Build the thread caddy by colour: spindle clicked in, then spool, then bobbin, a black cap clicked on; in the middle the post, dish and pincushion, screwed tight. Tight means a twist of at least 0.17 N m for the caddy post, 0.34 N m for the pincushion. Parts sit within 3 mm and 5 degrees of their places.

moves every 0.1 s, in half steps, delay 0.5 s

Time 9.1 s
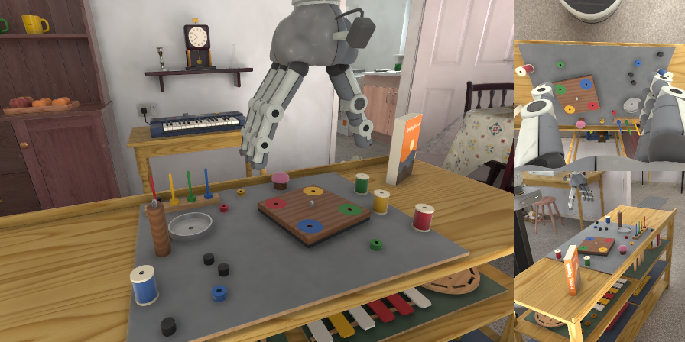C522 R520529352500600500404500470153t500408676i530590678m500590678r470590678e563405282

hold
B503500505
B510500517
B519501534
R496502500 B528501549
B534502558
B537502564
B538502566
B536502563
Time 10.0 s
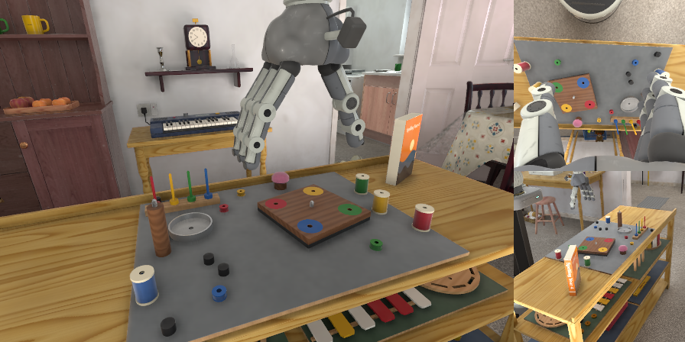C522 R515529352500600500406500467153t500408676i530590678m500590678r470590678e561405283

B531502555
B524501542
B516501526
R504498502 B507500511
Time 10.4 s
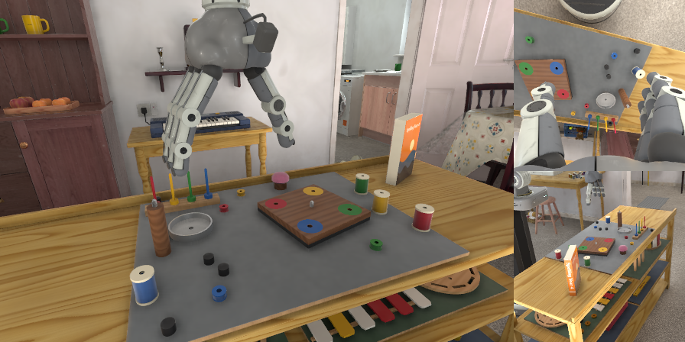C522 R488529352500600500413500451153t500408676i530590678m500590678r470590678e547405292

R504498502
hold
hold
hold
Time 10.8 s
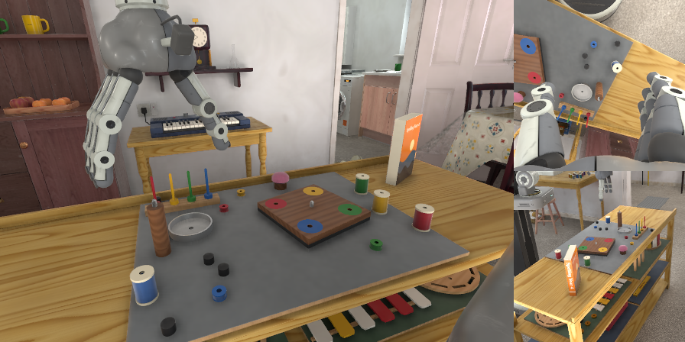C522 R466529347500600500422500438153t500408676i530590678m500590678r470590678e532405298

hold
hold
Ri500502499r500502499
Ri500511495r500511495
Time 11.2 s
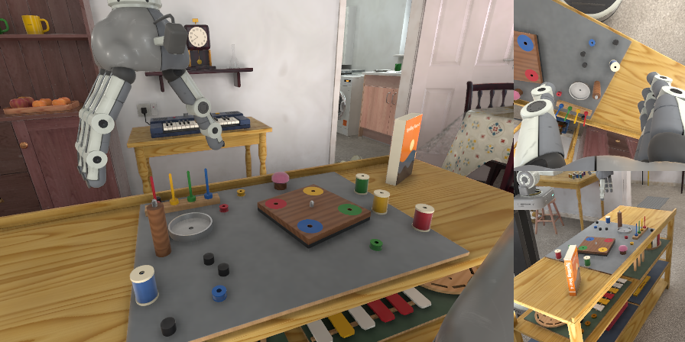C522 R465529347500600500422500437153t500408676i530590678m500590678r470590678e531405298

Ri500517491r500517491
Ri500523487r500523487
Ri500521487r500521487
Ri500519487r500519487
hold
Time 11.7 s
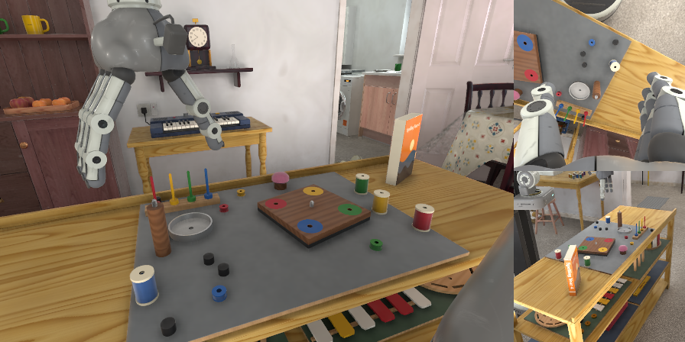C522 R465529347500600500422500437153t500408676i530591678m500590678r470591678e531405298

hold
Ri500502498r500502498
R496502509500498500500t500509500m500492500
R487508527500496500500t500512500m500488500
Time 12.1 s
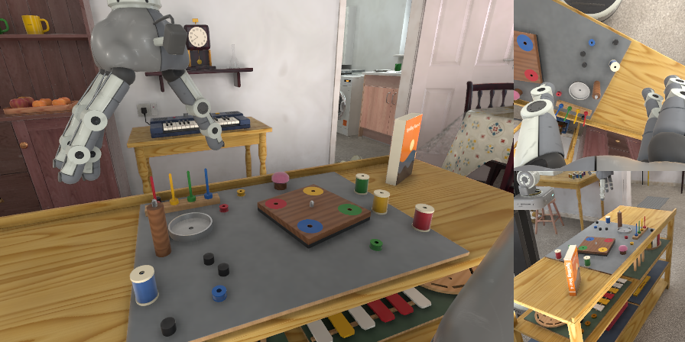C522 R465529347500600500422500437153t500407676i530616664m500590678r470616664e531405298

R475516550497494501500t500511500m500489500
R465522570497490501500t500509499m500490499
R460526583499488502500t500508499m500489499
R457528588498486504500t500507500m500489500
R456528590498486504500t500507500m500488500
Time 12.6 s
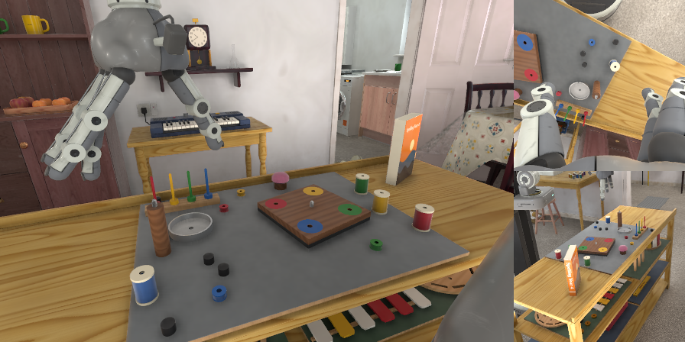C522 R464529348500600500423500437153t500409676i530623659m500589678r470623659e530405299

R456528592498488504500t500507500m500487500
R454528591498488504500t500507500m500488500
R455530589498486504500t500508499m500488500
R455534589498486504500t500508499m500488500
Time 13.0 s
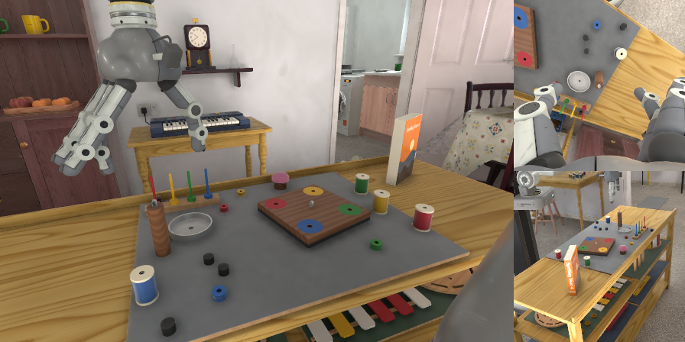C522 R457533362500600498427499431127t500422676i530622659m500573678r470622659e523413310

R455536588498488504500t500509500m500488500
R458542582500488504500t500509500m500488500
R463546574501490503500t500510500m500488500
R472542553501492503500t500510500m500488500
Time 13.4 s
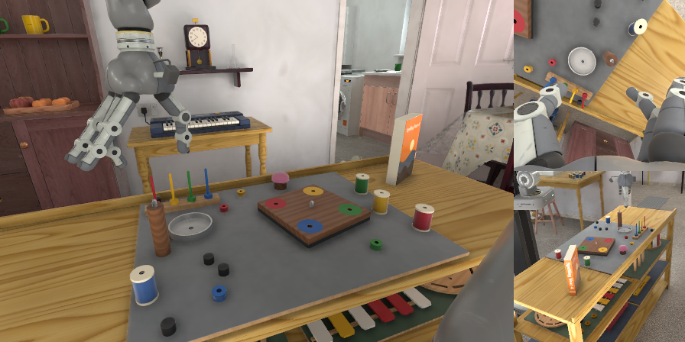C522 R447540382498600495435495425105t500430676i530622659m500558678r470622659e515427326

R483536530t500510500m500488500
R493522512t500511500m500488500
R498508504t500512500m500488500
Rt500512500m500495500
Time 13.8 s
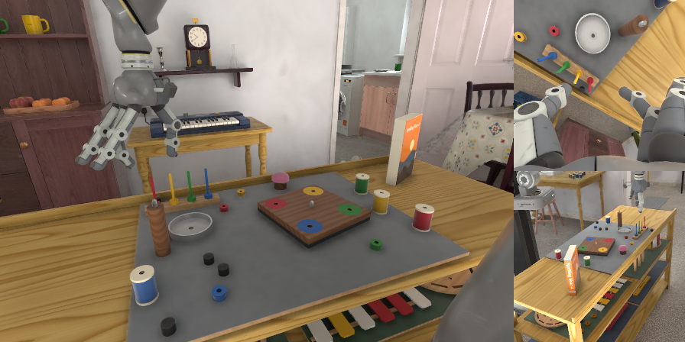C522 R438548401497600493443492418082t500439676i530622659m500545678r470622659e507449339

R500498500t500512500m500495500
Rt500512500m500497500
Rt500512500
Rt500513500
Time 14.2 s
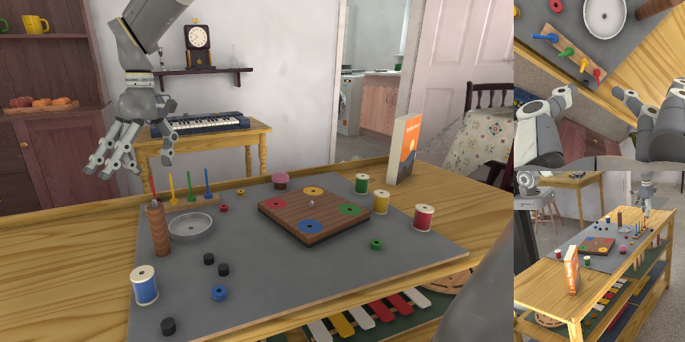C522 R434556409496600493446492416057t500450676i530622659m500531678r470622659e502464344

R500500500t500504499i500502498m500493498r500502498
Rt500512496i500499501m500479492r500499501
Rt500503499i500502498m500497499r500502498
R500504500t500511497i500500499m500489496r500500499
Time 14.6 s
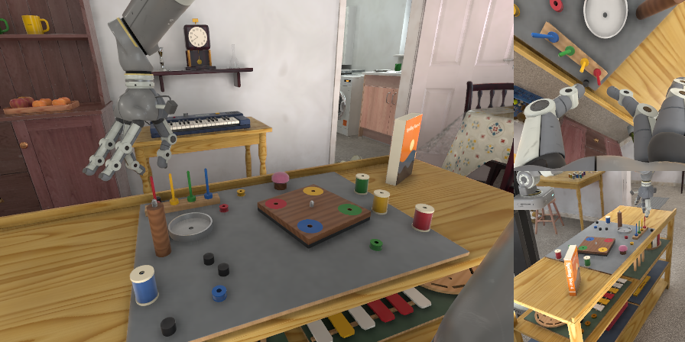C522 R434556409496600493446492416037t500463676i530622659m500523678r470622659e502464344

R501522498t500499502i500504496m500512504r500504496
R502542496500498500500
R502562496i500505496r500505496
R501572498t500498501i500505496r500505496
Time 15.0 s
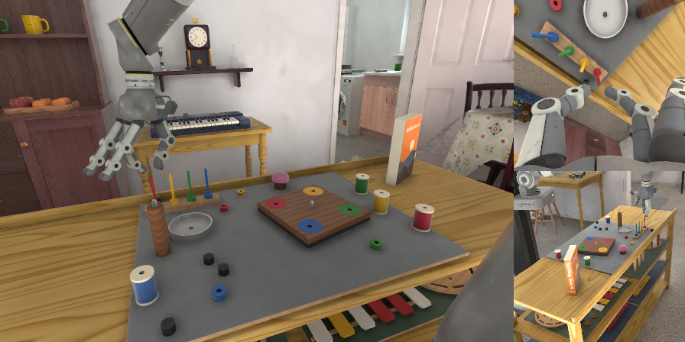C522 R434556409496600493446492416019t500474675i530622660m500515676r470622660e502464344

R500564500i500505496m500502501r500505496
R499546502i500502498r500502498
R500528500
R501518498
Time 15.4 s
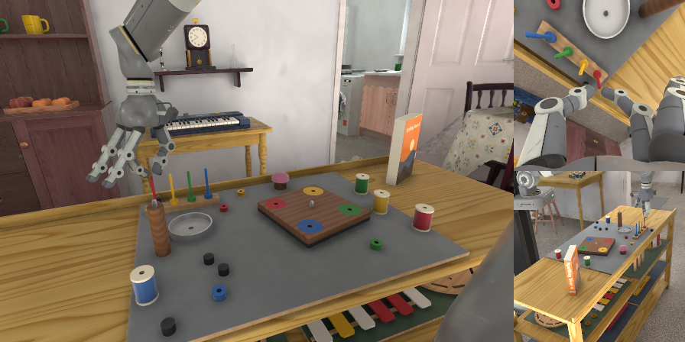C522 R434561409496600493446492416015t500478675i530620661m500516676r470620661e502466344

hold
hold
R500500500
hold
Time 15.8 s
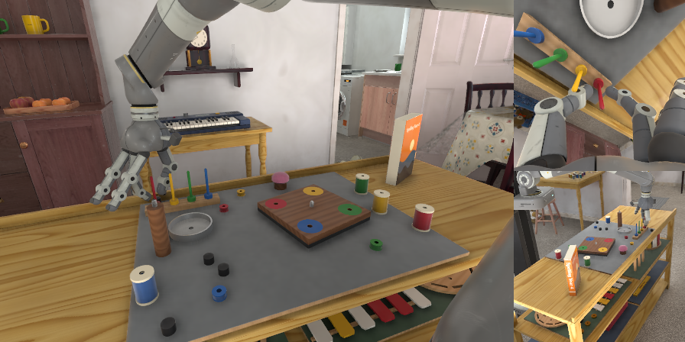C522 R434574409496600493446492416022t500477676i530624657m500521678r470624657e501473346

Rt500505500m500495500
hold
Rt500505500m500494500
Rt500505500m500494500
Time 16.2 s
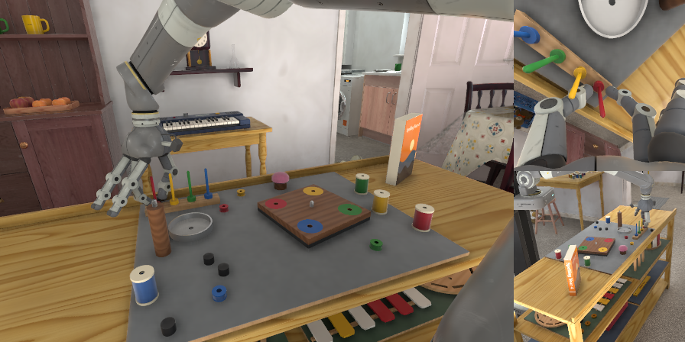C522 R434576409496600493446492416022t500476676i530625657m500521678r470625657e501474346

Rt500505500m500494500
Rt500505500m500494500
Rt500505500m500494500
Rt500501500m500498499
Rt500504498i500497503m500492496r500497502
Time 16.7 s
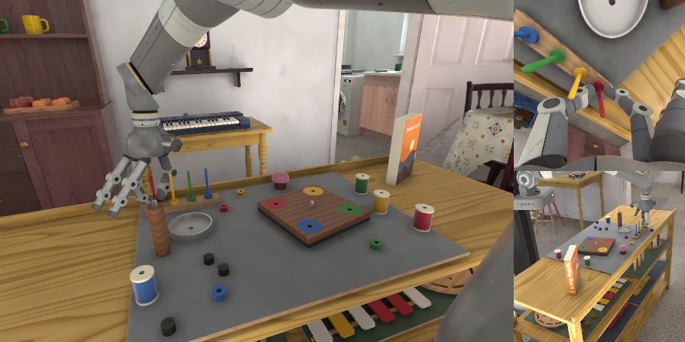C522 R434576409496600493446492416012t500481676i530625657m500516678r470625657e501474346

Rt500509496i500493506m500485493r500493506
Rt500511495i500493506m500482492r500493506
Ri500492506m500483492r500492506
Rt500511495i500492506m500483492r500492506
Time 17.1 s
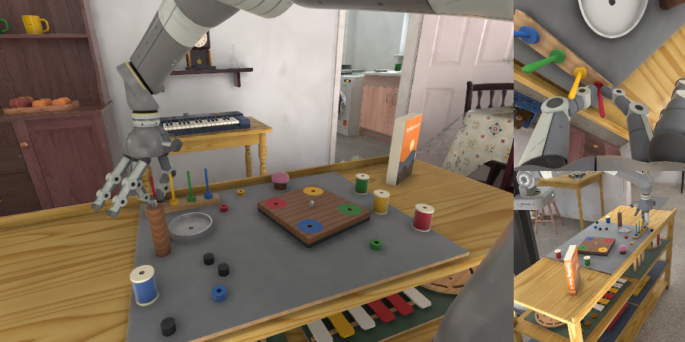C522 R434576409496600493446492416003t500485676i530625657m500512679r470625657e501474346

Ri500492506r500492506
Ri500492505r500492505
R500496500i500492505r500492505
R500484500i500492505r500492505
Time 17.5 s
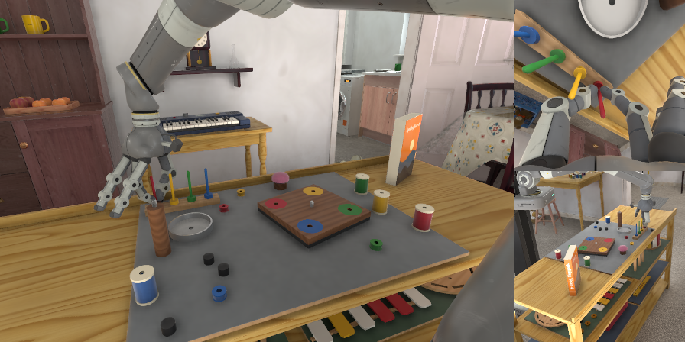C522 R434576409496600493446492416001t500486676i530619662m500510678r470619662e501474346

R500468500i500492505r500492505
R502454501i500493504r500492504
R502442501
R504424500
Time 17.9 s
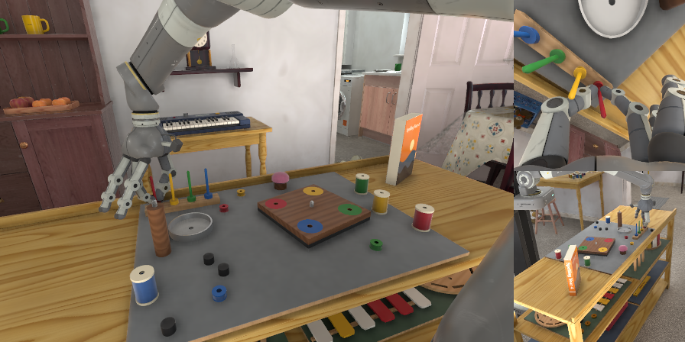C522 R434576409496600493446492416001t500486675i530609669m500510678r470609669e501474346

R511412500i500498501r500496501
R520418498
R529436497
R543466496
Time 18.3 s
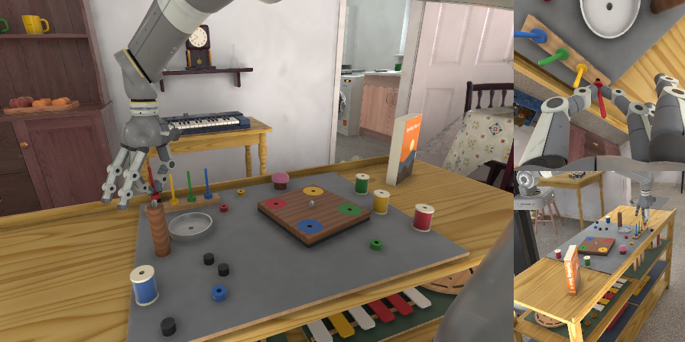C522 R434569409496600494446492416001t500486675i530600674m500510678r470599675e501470345

R558492496
R578508495498498499500
R594514493
R601514492
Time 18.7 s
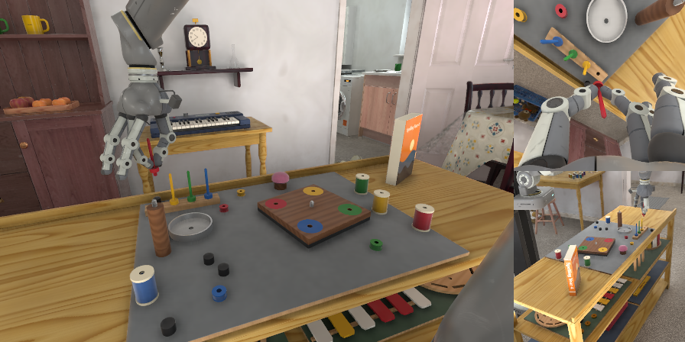C522 R437551409496600494446492416001t500486675i530598675m500510678r470594676e505459343

R601514492
R598514493497498501500
R600516493
R600516493
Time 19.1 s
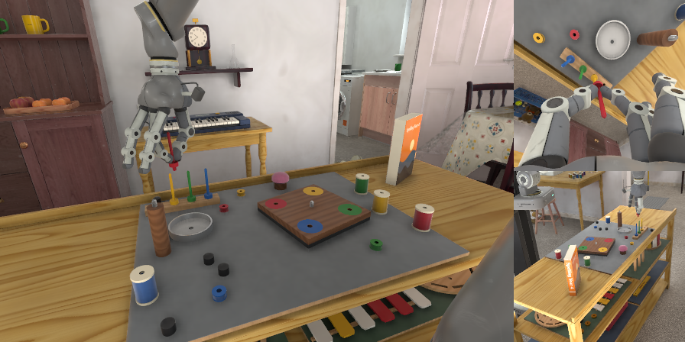C522 R452550408496600493447492415001t500486675i530598675m500510678r470594676e513447342

R601518492
R598520493498498499500
R596524494
R587530494
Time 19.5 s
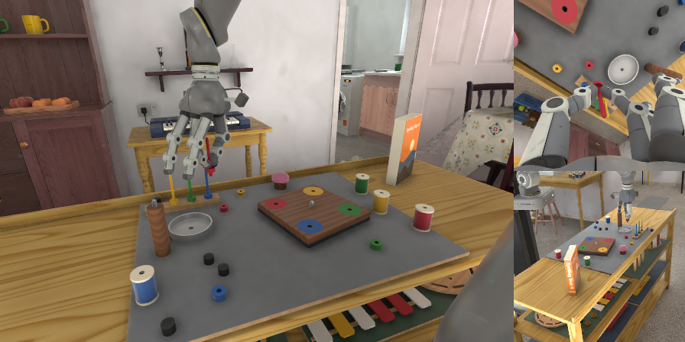C522 R474553406495600493448491415001t500486675i530598675m500510678r470594676e526436342

R571532495
R547530496
R523524496
R506512500
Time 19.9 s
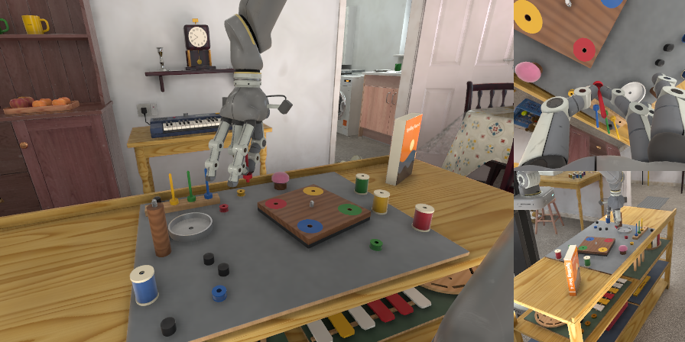C522 R496557404495600492449491415001t500486675i530598675m500510678r470594676e538430341

hold
R500500500500498500500
hold
hold
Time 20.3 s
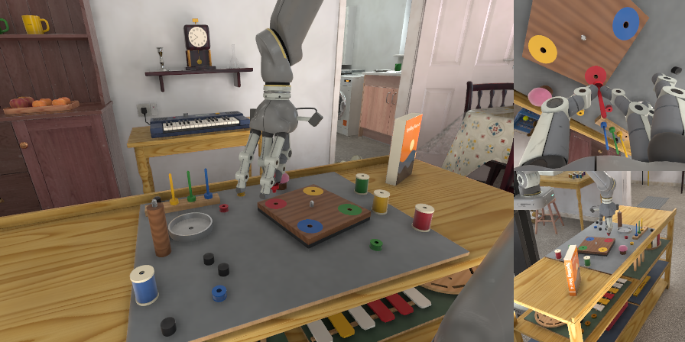C522 R509564403495600492449490415001t500486675i530598675m500510678r470594676e546430342

hold
hold
hold
hold
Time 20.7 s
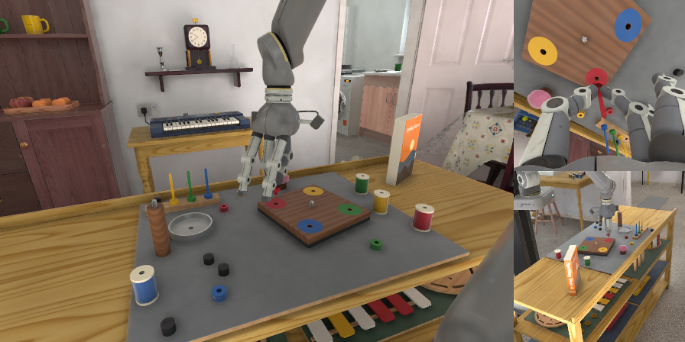C522 R510565403495600492449490414001t500486675i530598675m500510678r470594676e546430343

hold
R502514501497500501500e493510506
R502528501e494518515
R500530500497500501500
R500522500
R500516500
R500512500
R500506500
hold
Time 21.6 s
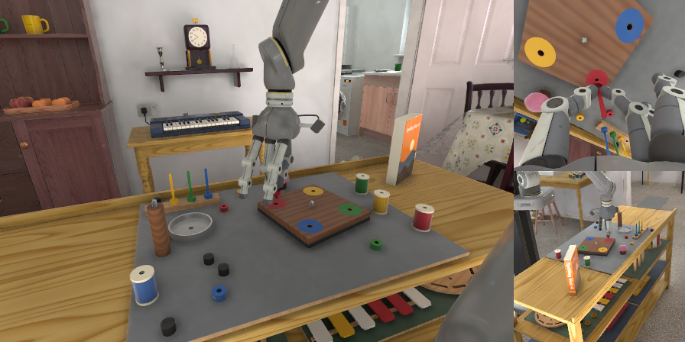C522 R510568403495599490450489414001t500486675i530598675m500510678r470594676e545432344

hold
R500508500t500514494m500479490r500501500
R500516500i500499500m500478489
R500520500
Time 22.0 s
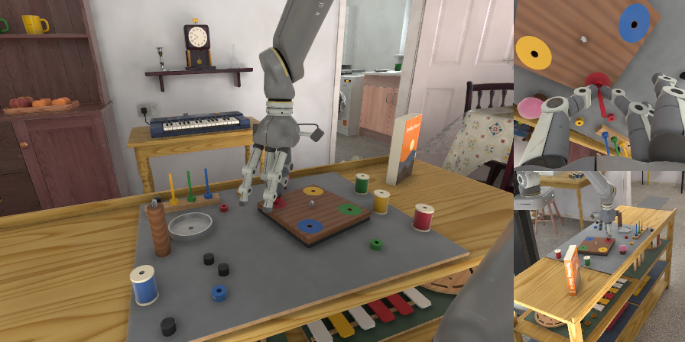C522 R510572403494599490450488414001t500486675i530598675m500510678r470594676e545435346

R500520500t500514494i500499500
R500526500i500498501
R500532500
R500532500
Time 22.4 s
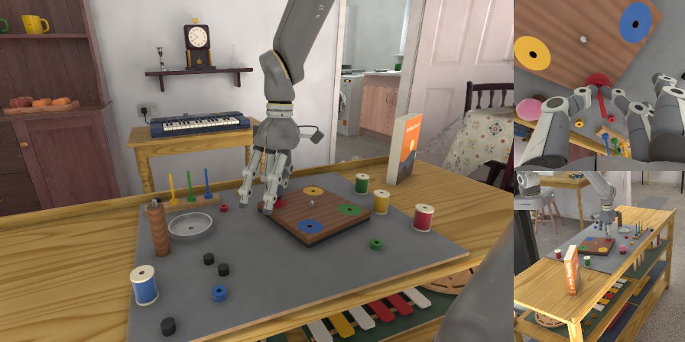C522 R510574403494599490450488414001t500486675i530598675m500510678r470595676e545435347

hold
R501522498
R501510498
R501502498
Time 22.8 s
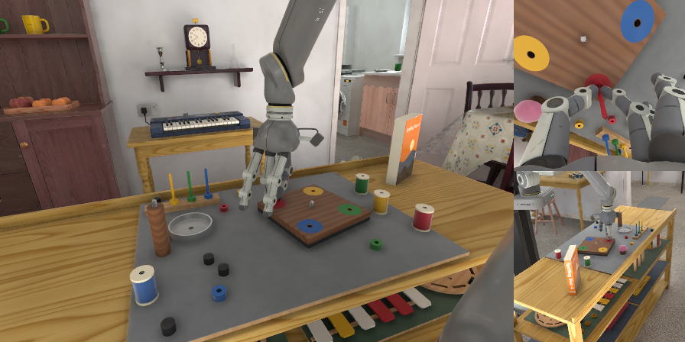C522 R510574403494599490449488414001t500487675i530596676m500511677r470595676e545436348

R501494498
R500494500
R500494500
hold
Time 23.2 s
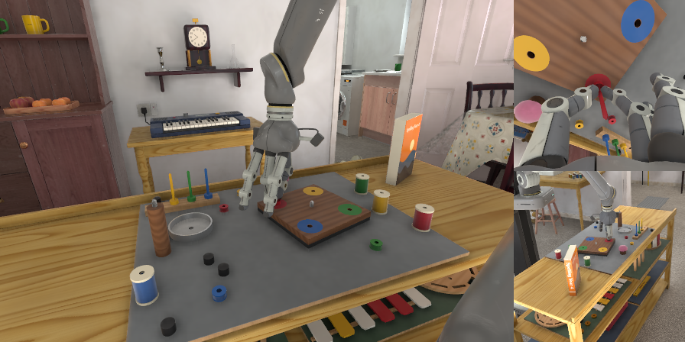C522 R510574403494599490450488415001t500487674i530595677m500511677r470595676e545437348

hold
R500496500t500511495m500483492
R500498500t500504499m500494498
Rt500499500m500501500
R500500500t500498500m500502500
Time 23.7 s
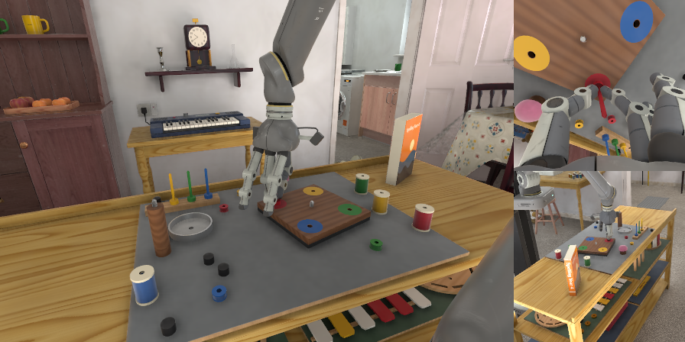C522 R510574403494599490450488414000t500486675i530595677m500510678r470595676e545436347

Rt500497499m500503499
Rt500496499m500503499
Rt500492500i500514492m500508500r500514493
Rt500494500i500517491r500520489
Rt500496501i500517490r500520488
R500498500i500516489m500502500r500515489
R500482500r500511491
R500462500i500510491r500508493
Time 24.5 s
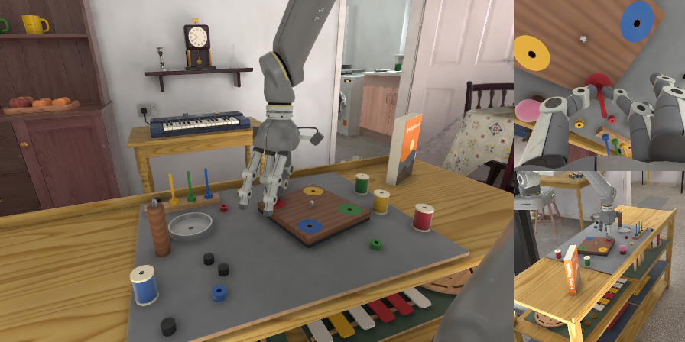C522 R510574403494599490450488414007t500483675i530595677m500514678r470595676e545436347

R498438499
R497420501i500504496
R492410503
R487410505t500499500i500505496m500501500
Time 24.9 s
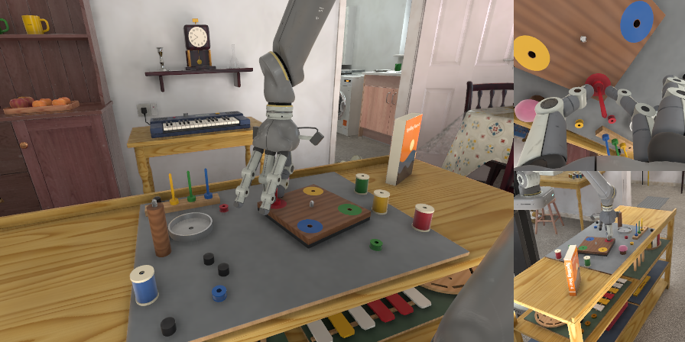C522 R510574403494599490450488414020t500478676i530614666m500521678r470616664e545436347

R477430508i500505496r500501500
R467458512i500505496
R449486518501500498500i500502498
R434504525
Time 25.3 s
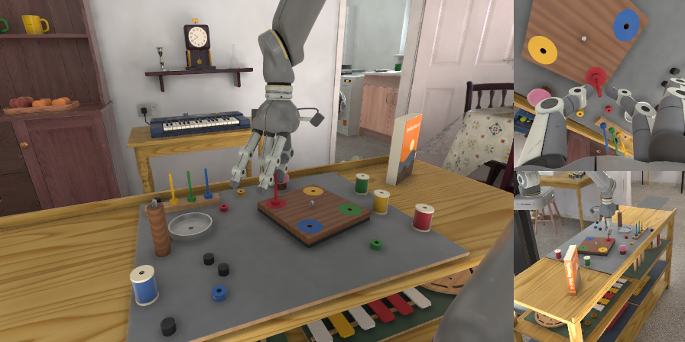C522 R509561403494599490450489414020t500477676i530619662m500521678r470624657e546429342

R420512527501502498500
R413516533503502499500
R408518534
R408518534504500500500
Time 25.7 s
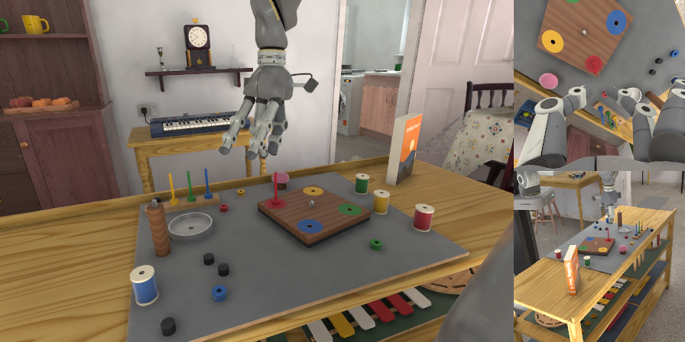C522 R505546405494599490450489414022t500477676i530624658m500521678r470625656e546424337

R416522530
R428524527
R451524519
R472520510
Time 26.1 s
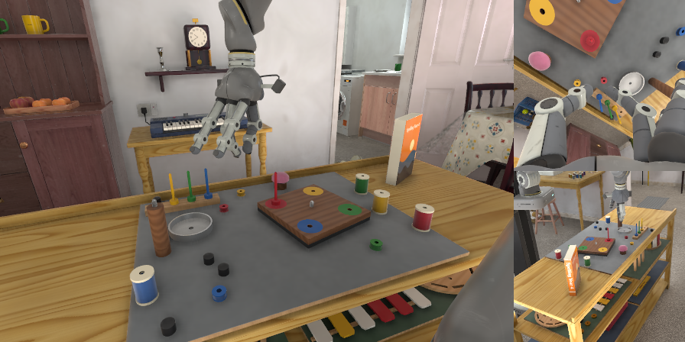C522 R488548411496599491449490415022t500477676i530625657m500521678r470625657e536433342

R490512504502500501500
hold
R500500500
hold
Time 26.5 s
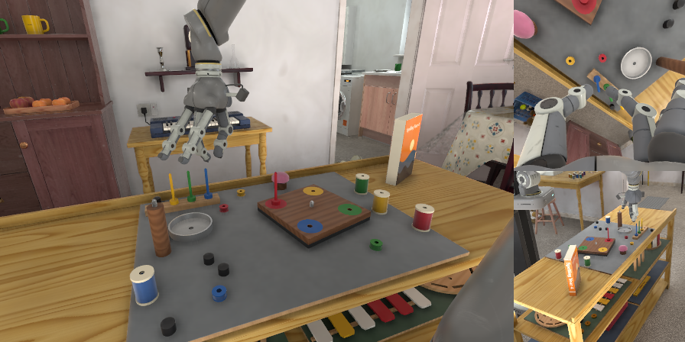C522 R469552418496600492449491415022t500477676i530625657m500521678r470625657e524446348

R500502500
R500518500
R500540500
R500562500
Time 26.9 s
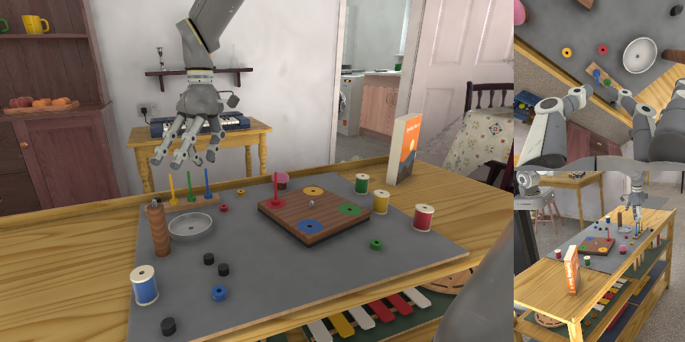C522 R466555420496600493448492415022t500477676i530625657m500521678r470625657e521451349

R500574500
R500566500
R500550500
R500532500
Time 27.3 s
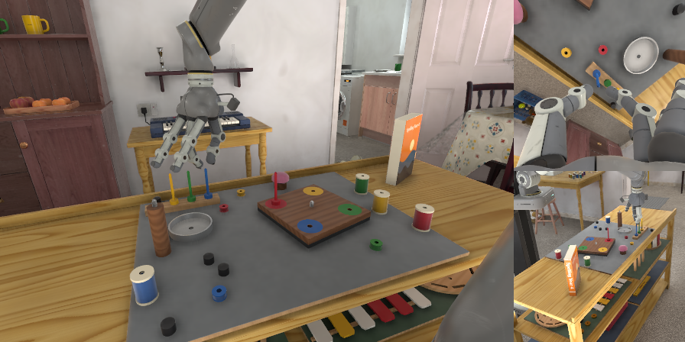C522 R466558419496600493449492415022t500477676i530625657m500521678r470625657e521451349

R500520500
R500510500
hold
hold
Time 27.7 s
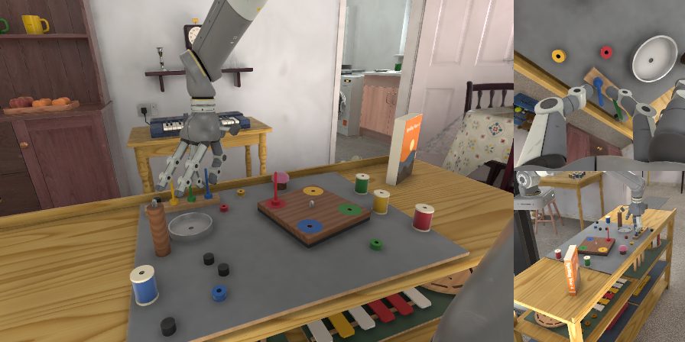C522 R466572420496600493448492415022t500477676i530625657m500521678r470625657e520459352

Rt500504500m500497500
Rt500505500m500495500
Rt500505500m500495500
Rt500505500m500495500
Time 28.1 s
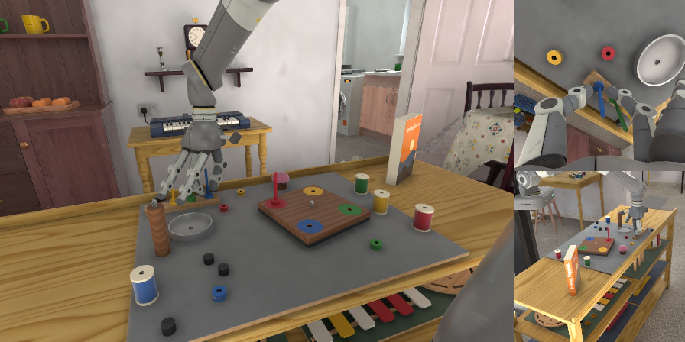C522 R466576420496600493448492415022t500477676i530625657m500521678r470625657e519462353

Rt500505500m500495500
Rt500505500m500495500
Rt500505500m500495500
Rt500505500m500495500
Rt500502499m500496498
Rt500506497i500495504m500490495r500497503
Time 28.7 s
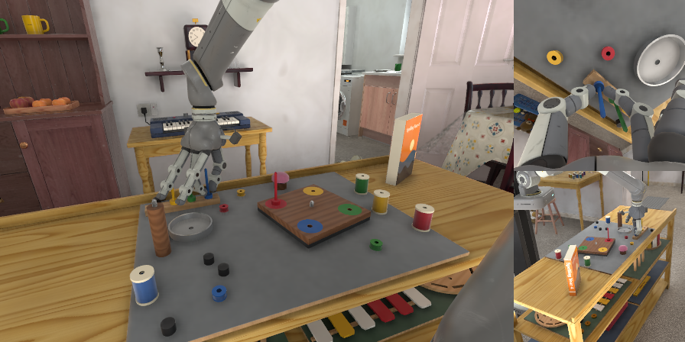C522 R466576420496600493449492415012t500481676i530625657m500517678r470625657e519462353

Rt500510495i500493506m500484492r500493506
Rt500511495i500493506m500483492r500493506
Rt500511495i500492506r500492506
Ri500492506r500492506
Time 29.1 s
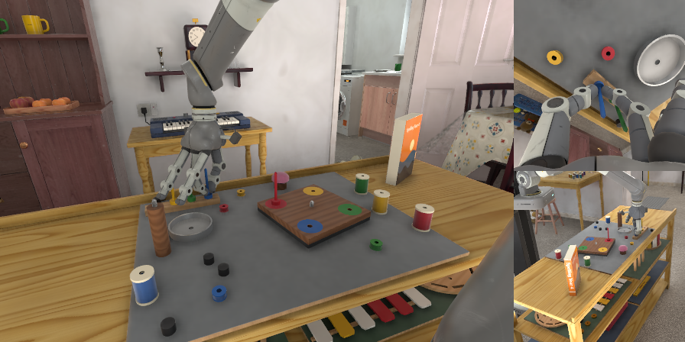C522 R466576420496600493449492415004t500486676i530625657m500513679r470625657e519462353

Ri500492506r500492506
Ri500492505m500483493r500492505
Ri500492505r500492505
R500498500i500492505r500492505
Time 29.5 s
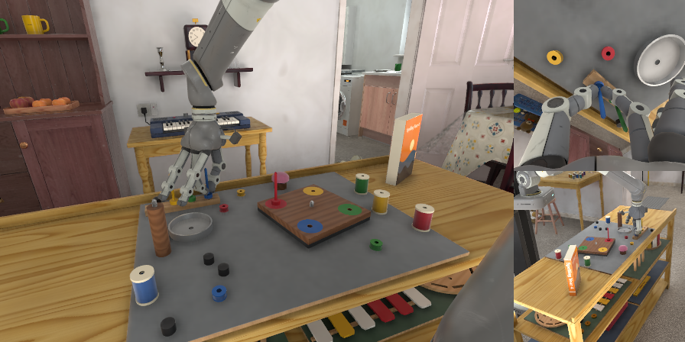C522 R466576420496600493449492415001t500487675i530619662m500511678r470620662e519462353

R500486500i500492505r500492505
R500470500
R503456497
R509448493
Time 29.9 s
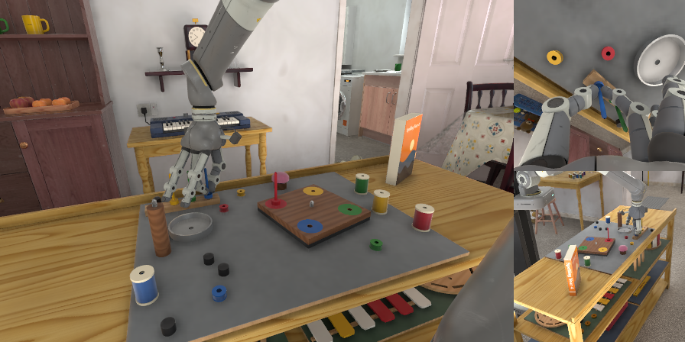C522 R466576420496600493449492415001t500487675i530610668m500511678r470610668e519462353

R527438481
R549436466
R567446454e541412463
R578462448498498499500
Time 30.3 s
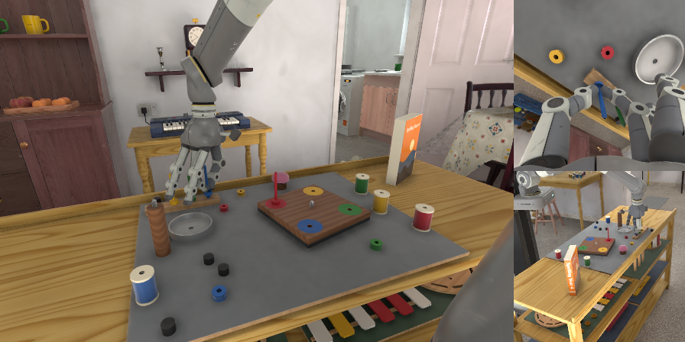C522 R466573420496600493449492415001t500487675i530601674m500511678r470601674e520460353

R582476443
R584486442498498499500
R584494442
R584498442498498499500
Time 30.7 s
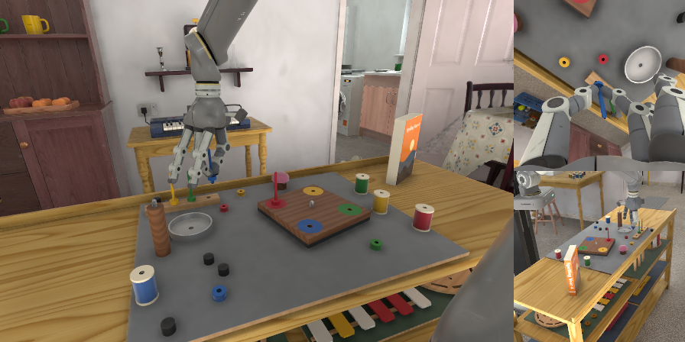C522 R471560415496600493449492415001t500487675i530599675m500511678r470600675e525446348

R586502442498496499500
R584506442
R583512441497498501500
R582516443
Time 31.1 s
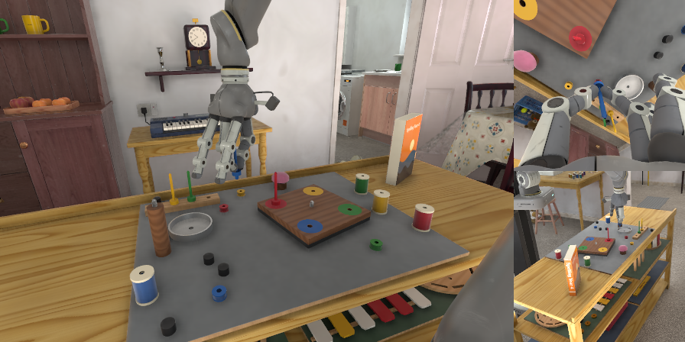C522 R489554403496600494450492414001t500487675i530599675m500511678r470600675e536429339

R573526450498498499500
R561538458
R538538475
R518532488
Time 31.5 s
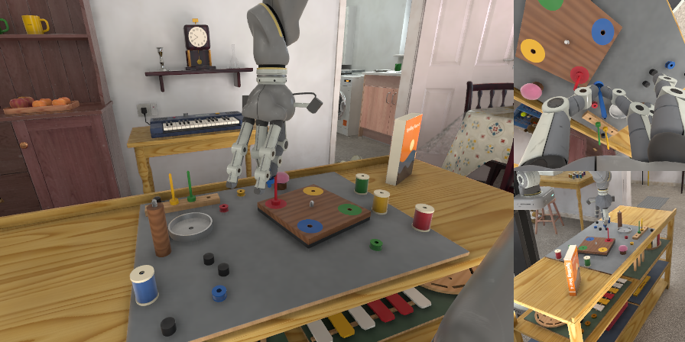C522 R508555390496600493451492413001t500487675i530599675m500511678r470600675e546419331

R506518496
hold
hold
R500514500498500499500
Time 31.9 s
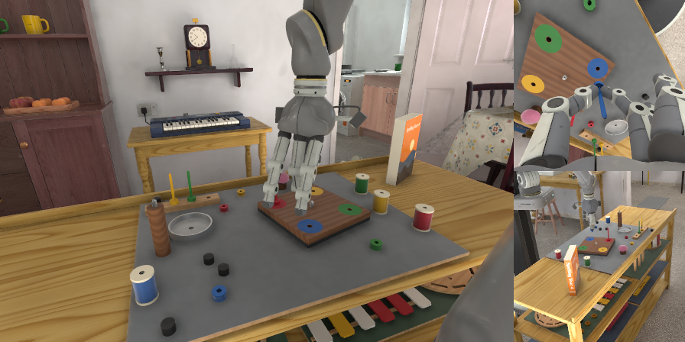C522 R524561379495600493453491412001t500487675i530599675m500511678r470600675e554415327

R499530502497500501500
R499532502497500501500
R500522500
R498514499
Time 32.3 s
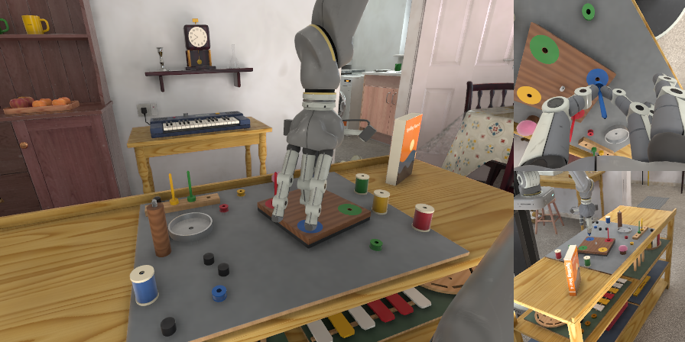C522 R526565377496600492453491412001t500487675i530599675m500511678r470600675e554417329

R500512500
hold
hold
hold
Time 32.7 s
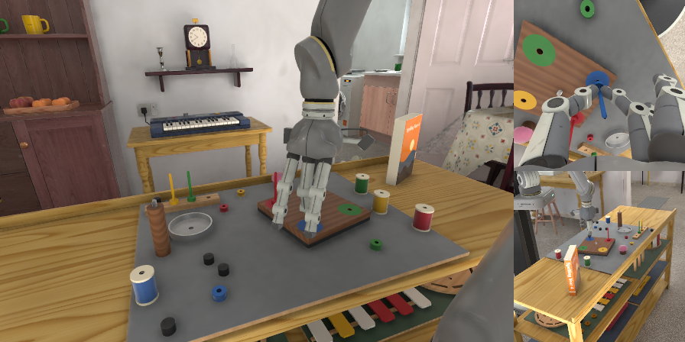C522 R526570377495599490452489413001t500487675i530599675m500511678r470600675e554420333

hold
R500508500t500512495m500480491r500500499
R500516500t500513494m500478489
R500520500t500514494r500499500
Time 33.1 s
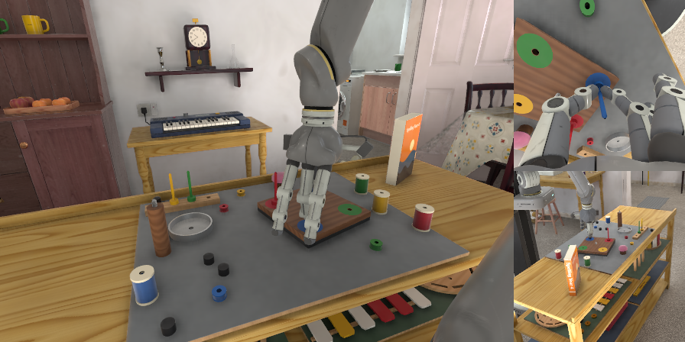C522 R526573377495599490453489413001t500487675i530599675m500511678r470600675e554422335

R500522500r500496502
R500528500
R500532500
R500532500
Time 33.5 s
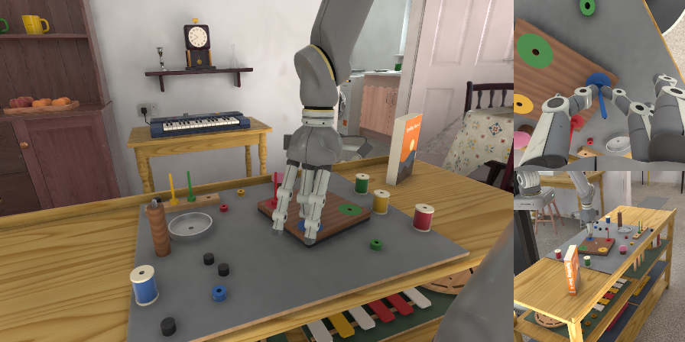C522 R526573377495599491453490413001t500487675i530599675m500511678r470599675e554422335

hold
R499522497
R499510497
R499502497
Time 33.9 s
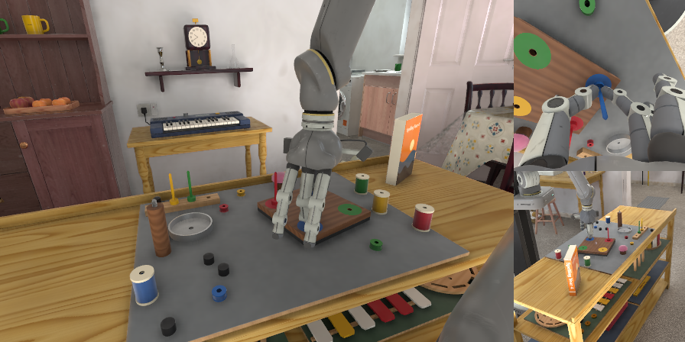C522 R526575377495599491452490413001t500488675i530599675m500512676r470596676e554423337

R499494497
R500494500
R500496500
hold
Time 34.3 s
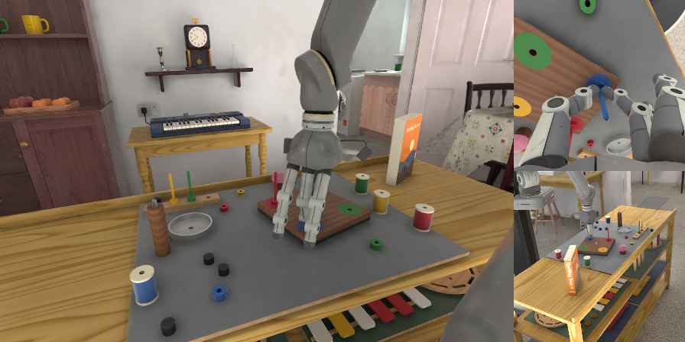C522 R526575378495599490453489413001t500489674i530599675m500512676r470595676e554423337

hold
Rt500507497m500489495
R500498500t500501500m500499500
R500500500t500498500m500501500
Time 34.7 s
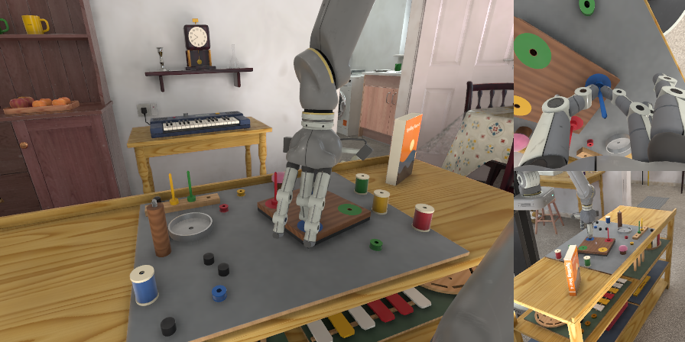C522 R526574377495599490453489413000t500487675i530599675m500511677r470595676e554422336

Rt500497500m500502500
R500502500t500496499m500503499
Rt500492500i500507496m500507500r500508496
Ri500514491m500507500r500517491
Ri500515491r500517490
R500496500i500514490r500515490
R500478500i500513490
R498456499i500510492r500508494e499474471
R496432500i500507494r500508494e499464456
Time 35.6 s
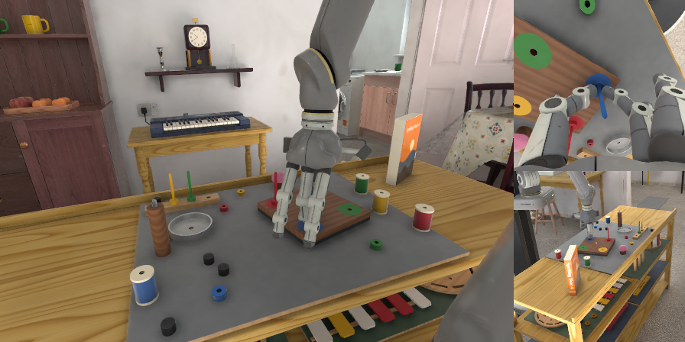C522 R526574378495599491453490413010t500483675i530600675m500515677r470596676e554422336

R488414504r500506495
R473408513r500505496
R455414520t500499500i500502498r500505496
R432440528500502500500i500503497
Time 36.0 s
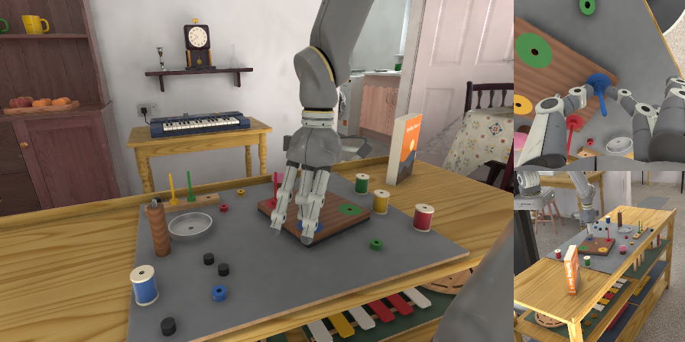C522 R526572378495599491453490413020t500477676i530618663m500521678r470612667e554421335

R414466536r500505496
R405490541500504500500r500504496
R403504542
R401510541501502498500
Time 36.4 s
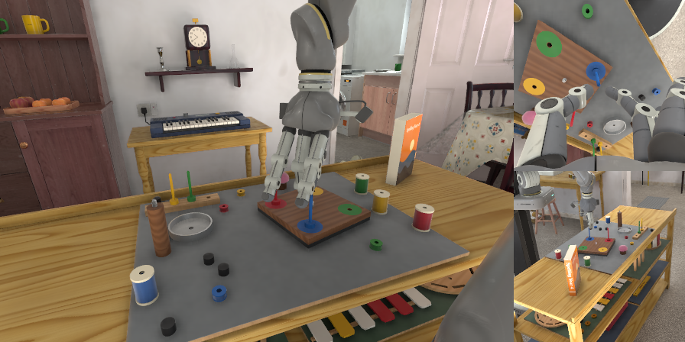C522 R523555379495599491452490413020t500477676i530622659m500521678r470618663e554413324

R401510541503502499500
R403510540502504501500
R405508541
R405510543502502501500
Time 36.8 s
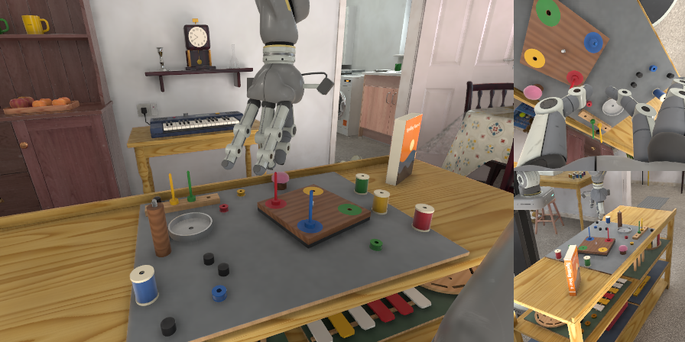C522 R506546386495600491451490414021t500477676i530622659m500521678r470623659e547415325

R403512540502502501500
R403512540502504501500
R405514541
R413516538504502502500
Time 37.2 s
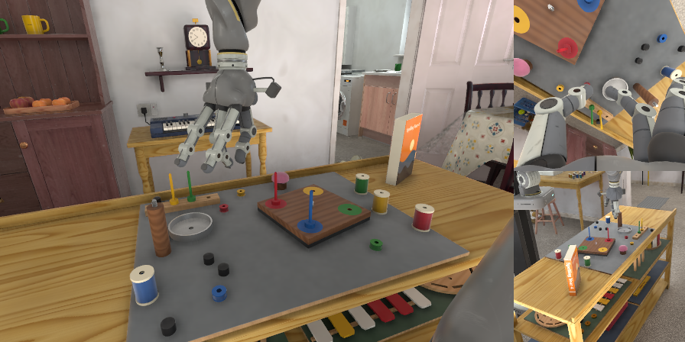C522 R484548395496600491449491415021t500476676i530622659m500521678r470625657e536425335

R424518533504502502500
R445518523
R468518515
R486510507502500501500
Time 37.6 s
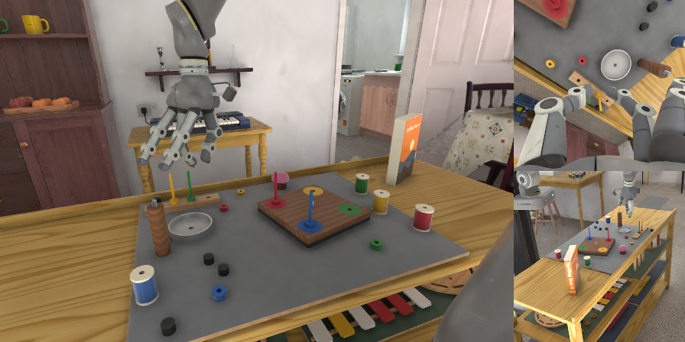C522 R463550404496600492447491416021t500476676i530622659m500521678r470625657e523439342

hold
hold
hold
R500520500
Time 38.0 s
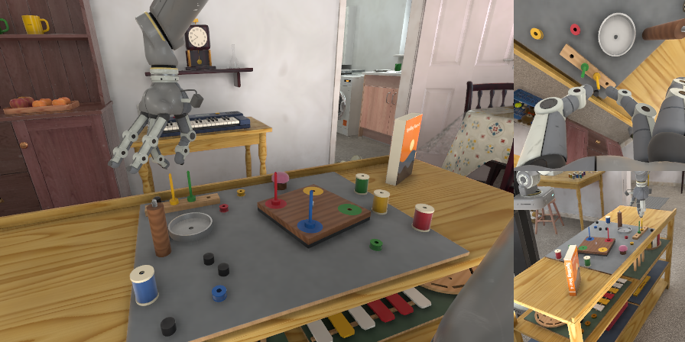C522 R446554411496600492446492416021t500476676i530622659m500521678r470625657e511455346

R500544500
R500566500
R500572500
R500564500
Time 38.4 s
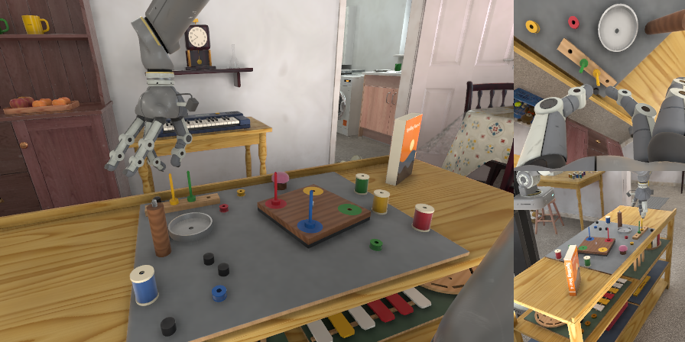C522 R445555412496600493446492416021t500476676i530622659m500521678r470625657e510457346

R500548500
R500530500
R501520498
R500510500
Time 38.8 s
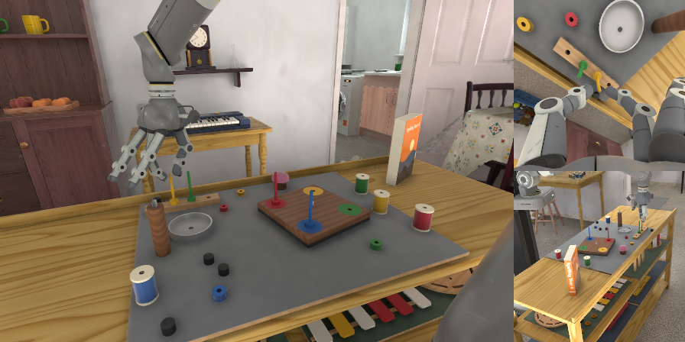C522 R445564412496600493446492416021t500476676i530622659m500521678r470625657e509461347

hold
hold
hold
Rt500505500i500503497m500496500
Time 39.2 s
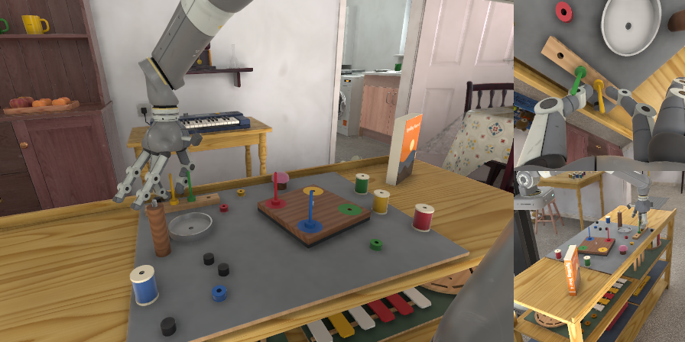C522 R445575412496600493446492416021t500476676i530622659m500521678r470625657e508468349

hold
Rt500505500m500496500
Rt500505500i500503497m500495500
Rt500505500
Rt500505500m500496500
Rt500505500m500495500
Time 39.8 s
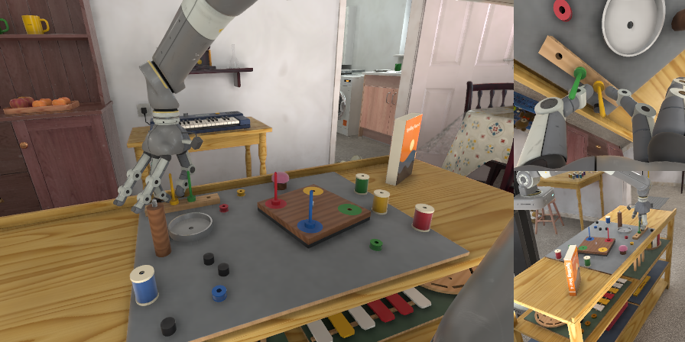C522 R445576412496600493446492416018t500478676i530622660m500519678r470625657e508468349

Rt500505500
Rt500502499m500498499
Rt500505497i500501499m500491496r500496504
Rt500509495i500497502m500485492r500493506
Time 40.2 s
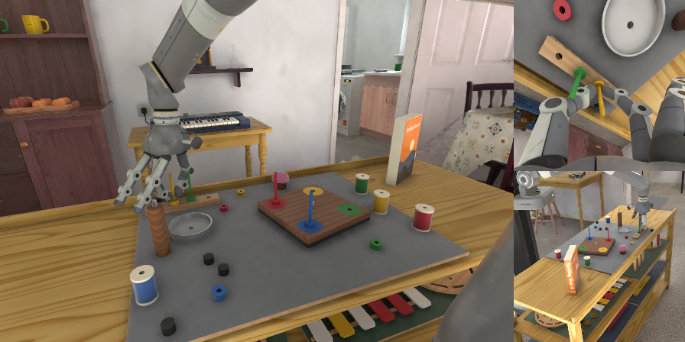C522 R445576412496600493446492416007t500484676i530621660m500514678r470625657e508468349

Rt500510495i500494505m500483492r500493506
Rt500510496i500493505r500492506
Ri500495504r500492506
Ri500495503r500492506
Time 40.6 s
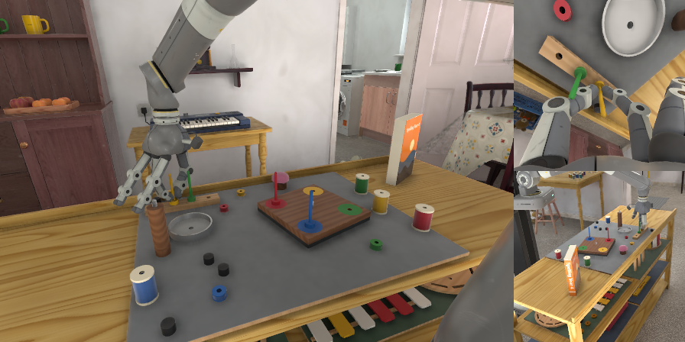C522 R445576412496600493446492416004t500486676i530621660m500513678r470625657e508468349

Ri500494504r500492505
Rr500492505
R500490500i500495503r500492505
R500476500r500492505
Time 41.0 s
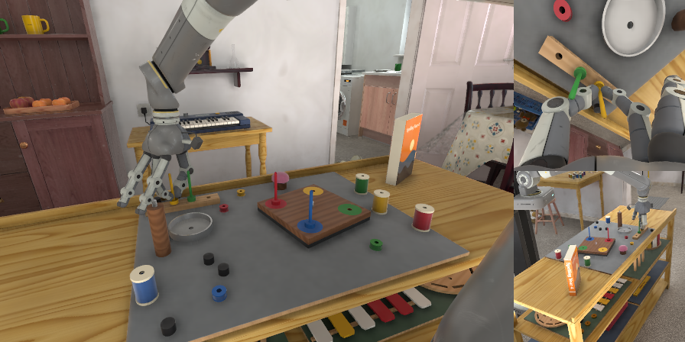C522 R445576412496600493446492416001t500487675i530613667m500512677r470616664e508468349

R502458501r500492504
R502444501i500497501r500495502
R508428501500502500500
R517412501500506500500i500497502r500496501
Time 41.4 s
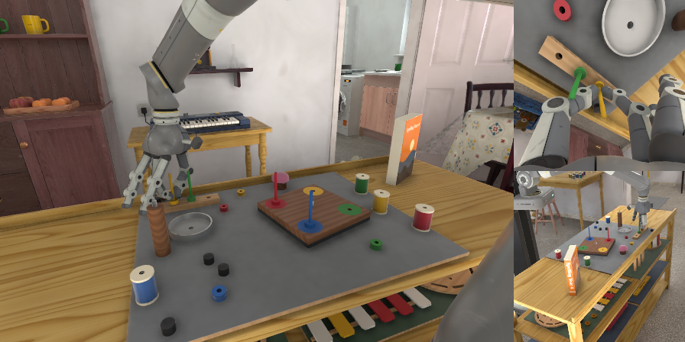C522 R445576412496600493446492416001t500487675i530607671m500512677r470607670e508468349

R534406501500512500500i500495502
R557416504498518499500
R579444507498524499500i500498501r500499501
R596478509498528499500i500497501
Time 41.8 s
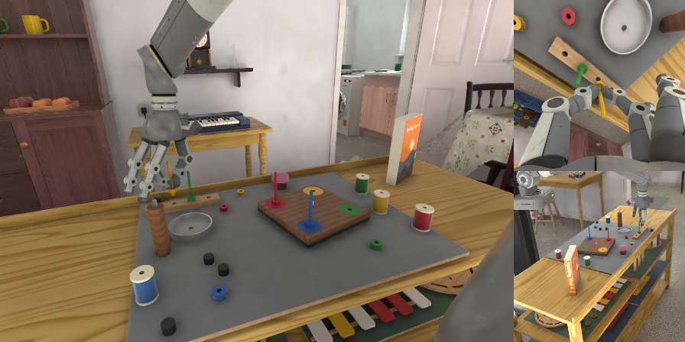C522 R445566412496600494446492416001t500487675i530602673m500512677r470598675e509463348

R605500508498532499500
R607510507500532500500
R607512507500532500500
R607512507498532499500
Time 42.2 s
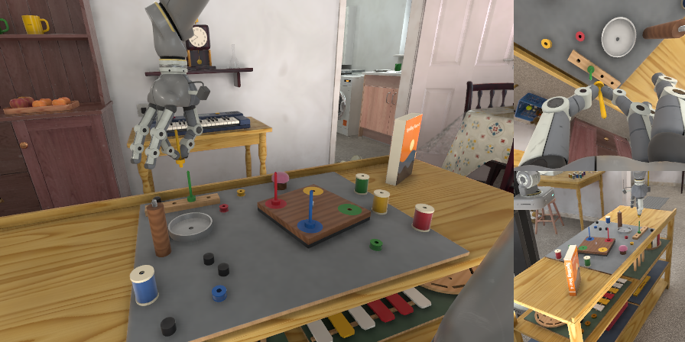C522 R454547413495600494437492423001t500487675i530597675m500512677r470594676e515449345

R607514509498534499500
R607516509498534499500
R607516509500532500500
R607518507500532500500e535486495
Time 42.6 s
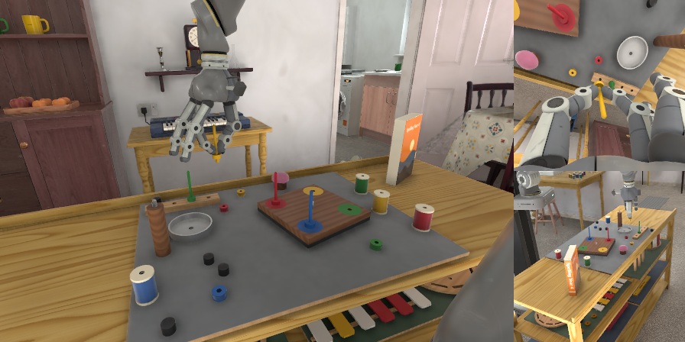C522 R477547415493600496420492440001t500487675i530595676m500512677r470594676e528437343

R605520507498532499500
R603524508498532499500
R598534510500530500500
R586542507500526500500
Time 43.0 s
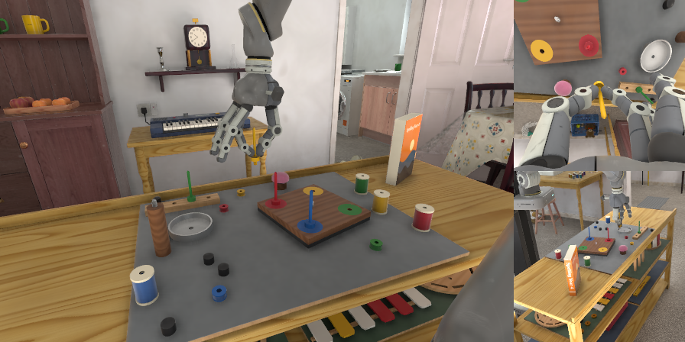C522 R501551417492600497408492463001t500487675i530594676m500512677r470594677e538431342

R563542504500518500500
R534536501500510500500
R514524502500504500500
hold
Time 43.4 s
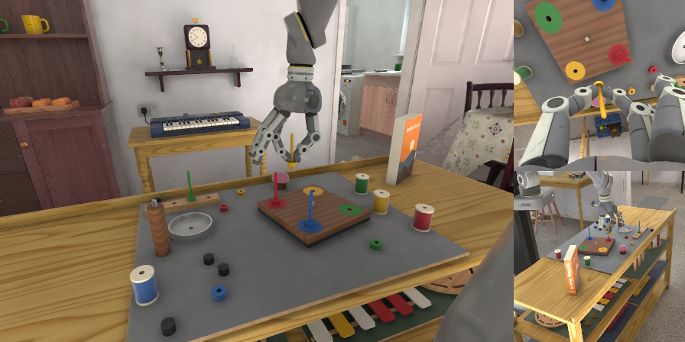C522 R524556419491600498401491487001t500487675i530594676m500512677r470594677e547429341

R500500500
hold
hold
R500516500
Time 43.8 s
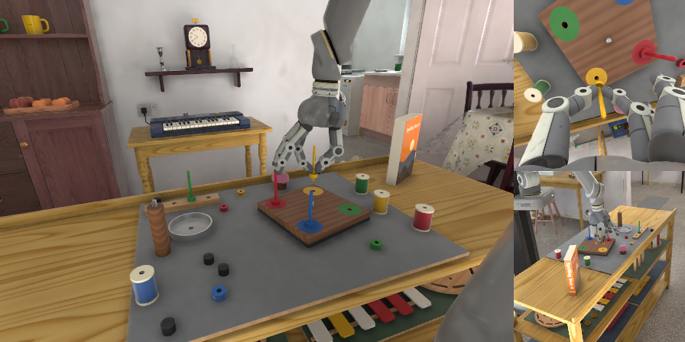C522 R536564419491600499400491498001t500487675i530594676m500512677r470594677e552432345

R500530500
R500530500
R500522500
R500516500
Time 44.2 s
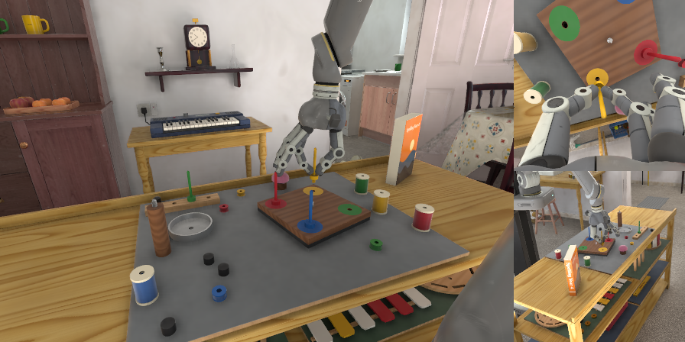C522 R536565419491600499400491499001t500487675i530594676m500512677r470594677e553432345

R500512500
hold
hold
hold
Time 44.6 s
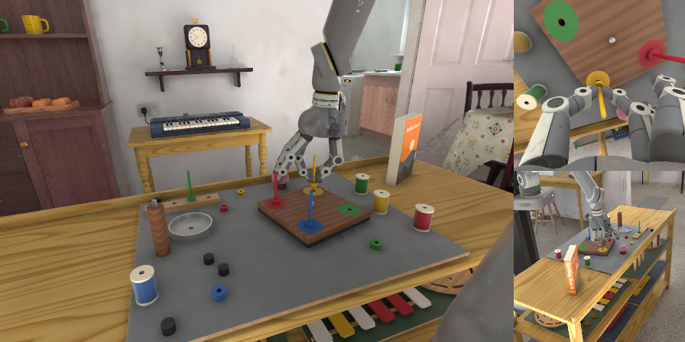C522 R536570419491600499400491499001t500487675i530594676m500512677r470594677e552435347

R500508500t500513495m500480491
R500516500t500513494m500479490
R500520500
R500520500t500513494
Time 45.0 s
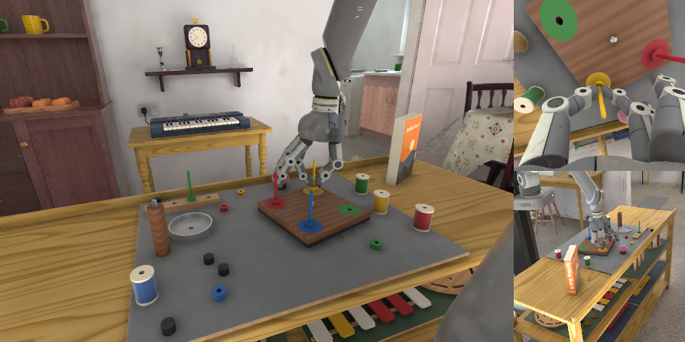C522 R536572419491600499400491499001t500487675i530594676m500512677r470594677e552436348

R500526500
R500530500
R500530500
hold
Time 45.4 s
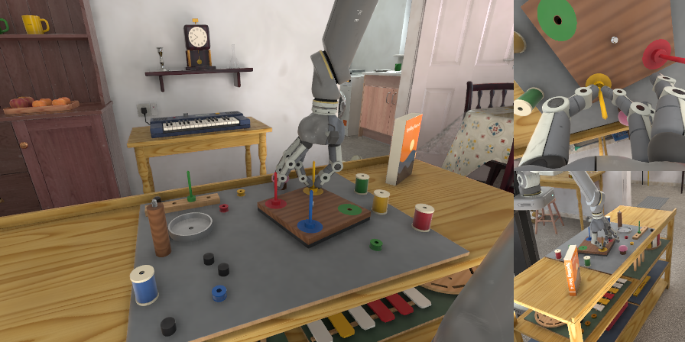C522 R536574419491600499400491499000t500488675i530594676m500512677r470594677e552437349

R500520500
R500510500
R500500500
R500494500
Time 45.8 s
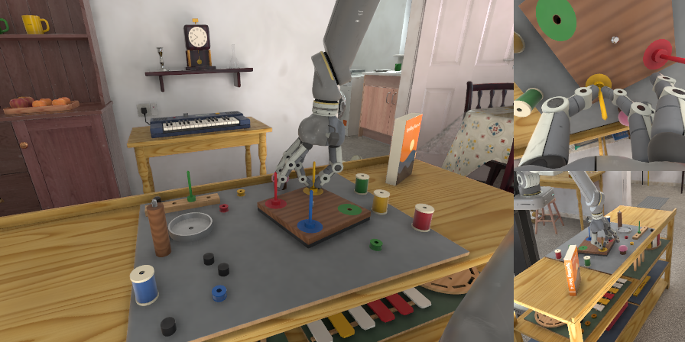C522 R536575419490600500400490499000t500488674i530594676m500512676r470594677e553438349

R500492500
R500494500
hold
hold
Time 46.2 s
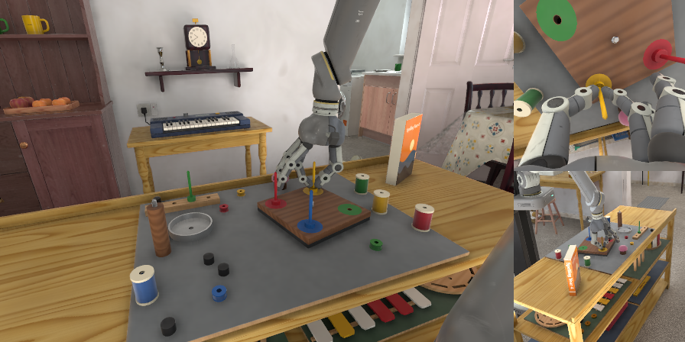C522 R536574419490600499400490499000t500488674i530594676m500512676r470594677e553438349

R500496500t500507497m500489495
R500498500t500501500m500499500
Rt500499500m500501500
R500500500t500497500m500503500
Rt500496499m500503499
Rt500493500i500509496m500506500r500509496
Rt500493500i500517491r500517491
Ri500517491m500505501r500517490
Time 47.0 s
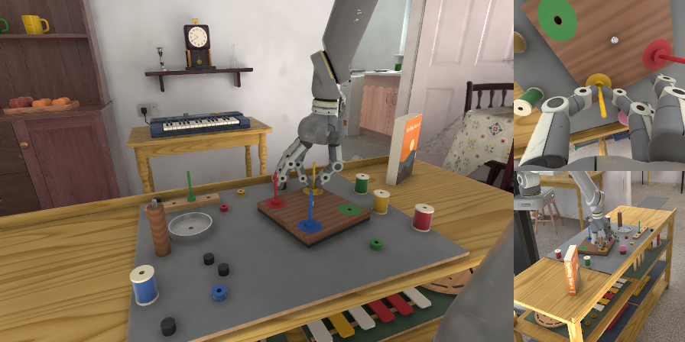C522 R536574419491600499400491499003t500487675i530594676m500513678r470594677e553437349

R500498500i500516489r500516489
R500480500i500514489r500515489
R500458500i500512491r500512491
R498432499r500508494
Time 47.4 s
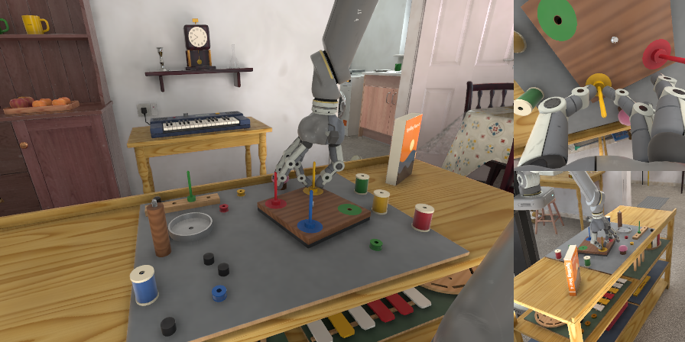C522 R536574419491600499400491499012t500482675i530599675m500517677r470598675e553437349

R496414498i500504497
R492404499
R487404499t500499500m500501500r500501499
R478420500
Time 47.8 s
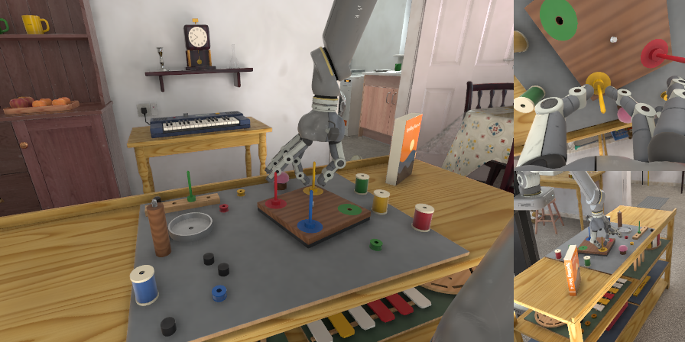C522 R536571420491600499400491498019t500478675i530618662m500520678r470619662e553436348

R468444500498502499500
R451476497
R436500498500502500500
R417510496500504500500
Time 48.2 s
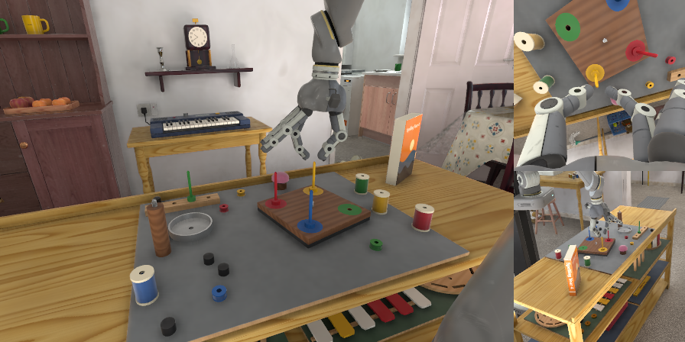C522 R535552419491600500400491498020t500478675i530625657m500520678r470623658e553427341

R405512495
R398514495501504498500
R398514495
R398514495500504500500
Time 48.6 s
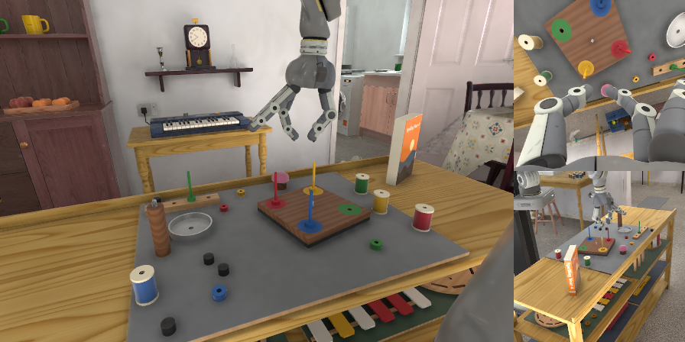C522 R526542419491600499400491500021t500477675i530625657m500521678r470623658e550423336

R398514495
R398514495502504501500
R398514495502504501500
R400516496502504501500
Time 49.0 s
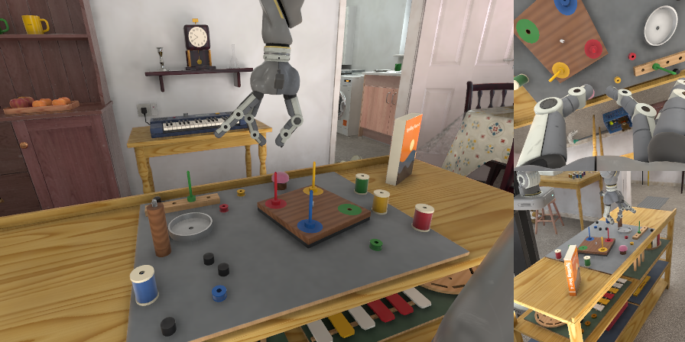C522 R505545418492600499400492503021t500477675i530625657m500521678r470623658e540426337

R400518496
R407520494502502501500
R420522495
R445522497500502500500
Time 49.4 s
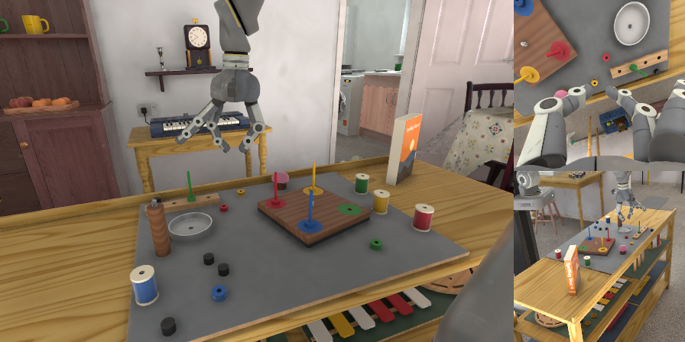C522 R483548417492600500400492506021t500477675i530625657m500521678r470623658e529432339

R470518500
R487510501
R498502499501500503500
hold
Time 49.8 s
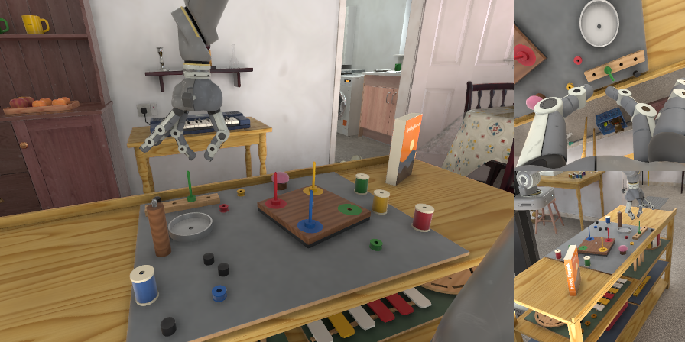C522 R461552416493600500401493508021t500477675i530625657m500521678r470623658e517441340

hold
R500522500
R500544500
R500564500
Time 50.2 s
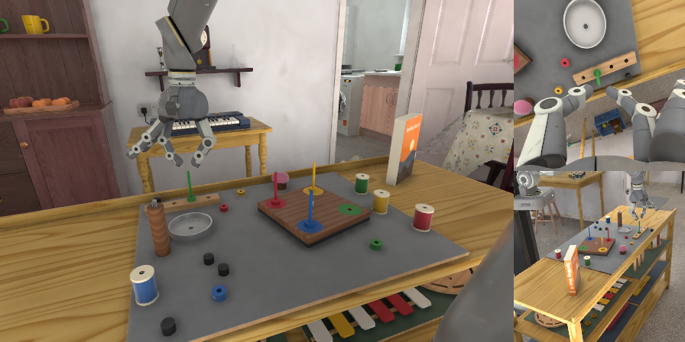C522 R455555416493600500401493509021t500477675i530625657m500521678r470623658e512447341

R500572500
R500566500
R500548500e487524505
R500530500
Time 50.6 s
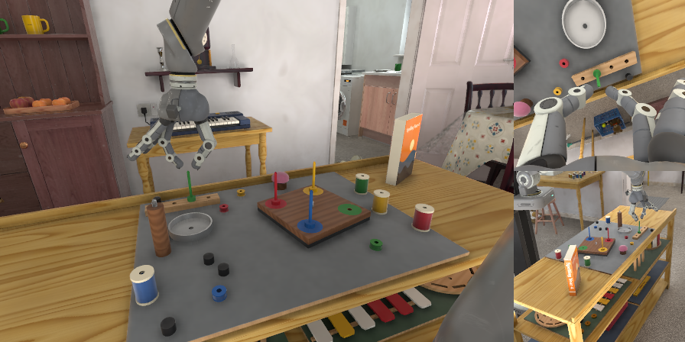C522 R455558416492600501401492509021t500477675i530625657m500521678r470623658e512447342

R500518500
R499508502
R500502500
hold
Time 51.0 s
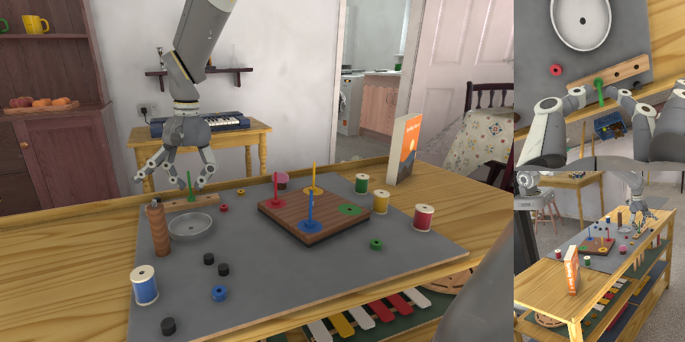C522 R455573416492600500401492509021t500477675i530625657m500521678r470623658e510454345

hold
Rt500503500m500496500
Rt500504500m500495500
Rm500495500
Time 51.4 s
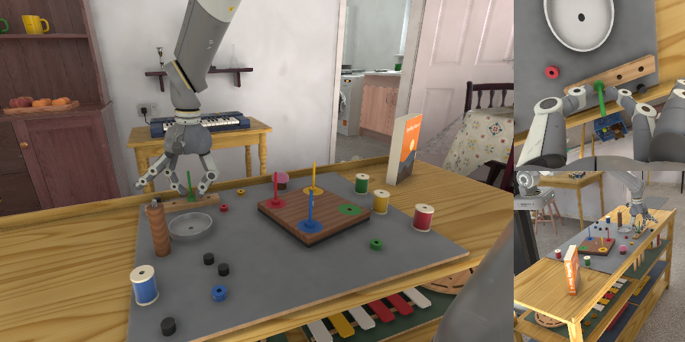C522 R455576416492600500401492509021t500477675i530625657m500521678r470623658e509457345

Rt500504501m500495500
Rt500504501m500495500
Rt500504500m500495500
Rt500505500m500495500
Rt500506500m500495500
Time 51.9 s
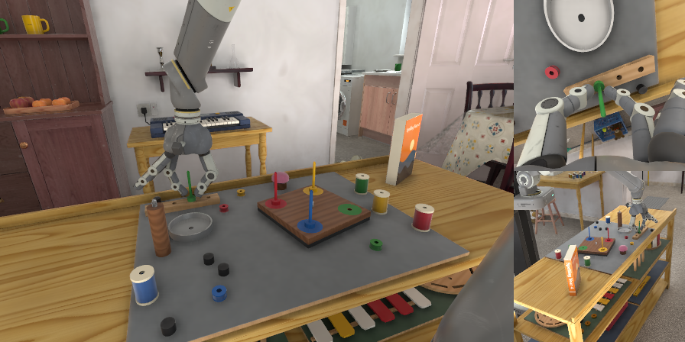C522 R455576416492600501401492509015t500479675i530625657m500518678r470623658e509457345

Rt500501500m500499500
Rt500504498i500499501m500493497r500500499
Rt500507496i500495504m500486493r500496503
Rt500511495i500491507m500482491r500493506
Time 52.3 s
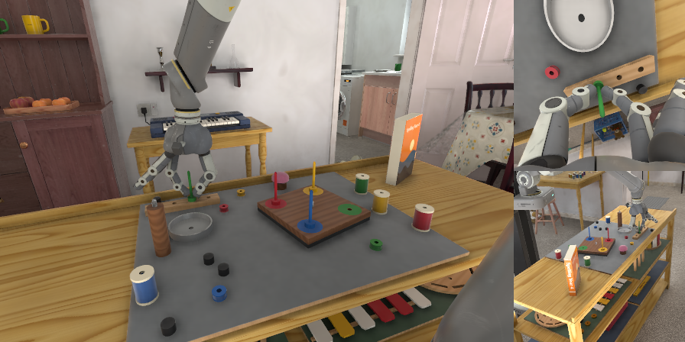C522 R455576416492600501401492509006t500483676i530625657m500513678r470623658e509457345

Ri500492507r500493506
Rt500511495i500492506m500483492r500494504
Ri500492506r500495504
Ri500492505r500495503
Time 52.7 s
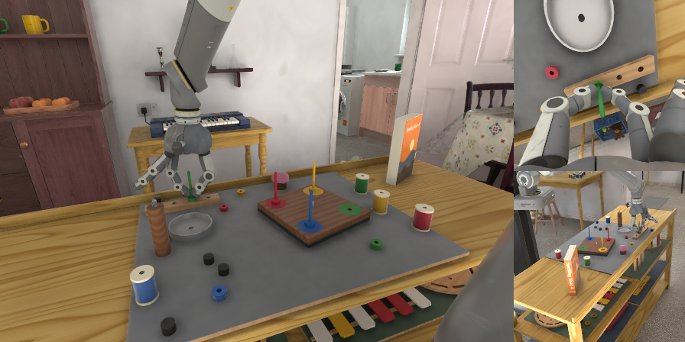C522 R455576416492600501401492509003t500485676i530624658m500511678r470622660e509457345

Rt500510496i500492505r500494504
R500498500i500492505
R500484500i500492505r500495503
R502468501
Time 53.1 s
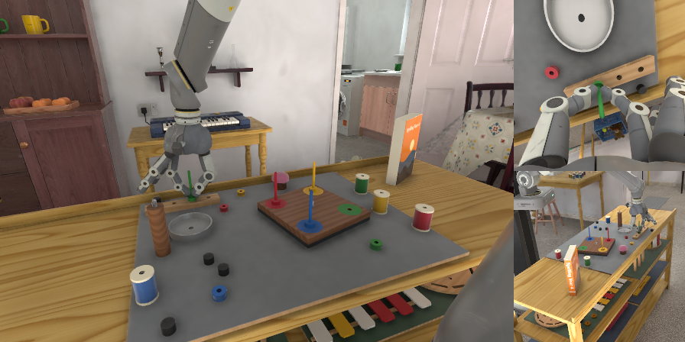C522 R455576416492600501401492509001t500486675i530614666m500510678r470611668e509457345

R503452499
R508442497r500498501
R522428494
R540418493500502500500
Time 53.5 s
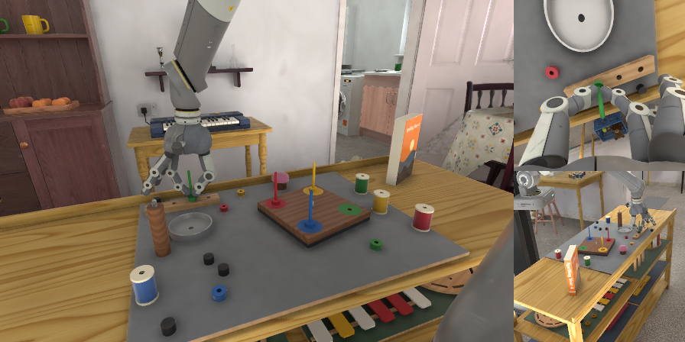C522 R455576416492600500401492509001t500486675i530605672m500510678r470606672e509457345

R562422486500504500500r500498501
R579436483499504497500
R588452480499504497500
R595464479498504499500
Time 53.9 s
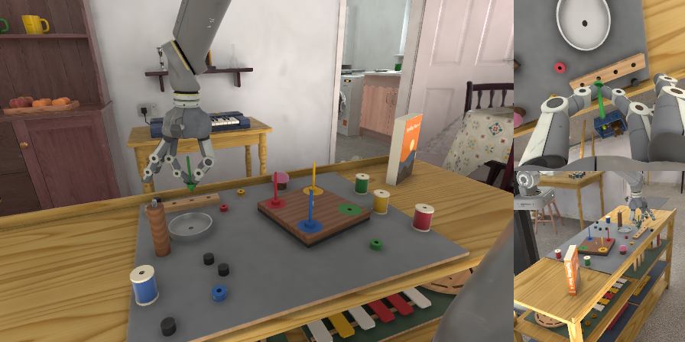C522 R457565415492600501401492509001t500486675i530600675m500510678r470603673e511451343

R600474476498504499500
R602482477498504499500
R600490476498506499500r500498501
R602496477
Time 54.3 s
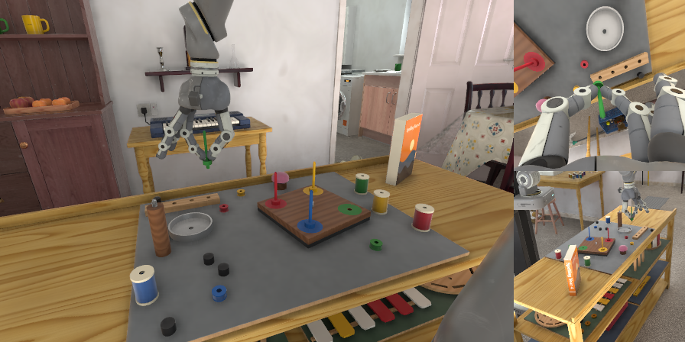C522 R471549412492600502401492511001t500486675i530600675m500510678r470601674e519435337

R602500477501504498500
R602502477501504498500
R600504476498504499500
R600510476498506499500
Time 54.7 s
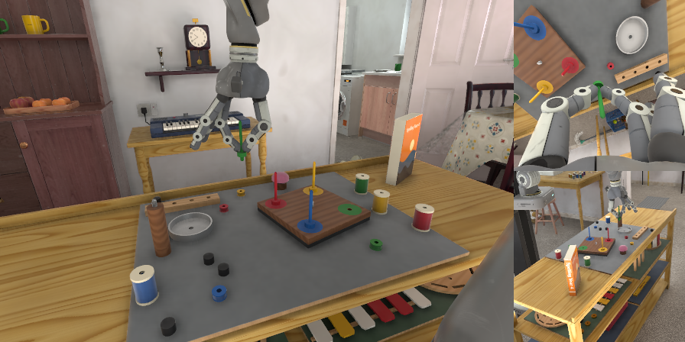C522 R493544407492600502401492514001t500486675i530600675m500510678r470601674e531423331

R600518476
R598524477501504498500
R595534479501506498500
R588546480
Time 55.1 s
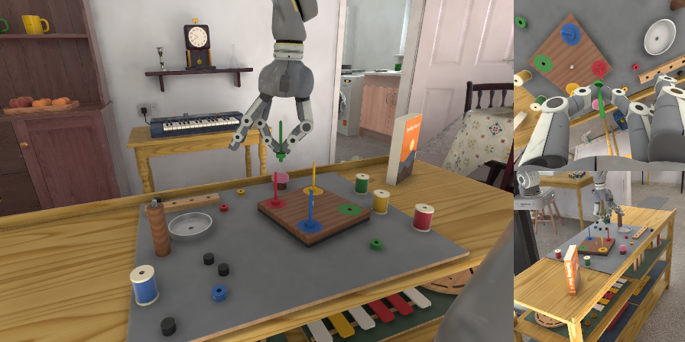C522 R516544402492600503402492518001t500486675i530600675m500510678r470599675e542415325

R569560485498502499500
R548566489500502500500
R526556494
R510536497
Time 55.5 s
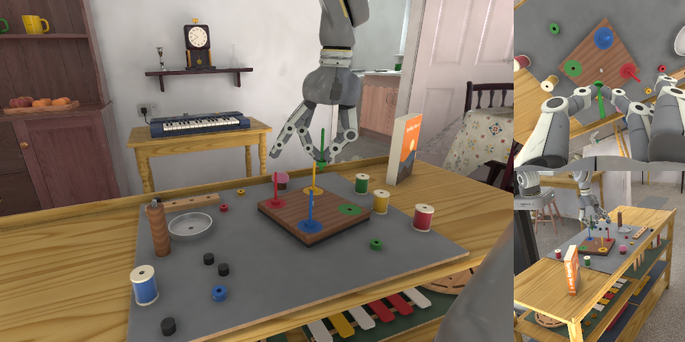C522 R537548397493600503403492521001t500486675i530600675m500510678r470599675e551412323

R501518498
hold
hold
hold
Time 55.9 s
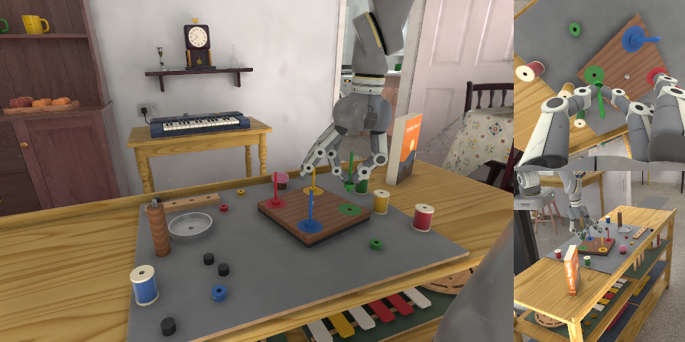C522 R551561394492600503403492523001t500486675i530600675m500510678r470599675e557416328

R500514500
R502530501499500502500
R502532501
R500522500
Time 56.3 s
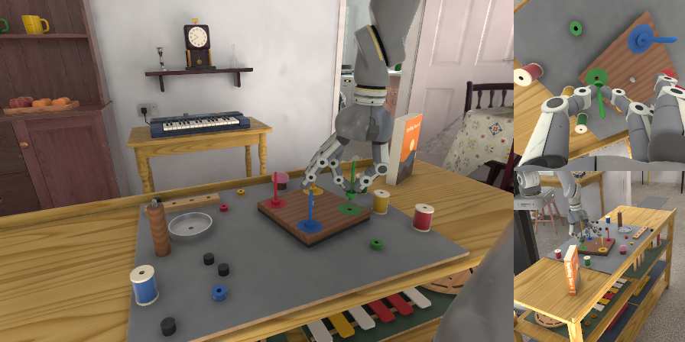C522 R552565393493600503403492523001t500486675i530600675m500510678r470599675e558418331

R498514499502500501500
R500512500
hold
hold
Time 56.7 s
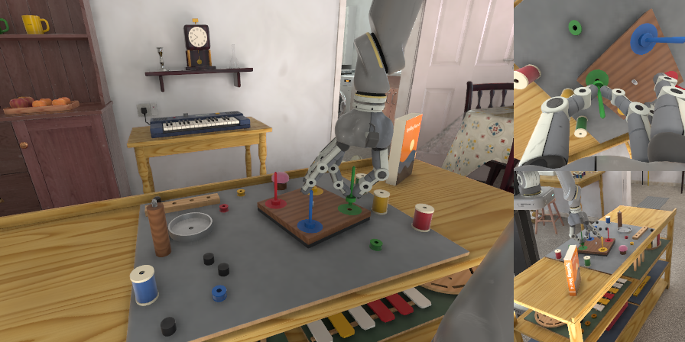C522 R552569393492600503403492523001t500486675i530600675m500510678r470599675e558420333

hold
hold
R500508500t500512495m500480491r500499500
R500516500t500514494m500478490
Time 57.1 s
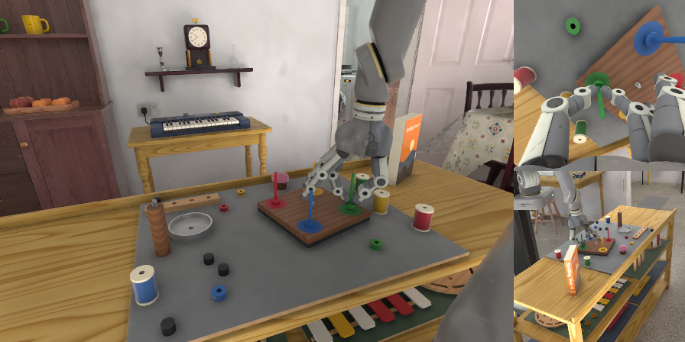C522 R552572393491600503403491523001t500486675i530600675m500510678r470599675e559422335

R500520500m500478489r500499500
R500520500r500498501
R500526500r500497501
R500530500
R500530500
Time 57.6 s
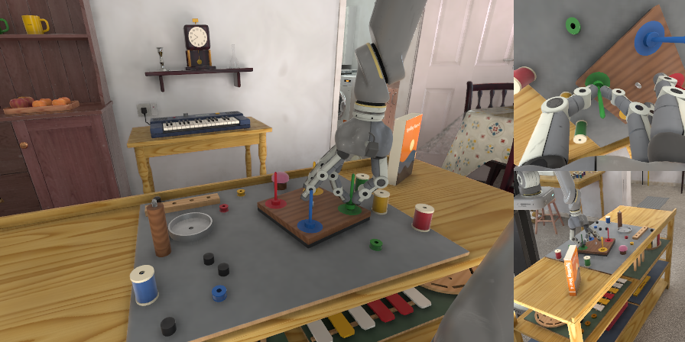C522 R552573393491600503403491523001t500486675i530600675m500510678r470599675e559422336

hold
R500520500
R500510500
R500500500
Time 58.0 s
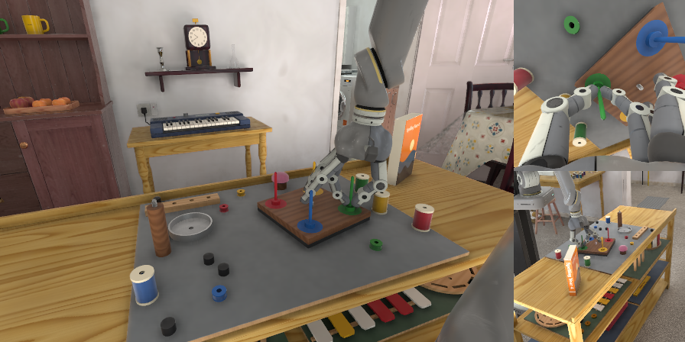C522 R552574394491600504403491523000t500487675i530600675m500510676r470596676e560423337

R500494500
R500492500
hold
R500496500
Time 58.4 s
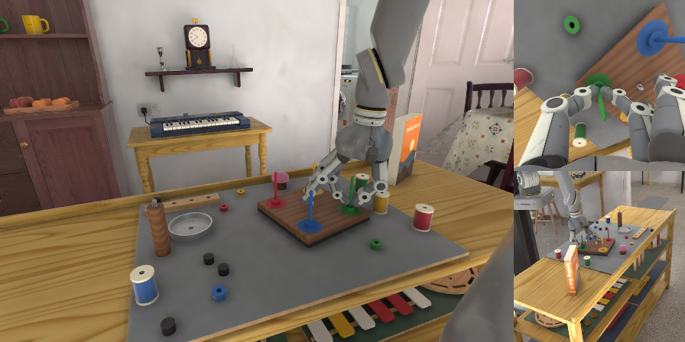C522 R552575393491600504403490523000t500487674i530600675m500511676r470595676e560423337

hold
Rt500511495m500483492
Rt500504499m500494498
R500498500t500499500m500501500
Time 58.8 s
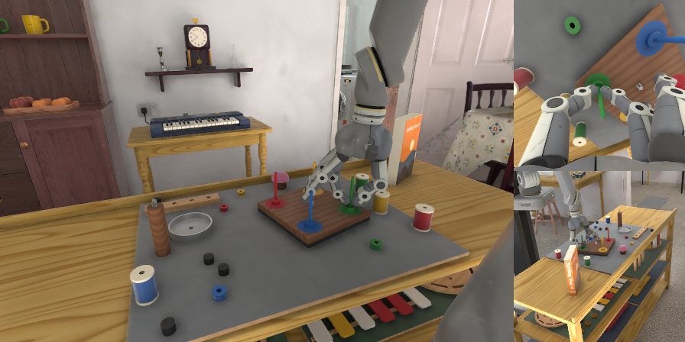C522 R552574393491600503403491523001t500486675i530600675m500510677r470595676e560423336

Rt500498500m500502500
R500502500t500497499m500503499
R500502500t500496499m500504499
Rt500493500i500512493m500507500r500514492
Ri500518488m500507501r500517491
Ri500517488r500517490
R500498500i500510492r500515490
R500482500i500508494r500513490
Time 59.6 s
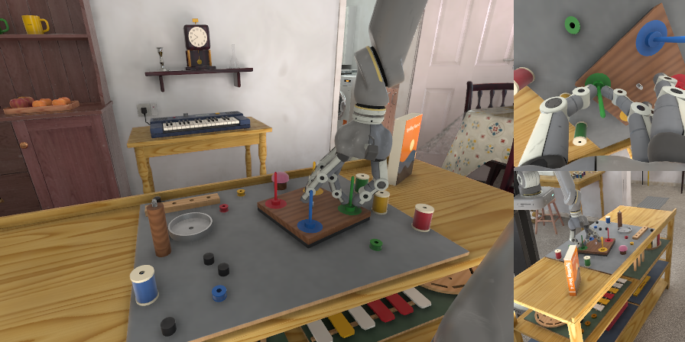C522 R552574394492600503403491523007t500484675i530600675m500513677r470595676e559423336

R500460500i500506495r500511492
R503436503i500505496e487468462
R506422511498502499500i500506494r500503497e487466458
R513418527499504497500r500501499
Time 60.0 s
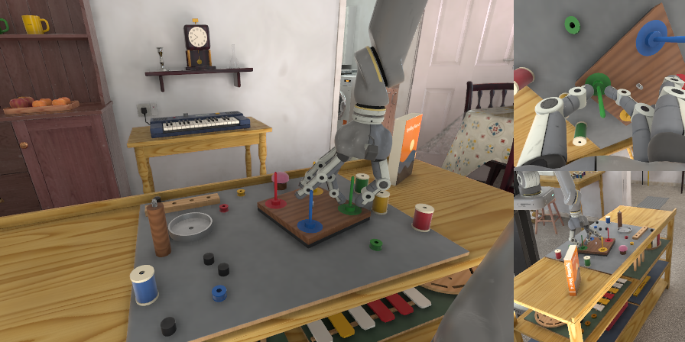C522 R552574394491600503403491523019t500477676i530614666m500520678r470611667e559423336

R523422544499504497500t500496500m500505500
R532442563497504497500t500487500i500505496m500513500
R542468578496506494500t500487500i500505496m500513500
R546492584496508494500
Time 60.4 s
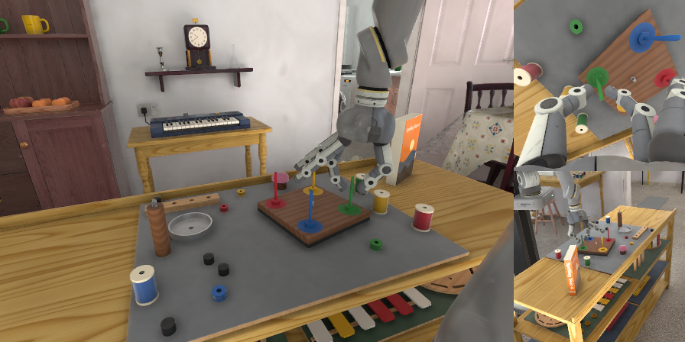C522 R552563394491600504403491523020t500477676i530620661m500520678r470624658e558418331

R545508585498508495500i500503497
R543528578499506493500
R538548570499506493500
R527562550
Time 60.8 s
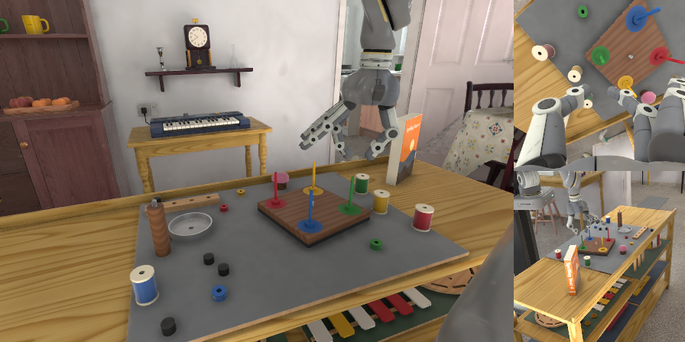C522 R558548405494600503404494526033t500471676i530621661m500527678r470625657e558415327

R516566530501502498500
R507552514
R503536503
R500516500
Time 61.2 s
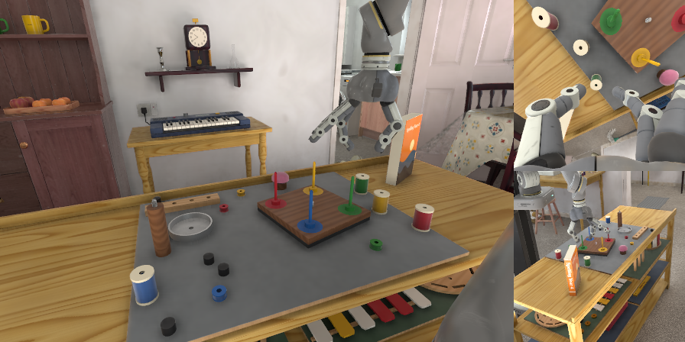C522 R568552423499600500405499532047t500464676i530624657m500534678r470625657e559426340

hold
R498500499
hold
R500504500
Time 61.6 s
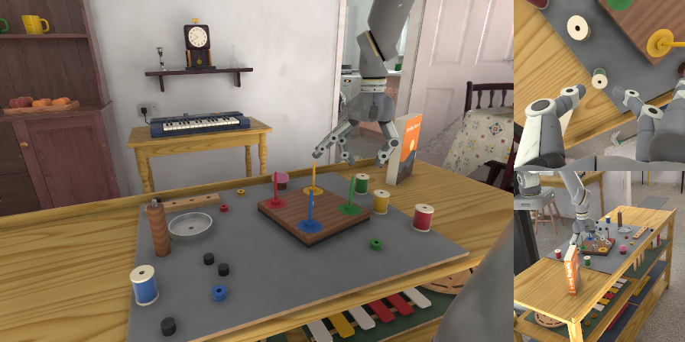C522 R571564429500600499406500533047t500464676i530625657m500534678r470625657e560438349

R500520500
R501538498
R501544498
R500538500
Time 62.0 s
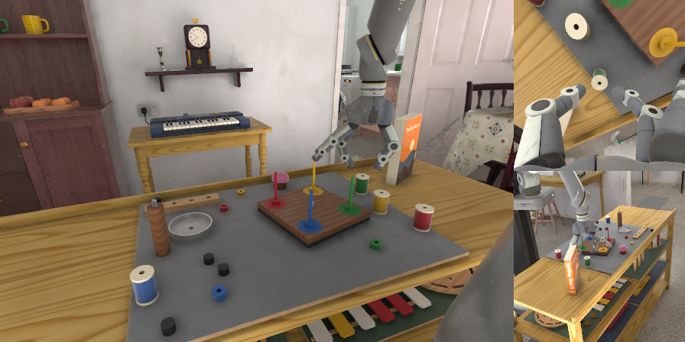C522 R571566429500600500406500533047t500464676i530625657m500534678r470625657e561438350

R498530499
R500520500
R500510500
hold
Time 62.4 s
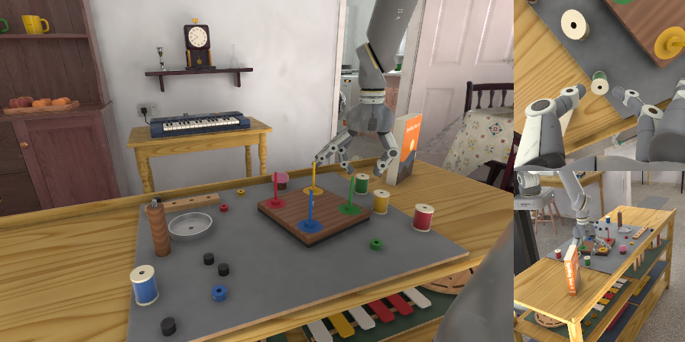C522 R571571429500600499406500533047t500464676i530625657m500534678r470625657e561441351

hold
R500498500t500504500m500496500
Rt500505500m500495500
Rm500495500
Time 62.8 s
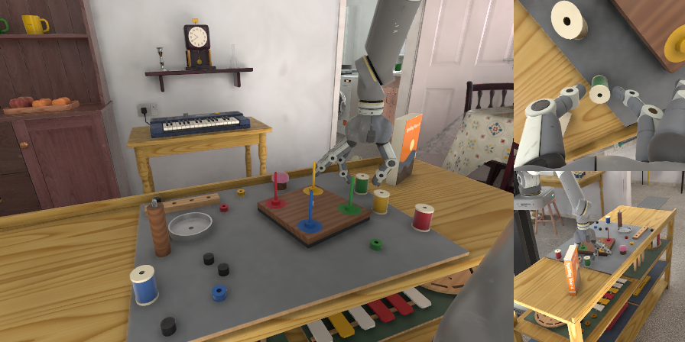C522 R571577429500600500406500533047t500464676i530625657m500534678r470625657e561444354

Rt500505500m500495500
Rt500505500m500495500
Rm500495500
Rt500505500m500495500
Rt500501500m500499500
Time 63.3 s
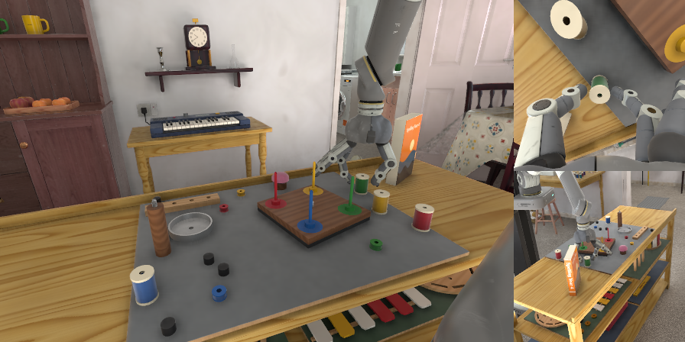C522 R571577429500600500406500533041t500467676i530625657m500531678r470625657e561444354

Rt500503499i500499501m500494498r500498501
Rt500506498i500493506m500489496r500493506
Rt500509497m500484495r500493506
Ri500492506m500486495r500492506
Rt500510497i500492506m500486495r500492506
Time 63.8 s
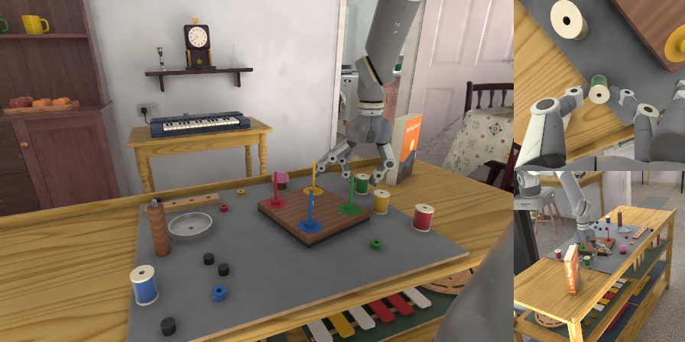C522 R571577429500600500406500533030t500472676i530625657m500525679r470625657e561444354

Ri500492506r500492506
Ri500492505r500492505
R500496500i500492505r500492505
R500482500i500492505r500492505
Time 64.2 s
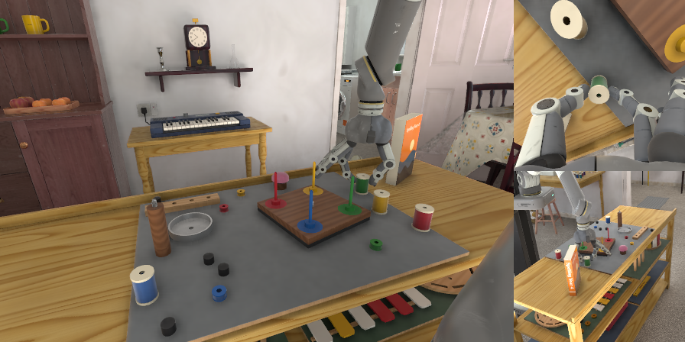C522 R571577429500600500406500533028t500472676i530619662m500524678r470619662e561444354

R499464497i500492505r500492505
R498442495i500492505r500492505
R494426489i500493504r500494503
R485414474500502500500
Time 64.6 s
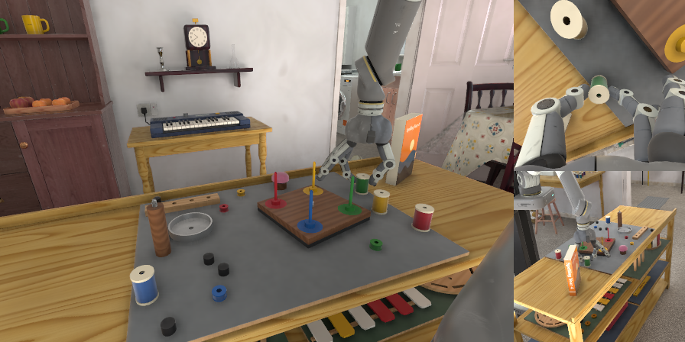C522 R571577429500600500406500533028t500473675i530609668m500524678r470609669e561444354

R477412460
R468426441i500499500r500497501
R461444428498502499500
R454460418498504499500
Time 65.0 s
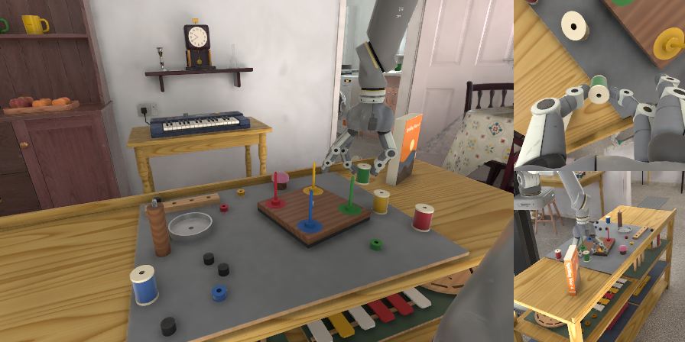C522 R571567428500600500406500533028t500473675i530600674m500524678r470600674e561440351

R451470413498504499500i500498501
R454480416
R459488425498502499500
R472500447
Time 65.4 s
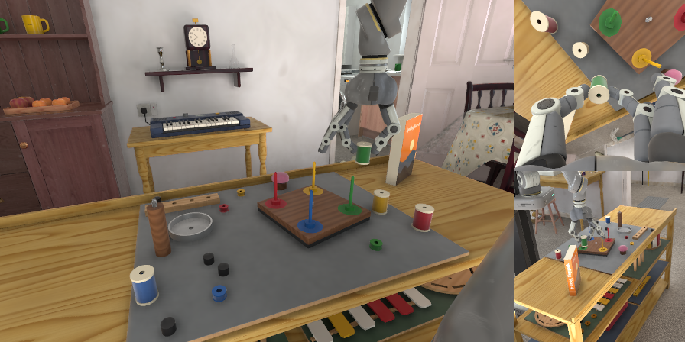C522 R565550418500600501406500534028t500473675i530597676m500524678r470596676e558425339

R484510472497502501500
R492510488
hold
R500500500
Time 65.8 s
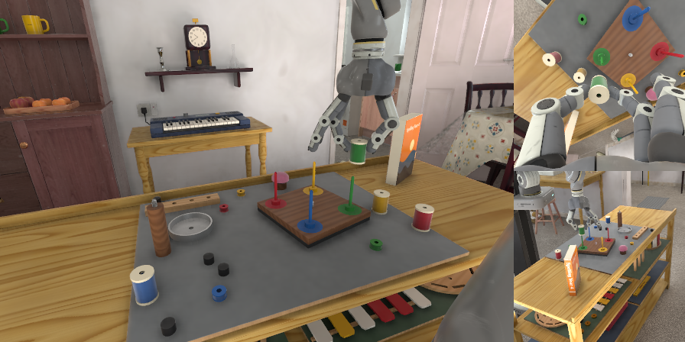C522 R555544400501600501407500536028t500473675i530595676m500524678r470595676e554413324

hold
hold
hold
R500514500
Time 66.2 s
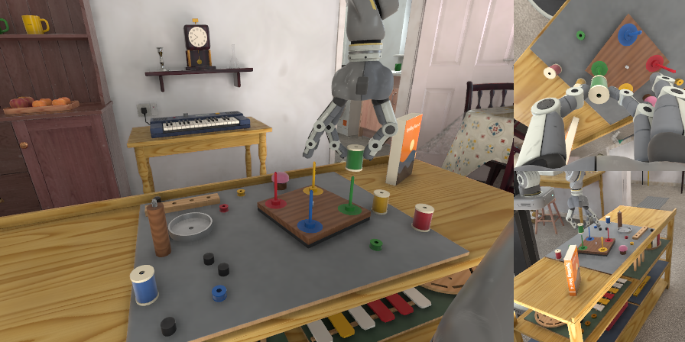C522 R552546394501600500407501537028t500473675i530595677m500524678r470595676e552410320

R500526500
R500526500
R500520500
R500522500
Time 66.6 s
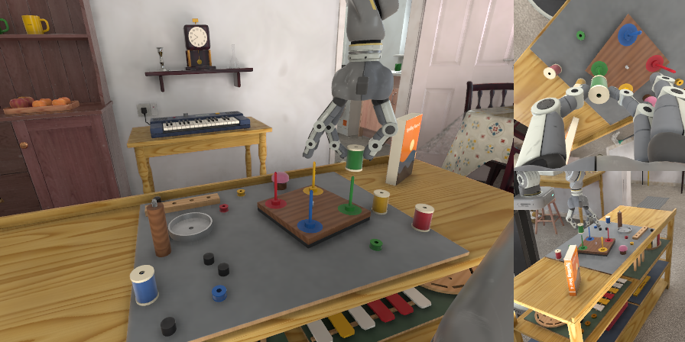C522 R552546394500600500407500537028t500473675i530595677m500524678r470595676e552411320

R500530500
R500542500
R500548500
R501550498
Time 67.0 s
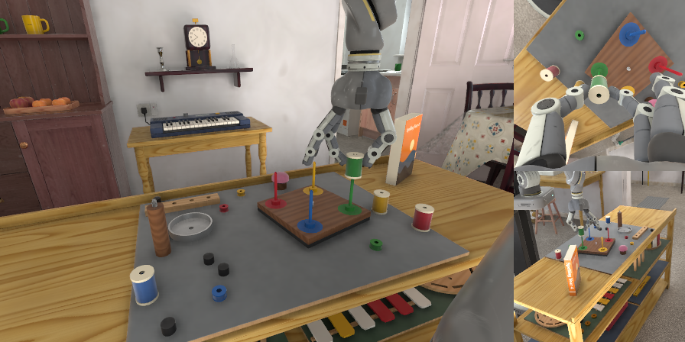C522 R552550394501600500407501537028t500473675i530595677m500524678r470595676e552412322

R500548500
R500536500
R500524500t500507498m500490497e493512512
R500512500t500502499m500496499e493506506
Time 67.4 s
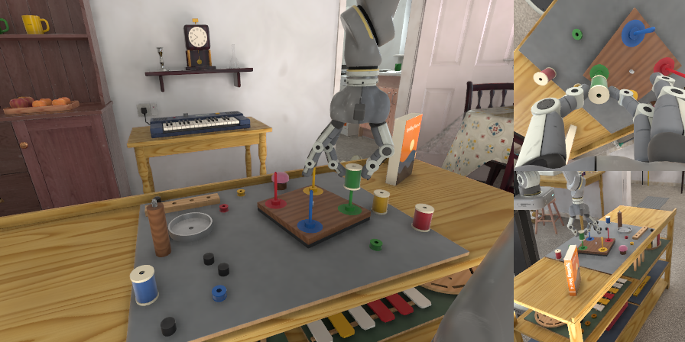C522 R552558394501600500407501537028t500473675i530595677m500524678r470595676e552415327

R499506497t500499500m500501500
Rt500498500m500502500
R500502500t500497500m500503500
Rt500495500m500504500
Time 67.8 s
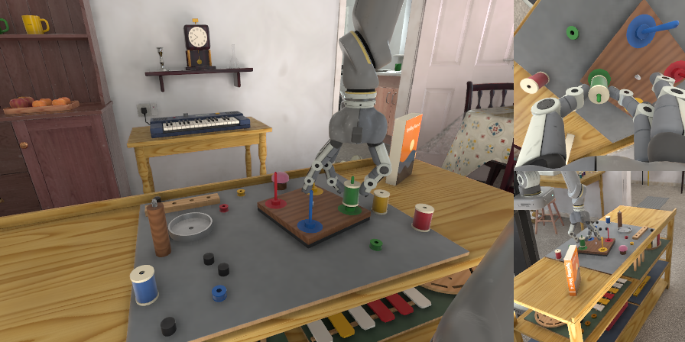C522 R552567394501600500407501537028t500473675i530595677m500524678r470595676e551420333

Rt500493500i500515492m500507500r500514492
Rt500495500i500517491r500517491
Ri500517490r500517490
R500496500i500514490r500515490
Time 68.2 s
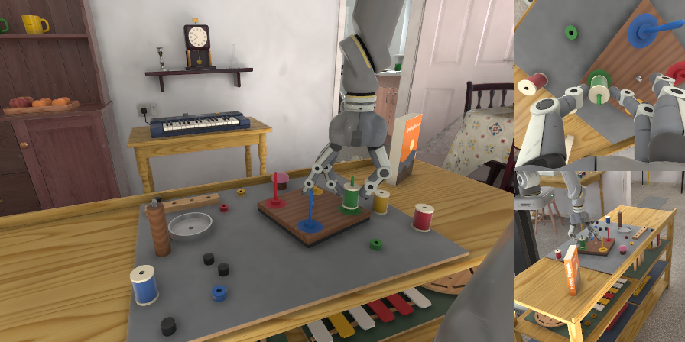C522 R552568394500600500407500537032t500471676i530595677m500526678r470595676e550421334

R500480500i500511492r500513490
R503458499500498500500i500511491r500511492
R510434496500494500500
R523422492500490500500t500499500m500501500
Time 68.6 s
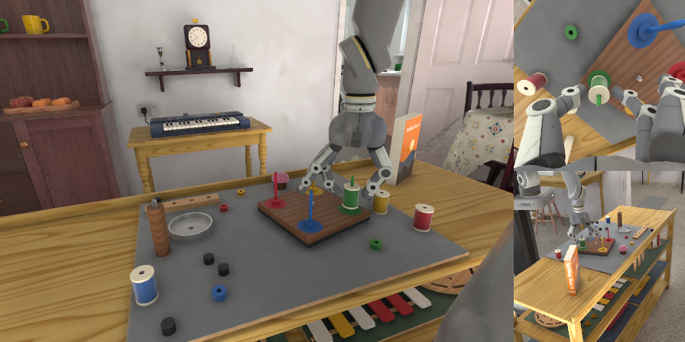C522 R552569394500600500407500537044t500465676i530608670m500532678r470608669e550421334

R544428488500480500500r500501499
R561444482500470500500m500501500
R569464481498466499500
R571484479498466499500
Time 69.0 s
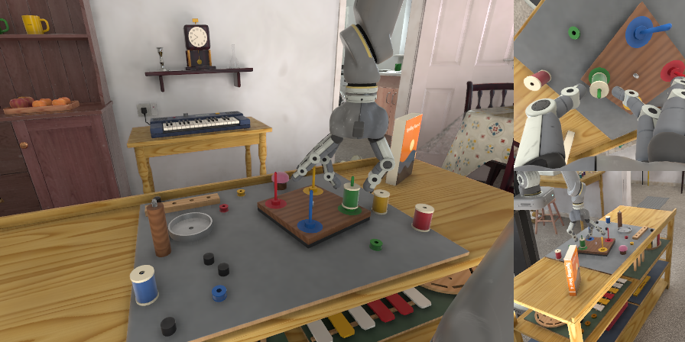C522 R552562394500600500407500536045t500465676i530622660m500533678r470623659e551418331

R571500479498466499500
R573510480500466500500
R571528479500468500500
R567548480500470500500
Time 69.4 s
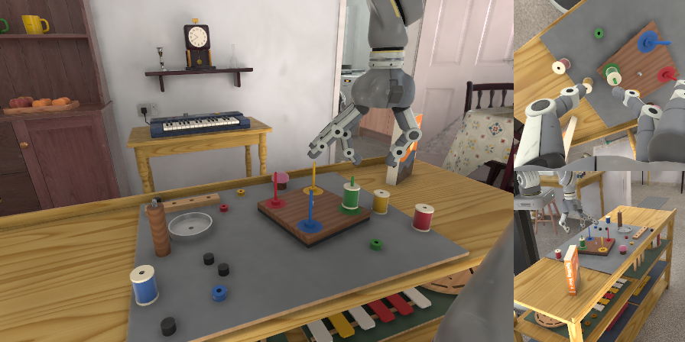C522 R563548390500600501402500519047t500464676i530624657m500534678r470624657e557410320

R547564487498476499500
R529570492500486500500
R515556495500494500500
R506536496
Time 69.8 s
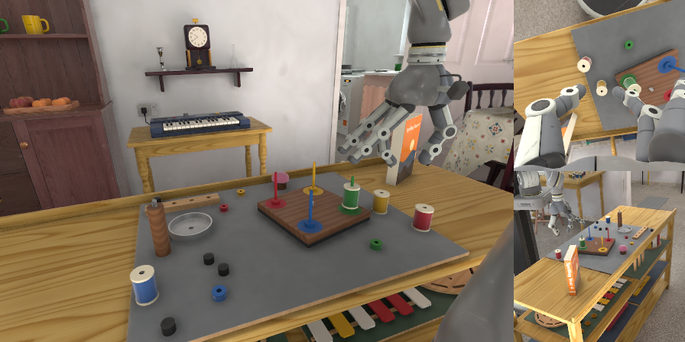C522 R579548386500600501400500492047t500464676i530624657m500534678r470624657e565409317

R500518500501498498500
hold
hold
hold
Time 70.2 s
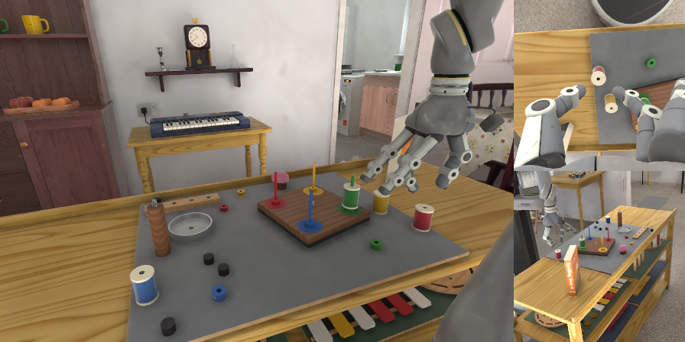C522 R588562383500600500403500477047t500464676i530624657m500534678r470624657e572414324

R500518500
R500538500
R499546502
R499540502
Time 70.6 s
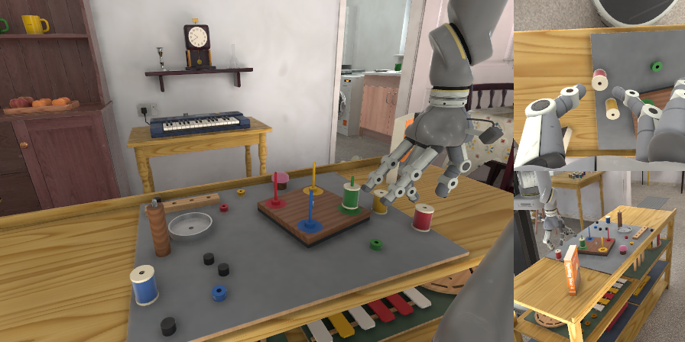C522 R588566383500600500403500476047t500464676i530624657m500534678r470624657e573417327

R498528499
R500518500
R500510500
hold
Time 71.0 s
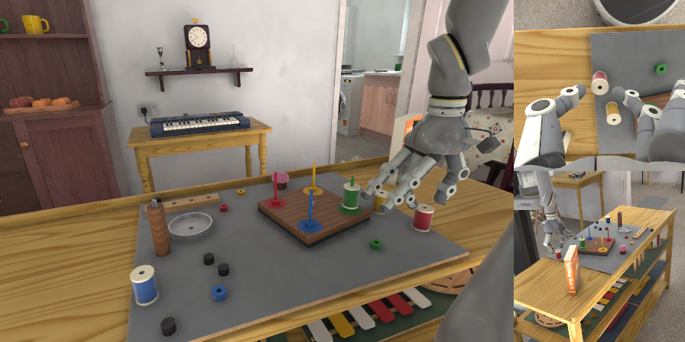C522 R588571383500600500403500476047t500464676i530624657m500534678r470624657e574419330

hold
hold
Rt500504500m500495500
hold
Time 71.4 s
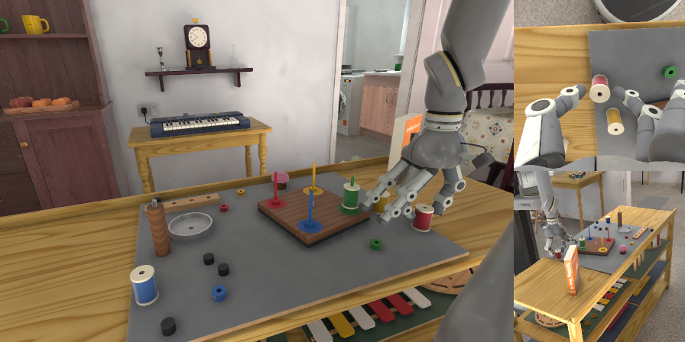C522 R588577383500600500403500476047t500464676i530624657m500534678r470624657e575423334

Rt500504500
Rt500504500m500495500
Rt500504500m500495500
Rt500504500m500495500
Rt500504500m500495500
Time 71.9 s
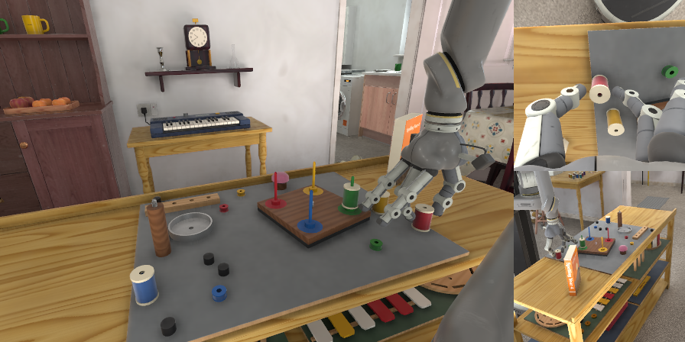C522 R588577383500600500403500476044t500465676i530624657m500532678r470624657e575423334

Rt500501500m500497499
Rt500505498i500497503m500491497r500495504
Rt500508497i500493506m500486495r500493506
Rt500509497i500493506m500486495r500493506
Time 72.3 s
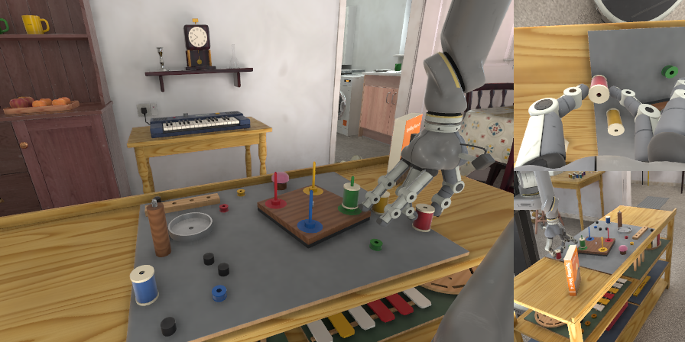C522 R588577383500600500403500476033t500470676i530624657m500526678r470624657e575423334

Rt500509498i500492506m500486496r500492506
Ri500492506r500492506
Ri500492506r500492506
Ri500492505r500492505
R500490500i500492505r500492505
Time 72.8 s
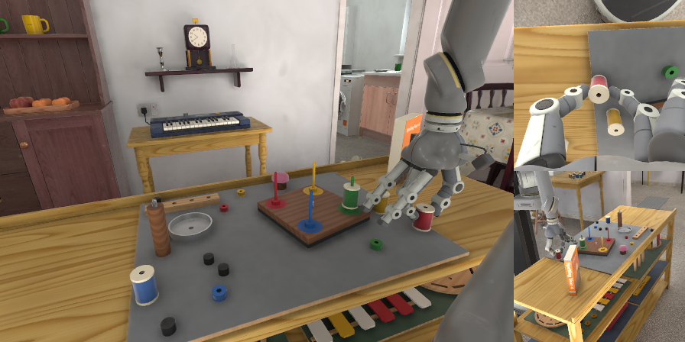C522 R588577383500600500403500476031t500471675i530620661m500525678r470620661e575423334

R500476500r500492505
R496456500i500493504r500492505
R488438502
R476426505
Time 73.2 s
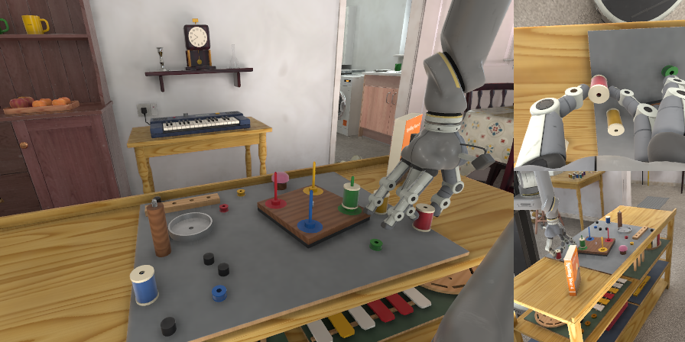C522 R588577383500600500403500476030t500471676i530611668m500525678r470611668e575423334

R459422509i500497501r500499500
R442426515
R427436520i500497501
R417450522i500496502r500498501
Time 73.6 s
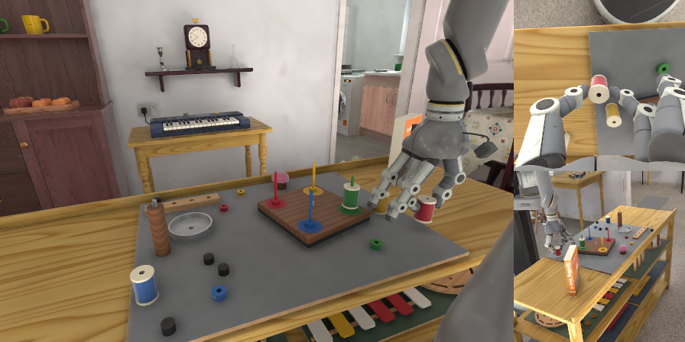C522 R587570383500600500403500476030t500471676i530603673m500525678r470601674e574420331

R410460524
R408470523
R406476524
R406482524
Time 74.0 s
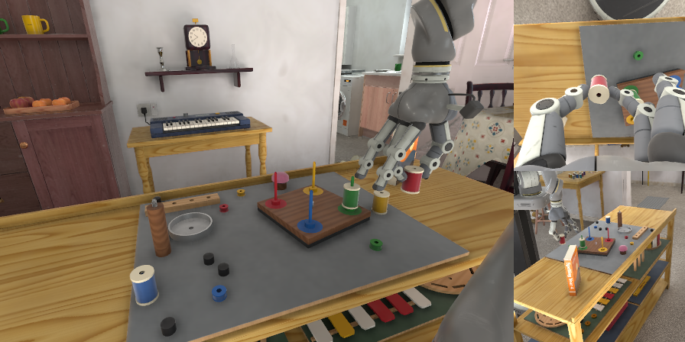C522 R577554386500600500403500476030t500471676i530599675m500525678r470599675e568412321

R403484525501498503500e461506510
R404486523
R404488523
R405488526
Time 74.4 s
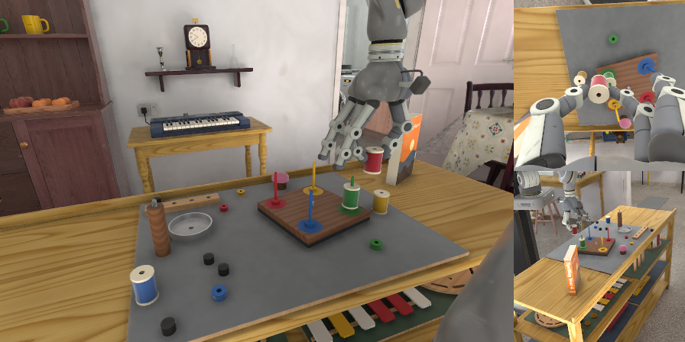C522 R557545391501600500403501476030t500471676i530595676m500525678r470597676e560409318

R403490525
R408498523
R421512519500498500500
R442522515
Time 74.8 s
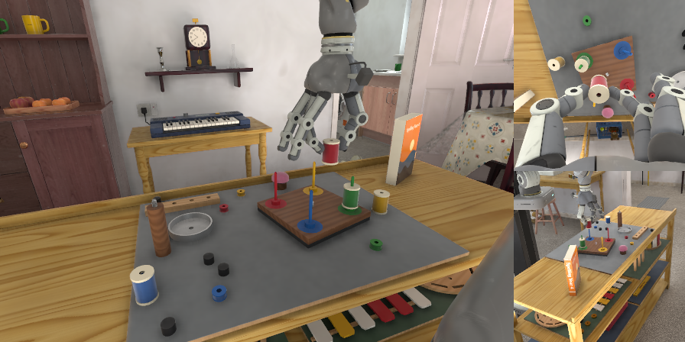C522 R536542396500600500403500476030t500471676i530595677m500525678r470597676e552411320

R468526509
R490520503
R500510500
hold
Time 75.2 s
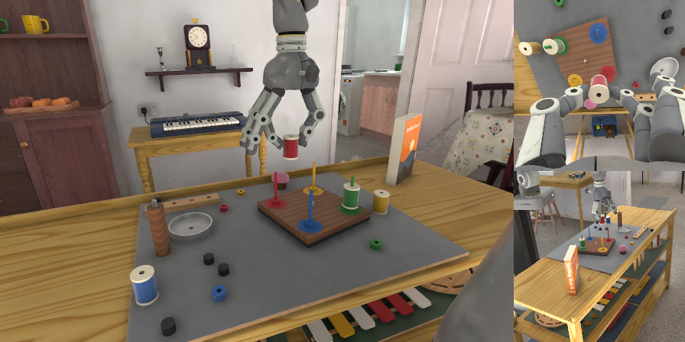C522 R516541402500600500403500475030t500471676i530595677m500525678r470597676e544414324

R500500500
hold
R500506500
R500520500
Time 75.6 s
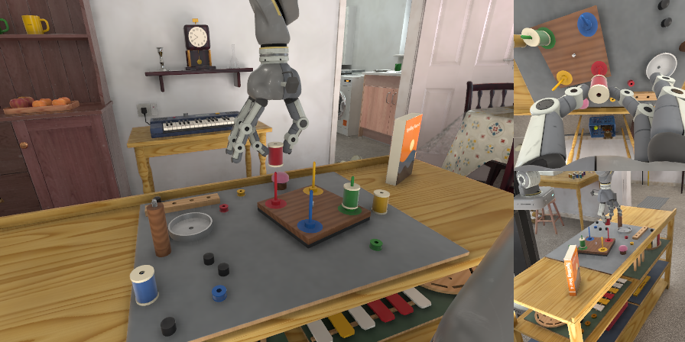C522 R509545403500600500403500475030t500471676i530595677m500525678r470597676e539419329

R500526500
R500522500
R500520500
R500526500
R500536500
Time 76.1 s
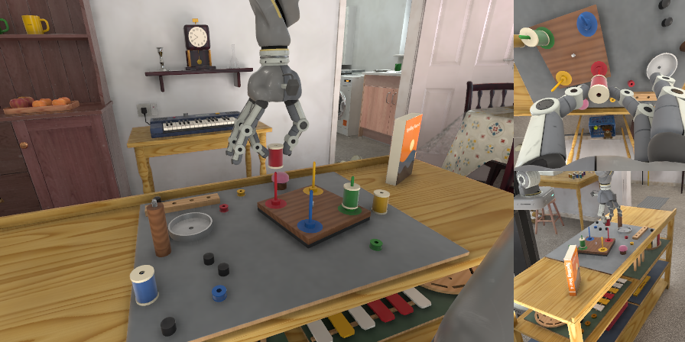C522 R509547403500600500403500475030t500471676i530595677m500525678r470597676e539419329

R500544500
R500550500
R500550500502500501500
R500542500
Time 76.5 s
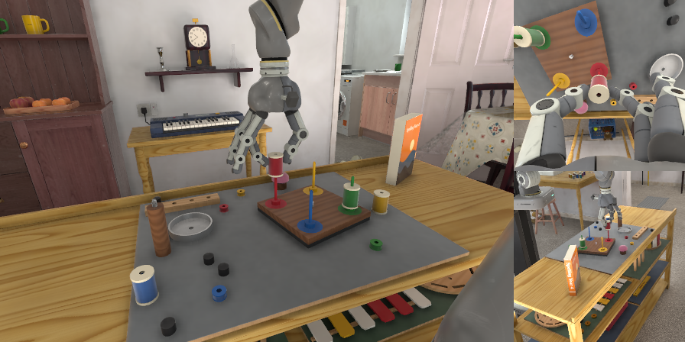C522 R509552403500600500403500475030t500471676i530595677m500525678r470597676e538421331

R500530500
R500518500t500505499m500493498
R500508500t500501500m500499500
Rt500498500m500501500
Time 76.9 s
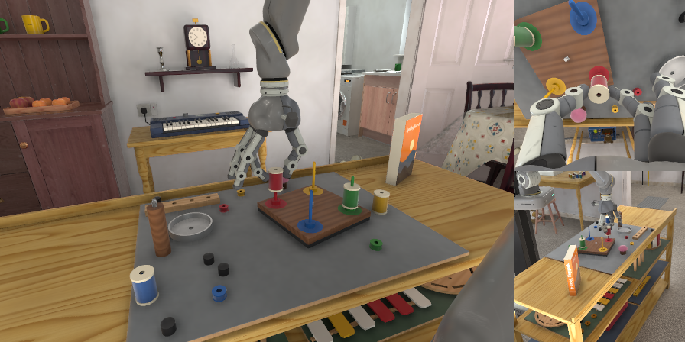C522 R509562403500600500403500475030t500471676i530595677m500525678r470597676e537425336

R501502498t500497500m500503500
Rt500496500m500503500
Rt500494500i500508496m500507500r500508496
Rt500496500i500517491r500516490
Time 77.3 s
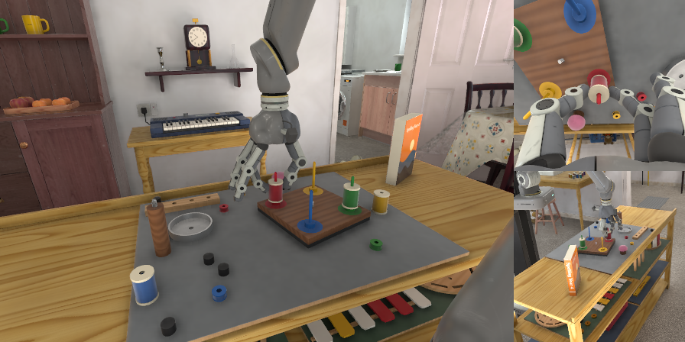C522 R509568403500600500403500475031t500471676i530595677m500525678r470597676e536429339

Ri500517490r500516490
Ri500516490r500515490
R500490500i500512491r500514490
R500472500i500512491r500511492
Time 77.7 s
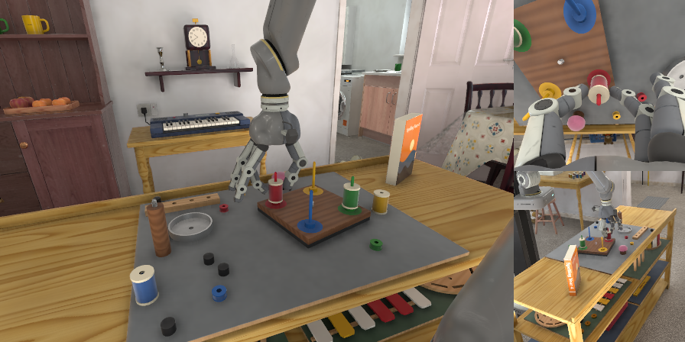C522 R509569403500600501403500475037t500468676i530595676m500528678r470597676e536429339

R496452494i500508493
R487432484r500503497
R472430469t500499500i500503497m500501500r500502498
R456442449i500504496r500503497
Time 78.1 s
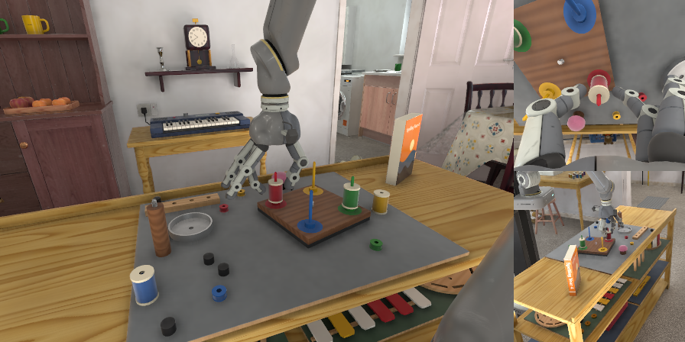C522 R509568403500600501403500475046t500465676i530614665m500533678r470615665e536429339

R443464433
R435484426
R433496425i500503497
R435500426498498499500
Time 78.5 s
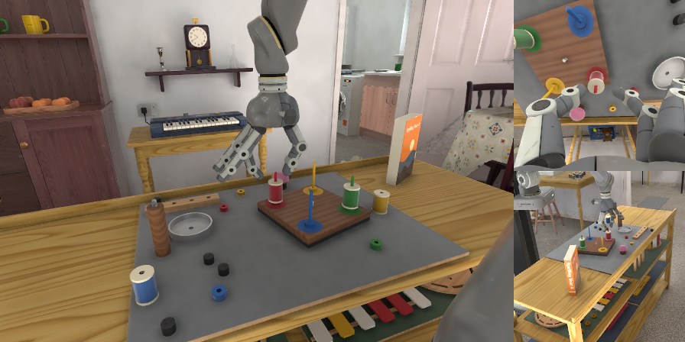C522 R507557401499600501403500475046t500465676i530621660m500533678r470622659e537423334

R436500424
R436500424
R435500426i500503497
R434504423
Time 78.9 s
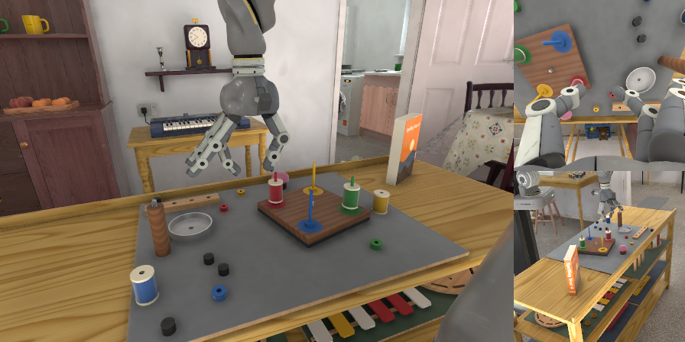C522 R495550386500600501403500475047t500464676i530622660m500534678r470622659e534416323

R434508423
R436510424i500503497
R437516427
R439526427500498500500i500503497
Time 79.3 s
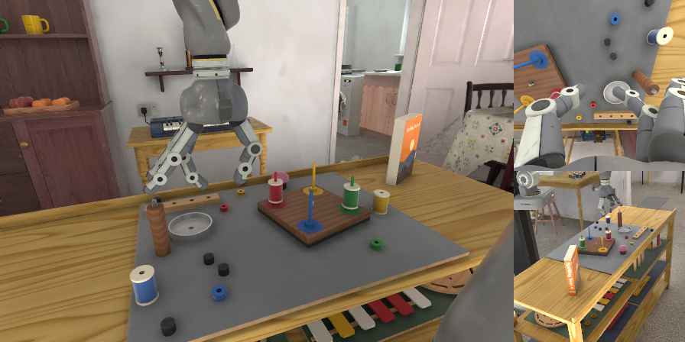C522 R480550370500600501403500474047t500464676i530621661m500534678r470622659e528413316

R444538436i500503497
R454548449i500503497
R469550466i500503497
R486540481
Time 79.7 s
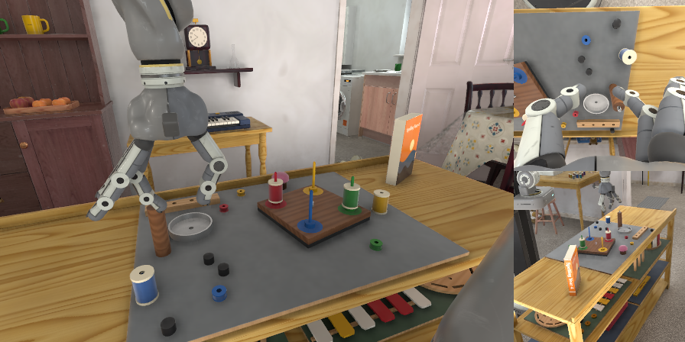C522 R466552353500600501403500474047t500464676i530619662m500534678r470622659e522413310

R496524494i500505496
R500510500
R500502500
Ri500505496e498500495
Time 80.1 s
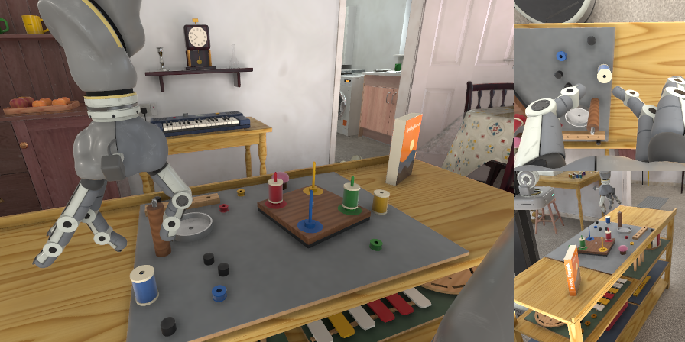C522 R455561340501600501404501473047t500464676i530617664m500534678r470622659e512417307

Ri500504496
hold
R502508501i500504496
R500528500i500503497
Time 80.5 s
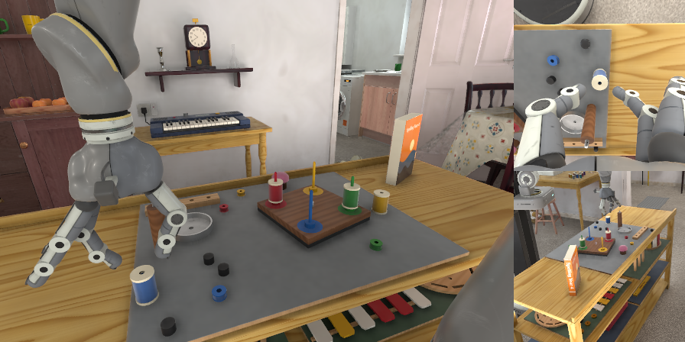C522 R453566338500600501404500473047t500464676i530620662m500534678r470622659e508420309

R500542500
R500544500
R500536500i500503497
R500524500
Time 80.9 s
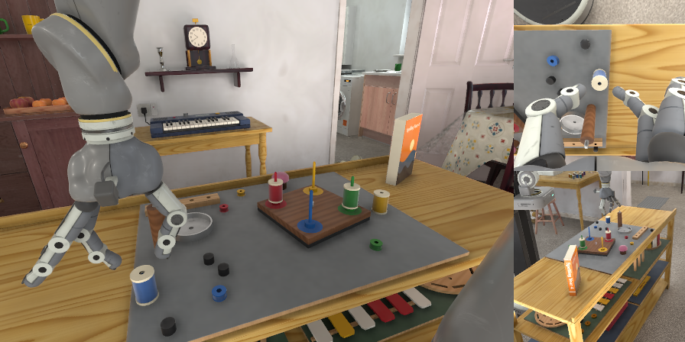C522 R453566338500600501404500473047t500464676i530621661m500534678r470622659e508420308

R500514500i500503497
R500506500i500503497
Ri500503497
Ri500503497
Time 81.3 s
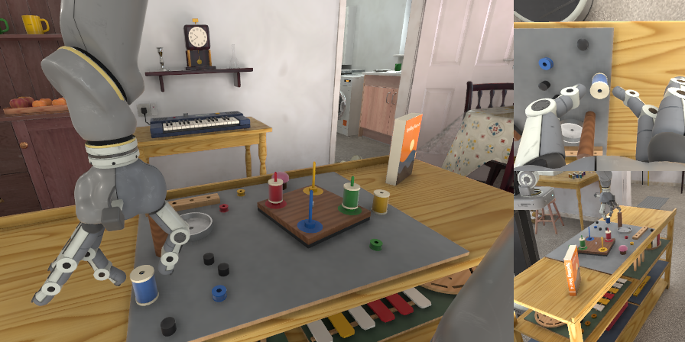C522 R453574338500600500404501473047t500464676i530620661m500534678r470622659e504424310

Ri500503497
Rt500505500i500508493m500495500r500503497
hold
Rt500505500m500495500
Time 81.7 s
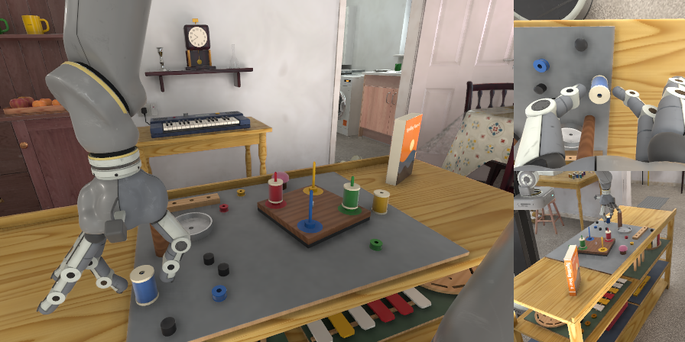C522 R453577338500600500404500473047t500464676i530617663m500534678r470622659e502426312

Rt500505500m500495500r500503497
Rt500505500m500495500
Rt500505500m500495500
Rt500505500m500495500
Rt500502500m500496499
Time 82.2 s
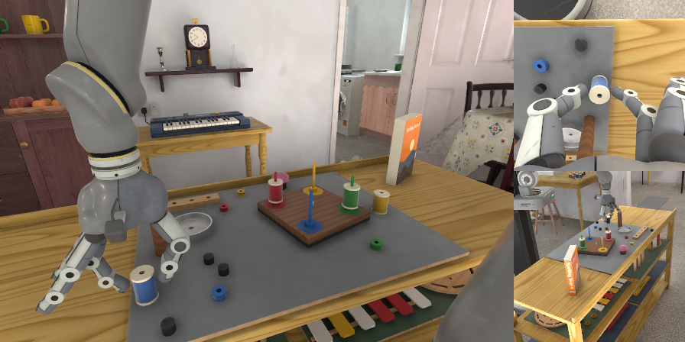C522 R453577338500600501404500473040t500467676i530620661m500530678r470622660e502426312

Rt500505498i500500499m500491497r500501499
Rt500508497i500496504m500485495r500497503
Rt500509497i500492506m500485495r500493505
Rt500510497i500492506m500484495r500492506
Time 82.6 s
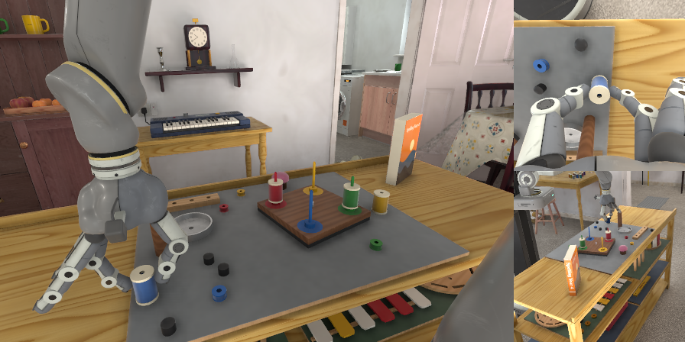C522 R453577338500600501404500473031t500472676i530622660m500526679r470621660e502426312

Ri500492506r500492506
Ri500492505r500492505
Ri500494504m500485495r500493505
R500492500
R500476500i500495503r500496502
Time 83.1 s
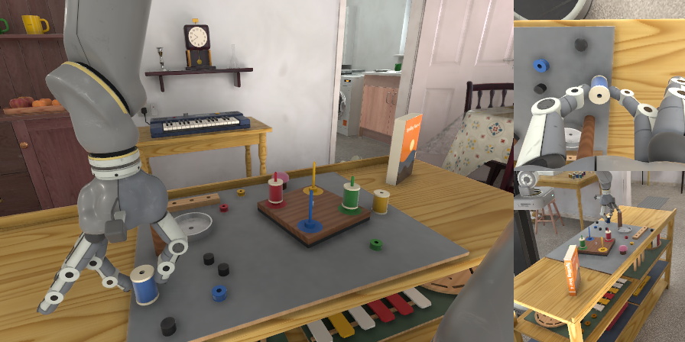C522 R453577338500600500404500473029t500473676i530617664m500525678r470617664e502426312

R506454502i500496502r500501499
R516434509
R532424517i500497501r500498501
R551424528i500497502
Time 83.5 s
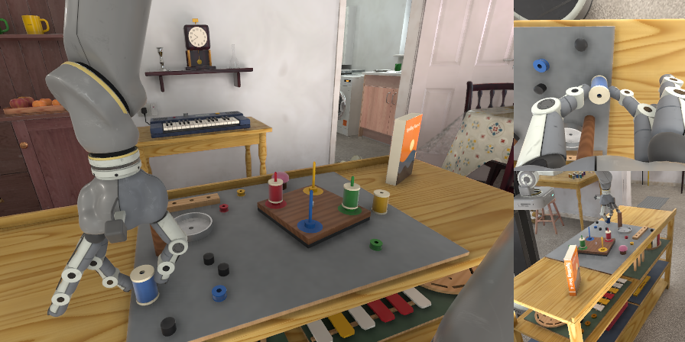C522 R453577338500600501404500473029t500473676i530607671m500525678r470607670e502426312

R569432537498498499500i500496502
R581446544i500496502r500497502
R586460548i500499500r500497501
R589470547i500499500r500498501
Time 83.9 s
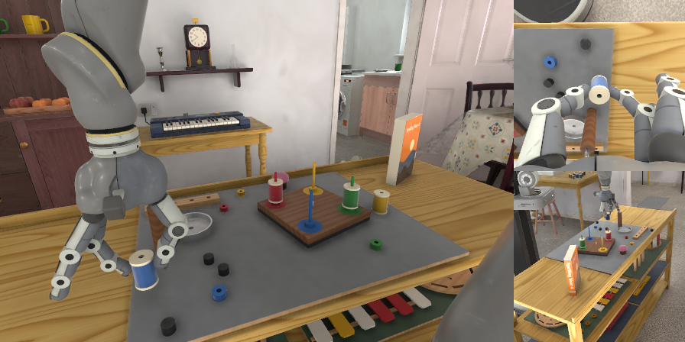C522 R455568339500600501404500473029t500473676i530603673m500525678r470606671e508421309

R592476549500500500500i500498500
R593480551500498500500i500497501r500498501
R593484551
R592486551
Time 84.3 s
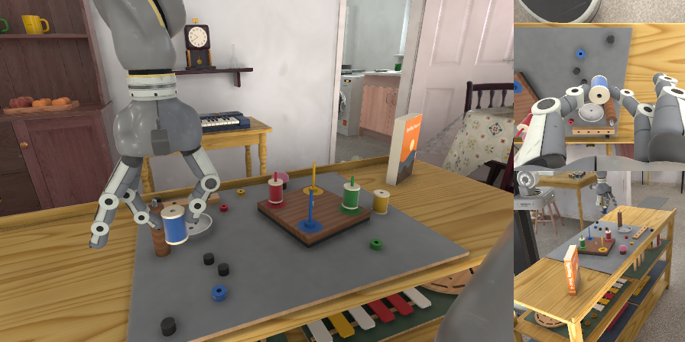C522 R469553347500600500404500472029t500473676i530598675m500525678r470602673e523411306

R593486551501500498500
R594486550
R591488548
R585494546500498500500
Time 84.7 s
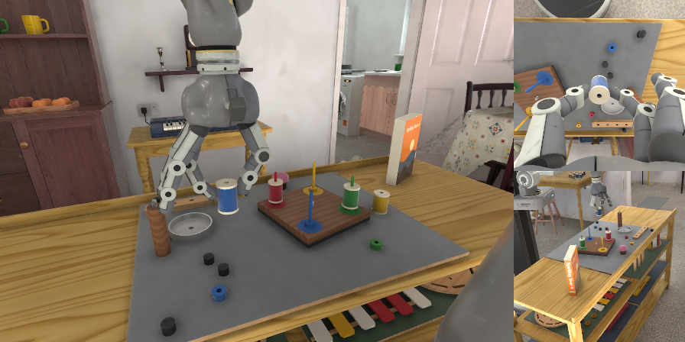C522 R489547357499600500404499471029t500473676i530596676m500525678r470600674e535407306

R569502537
R544512525
R521514513
R507508505
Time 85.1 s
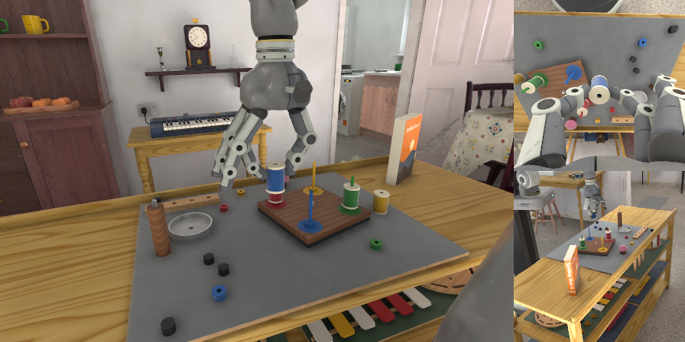C522 R510544369499600500404499471029t500473676i530595676m500525678r470599675e543405307

R502502501
hold
R498500499501500498500
hold
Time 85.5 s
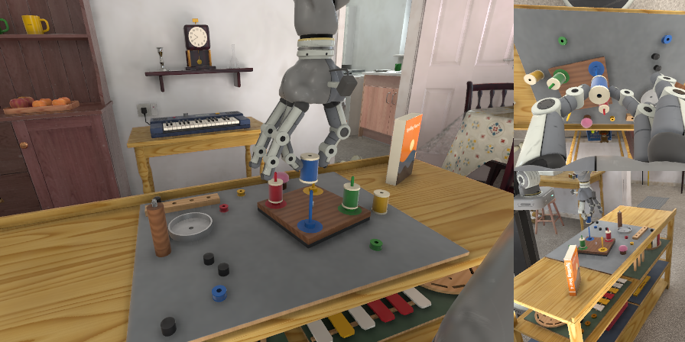C522 R525544377499600500405499470029t500473676i530595676m500525678r470599675e548406310

hold
R503514499
R503526499
R502526501
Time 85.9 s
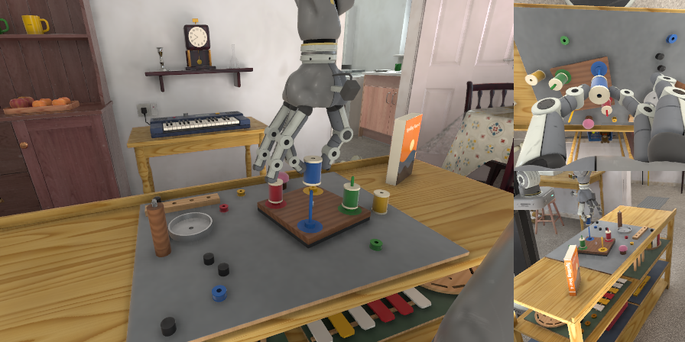C522 R526546377499600500405499470029t500473676i530595676m500525678r470598675e548406311

R500520500
R500522500
R500530500
R500540500
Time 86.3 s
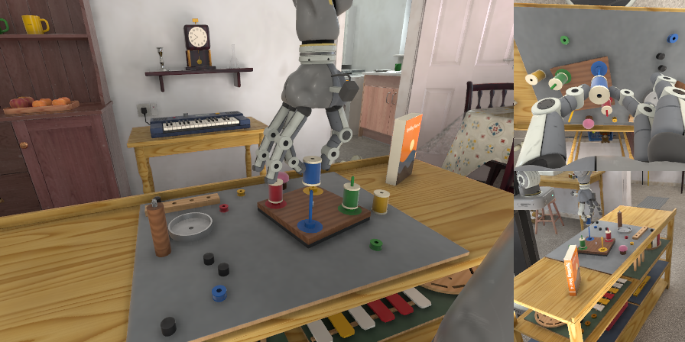C522 R526547377500600500405500470029t500473676i530595676m500525678r470598675e548407311

R500548500502500501500
R500552500
R500548500e484522533
R500536500e488518523
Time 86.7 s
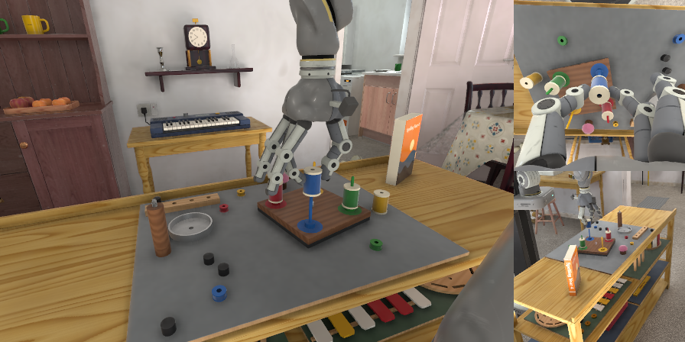C522 R526552377500600500405500470029t500473676i530595676m500525678r470598675e547409315

R500524500t500507498m500489497r500499500e494512515
R501512498t500502499m500496499e496508509
R500504500t500499500m500501500r500501500e498502504
R500502500t500498500m500502500r500501500e499502502
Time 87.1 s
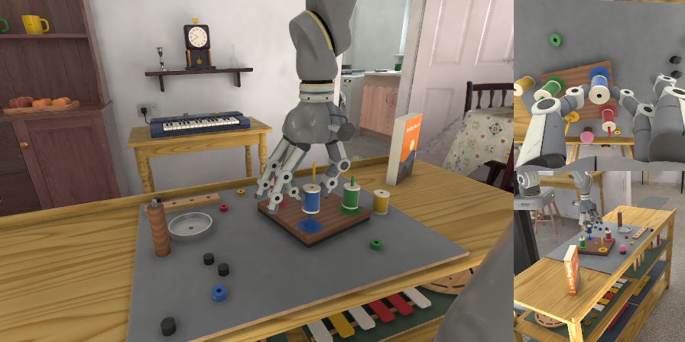C522 R526562377500600501405500470029t500473676i530595676m500525678r470598675e545413322

Rt500497500m500503500
Rt500496500m500504500
Rt500493500i500514492m500507500r500512492
Rt500495500i500517491r500519488
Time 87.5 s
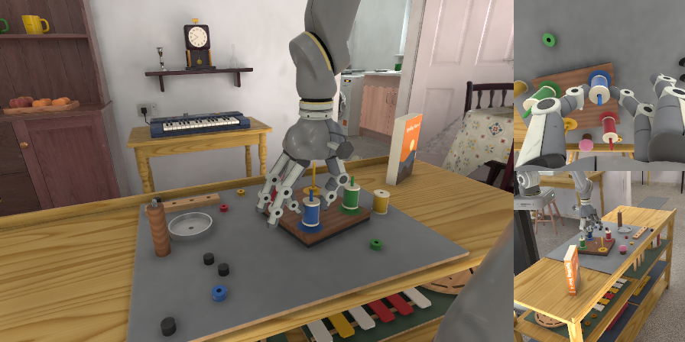C522 R526568377500600501405500470029t500473676i530595676m500525678r470597675e543416326

Ri500517490m500503500r500520487
R500496500i500515490m500501500r500515489
R500480500i500513490r500508493
R502460501i500510492r500505495
R509438504500506500500i500506495r500505496
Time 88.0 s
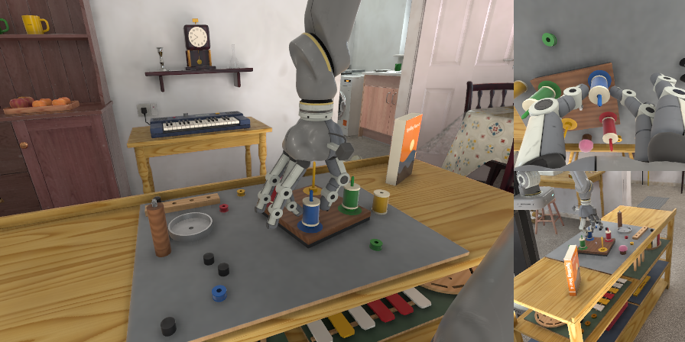C522 R526569377500600501405500470039t500468676i530597675m500530678r470600674e543416326

R519426508498514499500r500503497
R530436517497524501500r500505496
R538458522499530502500t500499500m500501500r500502498
R544478525500534500500
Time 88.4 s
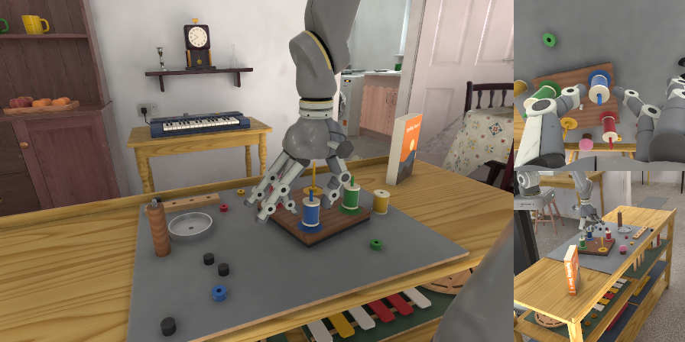C522 R526567377500600501405500470045t500465676i530618662m500533678r470620661e543415325

R545492523498534499500
R546502525498534499500t500499500
R546508525500534500500
R547510523501534498500
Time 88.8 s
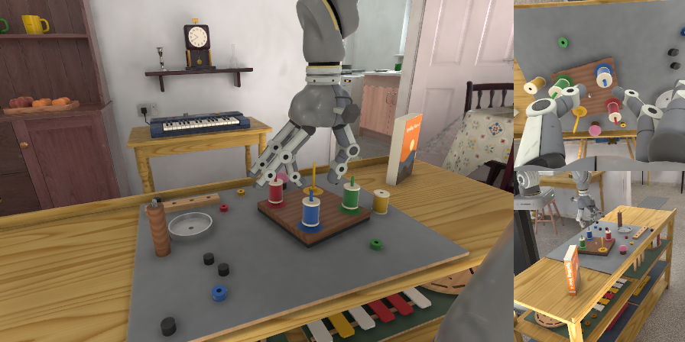C522 R530553379499600501402499480045t500465676i530624657m500533678r470623658e547409316

R547510523501534498500
R544510525500534500500
R546510525500536500500
R544510525500534500500
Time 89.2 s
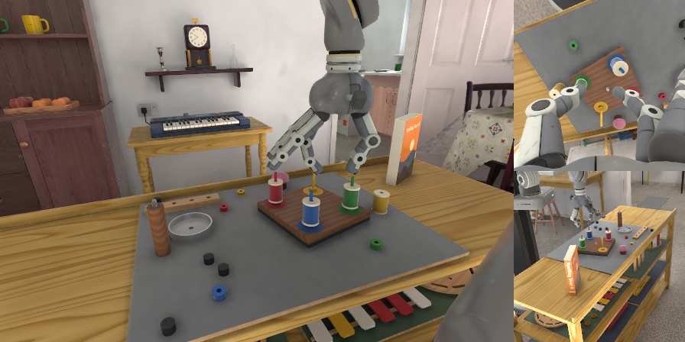C522 R540550384499600500400499506047t500464676i530624657m500534678r470625657e549409317

R545512523500534500500
R547512523501534498500
R547512523501534498500
R544516525500534500500
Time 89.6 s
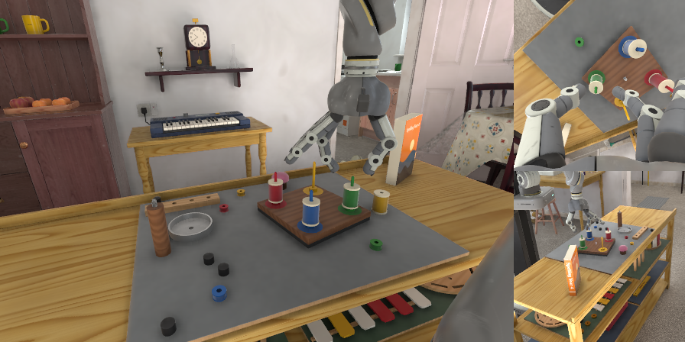C522 R550552390500600500405499532047t500464676i530624657m500534678r470625657e551411321

R545522523500534500500
R541530521500530500500
R535534519501526498500
R523534514503518499500
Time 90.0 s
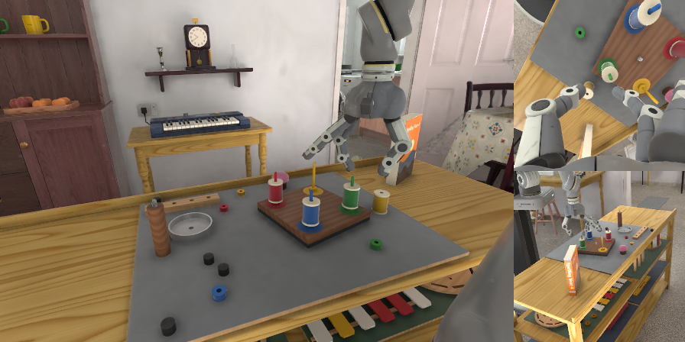C522 R560555395500600500417500556047t500464676i530624657m500534678r470625657e552415326

R510528506502508501500
R504516500
hold
hold
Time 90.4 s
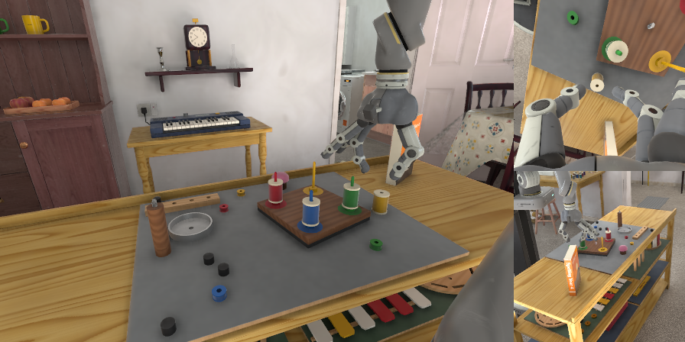C522 R570560400500600499434500575047t500464676i530624657m500534678r470625657e554420333

hold
R500520500
R500538500
R500546500
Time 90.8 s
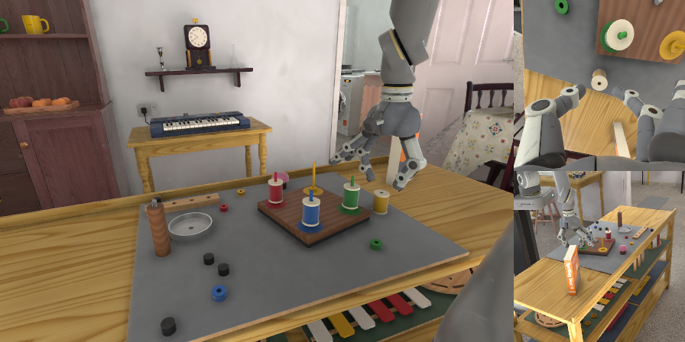C522 R573566402500600500441500581047t500464676i530624657m500534678r470625657e555424337

R500540500
R501530498
R500518500
R500510500
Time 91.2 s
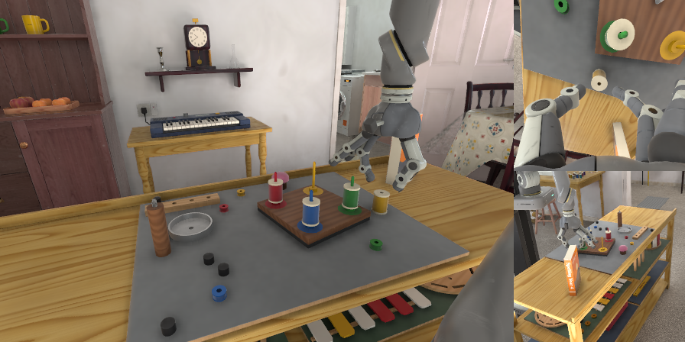C522 R573567402500600500441500581047t500464676i530624657m500534678r470625657e555424338

hold
hold
R500498500
hold
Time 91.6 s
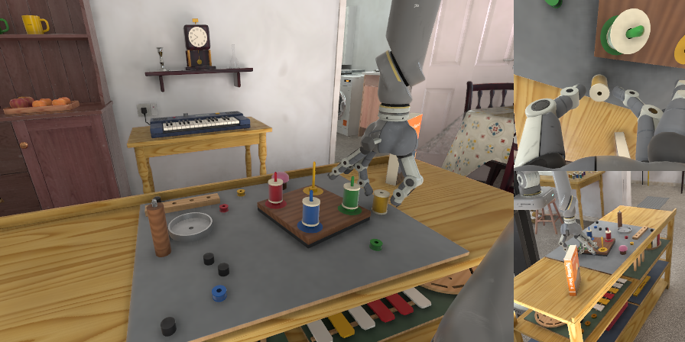C522 R573576402500600500441500581047t500464676i530624657m500534678r470625657e556429343

hold
Rt500505500m500495500
hold
Rt500505500m500495500
Rt500505500m500495500
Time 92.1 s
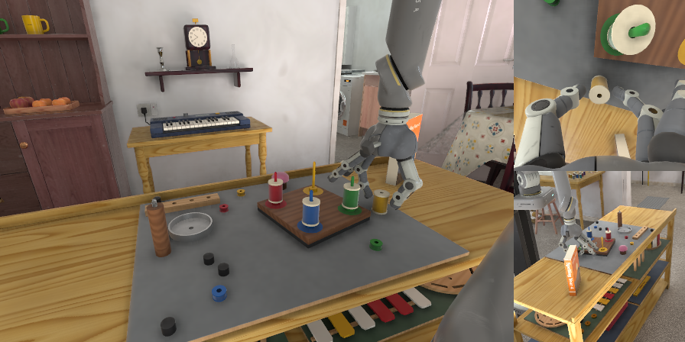C522 R573577402500600500441500581047t500464676i530624657m500534678r470625657e556430343

Rt500505500m500495500
Rt500505500m500495500
Rt500505500m500494500
Rt500502499m500495498r500499501
Rt500505498i500495504m500490496r500495505
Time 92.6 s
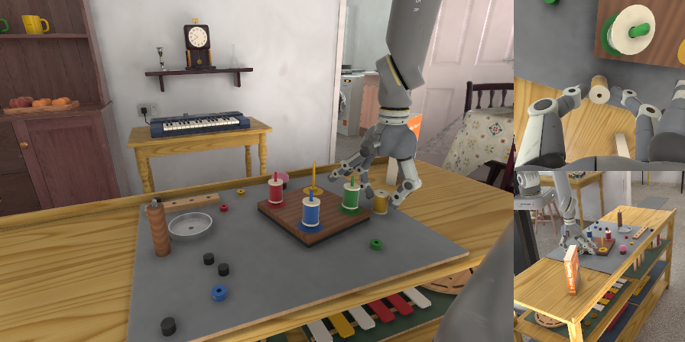C522 R573577402500600500441500581038t500468676i530624657m500529678r470625657e556430343

Rt500509497i500493506m500485494r500493506
Ri500493506r500493506
Rt500510497i500492506m500486496r500492506
Ri500492506r500492506
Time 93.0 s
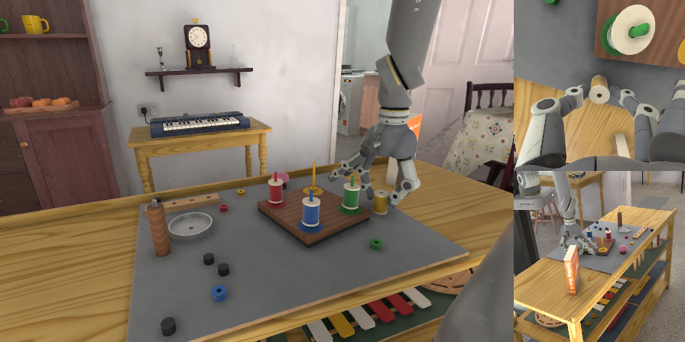C522 R573577402500600500441500581031t500472676i530624657m500526679r470625657e556430343

Ri500492506r500492506
Ri500492505r500492505
R500490500i500492505r500492505
R500474500i500492505
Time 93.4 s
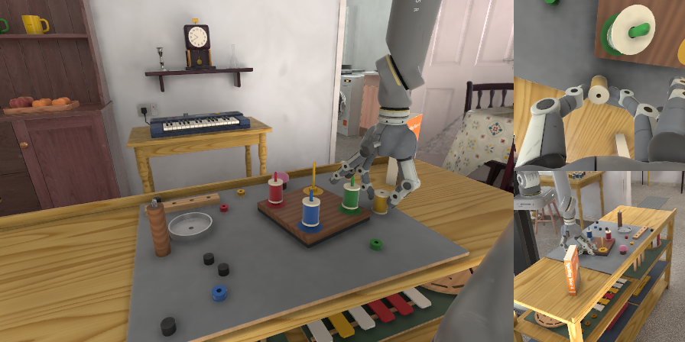C522 R573577402500600500441500581029t500472676i530618663m500524677r470618663e556430343

R497452501i500492505r500494503e484476476
R492432503e481466466
R479416509i500497501r500495502
R465410516r500495502
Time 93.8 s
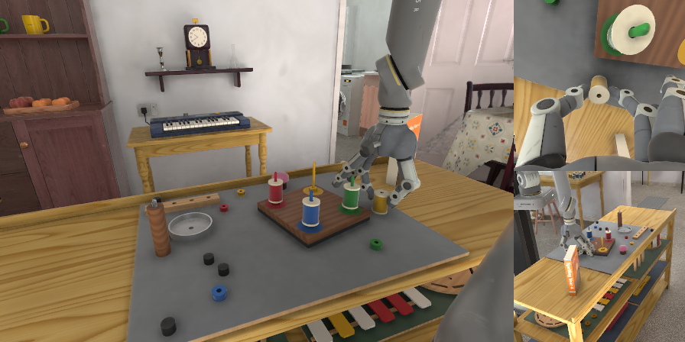C522 R573577402500600500441500581029t500472675i530608670m500524678r470608670e556430343

R446420526498498499500i500499500r500495502
R427438535i500497501r500496502
R414456540498496499500
R409466543i500496502
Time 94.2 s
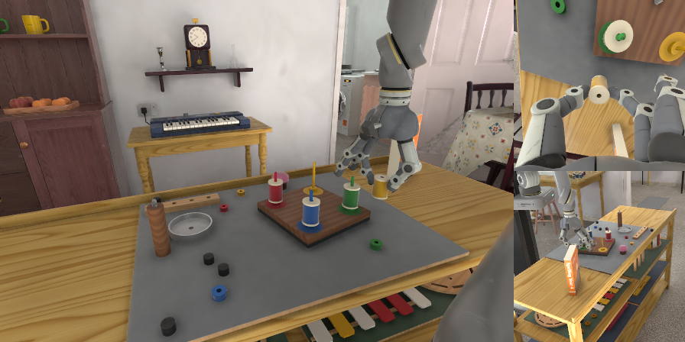C522 R572565403500600501441499581029t500472675i530600675m500524678r470601674e554425338

R412476542498496499500
R417484539
R432496533500498500500
R457508521
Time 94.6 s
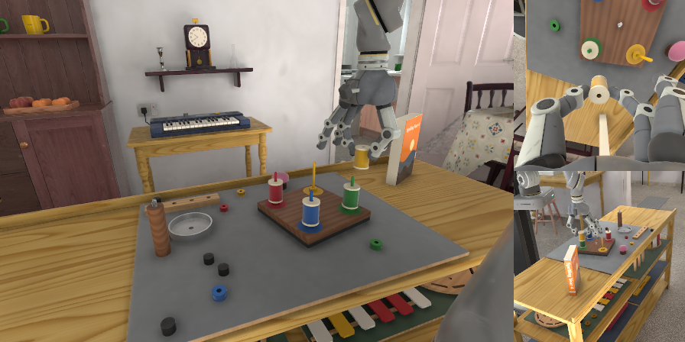C522 R559549409500600500440500580029t500472675i530598675m500524678r470596676e548419331

R477510508500498500500
R492506503
hold
R502500501502500501500
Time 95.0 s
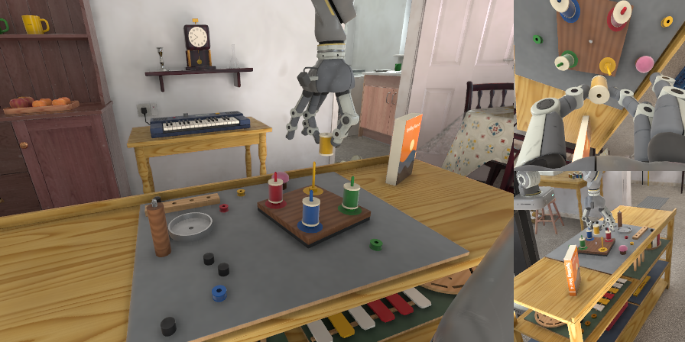C522 R540544418501600499438501578029t500472675i530595677m500524678r470595676e540422334

hold
hold
R501512498501500503500
R501526498
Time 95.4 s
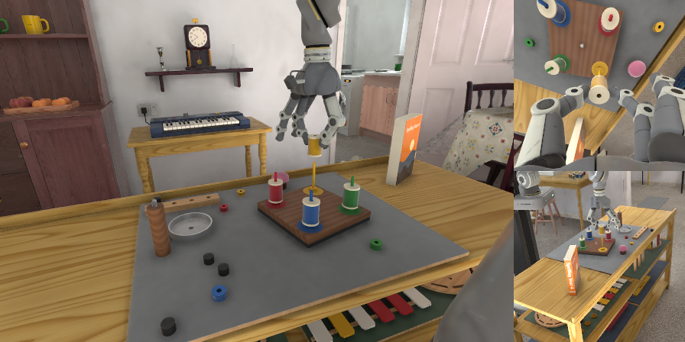C522 R535546420501600499437502578029t500472675i530594677m500524678r470595676e537425336

R503526499502500501500
R500520500
R500522500
R500532500
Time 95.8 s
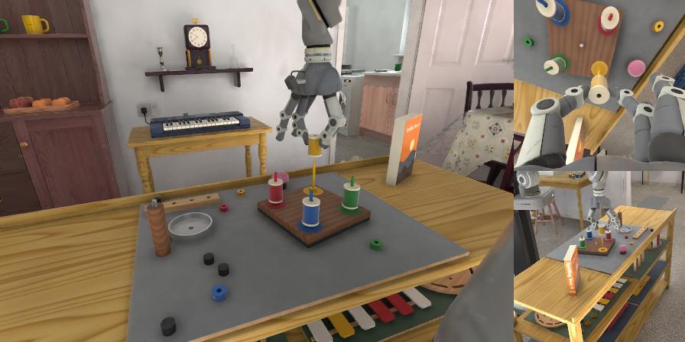C522 R535546420501600500437501578029t500472675i530594677m500524678r470595676e537425336

R500542500
R501548498
R501550498
R498548499
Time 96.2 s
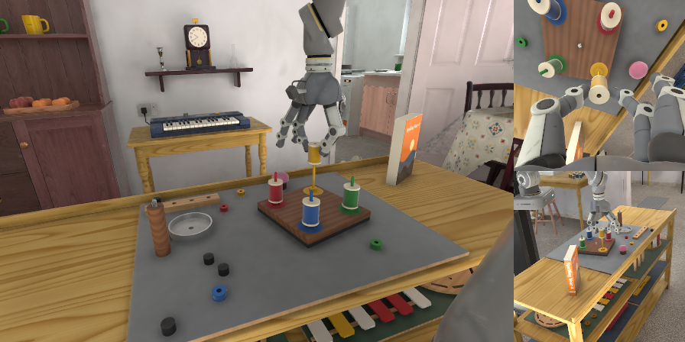C522 R535551420500600500437500578029t500472675i530594677m500524678r470595676e538426337

R500536500
R500524500t500507498m500489497
R500512500t500502499m500496499
R500506500t500499500m500501500
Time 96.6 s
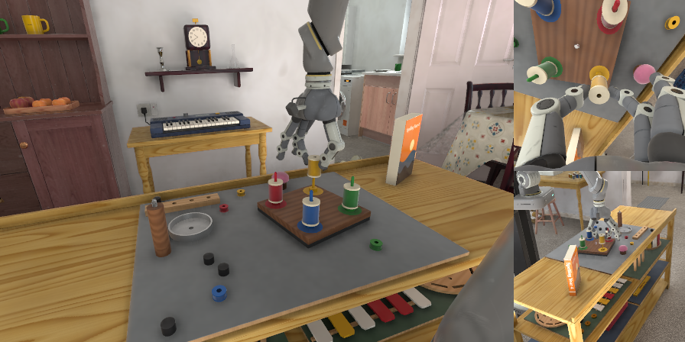C522 R536561419500600500437500578029t500472675i530594677m500524678r470595676e537430341

Rt500498500m500502500
Rt500497500m500503500
Rt500496500m500504500
Rt500493500i500515492m500507500r500515492
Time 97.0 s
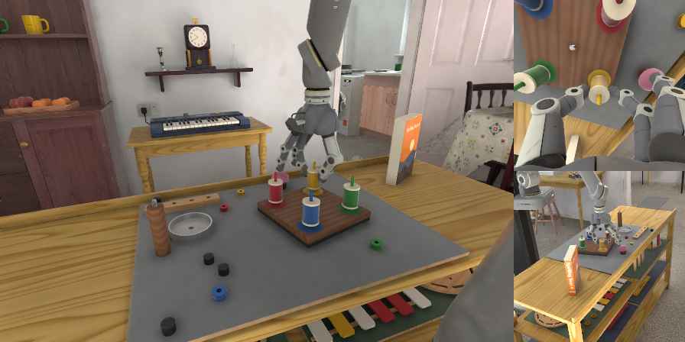C522 R535568419500600500437500578029t500472675i530594677m500525678r470595676e537434344

Rt500496500i500520488r500517491
Rt500497500i500521487r500520487
R500496500i500516489r500515489
R500480500i500512491r500513490
R499458497i500507494r500509493
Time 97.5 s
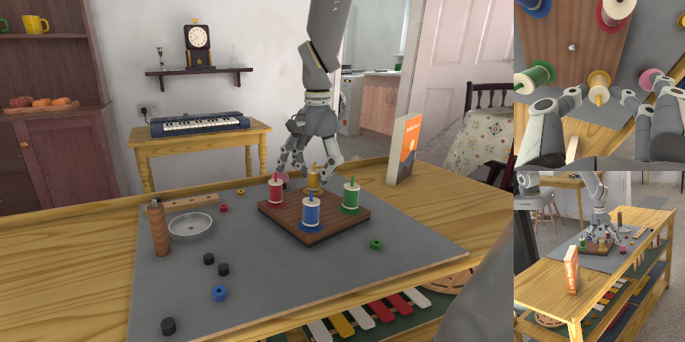C522 R535569419500600500437500578037t500468676i530595677m500529678r470595676e537435344

R489436485500498500500i500503497r500505496
R480426466500496500500t500503500i500503497m500497500r500502498
R463444442500494500500t500505500m500495500
R448472420498492499500i500504496r500501499
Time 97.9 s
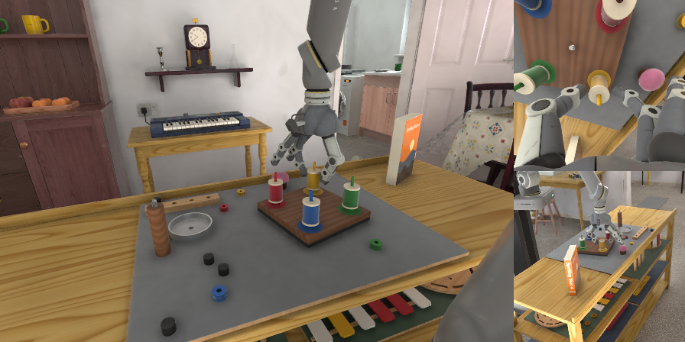C522 R535568419500600500437500578046t500465676i530619662m500533678r470617663e537435344

R440496410498492499500t500502500i500503497m500496499r500500501
R440508408498492499500t500501500i500504497m500499500r500501500
R443512407498492499500t500503500i500503497m500495499r500499501
R442512409498490499500t500501500i500504496m500500501r500500499
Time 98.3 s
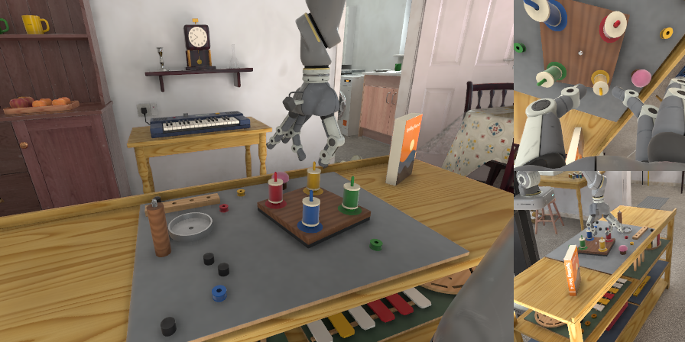C522 R532554414500600501435499576044t500465676i530621661m500532678r470624658e537426337

R440512408498490499500t500503499i500501499m500495499r500499501
R440512408498492499500t500499500i500502499m500502500r500501499e475484455
R440514408500492500500e474486457
R440516408499490502500m500503501e479488461
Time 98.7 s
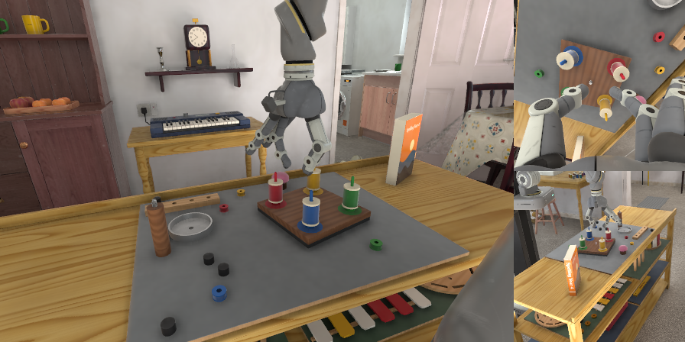C522 R520553395500600501431499572037t500469676i530622660m500528678r470624657e533417325

R442520409497490501500
R444524410498492499500i500501499
R443528412500492500500
R444534414500492500500
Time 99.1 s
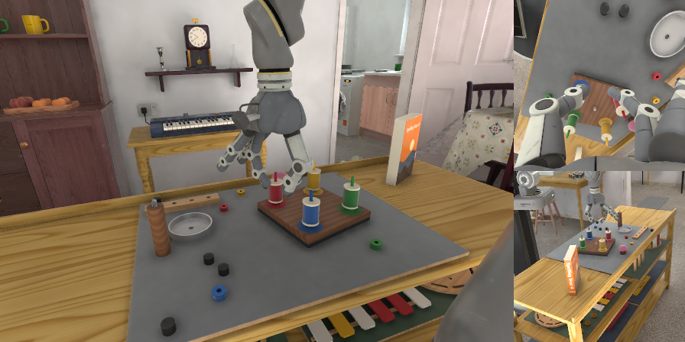C522 R506556375500600501426500567032t500471675i530625657m500526677r470624657e529413314

R451546424500492500500
R460554438499494502500
R475548460497496501500
R490536483
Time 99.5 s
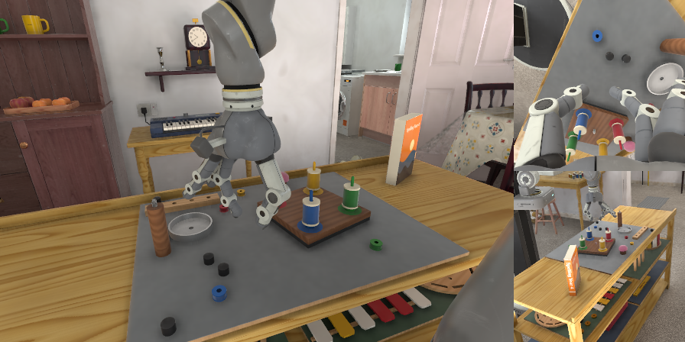C522 R494561354500600500422500562036t500470675i530623658m500529678r470625657e523411306

R495520496
R500506500
hold
hold
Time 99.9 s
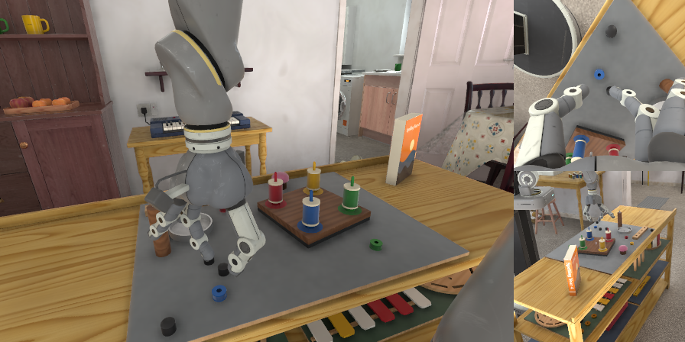C522 R484571339501600500419500558036t500470675i530623658m500529678r470625657e514414303

R500514500
R500528500
R499530502
R500524500
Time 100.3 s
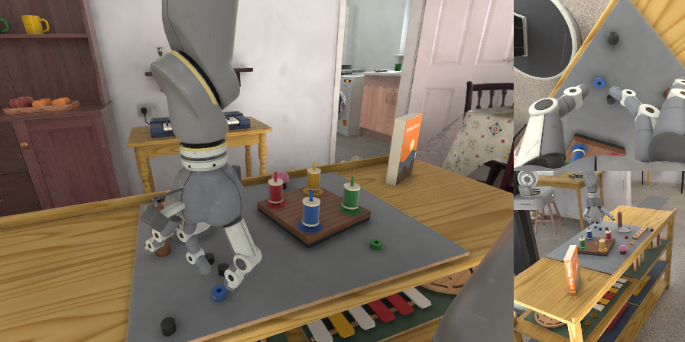C522 R483575338500600500418500558036t500470675i530623658m500529678r470625657e511417305

R500518500
R500514500
R500508500
hold
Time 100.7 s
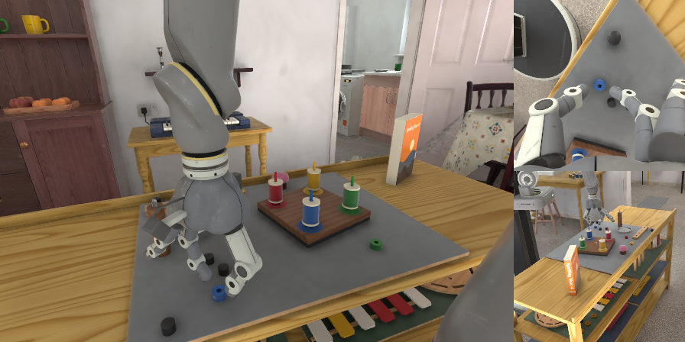C522 R483579338500600500418500558036t500470675i530623658m500529678r470625657e509419307

hold
Rt500504500m500495500
hold
Rm500495500
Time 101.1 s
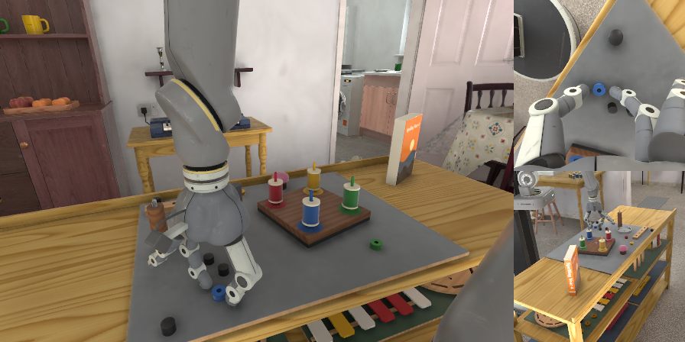C522 R483583338500600500418500558035t500470675i530623658m500528678r470625657e507422310

Rt500504501m500494500
Rt500504501
Rt500504501m500494500
Rt500505500m500494500
Rt500506500m500494500
Rt500506500m500494500
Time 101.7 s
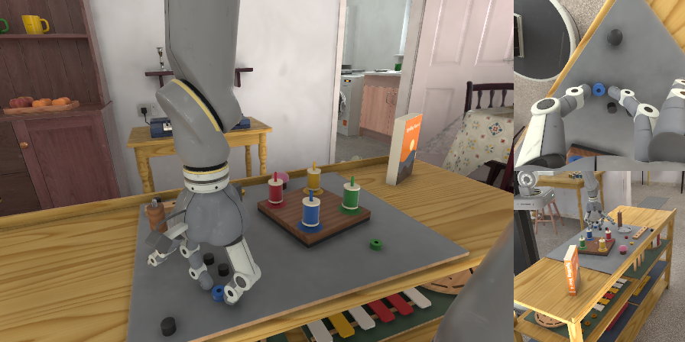C522 R483583338500600500418500558030t500473675i530623658m500526678r470625657e507422310

Rt500502499i500501499m500497499
Rt500503499i500499501m500495498r500496504
Rt500503498i500497502r500493506
Ri500497503r500493506
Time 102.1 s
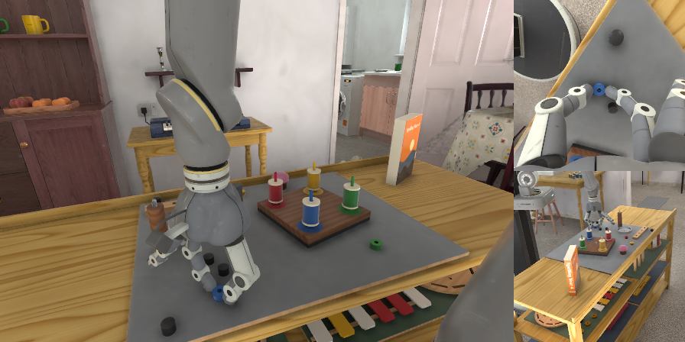C522 R483583338500600500418500558021t500477676i530623658m500520679r470625657e507422310

Ri500497502r500496503
Ri500495504r500496503
hold
Rt500503499i500495504r500496503
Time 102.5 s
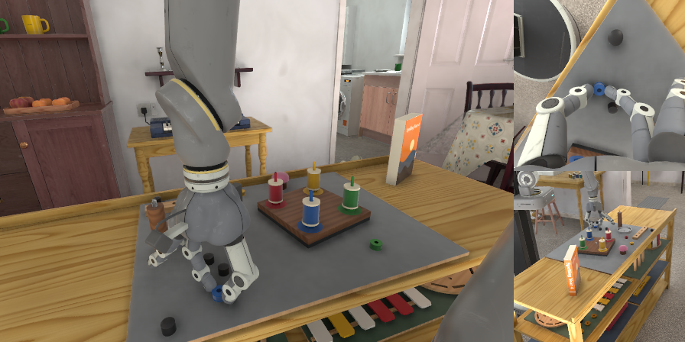C522 R483583338500600500418500558018t500478676i530622659m500519679r470624658e507422310

R500492500
R500474500
R505450504502498501500
R511428509
R523418522500496500500
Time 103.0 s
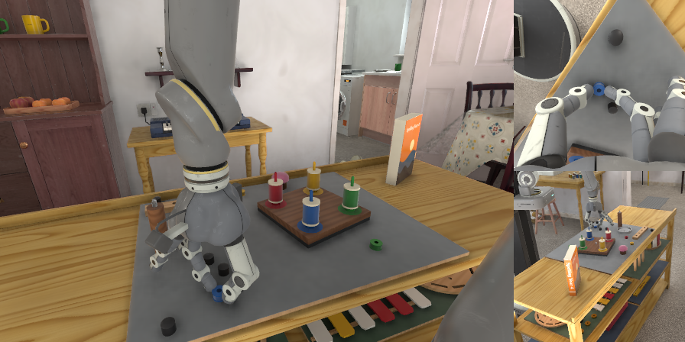C522 R483583338500600500418500558018t500478676i530617664m500519678r470616664e507422310

R541418538498492499500
R557428551498488499500
R566440562499486497500
R571456568499484497500
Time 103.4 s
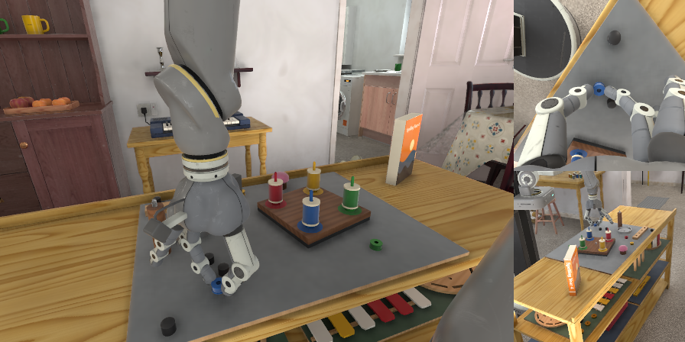C522 R483577338500600500418500557018t500478676i530614666m500519678r470614666e510418307

R576470572500484500500
R580476574500484500500
R581478572501482498500
R575484570501482498500
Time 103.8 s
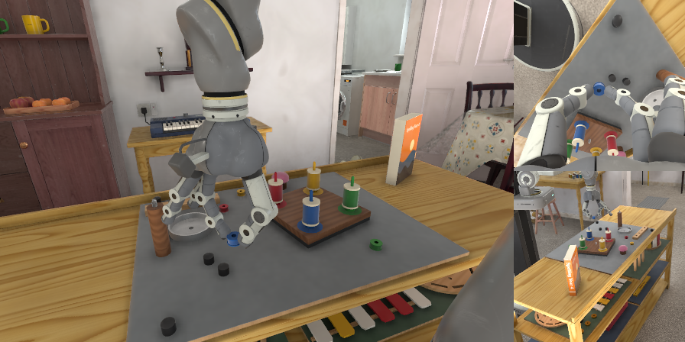C522 R491559346499600500415499552018t500478676i530613666m500519678r470614666e525408301

R570490566501486498500
R558500554501488498500
R538510535501492498500
R517514516
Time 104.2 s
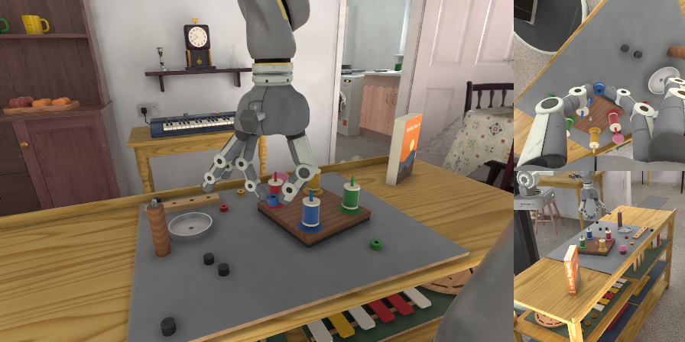C522 R508551361499600500409500541018t500478676i530613666m500519678r470614666e535406304

R506506507
R502500501500500500500
R500500500
hold
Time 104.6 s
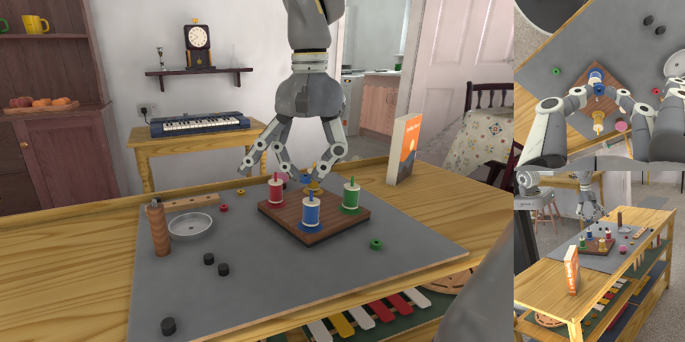C522 R523549375500600500405500530018t500478676i530613666m500519678r470614666e541407310

R498508499
R500520500
R500524500
R500520500502500501500
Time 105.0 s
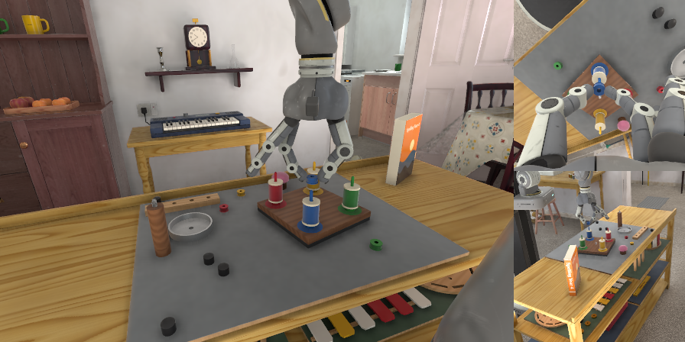C522 R526551377500600500404500529018t500478676i530613666m500519678r470614666e541408313

R501518498
R501522498e490510513
R499524502e488512514
R499520502
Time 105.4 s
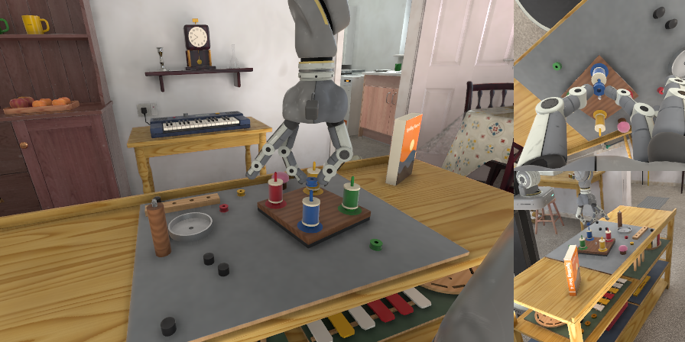C522 R526553377500600500404500529018t500478676i530613666m500519678r470614666e540409314

R500514500t500501499m500498499
R500508500t500499500m500499500
Rt500498500m500502500
Rt500497500m500503500
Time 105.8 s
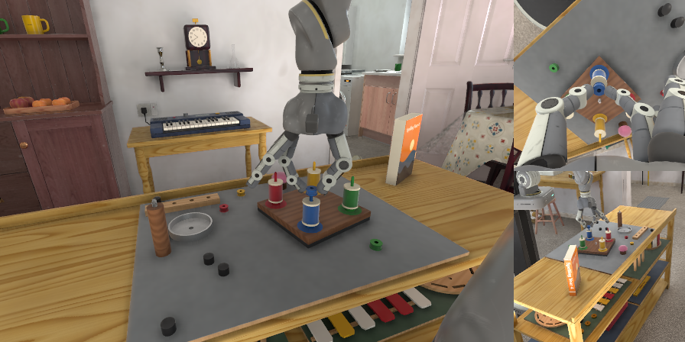C522 R526558377500600500404500529018t500478676i530613666m500519678r470614666e539411317

Rt500496500m500505500
Rt500494500i500503498m500507500r500503498
Ri500507495r500507495
Rt500497500i500508493r500508493
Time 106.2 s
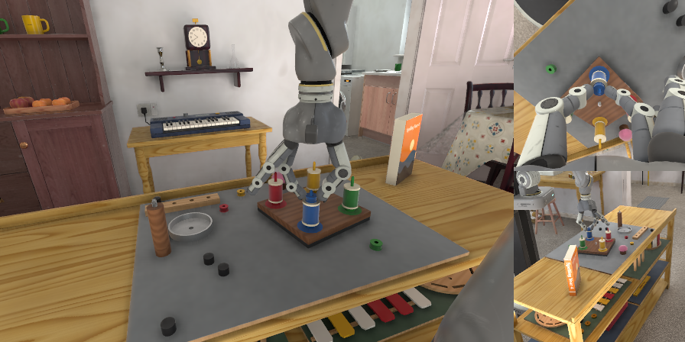C522 R526561378500600501404500529019t500477676i530613666m500519678r470614666e538413319

R500494500i500506494r500507494
R501476498i500505496
R508462497500496500500r500505496
R520458493500486500500r500505496
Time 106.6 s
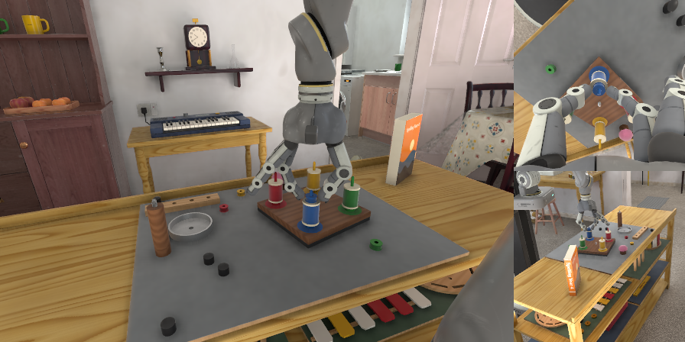C522 R526561377500600501404500529027t500473676i530614666m500524678r470614665e538413319

R532462490498478499500t500499500i500505496m500501500
R543474485498472499500
R548484483500468500500
R550490484500468500500r500502498
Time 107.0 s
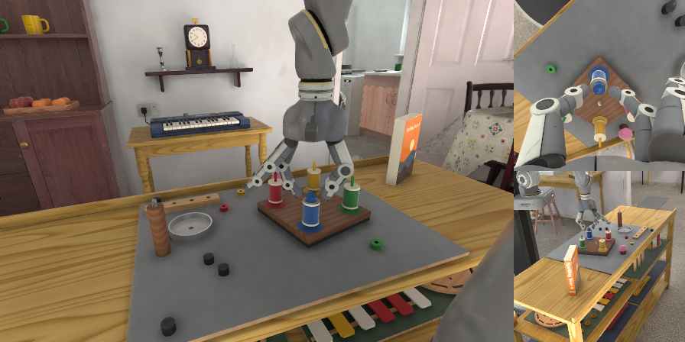C522 R526559377500600500404500529034t500470676i530618663m500527679r470620661e538412318

R550496484500468500500
R548502483498466499500
R550510484498466499500
R550522484500468500500
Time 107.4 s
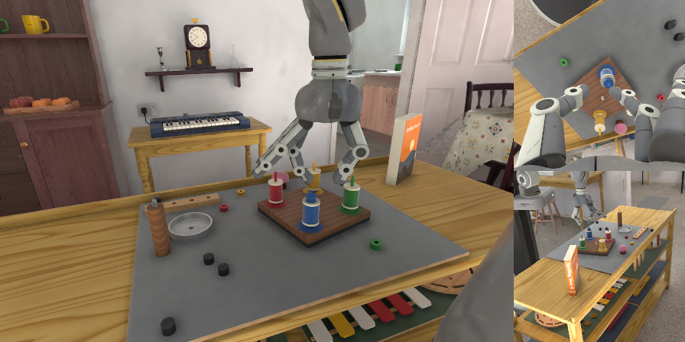C522 R532551375500600500401500513035t500470676i530623658m500528679r470623658e544407311

R548538483500470500500
R544562483500472500500
R535576488501476498500
R522578494501486498500
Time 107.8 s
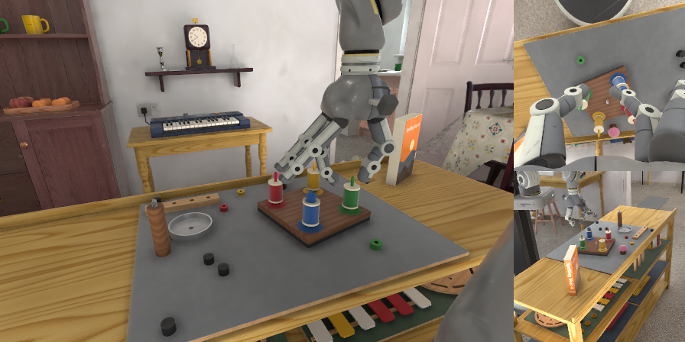C522 R543550371500600500401500487036t500470676i530625657m500528679r470623659e551405308

R510568496500494500500
R503550497
R502528501
R500510500
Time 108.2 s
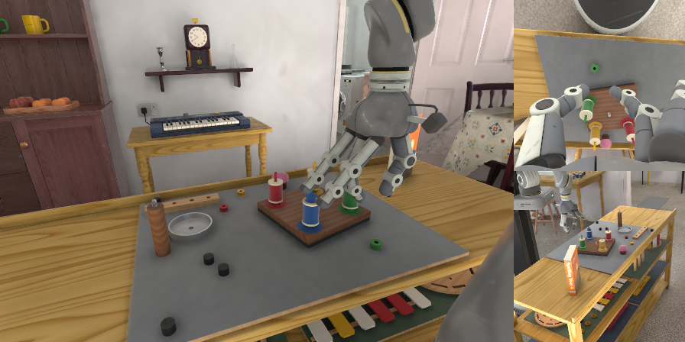C522 R554559368499600500407499464036t500470676i530625657m500528679r470623659e555407314

hold
hold
R500500500500498500500
hold
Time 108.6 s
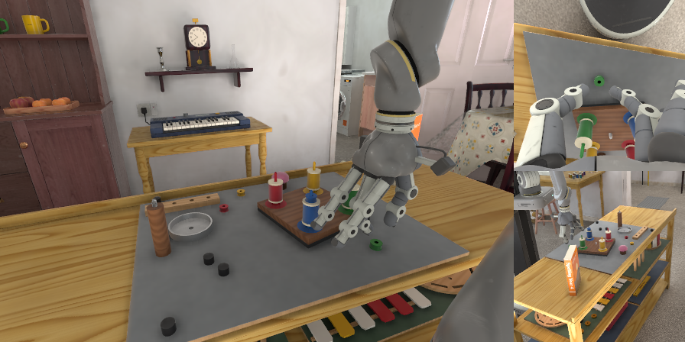C522 R557574366500600499409500458036t500470676i530625657m500528679r470623659e557414326

hold
R500514500
R500528500
R499530502
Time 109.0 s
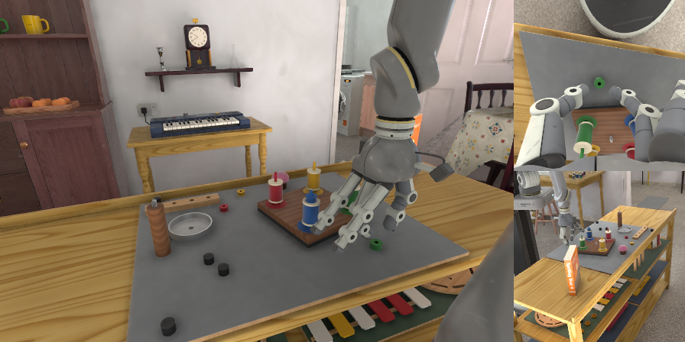C522 R557575366500600500409500458036t500470676i530625657m500528679r470623659e557415327

R500524500
R501518498
R500514500
hold
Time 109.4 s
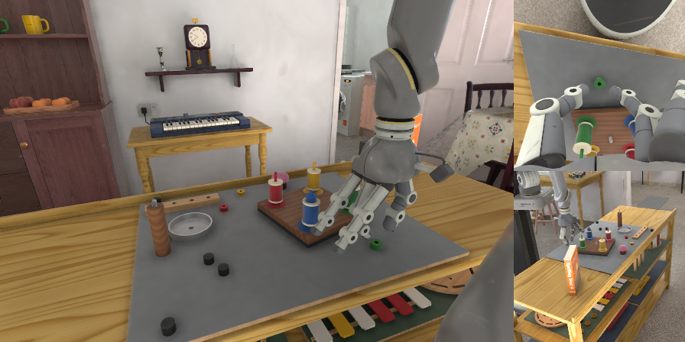C522 R557576366500600500410500457036t500470676i530625657m500528679r470623659e557416328

R500502500
hold
hold
Rt500505500m500494500r500502498
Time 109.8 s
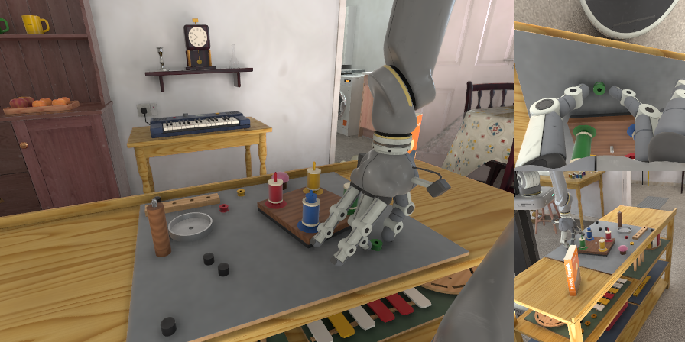C522 R557582366500600500410500457036t500470676i530625657m500528679r470623659e557420333

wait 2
Rt500505500m500493499
Rt500505500m500493499
Rt500505500m500493499
Rt500505500m500495500
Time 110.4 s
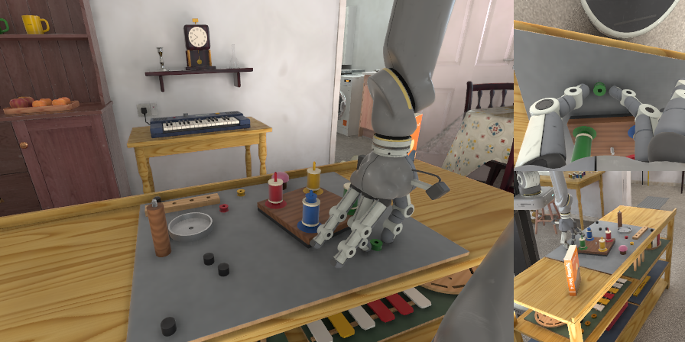C522 R557583367500600500410500457035t500470676i530625657m500528678r470623659e557420334

Rt500501500m500499500
Rt500503499i500497503m500497499r500501499
Ri500495504r500499501
Rt500504499i500495505m500495499r500498502
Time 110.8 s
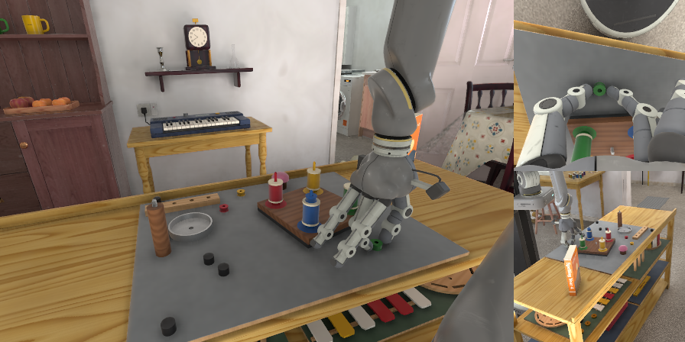C522 R557583367500600500410500457023t500476676i530625657m500522678r470622659e558420334

Rr500498502
Ri500495504m500496499
Ri500496503
Rr500499500
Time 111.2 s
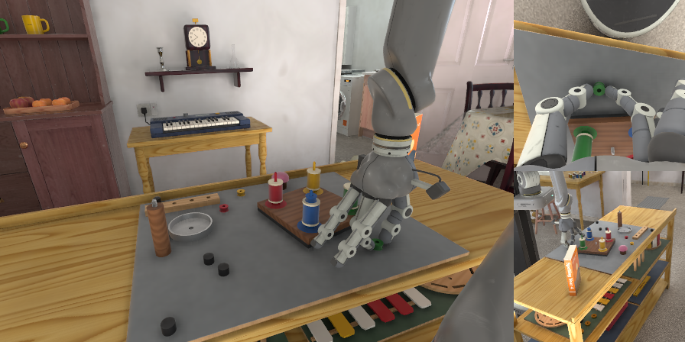C522 R557583367500600500410500457021t500477676i530624657m500520678r470622660e557420334

Ri500498502
R499490497i500497502
R499472497i500498501
R500450500500502500500t500504499i500501499
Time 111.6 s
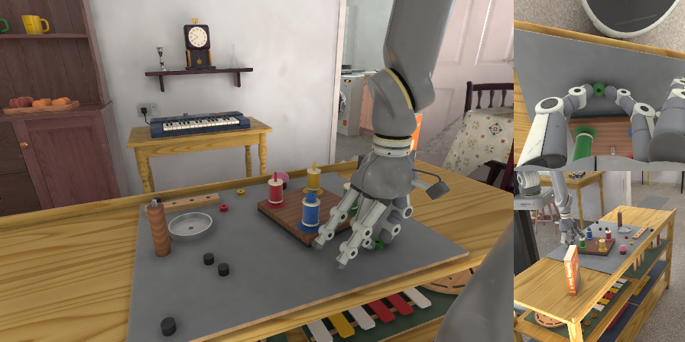C522 R557583367500600500410500457020t500477676i530619662m500519678r470619662e557420334

R499434502i500499500r500505496
R499418508500504500500e493454432
R497408514500506500500e491456427
R494406526500512500500
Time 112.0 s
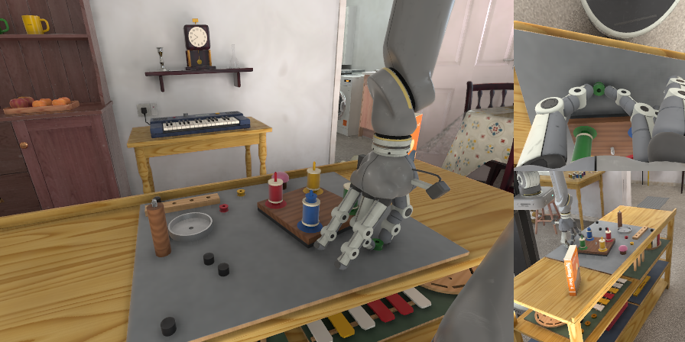C522 R557582367500600500410500457019t500477676i530615665m500520678r470613666e557420333

R494412536498520499500
R491434548498528499500
R487460557500532500500
R488482562500534500500
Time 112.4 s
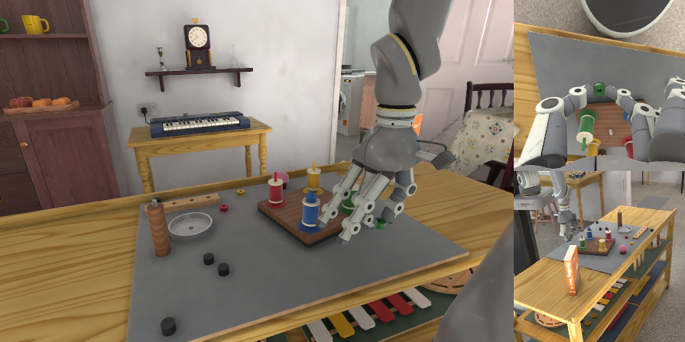C522 R557568367500600500409500459019t500478676i530613666m500520678r470613667e557411321

R488498562500534500500
R489506558500530500500
R489512552500526500500
R491516537500520500500
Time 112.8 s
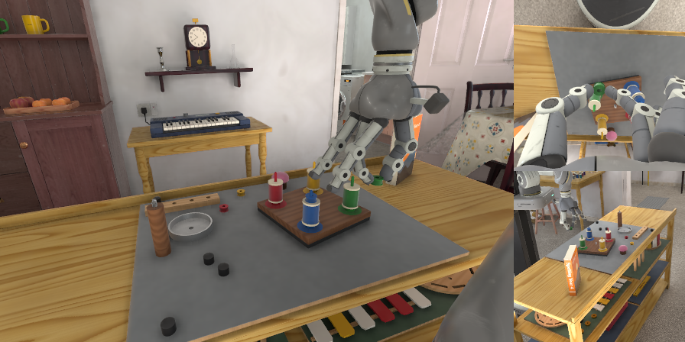C522 R555549375500600501404500472019t500478676i530612666m500520678r470614666e555405310

R495518522500512500500
R498512510502506501500
hold
hold
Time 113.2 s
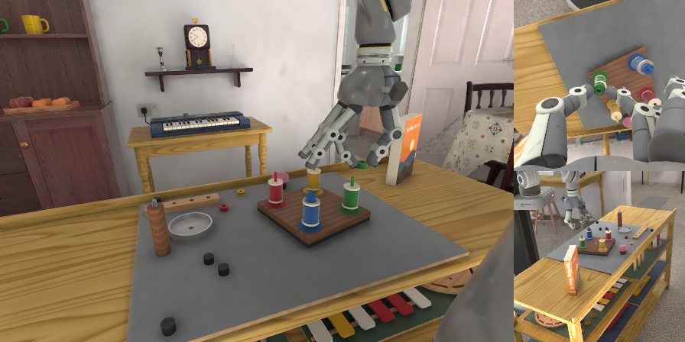C522 R553548388500600500400500497019t500478676i530612666m500520678r470614666e552409317

hold
R501514498
R503526499499500502500
R502526501
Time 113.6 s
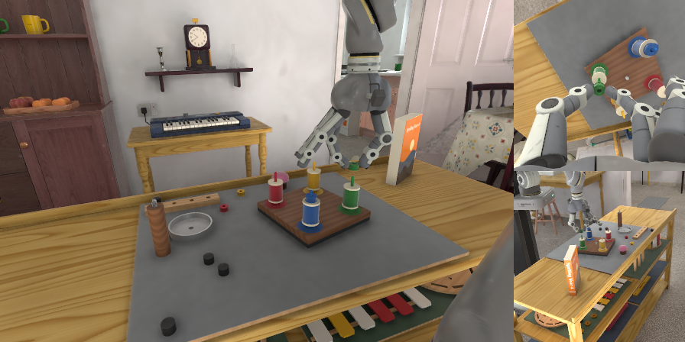C522 R552551394500600500400500508019t500478676i530612666m500520678r470614666e551413323

R500518500
R498518499
R500522500
R502524501
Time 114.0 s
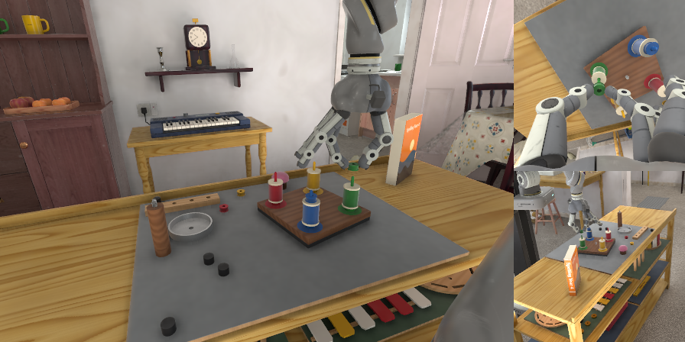C522 R552552394500600500400500508019t500478676i530612666m500520678r470614666e551413323

R500518500t500502499r500503497
R499512497t500501500m500499500r500501499
Rt500499500m500501500r500501500
R500502500t500498500m500502500
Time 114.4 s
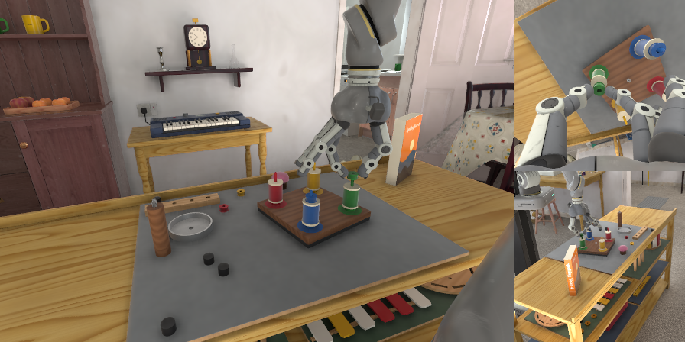C522 R551557394499600500400499508019t500478676i530612666m500520678r470614666e551415327

Rt500496500m500504500
Rt500495500m500505500r500501500
Rt500494500i500506496m500506500r500506496
Ri500509494r500508494
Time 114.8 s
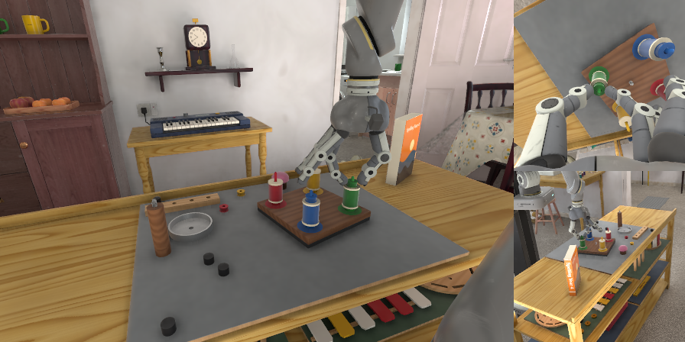C522 R552561394499600500400499508020t500477676i530612666m500520678r470612667e551417329

Ri500510493
R500494500i500506495r500505495
R500476500i500503497r500505496
R496458500500504500500i500502498
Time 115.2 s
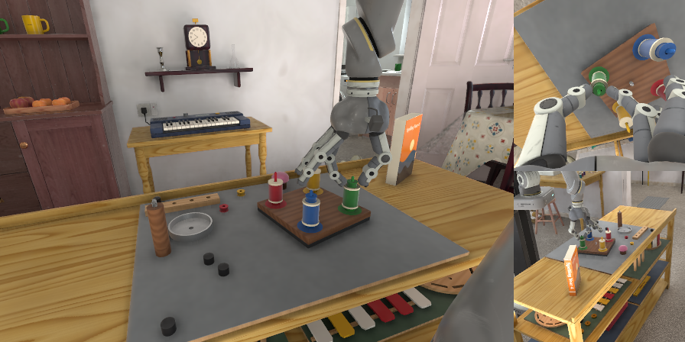C522 R552561394499600500400499508026t500474676i530612666m500524679r470614666e551417329

R481450503500514500500i500505496m500499499
R469452507500522500500m500500499r500501499
R459466509498530499500i500503497
R453482509498536499500m500501500
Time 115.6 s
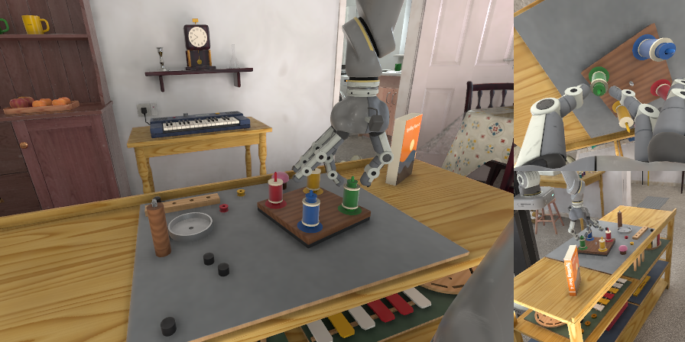C522 R552561394499600500400499508034t500470676i530623659m500528679r470621661e551417329

R451494510500536500500
R451500510500536500500
R451504510500536500500
R451506510500536500500
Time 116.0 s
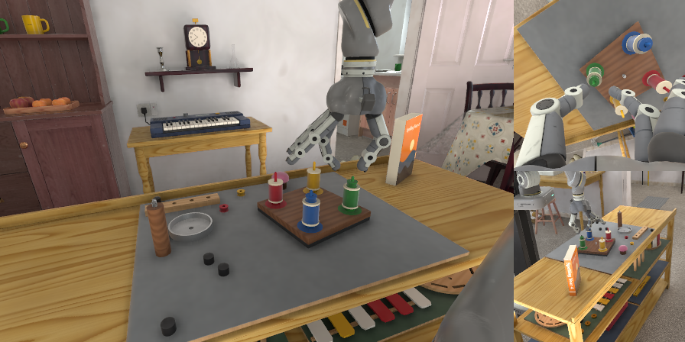C522 R548551394499600500402499517034t500470676i530624658m500527678r470624657e549413323

R449506509500538500500
R451508508500538500500
R451508510500536500500
R451508510500536500500
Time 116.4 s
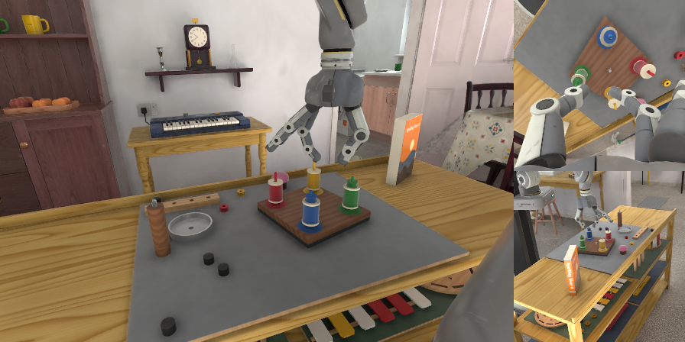C522 R537549396499600500410499544035t500470676i530625657m500528678r470624657e542414323

R451506510500536500500e459516500
R451508508500536500500
R451508510502536501500
R451508510502536501500
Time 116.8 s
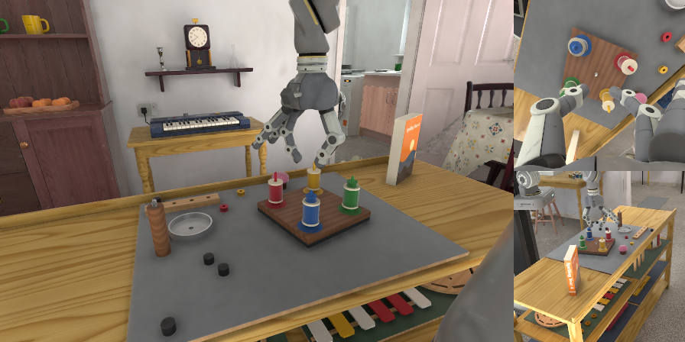C522 R526550399500600500427500568035t500470676i530625657m500528678r470624657e535417324

R451508510500536500500
R451510510500536500500
R451512510500536500500
R451514508500536500500
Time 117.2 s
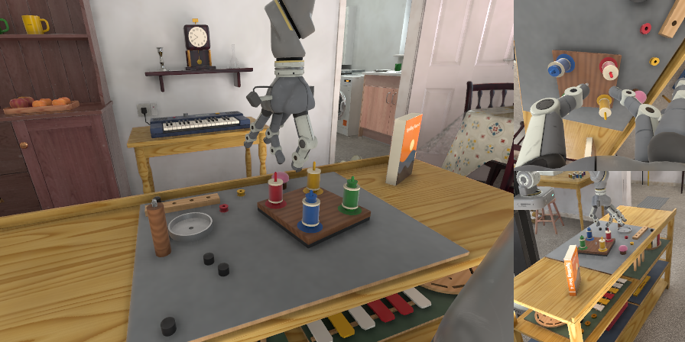C522 R515552401500600500448500586035t500470676i530625657m500528678r470624657e526420325

R451514510502536501500
R451516510502536501500
R451520508500536500500
R451524510500534500500
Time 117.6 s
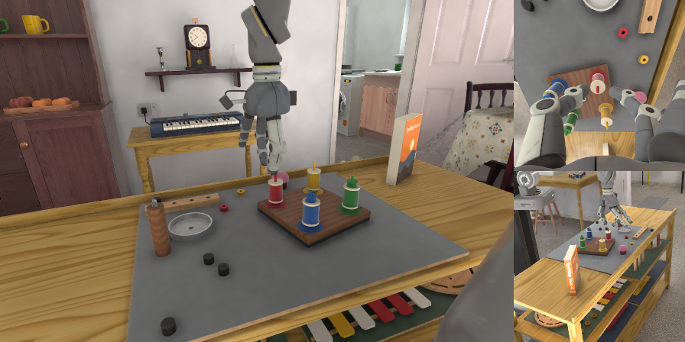C522 R504554403500600500475500597035t500470676i530625657m500528678r470624657e518425326

R451530510500536500500
R453538509502536501500
R456550508502532501500
R462556508502526501500
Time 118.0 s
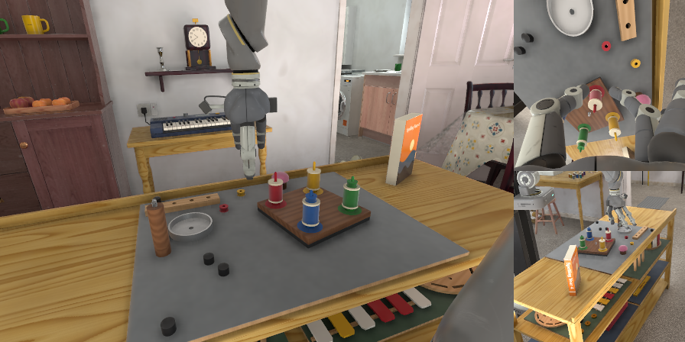C522 R493557405500600500503500600035t500470676i530625657m500528678r470624657e510431326

R478550506502516501500
R492536503
R498518499
R501506498500500500500
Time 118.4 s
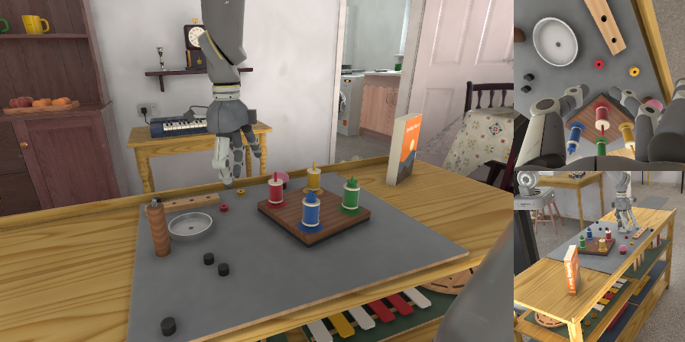C522 R483564407500600500530500595035t500470676i530625657m500528678r470624657e501440327

R500498500
hold
R500502500
R500516500
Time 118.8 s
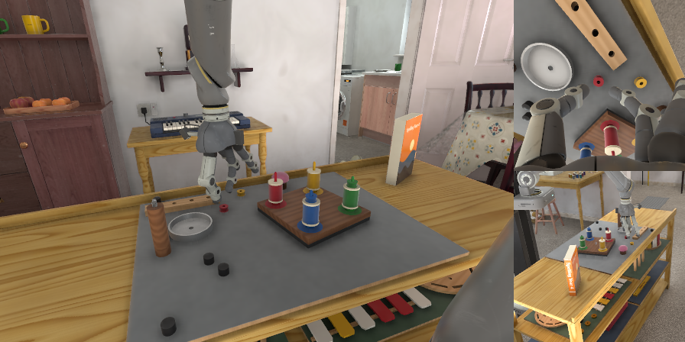C522 R477574409501600500543500590035t500470676i530625657m500528678r470624657e496449330

R500528500
R500528500
R501524498
R500518500
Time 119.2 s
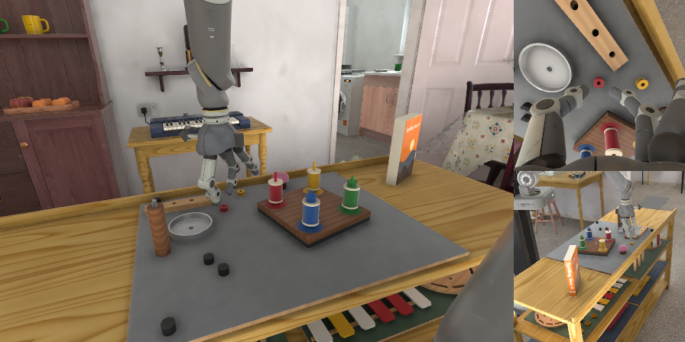C522 R477575408501600500543500590035t500470676i530625657m500528678r470624657e496449330

R500512500
R500506500
hold
hold
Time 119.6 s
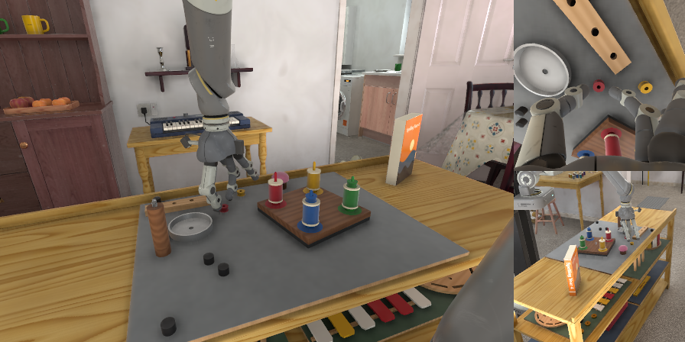C522 R477580408501600500543500590035t500470676i530625657m500528678r470624657e495452331

Rt500506499m500496500
hold
Rt500506500m500496500
Rt500505500m500496500
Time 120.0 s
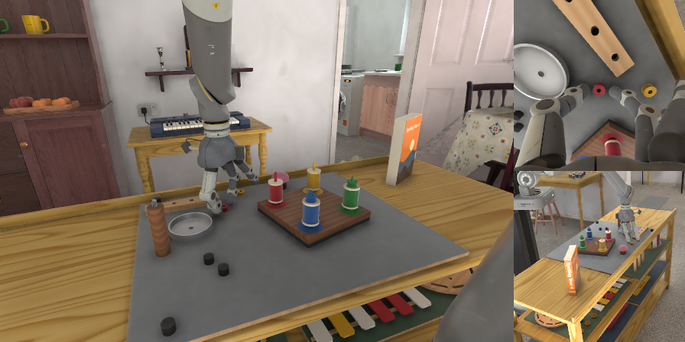C522 R477583408501600500543500590035t500470676i530625657m500528678r470624657e495453332

Rt500505500m500496500
Rt500505500m500496500
Rt500505500m500496500
Rt500505500m500496500
Rt500502499m500498499
Rt500503499i500496504m500497499r500496504
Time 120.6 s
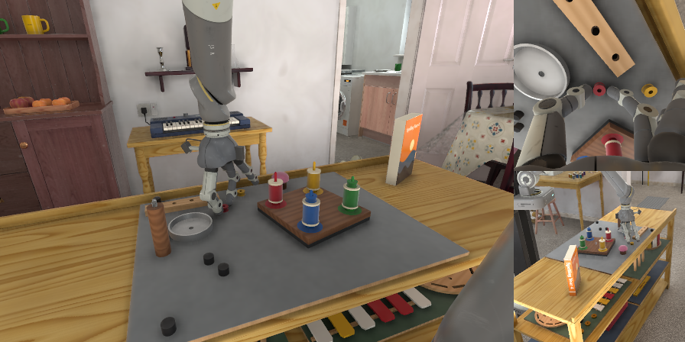C522 R477583408500600500543500590026t500475676i530625657m500524678r470624657e495453332

Rt500504498i500493506m500495498r500493506
Ri500493506
Ri500496503r500497503
Rt500504499i500496503m500496499r500497502
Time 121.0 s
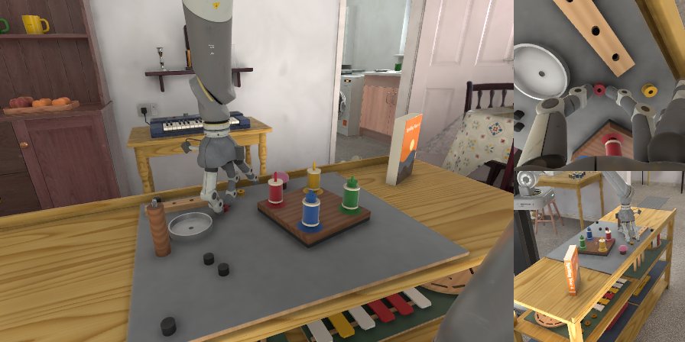C522 R477583408500600500543500590019t500478677i530625657m500520678r470624657e495453332

hold
R500498500i500496503r500497502
R500486500r500497502
R500468500
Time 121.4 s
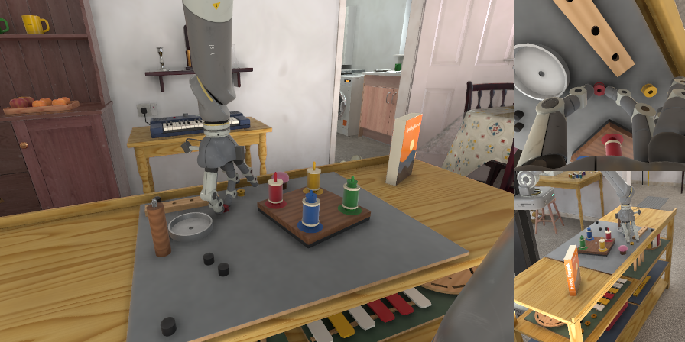C522 R477583408500600500543500590018t500478676i530619662m500520678r470619662e495453332

R504446500
R509430499
R520418498e516450476
R533414494500498500500e521446474
R551424491498496499500e531444478
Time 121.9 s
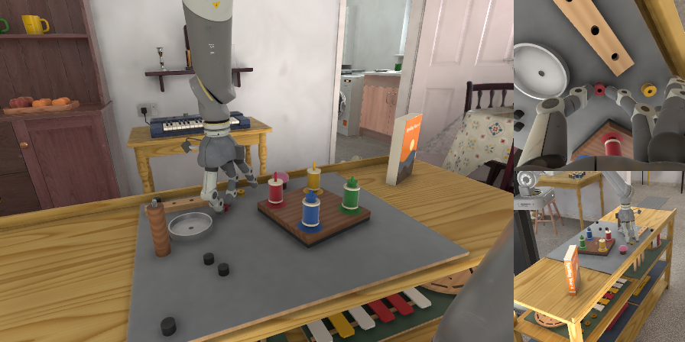C522 R477582408501600500543500590018t500479676i530614665m500520678r470615664e495453332

R569436489e539446484
R582452490498496499500e542450487
R585466487498494499500
R581478488
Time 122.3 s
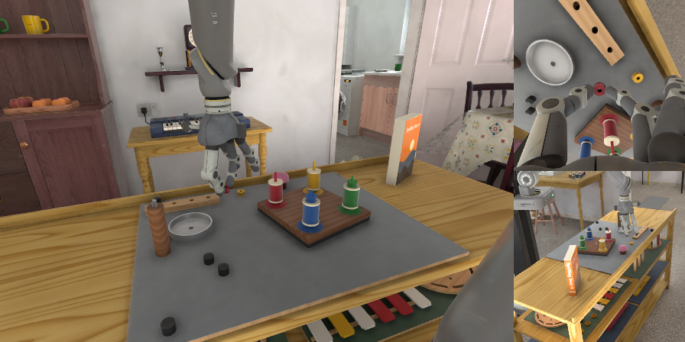C522 R479567408500600500543499590018t500479676i530614666m500520678r470614666e498443327

R572488488498496499500
R549500492
R528510496
R509510499498500499500
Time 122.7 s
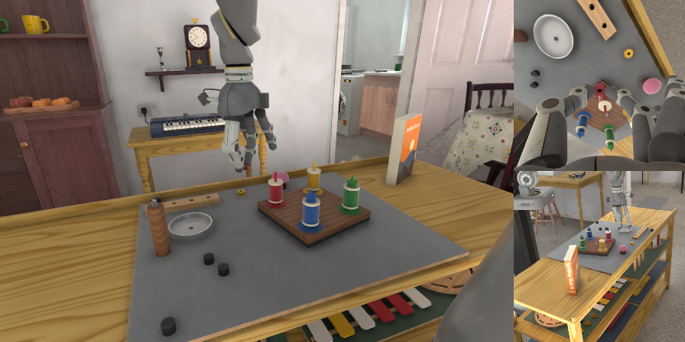C522 R493553406500600500540500592018t500479676i530614666m500520678r470614666e506431323

hold
hold
R501502498
R501514498
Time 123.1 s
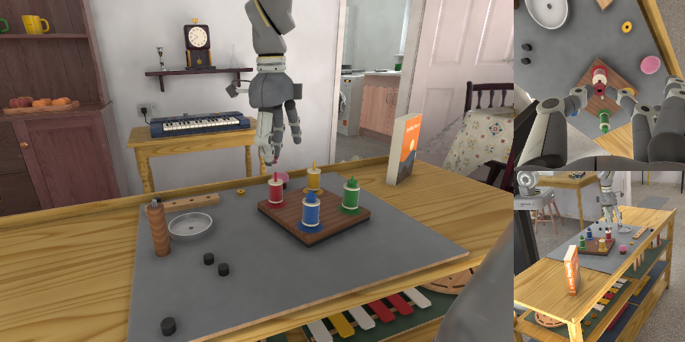C522 R509550403500600500537500593018t500479676i530614666m500520678r470614666e514425322

R500524500503500499500
R500524500
R498518499
R500518500
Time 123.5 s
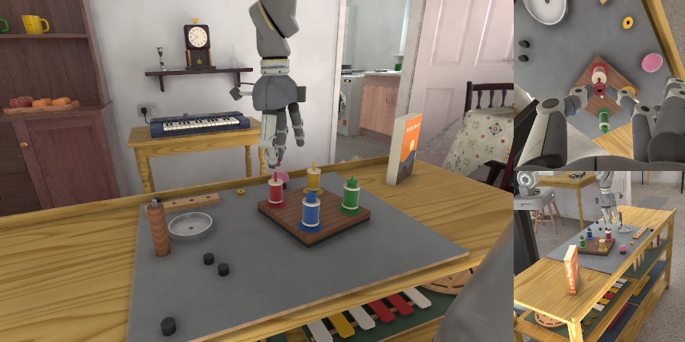C522 R510551403500600499537501593018t500479676i530614666m500520678r470614666e514425323

R500522500
R500524500
R500520500t500502500m500496499
R500512500t500501500m500499500
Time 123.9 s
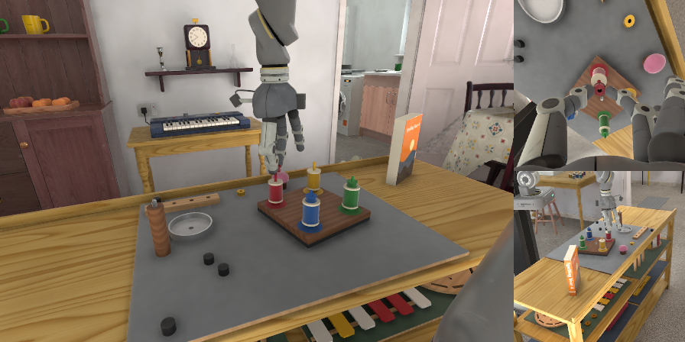C522 R510555403501600500537500593018t500479676i530614666m500520678r470614666e513427324

Rt500499500m500501500
R501502498t500498500m500502500
R500502500t500496500m500504500
Rt500495500m500505500
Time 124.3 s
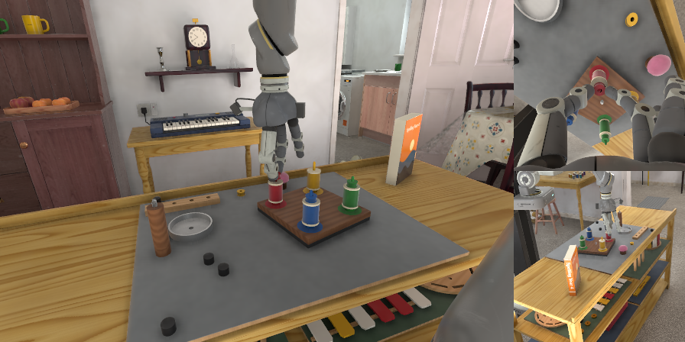C522 R510560403501600500537500593018t500479676i530614666m500520678r470614666e512429326

Rt500493500i500505496m500505500r500505496
Ri500508494r500508494
R500500500500492500500i500509493r500509493
R500500500500470500500i500506495
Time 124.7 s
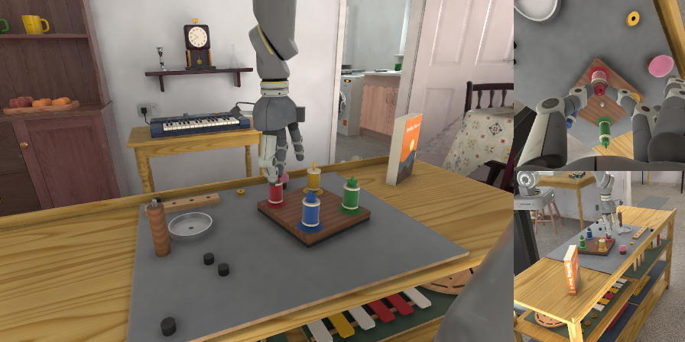C522 R510561403501600500537500593020t500478676i530614666m500521678r470614666e512430326

R500500500500444500500i500503497r500504497
R500498500500420500500
R500498500500406500500i500504497
R501500498499400502500
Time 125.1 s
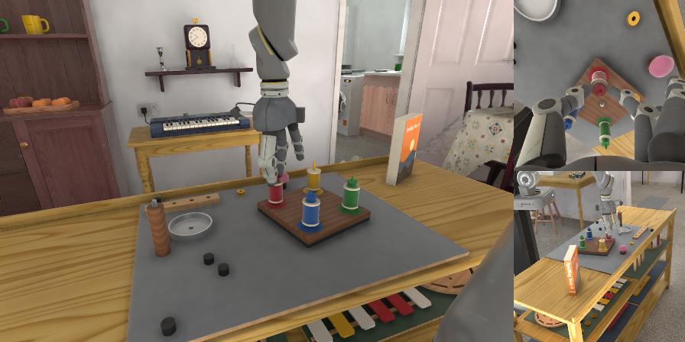C522 R510561403501600500537500593032t500472676i530617663m500526678r470617663e512430326

R502500501499400502500
R502500501500400500500i500501499
R500500500500400500500e529496510
R500500500500402500500
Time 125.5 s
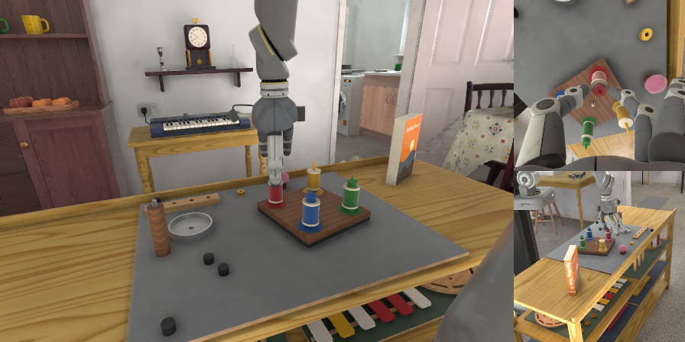C522 R510561403501600500498500600034t500470676i530621660m500527678r470624657e516428328

R500500500500402500500
R500500500500400500500
R500500500500408500500
R500500500500426500500
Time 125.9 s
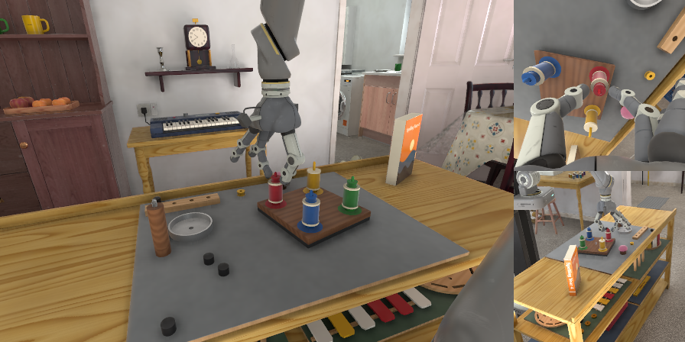C522 R510561403500600501429500570034t500470676i530625657m500527678r470625657e525426331

R500492500500448500500
R497478501500474500500
R493470506500490500500
R484476517500486500500
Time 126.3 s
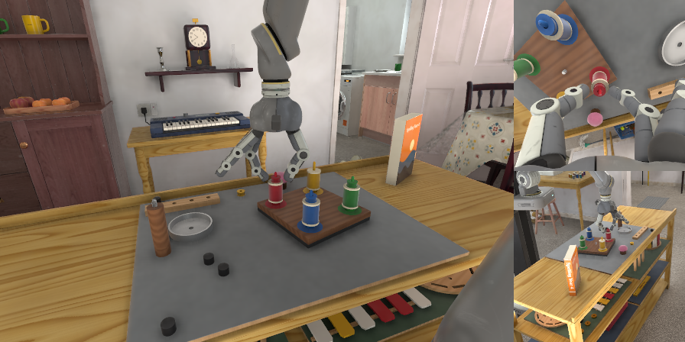C522 R510562403500600500400500501034t500470676i530625657m500527678r470625657e533425334

R477490530498478499500m500501500
R470502537498472499500
R464510541500466500500
R463514543502464501500
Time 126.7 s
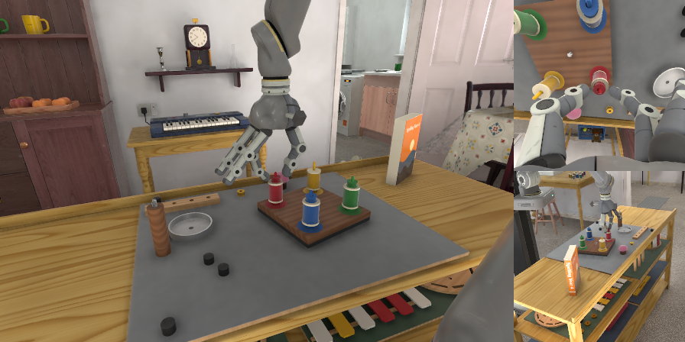C522 R510559403499600501408500460034t500470676i530624657m500527678r470624657e537424334

R463516543502464501500
R463518543500464500500
R461522542500464500500
R461528542502464501500
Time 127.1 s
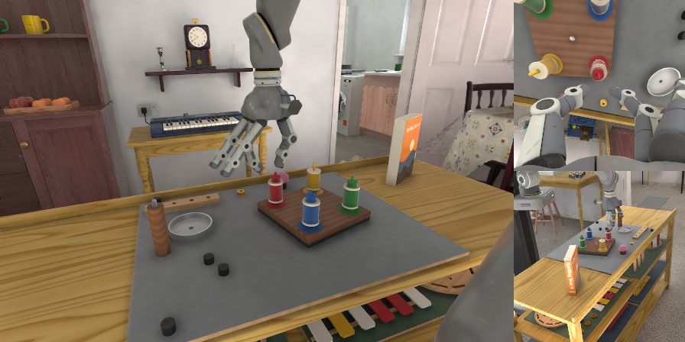C522 R505556409500600500416500446034t500470676i530624657m500528678r470624657e536427337

R464536541502466501500
R467548538502468501500
R474554531502474501500
R486546518502486501500
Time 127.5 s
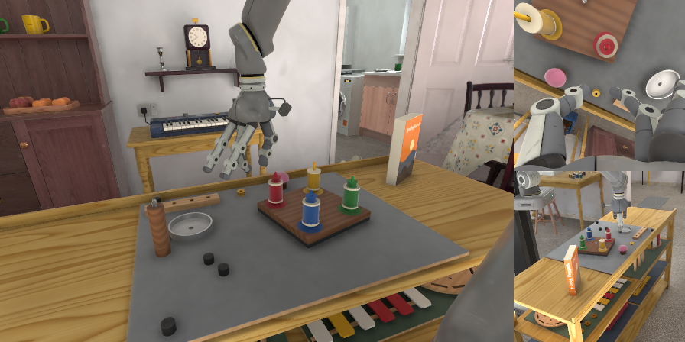C522 R497560418500600499434500425035t500470676i530624657m500528678r470624657e534437345

R495530507
hold
R500502500
R500500500500500500500
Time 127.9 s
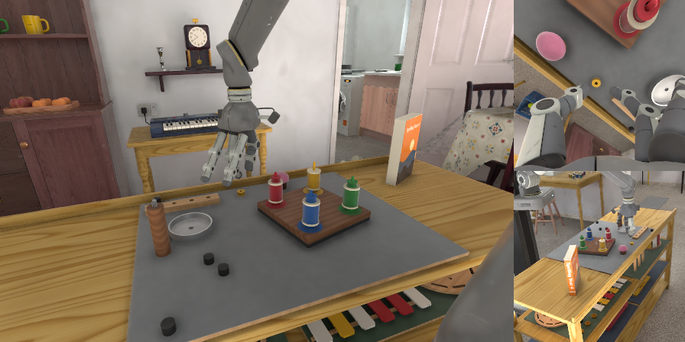C522 R489568428500600499456500410035t500470676i530624657m500528678r470624657e530450352

hold
hold
R500514500
R500528500
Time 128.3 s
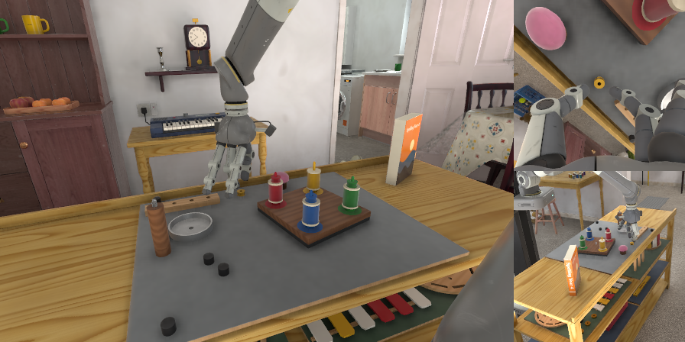C522 R487575430500600500462500407035t500470676i530624657m500528678r470624657e529457355

R500530500
R500522500
R500518500
R500516500
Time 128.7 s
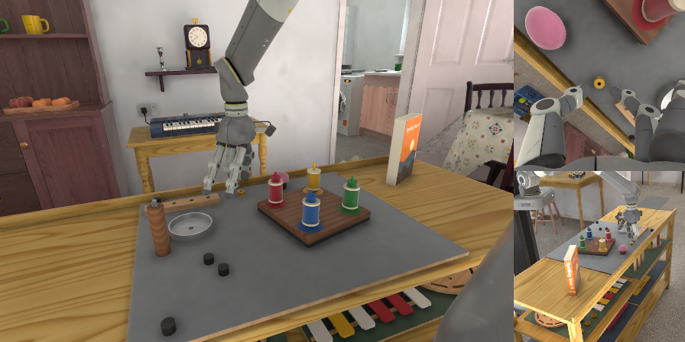C522 R487575430500600500462500407035t500470676i530624657m500528678r470624657e529457355

R500508500
Rt500499500
hold
hold
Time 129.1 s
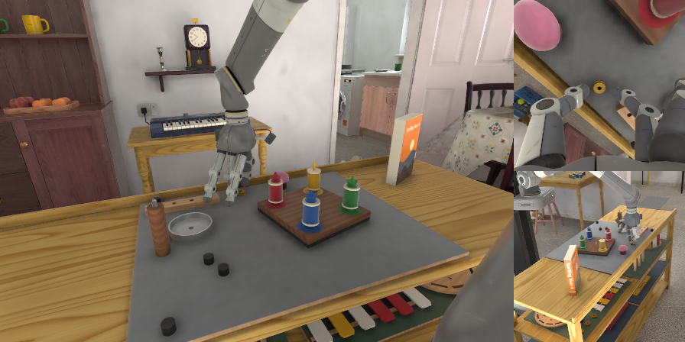C522 R487581430500600500462500407035t500470676i530624657m500528678r470624657e528460356

Rt500505500m500495500
hold
Rt500506500m500495500
Rt500506500m500495500
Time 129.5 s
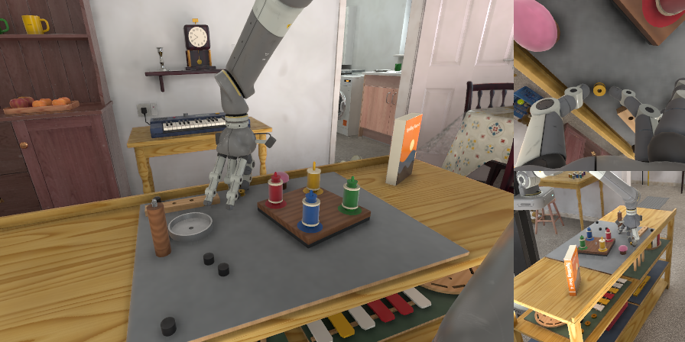C522 R487583430500600500462500407035t500470676i530624657m500528678r470624657e528462357

Rt500506500m500495500
Rt500506500m500495500
Rt500507500m500495500
Rt500504499m500498500
Rt500504498i500498502m500496498r500499501
Ri500494505m500495498r500497503
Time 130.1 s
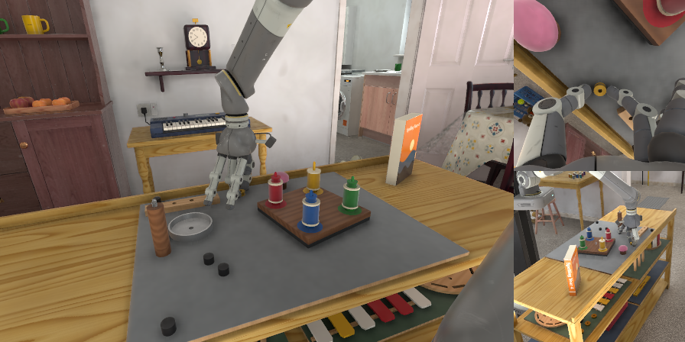C522 R487583430500600500462500407026t500474676i530624657m500523678r470624657e528461357

Rt500505498m500494498r500495504
Ri500495504
Ri500495504r500497503
Ri500495504r500495504
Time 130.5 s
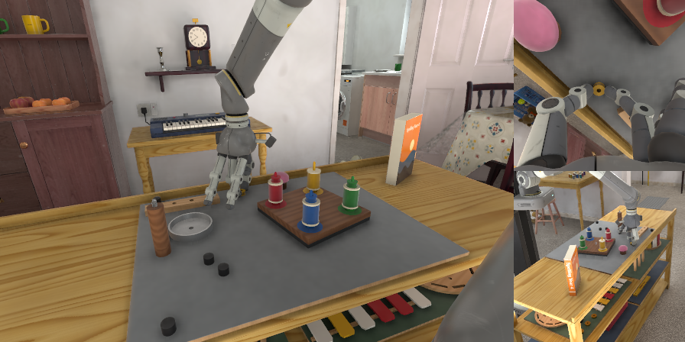C522 R487582430500600501462501407019t500477677i530624657m500519679r470624657e528461357

hold
R499494497
R499478497
R504454500500502500500
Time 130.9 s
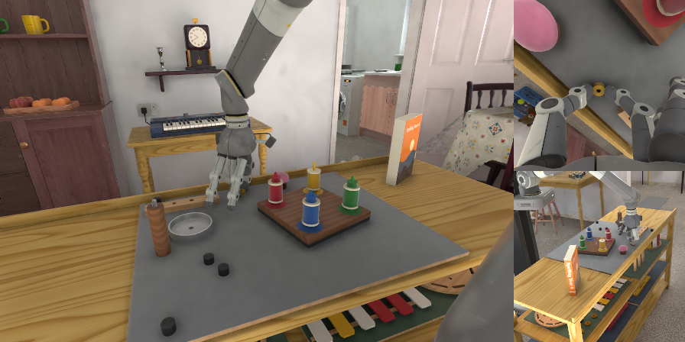C522 R487583430500600500462500407018t500477676i530619662m500518678r470619661e528461357

R509434499500506500500
R521424496500514500500
R533424492500524500500
R543432490498532499500
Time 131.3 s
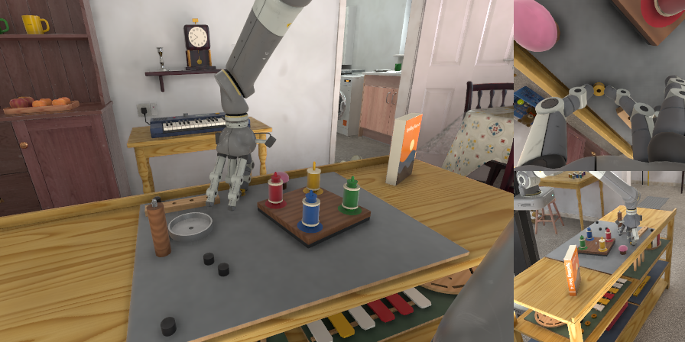C522 R487582430500600500462500407018t500478676i530614665m500519678r470615665e528461356

R545448490497536501500
R547462491498536499500
R549470490498534499500
R548476489500534500500
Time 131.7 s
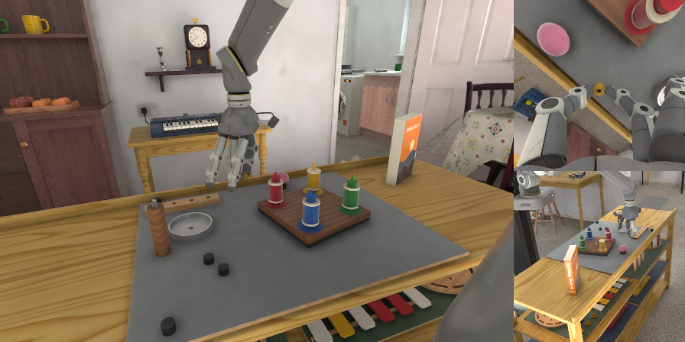C522 R490567429500600501455501411018t500478676i530614666m500519678r470615665e530452353

R547482491500534500500
R547486491498534499500
R548488489498534499500
R548488489500534500500
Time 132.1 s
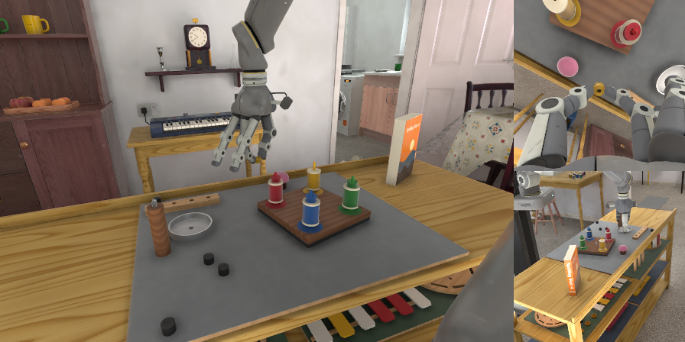C522 R500556427500600500433500426018t500478676i530614666m500519678r470615665e535441348

R546490489500534500500
R548490489498534499500e506480485
R548490489498534499500
R545490490500534500500
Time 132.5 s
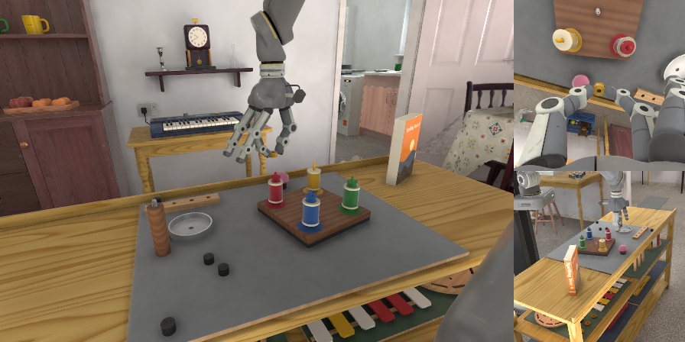C522 R511553425500600500416500446018t500478676i530614666m500519678r470615665e539435345

R548494489500534500500
R545496490500532500500
R540498493498530499500
R531504493498524499500
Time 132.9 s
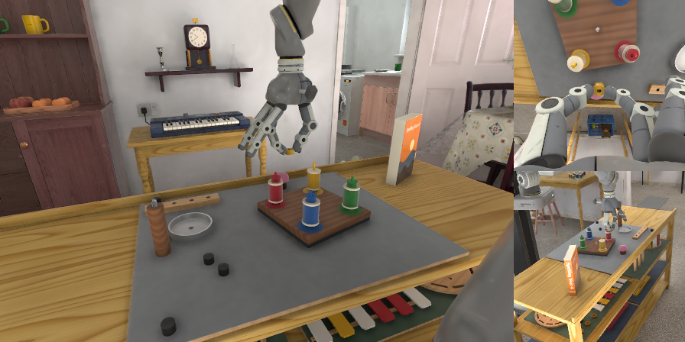C522 R521550422499600500405499470018t500478676i530614666m500519678r470615665e542430341

R523510496500516500500
R512512496500508500500
hold
hold
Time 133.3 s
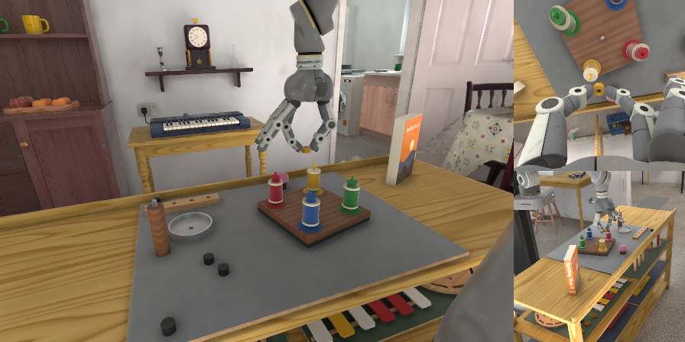C522 R531549420499600500400499495018t500478676i530614666m500519678r470615665e544426338

hold
hold
hold
hold
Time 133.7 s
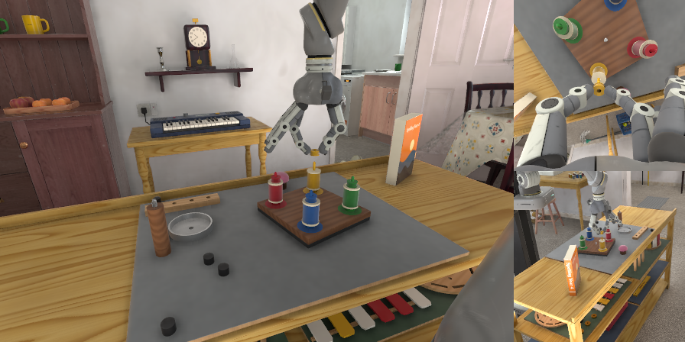C522 R535551419499600500400499506018t500478676i530614666m500519678r470615665e546426338

hold
R500500500500502500500
R500506500
R502518501
R502526501
R500522500
R500518500
R500520500
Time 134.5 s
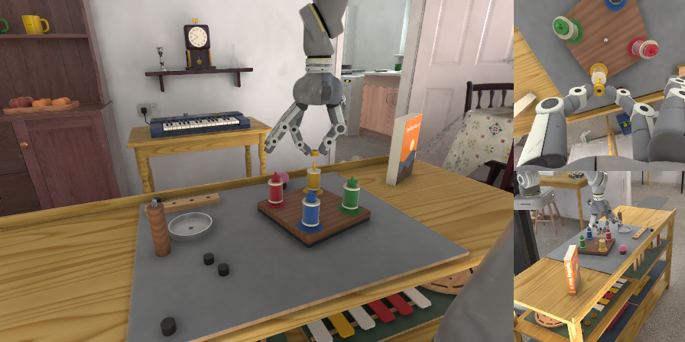C522 R535551419499600500400499507018t500478676i530614666m500519678r470615665e545426339

R501524498
R501522498
R500516500t500502500i500499500m500496499
R499508502t500501500i500499500m500499500
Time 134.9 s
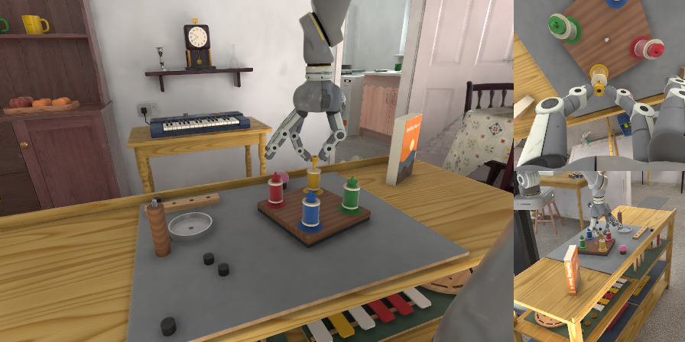C522 R535555419499600499400499507018t500478676i530614666m500519678r470615665e545428340

Rt500499500i500501500m500501500
Rt500497500m500503500
Rt500496500m500504500
Rt500492500i500501499m500508500r500502498
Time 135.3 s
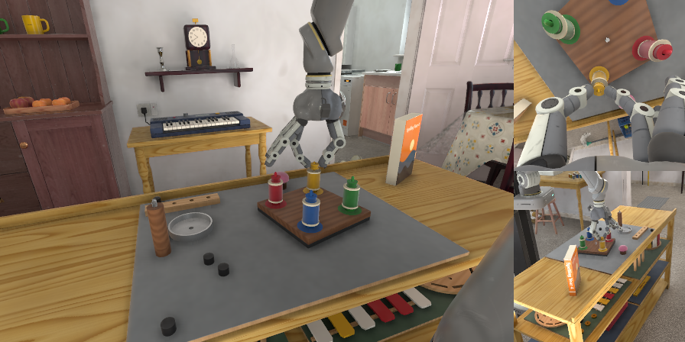C522 R536560419499600500400500507018t500478676i530614666m500519678r470615665e545430342

Rt500495500i500505496r500506495
Rt500497499i500505496m500504499r500508494
R500498500i500505496r500507494
R498480499i500505495
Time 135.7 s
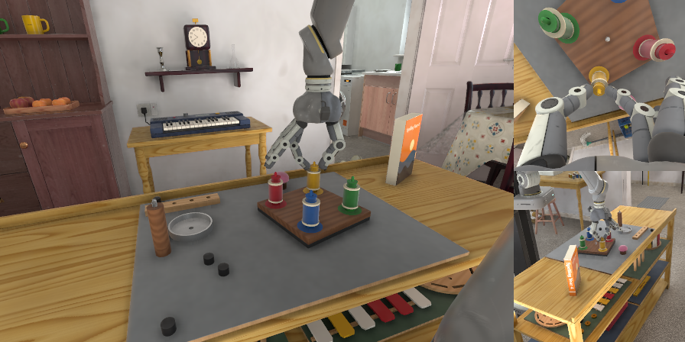C522 R535561420499600500400499507021t500476676i530616665m500520679r470615665e545431343

R492462499500498500500i500506494r500502498
R470454499502496501500r500502498
R444460501504494502500
R419478501504492500500t500502500i500499501m500497500r500498502
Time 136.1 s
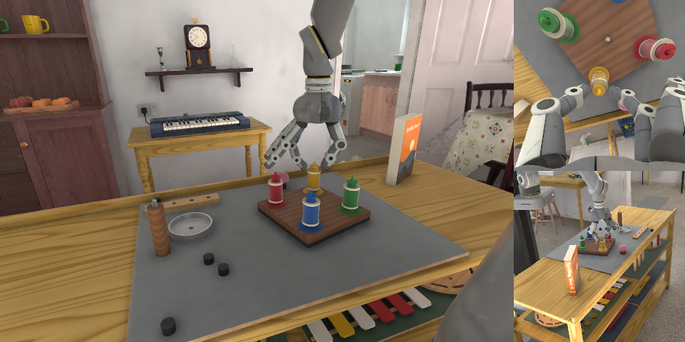C522 R535561420499600500400499507033t500471676i530617664m500527678r470620661e545431343

R405496500504490500500t500499500i500501499m500501500r500501500
R396508501506488502500t500502500i500498502m500497500r500498502
R398510501506488502500t500501500i500502499m500500501r500501499
R399510499506488500500t500501500
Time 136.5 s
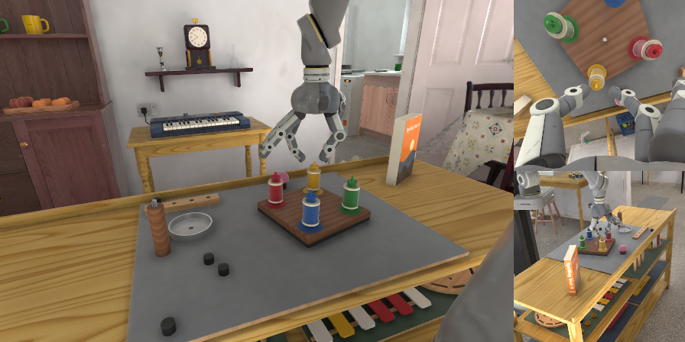C522 R533555419499600500400499505033t500471676i530623658m500527678r470624658e544427340

R396510501508488501500m500501500r500504496
R396510501507488503500
R399510499507488503500
R400512500506488500500r500503497
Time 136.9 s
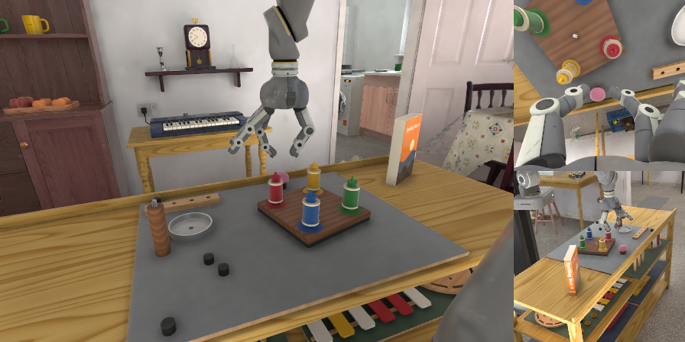C522 R513552420498600504400498498032t500471676i530623658m500526678r470624657e537428338

R399512499506490500500
R398514501508490501500
R400516502507488503500r500503497
R400518500508488501500
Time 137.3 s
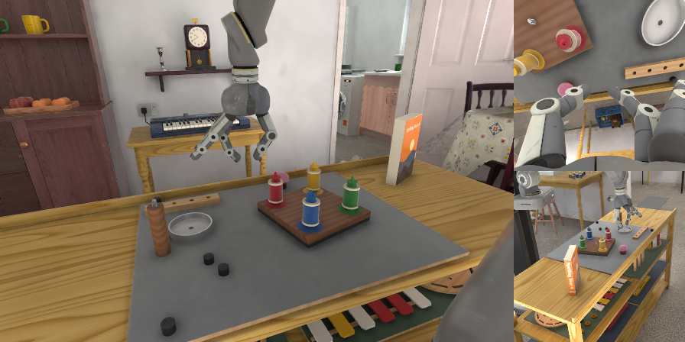C522 R490555420497600508401498489031t500472676i530625657m500526678r470621660e527432339

R400522500508488501500
R400528500508490501500r500503497
R406534502506490500500
R418542501506490500500r500503497
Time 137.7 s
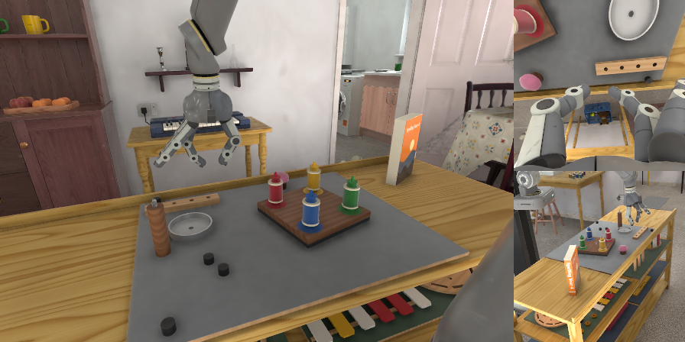C522 R467557420496599513402498481031t500472676i530625657m500526678r470621661e516440339

R433546501506492502500r500503497
R459540500r500506494
R484532502502498501500
R497516501
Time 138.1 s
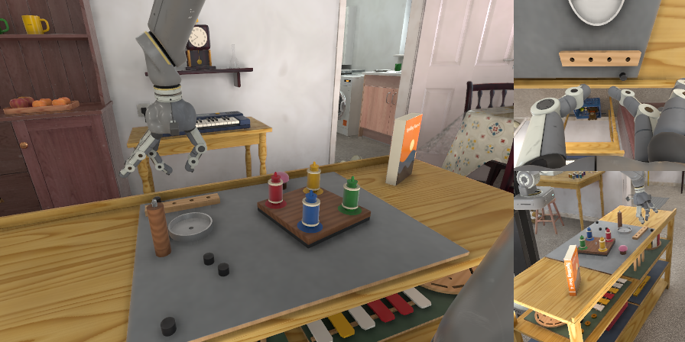C522 R445562421494598517404499472031t500472676i530625657m500526678r470619662e504451339

hold
R500498500
hold
R502504501
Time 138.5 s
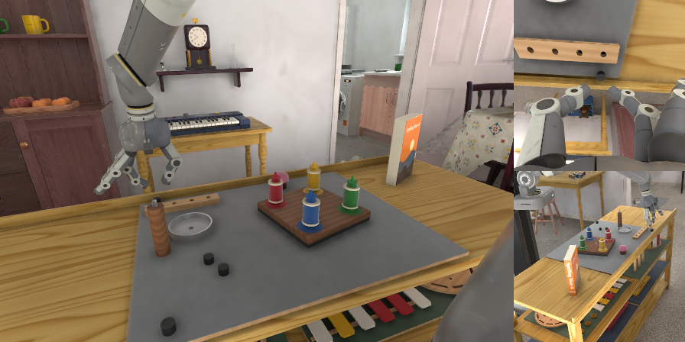C522 R430572421493598520406500467031t500472676i530625657m500526678r470618663e496466339

R500516500
R500528500
R500532500
R500528500
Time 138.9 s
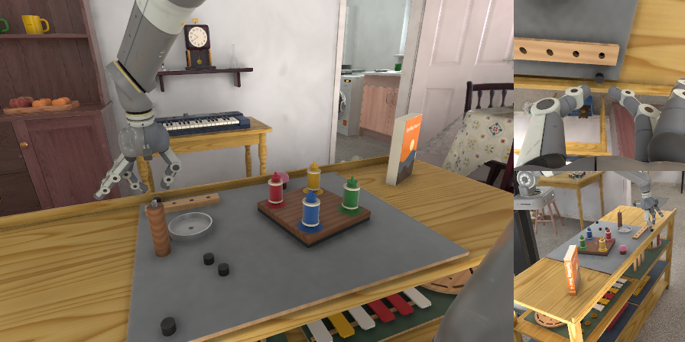C522 R430574421493598520406500467031t500472676i530625657m500526678r470619662e495467339

R500518500
R500514500
hold
hold
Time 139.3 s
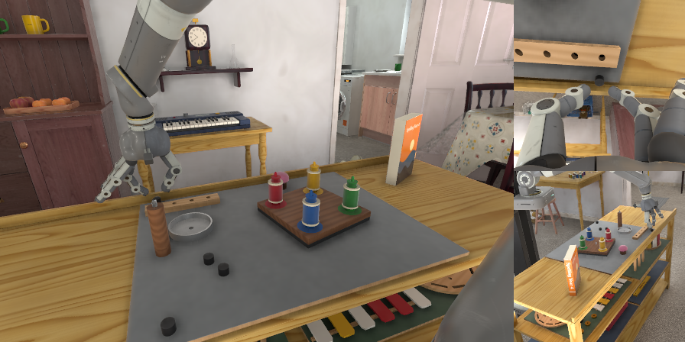C522 R430577421493598520406500467031t500472676i530625657m500526678r470619662e495469340

hold
hold
Rt500503500m500496500
Rt500504500m500495500
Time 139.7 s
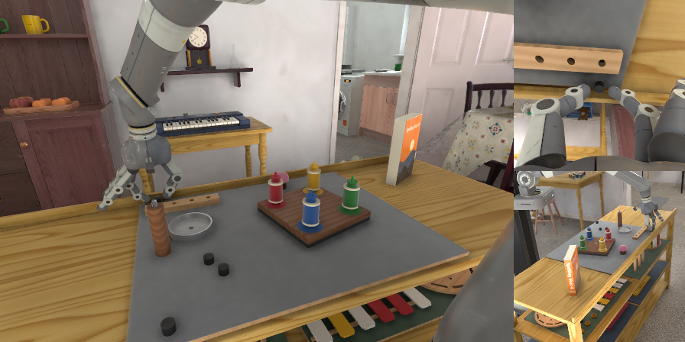C522 R430582421493598520406500467031t500472676i530625657m500526678r470619662e495472340

Rt500504500
Rt500504500m500495500
Rt500504500m500495500
Rt500504500m500495500
Rt500504500m500495500
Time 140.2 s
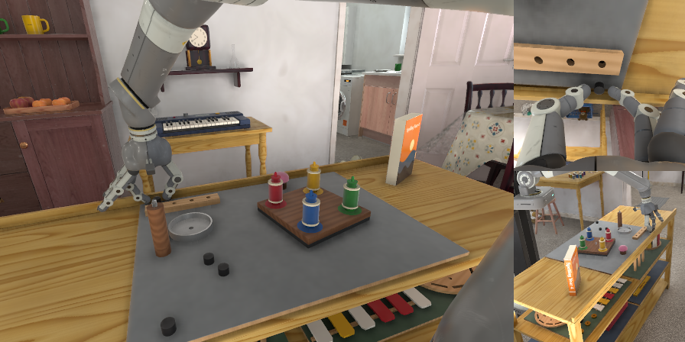C522 R430582421493598520406500467029t500473676i530625657m500525678r470619662e495472340

Rt500500501m500499500
Rt500502499i500497502m500496498r500504497
Ri500495504r500501499
Rt500504499i500495505m500494498r500499500
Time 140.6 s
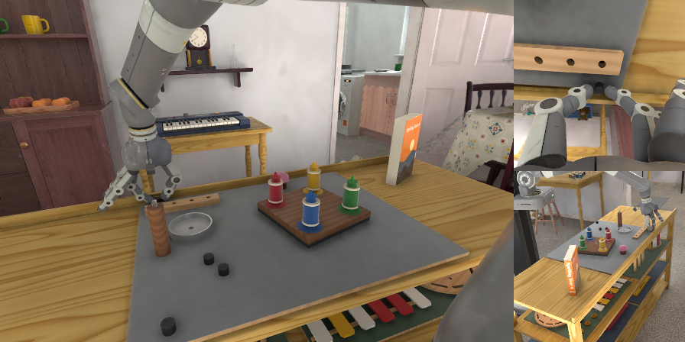C522 R430582421493598520406500467019t500477675i530625657m500519678r470619662e495472340

Ri500492506m500495499r500497502
Ri500492506r500494504
Ri500493505r500493505
hold
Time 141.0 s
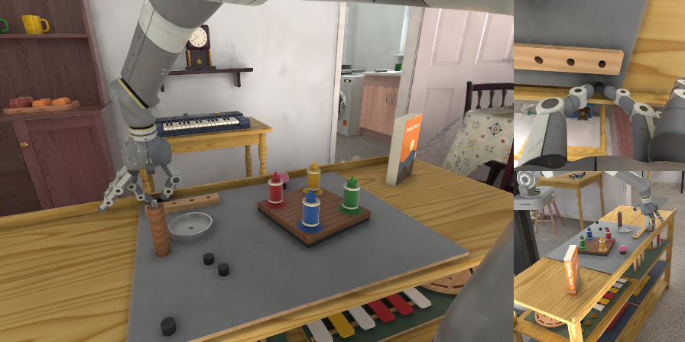C522 R430582421493598520406500467017t500478676i530623658m500518678r470620661e495472340

R500498500i500497502r500496503
R500482500
R502462501
R506438500
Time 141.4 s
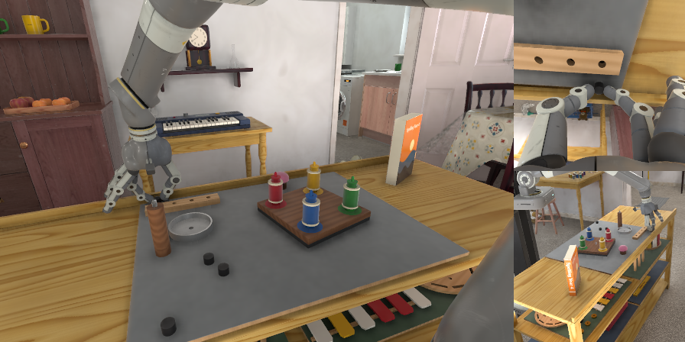C522 R430582421493598520406500467016t500479676i530615665m500518678r470616664e495472340

R515420500500498500500
R538414498e526420485
R559418498500496500500e537412485
R582438499500494500500
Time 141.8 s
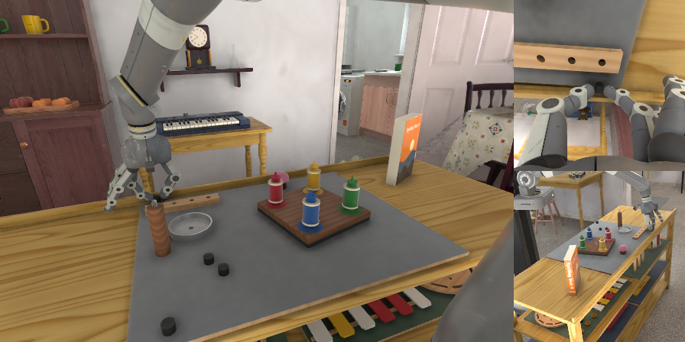C522 R430580421493598520406500467016t500479676i530611667m500518678r470611667e495471340

R598462499498494499500
R607480498498492499500
R608486499499492497500
R608488499499492497500
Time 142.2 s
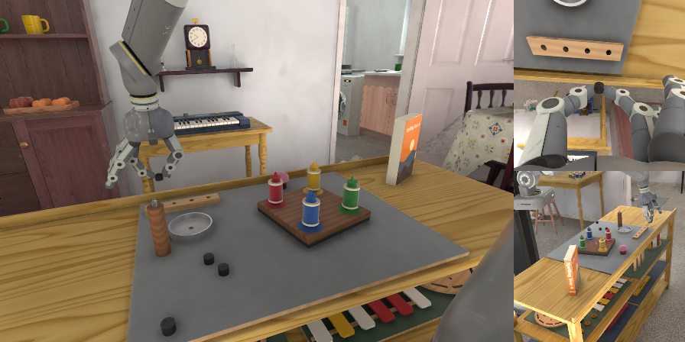C522 R436563421492598521406500465016t500479676i530611667m500518678r470611668e499458338

R608488499498492499500
R608490499498494499500
R608488499500494500500
R607488498501492498500
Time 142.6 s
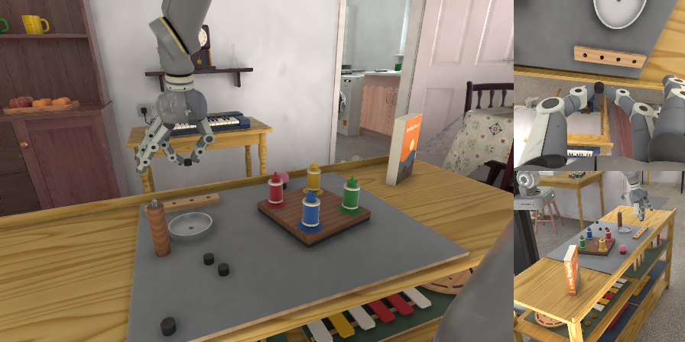C522 R457555420491597520408500460016t500479676i530611667m500518678r470611668e511440336

R607488497499492497500
R609492497498492499500
R608492499498492499500
R610492500498492499500
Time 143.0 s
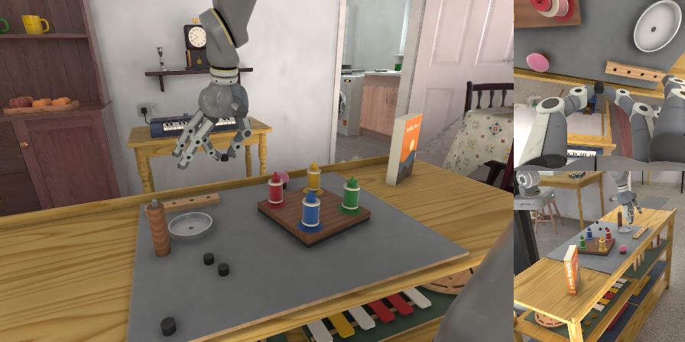C522 R481552420490598520411500455016t500479676i530611667m500518678r470611668e526430335

R607494498500492500500
R600498498500494500500
R590500498499494497500
R565506499
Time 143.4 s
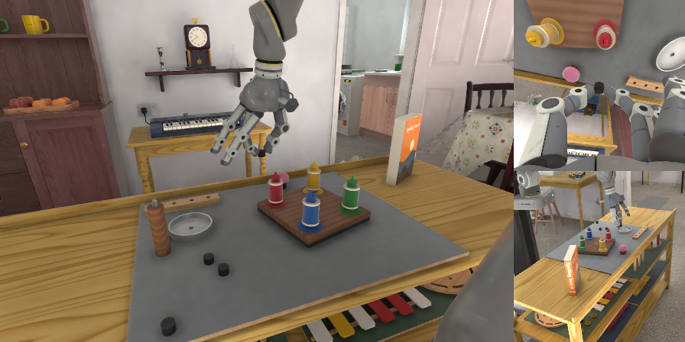C522 R505550419490598519414501449016t500479676i530611667m500518678r470611668e541423334

R539510501500498500500
R517508501
hold
hold
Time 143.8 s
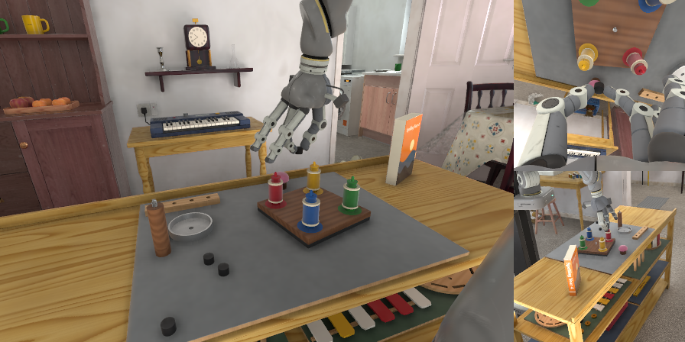C522 R528549419489598519417501444016t500479676i530611667m500518678r470611668e555419332

R500514500
R502526501
R500526500
R500516500
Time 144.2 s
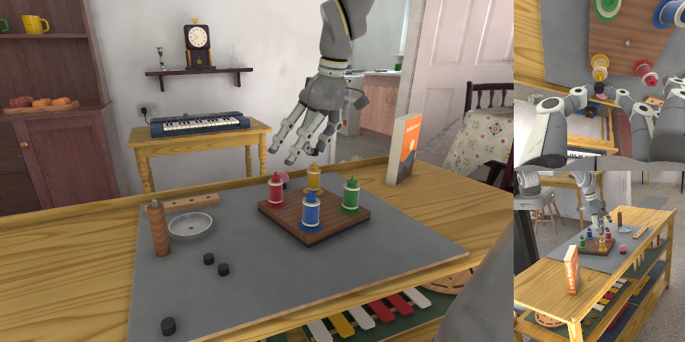C522 R536550419488598518418501442016t500479676i530611667m500518678r470611668e560419332

R500512500
R500512500t500503499m500497499
R500510500t500501500m500499500
R500506500t500499500m500501500
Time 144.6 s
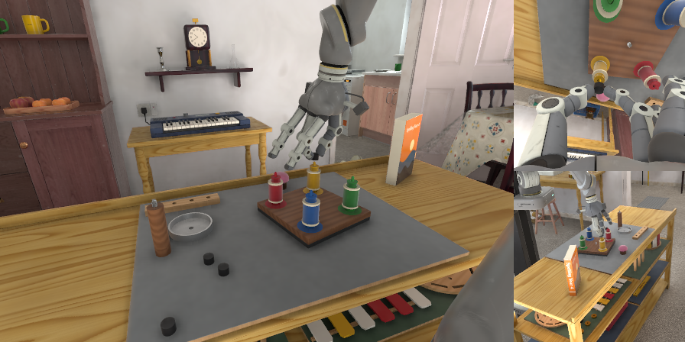C522 R536554419489598518418501443016t500479676i530611667m500518678r470611668e560420334

Rt500497500m500502500
Rt500496500m500503500
Rt500495500m500504500
Rt500497500i500501499m500504500r500501499
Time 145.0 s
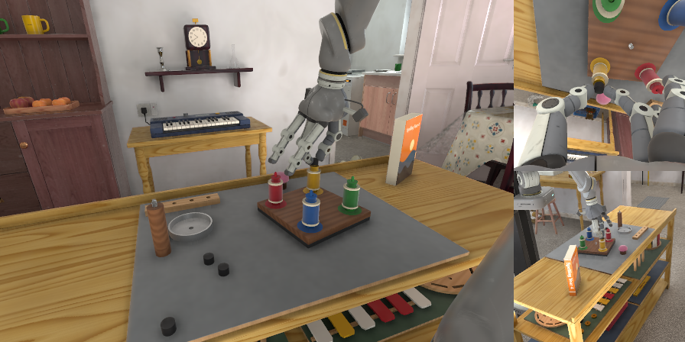C522 R536557419489598518418501443016t500479676i530611667m500518678r470611668e560422336

Ri500507495r500507495
R498494499495500496500i500510493r500510492
R497488501488500493500i500510493r500511492
R495484502482500491500i500507494r500508494e469512511
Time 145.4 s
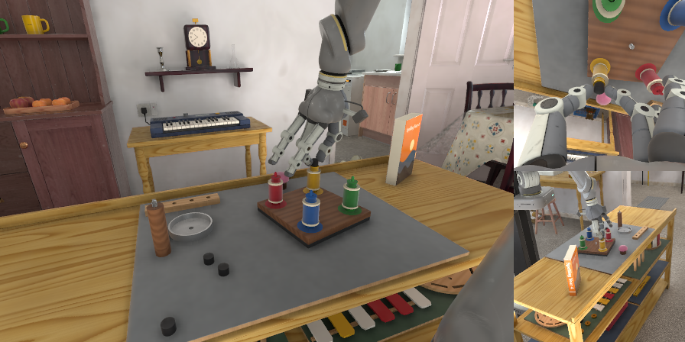C522 R536557419489598518418501443021t500476676i530611667m500520678r470611668e560422336

R496482500479500487500r500505496
R485482494481500488500i500502498
R477486488487500490500i500505496
R477498486493500495500i500505496r500502498
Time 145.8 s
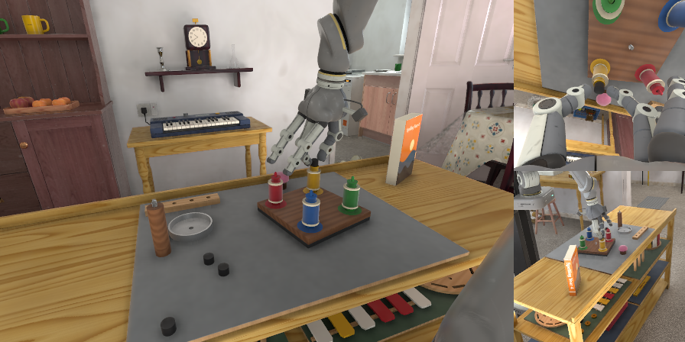C522 R536557419491598516418501443027t500474676i530619662m500524678r470618662e559422336

R479506487i500504496
R489516491i500501499
R494520498i500501499
R496528498t500501500i500503497
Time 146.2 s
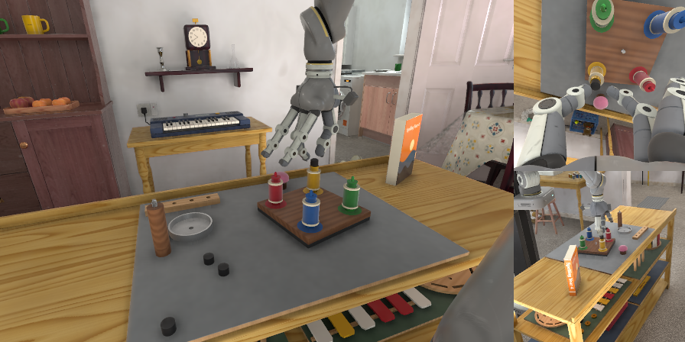C522 R533553418498600502418500442027t500474676i530620661m500524678r470623659e553425338

R495532496497500501500i500503497
R494532493t500503500
R494530493
R494514493
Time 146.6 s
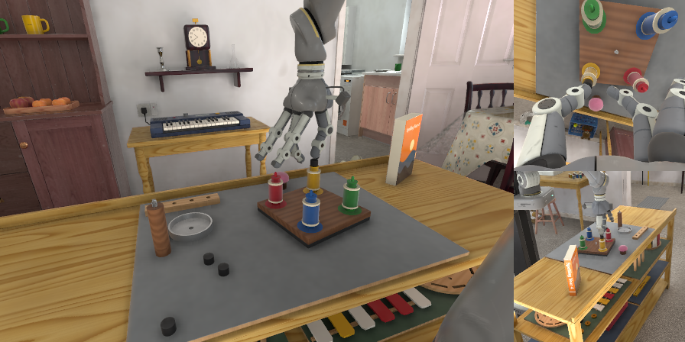C522 R530554416500600501418501442028t500473676i530622659m500524678r470623659e550425339

R496498494
R504492500t500504500
R514490508t500505500
R524500516
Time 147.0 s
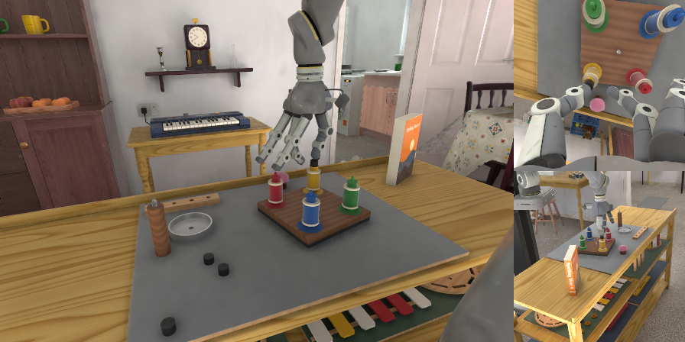C522 R531555416502600503418503443028t500473675i530622659m500524678r470623659e548426339

R527514520t500500499
R518524514t500499500
R507526505t500498500
R500516500
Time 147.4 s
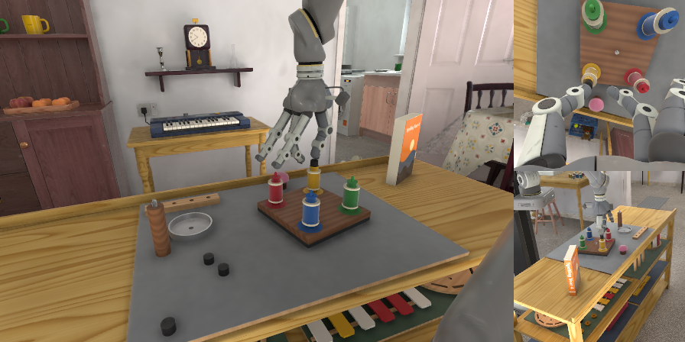C522 R531554416501600501418501442027t500474676i530622659m500524678r470623659e549426339

R500506500
hold
Rt500503500i500503498m500496500r500502498
Rt500505500m500494500
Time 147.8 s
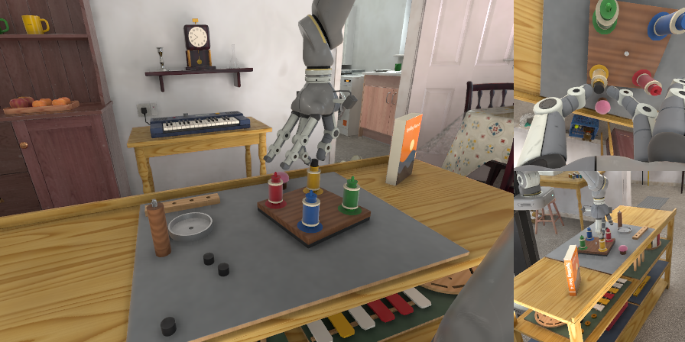C522 R535557419500600500418500442025t500475676i530622659m500524678r470623659e552428342

hold
Rt500505500m500494500
Rt500505500m500499499
Rt500503499i500499501m500494498r500502498
Rt500506497i500494505m500488495r500499501
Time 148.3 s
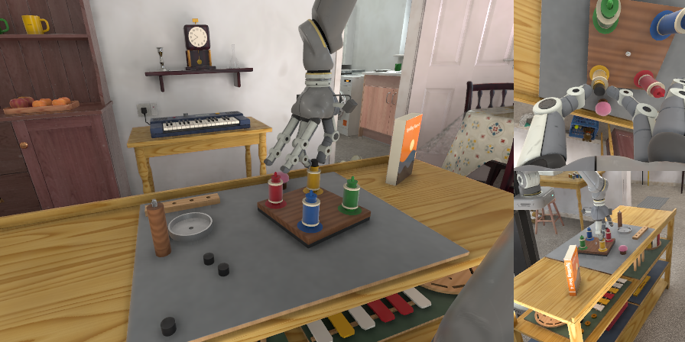C522 R535558419500600500418500442025t500475676i530623659m500523678r470623659e552429342

Rt500508496i500493506m500483493r500495504
Ri500492506r500492506
R500496500t500509497i500492506m500484494r500491507
R500494500i500492506r500492506
Ri500492505r500492505
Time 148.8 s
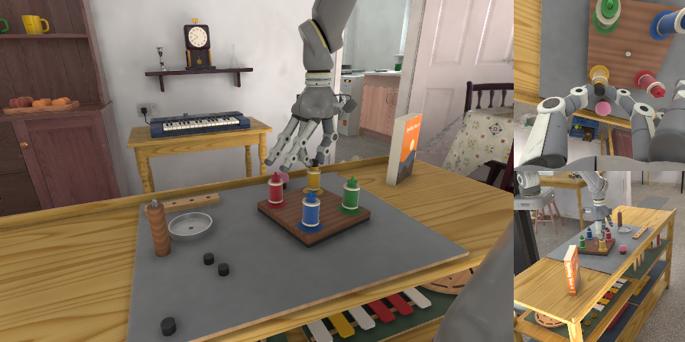C522 R536558419500600500418500442017t500479676i530624657m500519679r470622660e552429342

Ri500492505r500496503
Ri500492505m500485494r500497502
Ri500492505r500496502
Rt500508497m500487495r500499501
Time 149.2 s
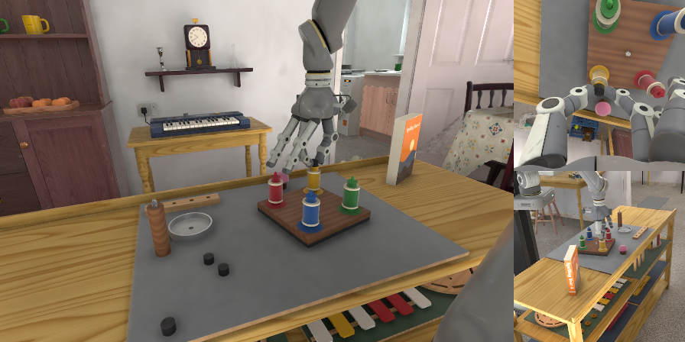C522 R535558419500600500418500442015t500480675i530616664m500518678r470614666e552429342

Rt500503499i500500499m500495498r500501499
R500498500t500499500i500505497m500501500r500503498
Rt500498500m500502500r500502499
R500500500t500497500m500503500
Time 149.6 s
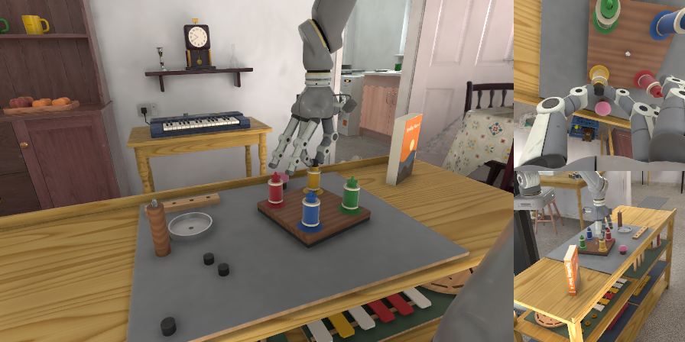C522 R535558419500600500418500442015t500479676i530606670m500517678r470608670e552429342

Rt500496500m500503500
Rt500495500i500508495m500505500r500506496
Ri500512491r500511492
Ri500514490
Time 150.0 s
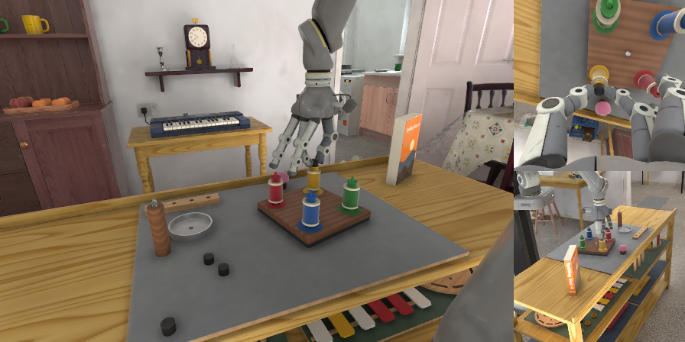C522 R535558419500600500418500442017t500479676i530603672m500519678r470607671e552429342

Ri500511492r500506495
R499484497i500507495r500505496
R498462495i500503497r500505496
R484454476
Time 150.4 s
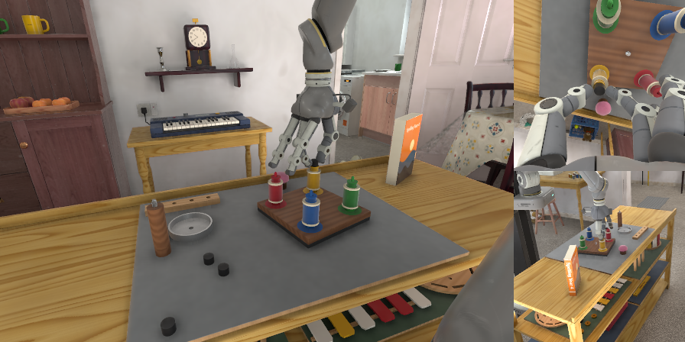C522 R535558420500600500418500442024t500475676i530608669m500522679r470609669e552429342

R465460453500502500500t500499500i500501499m500501500r500505496
R448478433i500505496r500504496
R438496420498504499500i500505496
R435508415498504499500i500503497r500504496
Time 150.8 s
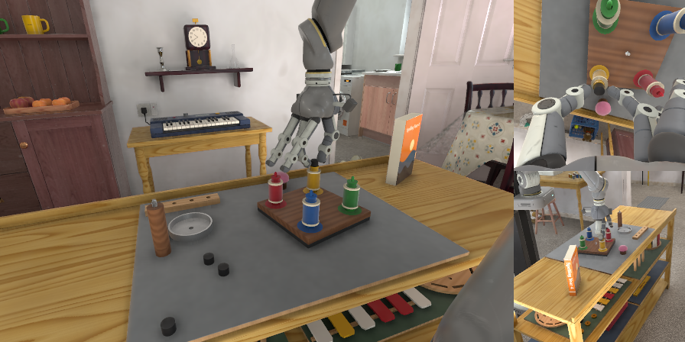C522 R535557419500600500418500442029t500473676i530623658m500525679r470616664e552429342

R435512415500504500500r500503497
R435514415500504500500
R434514414498504499500i500503497
R434516414498504499500r500503497
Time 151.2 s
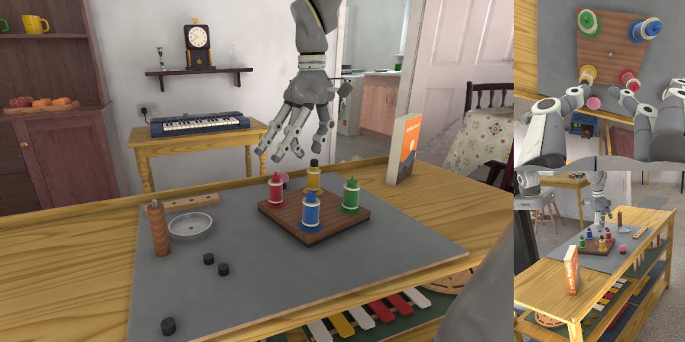C522 R528549410500600501418500443030t500472676i530622660m500526679r470622660e550421333

R435516415499504502500
R435520415r500503497
R437526416500502500500r500503497
R438532418498504499500r500503497
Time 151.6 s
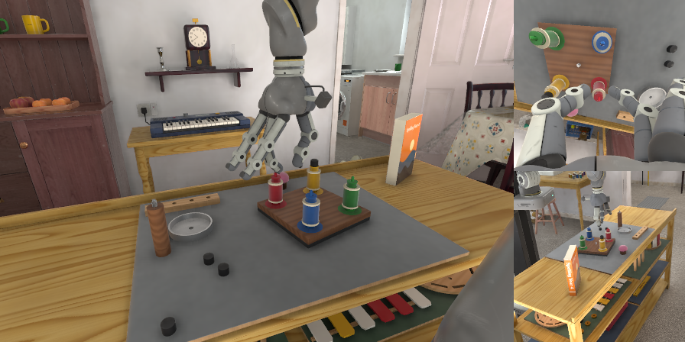C522 R514551391500600501416500446031t500472676i530622659m500526679r470620661e543415325

R439540421r500503497
R449552434499502502500
R459560447499502502500
R474554468
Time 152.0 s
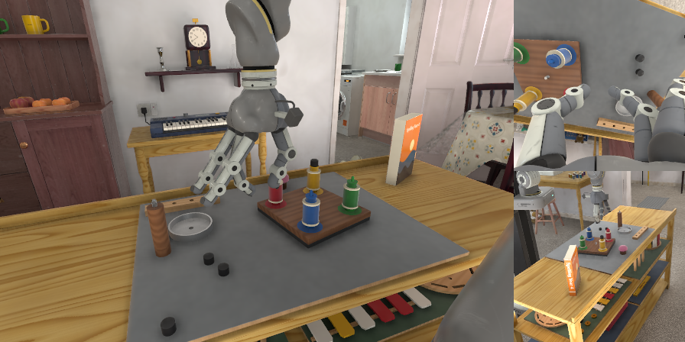C522 R499555373500600501414500448031t500472676i530622659m500526679r470619662e537412318

R489542485r500506495
R500522496
R500506500
R500500500r500505496
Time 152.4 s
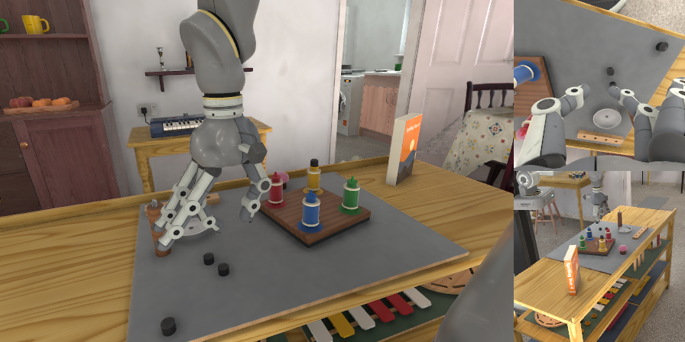C522 R487565356500600500413500451031t500472676i530622659m500526679r470616664e527414316

Rr500505496
R502502501r500505496
R500512500r500504496
R500526500
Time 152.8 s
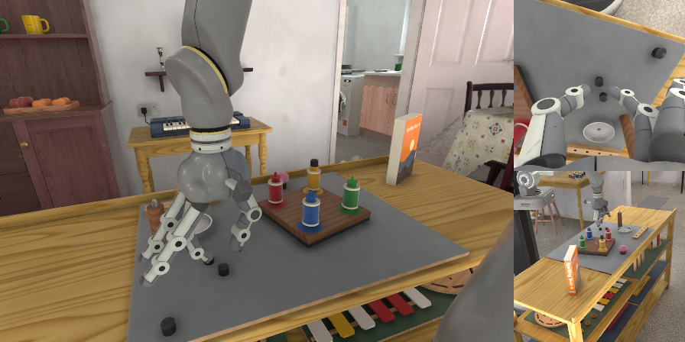C522 R483574351500600500413500451031t500472676i530622659m500526679r470617663e521419319

R499532502
R500530500
R500524500
R500518500
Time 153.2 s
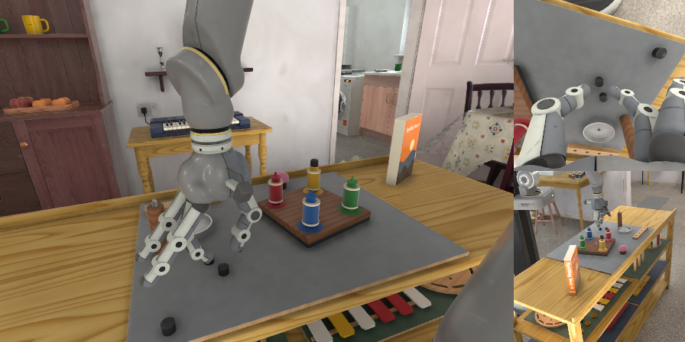C522 R483574351500600500413500451031t500472676i530622659m500526679r470622660e521419319

hold
R500502500
hold
hold
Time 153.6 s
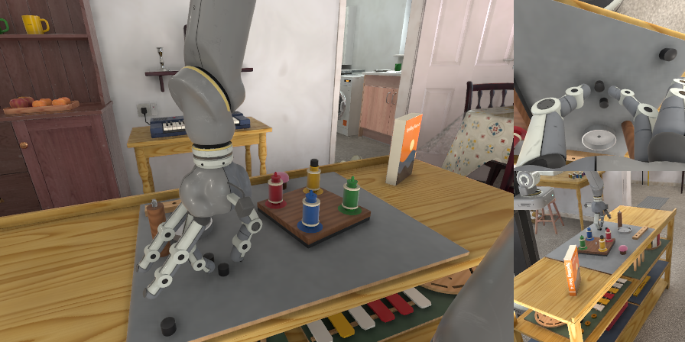C522 R483580351500600500413500451031t500472676i530622659m500526679r470624657e517423322

Rt500503500i500502498m500496500
Rt500505500m500494500
hold
Rt500506500i500503497m500494500
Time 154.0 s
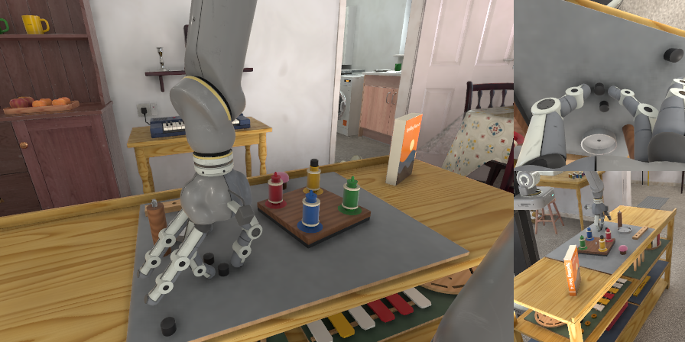C522 R483583351500600500413500451031t500472676i530622659m500526679r470624657e516424324

Rt500506500m500494500
Rt500506500m500494500
Rt500501499m500498499
Rt500503498i500503498m500494497r500498502
Rt500505498i500499501m500491496r500493506
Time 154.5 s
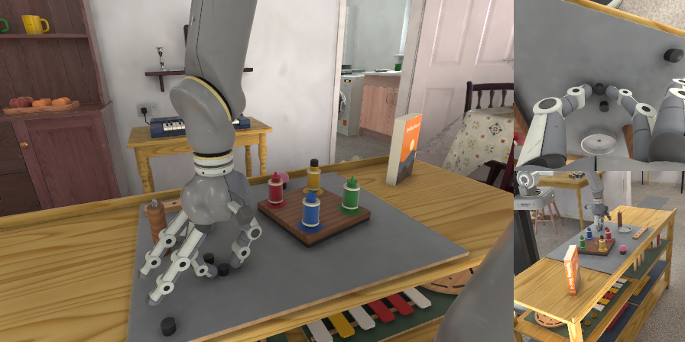C522 R483583351500600500413500451023t500475676i530621660m500522679r470624657e516424324

Ri500495504
Ri500492506r500492506
Ri500492506r500492506
Ri500492505r500492506
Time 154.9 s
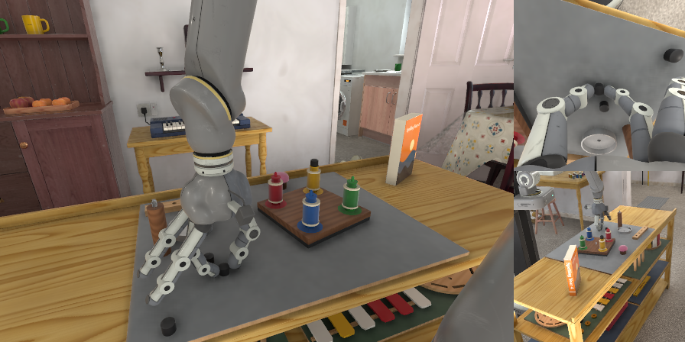C522 R483582351500600500413500451017t500478677i530621660m500518679r470624657e516424323

Ri500492505r500492505
R500486500i500492505r500492505
R500468500i500492505r500492505
R508446506i500493504r500492504e523466470
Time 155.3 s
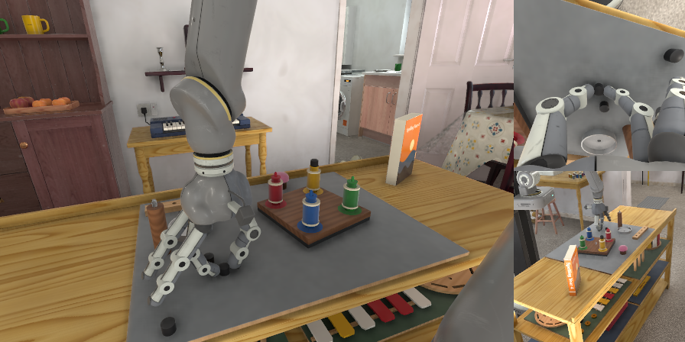C522 R483583351500600500413500451016t500478676i530617663m500517678r470618663e516424324

R520430510e537456463
R537424522e556456469
R555426534501500498500e564460476
R569438543501498498500e563468483
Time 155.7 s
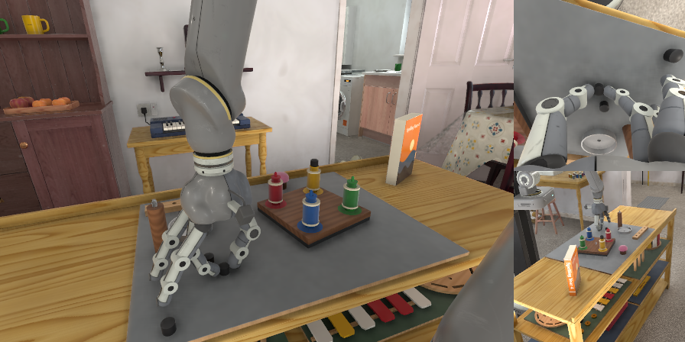C522 R483582351500600500413500451016t500478676i530608670m500517678r470608669e517424323

R577452549e556476490
R585464552498498499500e549484496
R588470555e545490501
R588478555501498498500
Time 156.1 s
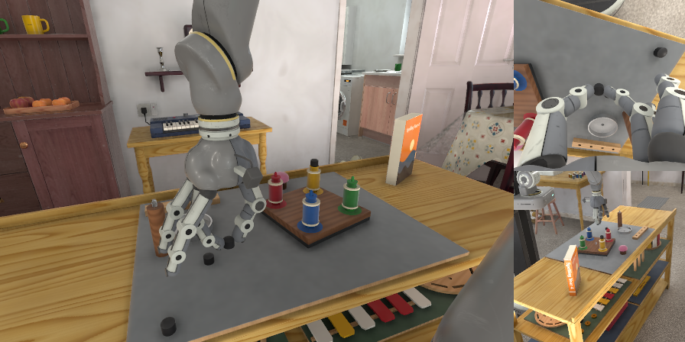C522 R487567354499600500413500451016t500479676i530601673m500517678r470600673e525415316

R588482555501496498500
R588484555
R589486556501498498500
R590486554501498498500
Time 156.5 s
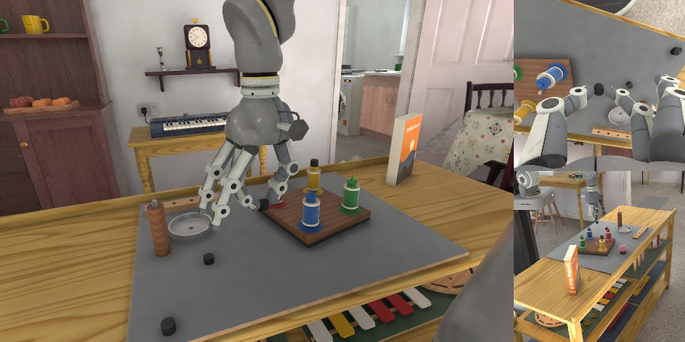C522 R504556364500600500414500450016t500478676i530601673m500517678r470600673e538409313

R588486554501498498500
R583492551501498498500
R575498548
R555506535500498500500
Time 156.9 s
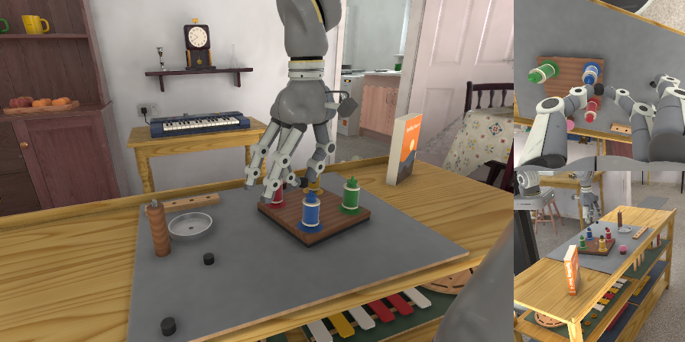C522 R523551376500600500415500448016t500478676i530601673m500517678r470600673e547408315

R533514520
R514512508
R504506502
R500500500
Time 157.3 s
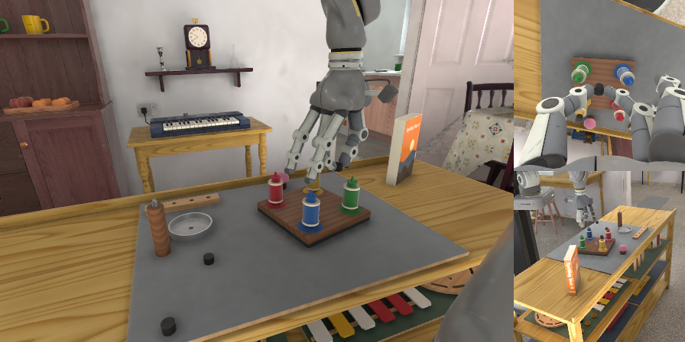C522 R543549388501600501416501446016t500478676i530601673m500517678r470600673e555410319

hold
R500500500
R500510500
R500522500
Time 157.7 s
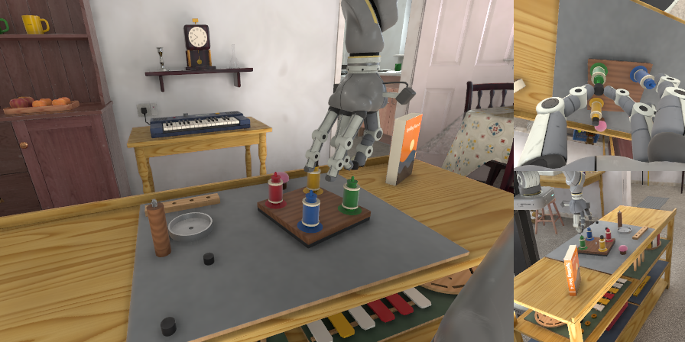C522 R551551393500600500416500445016t500478676i530601673m500517678r470600673e559412323

R500526500
R500520500499500502500
R500514500
R502512501i500499500m500494498
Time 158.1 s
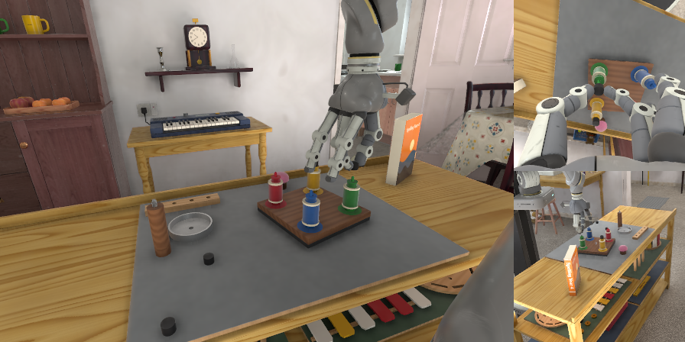C522 R551551393501600501416501445016t500478676i530601673m500517678r470600673e558412323

R501510498t500502499m500497499
R501506498t500499500i500501500m500501500
R500502500t500498500i500501500m500502500
Rt500497500m500503500
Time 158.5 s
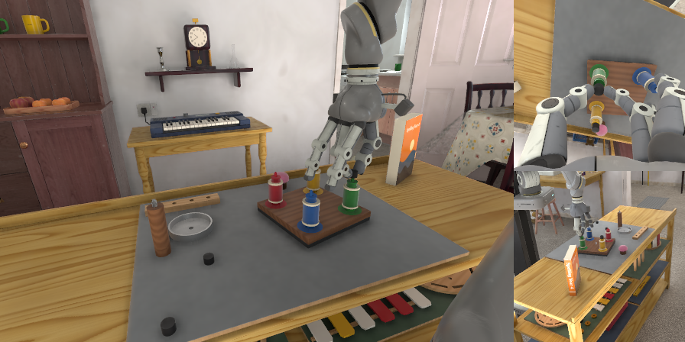C522 R551556394500600500416500445016t500478676i530601673m500517678r470600673e559414326

Rt500495500m500504500
Rt500496500
Rt500498500i500511493m500503500r500512493
R500490500i500516490r500518489
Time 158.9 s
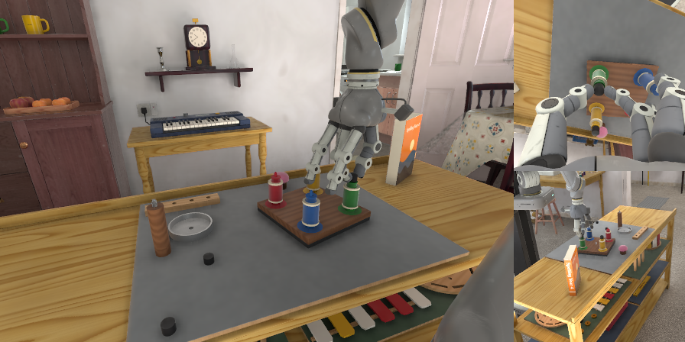C522 R552558393500600500416500445018t500478676i530601673m500519678r470600673e559415327

R498474499i500516489r500518488
R489470491i500513490r500514490
R473480480i500509493
R471494482r500505496
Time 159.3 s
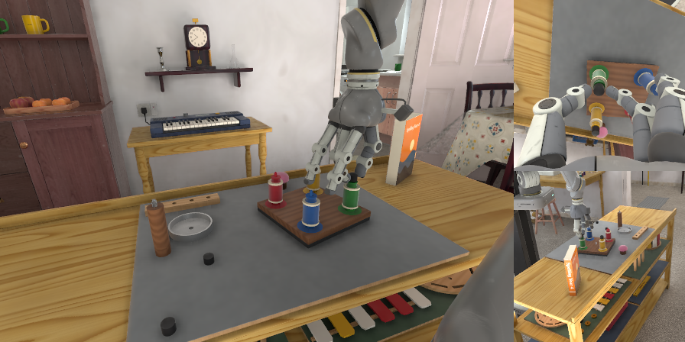C522 R551558393500600500416500445026t500474676i530601673m500522678r470600673e559415327

R480506490i500503497r500503498
R492516494i500501499
R497520497r500501499
R497524497t500501500
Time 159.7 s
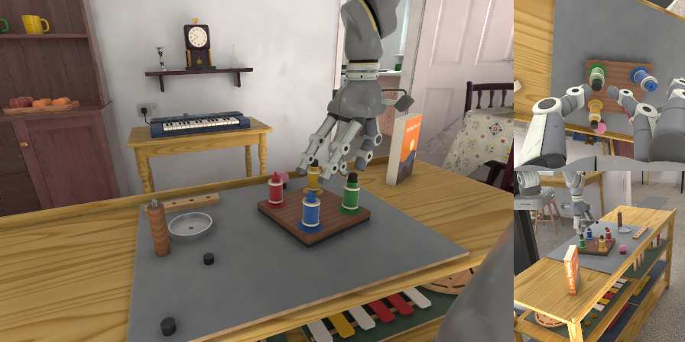C522 R550553392500600500416500445027t500473676i530619661m500523678r470620660e559413324

R497532497
R495534496
R494534493
R494522493
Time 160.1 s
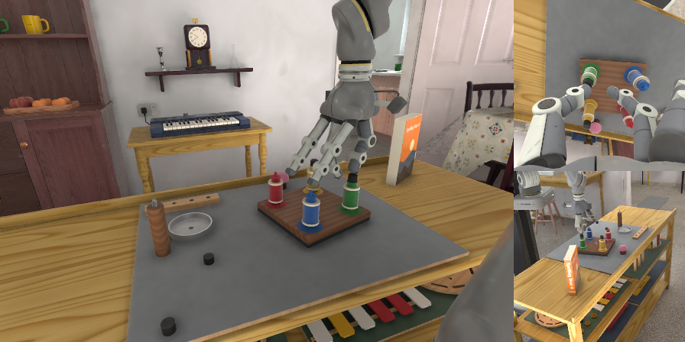C522 R546554390500600501416501445027t500473676i530624658m500524678r470625657e557412323

R494506493t500498503
R501496498
R510492506
R523498514t500501501
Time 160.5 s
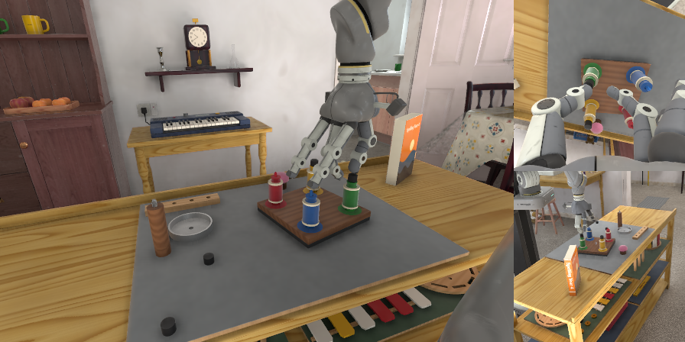C522 R547555391502600503416503446025t500475674i530624657m500524678r470624657e555412324

R529510518t500501500
R524522516t500501499
R510528508
R502520501
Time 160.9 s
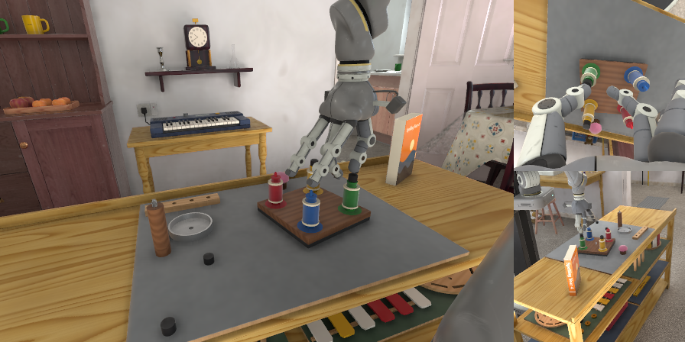C522 R547554390501600501416501445027t500473676i530624657m500524678r470624657e556412323

hold
hold
R500500500t500501500m500499500
Rt500505500m500494500
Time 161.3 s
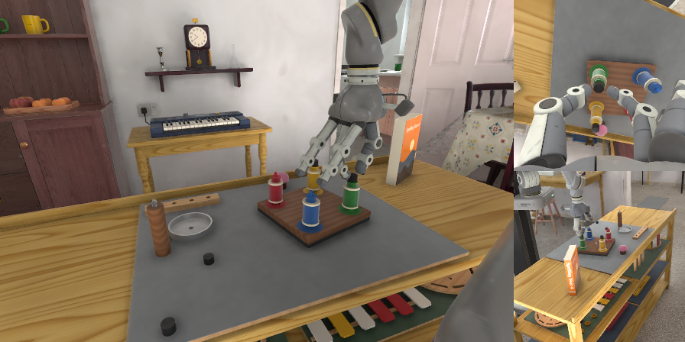C522 R552557394500600500416500445026t500474676i530624657m500524678r470624657e559414326

hold
Rt500505500m500494500
Rt500505500m500494500
Rt500502499m500496498
Rt500505498i500496503m500491496r500496503
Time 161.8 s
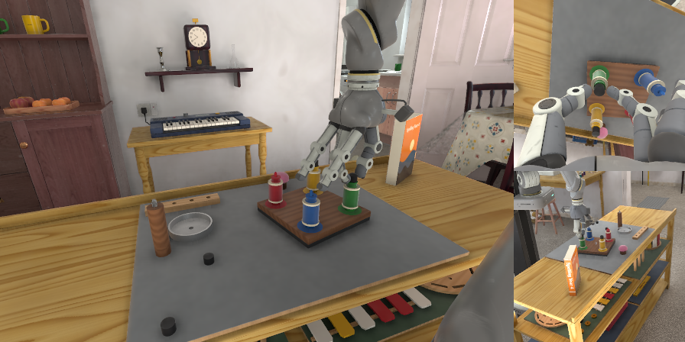C522 R552558394500600500416500445026t500474676i530624657m500523678r470624657e559416328

Rt500508497i500493506m500486494r500493506
Rt500509496i500493506m500485494r500492506
R500498500t500510496i500492506m500485494r500492506
R500496500i500492506m500485494r500492506
R500494500t500509497i500492506r500492505
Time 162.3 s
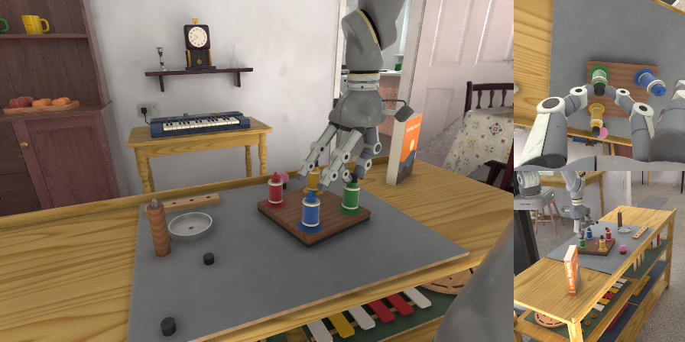C522 R552558394500600500416500445016t500479676i530624657m500518679r470624657e559416328

Ri500492505r500492505
Ri500492505r500492505
Ri500492505r500492505
Ri500492504r500493504
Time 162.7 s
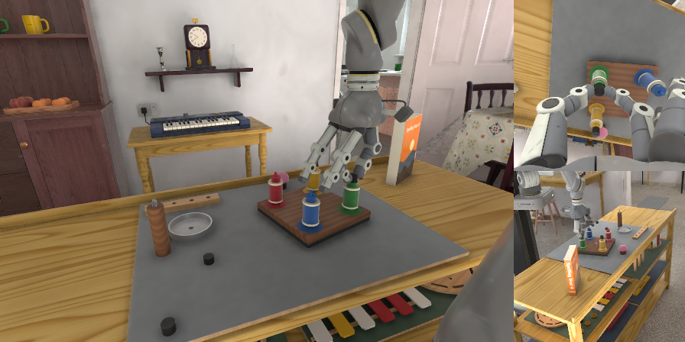C522 R552559393500600500416500445015t500480675i530617663m500518678r470616663e559416328

Rt500504499i500498501m500493498r500499500
R500498500t500499500i500504497m500501500r500505497
Rt500498500m500502500
R500500500t500497500m500503500
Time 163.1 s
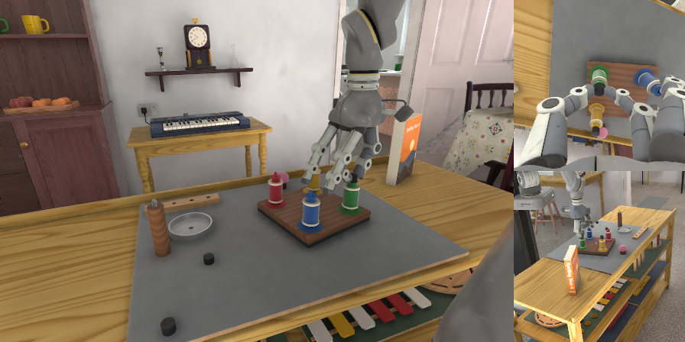C522 R552558393500600500416500445015t500480676i530607670m500518678r470607669e559416328

R500502500t500496500i500502499m500503500
Rt500495500i500507496m500505500r500506496
Ri500511493r500511493
Ri500513491r500512492
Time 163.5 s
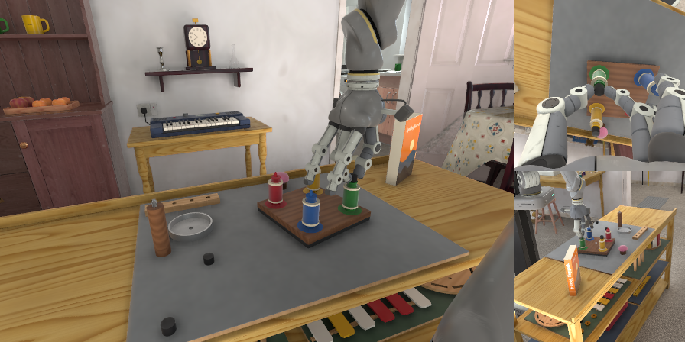C522 R552558394500600500416500445016t500479676i530602673m500518679r470603672e559415328

Ri500511491r500510493
R499486497i500508494r500507494
R497466497r500505496
R483454484i500503498r500504497
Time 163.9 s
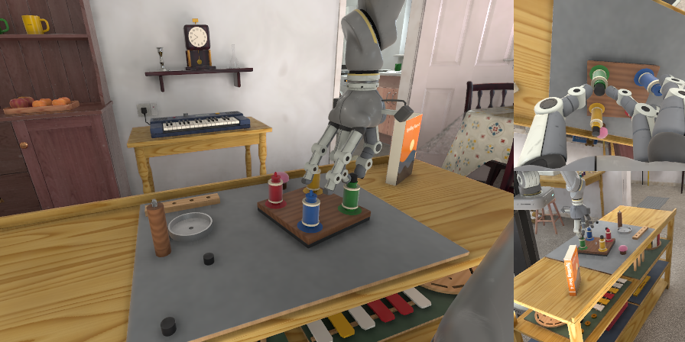C522 R552558394500600500416500445024t500475676i530608669m500522679r470608669e559416328

R460458466
R439472449t500499500m500501500
R424490437
R420504432i500501499r500501499
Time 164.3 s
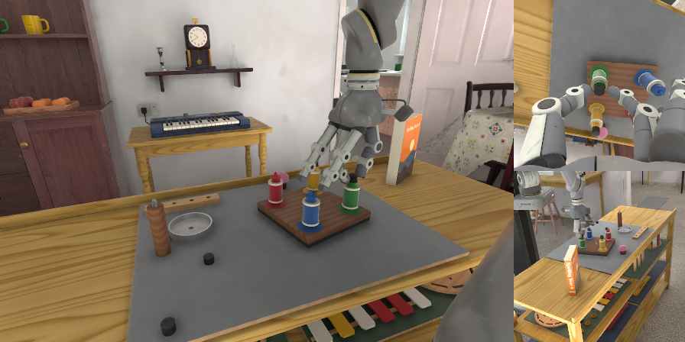C522 R552557394500600500416500445029t500473676i530622659m500525679r470621660e559415327

R418510432i500502498
R416510431
R416510431
R418512432r500502498
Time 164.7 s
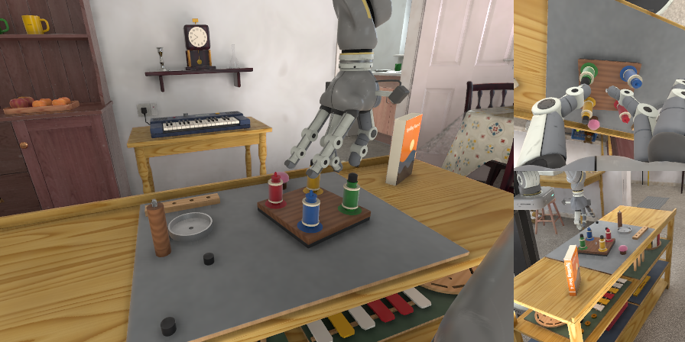C522 R544549387500600501416500445030t500473676i530624658m500525679r470624658e556409318

R418512432
R418510432
R419512430500498500500
R420514432
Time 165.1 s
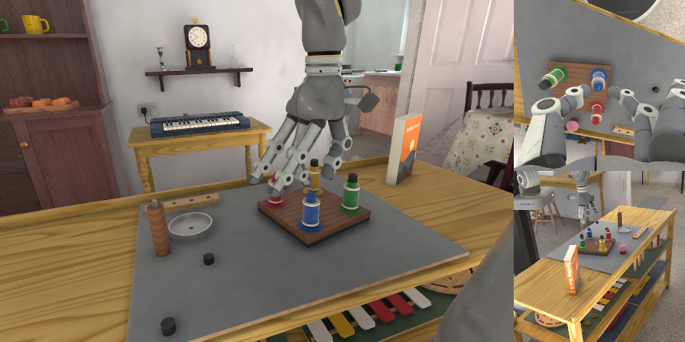C522 R525550372500600501416500445031t500472676i530623659m500526679r470623658e549406311

R420516432
R418520432
R418522432
R421528435
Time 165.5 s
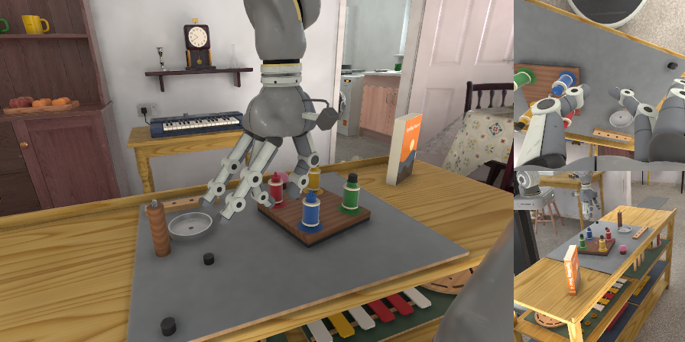C522 R507553357500600501416500445031t500472676i530623659m500526679r470623659e542405307

R424536437499498502500e439522496
R431546441e434528499
R442554452e434534503
R461552469e445532508
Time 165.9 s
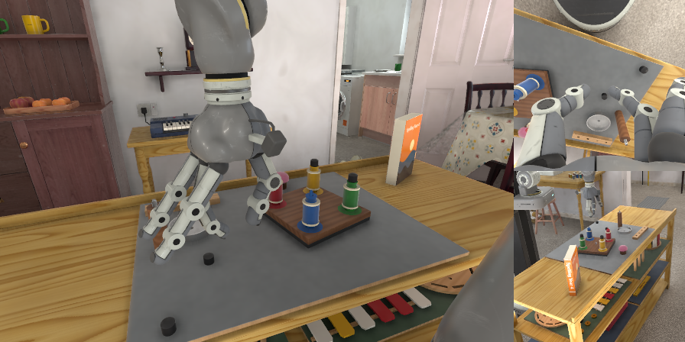C522 R489557341501600501417501445031t500472676i530623659m500526679r470623659e533407305

R481542483e464526509
R496524494e482514508
R500510500e494506504
Re501500503
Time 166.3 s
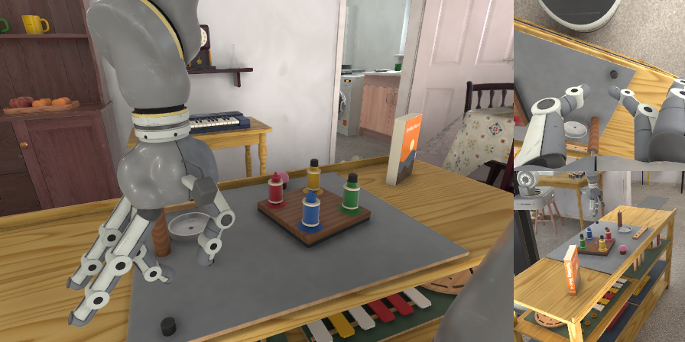C522 R472565327501600501417501444031t500472676i530623659m500526679r470623659e519412304

hold
hold
R500508500
R500524500
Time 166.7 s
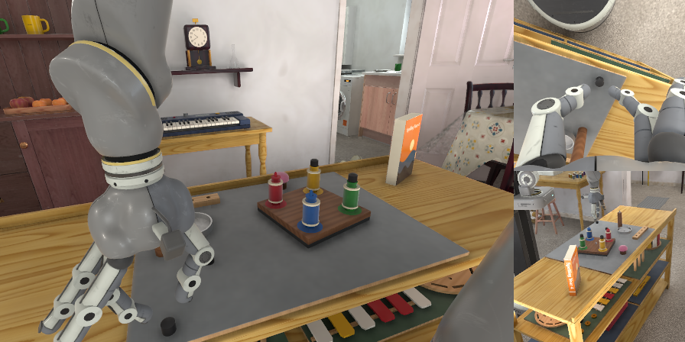C522 R467574323500600501417501444031t500472676i530623659m500526679r470623659e510417305

R500532500
R500532500
R500524500
R500518500
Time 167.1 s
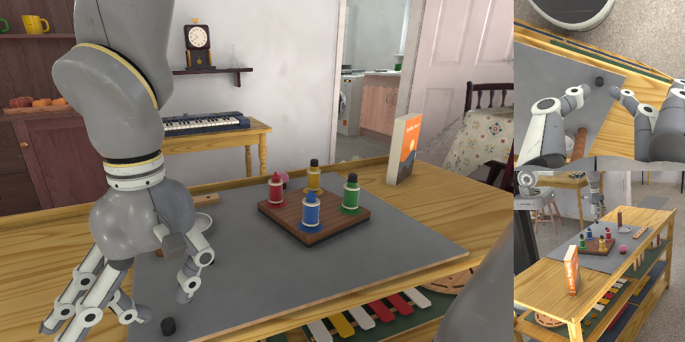C522 R467574323500600501417500444031t500472676i530623659m500526679r470623659e510418306

R500510500
hold
hold
Rt500506500i500502498m500494500r500502498
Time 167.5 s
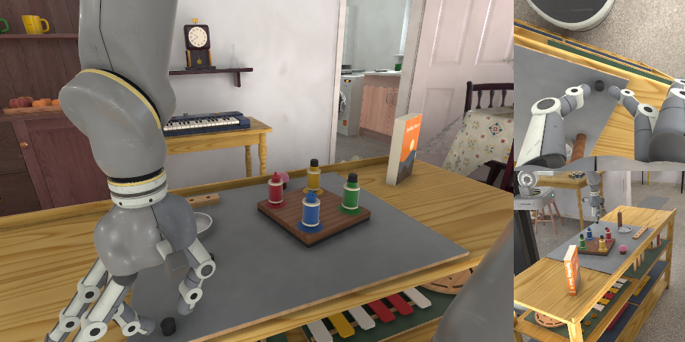C522 R467580323500600500417500444031t500472676i530623659m500526679r470623659e506421308

hold
hold
Rt500506500m500494500
Rt500506500m500494500
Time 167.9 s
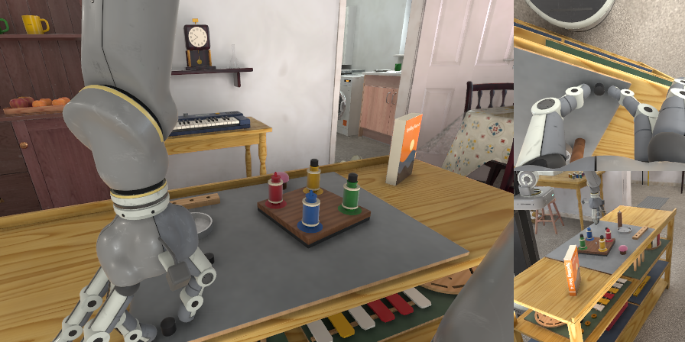C522 R467583323500600501417500444031t500472676i530623659m500526678r470623659e504423308

Rt500506500m500494500
Rt500502499i500502498m500495498r500502498
Rt500504498i500499501m500491496r500499501
Ri500495504r500495504
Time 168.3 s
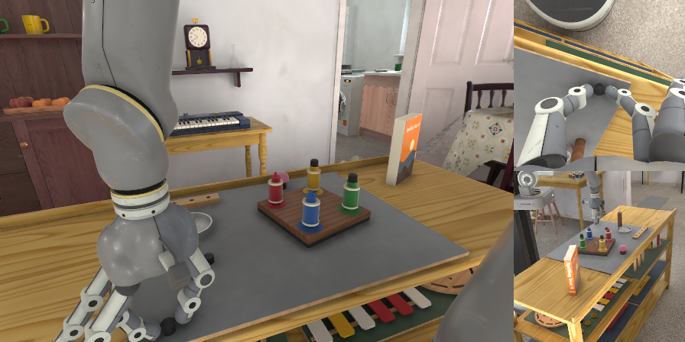C522 R467583323500600501417500444020t500477676i530622660m500520679r470622660e504423308

Rt500507498i500493505m500489497r500493505
Ri500493505m500490497r500493505
Ri500492505r500492505
Ri500492505r500492505
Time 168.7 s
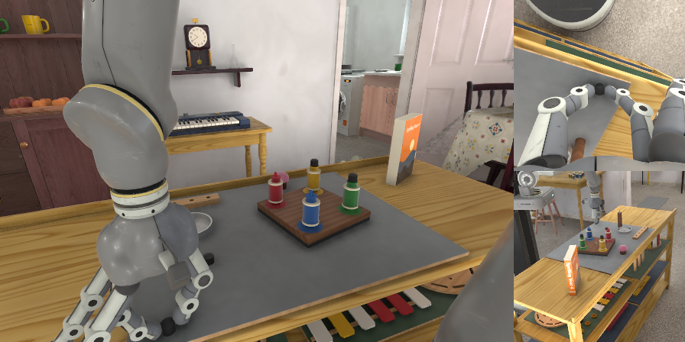C522 R467582323500600501417500444016t500479677i530621660m500519679r470621660e504423308

R500498500i500492505r500492505
R500482500i500492505r500492505
R504462502i500493504r500492504
R510440508
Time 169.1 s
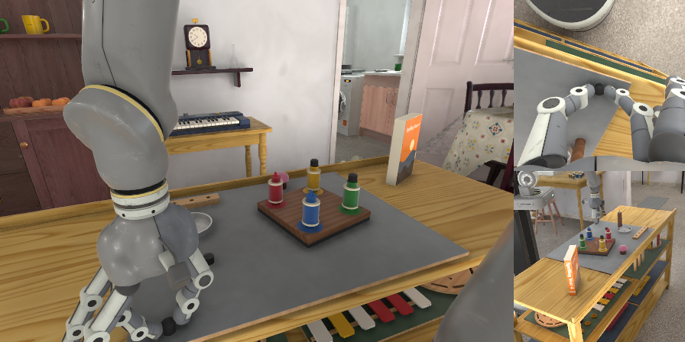C522 R467583323500600501417500444015t500479676i530614666m500518679r470614666e504423308

R518426518
R536424534
R552430547498500499500
R563442558
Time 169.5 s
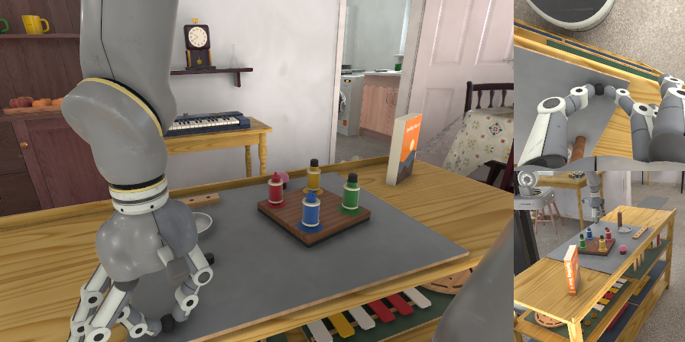C522 R467580323500600501417500444015t500480676i530605671m500518679r470605671e505422308

R569454563
R572466566
R575474570501500498500
R577480571
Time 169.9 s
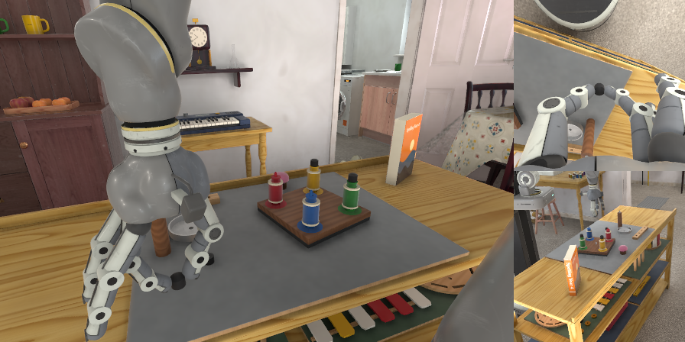C522 R472564328500600501417500444015t500480676i530601673m500518679r470600674e518412305

R575482570
R575484570
R576486572
R578486573e523502514
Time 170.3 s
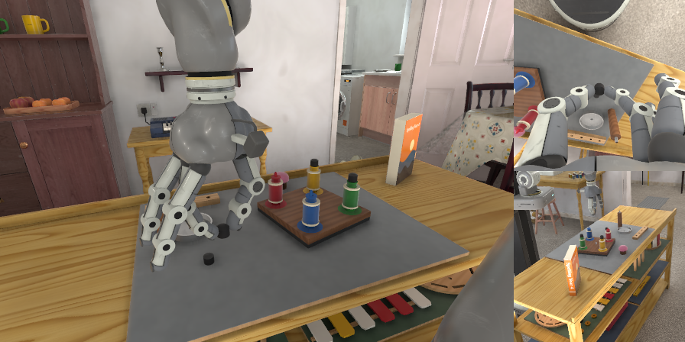C522 R488555343499600500417500444015t500480676i530601673m500518679r470600674e533407305

R577488571501500498500
R568494565
R562500556
R542510539
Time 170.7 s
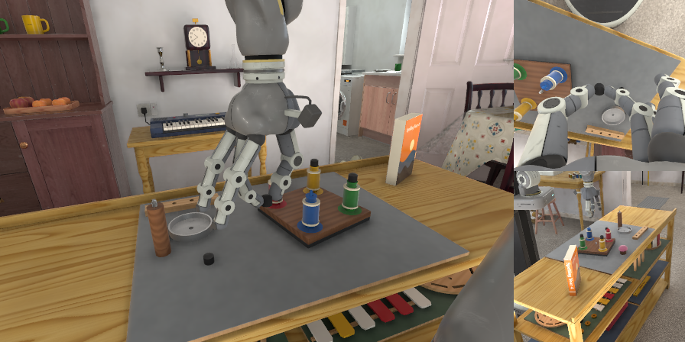C522 R505551358500600500417500444015t500480676i530601673m500518679r470600674e542405307

R524514521
R508510507
R501502503
hold
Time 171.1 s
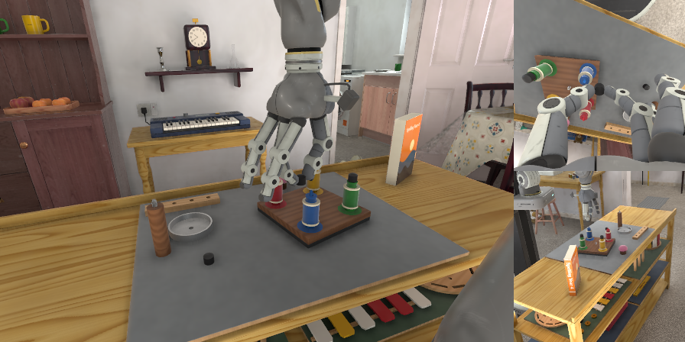C522 R521549373500600500417500444015t500480676i530601673m500518679r470600674e547406311

hold
R500514500
R502526501499498502500
R502526501
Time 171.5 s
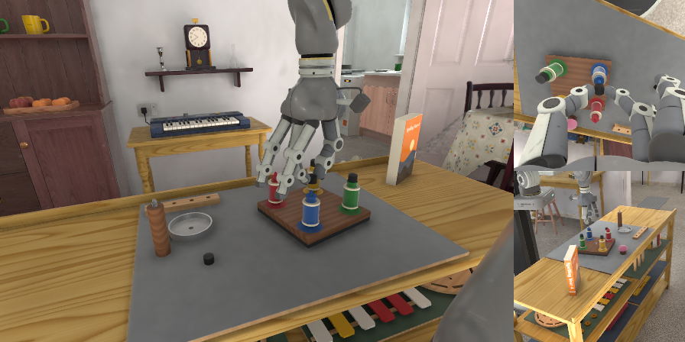C522 R526551377500600500417500444015t500480676i530601673m500518679r470600674e549408315

R500516500
R499512497
R498512499t500505498i500499500m500492497
R500510500t500502499m500497499
Rt500499500i500501500m500501500
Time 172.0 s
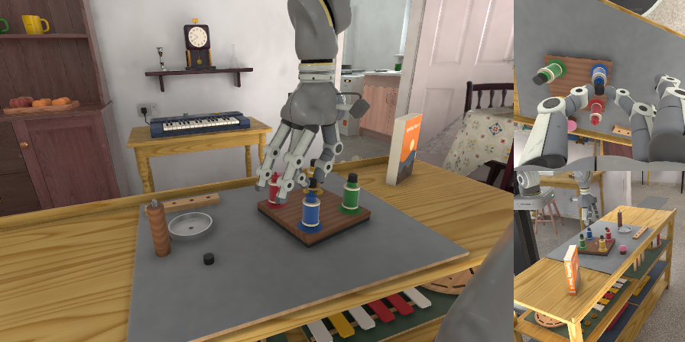C522 R526554377500600500418500443015t500480676i530601673m500518679r470600674e549409317

R500502500t500498500i500501500m500502500
Rt500496500m500503500
Rt500495500m500504500
Rt500495500i500511493m500505500r500512493
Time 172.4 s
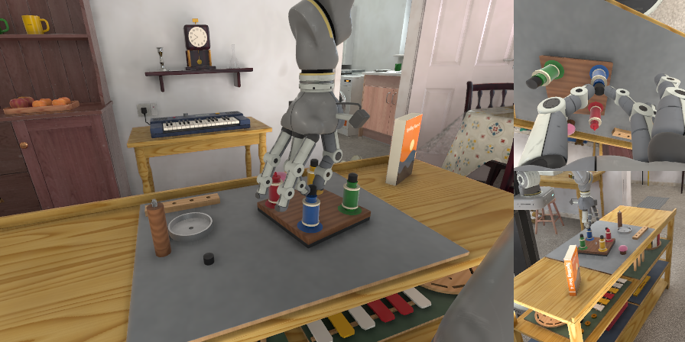C522 R526557377500600500418500443015t500480676i530601673m500518679r470600674e548411319

R500498500t500497499i500516490m500503499r500515491
R500488500t500499499i500516489r500516490
R497474497i500513490r500512492
R487472490i500509493r500510493
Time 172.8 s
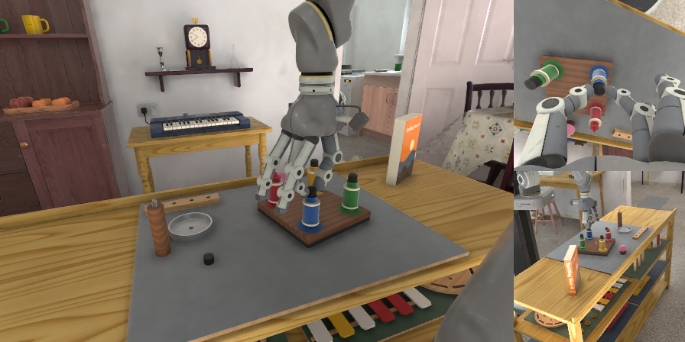C522 R526558377500600500418500443019t500478676i530601673m500520679r470600674e548411320

R473480480r500508494
R473496482i500503497
R481508488i500501499r500502498
R492516494
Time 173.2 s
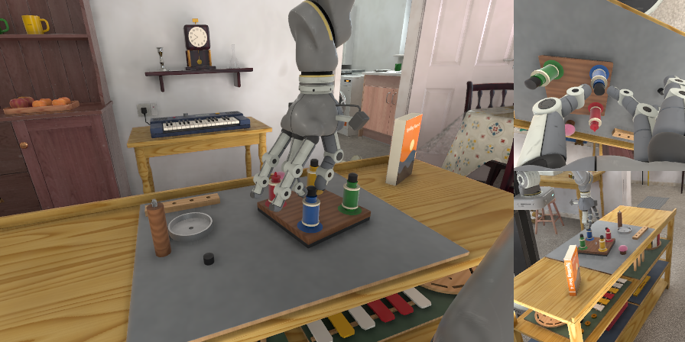C522 R526557377500600500418500443027t500473676i530615665m500524678r470613666e548411319

R499520497
R499526497t500500501r500502498
R497532497497500501500r500503497
R497534497
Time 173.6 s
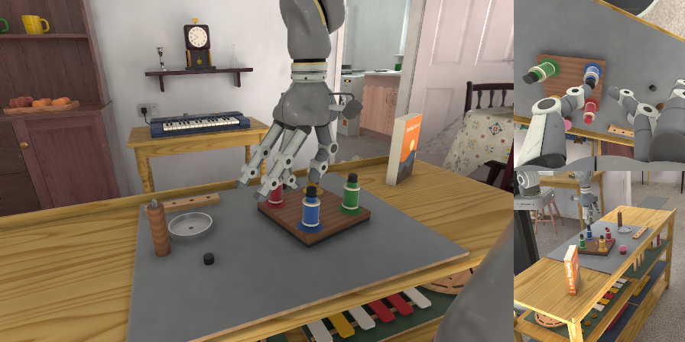C522 R521553374500600501418500443027t500474676i530624658m500524678r470624658e547408315

Rt500498503
R496522494r500504496
R496504494t500497504
R503496499t500497504
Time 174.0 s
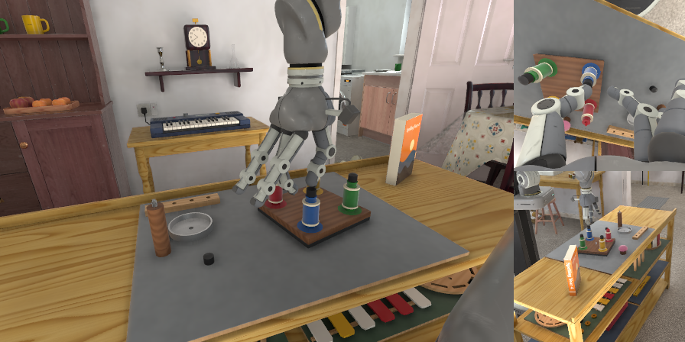C522 R521554374501600502418502443026t500475674i530625657m500524678r470622659e546409316

R514492508
R524500516
R528514520t500501499
R522524515
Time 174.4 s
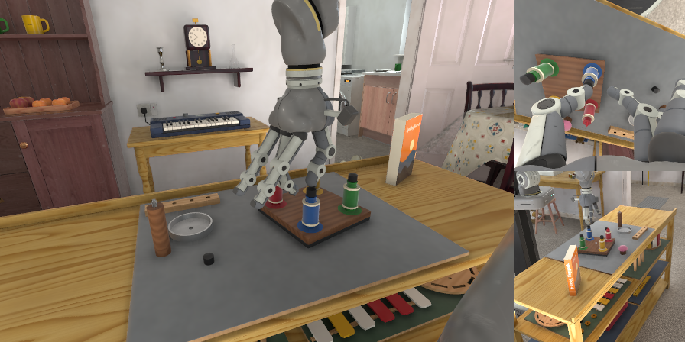C522 R521554374502600502418503443026t500476674i530625657m500524678r470622659e545409316

R510526506t500501498
R500518500
Rt500500499
hold
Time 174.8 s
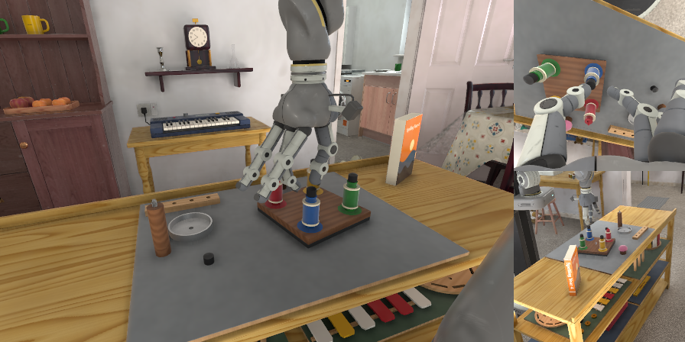C522 R523553375500600500418500443029t500473678i530625657m500524678r470622659e547409316

Rt500502500m500498500r500503497
Rt500505500m500495500
hold
Rt500505500m500495500r500503497
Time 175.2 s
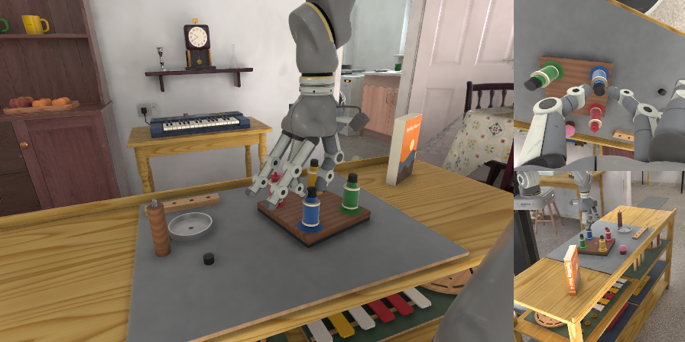C522 R526558377500600500418500443027t500474676i530625657m500524678r470622659e548411320

Rt500505500m500495500
Rt500500499m500495500
Rt500503499i500499501m500496499r500503497
Rt500506497i500495504m500491496r500500499
Rt500511496i500493506m500486494r500496503
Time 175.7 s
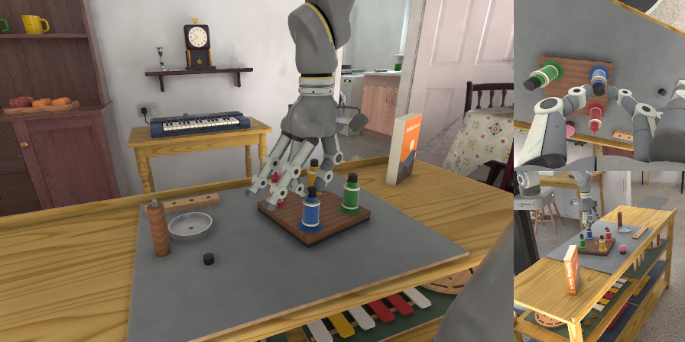C522 R526558377500600500418500443020t500477676i530625657m500521678r470621660e548411320

Ri500493506r500494505
R502496501i500492506r500494504
Ri500492506r500496503
Ri500492506r500496502
Ri500492505r500495503
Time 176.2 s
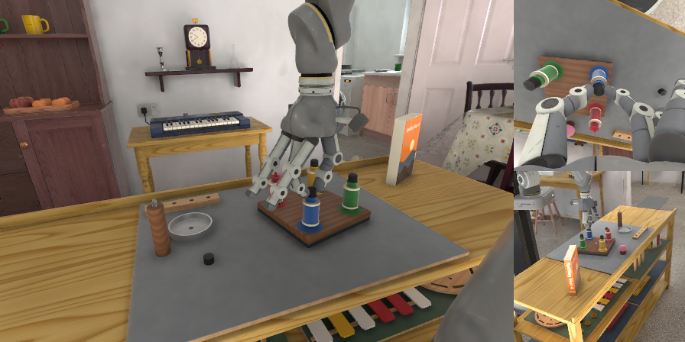C522 R526558377500600500418500443016t500478676i530624658m500518678r470620661e548411320

Ri500492505
Rt500509497m500487495r500495503
Rt500504499i500501500m500494498r500499501
R500498500t500499500i500505497m500501500r500502499
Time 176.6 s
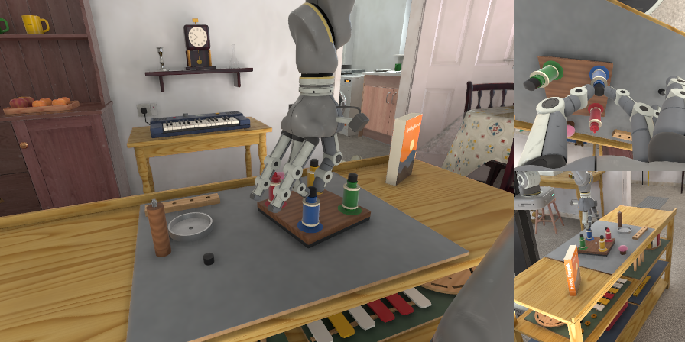C522 R526558377500600500418500443015t500480675i530614665m500518678r470611668e548411320

R500500500t500498500m500502500
Rt500497500m500503500
Rt500496500m500503500
Rt500495500i500506496m500505500r500507495
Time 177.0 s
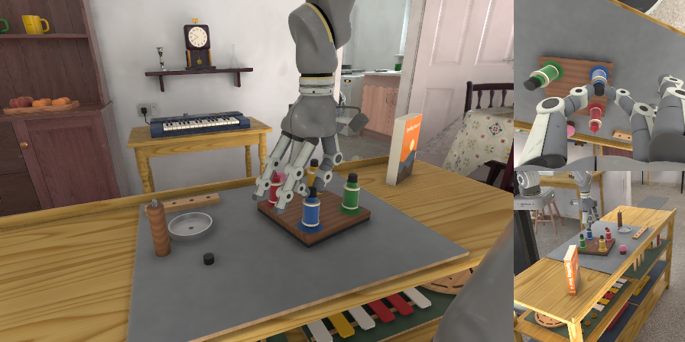C522 R526558377500600500418500443015t500480675i530605671m500518678r470606671e548411320

Ri500510493r500510492
Ri500511492r500511492
Rr500511491
R498488499i500505495
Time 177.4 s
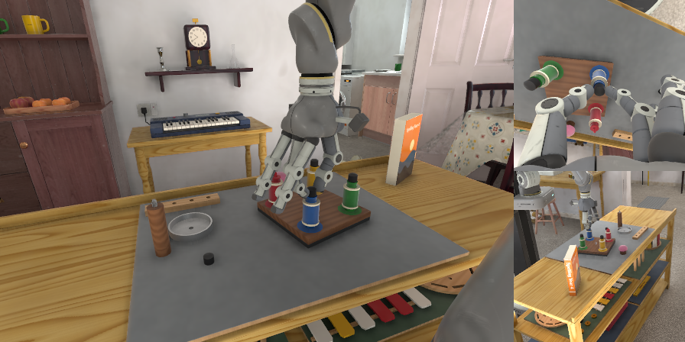C522 R526558377500600500418500443020t500478676i530610669m500520678r470608670e548411320

R496468498i500504496r500504496
R481458492r500505496
R459462485t500499500m500501500
R434480477
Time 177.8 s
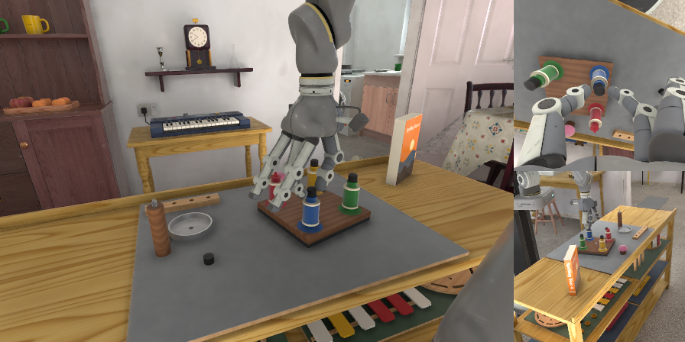C522 R526558377500600500418500443028t500473676i530619662m500525678r470616664e548411320

R415498470r500501498
R406512466
R406520466
R409524465
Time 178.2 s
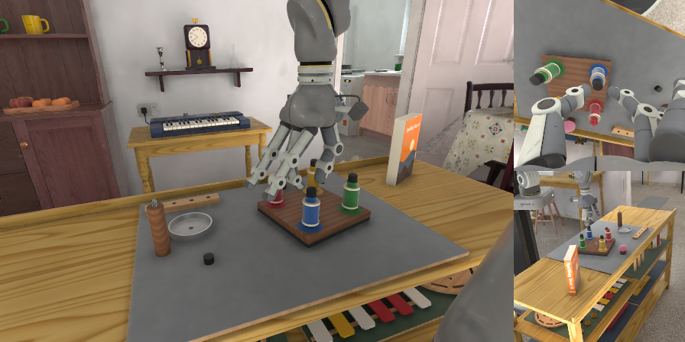C522 R524553376500600500418500443029t500473676i530624658m500525678r470621661e548409316

R408528466r500500501
R412538468
R420548469r500500501
R434558475
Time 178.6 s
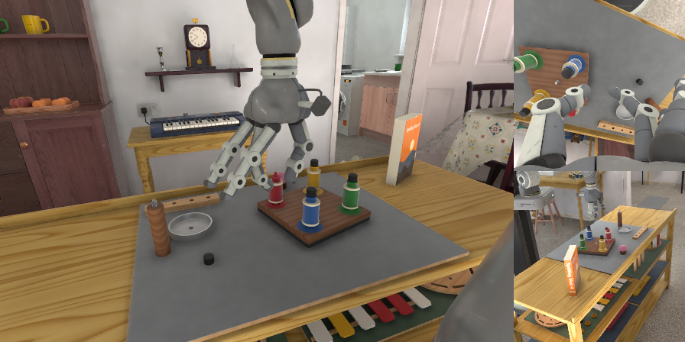C522 R507551370500600500418500443031t500472676i530624657m500526678r470624657e542409314

R453566483
R473558491
R491542496r500501499
R498522499
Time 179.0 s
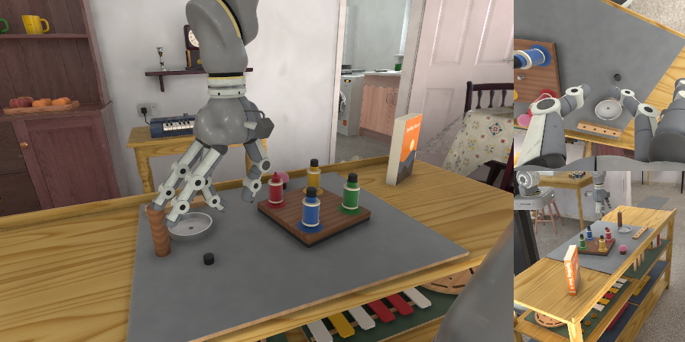C522 R487558363500600500418500443031t500472676i530624657m500526678r470625657e530413317

hold
R500500500500502500500
hold
hold
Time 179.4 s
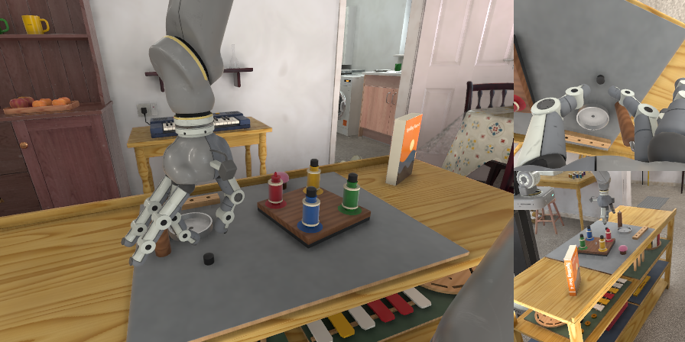C522 R475571359501600500418500443031t500472676i530624657m500526678r470624658e519421322

R500510500
R500526500
R499534502
R500530500
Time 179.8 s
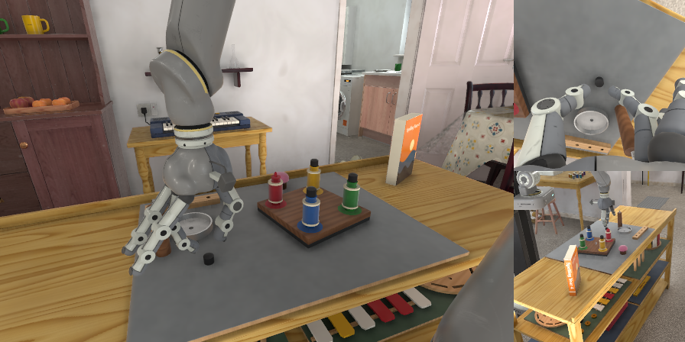C522 R475574359500600500417500444031t500472676i530624657m500526678r470623658e518423323

R501522498
R501518498
R500510500
hold
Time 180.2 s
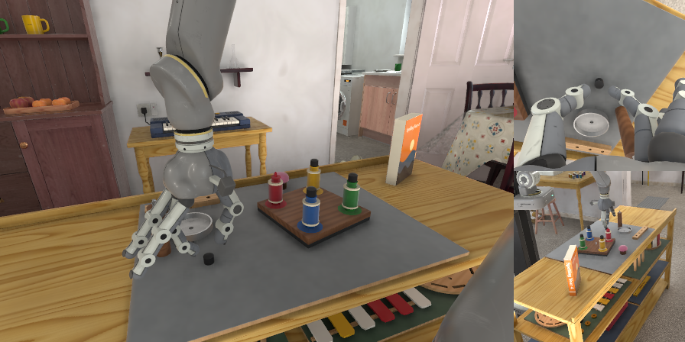C522 R475577359500600500417500444031t500472676i530624657m500526678r470623658e517425324

R500500500
hold
Rt500502500m500498500
Rt500505500m500494500
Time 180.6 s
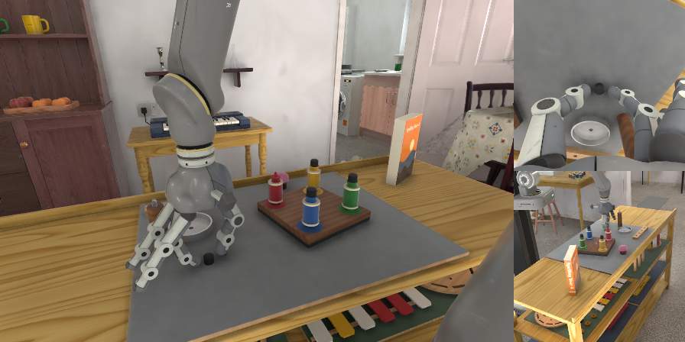C522 R475582359500600500417500444031t500472676i530624657m500526678r470623658e514428327

hold
Rt500505500m500494500
Rt500505500m500494500
Rt500505500m500494500
Rt500502500m500498500
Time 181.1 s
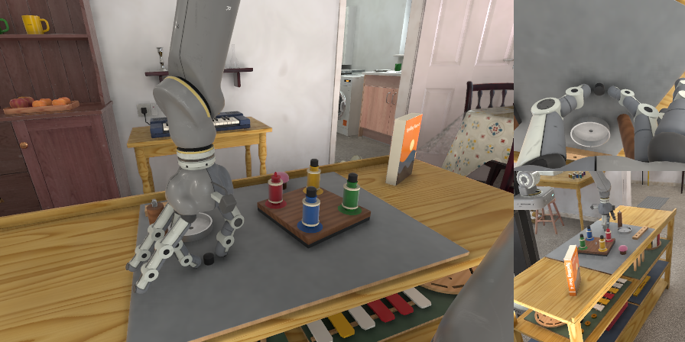C522 R475583359500600500417500444030t500473676i530624657m500525678r470623658e514429327

Rt500502499i500499501m500495498r500500499
Rt500504498i500494505m500491496r500496503
Ri500493506r500493505
Rt500506498i500492506m500491497r500494505
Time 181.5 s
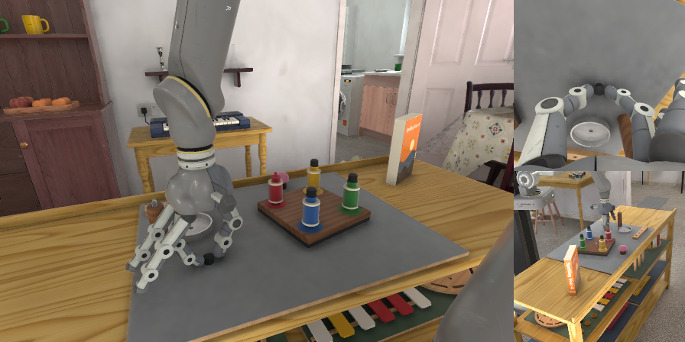C522 R475583359500600500417500444018t500478676i530624657m500519679r470623658e514429327

Ri500492506r500497502
Ri500492506r500499500
Ri500492505r500499501
R500488500i500492505r500496503
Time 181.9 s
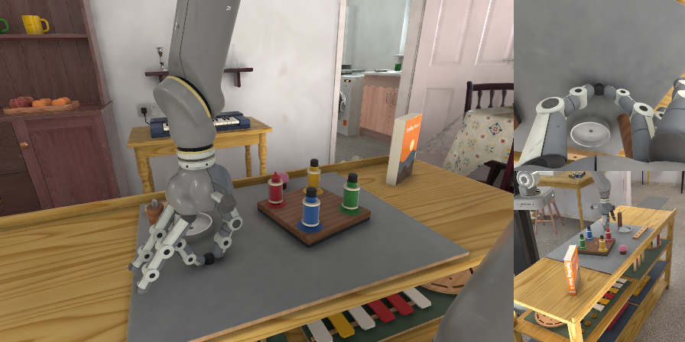C522 R475583359500600500417500444016t500479676i530621659m500518678r470618663e514429327

R500470500i500492505r500494504
R505446504i500493504r500498502
R511428511i500494504e534458471
R521418528500498500500i500496502r500500499e542456472
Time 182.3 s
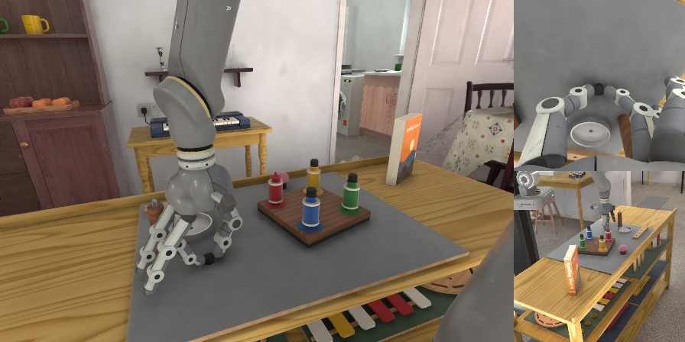C522 R475583359500600500417500444016t500479676i530612667m500518678r470611668e514429327

R534418544
R545428559
R555444570498498499500r500495503
R559460576r500493504
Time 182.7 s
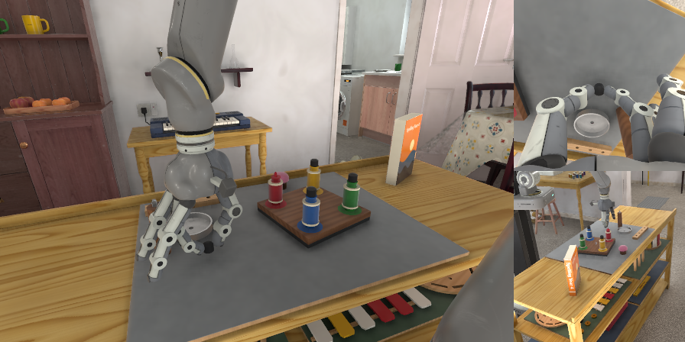C522 R476574359500600500417500444016t500479676i530603672m500518678r470608670e517424324

R562470582500498500500
R563476584500498500500
R565478585500498500500
R561486579500498500500
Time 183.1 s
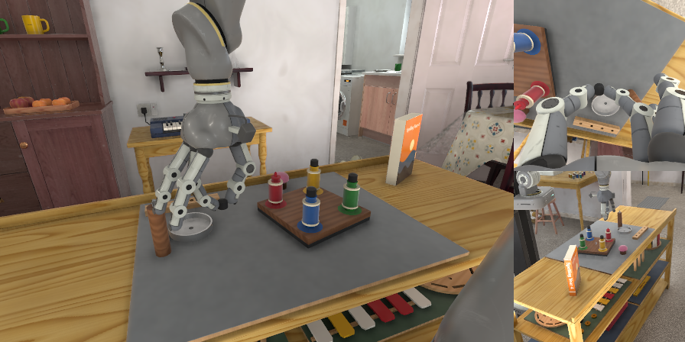C522 R484557370500600500418500443016t500479676i530600674m500518678r470607670e528416320

R557492573501498498500
R543502554501498498500
R526512532
R511512515
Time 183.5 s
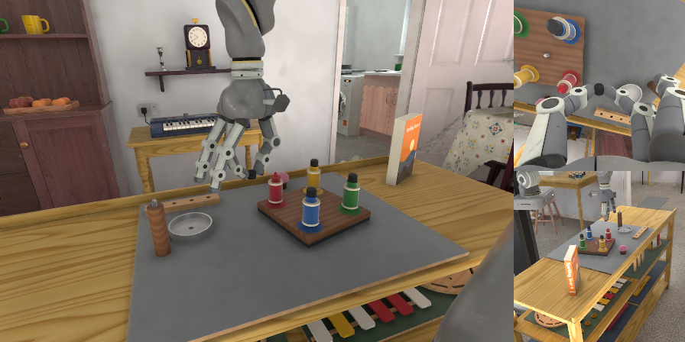C522 R498550388499600499419499441016t500479676i530600674m500518678r470600674e537416324

hold
hold
R500498500
hold
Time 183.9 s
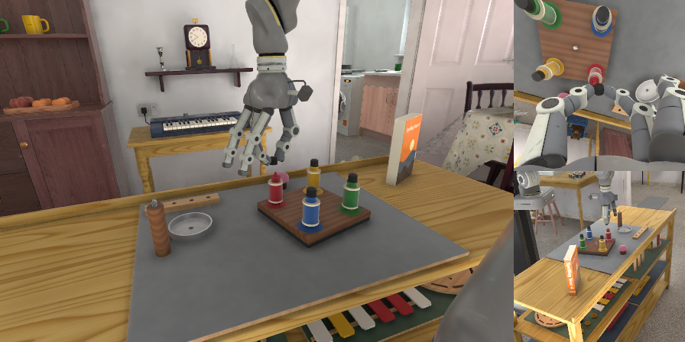C522 R509550402500600499420499440016t500479676i530600674m500518678r470600674e542420331

hold
R500514500
R500526500499500502500
R500526500
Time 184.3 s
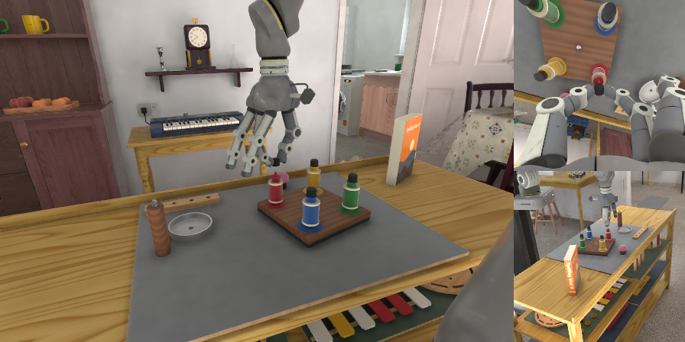C522 R509551403500600499420500440016t500479676i530600674m500518678r470600674e542421333

R502516501
R501512498
R500512500t500504499m500494498
R500510500t500501500m500498500
R500506500t500499500m500501500
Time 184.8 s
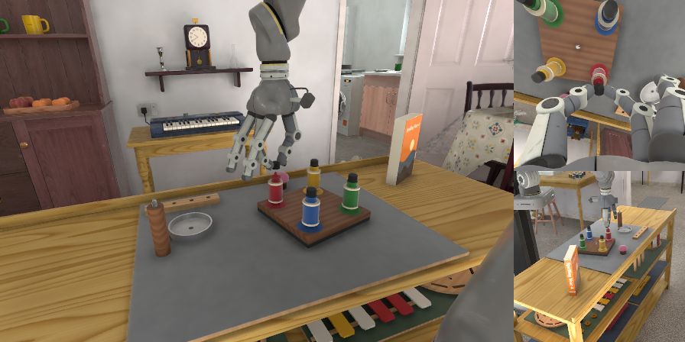C522 R509554403500600499420499440016t500479676i530600674m500518678r470600674e542422334

Rt500498500m500502500
Rt500496500m500503500
Rt500496500m500504500
Ri500502499m500504500r500502499
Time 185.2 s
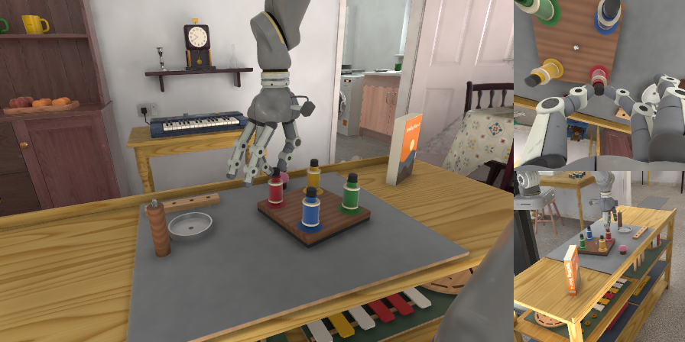C522 R510557403499600499420499440016t500479676i530600674m500518678r470600674e542424336

R500498500t500499500i500513493r500513492
R500486500i500516490r500516490
R497472497503500499500i500516489r500516489
R486472488i500513490r500513490
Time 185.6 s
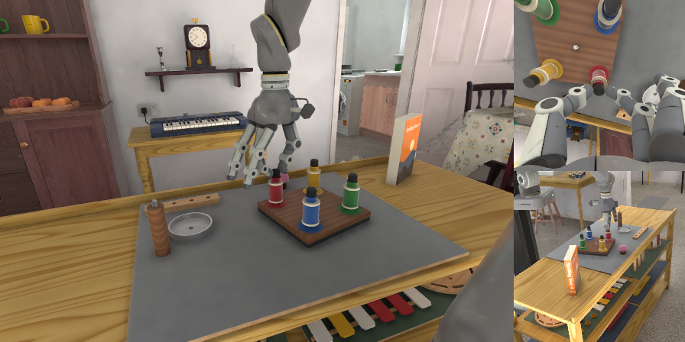C522 R510558403499600499420499440021t500476676i530600674m500520679r470600674e542424336

R472482478i500510492r500510493
R473498480
R483508489r500504497
R493516495
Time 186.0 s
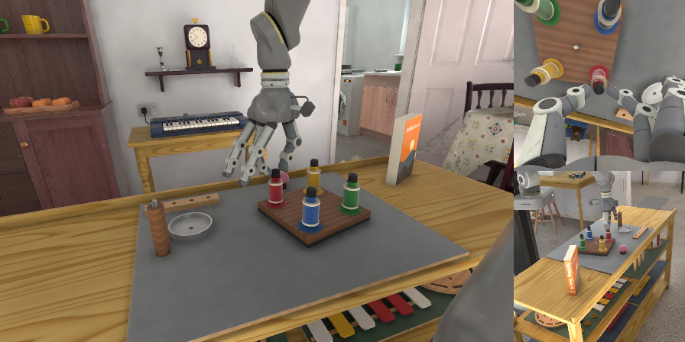C522 R509556403499600499420499440026t500474676i530612667m500524679r470612667e542424335

R497520497i500501499
R497528497
R497534497t500499500
R497536497t500499501
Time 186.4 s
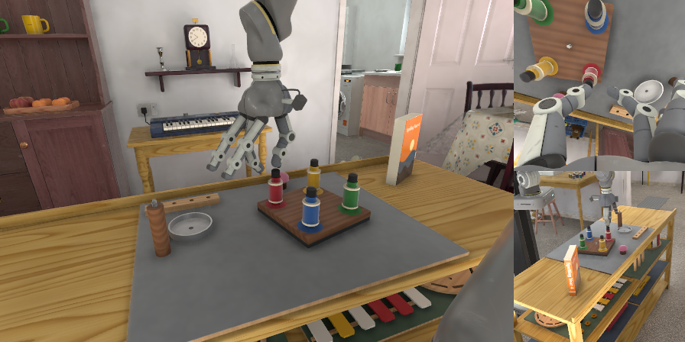C522 R505553399500600500420500440026t500474676i530623658m500524679r470623658e540421332

Rt500498502
R496520494t500497503
R496502494
R504494502t500497503
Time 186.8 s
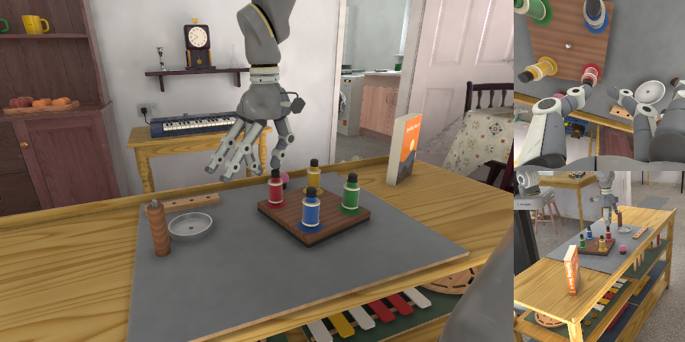C522 R505554399501600502420502440025t500475675i530624657m500524679r470625657e539421332

R515492511t500499502
R525500517t500500501
R527514520t500501499
R519524517t500502499
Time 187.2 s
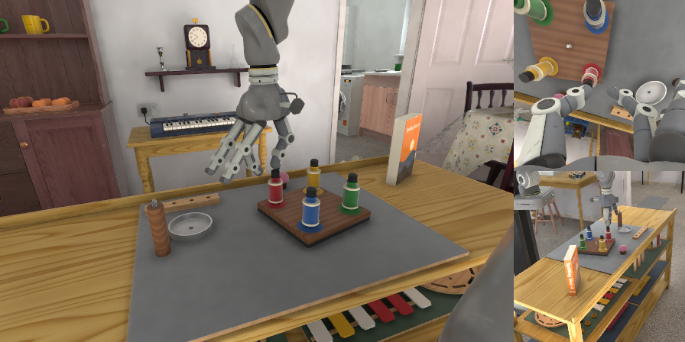C522 R504554399502600502420503440026t500474675i530625657m500524679r470625657e538421332

R508526507
R500518500
hold
hold
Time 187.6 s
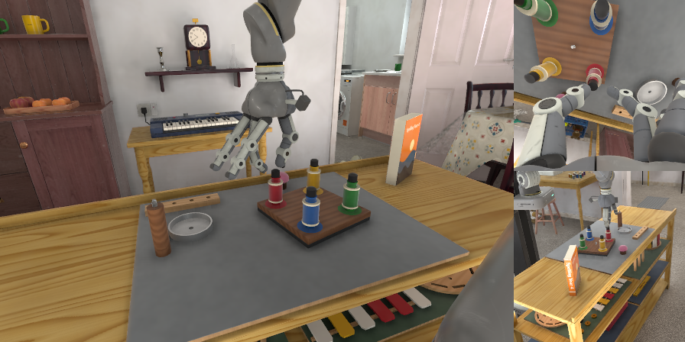C522 R508554401500600500420500440028t500472677i530625657m500524679r470625657e541421332

Rt500504500m500496500
Rt500506500m500494500
Rm500494500
Rt500506500m500494500
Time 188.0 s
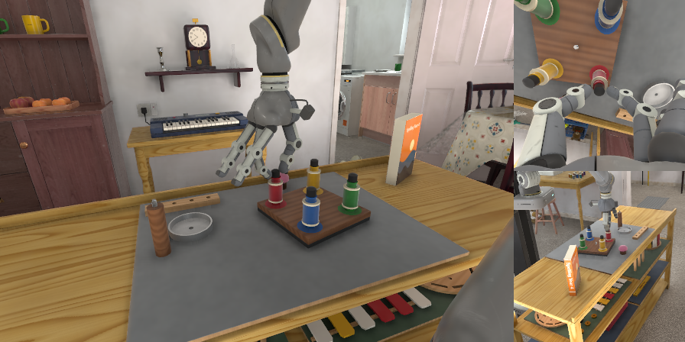C522 R509558403500600500420500440027t500474676i530625657m500524679r470625657e542424336

Rt500502499m500497499
Rt500505498i500498502m500492497r500498501
Rt500508496i500493506m500487494r500494505
Rt500510496m500484493r500493506
Ri500492506r500492506
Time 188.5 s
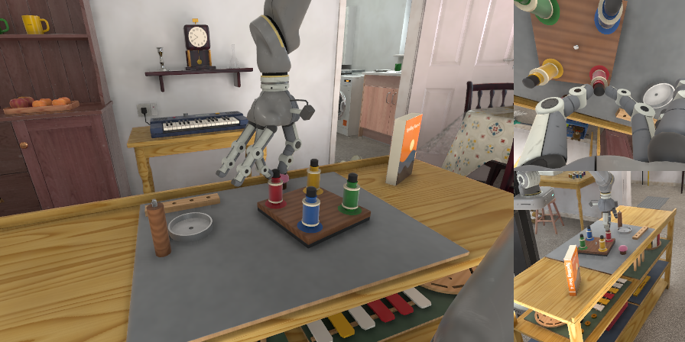C522 R510558403500600500420500440018t500478676i530625657m500519679r470625657e542424336

Ri500492506r500492506
R500496500i500492506r500492506
Ri500492505r500492505
R500496500t500510496i500492505m500485494r500492505
Ri500492505r500492505
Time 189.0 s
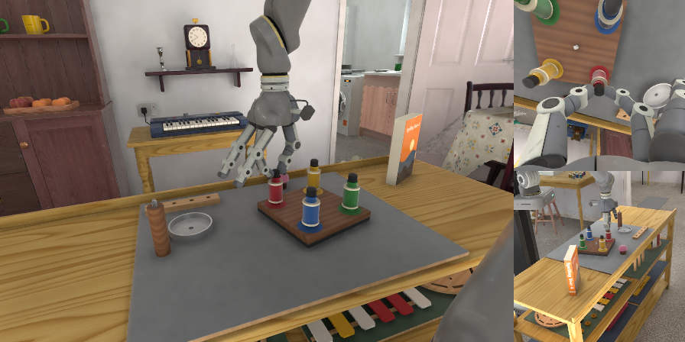C522 R510558403500600500420500440015t500480676i530620661m500518678r470620661e541424336

Ri500492505r500492505
Rt500508497m500487495
Rt500504499i500500499m500495498r500499500
R500498500t500499500i500505497m500501500r500505497
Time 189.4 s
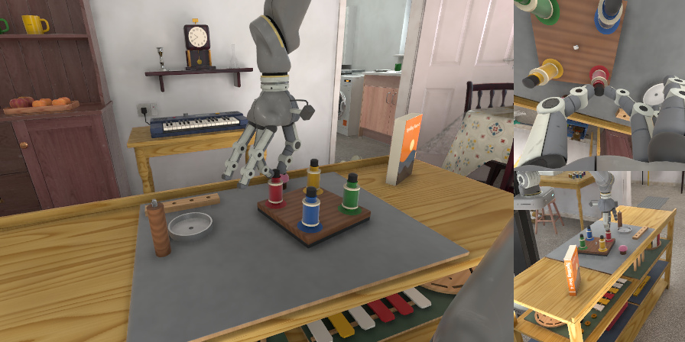C522 R510558403500600500420500440015t500480676i530611668m500517678r470611668e542424336

Rt500498500m500502500
R500500500t500497500m500503500
Rt500496500m500503500
R501502498t500495500i500508495m500505500r500508495
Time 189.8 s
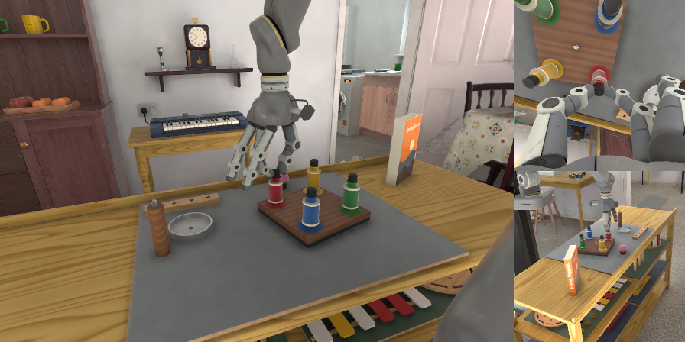C522 R510558403500600500420500440015t500480676i530602673m500517678r470602673e542424336

Ri500513491r500513491
Ri500514490r500514490
R500498500i500511492r500511491
R498484499i500507494r500507494
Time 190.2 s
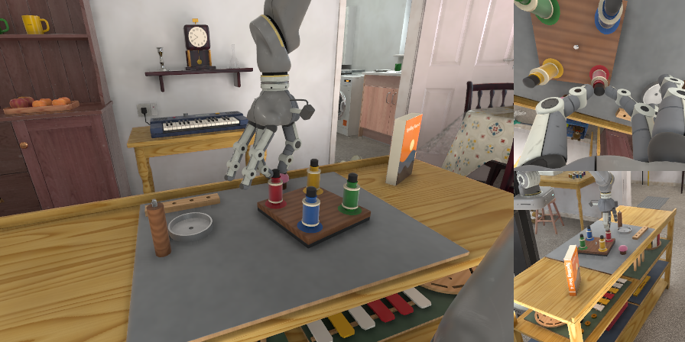C522 R510558403500600500420500440020t500477676i530606671m500520678r470606671e542424336

R495468496
R476462484500498500500i500502498
R450468469t500498500i500504496m500502500
R425476456500498500500t500493500m500507500r500501499
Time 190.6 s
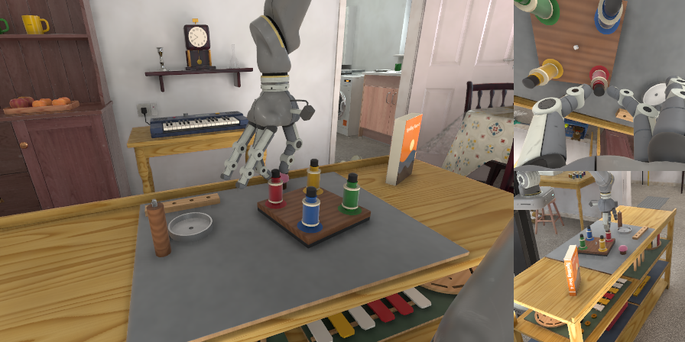C522 R510558403500600500420500440029t500473676i530617663m500525678r470617663e542424336

R415484450497498501500
R412490446497498501500i500503497
R410494446499496502500
R409494443
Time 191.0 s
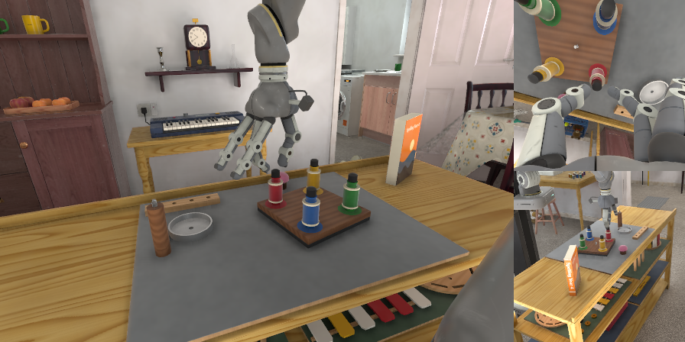C522 R508553401500600500420500439029t500473676i530621660m500525678r470623658e541421333

R409494443499498502500
R411496444497498501500i500503497e456504480
R412498445497496501500
R415502448
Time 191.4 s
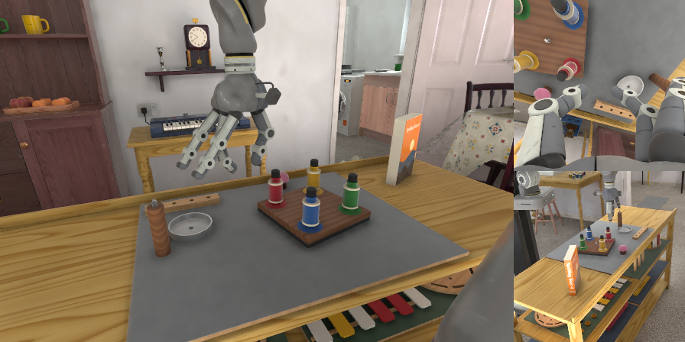C522 R490549391499600499421499438041t500467676i530621660m500531678r470624657e535419327

R422506453499498502500i500503497
R443510466
R465514479i500503497
R484510491i500506495
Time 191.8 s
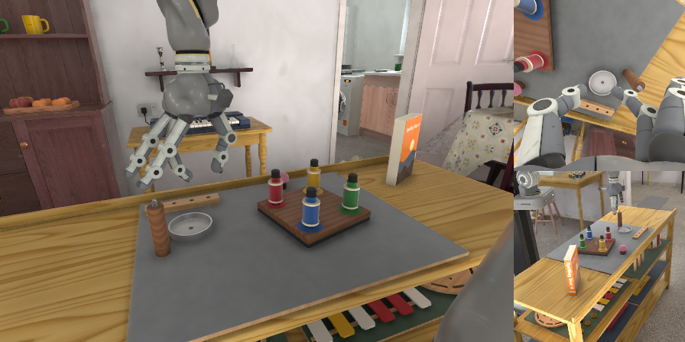C522 R470548378498600499423498437043t500466676i530620661m500532679r470624657e526419323

hold
hold
hold
hold
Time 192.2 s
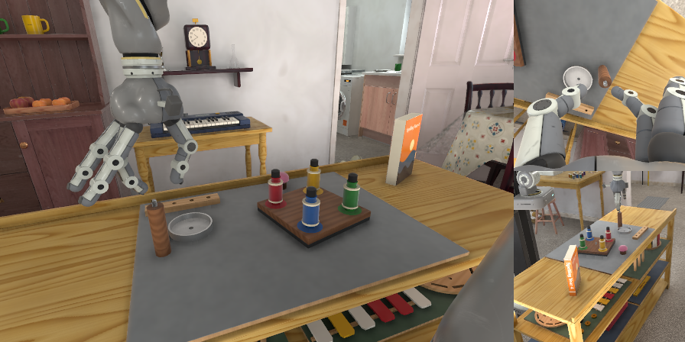C522 R453549368498600498424497436043t500466676i530619662m500532679r470624657e518422321

hold
R500520500
R500540500500498500500
R500546500
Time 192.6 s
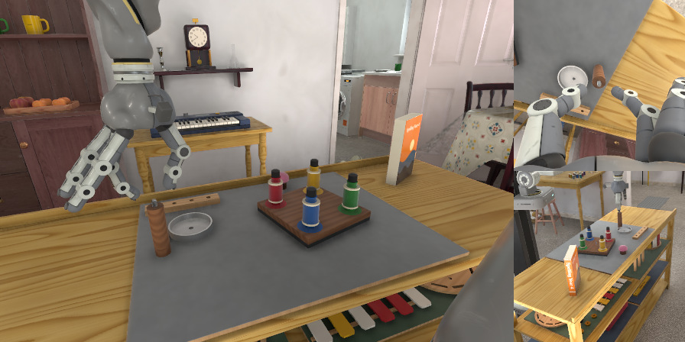C522 R451550367498600498424497435043t500466676i530623658m500532679r470624657e516422321

R502540501
R502530501
R500520500
hold
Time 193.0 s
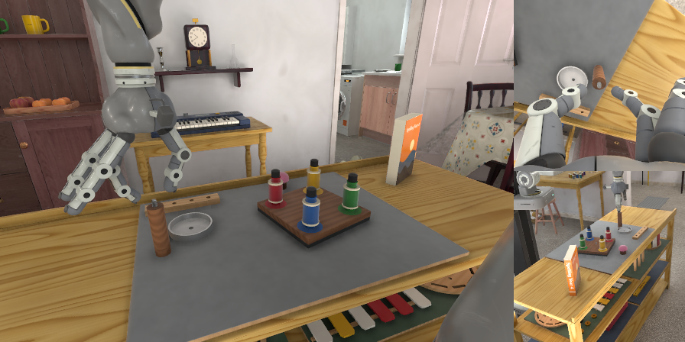C522 R451553367498600498424497435043t500466676i530624657m500532678r470624657e516423322

hold
R500500500
hold
R500500500t500505500m500495500
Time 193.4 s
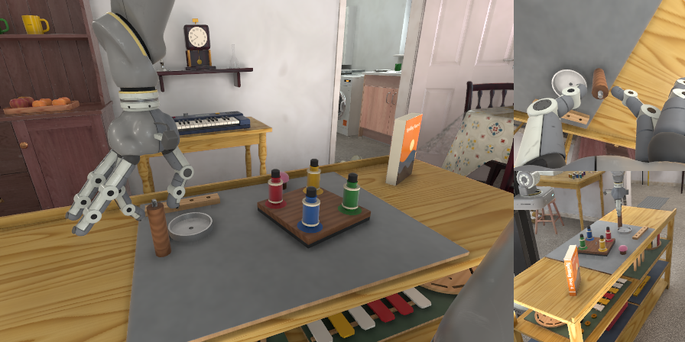C522 R451561367498600498424497435043t500466676i530624657m500532679r470624657e513427325

Rt500506500m500494500
Rm500494500
Rt500506500m500494500
Rt500506500m500494500
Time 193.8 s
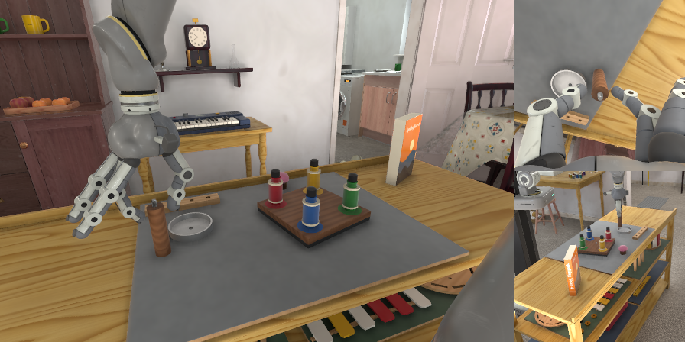C522 R451562367498600498424497435043t500466676i530624657m500532678r470624657e513428325

Rt500506500m500494500
Rt500503499m500495498
Rt500508497i500497502m500486495r500495504
Rt500513495i500493506m500477491r500493506
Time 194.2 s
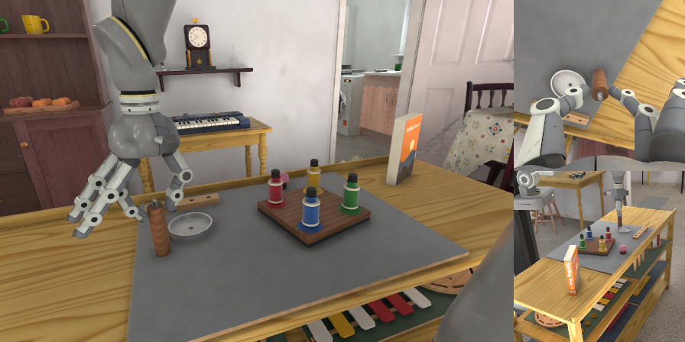C522 R451562367498600498424497435032t500471676i530624657m500526678r470624657e513428325

Rt500516494i500492507m500476490r500492506
Rt500516494i500492506m500475490r500492506
Ri500492506r500492506
Ri500492506r500492505
Ri500492505r500492505
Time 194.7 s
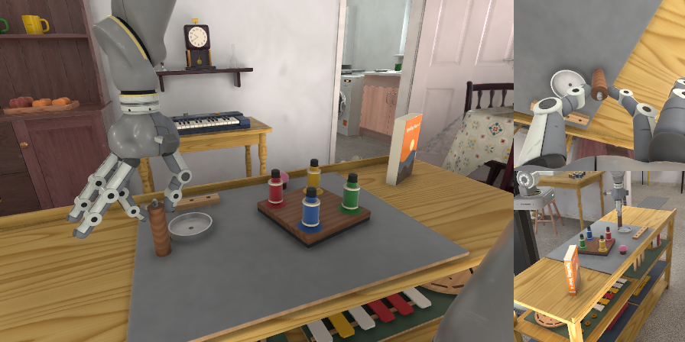C522 R451562367498600498424497435027t500474676i530624658m500523679r470624658e513428325

Ri500493505r500492505
R500496500i500496502r500492505
R502484501i500496502r500492505
R507470503i500499500r500491504
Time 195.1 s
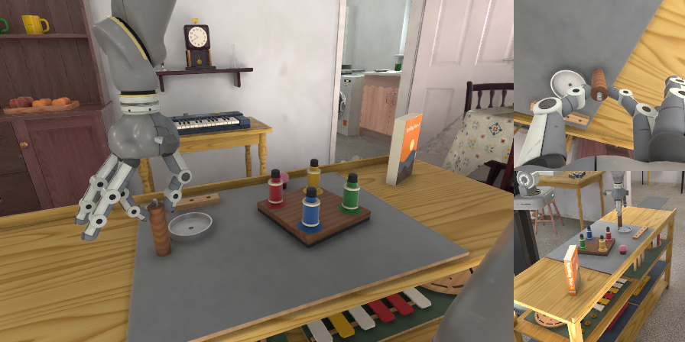C522 R451562367498600498424497435025t500475676i530614666m500523678r470614665e513428325

R530464510i500497502r500493503
R554464520i500496502r500495502
R575470529
R587478536
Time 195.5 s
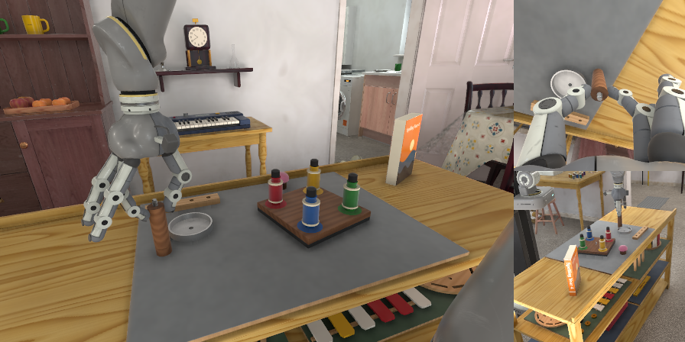C522 R451562367498600498424497435025t500475676i530606671m500523678r470604671e513428325

R591486537i500498501
R593488536i500497501
R593488536
R593486536
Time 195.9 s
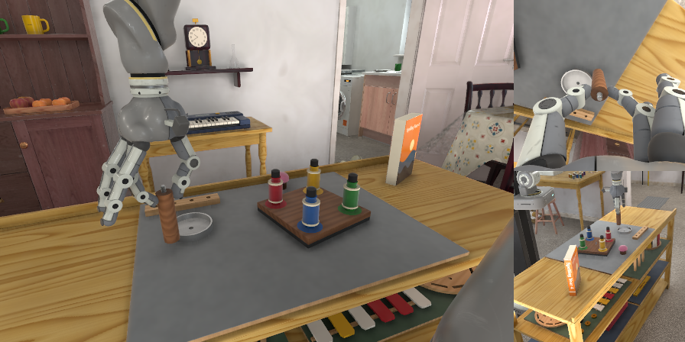C522 R457555370497600498424497435025t500475676i530603673m500523678r470596675e519423323

R591486535i500497501
R591488535
R593488538
R593490538
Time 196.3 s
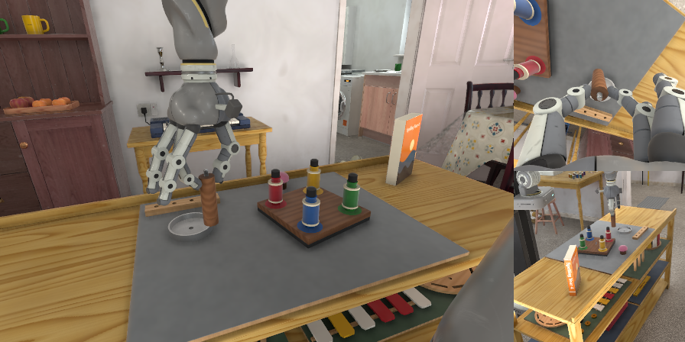C522 R477551377497600498424497435025t500475676i530599675m500523678r470595676e530418324

R593492536
R591492535
R584496532
R575500529500500500500
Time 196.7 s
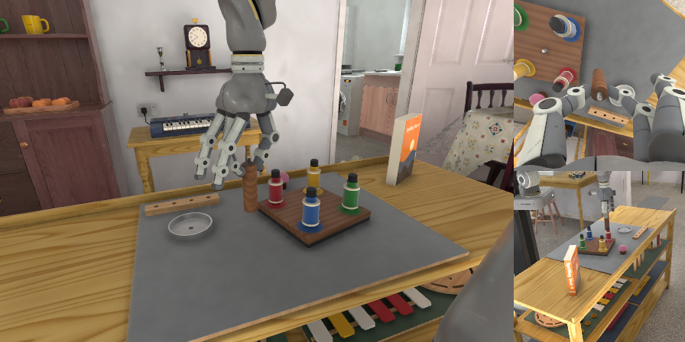C522 R498548385497600498424497435025t500475676i530595676m500523678r470595676e540415324

R552506521
R531510513
R513508505
hold
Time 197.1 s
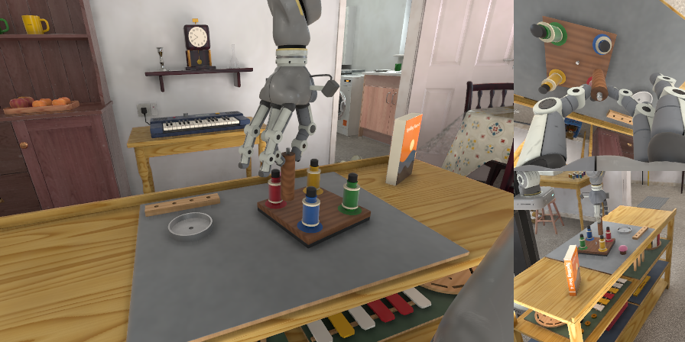C522 R518546393497600498424496435025t500475676i530595676m500523678r470595676e549414325

hold
hold
R500512500
R500524500
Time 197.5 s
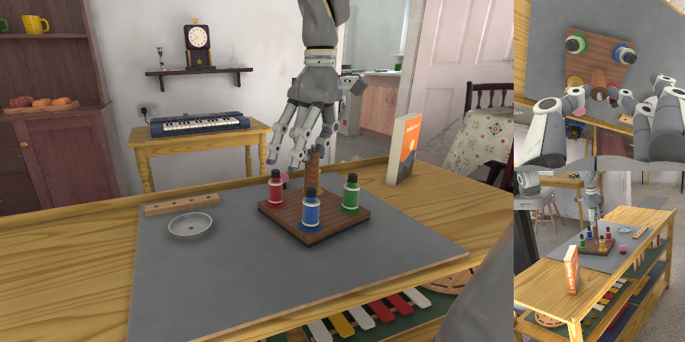C522 R530548398497600498424496435025t500475676i530594676m500523678r470595676e554415327

R500524500
R500516500
R501510498
R501508498
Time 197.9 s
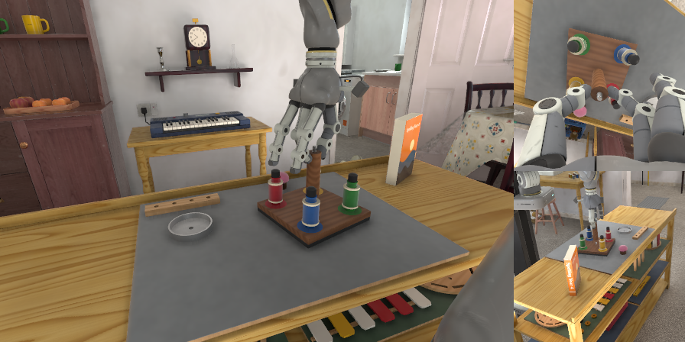C522 R531548398497600498424496435025t500475676i530594676m500523678r470595676e554415327

R500504500
hold
hold
hold
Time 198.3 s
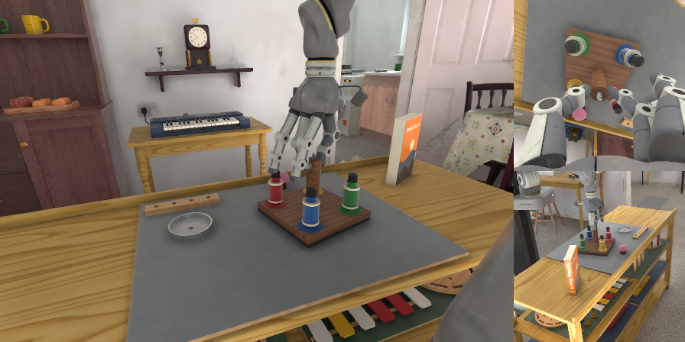C522 R531553398497600498424496435025t500475676i530594676m500523678r470595676e554417330

R500502500499500502500t500515495m500477491
R500506500497500503500t500513496m500479492
R500506500t500512496m500480493
R500504500499504502500m500481493
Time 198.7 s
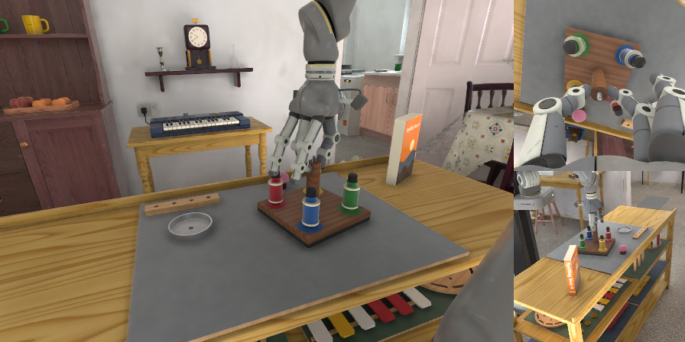C522 R531554398497600498424496435025t500475676i530594676m500523678r470595676e554418330

R500502500499526502500t500511496m500482493
R500502500499552502500t500511497
R501502498500578500500t500510497m500482494
R501502498500596500500m500482494e465492486
R500502500500604500500
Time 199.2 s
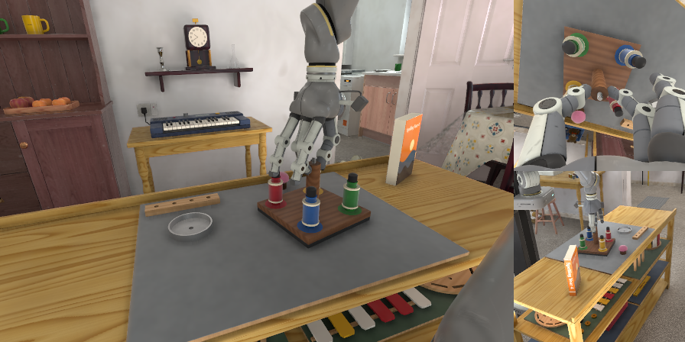C522 R531555398496600496424494435025t500475676i530594676m500523678r470595676e555418331

R500502500500606500500
R500502500500608500500m500483494
R500502500500608500500
R500502500500606500500
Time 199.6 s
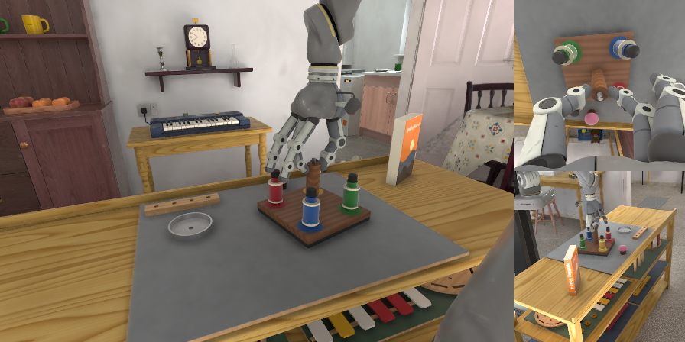C522 R531555398494600498406494467025t500475676i530594676m500523678r470595676e553418330

R500502500500606500500t500509497
R500502500500606500500
R499502502500606500500
R499502502500606500500
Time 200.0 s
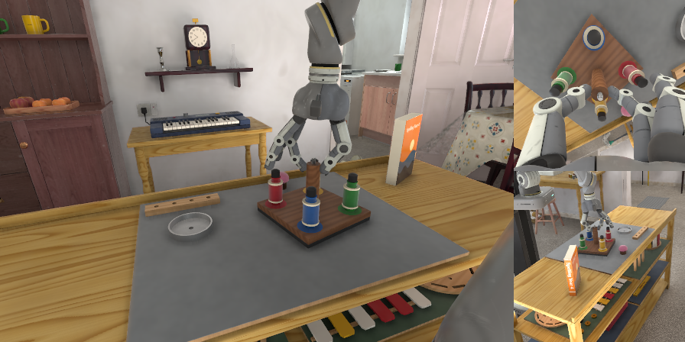C522 R531555398495600503411494545025t500475676i530594676m500523678r470595676e544416327

R500502500501606498500
R500502500501606498500
R500502500501606498500e437526491
R501502503500606500500
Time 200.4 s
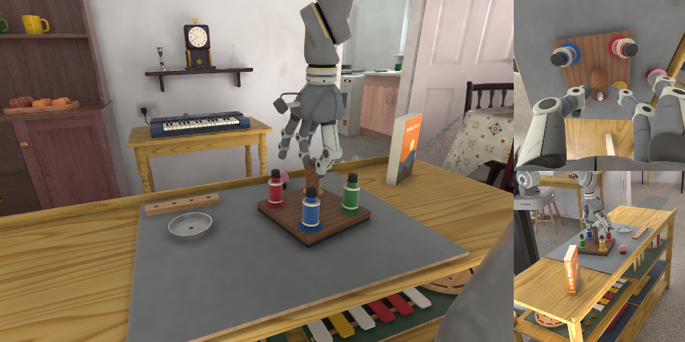C522 R531555398498600506472494596025t500475676i530594676m500523678r470595676e534416324

R501502503500606500500
R502502501501606498500
R502502501501606498500
R502502501500606500500
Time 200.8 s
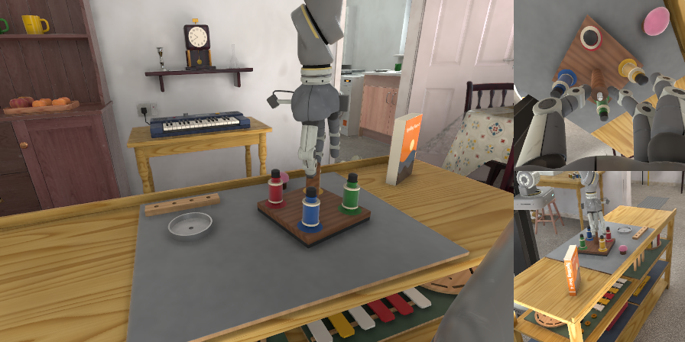C522 R531555398503600505550494586025t500475676i530594676m500523678r470595676e523419322

R502502501500606500500
R502502501498606499500
R502502501499606497500
R502502501501606498500
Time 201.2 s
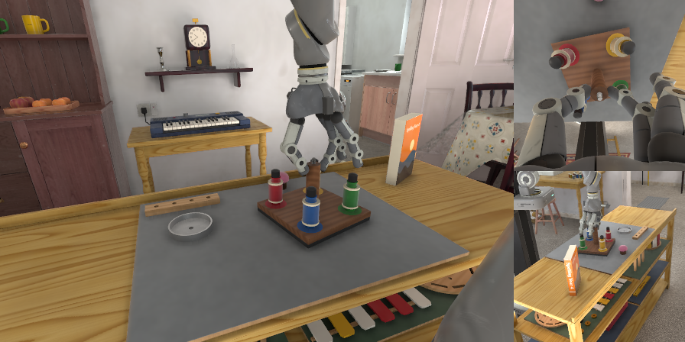C522 R531555398506600501597494522025t500474676i530594676m500523678r470595676e510426321

R502502501500604500500
R502502501500604500500
R502502501500606500500
R503502499500606500500
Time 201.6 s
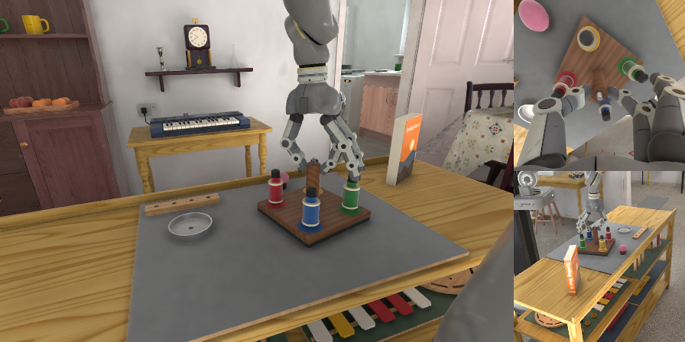C522 R531555398504600496583494444025t500474676i530594676m500523678r470595676e501434321

R503502499497602501500
R502502501497586501500
R500502500500564500500
R501502498500534500500
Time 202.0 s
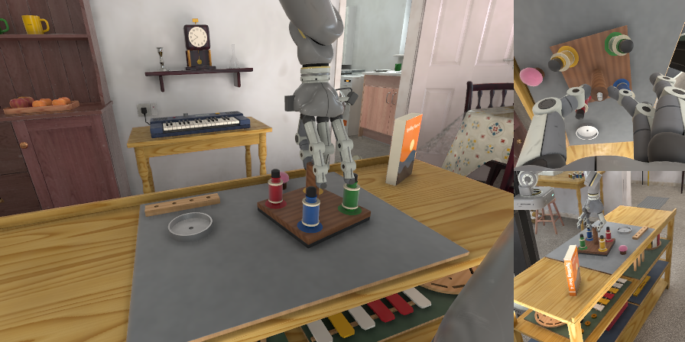C522 R531555398501600494517494402025t500474676i530594676m500523678r470595676e492444321

R500502500500510500500
hold
hold
R500502500500496500500t500505499m500491498
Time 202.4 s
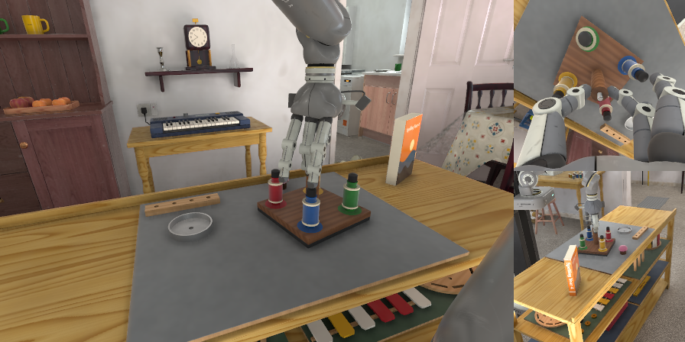C522 R531555398496600495445493417025t500475675i530594676m500523678r470595676e486454322

R500502500500494500500t500501500m500500501
R500502500500494500500t500498500m500501500
R500502500498492499500t500497500m500503500
R500502500498490499500t500496500m500503499
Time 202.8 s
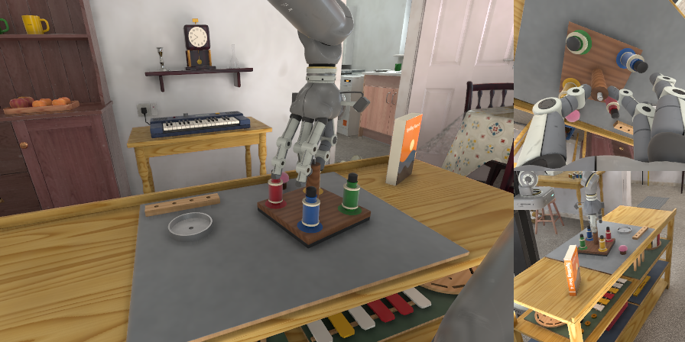C522 R531555398496600496433494426025t500475675i530594676m500523678r470595676e485456321

R500502500500484500500t500495500i500509496m500505499r500509496
R500500500502466501500i500517491r500519490
R500498500500446500500t500498500i500517491r500520489
R501498498500422500500i500516489m500501500r500517489
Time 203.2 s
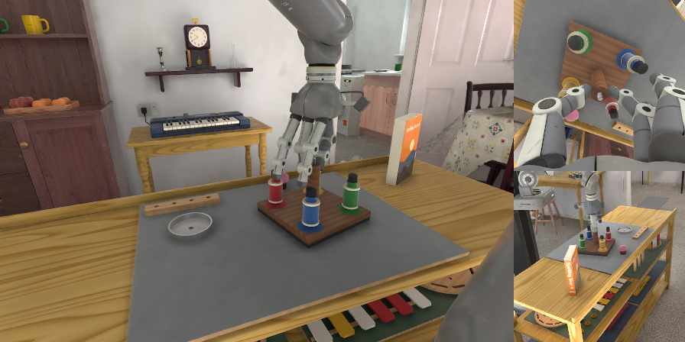C522 R531555398496600496435494424028t500474676i530594676m500525679r470595676e485456321

R500498500500404500500i500514489r500512491
R500498500500396500500i500512491
R499498502500394500500r500505495
R498498499500394500500i500504497r500504497
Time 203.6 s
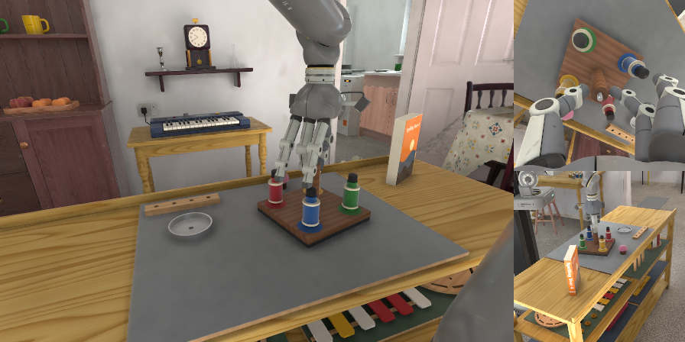C522 R531555398497600495447494415037t500469676i530602673m500529678r470603672e486454321

R498498499500396500500r500504497
R498498499500396500500
R500498500500396500500
R501500498500396500500
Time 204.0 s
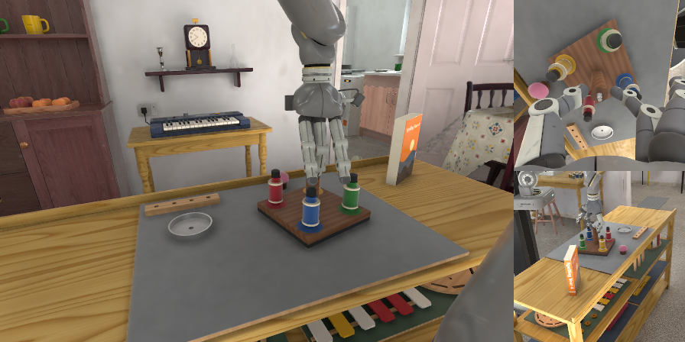C522 R531555398501600494513494401038t500469676i530620660m500530678r470621660e492445322

R501500498500396500500
R499498497500396500500
R501498498500394500500
R501500498500394500500
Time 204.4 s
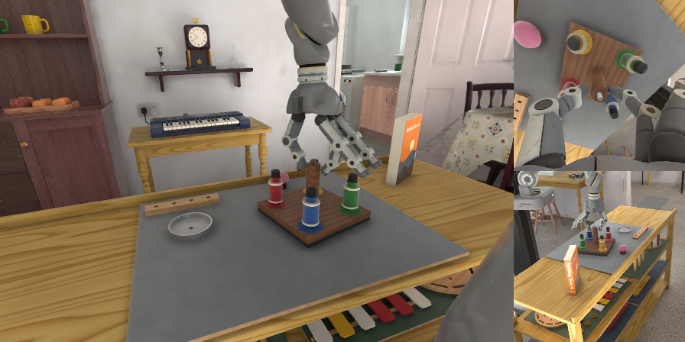C522 R531555398505600496581494442038t500469676i530625657m500530678r470625657e500435321

R500500500500396500500
R501500498500396500500
R503500499500396500500
R503500499499396502500
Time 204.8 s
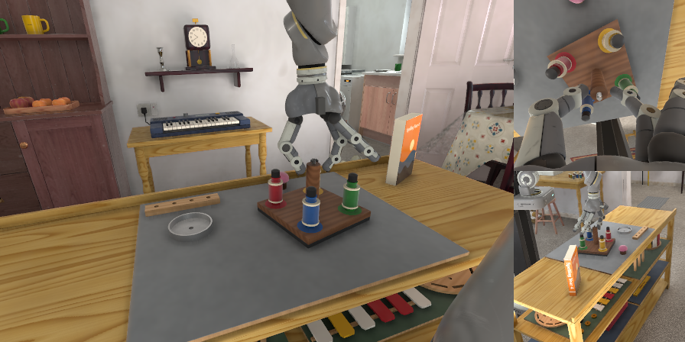C522 R531555398506600501598494519038t500469676i530625657m500530678r470624658e510426320

R502500501499396502500e550486510
R502498501500396500500
R500498500500394500500
R502500501500394500500
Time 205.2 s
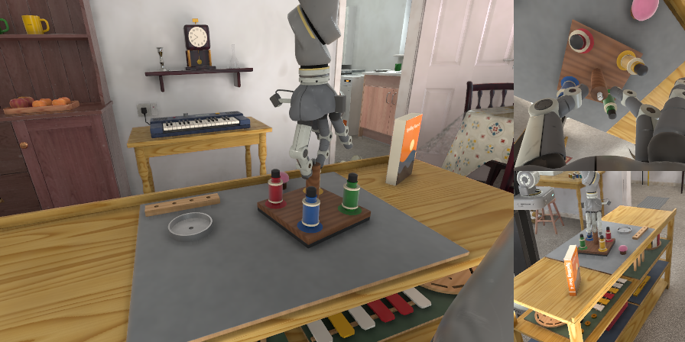C522 R531555398504600505554493584038t500469676i530625657m500530678r470624658e522420321

R502500501500396500500
R500500500500396500500
R502500501500394500500
R502500501497396501500
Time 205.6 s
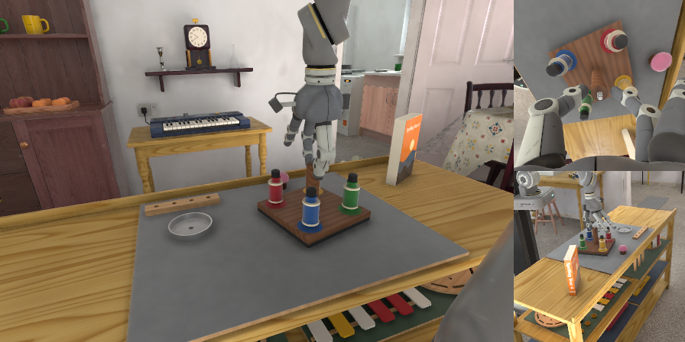C522 R531555398499600506476494597038t500469676i530625657m500530678r470624658e533416323

R499500502497396501500
R499500502500394500500
R500502500500394500500
R499500502500396500500
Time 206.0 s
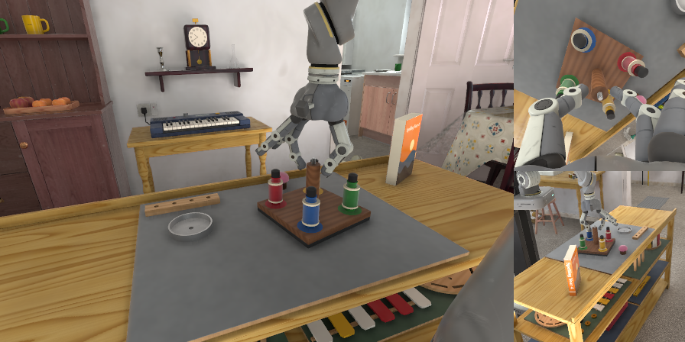C522 R531555398495600504413494549038t500469676i530625657m500530678r470624658e544416326

R499500502500400500500
R500500500500416500500
R500500500500436500500t500504500m500496500
R498500499500464500500t500505500m500495500
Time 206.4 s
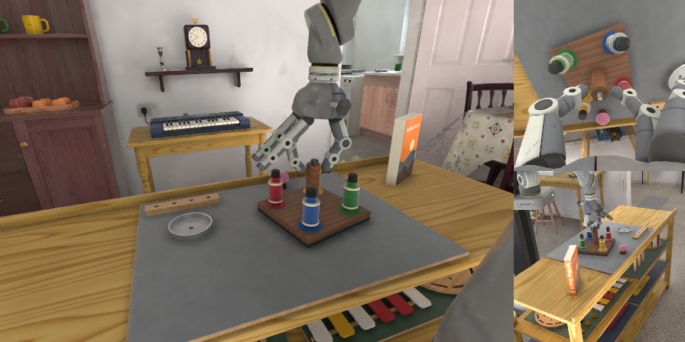C522 R531555398494600498405494471038t500469676i530625657m500530678r470624658e552417330

R498500499500486500500
R500500500500498500500t500505500m500495500
R500500500500506500500t500505500m500495500
R500500500500510500500t500501500m500499500
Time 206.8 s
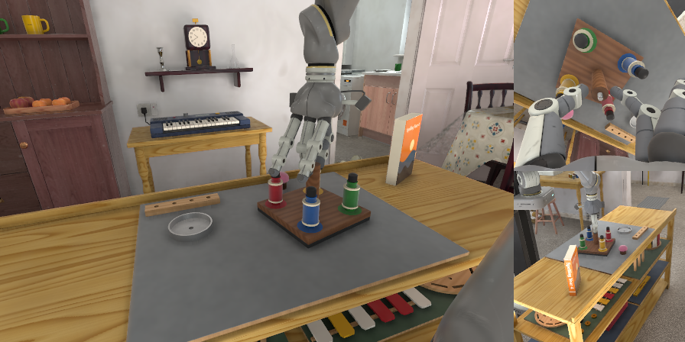C522 R531555398497600495449494414038t500469676i530624657m500530678r470624658e558419333

R500500500500516500500t500502499i500499501m500495498r500499501
R501500498500534500500t500503498i500495505m500493497r500495504e487496495
R501500498500554500500t500505499i500492507m500492498r500492506
R501500498500578500500t500505499i500491507r500492506
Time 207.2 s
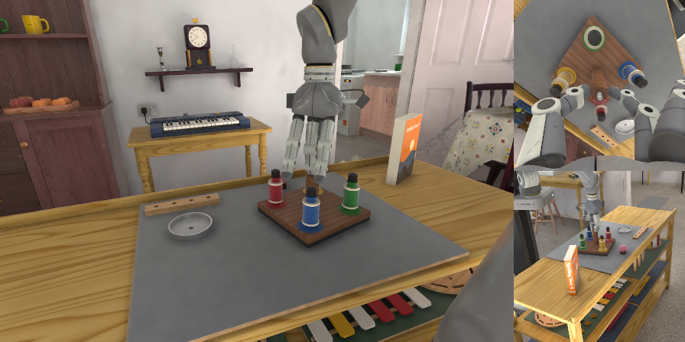C522 R531555398498600494465494406029t500473676i530624657m500525678r470624658e559420333

R502500501500596500500i500493506r500492506
R500500500500604500500r500492505
R501500498500606500500i500495504r500492505
R501500498500606500500i500497502r500492505
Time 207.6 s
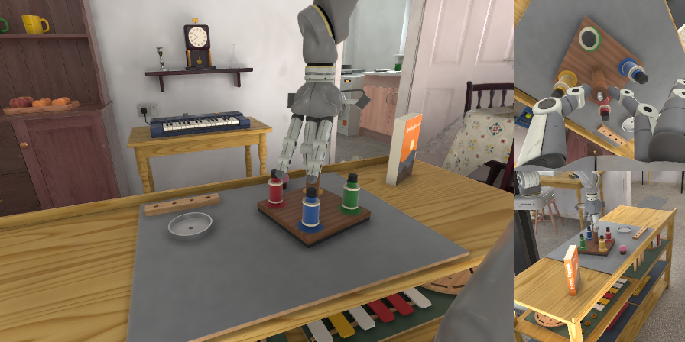C522 R531555398497600495451494413027t500474676i530623658m500524678r470623659e557419333

R501500498500606500500i500499501r500494504
R500500500500606500500
R500500500500608500500
R500500500500606500500
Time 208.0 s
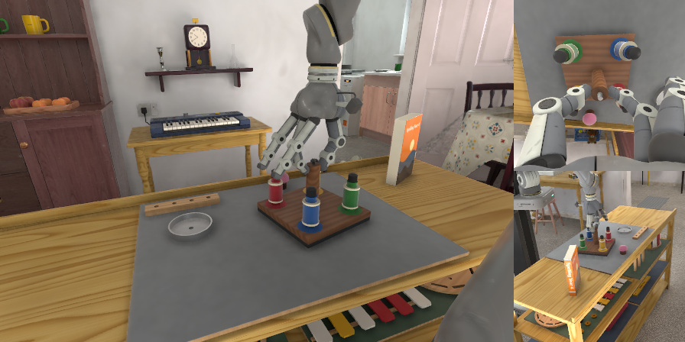C522 R531555398494600498407494464027t500474676i530614666m500524678r470612667e552418330

R500500500500606500500e446502484
R500500500501606498500
R498500499501606498500
R500500500500606500500
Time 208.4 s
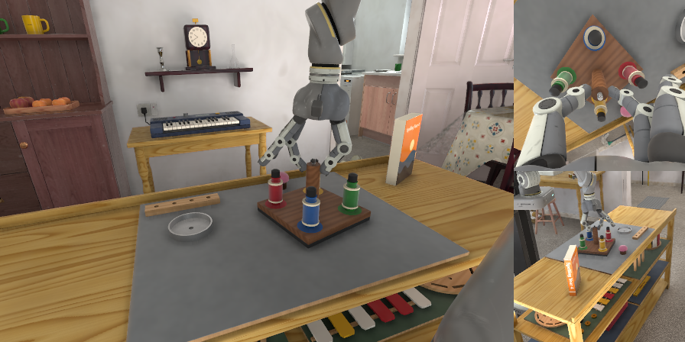C522 R531555398494600503410494543027t500474676i530610669m500524678r470604672e545416327

R500500500500606500500
R500500500500606500500
R500500500500606500500
R500502500500606500500
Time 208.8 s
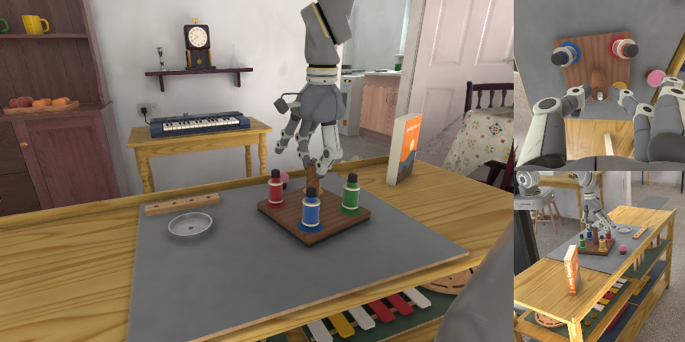C522 R531555398498600506470494595027t500474676i530611668m500524678r470604672e534416324

R500500500501606498500
R502500501498606499500
R502502501500606500500
R502500501500606500500
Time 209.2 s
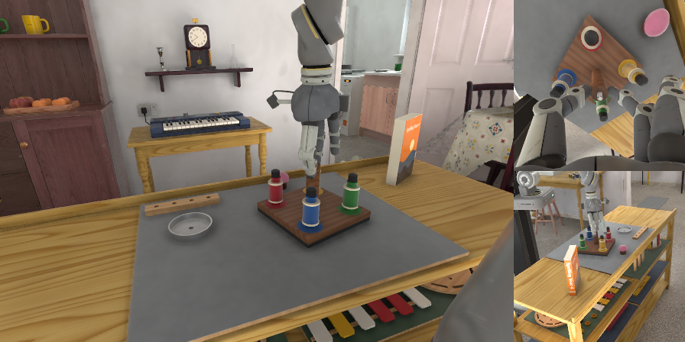C522 R531555398503600505549494587027t500474676i530611668m500524678r470604672e522419321

R500500500500606500500
R502502501500606500500
R502500501500606500500
R500500500498606499500
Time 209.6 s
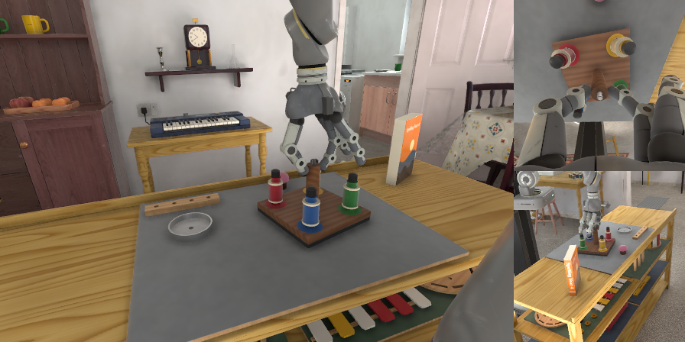C522 R531555398506600501597494523027t500474676i530611668m500524678r470603672e511426321

R502502501498606499500
R502500501500606500500
R503500499500606500500
R503500499500606500500
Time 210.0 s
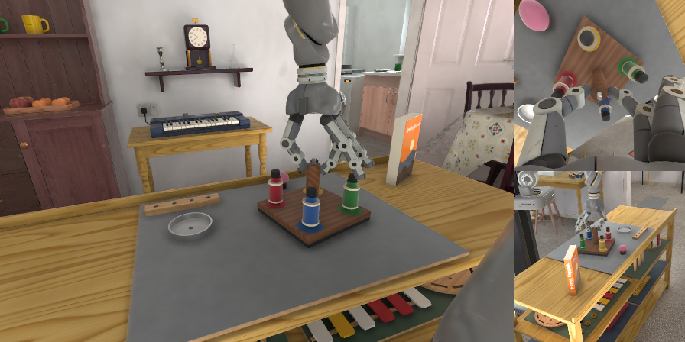C522 R531555398505600497583494445027t500474676i530611668m500523678r470603672e501434321

R502500501500602500500
R502500501500584500500
R500500500500562500500
R500500500500534500500
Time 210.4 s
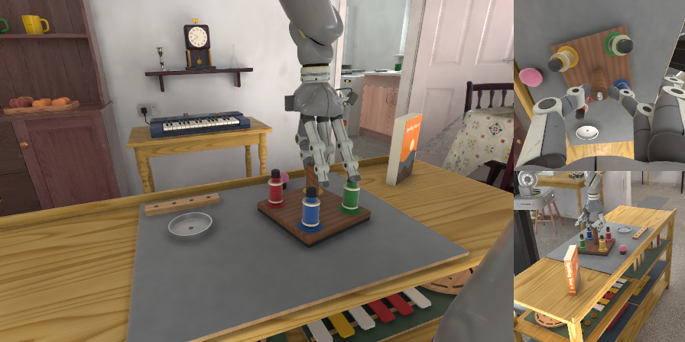C522 R531555398501600494516494402027t500474676i530611668m500524678r470603672e492444321

R500500500
hold
hold
R500500500500498500500t500503499m500495498
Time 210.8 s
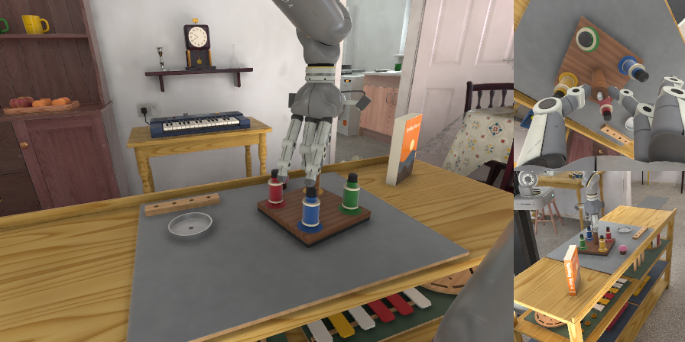C522 R531555398496600495445494417027t500474676i530611668m500524678r470603672e486454321

R500500500500496500500t500501500i500501500m500499500
R500500500500494500500t500499500m500501500
R500500500500492500500t500497500m500502500
R500500500500490500500t500496500i500501500m500504500
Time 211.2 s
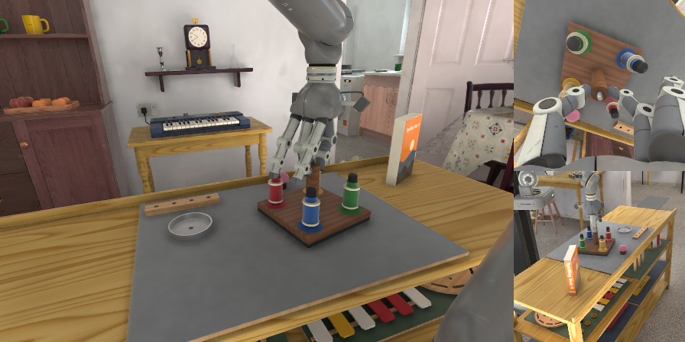C522 R531555398496600496433494426027t500474676i530611668m500524678r470603672e485456321

R500500500500484500500t500495500m500505500r500503498
R500500500500466500500i500507495m500504500r500512493
R500500500500446500500m500502500r500516489
R500500500500422500500i500510492r500514490
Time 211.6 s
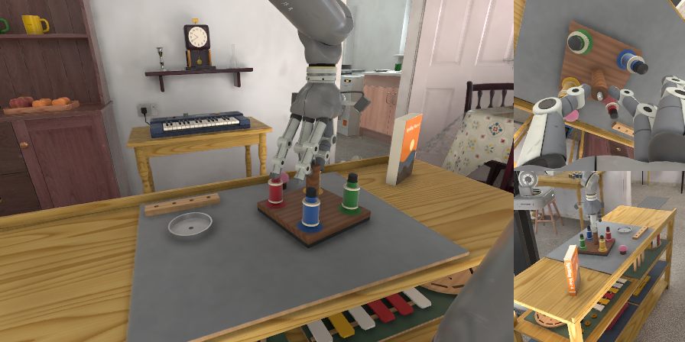C522 R531555398496600496435494424029t500473676i530611668m500525679r470603672e485455321

R500498500500404500500i500508493r500506495
R500498500500396500500i500505496r500505496
R498498499500396500500i500505496r500505496
R498498499500396500500r500505496
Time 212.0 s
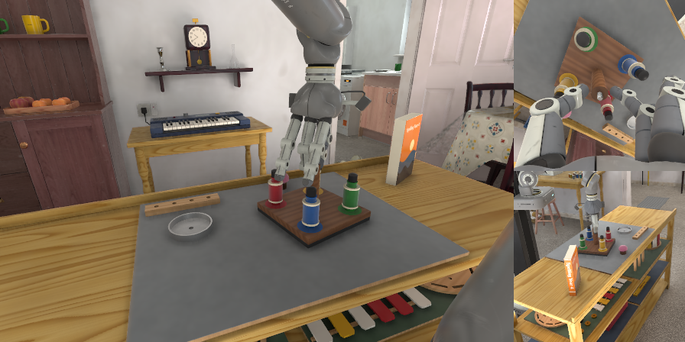C522 R531555398497600495452494412038t500469676i530614666m500530679r470611668e486453321

R500498500501396498500r500505496
R498498499500394500500
R498500499500394500500
R501500498500396500500i500503497r500502498
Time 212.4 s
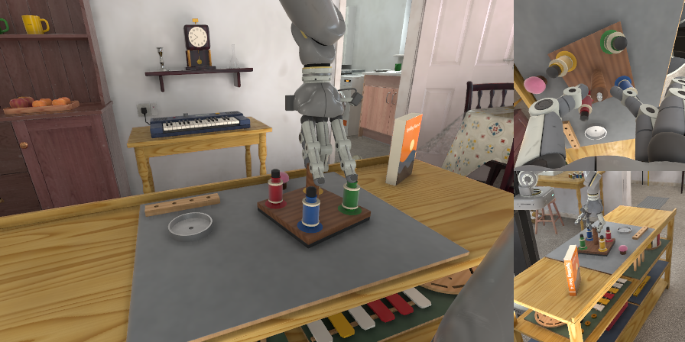C522 R531555398501600494523494403039t500468676i530621660m500530679r470619662e492444322

R501500498500396500500
R498498499500396500500
R501498498500396500500
R501500498500396500500r500503497
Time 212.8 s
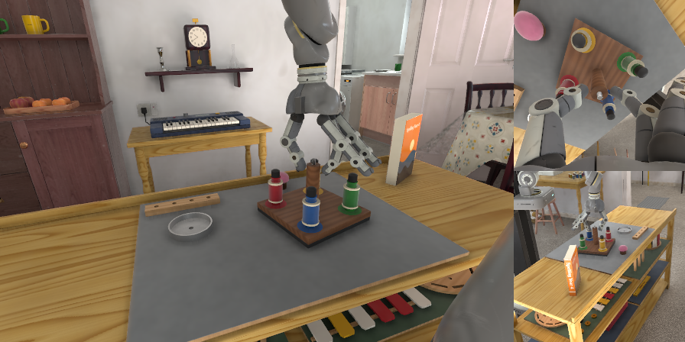C522 R531555398505600496587494451039t500468676i530623659m500530679r470623659e500435321

R503500499500396500500
R503500499500394500500
R500498500499394502500
R501498498499396502500
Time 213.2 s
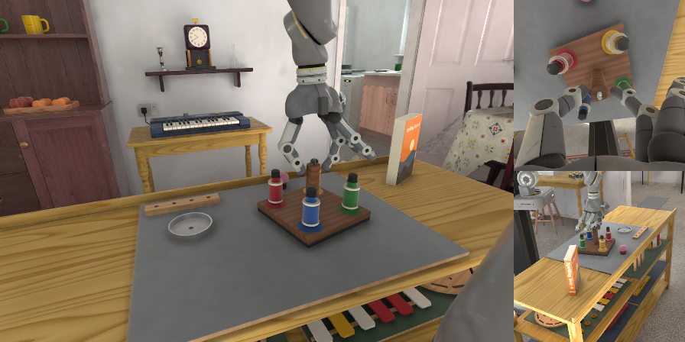C522 R531555398506600501596494528039t500468676i530623659m500530679r470623659e510426320

R503500499500396500500
R502500501500396500500e544492509
R502500501500396500500
R502500501500394500500
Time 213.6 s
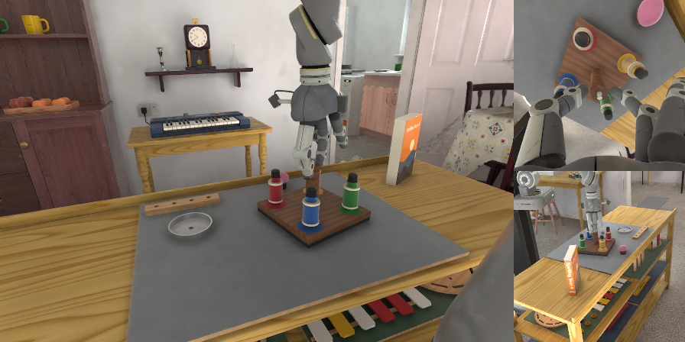C522 R531555398503600506545493589039t500468676i530622659m500530679r470622659e522420321

R502500501500394500500
R501500503500396500500
R500500500498396499500
R500500500497394501500
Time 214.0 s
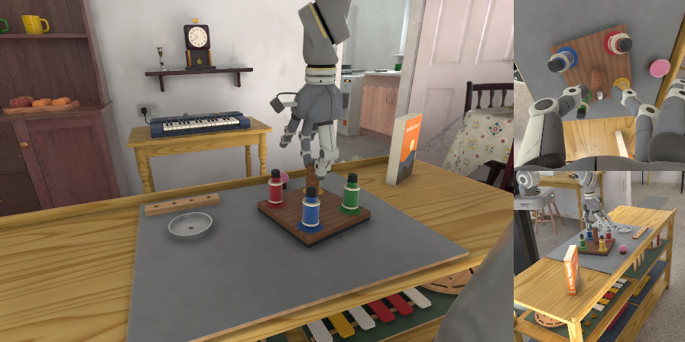C522 R531555398498600506467494594039t500468676i530622659m500530679r470622659e533416323

R499500502499394502500
R502500501500396500500
R500500500500396500500
R499500502500396500500
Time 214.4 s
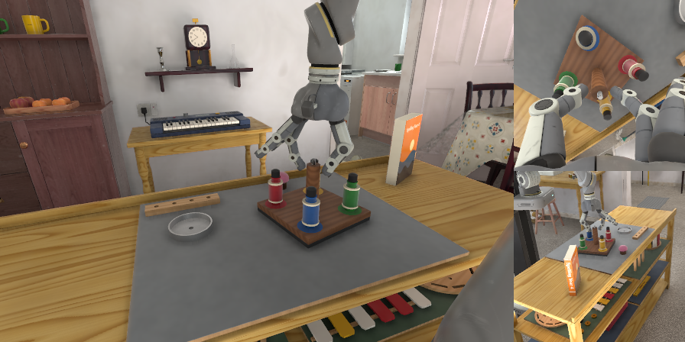C522 R531555398495600503409494540039t500468676i530622659m500530679r470622659e543416326

R499500502500398500500
R500500500500414500500
R498500499500438500500t500505500i500502498m500495500r500502498
R498500499500464500500t500506500m500494500
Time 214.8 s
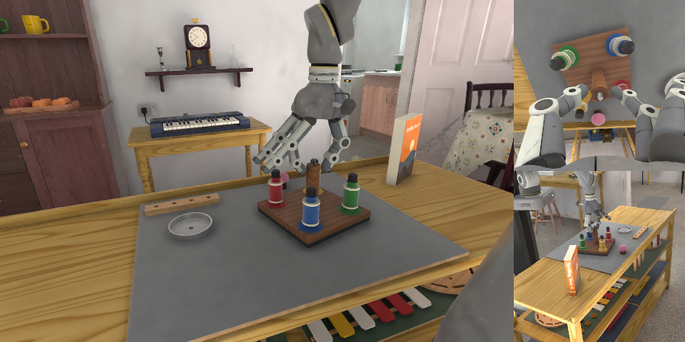C522 R531555398494600498408494461039t500468676i530622659m500530679r470622659e552418330

R500500500500486500500t500506500m500494500
R500500500500500500500t500506500m500494500r500503497
R500500500500506500500t500506499m500498499
R500500500500510500500t500503499m500495498r500503498
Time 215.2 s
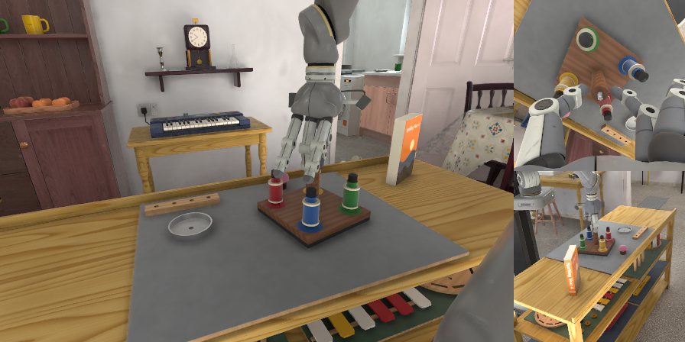C522 R531555398497600495455494411039t500468676i530622659m500530679r470622659e558419333

R500500500500516500500t500505498i500499501m500491497r500499501
R501500498500532500500t500504498i500496504r500496504
R501500498500554500500t500505498i500494505r500493506
R500500500500578500500i500494504r500493505e476492490
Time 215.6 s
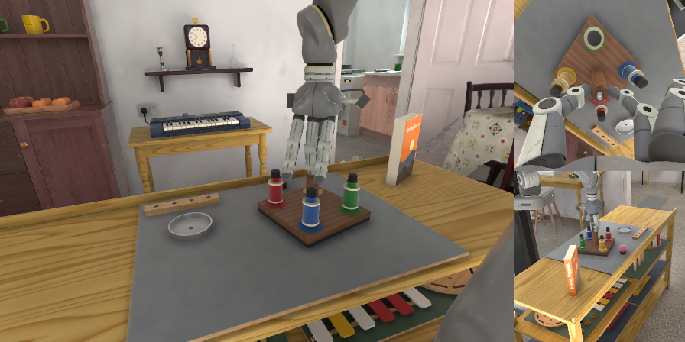C522 R531555398498600494464494407028t500474677i530621660m500525679r470621660e558420333

R500500500500598500500i500495504r500494505
R501500498500606500500
R501500498500606500500i500495504r500495504
R500500500500606500500i500498501r500498501
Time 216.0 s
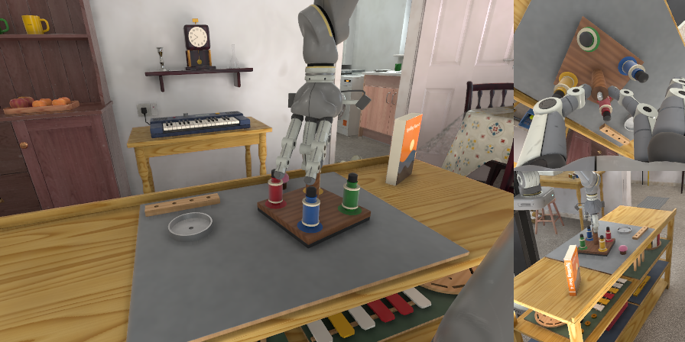C522 R531555398497600495447494416027t500474676i530619662m500524678r470619662e558420333

R500500500500606500500
R500500500500606500500
R500500500500606500500
R500500500500606500500
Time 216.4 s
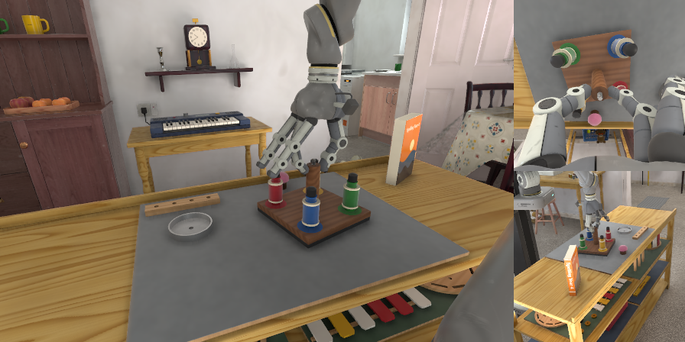C522 R531555398494600498404494474027t500474676i530614666m500524678r470613667e552418330

R500500500500606500500
R500500500501606498500
R500500500501606498500e441508485
R500500500500606500500
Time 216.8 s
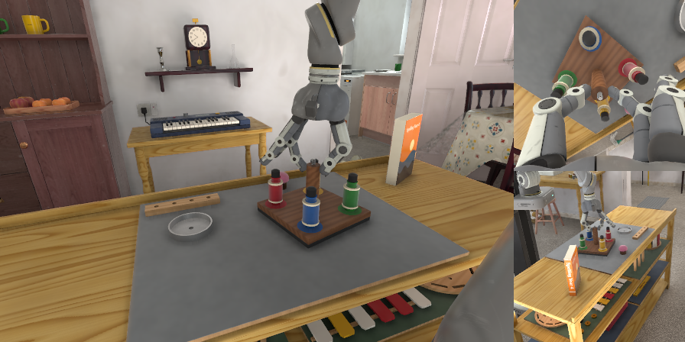C522 R531555398495600503415494552027t500474676i530607671m500524678r470606671e545416327

R500500500500606500500
R500500500500606500500
R500500500500606500500
R500500500500606500500
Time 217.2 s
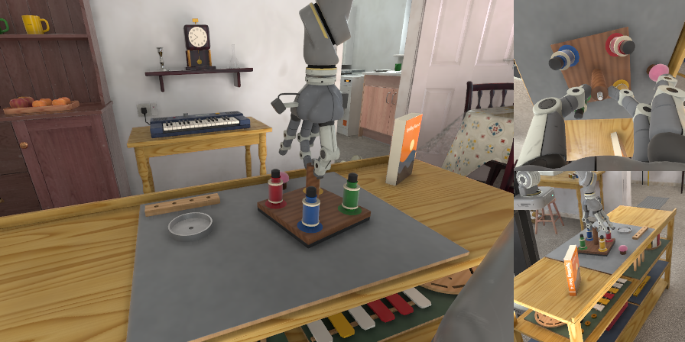C522 R531555398499600506480494598027t500474676i530606671m500524678r470606672e535416324

R500500500500606500500
R500500500500606500500
R502500501498606499500
R502500501498606499500e444542501
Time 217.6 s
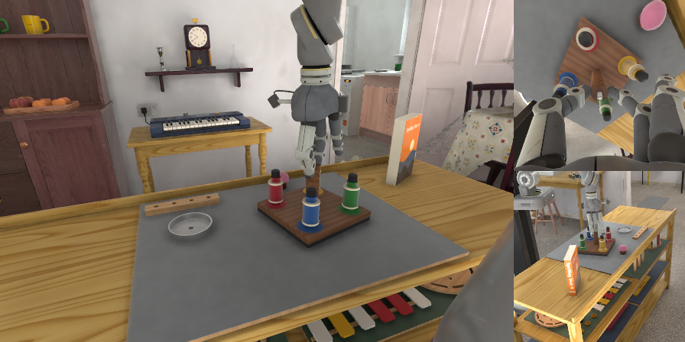C522 R531555398503600505558494581027t500474676i530606671m500524678r470606672e523419321

R500500500501606498500
R500500500501606498500
R502500501500606500500
R502500501500606500500
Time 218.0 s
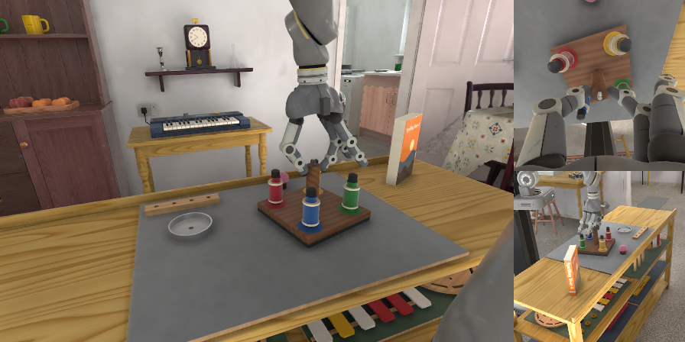C522 R531555398506600501599494513027t500474676i530606671m500524678r470606672e511426320

R502500501500606500500
R502500501500606500500
R502500501500606500500
R502500501500606500500
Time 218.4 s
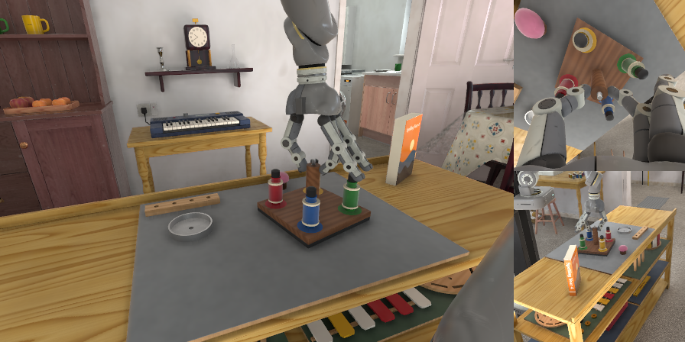C522 R531555398505600496577494437027t500474676i530606671m500523678r470606672e500435321

R501500498500602500500
R501500498500584500500
R500500500500562500500
R500500500500534500500
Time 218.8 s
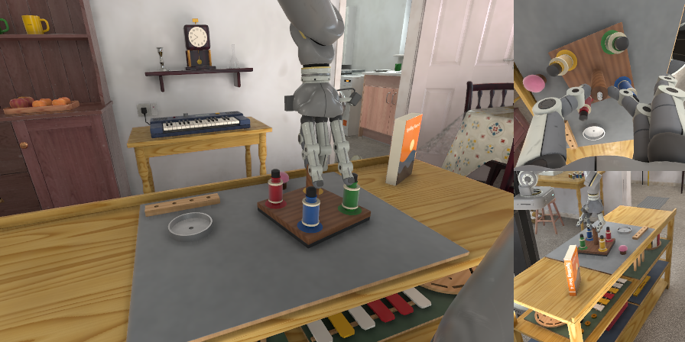C522 R531555398500600494506494400027t500474676i530606671m500524678r470606672e492445321

hold
hold
Rt500505499m500493498r500506496
R500500500500494500500t500502499i500503498m500497499r500503498
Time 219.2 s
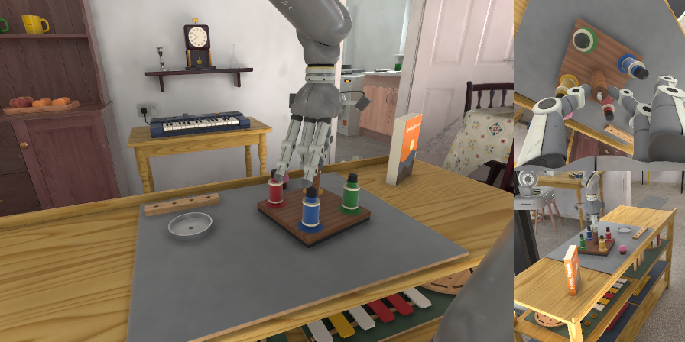C522 R531555398496600495440494420027t500474676i530606671m500524678r470606672e486454321

R500500500500492500500t500499500i500501500m500501500r500500501
R500500500500494500500t500498500m500502500r500499501
R500500500500490500500t500497500m500503500
R500500500500482500500t500496500i500499500m500504500
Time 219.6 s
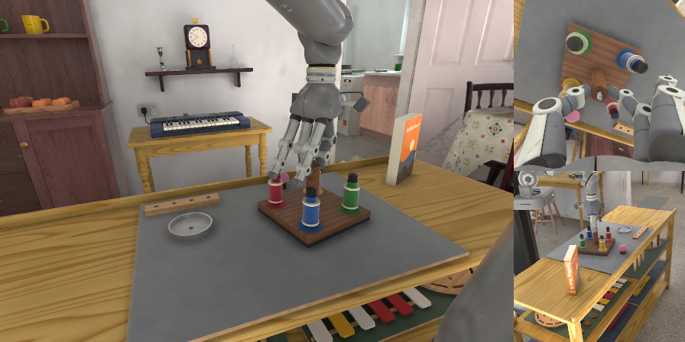C522 R531555398496600496433494426027t500474676i530606671m500524678r470606672e484457321

R500498500500466500500t500495500i500507495m500504500r500507495
R500498500500448500500t500497500i500512491r500511492
R500498500500424500500i500515489r500514489
R500498500500404500500i500512491r500511492
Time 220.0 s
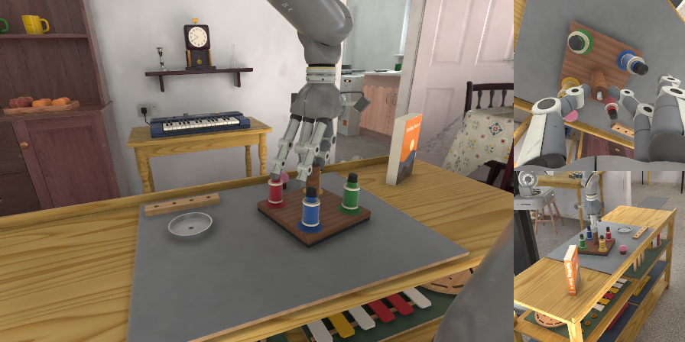C522 R531555398496600495437494423030t500472676i530606671m500526679r470606672e485456321

R500498500500396500500i500508494r500508493
R500500500500394500500r500505495
R498500499500394500500i500502498r500504497
R498498499500396500500
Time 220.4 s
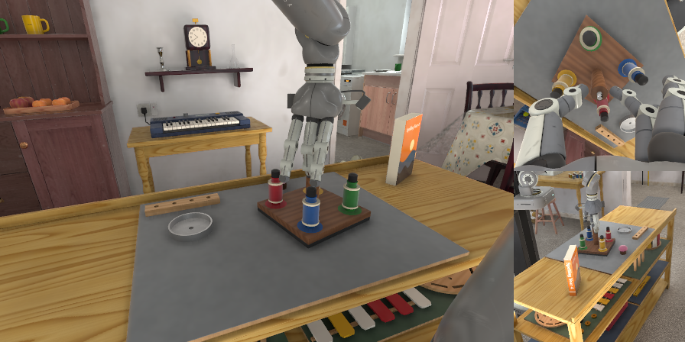C522 R531555398498600494465494407038t500468676i530614666m500529679r470613667e487452321

R498498499500396500500
R498500499500396500500
R501500498500396500500
R501498498500396500500
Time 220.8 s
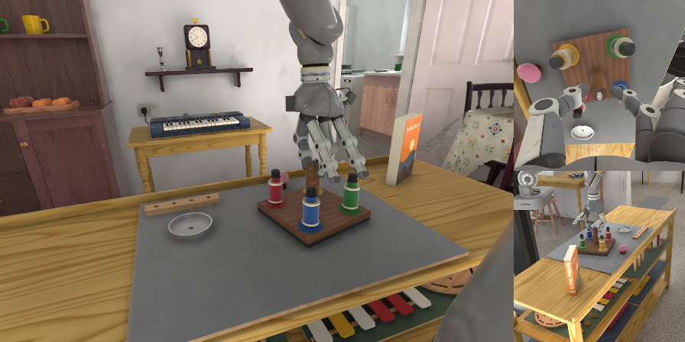C522 R531555398502600494543494410039t500468676i530623658m500530679r470623658e494442321

R500498500500396500500
R501500498500394500500
R501500498500394500500
R501498498500396500500
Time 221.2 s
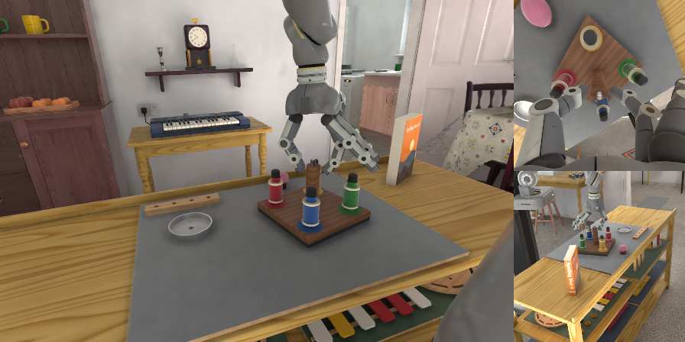C522 R531555398506600498595494469039t500468676i530625657m500530679r470625657e502433321

R501500498500396500500
R500500500499396502500
R502498501499396502500
R503498499500396500500
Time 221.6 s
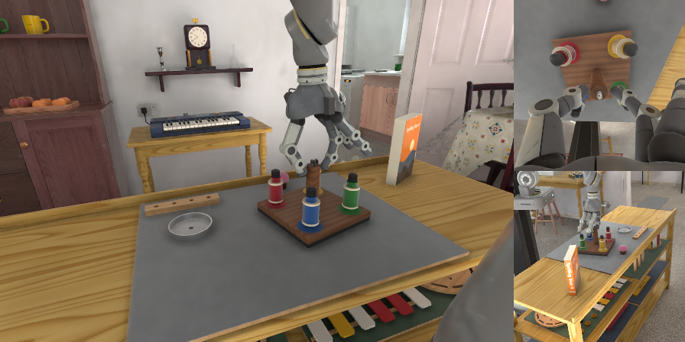C522 R531555398506600503588494548039t500468676i530625657m500530679r470625657e512425321

R503500499500394500500
R502500501500394500500
R502500501500396500500
R502500501499396502500
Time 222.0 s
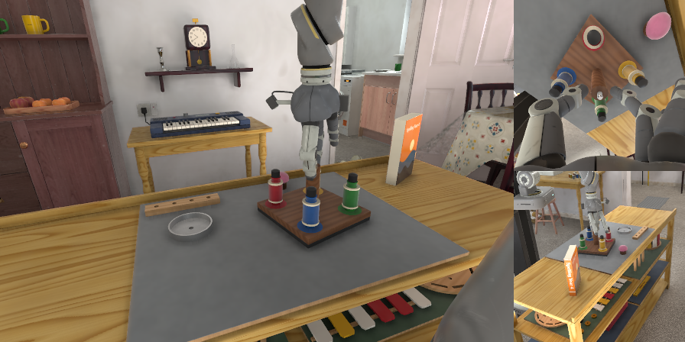C522 R531555398502600506526494596039t500468676i530625657m500530679r470625657e525419322

R499500502499396502500
R501500503500396500500e533506514
R500500500500396500500
R500500500500394500500
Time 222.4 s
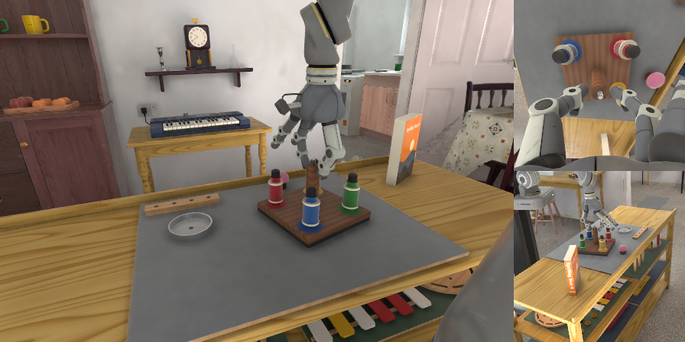C522 R531555398497600506448494585039t500468676i530625657m500530679r470625657e537416324

R502500501498394499500
R500500500498396499500
R497500501500396500500
R499500502500398500500
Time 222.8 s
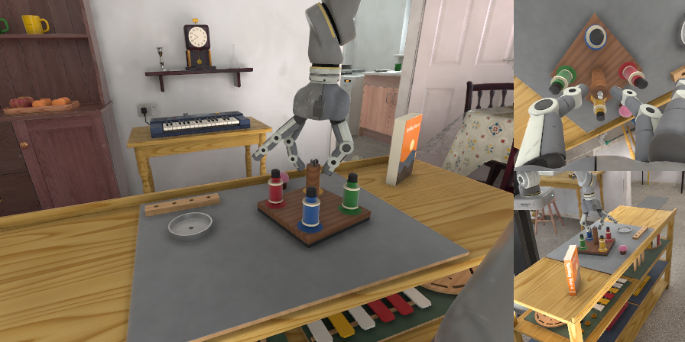C522 R531555398494600502402494521039t500468676i530625657m500530679r470625657e546416327

R499500502500416500500
R499500502500438500500t500505500m500495500
R500500500500464500500t500506500m500494500
R501500498500486500500m500494500
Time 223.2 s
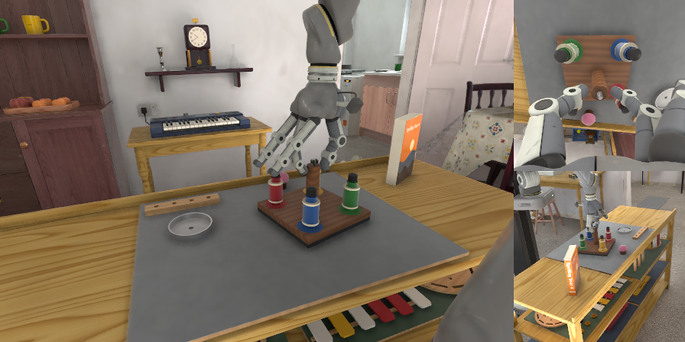C522 R531555398495600497418494444039t500468676i530625657m500530679r470625657e553418331

Rt500506500m500494500
R500500500500504500500t500506500m500499500
R500500500500510500500t500503499i500499501m500495498r500499501
R500500500500516500500t500504498i500494505m500491497r500496504
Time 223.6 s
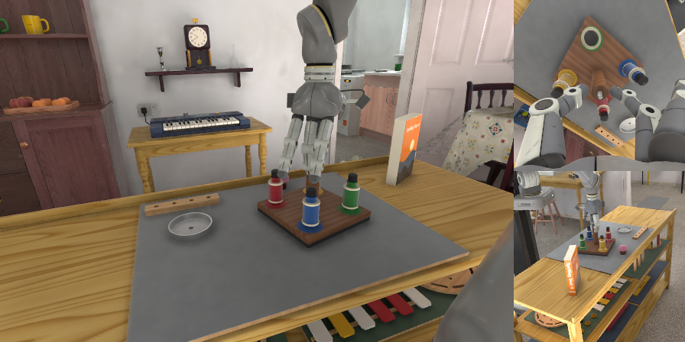C522 R531555399498600494462494408035t500470676i530625657m500528679r470625657e558420333

R499500497500532500500i500493506r500492506
R500500500500550500500t500505498i500493506m500490497r500491507
R500500500500574500500t500506498i500492506r500492506
R500500500500592500500i500492506r500492506
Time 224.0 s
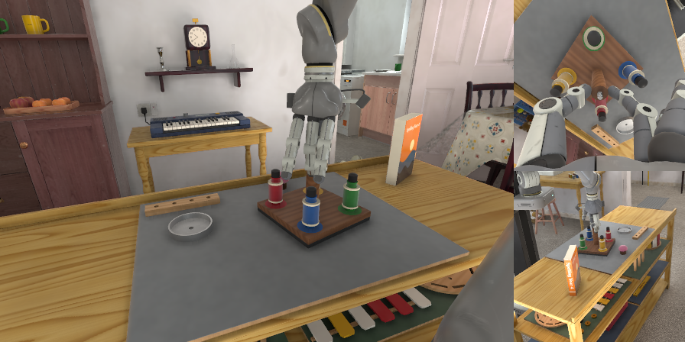C522 R531555399498600495463494407028t500474677i530625657m500525679r470625657e558420333

R500500500500598500500i500493505r500492505
R501500498500598500500i500493504r500493505
R501500498500600500500r500494503
R500500500500600500500i500496502r500495503e463492485
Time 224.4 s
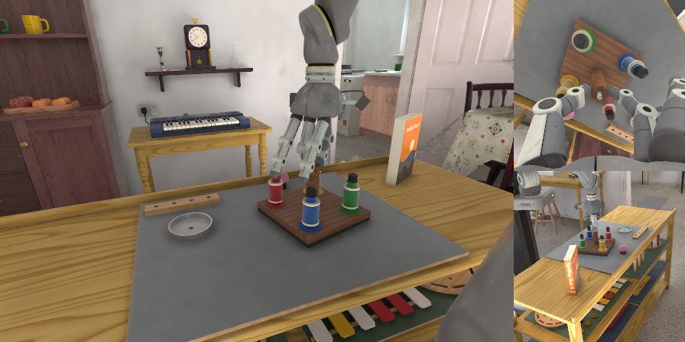C522 R531555398496600495437494423027t500474676i530618663m500524678r470616664e557419332

R500500500500600500500i500495503
R500500500500598500500
R500500500500598500500
R500500500501600498500
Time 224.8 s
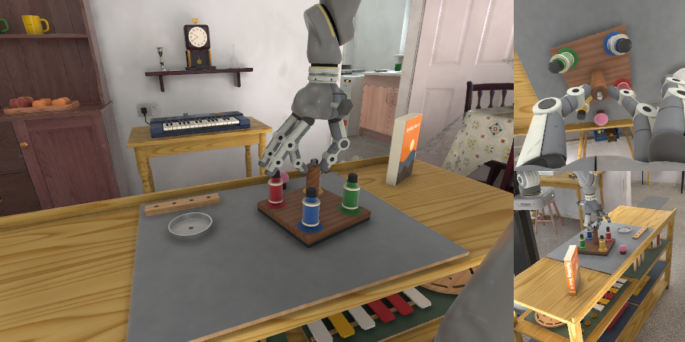C522 R531555398494600499401494487027t500474676i530608669m500524678r470608670e552417330

R500500500501600498500
R500500500500600500500
R500500500500600500500
R500500500500600500500
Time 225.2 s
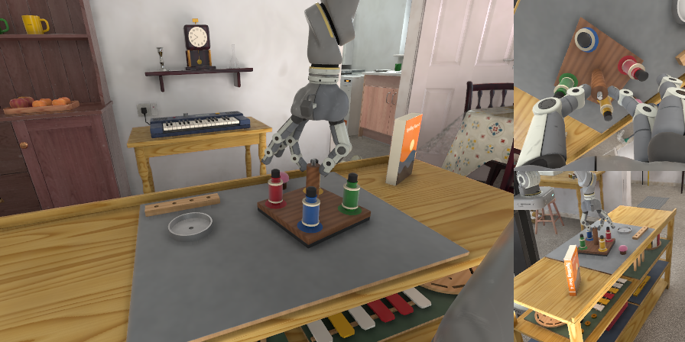C522 R531555398495600503420494559026t500474676i530603672m500524678r470604672e544416327

R496500498500600500500
R494500500500600500500e440518488
R488500502500600500500
R485500505503596499500m500495499r500499500
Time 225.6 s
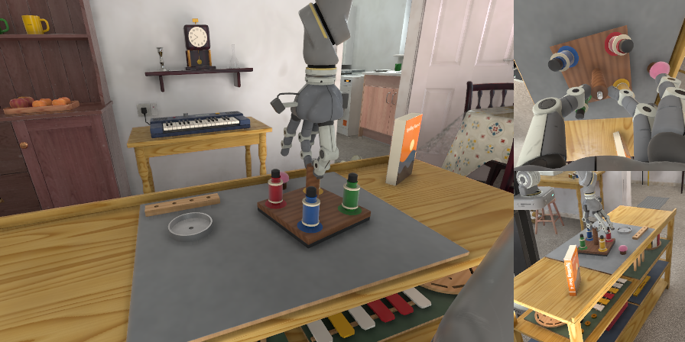C522 R531555398499600506483494598026t500474676i530603673m500524678r470604672e534416324

R493500506501580498500
R498498506500560500500t500505499
R496500509502534501500m500497499
R498500506m500498499
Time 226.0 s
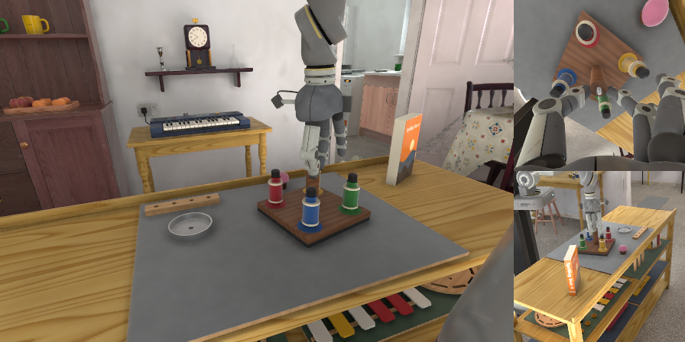C522 R532555397503600505556494583023t500474676i530602673m500521677r470604672e523419322

hold
hold
Rt500502499i500502499m500501500r500502499
Rt500498500i500511493m500506501r500510494
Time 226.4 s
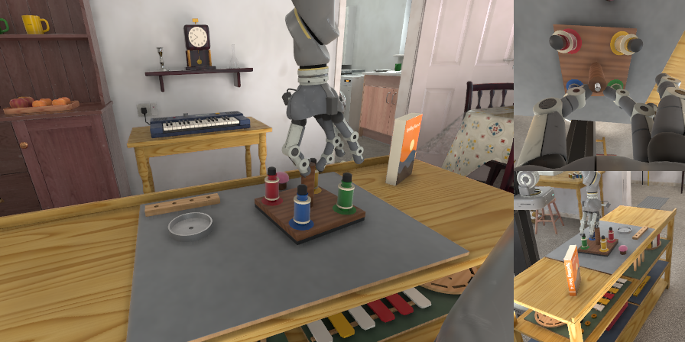C522 R531555398506600502591494542018t500476675i530602673m500517677r470602672e513424320

Rt500493500i500516489m500511501r500519488
Rt500492501i500517488m500512502r500519487
Rt500492500i500513490m500509501r500513490
Ri500508493
Rt500498500
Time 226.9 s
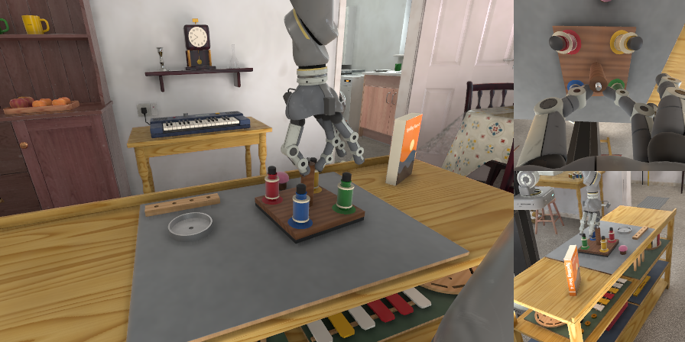C522 R531555398506600503592493540017t500477675i530603672m500516676r470603672e512424320

Rr500502498
R498500504
R492500510
R488500513
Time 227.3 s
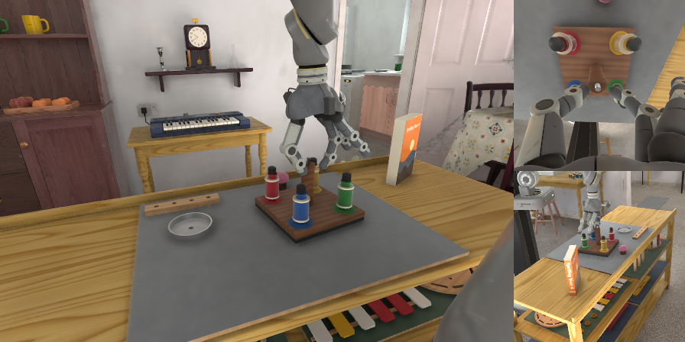C522 R531555398506600503591493540036t500469676i530622659m500528678r470623659e512424320

R488500513r500503497
R492500510t500505500m500495500r500502498
R496500505500502500500
Rt500505500m500495500
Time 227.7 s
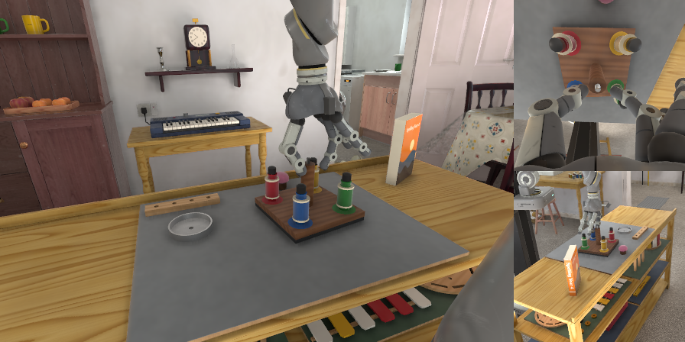C522 R530555399506600503591494540038t500468676i530624657m500529678r470623659e513424320

R500500500500502500500t500505500m500495500
Rt500505500m500499500
R500500500500502500500t500503499i500500501m500495498
Rt500509497i500498503m500484495r500499500
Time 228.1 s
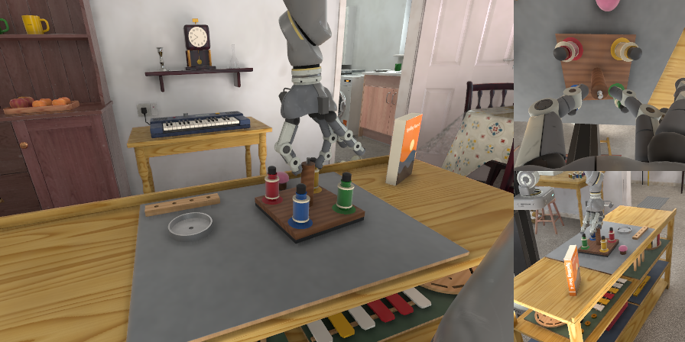C522 R528555401506600503591493540035t500470676i530624657m500528678r470622659e511426322

R500500500t500516494i500493506m500474489r500496503
Rt500518493m500471488r500493506
R500500500500502500500t500519492i500489509m500470487r500494505
R500500500500508500500t500520492i500493505m500469486r500495503
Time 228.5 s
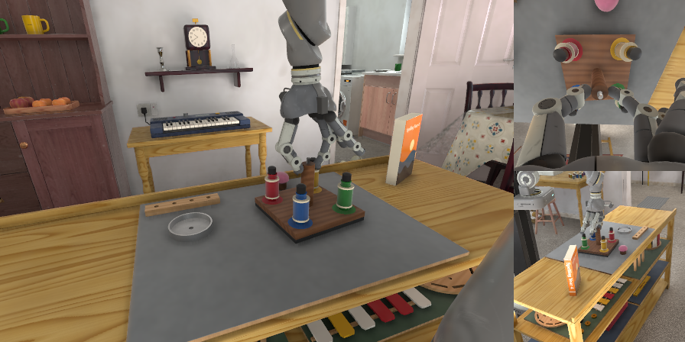C522 R528555401506600502592493538028t500474676i530624657m500525678r470622660e511426322

R500500500500516500500i500496503r500496503
R500502500500522500500i500497502r500497502
R500502500500524500500i500497502
R500504500500526500500i500498501
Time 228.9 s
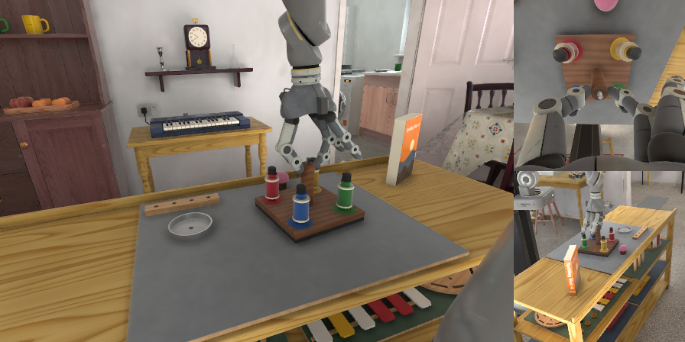C522 R528555401506600502592493538025t500475675i530615665m500523678r470614666e511427322

R500504500500526500500
R500504500500522500500i500498501m500469487r500499501
R500504500500516500500i500496502
hold
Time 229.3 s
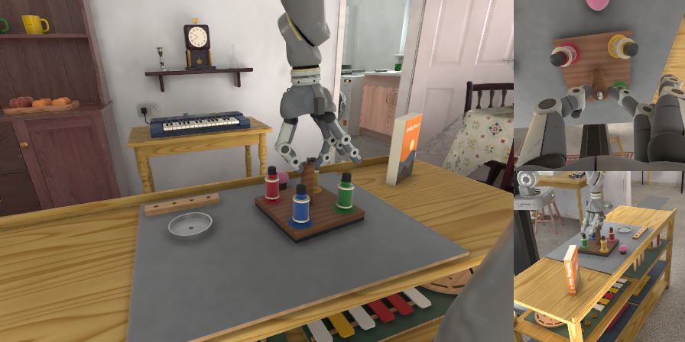C522 R528555401506600502596493526024t500475675i530609669m500523677r470608670e509428322

Ri500496502r500500499
Ri500496502
Ri500496502
Rt500510497i500499501m500484495r500503498
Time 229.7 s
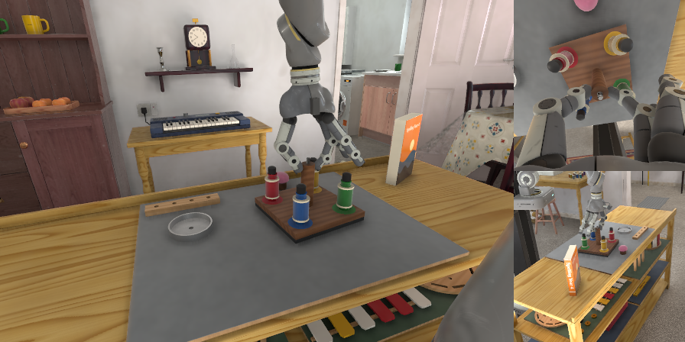C522 R528555401507600501599493514024t500476675i530607671m500523677r470608670e508429322

Rt500499500i500502499m500499500r500503498
R501502498t500498500m500501500
R501500498t500497500m500502500
Rt500497500m500503500
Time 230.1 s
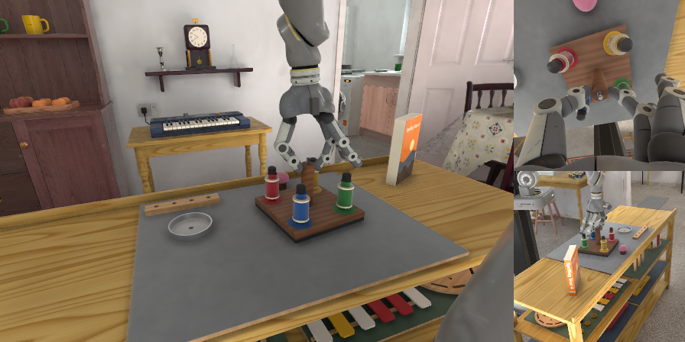C522 R528555401507600501599493513024t500476675i530601673m500523677r470603673e507429322

R500500500t500494500i500507496m500505500r500509495
Rt500494500i500514491m500505500r500510494
Ri500514490r500514490
Ri500512491
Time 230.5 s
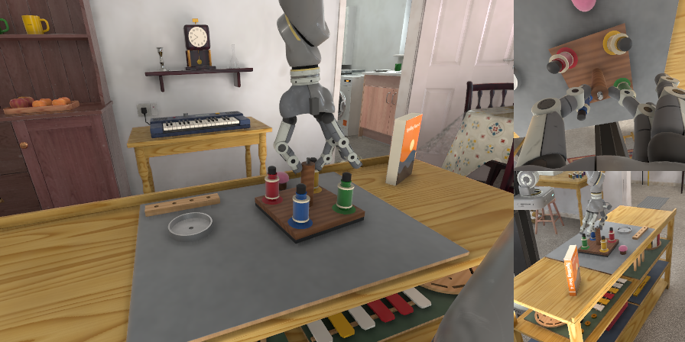C522 R528555401507600501599493511029t500473675i530602673m500525678r470602674e507429322

R500490500i500510492m500501500r500510493
R500470500r500510491
R490454498499498502500i500505496r500508493
R470444494499494502500
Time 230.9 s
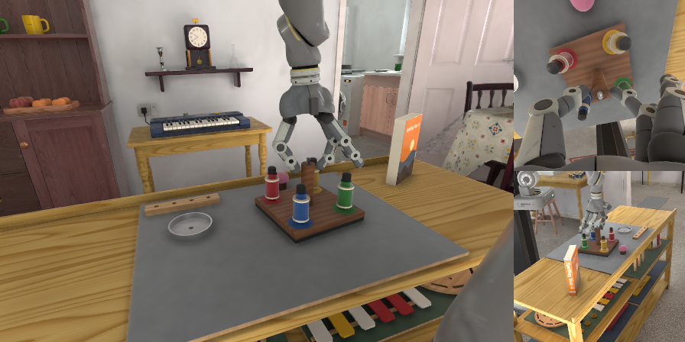C522 R528555401507600501599493510039t500468675i530611668m500530678r470609670e507429322

R446452489500488500500t500491500m500509500
R423474483497482501500t500483500m500518500r500505496
R406496481497478501500t500475500m500525500
R404510482499476502500t500472500m500527500r500504496
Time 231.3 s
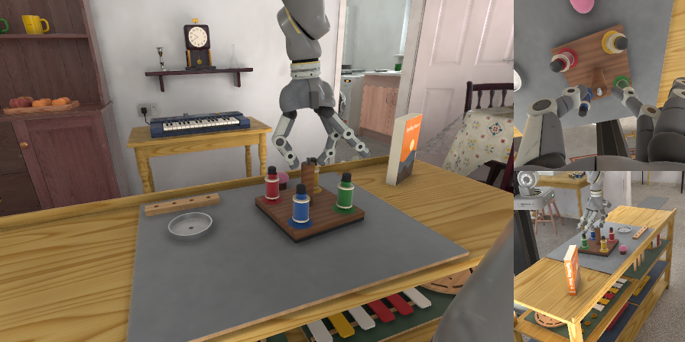C522 R528551401506600501599494510041t500467675i530623658m500531678r470620661e508428320

R403516479498476504500t500479500
R405516478498476504500
R404520480498476504500
R404522480498478504500
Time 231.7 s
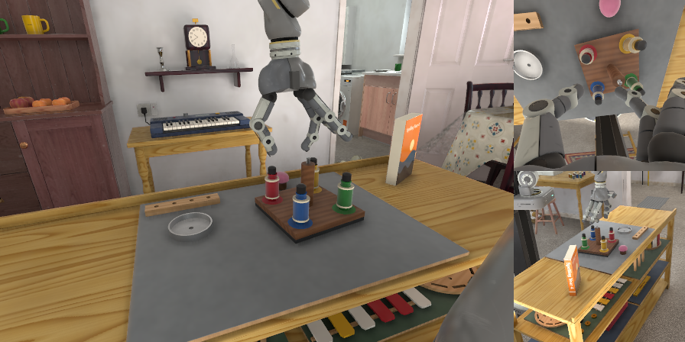C522 R514543398505600500598495520062t500457676i530624658m500542678r470622659e507424314

R408528482498480504500
R413538481498478504500
R417550481501480503500
R426562485501482503500
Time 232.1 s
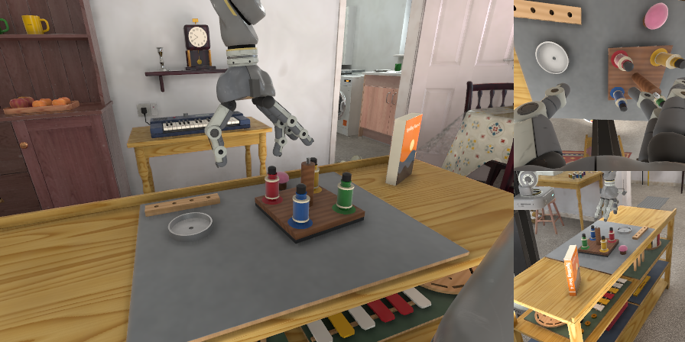C522 R493546394503600500592497538107t500434676i530624658m500564678r470625657e502426310

R443570487501486503500
R464574494501492503500
R480564496501496503500
R494546500
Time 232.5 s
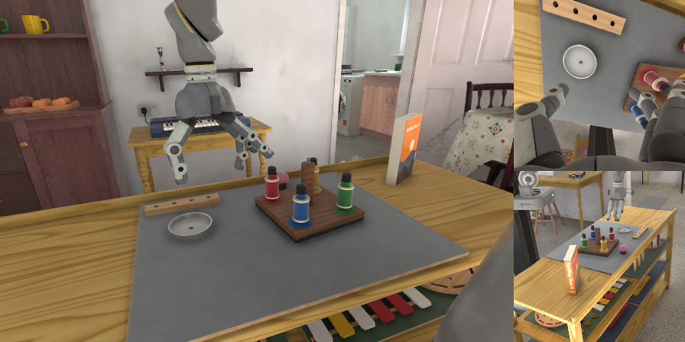C522 R473554390502600500585499553109t500433676i530624658m500565678r470625656e495431310

R500526500
R502510501
hold
hold
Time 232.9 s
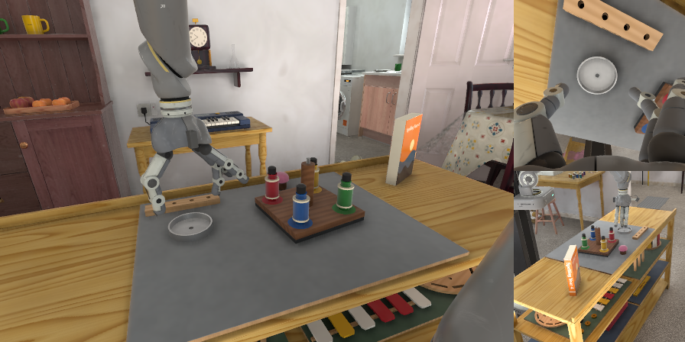C522 R461569387501600500579499561109t500433676i530624658m500565678r470625656e488441312

R500514500
R500530500
R500534500
R500526500
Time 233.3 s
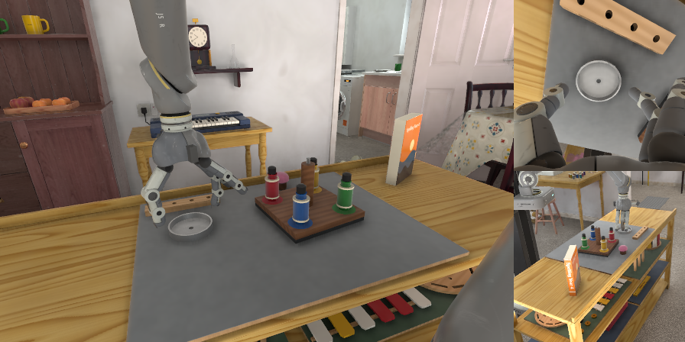C522 R461574387500600500579500561109t500433676i530624658m500565678r470625656e487444314

R501520498
R500516500
hold
hold
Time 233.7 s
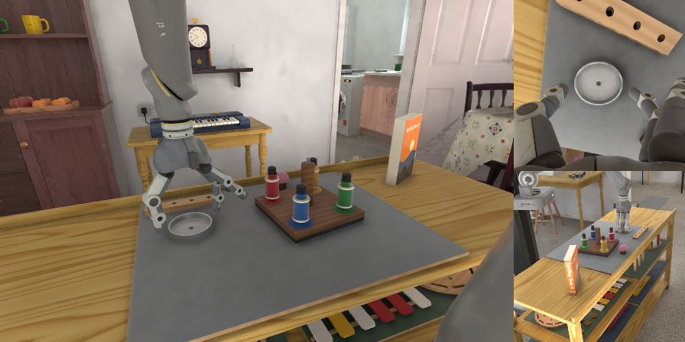C522 R461578387500600500579500561109t500433676i530624658m500565678r470625656e486446315

hold
hold
Rt500508500m500496500
Rt500509500m500495500
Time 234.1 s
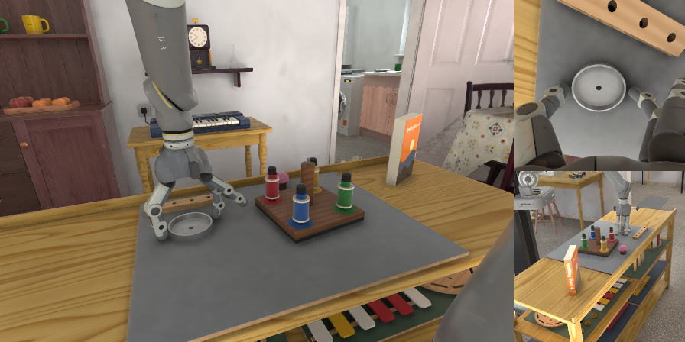C522 R461583387500600500579500561109t500433676i530624658m500565678r470625656e485449316

Rt500507500m500495500
Rt500502500m500495500
Rt500495500m500495500
Rm500495500
Rm500495500
Rt500504500r500499501
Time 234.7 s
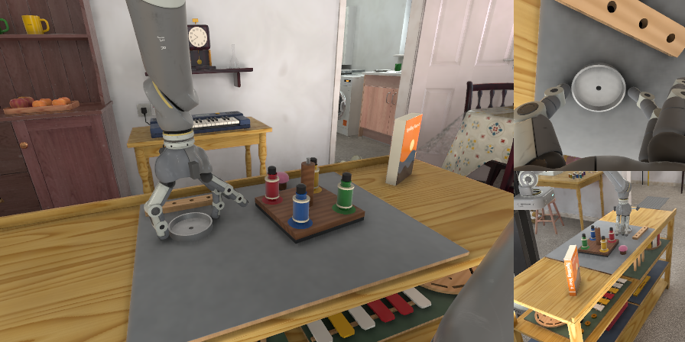C522 R461582387500600500579500561101t500438676i530624658m500562678r470625656e485449316

Rt500509500i500498501m500491500r500495505
Rt500513500i500494505m500486499r500493506
Rt500512500i500491507m500484499r500493506
Rt500512500i500492506m500483499r500492506
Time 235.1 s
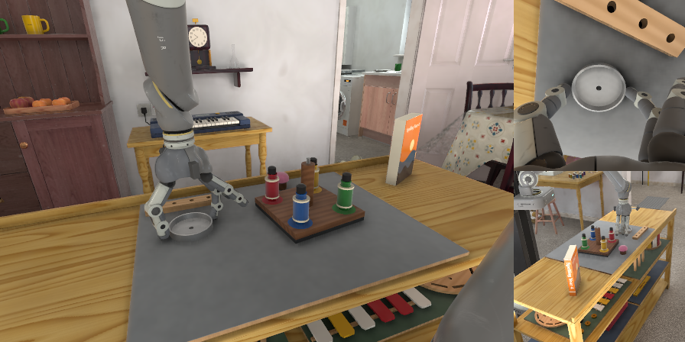C522 R461582387500600500579500561097t500436676i530624658m500557678r470625656e485449316

Ri500495504r500492506
Ri500498501r500492506
Rr500492505
R500498500i500499500r500492505
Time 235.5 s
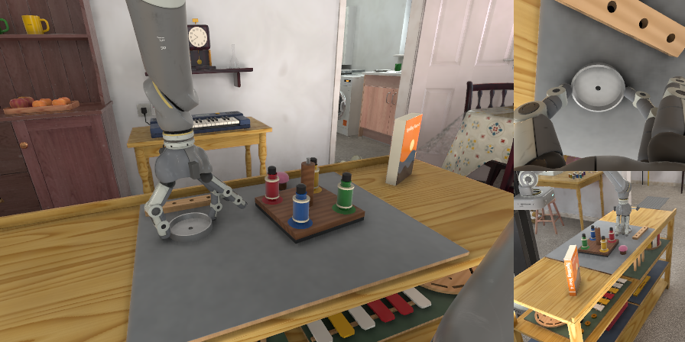C522 R461582387500600500579500561092t500439676i530617663m500554678r470620661e485449316

R500484500i500496503r500492505
R502464501i500493504r500492505
R506440500500496500500
R511422500498494499500i500499500e519456480
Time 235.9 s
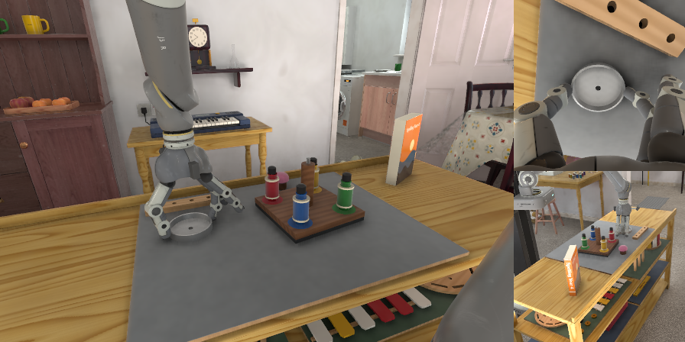C522 R461582387500600500579500561091t500439676i530608670m500554678r470611668e485449316

R524410505498488499500i500499500r500499500e527448481
R537408509500480500500i500497501
R554416511500472500500
R564428513498468499500i500495502r500497501
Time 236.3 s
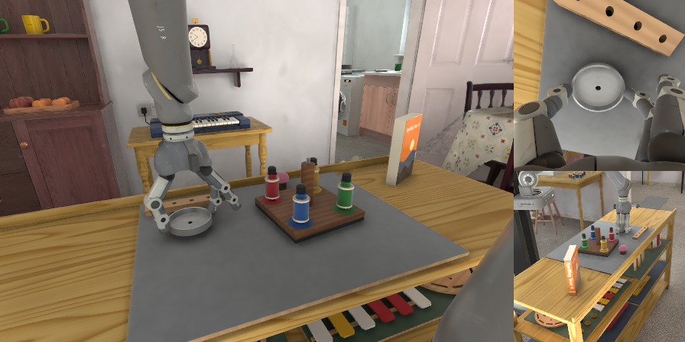C522 R461577388500600500579500561091t500439676i530604673m500554678r470602674e486447315

R567446515498466499500i500495502
R569460517498464499500
R569470515500464500500r500497501
R569476515501464498500
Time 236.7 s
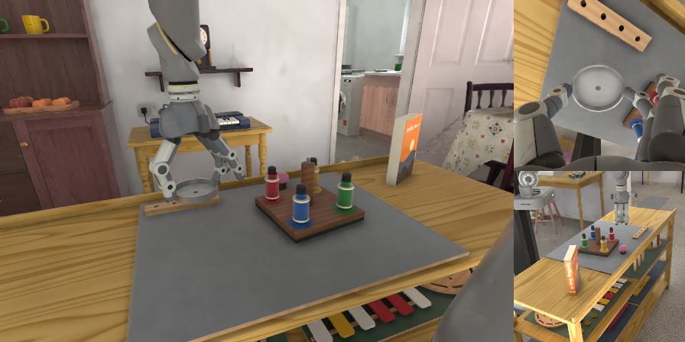C522 R467558389500600501571500570091t500439676i530600674m500554678r470599675e493435311

R569480515499464497500
R567484515498466499500
R569488515500466500500
R569488515500464500500
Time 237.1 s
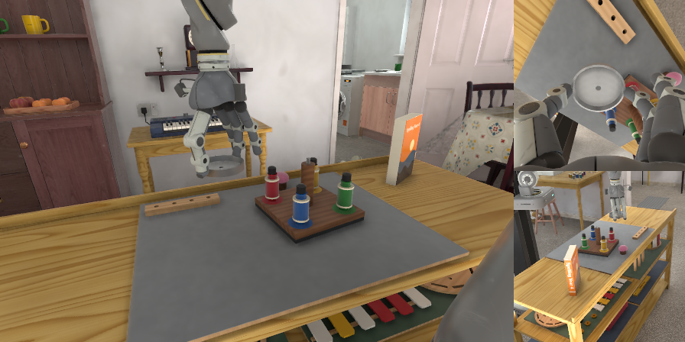C522 R482547392500600500550500587091t500440676i530595676m500554678r470597675e504425312

R567488515500464500500
R569488515501466498500
R567488515501466498500
R567490515500466500500
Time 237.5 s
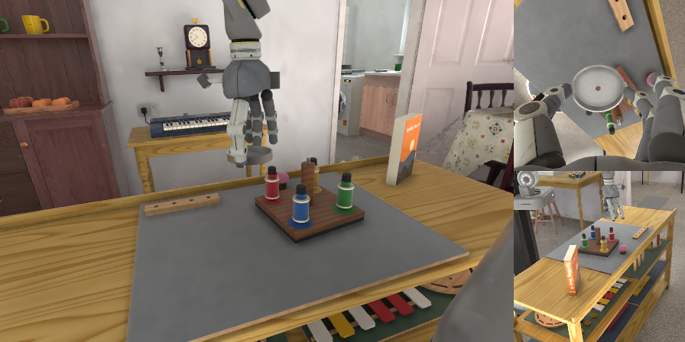C522 R497543395500600500524500597091t500440676i530595676m500554678r470594676e514419314

R564496513500468500500
R557502513500472500500
R539508510500480500500
R524512505501488498500
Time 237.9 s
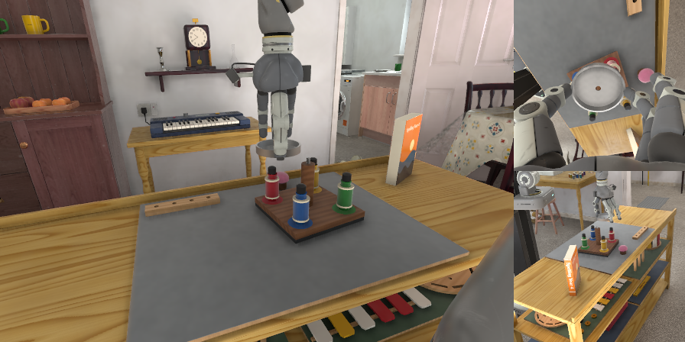C522 R513540399500600501497499600091t500440676i530595676m500554678r470594676e523416317

R510510502
R501502498500498500500
hold
R500498500
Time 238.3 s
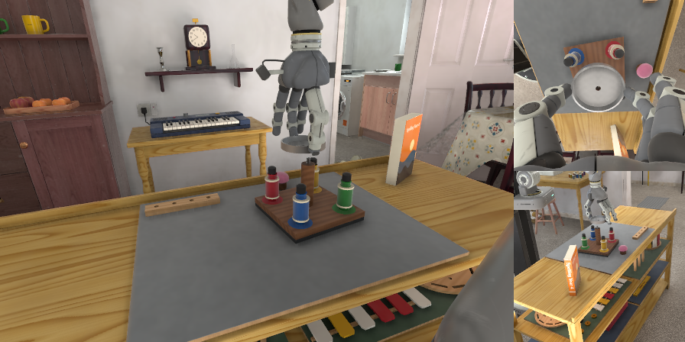C522 R526540402499600501474499597091t500440676i530595676m500554678r470594676e531415320

hold
hold
hold
hold
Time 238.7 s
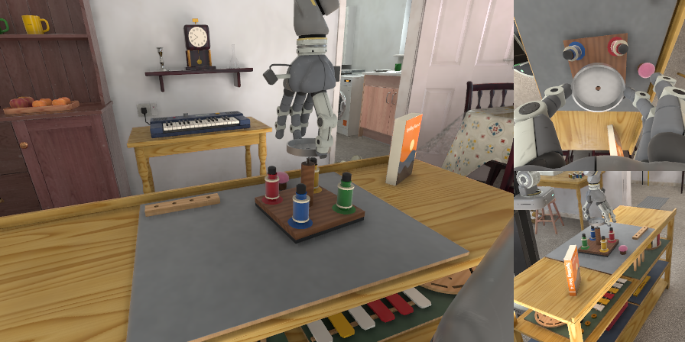C522 R528542402500600501470499595091t500440676i530595676m500554678r470594676e532415321

hold
R502510501502500501500
R503522499504500502500
R503522499
R501516498
R501512498
R500508500
hold
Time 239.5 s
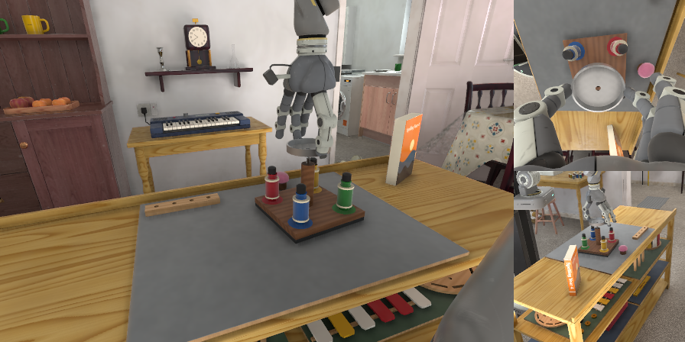C522 R528543402500600502470498595091t500440676i530595676m500554678r470594676e532415321

R500500500
hold
hold
R500506500
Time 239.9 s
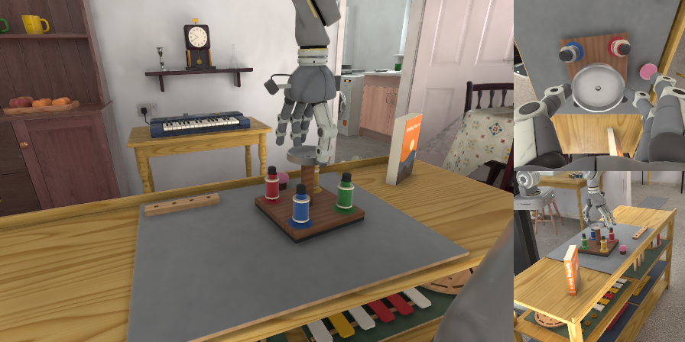C522 R528547402499600502470497595091t500440676i530595676m500554678r470594676e532416323

R500514500t500509500m500487499
R500512500t500503500m500496500
R500504500t500499500m500501500
R501500498t500498500m500502500
Rt500496501m500503500
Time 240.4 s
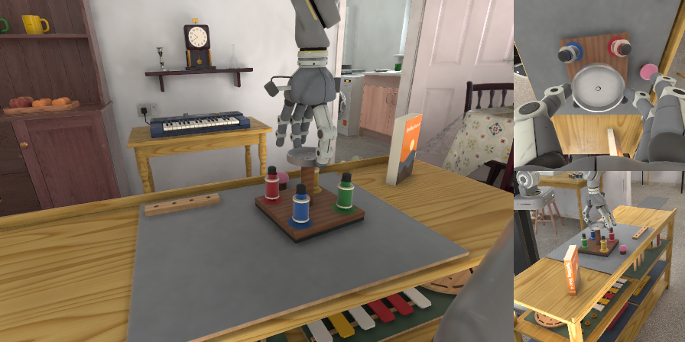C522 R528548402499600503470497595091t500440676i530595676m500554678r470594676e532417323

R500500500t500495501m500504500
Rt500485501i500514493m500518500r500514493
Rt500486500i500520489r500517491
Ri500522486m500512499r500517490
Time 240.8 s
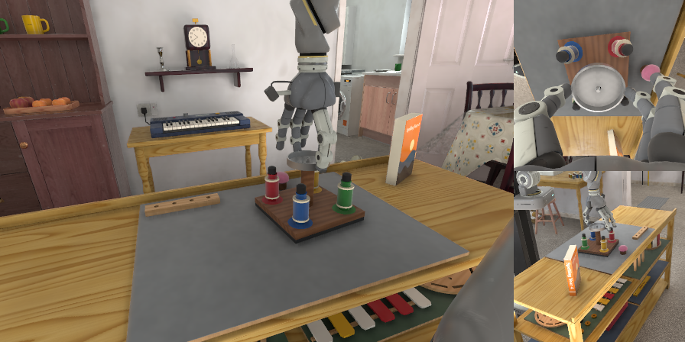C522 R528550402499600502470497595094t500439676i530595676m500556678r470594676e531418324

R500498500t500496499i500515489r500516489
R499484502500498500500t500500499i500511491m500501500r500514490
R498468504500496500500i500507494r500511492
R497466512500488500500i500505496r500506495
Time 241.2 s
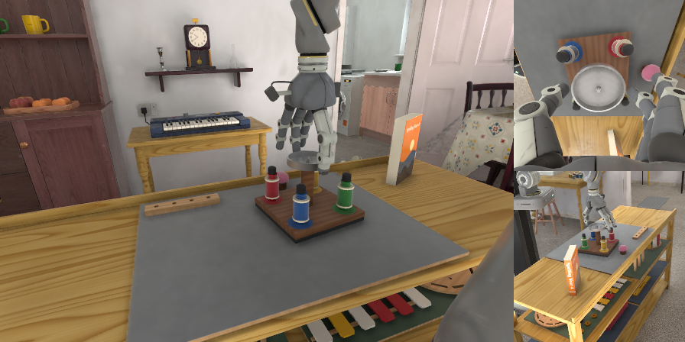C522 R528550402499600503470497595113t500430677i530601673m500566679r470601673e531418324

R493476521500480500500t500503500m500496500
R490484530498472499500t500511500m500488500
R487488536498466499500t500511500
R489490539500466500500t500509500m500488500
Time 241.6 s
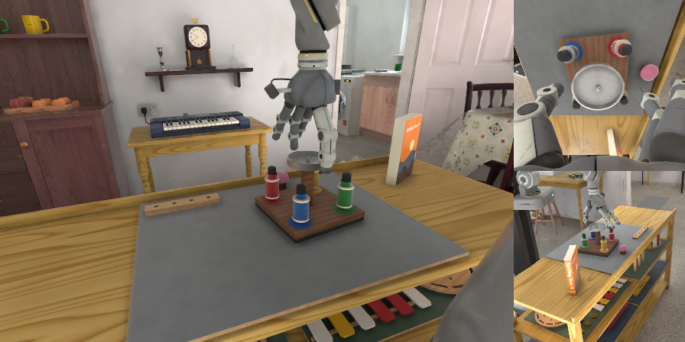C522 R528547402499600503469497595127t500424676i530621660m500574678r470621660e532417324

R487492538501464498500t500506500m500488500
R489494539501464498500t500505500m500488500
R487494538500466500500t500506500m500488500
R489496537500466500500t500508500m500488500
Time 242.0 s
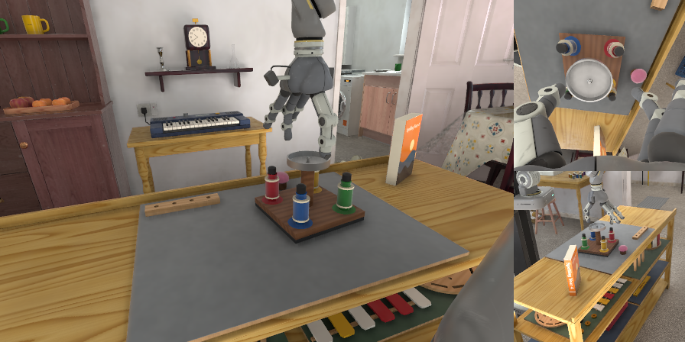C522 R526542407499600502453498588115t500429676i530625657m500567678r470623658e533417324

R487496538500464500500t500509500m500495500
R487500538500464500500t500509500m500495500
R487502538500464500500t500509500m500497500
R489506539500466500500t500510500
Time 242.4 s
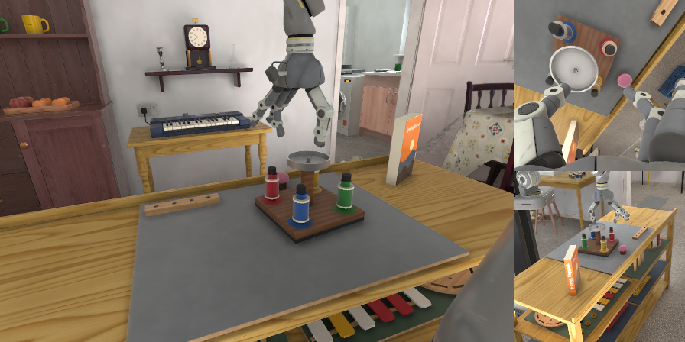C522 R524541416500600501431499572094t500437676i530625657m500553678r470623659e534421329

R489510539501466498500t500501500i500499501m500496500
R487518538500464500500t500504500i500496504m500490499r500499501
R487528538500464500500t500504500i500501500m500499500r500502498
R487546538500466500500t500505499i500499501m500496499r500501499e492550536
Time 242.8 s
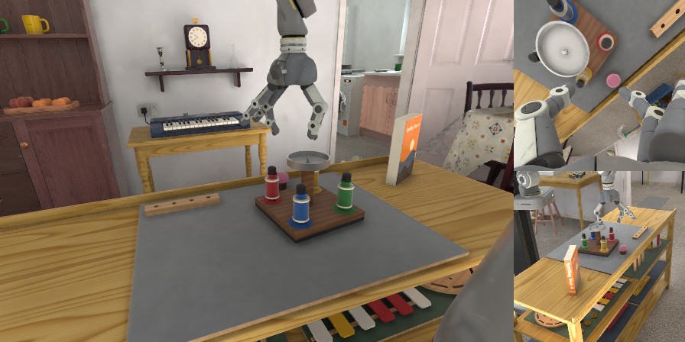C522 R521540424499600501413499550077t500446676i530625657m500545678r470623659e535426336

R487564536500468500500i500502498m500505500r500502498
R491578527502474501500t500502500r500503497
R497580518502484501500r500503497
R497562507502492501500
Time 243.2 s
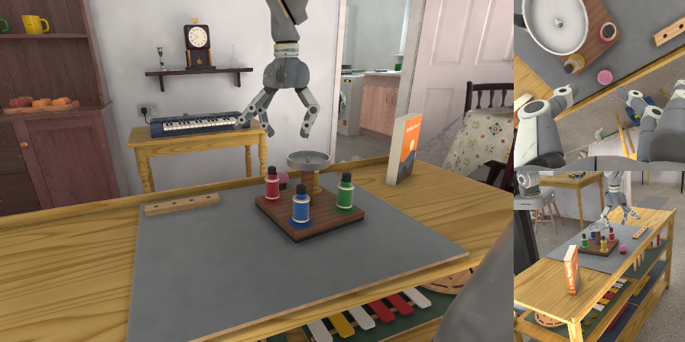C522 R518543433500600500403500525065t500451676i530623658m500538678r470623659e535433343

R497542501
R500520500
Rr500504496
R500500500
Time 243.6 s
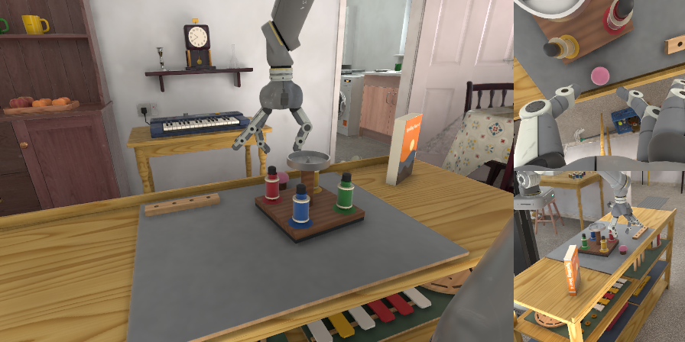C522 R516558439500600499400500503063t500455676i530623659m500541678r470622659e534446351

hold
R500502500
R500518500
R500538500
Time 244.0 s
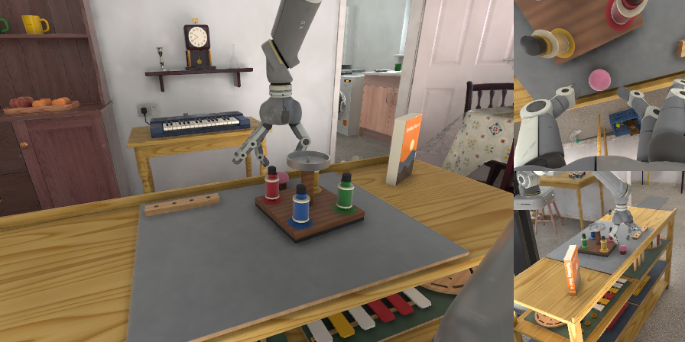C522 R516566440500600500400500501064t500455676i530623659m500542678r470622659e534451354

R500548500
R500544500
R501532498
R500520500
R500510500
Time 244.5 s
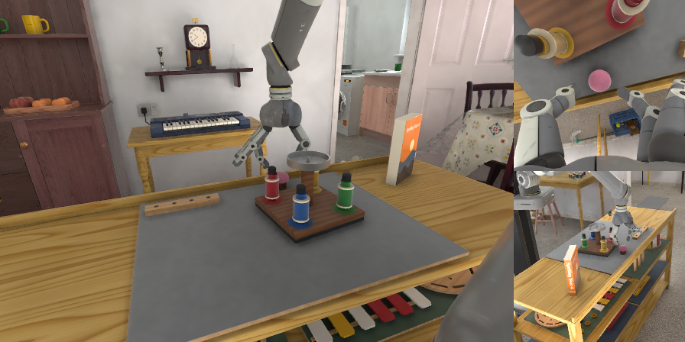C522 R516569440500600500400500501064t500455676i530623659m500542678r470622659e534452355

hold
hold
hold
hold
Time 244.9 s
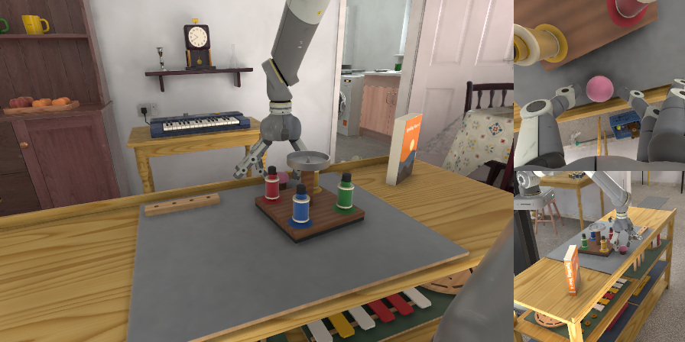C522 R516577440500600500400500501064t500455676i530623659m500542678r470622659e534457357

Rt500505500i500502498m500495500r500503498
hold
Rt500505500
Rt500505500m500495500
Rt500505500m500495500
Rt500505500
Rt500506500m500496500
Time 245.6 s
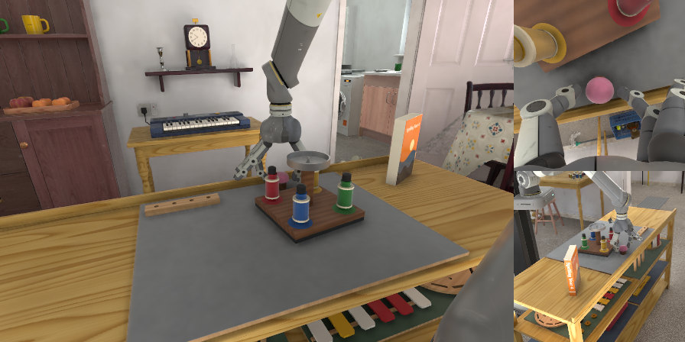C522 R515578440500600500400500501063t500456676i530623659m500542678r470623659e534458357

Rt500502500m500498500
Rt500506498i500500499m500490498r500496503
Rt500511497i500497503m500481495r500493506
Rt500513496i500493506m500478494r500493506
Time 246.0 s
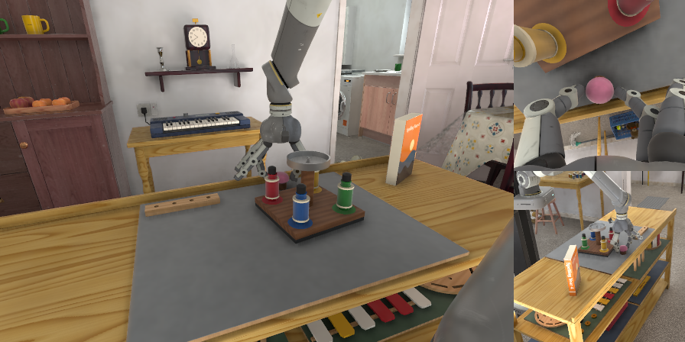C522 R515578440500600500400500501051t500462676i530622659m500536678r470625657e534458357

Rt500514497i500493506m500478494r500492506
R500500500t500514496i500492506r500492506
Ri500493505r500492506
Rr500492505
R500492500r500492505
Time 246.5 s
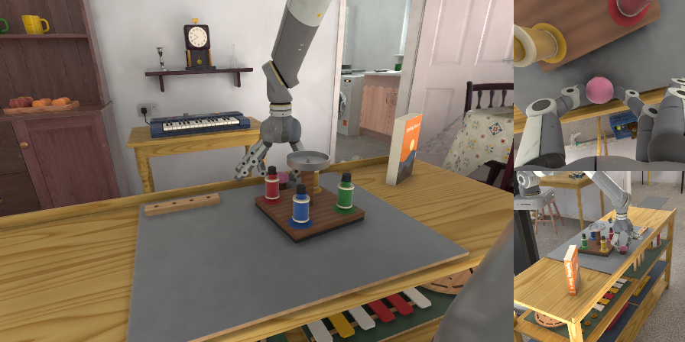C522 R515578440500600500400500501046t500465676i530619662m500534678r470621659e534458357

R500478500r500492505
R501458498i500501499r500492505
R502438496500498500500r500492504
R502420494500496500500
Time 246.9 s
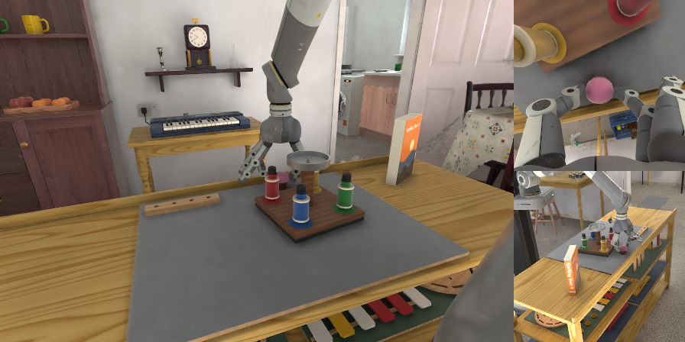C522 R515578440500600500400500501045t500465676i530610669m500533678r470612667e534458357

R505408489498492499500
R508402481498486499500r500497501
R510404471498480499500
R513416462500474500500
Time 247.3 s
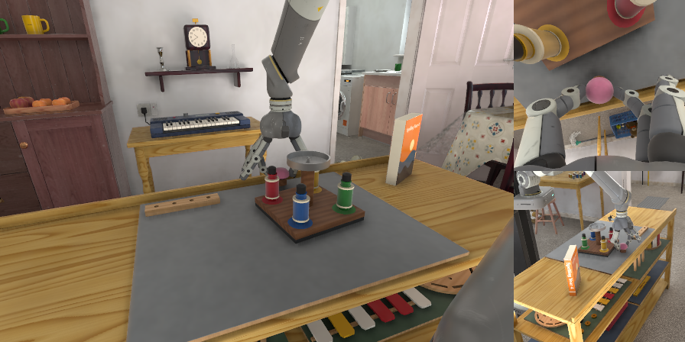C522 R516573440500600500400500501045t500465676i530606672m500533678r470603673e534455356

R515434454498470499500
R516452450498466499500
R513468451497466501500
R516478450497466501500
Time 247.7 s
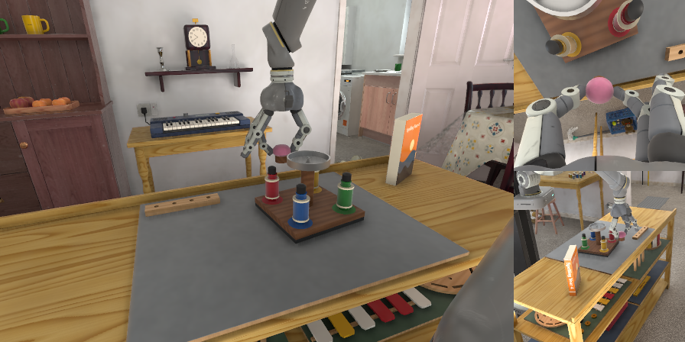C522 R516554438500600500400500494045t500465676i530603673m500533678r470597675e536443350

R518484451498466499500
R516486450498466499500
R516486450498466499500
R515488452499466502500
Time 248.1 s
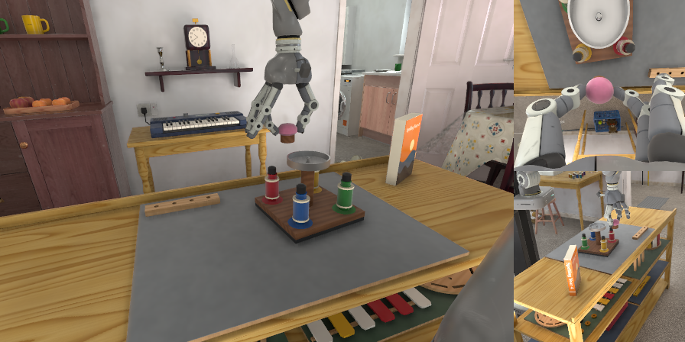C522 R520539428500600501404500472045t500465676i530603674m500533678r470595676e541429340

R517492453499466502500
R515500454498466499500
R513508458498470499500
R509514467498478499500
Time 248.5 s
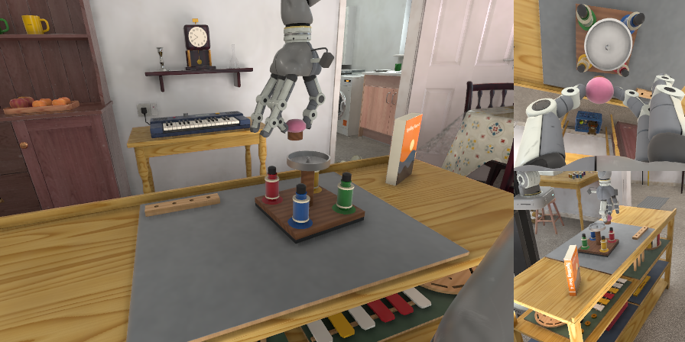C522 R523535417500600500415499448045t500465676i530603674m500533678r470595676e545420332

R508520480500488500500
R504522491499494502500
hold
hold
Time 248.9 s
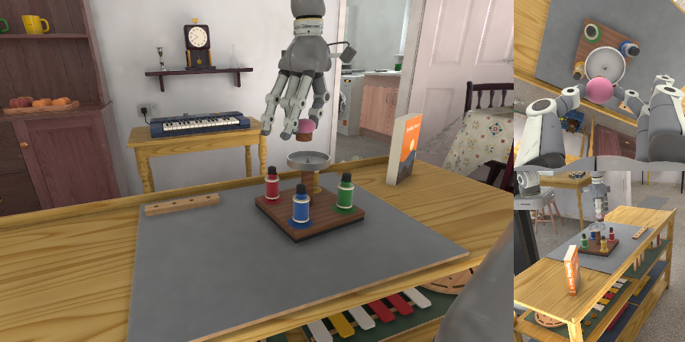C522 R527533407499600500432499427045t500465676i530603674m500533678r470595676e550414325

hold
hold
R500512500
R500522500
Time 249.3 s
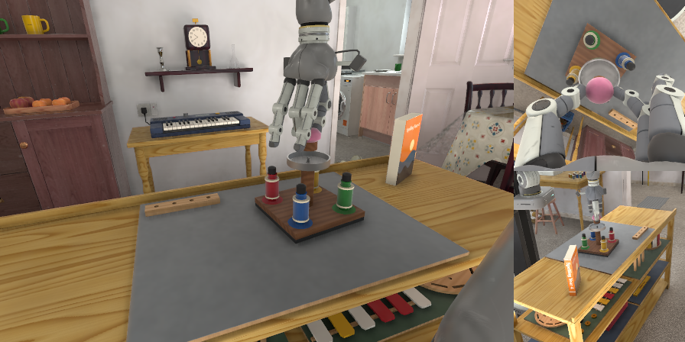C522 R528537402499600499441499419045t500465676i530603674m500533678r470595676e551413323

R500522500
R500516500
R501512498
R500508500
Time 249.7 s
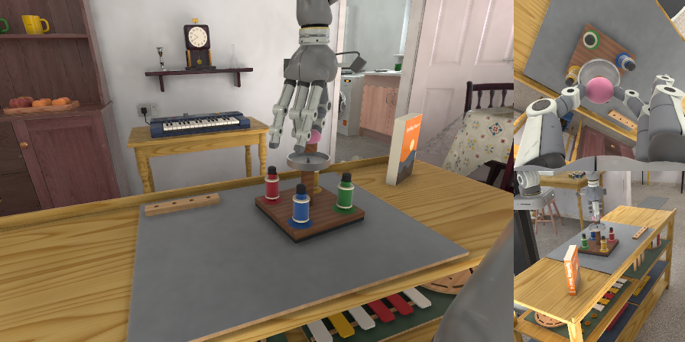C522 R528538402499600499441498419045t500465676i530603674m500533678r470595676e551413324

R500504500
hold
hold
hold
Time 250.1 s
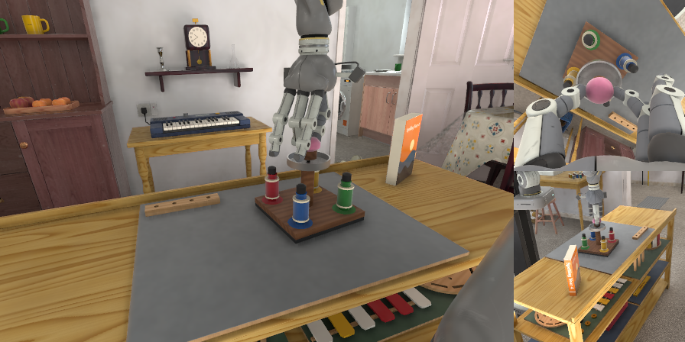C522 R528542402499600499441498419045t500465676i530603674m500533678r470595676e551414326

R500504500501500498500t500512497m500480494
R500506500503504497500m500481495
R498504499503524499500t500511498m500482495
R500502500500548500500e478500495
R500502500500574500500t500510498m500483496
R500502500501596498500
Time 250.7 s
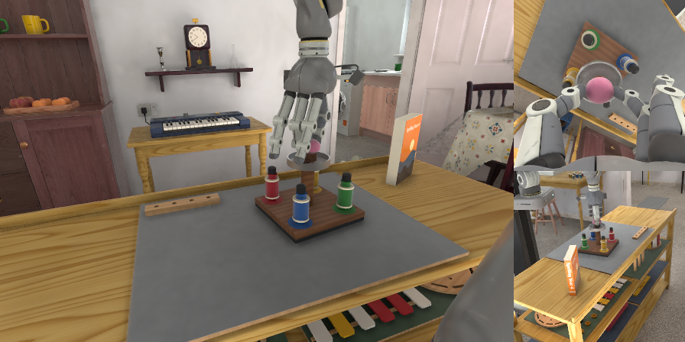C522 R528543402499600499441498419045t500465676i530603674m500533678r470595676e551415326

R502502501500604500500m500484496
R502504501500604500500
R500502500500604500500
R500502500500604500500
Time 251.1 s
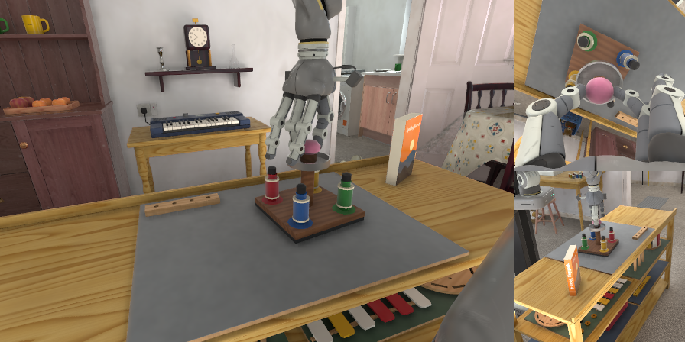C522 R528544402499600500427499432045t500465676i530603674m500533678r470595676e548415326

R500504500500604500500
R500502500500604500500
R500502500498604499500
R500502500500604500500
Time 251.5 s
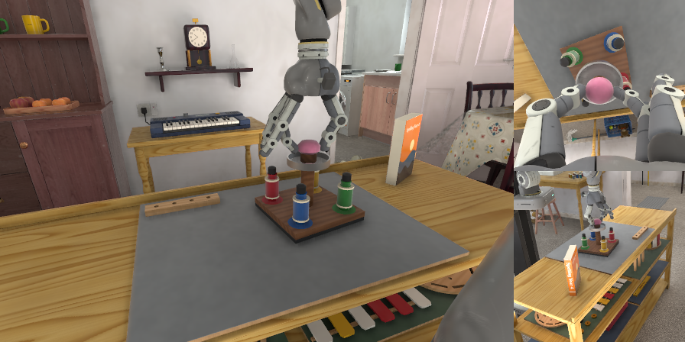C522 R528544402500600500400500500045t500465676i530603674m500533678r470595676e542415324

R500502500500604500500
R500502500500604500500
R500504500500604500500
R500502500500604500500e457514493
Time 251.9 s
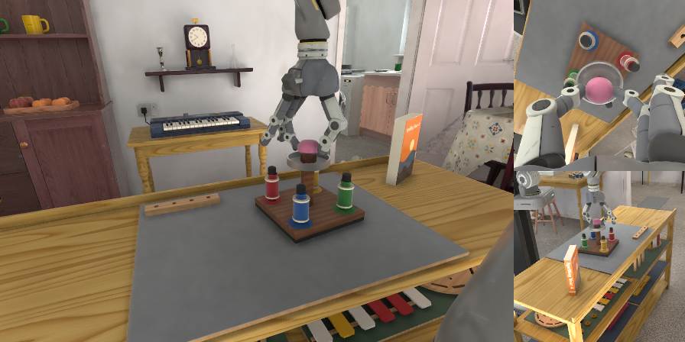C522 R528544402500600500430500572045t500465676i530603674m500533678r470595676e536415323

R500502500500604500500
R500504500500604500500
R500502500500604500500
R500502500500602500500
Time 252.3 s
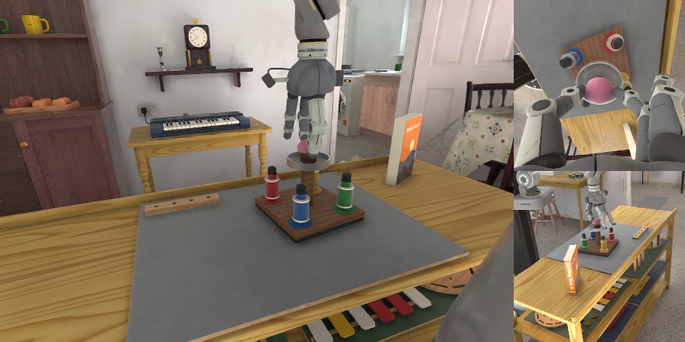C522 R528544402500600500503500600045t500465676i530603674m500533678r470595676e529417322

R500502500500602500500
R500502500500604500500
R500504500500604500500
R500502500500604500500
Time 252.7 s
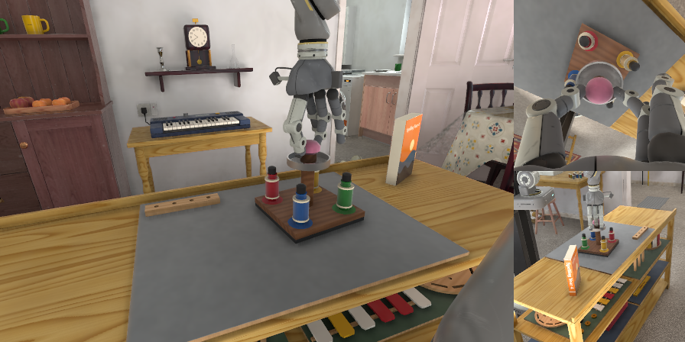C522 R528544402500600500574500567045t500465676i530603674m500533678r470595676e520419320

R500502500500604500500e448540496
R500504500500604500500
R500502500500602500500
R502502501500602500500
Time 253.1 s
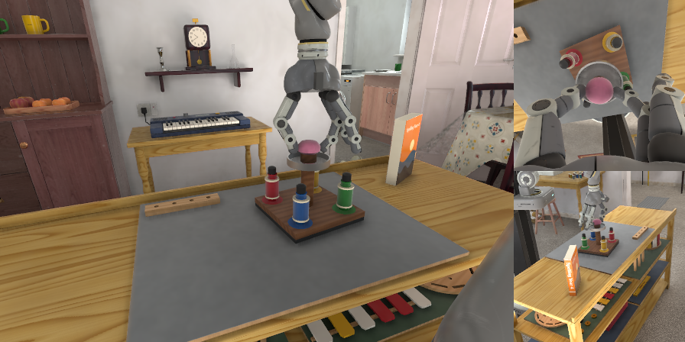C522 R528544401500600500600500495045t500465676i530603674m500533678r470595676e511424318

R500504500500604500500
R500502500500604500500
R502502501500604500500
R500502500500600500500
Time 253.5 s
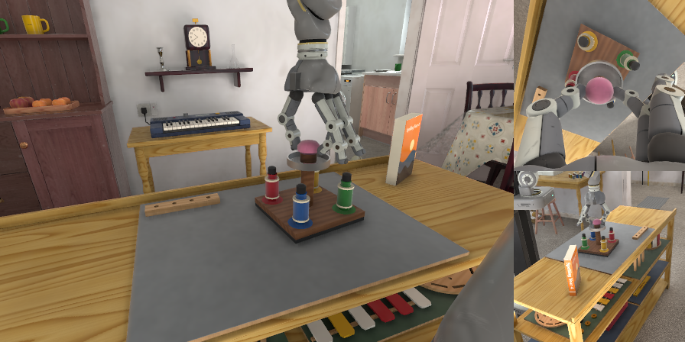C522 R528544401500600500566500425045t500465676i530603674m500533678r470595676e500432317

R500502500500582500500
R502502501500562500500
R502502501500534500500
hold
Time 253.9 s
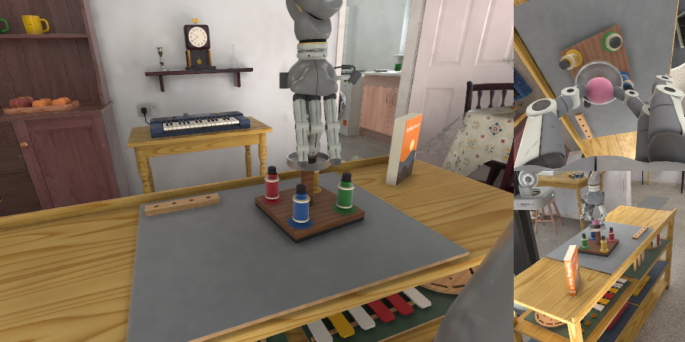C522 R528544401500600500492500400045t500465676i530603674m500533678r470595676e490442316

hold
R500502500500496500500t500508498i500504498m500488497
R500502500500494500500t500503499i500501499m500496499
R500502500500494500500t500499500i500499500m500501500
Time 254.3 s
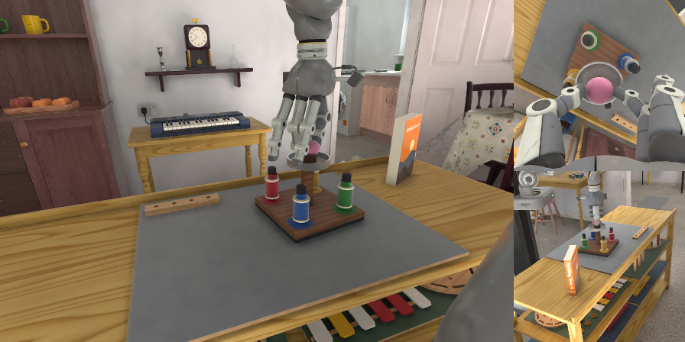C522 R528544401500600500435500424045t500465676i530603674m500533678r470595676e483453316

R500502500500494500500t500498500i500499501m500502500
R500502500500490500500t500497500m500503500
R500502500500482500500t500496500m500504500
R500500500500466500500t500494500i500510493m500505500r500514493
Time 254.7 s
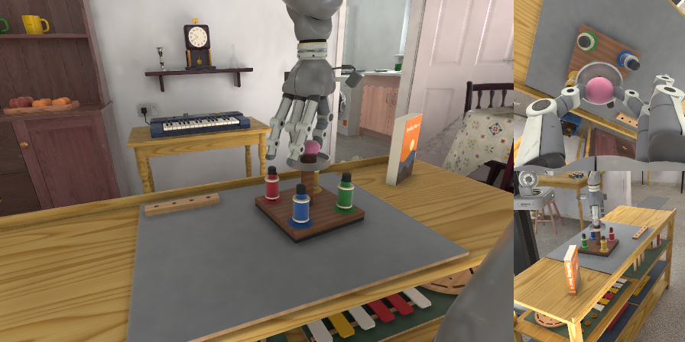C522 R528544402500600500432500427045t500465676i530603673m500533678r470595676e483453316

R500500500500448500500i500511492r500517491
R502500501500424500500t500497500i500516488r500517490
R500500500500404500500i500512491r500516489
R500498500500396500500i500510492r500513490
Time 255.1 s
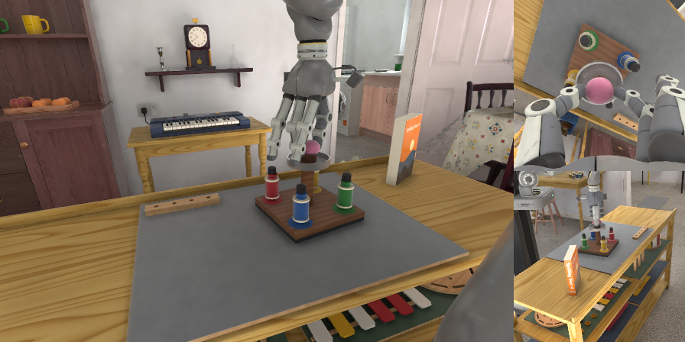C522 R528544401500600500436500423050t500463676i530604673m500535678r470595676e484452316

R500498500500394500500i500506495r500510492
R500500500500394500500
R500500500500394500500i500502498
R500498500500396500500
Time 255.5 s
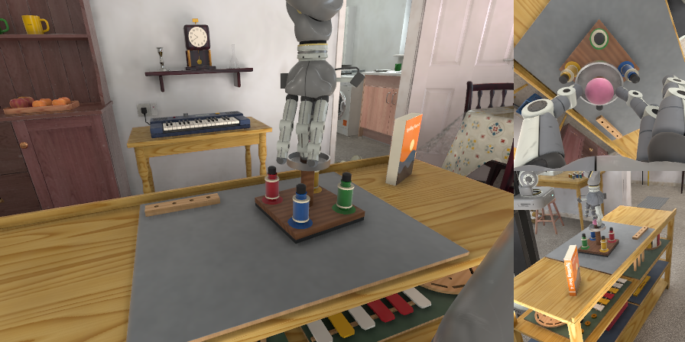C522 R528545402500600500471500404059t500458676i530614666m500540678r470610668e488446317

R500498500500396500500r500501499
R500500500500394500500i500503497
R500500500500394500500
R501500498499396502500
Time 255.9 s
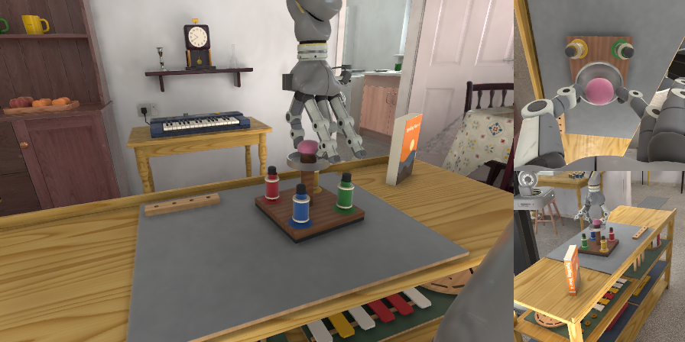C522 R528545402500600500550500413059t500458676i530623658m500540678r470623658e498434317

R501500498499396502500
R500498500500396500500
R500498500500396500500
R500500500500396500500
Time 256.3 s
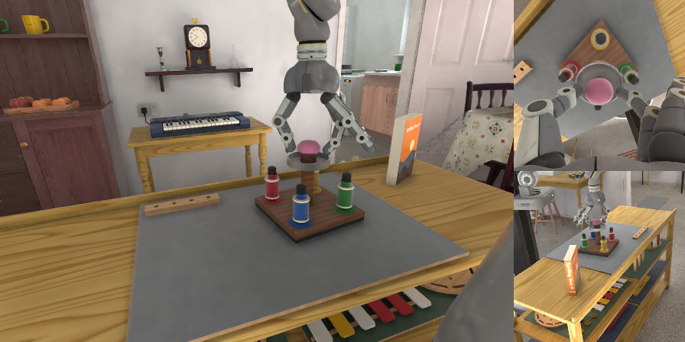C522 R528545402500600500597500477059t500458676i530622659m500540678r470624657e508426318

R500500500500394500500
R500500500500394500500
R500500500500396500500
R500500500500396500500e527494507
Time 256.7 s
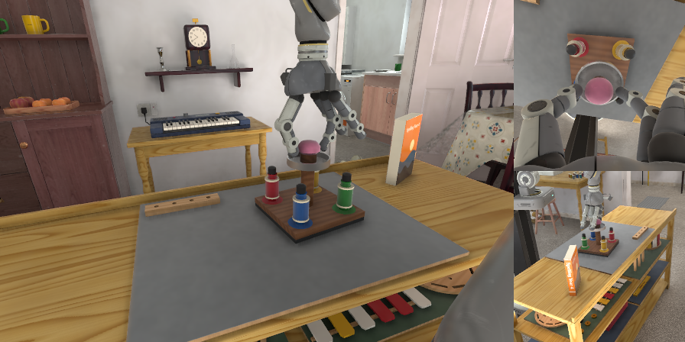C522 R528544401500600500584500554059t500458676i530622659m500540678r470625657e519420320

R500498500500396500500
R501500498500396500500
R503500499498396499500
R502500501498394499500
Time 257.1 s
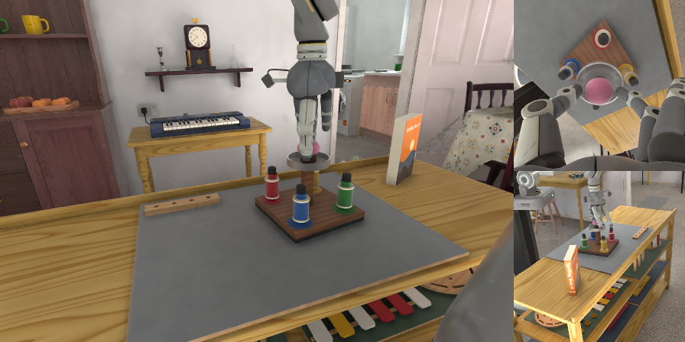C522 R528544402500600500518500598059t500458676i530622659m500540678r470625657e528417321

R499500502500394500500
R500500500500396500500
R500500500500396500500
R500500500499396502500
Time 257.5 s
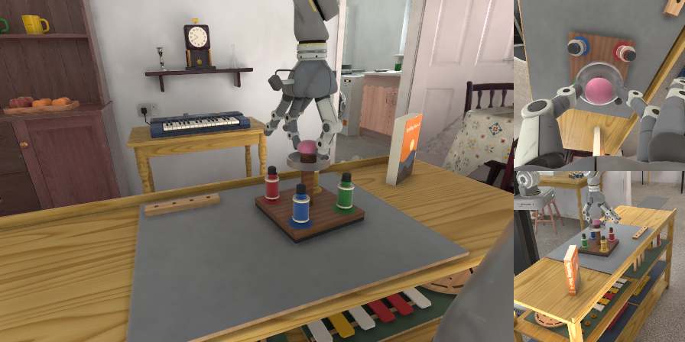C522 R528544401500600501441500581059t500458676i530622659m500540678r470625657e535416323

R500500500500394500500
R500500500500394500500
R500500500500398500500
R500500500500416500500
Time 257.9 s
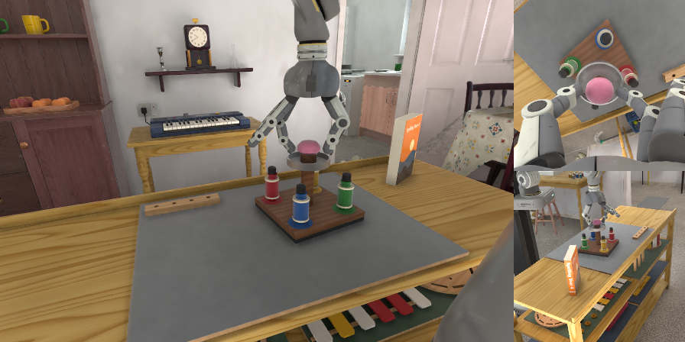C522 R528544401500600500401500513059t500458676i530622659m500540678r470625657e542415324

R500500500500438500500t500504500i500502498m500496500
R500500500500464500500t500505500
R500500500500486500500t500505500m500496500
R500500500500500500500t500505500m500496500
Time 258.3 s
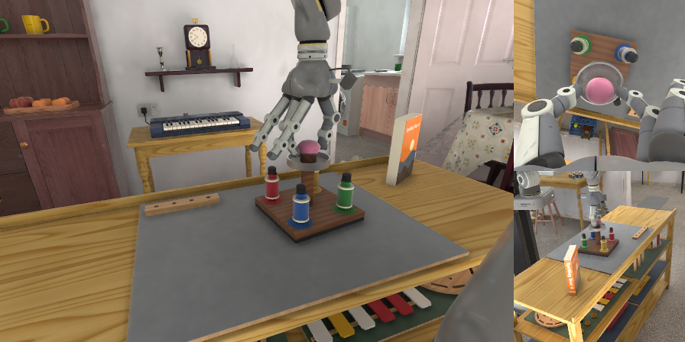C522 R528544401500600500423500437059t500458676i530622659m500540678r470625657e548415326

R500500500500506500500t500505500m500496500
R500500500500510500500t500505500m500496500
R500500500500516500500t500501500m500499500
R500500500500532500500t500503499i500501499m500495499r500497503
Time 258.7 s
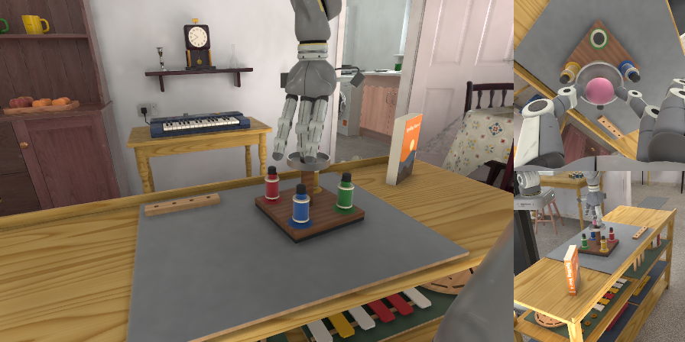C522 R528544402500600500462500407055t500460676i530622660m500538678r470625657e552415327

R500500500500554500500t500504499i500497502m500493499r500493506
R500500500500578500500t500505499i500495504m500492499e472498495
R500500500500598500500i500495504r500492506
R500500500500606500500i500498501r500492506
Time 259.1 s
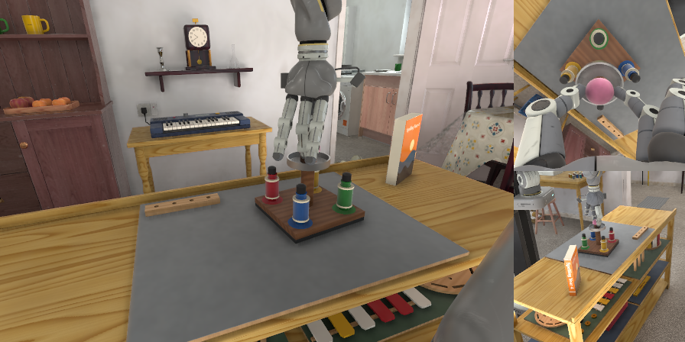C522 R528544402500600500460500408048t500464676i530621660m500535678r470625657e552415327

R500500500500606500500i500499500r500492506
R500500500500606500500r500492505
R500500500500606500500i500503498r500494504
R500500500500606500500
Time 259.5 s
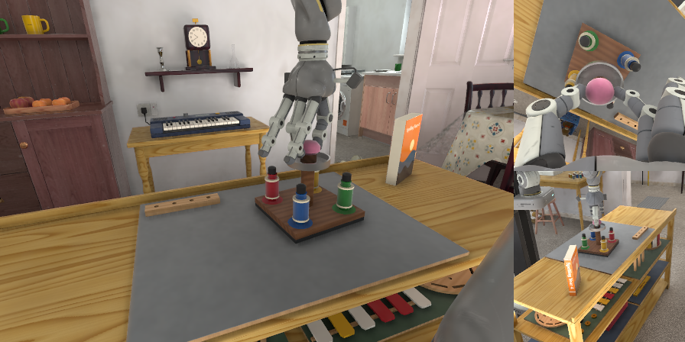C522 R528544402500600500427500431047t500465676i530616665m500535678r470619662e549415326

R500500500500606500500r500495503
R500500500500606500500
R500500500500606500500
R500500500500606500500
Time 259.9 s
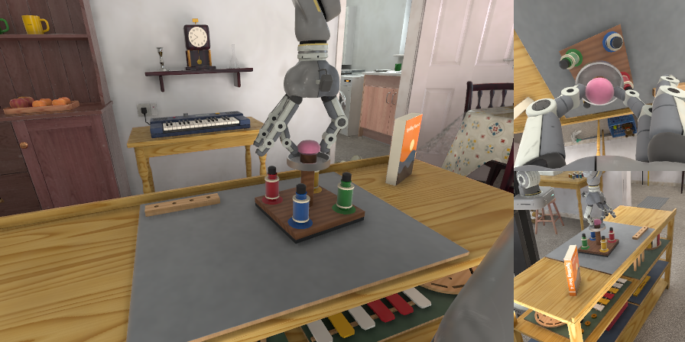C522 R528544401500600500400500506047t500465676i530608670m500534678r470611668e542415325

R500500500500606500500e458510491
R500500500500606500500
R500500500500606500500
R502500501500606500500
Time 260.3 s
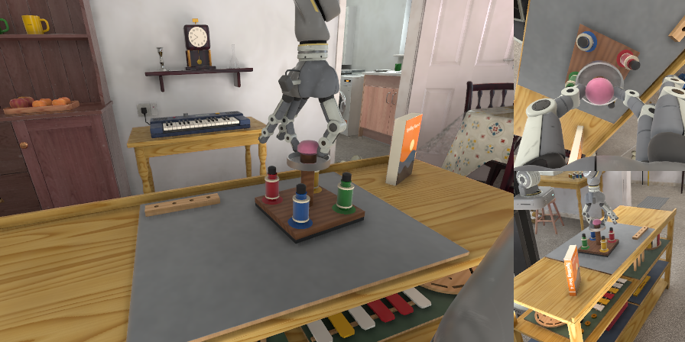C522 R528545401500600500436500577047t500465676i530612667m500534678r470605672e536415323

R500500500500608500500
R500500500500608500500
R502500501500606500500
R502500501498606499500
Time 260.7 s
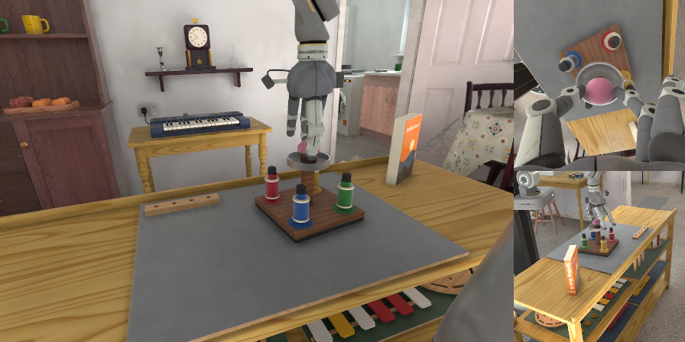C522 R528545401500600500512500599047t500464676i530612667m500534678r470604672e527417321

R500500500498606499500
R500500500500606500500
R501500498501606498500
R500500500501606498500
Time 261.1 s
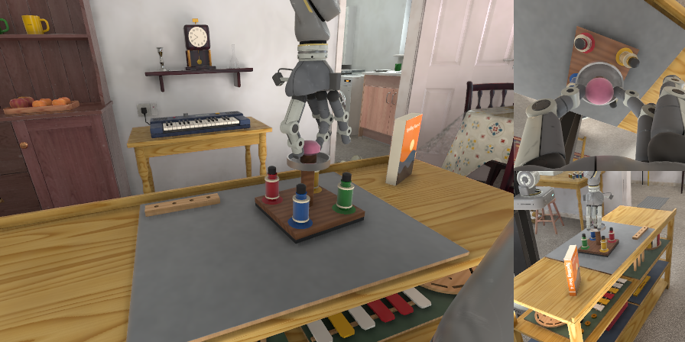C522 R528545402500600500581500558047t500464676i530613667m500534678r470604672e519420320

R500500500500606500500
R501500498500606500500
R500500500500606500500e446550495
R500500500500606500500
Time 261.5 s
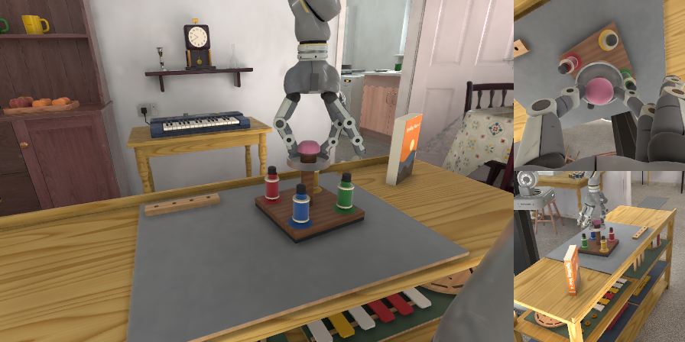C522 R528545402500600500598500480047t500464676i530613667m500534678r470604672e509425319

R500500500500604500500
R500500500500606500500
R500500500500602500500
R500500500500586500500
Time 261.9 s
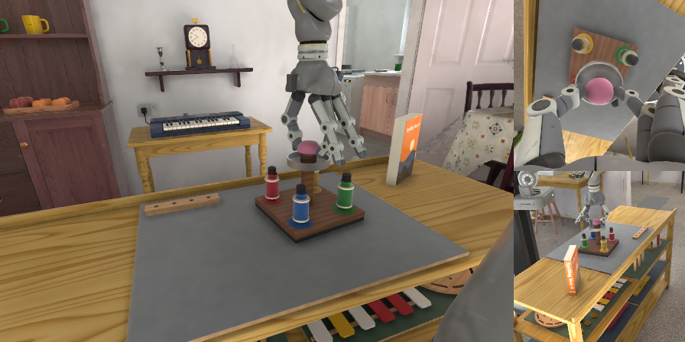C522 R528545402500600500553500415047t500464676i530613667m500534678r470604672e499433317

R500500500500564500500
R500500500500534500500
hold
hold
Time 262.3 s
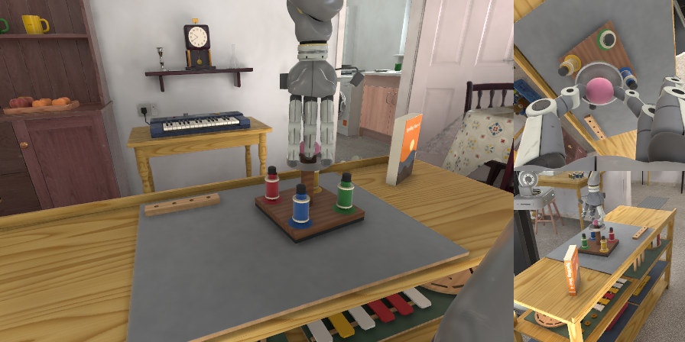C522 R528545401500600500474500403047t500464676i530613667m500534678r470604672e488446316

R500500500500496500500t500504499m500495499r500499500
R500500500500494500500t500501500m500498500
R500500500500494500500t500499500m500501500r500501500
R500500500500494500500t500498500m500502500r500501500
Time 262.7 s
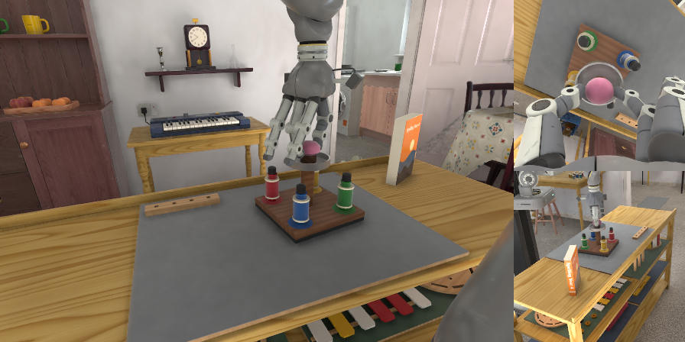C522 R528545401500600500431500427047t500464676i530613667m500534678r470604672e483454316

R500500500500490500500t500496500m500504500
R502500501500482500500t500495500m500504500
R502500501500466500500t500495500i500506495m500505500r500510494
R500500500500448500500i500507495r500514490
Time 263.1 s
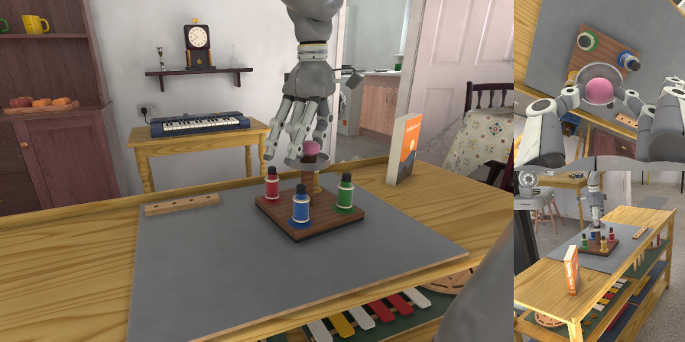C522 R528545401500600500433500426047t500464676i530613667m500534678r470602672e483453316

R500500500500424500500i500505496r500513490
R498500499500404500500i500505496r500510492
R500498500500396500500i500507494r500509493
R500498500500394500500
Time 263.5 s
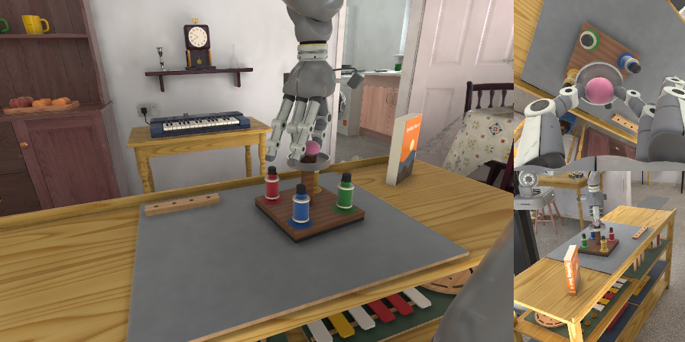C522 R528545402500600500439500421054t500461676i530613667m500537679r470604672e484452317

R500500500500394500500i500505496r500503497
R500500500500394500500
R500498500500396500500
R500498500500396500500r500501499
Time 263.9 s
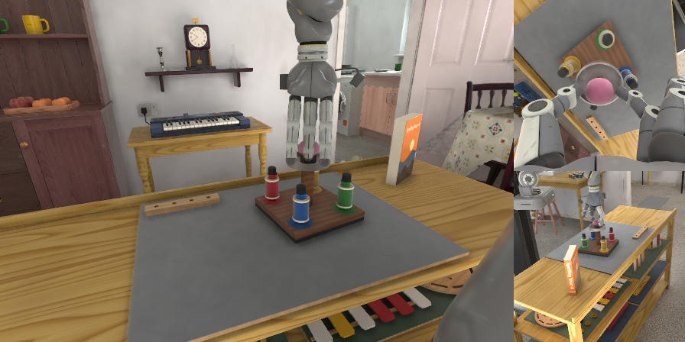C522 R528545402500600500491500400060t500457676i530618663m500540678r470618662e490443317

R501500498500396500500
R501500498500394500500
R500500500500394500500
R500498500500396500500
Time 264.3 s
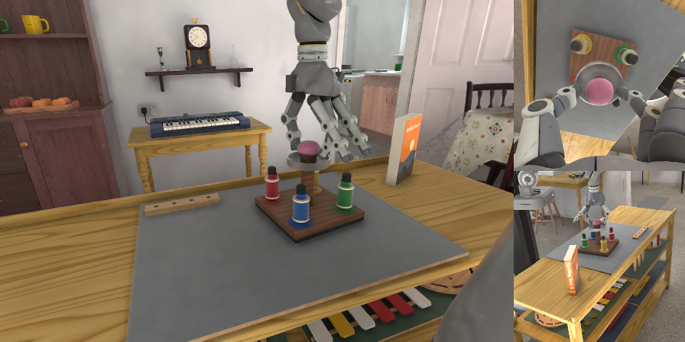C522 R528545402500600500566500425060t500457676i530624658m500541678r470623658e500432318

R500498500499396502500
R500500500499396502500
R502500501500396500500
R500500500500396500500
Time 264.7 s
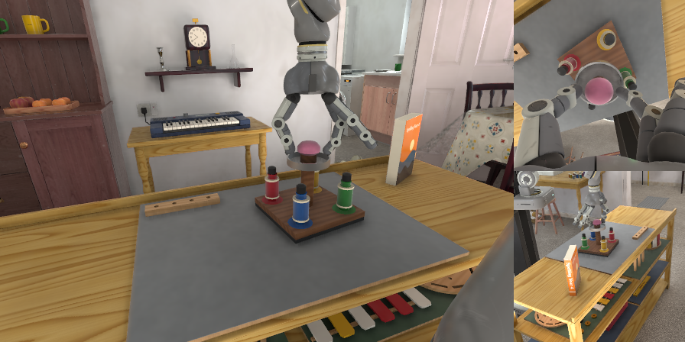C522 R528545401500600500600500497060t500457676i530624657m500541678r470625657e511424319

R500500500500394500500
R500500500500394500500
R501500498500396500500
R500498500500396500500
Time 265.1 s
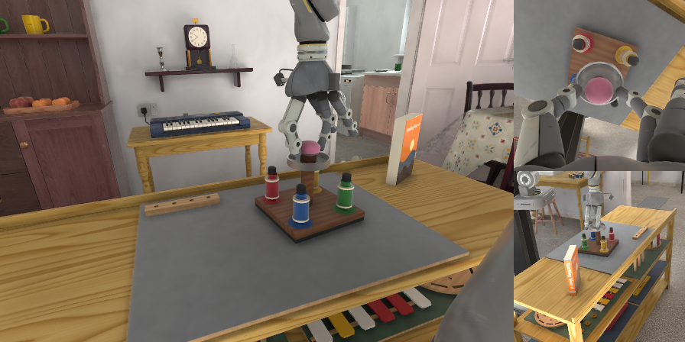C522 R528545402500600500571500570060t500457676i530624657m500541678r470625657e521419321

R500498500500396500500
R500500500498396499500e526498506
R500500500498394499500
R500500500500394500500
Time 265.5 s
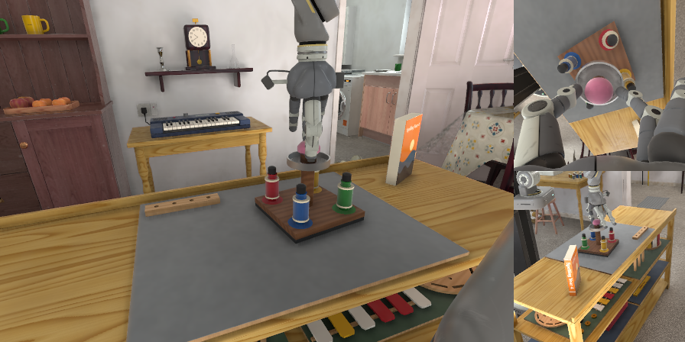C522 R528545402500600500498500600060t500457676i530624657m500541678r470625657e530417322

R502500501500396500500
R500500500500396500500
R500500500499394502500
R501500498500394500500
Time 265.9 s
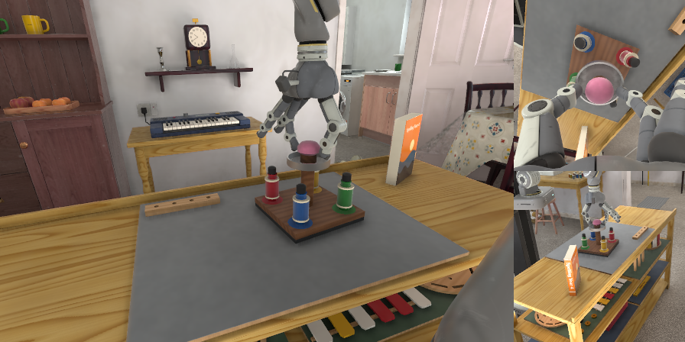C522 R528545401500600500426500568060t500457676i530624657m500541678r470625657e537415323

R502500501500396500500
R500500500498400499500
R500500500498416499500
R500500500500436500500t500505500m500495500
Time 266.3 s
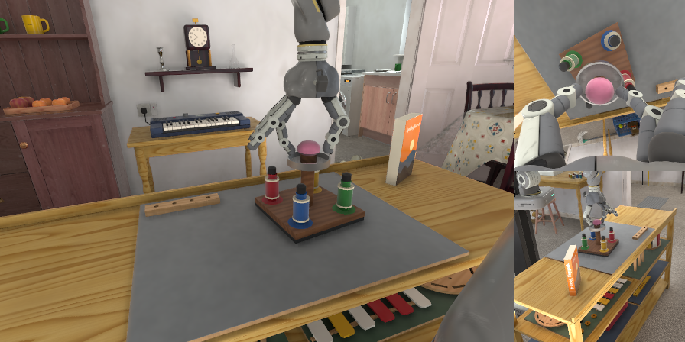C522 R528545402500600501400500493060t500457676i530624657m500541678r470625657e543415325

R500500500502464501500m500494500
R500500500500486500500t500506500
R500500500500498500500t500506500m500494500
R500500500500506500500t500506500m500494500
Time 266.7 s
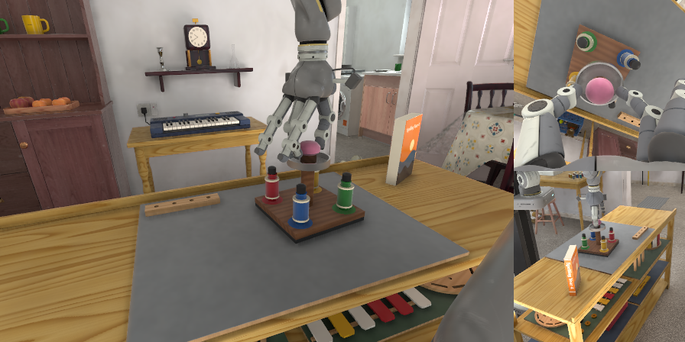C522 R528545401500600500436500423060t500457676i530624657m500541678r470625657e550415326

R500500500500510500500t500506500m500499500
R500500500500516500500t500503499i500499501m500495498r500499501
R500500500500534500500t500504498i500495504m500492497r500494505
R498500499500552500500i500493506r500493506
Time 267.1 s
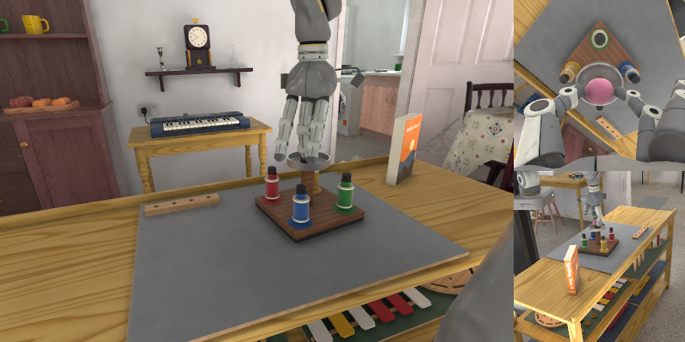C522 R528545401500600500463500407052t500461676i530624657m500536679r470625657e553415327

R498500499500576500500t500505498i500493506m500491498r500492506e473498493
R500498500500596500500t500506499i500492506r500492506
R500498500500604500500i500492506r500492506
R500498500500606500500r500492505
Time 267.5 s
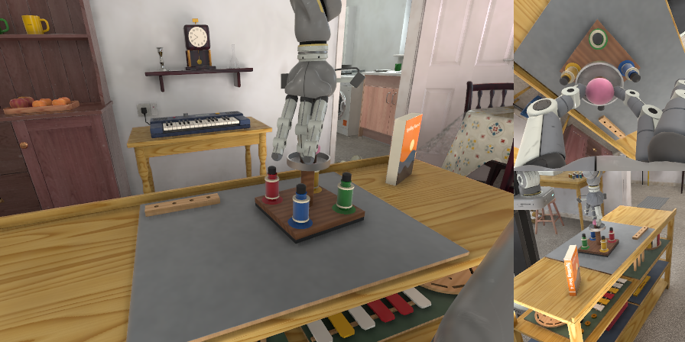C522 R528545402500600500457500410047t500465677i530624657m500535679r470624657e552415327

R500498500500604500500i500494504r500492505
R500500500500604500500r500492505
R500500500500606500500
R500498500500606500500i500497502
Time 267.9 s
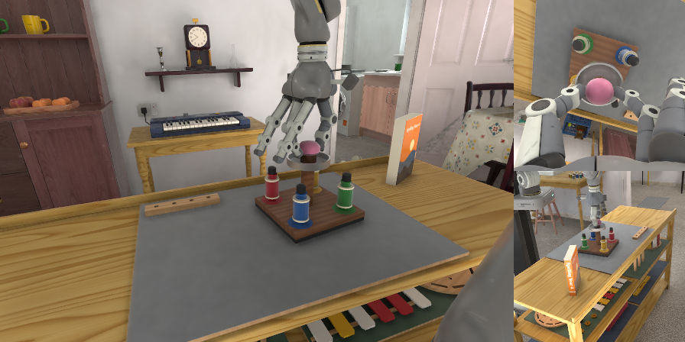C522 R528545401500600500416500446046t500464676i530617664m500534678r470616664e547415326

R500498500501604498500
R500500500501604498500
R502500501500604500500
R502498501500604500500e463508491
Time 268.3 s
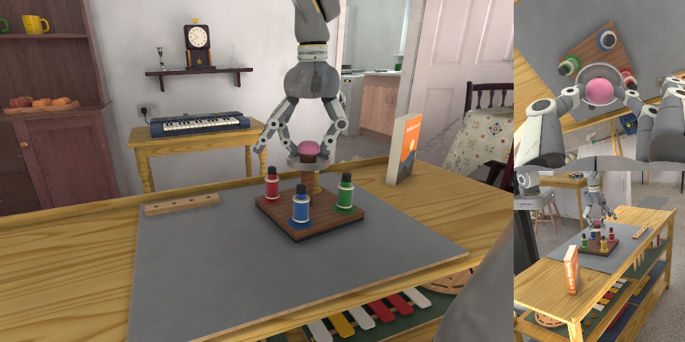C522 R528545401500600500403500524046t500464676i530609669m500534678r470607670e541415324

R502498501500604500500
R500500500500606500500
R502500501500606500500
R502500501501604498500
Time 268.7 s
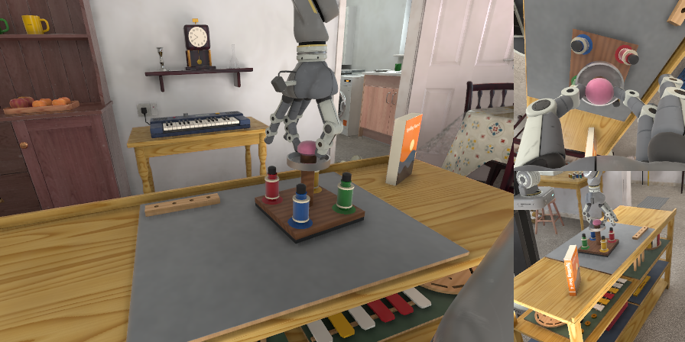C522 R528545401500600500450500587046t500464676i530606671m500534678r470603672e534416323

R501500498501604498500
R501500498500604500500
R501500498500604500500
R500500500500604500500
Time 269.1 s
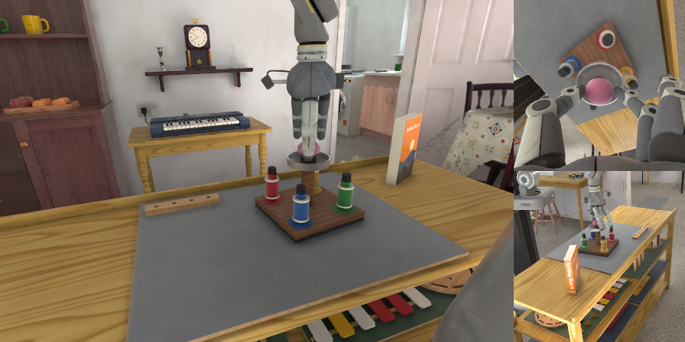C522 R528545402500600500528500596046t500464676i530606671m500534678r470603672e526418322

R500498500500604500500e447528491
R501500498500604500500
R501500498501604498500
R500500500500602500500
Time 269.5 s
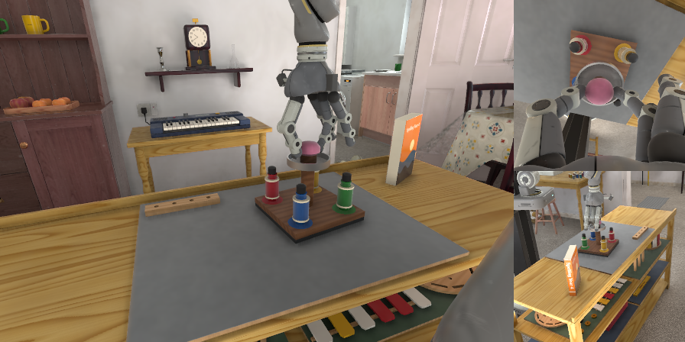C522 R528545402500600500589500546046t500464676i530606671m500534678r470603672e518421320

R500500500500586500500
R500498500500562500500
R500498500500532500500
R500498500500510500500
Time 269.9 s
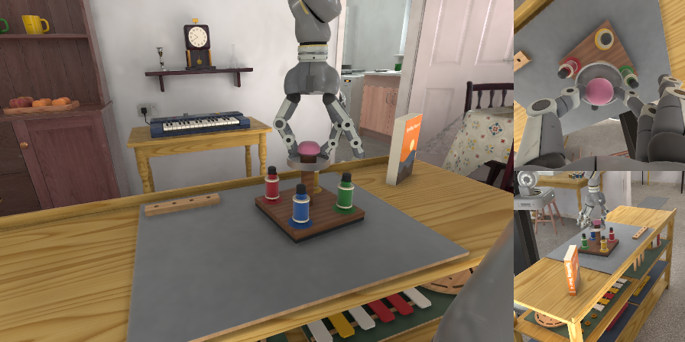C522 R528545402500600500595500468046t500464676i530606671m500534678r470603672e507427318

hold
hold
hold
hold
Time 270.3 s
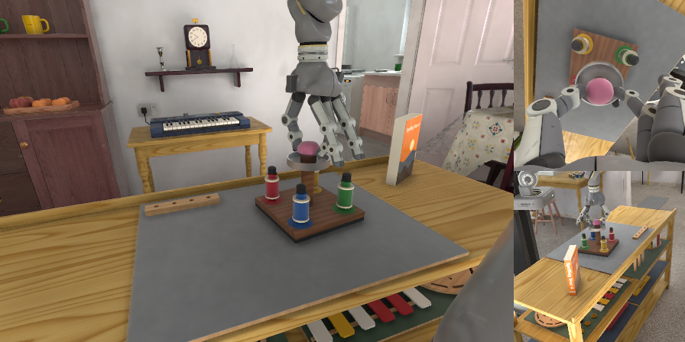C522 R528545402500600500556500417046t500464676i530606671m500534678r470603672e499434317

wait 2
R501498498500498500500t500503499m500496499
R501498498500496500500t500499500m500499500
R500498500500494500500t500498500m500502500
R500498500500492500500t500497500m500503500
R500498500500490500500t500496500m500504500
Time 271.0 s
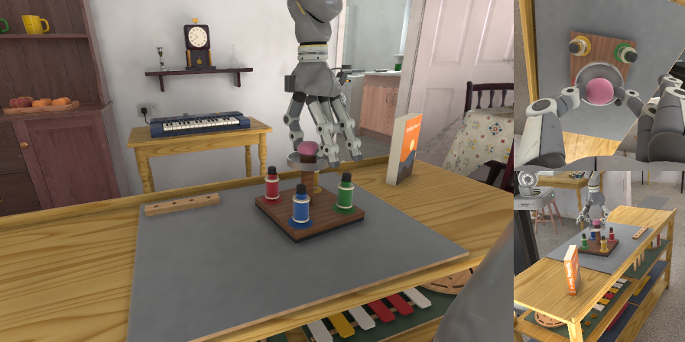C522 R528545402500600500552500415046t500464676i530606671m500534678r470603672e498434317

R500498500500484500500t500495500i500505497m500505500r500506496
R500500500500468500500i500512492r500513491
R500500500500450500500i500512491r500515490
R502500501500428500500i500510492r500512491
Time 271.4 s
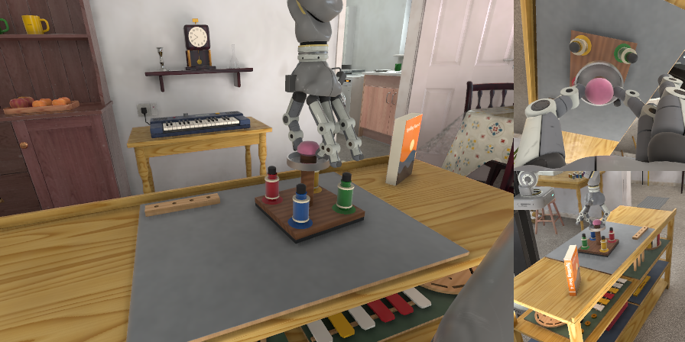C522 R528545402500600500555500417050t500462676i530606671m500535678r470603672e498434317

R500500500500410500500i500508493r500509493
R501500498500404500500i500506494r500507495
R501498498500402500500i500504496
R500498500500402500500i500503498
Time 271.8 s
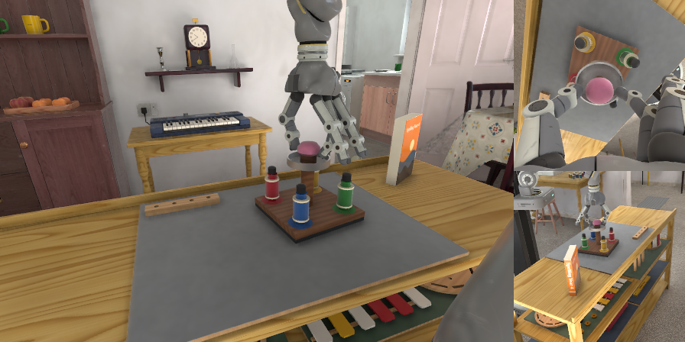C522 R528545402500600500571500429058t500458676i530613666m500540678r470611667e500432317

R500500500500402500500
R500500500500402500500
R500500500500402500500
R500500500500402500500
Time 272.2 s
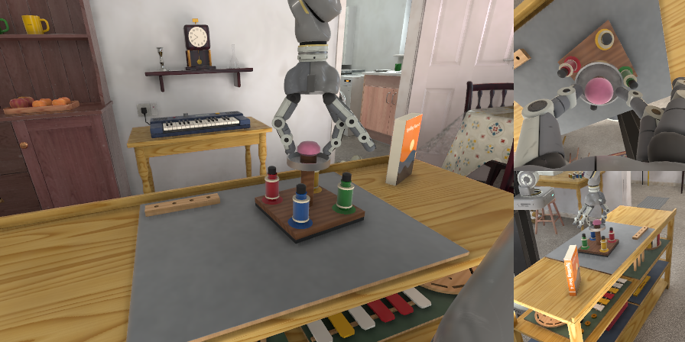C522 R528545401500600500599500490060t500458676i530622659m500540678r470623658e509426319

R500498500500402500500
R500498500500402500500
R500500500500402500500
R500500500500402500500
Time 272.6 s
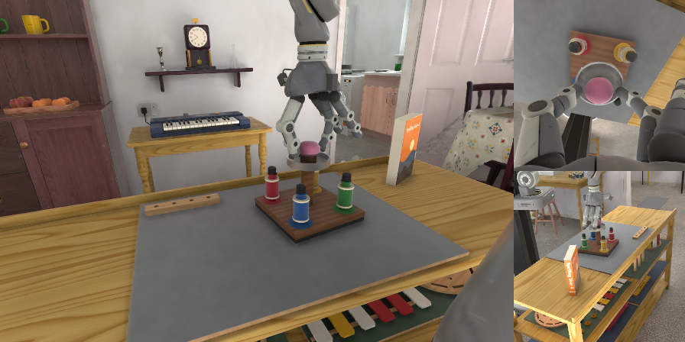C522 R528545402500600500579500561060t500458676i530625657m500540678r470624657e519420320

R500500500498402499500
R501500498498402499500
R500500500500404500500
R500500500500402500500
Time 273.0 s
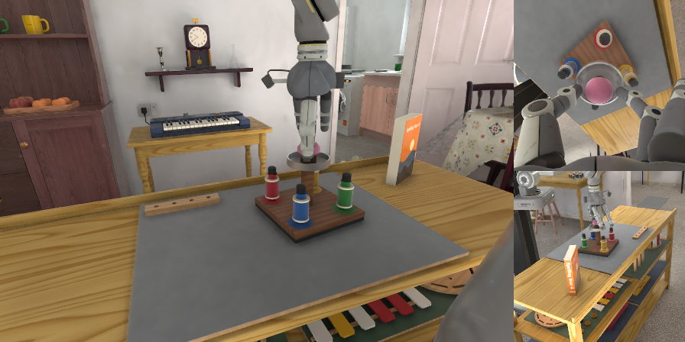C522 R528545402500600500515500599060t500458676i530625657m500540678r470624657e527417321

R502500501500402500500
R500500500499402502500
R500500500499402502500e522498505
R500500500500402500500
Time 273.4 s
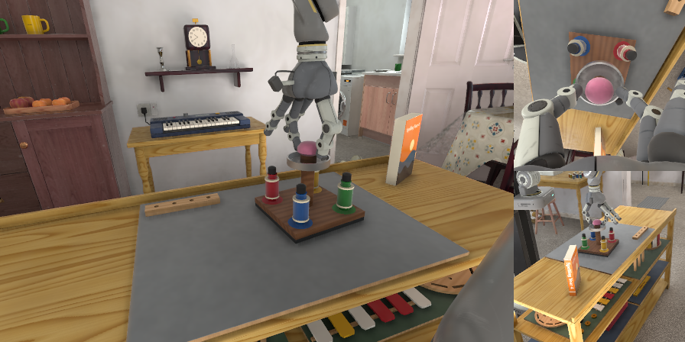C522 R528545401500600500443500582060t500458676i530625657m500540678r470624657e534416323

R500500500501402498500
R500500500500402500500
R500500500498406499500
R500500500500422500500
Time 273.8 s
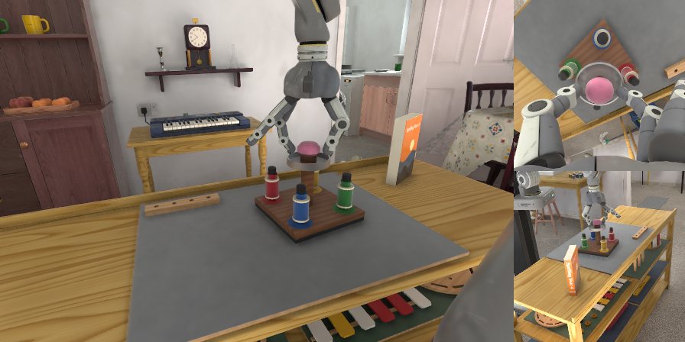C522 R528545402500600500402500520060t500458676i530625657m500540678r470624657e541415324

R500500500500442500500t500505500m500496500
R501500498500466500500m500495500
R500500500500486500500t500505500m500495500
R500500500500500500500t500506500m500495500
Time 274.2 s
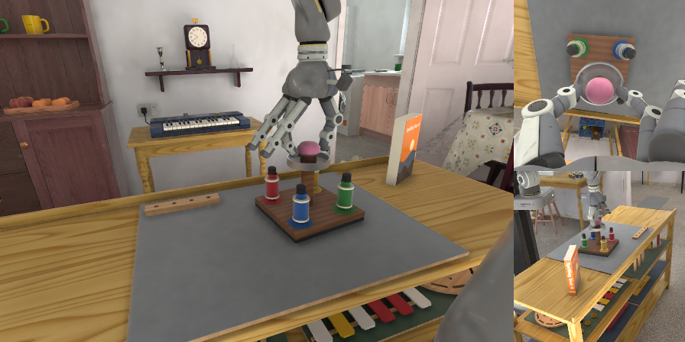C522 R528545402500600500415500447060t500458676i530625657m500540678r470624657e546415325

R500500500500506500500t500506500m500495500
R500500500500510500500t500506500m500499500
R500500500500512500500t500502499m500496499
R500500500500508500500t500504499i500496504m500492498r500496504
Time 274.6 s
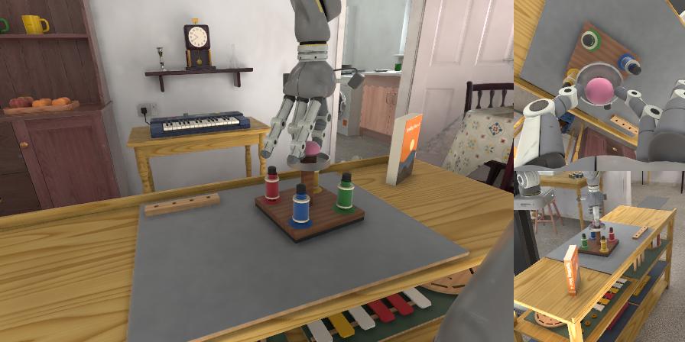C522 R528545401500600500441500419053t500461676i530625657m500537678r470624657e550415326

Ri500493506r500493506
Rt500505499i500492507m500491498r500492506
Ri500493506r500493506
R500498500500504500500i500496503r500497503
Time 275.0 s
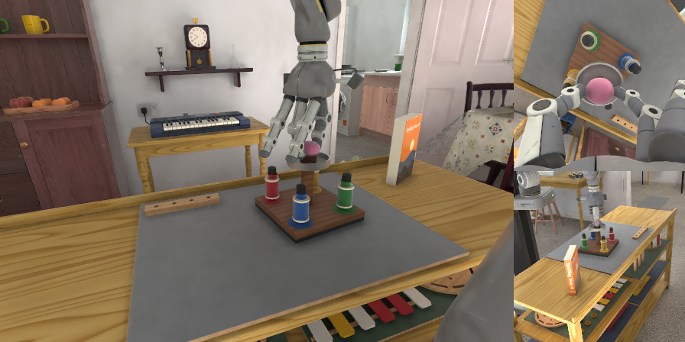C522 R528545402500600500437500422048t500465677i530625657m500536679r470624657e550415326

R500498500500524500500i500497502r500499500
R500500500500550500500
R500500500500576500500i500497502
R500498500500594500500i500496503r500503498
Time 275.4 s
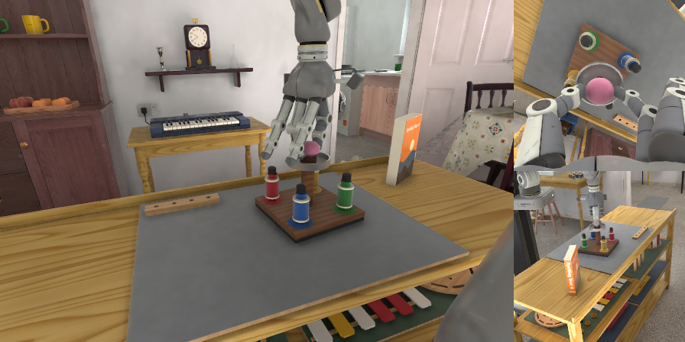C522 R528545402500600500435500424047t500464676i530617664m500534678r470615665e550415326

R500498500500602500500
R500500500500604500500
R500500500500604500500i500500499
R500500500500602500500
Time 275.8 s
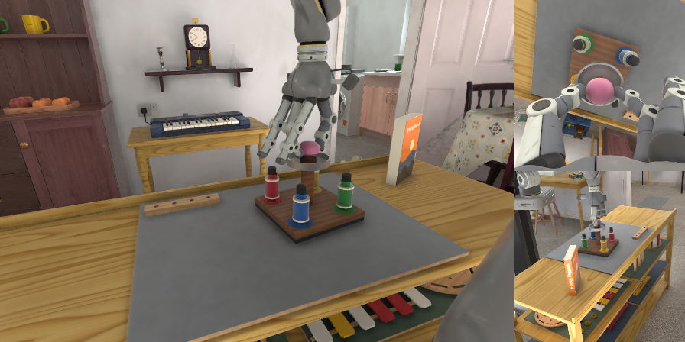C522 R528545401500600500417500444047t500465676i530613667m500534678r470608670e548415326

R500500500500602500500i500500499
R500498500500604500500i500495503
R499498502500604500500i500493504e463504491
R500500500500602500500
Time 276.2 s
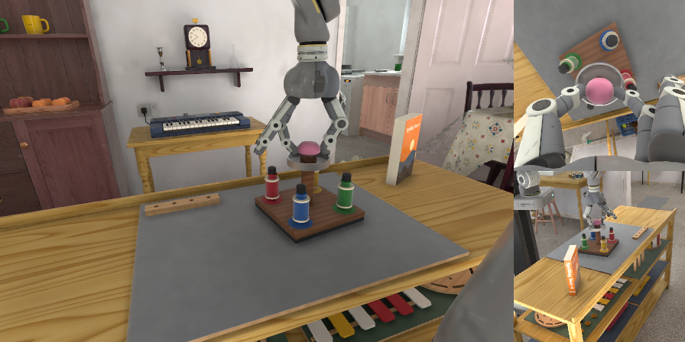C522 R528545401500600500402500518047t500465676i530609669m500534678r470612668e542415325

R500500500501602498500
R502500501501604498500
R502500501500604500500
R502500501502602501500
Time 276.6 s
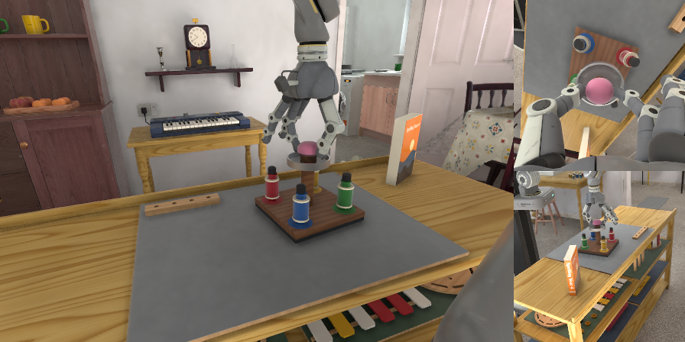C522 R528545401500600500444500583047t500464676i530607670m500534678r470612668e536416323

R502500501500602500500
R500498500500602500500
R500500500501602498500
R500500500501604498500
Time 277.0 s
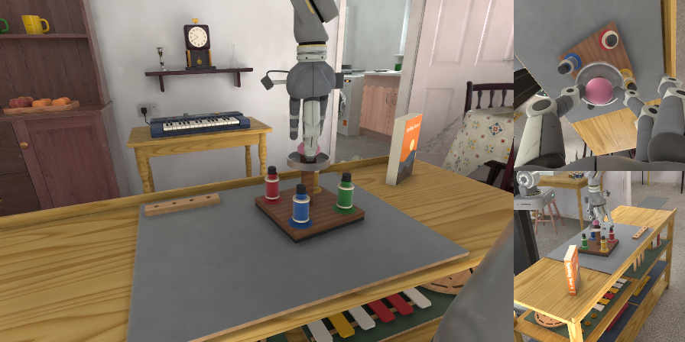C522 R528545402500600500520500598047t500464676i530603672m500534678r470612668e528417322

R500500500500604500500
R502500501500600500500e454526492
R502500501500584500500
R499500502500562500500
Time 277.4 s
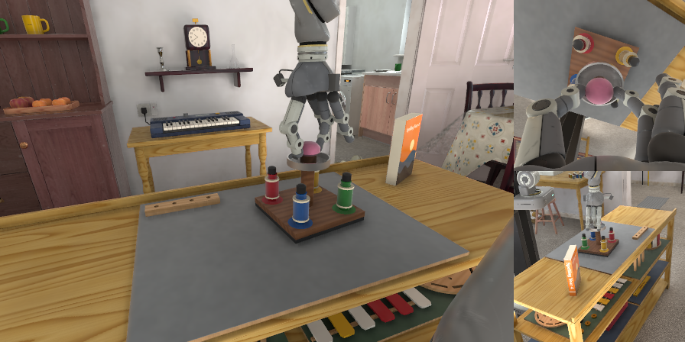C522 R528545402500600500583500555046t500464676i530603672m500534678r470612667e520420321

R502500501500536500500
R501500498
hold
R500500500
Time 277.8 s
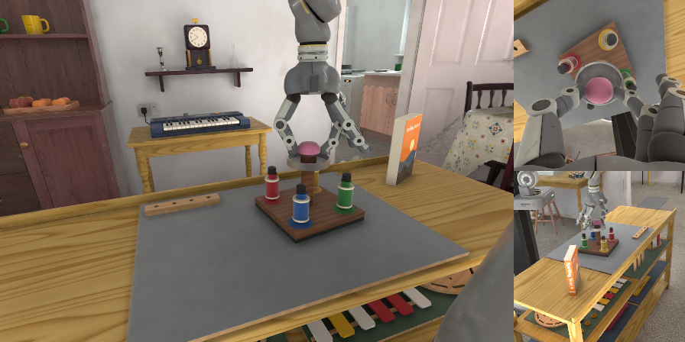C522 R528545401500600500598500483046t500464676i530603672m500533678r470612667e511425319

hold
hold
hold
R500502500
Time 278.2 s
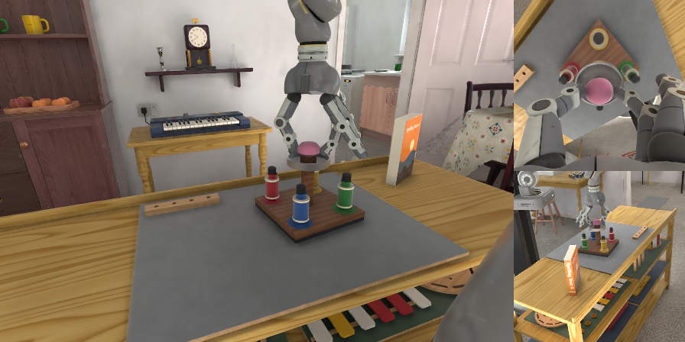C522 R528545402500600500592500462047t500464676i530603672m500534678r470612667e507427318

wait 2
R501502498500514500500t500509498i500501499m500489498r500501499
R501504498500524500500t500517495i500503499m500476493r500502498
R500506500500528500500t500527491i500501500m500462486r500501499
R500506500500528500500t500530489i500497502m500458482r500500499
R502506501500520500500i500494503m500458482r500500499
Ri500495503r500501500
Ri500495502r500502499
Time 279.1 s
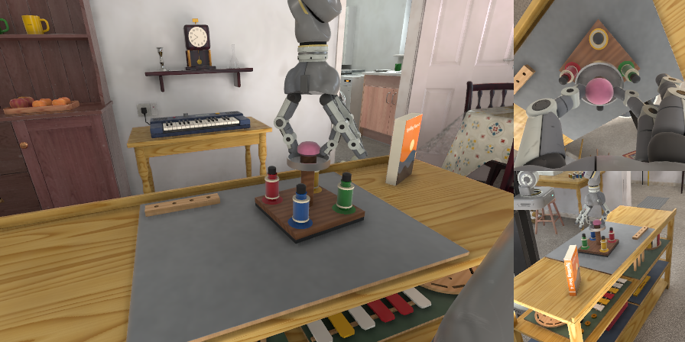C522 R528545402500600500591500459046t500464676i530603672m500533678r470612668e506427318

Ri500495502
R500506500500506500500
R500506500500516500500
R502506501500530500500
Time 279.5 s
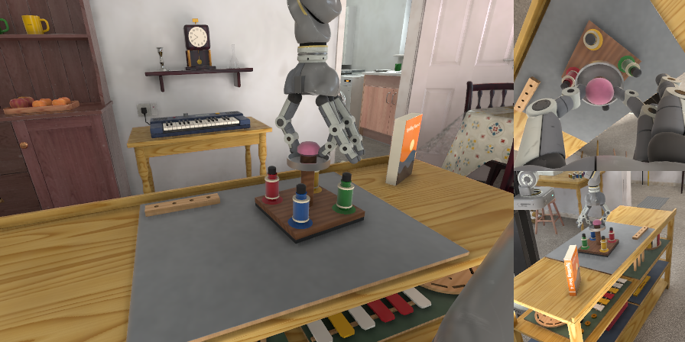C522 R528545402500600500583500445044t500466675i530602673m500533677r470606671e504429318

R502508501500536500500
R501508498500534500500
R503508499500524500500
hold
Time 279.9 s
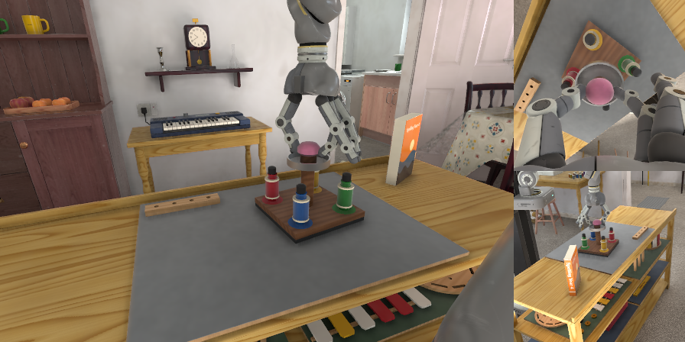C522 R528545402500600500583500444044t500466675i530596676m500533677r470608670e504429318

hold
R502506501t500522493m500467488
R500504500t500508498m500488497
R501502498t500499500m500501500
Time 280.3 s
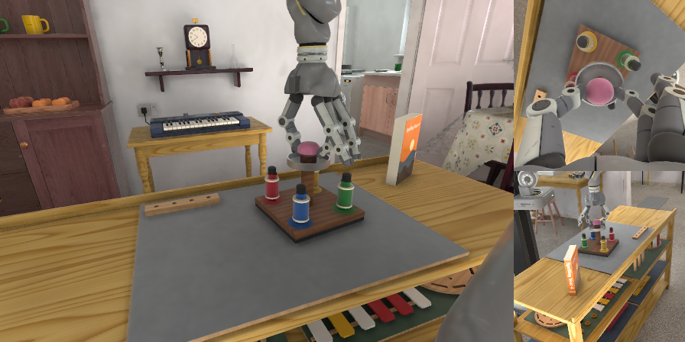C522 R528545402500600500570500429044t500466675i530596676m500533677r470608670e501431318

R503500499t500498500m500502500
Rt500497500m500503500
R502500501t500496500m500503500
Rt500493500i500514493m500506500r500508494
Rt500493500i500520489
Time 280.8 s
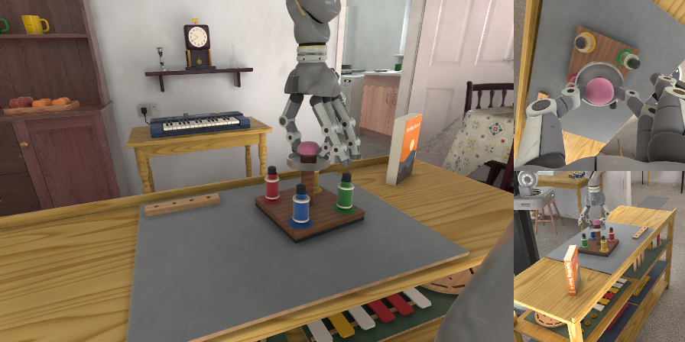C522 R528545402500600500568500427045t500465675i530596676m500533677r470608670e501432318

Rt500495500i500520488
R500484500t500498500i500515489r500509493
R500464500i500511491r500509493
R500438500
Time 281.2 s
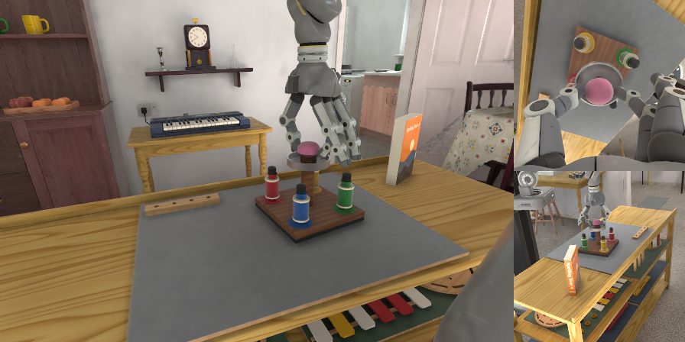C522 R528545401500600500566500425052t500461675i530596676m500537678r470609670e501432317

R500420500r500504496
R500414500i500502498
R500420500r500503497
R500438500i500501499r500505496
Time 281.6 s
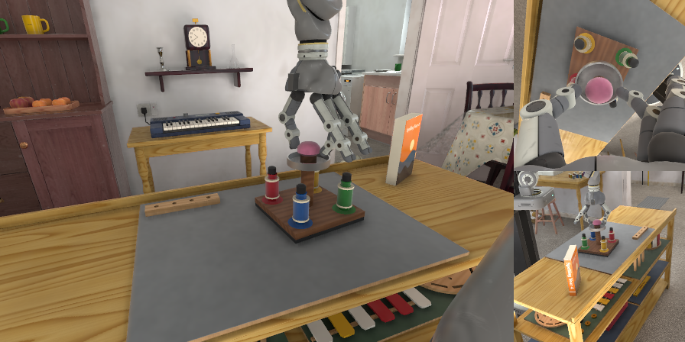C522 R528543402500600500566500425062t500456675i530618662m500541677r470619662e501431317

R500458500
R500478500
R500494500r500501499
hold
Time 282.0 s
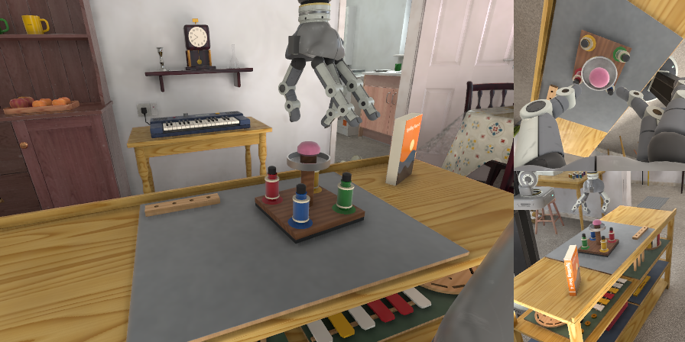C522 R529526402500600501566501425062t500456675i530624658m500541677r470621660e504425311

hold
hold
hold
hold
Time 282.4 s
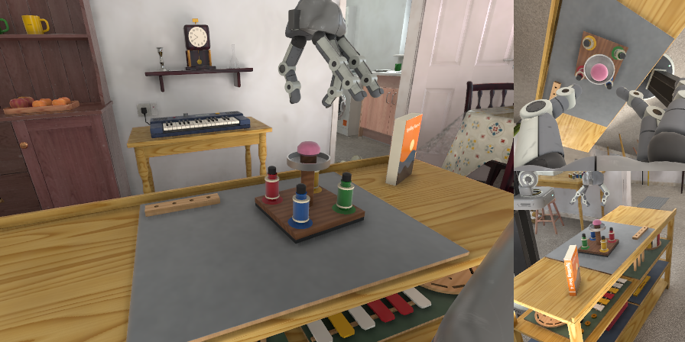C522 R528518401500600500566500425062t500456675i530624657m500541677r470625656e507421309

hold
hold
hold
hold
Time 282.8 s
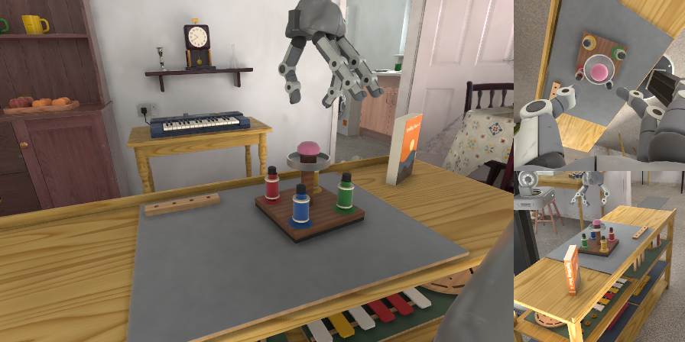C522 R528518401500600500566500425062t500456675i530624657m500541677r470625656e507421309

hold
hold
hold
hold
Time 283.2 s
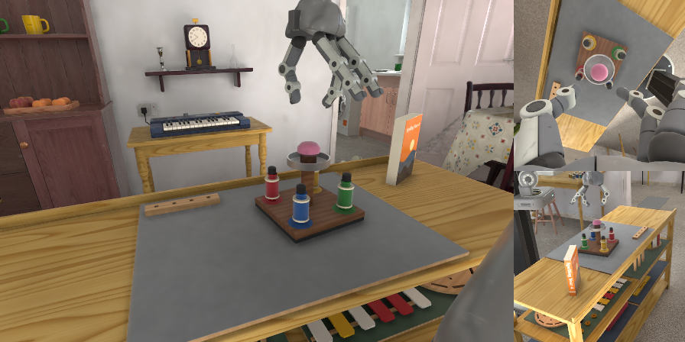C522 R528518402500600500566500425062t500456675i530624657m500541677r470625657e507421309

done
